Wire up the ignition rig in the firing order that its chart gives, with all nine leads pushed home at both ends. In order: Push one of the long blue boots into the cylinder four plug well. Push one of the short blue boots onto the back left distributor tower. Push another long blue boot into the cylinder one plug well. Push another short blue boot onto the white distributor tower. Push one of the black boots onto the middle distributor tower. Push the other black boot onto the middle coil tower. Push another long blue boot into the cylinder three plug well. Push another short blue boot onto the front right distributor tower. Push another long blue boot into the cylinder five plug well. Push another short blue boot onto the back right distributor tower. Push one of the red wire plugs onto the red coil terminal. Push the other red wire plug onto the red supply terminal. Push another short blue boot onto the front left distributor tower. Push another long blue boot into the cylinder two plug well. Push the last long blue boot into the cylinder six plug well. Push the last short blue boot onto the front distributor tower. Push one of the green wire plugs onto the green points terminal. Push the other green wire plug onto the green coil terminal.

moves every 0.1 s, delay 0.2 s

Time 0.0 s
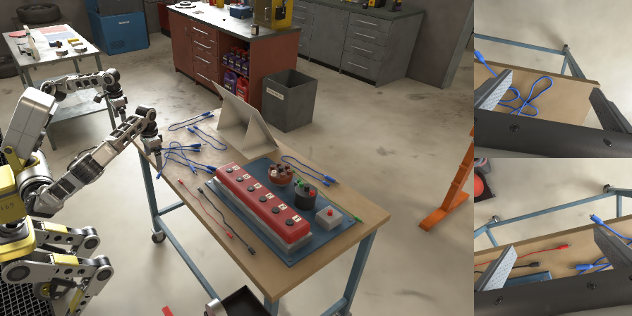C535 R416701534500600500443500582110e379665475 L364692601500600500443500582110e295655605

hold
R500499500 L500499500
R500495500e500495500 L500495500e500495500
R500490500e500489500 L500490500e500489500
R500485500e500484500 L500485500e500484500
R500481500e500481500 L500481500e500481500
R500477500e500479501 L500477500e501479499
R500474500e499478502 L500474499e501479499
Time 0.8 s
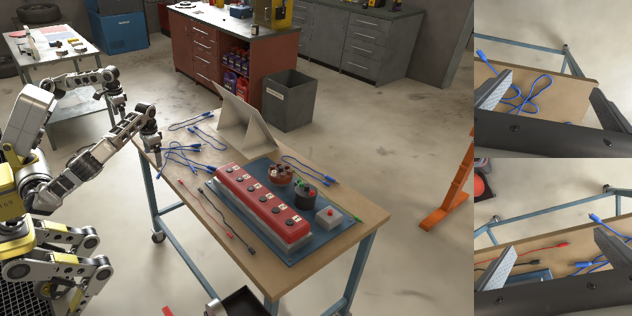C535 R416696534500600500443500582110e379659475 L364687601500600500443500582110e295649605

R500476500e499478501 L500476500e501479499
R500478500e500479500 L500479500e500479500
R500480500e500480500 L500480500e500479500
R500480500e500480500 L500479500e500480500
R500480500e500480500 L500480500e500480500
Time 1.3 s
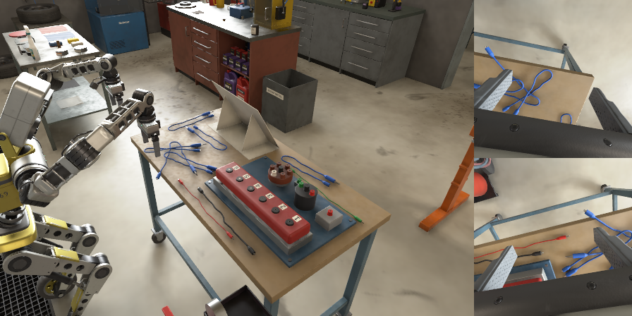C535 R416683534500600500443500582110e379647476 L364674601500600500443500582110e295638605

R500479500e500480500 L500480500e500480500
R500480500e500480500 L500481500e500480500
R500482500e500480499 L500481500e500480500
R500481500e500480500 L500480500e500480500
R500480500e500480500 L500480500e500480500
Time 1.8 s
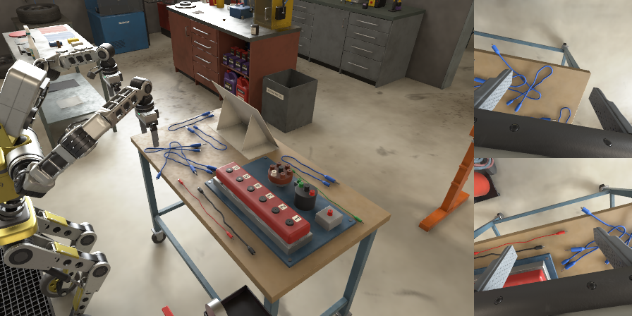C535 R416672534500600500443500582110e379636476 L364663601500600500443500582110e295627605

R500479500e500480500 L500480500e500480500
R500481500e501480500 L500481500e500480501
R500481500e501480499 L500480500e500480501
R500479500e500479500 L500479500e500479500
R500479500e500479500 L500479500e500479500
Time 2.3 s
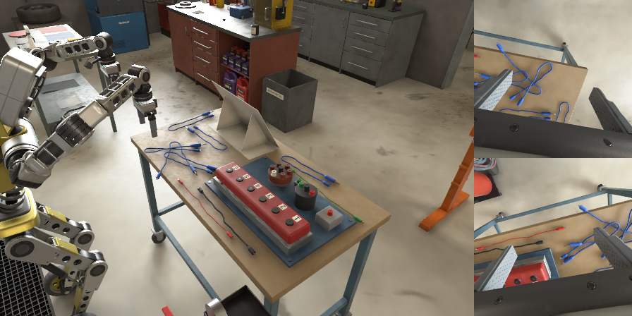C535 R416661534500600500443500582110e379625475 L364652601500600500443500582110e295616605

R500479500e500479500 L500479500e500479500
R500479500e500479500 L500479500e500479500
R500479500e500479500 L500479500e500479500
R500480500e500479500 L500481500e500479500
R500484500e501480498 L500484500e499479501
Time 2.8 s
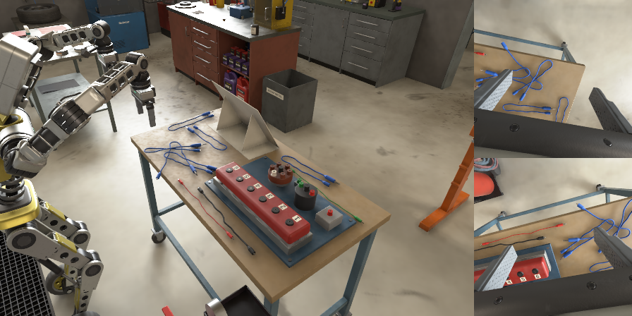C535 R416650534500600500443500582110e379614476 L364640601500600500443500582110e295604605

R500488500e501484498 L500488500e499482502
R500493500e501491499 L500493500e499490501
Re500497500 Le500497500
hold
hold
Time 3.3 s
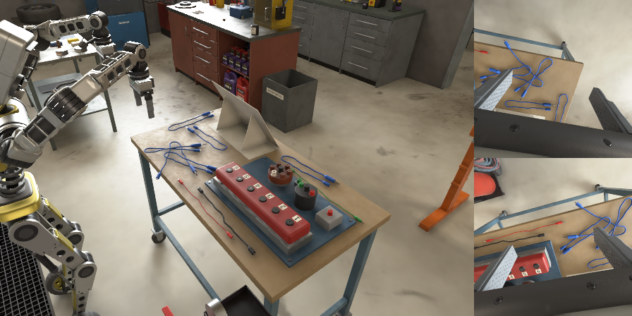C535 R416643534500600500443500582110e379607475 L364634601500600500443500582110e295597605

hold
L500499500 B502500499
B510500496
B522500491
B536500485
B547499481
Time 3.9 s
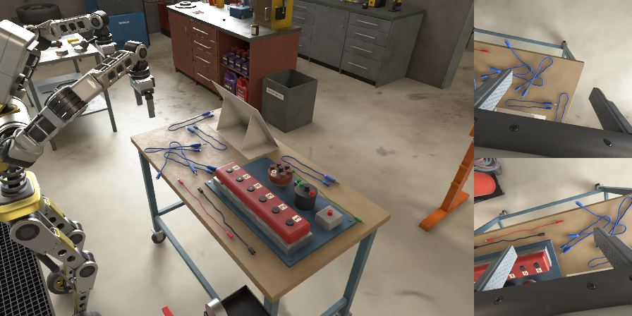C535 R419642535501600500444500583110e382607476 L368633602500600500444500583110e299597607

B555499477
R501501499 B560498475
B563498474
R501500500 L501500499 B562498474
B558499475
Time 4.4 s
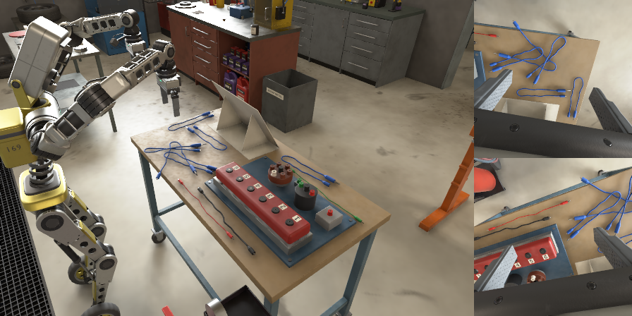C535 R445643538500600500452500587110e403607483 L401634610500600500452500588110e332597621

B551499478
B542499482
L498499500 B531500487
B519500492
hold
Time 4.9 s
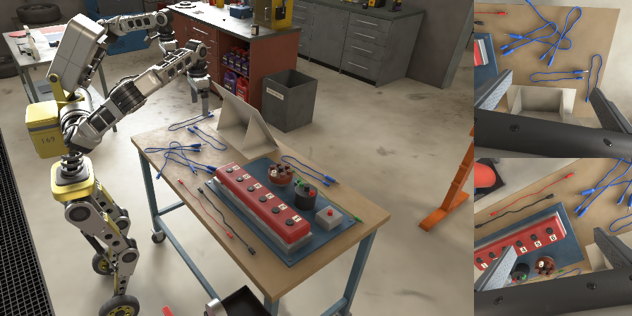C535 R469643540500600500458500591110e422607488 L430634614500600500459500591110e361597631

hold
hold
hold
hold
hold
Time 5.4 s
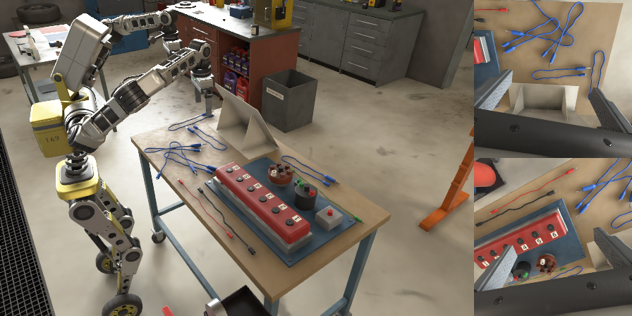C535 R469643540500600500459500591110e423607488 L431634614500600500459500591110e363597631

hold
hold
hold
R495504500500510501460 L505516495501503498460e503505507
R489509501499521503460 L511532488502506496460e506509511
R486511501499528504460 L516545484502509494460e507510509
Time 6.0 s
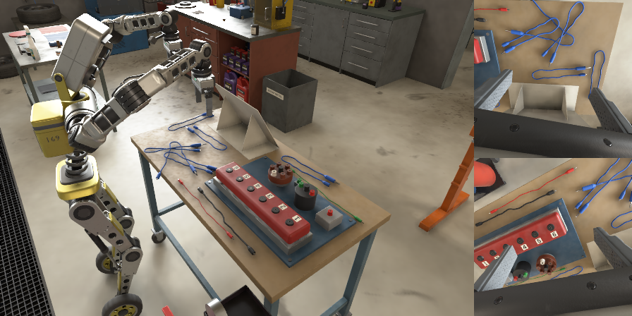C535 R469644540500600500464500593092e423607488 L432636614501600501461500592102e364598633

R486510501499532504460 L518551482502512492460e507509506
R487509501500535504460 L519553480502515490500e509510505
R487509502501535505489e500504490 L519553480502516489500e510511505
R488509502502535505500 L520554480502517488500e512514504
R490509502502535504500e500507487 L520554479501518487500e514516503
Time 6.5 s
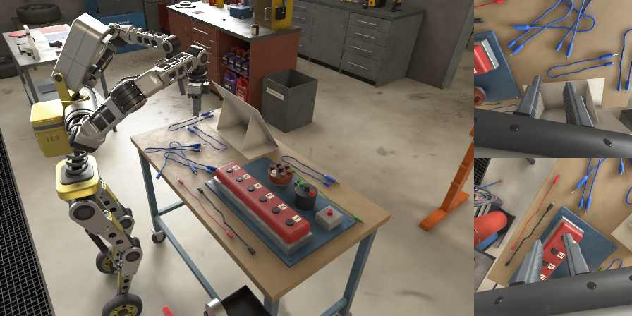C535 R461649541492600502523500597029e421607484 L441663604517599503483500599031e369604636

R490507502502535504500e500507486 L520553478500519487500e515517502
R490507502502535504500e500509484 L520553478499519487500e517519501
R491507503503535503500e500511482 L520553478498518487500e518523499
R491508503504535503500e500513481 L519553479497518487500e520526497
R492508502504536503500e497511481 L519553479497517488500e521535500
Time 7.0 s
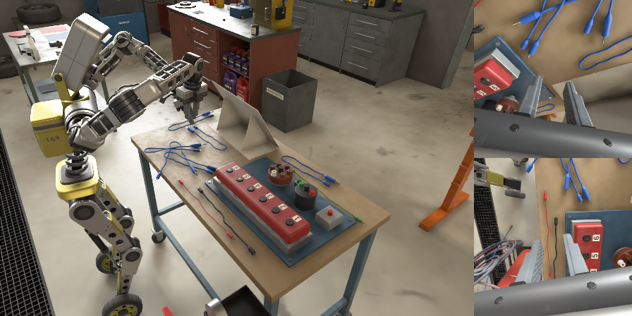C535 R456653542490599513577500563029e421611476 L452692592539592493517500598031e378614636

R492507502504536502500e497512481 L519553479497515490500e522547504
R492507503504535501500 L519553481497512491500e521553503
R493508503505535501500e494509483 L518552484497510493500e517555502
R493507502505535500500e494510484 L515546489498506496500e513547497
R493508501504535499500e494508486 L512537494
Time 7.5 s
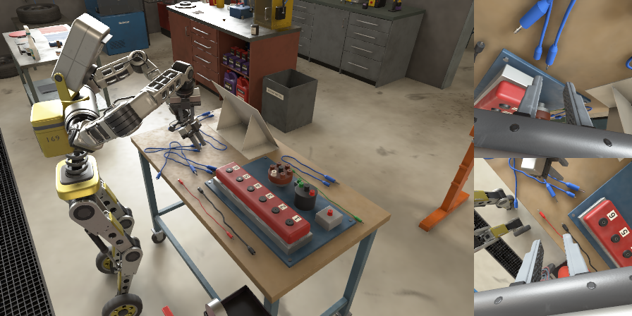C535 R452658543499597525600500502029e419617466 L462721581550583476543501590031e389639637

R492508501504535499500e495507488 L507520498500500499500
R492508501505535499500e495506490 L503507501
R492510500504535498500e498506493
R491511500503534497500
R491511500503530498500
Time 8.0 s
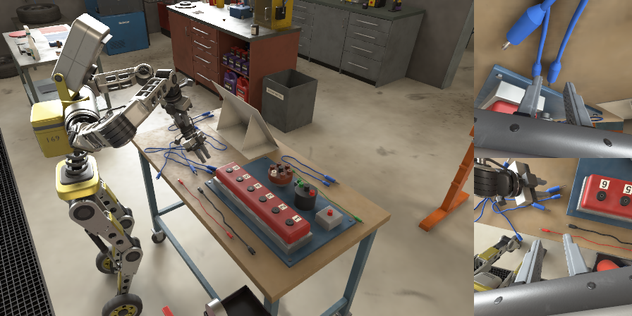C535 R447662543520594527581500441029e416620460 L465731579551582474545500589031e391648634

R492510500502523498500
R495506500501513499500e502500502
hold
hold
R501500500500500500500
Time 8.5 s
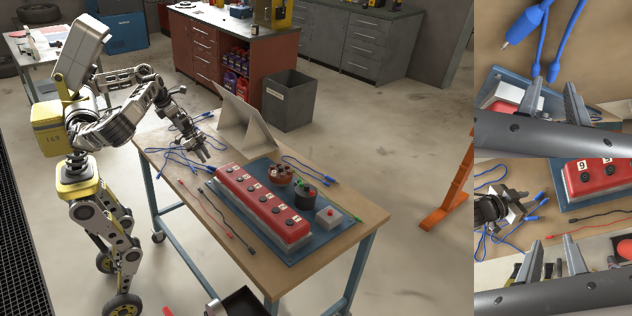C535 R444666544531593521556500417029e416619461 L465731580551582474545500589031e391648634

R500500500 L501501499500500500495
L506507497500500499500
L512515495500499499500e504520492
Re500500500 L514518495e504528492
L512518495
L509514496
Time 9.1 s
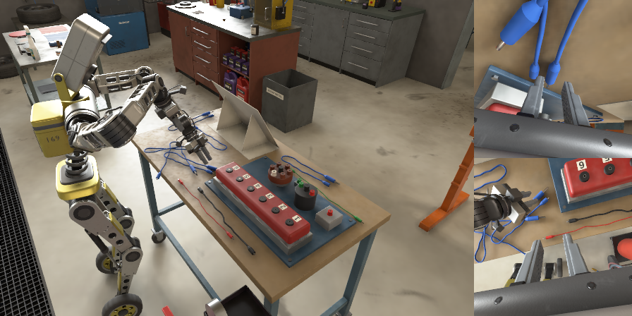C535 R444666543531593521556500417029e416620461 L468736578552582475544500590026e393655632

L507510496500500499500
L504505498
hold
hold
L500500500500500500474
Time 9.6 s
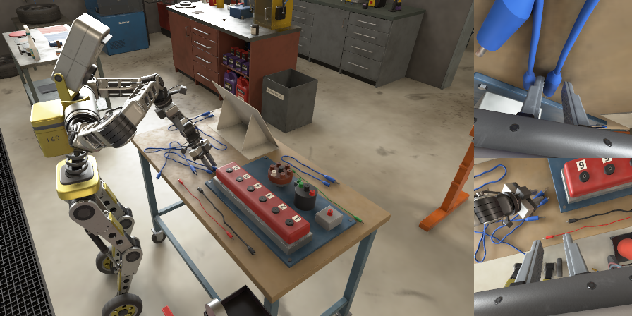C535 R444666543531593521556500417029e416620461 L472741576553581475544500590026e393661628

hold
hold
hold
hold
hold
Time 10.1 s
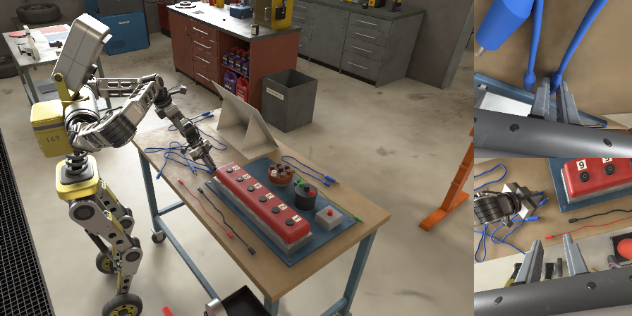C535 R444666543531593521556500417029e416620461 L472741576553581475544500590010e393661628

L499486501
L498471501500502501500
L494461501501506502500
L487458501502510503500
L480454502503515504500e491472520
L475450502504521506500
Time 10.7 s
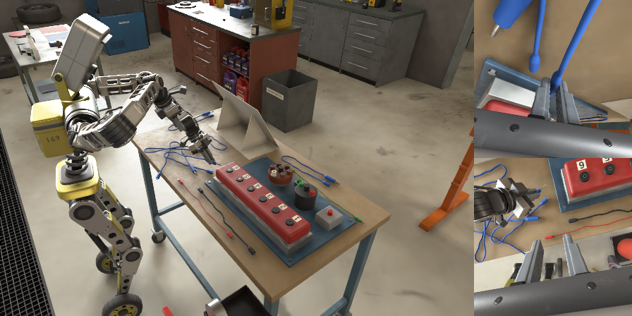C535 R444666543531593521556500417029e416620461 L470729577550582473549500587010e391652634

L471448503505526507500
L468448504507529507500
L466448505509531507500e491478508
L466449506510533506500e493476502
L468451506510534505500e495477498
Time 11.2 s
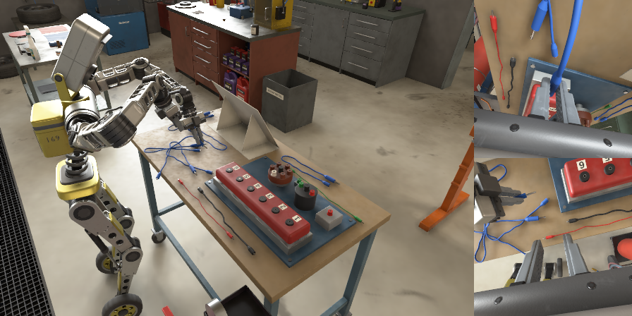C535 R444666544531593521556500417029e416620461 L456701579526590465581499558010e385640644

L470453507510533504500e497478494
L471455508511533503500e496477492
L472456508512533501500e495475490
L474456508512533499500
L475456508512533498500
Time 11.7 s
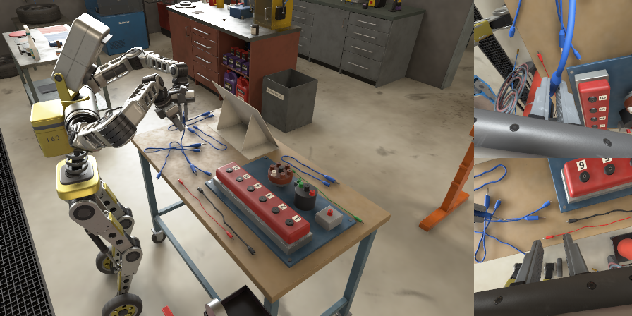C535 R444666544531593521556500417029e416620461 L439676582501597475600499500010e382627641

L477456508511532497500
L479455507510532496500e489476492
L480454507510532494500e486474493
L481453506509532493500e480469494
L484450506508533492500e475466493
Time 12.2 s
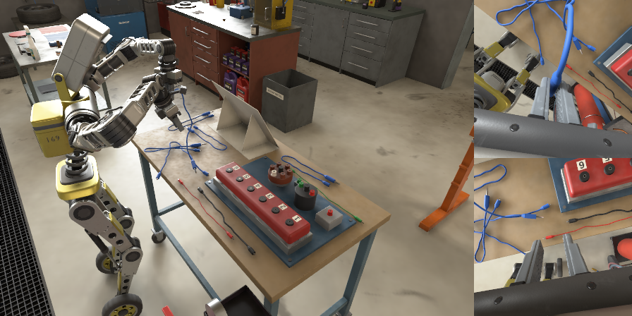C535 R444666543531593521556500417029e416620461 L426651586498600496582499443010e377614637

L489448504507533492500e472466489
L503448499505532491500e480473482
L519452494504532490500e495484476
L537469489503529490500e510497472
L548487485502526491500e519507470
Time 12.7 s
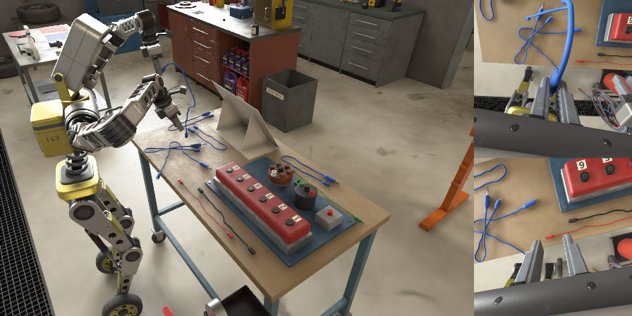C535 R444666544531593521556500417029e416620461 L422624588516599505534500406010e367599629

L549500485501522492500e521511472
L544505487500518493500e518512475
L537505489499513494500
L531505490499510496500
L525504492500507497500
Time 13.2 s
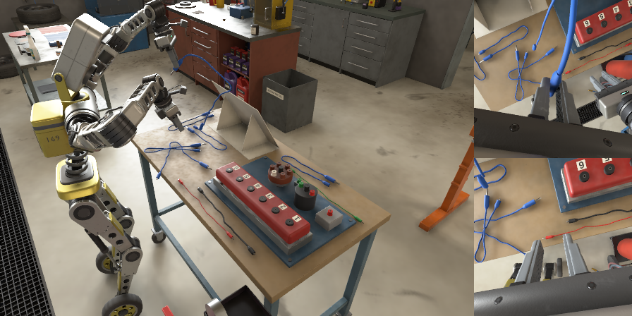C535 R444666543531593521556500417029e416620461 L445619581530595498493500400010e377604614

L519503494500505497500
L511502497500503498500
L504501499
hold
hold
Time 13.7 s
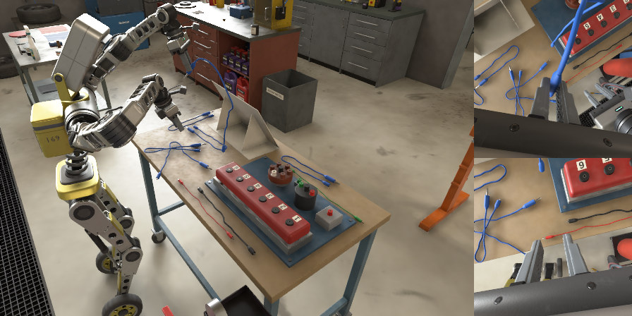C535 R444666543531593521556500417029e416620461 L455620578534594494483500402010e380608605

hold
L501513503
L501528506
L498540509e500507548
L495548509e499510546
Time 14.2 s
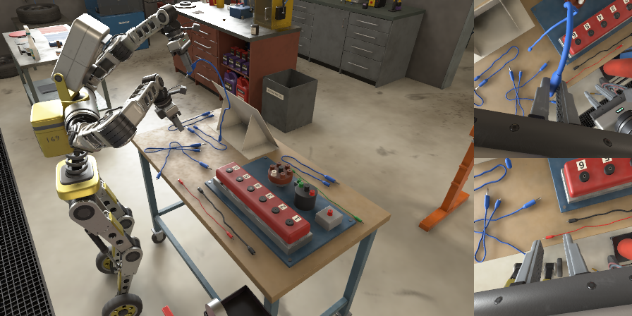C535 R444666543531593521556500417029e416620461 L455622578534594495483501402010e381608607

L493555508e499515543
L494557509500500499500e500518537
L508545519500494492500e497515533
L526526529499487482500e493510529
L537505535497485475500e489504525
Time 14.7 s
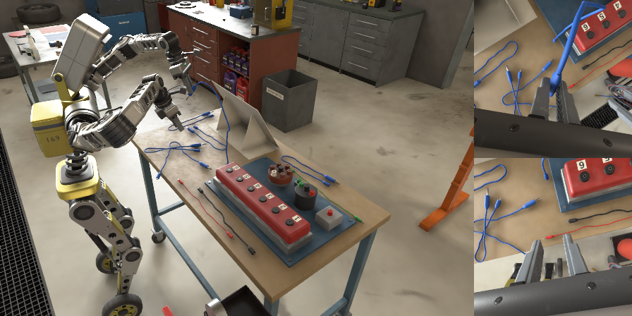C535 R444666543531593521556500417029e416620461 L453652584536593495484501401010e380616634

L541489536496485471500
L539475534495487468500
L535468531494491467500
L528463526492497467500
L521462521491502467500
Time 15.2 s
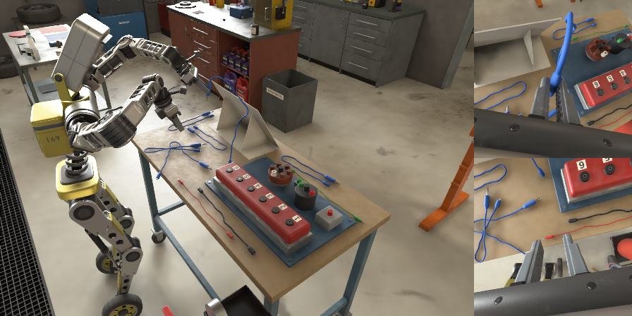C535 R444666543531593521556500417029e416620461 L473649602577564504510495401010e374618646

L510464511491509469500
L499469502491516473500
L485483494493523480500
L473499488497527488500
L467516486501526497500
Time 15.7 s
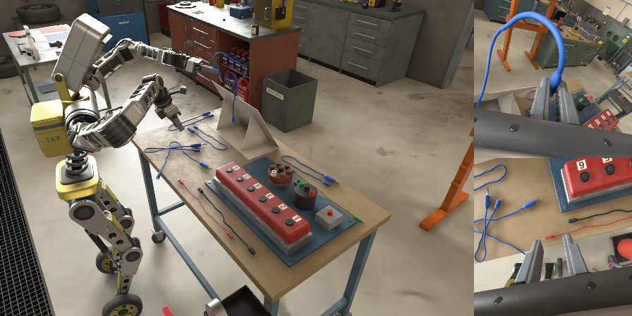C535 R444666543531593521556500417029e416620461 L479631609597515483487477404010e365630662

L466528487503523505500
L466535491504519509500
L464542499506516513500e477450485
L463549505509513517500e482453479
L462552512511510519500e487464480
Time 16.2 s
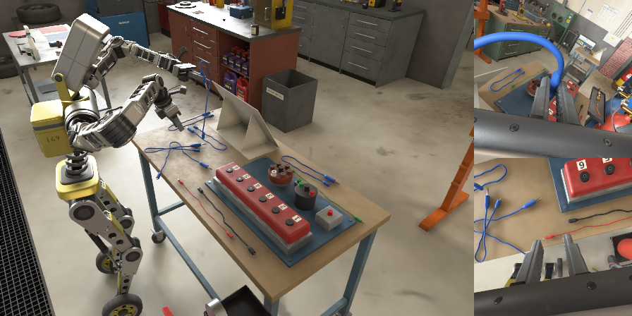C535 R444666543531593521556500417029e416620461 L461644603581518444449477417010e352618665

L464552517512506520500e490478487
L468547520512503519500e491492498
L472543521512501517500e492503506
L474539523511499515500e491508510
L475537526511497515500e490510511
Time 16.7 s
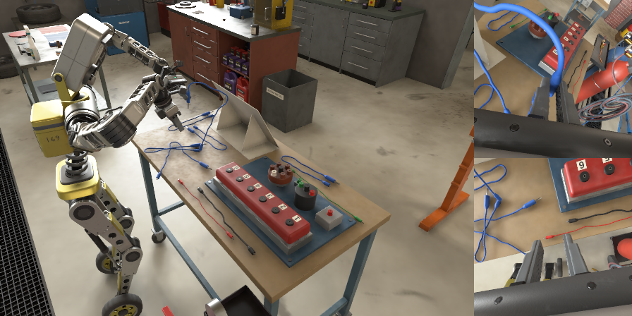C535 R444666543531593521556500417029e416620461 L442670611561554442447474420010e345609661

L475535529512495514500e490510511
L473536534514493515500e488511512
L471537540516491515500e488513512
L471534545517489514500e487513512
L471530545517487513500e487513511
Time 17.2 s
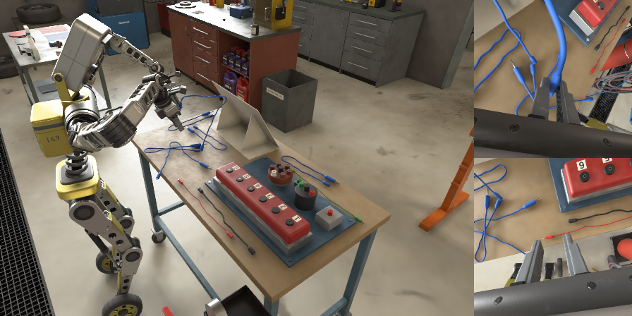C535 R444666543531593521556500417029e416620461 L427690627546580462460480410010e339616668

L476523540515488510500e490511508
L482515532512490507500e492509506
L490508518508494504500e496505503
L496503506
L500500501
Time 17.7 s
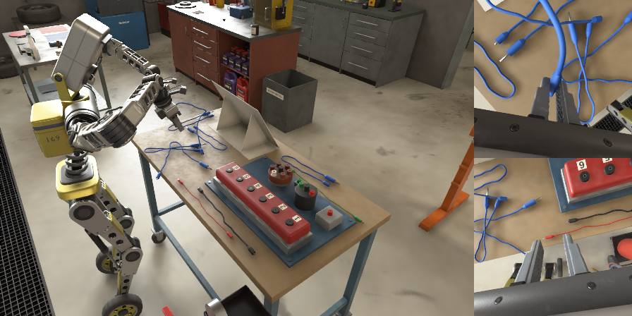C535 R444666544531593521556500417029e416620461 L414703647534594492482498402010e333621672

hold
hold
hold
hold
hold
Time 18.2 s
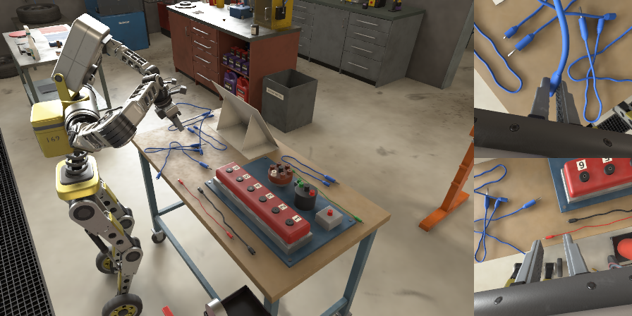C535 R444666543531593521556500417029e416620461 L414703648534594494483500402010e333621672

hold
hold
hold
R503509514499495501500
R505520528499490502500
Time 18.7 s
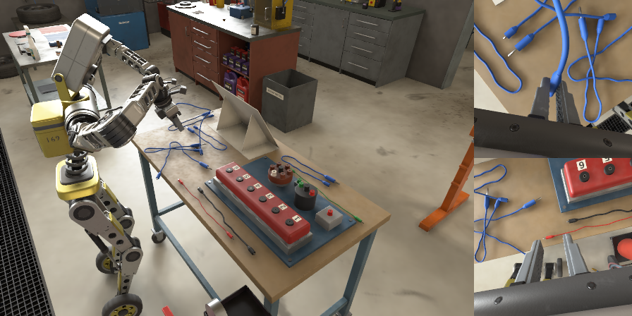C535 R444666543531593521556500417029e416620461 L414703648534594494483500402010e333621672

R507528540498484503500
R507531545497478504500 L500500500
R507533548496473504500e527503548
R507533548495471504500
R507533547494469503500
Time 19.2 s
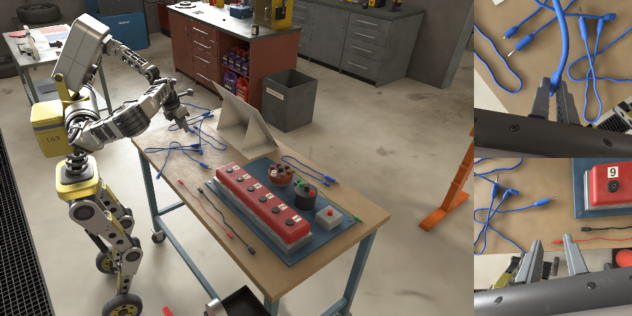C535 R447677559522595523574500432029e426619475 L414703648534594494483500402010e333621672

R507534547494468502500
R508534546494468502500
R508534545494468501500
R509535544494470500500
R508537543494473499500
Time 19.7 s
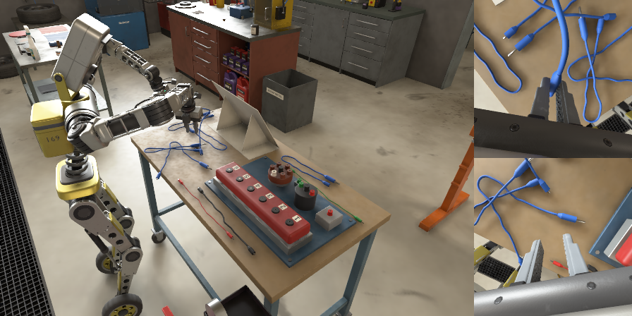C535 R451697587502598518599500489029e438631510 L414703648534594494483500402010e333621672

R507541538495477499500
R506544531496481499500
R504542519498489499500
R502535508500495499500
R502520502
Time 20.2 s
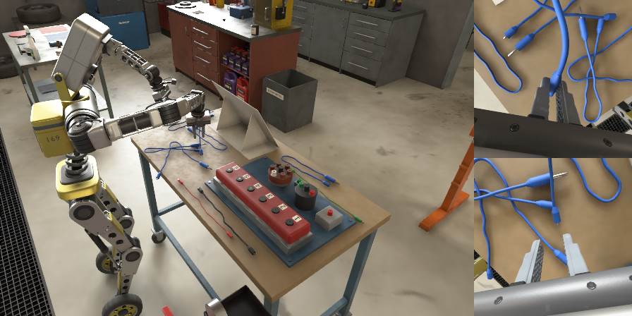C535 R454719607496600508595501532029e436649536 L414703648534594494483500402010e333621672

R501507500500500499500
hold
R500499500
hold
hold
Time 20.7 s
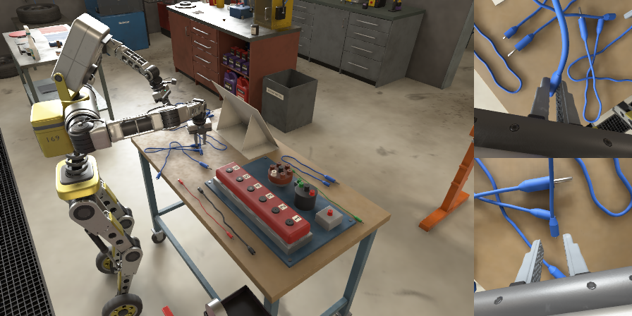C535 R454727608497600508594500534029e435652537 L414703648534594494483500402010e333621672

R500503503492503498500
R500507506485505495500
R499508508482506495500
R499506506484506495500
R498502504491503497500
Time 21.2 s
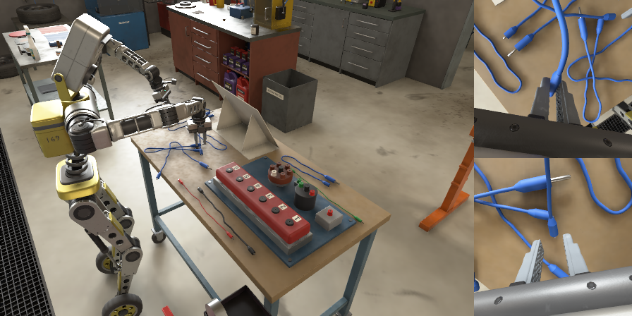C535 R455728609502600494596500529029e427656551 L414703648534594494483500402010e333621672

R499500501497501499500
hold
hold
hold
L500499500
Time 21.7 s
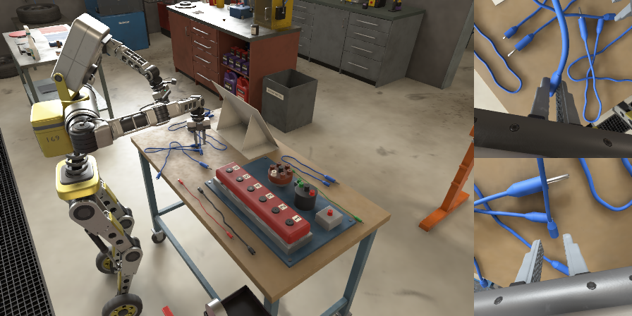C535 R454729611504598482597500525029e421659558 L414703648534594494483500402010e333621672

R501499500e501500500 Le498505499
Re502502499 Le495509499
Re503504497 Le494512499
Re503505497 Le494513499
Re502507497 Le494514499
Re502507498 Le494514498
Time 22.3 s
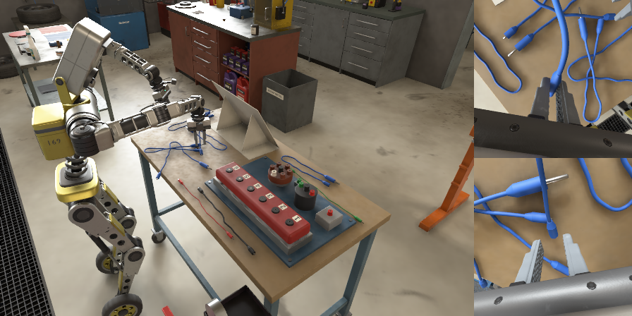C535 R454729611504598482597500525029e422661557 L414703648534594494483500402010e331626672

Re501507498 Le495513498
R500500500e501506499 L500500500e497511499
Re500505499 L500501500e498508499
R500501500 Le499505499
L500500500
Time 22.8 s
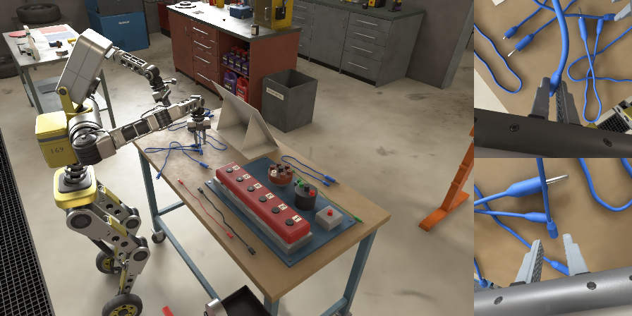C535 R454729611504598482597500525029e423664556 L414703648534594494483500402010e329632671

R500500500
L500500500
hold
hold
R501510497506500501500
R501519494511501502500
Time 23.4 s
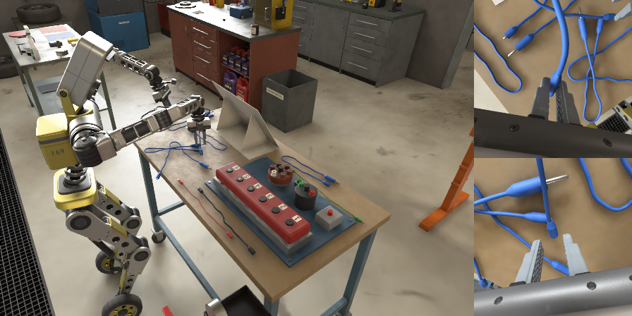C535 R454729611504598482597500525029e423664556 L414703648534594494483500402010e329633671

R501522494509501502500
R499521497504500501500
R499518499
R500513499
R501507500
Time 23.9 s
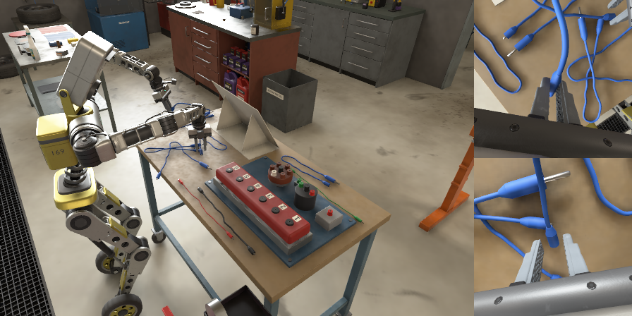C535 R454739609502600493597500524029e430666547 L414703648534594494483500402010e329633671

R500503500
hold
hold
R500499500501500500471
hold
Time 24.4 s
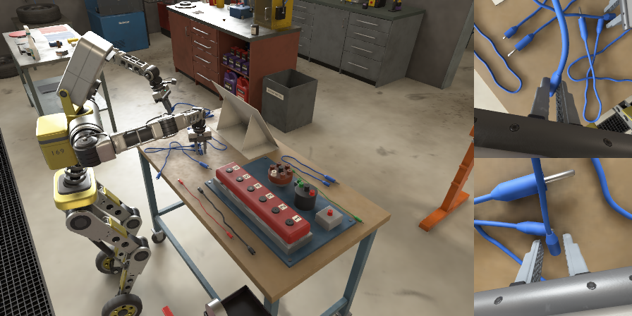C535 R455742609502600493597500524029e430667547 L414703648534594494483500402010e329633671

hold
hold
hold
hold
R500499500 L500499500
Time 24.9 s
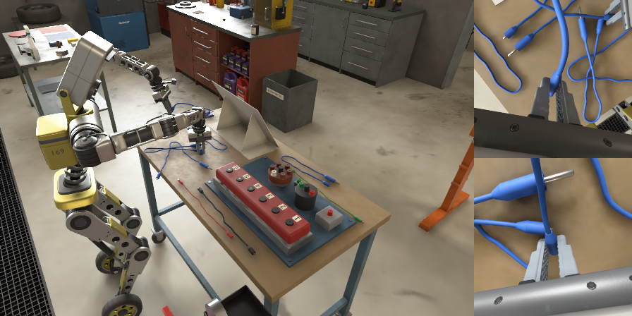C535 R455741609502600494597500524014e430667546 L414703648534594494483500402010e329633671

R500494500e499494502 L500493500e501494500
R500485500e499485502 L500485500e501485500
R500478500e499479501 L500478500e500479500
R500475500e500477500 L500475500e500478500
R500476500e500477500 L500475500e500478500
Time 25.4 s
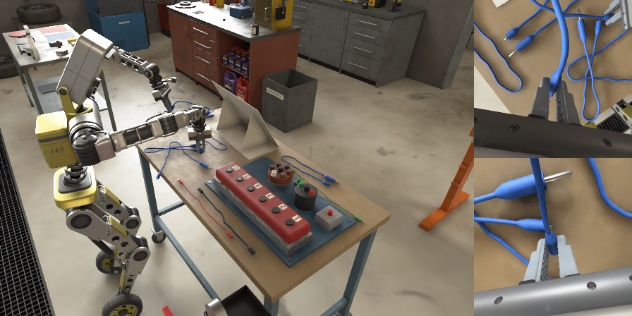C535 R455737609502600494597500524014e430661547 L414699648534594494483500402010e328627671

R500479500e499479501 L500479500e501478500
R500486500e499484501 L500487500e502482500
hold
hold
hold
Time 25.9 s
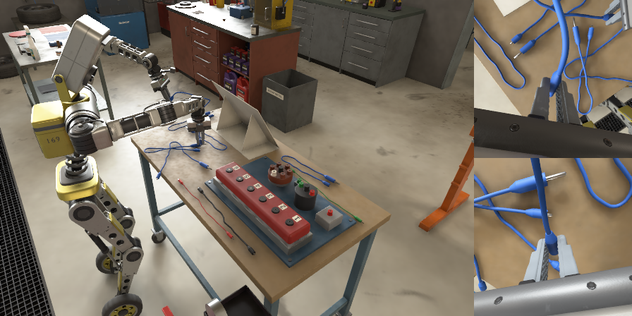C535 R455726609502600494597500524014e430652547 L414688648534594494483500402010e329617671

L500498500
hold
R499495497501502500500 L501496497500499499500
R498482490504506501500 L505485489499496496500e499501501
R497468483508511502500 L510472480499492492500e498503502
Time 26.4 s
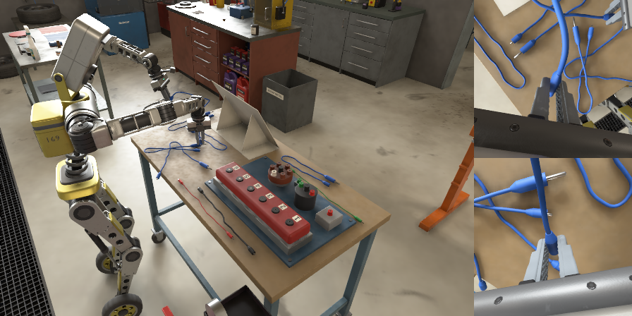C535 R455726609502600494597500524014e430651546 L414688648534594494483500401010e329617671

R495455477512518502500 L514462474499487486500e498502501
R494450474516523501500 L517456471499484482500e501499499
R495448474519526499500 L517453470500483480500e506488492
R497450475519527498500 L516455471501484481500
R498451476519527496500 L514460474501487485500
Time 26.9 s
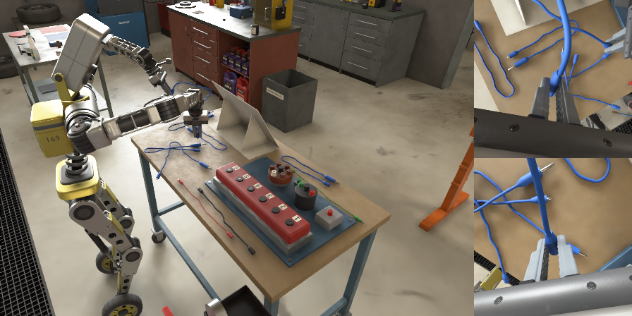C535 R452706598502599515600499493014e438632517 L421670636555584502504500400010e329616670

R498452477519527494500 L511469479501490490500
R498451476518528492500 L506483489501495495500
R499450474516528490500e475470458
R499448472514526489500e472472463
R499447471512524489500e473478468 L500500501
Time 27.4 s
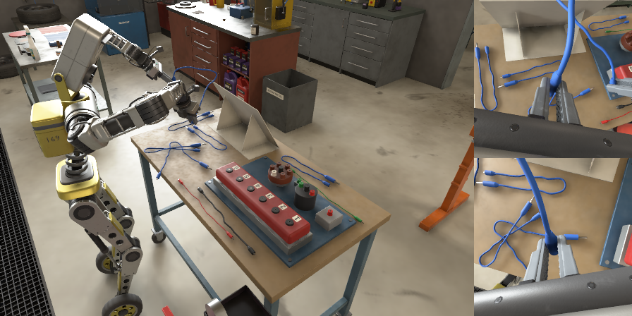C535 R452679584528586542583500445014e430616489 L427654625569571515521500402010e333607663

R499452472510520491500e476484473
R499463478506514493500
R500480488502507496500
hold
R501500500500500500500
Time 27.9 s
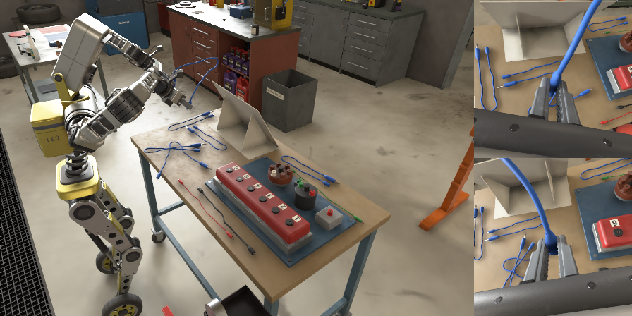C535 R451655571557571542559500419014e419608476 L426654625569571515521500402010e333607663

hold
hold
hold
hold
hold
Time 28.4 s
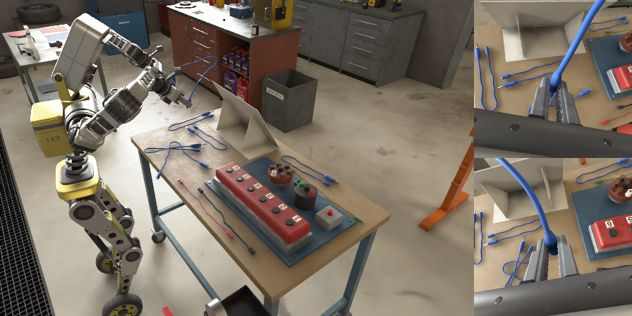C535 R451654570557571541559500419014e419609476 L427654625569571515521500402010e333607663

hold
hold
hold
hold
hold
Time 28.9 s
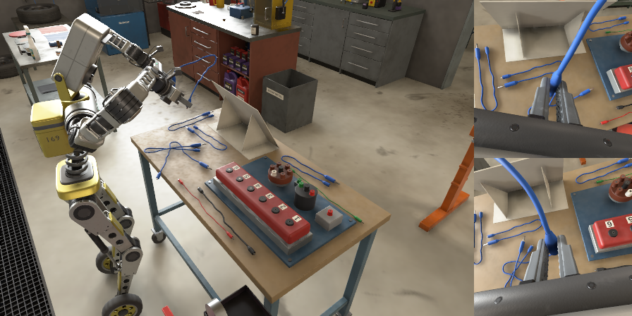C535 R451654571557571541559500419014e419609476 L427654626569571515521500402010e333607663

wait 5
B499500500
B492500506
B480500516
B465499527
R496498500 L496498500 B452498535
B445498541
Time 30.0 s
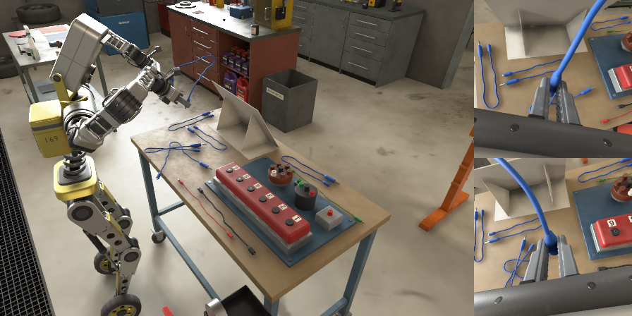C535 R446655572555571543561500421014e415609476 L420655626568571517524500403010e321607659

R499499500 B443498542
L500500500500499500500 B447498540
B456499533
B469499524
B484499513
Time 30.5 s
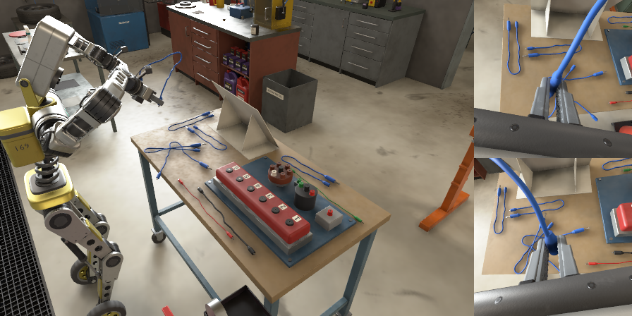C535 R418654575550571550571500430014e402608476 L384654625565571527538500407010e287607646

R503502500 L503502501 B493500499
B490501483
B479501467
R497498497 L498498497 B466501454
B457502442
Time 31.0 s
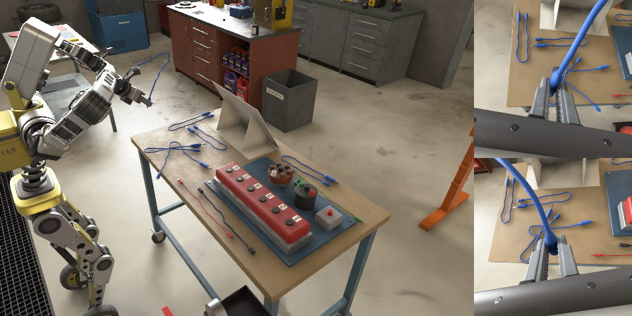C535 R409655570548571551572500431014e391609468 L375655620565571527539500408010e276607638

R499499498 L500498498500501499500 B451503434
B448503430
B448503430
B451503433
B456503440
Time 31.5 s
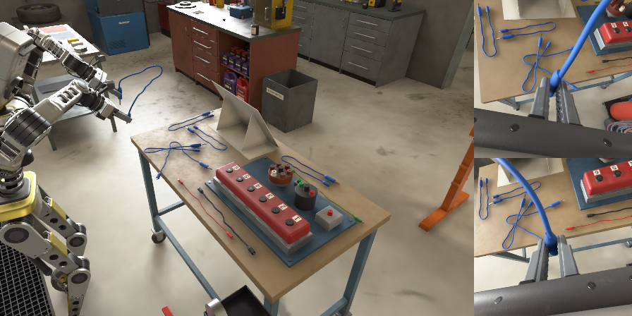C535 R393655530559571538555500416014e351609434 L372654586570571511516500401010e281607628

R501500501 B464502451
R501500501 B475501465
L501501501 B487500481
R502501502 L502502502 B499500492
L501501503 B512500490
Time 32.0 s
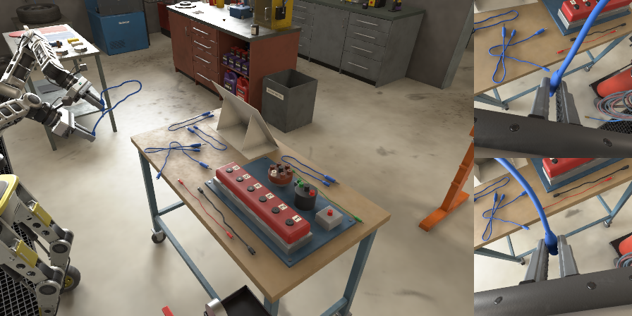C535 R374654503565571527539500408014e322609419 L363654563571570499498500400010e282607621

B525500478
L502501499 B537499465
B547498454
R502501499 B556497446
L502500499 B561496441
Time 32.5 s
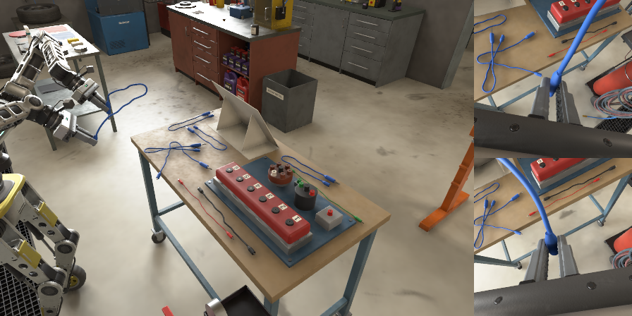C535 R384654495567571521530500405014e325609415 L378654555570570492489500401010e307607620

B562496440
B561497441
B557497445
B550497452
B540498462
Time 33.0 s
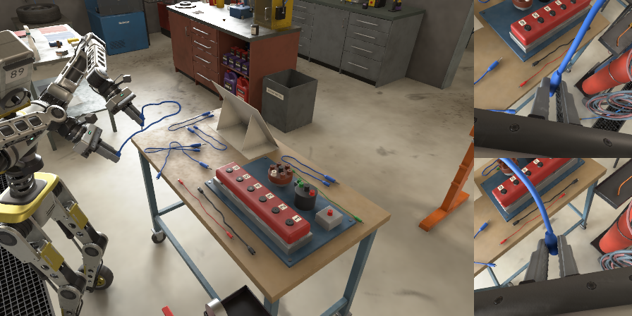C535 R411655469570571506509500400014e335609404 L418654529567571477467500405010e363607608

B528499473
L497499502 B514500485
L498499503
hold
R499499501 L499499501500499500500
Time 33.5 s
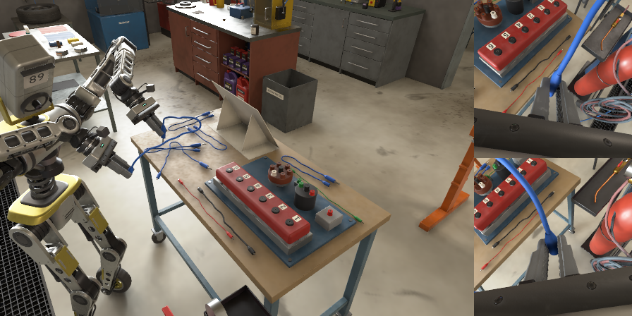C535 R422655454570571498498500400014e338609399 L436655513564571470457500410010e384607599

hold
hold
hold
hold
B500500501
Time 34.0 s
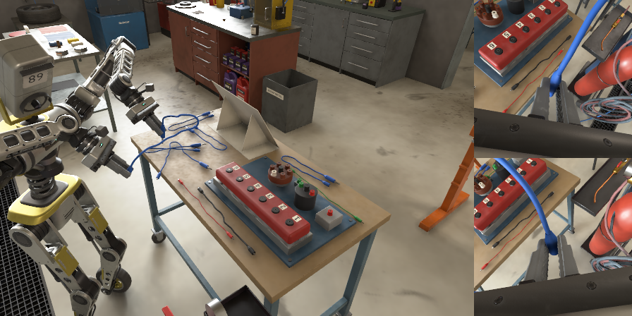C535 R421654455570571498498500400014e338609399 L435654513564571470458500409010e383607600

B503500508
B510500520
B517500533
R503501501 L502501501 B522501545
B527502555
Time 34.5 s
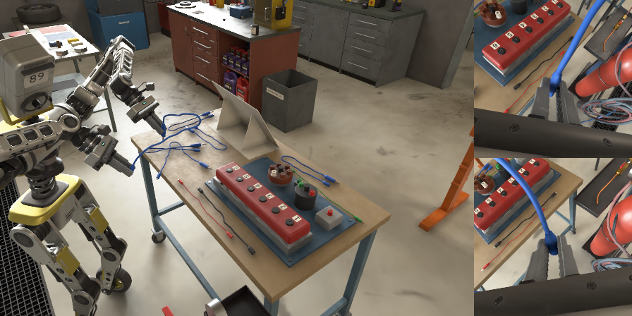C535 R425654458571571501502500400014e348609399 L437654518565571473462500408010e382607602

L500500502 B531502564
B534502570
B535502574
R500500501 B536502575
B536503574
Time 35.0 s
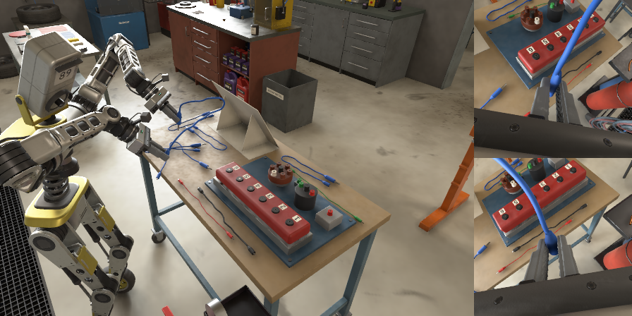C535 R451655483568571517525500403014e391608409 L448654544570571489484500401010e374607614

B534503571
B531502565
B527501557
B522501547
B517501535
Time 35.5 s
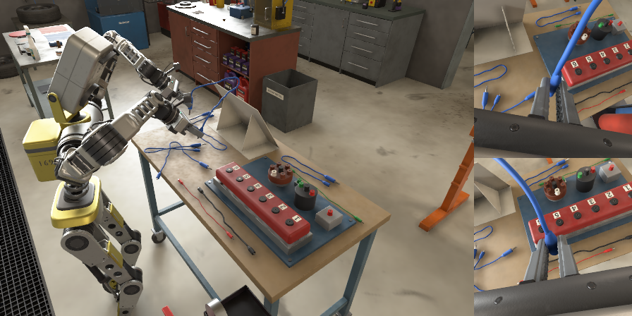C535 R471655518561571534549500413014e432608430 L453655576570571507510500401010e364607624

R499499499 B511500523
R499499498 L500499498 B505500510
hold
hold
R500500500
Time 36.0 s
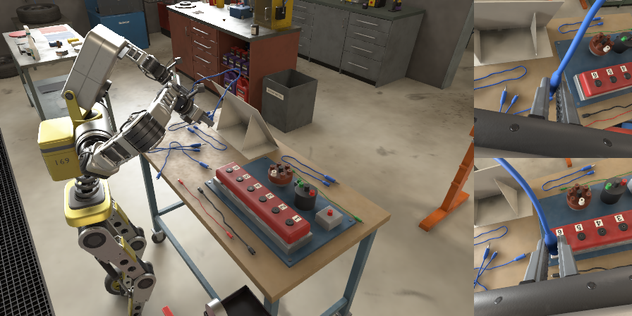C535 R476655532558571540557500418014e442609438 L453654587569571514520500402010e360607626

hold
hold
hold
hold
R515509500501500498500 L515506494500502499500
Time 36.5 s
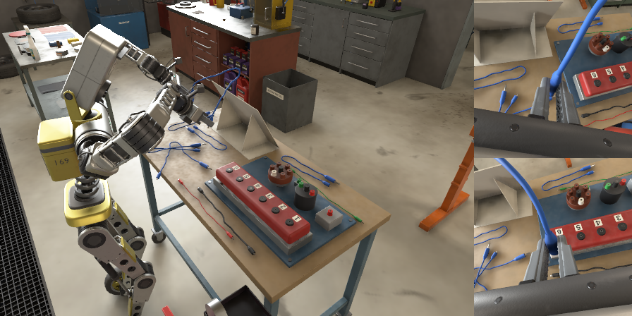C535 R476654531558571540557500418014e442609437 L453654587569571514520500402010e360607626

R532518499502500497500 L532512488500504498500
R546526498504500495500 L546517483501506497500
R551529498505500493500e515523498 L552518480501508496500
R552530499506499492500e516525499 L554519479500510495500e544510484
R553529499507499491500e519535498 L555519479500511494500e542514484
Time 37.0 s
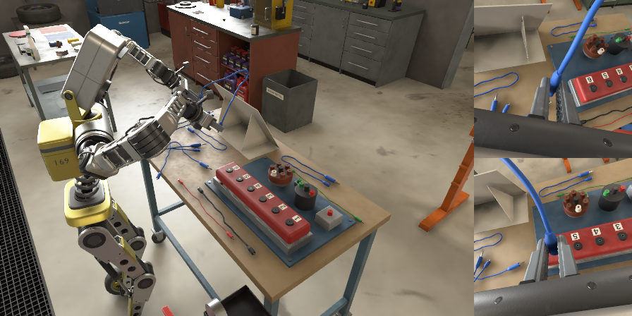C535 R491663531562566543557500418014e448617437 L467660582572569510513500401010e376608621

R554530499507500490500e519540498 L555519478500511494500e541519484
R554530499507500490500e517538502 L555520478500511494500e540523482
R553529500508499490500e515536506 L554519479500510494500
R552530500507499490500e514540507 L551518480500509495500
R551532501507499491500e514547511 L544515483499507496500
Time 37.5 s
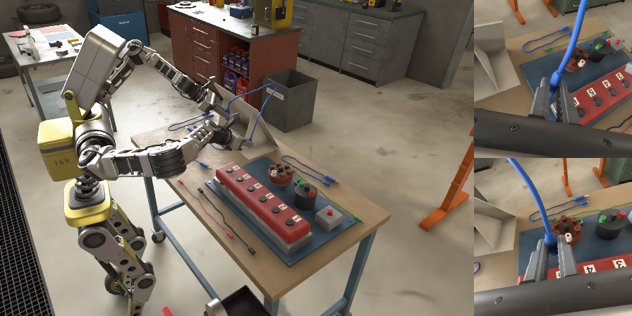C535 R520679531571550550558500419014e457635438 L497670570579562495494500400010e399619611

R549533502506500492500e512555513 L535511487499505497500
R541533505505500493500e507558516 L520506493
R533532507504500495500e502562518
R525531507e498555519
R519530506e497542521
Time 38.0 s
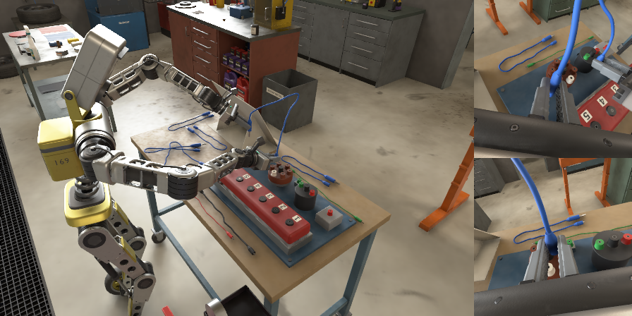C535 R545697533576534556559500420014e462664446 L515677563581558487484500401010e409627603

R512521506 L500500500
R505510503
hold
hold
R500499501
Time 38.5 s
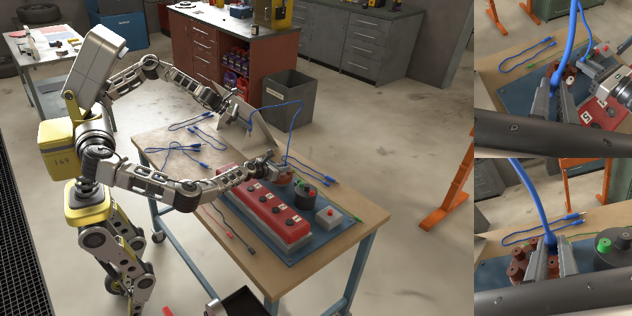C535 R552708536576532556559500419014e462675453 L515677563581558487484500401010e409627603

R500500502
R498502504
R497504505501500499500
R497505506
R498506504
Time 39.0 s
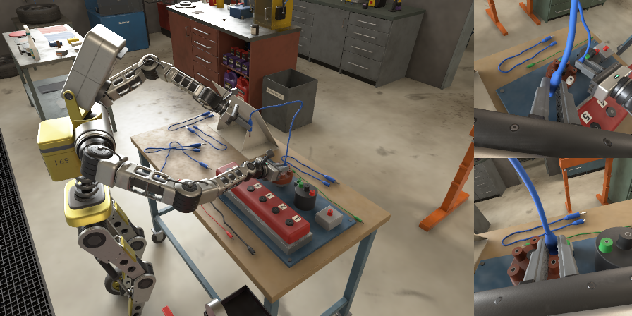C535 R551708537576532556559500419014e461677454 L515677563581558487484500401010e409627603

R499507502500501500500
R500508500
R500507499
R500506500
R500507500499500501500
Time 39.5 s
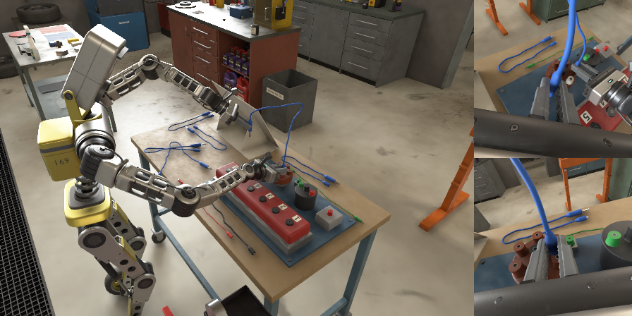C535 R551712538577531556558500419014e459683456 L515677563581558487484500401010e409627603

R500507501
Re499503502
hold
hold
hold
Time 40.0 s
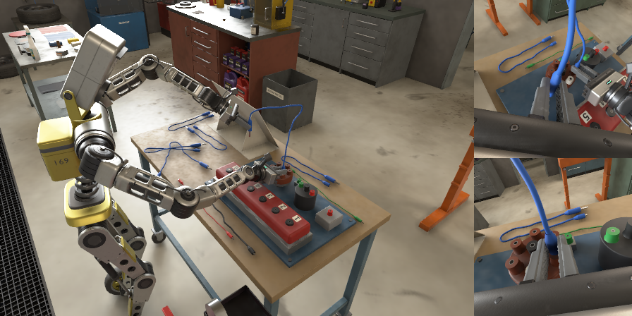C535 R550713538577532555558500419014e459685456 L515676563581558487484500401010e409627603

R500511501499499502500
R500517501498499503500
R500522501497500504500e498506506
R499525500
R499523500
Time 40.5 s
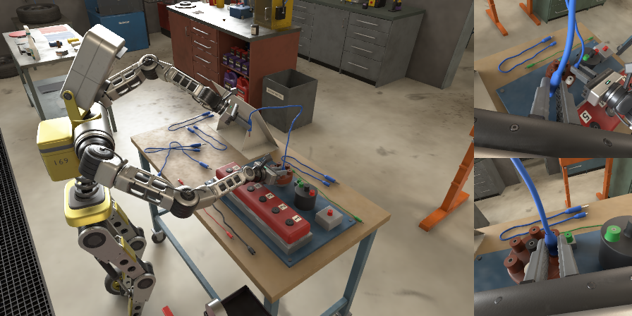C535 R550715538576533556559500419014e459685457 L514676563581558487484500401010e409627603

R499524500497500504500
hold
hold
R500518502499500502500
R501511502501500500500
R501504502501500500500e496509502
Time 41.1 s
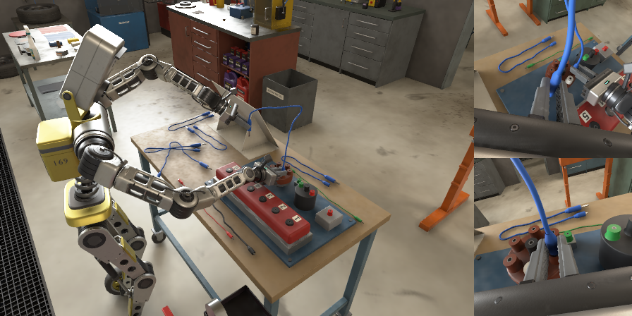C535 R550715538577532556559500419014e458687457 L514676563581557487484500401010e409627603

R501497502500500500500e498505502
R501496502
hold
hold
hold
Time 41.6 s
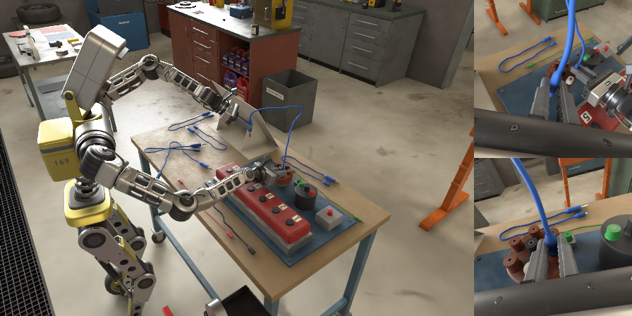C535 R550715538577532555559500419014e457689457 L515677563581558487484500401010e409627603

R500500500500500500500
hold
hold
hold
R500500500500500500510
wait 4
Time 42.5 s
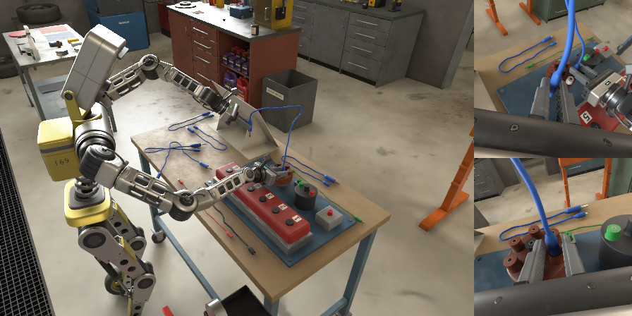C535 R550714538577532555559500419024e457689457 L515677563581558487484500401010e409627603

hold
R499499500
R494489497501500499500
R487477492e495503481
R478466485500500500500e494497470
R471458481499500501500e494489463
R464457478496500505500
R457461478493500510500
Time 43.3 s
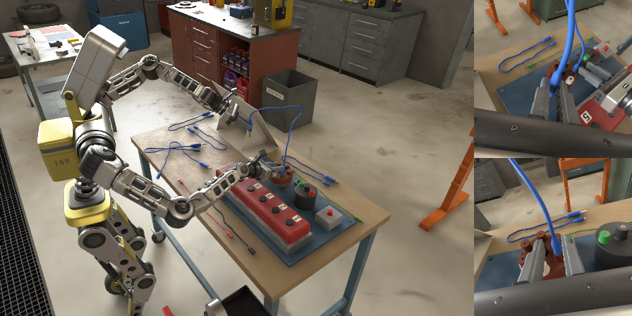C535 R542701532577532555558500419024e455687445 L515677563581558487484500401010e409627603

R451467479491501514500
R446472479489501517500 L500500499
R443475480487501519500 L499503485500503500500
R441477480486501520500 L497507466500508500500
R440478480486501520500e505474497 L495510448500514500500
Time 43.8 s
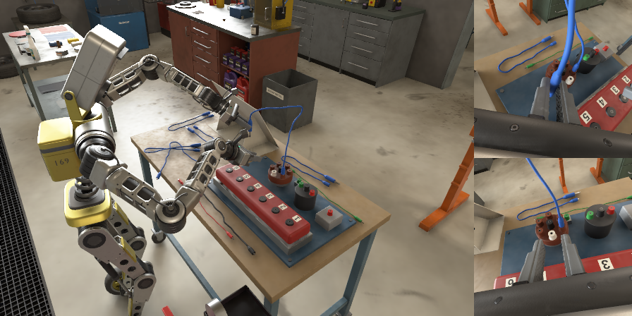C535 R518685521568555548557500418024e453676432 L515677563581558487484500401010e409627603

R440479480487501520500e506470501 L494512438500520500500
R439478480488501520500e506472503 L494514434500523500500
R439478480488501519500e506473506 L495517435500523499500
R444479482490501515500 L501525443500520499500
R452481485493501511500 L508534454500515499500
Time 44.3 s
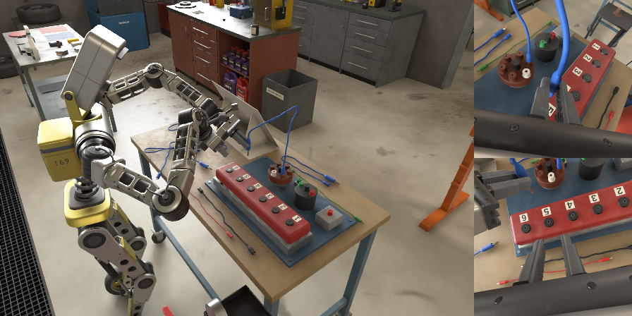C535 R482671509541587528555500417024e456659430 L512684529570558459450500414010e417637593

R469488490496500507500e494471493 L511535469500509500500
R487495496498500504500e493475490 L512530482
L508518493
hold
L501501502
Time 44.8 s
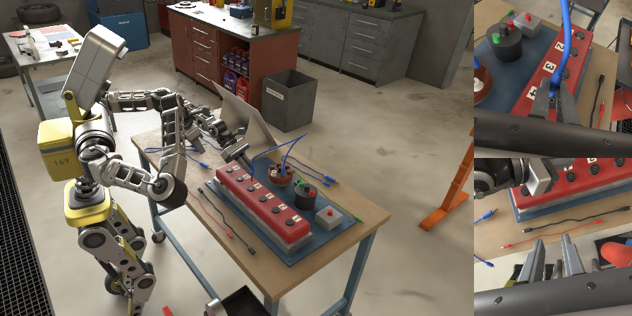C535 R468666504532592521555500416024e455649429 L517700513563558449437500422011e422656580

R500500501
hold
hold
hold
L498502497
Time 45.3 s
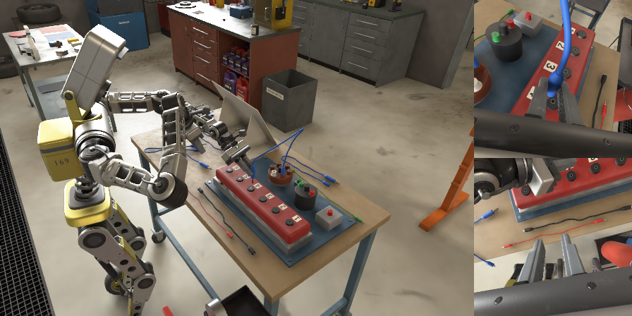C535 R469666504532592521555500416024e455649429 L517700514564558449437500422015e422656580

L497504495
L496505494
L496505494
L498506496
L499507499
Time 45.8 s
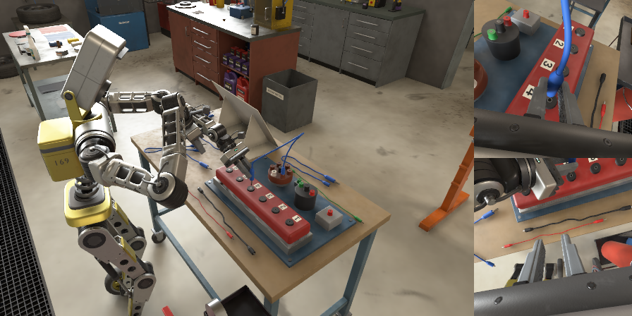C535 R469666504532592521555500416024e455649429 L515702511564558449437500422016e422656579

L500507500
L500506500
L500507500
L500507500
L500506500
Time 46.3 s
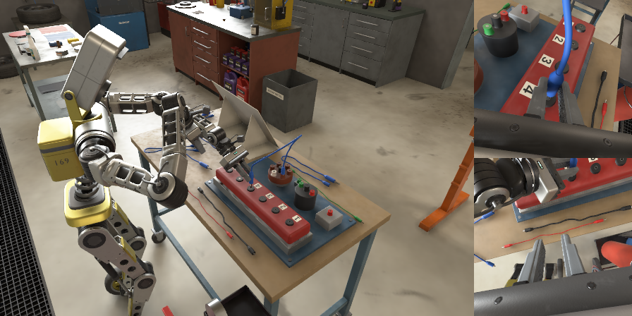C535 R469666504532592521555500416024e455649429 L515705511564558449437500422016e422658579

hold
hold
L501505500
L500510500
L500513500501500501500
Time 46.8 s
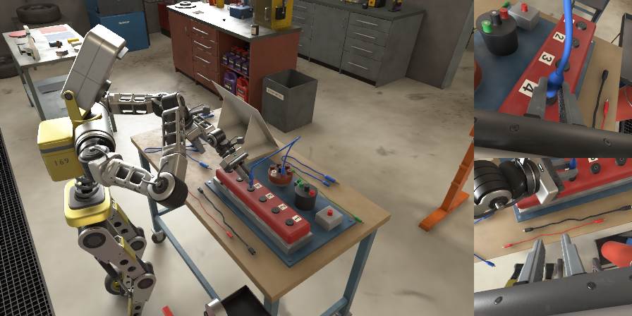C535 R469666504532592521555500416024e455649429 L515707511564558449437500422016e422659579

L500515500502500502500
L500516501502500503500
L500520501503500503500
L499523501503500504500
L499521501503500504500
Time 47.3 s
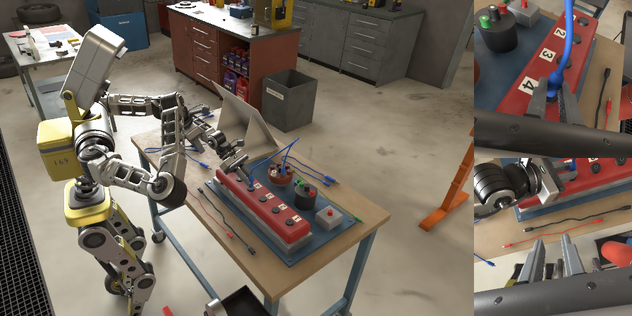C535 R468666504532592521555500416024e455649429 L515711511563559449437500422016e422662577

L499519502
hold
hold
hold
L500515501502500502500
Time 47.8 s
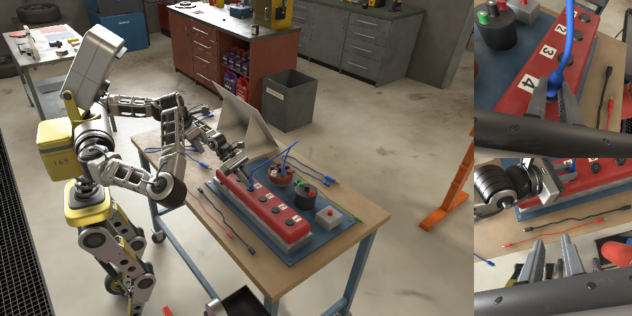C535 R468666504532592521555500416024e455649429 L515712511563558449437500422016e422663577

L500509500500500499500
L500503500
L501497500
L501496500500500500500
hold
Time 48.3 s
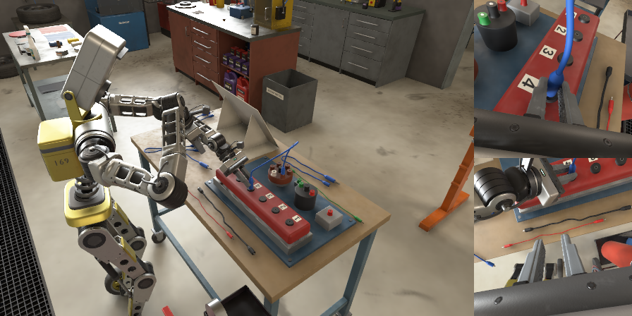C535 R469666504532592521555500416024e455649429 L515712511563558449437500422016e422662578

hold
hold
hold
L499500500500500500500
hold
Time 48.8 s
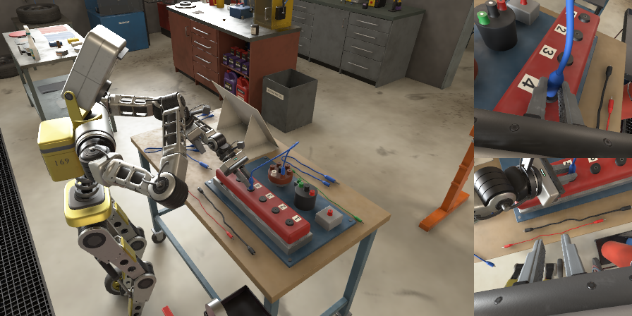C535 R469666504532592521555500416024e455649429 L515712511563558449437500422016e422662578

hold
hold
L500500500
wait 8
L500500500500500500510
hold
hold
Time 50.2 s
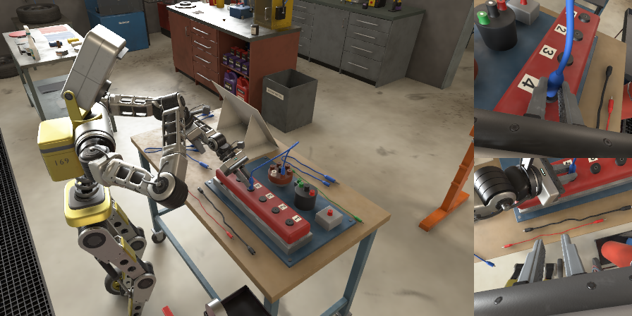C535 R469666504532592521555500416024e455649429 L515712511563558449437500422016e422662577

hold
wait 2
L496495503
L488485511499500499500
L478476521
L467471528500499500500
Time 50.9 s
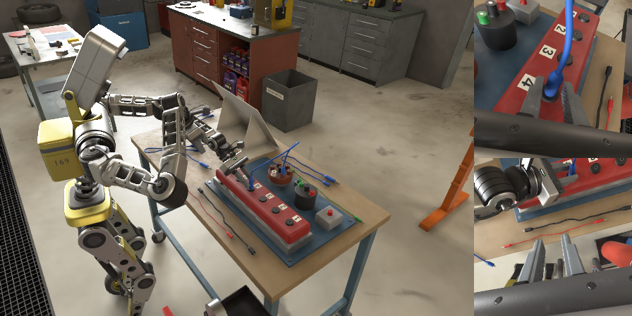C535 R469666504532592521555500416024e455649429 L514710512563558449437500422026e422658582

L461470534502497502500
L458472539503493505500
L457475542503489507500
L457477544504486508500
L457479546505485509500e467470532
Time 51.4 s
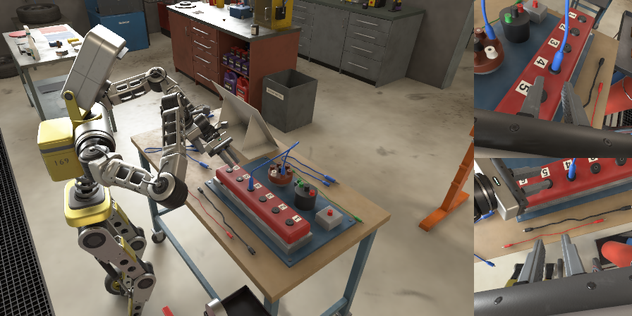C535 R469666504532592521555500416024e455649429 L495695529565561455443500418026e411633604

L457480548505484510500e464468526
L457482549505482511500e462471523
L456483549504481512500e461475521
L456482548503481512500e459479520
L456482548503482512500e458483519
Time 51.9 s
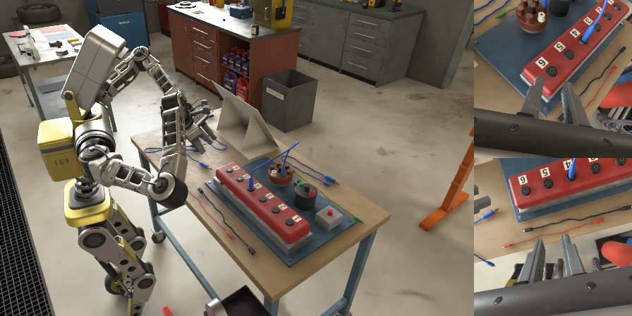C535 R469666504532592521555500416024e455649429 L472684555563575480471499404026e391618619

L455483549502482512500e456489519
L455483549501482512500e455495519
L454483548500483512500e453501519
L455482547500485511500e452506519
L457483545499488509500e454511516
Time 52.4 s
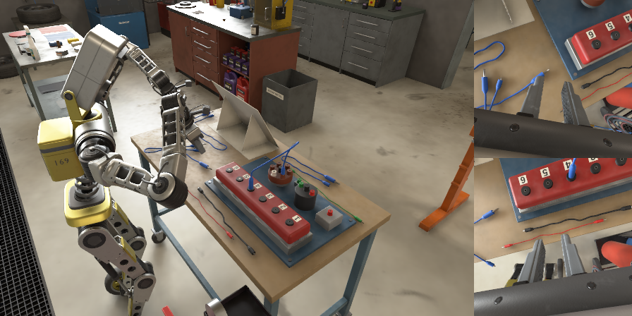C535 R469666504532592521555500416024e455649429 L450675578551586500501499400026e371613628

L461485540499490507500
L470488530500493506500
L485494515
hold
hold
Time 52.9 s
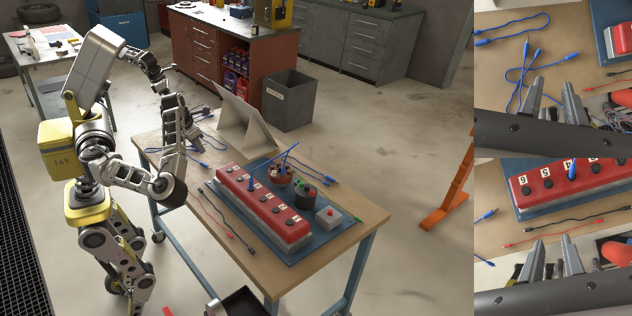C535 R469666504532592521555500416024e455649429 L428667600538592508523499403026e348620636

hold
B498500501
B489500505
B477500511
B464500516
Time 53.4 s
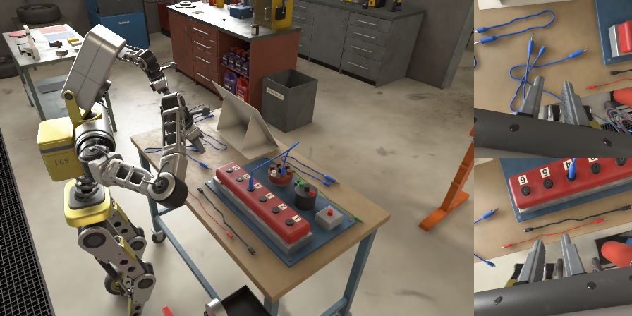C535 R468666504532592521555500416024e454649429 L427667600537593508523500403026e346620635

B453499521
B445498525
B439498527
L499499500 B437499528
B437499529
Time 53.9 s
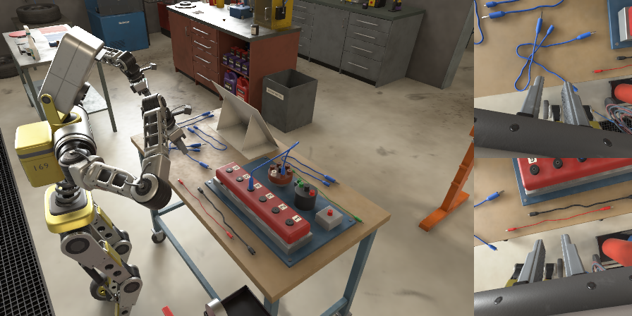C535 R448666503530592523561500421024e437649426 L400667595536593511530500405026e313620623

B441498528
B446498525
B454499521
L501501500 B465500516
B477500510
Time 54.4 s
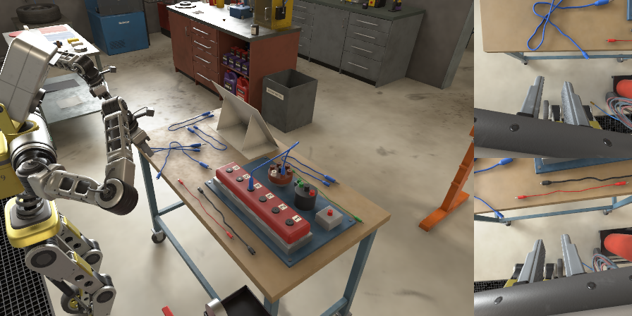C535 R419666497528592526569500427024e418649420 L362666585535593515539500408026e274620604

B490500505
B503500504
B517500508
L502501502499500500500 B530500514
B541501521
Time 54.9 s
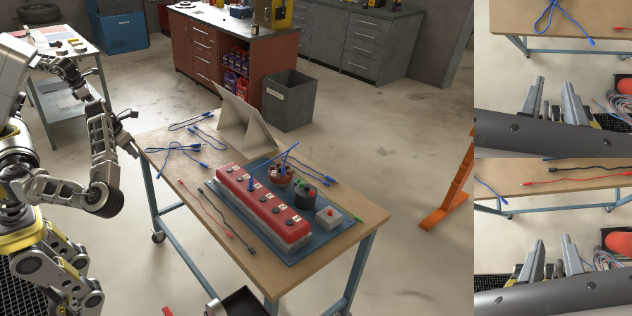C535 R413666497527592527571500430024e417649422 L352666582535592516542500409026e268620601

L501501501 B550501527
B557502530
B561502532
B563502533
R500500501 B561502532
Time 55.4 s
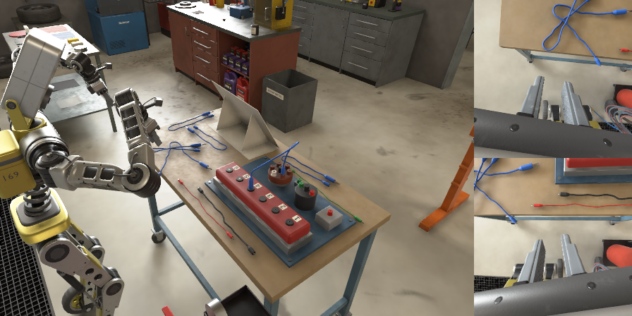C535 R431666523524592530577500436024e444649450 L364667602533593518551499414026e278620614

B557502530
B550501526
B540501521
B528500515
R499499498 B515500509
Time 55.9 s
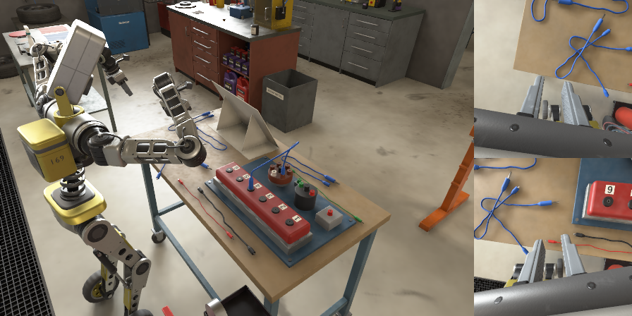C535 R451666557520593532584500445024e470649484 L375667628531593522560499420026e287620629

hold
hold
hold
R500500500
hold
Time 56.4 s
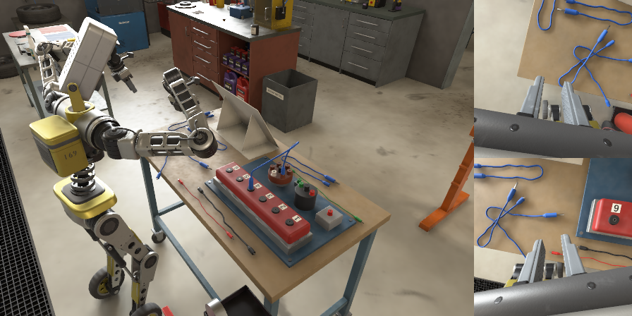C535 R453666562520592533585500447024e473649488 L376667632530593523562499421026e288620631

hold
hold
R495511513497491502507
R489523526493482503500
R486529532489474504500
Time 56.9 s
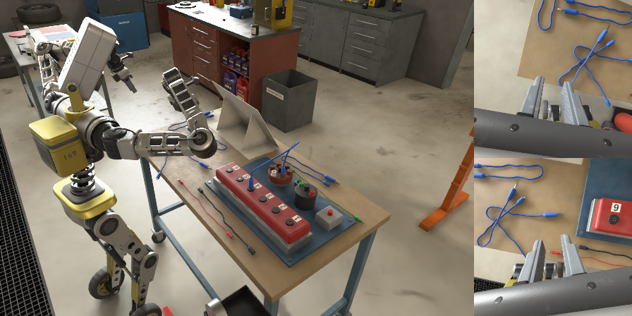C535 R453668564517593532588500452031e473649490 L376666632530593523562499421026e288620631

R486529532488470504500
R487528530487468503500e497503538 Le500500500
R489525527487467501500e495496537
R490522525487467499500e493493537
R491522523487467497500e490490538
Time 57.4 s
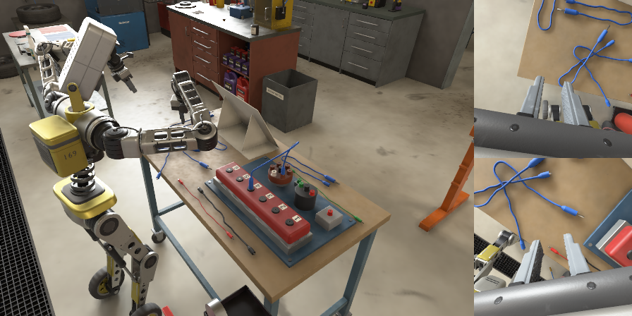C535 R446683581499599513600500505031e472652511 L376667632530593523562499421026e288620631

R492522522488467495500e487485538
R494521522488468494500e484489539
R495520523489468493500e481486538
R495520523490467492500e479491537
R496520524491467490500
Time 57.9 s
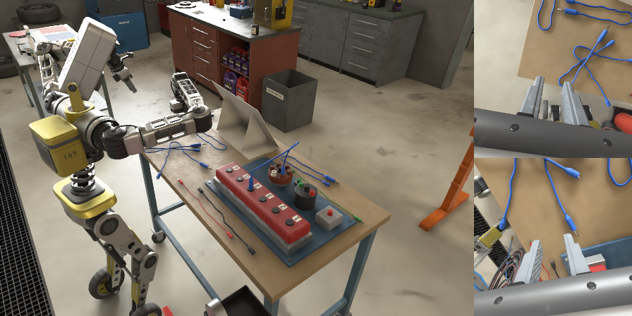C535 R442695593507599490579500561031e464646532 L376667632530593523562499421026e288620631

R496521525492467489500
R496522527494467488500
R496523528495467487500
R496525530497468487500
R496527533498468487500
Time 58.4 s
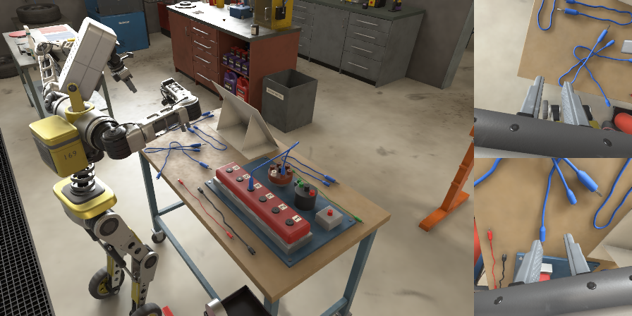C535 R439706607536593489529500596031e452647549 L376667632530593523562499421026e288620631

R497534534500468487500
R499540533501470488500e486522513
R503541523502480492500e491526507
R507536511502492497500
R506522504501498499500
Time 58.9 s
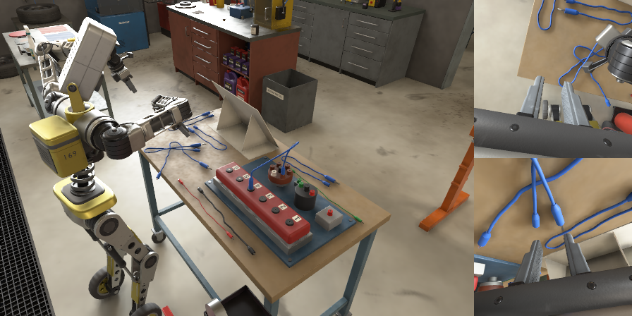C535 R438723623555583511478501598031e443654557 L376667632530593523562499421026e288620631

hold
hold
hold
R501500499
hold
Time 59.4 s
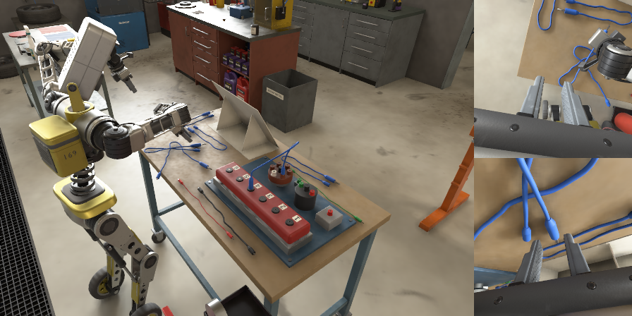C535 R440731625556582514475500597031e442660558 L376667632530593523562499421026e288620631

R504505501500500501500
R509513502500499501500
R513518502500499501500
R513519503
R511516503
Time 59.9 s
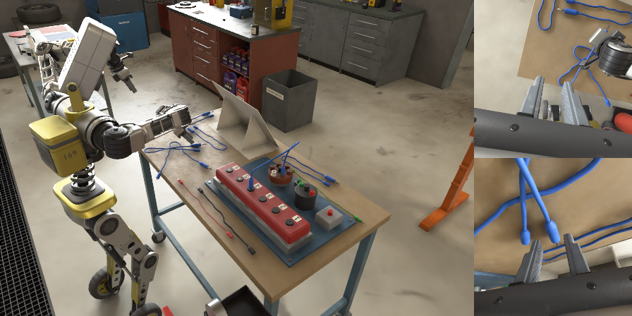C535 R443735625555583515474500597031e442662557 L376667632530593523562499421026e288620631

R508513502
R505508501
hold
hold
hold
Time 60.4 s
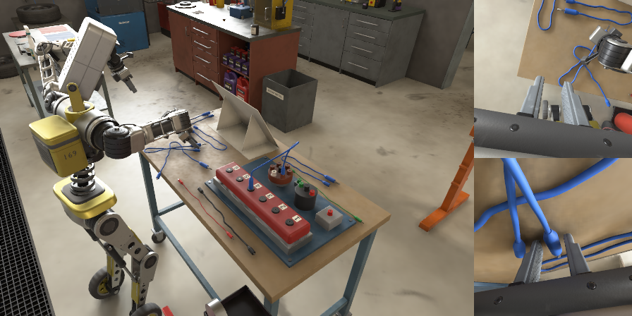C535 R447741626554583515474500596031e442666557 L376667632530593523562499421026e288620631

hold
R501500500500500500469
hold
hold
hold
hold
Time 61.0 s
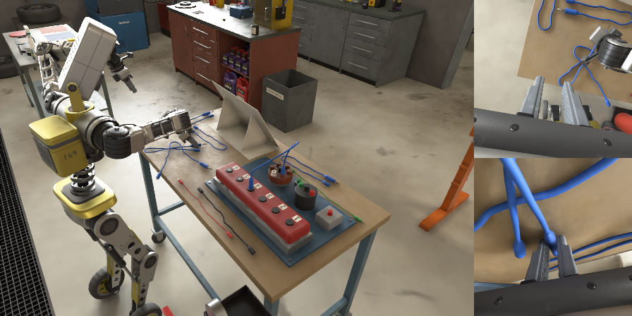C535 R447741626554583515474500596011e442666557 L376667632530593523562499421026e288620631

hold
R500486500 L508503497503509495513
R500471500 L516507494507518490500
R500461501 L518508492508523486500
R500456500 L518506492507526484500
R500450500 L518506491506528482500
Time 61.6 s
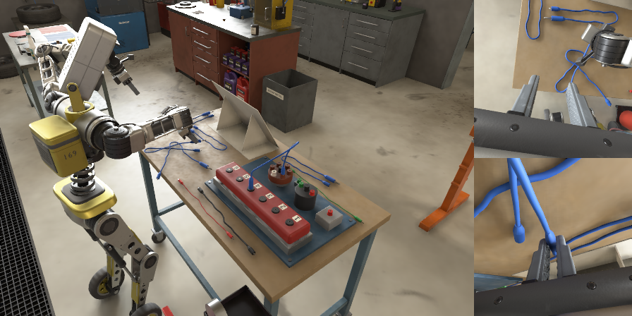C535 R447731626554583515474499596010e444660556 L381669630546586521543499410039e285626632

R500445500 L518506490505527481500
R500441500 L517506490503524483500
R501440500 L515505491501519487500
R500440499499502502500 L509503495500511492500
R500440497499505504500 L503501498
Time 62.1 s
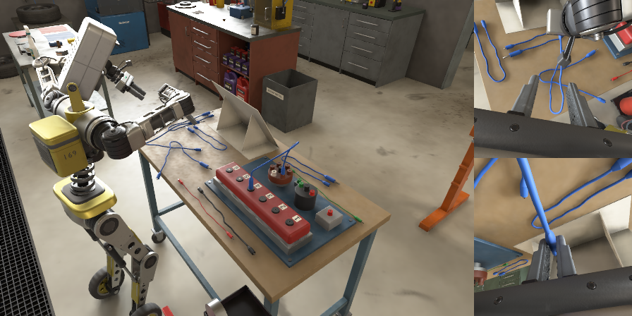C535 R447701626554583515474500596010e447643553 L390672625575566499498500400039e277640633

R499440495499511507500
R498441493498516510500
R497442490498521514500
R496443486500524516500e480471502
R494446479502526517500e484466493
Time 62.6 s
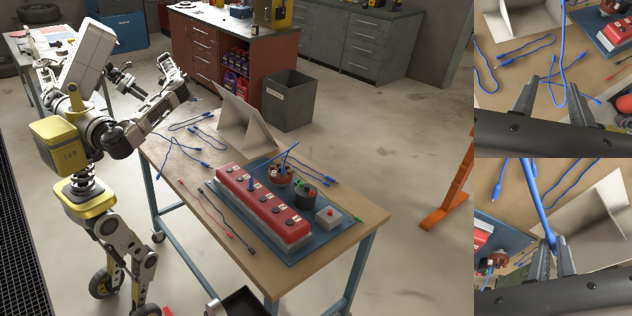C535 R447668623542591501497500600010e441629553 L391672625577564496495500400039e277641633

R493449473504527518500e492465484 Le500496499
R494459465506528518500e509467469
R493469458507528518500e524472455
R491474456509528518500e531480448
R489472460510528517500
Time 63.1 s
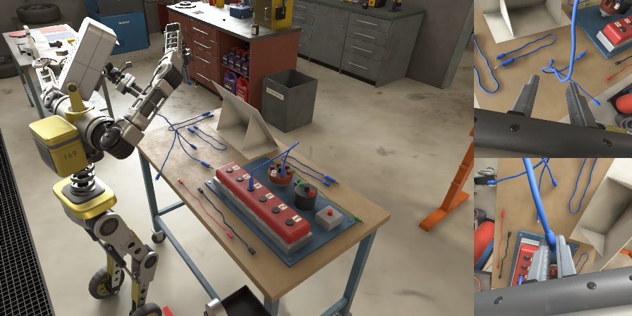C535 R443644607509600497546499589010e442611540 L391672625577564496495500400039e277640633

R487464471512528515500
R486454484514528514500
R486447497515527512500
R488443505516527510500
R489444510516525507500
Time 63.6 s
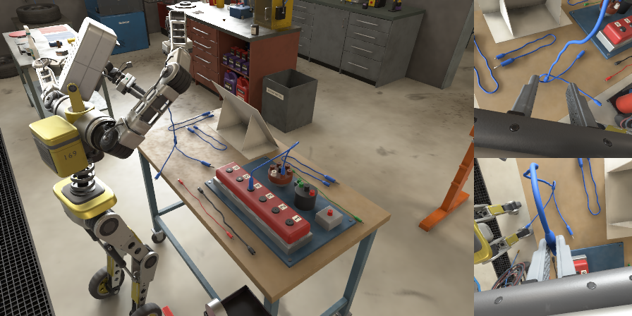C535 R437622594486596522585500553010e449604519 L391672625577564496495500400039e277640633

R490447512514523506500e479480495
R491453512512519504500
R493458510510515502500
R495466508508511501500
R496471507506508500500
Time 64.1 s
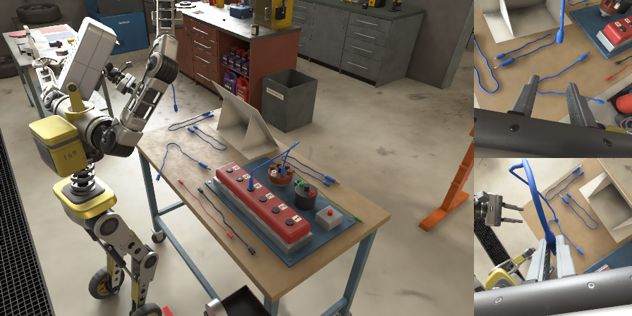C535 R432597599490587548598501519010e441596517 L391672625577564496495500400039e277639633

R496477506505506500500
R496481505504505500500
R499489503
hold
hold
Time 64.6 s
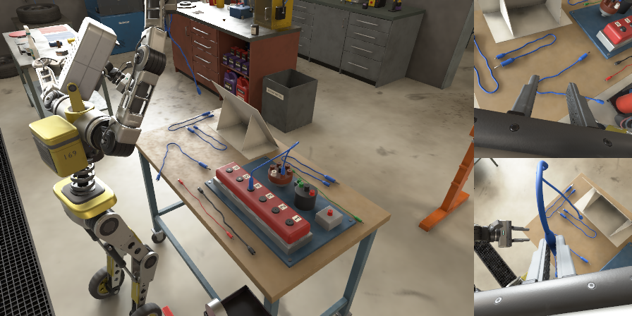C535 R430583602496582557600500506010e430591522 L391672625577564496495500400039e277639633

hold
hold
hold
hold
hold
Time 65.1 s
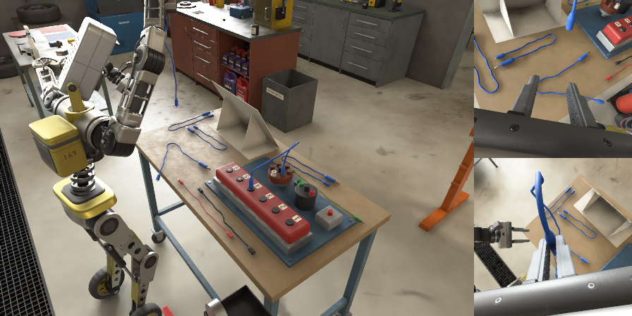C535 R430583602496582557600500506010e430591522 L391672625577564496495500400039e277639633

hold
hold
hold
hold
hold
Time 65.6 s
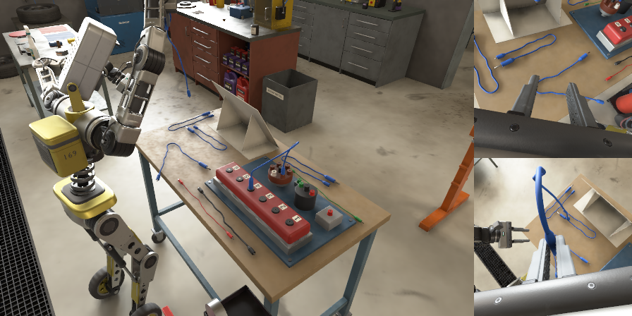C535 R430583602496582557600500506010e430591522 L391672625577564496495500400039e277639633

hold
hold
hold
hold
hold
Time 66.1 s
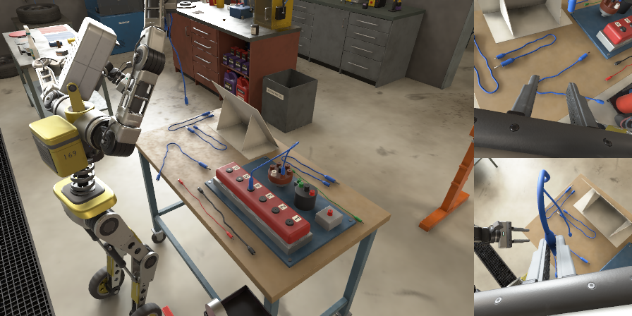C535 R430583602496582557600500506010e430591522 L391672625577564496495500400039e277639633

hold
hold
hold
hold
hold
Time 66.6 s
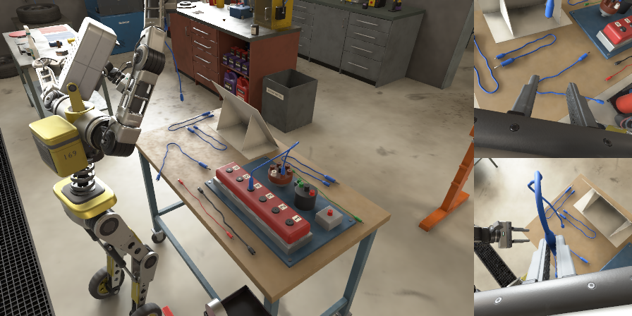C535 R430583602496582557600500506010e430591522 L391672625577564496495500400039e277639633

hold
hold
hold
hold
hold
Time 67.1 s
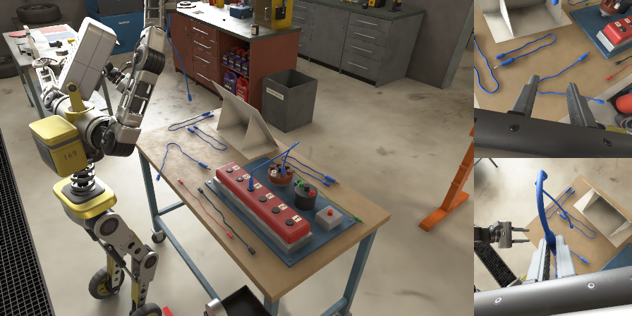C535 R430583602496582557600500506010e430591522 L391672625577564496495500400039e277639633

hold
hold
hold
hold
hold
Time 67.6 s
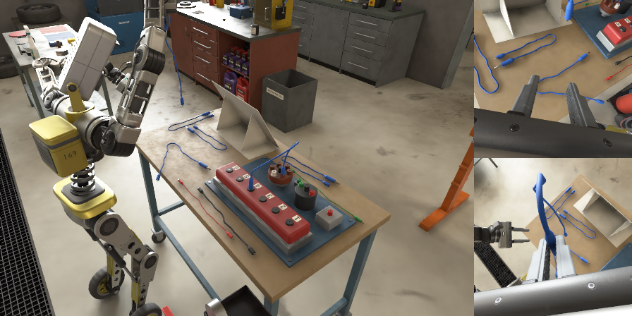C535 R430583602496582557600500506010e430591522 L391672625577564496495500400039e277639633

hold
hold
hold
hold
hold
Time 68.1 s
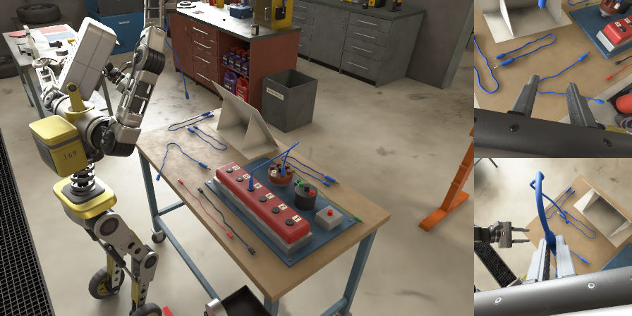C535 R430583602496582557600500506010e430591522 L391672625577564496495500400039e277639633

hold
hold
hold
hold
hold
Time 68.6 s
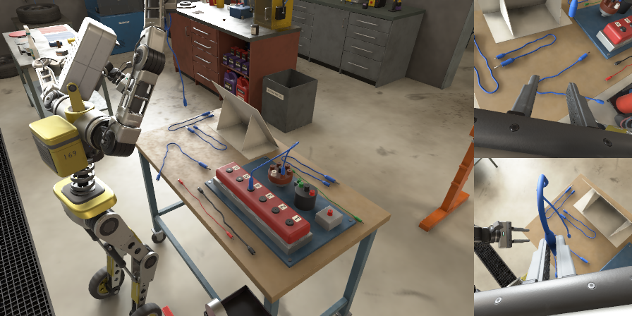C535 R430583602496582557600500506010e430591522 L391672625577564496495500400039e277639633

hold
hold
hold
hold
hold
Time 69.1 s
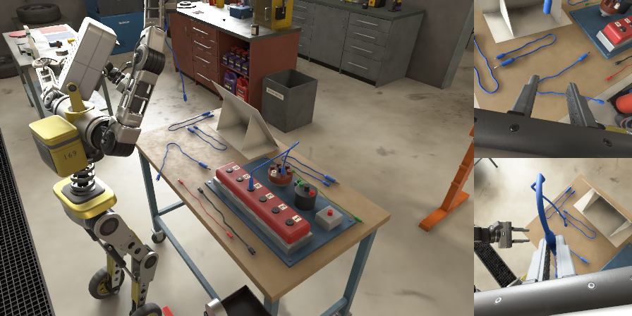C535 R430583602496582557600500506010e430591522 L391672625577564496495500400039e277639633

hold
hold
hold
hold
hold
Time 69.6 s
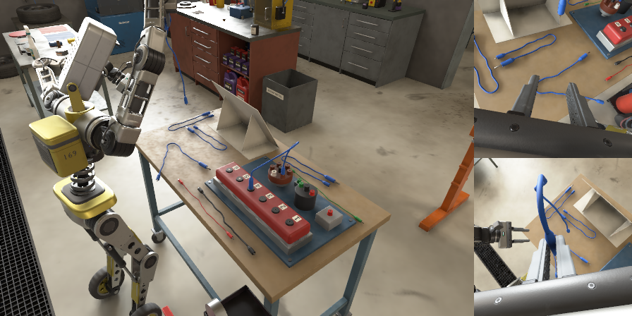C535 R430583602496582557600500506010e430591522 L391672625577564496495500400039e277639633

hold
hold
hold
hold
hold
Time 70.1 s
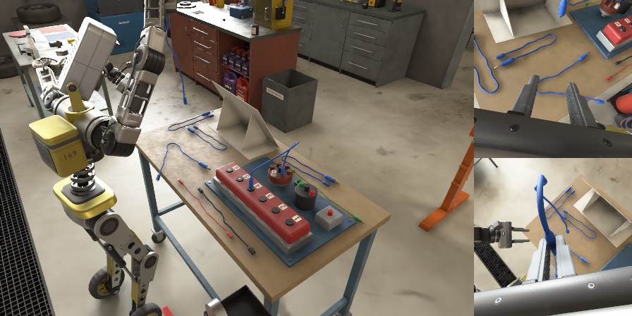C535 R430583602496582557600500506010e430591522 L391672625577564496495500400039e277639633

hold
hold
hold
hold
hold
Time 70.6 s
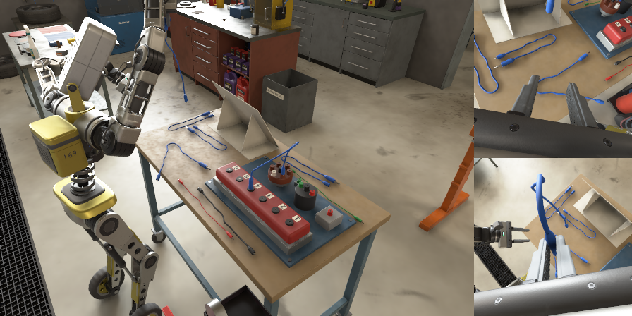C535 R430583602496582557600500506010e430591522 L391672625577564496495500400039e277639633

hold
hold
hold
hold
hold
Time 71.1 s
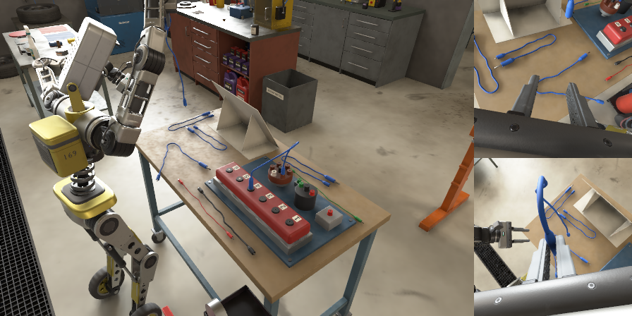C535 R430583602496582557600500506010e430591522 L391672625577564496495500400039e277639633

hold
hold
hold
hold
hold
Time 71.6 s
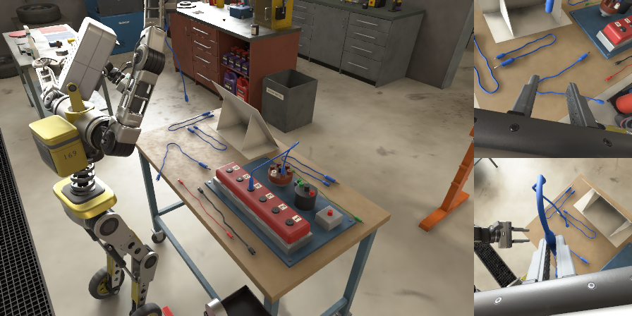C535 R430583602496582557600500506010e430591522 L391672625577564496495500400039e277639633

hold
hold
hold
hold
hold
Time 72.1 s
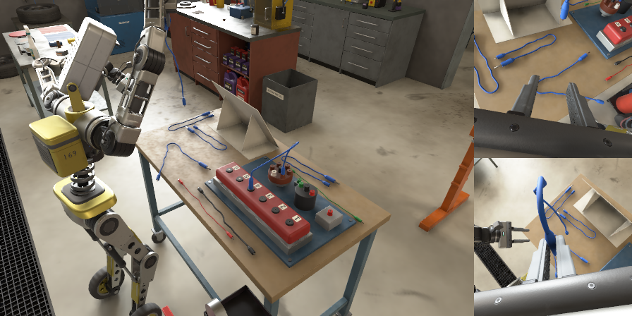C535 R430583602496582557600500506010e430591522 L391672625577564496495500400039e277639633

hold
hold
hold
hold
hold
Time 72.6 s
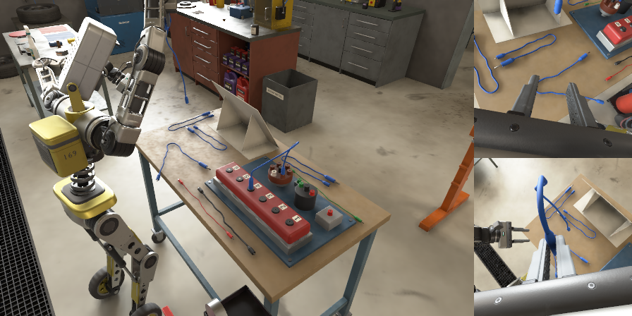C535 R430583602496582557600500506010e430591522 L391672625577564496495500400039e277639633

hold
hold
hold
hold
hold
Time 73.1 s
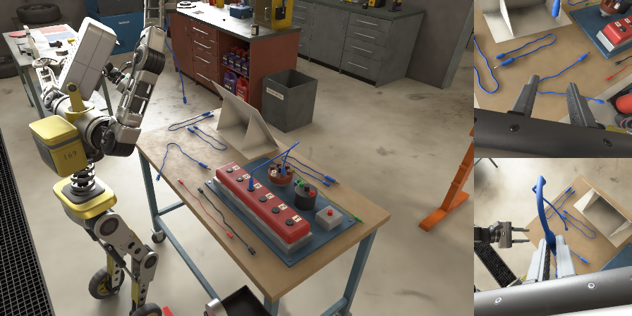C535 R430583602496582557600500506010e430591522 L391672625577564496495500400039e277639633

hold
hold
hold
hold
hold
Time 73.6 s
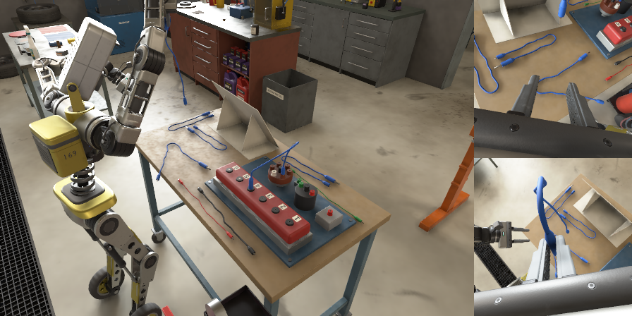C535 R430583602496582557600500506010e430591522 L391672625577564496495500400039e277639633

hold
hold
hold
hold
hold
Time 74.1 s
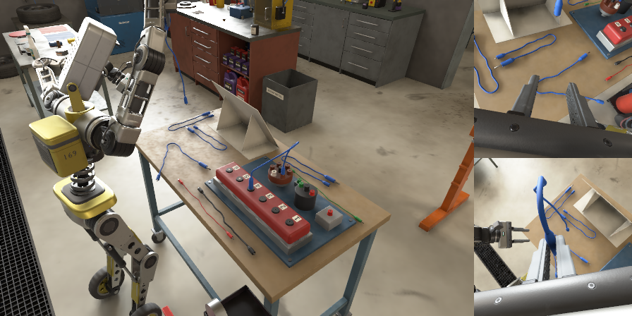C535 R430583602496582557600500506010e430591522 L391672625577564496495500400039e277639633

hold
hold
L516492501500502499489
L533483503501503497500
R501500500 L546477505502505494500
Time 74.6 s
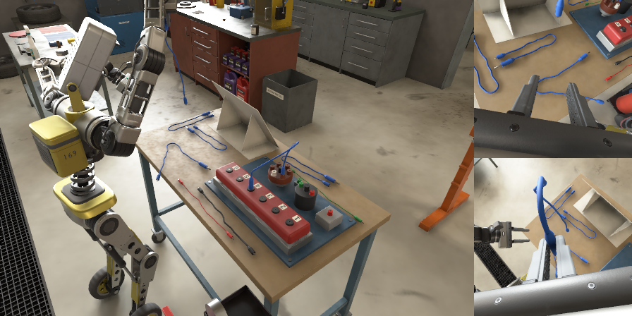C535 R429583602496582557600500506010e430591522 L393671625577563495494500400028e279638634

L552476505503507492500
L554485504503507492500
L552499503502506493500
L540515501
L525524499501501498500e525501504
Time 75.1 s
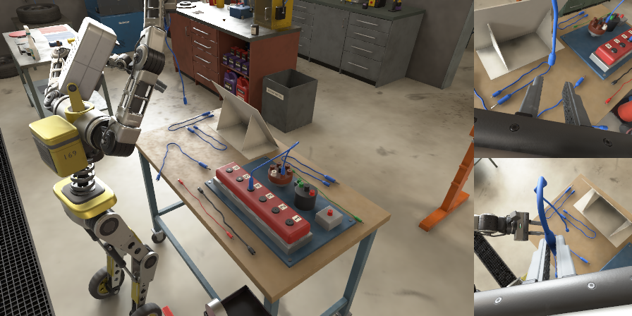C535 R430583602496582557600500506010e430591522 L421663627583555489483506402028e303629640

L511517499e513499501
L503506500500500499500e504499500
hold
hold
hold
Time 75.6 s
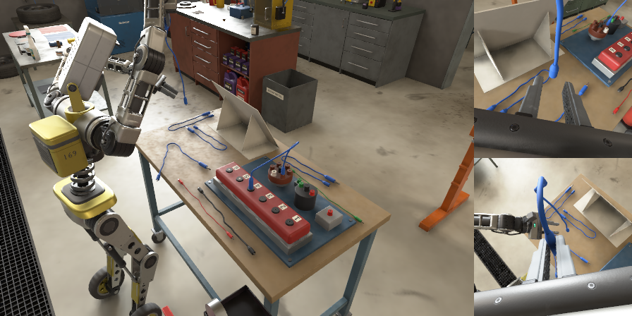C535 R430583602496582557600500506010e430591522 L428670627584553488482506402028e310630641

hold
hold
hold
hold
L508506499497500498500
L517511497494500496500
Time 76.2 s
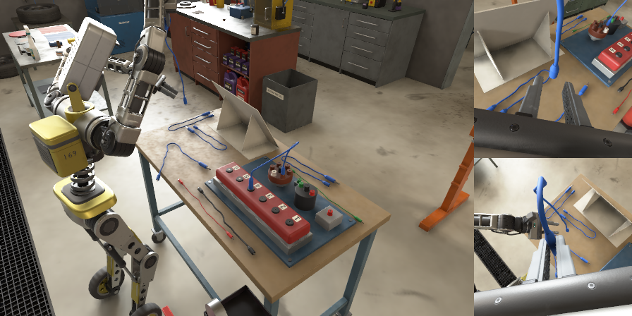C535 R430583602496582557600500506010e430591522 L427670627584553488482506402028e310630641

L520513496494501497500
L519511497
L515508497
L511506497
hold
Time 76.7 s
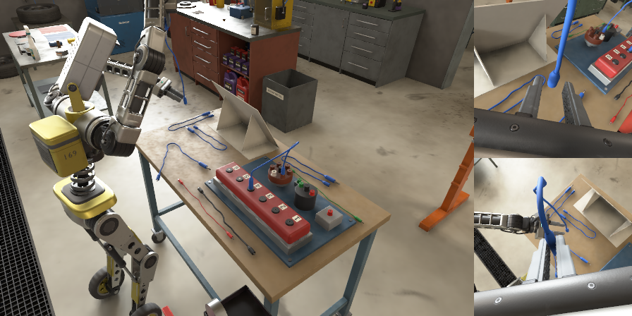C535 R430583602496582557600500506010e430591522 L436675625586549484481500402028e319634643

L501501500
hold
hold
L500500500500500500472
hold
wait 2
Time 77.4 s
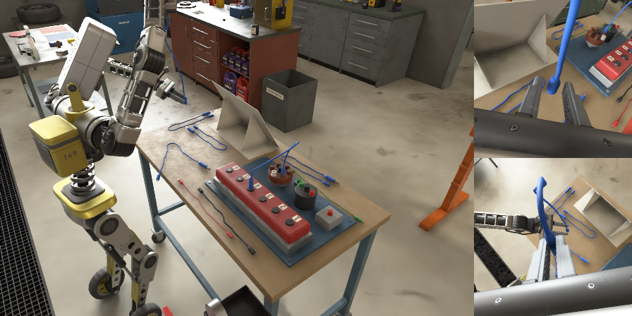C535 R430583602496582557600500506010e430591522 L438676625586549484481501402028e321633643

hold
hold
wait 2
R504514498501503500500 L492495501500496501500
R508530495502505500500 L484489503500491503500
R511541491503508500500 L480485502501488505500e485469488
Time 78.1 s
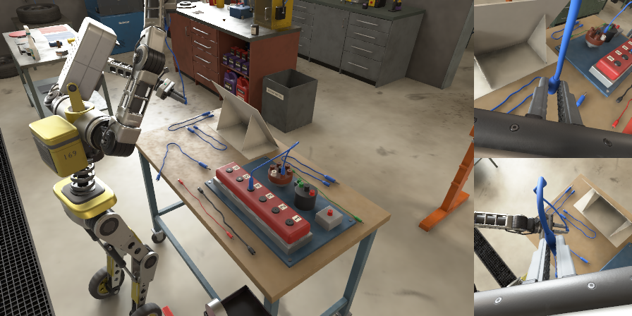C535 R430583602497582557600500505010e432592520 L438676625586549484482500402014e320631642

R512548491503510500500 L478485503500485506500
R513554492503512500500e524512462 L474484506499480507500
R514558491504515500500 L470481508499475508500
R515560489505517499500 L466478507498471509500
R516561489505517498500 L464477506497470510500e489473482
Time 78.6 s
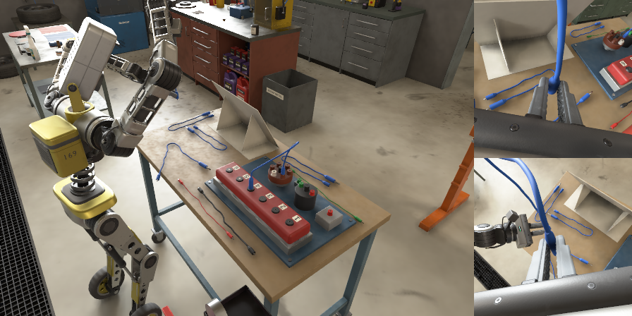C535 R437609599508578562599500486010e448598499 L425668627581557509511500401014e311619636

R516561490504516498500 L463478506496472509500e490473480
R515561489503515499500e511512489 L463478505496477508500e487479483
R514558489503514499500e513514495 L471482503497484506500e488487488
R513552491503511499500 L486492501498492503500
R510539493502507499500 L497499500
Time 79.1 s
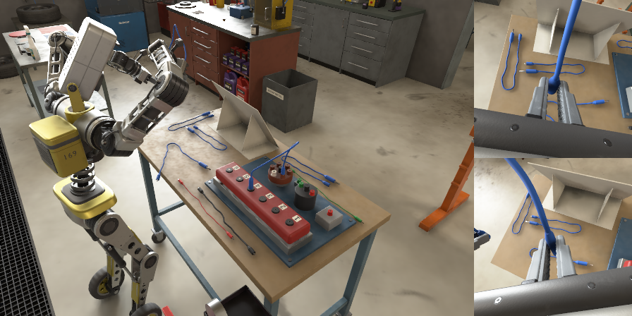C535 R445641593529573562591500458010e454605490 L406656630560569540556500417014e304607628

R505519496 L500500500
hold
hold
hold
hold
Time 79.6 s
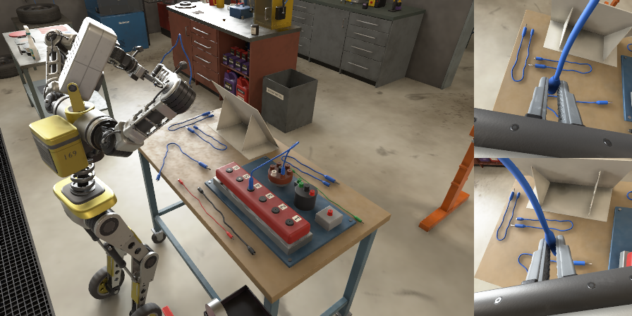C535 R449655590535570562587501450010e457607490 L404655630557571542559500419014e304607627

hold
hold
B499500496
B500500488
B500500477
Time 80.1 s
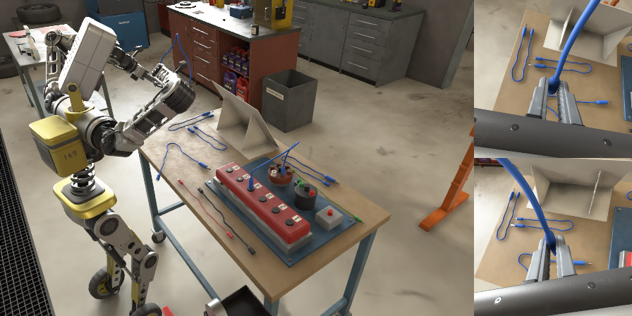C535 R449655590535571562587500450010e456607489 L404655630557571542559500419014e304607627

L501500499 B500500466
B500500456
R500500499 L501500499 B500500447
B500500439
R501500499 B500500432
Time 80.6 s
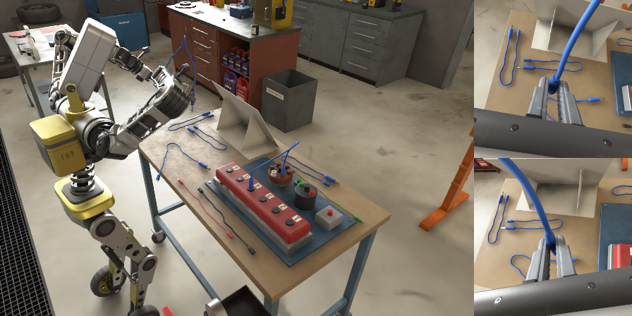C535 R456654578542570557580500440010e450607475 L416655623562571534549500413014e319607633

B500500427
R500500499499501500500 B500500424
B500500422
B500500421
L500499499 B500500421
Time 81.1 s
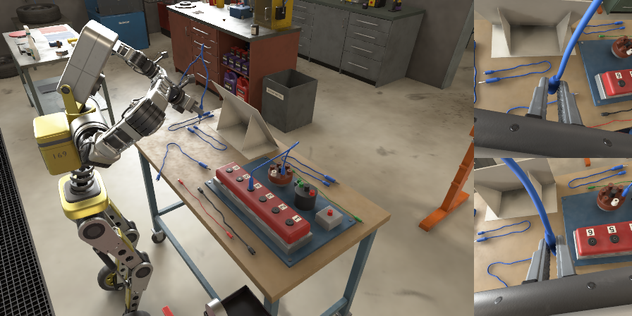C535 R466655547556571543561500421010e433607449 L440655602568571517524500403014e350607637

B500500424
B500500429
L500500501 B500500435
B500500442
B500500450
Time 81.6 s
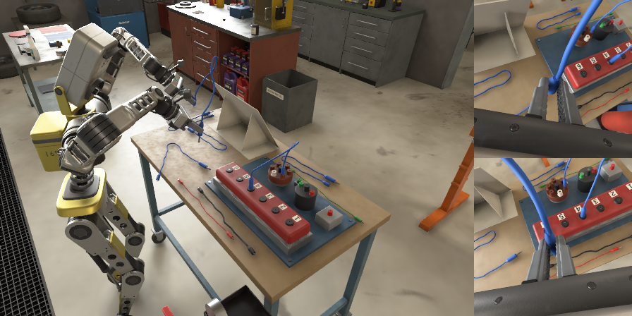C535 R468655513566571525536500407010e409607429 L458655573570571497496500400014e381607632

R500500501 B500500459
L499500501 B500500469
B500500480
B500500491
R500500501 L500500501
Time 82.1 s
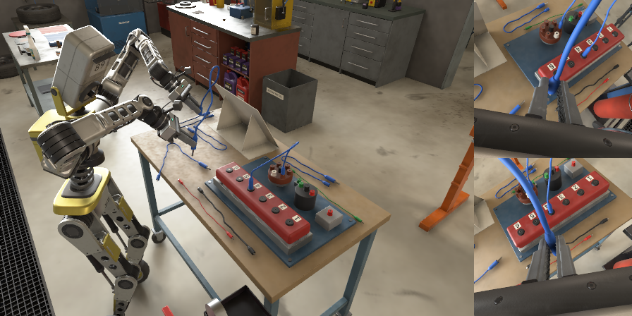C535 R464655495569571514520500402010e395607422 L464655555569571486480500402014e396607627

hold
hold
hold
R514506494 L513503490500500499500
R530512487500501499500 L527507480499499498500
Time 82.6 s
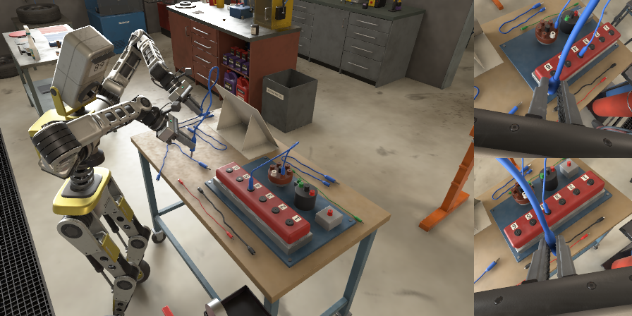C535 R464655494569571514520500402010e395607422 L465655554569571485479500402014e396607627

R543517481501501498500 L538511471499498496500
R548519479501501497500e516515499 L543511467499498494500e532498461
R550519478500501496500e518518500 L545511466499498493500e532502458
R551519478500502496500e522524499 L546511466499498493500e531508458
R552520478501502496500 L546512466498498494500e529512458
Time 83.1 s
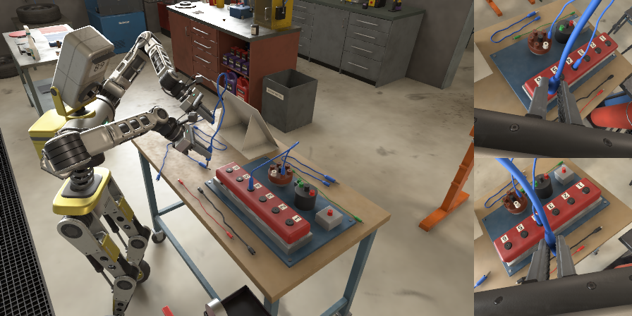C535 R481661487571569513518500402010e401613421 L479659543573567486481500402014e408606614

R552520478501502495500 L544511467498499494500
R550519479500502495500 L537509472499499495500
R550519479500502496500 L528507478500499496500
R551520479501502496500e523519515 L516503487
R551521480501502495500e524521519
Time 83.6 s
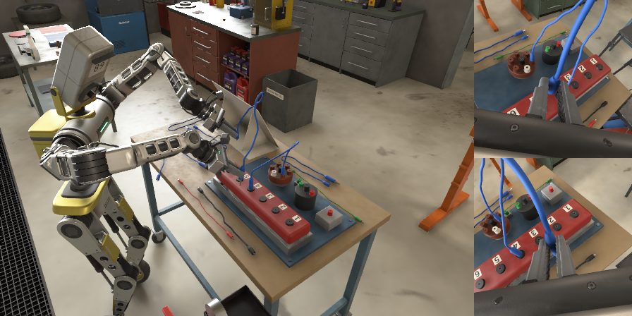C535 R511673475576564511515500401010e415626425 L504665525580559487484500401014e424614590

R550523481500502496500e525525523
R548526483500501497500
R544529488501501497500
R539532492500501497500
R529530497
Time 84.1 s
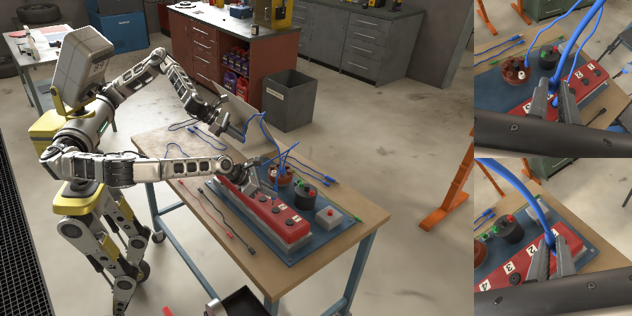C535 R535685465580560510512500401010e425638434 L507665523581557487484500401014e425615588

R519526500
R510515501
L500500500
hold
hold
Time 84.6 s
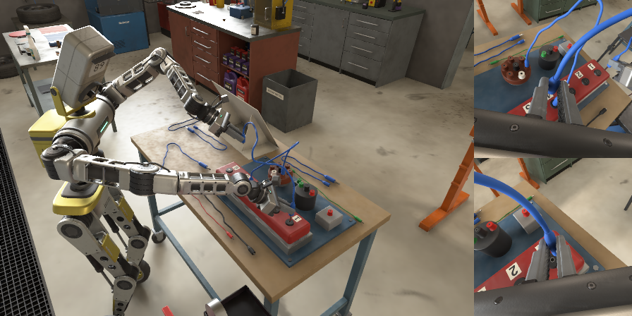C535 R549699463581557509511500401012e434656449 L507666523581558488485500401014e425615588

hold
R500502503501500500500
R499504507
R499506509
R500505508
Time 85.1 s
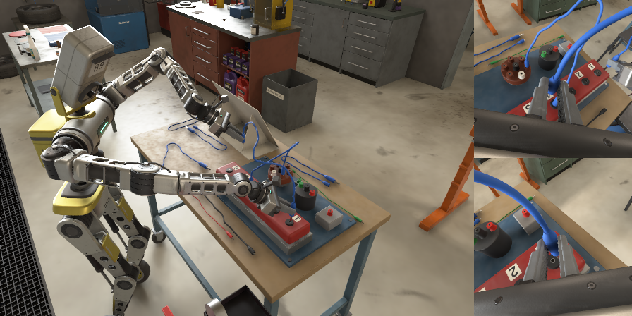C535 R549700464581557509511500401016e434656449 L507666523581558488485500401014e425615588

R500507505
R500507502
R500507500
R500506500
R500507500
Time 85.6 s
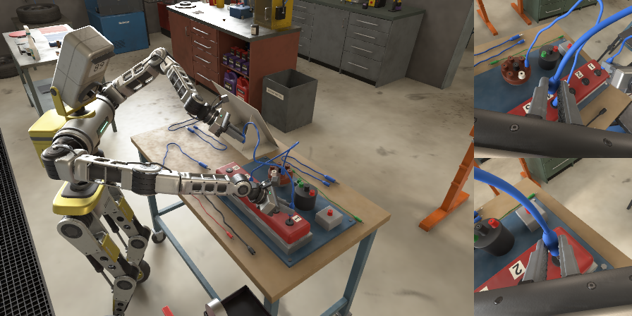C535 R549703467581557509511500401016e434657451 L507666523581558488485500401014e425615588

R500507500
R500506500
hold
hold
R499505500
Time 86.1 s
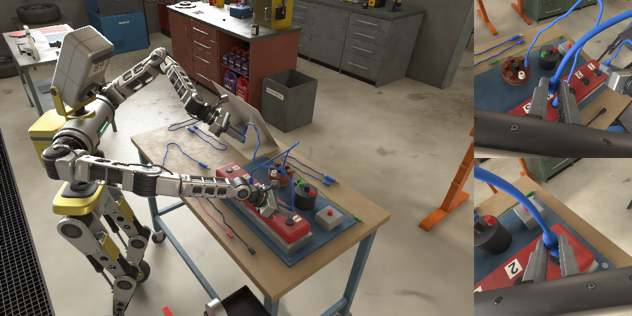C535 R549706466582557509511500401016e434660452 L507666523581558488485500401014e425615588

R499510500500500501500
R499514500500500502500
R499517501500500503500
R499517501500500504500
R498521500500500505500
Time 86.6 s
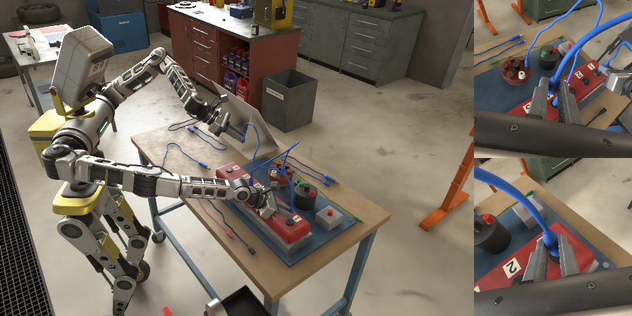C535 R549708466582557509511500401016e434662453 L507665523581557488485500401014e425615588

R498526500499500506500
R497531500499500507500
R497531500
hold
hold
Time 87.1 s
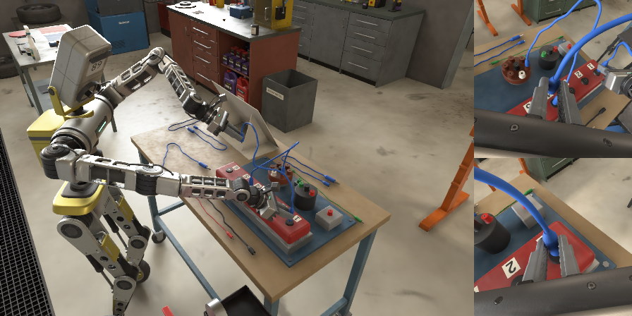C535 R549708466581558509511500401016e435665459 L505665523581557487485500401014e425615588

hold
hold
R496532500499500507500
R495532500499500508500
R495533501499500509500
R494534501
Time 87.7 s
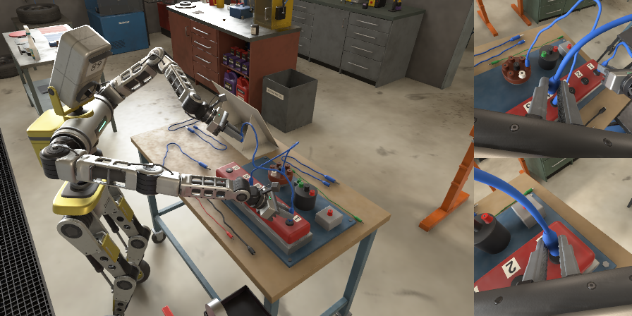C535 R549708466581558509511500401016e435665459 L505665523581557487485500401014e425615588

R495533500500500508500
R495532500501500506500
R495532500500500504500
R495532501499500503500
R496525501498500505500
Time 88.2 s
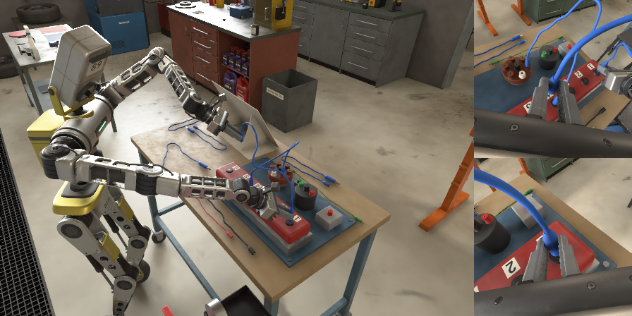C535 R549710466582557509511501401016e434664456 L506665523581557487485500401014e425615588

R496520501497500508500
R496520501498500508500
R495520501500500507500
hold
hold
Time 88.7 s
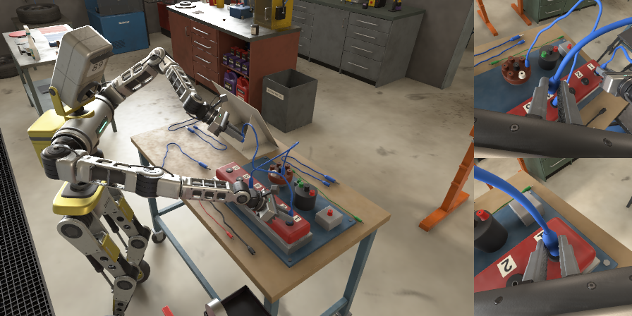C535 R549711466581557508510500401016e434665456 L506665523581557488485500401014e425615588

hold
R498514500500500503500
R499509500500500500500
R499503500
R499497501
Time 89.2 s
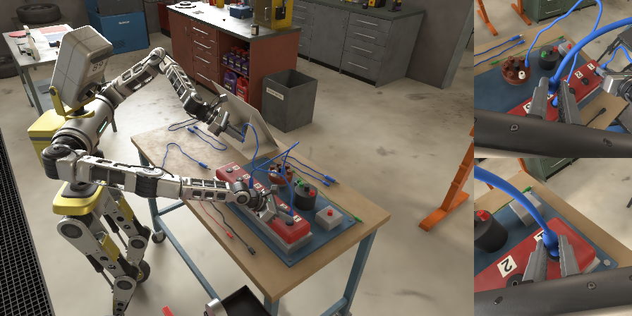C535 R549711466582557509510500401016e434664455 L506665523581557488485500401014e425615588

R499496501501500501500
hold
hold
hold
R499499500500500500500
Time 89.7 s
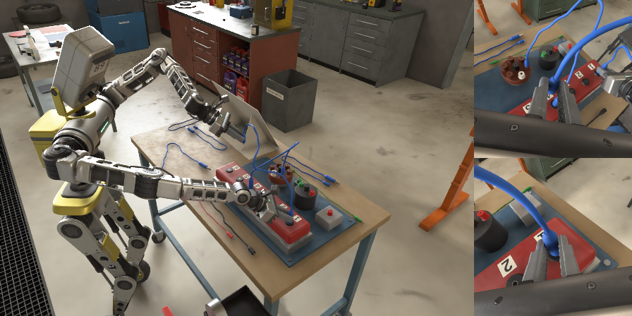C535 R549711466582557509510500401016e434662453 L507666523581558488485500401014e425615588

hold
hold
hold
R500499500500500500500
hold
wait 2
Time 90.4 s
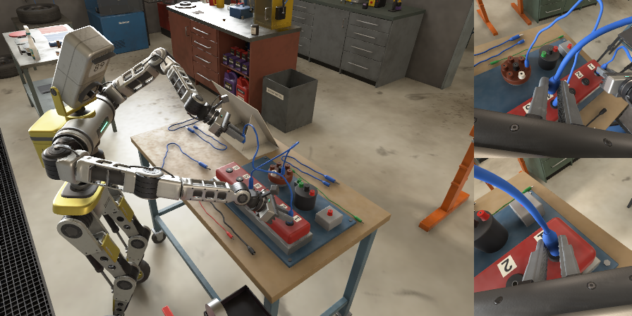C535 R549711466582557509510500401016e434663453 L507666523581558488485500401014e425615588

R500499500500500500510 L498501503
L489504516
R499500500 L479508531
L472513544
R499499500 L473517549e483500547
R491491500 L495524541e494514536
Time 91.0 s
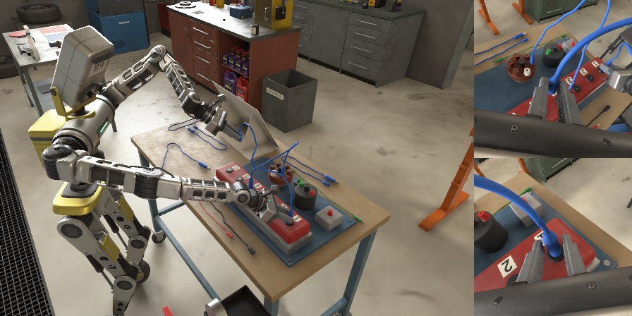C535 R549711467582557509510500401026e434663453 L501668532581557487484500401014e421614601

R481484499 L519529529e508529522
R470480495e485463457 L538530514e517531502
R463477496 L548526501e521525483
R456472497501499502500 L552525492e523525471
R449471499500499506500 L555526489499500499500e525537469
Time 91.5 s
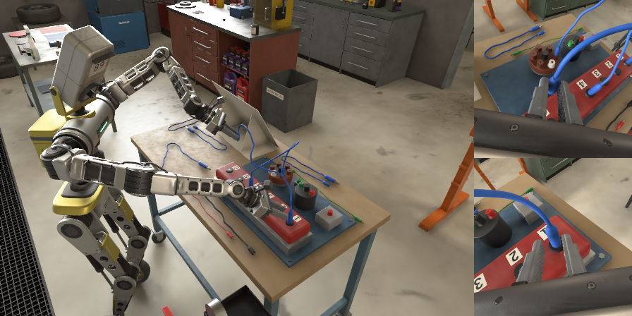C535 R541705466582557508510500401026e431651441 L504680548581558487485500401014e422623611

R445473502499499509500 L555531490
R443475504499499511500 L550537492
R441477505498498513500 L539538492
R440477505498498514500e471478481 L527534494
R440477506498498514500e473480485 L516523497
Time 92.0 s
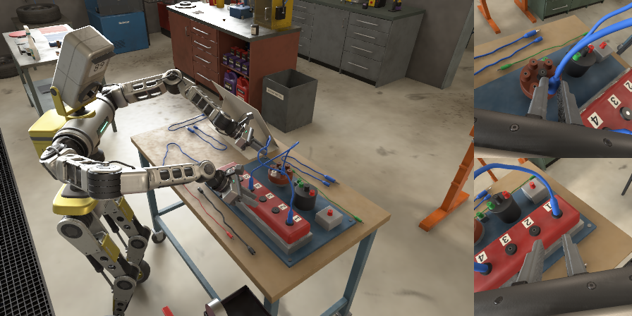C535 R511689466574567509512501401026e412633418 L535699544581558487485500401014e436647589

R440478507498498514500e474484487 L506510498
R439478507498498515500e476487489
R439478507498498515500e477488490
R439478507498498514500e478489492
R439478507498498512500e479491493
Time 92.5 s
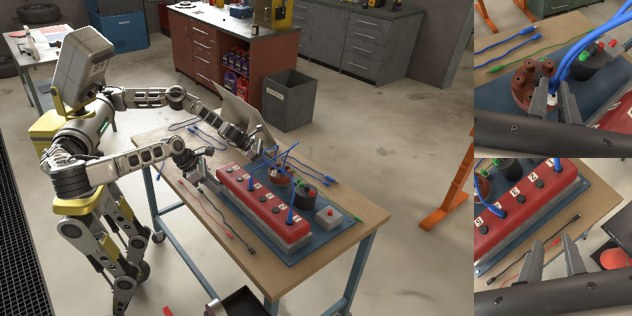C535 R479677469554583508515500401026e398625411 L540707542581557487485500401014e437653584

R443479507498498511500e481493494
R449481506499498509500e483494495
R463487504499499506500
R483494502
R496498501
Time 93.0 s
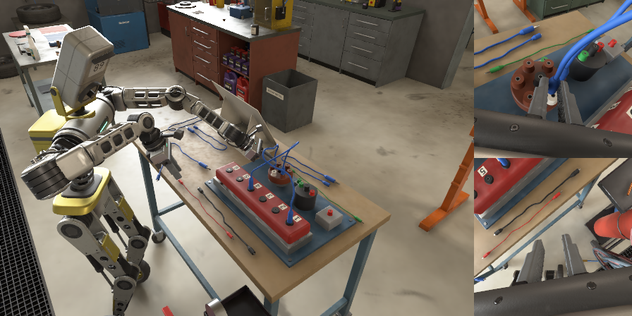C535 R449666472539592507517500402026e388621407 L540707542581557487485500401014e437653584

hold
hold
hold
L500502498
L501505496
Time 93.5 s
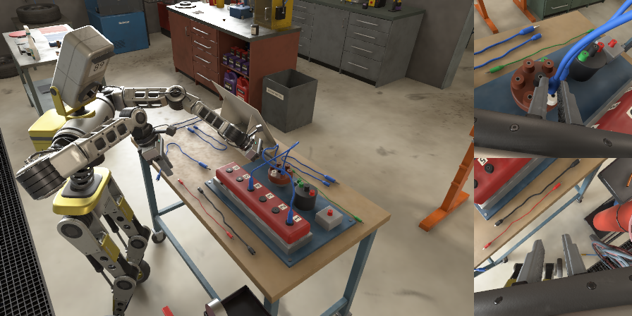C535 R447665472537593507517500401026e388621408 L540707542581557487485500401014e437653584

L500506495500500501500
L500506495
L500507497
L500507499
L500507500
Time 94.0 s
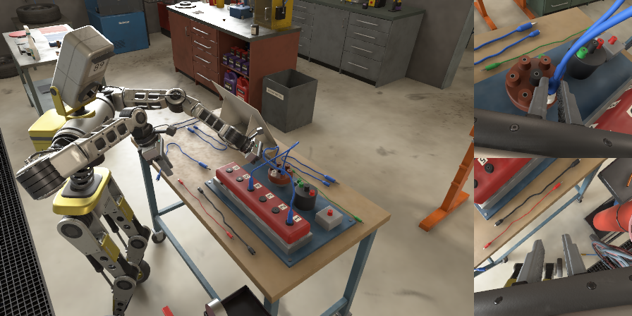C535 R447665472537593507517500402026e388621408 L541710540580558487485500401014e437656581

L500507500
L499507500501500501500
L499509500
L499509500
R501501500 L499509500500500502500
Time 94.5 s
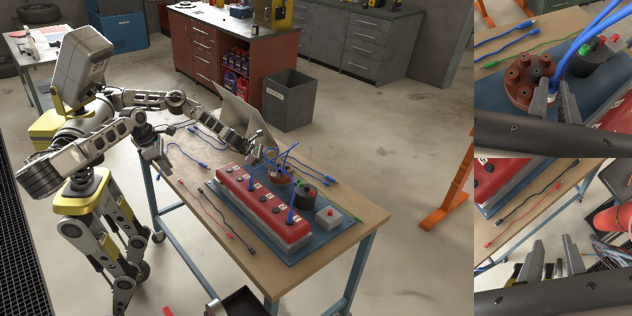C535 R447665472537593507517500402026e388621408 L541712540581558488485500401014e437657580

hold
hold
L498513500500500503500
L498519500501500504500
L497525500501500505500
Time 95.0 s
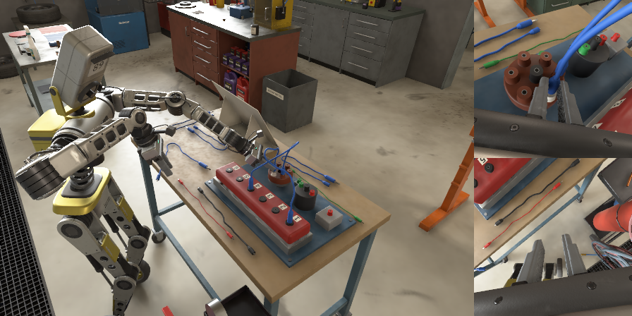C535 R447665472537593507517500402026e388621408 L541712540581558487485500401014e437658580

L497529500501500506500
L497526500
hold
hold
L498519501501500503500
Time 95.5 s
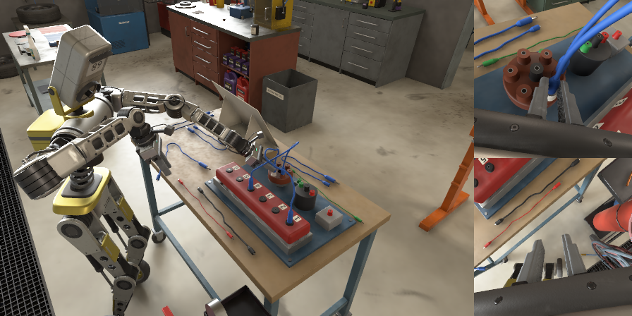C535 R446665472538592507517500402026e388621408 L541714540580558487485500401014e436660578

L499513500500500500500
L499505500500500500500
L499498500
L499496500
hold
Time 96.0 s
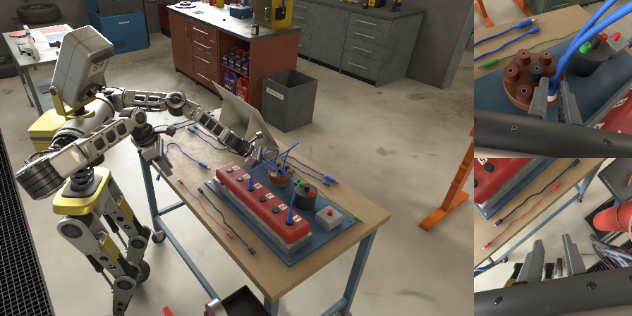C535 R447666472537593507517500402026e388621407 L541714540581557487484500401014e437659580

hold
L499499500
hold
hold
hold
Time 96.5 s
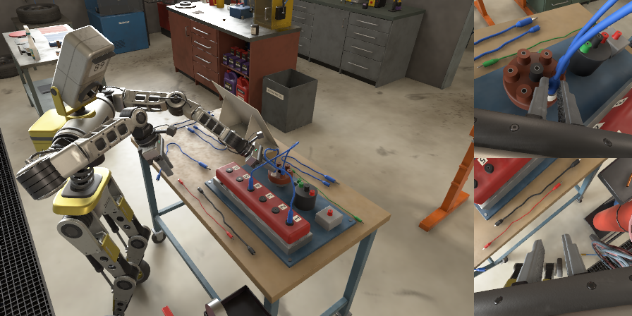C535 R447665472537593507517500402026e388621408 L541714540581558487484500401014e437658580

L500500500
hold
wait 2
L500500500500500500510
hold
hold
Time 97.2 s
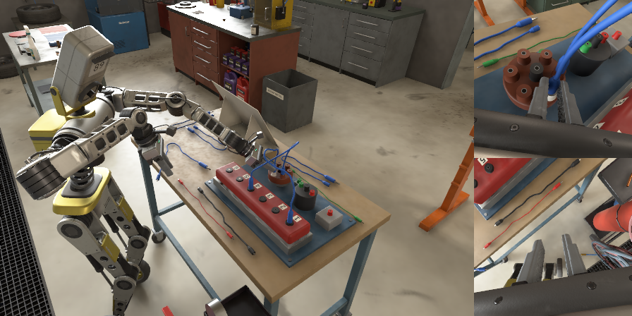C535 R447666472537593507517500402026e388621408 L541714540581558487484500401014e437658580

hold
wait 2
L497498500
L488489502
L477479505
L465473508
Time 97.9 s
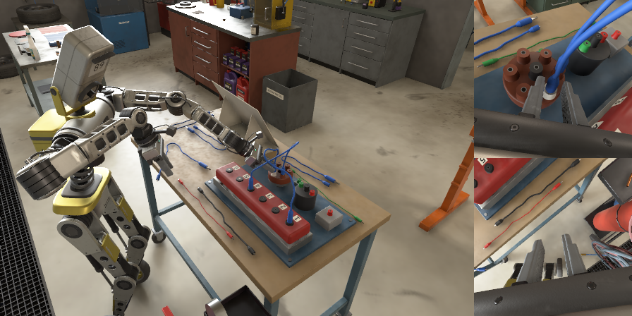C535 R447666472537593507517500402026e388621408 L539712540581558487484500401024e437655583

L456471509500500501500
L451469512500500504500e485461540
L449470515501500508500e481461536
L448473519502500510500e477463534
L447475521502500512500
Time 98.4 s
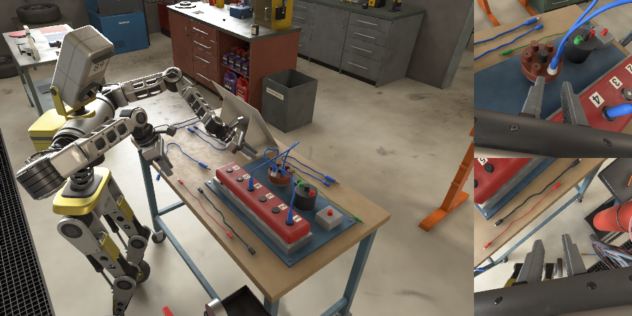C535 R447665472537593507517500402026e388621408 L518698545579560487484500401024e432640601

L447476523502501513500
L446477523502501514500
L446477524503501514500e468479529
L446477525503501514500e467482527
L446477525503501514500e466488527
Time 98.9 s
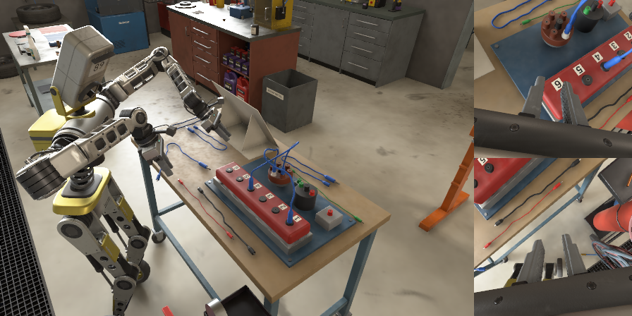C535 R447666472537593507517500402026e388621407 L489684557564576489484500401024e418624619

L446477525502500514500e466494526
L447477525502500513500e466498526
L448477524502501512500e467501524
L453479522502501509500e469504521
L461483518501501507500e474505517
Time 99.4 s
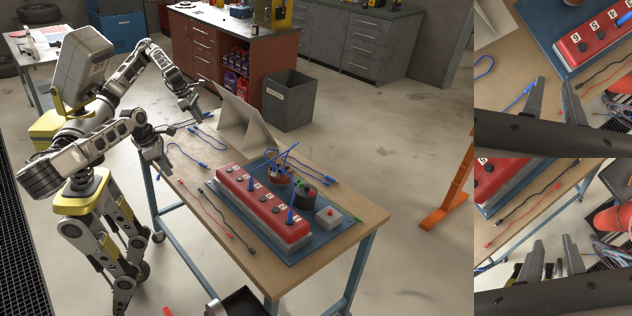C535 R447665472537593507517500402026e388621408 L458670571543590492483500401024e396618636

L478490510
L493497503
hold
hold
R512512500499492504503
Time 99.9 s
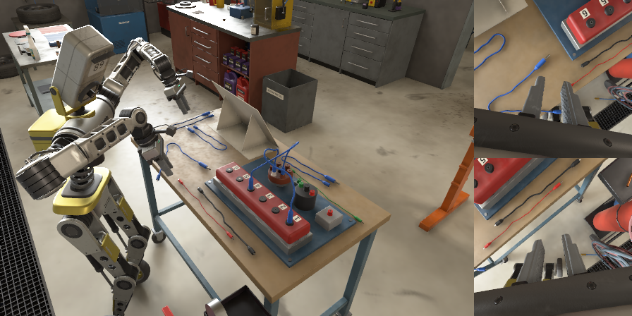C535 R447666472537593507517500402026e388621407 L447666576538592493482500402024e388620641

R525524499498484508500
R533531498496477511500
R533532497494472513500
R531531497493470513500
R529529496491470512500
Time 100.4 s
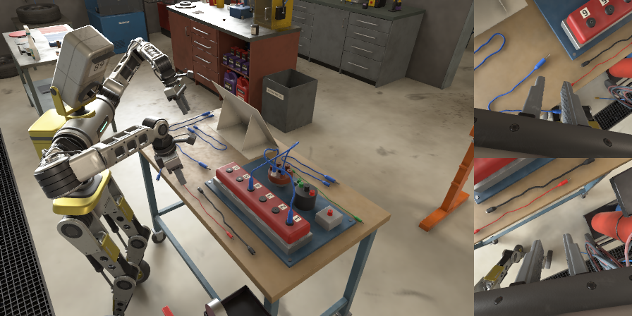C535 R459677471519598510547500412029e400624413 L447666576537592493482500402024e389620641

R528527495489469511500
R527525495488469510500e534506534
R527524495488469508500e531507535
R527524494487469507500
R528524493485469505500
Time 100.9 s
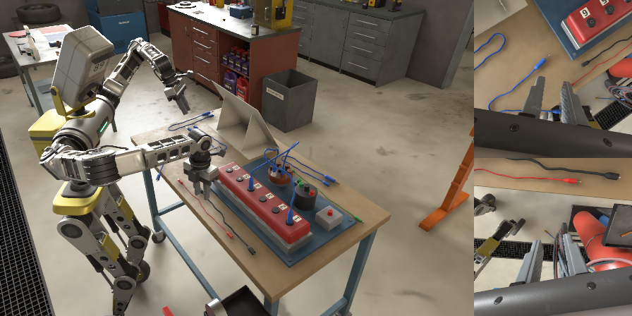C535 R475692469496600494588500452029e419628429 L447666576537592493482500402024e389620641

R529524493484469503500
R531524493484469501500
R533525493485469500500
R535528493485469498500
R537531492485469496500
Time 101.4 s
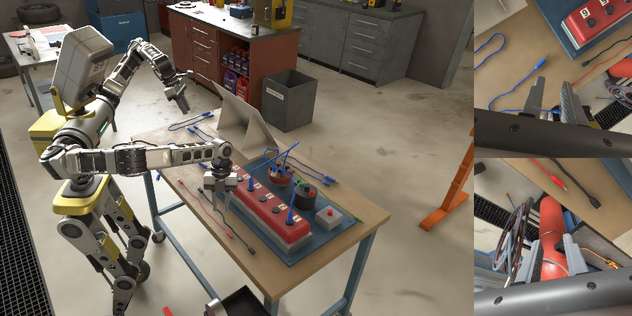C535 R491706465502594465600501507029e431637447 L447666576537592493482500402024e389620641

R538536491486471495500
R536540491488474494500e506535508
R526541491492483495500e503537503
R514536491497493497500e500530502 L500500500
R506520494
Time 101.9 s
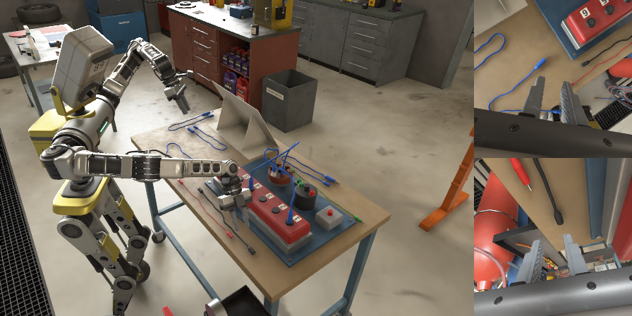C535 R509726461528583451585501552029e435653455 L447666576537592493482500402024e388620641

R502506498500499499500
hold
hold
R504508495501500500500
R508516490502500501500
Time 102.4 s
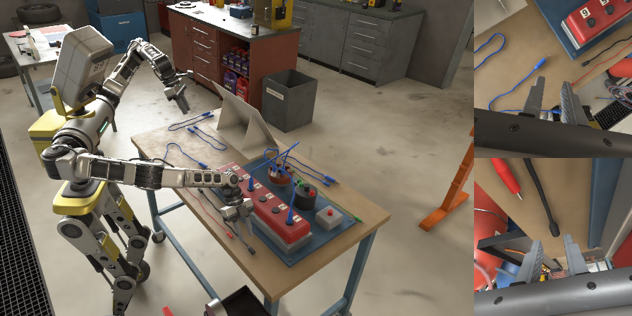C535 R510731460531582451584500554029e435657455 L447666576537592493482500402024e388620641

R509520489
R507518490501499500500
R505515492
R504510493
R502505497
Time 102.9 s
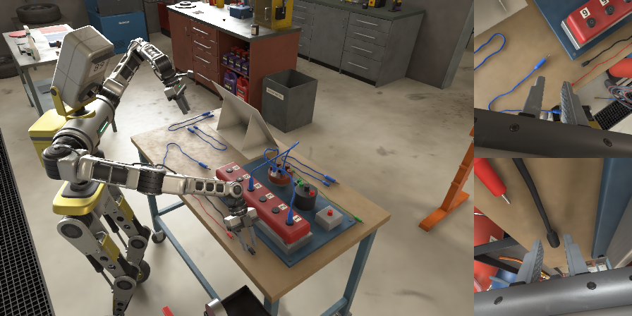C535 R514740454530583453584500554029e435665459 L447666576537592493482500402024e388620641

hold
hold
R500500500500500500471
hold
hold
hold
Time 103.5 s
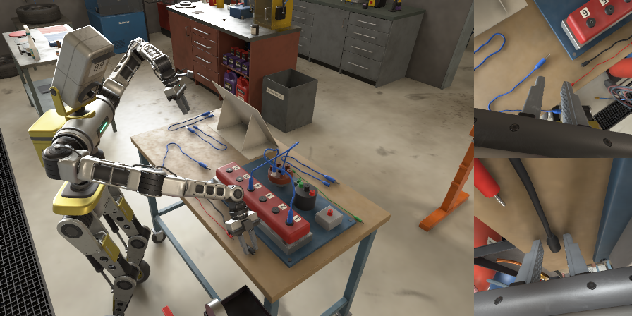C535 R515741454530583453584500555015e435667459 L447666576537592493482500402024e388620641

hold
hold
R500485502505500503500 L504513487501503504505
R499470503510500506500 L509526474502508508500
R499466502515501509500 L513536464504513513500
R499473502515501510500 L514541459506517517500
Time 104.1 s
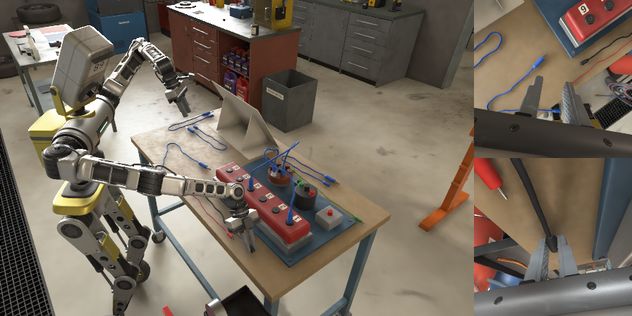C535 R515737454528586457584499555014e435665458 L448670572533594493479500402029e391619639

R500484502510500507500 L513544458508520520500
L513544459510522520500
L514544460512523520500
L514543461514523519500
L514543463515522517500
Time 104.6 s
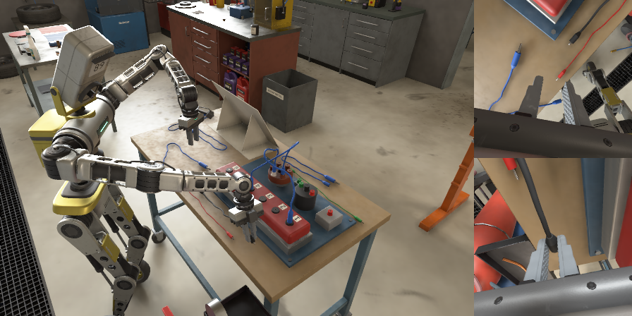C535 R514727455518595473584500554014e435660457 L457694549494600504443500418029e424623607

L514543466515520514500
L512545471513518511500
L510548477512515509500
L505546488508509505500
L501540500504504501500
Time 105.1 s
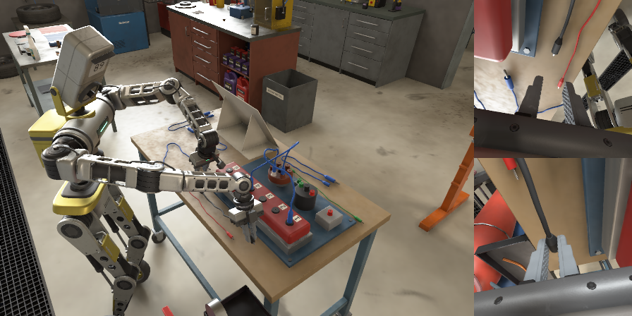C535 R514727455518595473584500554014e435660457 L463719531475590535418499443029e435647567

L500525506
L500510503
hold
hold
hold
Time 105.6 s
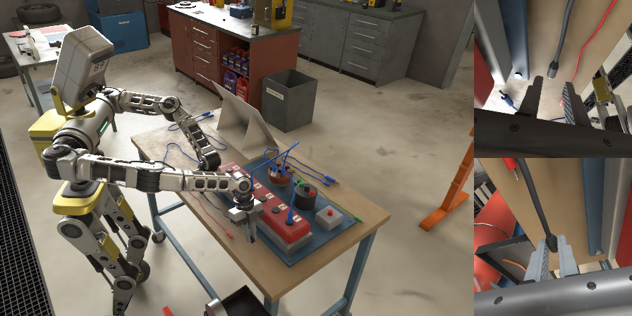C535 R514727455518595473584500554014e435660457 L463731531475589539416500446029e435655562

hold
L499509504500501500500
L497518507499502500500
L496521508
L496518507499501499500
L496515506
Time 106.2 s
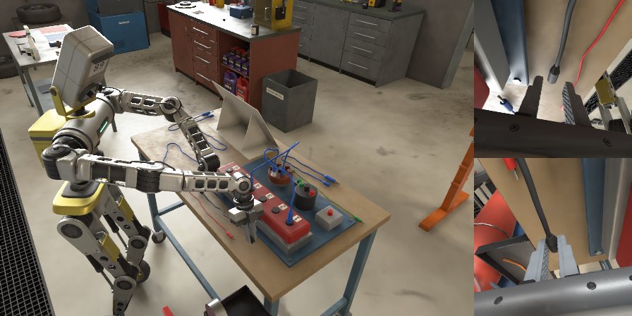C535 R514727455518595473584500554014e435660457 L462735533476589538415500448029e435656564

L497511505500500500500
hold
hold
L500500500
hold
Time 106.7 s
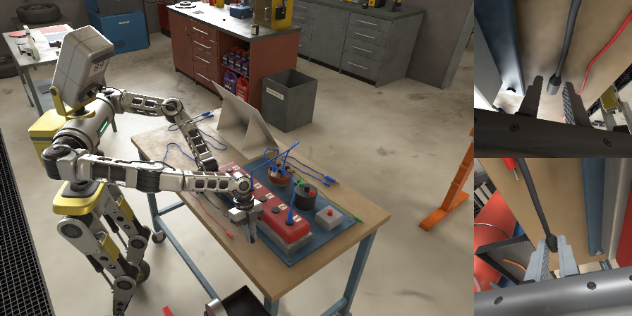C535 R514727455518595473584500554014e435660457 L461741536477590538415500448029e435659566

L500500500500500500471
hold
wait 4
R489487507503506502500 L500483500
R478474514507513504500 L500465501499499499500
R471464519511520505500 L500452503494496496500
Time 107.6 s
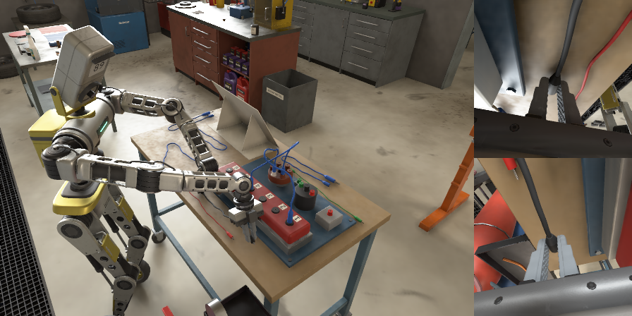C535 R514727455517595473585500553014e435658455 L461741536477589538415500448014e435657567

R468463522514526505500 L500447505489491493500
R470463523516528504500 L501445507484487489500
R472465522517529503500 L501446509481484485500
R475467521518529502500 L502448510480483482500
R477469521517529500500 L502451510480482481500
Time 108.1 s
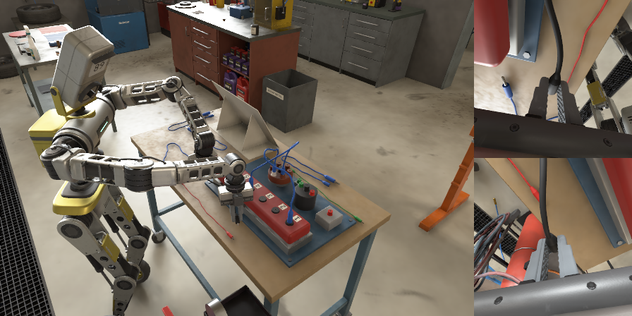C535 R500710465503599489598499519014e431647444 L461717538484596522421501438014e435640584

R479470520517529498500e479486468 L502453510482482480500
R480469519517529496500 L503453511484482478500e469480546
R481469518516529494500 L504452512486483477500e468483540
R482469517515529492500 L504450514487483476500e466483533
R482469517514529491500 L504446516489483476500
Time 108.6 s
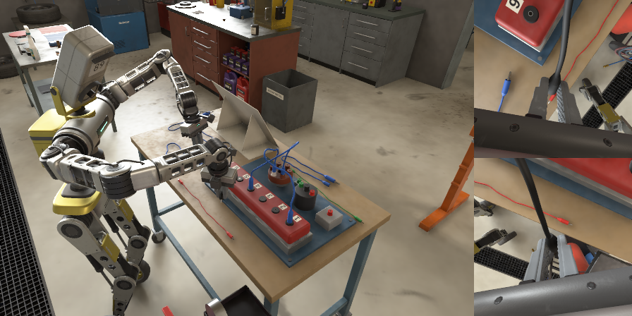C535 R486691477510597522591500460014e419639424 L463687544525596486449500414014e417622619

R481468517513528490500 L504444517491483477500
R481467516511528489500 L503448517493486481500
R481466516510528488500 L502457514495490485500
R480464516509527487500 L501475509498494492500
R478463516507526487500
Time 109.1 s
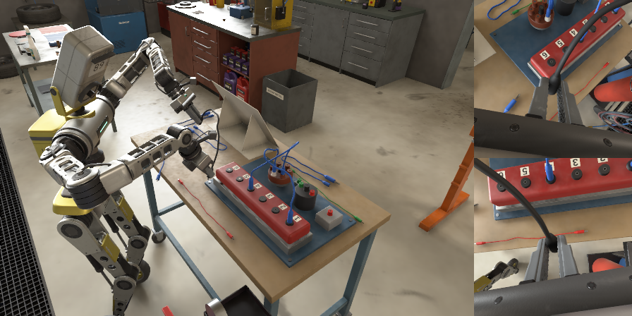C535 R476674486543585530558499419014e406633413 L464659553565574483475500403014e402615630

R478463515505523489500
R480467514503518491500
R487480509502510495500e499482510
Le498497499
hold
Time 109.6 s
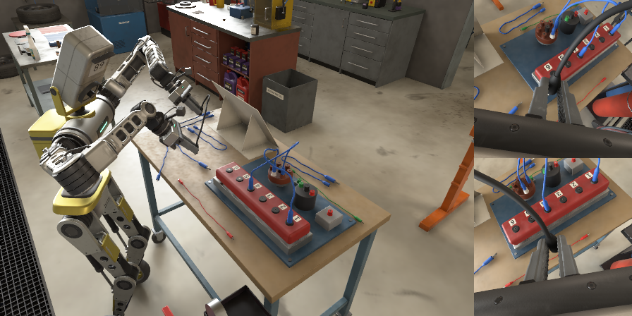C535 R465655494569571515522500402014e404622417 L465655554569571485479500402014e401615630

hold
hold
hold
B498500502
B493500509
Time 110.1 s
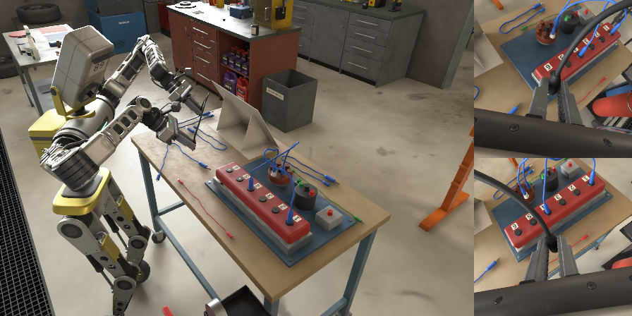C535 R464654494569571515521500402014e404621417 L465655554569571485479500402014e401614630

B486500519
B478499529
L498499501 B471499538
R499499501 L498499501 B464499546
B458498554
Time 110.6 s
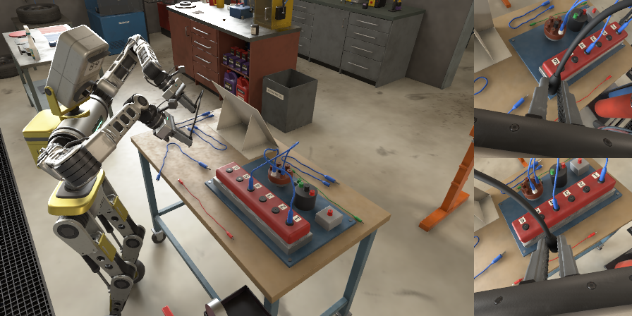C535 R458655503568571521529500404014e404621422 L453655563570571491487500401014e383614633

B453497562
L499499500 B449497568
B445496573
B442496576
R499500500 B440496579
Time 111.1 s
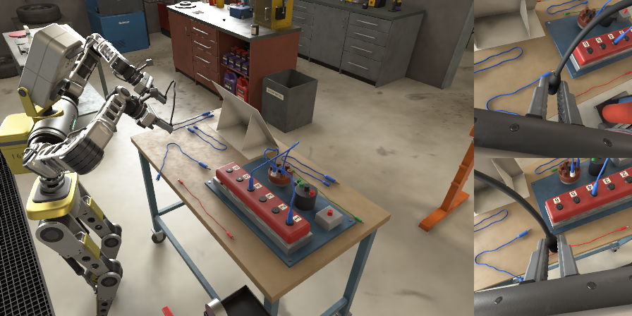C535 R434654527561571536551500414014e401621435 L415655584570571508511500401014e330614635

B440495580
B439495581
B440495579
B442496577
L500500500 B445496573
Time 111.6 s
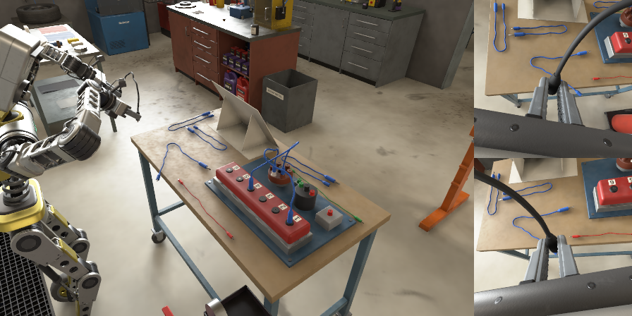C535 R397654547547571552574500433014e393621450 L361655596565571528540500408014e265614620

B448497569
B452497563
B458498556
B464498548
R502500500 L502501500 B470499539
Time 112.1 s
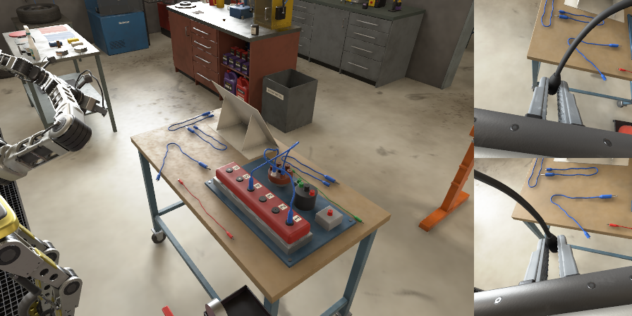C535 R362654554533571563588500453014e383621459 L316654593556571544562500421014e217614592

B477499530
B484500521
R501501500 L502500501 B492500511
R502501500 B500500506
B508500509
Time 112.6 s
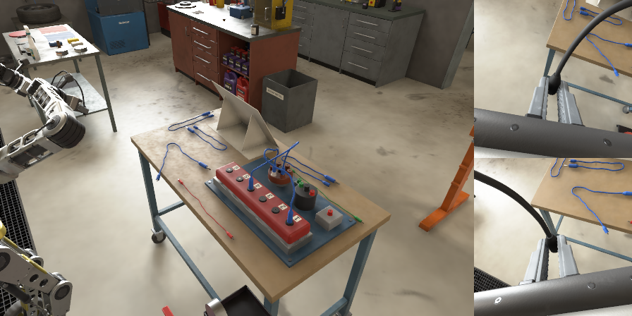C535 R348654555526571566593500463014e378621462 L298654589551571549569500428014e200614578

B516501519
R499501502 L500501501 B524501530
B531501540
L500501501 B538501549
R500500501 B544502557
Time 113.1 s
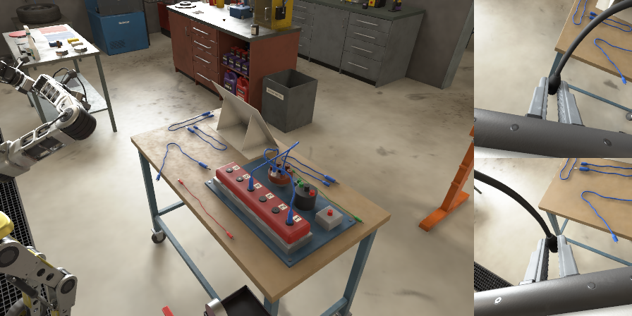C535 R346654571520571568596500471014e384621481 L294655600546571553575500434014e197614581

B550503564
B555504569
L499500501 B558504574
L499500501 B561504578
B562505580
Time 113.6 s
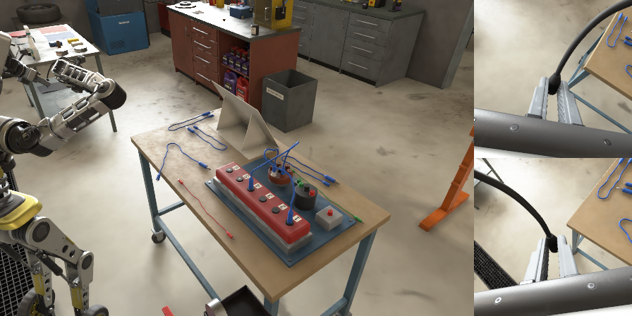C535 R334654614503571571600500495014e392621536 L275655630532571563589500454014e186614587

B563505580
B562505579
B560504576
B557504573
B553504568
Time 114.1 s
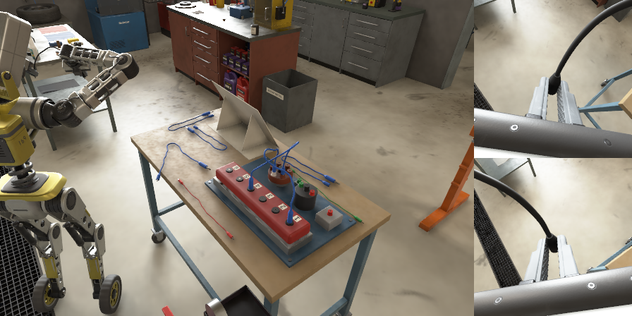C535 R304654661482571568597500525014e383621603 L243655658512571570599500483014e171614591

B549503562
B543502555
B537501547
B529501538
L501499499 B522501528
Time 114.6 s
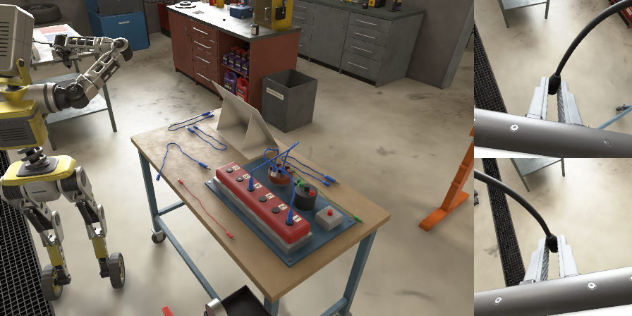C535 R273655689467571563589500546014e363621651 L215655673496571570600500505014e159614591

R501499499 B514500518
R502499499 L502499500 B506500508
B503500500
B506500494
B513500490
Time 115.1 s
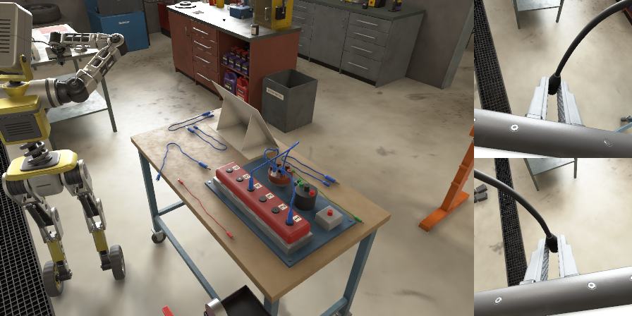C535 R265654695464571561586500551014e356621662 L207654676492571570599500511014e156614591

B519500487
B524499484
B529499481
B535499477
R500501501 L500501501 B540499473
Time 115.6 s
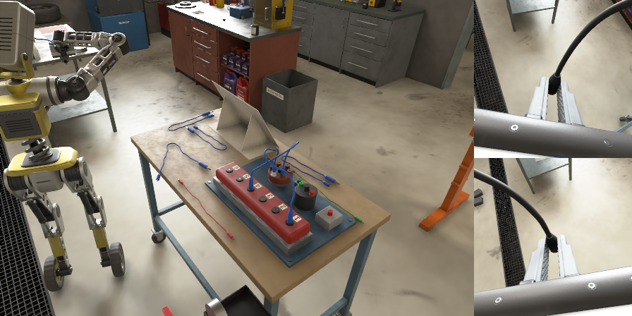C535 R268654705467571563589500547014e358621668 L210654689496571571600500506014e154614607

B544499470
B548499467
R501500500 B552499465
B556498462
B559497459
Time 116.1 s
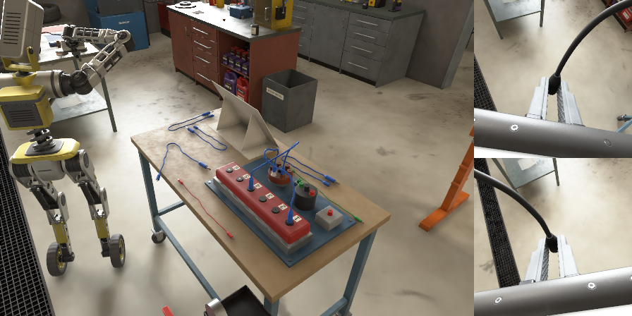C535 R277654728474571566593500536014e362622681 L217654719504571571600500494014e152614645

B562497457
R501500500500501500500 B565498455
B568497453
B570497452
B572497451
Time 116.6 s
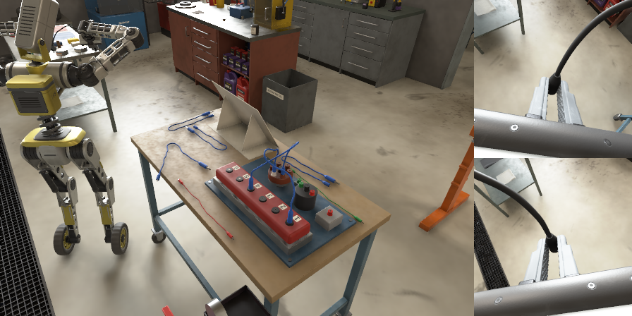C535 R293654759486571569598500519014e370621698 L233655760516571569598500478014e157614697

L501500500 B573497450
B574496449
B574496449
B574497449
B574497450
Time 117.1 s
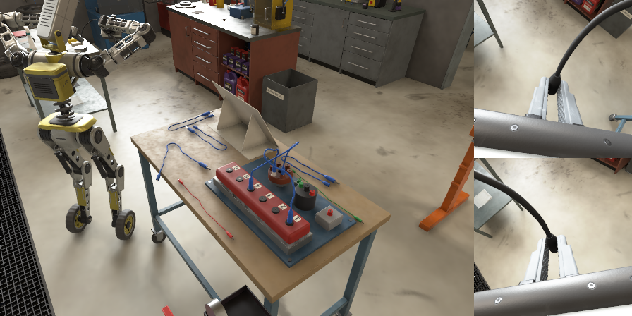C535 R319654791500571571600500500014e382621716 L260655803528571565592500460014e173614755

B573497450
B571496451
R501500500 B570496452
B568497453
B566498455
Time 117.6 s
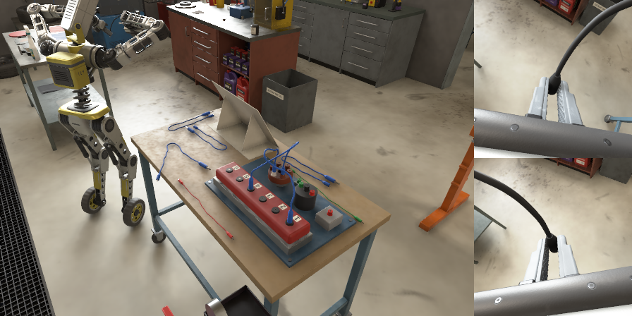C535 R347654814512571570599500483014e394621729 L290655837539571559583500445014e194614799

B563498457
B560498459
B556498461
B552498464
B548498467
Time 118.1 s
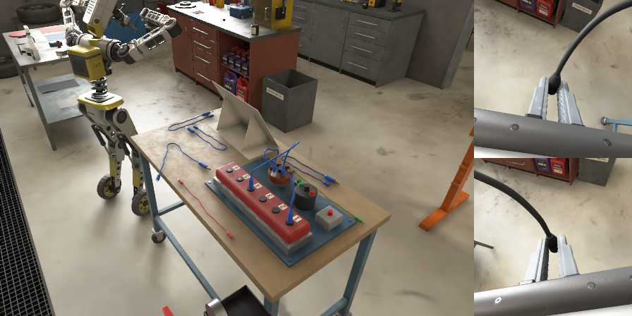C535 R380654834524571566594500466014e413621742 L328655866549571551572500431014e230614851

B544499470
B539499473
R499500500 B534499476
B529499480
B524500484
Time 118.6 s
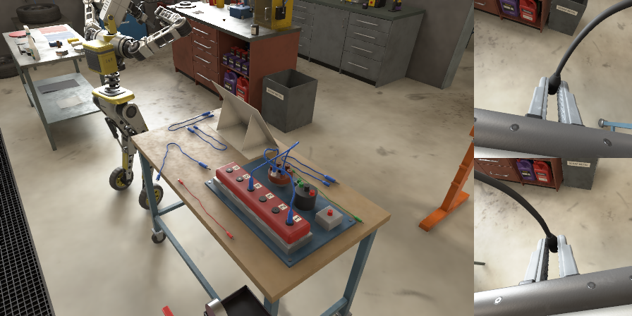C535 R401654843531571563590500456014e424621748 L354655880554571545564500423014e255614876

R499499500 L499499500 B519500487
B514500491
B508500495
B503500498
B503500497
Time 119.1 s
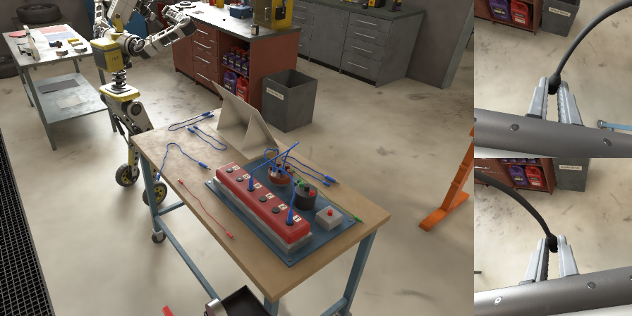C535 R410654846534571562588500452014e429621750 L364655885556571543561500421014e265614885

B507500494
B513500491
B519500487
L500501501 B524500483
B529500480
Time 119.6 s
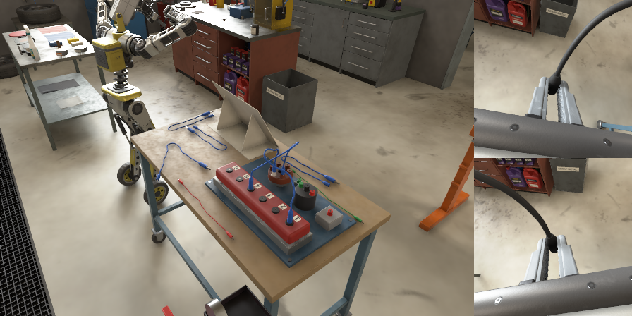C535 R415654847536571561586500449014e432621751 L370654887557571541559500419014e271614890

L501501500 B533499477
R501501500 B537499474
B541499470
B545499467
B550498465
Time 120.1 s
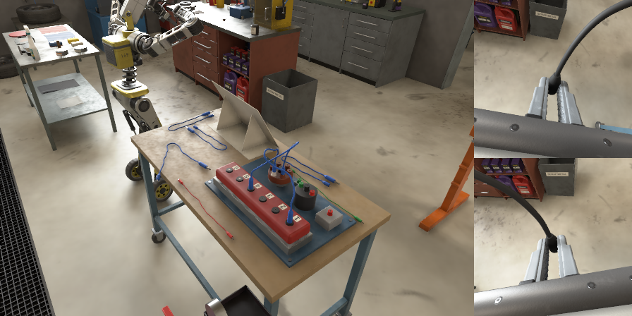C535 R434654850541571558581500442014e441621754 L393655895561571536551500414014e295614907

L501500500 B553498462
B557498460
B560498457
B563497455
B565497453
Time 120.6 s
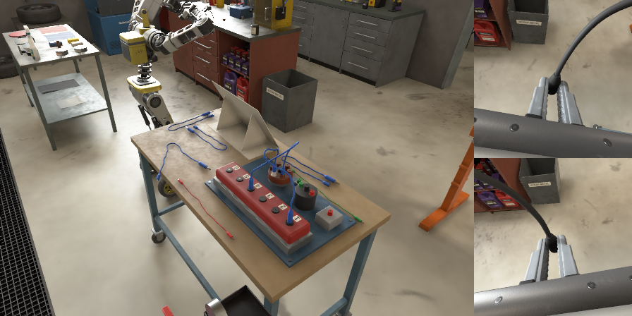C535 R464654853549571551572500430014e457621756 L430655903565571527538500407014e335614929

B567497452
B569497450
B571497449
B573496448
B574496447
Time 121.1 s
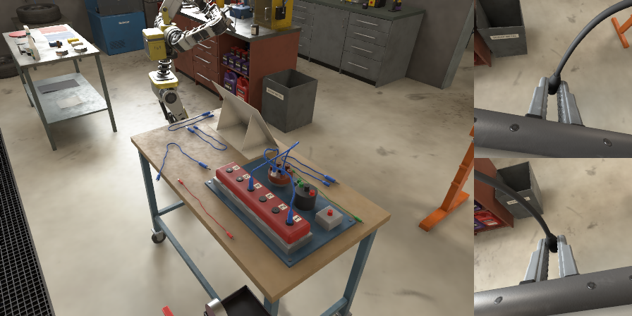C535 R501654849558571541558500418014e477621755 L478655905569571514520500402014e389614948

B575496447
R500500499 B575497447
B575497447
B574496446
B574496447
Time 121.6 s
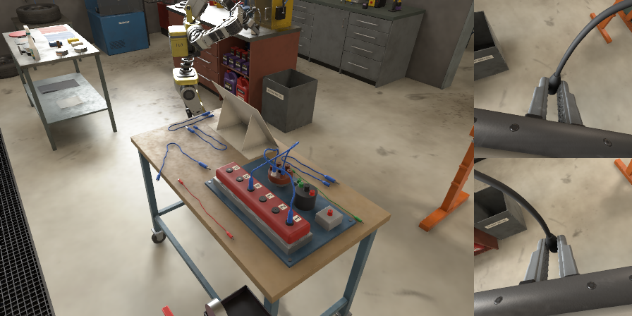C535 R542654838565571528540500408014e499621750 L529655897571571500500500400014e451614957

B573496448
B571497449
B569497450
B568497451
B566497453
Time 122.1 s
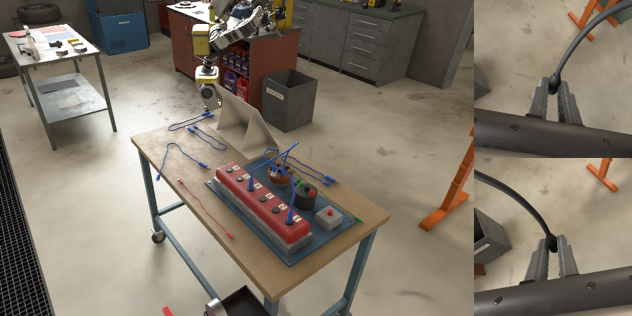C535 R577654819569571515522500402014e518621741 L577655879569571486480500402014e512614954

B563497455
B560498457
B557498460
B553498462
B549498464
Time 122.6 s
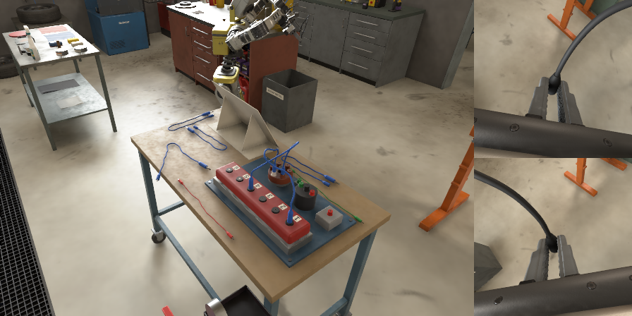C535 R604654797571571504505500400014e533621731 L614655857566571475464500407014e562614941

B546499467
B542499471
B537499474
B533499476
R499499501 B528500479
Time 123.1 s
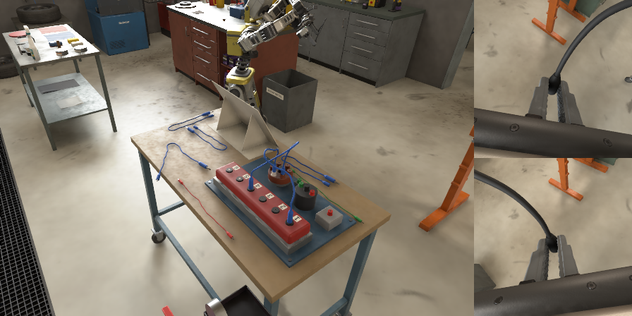C535 R622655779570571495493500400014e543621722 L639655838562571467453500412014e597614927

B523500483
L499500502 B519500487
L499499501 B514500491
R500500500 B509500494
hold
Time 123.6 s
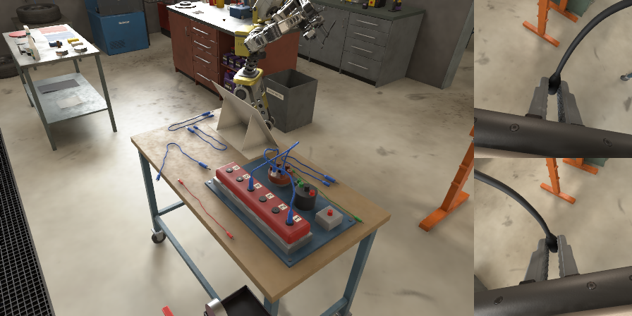C535 R629654770570571491487500401014e547621717 L649655827560571463448500415014e614614919

hold
hold
B501500499
B505500494
B509500487
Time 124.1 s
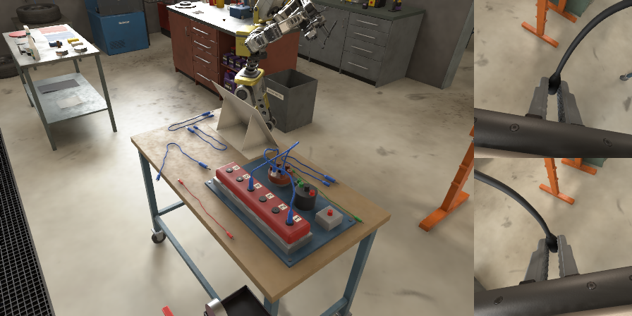C535 R630654769570571490486500401014e548621717 L650654826560571463447500415014e615614918

B514500480
B519500474
R500500499 B524499467
L501500499 B528499461
L500500498 B532499455
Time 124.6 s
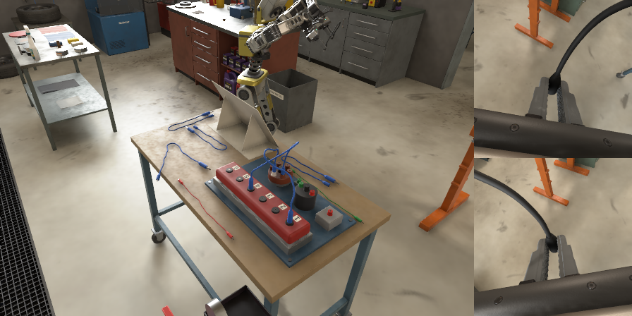C535 R632654758569571485478500402014e545621713 L657654813557571458441500419014e629614908

B536498449
B539497443
B543497438
B546498434
R500500499 B549497430
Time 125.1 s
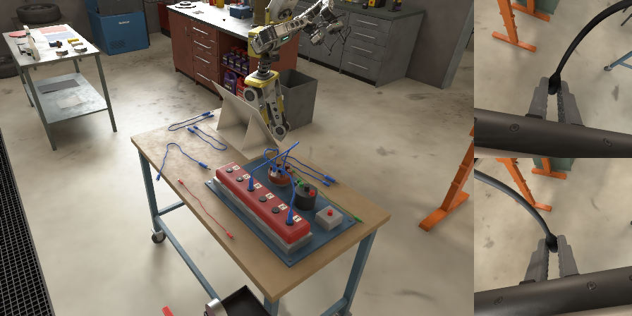C535 R632654734565571473462500408014e540621706 L667655784549571449428500431014e653614886

B552496426
B554496423
L499500498 B555496420
B557496418
R499500500 B558496417
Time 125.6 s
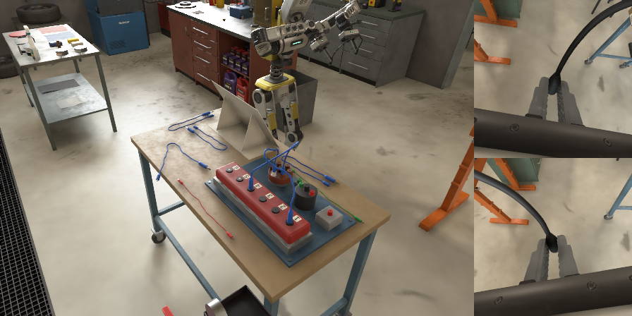C535 R624654694554571454435500424014e526621694 L672655731531571437410500456014e691614828

B559495416
B559495415
B559495416
B558496417
B557496418
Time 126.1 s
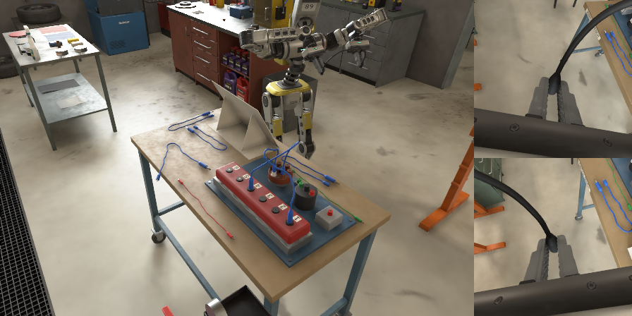C535 R602654657537571440415500448014e510622688 L659655677509571430401500487014e708614762

B556496420
B554496423
B552496426
B549497429
B546497433
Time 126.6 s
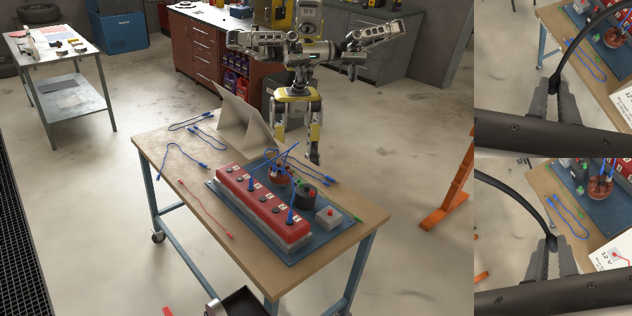C535 R572654630517571432403500475014e493622687 L633655632488571430401500517014e705614699

B543497438
B540498443
B536499448
L501500501 B532499454
B528499461
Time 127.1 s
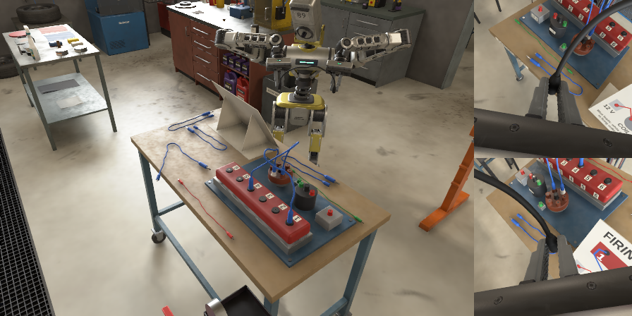C535 R547654617503571429400500496014e483622689 L606655606474571434407500537014e693614661

R501500500 L501499501 B524499467
B519499473
B514500479
B509500487
R501499501 L501500500 B504500494
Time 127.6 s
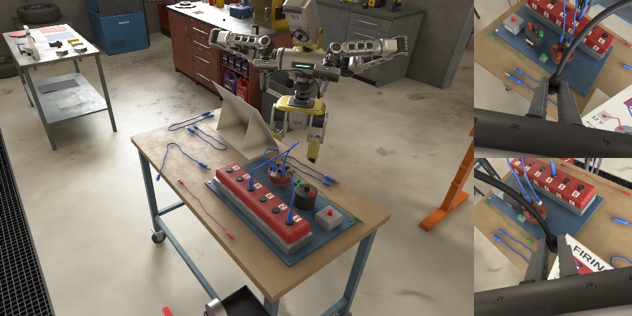C535 R530655611493571430400500510014e475621691 L588655593466571438413500549014e680614634

L501500500
hold
hold
hold
R506509486499502500500 L499508484499501501500
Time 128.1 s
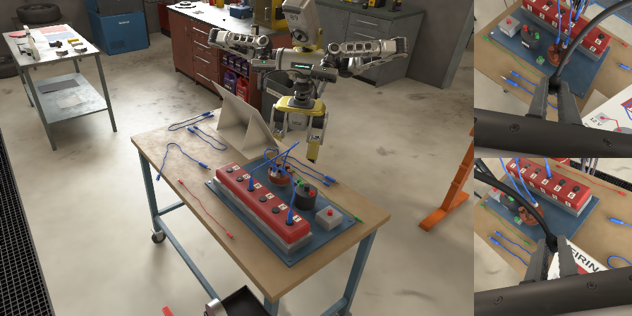C535 R528654611492571430401500511014e474621692 L586655592464571439414500550014e677614629

R513519471497505500500 L497516468498503501500
R519527458496509501500 L497523454497505502500
R521529454495512501500 L496525449496507503500e501522487
R522530453494514502500 L495525447495508504500e500522488
R521530453493515502500 L495525447494509505500e497523487
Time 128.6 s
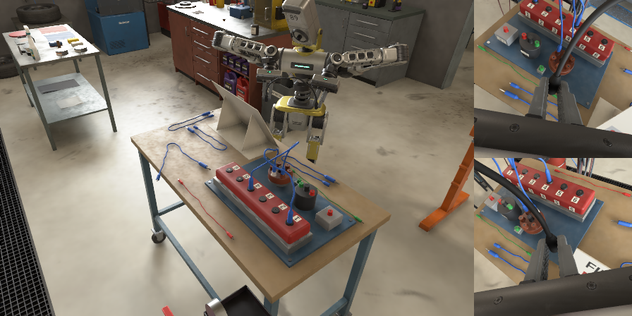C535 R536665595483567428403500523014e485621674 L584663574459567439417500556014e677622624

R521531452493514502500 L495526446494510505500e495524486
R521529454494513502500 L495526447494510505500e491523486
R518525461495510502500 L494526448494510505500e486524485
R514520470497506502500 L493526450494509506500e481525484
R508511483 L493524454495508505500e480531484
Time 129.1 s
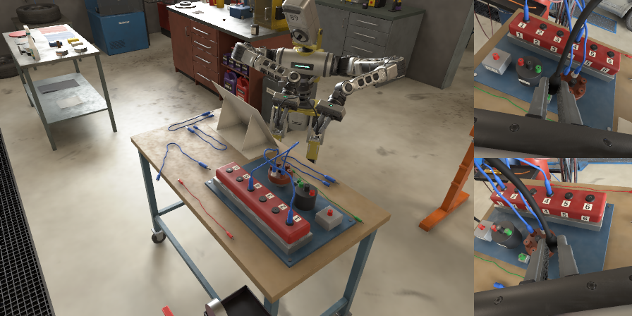C535 R546679573464559428411500545014e506628654 L582676548444558441427500569014e675632618

R502503494499501500500 L493522457495507504500e480543485
L493522460496506504500e477551487
R499500501500500500500 L492525462497506504500
L490528467497505504500
L487532472498503503500
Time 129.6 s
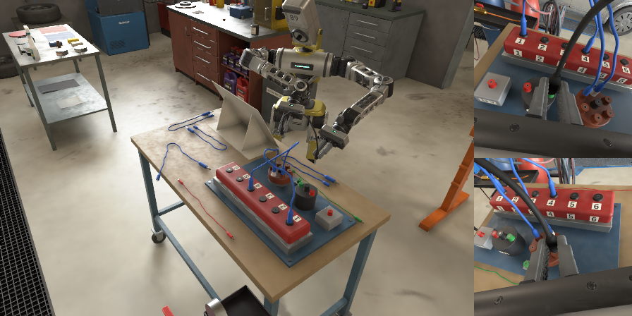C535 R549683566460557428413500549014e515633648 L578689525432549445437500578014e664652610

L486531480
L486528488
L491516494
L496506499
hold
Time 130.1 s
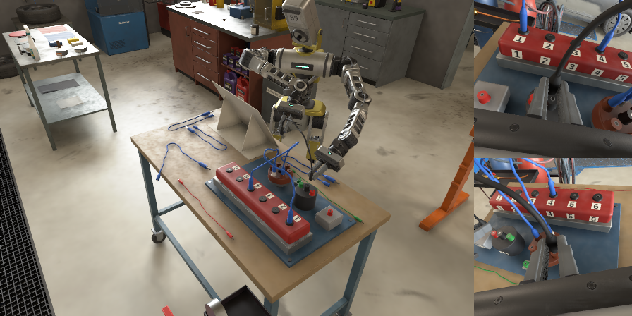C535 R549683567460557428413500549014e515633648 L572705513429546447441500580014e638670608

hold
hold
L499502501
L498504503500501501500
L497506504
L497506503
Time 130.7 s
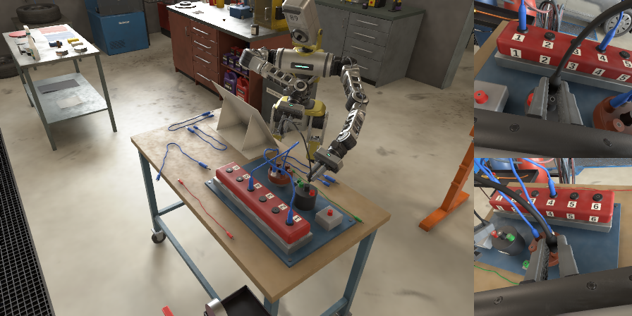C535 R549683567460557428413500548014e515633648 L572706513429546447440500580014e638670608

L498507502
L499507501
L500507500
L500506500
L500507500500500499500
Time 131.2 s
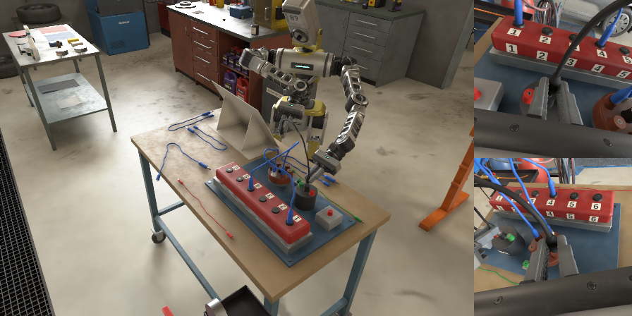C535 R549683567460557428413500548014e515633648 L571709514428545448441500581014e638672609

L501508501501500499500
L501507501
hold
R500500499
hold
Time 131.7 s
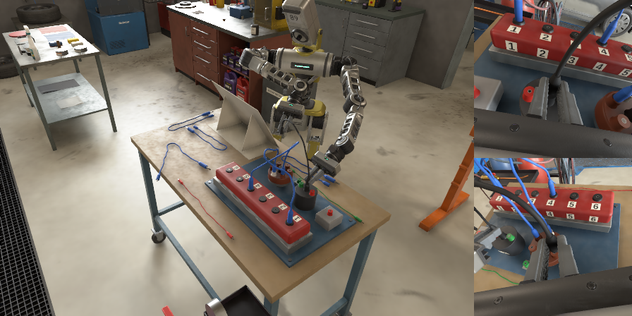C535 R549683567460557428413500549014e515633648 L571711514428545447441500581014e636673609

hold
L501510501502500498500
L501516501502500496500
L502520500503500496500
L502526501504501495500e462495506
L502528503e465497508
hold
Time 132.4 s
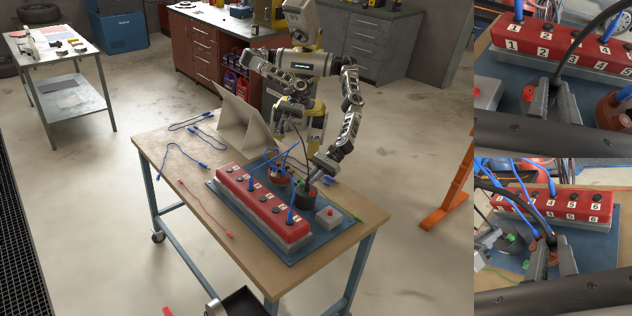C535 R549683567460557428413500548014e515633648 L571712514428546448441500581014e633673610

hold
hold
hold
L501518501502500498500e513510500
L501512500500500500500
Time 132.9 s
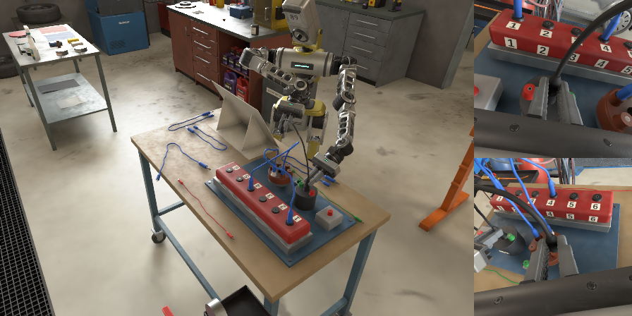C535 R549683567460557428413500548014e515633648 L571713514428546448441500581014e624671611

R500502496 L501504500500500500500
L501498500
L501497500
hold
L500497500
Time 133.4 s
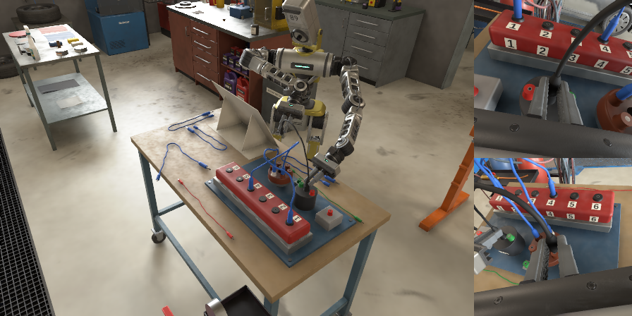C535 R549683566460557428413500549014e515633648 L571713514428546448442500581014e635674610

hold
L500499500
hold
hold
hold
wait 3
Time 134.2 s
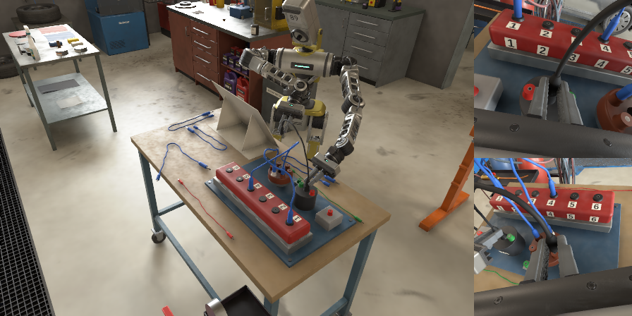C535 R549683566460557428413500548014e515633648 L571713514428546448442500581014e635674610

hold
R500502498 L500500500500500500510
R501511484500498500500
R502523469500495500500
R499536462500494500500
R495543464499494500500 L501500501
R494537474499495500500 L507494505
R496526485 L515490510500500501500
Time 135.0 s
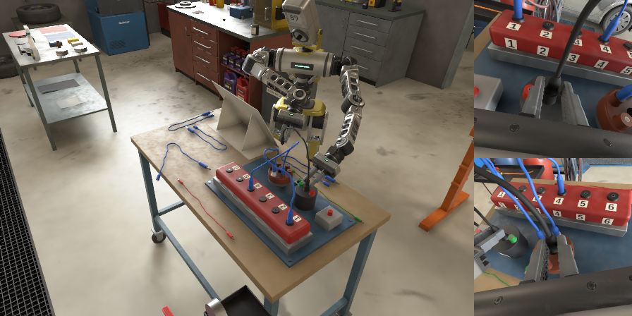C535 R549692555464558427410500544014e519641645 L571713514428546448441500581024e634674610

R497518491 L521486515
R498510495 L526482521500500500500
L530478527500499499500
L531476535503498497500
L529475540505496494500
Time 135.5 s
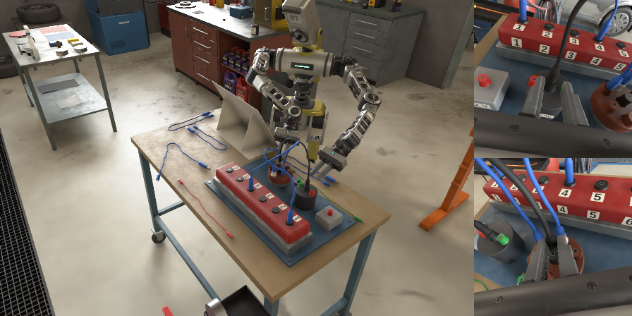C535 R547706547467557425408500540014e523652643 L579706520428546447441500581024e657671610

L525477542507494492500
L522478544508493491500
L520477547510492490500
L519476551512490488500
L518475553513489487500
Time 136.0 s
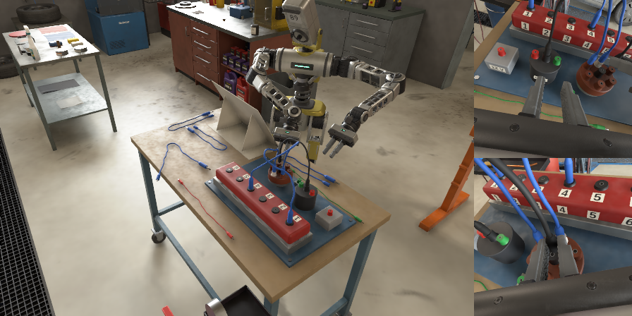C535 R546706547467557425408500540014e523652643 L594694541439557446434500575024e681649618

L517474554513489488500
L517474555513490489500e507479512
L516474556514490489500e504478510
L515474556514491490500e501479509
L515474556512492491500
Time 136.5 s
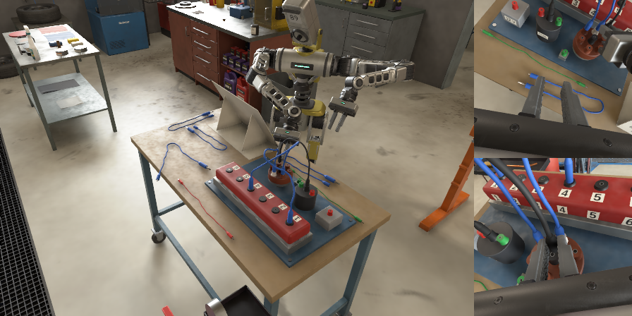C535 R546706547467557425408500540014e523652643 L605679573465581453419499559024e691635628

L514475552510493493500
L512477546508495494500
L507485531506497496500
L502493513
L500498502
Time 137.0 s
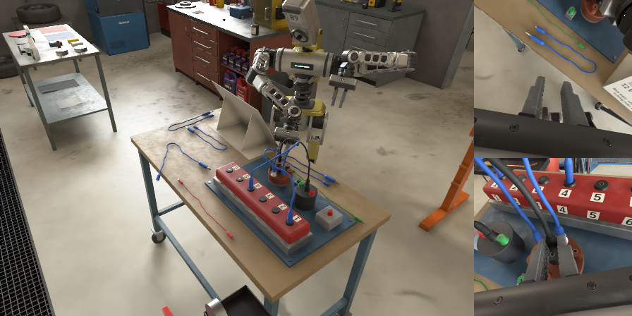C535 R547706547467557425408500540014e523652643 L612667600481592465412500547024e693629633

hold
hold
hold
R502503499
R504505498
R505506497
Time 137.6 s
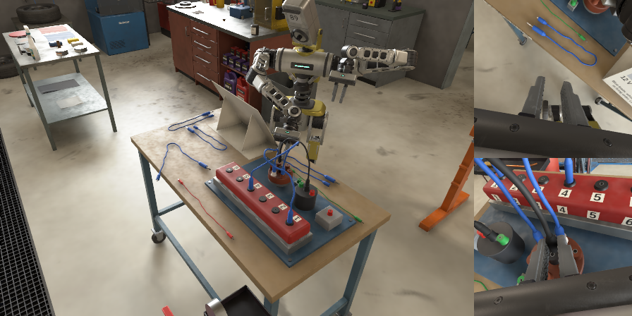C535 R546706547467557425408500540014e523652643 L612666602482593467412499547024e692628633

R505505497
R503506498
R501508500
R500507500
R500506500500501500500
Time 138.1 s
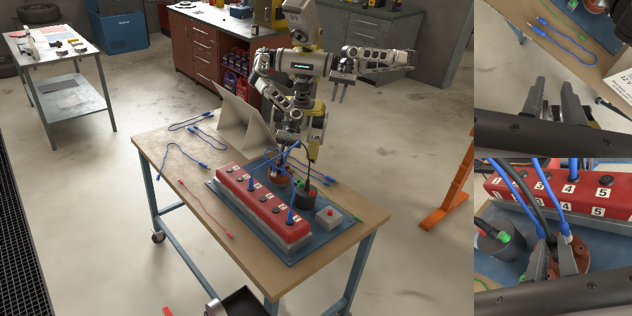C535 R548709546467557425408500540014e526655642 L612666602482593467412499547024e692628632

R500507500501500500500
R501509501502500499500
R500509501
hold
hold
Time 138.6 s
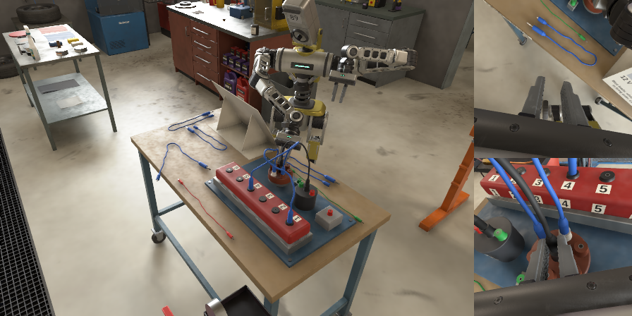C535 R548711546466557425409500541014e527656642 L612666602482592467412500547024e692628632

R501514501503500499500
R501520501504500498500
R501524502505500498500
R501528502506499498500
R501525502506499498500
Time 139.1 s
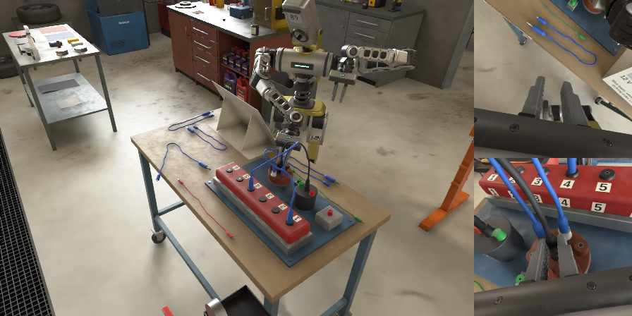C535 R548713546466557425409500541014e528658642 L612666602482592466412500547024e692628632

hold
hold
R501519501503500499500
R501513500501500500500
R500505500
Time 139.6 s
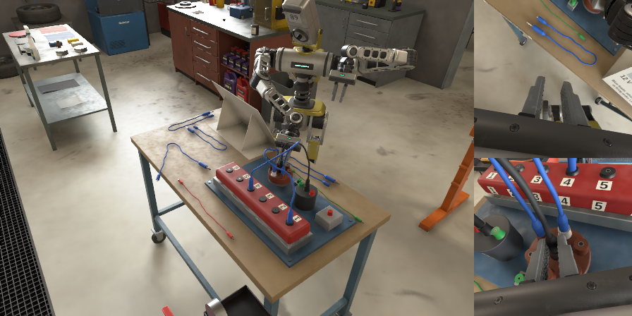C535 R548713546466556424409500541014e528658642 L612666602482592466412500547024e692628632

R500498500502499499500e499492499
R500497500e500492499
Re500496500
hold
hold
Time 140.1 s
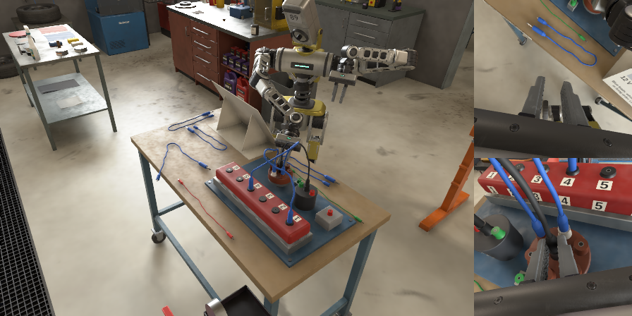C535 R548713546467557425409500540014e527656642 L612666601482593467412499547024e692628632

R500500500500500500500
hold
hold
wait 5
R500500500500500500510
hold
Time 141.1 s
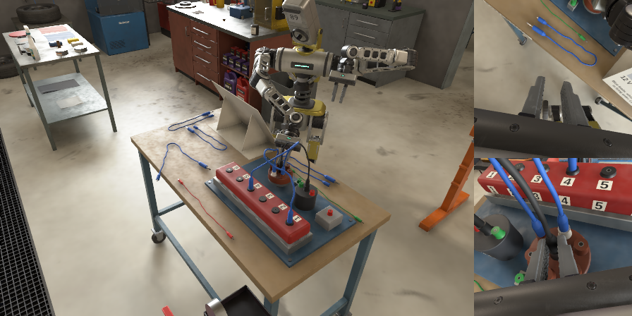C535 R548713546467558425409500540014e527656642 L612666601482593467412499547024e692628632

hold
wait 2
R503494507
R508485517
R513475528
R516469536
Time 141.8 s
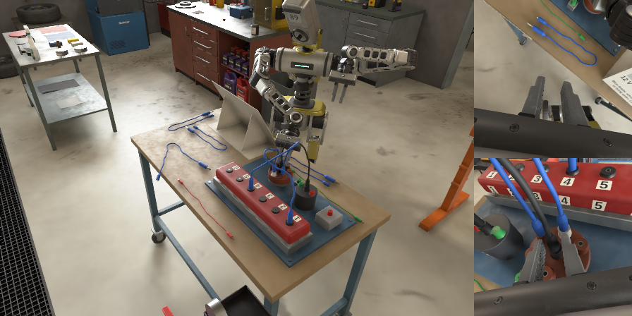C535 R549711548467558425408500540024e525653642 L612666601482593467412499547024e692628632

R515463540502499499500
R512458539505498498500
R506452535507497497500e481462514
R499448529509496497500e479462518
R490448528510496497500
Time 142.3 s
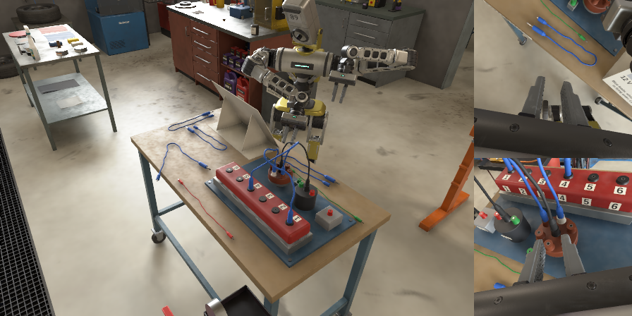C535 R556694565469560426408500539024e517639646 L612666601482593467412499547024e692628632

R482453532511495496500
R475463538511495496500
R470474544512495496500
R467485549512494497500
R465493552512494497500
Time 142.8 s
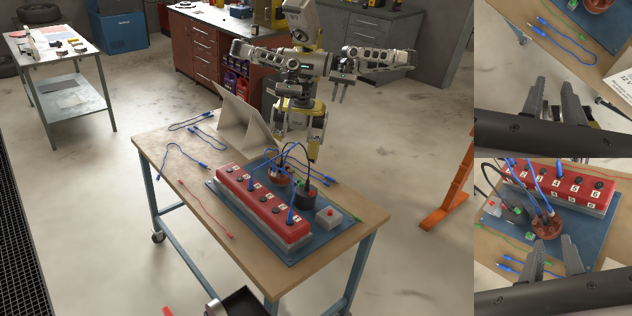C535 R549669583479574436405500531024e501623658 L612666601482593467412499547024e692628632

R464499553512495497500
R464501552512495497500e464506545
R464501552511495498500
R464501553510496498500
R466502550509497498500
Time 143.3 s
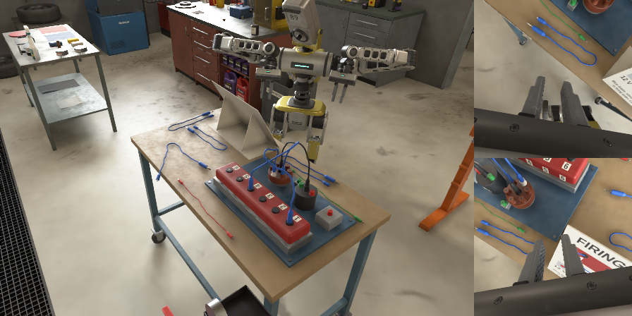C535 R531665610489586451402500521024e479624680 L612666601482593467412499547024e692628632

R469502544507497499500
R479501530505498499500
R491500513
R498500502501500500500
hold
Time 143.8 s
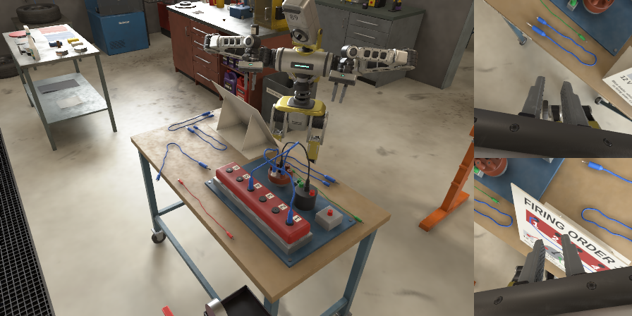C535 R514665634495592462401500515024e466632703 L612666602482593467412499547024e692628632

hold
B499500503
B496500511
B491500523
B487500535
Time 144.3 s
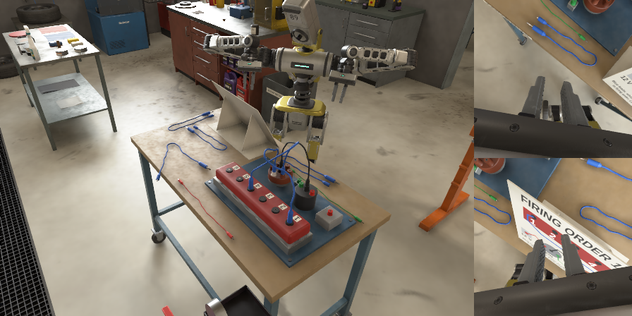C535 R514665634495593462401500514024e467632702 L613666602482593467411500547024e693628634

B484499545
R501500500 L501500501 B480499554
L501500501 B477499562
B475498568
R501499500 B473498573
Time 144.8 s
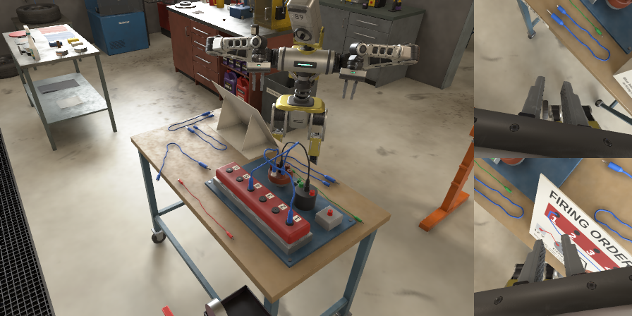C535 R530666630501593462400500498024e473632689 L632666615488593464405500532024e708628663

B472498576
L500500500 B472498578
B472498578
B472498576
B474498572
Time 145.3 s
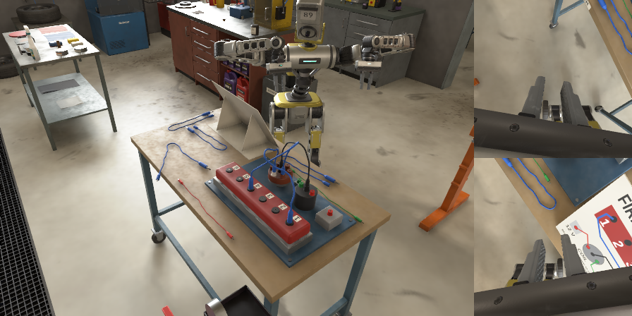C535 R555665630510593464404500473024e483632674 L658666641497592462400499507024e718628702

B476498566
B478499559
B481499551
B485499542
B489500531
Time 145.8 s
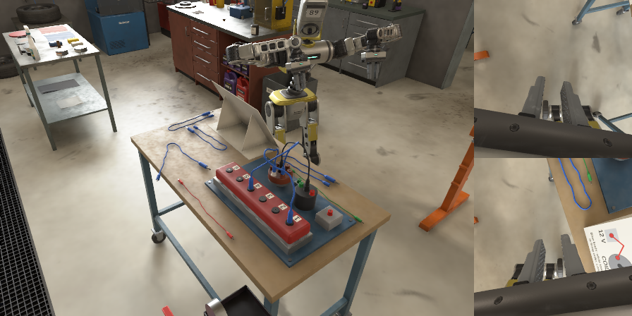C535 R581665637520593468415500447024e502632658 L677666676507592463402499479024e718628755

R499501499 L499500498 B493500520
B497500509
B497500505
R499500499 B491500508
B483500516
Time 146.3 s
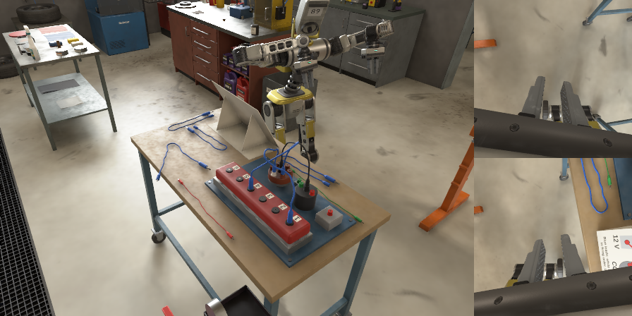C535 R589665641523592469420500440024e506632656 L681666688511592464404499471024e715628767

B476500524
R500499502 B469499532
B463499538
R500500501 B457498544
B451498550
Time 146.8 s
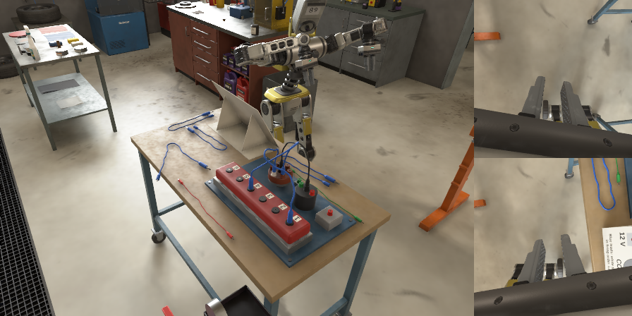C535 R592665649525593471424500435024e508632659 L681666702513593465407499464024e709628783

L500500501 B446497555
B442497559
B438496563
R500500500 B434496567
L499499501 B431496570
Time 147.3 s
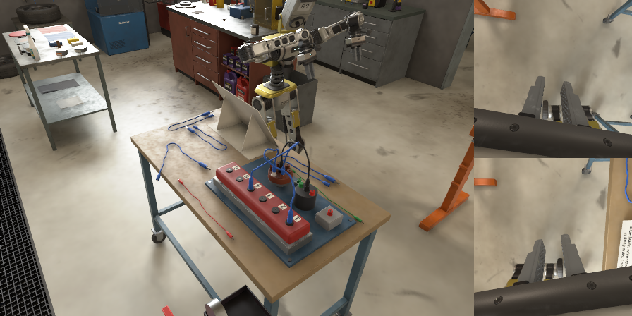C535 R597665674530593477438500421024e513632667 L674666744520593468415499447024e686628829

B430495572
B429495574
B428495574
B428495574
B429495573
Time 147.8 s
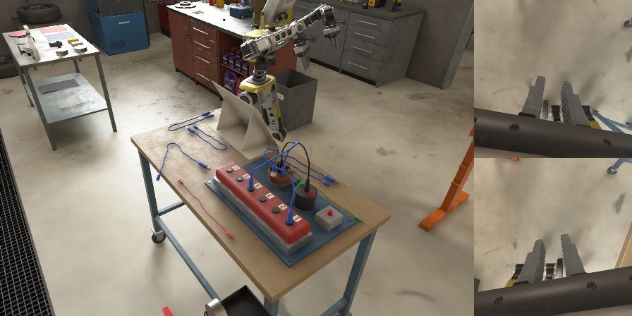C535 R596665710535593485461500408024e517632681 L651666797528593474432499426024e641628882

B431495571
B433496569
B436496566
R500500500 B439497562
B443497557
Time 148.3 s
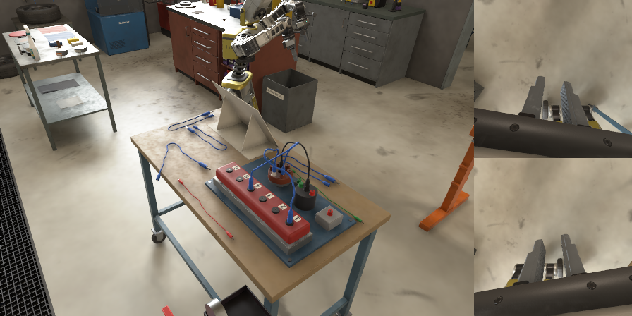C535 R583665747538593496490500400024e516632698 L610666847534592483457499410024e570628928

B448497553
B454498548
B460499541
L501501499 B466499535
R500500499 B473499528
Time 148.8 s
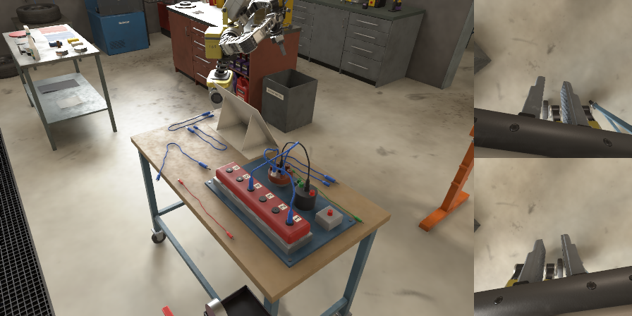C535 R568665770538592504511500401024e513632707 L575666873537592490476499403024e521628944

B480499521
B486500514
R501501499 L502500499 B493500507
B495500498
B489500488
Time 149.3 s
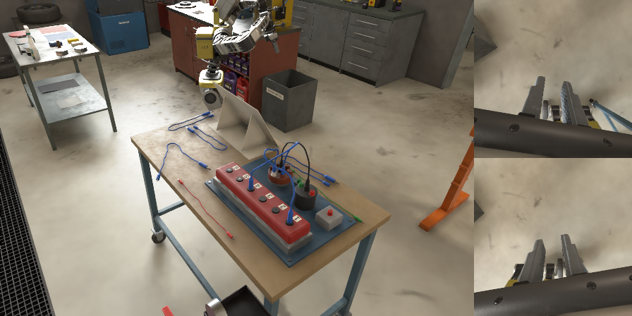C535 R561665778537592507519500402024e511632710 L559666882538592494485499401024e503628947

B479501477
B468501467
L498499500 B458502457
B449502449
R498499499 L499500499 B443503442
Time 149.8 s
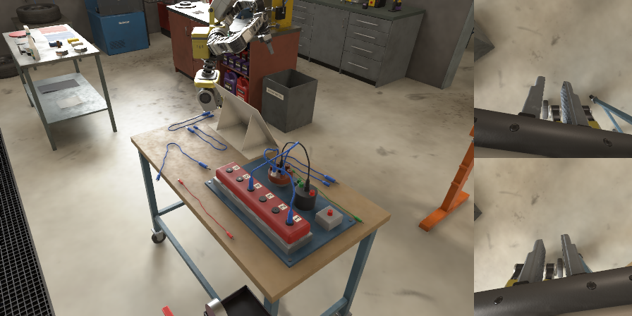C535 R546666770538593504511500401024e486632706 L553666874537593491477499403024e502628942

B438503437
B435504433
B433504430
B432505430
B434505432
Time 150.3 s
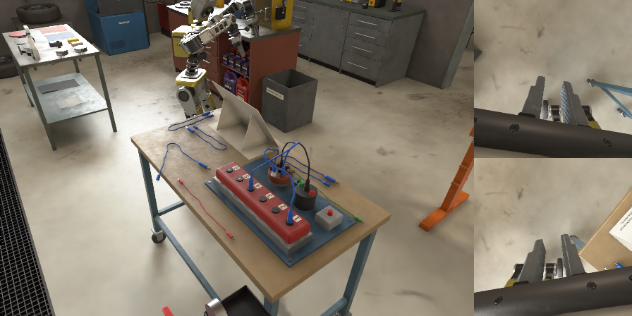C535 R498665755538593495488500401024e423632707 L528666854534593483455500411024e495628933

B437504435
B442503439
B447503445
L501500500 B455502453
B464501462
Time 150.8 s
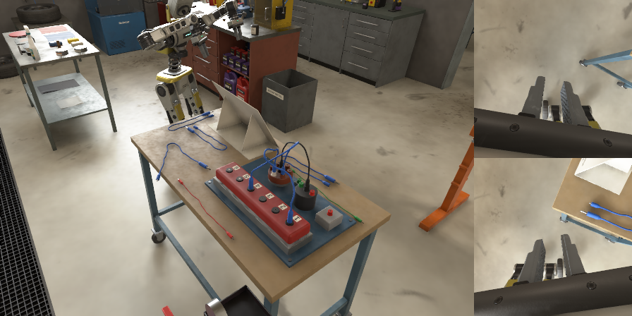C535 R445665753536592486464500407024e362632724 L498666841528593475435500424024e486628926

R502501500 B473501472
L502501500 B483501483
R503501500 B494500492
B503500493
B510500484
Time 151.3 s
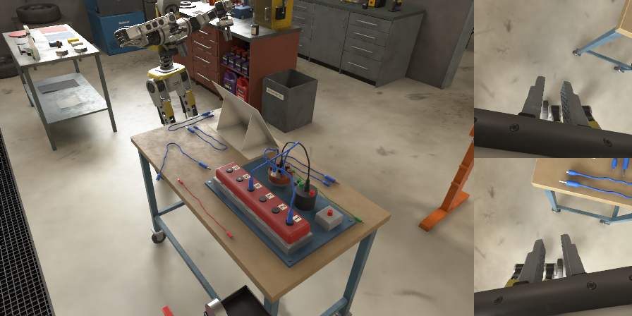C535 R421665756534592482454500411024e340632734 L484666839526592472427500432024e482628924

R500500499 B516499470
B521499458
R499500499 L500500498 B526498448
B531498439
B535498432
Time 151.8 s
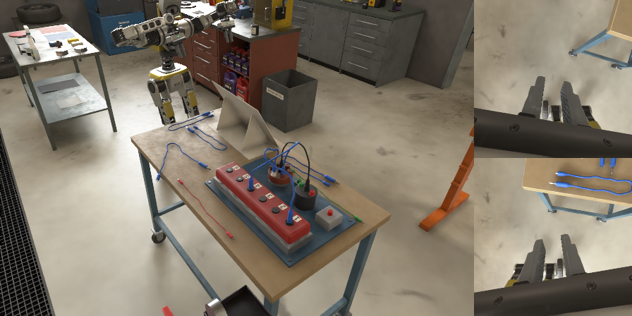C535 R417665747532592479445500416024e333632733 L488666822522592469420500440024e496628904

R499501499 B537498427
B539497424
L499500499 B539497423
R500500499 L499500499 B538497424
B537497428
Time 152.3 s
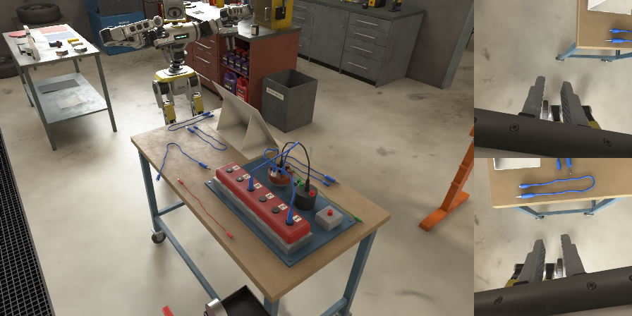C535 R402665728526592472427500432024e319632734 L490666784514593465408499461024e515628866

B534498434
B530499441
B525499450
B520499461
B514499472
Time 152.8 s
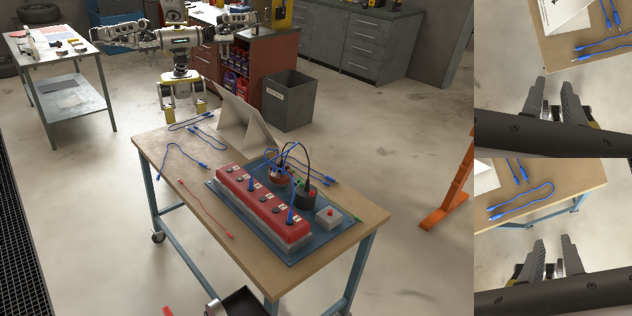C535 R380665710517593466411500455024e301632741 L479666740504593463401500488024e527628808

R501500501 L501500502 B508500485
hold
R502499501
hold
hold
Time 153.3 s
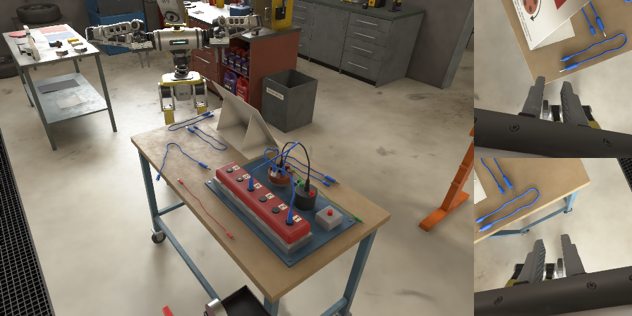C535 R374665707515593465408500461024e298632742 L475666730502593462400499495024e528628798

hold
hold
R514512500504505501507
R530525499508511503500
R542535498513518504500
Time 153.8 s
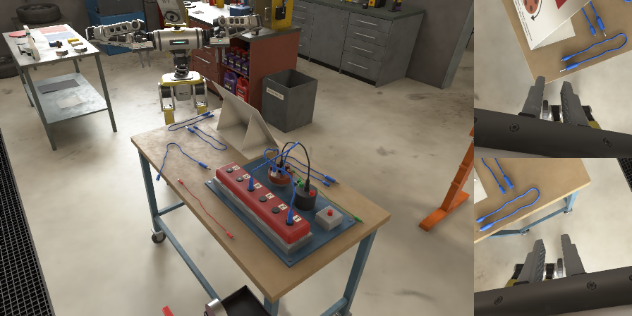C535 R375666707514593465407500462024e300631740 L475666730502593462400500495024e528628798

R546538500517523503500
R547539502520526502500
R547538502521528500500e555509473
R547536502522529498500
R546535502522529495500
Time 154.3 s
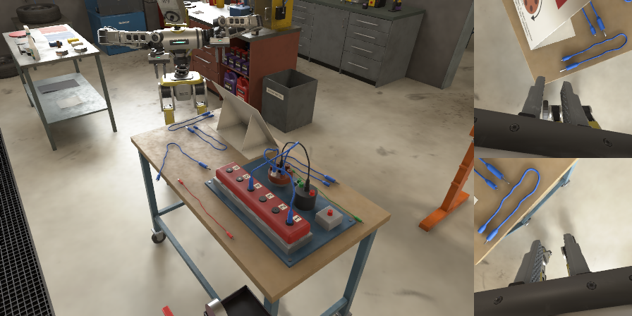C535 R395683707501599488400500495031e324630724 L475666730502593462400500495024e528628798

R547535502521529492500
R548535501519529490500
R551536500518528488500
R552538499517528487500
R550542499514525487500
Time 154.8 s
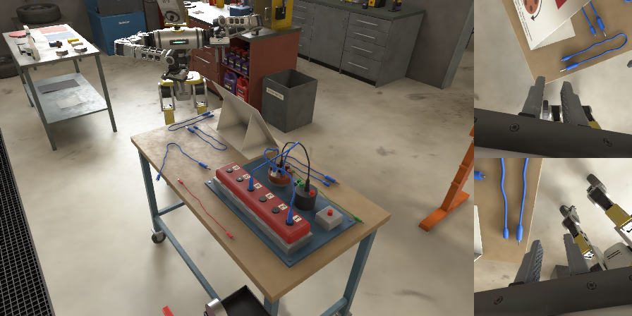C535 R424704709517595528415500552031e347648715 L475666730502593462400500495024e528628798

R545544500510521488500
R532542503506513492500
R518537504502506496500
R507522502
R502508500
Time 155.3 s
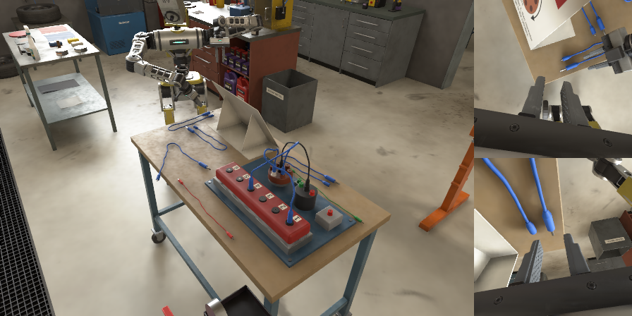C535 R446727710544582536438499579031e357667716 L475666730502593462400500495024e528628798

hold
hold
R504507503
R509515507
R511519509
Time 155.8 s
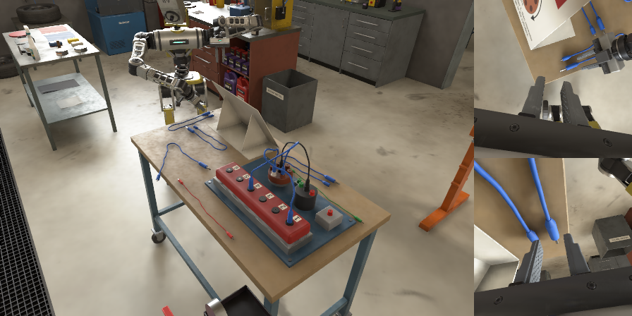C535 R448731711545582535439500579031e358668716 L475666730502593462400500495024e528628798

R510518507
R508514506
R506510504
R503505502
R501502501
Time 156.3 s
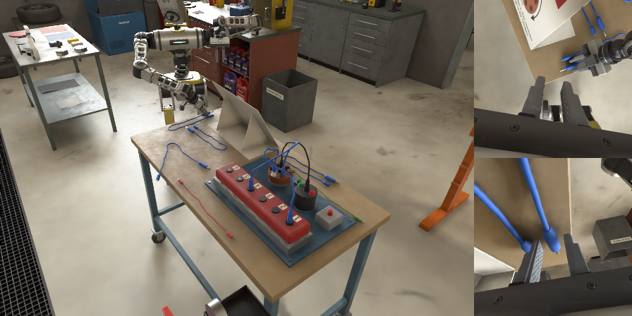C535 R453740715545582535439500579031e363673718 L475666730502593462400500495024e528628798

hold
hold
R500500500499500500469
hold
hold
hold
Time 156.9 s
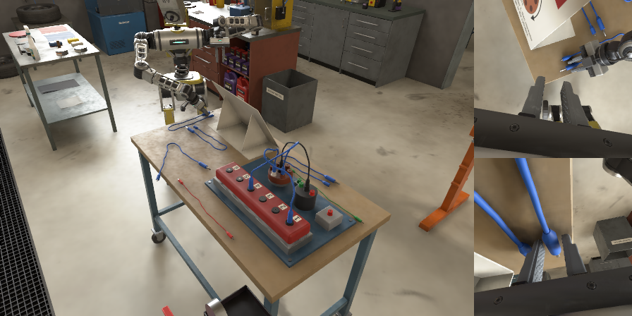C535 R453741715545582534439501579014e363673718 L475666730502593462400499495024e528628798

hold
hold
R491489503500498500500 L492514493505506500512
R480479507499495501500 L483528486510513500500
R464480511498491503500 L478537483515520498500
R451486517497485505500 L477539483518524497500
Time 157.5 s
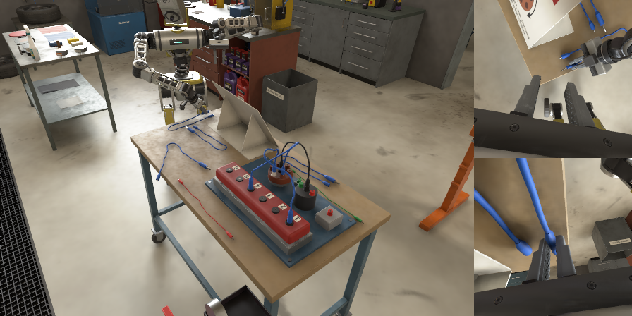C535 R449736716544583535436501577010e359670717 L472672727498595469400500504036e526628792

R444489520495481505500 L478538484519526495500
R442491520494479505500 L481536485519527493500
R442492520494478505500 L484533486518527491500
R443493519494478505500 L485532486517527490500e459507455
R443493519493479505500e466480507 L486532485516527488500
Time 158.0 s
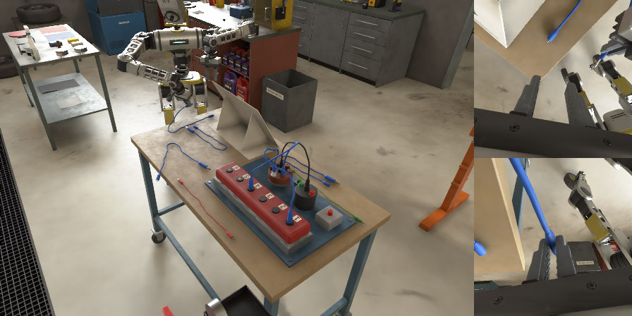C535 R420730726524589537414501552010e339660716 L461692719503600505413500550036e512631766

R446493518494481504500 L487532484514527486500
R454494515496486502500 L487534483512528484500
R464495512497491501500 L488537482511527483500
R480497506 L490543482509525483500
L494547484507523485500
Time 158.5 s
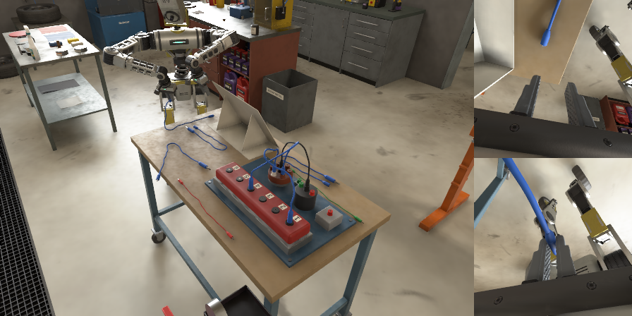C535 R394727735509594533403501525010e320653721 L454710710537590522449500586036e484640745

R500500500500499501500 L502545490503515490500
L507537497500506496500
L506521501
hold
hold
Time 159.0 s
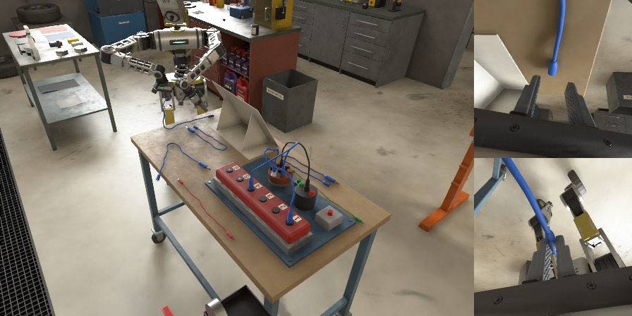C535 R393727735508594533403500523010e320653722 L454731706555582518470500595036e471653740

hold
L505507502500512500500
L509515504500522500500
L512519504500519500500
L512518501500510501500
L511516500500504501500
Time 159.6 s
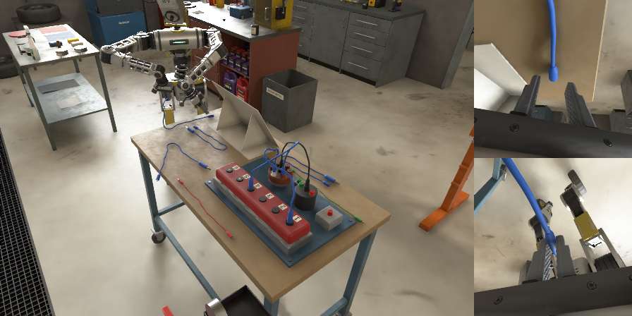C535 R393727735508594533403500523010e320653722 L457735707557582506489500599036e475653741

L508511500500501500500
L504506501
hold
hold
hold
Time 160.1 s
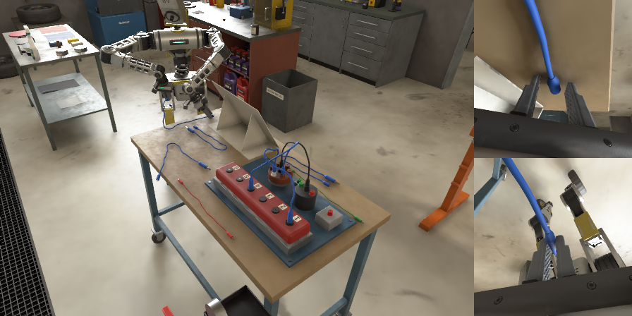C535 R393727735508594533403500523010e320653722 L461741707557582503495500600036e477655741

L500500500500500500464
hold
hold
hold
hold
hold
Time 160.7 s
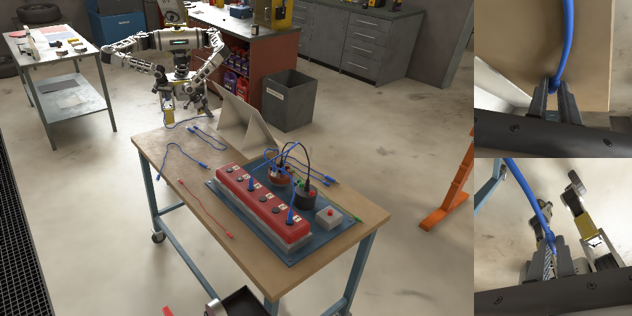C535 R393727735508594533403500523010e320653722 L461741707557582503495500600014e477655741

R501486492496498501500 L500481500
R501470483491495502500 L500462501500498502500
R501458477485491503500 L501449506499490509500
R502453473480488503500 L501446511498481517500
R503450470476486503500 L500449513495475522500e545470524
R503450469474485502500 L500454514493473523500e545474529
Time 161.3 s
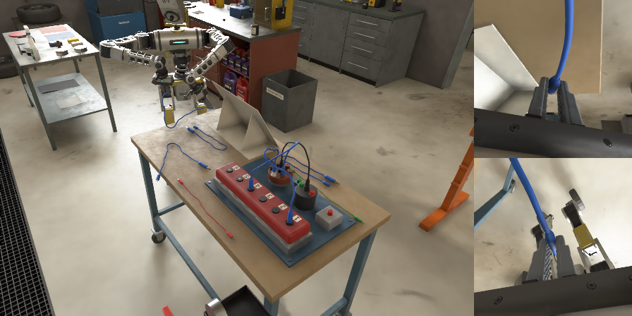C535 R393710726502599513401501511010e321642722 L461721710545589508481501598014e488642746

R503450470472484500500e499467511 L500459513491473522500e546482534
R504450470472484498500e493472513 L500462511489474522500e544489537
R505449470473484497500e488479514 L500464509486474520500
R506447471474484495500e485485515 L500463507485473519500
R506446471475485494500e481489516 L500462504483473517500
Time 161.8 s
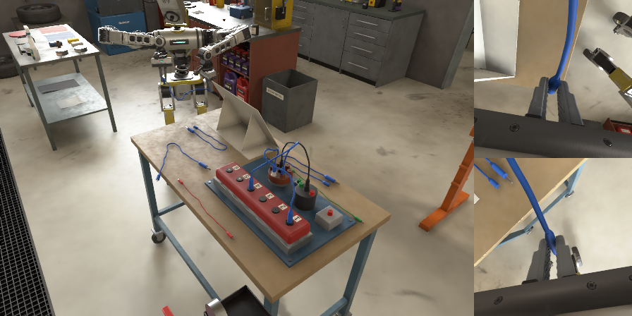C535 R396683709507593464402500481010e319626728 L461699716502600500436501577014e512633765

R506446472477486493500 L500461502481474515500
R506451475482489494500 L499460499480474513500
R504460480488493495500 L499458495479473511500
R502477488494496497500 L498454489478473508500
L495451484477474506500
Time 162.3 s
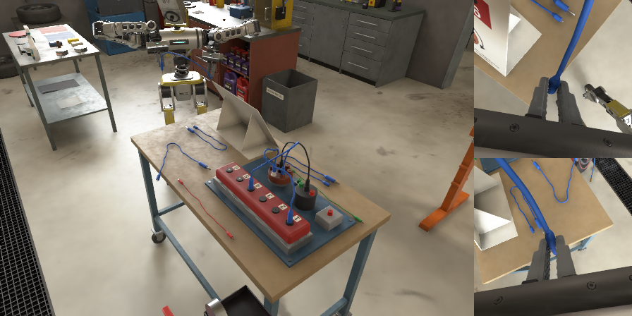C535 R399656696528572437409500459010e312623734 L461677716485590460407500536014e524630785

R500499499499500499500 L493452482479477504500e487475498
L493456482483481502500
L496473489490489501500
L498490496496496501500
L501499499
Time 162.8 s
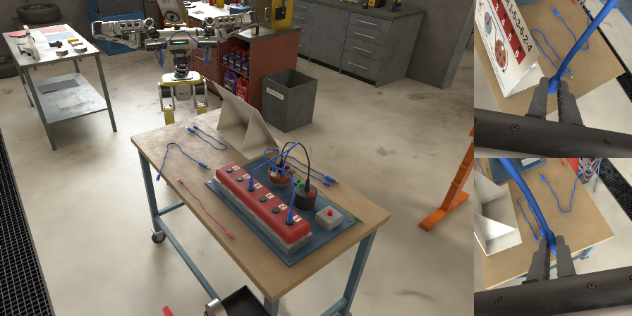C535 R399654694530570436409500458010e311623735 L458654708500571430400500499014e519619785

hold
L500501500
hold
hold
L500501500
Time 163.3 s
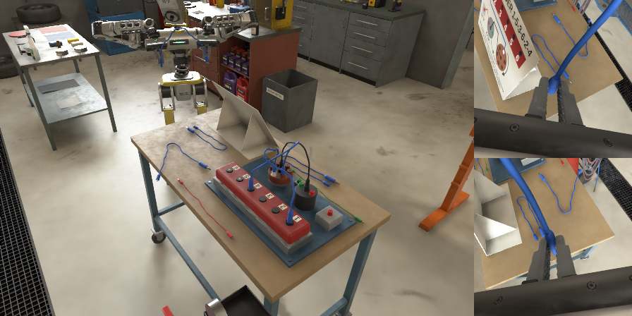C535 R399654695530571436409500458010e311623735 L458654708501570429400500499014e519620785

hold
L500501500
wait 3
B499500499
B498500492
B495500479
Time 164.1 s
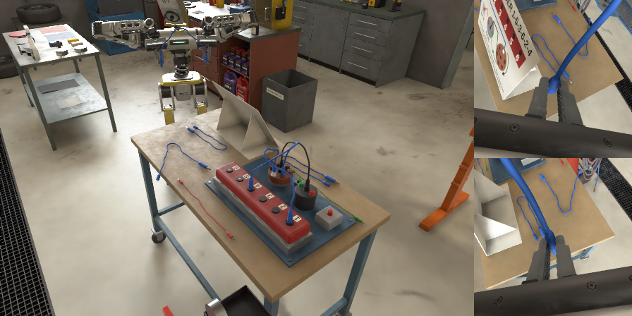C535 R399654695530571436409500458010e311623735 L458654708501571429400500499014e519620785

B492500465
R498500501 L498499501 B489500452
B487501442
L499500500 B485501434
B484501428
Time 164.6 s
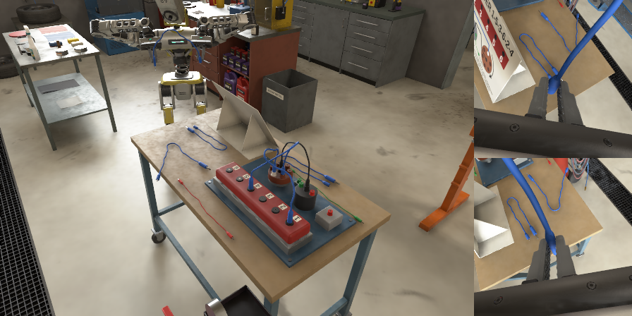C535 R384654700522571433405500469010e299623753 L444654706492571430401499511014e513620773

R499500500500501500500 L499500500 B484501426
R499500500 B484501427
B484501430
B486501436
B488501445
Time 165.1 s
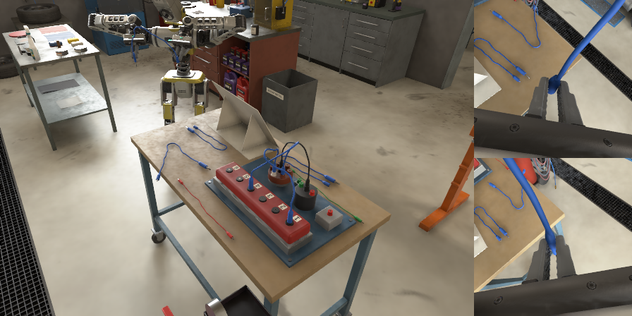C535 R353654718502571429400500497010e286623792 L412655708474571434407500537014e496619753

R501500499 L501500499 B490501456
B493500468
L502500500 B496500482
R501500499 B500500494
B507500496
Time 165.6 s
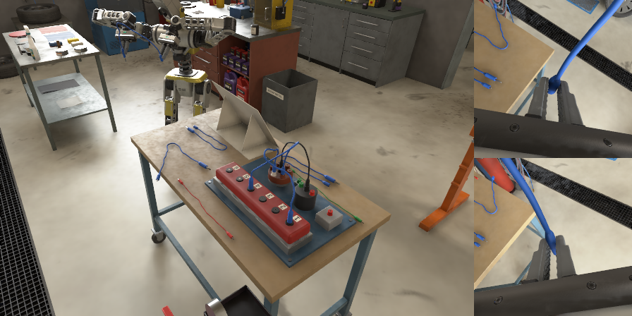C535 R336654733490571430401500514010e284623814 L393654713463570440415500552014e486620745

R501500499500499500500 L501500499 B515500491
B523500483
B530499477
B538499472
B544499467
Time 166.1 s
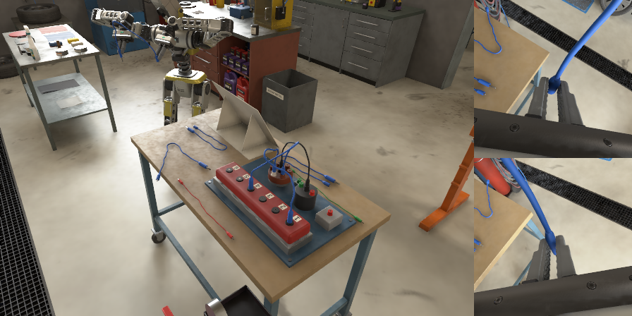C535 R330654729488570430401500517010e280623811 L387654707460570441417500556014e479620732

R498501499 L498501499 B550498462
B556498458
B561497455
B565497452
R500500500 B567497450
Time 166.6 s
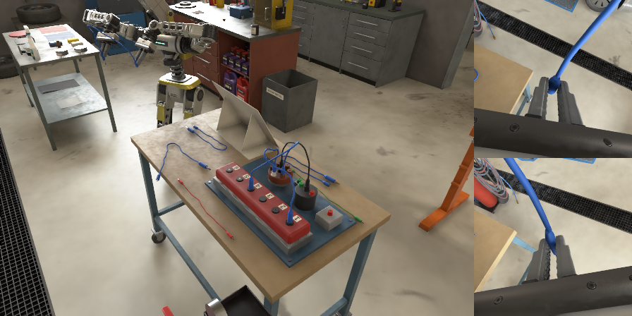C535 R306654716478570432405500531010e267624804 L359654686452570447426500567014e452620697

B569497449
R500500500500501500500 B571497448
B571496447
R499500500 B570496447
B569497448
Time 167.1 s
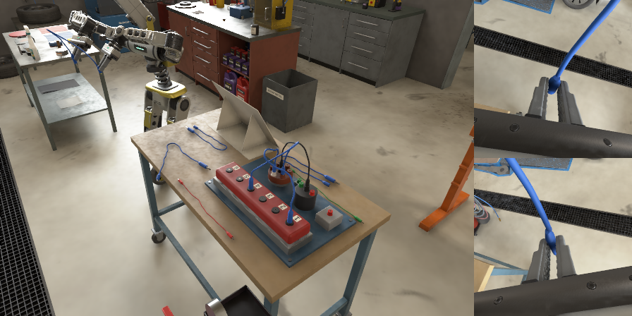C535 R270654703465571438413500549010e248623797 L316654663443571457440500580014e408620655

B567497450
B563497453
B559497457
B554498460
B548499464
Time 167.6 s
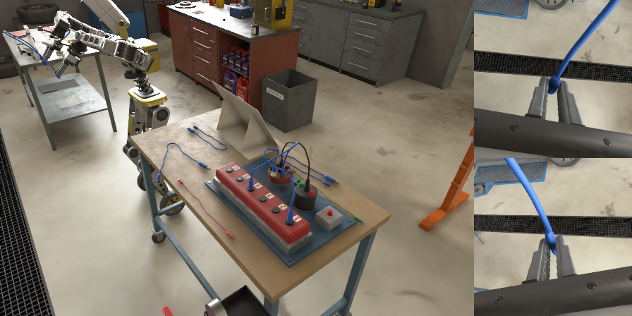C535 R232654697454571446424500565010e229623794 L270655650436571469456500590014e361620626

B542499469
B535499474
R501500500 B528499479
L502499500 B520500485
B512500491
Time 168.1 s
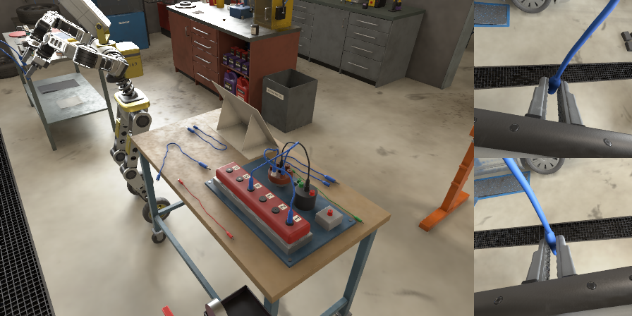C535 R208654698448571452432500573010e217623794 L240655646433571477467500594014e330620612

R502499500
hold
hold
R500499499500499500500
R499500499
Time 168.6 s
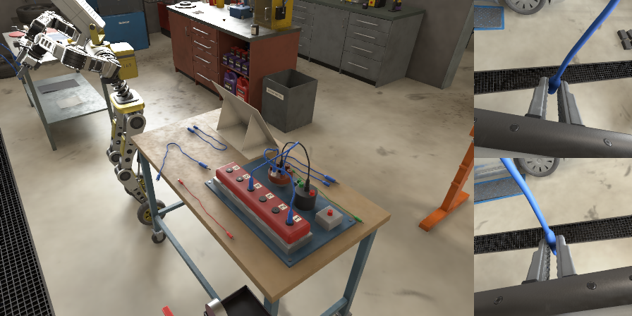C535 R204654698447571453434500575010e216623794 L235654646432571478469500595014e326620610

hold
hold
hold
hold
B502500503
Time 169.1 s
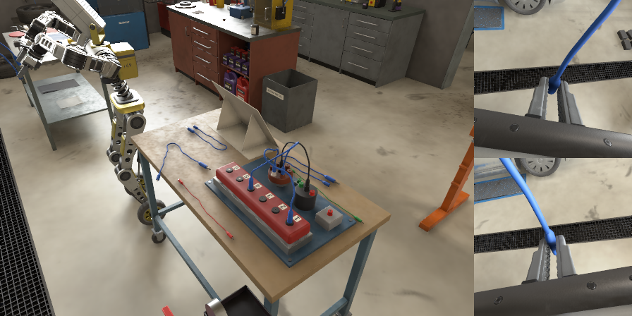C535 R204654698448571453433500574010e216623794 L235654646432571478469500595014e326620610

B506500508
B510500513
B514500517
B518500522
R500500499 B522501527
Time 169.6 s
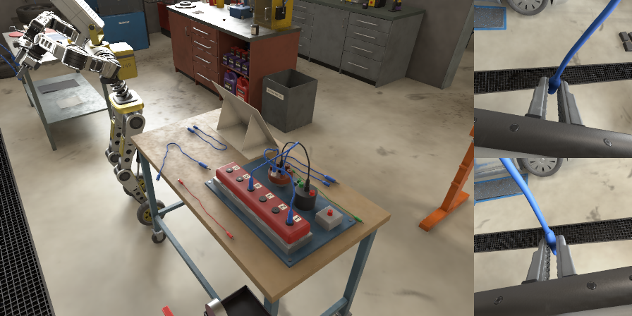C535 R202654693449571451431500572010e210623788 L234654642433570476466500594014e327620608

L500500499 B526501532
B529501536
B532501540
L500500500 B536501545
B539502549
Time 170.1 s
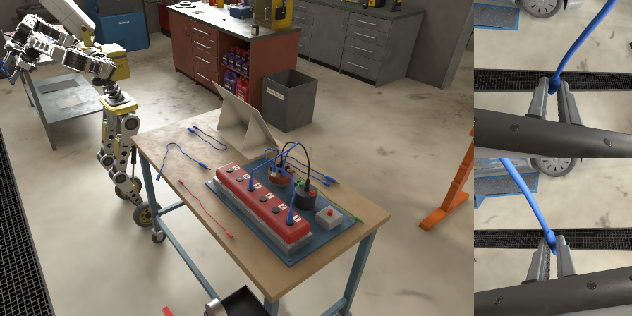C535 R196654672455571446423500564010e192623766 L234654625436571469456500590014e330620602

R500500499 B542502553
B545503556
B548503560
R500500499 B551503564
L501501499 B554503567
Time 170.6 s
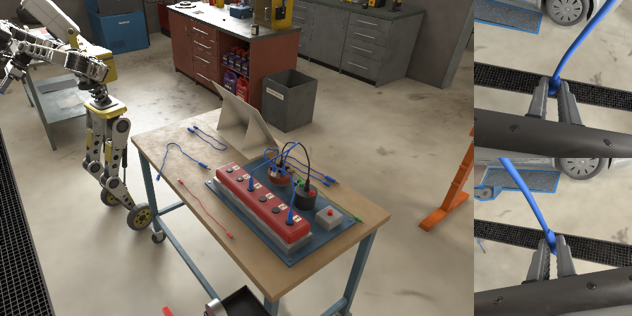C535 R192654636466571438412500548010e168623725 L238654597444570457439500579014e337620593

B556503570
B558504572
B560504575
R501500499 B562504577
B564505580
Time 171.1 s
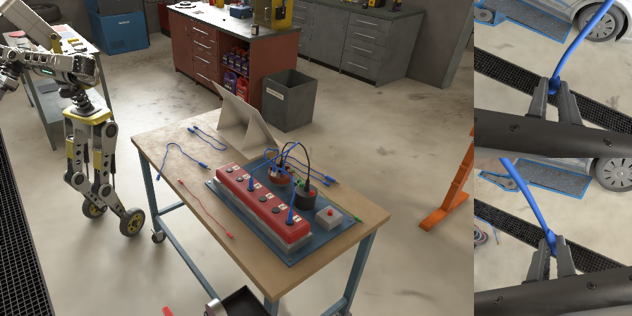C535 R196654588484571431403500523010e151623666 L251654562457570444421500561014e348620584

B565505582
B566505583
B567505584
B568506585
B569506586
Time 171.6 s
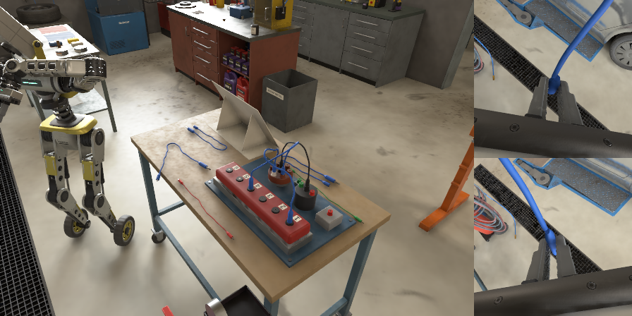C535 R218654535505571430400500492010e150623595 L278654527476571433406500534014e364620577

B569505587
B569505587
B569506586
B569506586
B569505586
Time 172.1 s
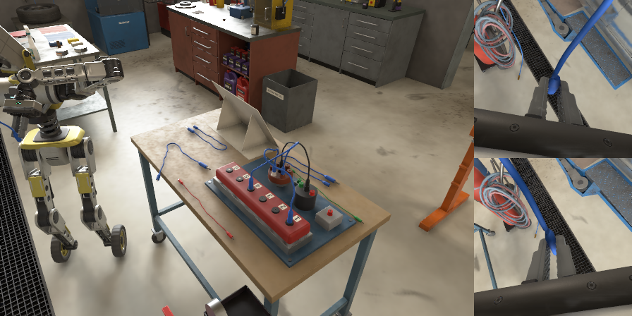C535 R257654489528571435408500461010e174623524 L316654501499571429400500501014e382620576

B568505585
B567505584
B566505583
B565505581
B563505579
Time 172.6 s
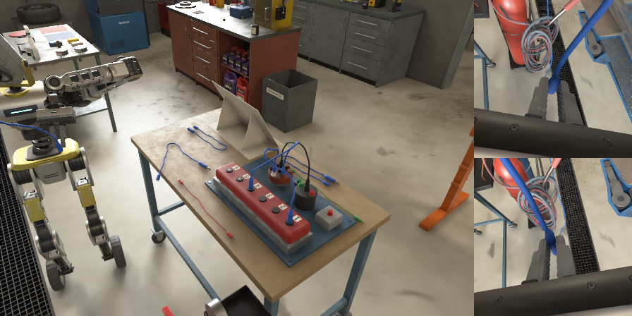C535 R309654458547571447425500433010e218623465 L361655488521571432405500470014e399620580

B561504577
B559504574
B557504571
B555504569
B553503566
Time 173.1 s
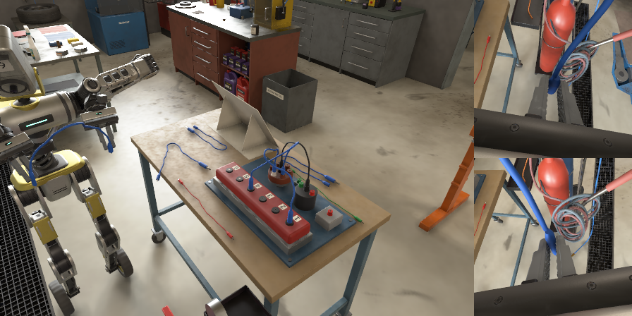C535 R362654446560571463448500415010e272623427 L403655490540571441418500443014e412620589

B550502563
B547502559
B544502555
B541502551
R499500500 L500499500 B538502548
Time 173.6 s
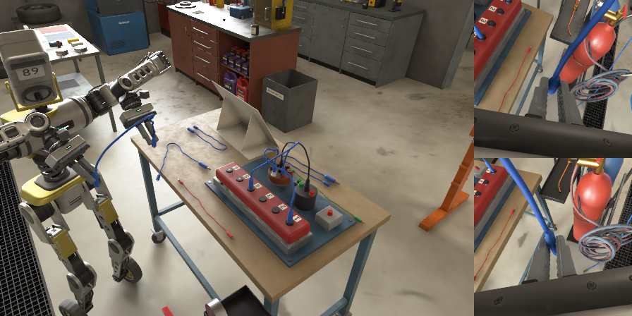C535 R402654447567571477468500405010e313623410 L433655499552571452432500427014e419620596

B535502544
B532501539
B528501534
B524501530
R499499500 L499500500 B520500525
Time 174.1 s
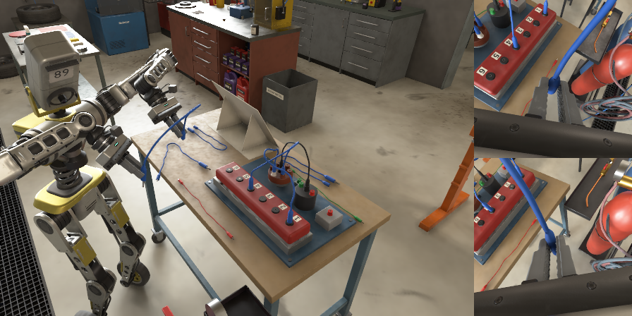C535 R436654455570571490486500401010e358623402 L457654512560571462447499415014e425620605

B516500521
L499500499 B513500516
R499499499 L499500499 B509500511
B505500506
hold
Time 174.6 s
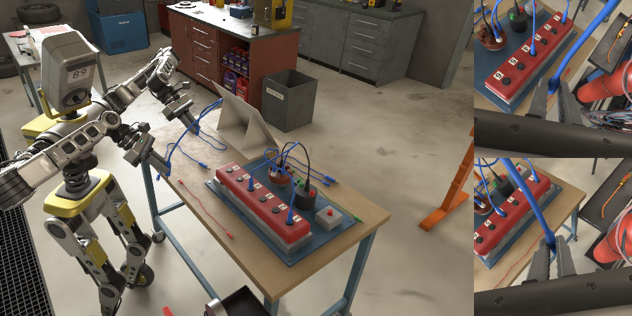C535 R450654460571571496494500400010e374623401 L466654518563571467454500411014e427620609

hold
hold
hold
hold
hold
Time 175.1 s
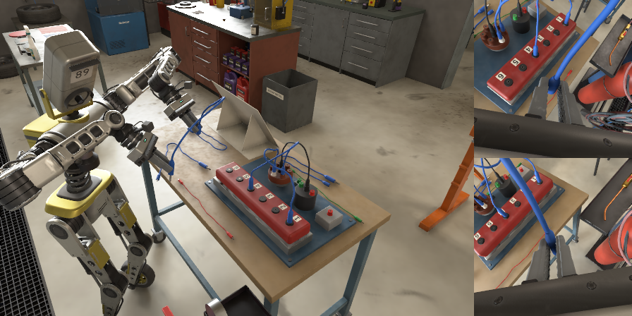C535 R451654460571571496495500400010e375623401 L466654519563571468455500411014e427620609

R515507506500498499500 L514511504499497499500
R532514513500496499500 L529524509499494497500
R546520519500495498500 L542534514498490495500
R551522522500493497500 L548538516497487493500
R552523523500491496500e533512519 L548539516497485492500e513520494
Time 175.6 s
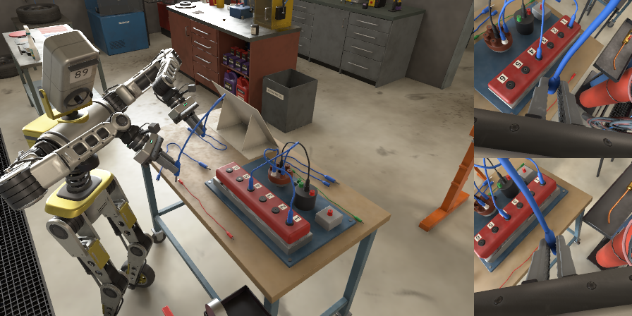C535 R460658464571570499499500400010e384625405 L475661521567568471460500408014e430625609

R553524523501490495500e531514520 L547538516498486492500e513518491
R553524523501490495500 L540533513499489493500
R553524523501489495500 L531526511499493495500
R553524523501489495500 L518514506
R552525523501490495500 L506504502500499499500
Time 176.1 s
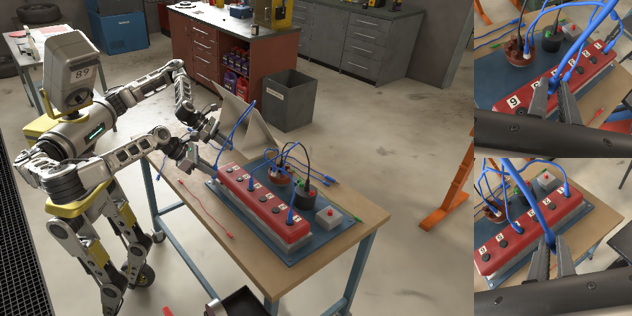C535 R489671477575565512516500401010e401634417 L498681530580558486482500402014e436635606

R551526523501490495500
R550529521501491496500
R546533519501493497500
R539535517501495497500
R529533512
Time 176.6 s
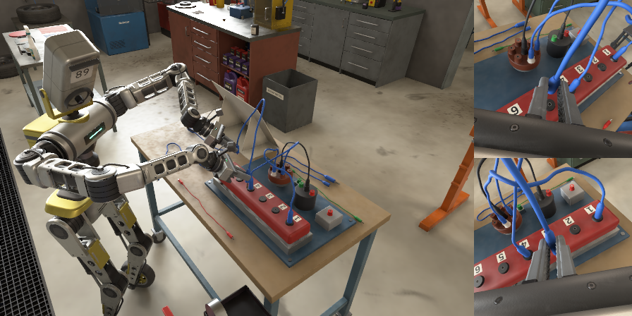C535 R516686489576560527533500406010e415650437 L501683531581557487484500401014e437636605

R519528507
R509515503
R503505501 L500500500
hold
hold
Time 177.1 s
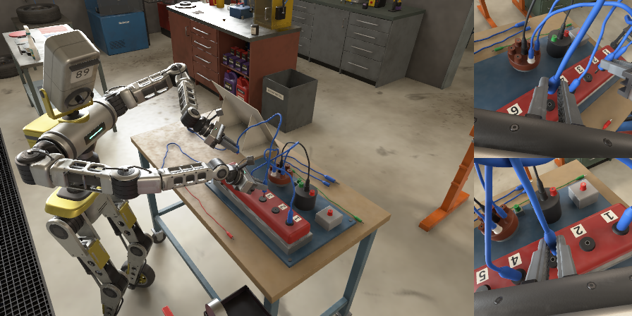C535 R527699493576558529536500407012e419660451 L501683531581557487484500401014e437636605

hold
hold
L500499500
hold
hold
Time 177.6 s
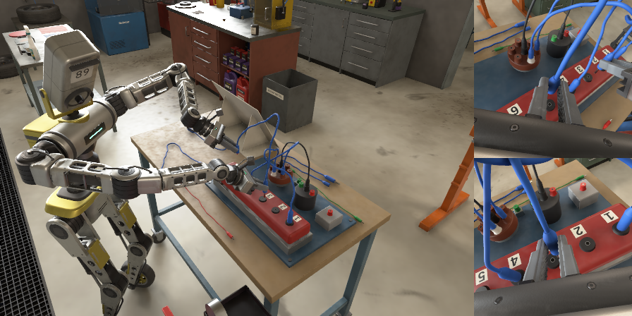C535 R527699494576558529536500407016e419660451 L501683531581557487484500401014e437636605

L500499500
hold
hold
R499502503
R497504506
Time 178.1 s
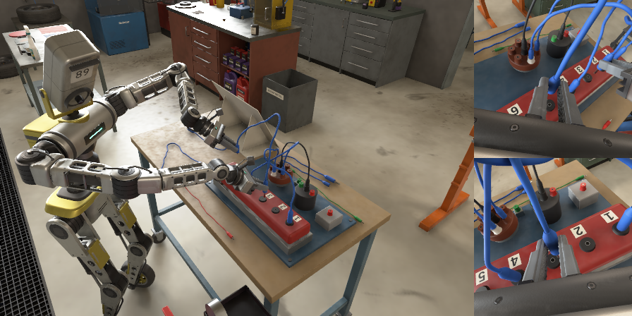C535 R527699494576558529536500407016e419660451 L501683531581557487484500401014e437636605

R497506508
R497506506
R498507505500499500500
R499507501
R500507500500500500500
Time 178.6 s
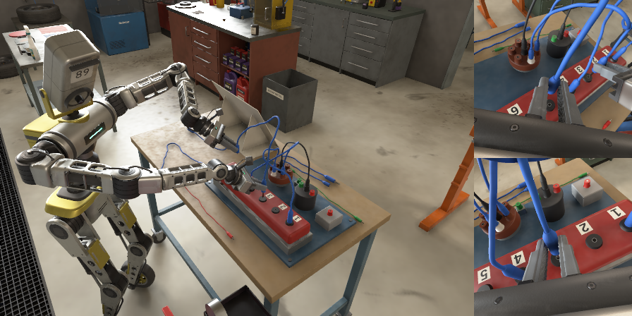C535 R526702497576558530536500407016e419661451 L501683531581557487484500401014e437636605

R500506500
R500507500
R500508500
hold
hold
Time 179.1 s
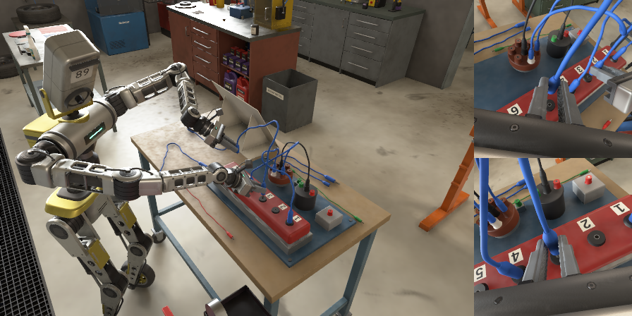C535 R526706497576557530536500407016e419663452 L501683531581557487484500401014e437636605

hold
R500506500
R499511500
R499514499499500502500
R499515499499500503500
R499517499499500504500
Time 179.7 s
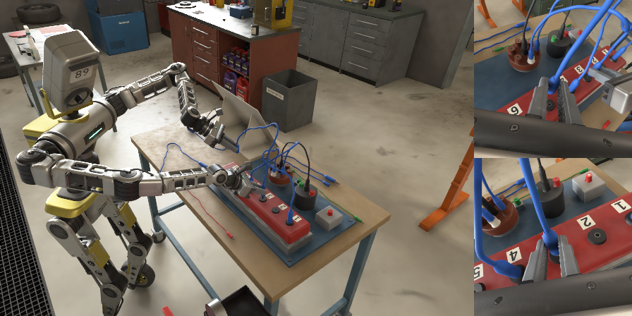C535 R526708497577557530536500407016e419664453 L501683531581557487484500401014e437636605

R498521499498500505500
R498525499498500506500
R498526499498500506500
R498523499
R498520499498501505500
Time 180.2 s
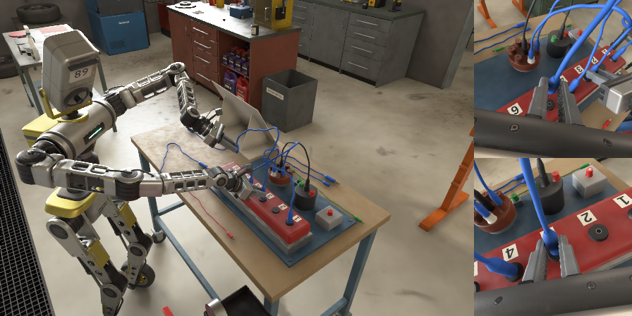C535 R526710497576558530537500407016e419666457 L501682531581557487484500401014e437636605

hold
hold
R499515499499500502500
R500510499500500500500
R500503500500500500500
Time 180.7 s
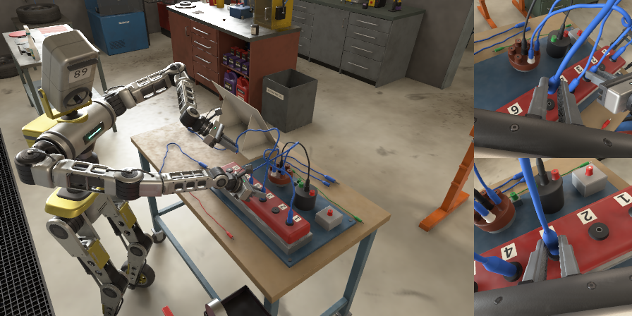C535 R526711497576558530537500407016e419666456 L501682531581557487484500401014e437636605

R500497500
R500496500
hold
hold
hold
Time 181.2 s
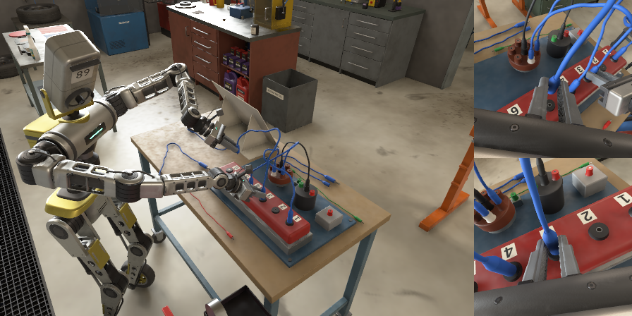C535 R526711497576558530537500407016e419666454 L502683531581557487484500401014e437636605

R499499500
hold
hold
hold
hold
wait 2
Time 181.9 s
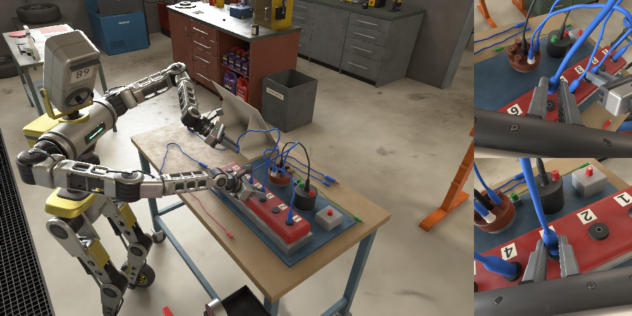C535 R526711497576558530537500407016e418665454 L501683531581557487484500401014e437636605

hold
R500499500500500500510 L498499502
L490495514500501500500
R499501500 L485492527500502500500
L497495538499504500500
R498499500 L516501541500506500500
R491492496 L535508535500507501500e485509519
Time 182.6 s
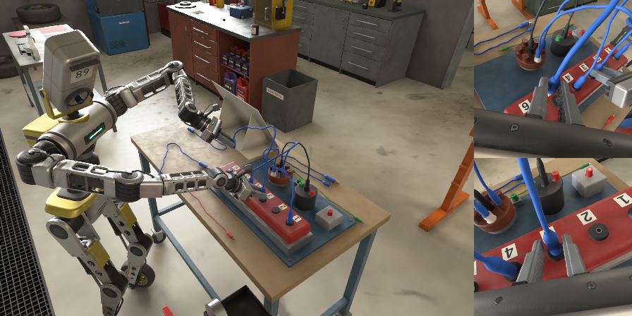C535 R526710497576558530537500407026e418665454 L498680541581557484481500402014e430638616

R481482491 L548513526500507500500e497506505
R470475486 L554515520500507500500e507505494
R461473484500501501500 L554518517500507500500e514502485
R456473481500502503500 L553520515500507500500
R455473479499504505500 L552522512500506499500
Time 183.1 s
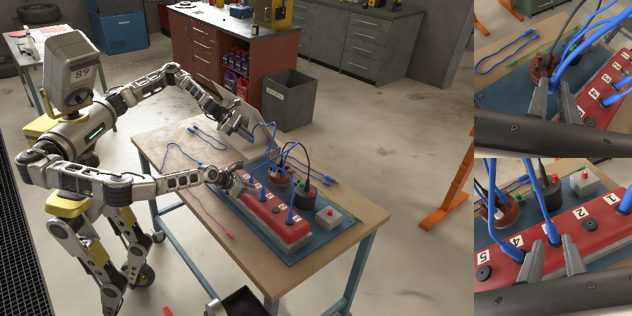C535 R514701492576558529536499407026e414655434 L523688555577558474468500405014e429641618

R453475476498506507500 L547528507500505499500e524520471
R452478474497507509500 L541534501500504499500e523533470
R451479473497508510500 L530534497e519536474
R450480472498509511500 L519530494
R448481471498509512500 L509518494
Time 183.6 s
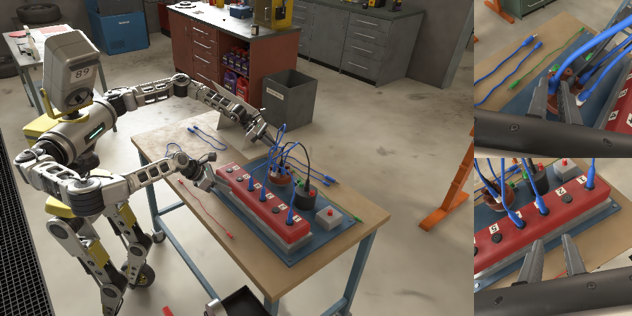C535 R489688478571568518525500403026e402643415 L546703559575557467460500408014e440653604

R448481471498509513500
R449482471498509513500 L500501499
R449482471499510513500e469483483
R449482471499510513500e468485484
R448482471500509513500e466490484
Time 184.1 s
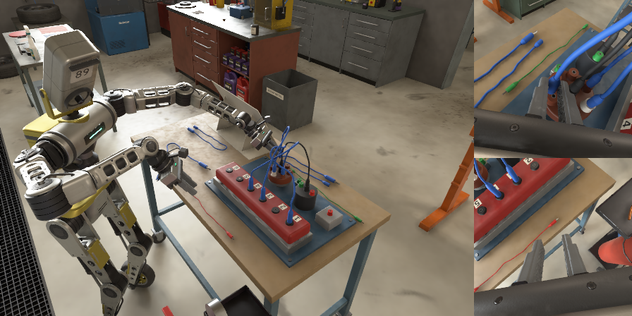C535 R461678462557582505508500400026e386633403 L548707558575557468460500408014e442657601

R448481472500508511500
R449481472500507510500
R454483475500505509500
R461486479500504507500
R476491487
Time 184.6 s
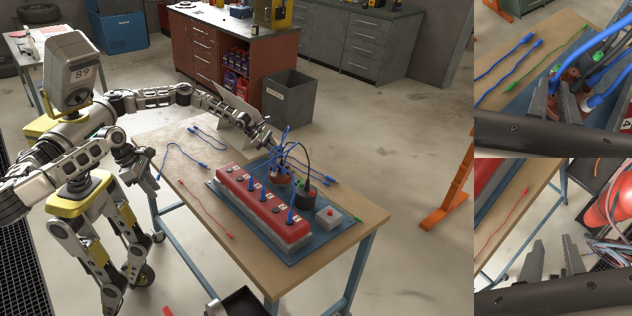C535 R435668447541591498494500400026e366631394 L548707558575557467460500408014e442657601

R491496495
R499499499500500501500
R500500500
hold
L500500499
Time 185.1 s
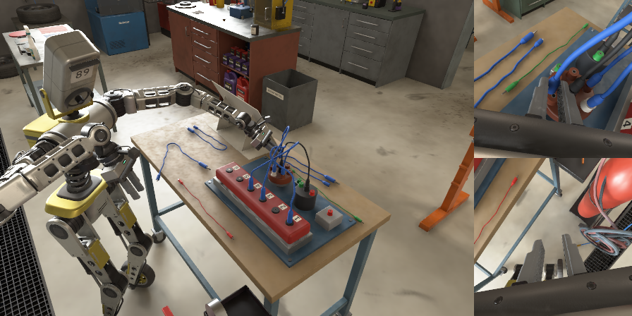C535 R428666444538592497492500400026e361632393 L548707558575557468460500408014e442657601

L499502497
L499504496500501501500
L499504495
L499505496
L499507498
L499508499
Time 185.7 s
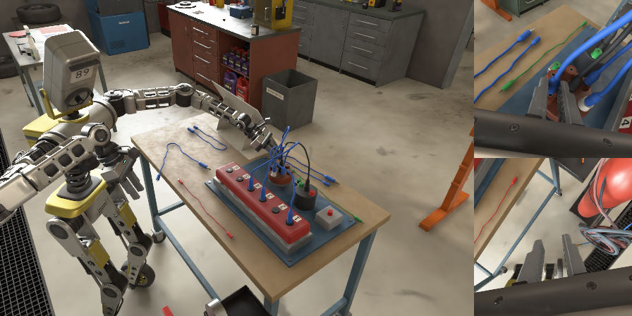C535 R428666444538592497492500400026e361632393 L548709556575558467459500409014e442658599

L500507500
L500506500
L500507500
L500509500500500502500
L500509500
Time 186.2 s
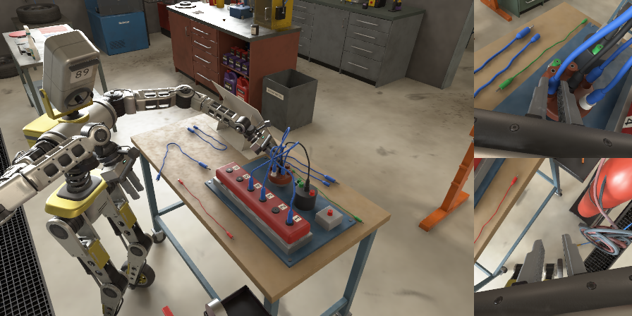C535 R428665444538592497492500400026e361632393 L547712555575557467460500409014e442659599

hold
hold
L499514500502500502500
L499520500502500504500
L498524500502500505500
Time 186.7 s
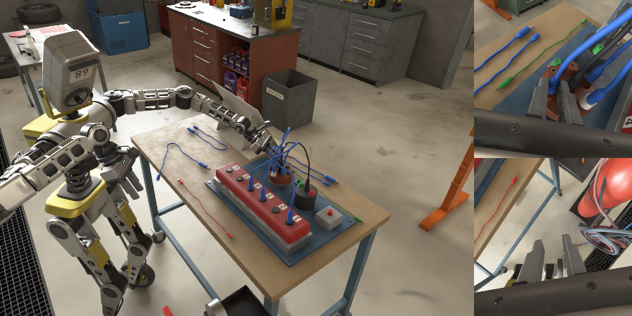C535 R428665444538592497492500400026e361632393 L547712555575557467460500409014e442660598

L498529501502500506500
L497529501
L497525500
hold
hold
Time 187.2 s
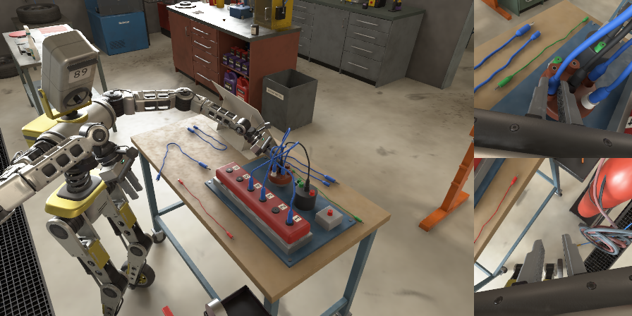C535 R427665444538592497492500400026e361632393 L547714556575557467460499408014e442662597

L499519500502501503500
L499512500501501500500
L500504500
L500497499501500502500
L500496499
hold
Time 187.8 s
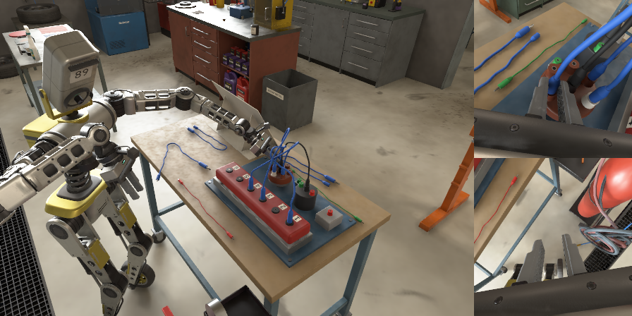C535 R428666444538592497492500400026e361632393 L547714556575557466459500409014e442660599

hold
hold
L499499500500500500500
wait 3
L499499500500500500510
hold
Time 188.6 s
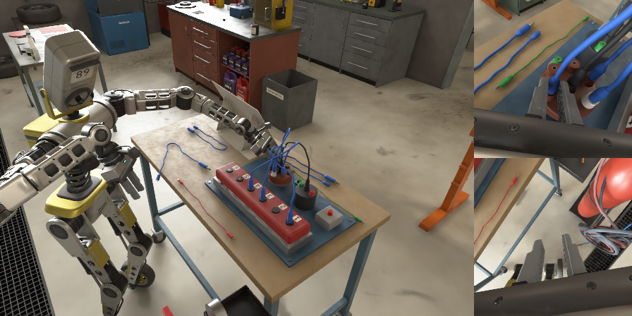C535 R429666444538592497492500400026e361632393 L547714556574558467460500409014e442660599

hold
L500502501
hold
hold
L499500500
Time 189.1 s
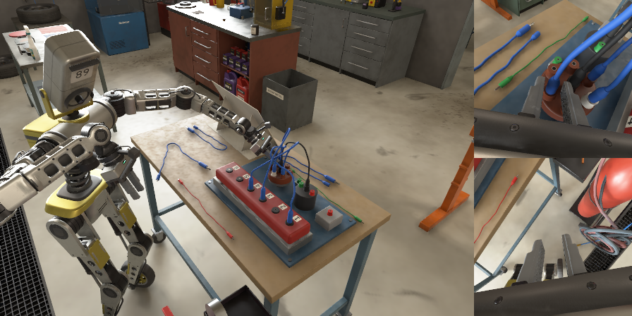C535 R428666444538592497492500400026e361632393 L547714556574558467460500409024e442660599

L492493503
L483484508
L471476513
L462472515
L455470512501500503500
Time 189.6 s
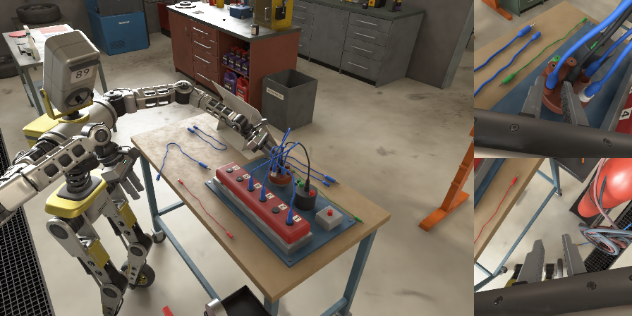C535 R428666444538592497492500400026e361632393 L540707558575558467460500409024e438653607

L451470507502500506500
L448471500503501508500
L446473494504501510500
L446475490505501511500
L446476488506501513500e487487509
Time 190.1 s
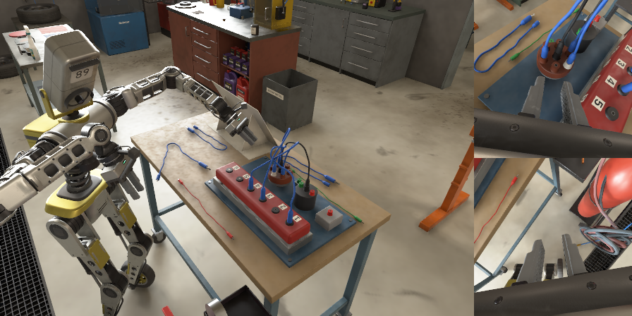C535 R428666444538592497492500400026e361632393 L514692561568566469459499409024e423645625

L446476487506501513500e492484503
L445476485506501513500
L445477485506501514500
L445477484506501513500
L445477484506501512500
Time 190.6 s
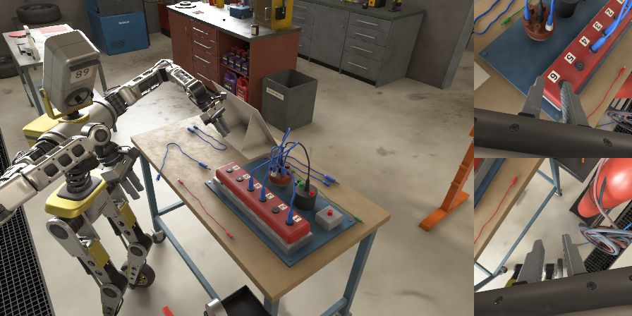C535 R428666444538592497492500400026e361632393 L485678554551583476459499409024e418638628

L445476484505501511500e502479490
L449478485504501510500e501477489
L456481487504500508500
L472488491
L489495496501501502500
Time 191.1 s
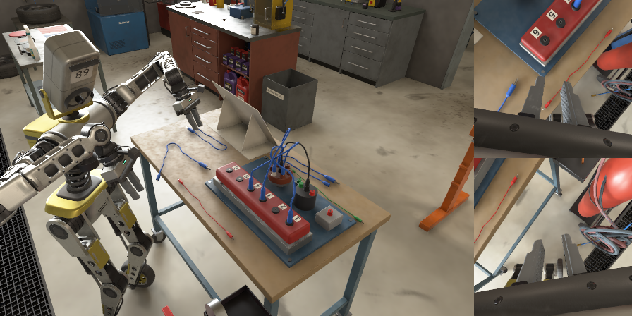C535 R428666444538592497492500400026e361632393 L458667546536592484459500409024e418628623

hold
hold
hold
B499500507
B497500520
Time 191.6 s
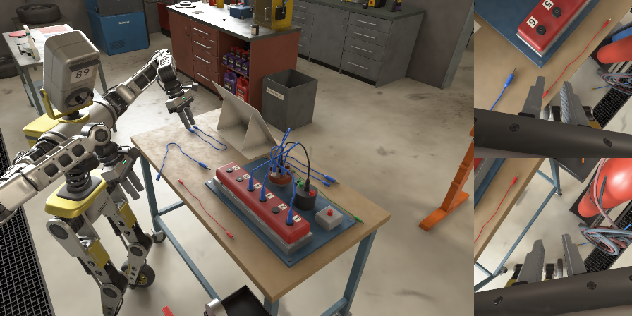C535 R428666444538592497492500400026e361632393 L455665545535592484458500409024e419627623

R500500501 B494500537
L499500502 B492500551
R500500502 B491499561
R501500501 B490499567
R501500500 B490499568
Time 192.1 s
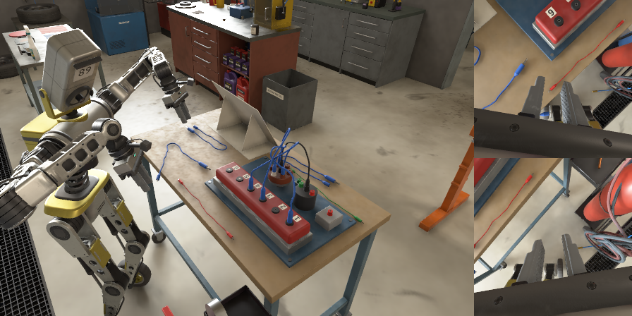C535 R436666458538592503506500400026e377632397 L447665561537592489472500404024e399627633

B490500564
B491500556
B493500545
R500500499 B496499530
L501500499 B498500514
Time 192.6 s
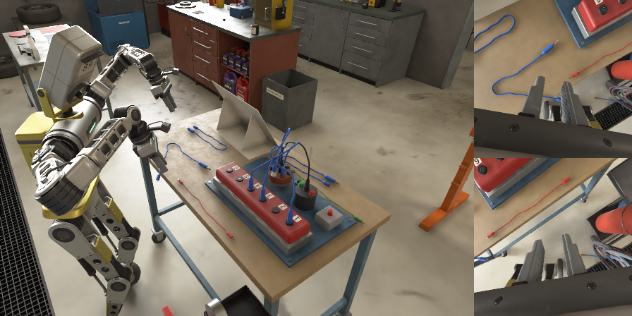C535 R442666478537593510527500404026e396632406 L431665582538592497492500400024e372627641

R500500498 L502500498 B500500509
L501500499 B503500518
L500500501 B505500534
B506500548
R500500502 B506500559
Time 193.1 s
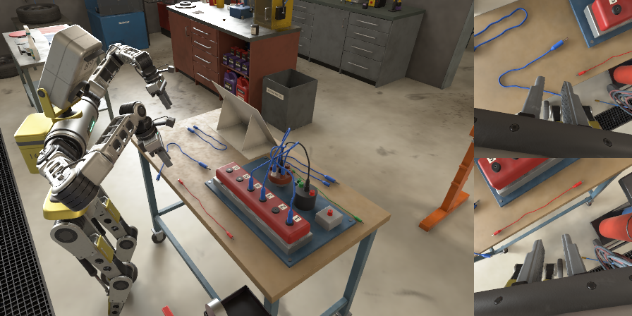C535 R446665487536592514536500407026e408632412 L426665590538592501502500400024e359627644

R500500501 L499500501 B507501567
B508501571
B508501572
R500500501 B508500569
B507500563
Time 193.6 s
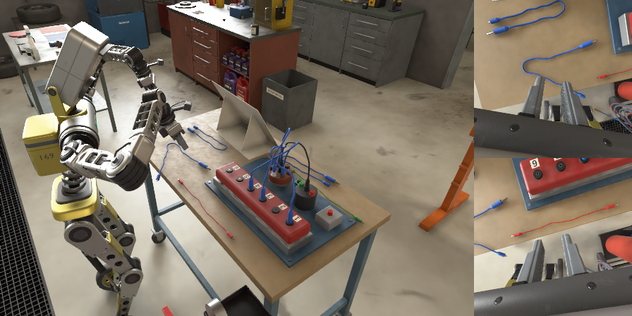C535 R454666516531593522558500418026e436632434 L409665611537592510526500404024e331627646

L500500499 B506500553
R500500499 B505501542
B503500528
R500500499 B501500513
R500500498 L501499499
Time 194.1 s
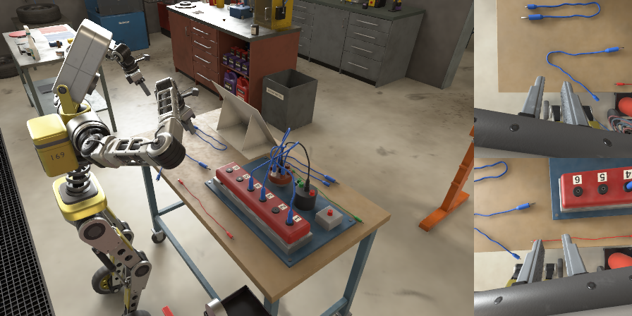C535 R456666537527593527571500430026e452632452 L395665622534592516543500410024e313627644

hold
hold
L500501500
hold
hold
R498512512497494503504
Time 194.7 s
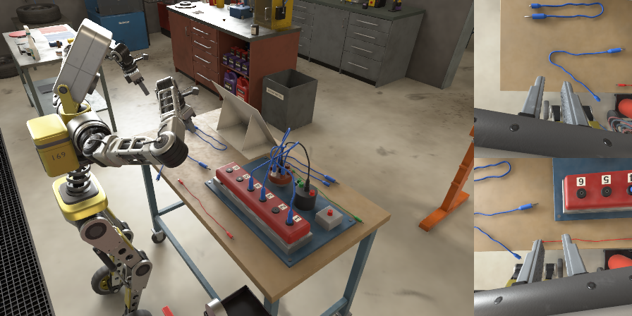C535 R456666538526592528572500431026e453632454 L394665622534592517544500410024e311627643

R495525525493487505500
R494533534489480507500
R494535535487475509500
R493534533485472508500
R494532530484471506500
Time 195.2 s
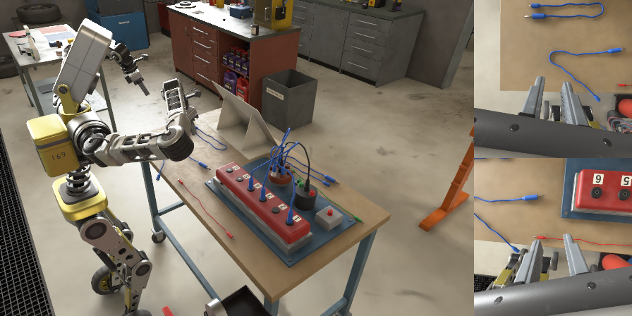C535 R454676549513597520586499449030e459633470 L394665622534592517544500410024e311627643

R495530528483472505500
R496528526482472503500
R498527525482471500500e493506558
R499527525483471499500e488508558
R500528526483472497500e483511557
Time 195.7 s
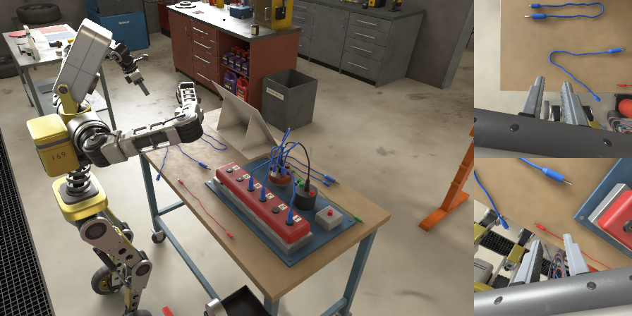C535 R451693565500599490600500500030e460637502 L394665622534592517544500410024e311627643

R501529527483472495500e477513557
R501531529484472493500
R502534530485472491500
R505540528487473490500
R507545523489477491500
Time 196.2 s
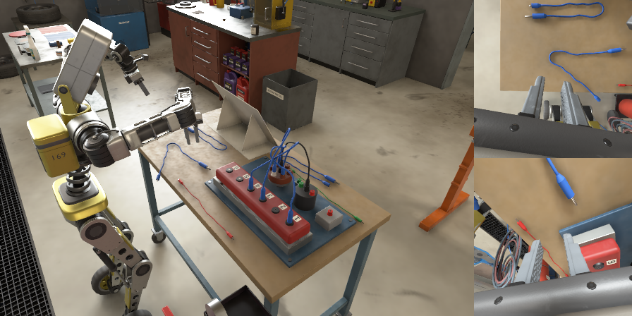C535 R451709580521591463586501550030e446645532 L394665622534592517544500410024e311627643

R508543512494486494500
R508536501499494497500
R506521497501498499500
hold
hold
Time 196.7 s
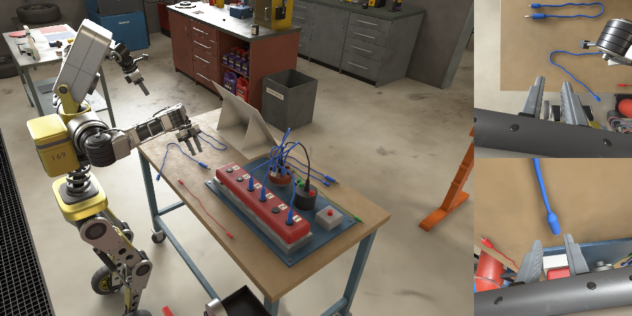C535 R454730587541582460569501572030e437658542 L394665622534592517544500410024e311627643

hold
R506509496
R510517493501499500500
R511520491
R509517492
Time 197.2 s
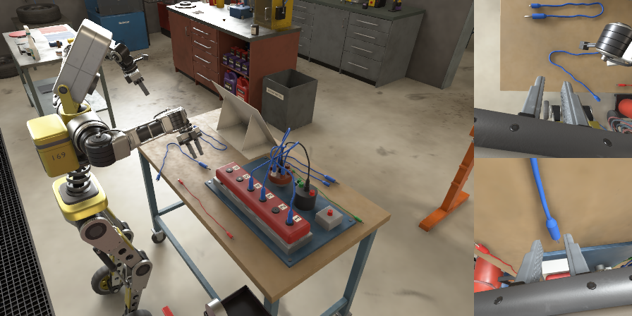C535 R455732586541582461569500572030e438659541 L394665622534592517544500410024e311627643

R507514493
R505511495
R503506497
hold
hold
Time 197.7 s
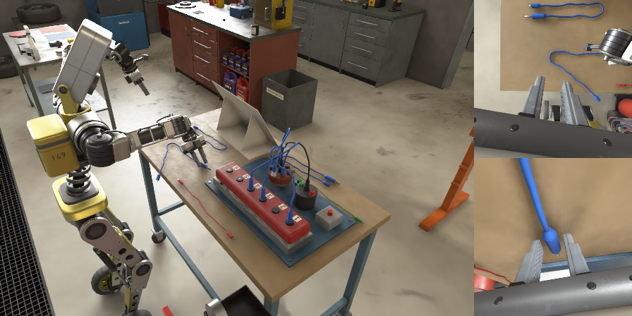C535 R460741582542583462568499573030e440663539 L394665622534592517544500410024e311627643

hold
R500500500500500500470
hold
hold
R500500500
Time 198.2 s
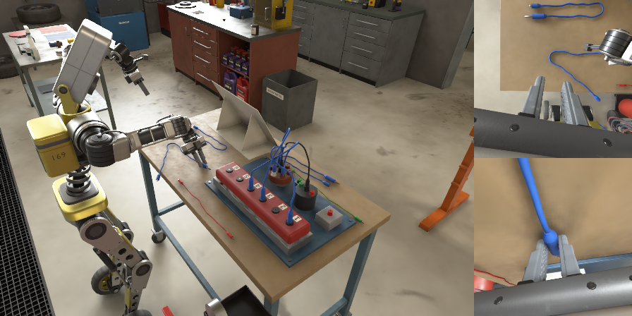C535 R460741582542582462568499573012e440663539 L394665622534592517544500410024e311627643

hold
hold
hold
R500485500 L507504496502508495515
R500470500 L514507491504517489500
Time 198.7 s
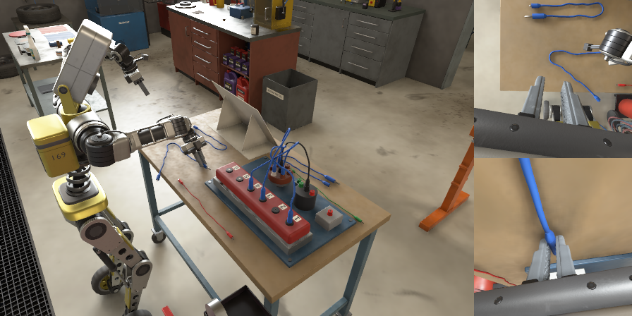C535 R460741582542583462568499573010e440663539 L394665622534592517544500410024e311627643

R501459501 L516508489504524484500
R500454501 L517508488504527482500
R500447500 L517508487502528481500
R500442500 L516507486500528481500
R500438500 L514507487498524483500
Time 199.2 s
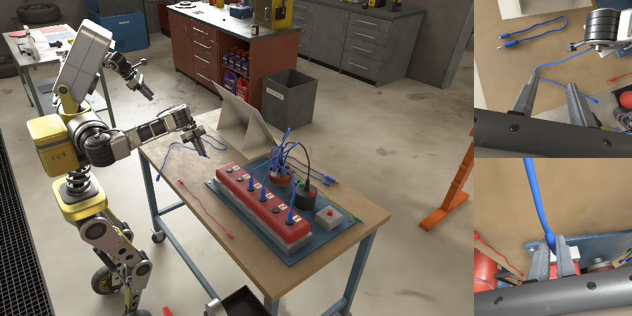C535 R460719582542583462568499573010e444649535 L403670617563578501502500400039e303638645

R499437500e495460495 L512506489498519487500
R500437500500501501500e490457495 L508503493499511492500
R499437500501502502500e487458495
R497438500505506505500e487461492
R495438500509511509500e488465489
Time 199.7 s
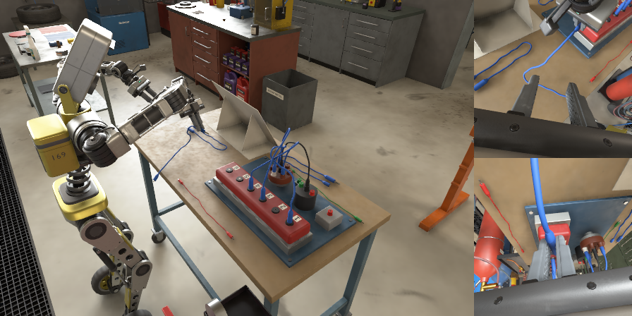C535 R460685582540583462569500572010e441627532 L408672612574564480474500403039e298645645

R494439501513514512500e491470487
R492439502516516513500e491473486 L500500500
R490439502519519512500e494477483
R489439502521520512500e496481481
R488439502524520511500
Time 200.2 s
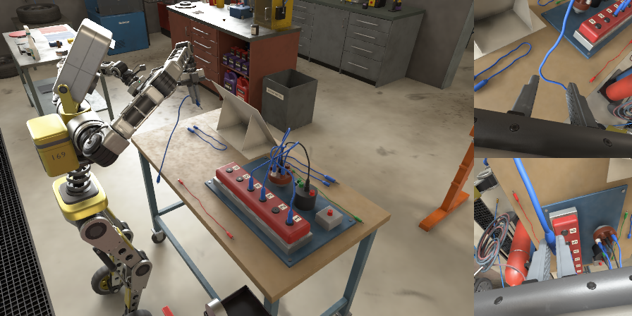C535 R456651583513597479586499551010e436611524 L408672612574564480474500403039e298645645

R487439502525521509500 L500500500
R486438502525521507500
R486438502525520506500
R486440501523519504500
R487444499521517502500
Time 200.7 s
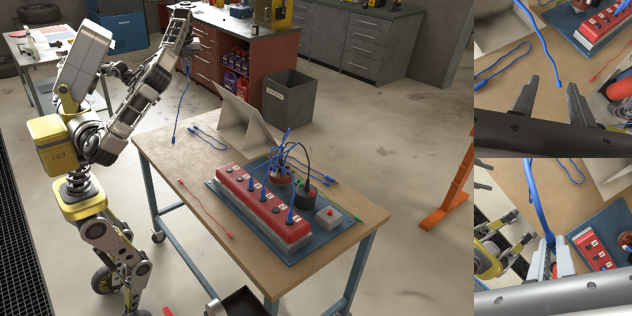C535 R449618584497597523599499515010e434601511 L408672612574564480474500403039e298645645

R488449499518514500500
R489455499514511499500
R492463499510508499500
R493470500508506499500
R494475499506504500500
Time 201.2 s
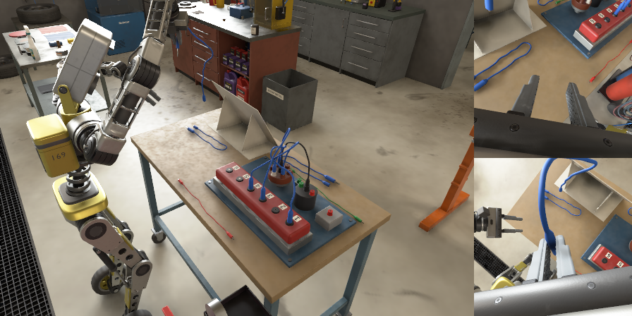C535 R442591583505586551600500490010e428593503 L408672612574564480474500403039e298645645

R495479499504503500500
R497489500502502499500
R499497500501501499500
hold
hold
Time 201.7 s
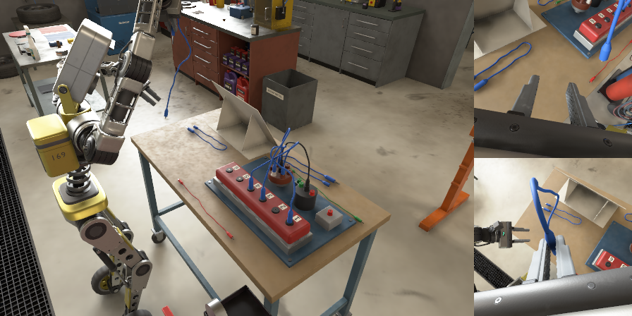C535 R440583583509582556599500485010e423591504 L408672612574564480474500403039e298645645

hold
hold
hold
hold
hold
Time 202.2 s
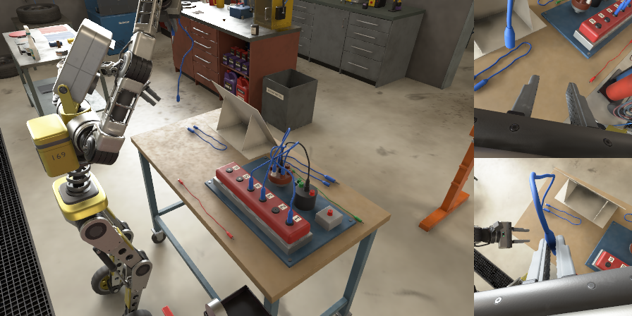C535 R440583582509582556599500485010e424591504 L408672612574564480474500403039e298645645

hold
hold
hold
hold
hold
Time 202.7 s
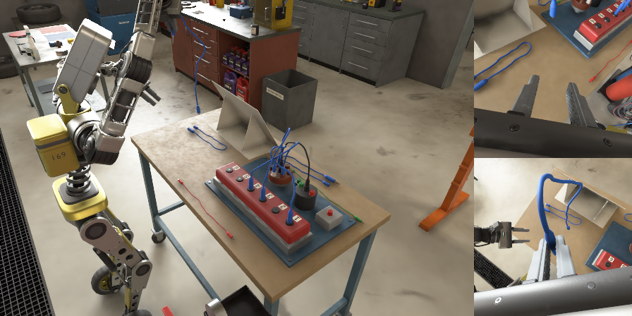C535 R440583582509582556599500485010e424591504 L408672612574564480474500403039e298645645

hold
hold
hold
hold
hold
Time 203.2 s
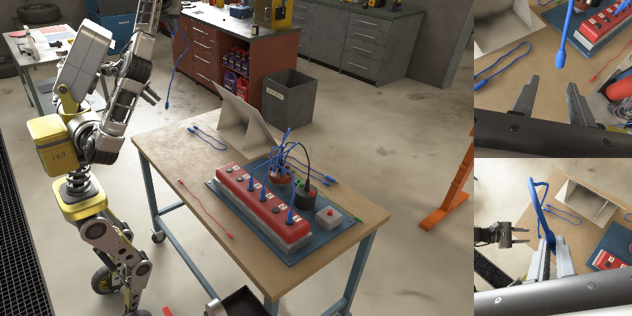C535 R440583583509582556599500485010e424591504 L408672612574564480474500403039e298645645

hold
hold
hold
hold
hold
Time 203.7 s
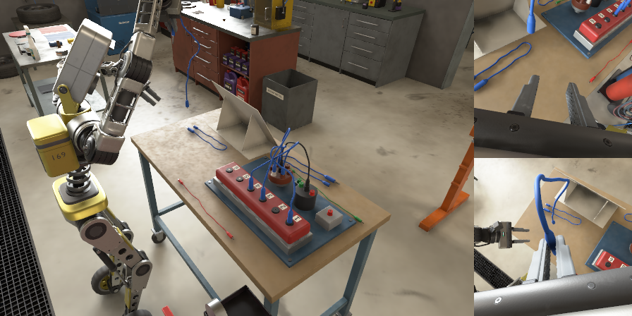C535 R440583582509582556599500485010e424591504 L408672612574564480474500403039e298645645

hold
hold
hold
hold
hold
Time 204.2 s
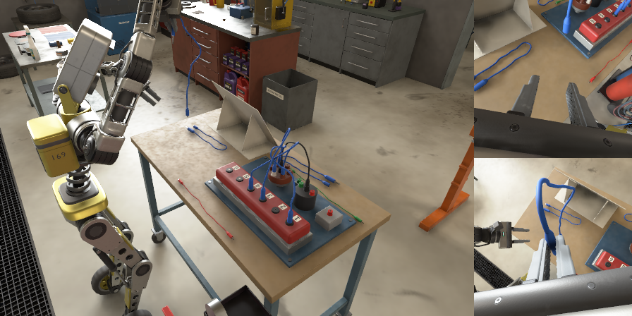C535 R440583582509582556599500485010e424591504 L408672612574564480474500403039e298645645

hold
hold
hold
hold
hold
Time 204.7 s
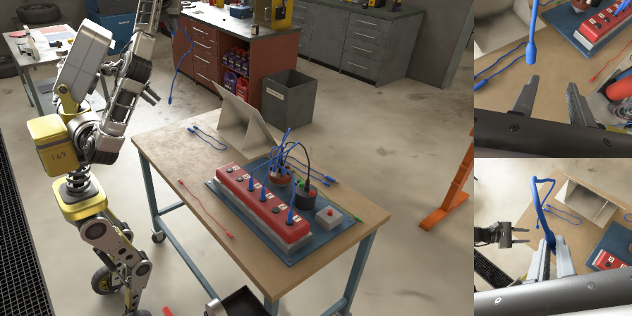C535 R440583583509582556599500485010e424591504 L408672612574564480474500403039e298645645

hold
hold
hold
hold
hold
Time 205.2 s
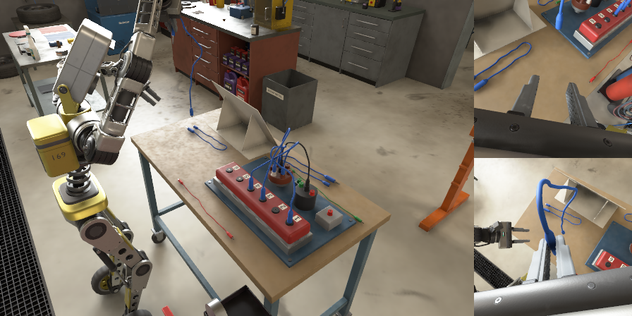C535 R440583582509582556599500485010e424591504 L408672612574564480474500403039e298645645

hold
hold
hold
hold
hold
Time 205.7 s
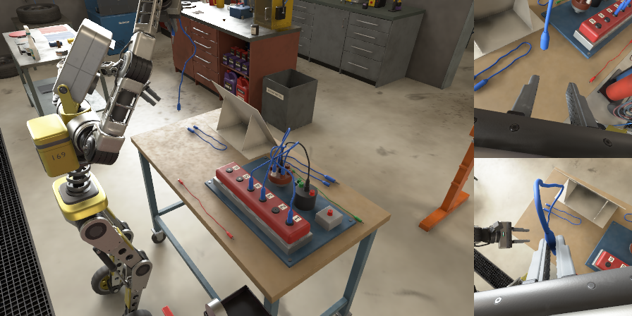C535 R440583582509582556599500485010e424591504 L408672612574564480474500403039e298645645

hold
hold
hold
hold
hold
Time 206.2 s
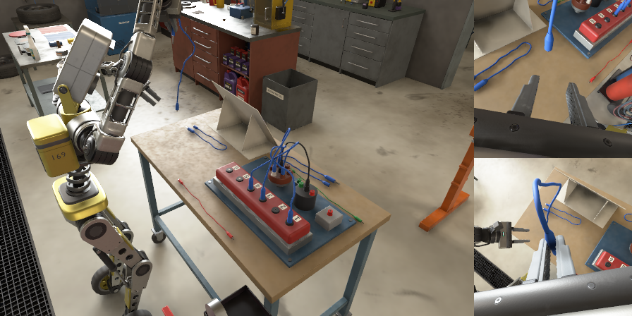C535 R440583583509582556599500485010e424591504 L408672612574564480474500403039e298645645

hold
hold
hold
hold
hold
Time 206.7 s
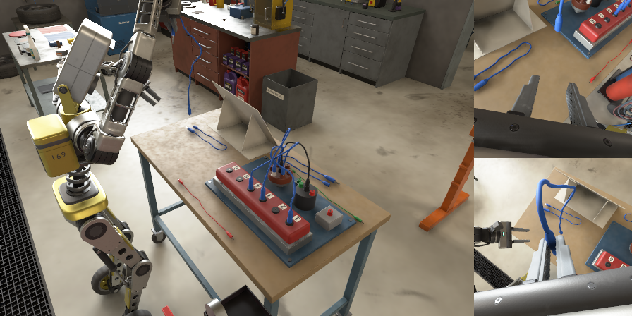C535 R440583582509582556599500485010e424591504 L408672612574564480474500403039e298645645

hold
hold
hold
hold
hold
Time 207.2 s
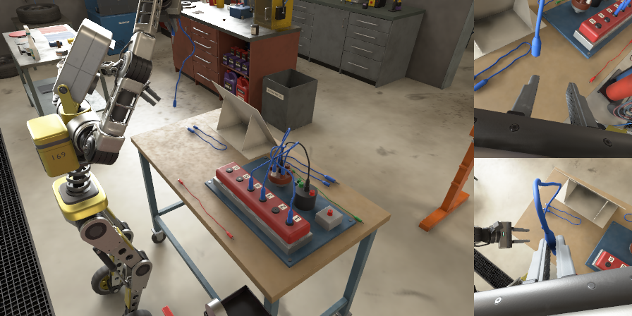C535 R440583583509582556599500485010e424591504 L408672612574564480474500403039e298645645

hold
hold
hold
hold
hold
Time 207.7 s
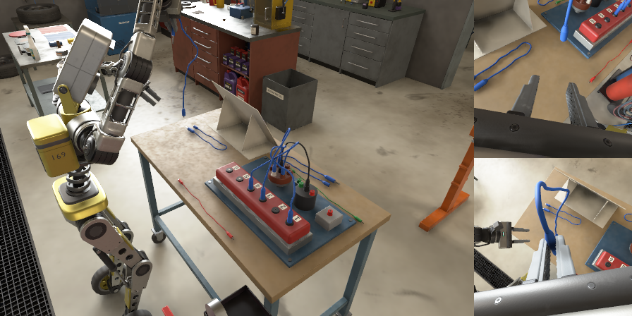C535 R440583582509582556599500485010e424591504 L408672612574564480474500403039e298645645

hold
hold
hold
hold
hold
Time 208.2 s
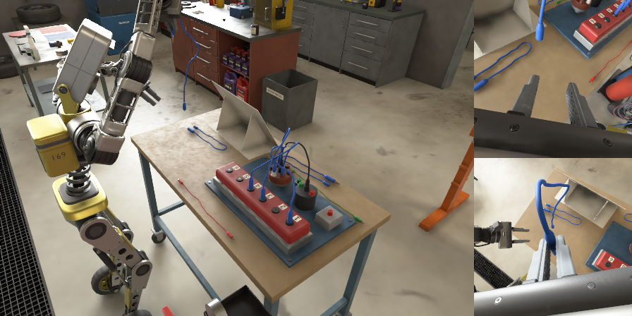C535 R440583582509582556599500485010e424591504 L408672612574564480474500403039e298645645

hold
hold
hold
hold
hold
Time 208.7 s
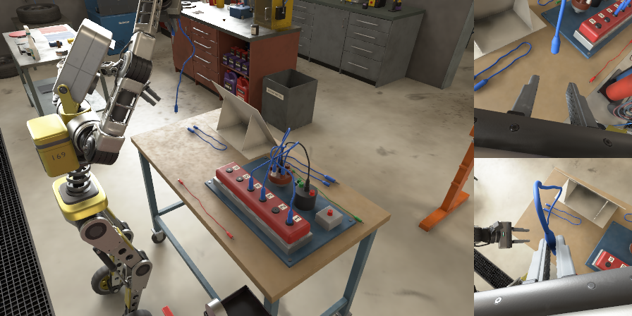C535 R440583582509582556599500485010e424591504 L408672612574564480474500403039e298645645

hold
hold
hold
hold
hold
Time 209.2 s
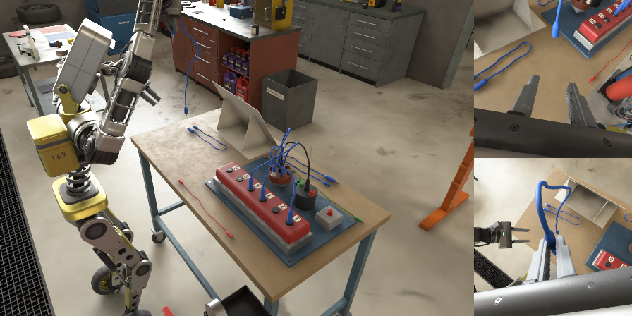C535 R440583582509582556599500485010e424591504 L408672612574564480474500403039e298645645

hold
hold
hold
hold
hold
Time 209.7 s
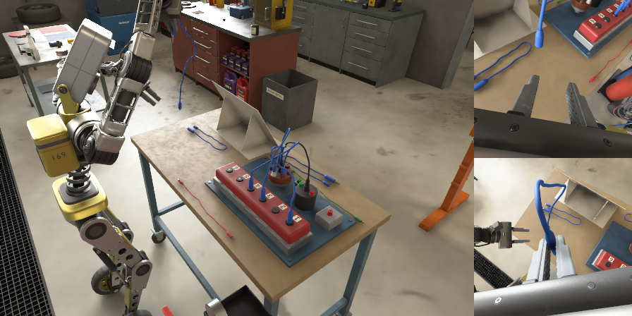C535 R440583582509582556599500485010e424591504 L408672612574564480474500403039e298645645

hold
hold
hold
hold
hold
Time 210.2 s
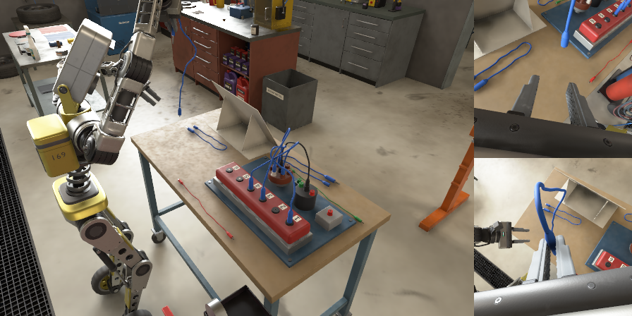C535 R440583582509582556599500485010e424591504 L408672612574564480474500403039e298645645

hold
hold
hold
hold
hold
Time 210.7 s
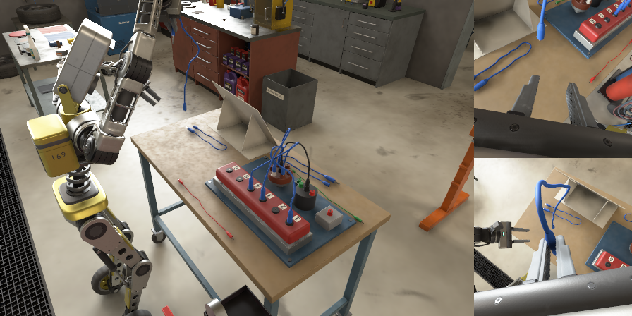C535 R440583582509582556599500485010e424591504 L408672612574564480474500403039e298645645

hold
hold
hold
hold
hold
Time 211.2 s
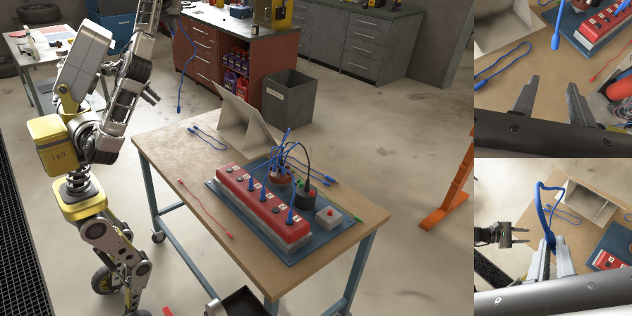C535 R440583582509582556599500485010e424591504 L408672612574564480474500403039e298645645

hold
hold
hold
hold
hold
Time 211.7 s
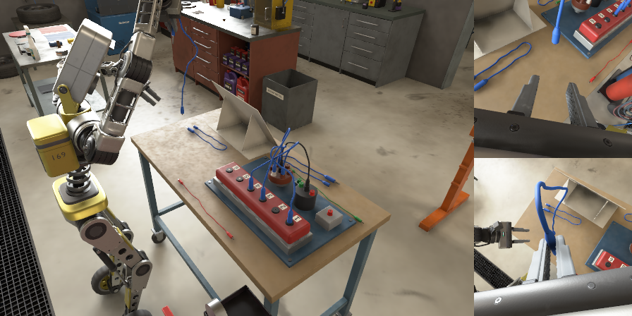C535 R440583582509582556599500485010e424591504 L408672612574564480474500403039e298645645

hold
hold
hold
hold
hold
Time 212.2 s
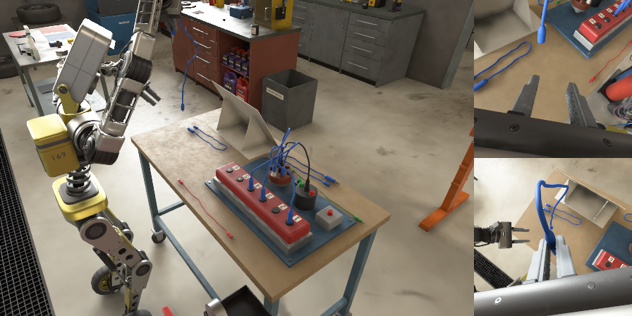C535 R440583582509582556599500485010e424591504 L408672612574564480474500403039e298645645

hold
hold
hold
hold
hold
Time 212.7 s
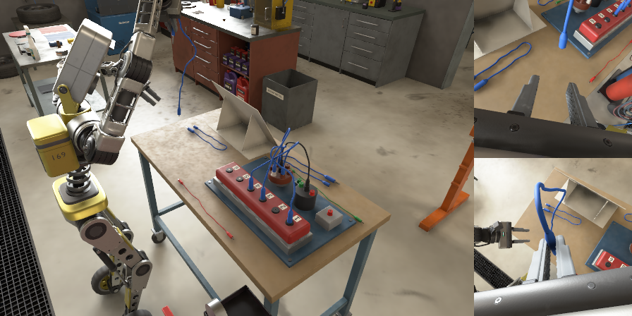C535 R440583582509582556599500485010e424591504 L408672612574564480474500403039e298645645

hold
hold
hold
hold
hold
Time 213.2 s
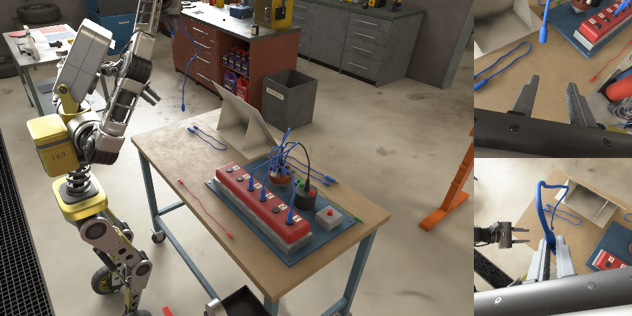C535 R440583582509582556599500485010e424591504 L408672612574564480474500403039e298645645

hold
hold
hold
hold
hold
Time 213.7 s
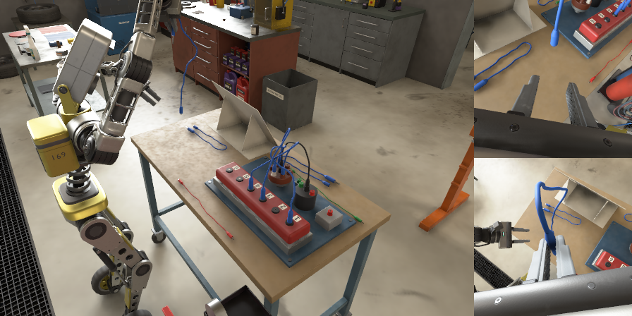C535 R440583582509582556599500485010e424591504 L408672612574564480474500403039e298645645

hold
hold
hold
hold
hold
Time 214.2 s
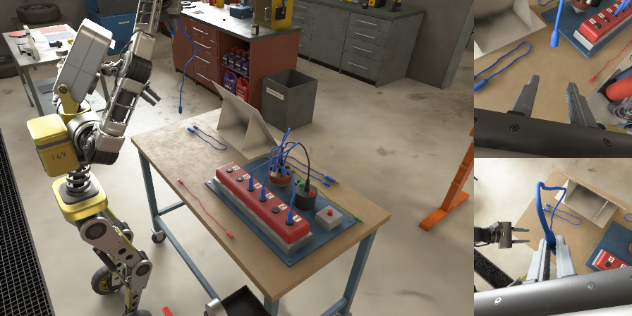C535 R440583582509582556599500485010e424591504 L408672612574564480474500403039e298645645

hold
hold
hold
hold
hold
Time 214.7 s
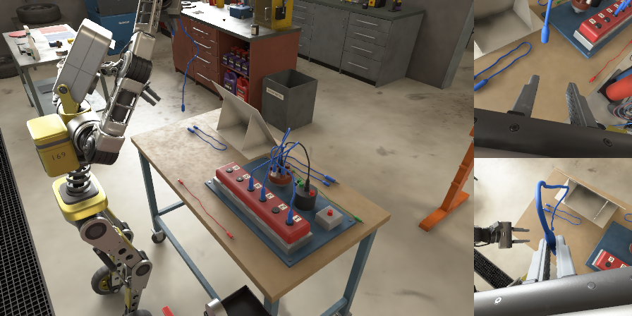C535 R440583582509582556599500485010e424591504 L408672612574564480474500403039e298645645

hold
hold
hold
hold
hold
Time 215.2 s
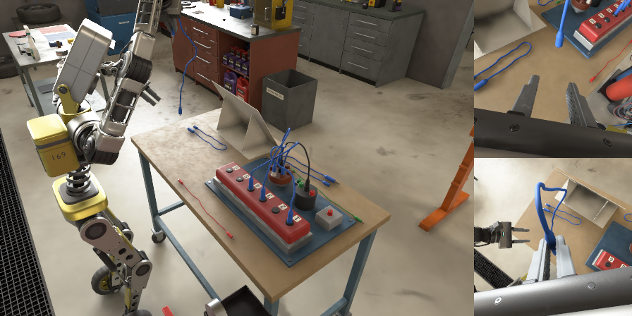C535 R440583582509582556599500485010e424591504 L408672612574564480474500403039e298645645

hold
hold
hold
hold
hold
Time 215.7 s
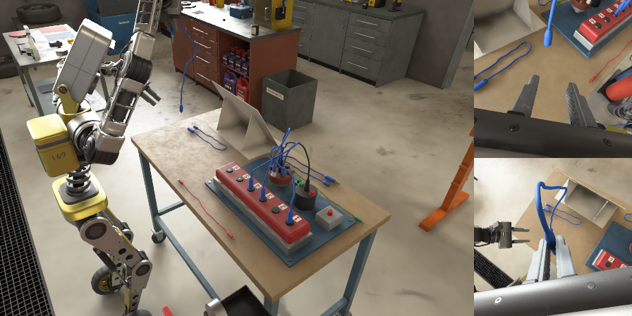C535 R440583582509582556599500485010e424591504 L408672612574564480474500403039e298645645

hold
hold
hold
hold
hold
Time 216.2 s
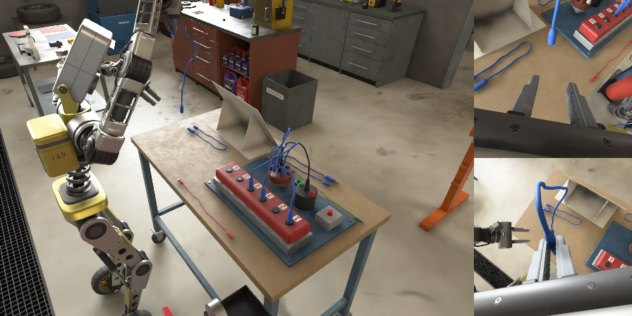C535 R440583582509582556599500485010e424591504 L408672612574564480474500403039e298645645

hold
L519500500499505500489
L538500500499511499500e537487509
L545500500499512498500e543488508
L540500500499511498500e539493505
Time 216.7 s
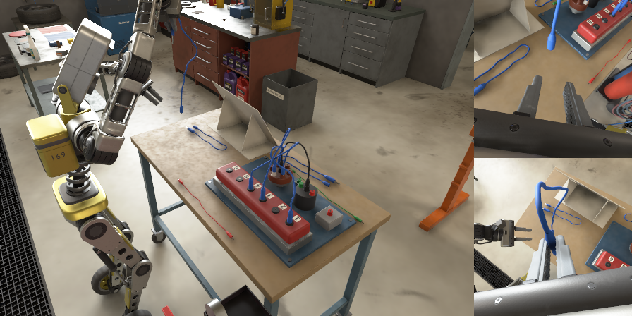C535 R440583582509582556599500485010e424590504 L416672612573563474467500406028e306642647

Re497499500 L523499500
L508499500500502499500
hold
hold
hold
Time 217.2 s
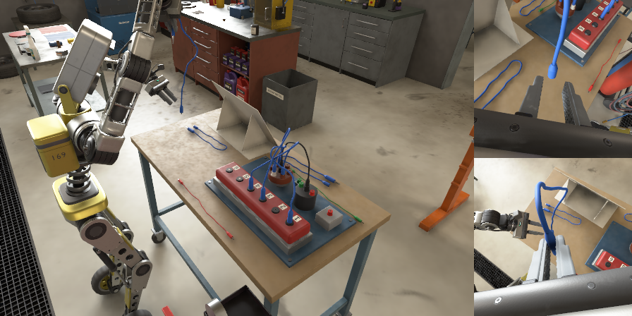C535 R440583582509582556599500485010e423590504 L427672612571562466457500410028e318640648

hold
hold
hold
L508506498496500501500
L515513496493499501500
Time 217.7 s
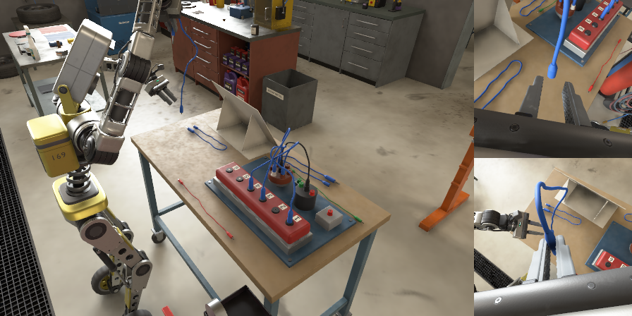C535 R440583582509582556599500485010e423590504 L427672612571562466457500410028e317640648

L518515494495499501500
L515513492498500501500
L512510493
L509508495
L505504498
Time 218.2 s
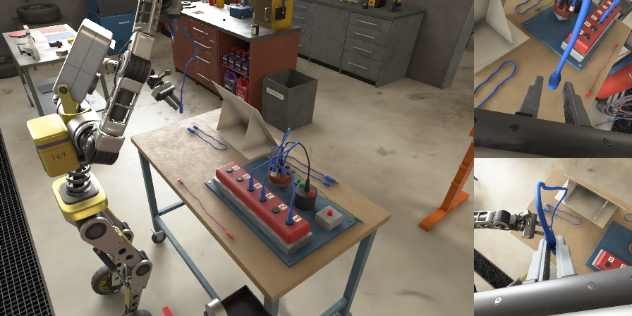C535 R440583582509582556599500485010e423590504 L434678609570561462457492410028e325642648

hold
hold
L500500500500500500472
hold
hold
hold
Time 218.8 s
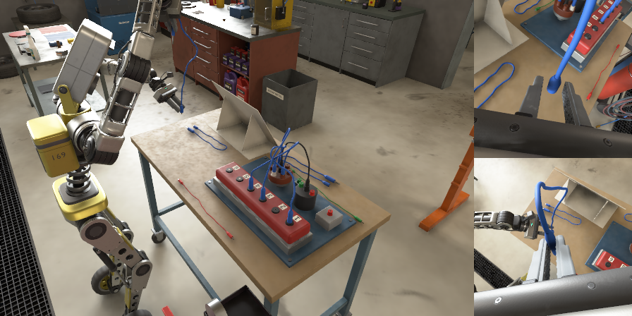C535 R440583582509582556599500485010e423590504 L436680608570560462458493410017e328642648

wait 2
R504514497501502500500 L496492502501494500500
R507528494502505500500 L492484503502489501500
R509539490503507500500 L491481503502486502500
R510546489503510499500 L491483504502484502500
R512553489503512499500e515510457 L491483506502481503500
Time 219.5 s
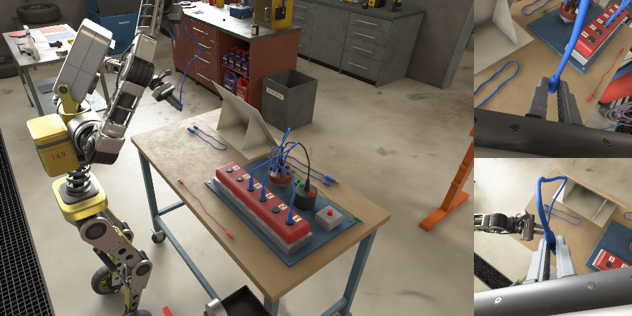C535 R442591581512581557598500480010e430592491 L434675609573562471468494406014e324636647

R512557487504514499500 L490481506502478504500
R513560486504516498500 L488478506502474504500
R514561486504517498500e509513473 L486476507502471504500e504471488
R513561486504517498500e510514480 L484474509501471504500e506468485
R513561485504515498500e514517486 L483473507501474505500
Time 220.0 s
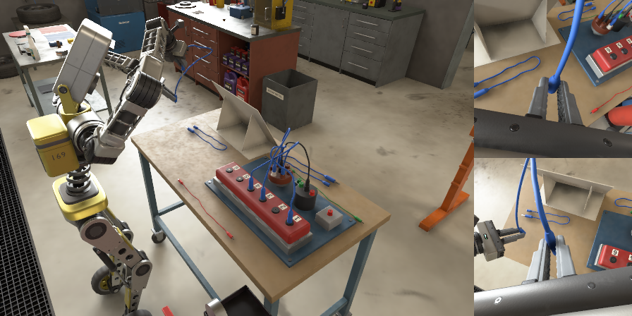C535 R450621574529576558589500455010e437598472 L428665612574567504508497400014e323623643

R513558486503513498500e514517491 L486477505500480504500
R512553488502511498500 L493487502500490502500
R508540491502508498500 L498497501
R503520496
R501505498
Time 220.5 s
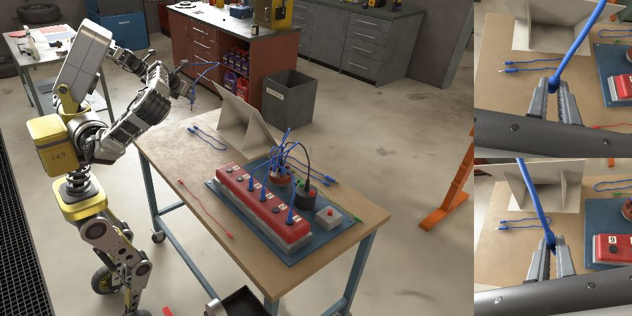C535 R456651567546571553576500435010e443606467 L421654615565571529541500409014e325613637

hold
R500500500
hold
hold
B500500499
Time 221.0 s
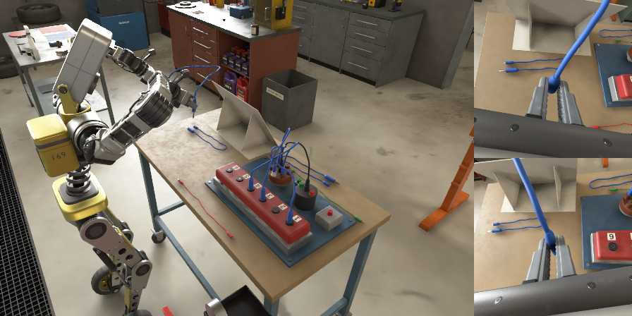C535 R457654566547570553575500433010e443606467 L421654615565571529541500409014e325613637

B501500490
B504500474
R501500499 B507500456
B509500446
R501500499 L501500499 B509499446
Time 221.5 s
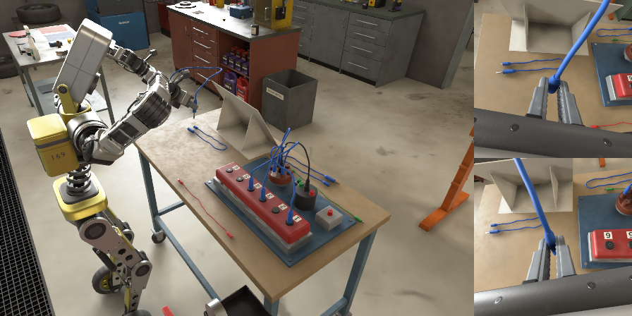C535 R460654561550570551571500430010e440606461 L426654612566571526536500407014e334613640

B507499456
B504500474
B501500489
R499500502 L498500502 B500500490
L499500501 B500500479
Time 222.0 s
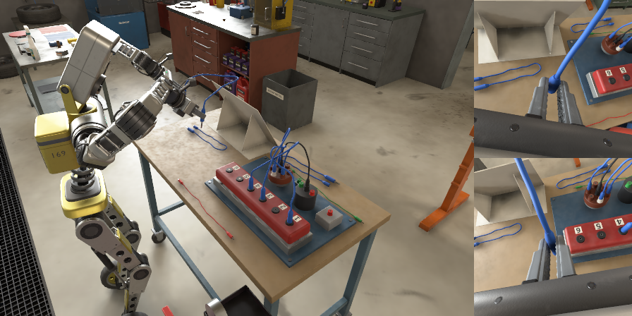C535 R468654545557570543560501420010e434606450 L443654600569571515521500402014e353613642

R501500499 L501500499 B500500464
B499500451
B499500442
R499500499 B499500434
B500500428
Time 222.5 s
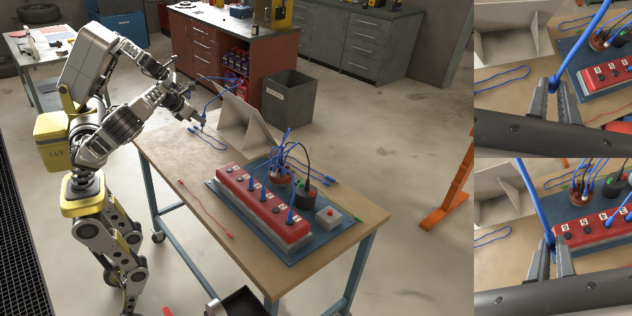C535 R469654531562571535549500413010e422606439 L451654588570571507509500400014e369613640

R500500499 L501500499 B500500425
B500500424
B499500426
B499500429
B499500435
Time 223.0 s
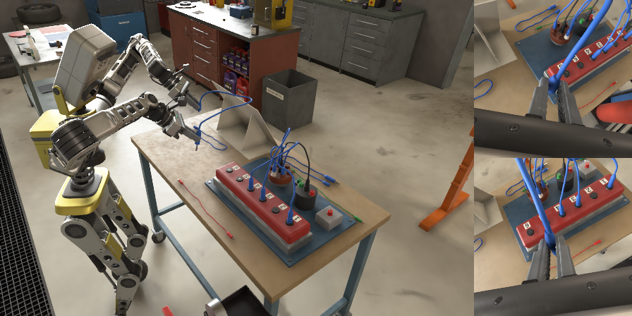C535 R466654497569570517524500403010e395607422 L464654558570571487482500402014e401613630

B500500443
B500500454
L500500501 B500500465
R500500501 B500500477
B500500490
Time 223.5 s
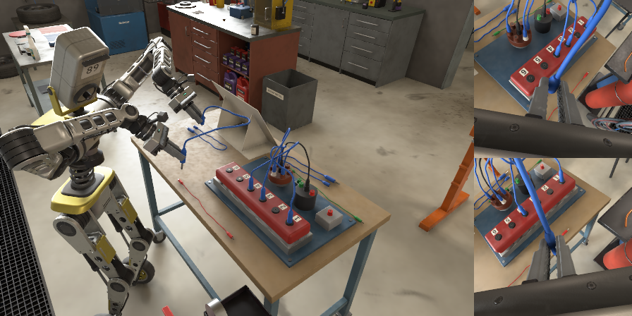C535 R458654475571570503504500400010e376607415 L468654534566571474462500407014e418613619

R501500502 L500500502
hold
hold
hold
R502515507500498499500 L507511508499498499500
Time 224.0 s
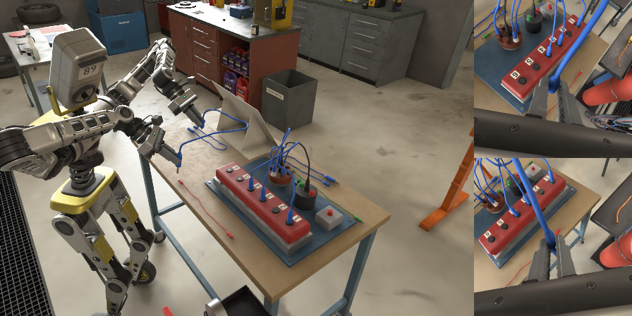C535 R456654471571571500499500400010e372606415 L468654530564571471459500409014e422614617

R506529516500495499500 L515524517499495497500
R517535526500491498500 L522534525498491495500
R526533533500488497500e537507516 L525538528497488493500
R533528538501486496500e540509520 L525540530497487492500
R537522540501485496500e540513521 L524538529498488492500
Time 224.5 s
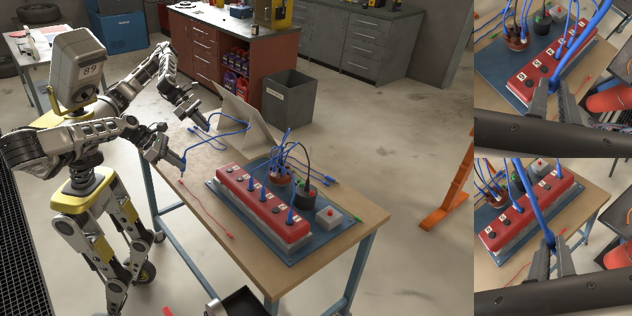C535 R460666479572569507509500400010e384609419 L475665538571566476468500405014e423622622

R540518541501484495500e538517521 L520533525499491494500
R541516541502484495500e536519523 L516525519500494496500
R541516541502484495500e534521524 L509513510500497498500
R541516540502484495500e532522527 L503504503
R540518538502485496500e530522530
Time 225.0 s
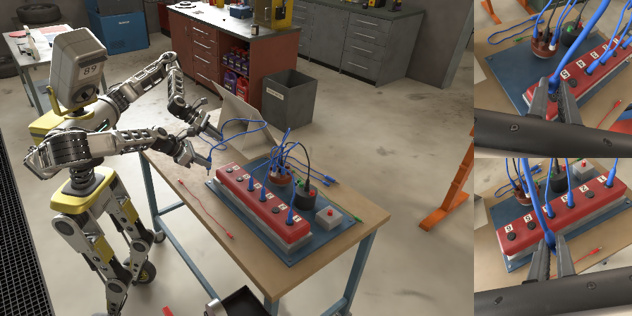C535 R481678501572563528536500407010e404618432 L486683550581558487484500401014e425632625

R539521537502487496500e528523534 L499500500
R535527532501490497500e525527533
R530531526501493498500e522536526
R523529517501496498500e517538516
R516524510e511533509
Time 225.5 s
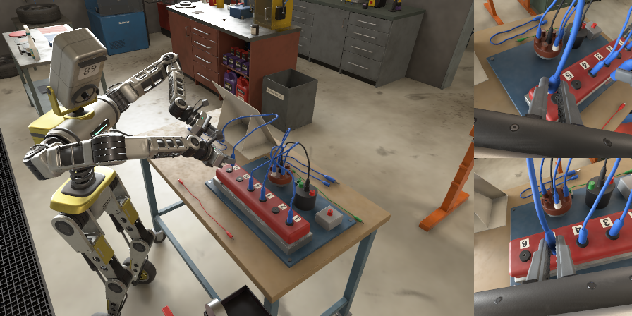C535 R500691521566559547557500418010e418632449 L486683551581558487484500401014e425632625

R508513504e505519504
R503504501
L500499500
hold
hold
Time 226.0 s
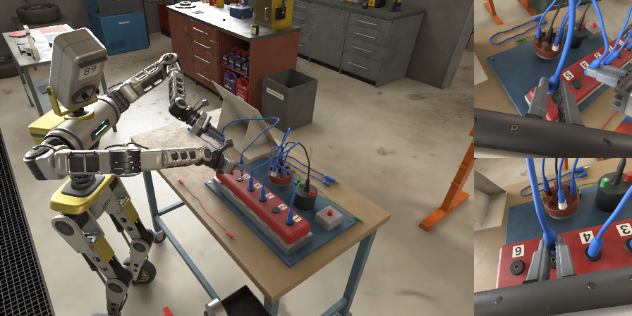C535 R506699525566557549559500419012e421641451 L486683551581558487484500401014e425632625

hold
R498502502
R497504505
R496506506
R497506506
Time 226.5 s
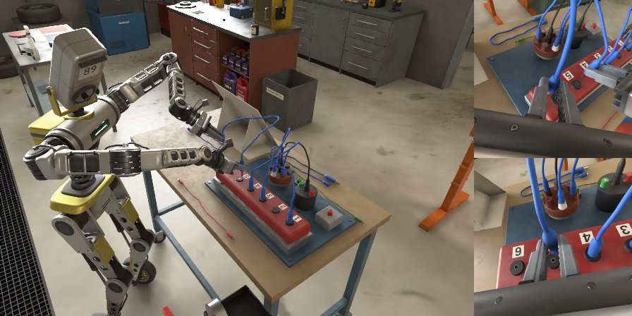C535 R505700525566557548559500419016e421642452 L486683551581558487484500401014e425632625

R498507504
R499507501
R500507500
R500506500
R500506500
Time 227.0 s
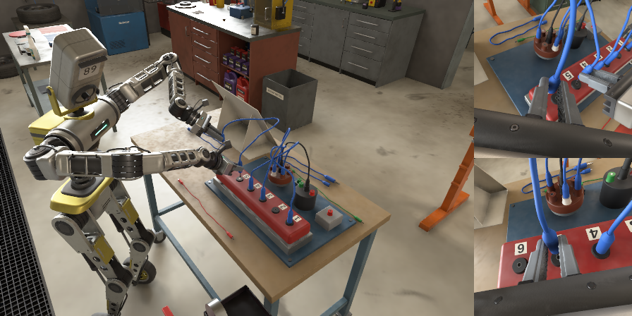C535 R504703527566557548559500419016e422645452 L486683551581558487484500401014e425632625

R500509500500500501500
hold
R500510500
hold
hold
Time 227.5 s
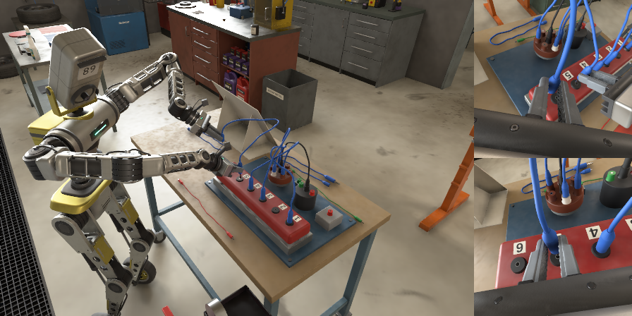C535 R504704527567556549559500419016e422647451 L486683551581558487484500401014e425632625

R500506500
R500502500
hold
hold
hold
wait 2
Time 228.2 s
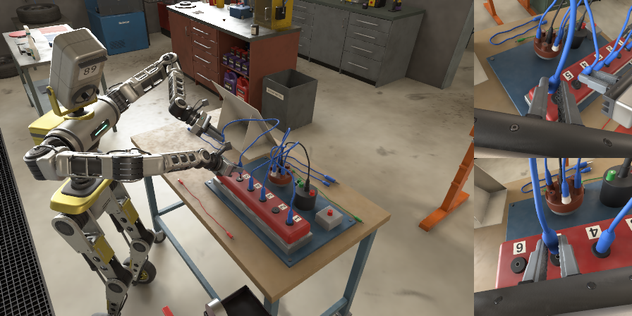C535 R504704527566557549559500419016e422646451 L486683551581558487484500401014e425632625

hold
R499503500
R499504500
hold
R500505500
R499505500
hold
R500505501
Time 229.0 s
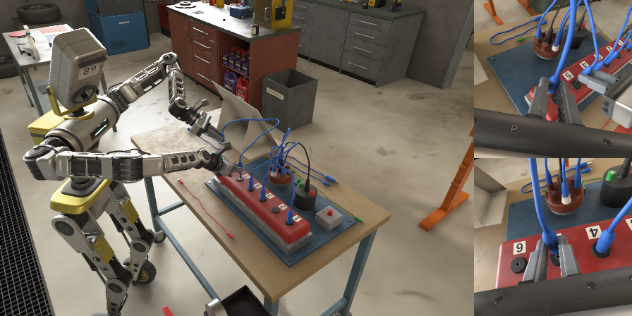C535 R504704527566557549559500419016e422646451 L486683551581558487484500401014e425632625

hold
R500505500
R500505499
hold
R499505499
hold
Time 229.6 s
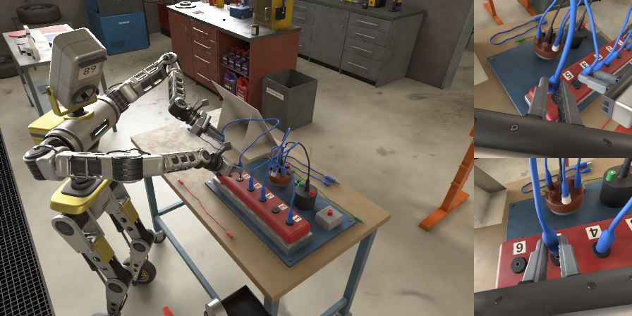C535 R504704527566557549559500419016e422646451 L486683551581558487484500401014e425632625

R498506500
hold
R498505501
hold
R499506502
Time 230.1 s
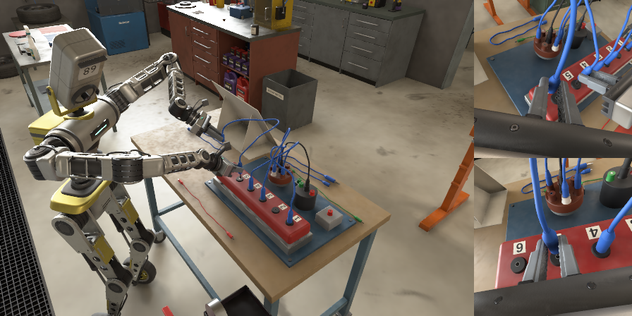C535 R504704527567556549559500419016e422647451 L486683551581558487484500401014e425632625

hold
R500505502
hold
R501506502
R502505502500500501500
R502505501
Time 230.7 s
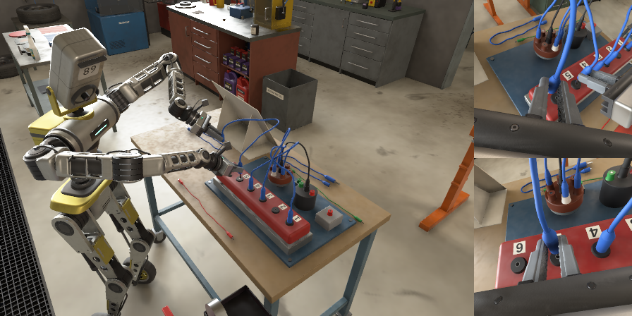C535 R504704527566557548559500419016e422646452 L486683551581558487484500401014e425632625

hold
R502505500
R503505499
R502504498
hold
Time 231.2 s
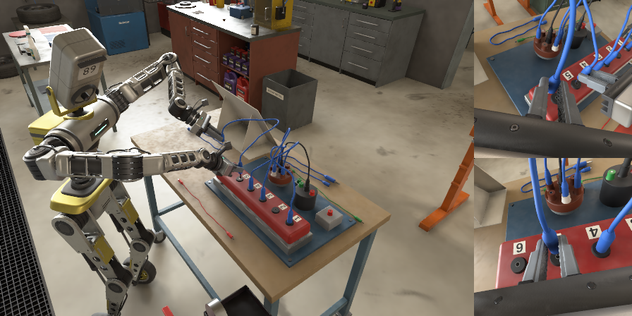C535 R504704527566557549559501419016e422646452 L486683551581558487484500401014e425632625

R501504498
R501505497
R500504497
R499505497
R498505497
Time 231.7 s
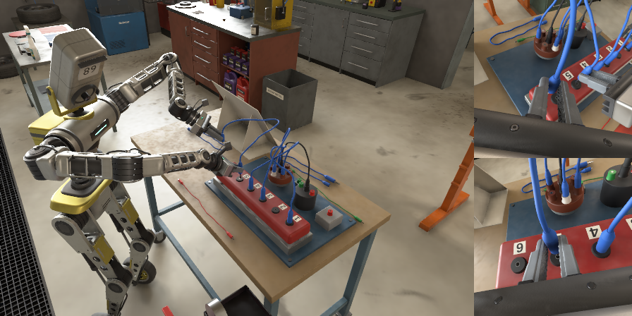C535 R504704527566557549559501420016e422646451 L486683551581558487484500401014e425632625

R498505498
hold
R501504499
hold
R501502499
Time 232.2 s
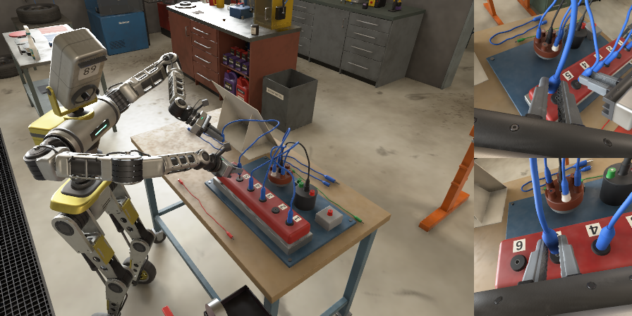C535 R504705527566557549559501419016e422647451 L486683551581558487484500401014e425632625

R501503499
R501505500500500500500
R501505500500500501500
R500505500
R500506500500500501500
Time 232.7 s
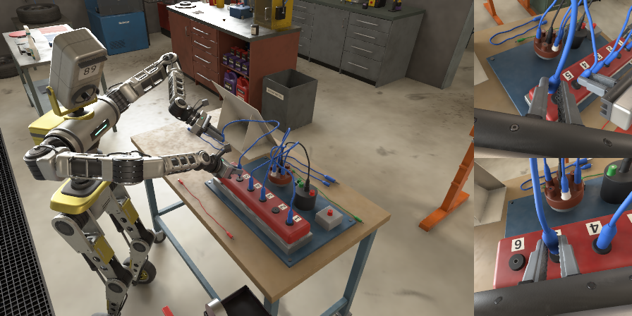C535 R504706527566558549559501419016e422648451 L486683551581558487484500401014e425632625

R500506500
R499507500
R499507500500500501500
R499508500
hold
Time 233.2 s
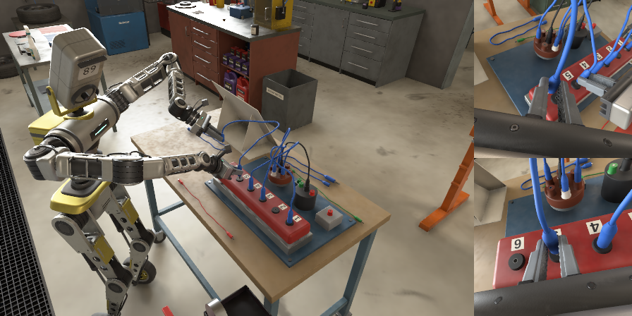C535 R504707527565557549559502420016e422649451 L486683551581558487484500401014e425632625

R499509501
hold
R501500500500500500500
hold
hold
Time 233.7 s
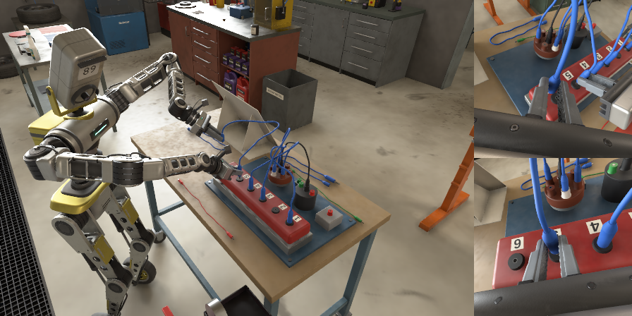C535 R504707527565557550559502419016e422649450 L486683551581558487484500401014e425632625

hold
hold
R500504500499500499500
R500509500498500500500
R500515499497500501500
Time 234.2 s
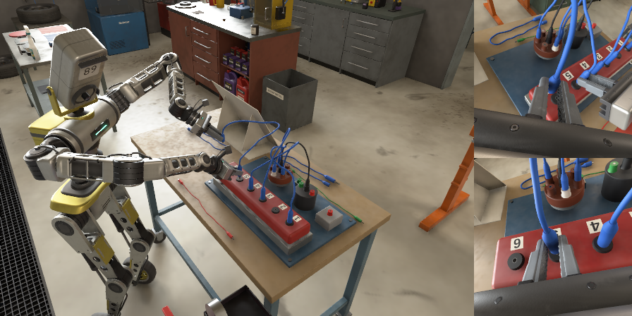C535 R504707527565557549559501420016e422649450 L486683551581558487484500401014e425632625

R500520499497501502500
R500522499497501503500
R499527498497500505500
R499526498
R499517498
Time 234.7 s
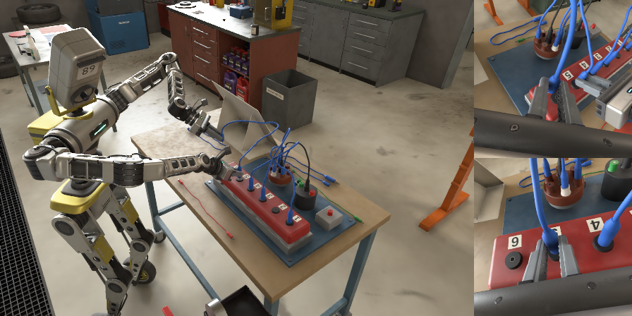C535 R504711527565559548560500420016e423651452 L486683551581557487484500401014e425632625

R499517498497501503500
hold
hold
R499516498
R499513498499501501500
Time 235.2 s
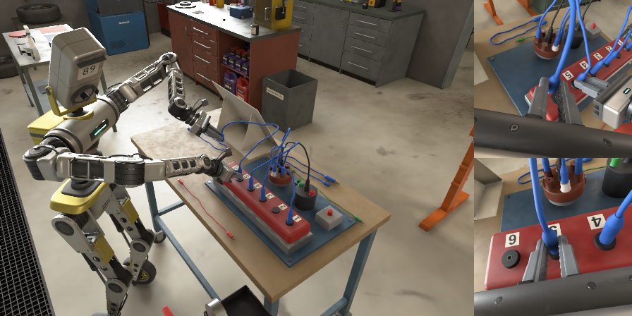C535 R504711527565559548560500420016e423651452 L486683551581557487484500401014e425632625

R500508499501501498500e499509495
R500502499
R500496499
R500495499500500500500
hold
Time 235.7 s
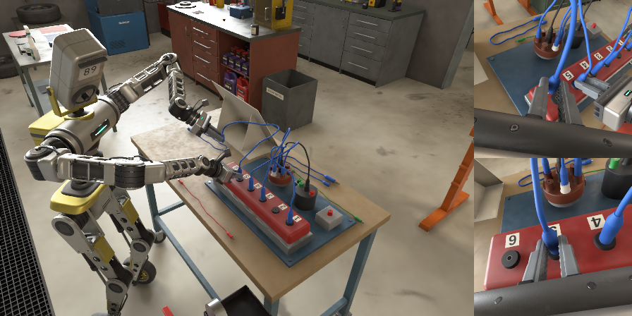C535 R504711527566557549559500419016e422652451 L486683551581558487484500401014e425632625

hold
R499499500500500500500
hold
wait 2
R500500500
hold
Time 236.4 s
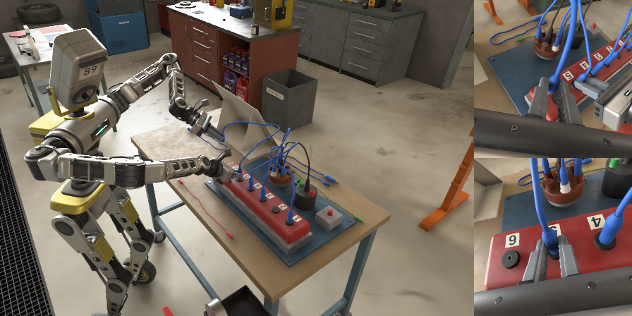C535 R504711527566558549559501419016e422652451 L486683551581558487484500401014e425632625

hold
hold
R500500500500500500510 L515503502500502500500
L532506503500503500500
L545509505500505500500e506513499
R498499499 L552510504500508499500
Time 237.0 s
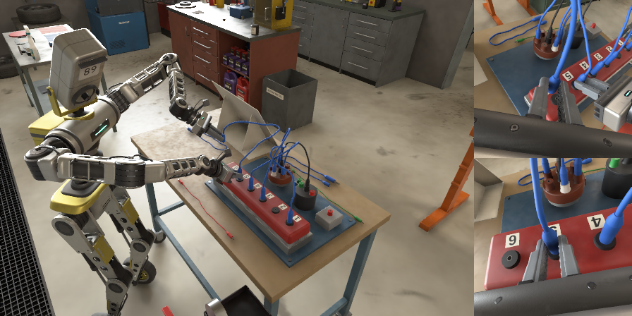C535 R504711527566558549559501419026e422651452 L491684551580558486483500402014e426633625

R491491493500500499500 L555511505500509499500
R482481486 L555512504500510500500
R473473478 L554515503500510500500
R466470473499501501500e481477460 L553519502500509499500
R462470468498504504500e477470462 L546525498499506499500e521515472
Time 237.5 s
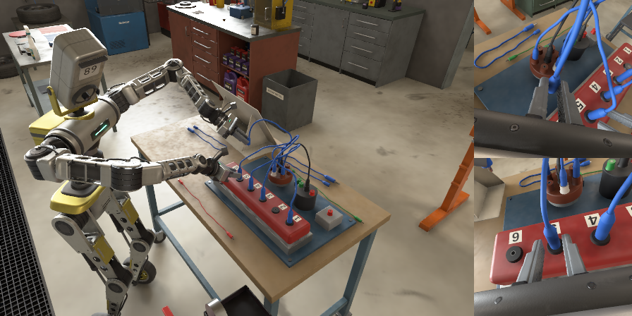C535 R498706523566557549559500419026e419648441 L519690554577558474468500405014e432639620

R461472464497508506500e474466467 L537530495500504499500e520522473
R460474460495511508500 L525530494e516526478
R460476457494513510500 L516524494500501500500
R460478456494514512500 L507514496
R460479455495515513500
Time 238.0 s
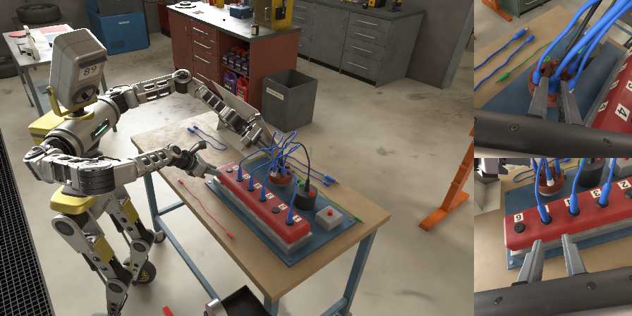C535 R478690504567565536548500412026e405631423 L539705552575558468460500408014e442648607

R460479454496516514500e464475481 L500500500
R460479454496516514500
R459479454496516514500 L500500500
R459480454497516514500
R459479455499514513500
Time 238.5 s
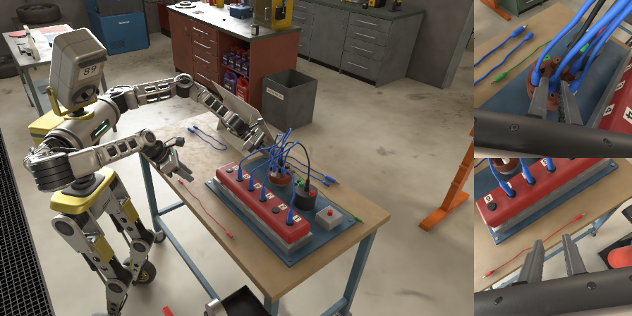C535 R457678479557582513521500402026e385621411 L540707552575558467460500408014e442649606

R460479456499512512500e459501483
R464481460499510510500
R470484467500508508500
R482490481
R494496493
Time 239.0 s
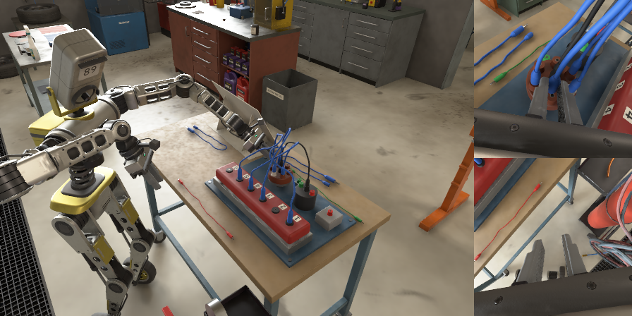C535 R437668456541591500498500400026e365623402 L540707552575558467460500408014e442649606

R499500499
hold
hold
L500503498
L500506497
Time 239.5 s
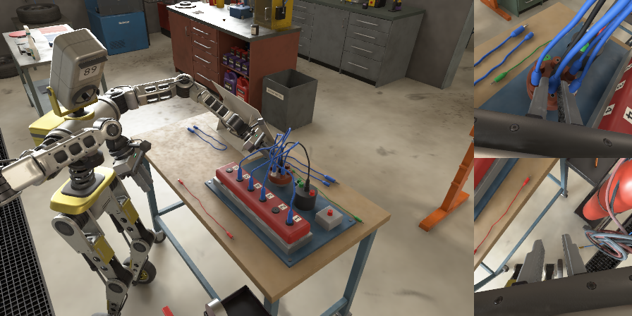C535 R434666453538592499496500400026e363624401 L540707552575558467460500408014e442649606

L499507496
L499506497
L499507498
L500508499
L500507500
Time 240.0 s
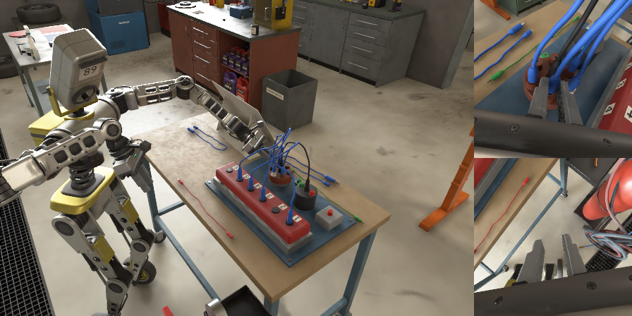C535 R434666453538592499496500400026e363624401 L539710550575558467460500408014e442652605

L500506500
L500507500
L500508500500500501500
L500508501
L500508501501500502500
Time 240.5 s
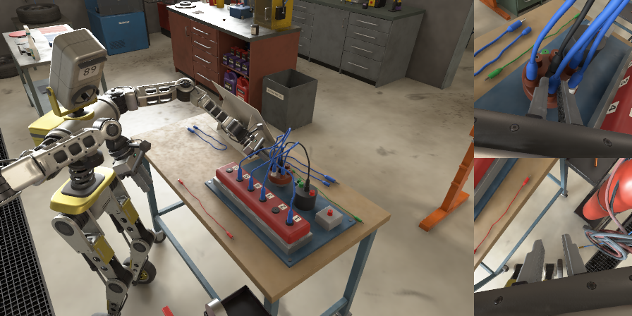C535 R433666453538592499496500400026e363624401 L539712550575557467460500409014e443654605

hold
hold
L499513501501500502500
L499519501502500503500
L499523501503500505500
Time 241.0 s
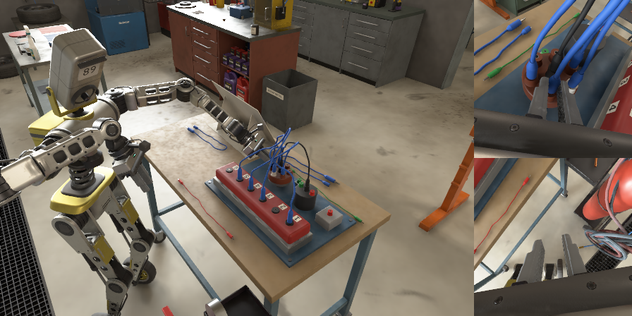C535 R433666453538592499496500400026e363624401 L539713550575557467459500409014e443654604

L498528501503499506500
L498528501
hold
hold
L499519501501500502500
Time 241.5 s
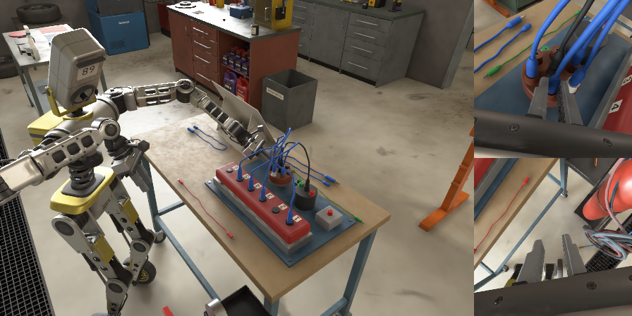C535 R433666453539592499496500400026e363624401 L540714550574558467460500409014e443654603

L499512501500500500500
L500505501500500500500
L500498500
L500497500
hold
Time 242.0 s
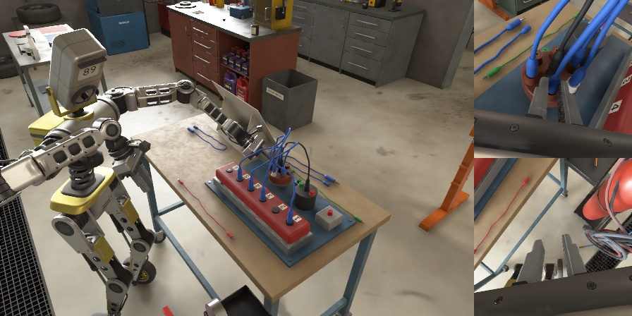C535 R434666453538592499496500400026e363624401 L540714550575557466459500409014e443655605

hold
L500496500500500500510
hold
hold
hold
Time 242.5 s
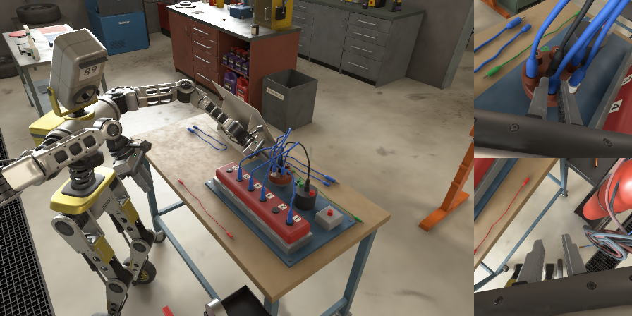C535 R434666453538592499496500400026e363624401 L540713550575558467459500409024e443654605

hold
hold
L494497503
L485489507e491492519
L474480511e485489530
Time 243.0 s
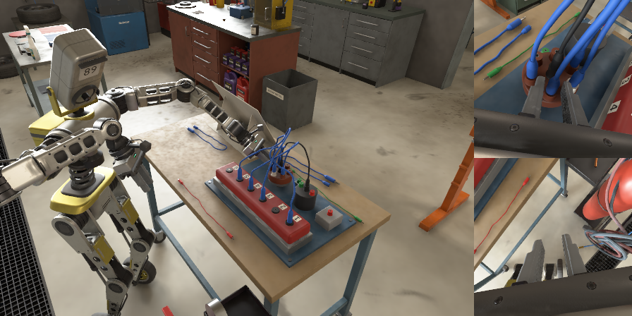C535 R434666453538592499496500400026e363624401 L539713550575558467459500409024e442654606

L464473514e478487538
L457469515501500502500e474482538
L452468513503500506500
L448470508504500510500
L445471503505499512500
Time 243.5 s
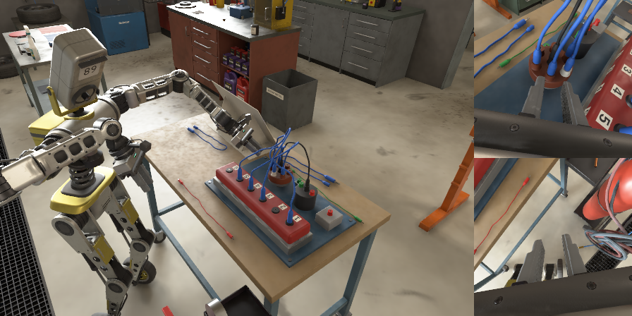C535 R434666453538592499496500400026e363624401 L524702556574558467460500408024e433648621

L444472500506499514500
L444473498507500515500e485480508
L444472497507500516500e488479504
L443472496507500516500e491481501
L442472495506500515500e493481499
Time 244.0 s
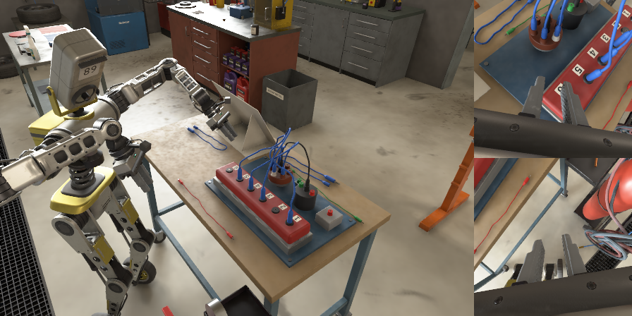C535 R434666453538592499496500400026e363624401 L495686558561575474461500408024e422638631

L442473495506500514500e494481497
L446474495505499512500e494481496
L452476495504500510500
L466482496503500507500
L484492498
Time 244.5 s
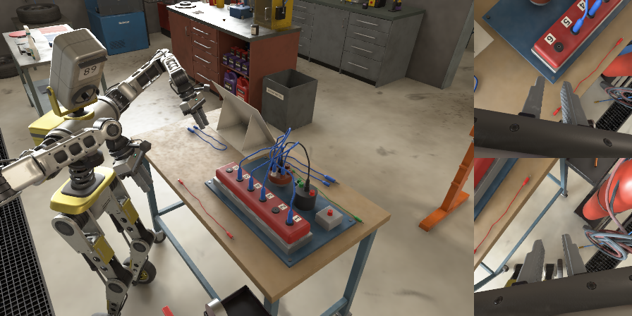C535 R434666453538592499496500400026e363624401 L463669555539591484462500407024e416627631

hold
hold
L500500500
R506506504500496502500
R516517511500488505500
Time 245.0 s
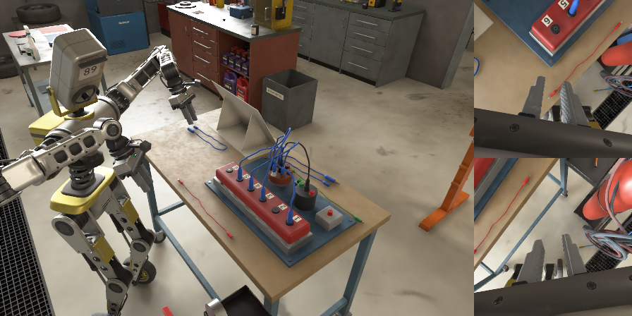C535 R434666453538592499496500400026e363624401 L456666554535593486462500407024e416625630

R524525517499480509500
R526529519498474512500
R525529518496470513500
R524527516495469513500e544501523
R522525515494469512500
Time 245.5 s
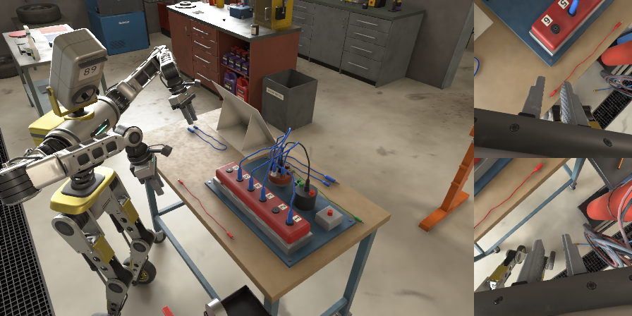C535 R444677460523597507529500404026e381624408 L456666554535593486462500407024e416625630

R521523513492469511500
R520522511491469510500
R520521510490469509500
R520521510489469507500
R521521509488469506500
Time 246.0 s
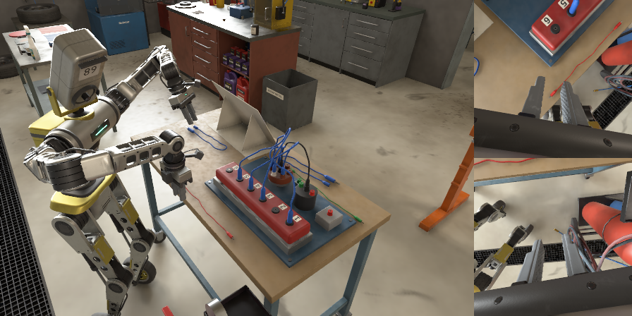C535 R455690467498600498577500436026e403627424 L456666554535593486462500407024e416625630

R522521509487469505500
R523521509487469503500
R524521509486469502500e518509535
R526522509486469500500e516510534
R528524510487469498500e513512530
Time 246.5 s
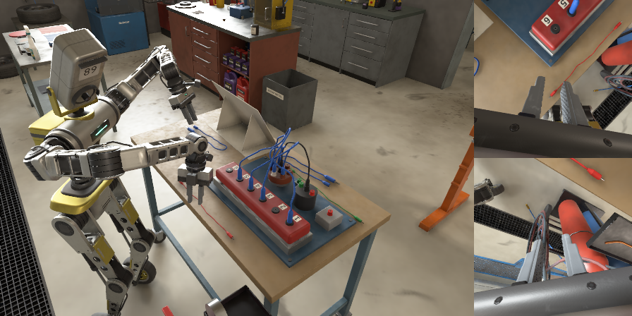C535 R467702472497596472599500489026e417633443 L456666554535593486462500407024e416625630

R530527511487469497500e511514529
R531532510487469496500
R532538509488470494500
R527540505491477495500
R518538498496488497500
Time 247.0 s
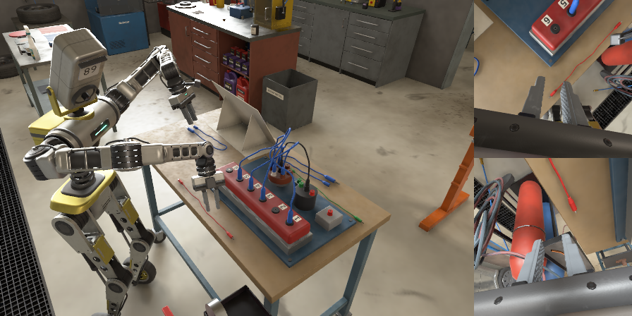C535 R483717478523586454589501545026e423643459 L456666554535593486462500407024e416625630

R509528495499496498500e502524500
R503513496e501514497
Re500501499
R500500500
hold
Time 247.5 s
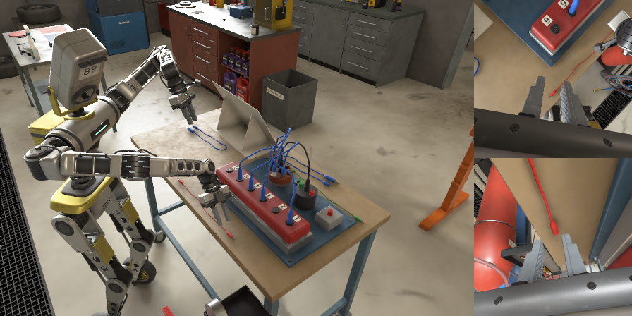C535 R490731477534582453581500559026e424652461 L456666554535593486462500407024e416625630

hold
R504508496501500500500
R508516492502500501500
R509520491
R508518491e499519500
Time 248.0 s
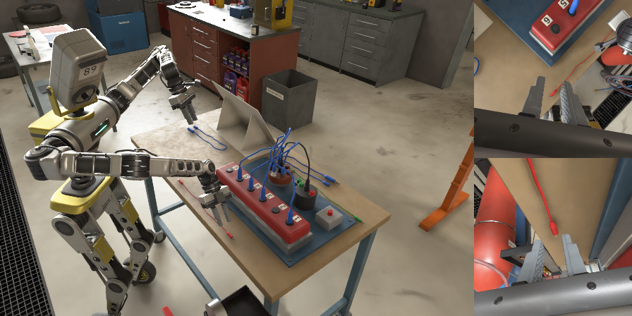C535 R491733477534582454581500559026e424655461 L456666554535593486462500407024e416625630

R505514493e499518498
R503510493e499514497
R502505496
R501502499
hold
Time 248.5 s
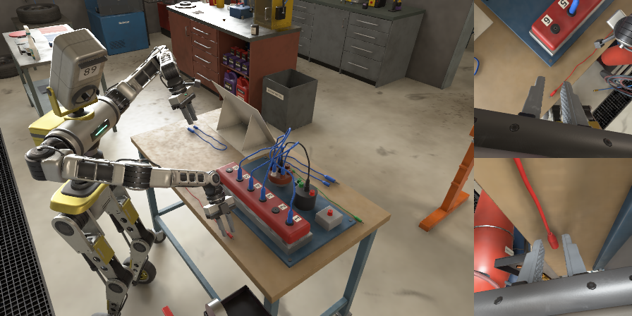C535 R494741472533583455581500559026e423663460 L456666554535593486462500407024e416625630

hold
R500500500500501500474
hold
R500500500500500500500
hold
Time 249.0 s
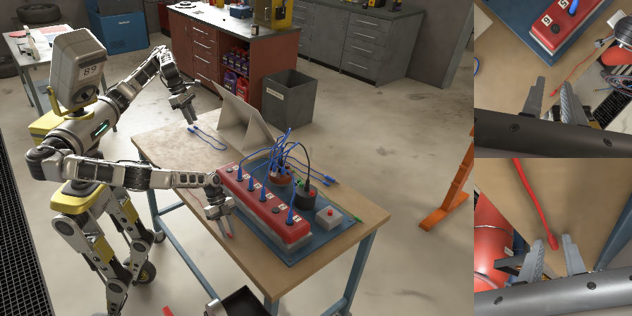C535 R495741472533583455581500558011e423663461 L456666554535593486462500407024e416625630

hold
hold
R499484501505500503500 L496518494502504505500
R499469502510500507500 L491537489506508512500
R499465502514500510500 L487550485510512519500
R498472503515500511500 L485554485513515523500e533501464
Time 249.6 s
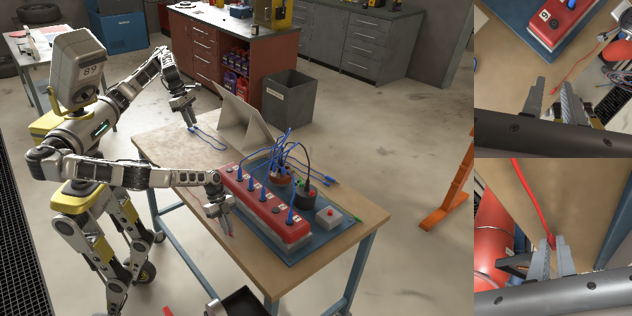C535 R494734473529587461581499559010e423658457 L454674552526596488457501410024e420626628

R499483502510500507500 L485554487516517525500
R500494501 L486551488518517525500
L486551490520517524500
R500500500 L486552491521517522500
L487554495520516518500
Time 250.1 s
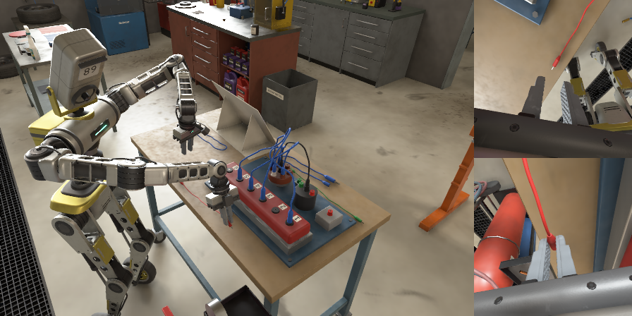C535 R494727474519595474581500559010e423655454 L447702545481597518431500427024e439631603

L488555498518514515500e517535445
L490549503511508509500
L493539507505503503500
L497521506
L499507502
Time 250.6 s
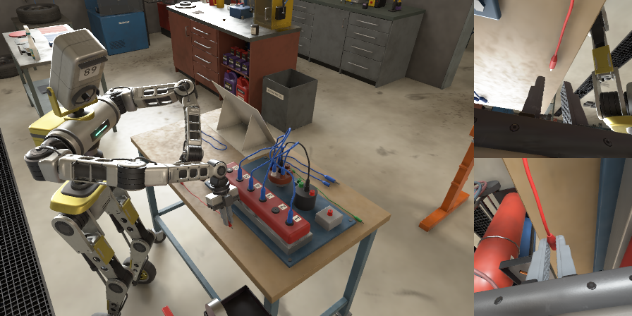C535 R494727474520594474581500559010e423655453 L441727544466582547418499442024e448645581

L500500500499500499500
hold
hold
L497508504
L494517509499499500500
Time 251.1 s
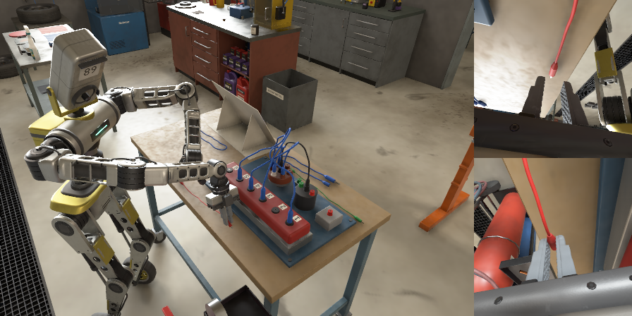C535 R494727474520594474581500559010e423655453 L441731546467582547418500443024e448648580

L493520511
L493517510
L494514507
L496510505
L498505503
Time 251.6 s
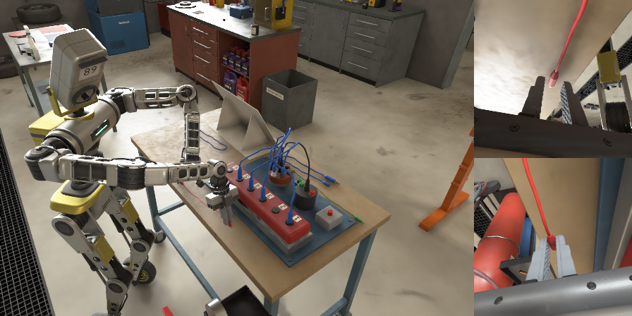C535 R494727474520594474581500559010e423655453 L437740550467582546419499442024e448653583

hold
L500500500
hold
L500500500500500499476
hold
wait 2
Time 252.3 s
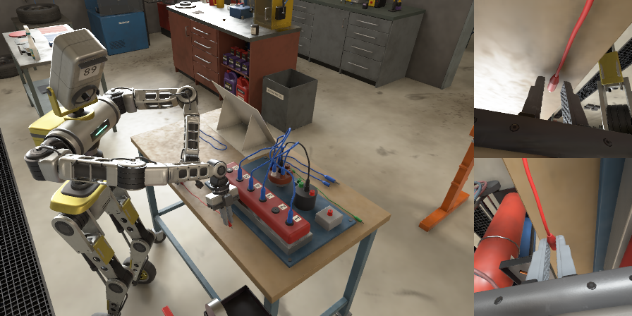C535 R494727474520594474581500559010e423655453 L437741551467583546419500442011e448653584

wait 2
R490486499504509503500 L500483500
R480472499508518505500 L502465499499499500500
R476463499511525505500 L506453495494497496500
R475464500514529506500 L510448491489494491500
R477465501515531505500 L515446487484492486500e485462534
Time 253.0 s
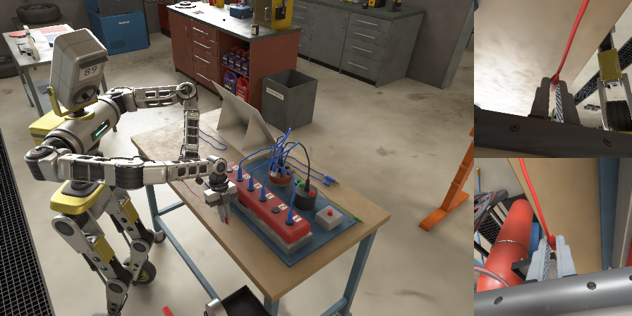C535 R488719473511597478590499544010e421649448 L437731551468584544419500441010e447645589

R479468502516531503500 L519447484480490483500e480465538
R481470502516531500500 L521450483478489481500e478474538
R483471502516531499500 L522452483478489479500e477480536
R485471502516531497500 L523453483479488477500e477483531
R486471501515531495500 L523453484480488476500e478486526
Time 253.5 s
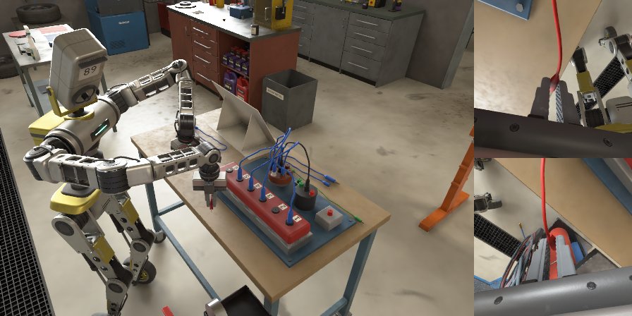C535 R477701474501600505599499487010e414642432 L447703543492599508431500428010e436629609

R487471501514531494500 L523452484481489476500e480488521
R487472501514531492500 L524449485482489475500e483488515
R488471499513531490500 L526447485484489475500e486486508
R488470498511532489500 L526445485486489476500
R488469497509532488500e470484482 L522448487489491480500
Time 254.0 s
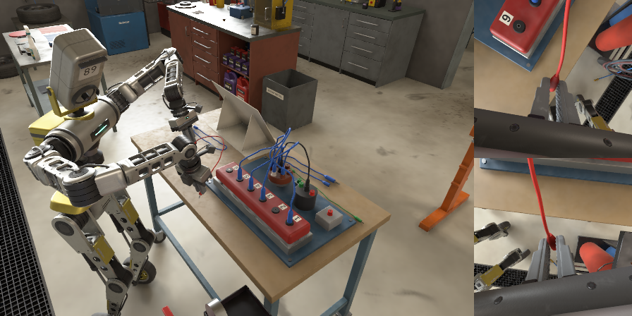C535 R470687475519595524579500439010e402637417 L458679535534592479446500416010e427623618

R487467497508531487500e471482486 L518456490493494485500
R485464496507531486500e474481491 L511475494496497492500
R483462494505531486500 L504492498499499497500
R482461494503528487500
R482463494502523489500
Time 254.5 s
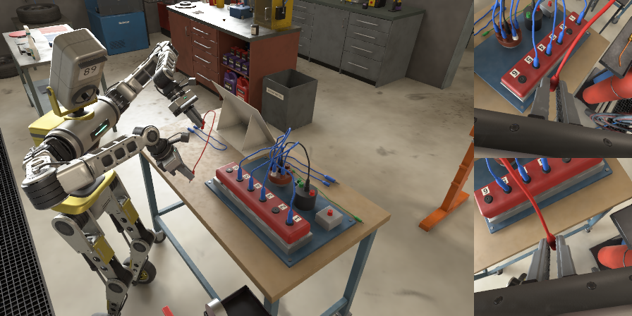C535 R462667472558580516527500404010e384627408 L469655529564571471459500409010e424616617

R489477496501514493500
hold
hold
R500501500
hold
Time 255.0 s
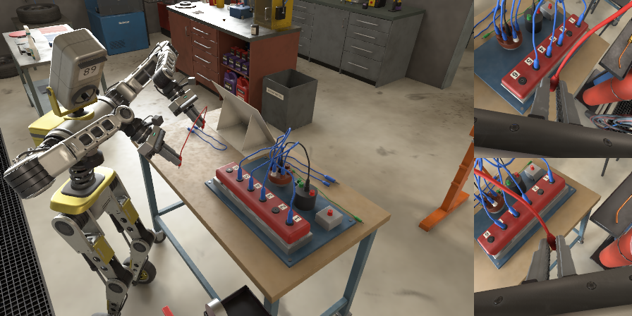C535 R456655470571571499499500400010e381621409 L469655529564571471459500409010e424616617

hold
hold
hold
B498500502
B493500509
B485500518
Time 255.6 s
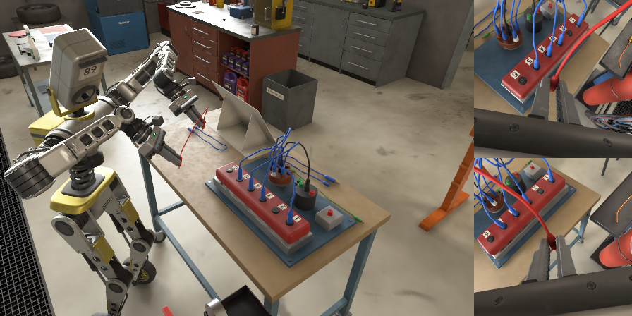C535 R456655471570571500499500400010e381622409 L469655529564571471459500409010e423616617

B477499528
R499499501 L498499501 B469499537
B462499546
L499499501 B455498554
R499499501 B449497561
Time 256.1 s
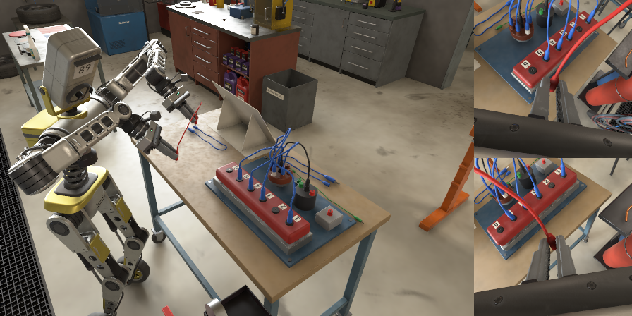C535 R450655483570571507509500400010e381622415 L457655543566571477468500405010e399616627

B445496567
L499500500 B441496572
L499500501500499500500 B438496576
R499500501 B435496578
B434495580
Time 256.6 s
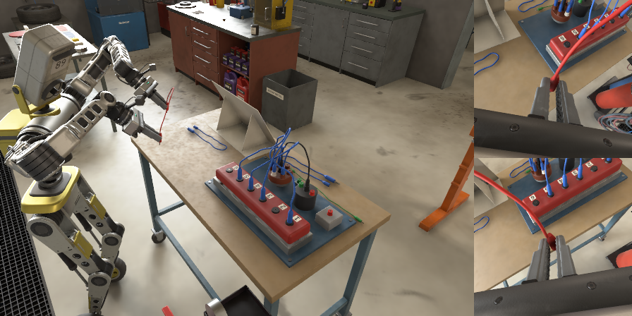C535 R428655512566571523533500406010e377621430 L420655572570571494492500400010e340617639

L500500499 B433495581
B434495581
B435495579
B438495575
B441496571
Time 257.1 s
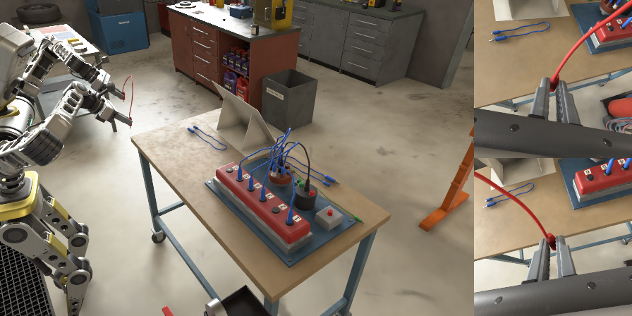C535 R392655539556571542560500420010e369621445 L366655593569571516523500403010e270617633

R501500499 L501500499 B446497566
B451497560
B457498553
L502500499 B463498545
B470499536
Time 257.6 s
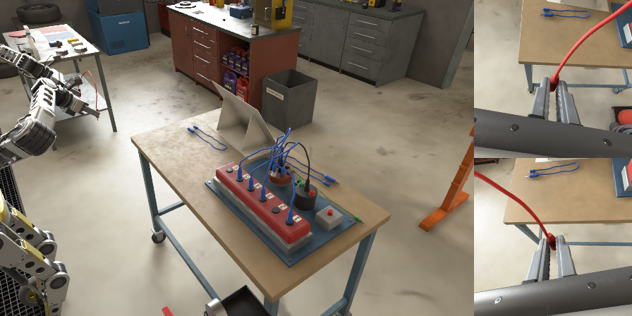C535 R357655551544571555578500438010e359621455 L319655598562571533547500412010e218616614

R502501500 B478499527
R502501499 B486500517
L502501500500501500500 B494500508
L502501500 B502500506
B509500511
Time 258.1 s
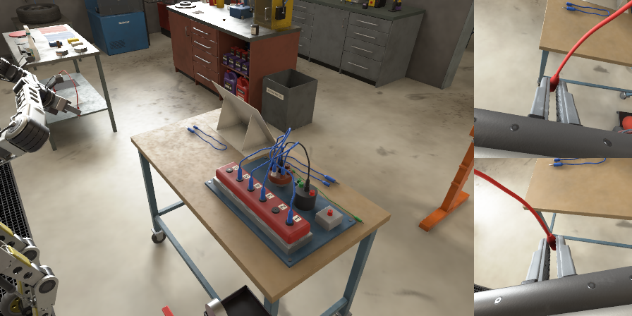C535 R342655553538571560584500446010e355622457 L299655596559571539556500417010e200616603

R501500501 B517501521
B524501532
R500500502 L500500502 B531501542
L500500502 B537502550
B543502557
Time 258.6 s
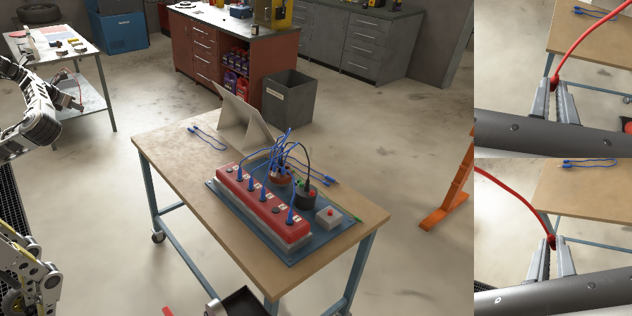C535 R342655567533571562588500453010e364622476 L296655606556571543561500421010e197617607

B548503563
L499501501 B552503569
B555504574
R499500501 L499500501500499500500 B558504578
B560505580
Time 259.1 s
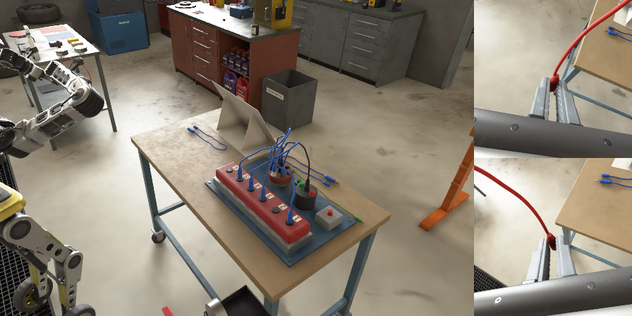C535 R338655609518571568597500475010e381622528 L284655636544571555578500438010e186617614

R499500501 B560505581
B560505580
L499500499 B559504578
B557504575
B553503571
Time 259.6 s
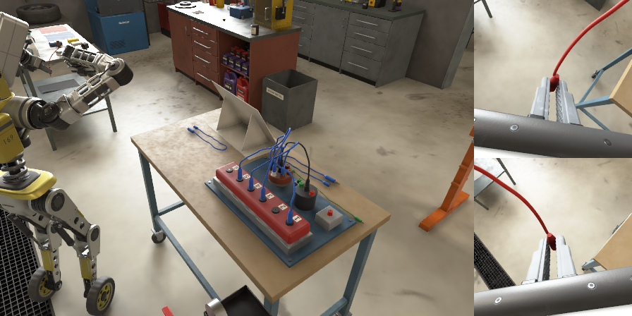C535 R317655660496571570600500505010e382621595 L257655669525571566593500464010e171617619

B549503566
B544503560
B539502553
R500500499 L500500500 B533501544
R501500499 B527501535
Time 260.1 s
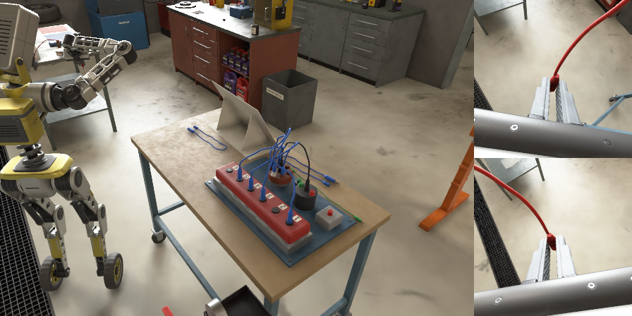C535 R289655696479571567595500530010e369621647 L229655690508571570599500489010e159617620

L502499499 B520501526
R501499499 L501499499 B512500517
R502499499 L501499499500501500500
R502499498 B502500499
B505500495
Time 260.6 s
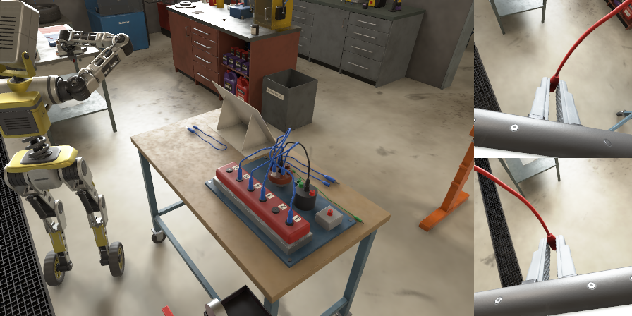C535 R275655708472571564592500540010e362622664 L216655696501571570600500499010e154617619

B510500493
B514500491
B518500489
B522499486
B526499483
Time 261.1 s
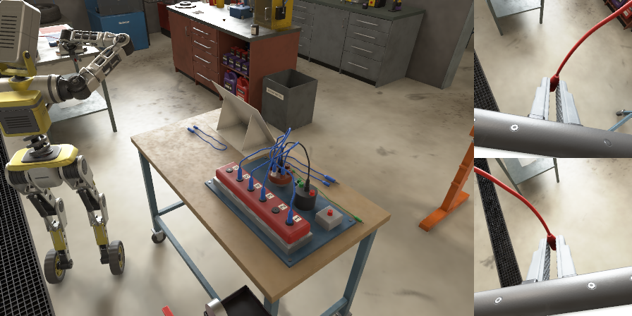C535 R277655712474571565593500538010e363622667 L218655702503571570600500496010e154617628

B529500480
L501501501 B532500477
R500500500 B536499475
B540499473
B543499471
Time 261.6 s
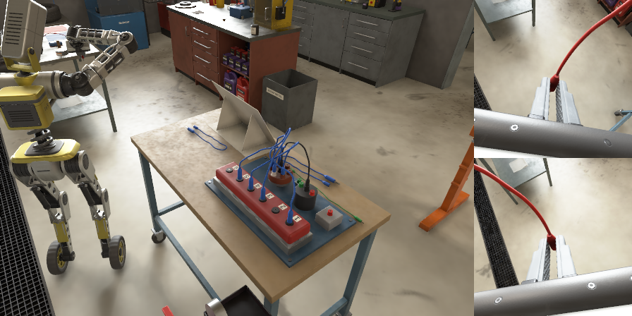C535 R284655726478571567595500531010e367622675 L224655720508571570599500489010e155617654

B546499469
B549498466
B552498464
B555498462
B557498461
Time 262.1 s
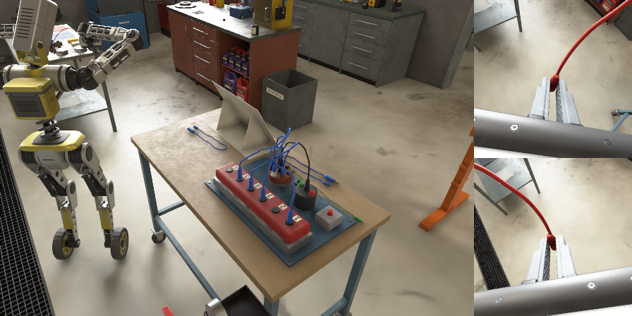C535 R297655748486571569598500519010e373622688 L236655749516571569597500477010e161617692

B560498459
R501500500 B562497457
B565497455
B567497454
B568497453
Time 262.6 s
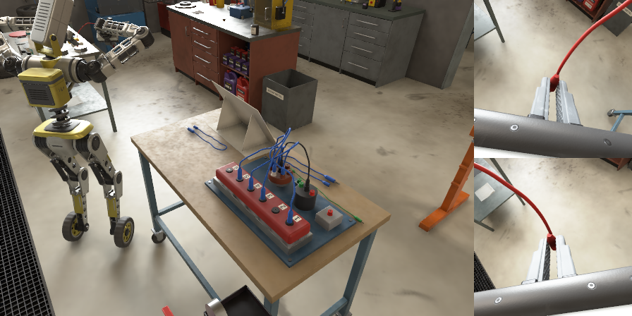C535 R317655774497571570600500504010e384622703 L258655785527571565593500462010e174617741

B570497452
R501500500500501500500 L501499500 B571497451
B573497450
B574497449
B575496449
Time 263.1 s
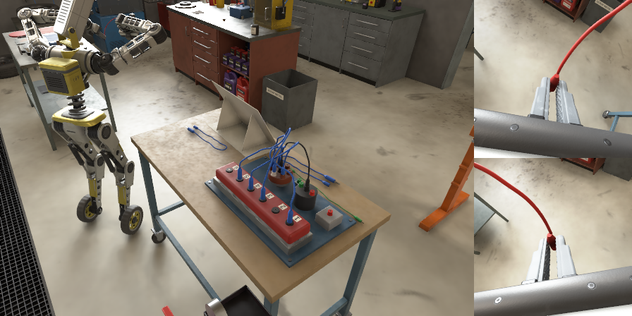C535 R346655800511571570599500485010e399622718 L290655821538571559584500446010e200616794

B575496448
B576496448
B576497448
B576497448
B575496448
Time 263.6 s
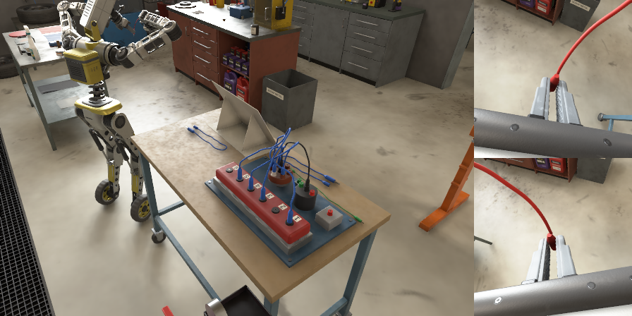C535 R382655821524571566594500466010e418622731 L331655853549571551572500431010e238616844

R500500499 B575496448
B575496448
B574497449
B573497450
B572497451
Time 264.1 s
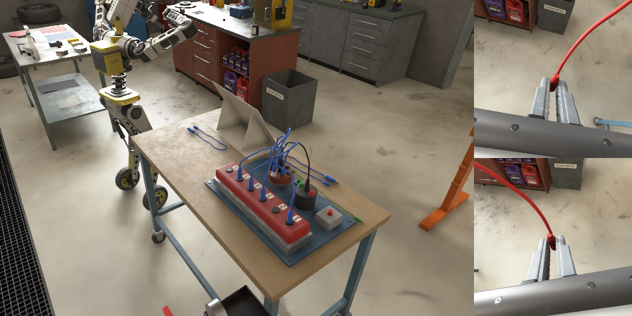C535 R422655835537571560585500448010e439622740 L378655877558571540557500418010e284616886

B571497451
B569497452
B567497454
B565497456
B563497457
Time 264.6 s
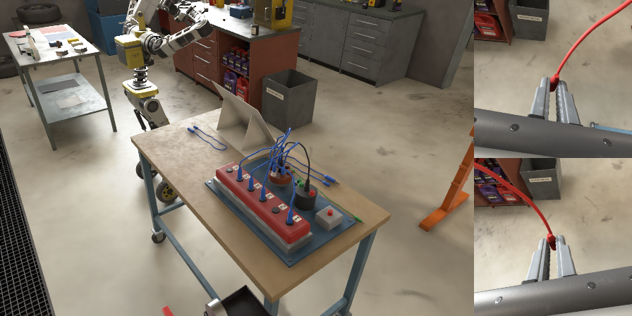C535 R460655841547571552574500433010e459622744 L425655890564571529541500409010e334616916

B561498458
B558498460
B556498462
B553498463
B550498465
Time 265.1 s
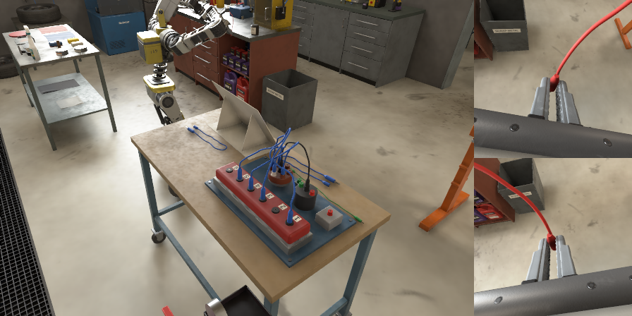C535 R494655841555571544563500422010e478622745 L467655894568571518526500403010e381616934

L499500500 B547499468
B543499470
B540499472
B537499475
R500500500 B534499477
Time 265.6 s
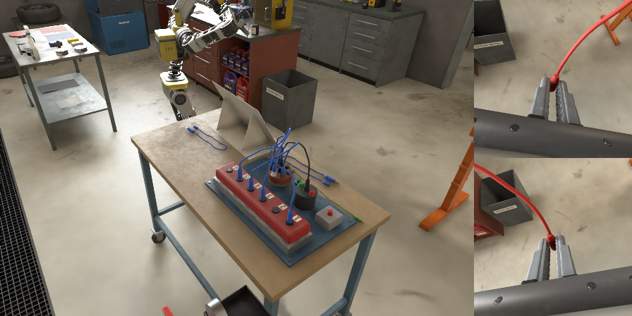C535 R520655836560571537553500415010e491622744 L500655893570571510514500401010e418617943

B530499479
B526500482
R499499500 B522500485
B518500488
B514500490
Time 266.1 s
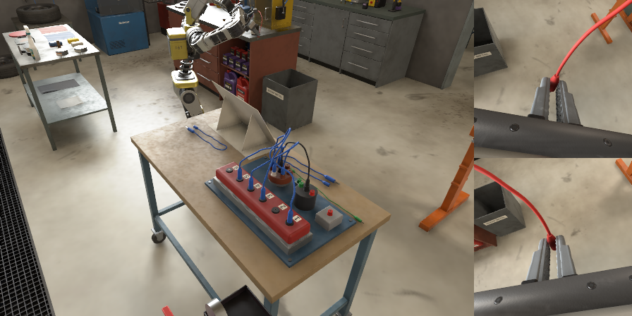C535 R537655832563571532546500411010e500622742 L521655890570571504506500400010e441617946

B511500492
B507500495
hold
hold
R499500500
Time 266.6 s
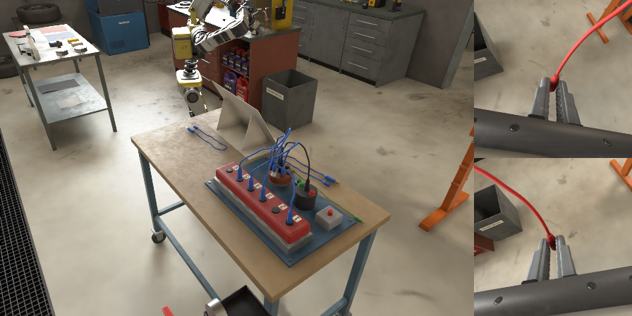C535 R543655830563571530543500410010e503622741 L529655888570571502503500400010e449617947

hold
R501501500500499500500
R500500500 L500500501
hold
hold
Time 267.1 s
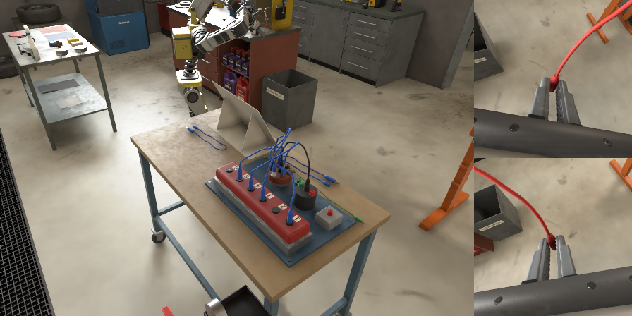C535 R543655830563571531544500410010e503622741 L528655888570571502503500400010e449617947

hold
hold
B502500498
B506500495
B510500491
B515500488
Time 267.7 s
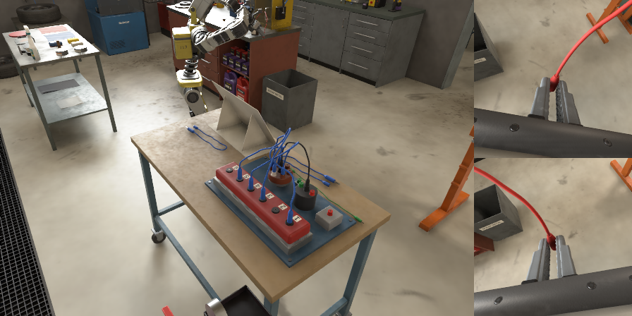C535 R543655829564571530543500410010e503622741 L529655888570571502502500400010e451617947

B519500484
B522499481
B526499477
B530499474
B534499471
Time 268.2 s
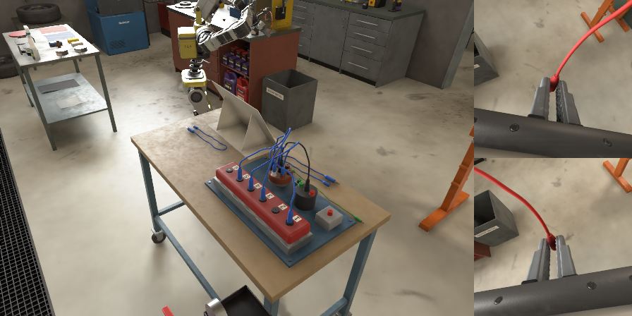C535 R553655824565571526537500407010e507622738 L543655883570571497496500400010e468617947

B537499468
L501500499 B540499465
R500500499 B544499462
B547498459
B551498456
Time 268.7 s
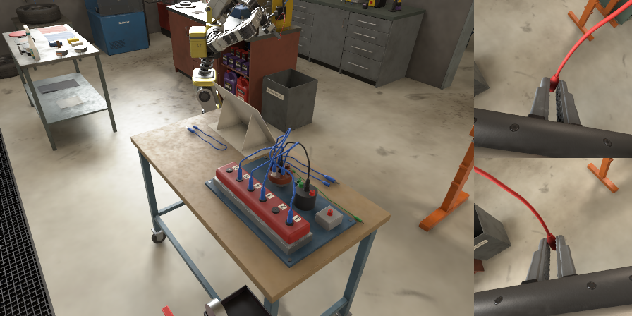C535 R572655811568571518525500403010e515622732 L569655872569571488483500401010e503617944

B554498454
B556498451
B558497449
B561497447
B564497445
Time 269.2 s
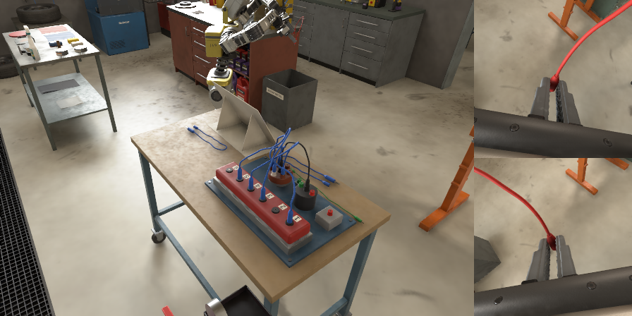C535 R595655790570571505508500400010e525622722 L603655849566571476466500406010e551617933

B566496443
L500500499 B568496441
B569496440
B571496439
B572496438
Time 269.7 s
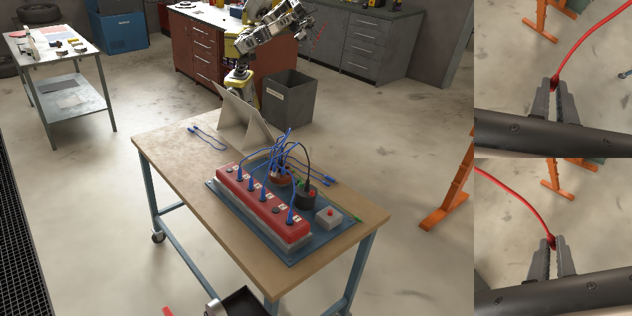C535 R618655758570571490486500401010e535622707 L639655814559571462446500416010e606616907

B573496436
B574496435
R499500499 B575495435
B576495435
B576495434
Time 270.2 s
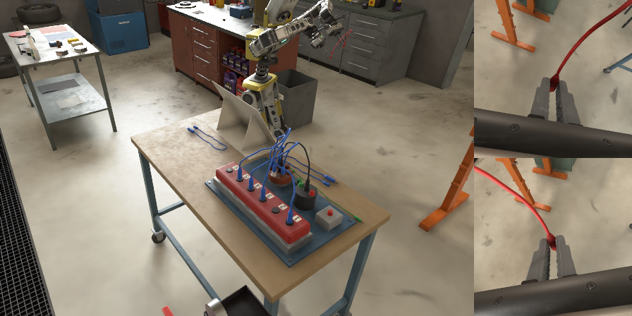C535 R634655718565571474463500407010e541622688 L668655768549571449428500431010e658616866

B576496434
B575496435
B575496435
B575495435
B574495436
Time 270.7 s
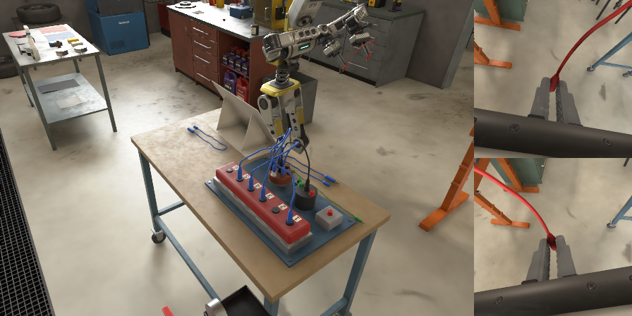C535 R640655674557571458441500419010e543622668 L686655714535571439413500451010e701616811

B572496437
B571496438
B570496439
B569496441
B567497443
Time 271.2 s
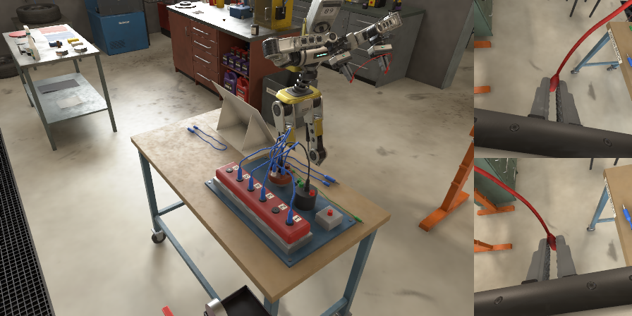C535 R636655632545571446423500436010e540622649 L689655660519571432404500473010e727616751

B564497444
B562497446
B560497448
B557497451
B554498453
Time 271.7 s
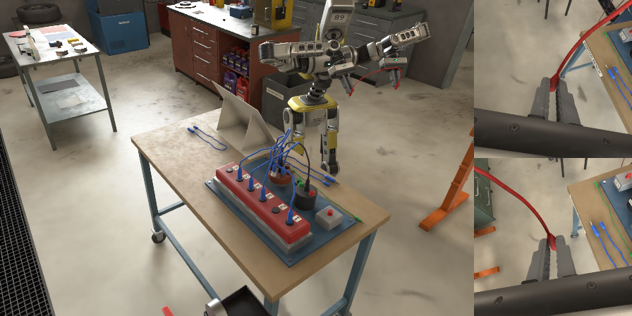C535 R625655600534571438413500451010e535622637 L683655617506571430400500492010e737616705

R500500501 B551498455
B549498458
B546498461
B542499464
L501500501 B538499466
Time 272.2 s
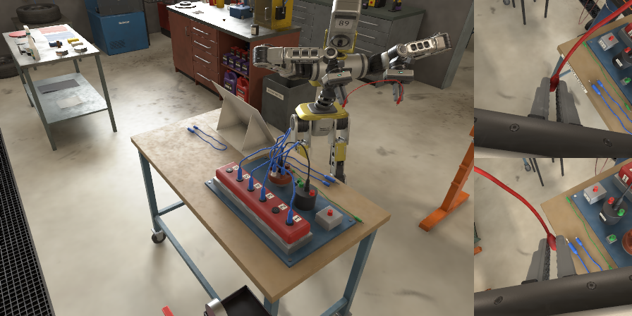C535 R610655571522571433405500468010e527622622 L669655577493571430401500510010e738616648

B535499470
B531499473
B527499476
B524500479
B520500483
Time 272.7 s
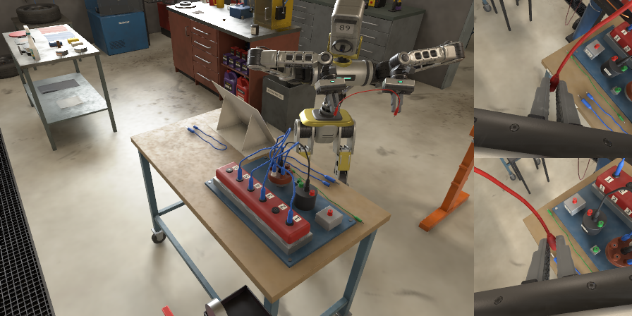C535 R597655555515571431402500479010e521622616 L658655555485571431402500521010e734617618

R501500500 B516500487
R501499500 L501499501 B511500490
B507500493
B504500497
hold
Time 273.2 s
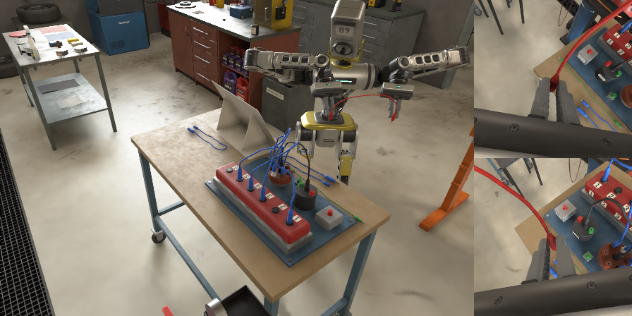C535 R592655549511571431401500484010e518622613 L652655546482571432403500526010e731617605

hold
hold
hold
hold
hold
L489509489499502500500
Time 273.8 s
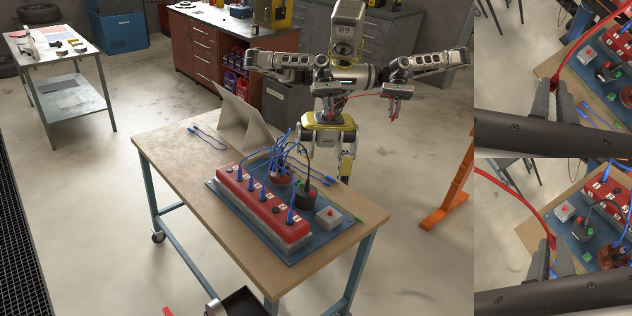C535 R592655548511571430401500484010e518622612 L652655545482571432403500526010e731617605

L478518478499505500500
L469526469498508501500
L465529464497511502500
L462530463497513502500e475516472
R499502499500501500500 L462530463496514502500e474517474
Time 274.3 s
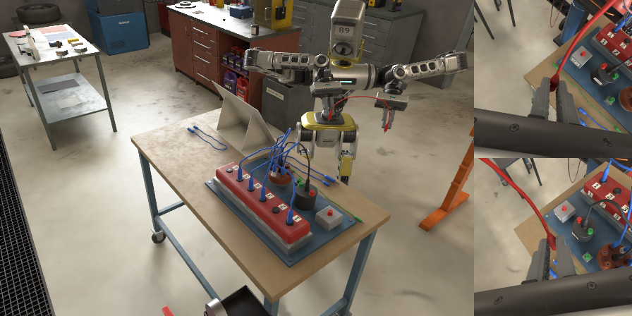C535 R592655548511571430401500484010e518622612 L640665533474569433407500536010e723621594

R494511492498510500500 L461530463496515502500
R489521484497519500500 L461531463496516502500
R486526481496527500500 L462532463496516503500
R483526481495532500500 L462531464496515503500
R483524483494534502500e535496471 L463531465496515503500
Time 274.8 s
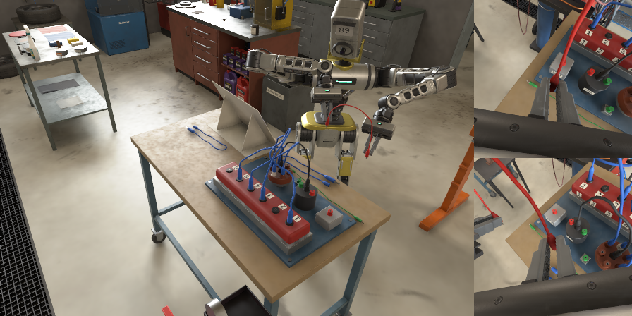C535 R588662543493568427400500509010e523622607 L620682513454564439420500560010e708633580

R484524485494535503500e539499470 L463531466497514503500
R485524485494535503500e540506470 L466530467497512503500
R485525485495533503500e537512473 L468530470497510502500
R486523487497526503500 L473530475498507502500
R488521489498520502500 L477530480499505502500
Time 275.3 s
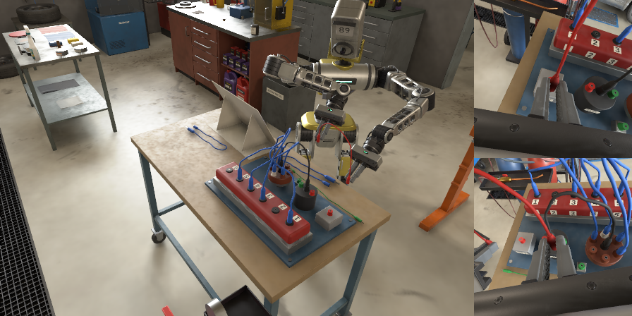C535 R579676534446560441426500567010e543624591 L601699495437559449437500578010e687655573

R492514493498513501500 L482527485499503501500
R497506497 L487523490
R500501500500501500500 L491518493
L495512497
L498506499
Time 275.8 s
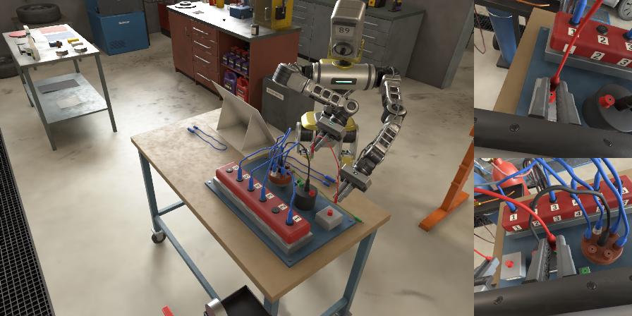C535 R576682531433557452441500581010e550629586 L592712488434557452441500581010e663669577

L500501499
hold
hold
hold
hold
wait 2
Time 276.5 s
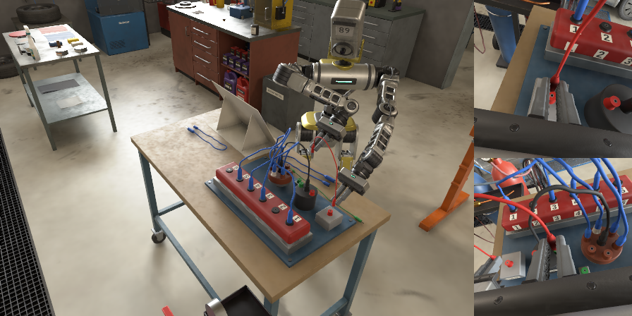C535 R576682531434557452441500581010e550629586 L592714487434558452441500581010e659669578

Le497504502
hold
L500503501
L498507503
L497509504
L497509503
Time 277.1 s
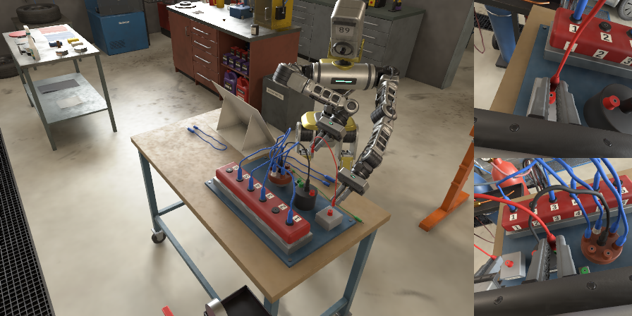C535 R576682531434557452441500581010e550629586 L591715488434558452441500581010e659671579

L499507501
L499506500
L500507500
L500507501
L501507501
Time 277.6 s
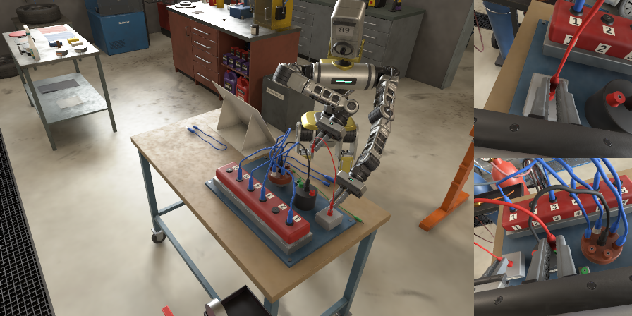C535 R576682531434557452441500581010e550629586 L590719489434557451441500580010e656672580

R500500499 L501506502
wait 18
L501503502
hold
hold
L501503503502500499500
hold
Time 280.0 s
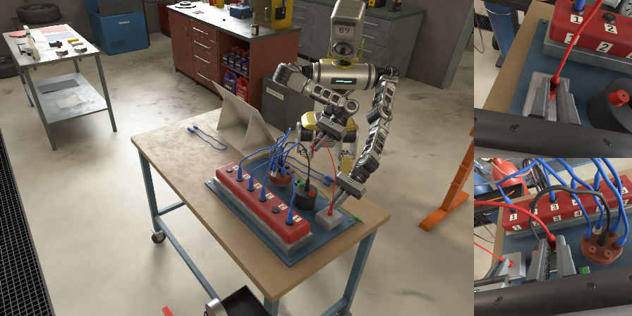C535 R576682530434557452441500581010e550629586 L590720489434556451440501580010e655672580

hold
L501502503502501499500
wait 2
L501503503
L501504504e503503498
Le503503498
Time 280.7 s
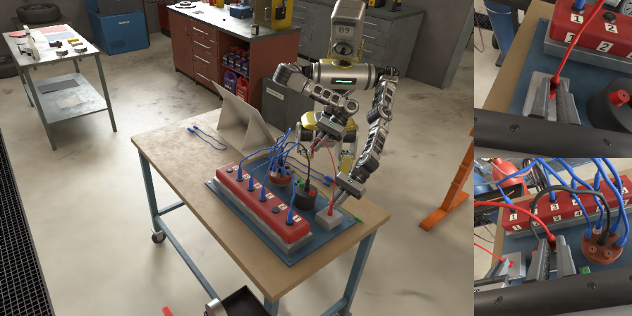C535 R576682530434557452441500581010e550629586 L590720489434557451440500580010e655672580

hold
L501504504503500498500
hold
L501504504502501499500
hold
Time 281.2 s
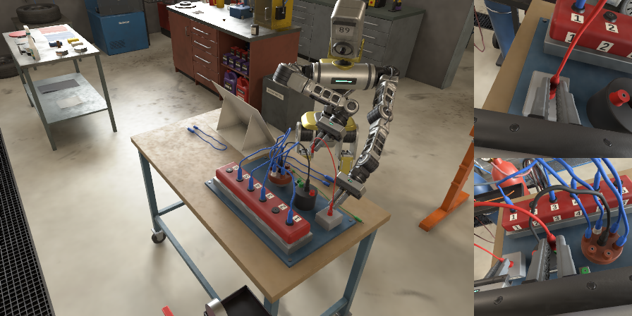C535 R576682530434557452441500581010e550629586 L590720489435558451440501580010e655672580

hold
L500498502502501500500e505500499
L500493502501501501500e512504495
L500488501e518503496
L500485502500500502500e518503495
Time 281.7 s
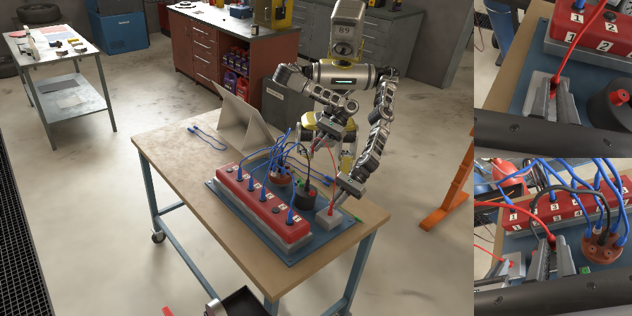C535 R576682530434557452441500581010e550629586 L591720489434557451441500580010e658674579

L500492502e513503497
L500498500e505501500
L500501500500500501500e501501500
hold
hold
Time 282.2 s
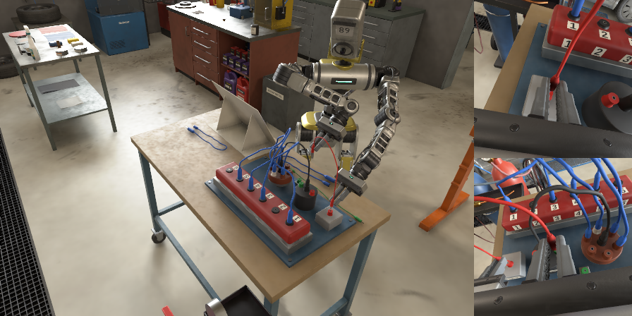C535 R576682530434557452441500581010e550629586 L591716489433556451441499580010e663674578

L500502500501500496500
L501504500502500493500
hold
hold
L501501500
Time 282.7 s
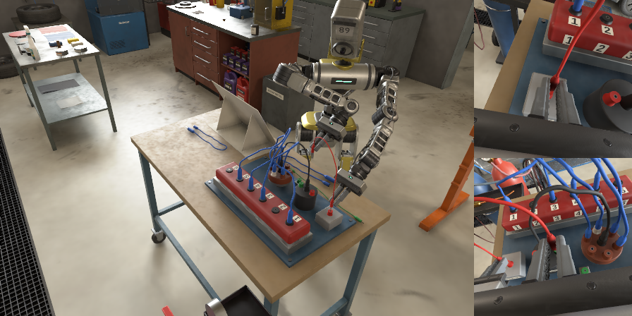C535 R576682531434557452441500581010e550629586 L591717490436560452441501581010e659672579

hold
hold
L500493500497500504500
L501486502494500508500
L503481504495500507500
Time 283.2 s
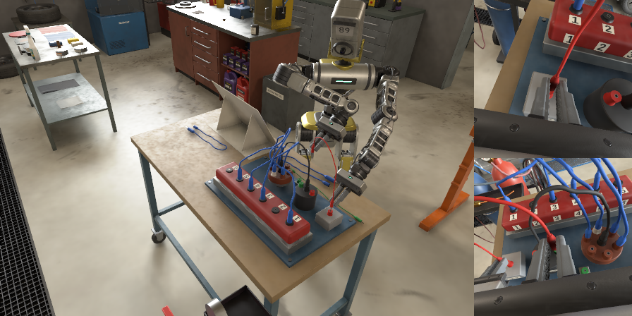C535 R575682531434557452441500581010e550629586 L590716489435558451441501580010e662673578

L502479504
L500485502
hold
L500499500
hold
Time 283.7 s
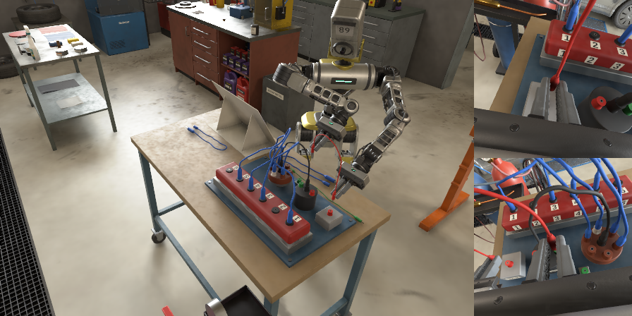C535 R576682531434557452441500581010e550629586 L591708491432552449441501580010e673674576

hold
L500500498501496499500
L500501496502491499500
L500505495502486498500
L501509495502483498500
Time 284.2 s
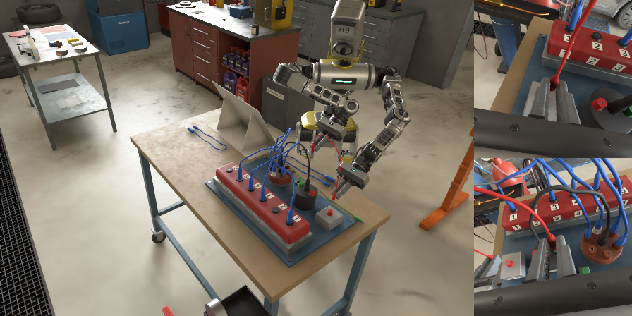C535 R576682530434557452441500581010e550629586 L591708490435553445436500576010e673673576

L501510495502485498500
L502510496502488499500
L501507497501492499500
hold
hold
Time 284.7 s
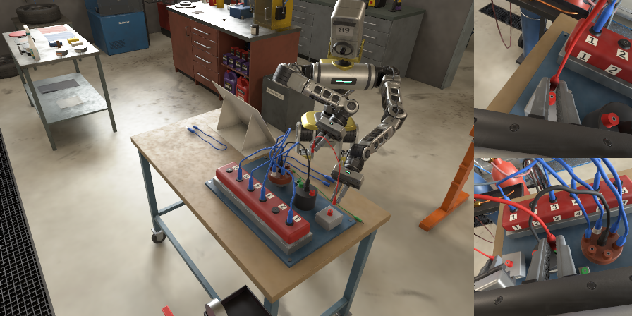C535 R576682530434557452441500581010e550629586 L592713488452557434419501559010e668671576

hold
L499503502501500501500
L497506503
L496508503
L496507503
L498507502
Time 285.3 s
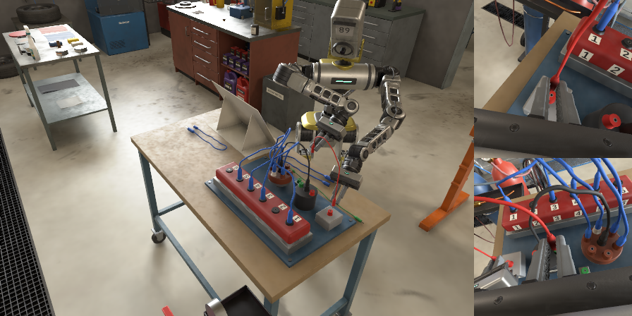C535 R576682531434557452441500581010e550629586 L591714488452557434419500559010e667672576

L500508500
L501508500
L500506500
L500506500
L500508500501500500500
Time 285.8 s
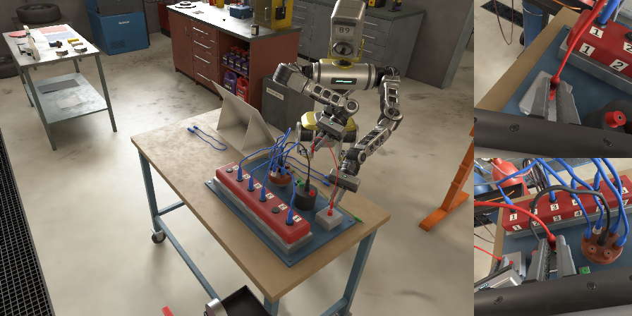C535 R576682530434557452441500581010e550629586 L591719489452557434419500559010e665674577

hold
hold
hold
L500507501501500499500
L500512501502500498500
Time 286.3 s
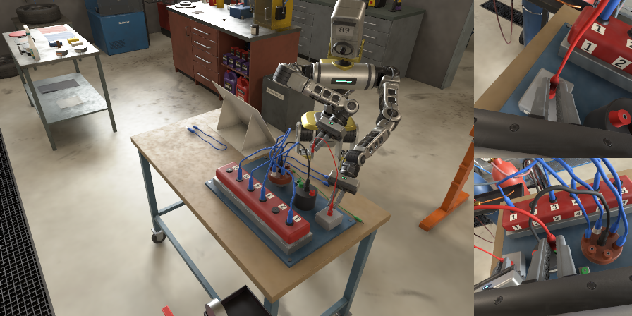C535 R576682531434557452441500581010e550629586 L591720489452557434419499559010e664675578

L501515501503500498500
L501518502504500498500
L501520502504500497500
L501524502
L502525502505499497500
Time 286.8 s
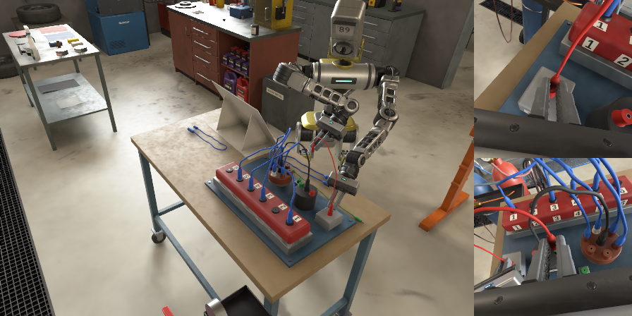C535 R576681531434557452441500581010e550629586 L590722489452558434419500559010e661675579

L502525503
hold
hold
L501519501503500498500
L501513501501500500500
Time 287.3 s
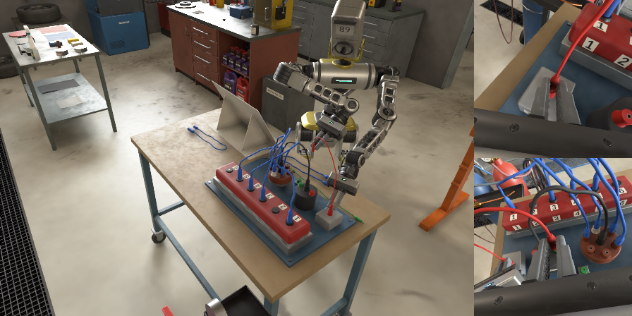C535 R576681532433557451441500581010e550629586 L590722489452558434419500559010e660675579

L500505501501500500500
L500499501
L500497501
hold
hold
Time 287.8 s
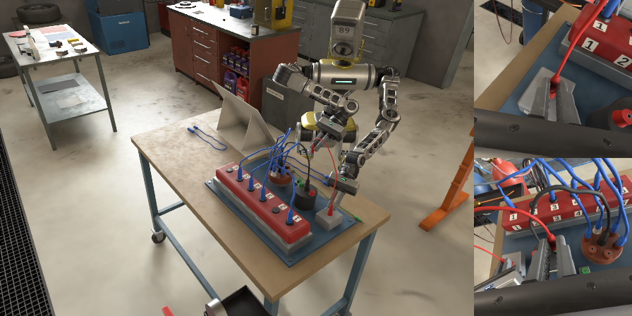C535 R575682530434557452441500581010e550629586 L590722489452558434419499559010e664675578

hold
L500499501
hold
hold
hold
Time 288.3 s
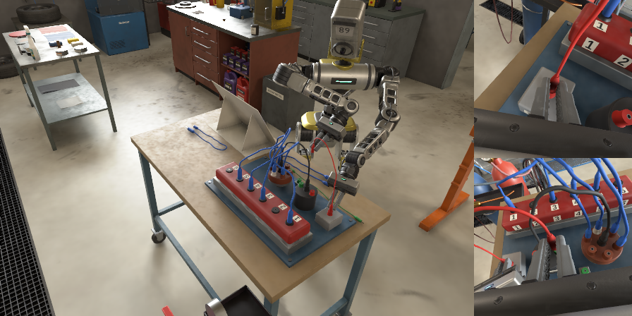C535 R576682530434557452441500581010e550629586 L590722489452557434419499559010e664675578

L500500500
hold
hold
hold
L500500500500500500510
hold
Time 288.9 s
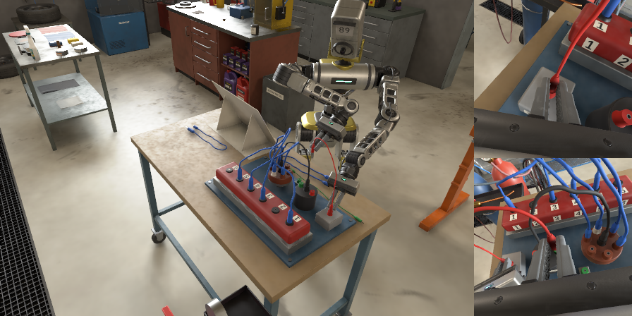C535 R576682530434557452441500581010e550629586 L590722489452558434419499559010e663675578

hold
hold
hold
L504494506
L510486514
L518480521
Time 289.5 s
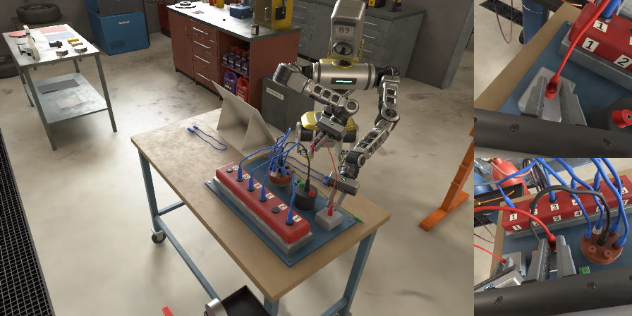C535 R576682530434557452441500581010e550629586 L591721490452558434419499559020e666675578

L523477527
L528475531501499500500
L535474534502498499500
L541475536503498498500
L545477535504497497500
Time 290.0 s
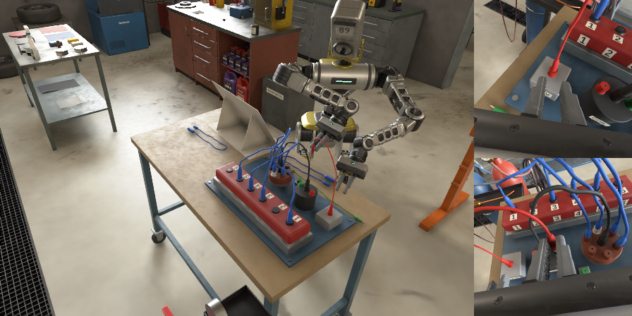C535 R576682530434557452441500581010e550629586 L604708505453558434418499557020e693672575

L547479534505496496500e547482511
L549481534506496496500e545480514
L550483534507496496500
L551483533507495496500
L551483532507495496500
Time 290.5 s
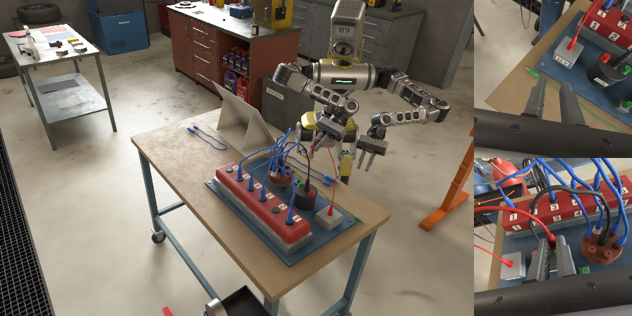C535 R576682530434557452441500581010e550629586 L630697524461567436414500551020e719663582

L552483532507495496500
L552484533508495496500
L552484533508494496500e535483534
R501501498 L552484532508494496500
R506506487500503500500 L552484532508494496500
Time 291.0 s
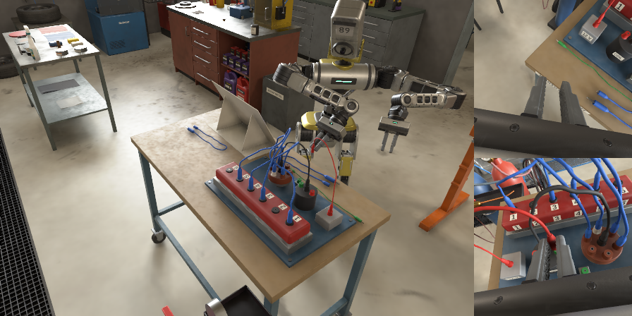C535 R576682530434557452441500581010e550629586 L655689540471575441410499543020e736658595

R512513475500507500500 L552485532508495496500
R514520467500511500500 L550486531508495497500
R512523465500513500500 L547485529508495498500
R503530470499512500500 L547485530508496498500
R492538476499510500500 L550484531507496498500
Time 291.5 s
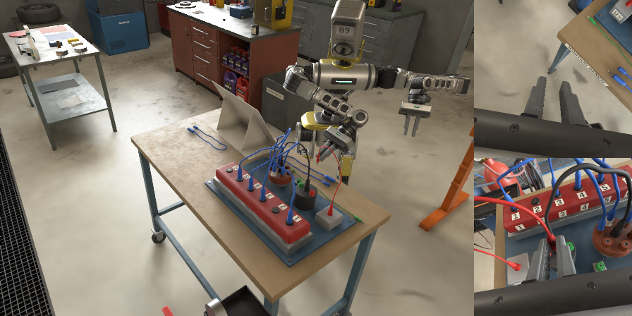C535 R581690517427558463455499589010e566638580 L684680558483585450405500532020e753652622

R486537484499506500500 L549484531507496498500
R486530491 L546484529506496498500
R490518496 L540486525505497498500
R495507499500500500500 L534489522504498499500
L529491518503498499500
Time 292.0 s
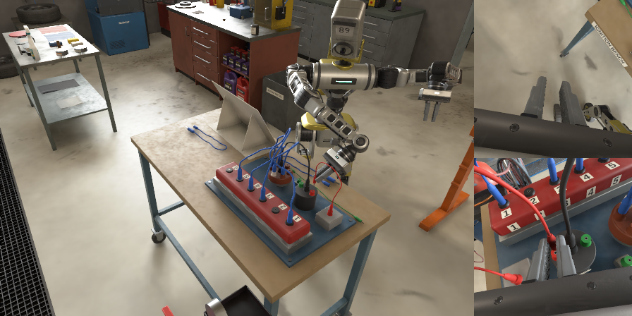C535 R576706510424557470464500593010e573652578 L709672574489590458403500525020e757653647

L527491516503498499500
Re499500500 L526491516503499500500e499507516
L526491516502499500500
L519494512
L508498505
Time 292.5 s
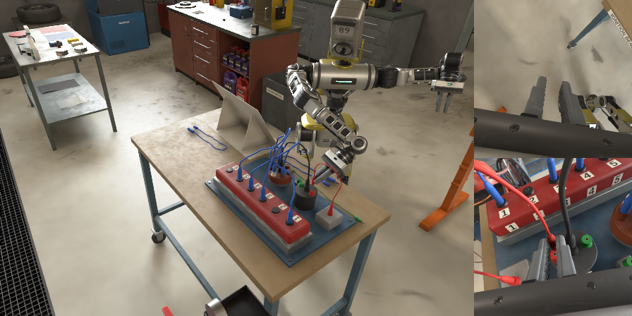C535 R576706510424557470464500593010e573652578 L722667583491592462403499523020e757655656

hold
L500500499
hold
R501502499
R501505497
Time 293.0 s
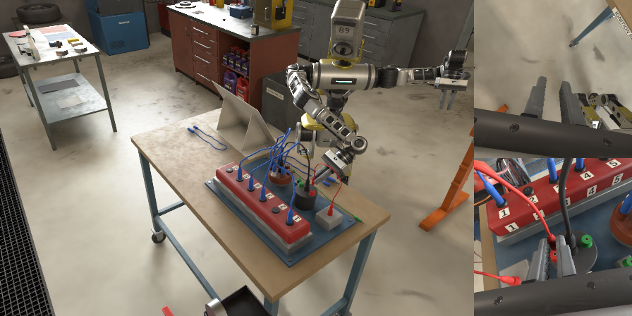C535 R576706510424557470464500593010e573652578 L726666585491592463403500522020e756656659

R500506497 L500500500501500500500
R500506497
R500506497
R501507499
R500507500
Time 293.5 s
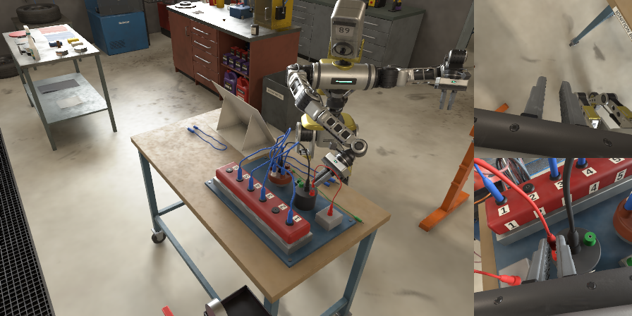C535 R576709508424557470464500593010e575655578 L726666585491593464402500522020e756656659

R500507500
R500507500
R500509499501500500500
R500508499
R500507500
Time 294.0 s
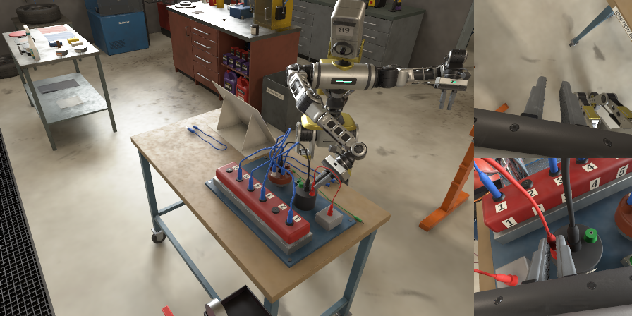C535 R576712508423556470464500593010e577657578 L726666585491593463403500522020e756656659

hold
hold
R500510500501500497500
R501514500
R501518500502500496500
R501522500503499495500
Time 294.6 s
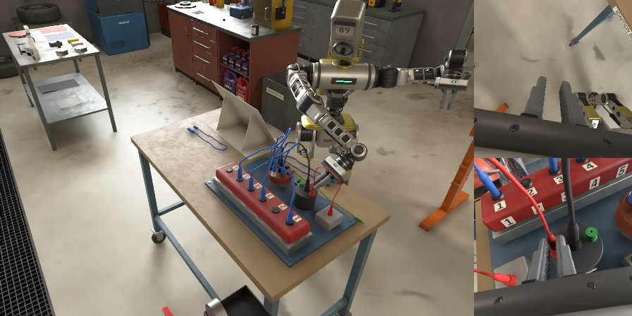C535 R576713508423557470464500593010e577658578 L726666585491593463403500522020e756656659

R502523500503499495500
R502526500503499494500
R502527500
hold
hold
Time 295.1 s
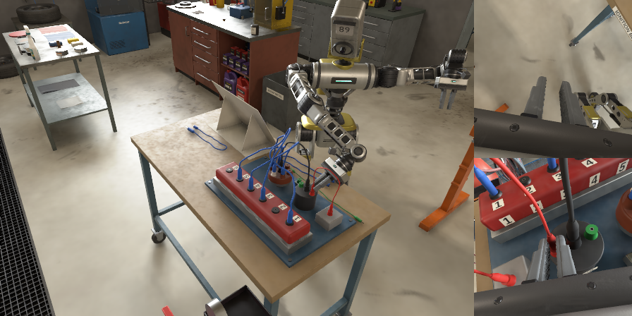C535 R576714508423557470465501594010e578659579 L726666586491593463403500522020e756656659

R501526500
R501520500503499497500
R500513499502499499500
R500505499502499499500
R500498499
R500496499
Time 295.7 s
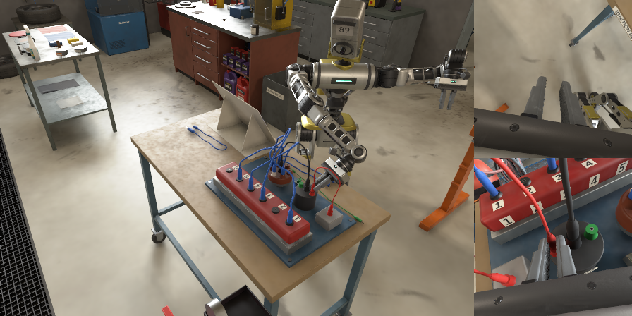C535 R576714508422555470465501594010e578659579 L726666586491593463402500522020e756656659

hold
hold
hold
R500500500500500500500
hold
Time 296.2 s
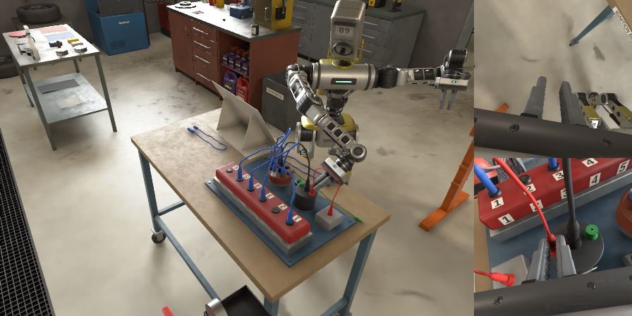C535 R576714508423558471464499593010e577658578 L726666585491593464402500522020e756656659

hold
hold
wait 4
R500500500500500500510 L497500498
L485501489499502503500
L470501479498504506500
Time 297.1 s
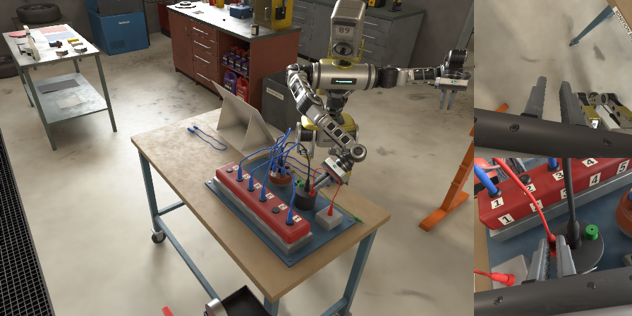C535 R576714508423557471464499593021e577658578 L726666585491593464402500522020e757656658

L456501472499505507500
R502499501 L447499470500506506500
R510491504499500500500 L442498472500506505500
R521481508499499500500 L441497476500504503500
R533472514500497500500 L441499482501502499500e483486438
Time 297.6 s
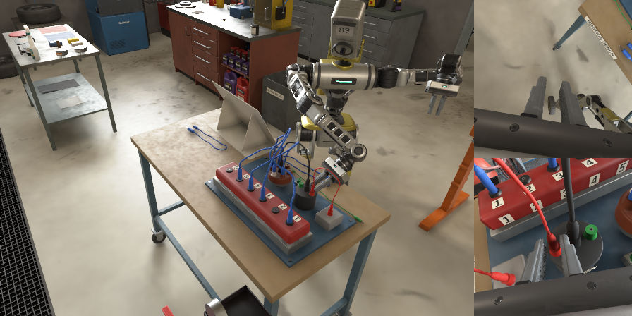C535 R578712509423557471464500593020e577657578 L702666571478591464406490531020e757651637

R537467519501495498500 L444500485501499496500
R527468523502491496500 L459501489500495494500
R513472525503486494500 L474503491499491493500
R503474527505482493500 L484503494499492493500
R495476530507478492500 L492501497499496496500
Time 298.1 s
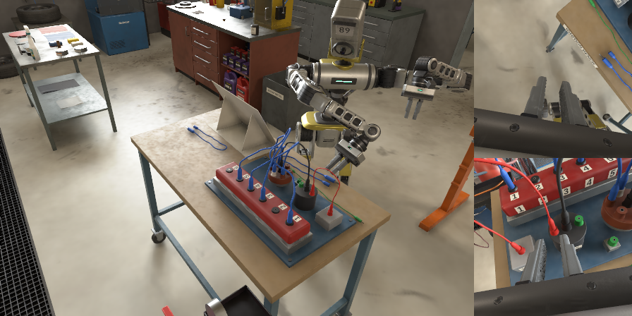C535 R592696520432562461451500587020e572643579 L677666563487592464403497526020e745644608

R490477533508474492500 L498500499
R486476536509471491500
R484476538511469491500
R481477539513467492500
R480477541514467494500
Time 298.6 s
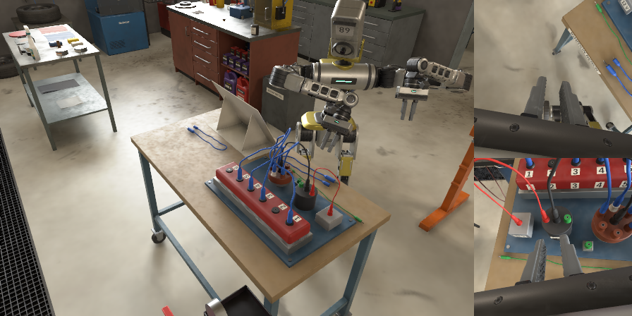C535 R587683538466577446415500553020e538630591 L675667562492593463403500522020e743643604

R478475544515467496500
R475474546515468497500
R475475544512473498500
R478478539509479500500
R486487525506488501500
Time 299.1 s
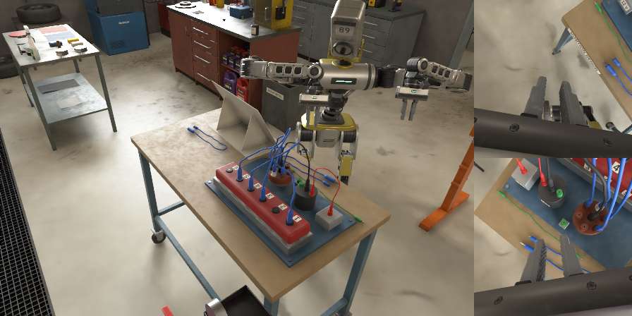C535 R575669561501590457400500498020e511632616 L675667562492593463403500523020e743643604

R495496509503496500500
R499500501
hold
R499500500500500500500
Re500498502
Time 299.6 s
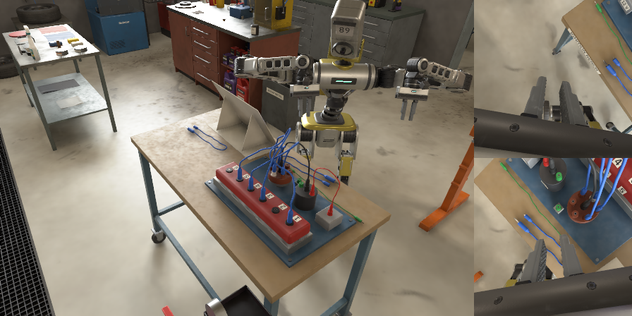C535 R571666567504593462401500487020e507634622 L675667562492593463403500522020e743643604

hold
hold
B498500497
B493500486
B485500470
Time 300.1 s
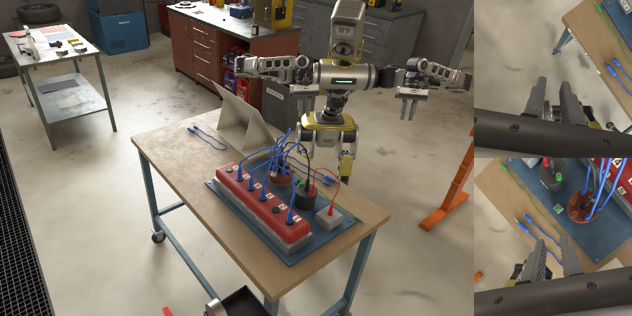C535 R571666568504593462401500488020e507633623 L675667562492593463403500523020e743643604

L499499501 B476501454
B470502443
R499499502 L499499501 B466502435
B465502432
B466502433
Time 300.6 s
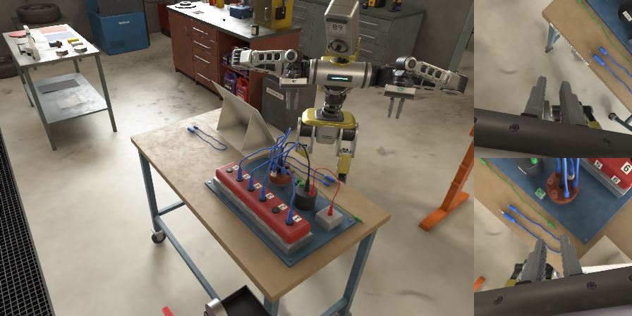C535 R557666592498593462400500505020e504633658 L658667568485593465408500539020e732643598

B470502440
B475501451
R501501498 L501501499 B482501465
B490501480
hold
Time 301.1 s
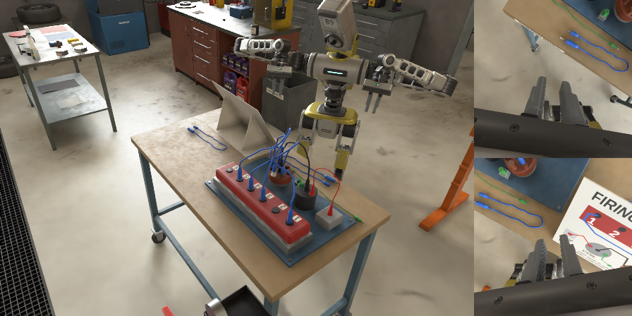C535 R546666622490592463403500524020e507633694 L641666579479593468418501557020e720643593

R501500498 L501501498
hold
R500500500
hold
hold
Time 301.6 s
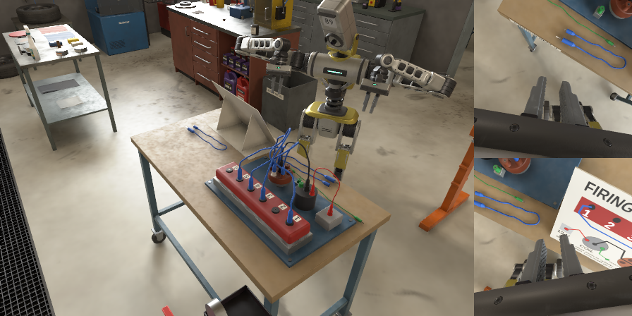C535 R546666625490592463404500527020e508633700 L640667580478593469419500558020e719643592

hold
R505485492502505499508
R512471482504510498500
R520466471507515498500
R526469464509519497500
R530477458509523495500
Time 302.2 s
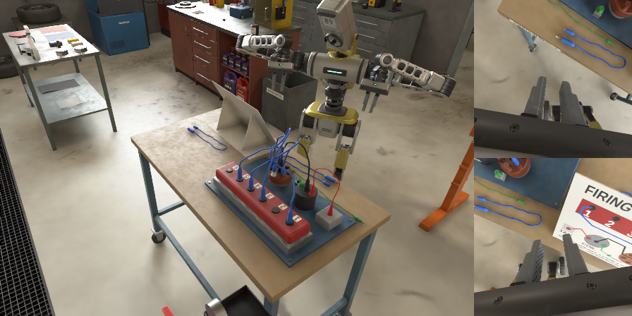C535 R549658620488594469407500536028e513624687 L640667580478593469419501558020e719643592

R533486454509526493500e544477443
R535494451509528491500e548486444
R535499451509529490500e551495447
R535507452508530489500
R534514453506531488500
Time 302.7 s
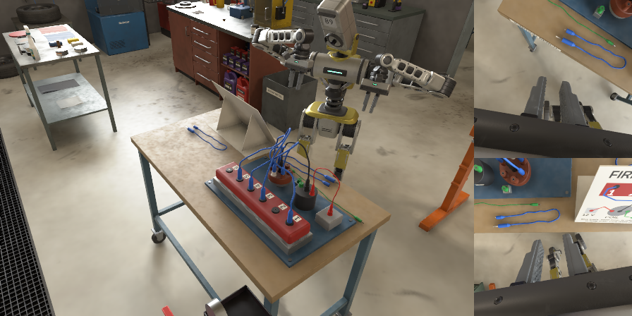C535 R567649596491599492433500574028e538614656 L640667580478593469419501558020e718643592

R531525457505531487500
R528535461503531486500
R524543467502531485500
R519549473500532485500
R514555478498532485500
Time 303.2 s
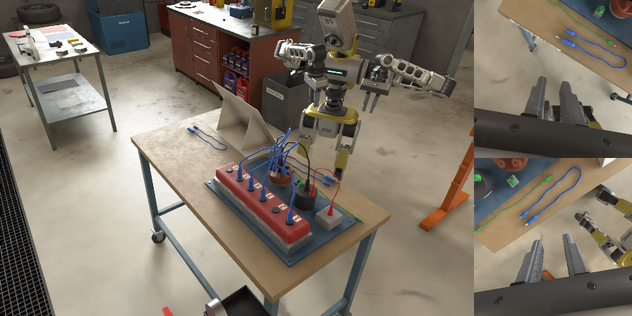C535 R584661573514599503485500599028e557626638 L640667580478593469419501558020e718643592

R511558482496531485500
R508560484495530486500
R507560486494528488500
R506561487494526489500
R506561487493524490500
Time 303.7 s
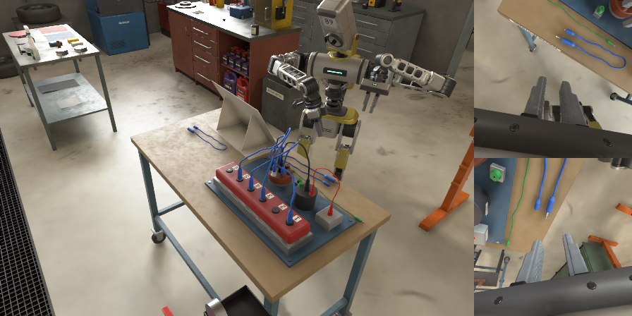C535 R592691563536592483541500591028e544642639 L640667580478593469419500558020e719643592

R506560487493521492500
R507557487494517494500
R507550489496511496500
R506540491497505498500
R503522495
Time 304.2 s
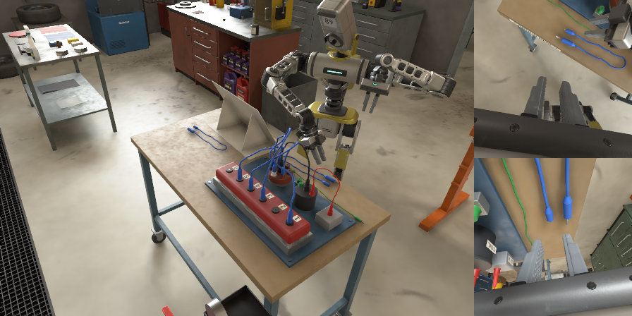C535 R596723556539583460572500569028e543657638 L640667580478593469419500558020e719643592

R501507499
R500500500
hold
R501501499
R504508495501501500500
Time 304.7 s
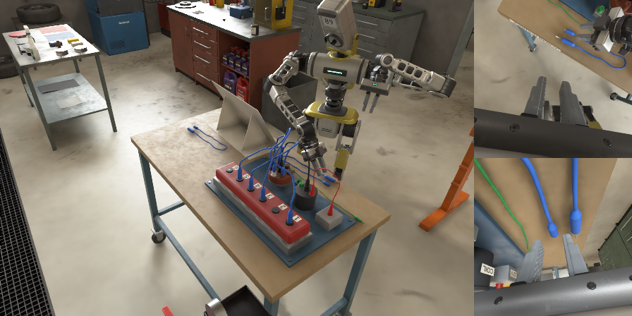C535 R597731554539582457574500567028e545661638 L640667580478593469419500558020e719643592

R508516491
R510519490
R508518491
R506514493
R505511494
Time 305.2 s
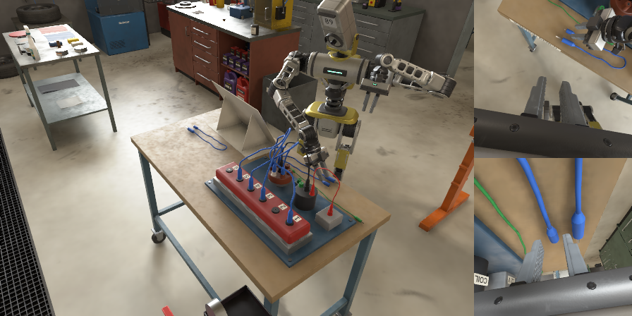C535 R601737550538582458575499567028e553668635 L640667580478593469419500558020e719643592

hold
hold
hold
hold
hold
hold
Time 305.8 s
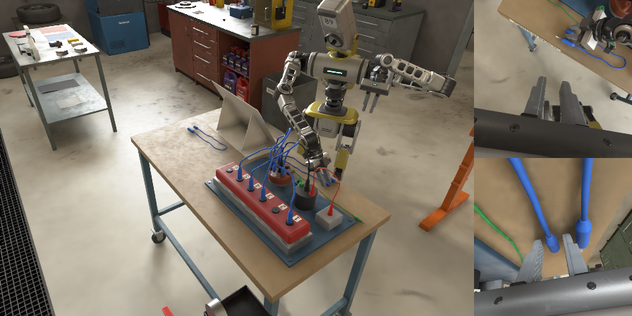C535 R602741548538582458575500566028e556671634 L640667580478593469419500558020e719643592

R500500499
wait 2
R500500500
hold
R500500500500500501471
hold
R500500500500500500500
hold
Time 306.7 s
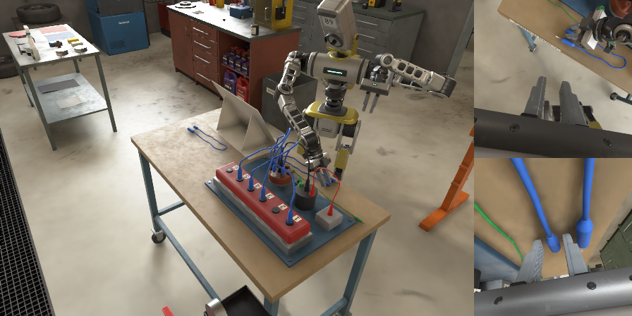C535 R602741548538582458575500566014e556670634 L640667580478593469419500558020e719643592

hold
hold
R502489501499496502500 L500500500500500500510
R504480503497491505500
R507483506494482509500
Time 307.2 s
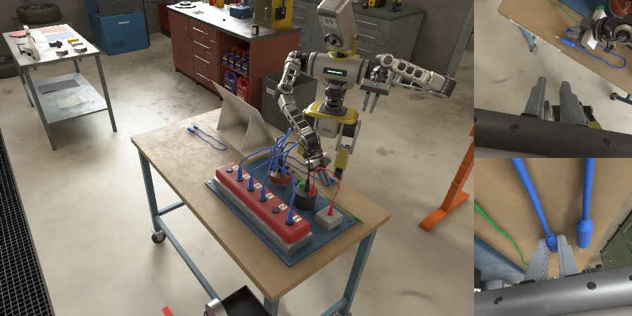C535 R602740548538582458573501568014e556669634 L640667580478593469419500558031e719643592

R510493510491474512500
R511498510490471514500
R511498510490470514500
R511498511490469514500
R510499511490470513500
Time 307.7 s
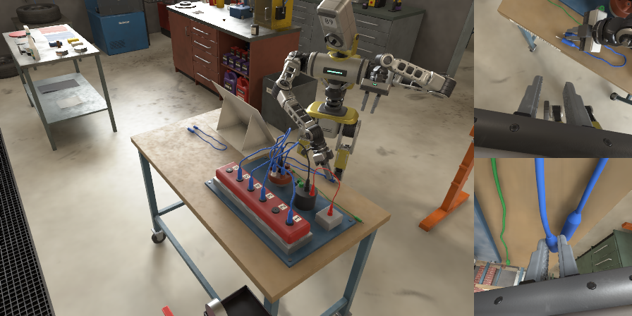C535 R607735553538584462533526591014e554665634 L640667580478593469419500558030e719643592

R510499511489470513500
R510499512489469513500
R509499512490469513500
R508498511490470512500
R508498511489469512500
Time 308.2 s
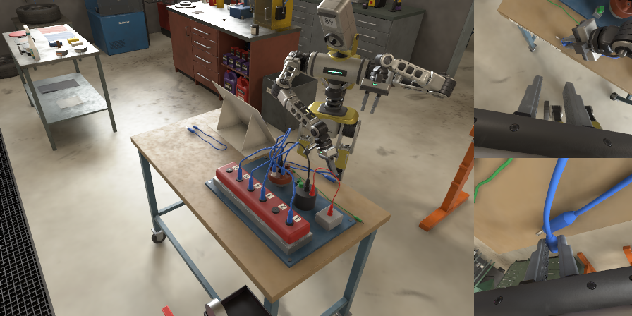C535 R613734559537587467472545585014e553664634 L640667580478593469419500558030e719643592

R508499511489469512500
R508499512490469512500
R508499512490469512500
R508499512489469511500
R507499512489469511500
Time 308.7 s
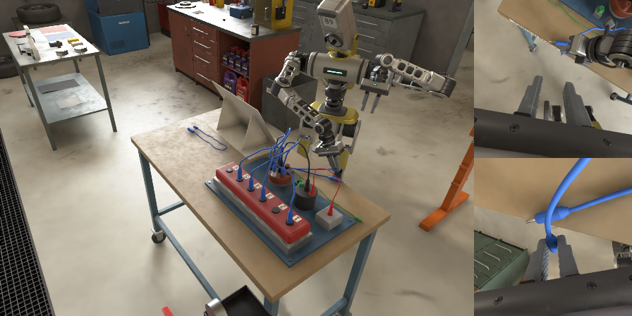C535 R617733565536588470422546543014e553662634 L640667580478593469419500558030e719643592

R507498512490469511500
R507498512490468511500
R507499512490468511500
R506499512490469511500e500492500
R506499512490469510500e501492499
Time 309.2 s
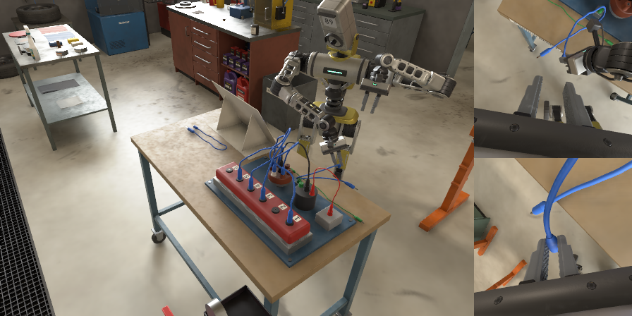C535 R620733571535590473406533489014e552661634 L640667580478593469419500558030e719643592

R505498512490468510500
R505499512490468510500
R504499512490468510500
R505499512490468510500
R504498512490468510500
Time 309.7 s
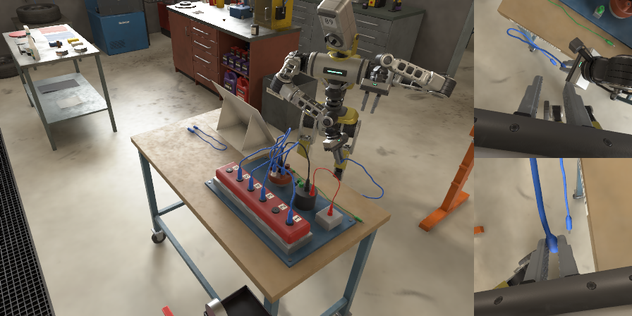C535 R623732578532591476426508433014e552657634 L640667580478593469419500558030e719643592

R504498512490468509500
R504498512490468509500 L498502500501501500500
R504498512490468509500 L489514498503508497500
R504498512490468509500 L479526496507517494500
R503499512491468509500e503490499 L473533494509524490500
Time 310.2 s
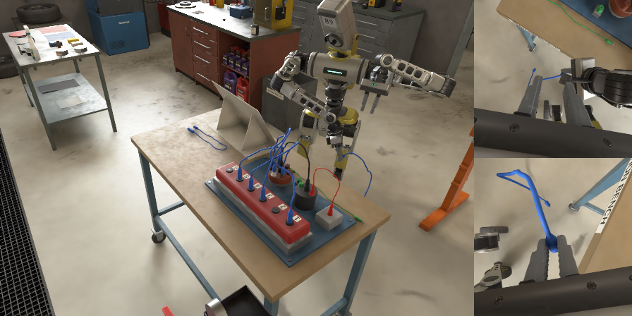C535 R626731585530593477484481403014e552654634 L638669579478593472422501562030e717644591

R503499512491468509500e503490499 L472535495510528488500
R503498513491468509500 L475533495509530486500
R502498513491468509500 L478530495508531485500
R502498512491468509500 L479528495506531484500
R502498512491468509500 L481527494504531483500e454499493
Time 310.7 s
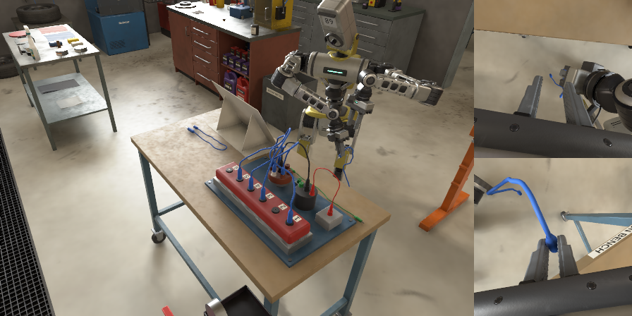C535 R627730591528593477540467414014e553650634 L625685577491599495457501590030e702648584

R502498512491468509500 L482527493502531483500e455490497
R502497512491468509500 L482526492500531483500e454486501
R502498512491468509500 L481525491497531484500e454493503
R501498512491468509500 L481526489495532484500
R501498512492468510500 L480529487494532484500
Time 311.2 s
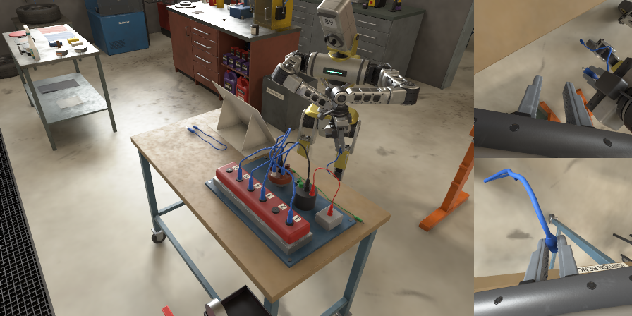C535 R628729598525594477588468465014e554645634 L614701572525597495520500598030e672646582

R502498512492468510500 L479533486492531485500
R502498512492467509500 L479539485490530486500
R501498512492467509500e505487501 L482544484490528488500
R500497512491468509500e506485501 L490543486493518493500
R501497512492469509500 L500537489497508498500
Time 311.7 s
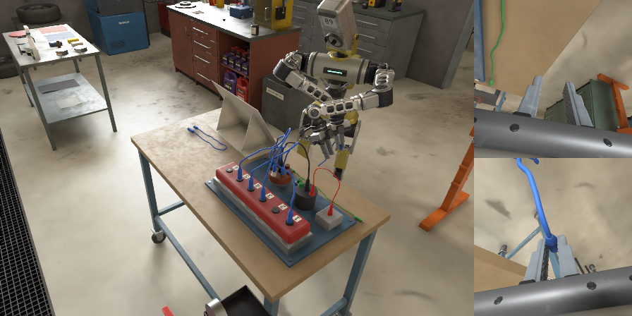C535 R629728605523594476595484528014e556640634 L603721564540584462570499572030e651653587

R501498510494474508500 L503523494
R500499507495479506500
R500499504497488503500
hold
R500500500
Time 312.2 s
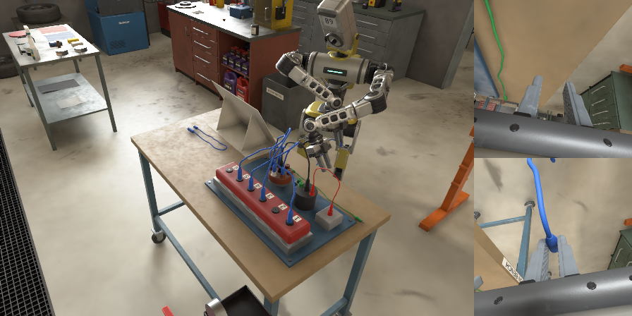C535 R629727609522594475575500566014e558635635 L604731562538582457575500567030e649659587

hold
R500500500500500500500
hold
L500500500500500500509
R500491500 L505492504503497503500
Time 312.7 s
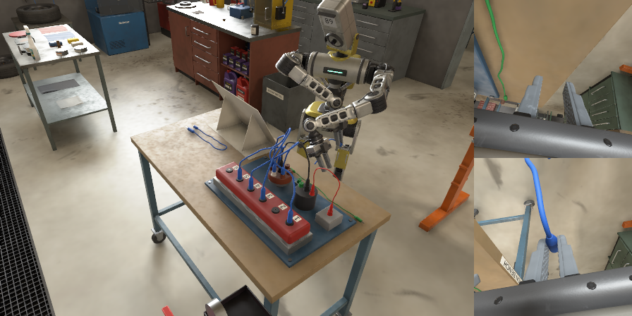C535 R629727609522594475575500566014e558635635 L603731561538582457575500567030e649659587

R500477501 L512480510508492508500
R500465501 L517471515513487514500
R500458500 L518467518516483518500
R500451500 L517468518516481521500
R500445500 L514469516515480523500
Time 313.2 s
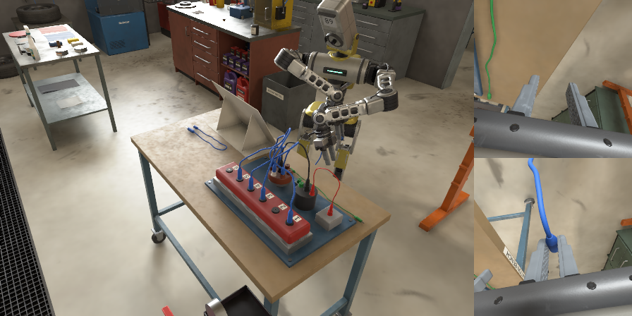C535 R629714610522594475575500566014e555627638 L610720567527594478562501579039e665653582

R500441500e492474519 L512470515514480524500
R499439500e493475519 L511471514513480525500
R498439501502507501500e498475518 L511471512511480526500
R495440501504517503500e507472518 L510470511508480526500
R493444501506525504500e514471518 L510469510506480527500
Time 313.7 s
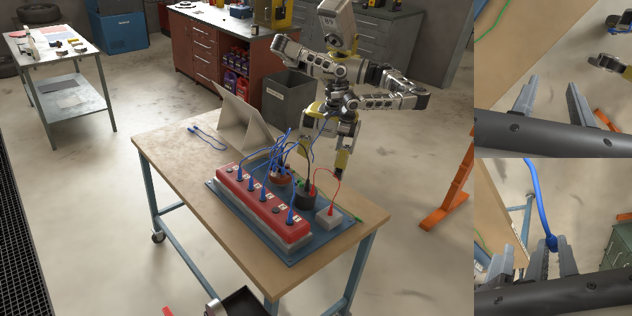C535 R628682610521594475578500563014e551613648 L616703575484599504528501596039e697652583

R491448502507531504500 L510467510504481527500
R489455503509533503500 L510463509502481527500
R486460503509533502500 L509459509500481527500
R482464503509533501500 L508459508498483524500
R479469505509534500500e506487514 L506462508498487519500
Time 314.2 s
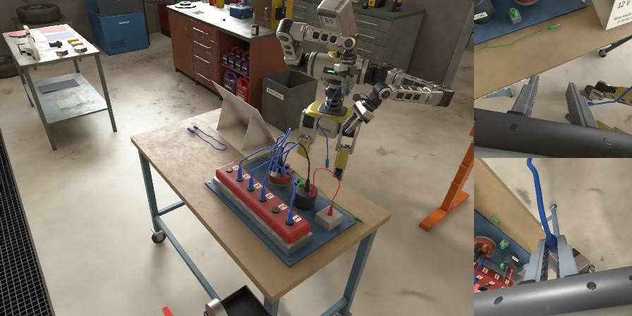C535 R623655611503598482599499513014e558600657 L622684580437578494491501600039e726654596

R475474505509534499500e501489514 L502473506498492512500
R473478505509533498500e495493512 L500488502
R471484505508533496500e489496511
R469490505508533495500e484498512
R469493505507533495500e481500513
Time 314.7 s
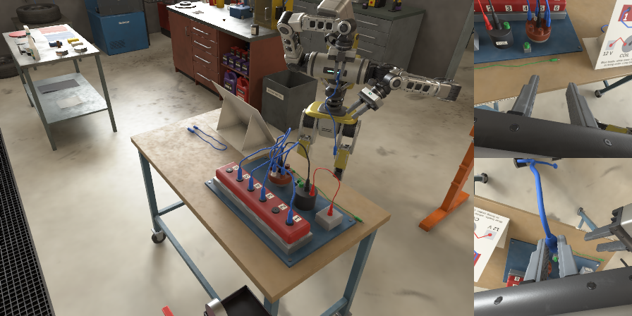C535 R609641614500600498587499451014e557595664 L623672583425564482477500597039e734653604

R470494504507533494500e480501514
R471492502506533493500e480501515 L500500500
R472488500505533492500e482501516
R475484498503533492500e485500517
R478479496502533492500e489499516
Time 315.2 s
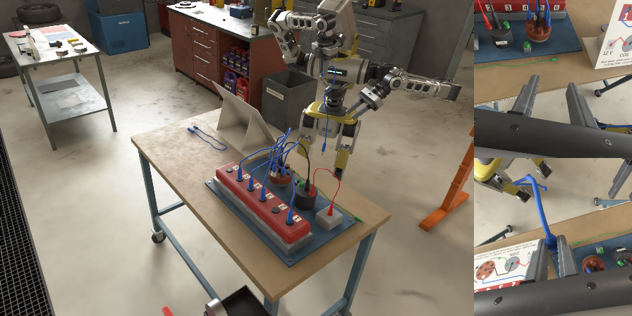C535 R593637615515599506542499409014e547596671 L623672583425564483478500597039e734653604

R482475493501533491500e493497515
R486472491501533491500
R490469489499533491500
R493467487498533491500
R495465485497533491500
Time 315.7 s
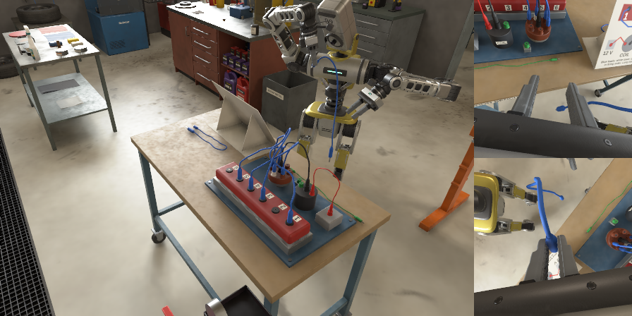C535 R584623611532595493481499402014e543594679 L623672583425564483478500597039e734653604

R497463484496533492500e507493507
R497463484495532493500e509493506
R498462484494531494500e511494502
R498464484494528495500
R498465485494525496500
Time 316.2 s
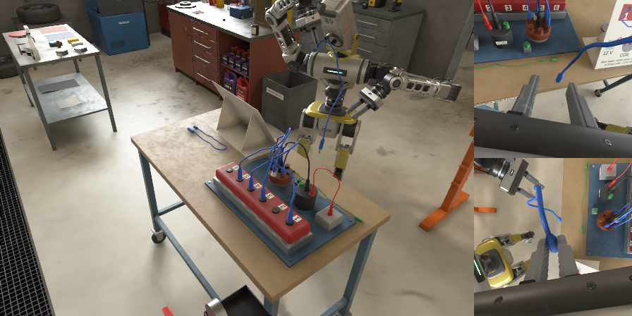C535 R582603603533588466428500431014e548590682 L623672583425564483478500598039e734653604

R498468487495521497500e517495494
R499471488496517498500e518498490
R498477489497513498500
R499480492497510499500
R499487495498506499500
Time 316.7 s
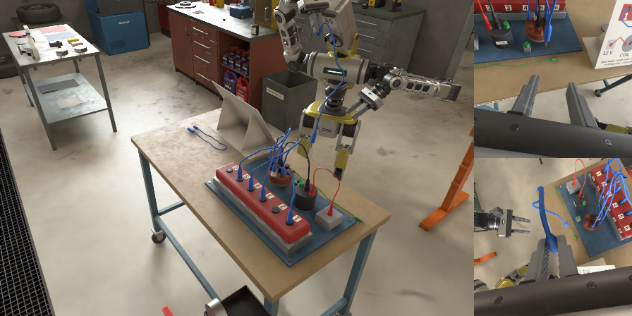C535 R581586596522583448408500461014e558588678 L623672583425564483478500597039e734653604

R500494498499503500500
hold
R500500500
hold
hold
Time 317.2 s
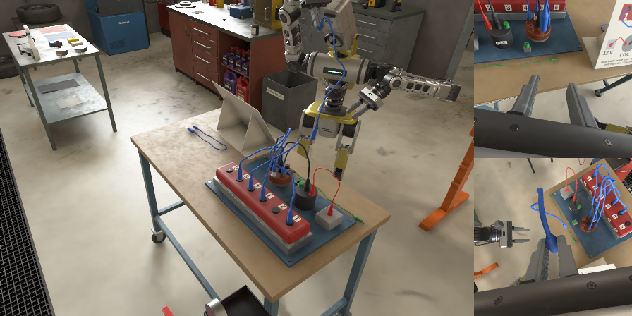C535 R581583594519582446406500467014e562588676 L623672583425564483478500598039e734653604

hold
hold
hold
hold
hold
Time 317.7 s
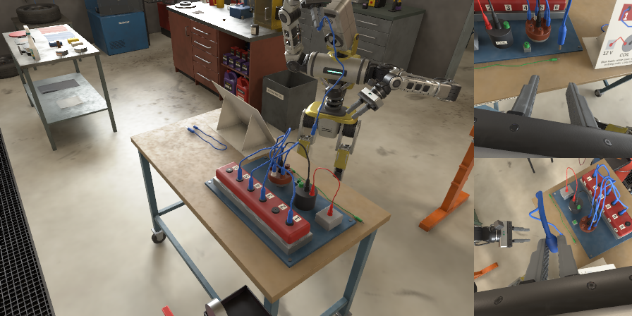C535 R581583595519582446406500467014e561588676 L623672583425564483478500597039e734653604

hold
hold
hold
hold
hold
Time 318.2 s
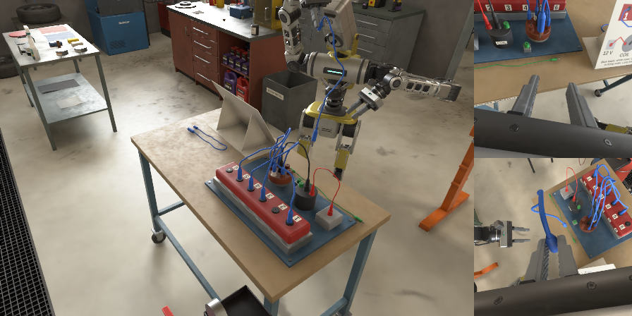C535 R581583595519582446406500467014e561588676 L623672583425564483478500597039e734653604

hold
hold
hold
hold
hold
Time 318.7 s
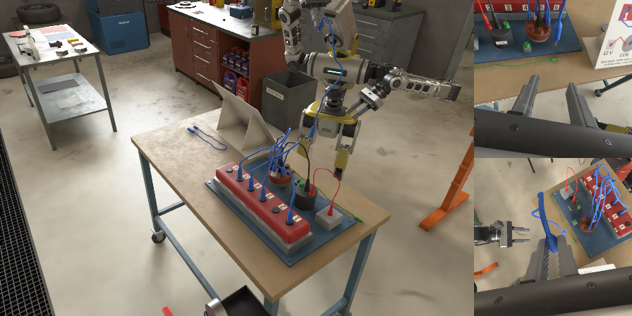C535 R581583595519582446406500467014e561588676 L623672583425564483478500597039e734653604

hold
hold
hold
hold
hold
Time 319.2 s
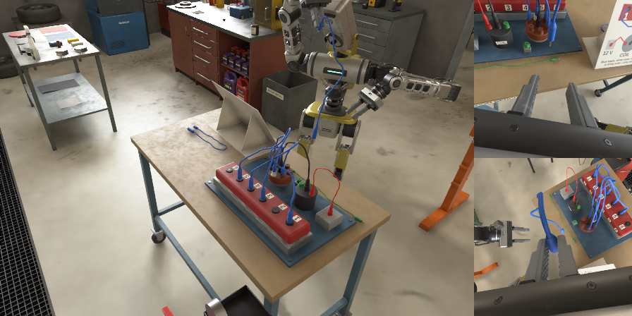C535 R581583595519582446406500467014e561588676 L623672583425564483478500597039e734653604

hold
hold
hold
hold
hold
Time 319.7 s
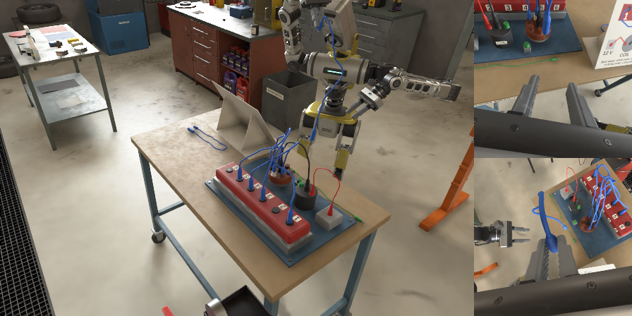C535 R581583595519582446406500467014e561588676 L623672583425564483478500597039e734653604

hold
hold
hold
hold
hold
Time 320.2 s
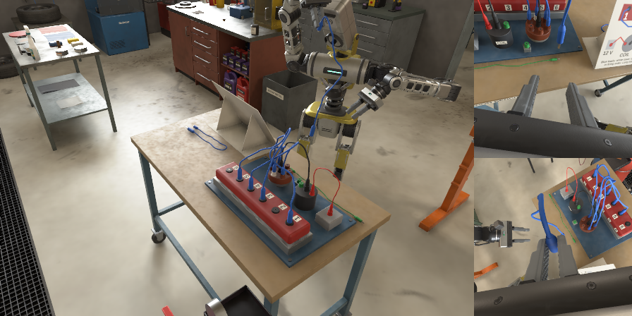C535 R581583595519582446406500467014e561588676 L623672583425564483478500597039e734653604

hold
hold
hold
hold
hold
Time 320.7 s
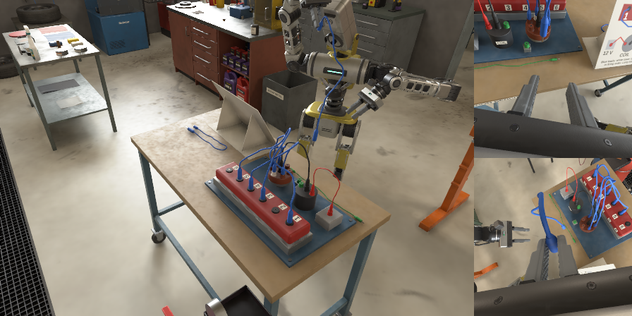C535 R581583595519582446406500467014e561588676 L623672583425564483478500597039e734653604

hold
hold
hold
hold
hold
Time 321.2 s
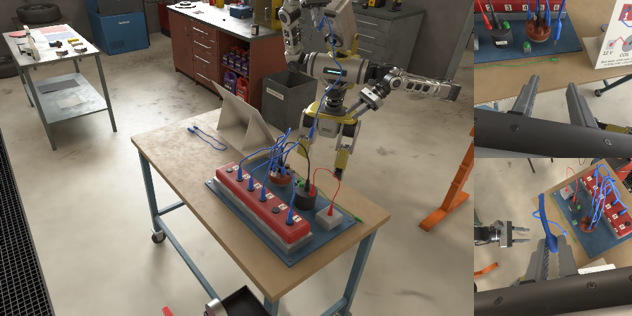C535 R581583595519582446406500467014e561588676 L623672583425564483478500597039e734653604

hold
hold
hold
hold
hold
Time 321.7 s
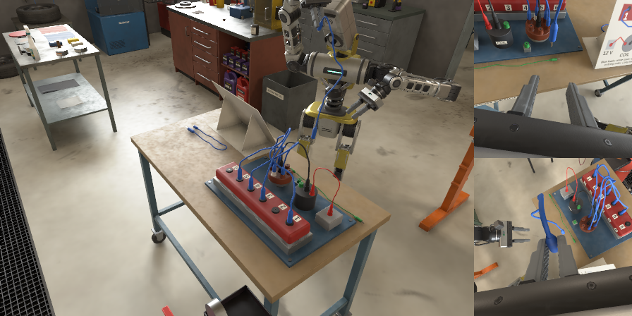C535 R581583595519582446406500467014e561588676 L623672583425564483478500597039e734653604

hold
hold
hold
hold
hold
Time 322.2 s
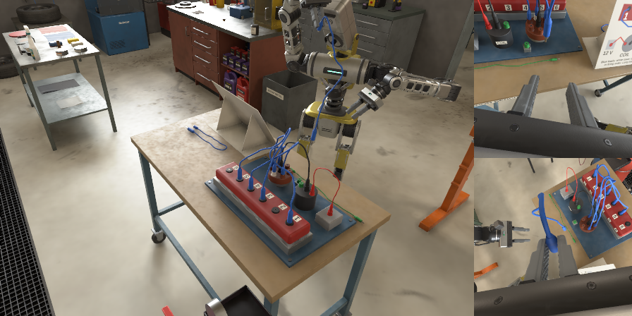C535 R581583595519582446406500467014e561588676 L623672583425564483478500597039e734653604

hold
hold
hold
hold
hold
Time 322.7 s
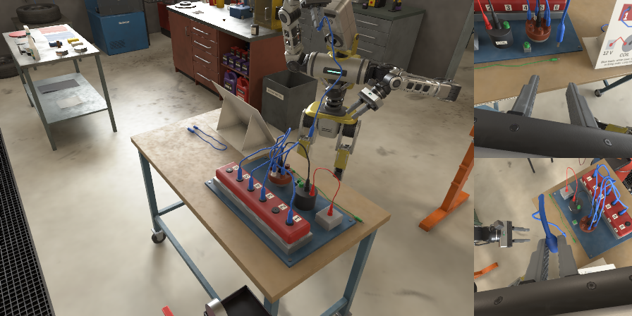C535 R581583595519582446406500467014e561588676 L623672583425564483478500597039e734653604

hold
hold
hold
hold
hold
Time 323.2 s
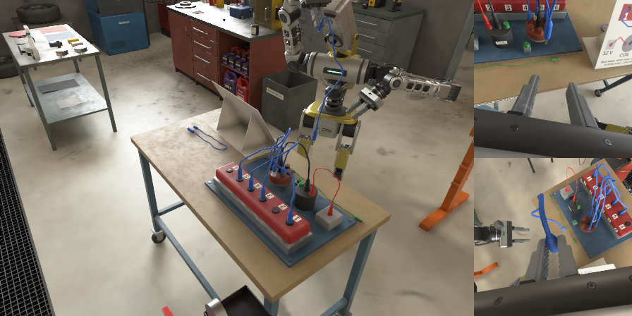C535 R581583595519582446406500467014e561588676 L623672583425564483478500597039e734653604

hold
hold
hold
hold
hold
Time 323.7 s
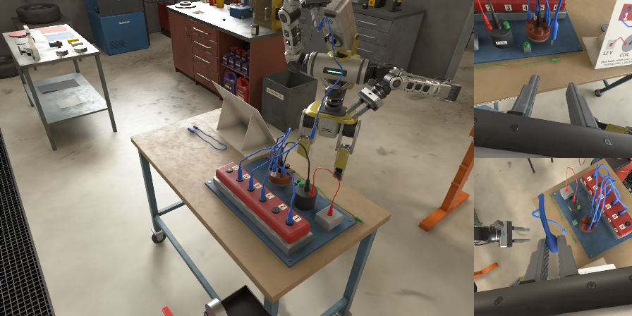C535 R581583595519582446406500467014e561588676 L623672583425564483478500597039e734653604

L498500500500499501491
L486499497501498502500
L471498493501497504500
L458498489501495507500e469499474
L452500488501493510500
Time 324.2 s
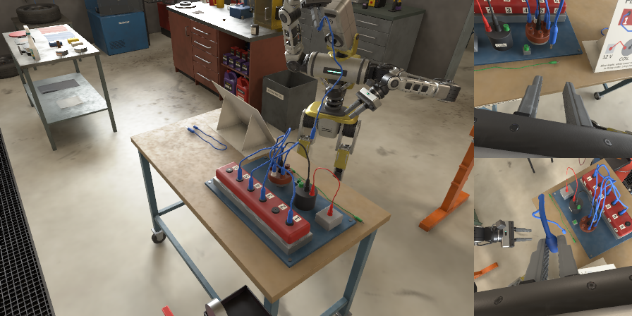C535 R581583595519582446406500467014e562588676 L617672581424562481475499597030e729653599

L454509489501493510500
L460520490501495509500
L471525491500497505500
L482525494
L492516497500499501500
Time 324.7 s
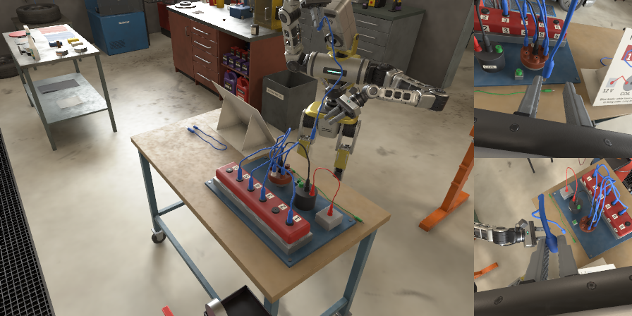C535 R581583595519582446406500467014e562588676 L596677576418551475467493594030e714657589

hold
L500500500
hold
L499501499
L493504495498501499500
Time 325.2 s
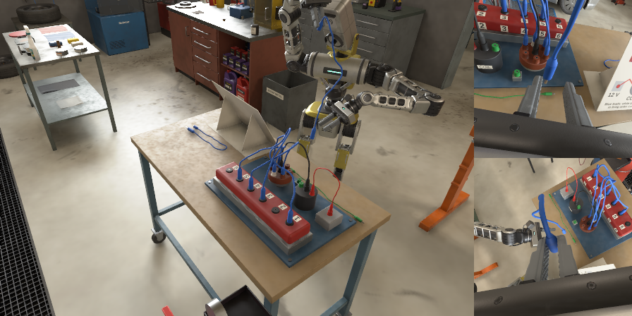C535 R581583595519582446406500467014e562588676 L593683575418550474466493594030e710661587

L485507491497501499500
L482509491498500499500e482501493
Re499500502 L483510493
L486508495
L490506497
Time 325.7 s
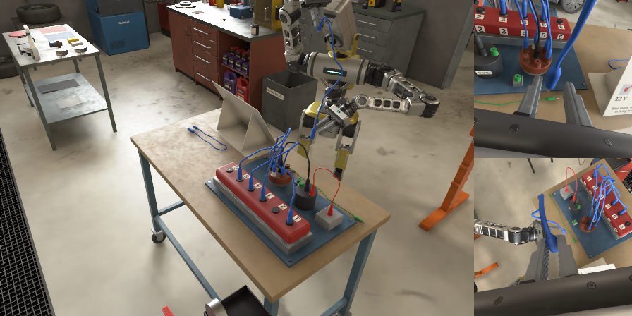C535 R581583594519582446406500467014e562588676 L586687571418551473466496594030e703662585

L495504498
hold
hold
hold
L500500500499500500469
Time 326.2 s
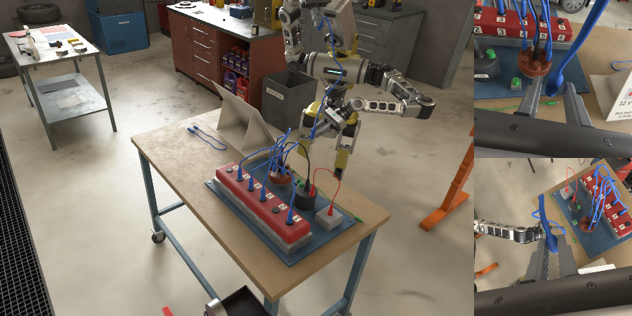C535 R581583595519582446406500467014e561587676 L583688570418551473466496594030e700663584

hold
hold
hold
hold
hold
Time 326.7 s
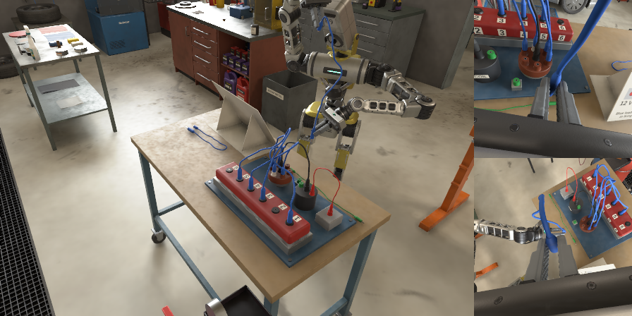C535 R581583595519582446406500467014e561587676 L583688570418550473466497594010e700663584

hold
R495516501499503499500 L510488501501496498500
R490533502498505499500e465503526 L520476502501491496500
R485544504497508499500e455510527 L528466503502486493500
R484550504497511499500e455515523 L533462503504481491500
R483556504496513499500e457520519 L537458503505477490500
R482559504496515499500e463520518 L540456503506474490500
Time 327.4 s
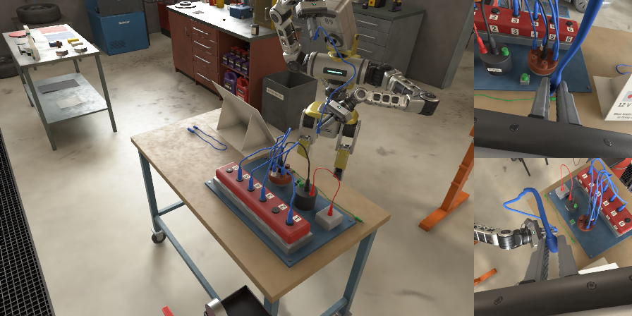C535 R576597595514580442403500476014e544591687 L592677571427557462452497588010e704655584

R482561505495516500500e470519515 L538457504505477491500
R482562505495517500500e475519511 L534462505504483493500
R481561504496517500500e480518507 L523474504504489496500
R480561504496516500500e485514504 L510488501502495498500
R482557504497513500500e484516499
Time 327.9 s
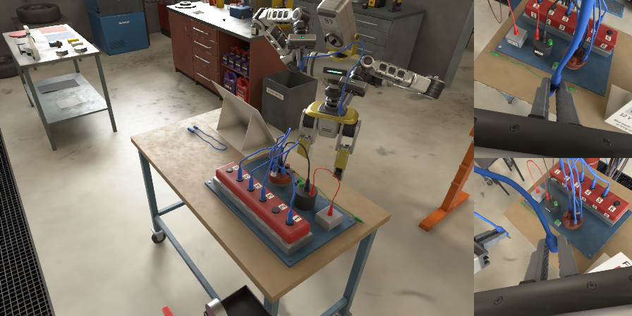C535 R566630597497574433400500505014e528602694 L612656573454570445423500563010e703639586

R485551505497509500500e486516496
R490535503498506501500e492510497
R496515502
hold
R500499500
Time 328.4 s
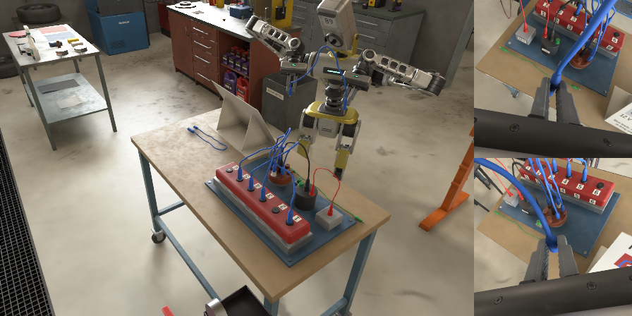C535 R558655599484570431403501523014e522608693 L613655573457571444421500561010e703638586

hold
hold
hold
hold
B502500500
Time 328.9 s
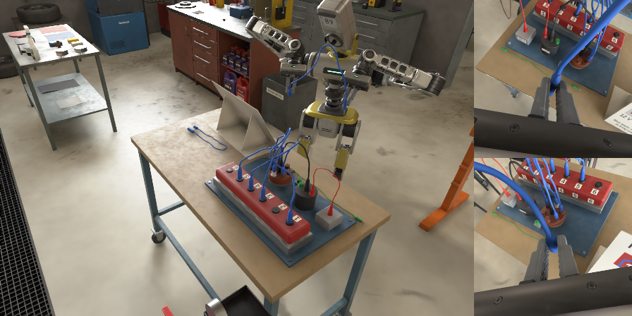C535 R559655599484570431403500523014e523608693 L613655573457571444421500561010e703638586

B510500500
B523500500
B537500500
B549500501
B557500501
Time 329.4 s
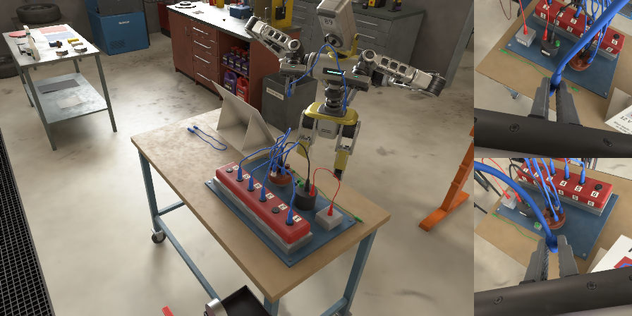C535 R556654594483570430403500523014e519608685 L610654568457571444421500561010e699638578

B560500500
B559500500
B555500500
B547500500
B535500500
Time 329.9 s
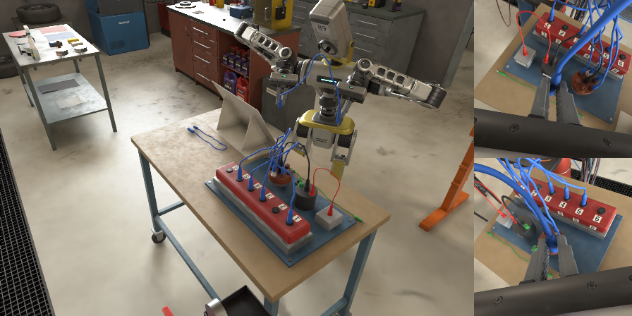C535 R544655568484570431403500523014e508608662 L598655542457571444421500561010e688638555

B522500501
hold
hold
hold
hold
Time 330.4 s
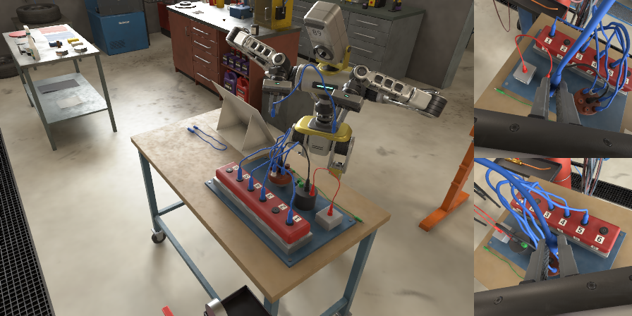C535 R537655553484570431403500523014e501608647 L591655527457571445421500561010e681638540

hold
hold
hold
hold
hold
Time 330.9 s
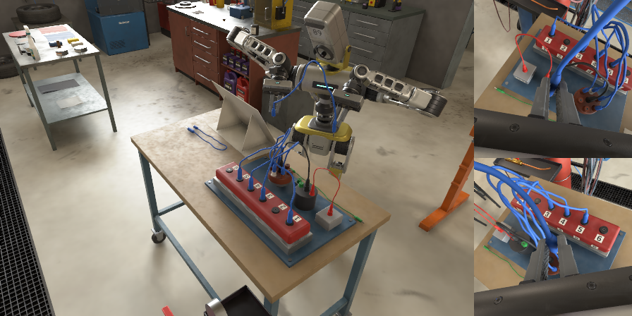C535 R537655553484570431403500523014e501608647 L591655528457571444421500561010e681638541

R496505503498508501500 L488504488499502500500
R492511507496517501500 L476508475499505501500
R489513508495524502500 L467512464498508502500
R488513508495527503500 L462513459497511503500
R489513509495529504500e527482473 L459514458497513503500
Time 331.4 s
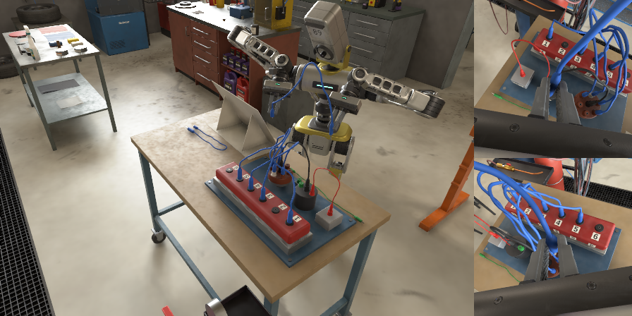C535 R535658555472567432408500539014e504605644 L584657521454570446424500565010e677642539

R489513510495528504500e529484471 L458515458496514504500
R490511510495524504500 L458516458496515505500
R492510509497519503500 L459518459496515505500
R495507506499511502500 L459521461497514504500
L460525464497514504500
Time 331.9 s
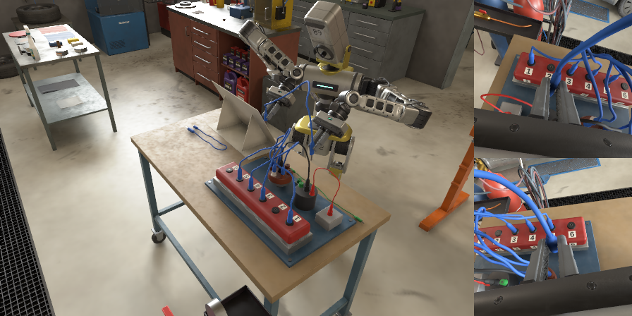C535 R529664560437558448436500577014e517598630 L563665498437564456443500582010e664651535

L463533469498513504500
L467541475498510504500
L473548482498506503500
L479550489499503502500
L485543493
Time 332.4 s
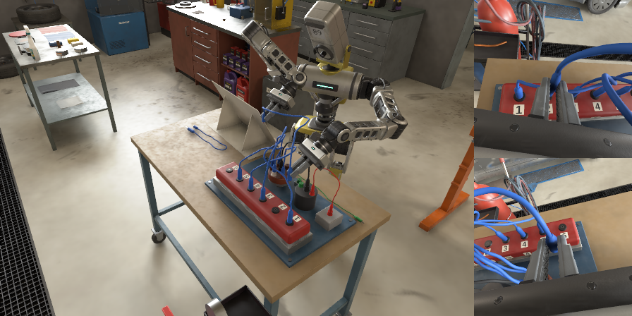C535 R528666561433557452441500581014e518598629 L543682481425558470462500593010e643662537

L490532495
L495518498
hold
hold
hold
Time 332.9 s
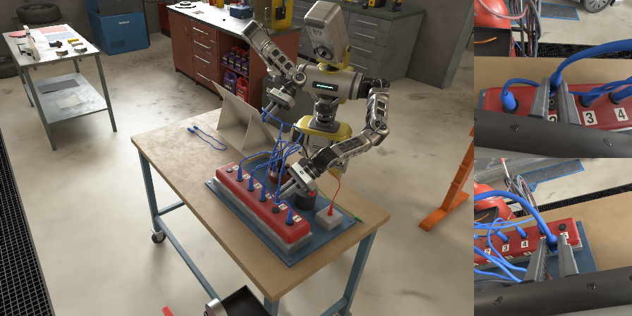C535 R528665561434557452441500581014e517598629 L537699478423557470464500593012e636669540

hold
hold
R500501500
hold
hold
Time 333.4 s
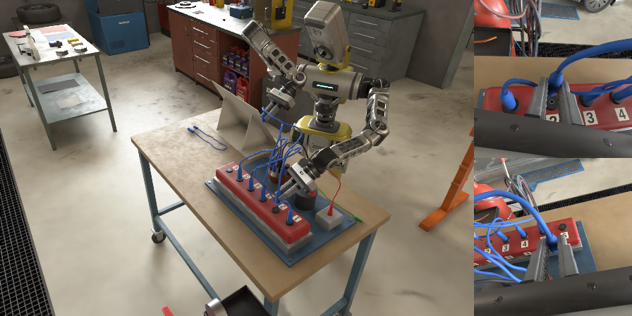C535 R528666561434557452441500581014e517598629 L538699478424557470464500593016e636669540

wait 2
L508499502
L517496506
L523494508
L523491508
L521487508
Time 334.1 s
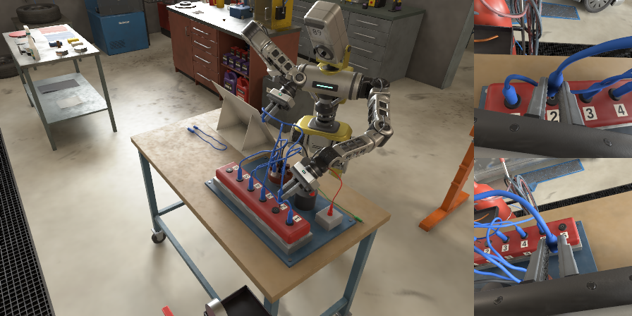C535 R528666561434557452441500581014e517598629 L542698480424557470464500593016e645669538

L518484507
R500500501 L516483507
L514486506
L508491503
hold
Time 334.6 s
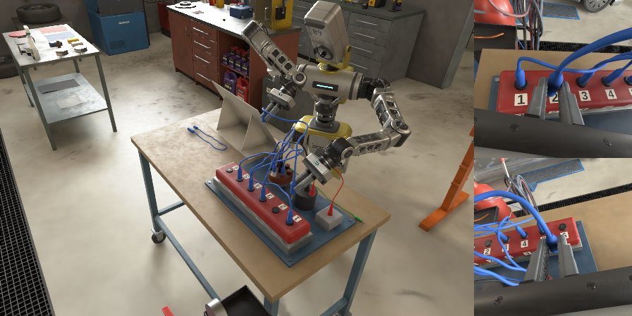C535 R528666561434557452441500581014e517598629 L553691484424557470463500593016e658666536

hold
hold
hold
L498511500
L495523499
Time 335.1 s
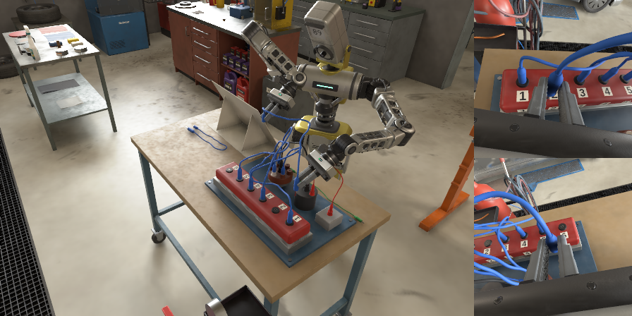C535 R528666561434557452441500581014e517598629 L554689485424557470464500593016e658666536

L489526496
L484522494
L477514492
L474506490
L474500490
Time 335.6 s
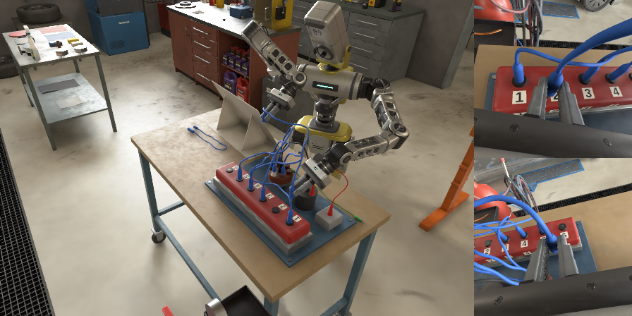C535 R528666561434557452441500581014e517598629 L548700483424557471464499593016e649671537

L477499492
L486499496
L495499499
hold
hold
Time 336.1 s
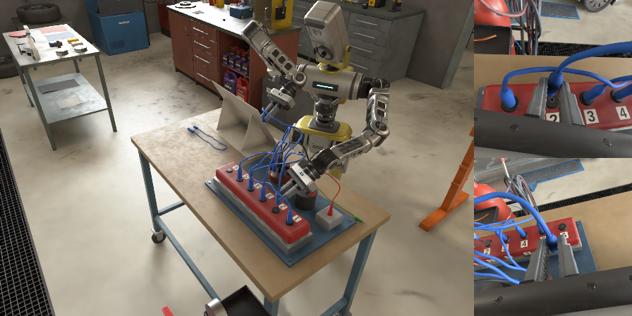C535 R528666561434557452441500581014e517598629 L538700479424557470463500593016e636669540

hold
hold
L499501502
L497503505500501500500
L497504506
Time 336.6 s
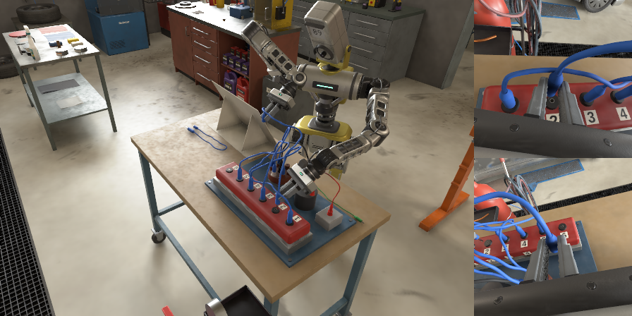C535 R528666561434557452441500581014e517598629 L538700479424557470463500593016e636669540

L497504506
L499505503
L500507501
L500508500
L499507500
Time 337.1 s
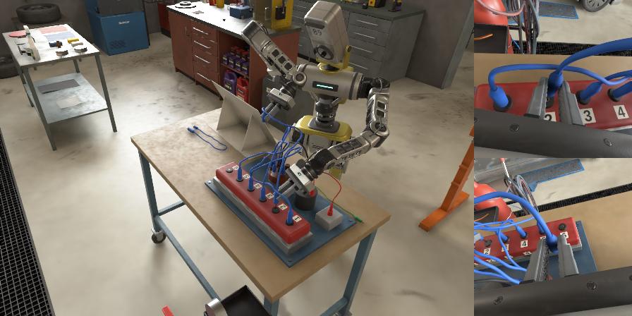C535 R528666562434557452441500581014e517598629 L536703481423557471464500593016e637671540

L500508500
L500510500500500499500
L499506500
hold
hold
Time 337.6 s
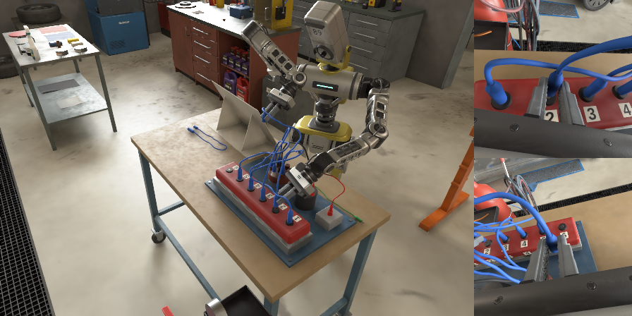C535 R528666562434557452441500581014e517598629 L537706481423557471464500593016e636672541

hold
L499508500
L499513500
L500516500501500498500
L500518500501500497500
L500520500502500496500
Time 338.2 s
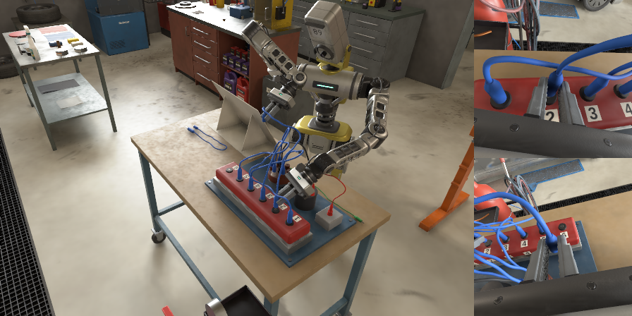C535 R528666562434557452441500581014e517598629 L537707481423557471464500593016e636673541

L501524500502500495500
L501529500503500494500
L501532500
L501533500503500493500
hold
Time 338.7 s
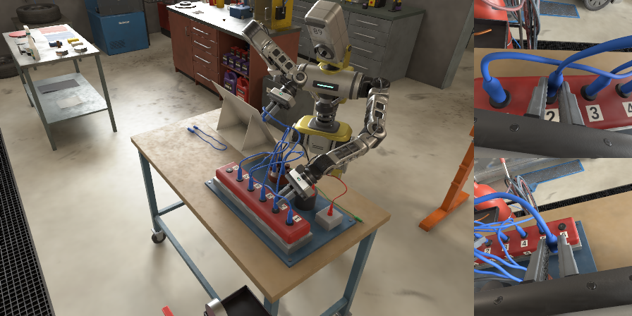C535 R529665562433557452441500581014e517598629 L537709481424557470464500593016e634674542

hold
hold
L501526501
L501528501503500493500
L501530501503500492500
L501532501504500491500
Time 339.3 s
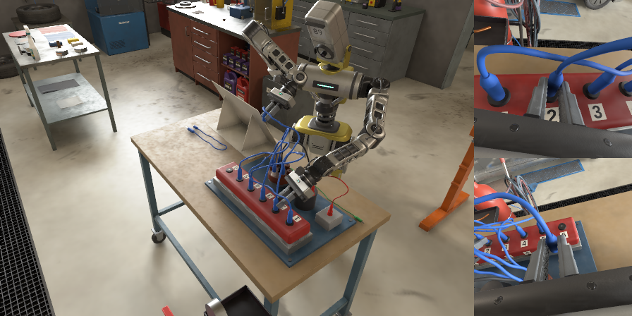C535 R529665562433557452441500581014e517598629 L537710481424558470464500593016e634674542

L501533501502501492500
L502533501501501494500
L502532501501500496500
L502530500503500497500
L502530500505500495500
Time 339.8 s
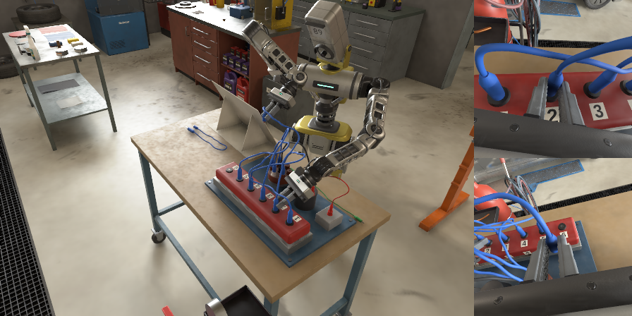C535 R528665562433557452441500581014e517598629 L537711481423557470464502593016e635675542

L501530500506500493500
L501530501505500492500
L501530501503500492500
hold
L501530501503500492500
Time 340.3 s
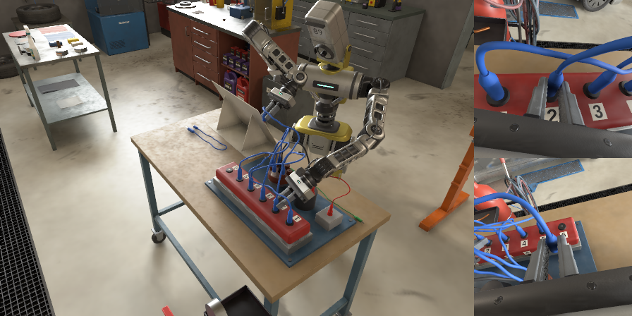C535 R529665562433557452441500581014e517598629 L537711481423556471464500593016e634675542

hold
hold
L500523500502500496500
L500515500501500498500
L499506500500500498500
L499498500
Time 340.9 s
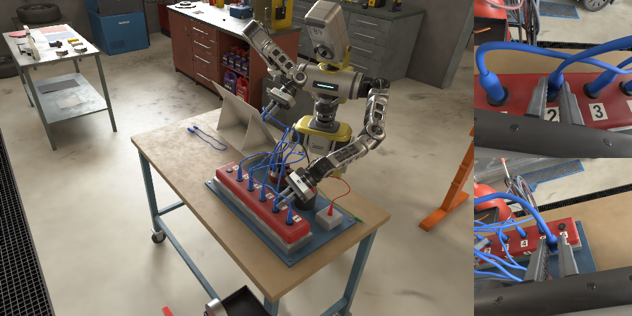C535 R528666562434557452441500581014e517598629 L537711481423556470464500593016e635675542

L499496500
hold
L499496500500500500500
hold
hold
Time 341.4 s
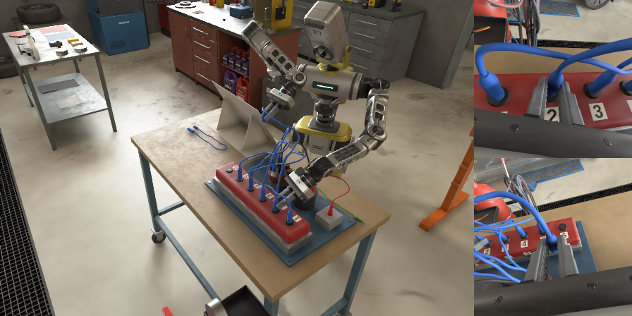C535 R528666561434557452441500581014e517598629 L536711481424557471465500593016e636674541

L500499500
hold
hold
hold
L500500500
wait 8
L500500500500500500510
hold
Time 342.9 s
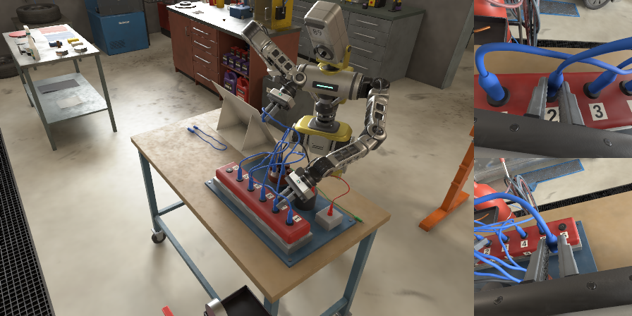C535 R528666561434557452441500581014e517598629 L537711481424557471464500593016e635674541

hold
hold
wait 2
L502494501
L505481502
R503492499 L508466503
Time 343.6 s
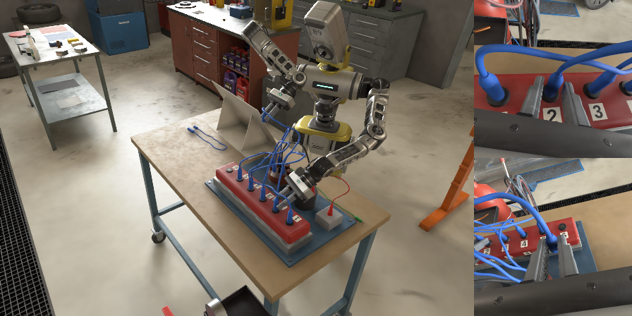C535 R528666561434557452441500581014e517598629 L537711481424557471464500593026e636674541

R508476497 L511456505
R518464494 L515450507500499499500
R531461489 L521448510501498498500
R543471484e534487486 L528452514502496496500
R551490481e542492474 L536460519503493494500
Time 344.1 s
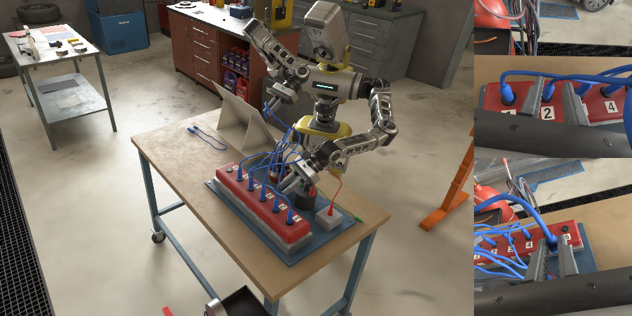C535 R533655560434558452441500581014e523595630 L542689484424558470463501593026e648663536

R550512481499500500500e542500466 L542467523505491493500
R542534485e536509463 L550467526507489492500
R532549490e529515464 L557464529510489493500
R524556495 L564461534513490495500
R501479507 L501495499498502503500 B500500500
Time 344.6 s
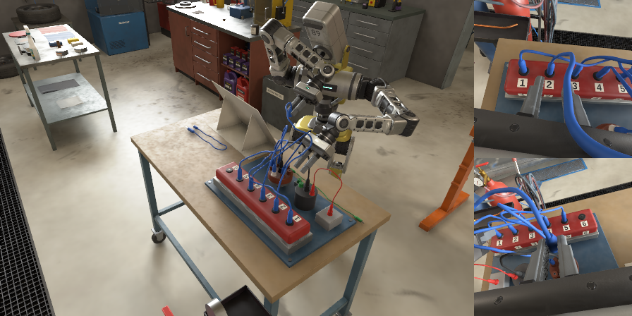C535 R555660550434558452442500581014e543596613 L560679496444571457447509584026e663651535

R490457508500500500500
R483482502 L471524494
R496502500 L496500501503503501500
L504500502
R502499500 L501500500
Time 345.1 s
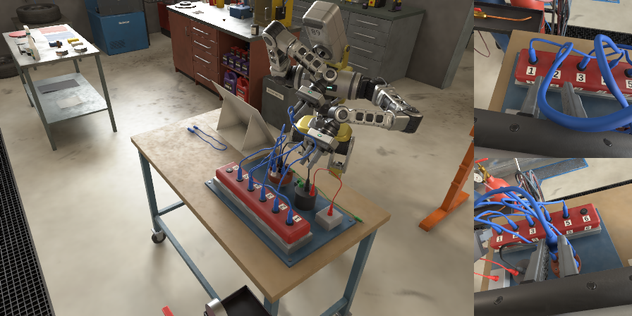C535 R555659551434558452442501581014e540595616 L561678497446571455445510583026e662652535

hold
hold
hold
hold
hold
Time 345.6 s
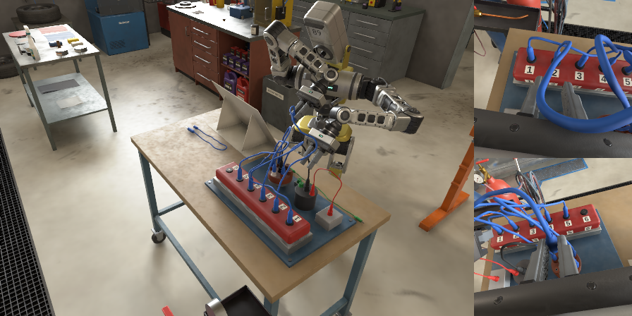C535 R557658551433557452442500581014e541595616 L562678497444571457446509584026e662652535

L512499504
L527496508500499500500
L540494511
L547493514501498499500
L552492518505494496500
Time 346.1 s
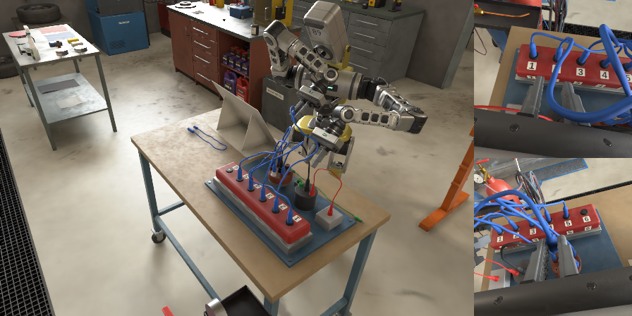C535 R556658551434557452442500581014e541595616 L570677500445571456445509583026e672652536

L554490523509490492500e535485512
L553490528512487490500
R500502500 L552490531513485490500
R503516499 L551488532514484491500
R506533498 L549488533514485492500
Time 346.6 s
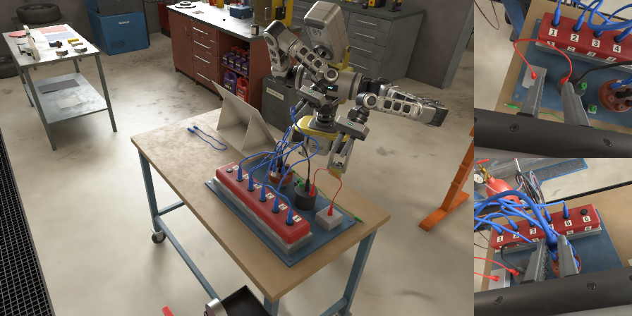C535 R556658551433557452442500581014e541595616 L598672512460582459433505574026e690647543

R508546496 L543489531511488493500
R509553495e519521472 L536490526508491495500
R508557494500499500500e519526470 L521494516505495497500
R504557492e505538466
R496554490e486550466 L500500500
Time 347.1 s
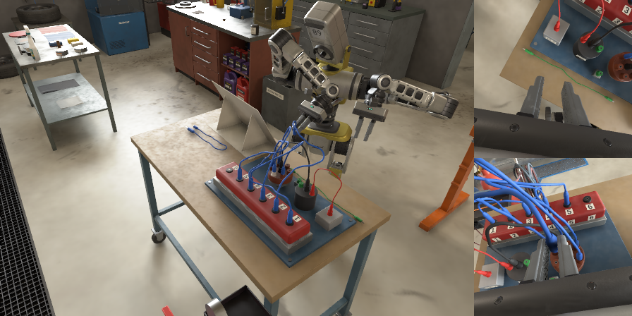C535 R560680549433557452442500581014e549605602 L620667527477592468419500558026e699644548

R489549489e477551473
R487538490e482539483
R490526492500499500500e487526491
R494514495e493514496
Re497505499
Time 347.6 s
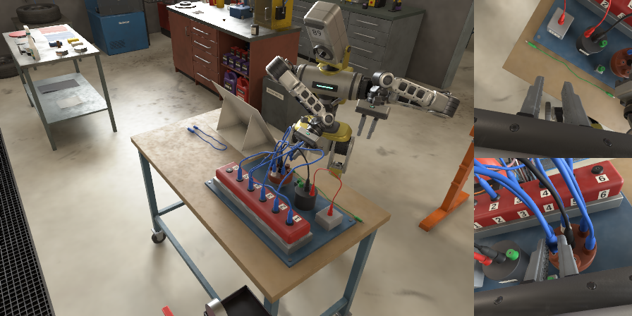C535 R557705544434557452441500581014e541628590 L621666528478593469419500558026e699643548

hold
hold
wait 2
R500499500
hold
R500499500
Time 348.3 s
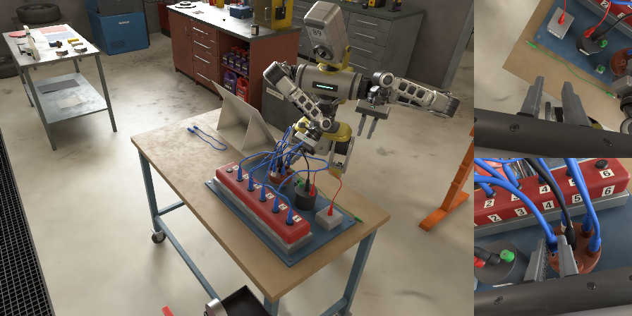C535 R556707543434557451441500581014e541629590 L621666528478593469419500558026e699643548

hold
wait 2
R501503498
R503505497
R503506497
R502506497e498510497
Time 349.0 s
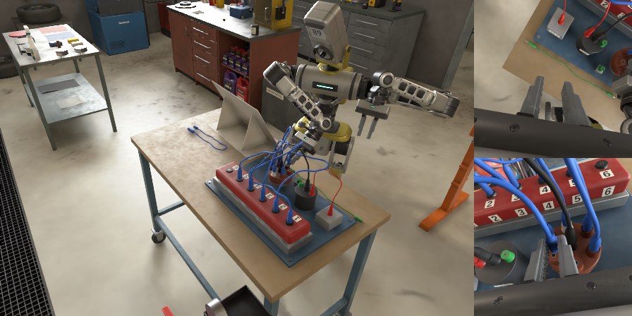C535 R556708543434557452441500581014e541630589 L621666528478593469419500558026e699643548

R502507498e496515496
R501508499e496513497
R500507500e498509498
R499506500
R500507500500500499500
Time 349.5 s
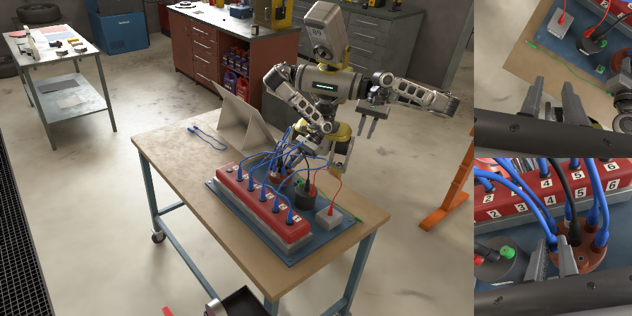C535 R557712542434557451441500581014e540635588 L621666528478593469419500558026e699644548

R501508500501500499500
R501507500
hold
R500506500501500498500
hold
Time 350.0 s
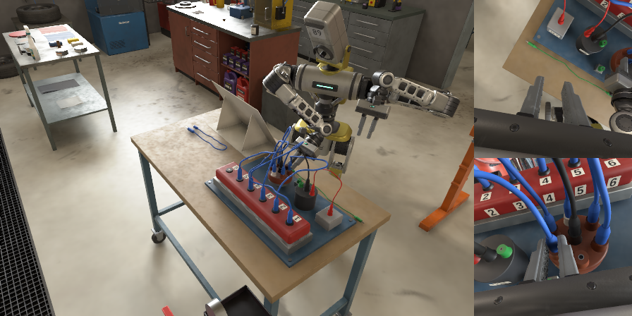C535 R557713542433557452441500581014e540637587 L621666528478593469419500558026e699643548

R501507500
R501512501502500497500
R501518501503500496500
R502522501504499495500
R502523501505499495500e494517498
R502525501
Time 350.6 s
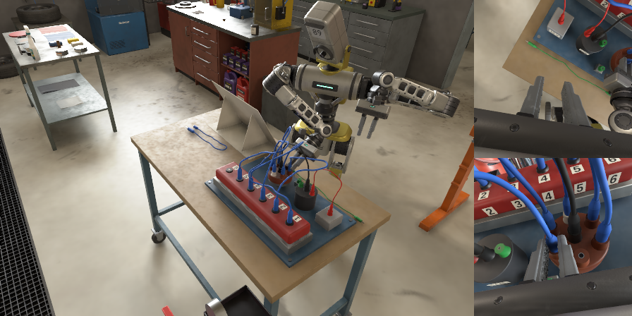C535 R557714542434557452442501581014e540638587 L621666528478593469419500558026e699643548

hold
hold
hold
R501519501503498496500
R501512500501498498500
R500505500502499498500
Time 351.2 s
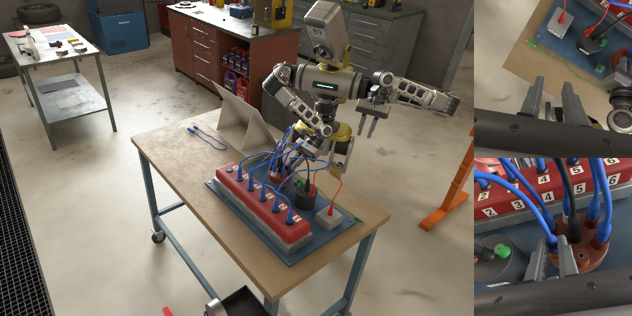C535 R557714542433556452442500582014e540640586 L621666529478593469419500558026e699643548

R500498500
R500497500
hold
hold
R501496500499500501500
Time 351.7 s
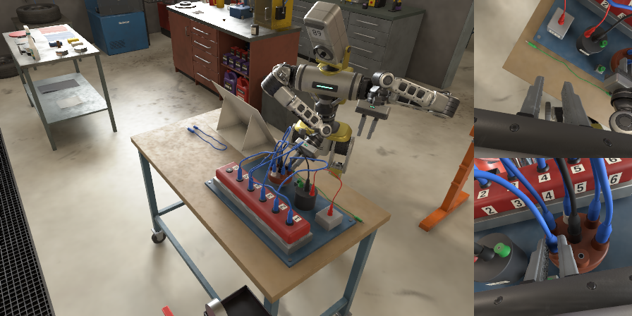C535 R557714542434558452441500581014e539639587 L621666528478593469419500558026e699643548

R500500500500500500500
hold
hold
hold
hold
hold
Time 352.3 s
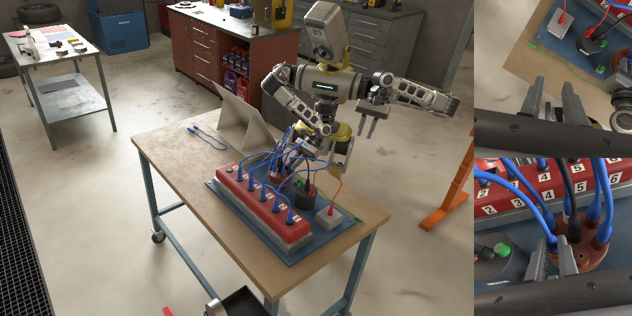C535 R557714542434559452441500581014e539639587 L621666528478593469419500558026e699643548

hold
hold
R500500500500500500510
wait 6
R506495504499500501500
R515486510
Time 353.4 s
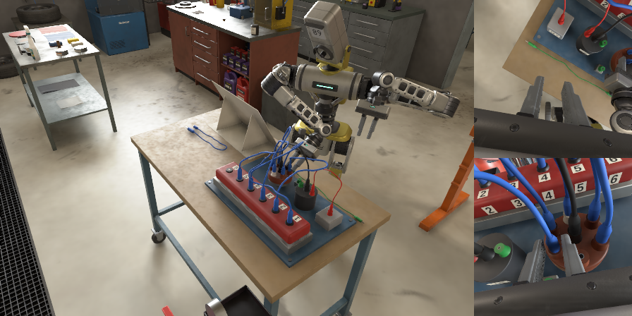C535 R557714542434558452441500581024e539639587 L621666528478593469419500558026e699643548

R524476517
R530470522500499500500
R531464524502497498500
R528457523504494495500e500470511
R517450519506490493500e489455522
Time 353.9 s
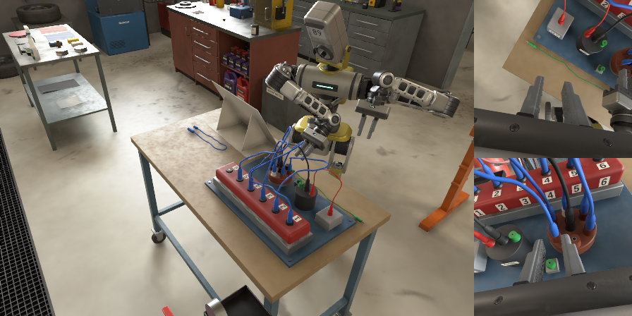C535 R568703550435558451440500580024e543634587 L621666528478593469419500558026e699643548

R505446515507488493500e474456529
R491447512508487492500e456468535
R479452512510485491500
R467461514510484492500
R457473518511484493500
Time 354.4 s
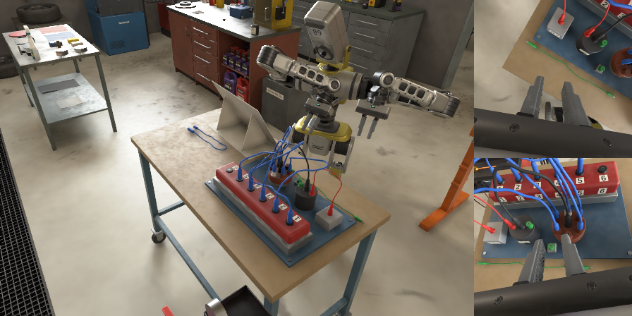C535 R570674560457574448423500563024e526613604 L621666528478593469419500558026e699643548

R451485521511485493500
R448494523511485494500
R446500524511486495500
R446501524511488496500
R449501522509490497500
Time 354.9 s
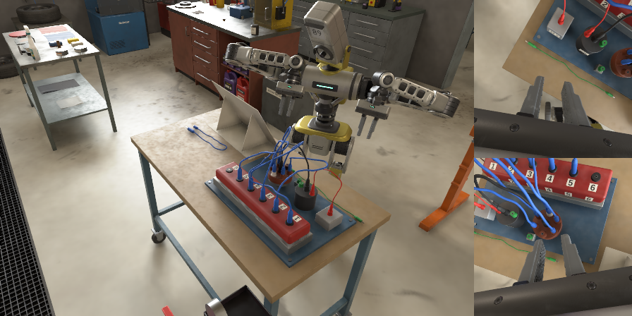C535 R544666571481587455408500539024e494624634 L621666528478593469419500558026e699643548

R454501519507492498500e486520545
R469501513504495500500
R487500506
R498500501501499501500
hold
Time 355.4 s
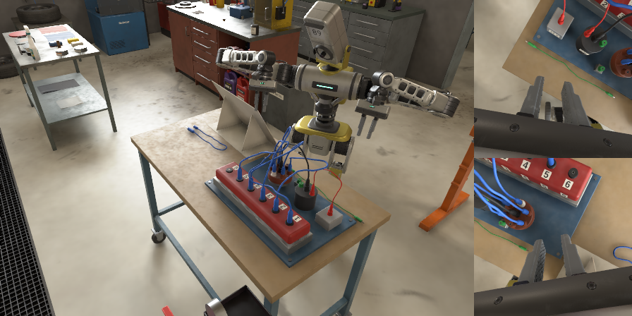C535 R525666579489592463404500527024e486634654 L621666528478593469419500558026e699643548

R500500499500500500500
hold
R500500500 B499500501
B496500504
B492500508
B489500512
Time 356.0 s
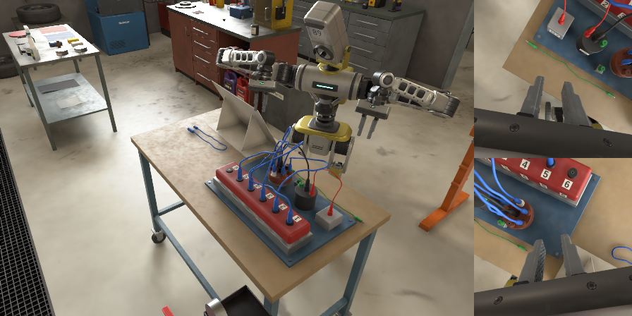C535 R525666579490592463403500526024e486634653 L621666528479593469418500558026e700643549

B485500516
B481500520
B477499524
B474499528
R501500500 B470499532
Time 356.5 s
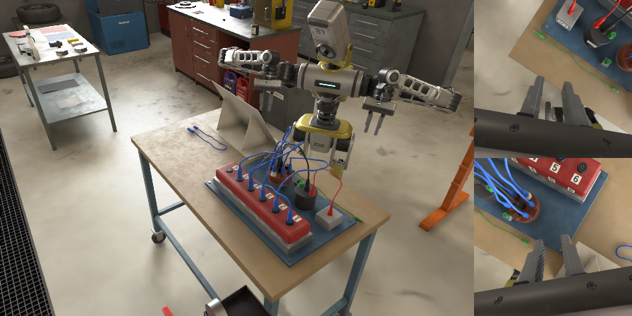C535 R533666582492592463402500520024e490634653 L633666537480593468415500552026e709643563

L501500500 B467499536
L501500501500499500500 B464499539
B460499543
L500500500 B457498546
B454497549
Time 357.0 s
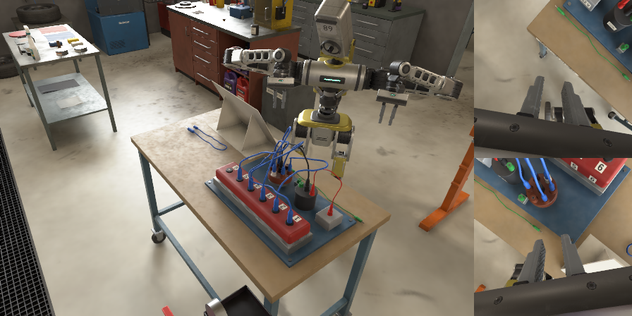C535 R550666588497592462400500506024e497634653 L654667558485593466408500539026e727643595

B451497552
B448498556
B445498559
B443497561
R500500500 L500499501 B441496564
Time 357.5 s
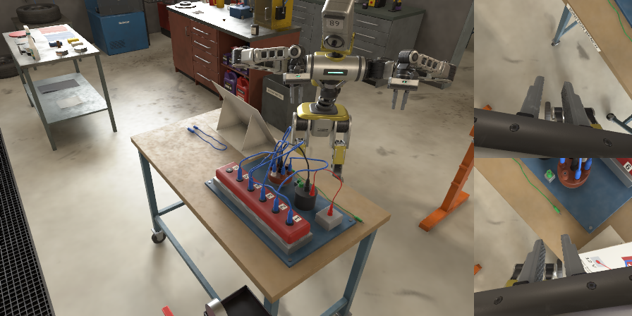C535 R572666602505592462401499486024e507634655 L681667594493593463402500520026e744643644

B438496566
B436496569
L500500501 B434496571
B432495573
B431495574
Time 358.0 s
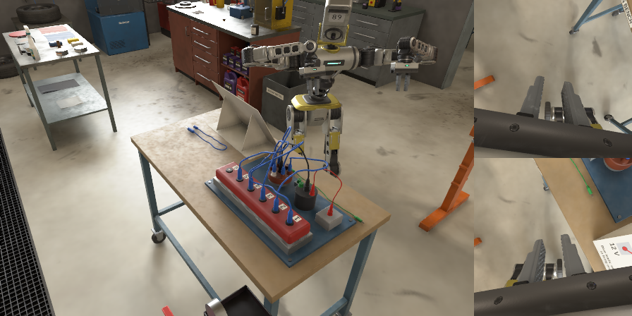C535 R595666626514592465408499461024e518634660 L702666645502593462400500494026e750643710

B429495576
B428495577
B427495579
B426494580
B425494580
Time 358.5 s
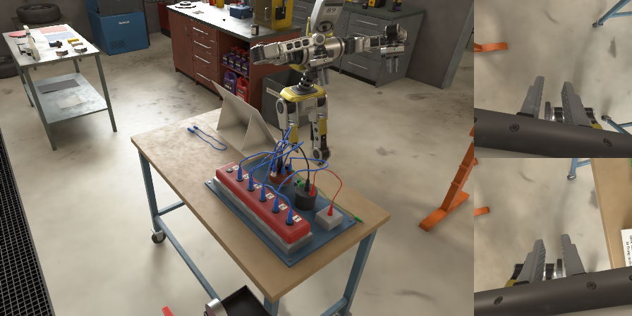C535 R612666658524592470423499436024e530634669 L709666708513593465406500466026e737643783

B425494581
B424495581
L500500500 B424495582
B424494582
B424494582
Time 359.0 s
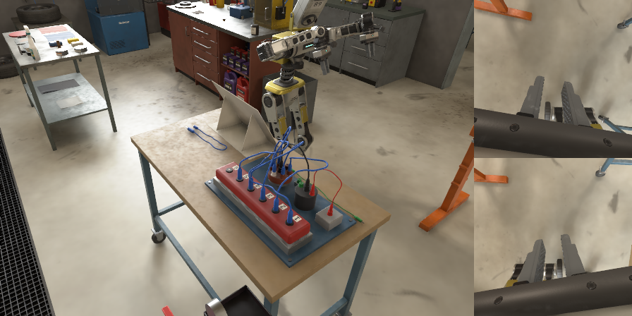C535 R620666697532592479446499416024e538634682 L698667773523593470421500439026e701644854

B425494581
B425495580
B426495579
B427495578
B428495578
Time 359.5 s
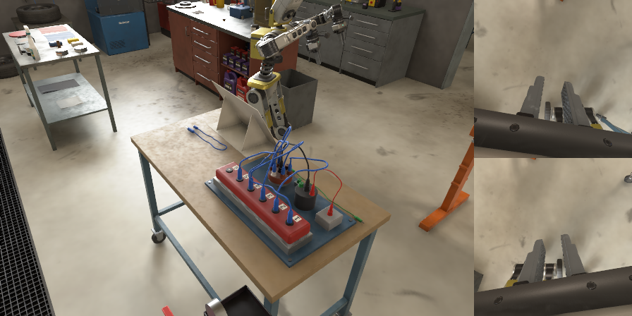C535 R616666736537592489474499403024e542634697 L666667832531593479443500418026e645644910

R500500499 B429495576
B431495574
B432495573
B434496571
B436496569
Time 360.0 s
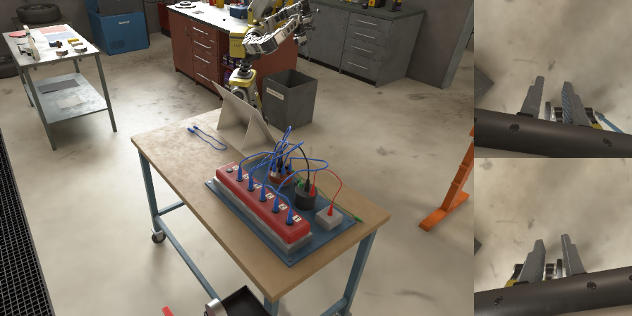C535 R601666769538592500502499400024e542634711 L622666876536593488469500405026e580644945

B439496566
B441496564
B443497561
B445497558
B448498555
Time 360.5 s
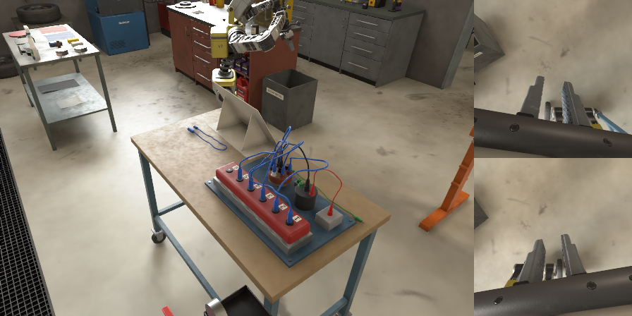C535 R584666792537592509525499403024e539634720 L580666901537593497491500400026e529644958

L501500499 B451498553
B454498550
B457498546
R500500499 B461498542
B464499539
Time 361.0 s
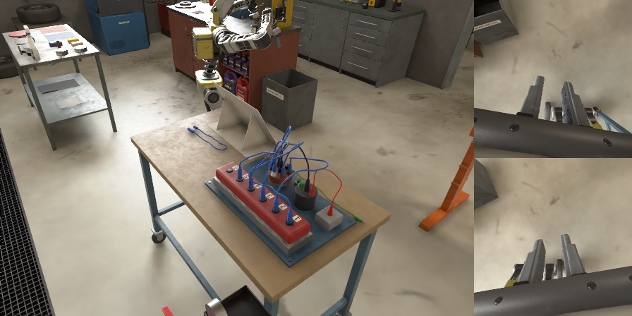C535 R562666810534592517545499411024e533634731 L535666915537593505513500401026e467643959

B467499536
L501500500 B470499532
B474499528
L501500499 B478500524
B481500520
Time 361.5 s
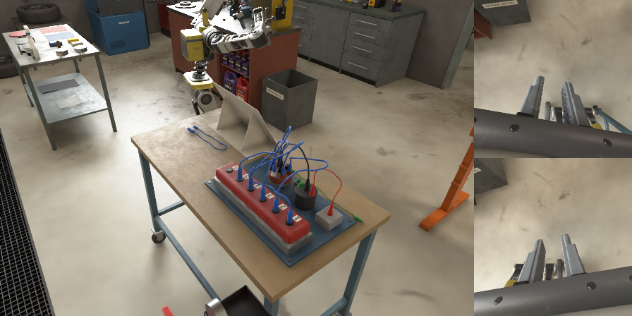C535 R548666817532592521556499417024e530634735 L509666918536593509525500403026e439643955

B485500516
R500500499 L501500499 B489500512
B492500508
hold
B496500498
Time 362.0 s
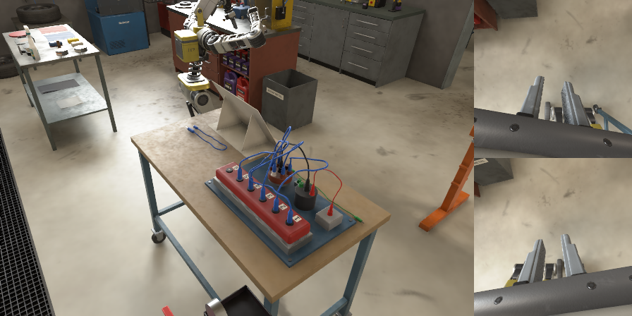C535 R541666820531592523561499421024e527634738 L495666919536593512531500405026e420643950

B490500489
R500500499 B479500478
L498499498500501500500 B467501467
B457502458
L499499499 B450502450
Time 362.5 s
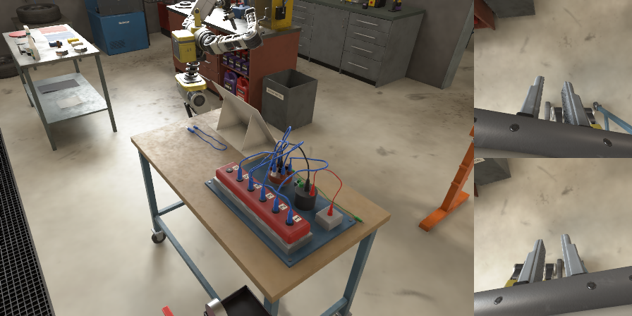C535 R535666813531592522558500418024e520634733 L494667913536593510527500404026e420643948

R499500499 B444503442
B438503437
B434504433
B433504431
R500499500500501500500 B434505431
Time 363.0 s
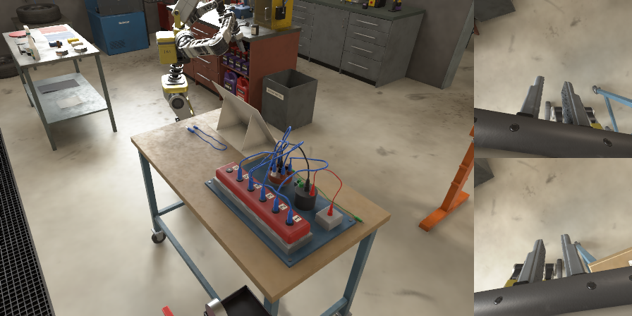C535 R499666776536592514537500407024e463634701 L482666883537593501503500400026e419643934

B435504434
R500500501 B439504437
B444503442
B451502449
B459502458
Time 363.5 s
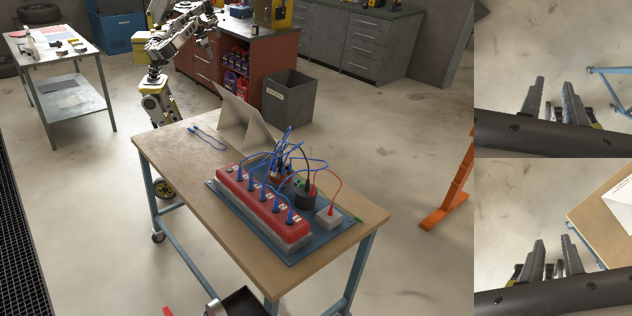C535 R453666748538592505512500401024e400634684 L464666857536593492478500402026e415643921

B469501468
R502500501 B479501478
L502501501 B489500489
R502501501
R502501501
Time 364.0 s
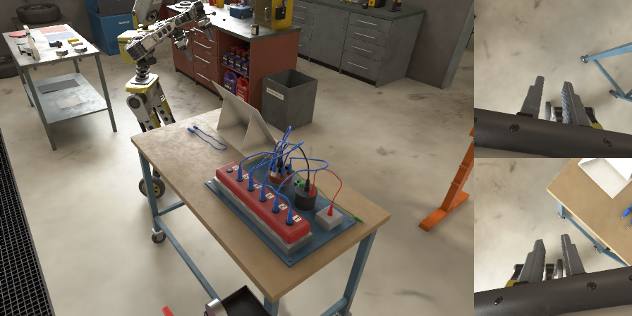C535 R431666740539592500501500400024e372634682 L453666847535593488468500405026e412643916

R501501500500499500500
hold
hold
hold
hold
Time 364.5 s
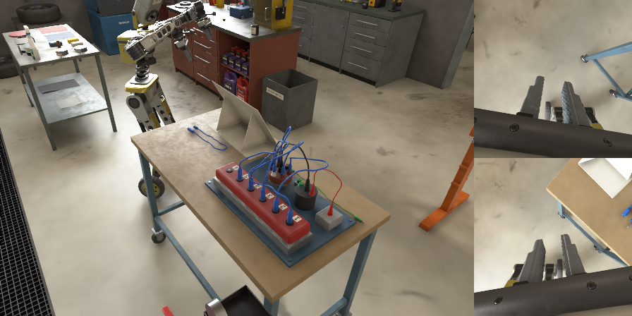C535 R432666741539592501502500400024e372634682 L454666847535593488468500405026e412643916

B503500496
B510500486
B520500473
L502501498 B530499460
R501501499 B539498448
B545497438
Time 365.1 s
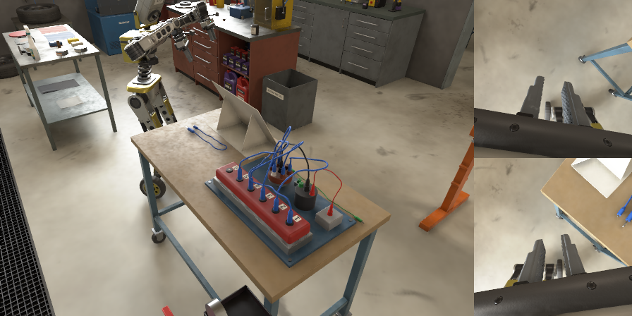C535 R434666735539592498497500400024e371634681 L461666840535593486463500407026e420643913

R500500498 B550497431
L501500499 B553497427
B554496426
L500500499 B554496427
B551497430
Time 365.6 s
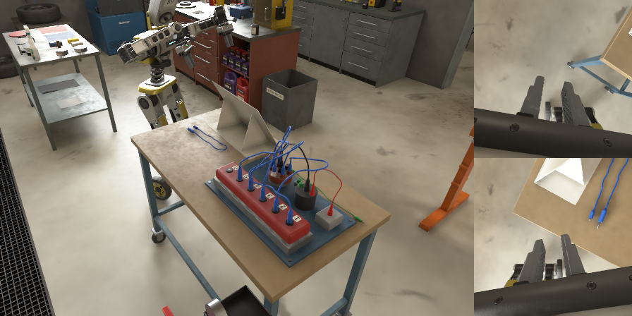C535 R439666704537592488469500405024e362634669 L494667798529593477439500421026e477643877

B546497437
B539498446
R499500501 B532498456
L499499502 B523499468
R500500501 B513500481
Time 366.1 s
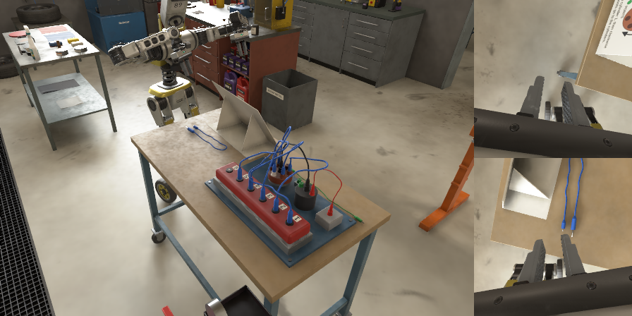C535 R436666679533592480449500414024e354634662 L511667758523593471422500437026e513643839

hold
R500499502
hold
hold
L501501500
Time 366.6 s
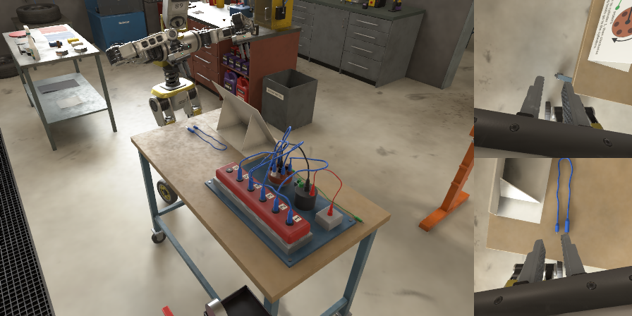C535 R435666676532592479446500416024e353634661 L512666753523593470420500439026e517643833

hold
hold
hold
R503517493503501505507
R505535486507503510500
R507548480512506517500
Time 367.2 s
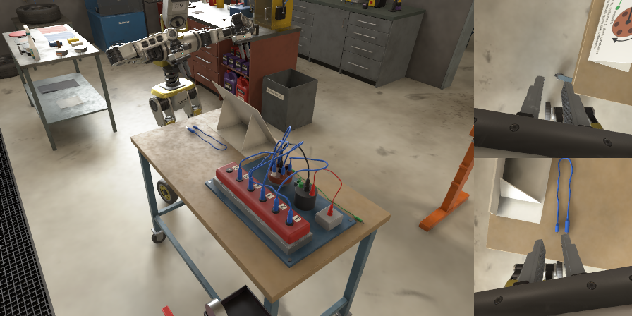C535 R435667676532593479446500416025e354635661 L513666753523593470420500439026e517643833

R507553479516507522500
R507555480519508525500
R506554481521508525500e547515496
R506552482521508523500
R505549484519508521500
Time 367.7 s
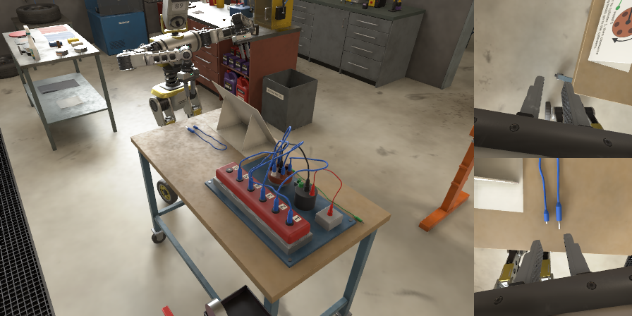C535 R439691667498600501438500422031e368641658 L513666753523593470420500439026e517643833

R504550487518507519500
R502552491516506516500
R499549497511504510500
R495542503504502504500
R495526504500501501500
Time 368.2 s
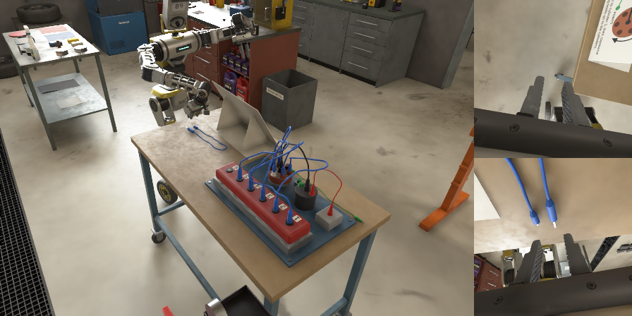C535 R441722659462583541427500432031e397660661 L513667753523593470420500439026e517644833

R498510501
hold
hold
R495508505
R491516509499501499500
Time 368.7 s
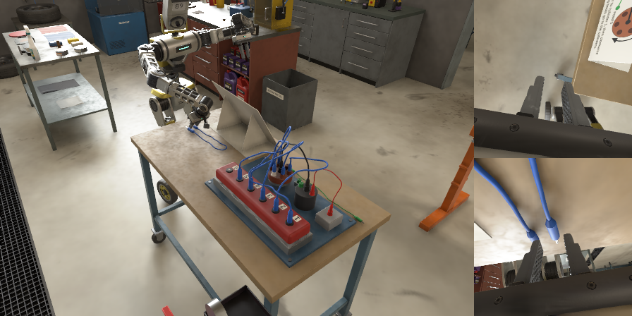C535 R440731660461582542426500432031e397663662 L513667753523593470420500439026e517644833

R490519510
R492517509
R494514508
R495510505
R497506503
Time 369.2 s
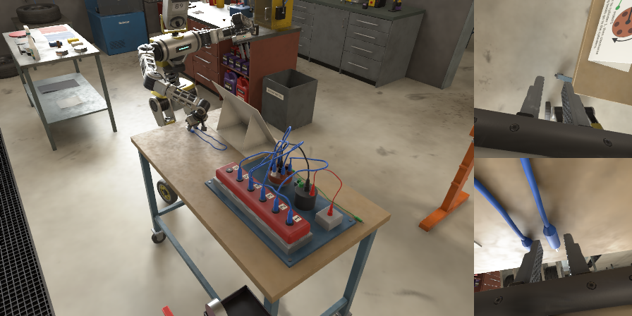C535 R436739665462582542426500433031e392667660 L513667753523593470420500439026e517644833

hold
hold
hold
R500500499500500499469
hold
hold
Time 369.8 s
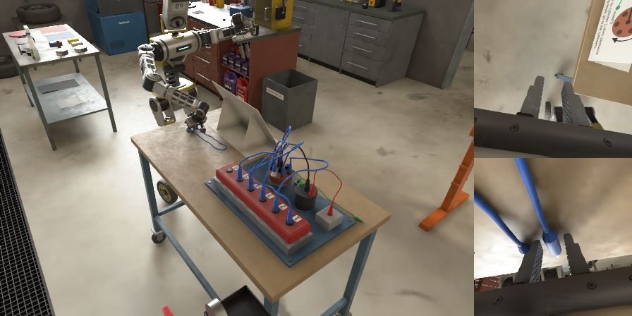C535 R435741666462583542426500433031e391667660 L513667753523593470420500439026e517644833

hold
hold
hold
hold
hold
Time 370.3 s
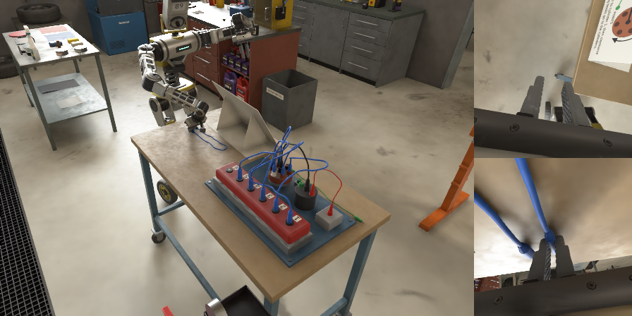C535 R435741665463583542426501433010e391667660 L513667753523593470420500439026e517644833

R500486501 L488501488499503499513
R501470501 L475503476497506498500
R501459499 L464504466495509497500
R500454500 L459504462494512496500
R500447500 L457504459492515496500e503495462
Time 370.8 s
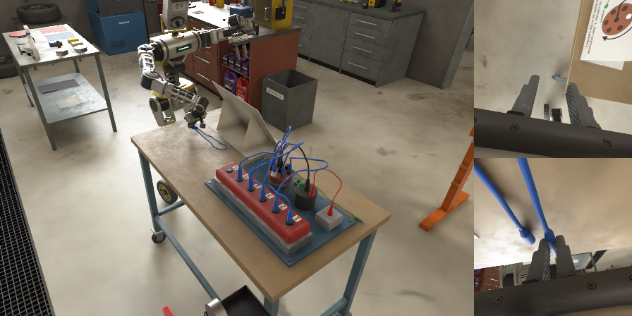C535 R435730665463583542426501433010e389662659 L504668744523591465416500446039e518643825

R500442500500500501500 L456505458491516496500e502496464
R500438500e497468500 L455505458490518496500
R500438500e498457504 L455504458489519497500
R500437500500500500500e499450508 L455504458489519498500
R500437500498499498500e497455509 L455504459489518499500
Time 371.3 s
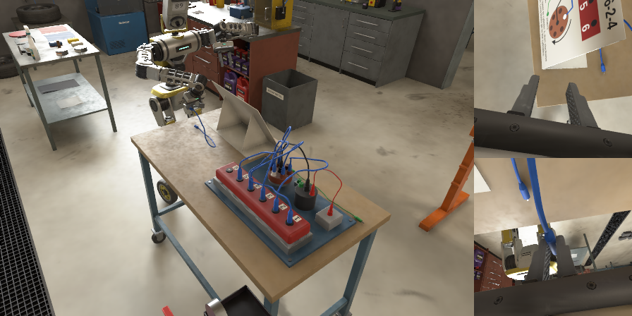C535 R435699665463583542426500433010e385645659 L480670721515582445403500474039e519641803

R500438499494499495500e491457511 L454503458489518499500
R499439499491498492500e486461512 L454503458489517499500
R499439498488497489500e481463514 L455504460490515500500
R499439497485497486500e478463516 L457504462492513501500
R497439497484497484500e474467517 L464503467494510501500
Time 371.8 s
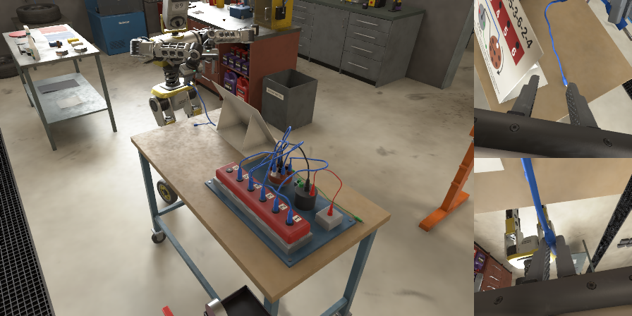C535 R434665665472591529428500431010e380622665 L455672698496570428400500506039e513645782

R495439498483496483500 L472502474495507501500
R494439498482496482500 L485501485
R493439498482496482500 L496500495499501500500
R491439498483496481500
R489439499483496481500e475486516 L501500500
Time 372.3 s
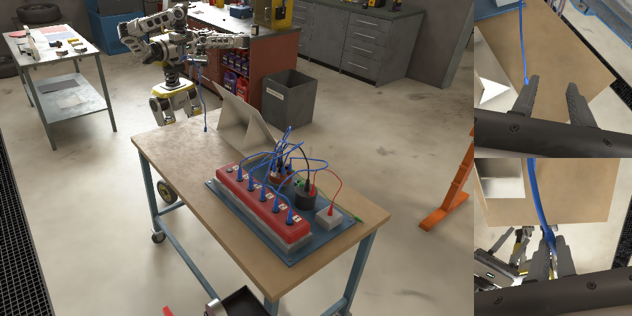C535 R432632664503600497433500426010e365608673 L442673687487565425401500517039e507648771

R488440499484497482500e477487516
R487443500486497484500
R488450501489497487500
R489457501491498490500
R491464501493499492500
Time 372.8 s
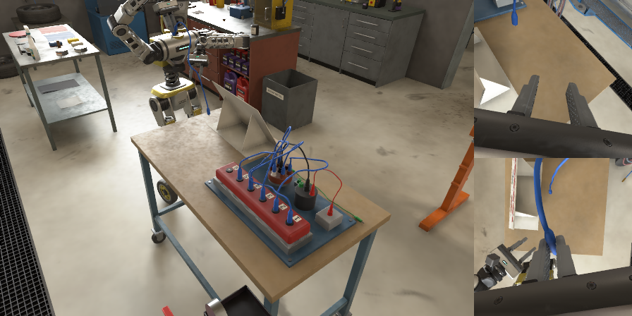C535 R425601664534590472438500422010e355602680 L443673687487564425401500517039e507648771

R493470501495499494500
R494475501497499495500
R495479500497499496500
R497487500
hold
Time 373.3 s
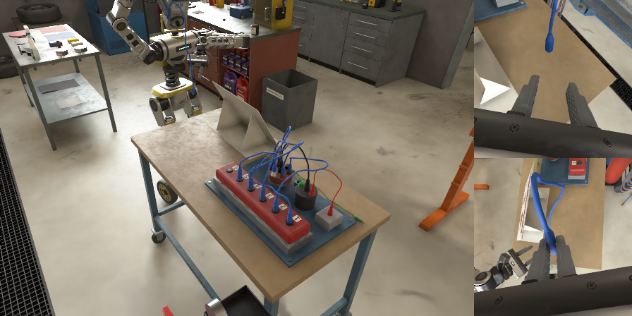C535 R421585664545582466439500421010e355598685 L443673687487564425401500517039e507648771

R500500500
hold
hold
hold
hold
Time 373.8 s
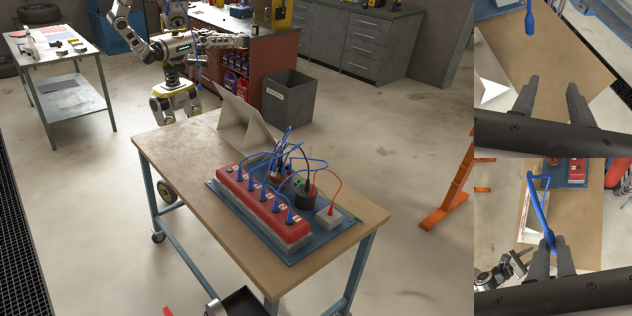C535 R421584664545582465439499421010e355598685 L443673687487564425401500517039e507648771

hold
hold
hold
hold
hold
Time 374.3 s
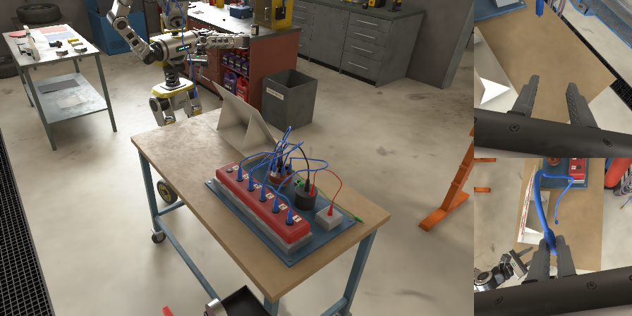C535 R421584664545582465439500421010e355598685 L443673687487564425401500517039e507648771

hold
R500500500
hold
hold
hold
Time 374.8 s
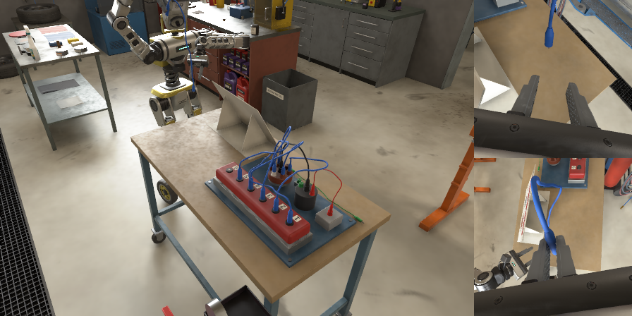C535 R421584664545582465439499421010e355598685 L443673687487564425401500517039e507648771

hold
hold
hold
hold
hold
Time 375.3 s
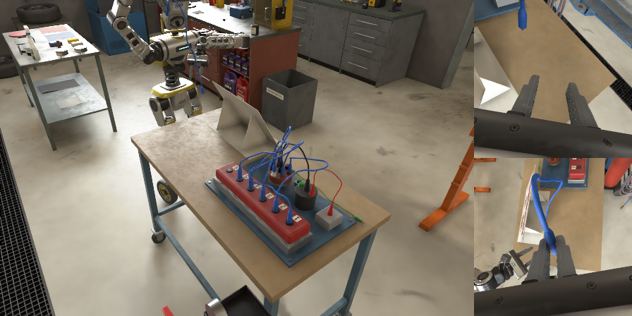C535 R421584664545582465439500421010e355598685 L443673687487564425401500517039e507648771

hold
hold
hold
hold
hold
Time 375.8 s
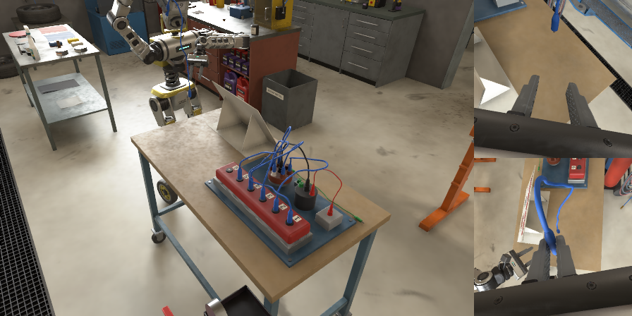C535 R421584664545582465439500421010e355598685 L443673687487564425401500517039e507648771

hold
hold
hold
hold
hold
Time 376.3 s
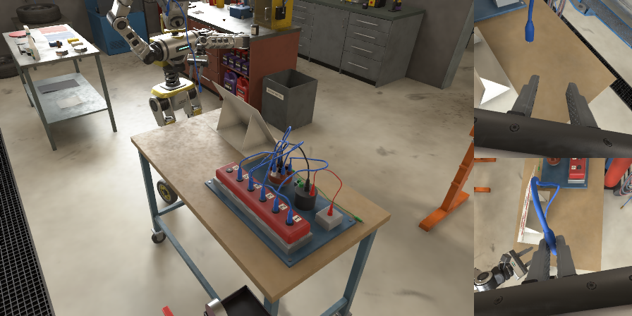C535 R421584664545582465439500421010e355598685 L443673687487564425401500517039e507648771

hold
hold
hold
hold
hold
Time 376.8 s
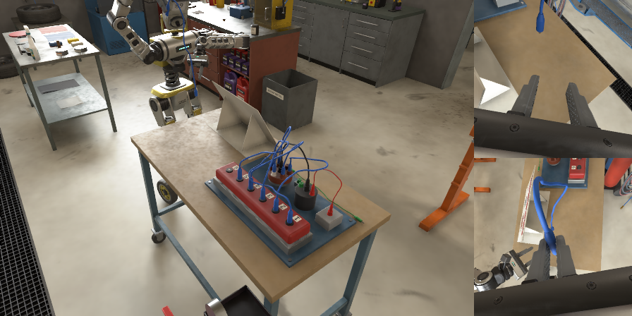C535 R421584664545582465439500421010e355598685 L443673687487564425401500517039e507648771

hold
hold
hold
hold
hold
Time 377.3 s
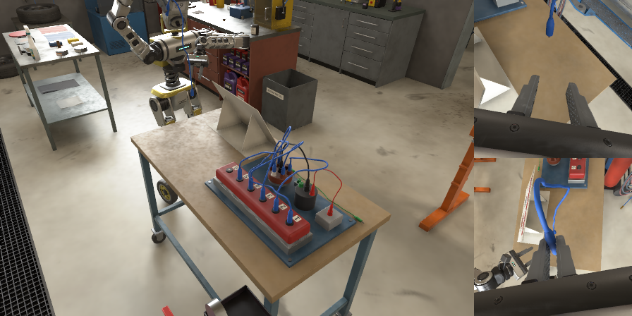C535 R421584664545582465439500421010e355598685 L443673687487564425401500517039e507648771

hold
hold
hold
hold
hold
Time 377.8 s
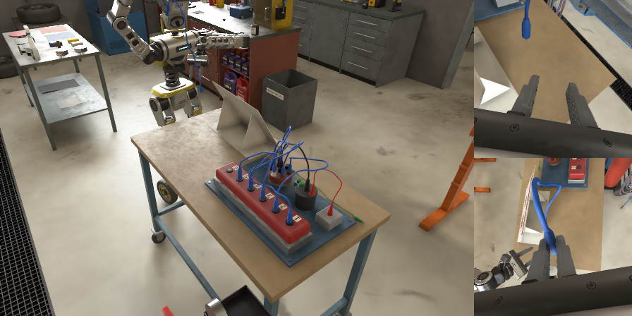C535 R421584664545582465439499421010e355598685 L443673687487564425401500517039e507648771

hold
hold
hold
hold
hold
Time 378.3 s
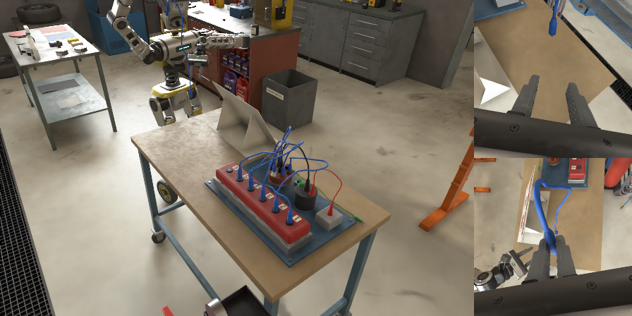C535 R421584664545582465439500421010e355598685 L443673687487564425401500517039e507648771

hold
hold
hold
hold
hold
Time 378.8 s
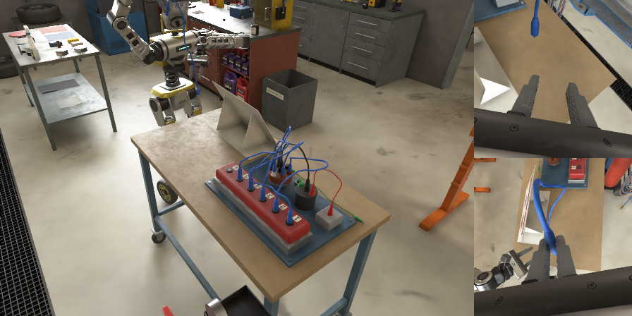C535 R421584664545582465439500421010e355598685 L443673687487564425401500517039e507648771

hold
hold
hold
hold
hold
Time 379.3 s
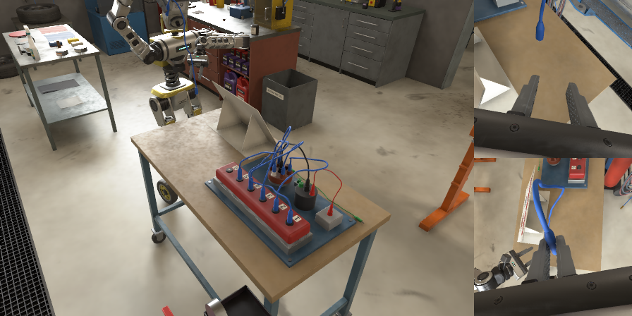C535 R421584664545582465439500421010e355598685 L443673687487564425401500517039e507648771

hold
hold
hold
hold
hold
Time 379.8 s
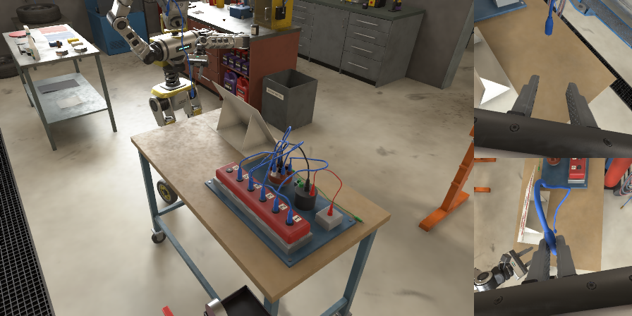C535 R421584664545582465439500421010e355598685 L443673687487564425401500517039e507648771

hold
hold
hold
hold
hold
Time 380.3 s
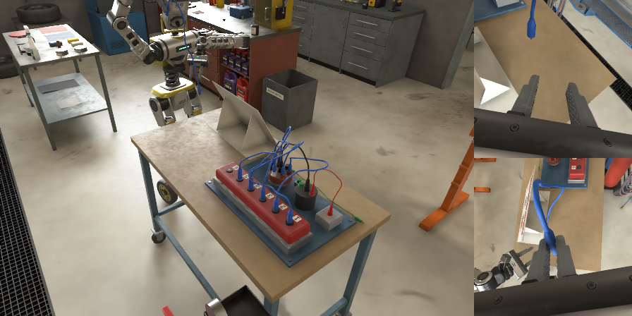C535 R421584664545582465439500421010e355598685 L443673687487564425401500517039e507648771

hold
hold
hold
hold
hold
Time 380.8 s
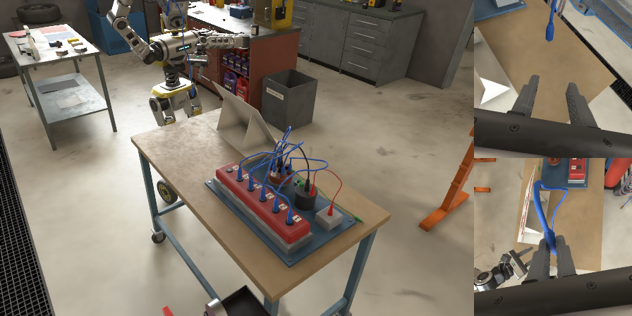C535 R421584664545582465439500421010e355598685 L443673687487564425401500517039e507648771

hold
hold
hold
hold
hold
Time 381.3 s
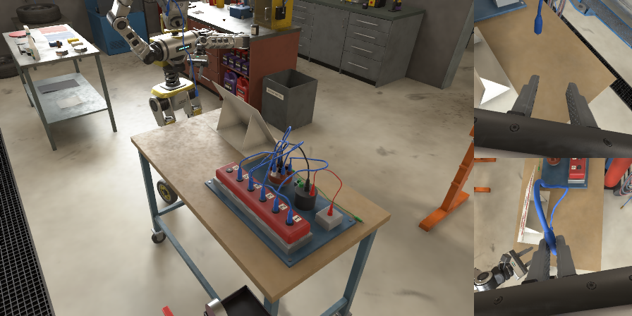C535 R421584664545582465439500421010e355598685 L443673687487564425401500517039e507648771

hold
hold
hold
hold
hold
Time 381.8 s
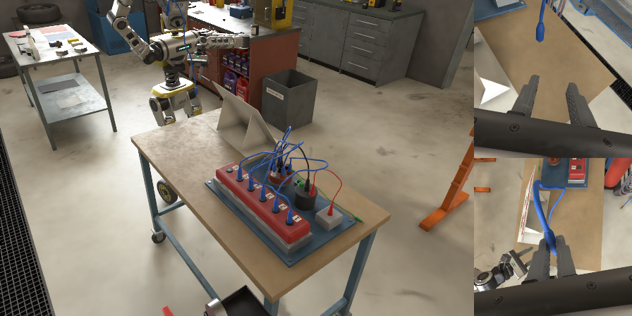C535 R421584664545582465439500421010e355598685 L443673687487564425401500517039e507648771

hold
hold
hold
hold
hold
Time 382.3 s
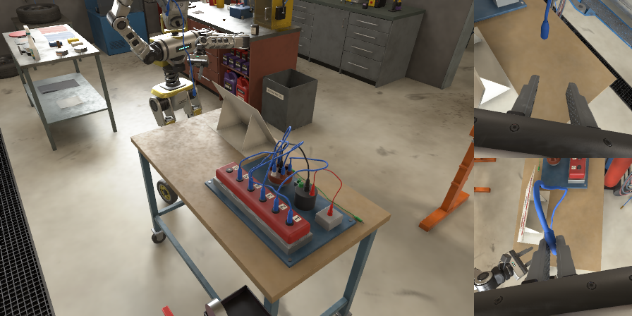C535 R421584664545582465439500421010e355598685 L443673687487564425401500517039e507648771

hold
hold
hold
hold
hold
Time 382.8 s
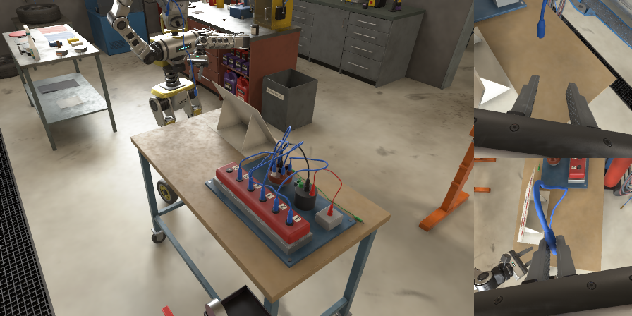C535 R421584664545582465439500421010e355598685 L443673687487564425401500517039e507648771

hold
hold
L502488486501496500489
L505476470503490500500
L507476458505485501500
L507487454506484501500
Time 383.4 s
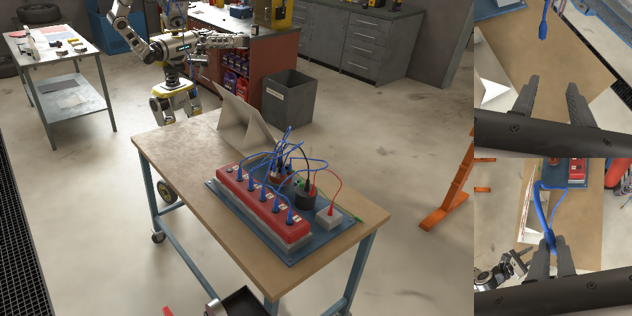C535 R421584664545582465439499421010e355598685 L444670683490565425401500513028e504644766

L505508463504489500500
L503525477501494500500
L502521489
hold
hold
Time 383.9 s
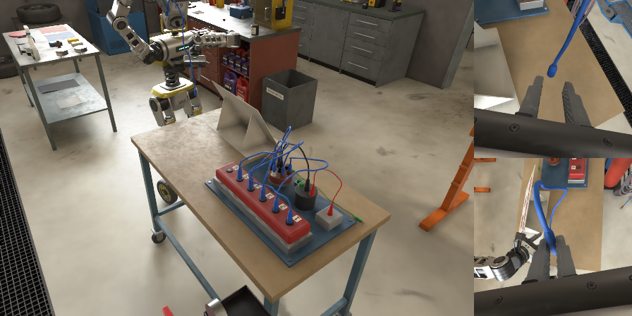C535 R421584664545582465439500421010e355598685 L446671665504571429400498493028e493644756

hold
hold
hold
hold
hold
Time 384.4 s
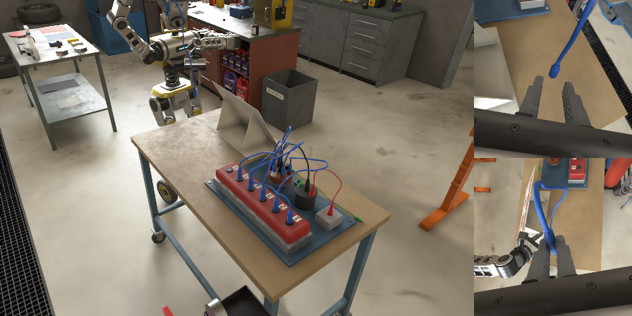C535 R421584664545582465439500421010e355598685 L446672665504570429400499493028e493644756

L498510493498500499500
L497519486497500498500
L498521481497500498500
L500518481
L501515485
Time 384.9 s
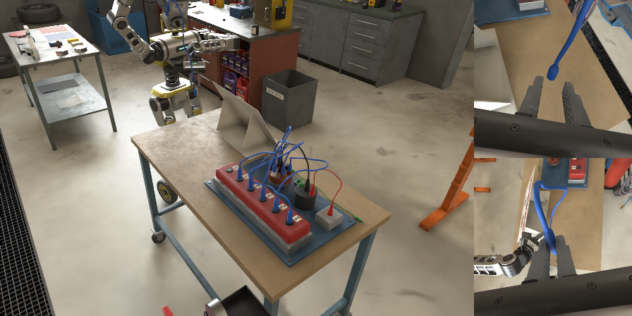C535 R421584664545582465439499421010e355598685 L446677661506568427400500493028e491647753

L501510489
L500505494
hold
L500500500
hold
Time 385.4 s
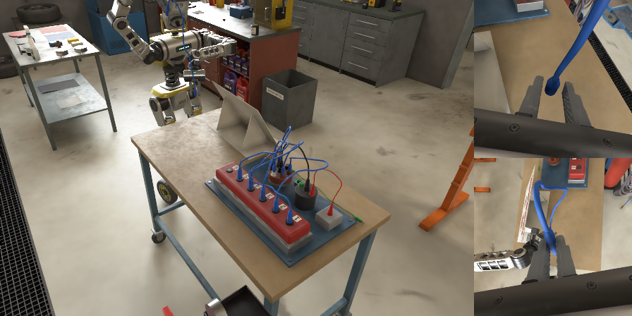C535 R421584664545582465439499421010e355598685 L446683654506567426400501493028e488650751

L501500500500500500472
hold
hold
hold
hold
hold
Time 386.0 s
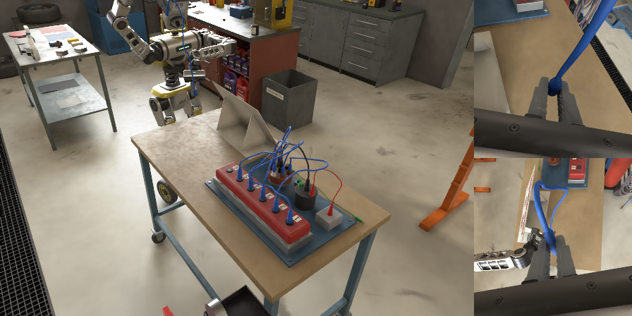C535 R421584664545582465439500421010e355598685 L446683654506567426400501493014e488650751

L503483504500499500500
L506466508500497500500
L509453511500496500500
L512447513501494500500
L515445516501493500500
R501503501 L517447519501493500500
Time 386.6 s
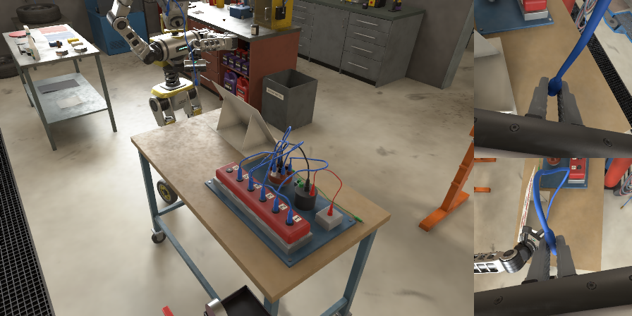C535 R421584664545582465439500421010e355598685 L450664659510568427401500487014e489640754

R506517504 L522453525501492501500
R511533506499499499500 L527459531501491501500
R515547508499498498500 L533470537500491500500
R517554511499497497500 L536480542501490500500
R519557512498497497500 L539489545501490500500e526492536
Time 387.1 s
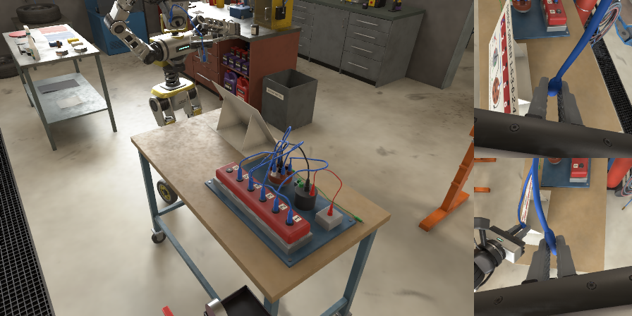C535 R425597666547581464440499420010e350604680 L463641674521568430404500472014e496628764

R520558512498497497500e492527482 L539494546501491501500
R522557512498497496500 L540500547501491501500
R524556512498497496500 L540504546501491500500
R527554512498497497500 L539508546501491500500
R531552512498497497500 L539512545501491501500
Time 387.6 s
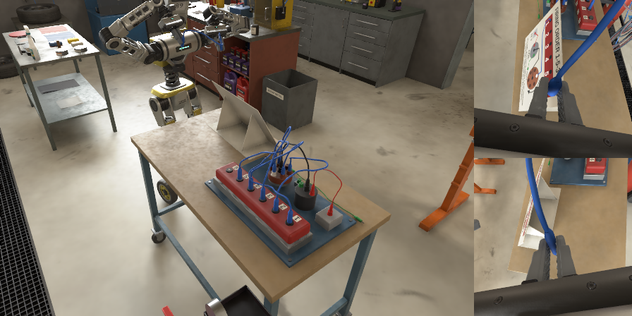C535 R436628673554576464444500417010e346618671 L484638699532569435410500456014e510627785

R539546511498497496500e522499494 L537521543502492501500
R544540510498497496500 L533529539502494500500
R544532510498498497500 L526534531501495500500
R539525508 L519533523500496500500
R524514504499499499500 L510521512
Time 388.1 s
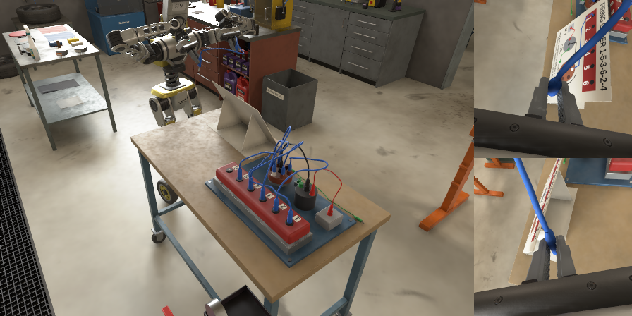C535 R457651679560571464448500414010e359618667 L502650721539571441417500444014e518638808

hold
hold
R499499499
hold
hold
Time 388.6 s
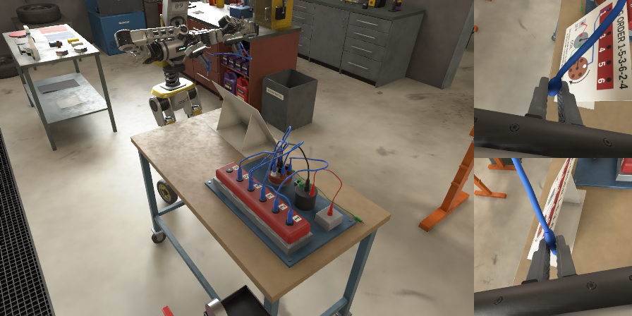C535 R463655680561570464449500414010e365617667 L504655724541570442418500443014e519641812

hold
hold
B499500502
B494500509
B486500521
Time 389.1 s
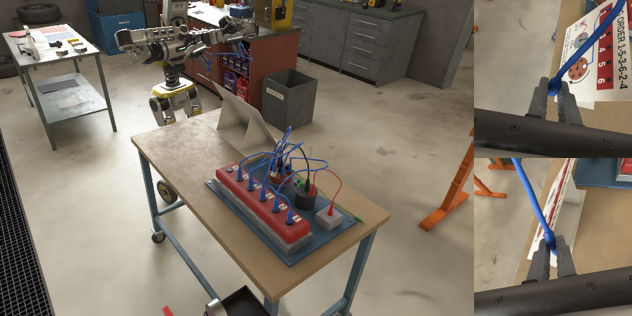C535 R463655680561570464449500414010e365617667 L504655724541571442418500443014e519641813

L500499502 B477499535
L500499503500499500500 B469499548
R500499502 B462498558
B457497566
R500499501 L499499501 B453497571
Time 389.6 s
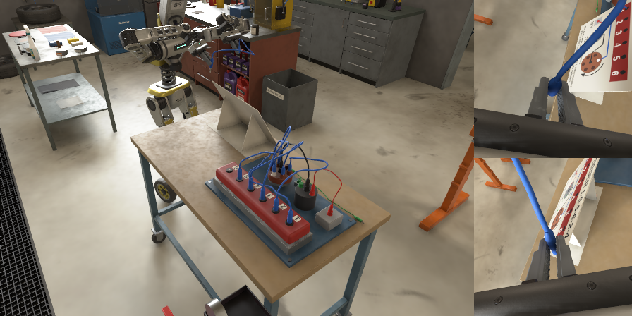C535 R467655699566571473462500407010e372617672 L501655748549571449428500431014e503641838

L499499501 B451497574
B451497575
B453497573
B456497568
B461497561
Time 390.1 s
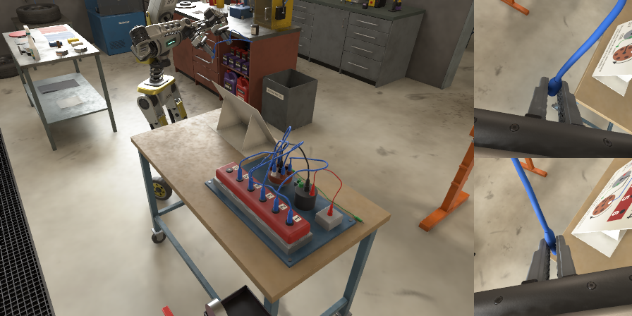C535 R465655736570570492489500401010e381617684 L484655793561571464449500414014e462641879

B467498551
B474499540
L501501498 B482499528
R500501498 B491500514
B501500506
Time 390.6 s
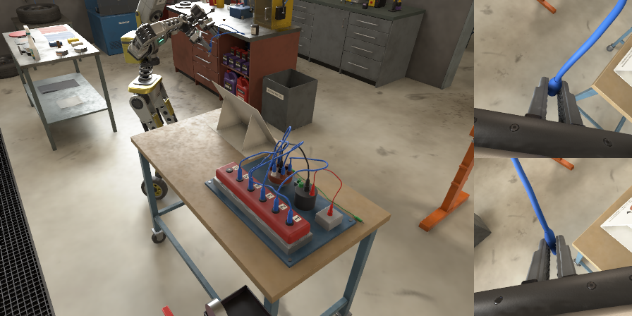C535 R459655757571570504506500400010e385617691 L468655817566571475465500406014e433641897

B511500509
B522500519
B531501529
B540502538
R502500501 B548502546
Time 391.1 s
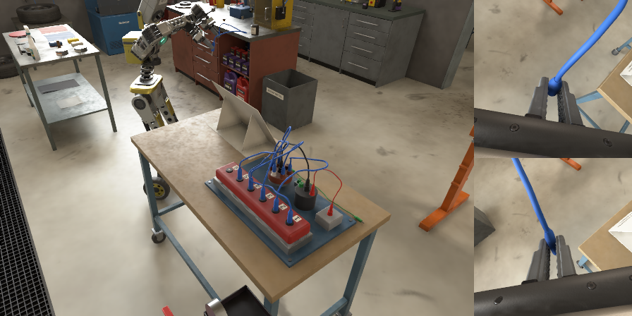C535 R468655763571570509513500401010e399617693 L474655823568571480471500404014e432641902

B555503553
L501501501 B561503558
B565504561
B567504563
R500500501 B567504564
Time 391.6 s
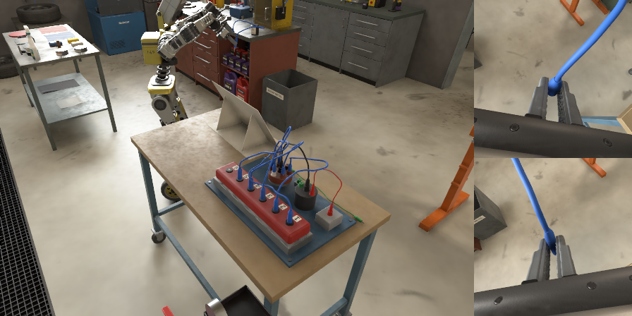C535 R505655787567570523532500405010e451617705 L498655847570571494491500400014e441641916

B566504563
B563504560
B559503556
B553502551
B546502544
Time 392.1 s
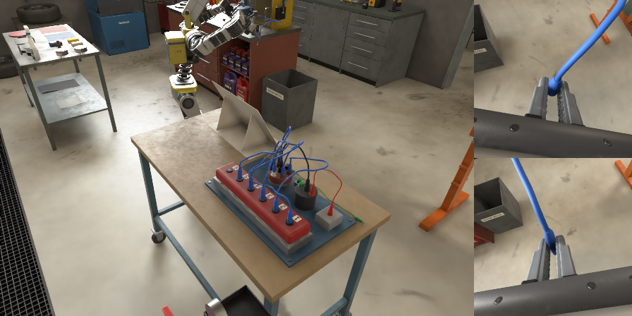C535 R540655823560571538553500415010e507617730 L519655880570571510514500401014e448641933

B538502536
B529501527
L499499499 B519500518
R499499497 L500499498 B509500508
hold
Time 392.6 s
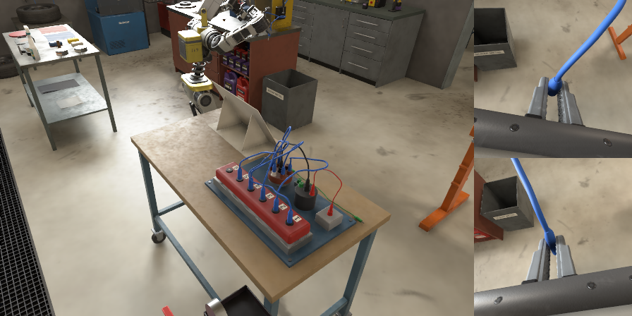C535 R555655846555571545563500423010e534617749 L528655899568571518526500404014e450641943

L499499499
hold
hold
hold
hold
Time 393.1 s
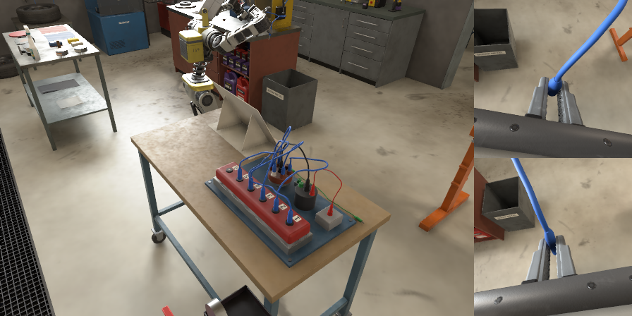C535 R555655846555570545564500423010e534617749 L528655899568571519527500404014e450641944

hold
B500500499
B503500496
B506500492
B510500487
B514500482
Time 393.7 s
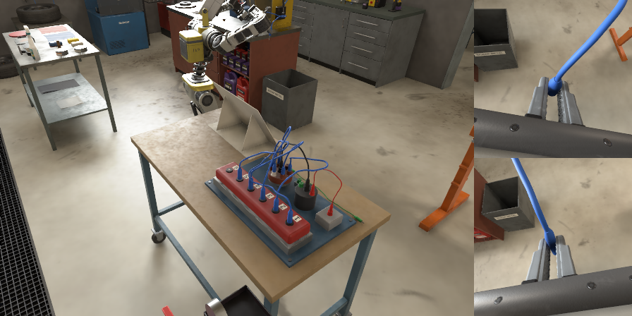C535 R556655845555570545563500422010e534617749 L529655899568571518526500403014e453641944

B518500477
R501500499 B521499472
B524499467
L501500499 B527499463
B530499459
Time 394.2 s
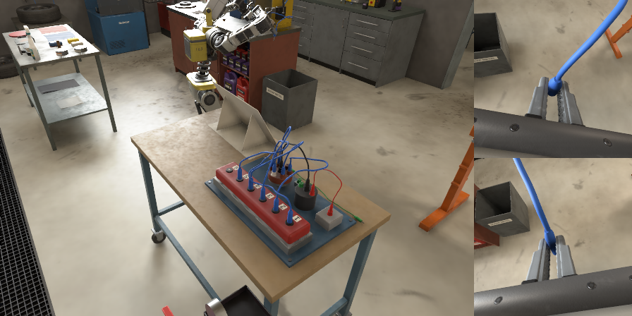C535 R566655839559570540556500417010e536617744 L544655895570571512518500402014e473641946

B533499455
B536498451
B539498447
B542498443
B545498440
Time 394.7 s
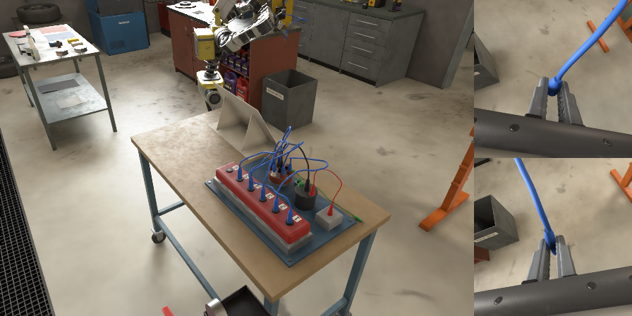C535 R584655824565570529542500409010e539617735 L571655883571571501501500400014e512641945

L500500499 B547497437
B550497433
B552496430
R500500499 B554496427
B555496425
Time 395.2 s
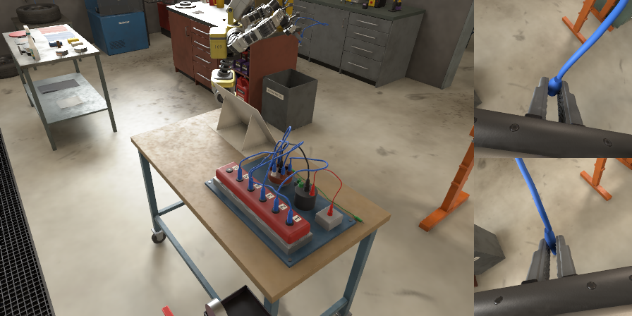C535 R603655802569570515521500402010e540617725 L603655862569571486480500402014e554641937

B557496422
B559496420
B560496419
B561495417
B562495416
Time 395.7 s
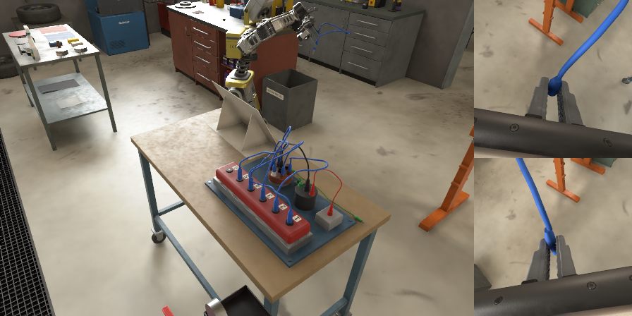C535 R621655761571570492490500401010e536617707 L640655819561571465450500413014e623641901

B563495415
L500500499 B564495414
B564495413
R499500499500501500500 B564495413
B564495413
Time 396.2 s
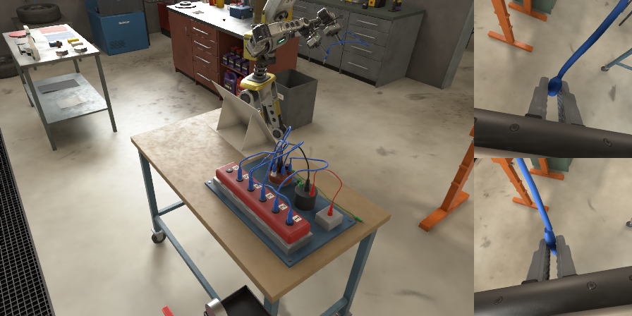C535 R626655722565570473462500408010e530617695 L660655771548571449427500431014e663641860

B564495413
B564495414
B563495415
B562495416
B561495417
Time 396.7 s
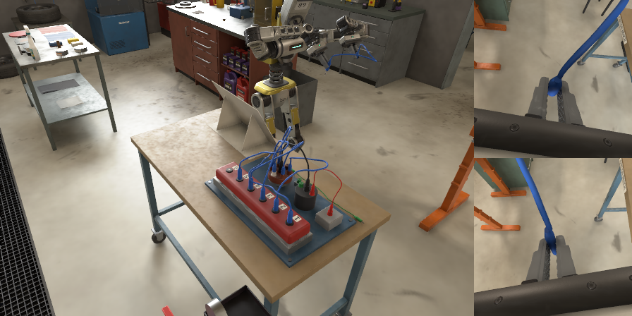C535 R615655673551570451431500428010e516617681 L665655707527571435408500462014e702641782

B560495419
B558496421
R500500500 B557496423
B555496425
B554496427
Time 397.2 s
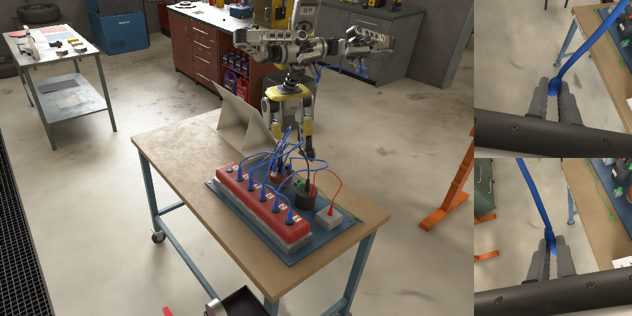C535 R593655637534571438412500452010e501617675 L651655653506571430400500492014e709641715

B552497430
B549497433
B546497437
L500499501 B544498440
B542498444
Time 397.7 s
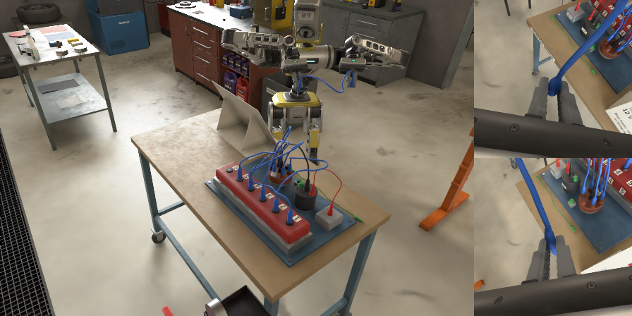C535 R566655612516571431403500477010e488617673 L626655613487571431402500518014e698641658

B539498447
B536498451
R500500501 B533499455
B530499460
R501500500 L501500500 B527499464
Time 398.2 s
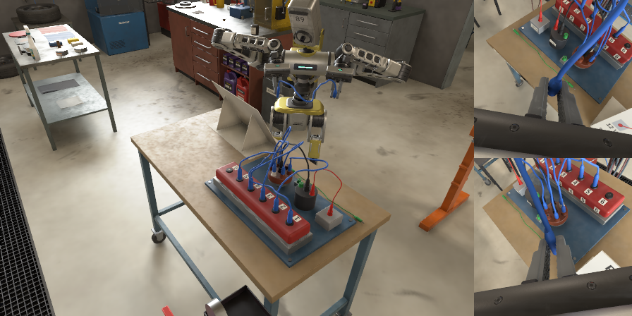C535 R541655598502570429400500498010e478617674 L601655587473571435407500538014e681641619

B523500469
B520500473
R501499500500499500500 B517500478
B513500482
R500500500 L501500501 B509500487
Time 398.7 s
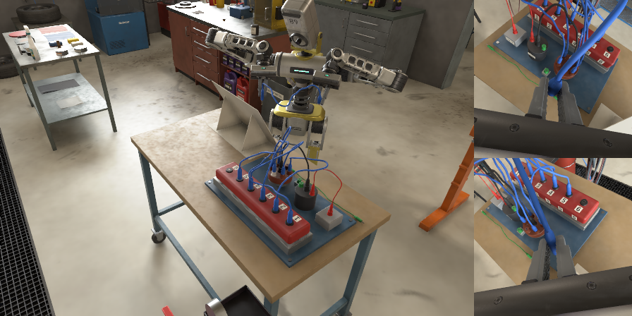C535 R526655593493570429400500510010e472617676 L583655574466571438413500549014e668641597

B506500492
B503500496
hold
hold
hold
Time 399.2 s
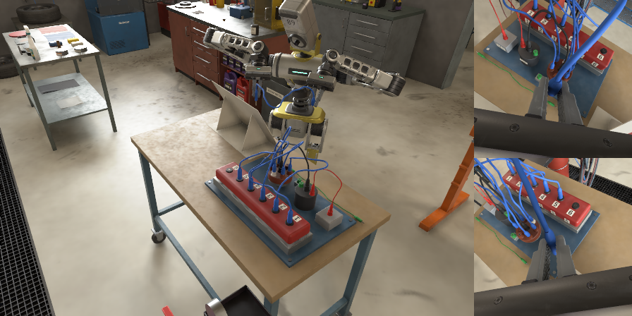C535 R521655591491571430401500512010e471617676 L578655571463571440415500552014e665641592

hold
hold
R491508489499499500500 L486506487498506502500
R481517477498498500500 L471513473496512503500
R473524466497496500500 L460518463494519505500
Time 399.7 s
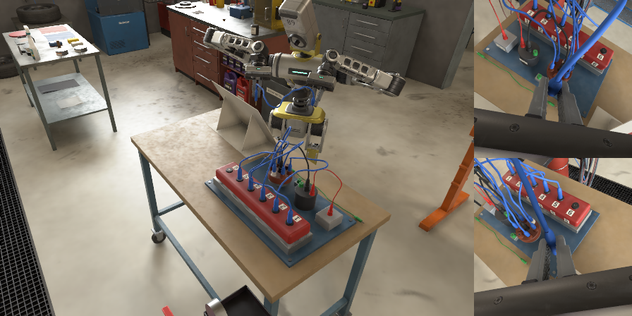C535 R521655591491570429401500512010e471617676 L578655571462570440415500553014e665641592

R469527462496495500500 L456519461492524507500
R469528461495494501500e493521493 L461517464493521507500
R469528461495493501500e495519492 L469514471495514506500
R469529461495493500500e496521490 L482508484497507504500
R469530460494493500500e498522487 L494502495498503502500
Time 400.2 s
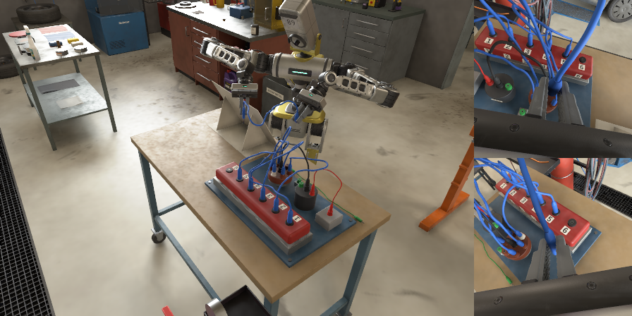C535 R505670570498565424400500502010e466630672 L556665551436559451439500579014e659654589

R471531460494493500500e501521482
R475533461495494500500e504520479
R481536464496496500500e508521474
R488538468497497500500e511521472
R495533475
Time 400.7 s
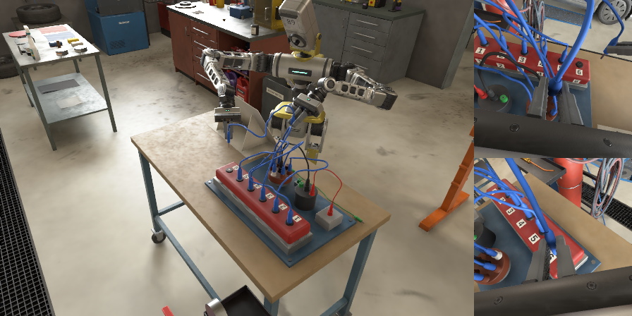C535 R491688549507559419400500491010e467641661 L555666549434557452441500581014e659655589

R500525483
R501513491
R501504497
hold
hold
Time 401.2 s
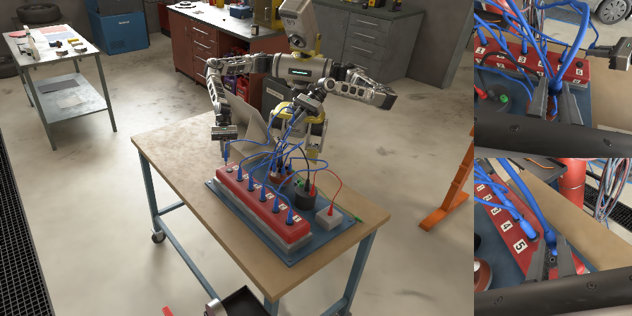C535 R489699541508557419401500490012e471647653 L555666549434557452441500581014e659655589

hold
R501500500
R503502500
R506505500
R508506500500499499500
R508506500
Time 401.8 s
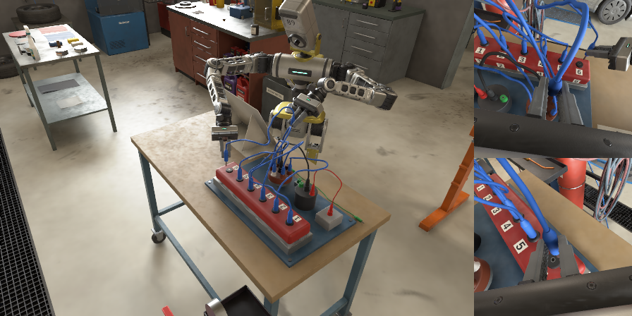C535 R490700541508558419401500490016e471648653 L555666549434557452441500581014e659655589

R505506500
R502507500
R500507500
R500507500
R500506500
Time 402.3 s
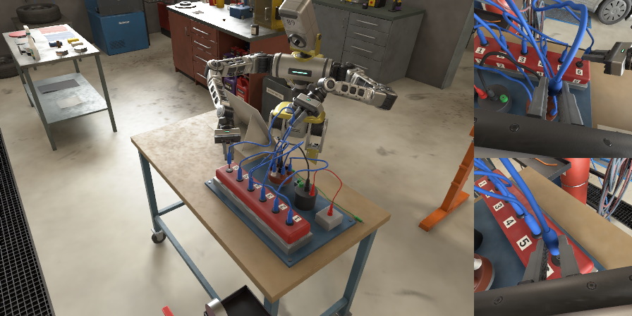C535 R493704541510558419401500489016e472650652 L555666549434557452441500581014e659655589

R500507500
R500505500
hold
hold
R500506500
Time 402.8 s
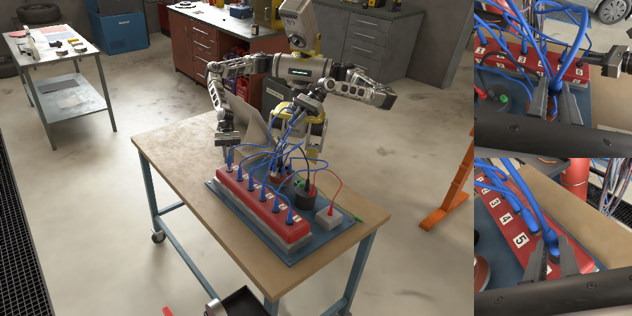C535 R493706541510557419401500489016e472651652 L555666549434557452441500581014e659655589

R500510500501500500500
R500514501502500500500
R500518501504500500500 L499501499
R500519501
R500522502505501501500e505503493
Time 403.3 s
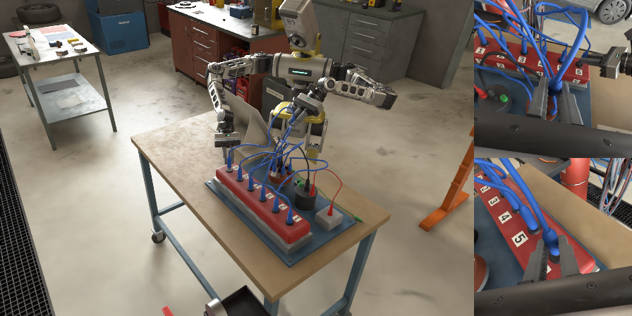C535 R493708541510557419401500488016e472653652 L555666550434557452441500581014e659655589

R500526502507501501500
R500530502
R500531502507500500500
R500531502
hold
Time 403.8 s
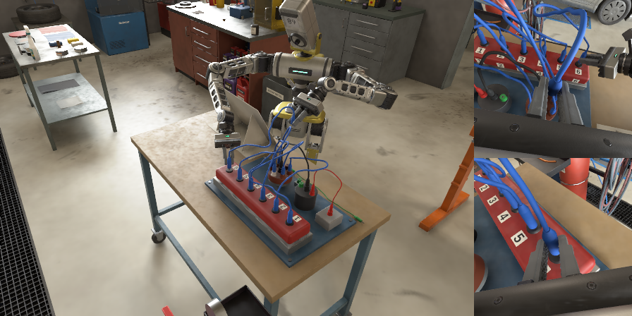C535 R493709541509557418401500489016e473652651 L555665550434557452441500581014e659655589

hold
R500531503509500501500
R500532503510500502500
R500533503511501502500
R500533503511501501500
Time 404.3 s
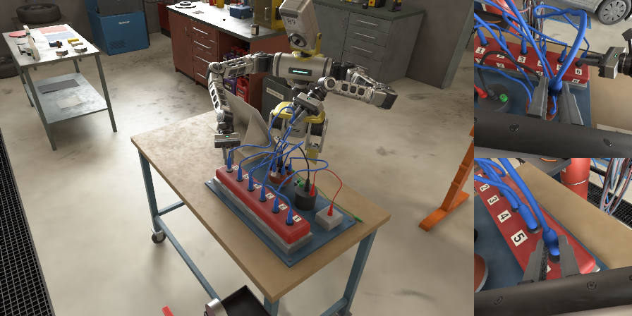C535 R493709541510557419401500488016e473652650 L555665550434557451441500581014e659655589

R500533504509500500500
R500533504507500499500
R500533504505501500500
R500532504505501502500
R501527503506501502500e505502495
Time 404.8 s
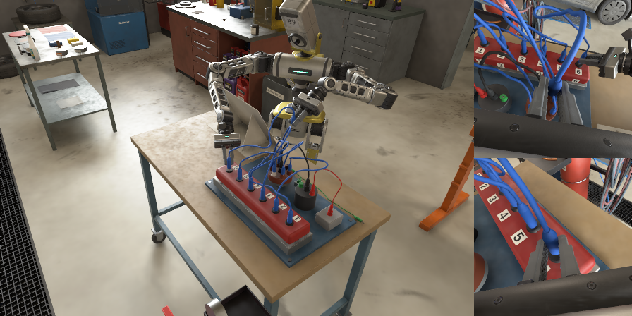C535 R493710541510557419401500488016e473653651 L555665550434557451441500581014e659655589

R501524503508501503500
R500524503509500502500
R500524503508500500500
hold
hold
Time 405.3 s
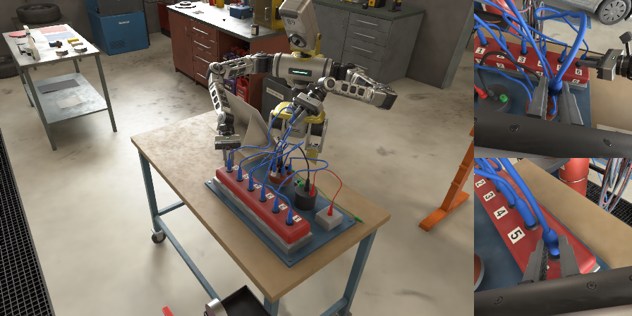C535 R493711541509558419401500488016e474652650 L555665550434557452441500581014e659655589

R500523503
R500520503505501500500
R500516503503500500500
R500515503503500500500
hold
hold
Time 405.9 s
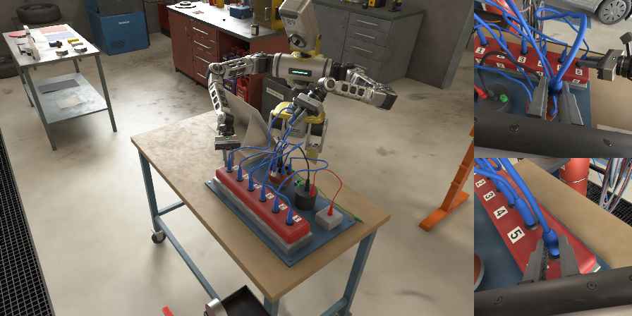C535 R493712541509558419401500488016e473653650 L555666550434557452441500581014e659655589

R500505501502501500500
R500499500500500499500
R500497500500500499500
hold
hold
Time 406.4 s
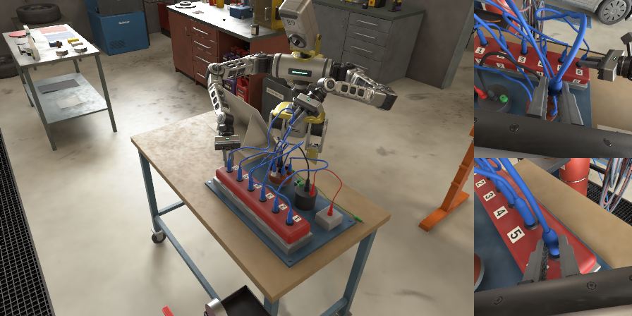C535 R493712541510558419401500488016e473653651 L554666549434557452441500581014e659655589

R500499501
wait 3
R500499501500500500510 L513505510
L527509521
R501500501 L538513528
R500500502 L539520528
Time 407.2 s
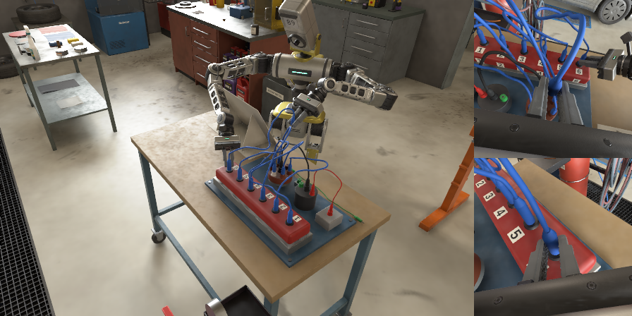C535 R493711541510558419401501489026e473653651 L558667552434557452441500581014e665657591

R499493510 L525532518
R498483521 L507543505501500500500
R497475533 L489547491
R497471542501501500500 L476546480e478519490
R499467546504502500500 L473545479
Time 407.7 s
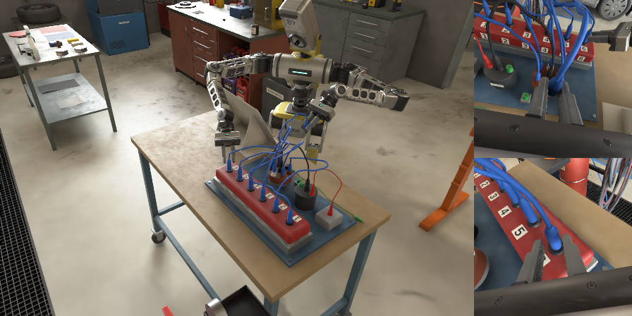C535 R492706547509558419401500489026e467650660 L570683561434557452441500581014e676665597

R503466548509504501500e489475537 L476543482
R508465548512505501500e494473531 L482536486
R511465548514506500500e497476527 L487527490
R512465548516507500500e500479520 L493515495
R514464548517508500500e503477515
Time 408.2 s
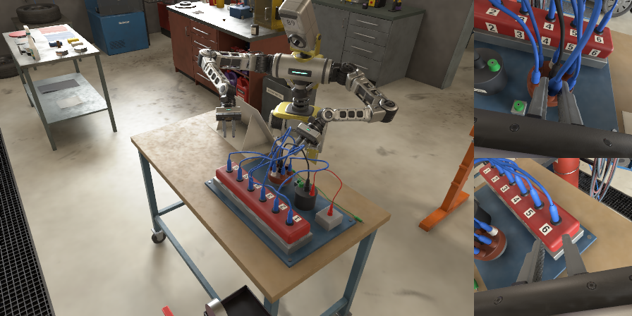C535 R494687572503567426400500496026e461638679 L558705551434557452441500581014e664674594

R516463547517508499500e505476511
R517464547517507499500e506477509 L500499500
R517464547516507499500e507477508
R517463546514506498500e508479508
R516466541512505498500e507482508
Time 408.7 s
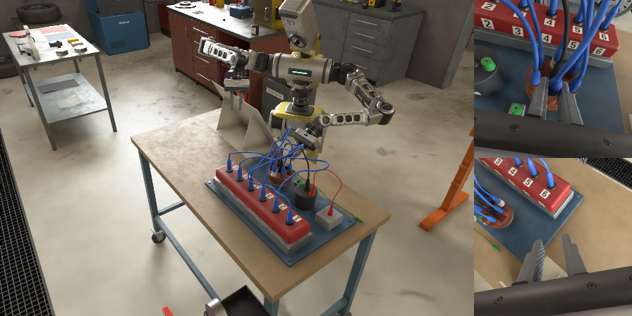C535 R500670596496584446400500508026e462629685 L557707551434557452441500581014e664675593

R513471535509504499500e507485507
R508483520
R504494507
hold
hold
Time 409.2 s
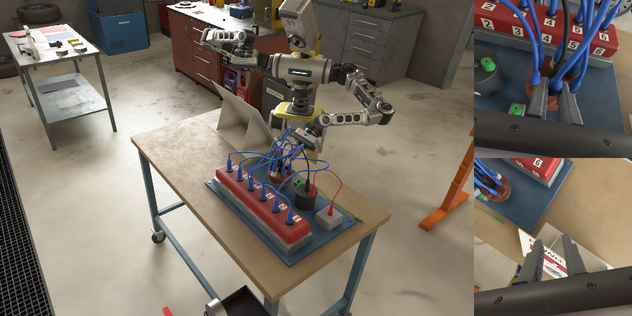C535 R507654615493592462401500517026e466621689 L557707551434557452441500581014e664675593

R515498490498496500513 L508492505
R530496479494491500500 L515482511
R544493470489484501500 L521471516500503500500
R551492466485479500500e511490477 L520464521500507499500
R554492464482476498500e509494477 L514456524500510499500
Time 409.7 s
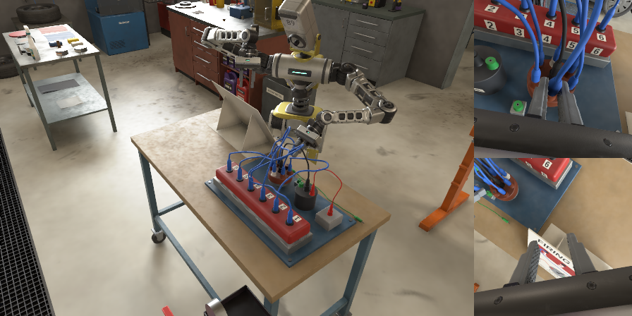C535 R516653609497590456400500508039e469617682 L561702554434557452441500581014e670672595

R555491464480474496500e507501476 L507453524500512500500
R556492464480473494500e506506474 L503459520500511500500
R555494464482475493500 L502468515500507500500
R552498464485478493500 L501482509500504500500
R547503465488482494500
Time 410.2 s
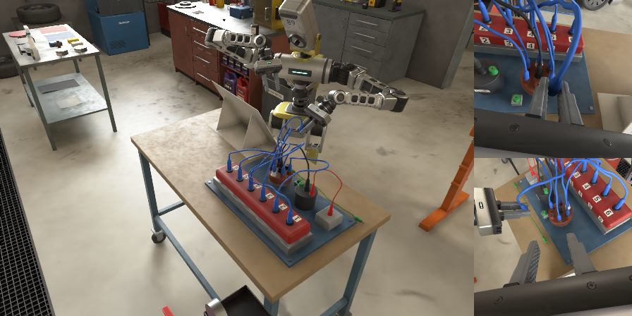C535 R545648590527571434407501462039e474618668 L567680565427558464456500590014e677660598

R535509470492489496500
R522514476
R510510487
R502503496499500499500
R499500500
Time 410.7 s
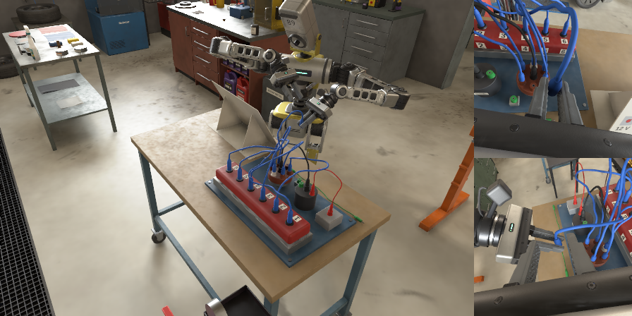C535 R565652575546558433418500443039e480622653 L567677567426558466459500591014e677660598

hold
hold
hold
R499502498504503493488e498502501
R497505496509505485500
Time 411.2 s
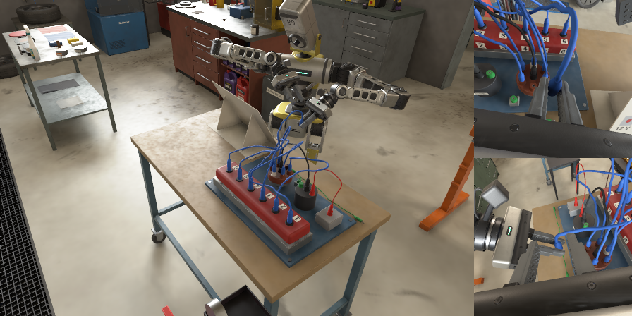C535 R565653574547558433418501443039e480623653 L567677567426558466459500591014e677660598

R496507495511506480500
R496508495512507478500
R498508495512508478500
R500507493511508479500
R505509489508505485500
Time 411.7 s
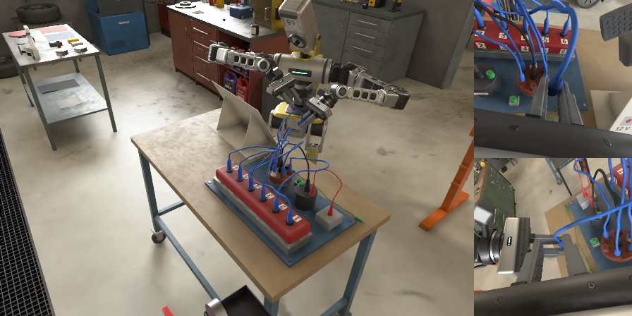C535 R563656572558552438419540457027e476631653 L567677567426558466459500591014e677660598

R509511487504503492500
R512510488502501497500
R509508490
R505504495
hold
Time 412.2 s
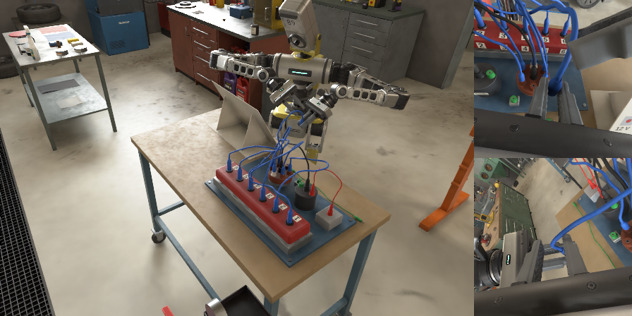C535 R567661566563548439424555466027e479635648 L567677567426558466458500591014e677660598

hold
R500500500
R500500500500500500473
hold
hold
hold
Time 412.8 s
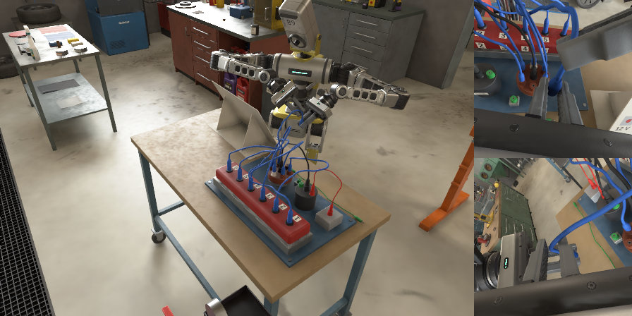C535 R568661566563548439424555466005e479635647 L567677567426558466458500591014e677660598

hold
hold
hold
hold
R500501500
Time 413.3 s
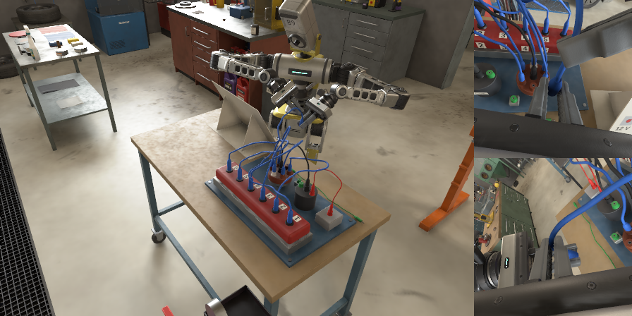C535 R568661566563548439424555466005e479635647 L567677567426558466458500591014e677660598

hold
hold
L500499500500500500515
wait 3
R500500500497500504500
R500502500493500510500e506484501
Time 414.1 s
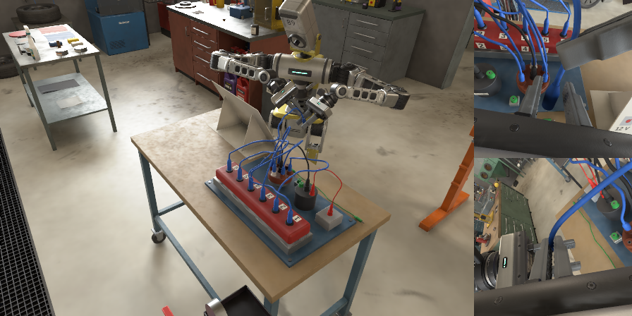C535 R568662566563548439424555466005e479635647 L567677567426558466458500591029e677660598

R501503500491501515500
R501503499491501517500
R500503499491501517500
R499503499490500517500
R500503500490500517500
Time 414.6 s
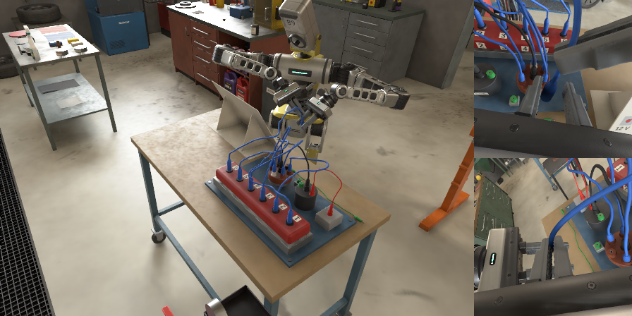C535 R568663565549553430413528460005e483627647 L567677567426558466458500591029e677660598

R501503499491501516500
R501501499493501512500
R500500500496500506500
hold
hold
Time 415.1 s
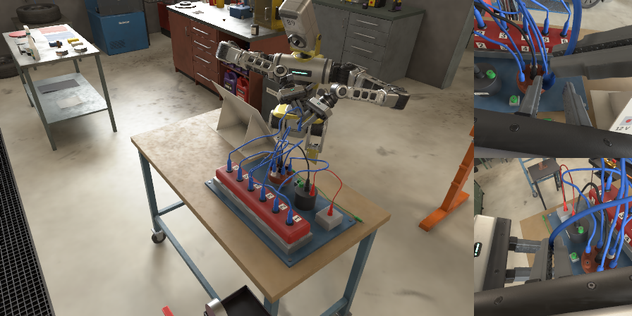C535 R568664565536552423409501458005e488624645 L567677567426558466458500591029e677660598

hold
hold
L500501497498500502500
L500501494495500503500
L500502494492500504500
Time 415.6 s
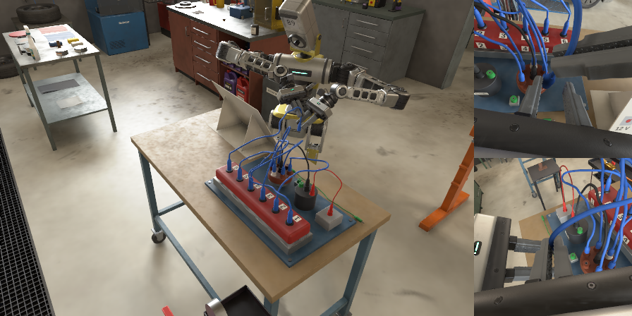C535 R568664565536552423409501458005e487624645 L567677566425557465458501591029e678660598

L499502496492500504500
L498502498492501504500
L498501499493501503500
L499500500496500502500
hold
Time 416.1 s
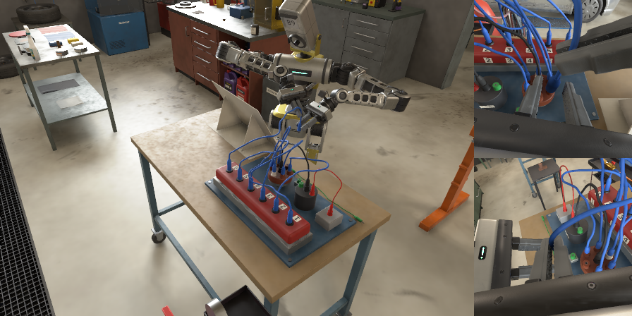C535 R568664565536552423409501458005e487624645 L566678564422546459459511591029e680663600

L500500500
hold
L500501500500500500471
hold
L500500500
hold
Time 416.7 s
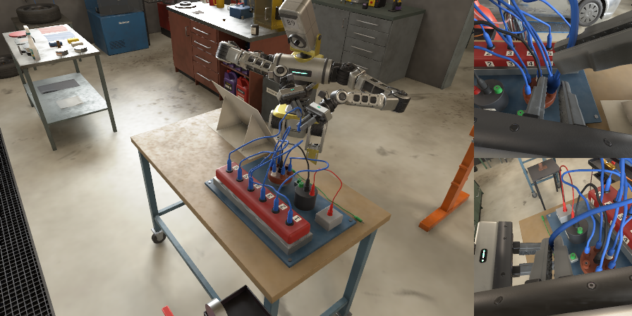C535 R568664565536552423409501458005e487624645 L566678564421545458459512590014e680664600

hold
hold
R500500500500500500517
hold
hold
R500500500
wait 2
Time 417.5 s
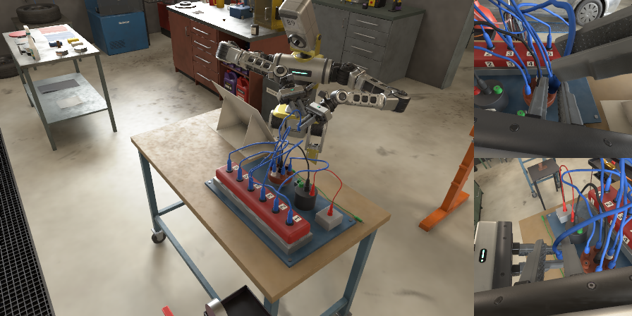C535 R568664565536552423409501458022e487624645 L566678564421545458459512590014e680664600

R497499507
R492498519
R482496531502502501500e482491523
R470494540505506503500e480485533
R459493542511511504500e481482540 L498506497501498500500
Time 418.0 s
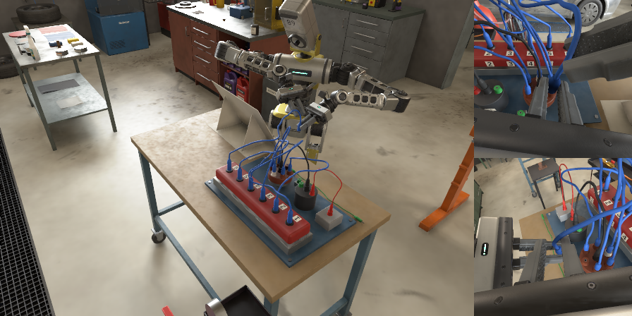C535 R565664571536552423409501458022e483623651 L566678564421545458459512590014e680664600

R451492539516515505500e485482541 L497519490504496499500e493505496
R445490536520519506500 L494532483507493497500e485508492
R443489535523521505500 L492541478509489496500e480515490
R443488536524521503500 L489544478509487496500e475519489
R443487535523520501500 L486542481508490497500e475519491
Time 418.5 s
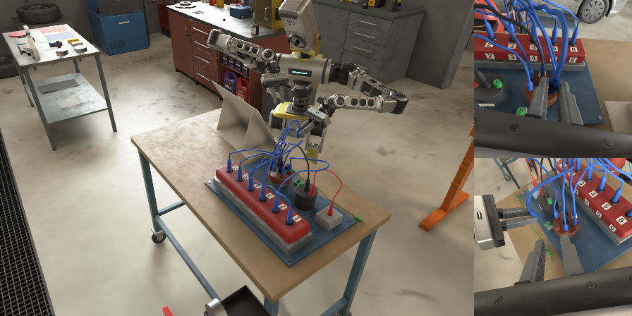C535 R541659591511573433401501484022e474614671 L564688559426551456452506587014e674668597

R447487533520518500500 L485534485505494499500e477515493
R453488529516514500500 L487525489502497500500
R467491521510509500500 L491516494
R484496509505504500500 L496507498
R496499502502501500500
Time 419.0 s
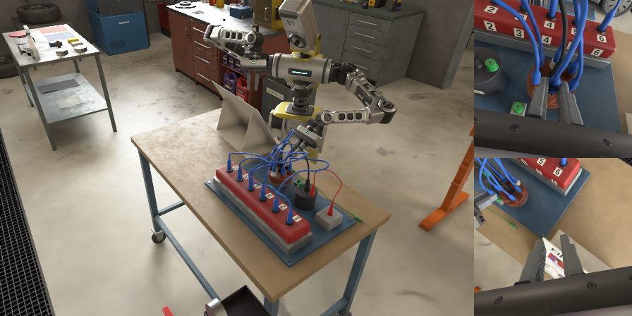C535 R515653607494591459401500513022e470615682 L558705551434558452441500581014e665674594

hold
R500500500
hold
hold
hold
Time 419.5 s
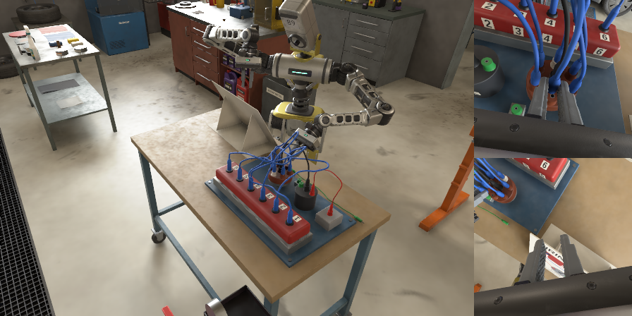C535 R511652609494593463401500517022e469616684 L557707550434558452441500581014e663676593

hold
L498505502
L496509505499500500500
L497510504
L499509502
L500507500
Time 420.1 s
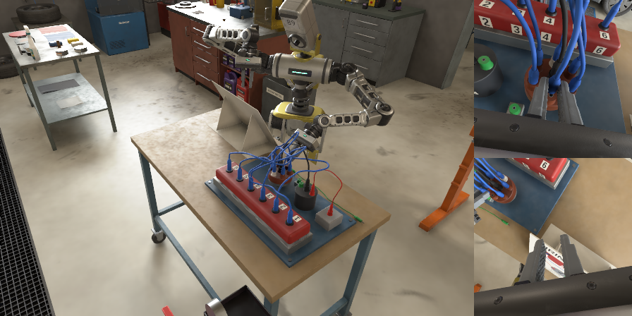C535 R511652609493593463401500517022e469616684 L556709551434557452441500581014e663677594

L500507500
L501507500501500499500
L500509500
hold
hold
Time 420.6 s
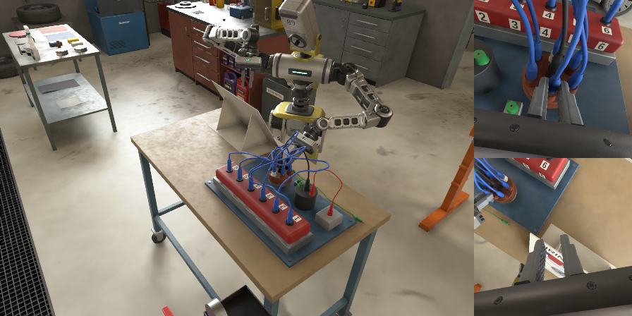C535 R511652609493593463401500517022e469616684 L556713552434557451441500581014e663679594

hold
L501512500502500497500
L501518501503500496500
L501523501504500496500
L502527501504500495500
L502524501
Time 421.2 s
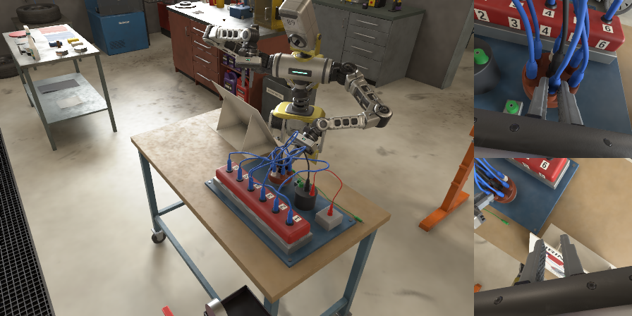C535 R511652610493593463401500517022e469616684 L556714552434558452441501581014e662680594

hold
hold
L501518501503499497500
L500512500501499500500
L500504500
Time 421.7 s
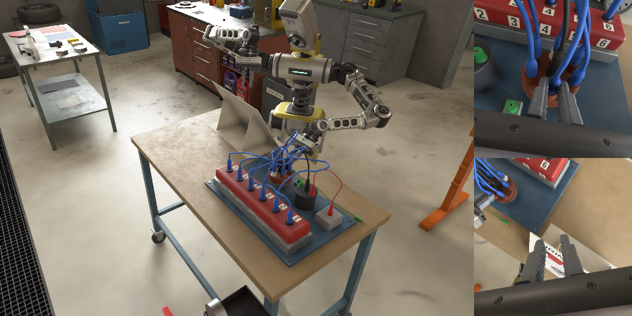C535 R511652610493593463401500517022e469616684 L556714552434557451441501581014e662680595

L500498500e499492497
L500496500e499492497
hold
hold
L500496500500500501510
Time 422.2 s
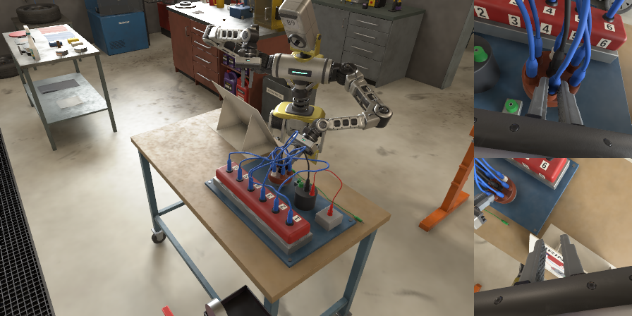C535 R511652609494593463401500517022e469616684 L556714552435558452441500581014e662679594

hold
hold
hold
hold
hold
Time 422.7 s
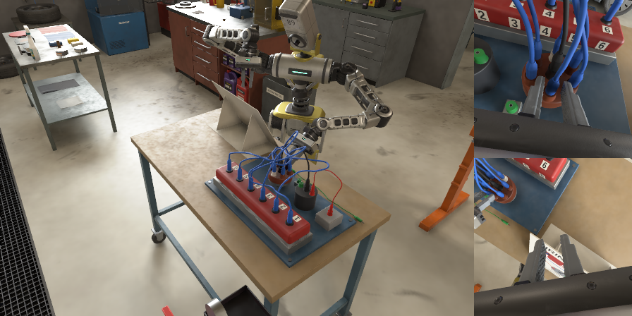C535 R511652609493593463401500517022e469616684 L556713552434557452441500581024e662679594

L505496504
L514489510
L524479517
L533471523500500499500
L540466527503497495500
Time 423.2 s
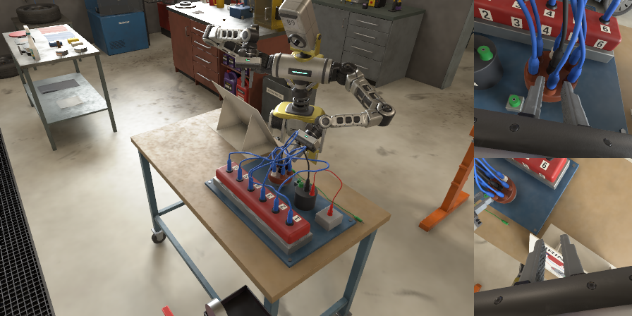C535 R511652609494593463401500517022e469616684 L562708556434557451441500580024e669677596

L543463527508491491500
L544460525512487487500e516466503
L544459524515485484500e506463498
L544458523517483484500
L544456523518483485500
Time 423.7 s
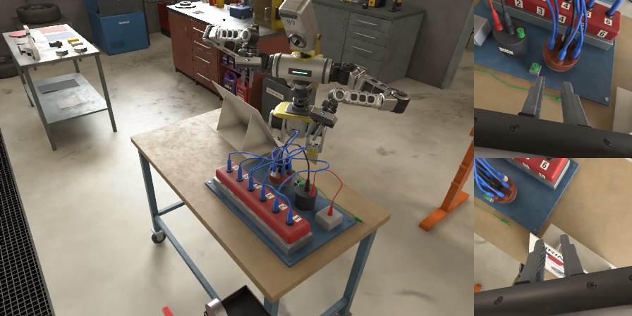C535 R511652609494593463401500517022e469616684 L584688569454575452428500569024e680661600

L542457522517486488500
L537460519514489491500
L526471514509492494500
L511486507
L502497501
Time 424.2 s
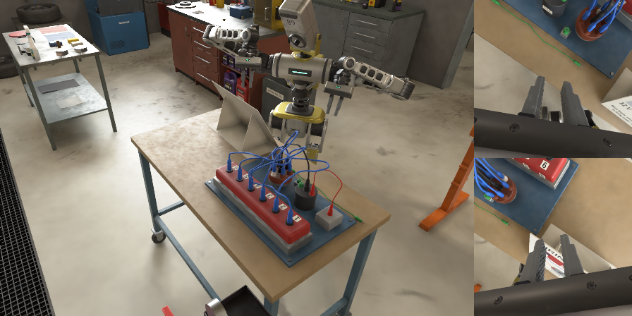C535 R511652609493593463401500517022e469616684 L603668579479591465414499551024e680649600

L500500500501500499500
hold
L500500500
B497500504
B489500514
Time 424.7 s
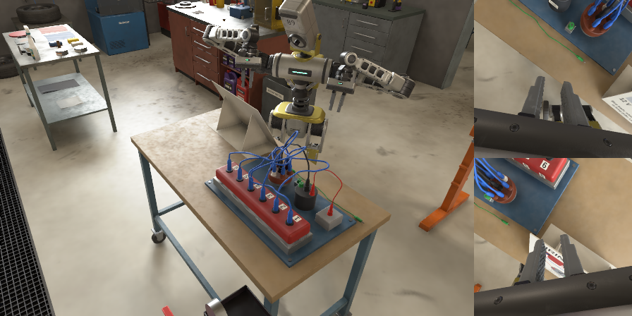C535 R511652609493593463401500517022e469616684 L605666581481593467413500549024e680647600

B476499529
L502499502 B464499545
R502499502 B454498557
B448497565
B444496570
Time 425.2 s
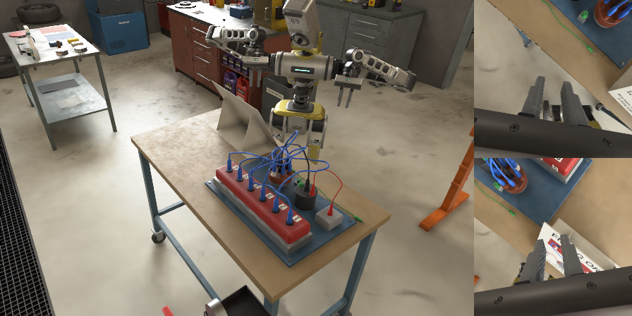C535 R526652614498593463400500504022e475616682 L623666597485593465407500538024e695647626

L500500501 B444496571
R500499500 B446497568
B451497562
L499500499 B459498552
B469498539
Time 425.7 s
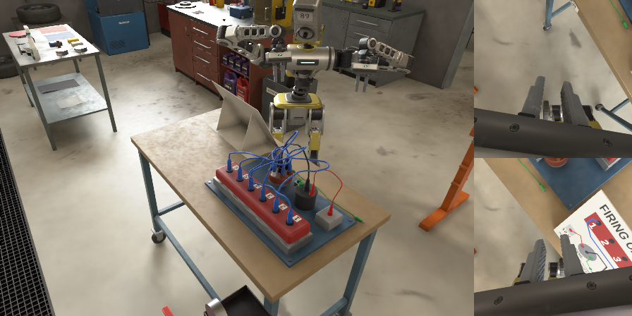C535 R554652629508593463402499478022e487615683 L652666638495592462401500513024e714647685

R498501499 B481499524
L499501497 B494500511
B508500509
B521500519
B533501533
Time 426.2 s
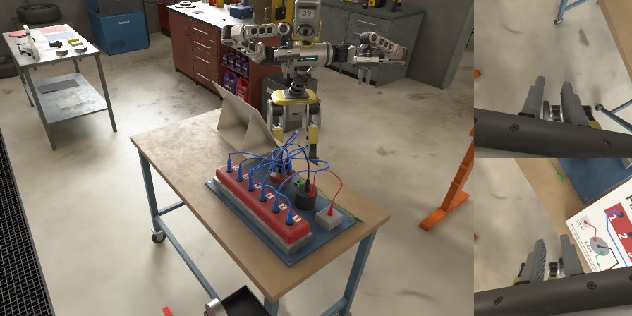C535 R562652635511593464405500470022e491616681 L659666652498592462400500504024e717647703

B543502546
B552503556
L501501500 B558504563
R502501499 B562504567
L501500500 B563504568
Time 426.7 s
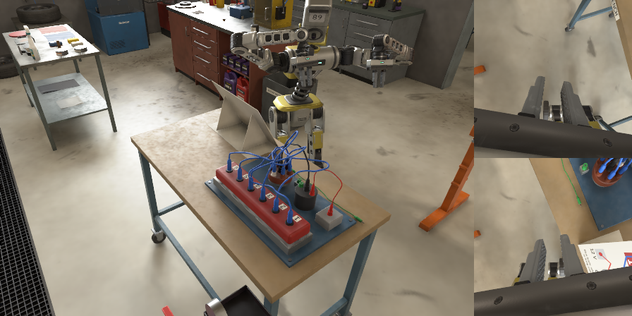C535 R587652607517593467412500453022e509616640 L679666641505592462401500486024e727647702

B561504565
B556503560
B549502553
R499499501 B540502543
R498499501 B528501530
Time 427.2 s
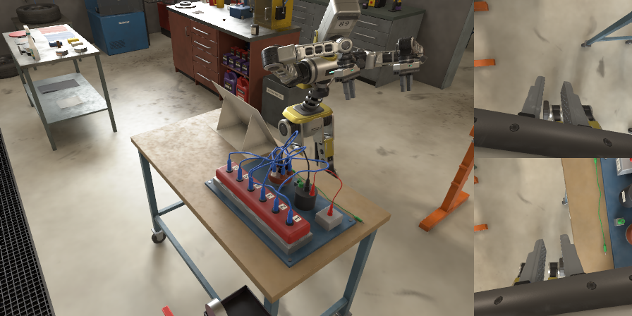C535 R627652578524593472425500434022e543616592 L708666633514593465407500463024e740647704

B515501517
R497499502 L498499501 B507500503
B510500489
B522499475
L501501497 B536499463
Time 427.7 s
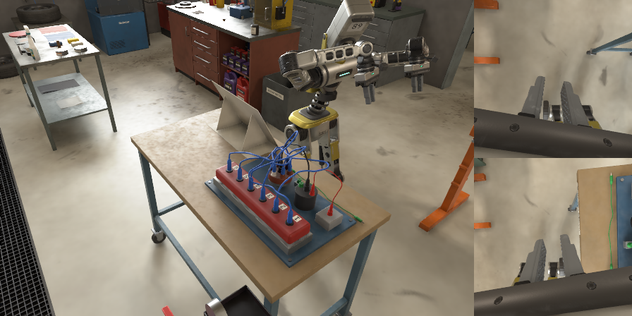C535 R637652572526593473428499430022e553616581 L716666630515592465409500459024e745647702

R501502496 L501502496 B548498453
B556497445
L499500498 B561497439
R499500499 B563496436
B563496436
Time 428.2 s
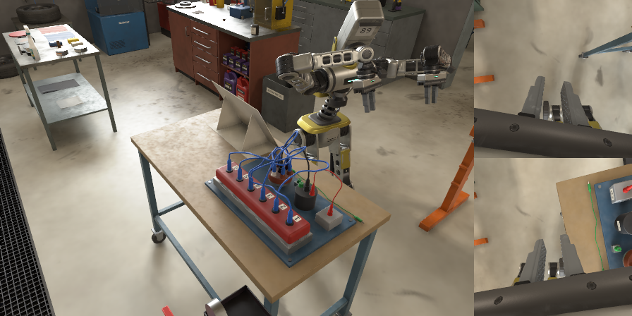C535 R629652547520593469417500445022e548616572 L717666590509592463403500476024e759647655

R499500500 B560497439
B554497445
B545498454
L500499502 B534499465
B522499477
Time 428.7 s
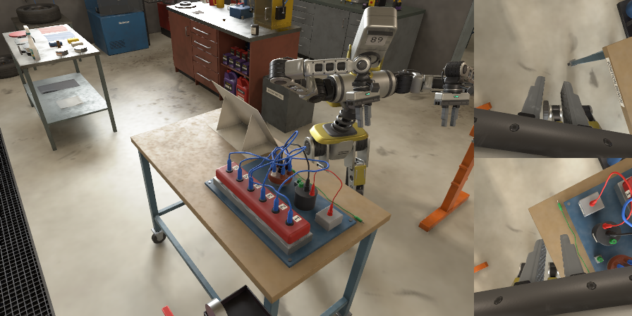C535 R616652521514593465407500462022e542616564 L711666546501593462400500496024e765647606

R501499502 B509499490
R501499502 B499500493
R501499502 B493501485
L501500502 B489501472
R499500500 L499500500 B486500460
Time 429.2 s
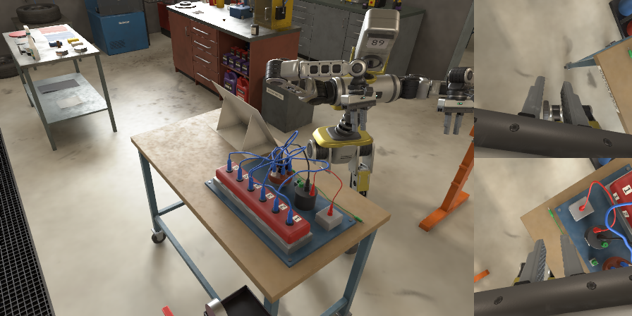C535 R609652517511593464405500470022e538616564 L705666534498593462400500504024e763647586

B483500449
R498500501 B480501439
L500500500 B477502432
L500500500 B475502428
B474502425
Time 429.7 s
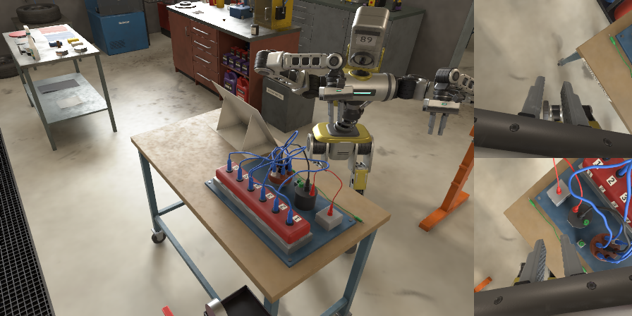C535 R587652536504593463401500489022e527616596 L686666533491593463403500524024e753647572

L500500500500501500500 B474502423
L500500500 B474502424
B475502428
B477501433
B480501440
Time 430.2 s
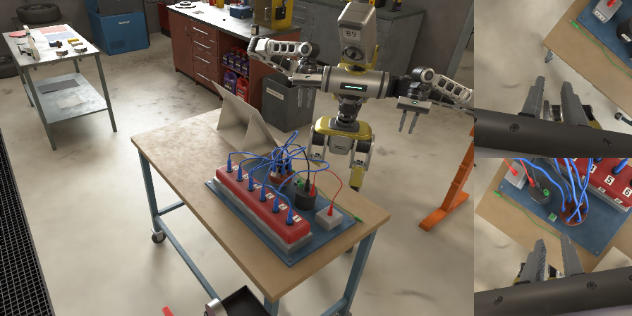C535 R565652568493593463402500518022e524616643 L658666538481593468414500551024e734647556

B483501449
B486501460
R501500499 B490500471
L501500500 B494500483
R500500498 L501500499500499500500
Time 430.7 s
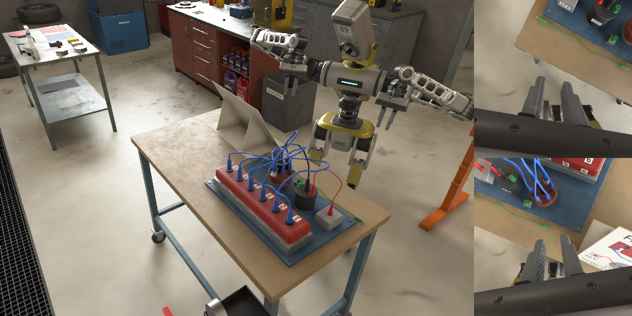C535 R556652591487593465406500535022e529616672 L642666545475593471424500565024e720647550

hold
hold
hold
hold
L493513491503508497500
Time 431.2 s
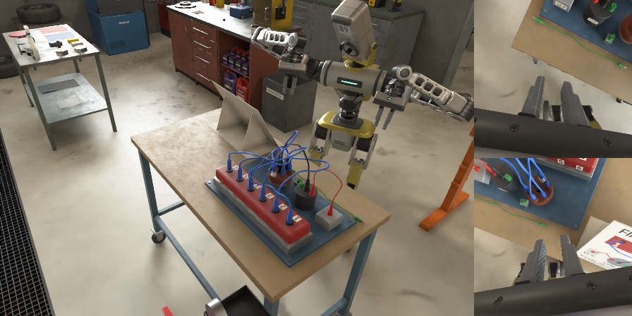C535 R555652592486593465407500536022e529616674 L642666545475593471424500566024e719647550

L485527482506517493500
L481535477509524489500
L482536476509529487500
L484534478508531485500
Re500500500 L486531479506532484500e464500491
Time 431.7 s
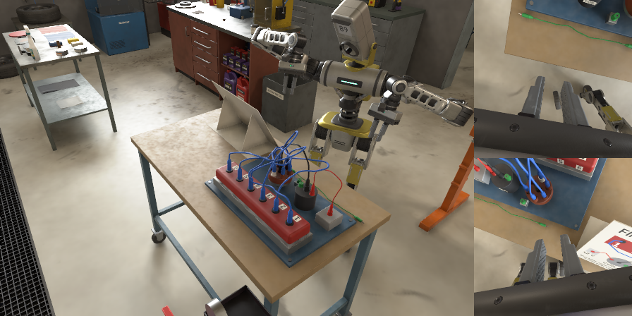C535 R555652592486593465407500536022e529616674 L635680536483598490450500587024e711653546

L487529480504532483500e462493493
L488527479502532483500e463489496
L489527478500532483500e460485498
L489526476497531483500e459490500
L488525475495531483500e459498502
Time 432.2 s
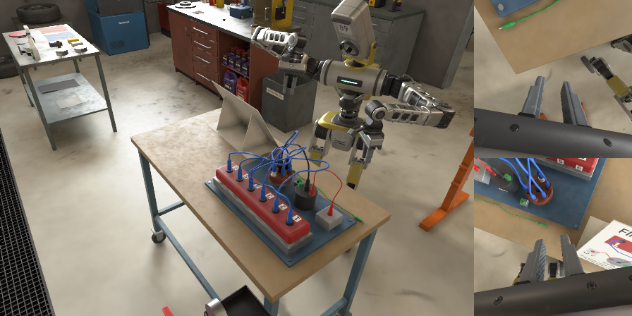C535 R555652592486593465407500536022e529616674 L628696525513599500507499600024e690650543

L488527475493532484500e462504503
L486529473492532485500
L485532471490532486500
L486539469488531487500
L488544469488529489500
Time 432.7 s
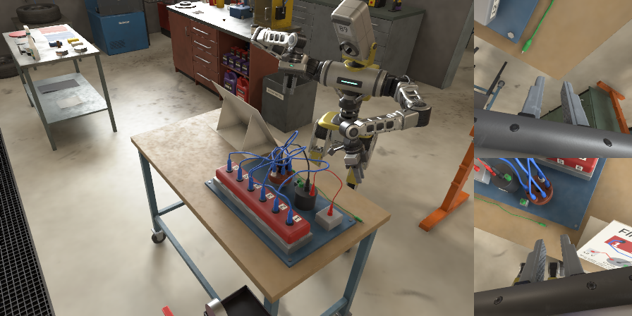C535 R555652592486593465407500536022e529616674 L621711511535590473561500579024e671652545

L494543476492519494500
L500538485497508498500
L502523493499503500500
hold
hold
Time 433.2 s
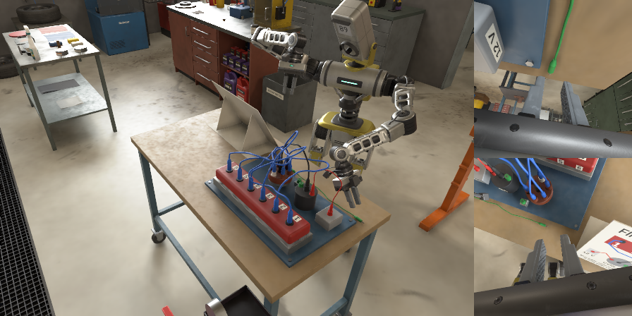C535 R555652592486593465407500536022e529616674 L619731500534582454582499558024e665662547

hold
L504508495500500501495
L508517491
L510520489501501500500
L508518490
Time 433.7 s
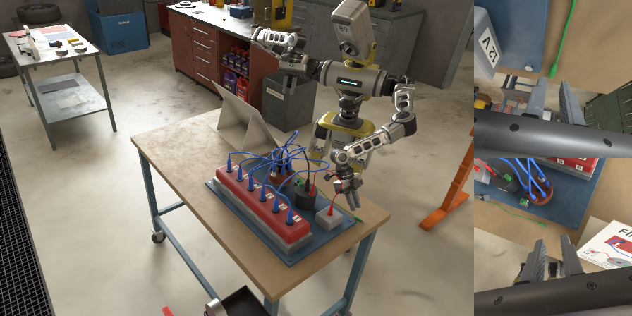C535 R555652592486593465407500536022e529616674 L620733498533582453582500558019e665662546

L505514492
L503511495
L502505497
L501502499
hold
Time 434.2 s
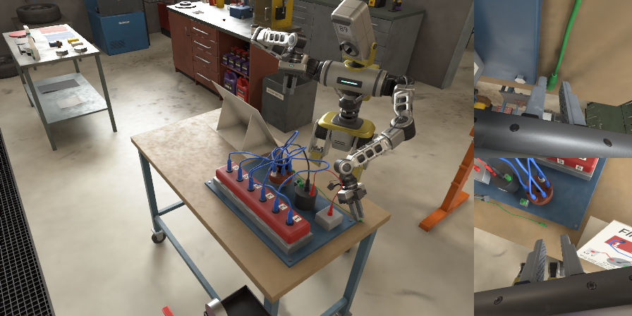C535 R555652592486593465407500536022e529616674 L623741494532582454582500557019e666668547

hold
L500500500500500500481
hold
L500500500
hold
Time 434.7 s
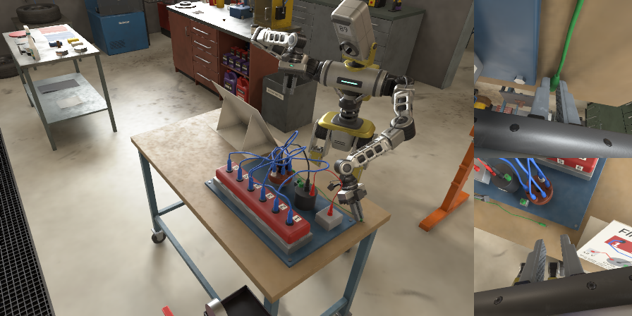C535 R555652592486593465407500536022e529616674 L623741494532582453582500557010e666668547

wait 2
R503516506503496499503 L499484501504500504500
R506534512507492497500 L498469501510500507500
R509547509512488496500 L498465501514500510500
R512554501516484496500 L497472502515500510500
R515554489520481497500e502505456 L498484500510500507500
R516551480522479498500e509504440 L499494500
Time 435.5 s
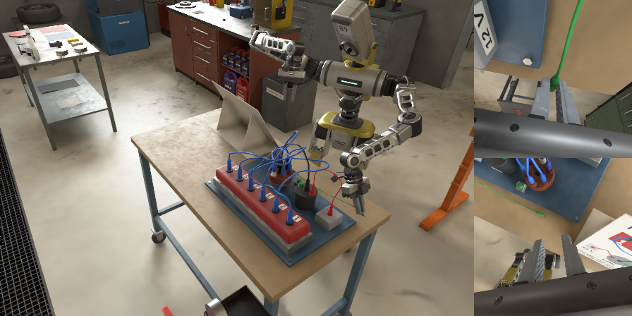C535 R558667596494597477403500523025e526622669 L622729495522592466582501557010e673660544

R515547474523477499500e516508430
R514545472524477501500
R513543470523477504500
R513542469522477505500
R511542468520479507500
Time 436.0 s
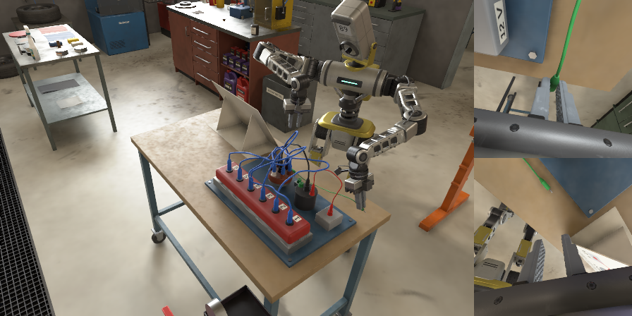C535 R566694584496598519402500481025e537628632 L622727495518594472582501557010e674659544

R509544470518480508500
R506547475515483508500
R502549481512486508500
R498544492506491505500
R495535502502496503500
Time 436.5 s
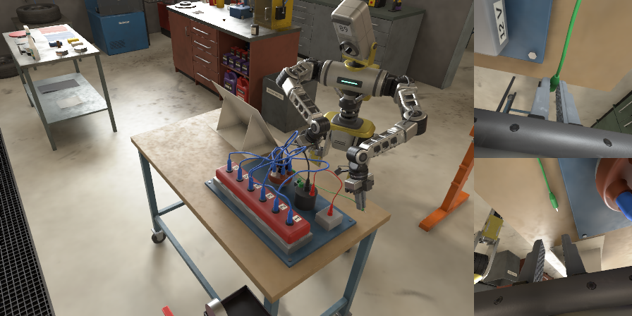C535 R572719569473585546415501448025e564650605 L622727495518594472582501557010e674660544

R494520504
hold
hold
hold
hold
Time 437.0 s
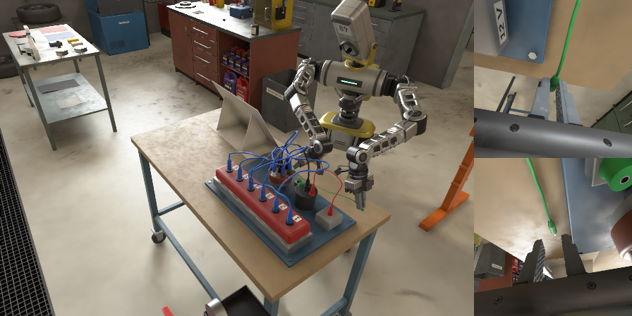C535 R570731569467581547418500443025e566657604 L622727495518594472582501557010e673660544

hold
hold
R499499499
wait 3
R499509505499500499500
R497518509
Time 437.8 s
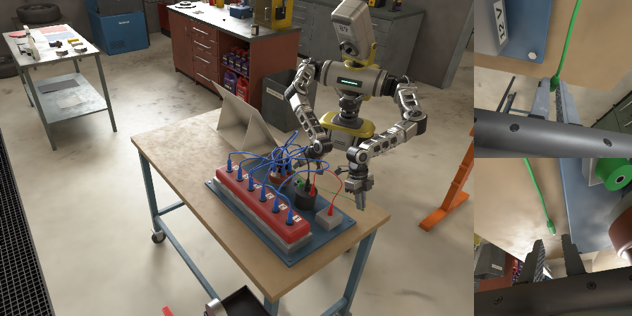C535 R570731568467582547418500443025e566657604 L622727495518594472582501557010e673660544

R494520511499500499500
R494518510
R494514508
R496511506
R498506503
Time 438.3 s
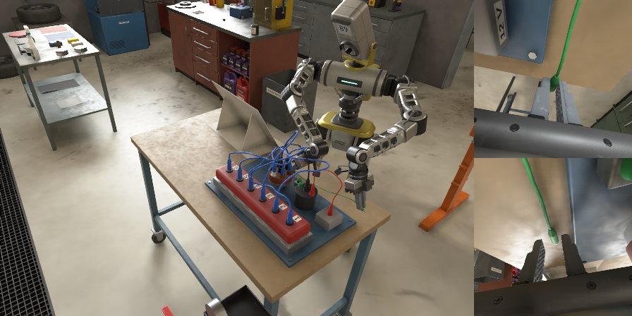C535 R568739573468583546418500443025e562660607 L622727495518594472582501557010e673660544

hold
hold
R500500500500500500475
hold
hold
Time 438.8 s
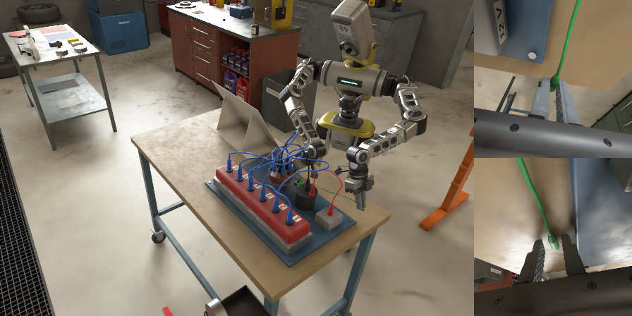C535 R567741574468583546418500443022e561660607 L622727495518594472582501557010e673660544

hold
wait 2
R500481501 L499486511504493502500
R499460502498502499500 L498471523508485505500
R498447508492507495500e470453519 L497461530510478509500
R497444514486512491500 L497460533511473512500
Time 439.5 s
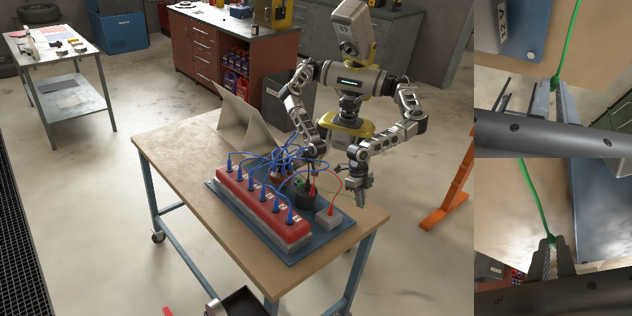C535 R567733574469584545418500443010e558654608 L621721499518596479576500565010e675657544

R496444519480516489500 L495461532511471515500
R496445522475519488500 L495463529510471516500
R495448522473520489500 L495465526509471517500
R494450521472520491500 L494467524507471517500
R493451519471520494500 L494467522504471518500
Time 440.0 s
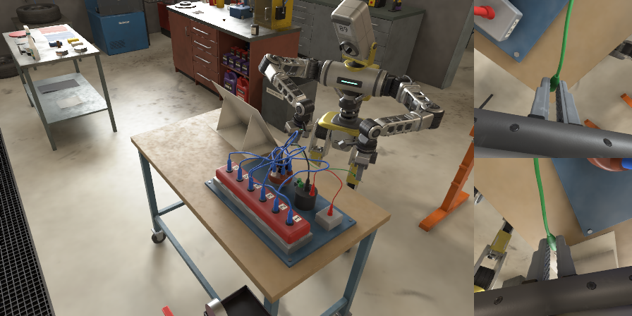C535 R565704584495599513405499470010e533631637 L619700515495600501533501595010e688651543

R493451516470521496500 L494467522502471519500
R493447511470520498500e491496566 L494467521501470519500
R493444503471520500500e498495552 L494466520499470518500
R496444485472520503500e504489524 L495465519496471518500
R499447468473519505500e509480498 L496464519494472517500
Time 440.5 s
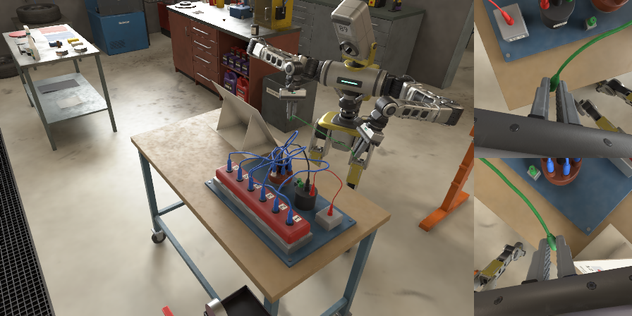C535 R561678591498593464400499504010e524627669 L616684526465593493483501599010e703649544

R504457458478515505500e513475479 L497461519493472516500
R505468458484511504500 L497459521492473515500
R503483473491506502500 L497459522492476512500e491475502
L498463521493481509500e485473502
R499500500 L499477514496489505500
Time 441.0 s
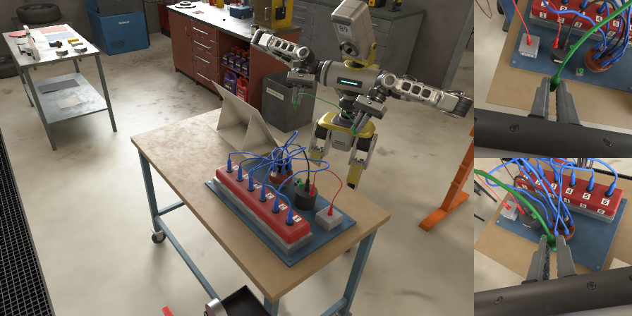C535 R562655573477571434405500532010e530616666 L614661538451575456434501575010e708639547

L500492505499496502500
hold
hold
R500500501
hold
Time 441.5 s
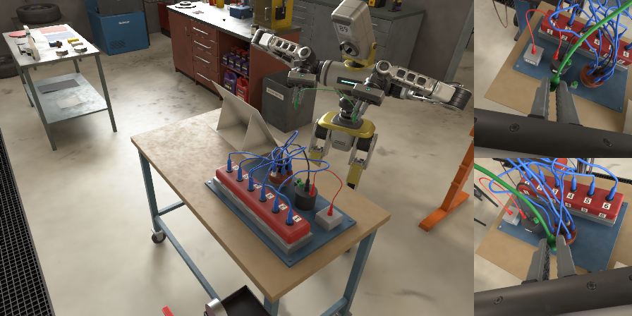C535 R562655573477571433405500532010e530616666 L614655542452571448427500568010e706635547

hold
R500500501
hold
hold
hold
R503511488499502501500 L493509487499504501500
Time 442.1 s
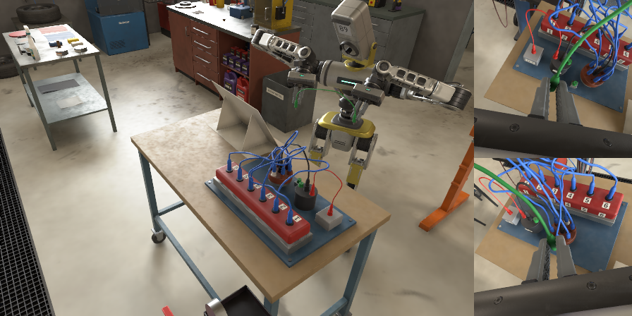C535 R562655573477571433405500532010e530616667 L614655542452571449427500568010e706635547

R505521475498504501500 L486519473498509502500
R507529463497506501500 L481528461497516504500
R508533458496507501500 L479530457496521505500
R508535457495509502500e519506447 L478530458496524506500
R507536457495510503500e524510446 L479529460497524507500
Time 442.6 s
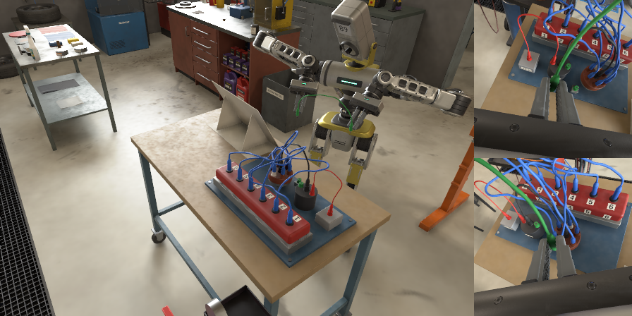C535 R564664562472568433408500539010e534617649 L607664530441568456440500580010e710646546

R507536457495510503500e526516447 L481526463497521507500
R506536458495510503500e527522450 L483523466497518506500
R504537459495510503500e528527454 L485521470498514504500
R502539461496509502500e528531459 L487518474499510503500
R498540465497507502500e523533468 L492511485499505502500
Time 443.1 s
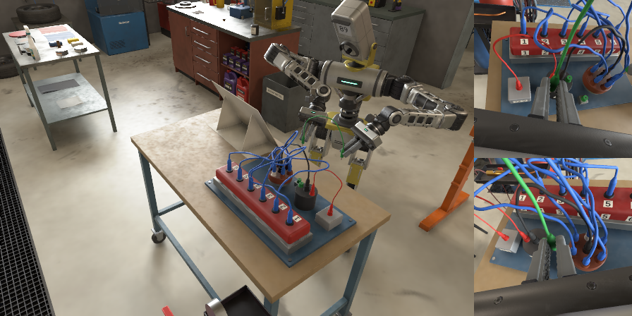C535 R568682541458562434416499554010e545623627 L598677511423560477472500596010e708656545

R493540472498505502500e517532477 L498503495
R491534481
R491525487
R493514494
hold
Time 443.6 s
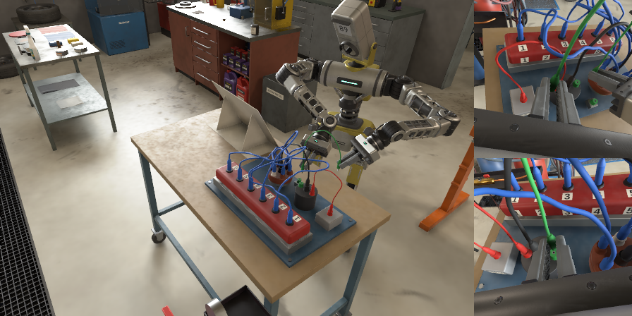C535 R566704523448557436422499563010e557641610 L595682504420557484480500598010e703660544

R500500500
hold
hold
R501502499
R503504497
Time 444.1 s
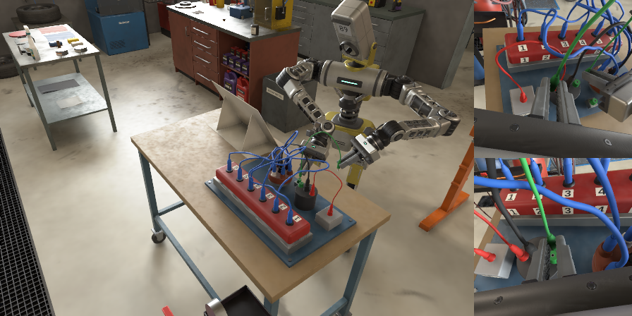C535 R565706522448557436422499563010e557642610 L595682504420557484480500598010e703660544

R505505496499500499500
R505506497
R502506498
R500507499
R500507500
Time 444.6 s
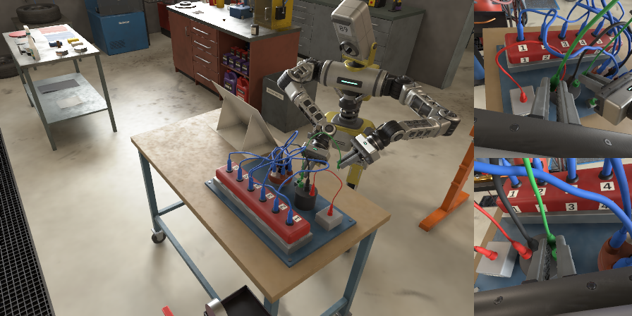C535 R567709521449557436422501563010e558645609 L595682504420557484480500598010e703660544

R500507501
R500507500
R500508500
hold
hold
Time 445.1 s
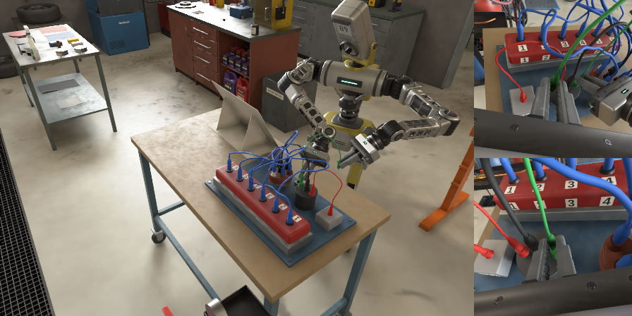C535 R567712521448557436422501563010e558647608 L595682504420557484480500598010e703660544

hold
R501510500502499499500
R501515500503499498500
R501516500503500497500
R501520500504500497500
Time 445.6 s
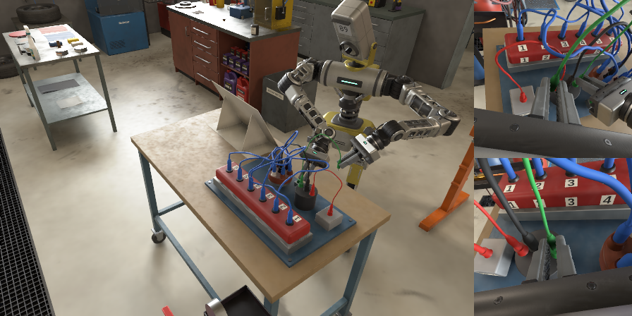C535 R567713521448557436422500563010e559648608 L595682504420557484480500598010e703660544

R501524501505499497500
R502524501504499496500
hold
hold
hold
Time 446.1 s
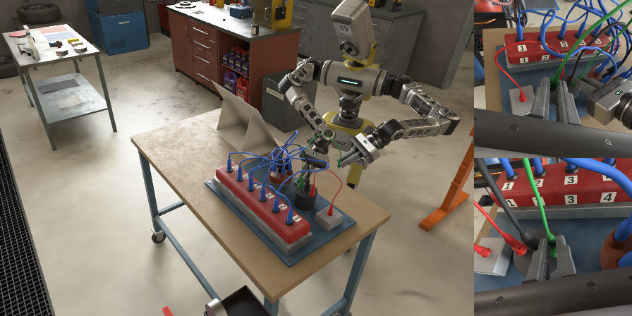C535 R567714521448557436422501563010e559649608 L595681505419557484480500598010e703660544

R501519500503499498500
R501512499501499499500e502501499
R500505499501499499500
R500498499
R500496499 L499500499
hold
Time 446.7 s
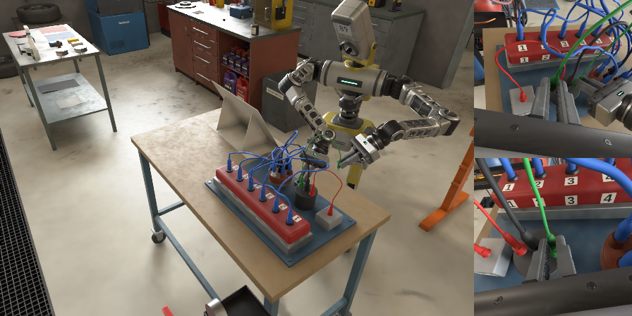C535 R567714521448555435422501563010e559648608 L595682504420557484480500598010e703660544

hold
hold
R500500500500500500500
hold
hold
hold
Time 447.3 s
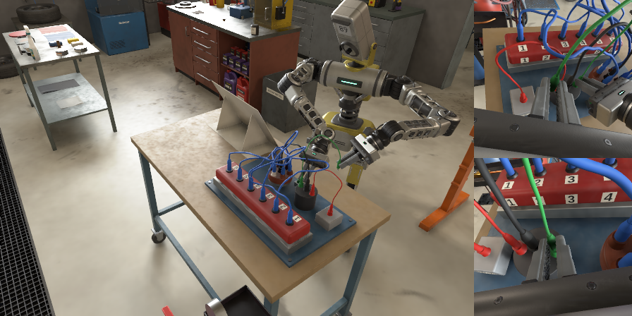C535 R567714521449558436422501562010e559648608 L594682504420557484480500598010e703660544

hold
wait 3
R500500500500500500510
hold
hold
hold
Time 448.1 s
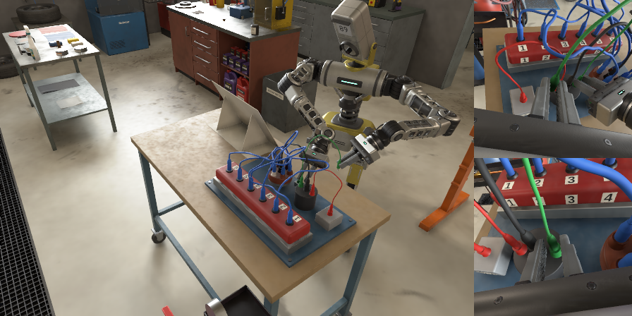C535 R567714521449558436422501562020e559648608 L594682504420557484480500598010e703660544

hold
R505494506
R512485514499500501500
R520475523 L505500510500501500500
R525469531501500499500 L513499526
R525461535503499498500e493466513 L519499541500501500500
R522455535505497496500e491462518 L522499551500502500500
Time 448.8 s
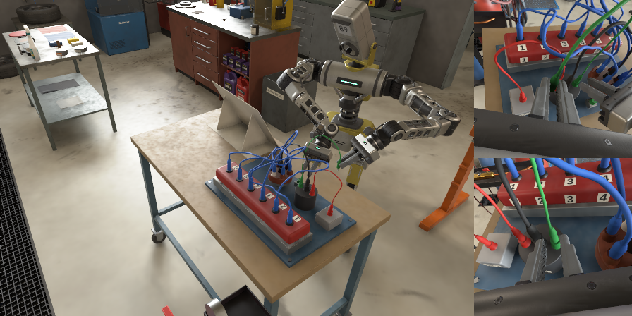C535 R573706528449557435422501562020e557640611 L596682507420557484481500598010e707660545

R514450531507496495500 L514506555500503500500
R504446525509495494500 L501515555500503500500
R495448526511494493500 L482525544501503500500
R487452532511493493500 L464532528501503500500
R480463541512493493500 L454537516500503500500
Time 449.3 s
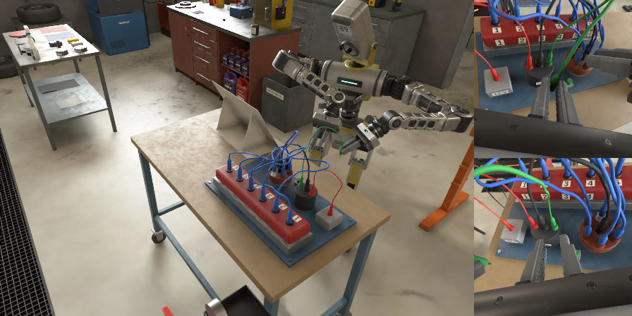C535 R581683543457566439418500557020e551624621 L602685532419557486484501599010e718659549

R475475549512493493500e468492552 L452538510500502500500e453520492
R473487554512493493500 L456540506500502500500e456520496
R472496557512493494500 L461542503e460521500
R470501557512493495500 L470540500
R470502557511494495500 L479533498
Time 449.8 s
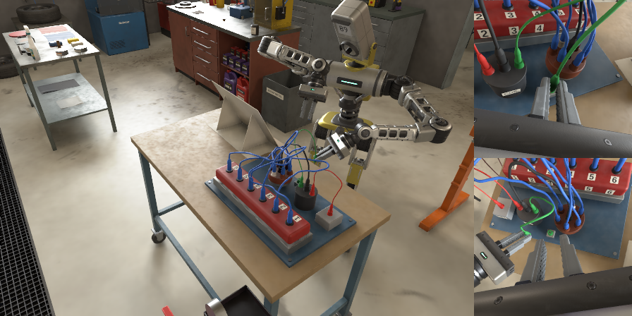C535 R568666570475584451411500545020e531619652 L578707541418557492490500599010e693672545

R473501554509495496500 L488521498
R475501548507496497500
R482501533505498498500 L499501499
R492501515
hold
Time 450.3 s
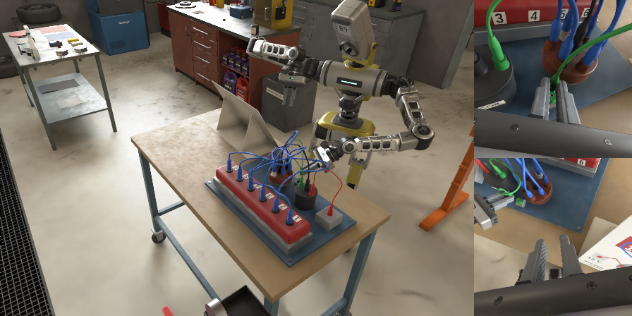C535 R554666597486592463407500536020e523630678 L570719541418557491489500599010e686677546

R500500499501500500500 L501500499
R500500500
hold
hold
L500502501
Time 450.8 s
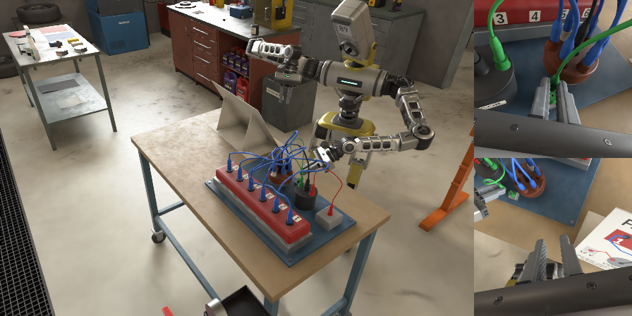C535 R553666599486593465407500536020e523630678 L570719541418557491489500599010e686677546

L499504503
L499505504
L499505504
L499507504
L499508502
L500507500
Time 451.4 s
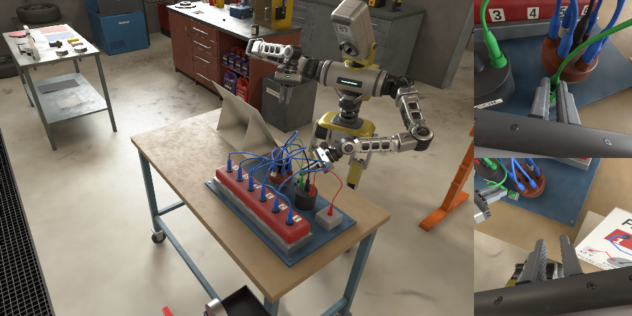C535 R553666599486593465407500536020e523630678 L569721543418557491489500599010e686680547

L500506500
L500507500
L500508500500500499500
L501507500
hold
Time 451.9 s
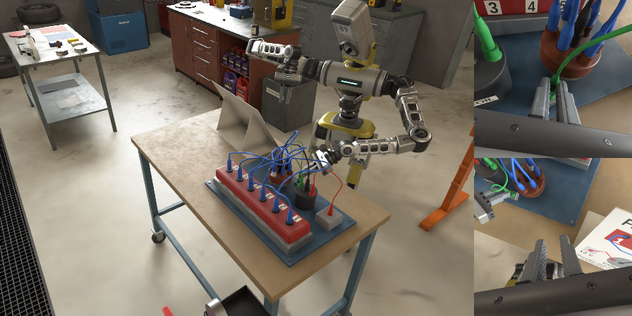C535 R553666599486593465407500536020e523630678 L569725543418557491489500599010e685681547

hold
hold
L501507500500500498500
L502511500500500497500
L502515500501500496500
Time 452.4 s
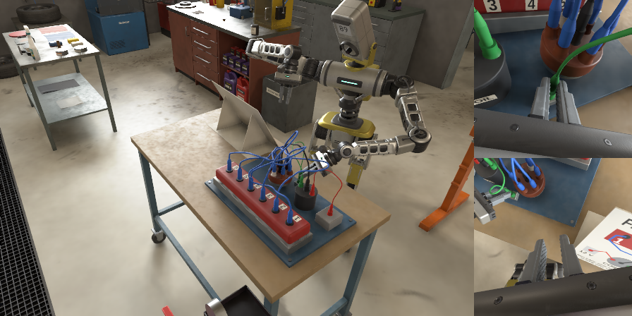C535 R553666599486593465407500536020e523630678 L569725543418557491489500599010e685682548

L502518500
L503519500501500495500
L503523500
L503524500
L503524500501499493500
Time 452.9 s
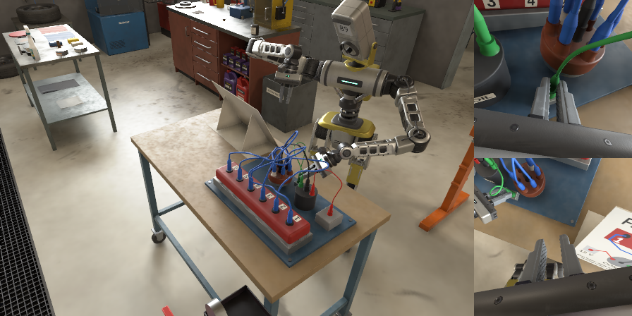C535 R553666600486592464407500536020e523630678 L569727543419557491490501599010e685682548

hold
hold
L503523500
L502518500501500496500
L501512500501500499500
L501504500501500499500e500498499
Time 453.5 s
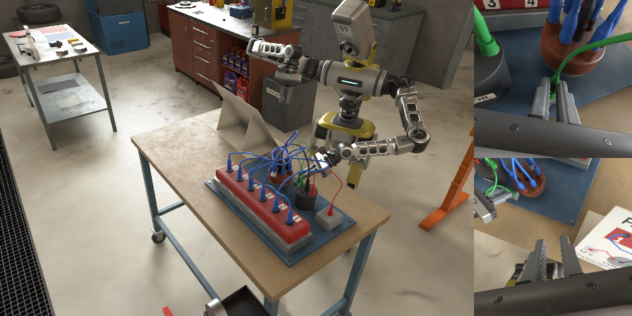C535 R553666600486592465407500536020e523630678 L569727543418557491490501599010e685683548

L501498500e499493497
L500496500e499494498
Le499496499
hold
hold
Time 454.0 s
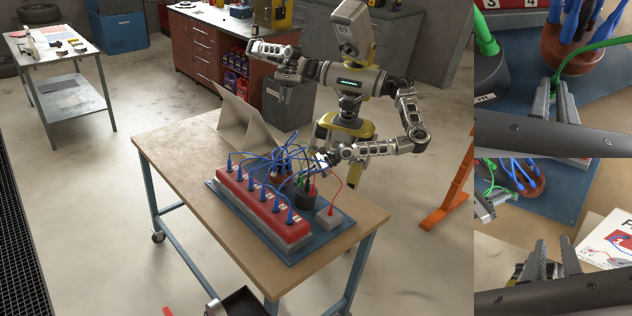C535 R553666599486593465407500536020e523630678 L569727543419558492490500599010e685682548

L500500500500500500500
hold
hold
hold
L500500500500500500510
hold
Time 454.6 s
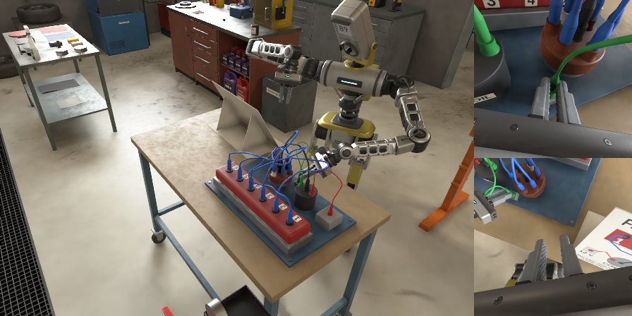C535 R553666599486593465407500536020e523630678 L569727543419558492490500599010e685682548

hold
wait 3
L501500500
L509493501500500501500
L520484502
L531476503
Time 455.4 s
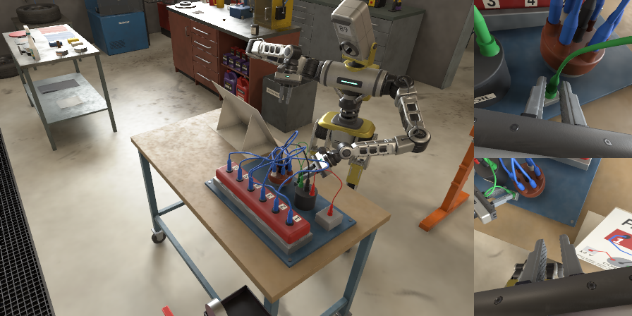C535 R553666599486593465407500536020e523630678 L570727543419558492490500599020e686681547

L539471503500499500500
L544468503500495496500
L546465503501490492500e536476500
L547463502503486489500e530471500
L547463500504483487500e522472501
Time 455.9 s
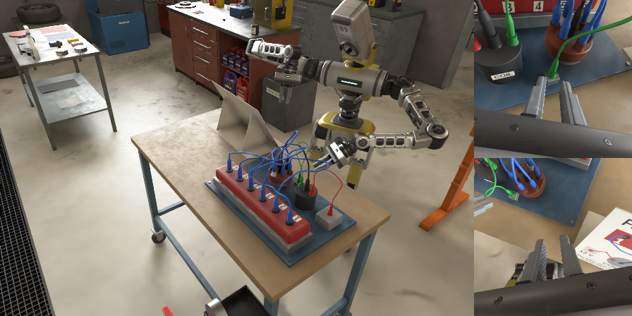C535 R553666599486593465407500536020e523630678 L589712544421560487484500599020e706673547

L547462500505481486500e516471501
L547461500506479485500e510469500
L547461500508479485500e508468500
L547460501509479486500
L547459501509480487500
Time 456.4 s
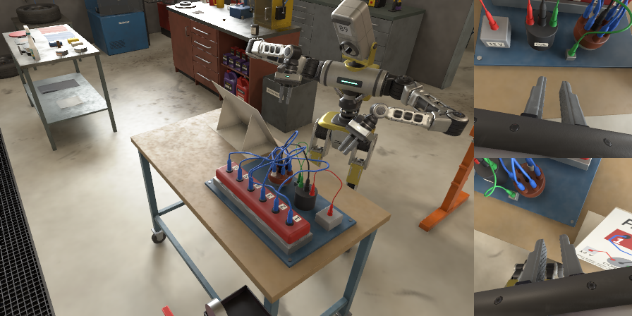C535 R553666599486593465407500536020e523630678 L614691545445578471452500588020e715657548

L546459502509482488500
L541462502508485491500
L535467502506489493500
L523479502504493496500
L509491501
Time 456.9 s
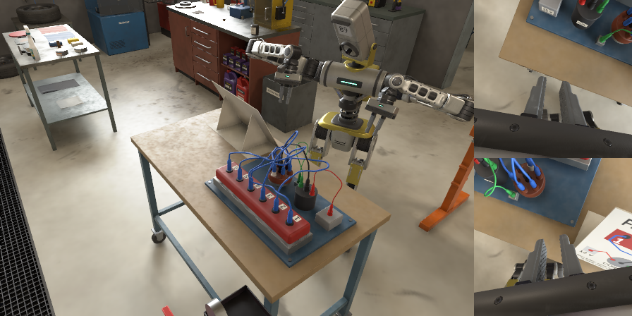C535 R553666599486593465407500536020e523631678 L638670546471591470427499568020e721645551

hold
hold
hold
hold
hold
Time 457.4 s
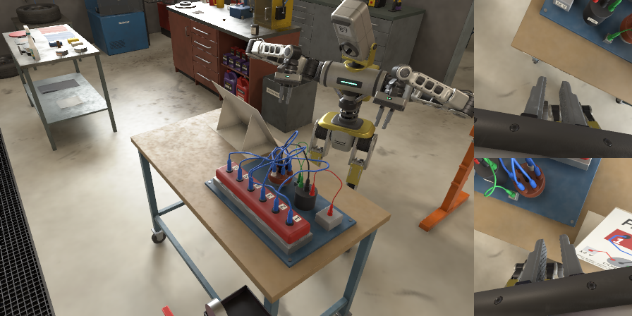C535 R553666599486593465407500536020e523631678 L642666546475592471424500565020e721645551

hold
hold
hold
hold
hold
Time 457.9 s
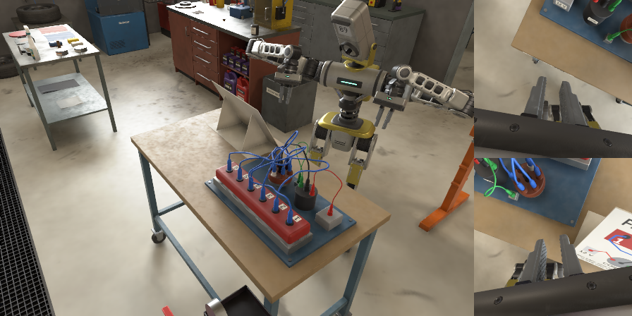C535 R553666599486593465407500536020e523631678 L642666546475592471424500565020e721645551

hold
hold
hold
hold
hold
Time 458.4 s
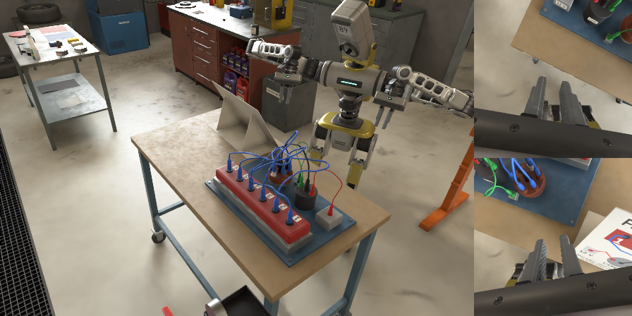C535 R553666599486593465407500536020e523631678 L642666546475592471424500565020e721645551

done
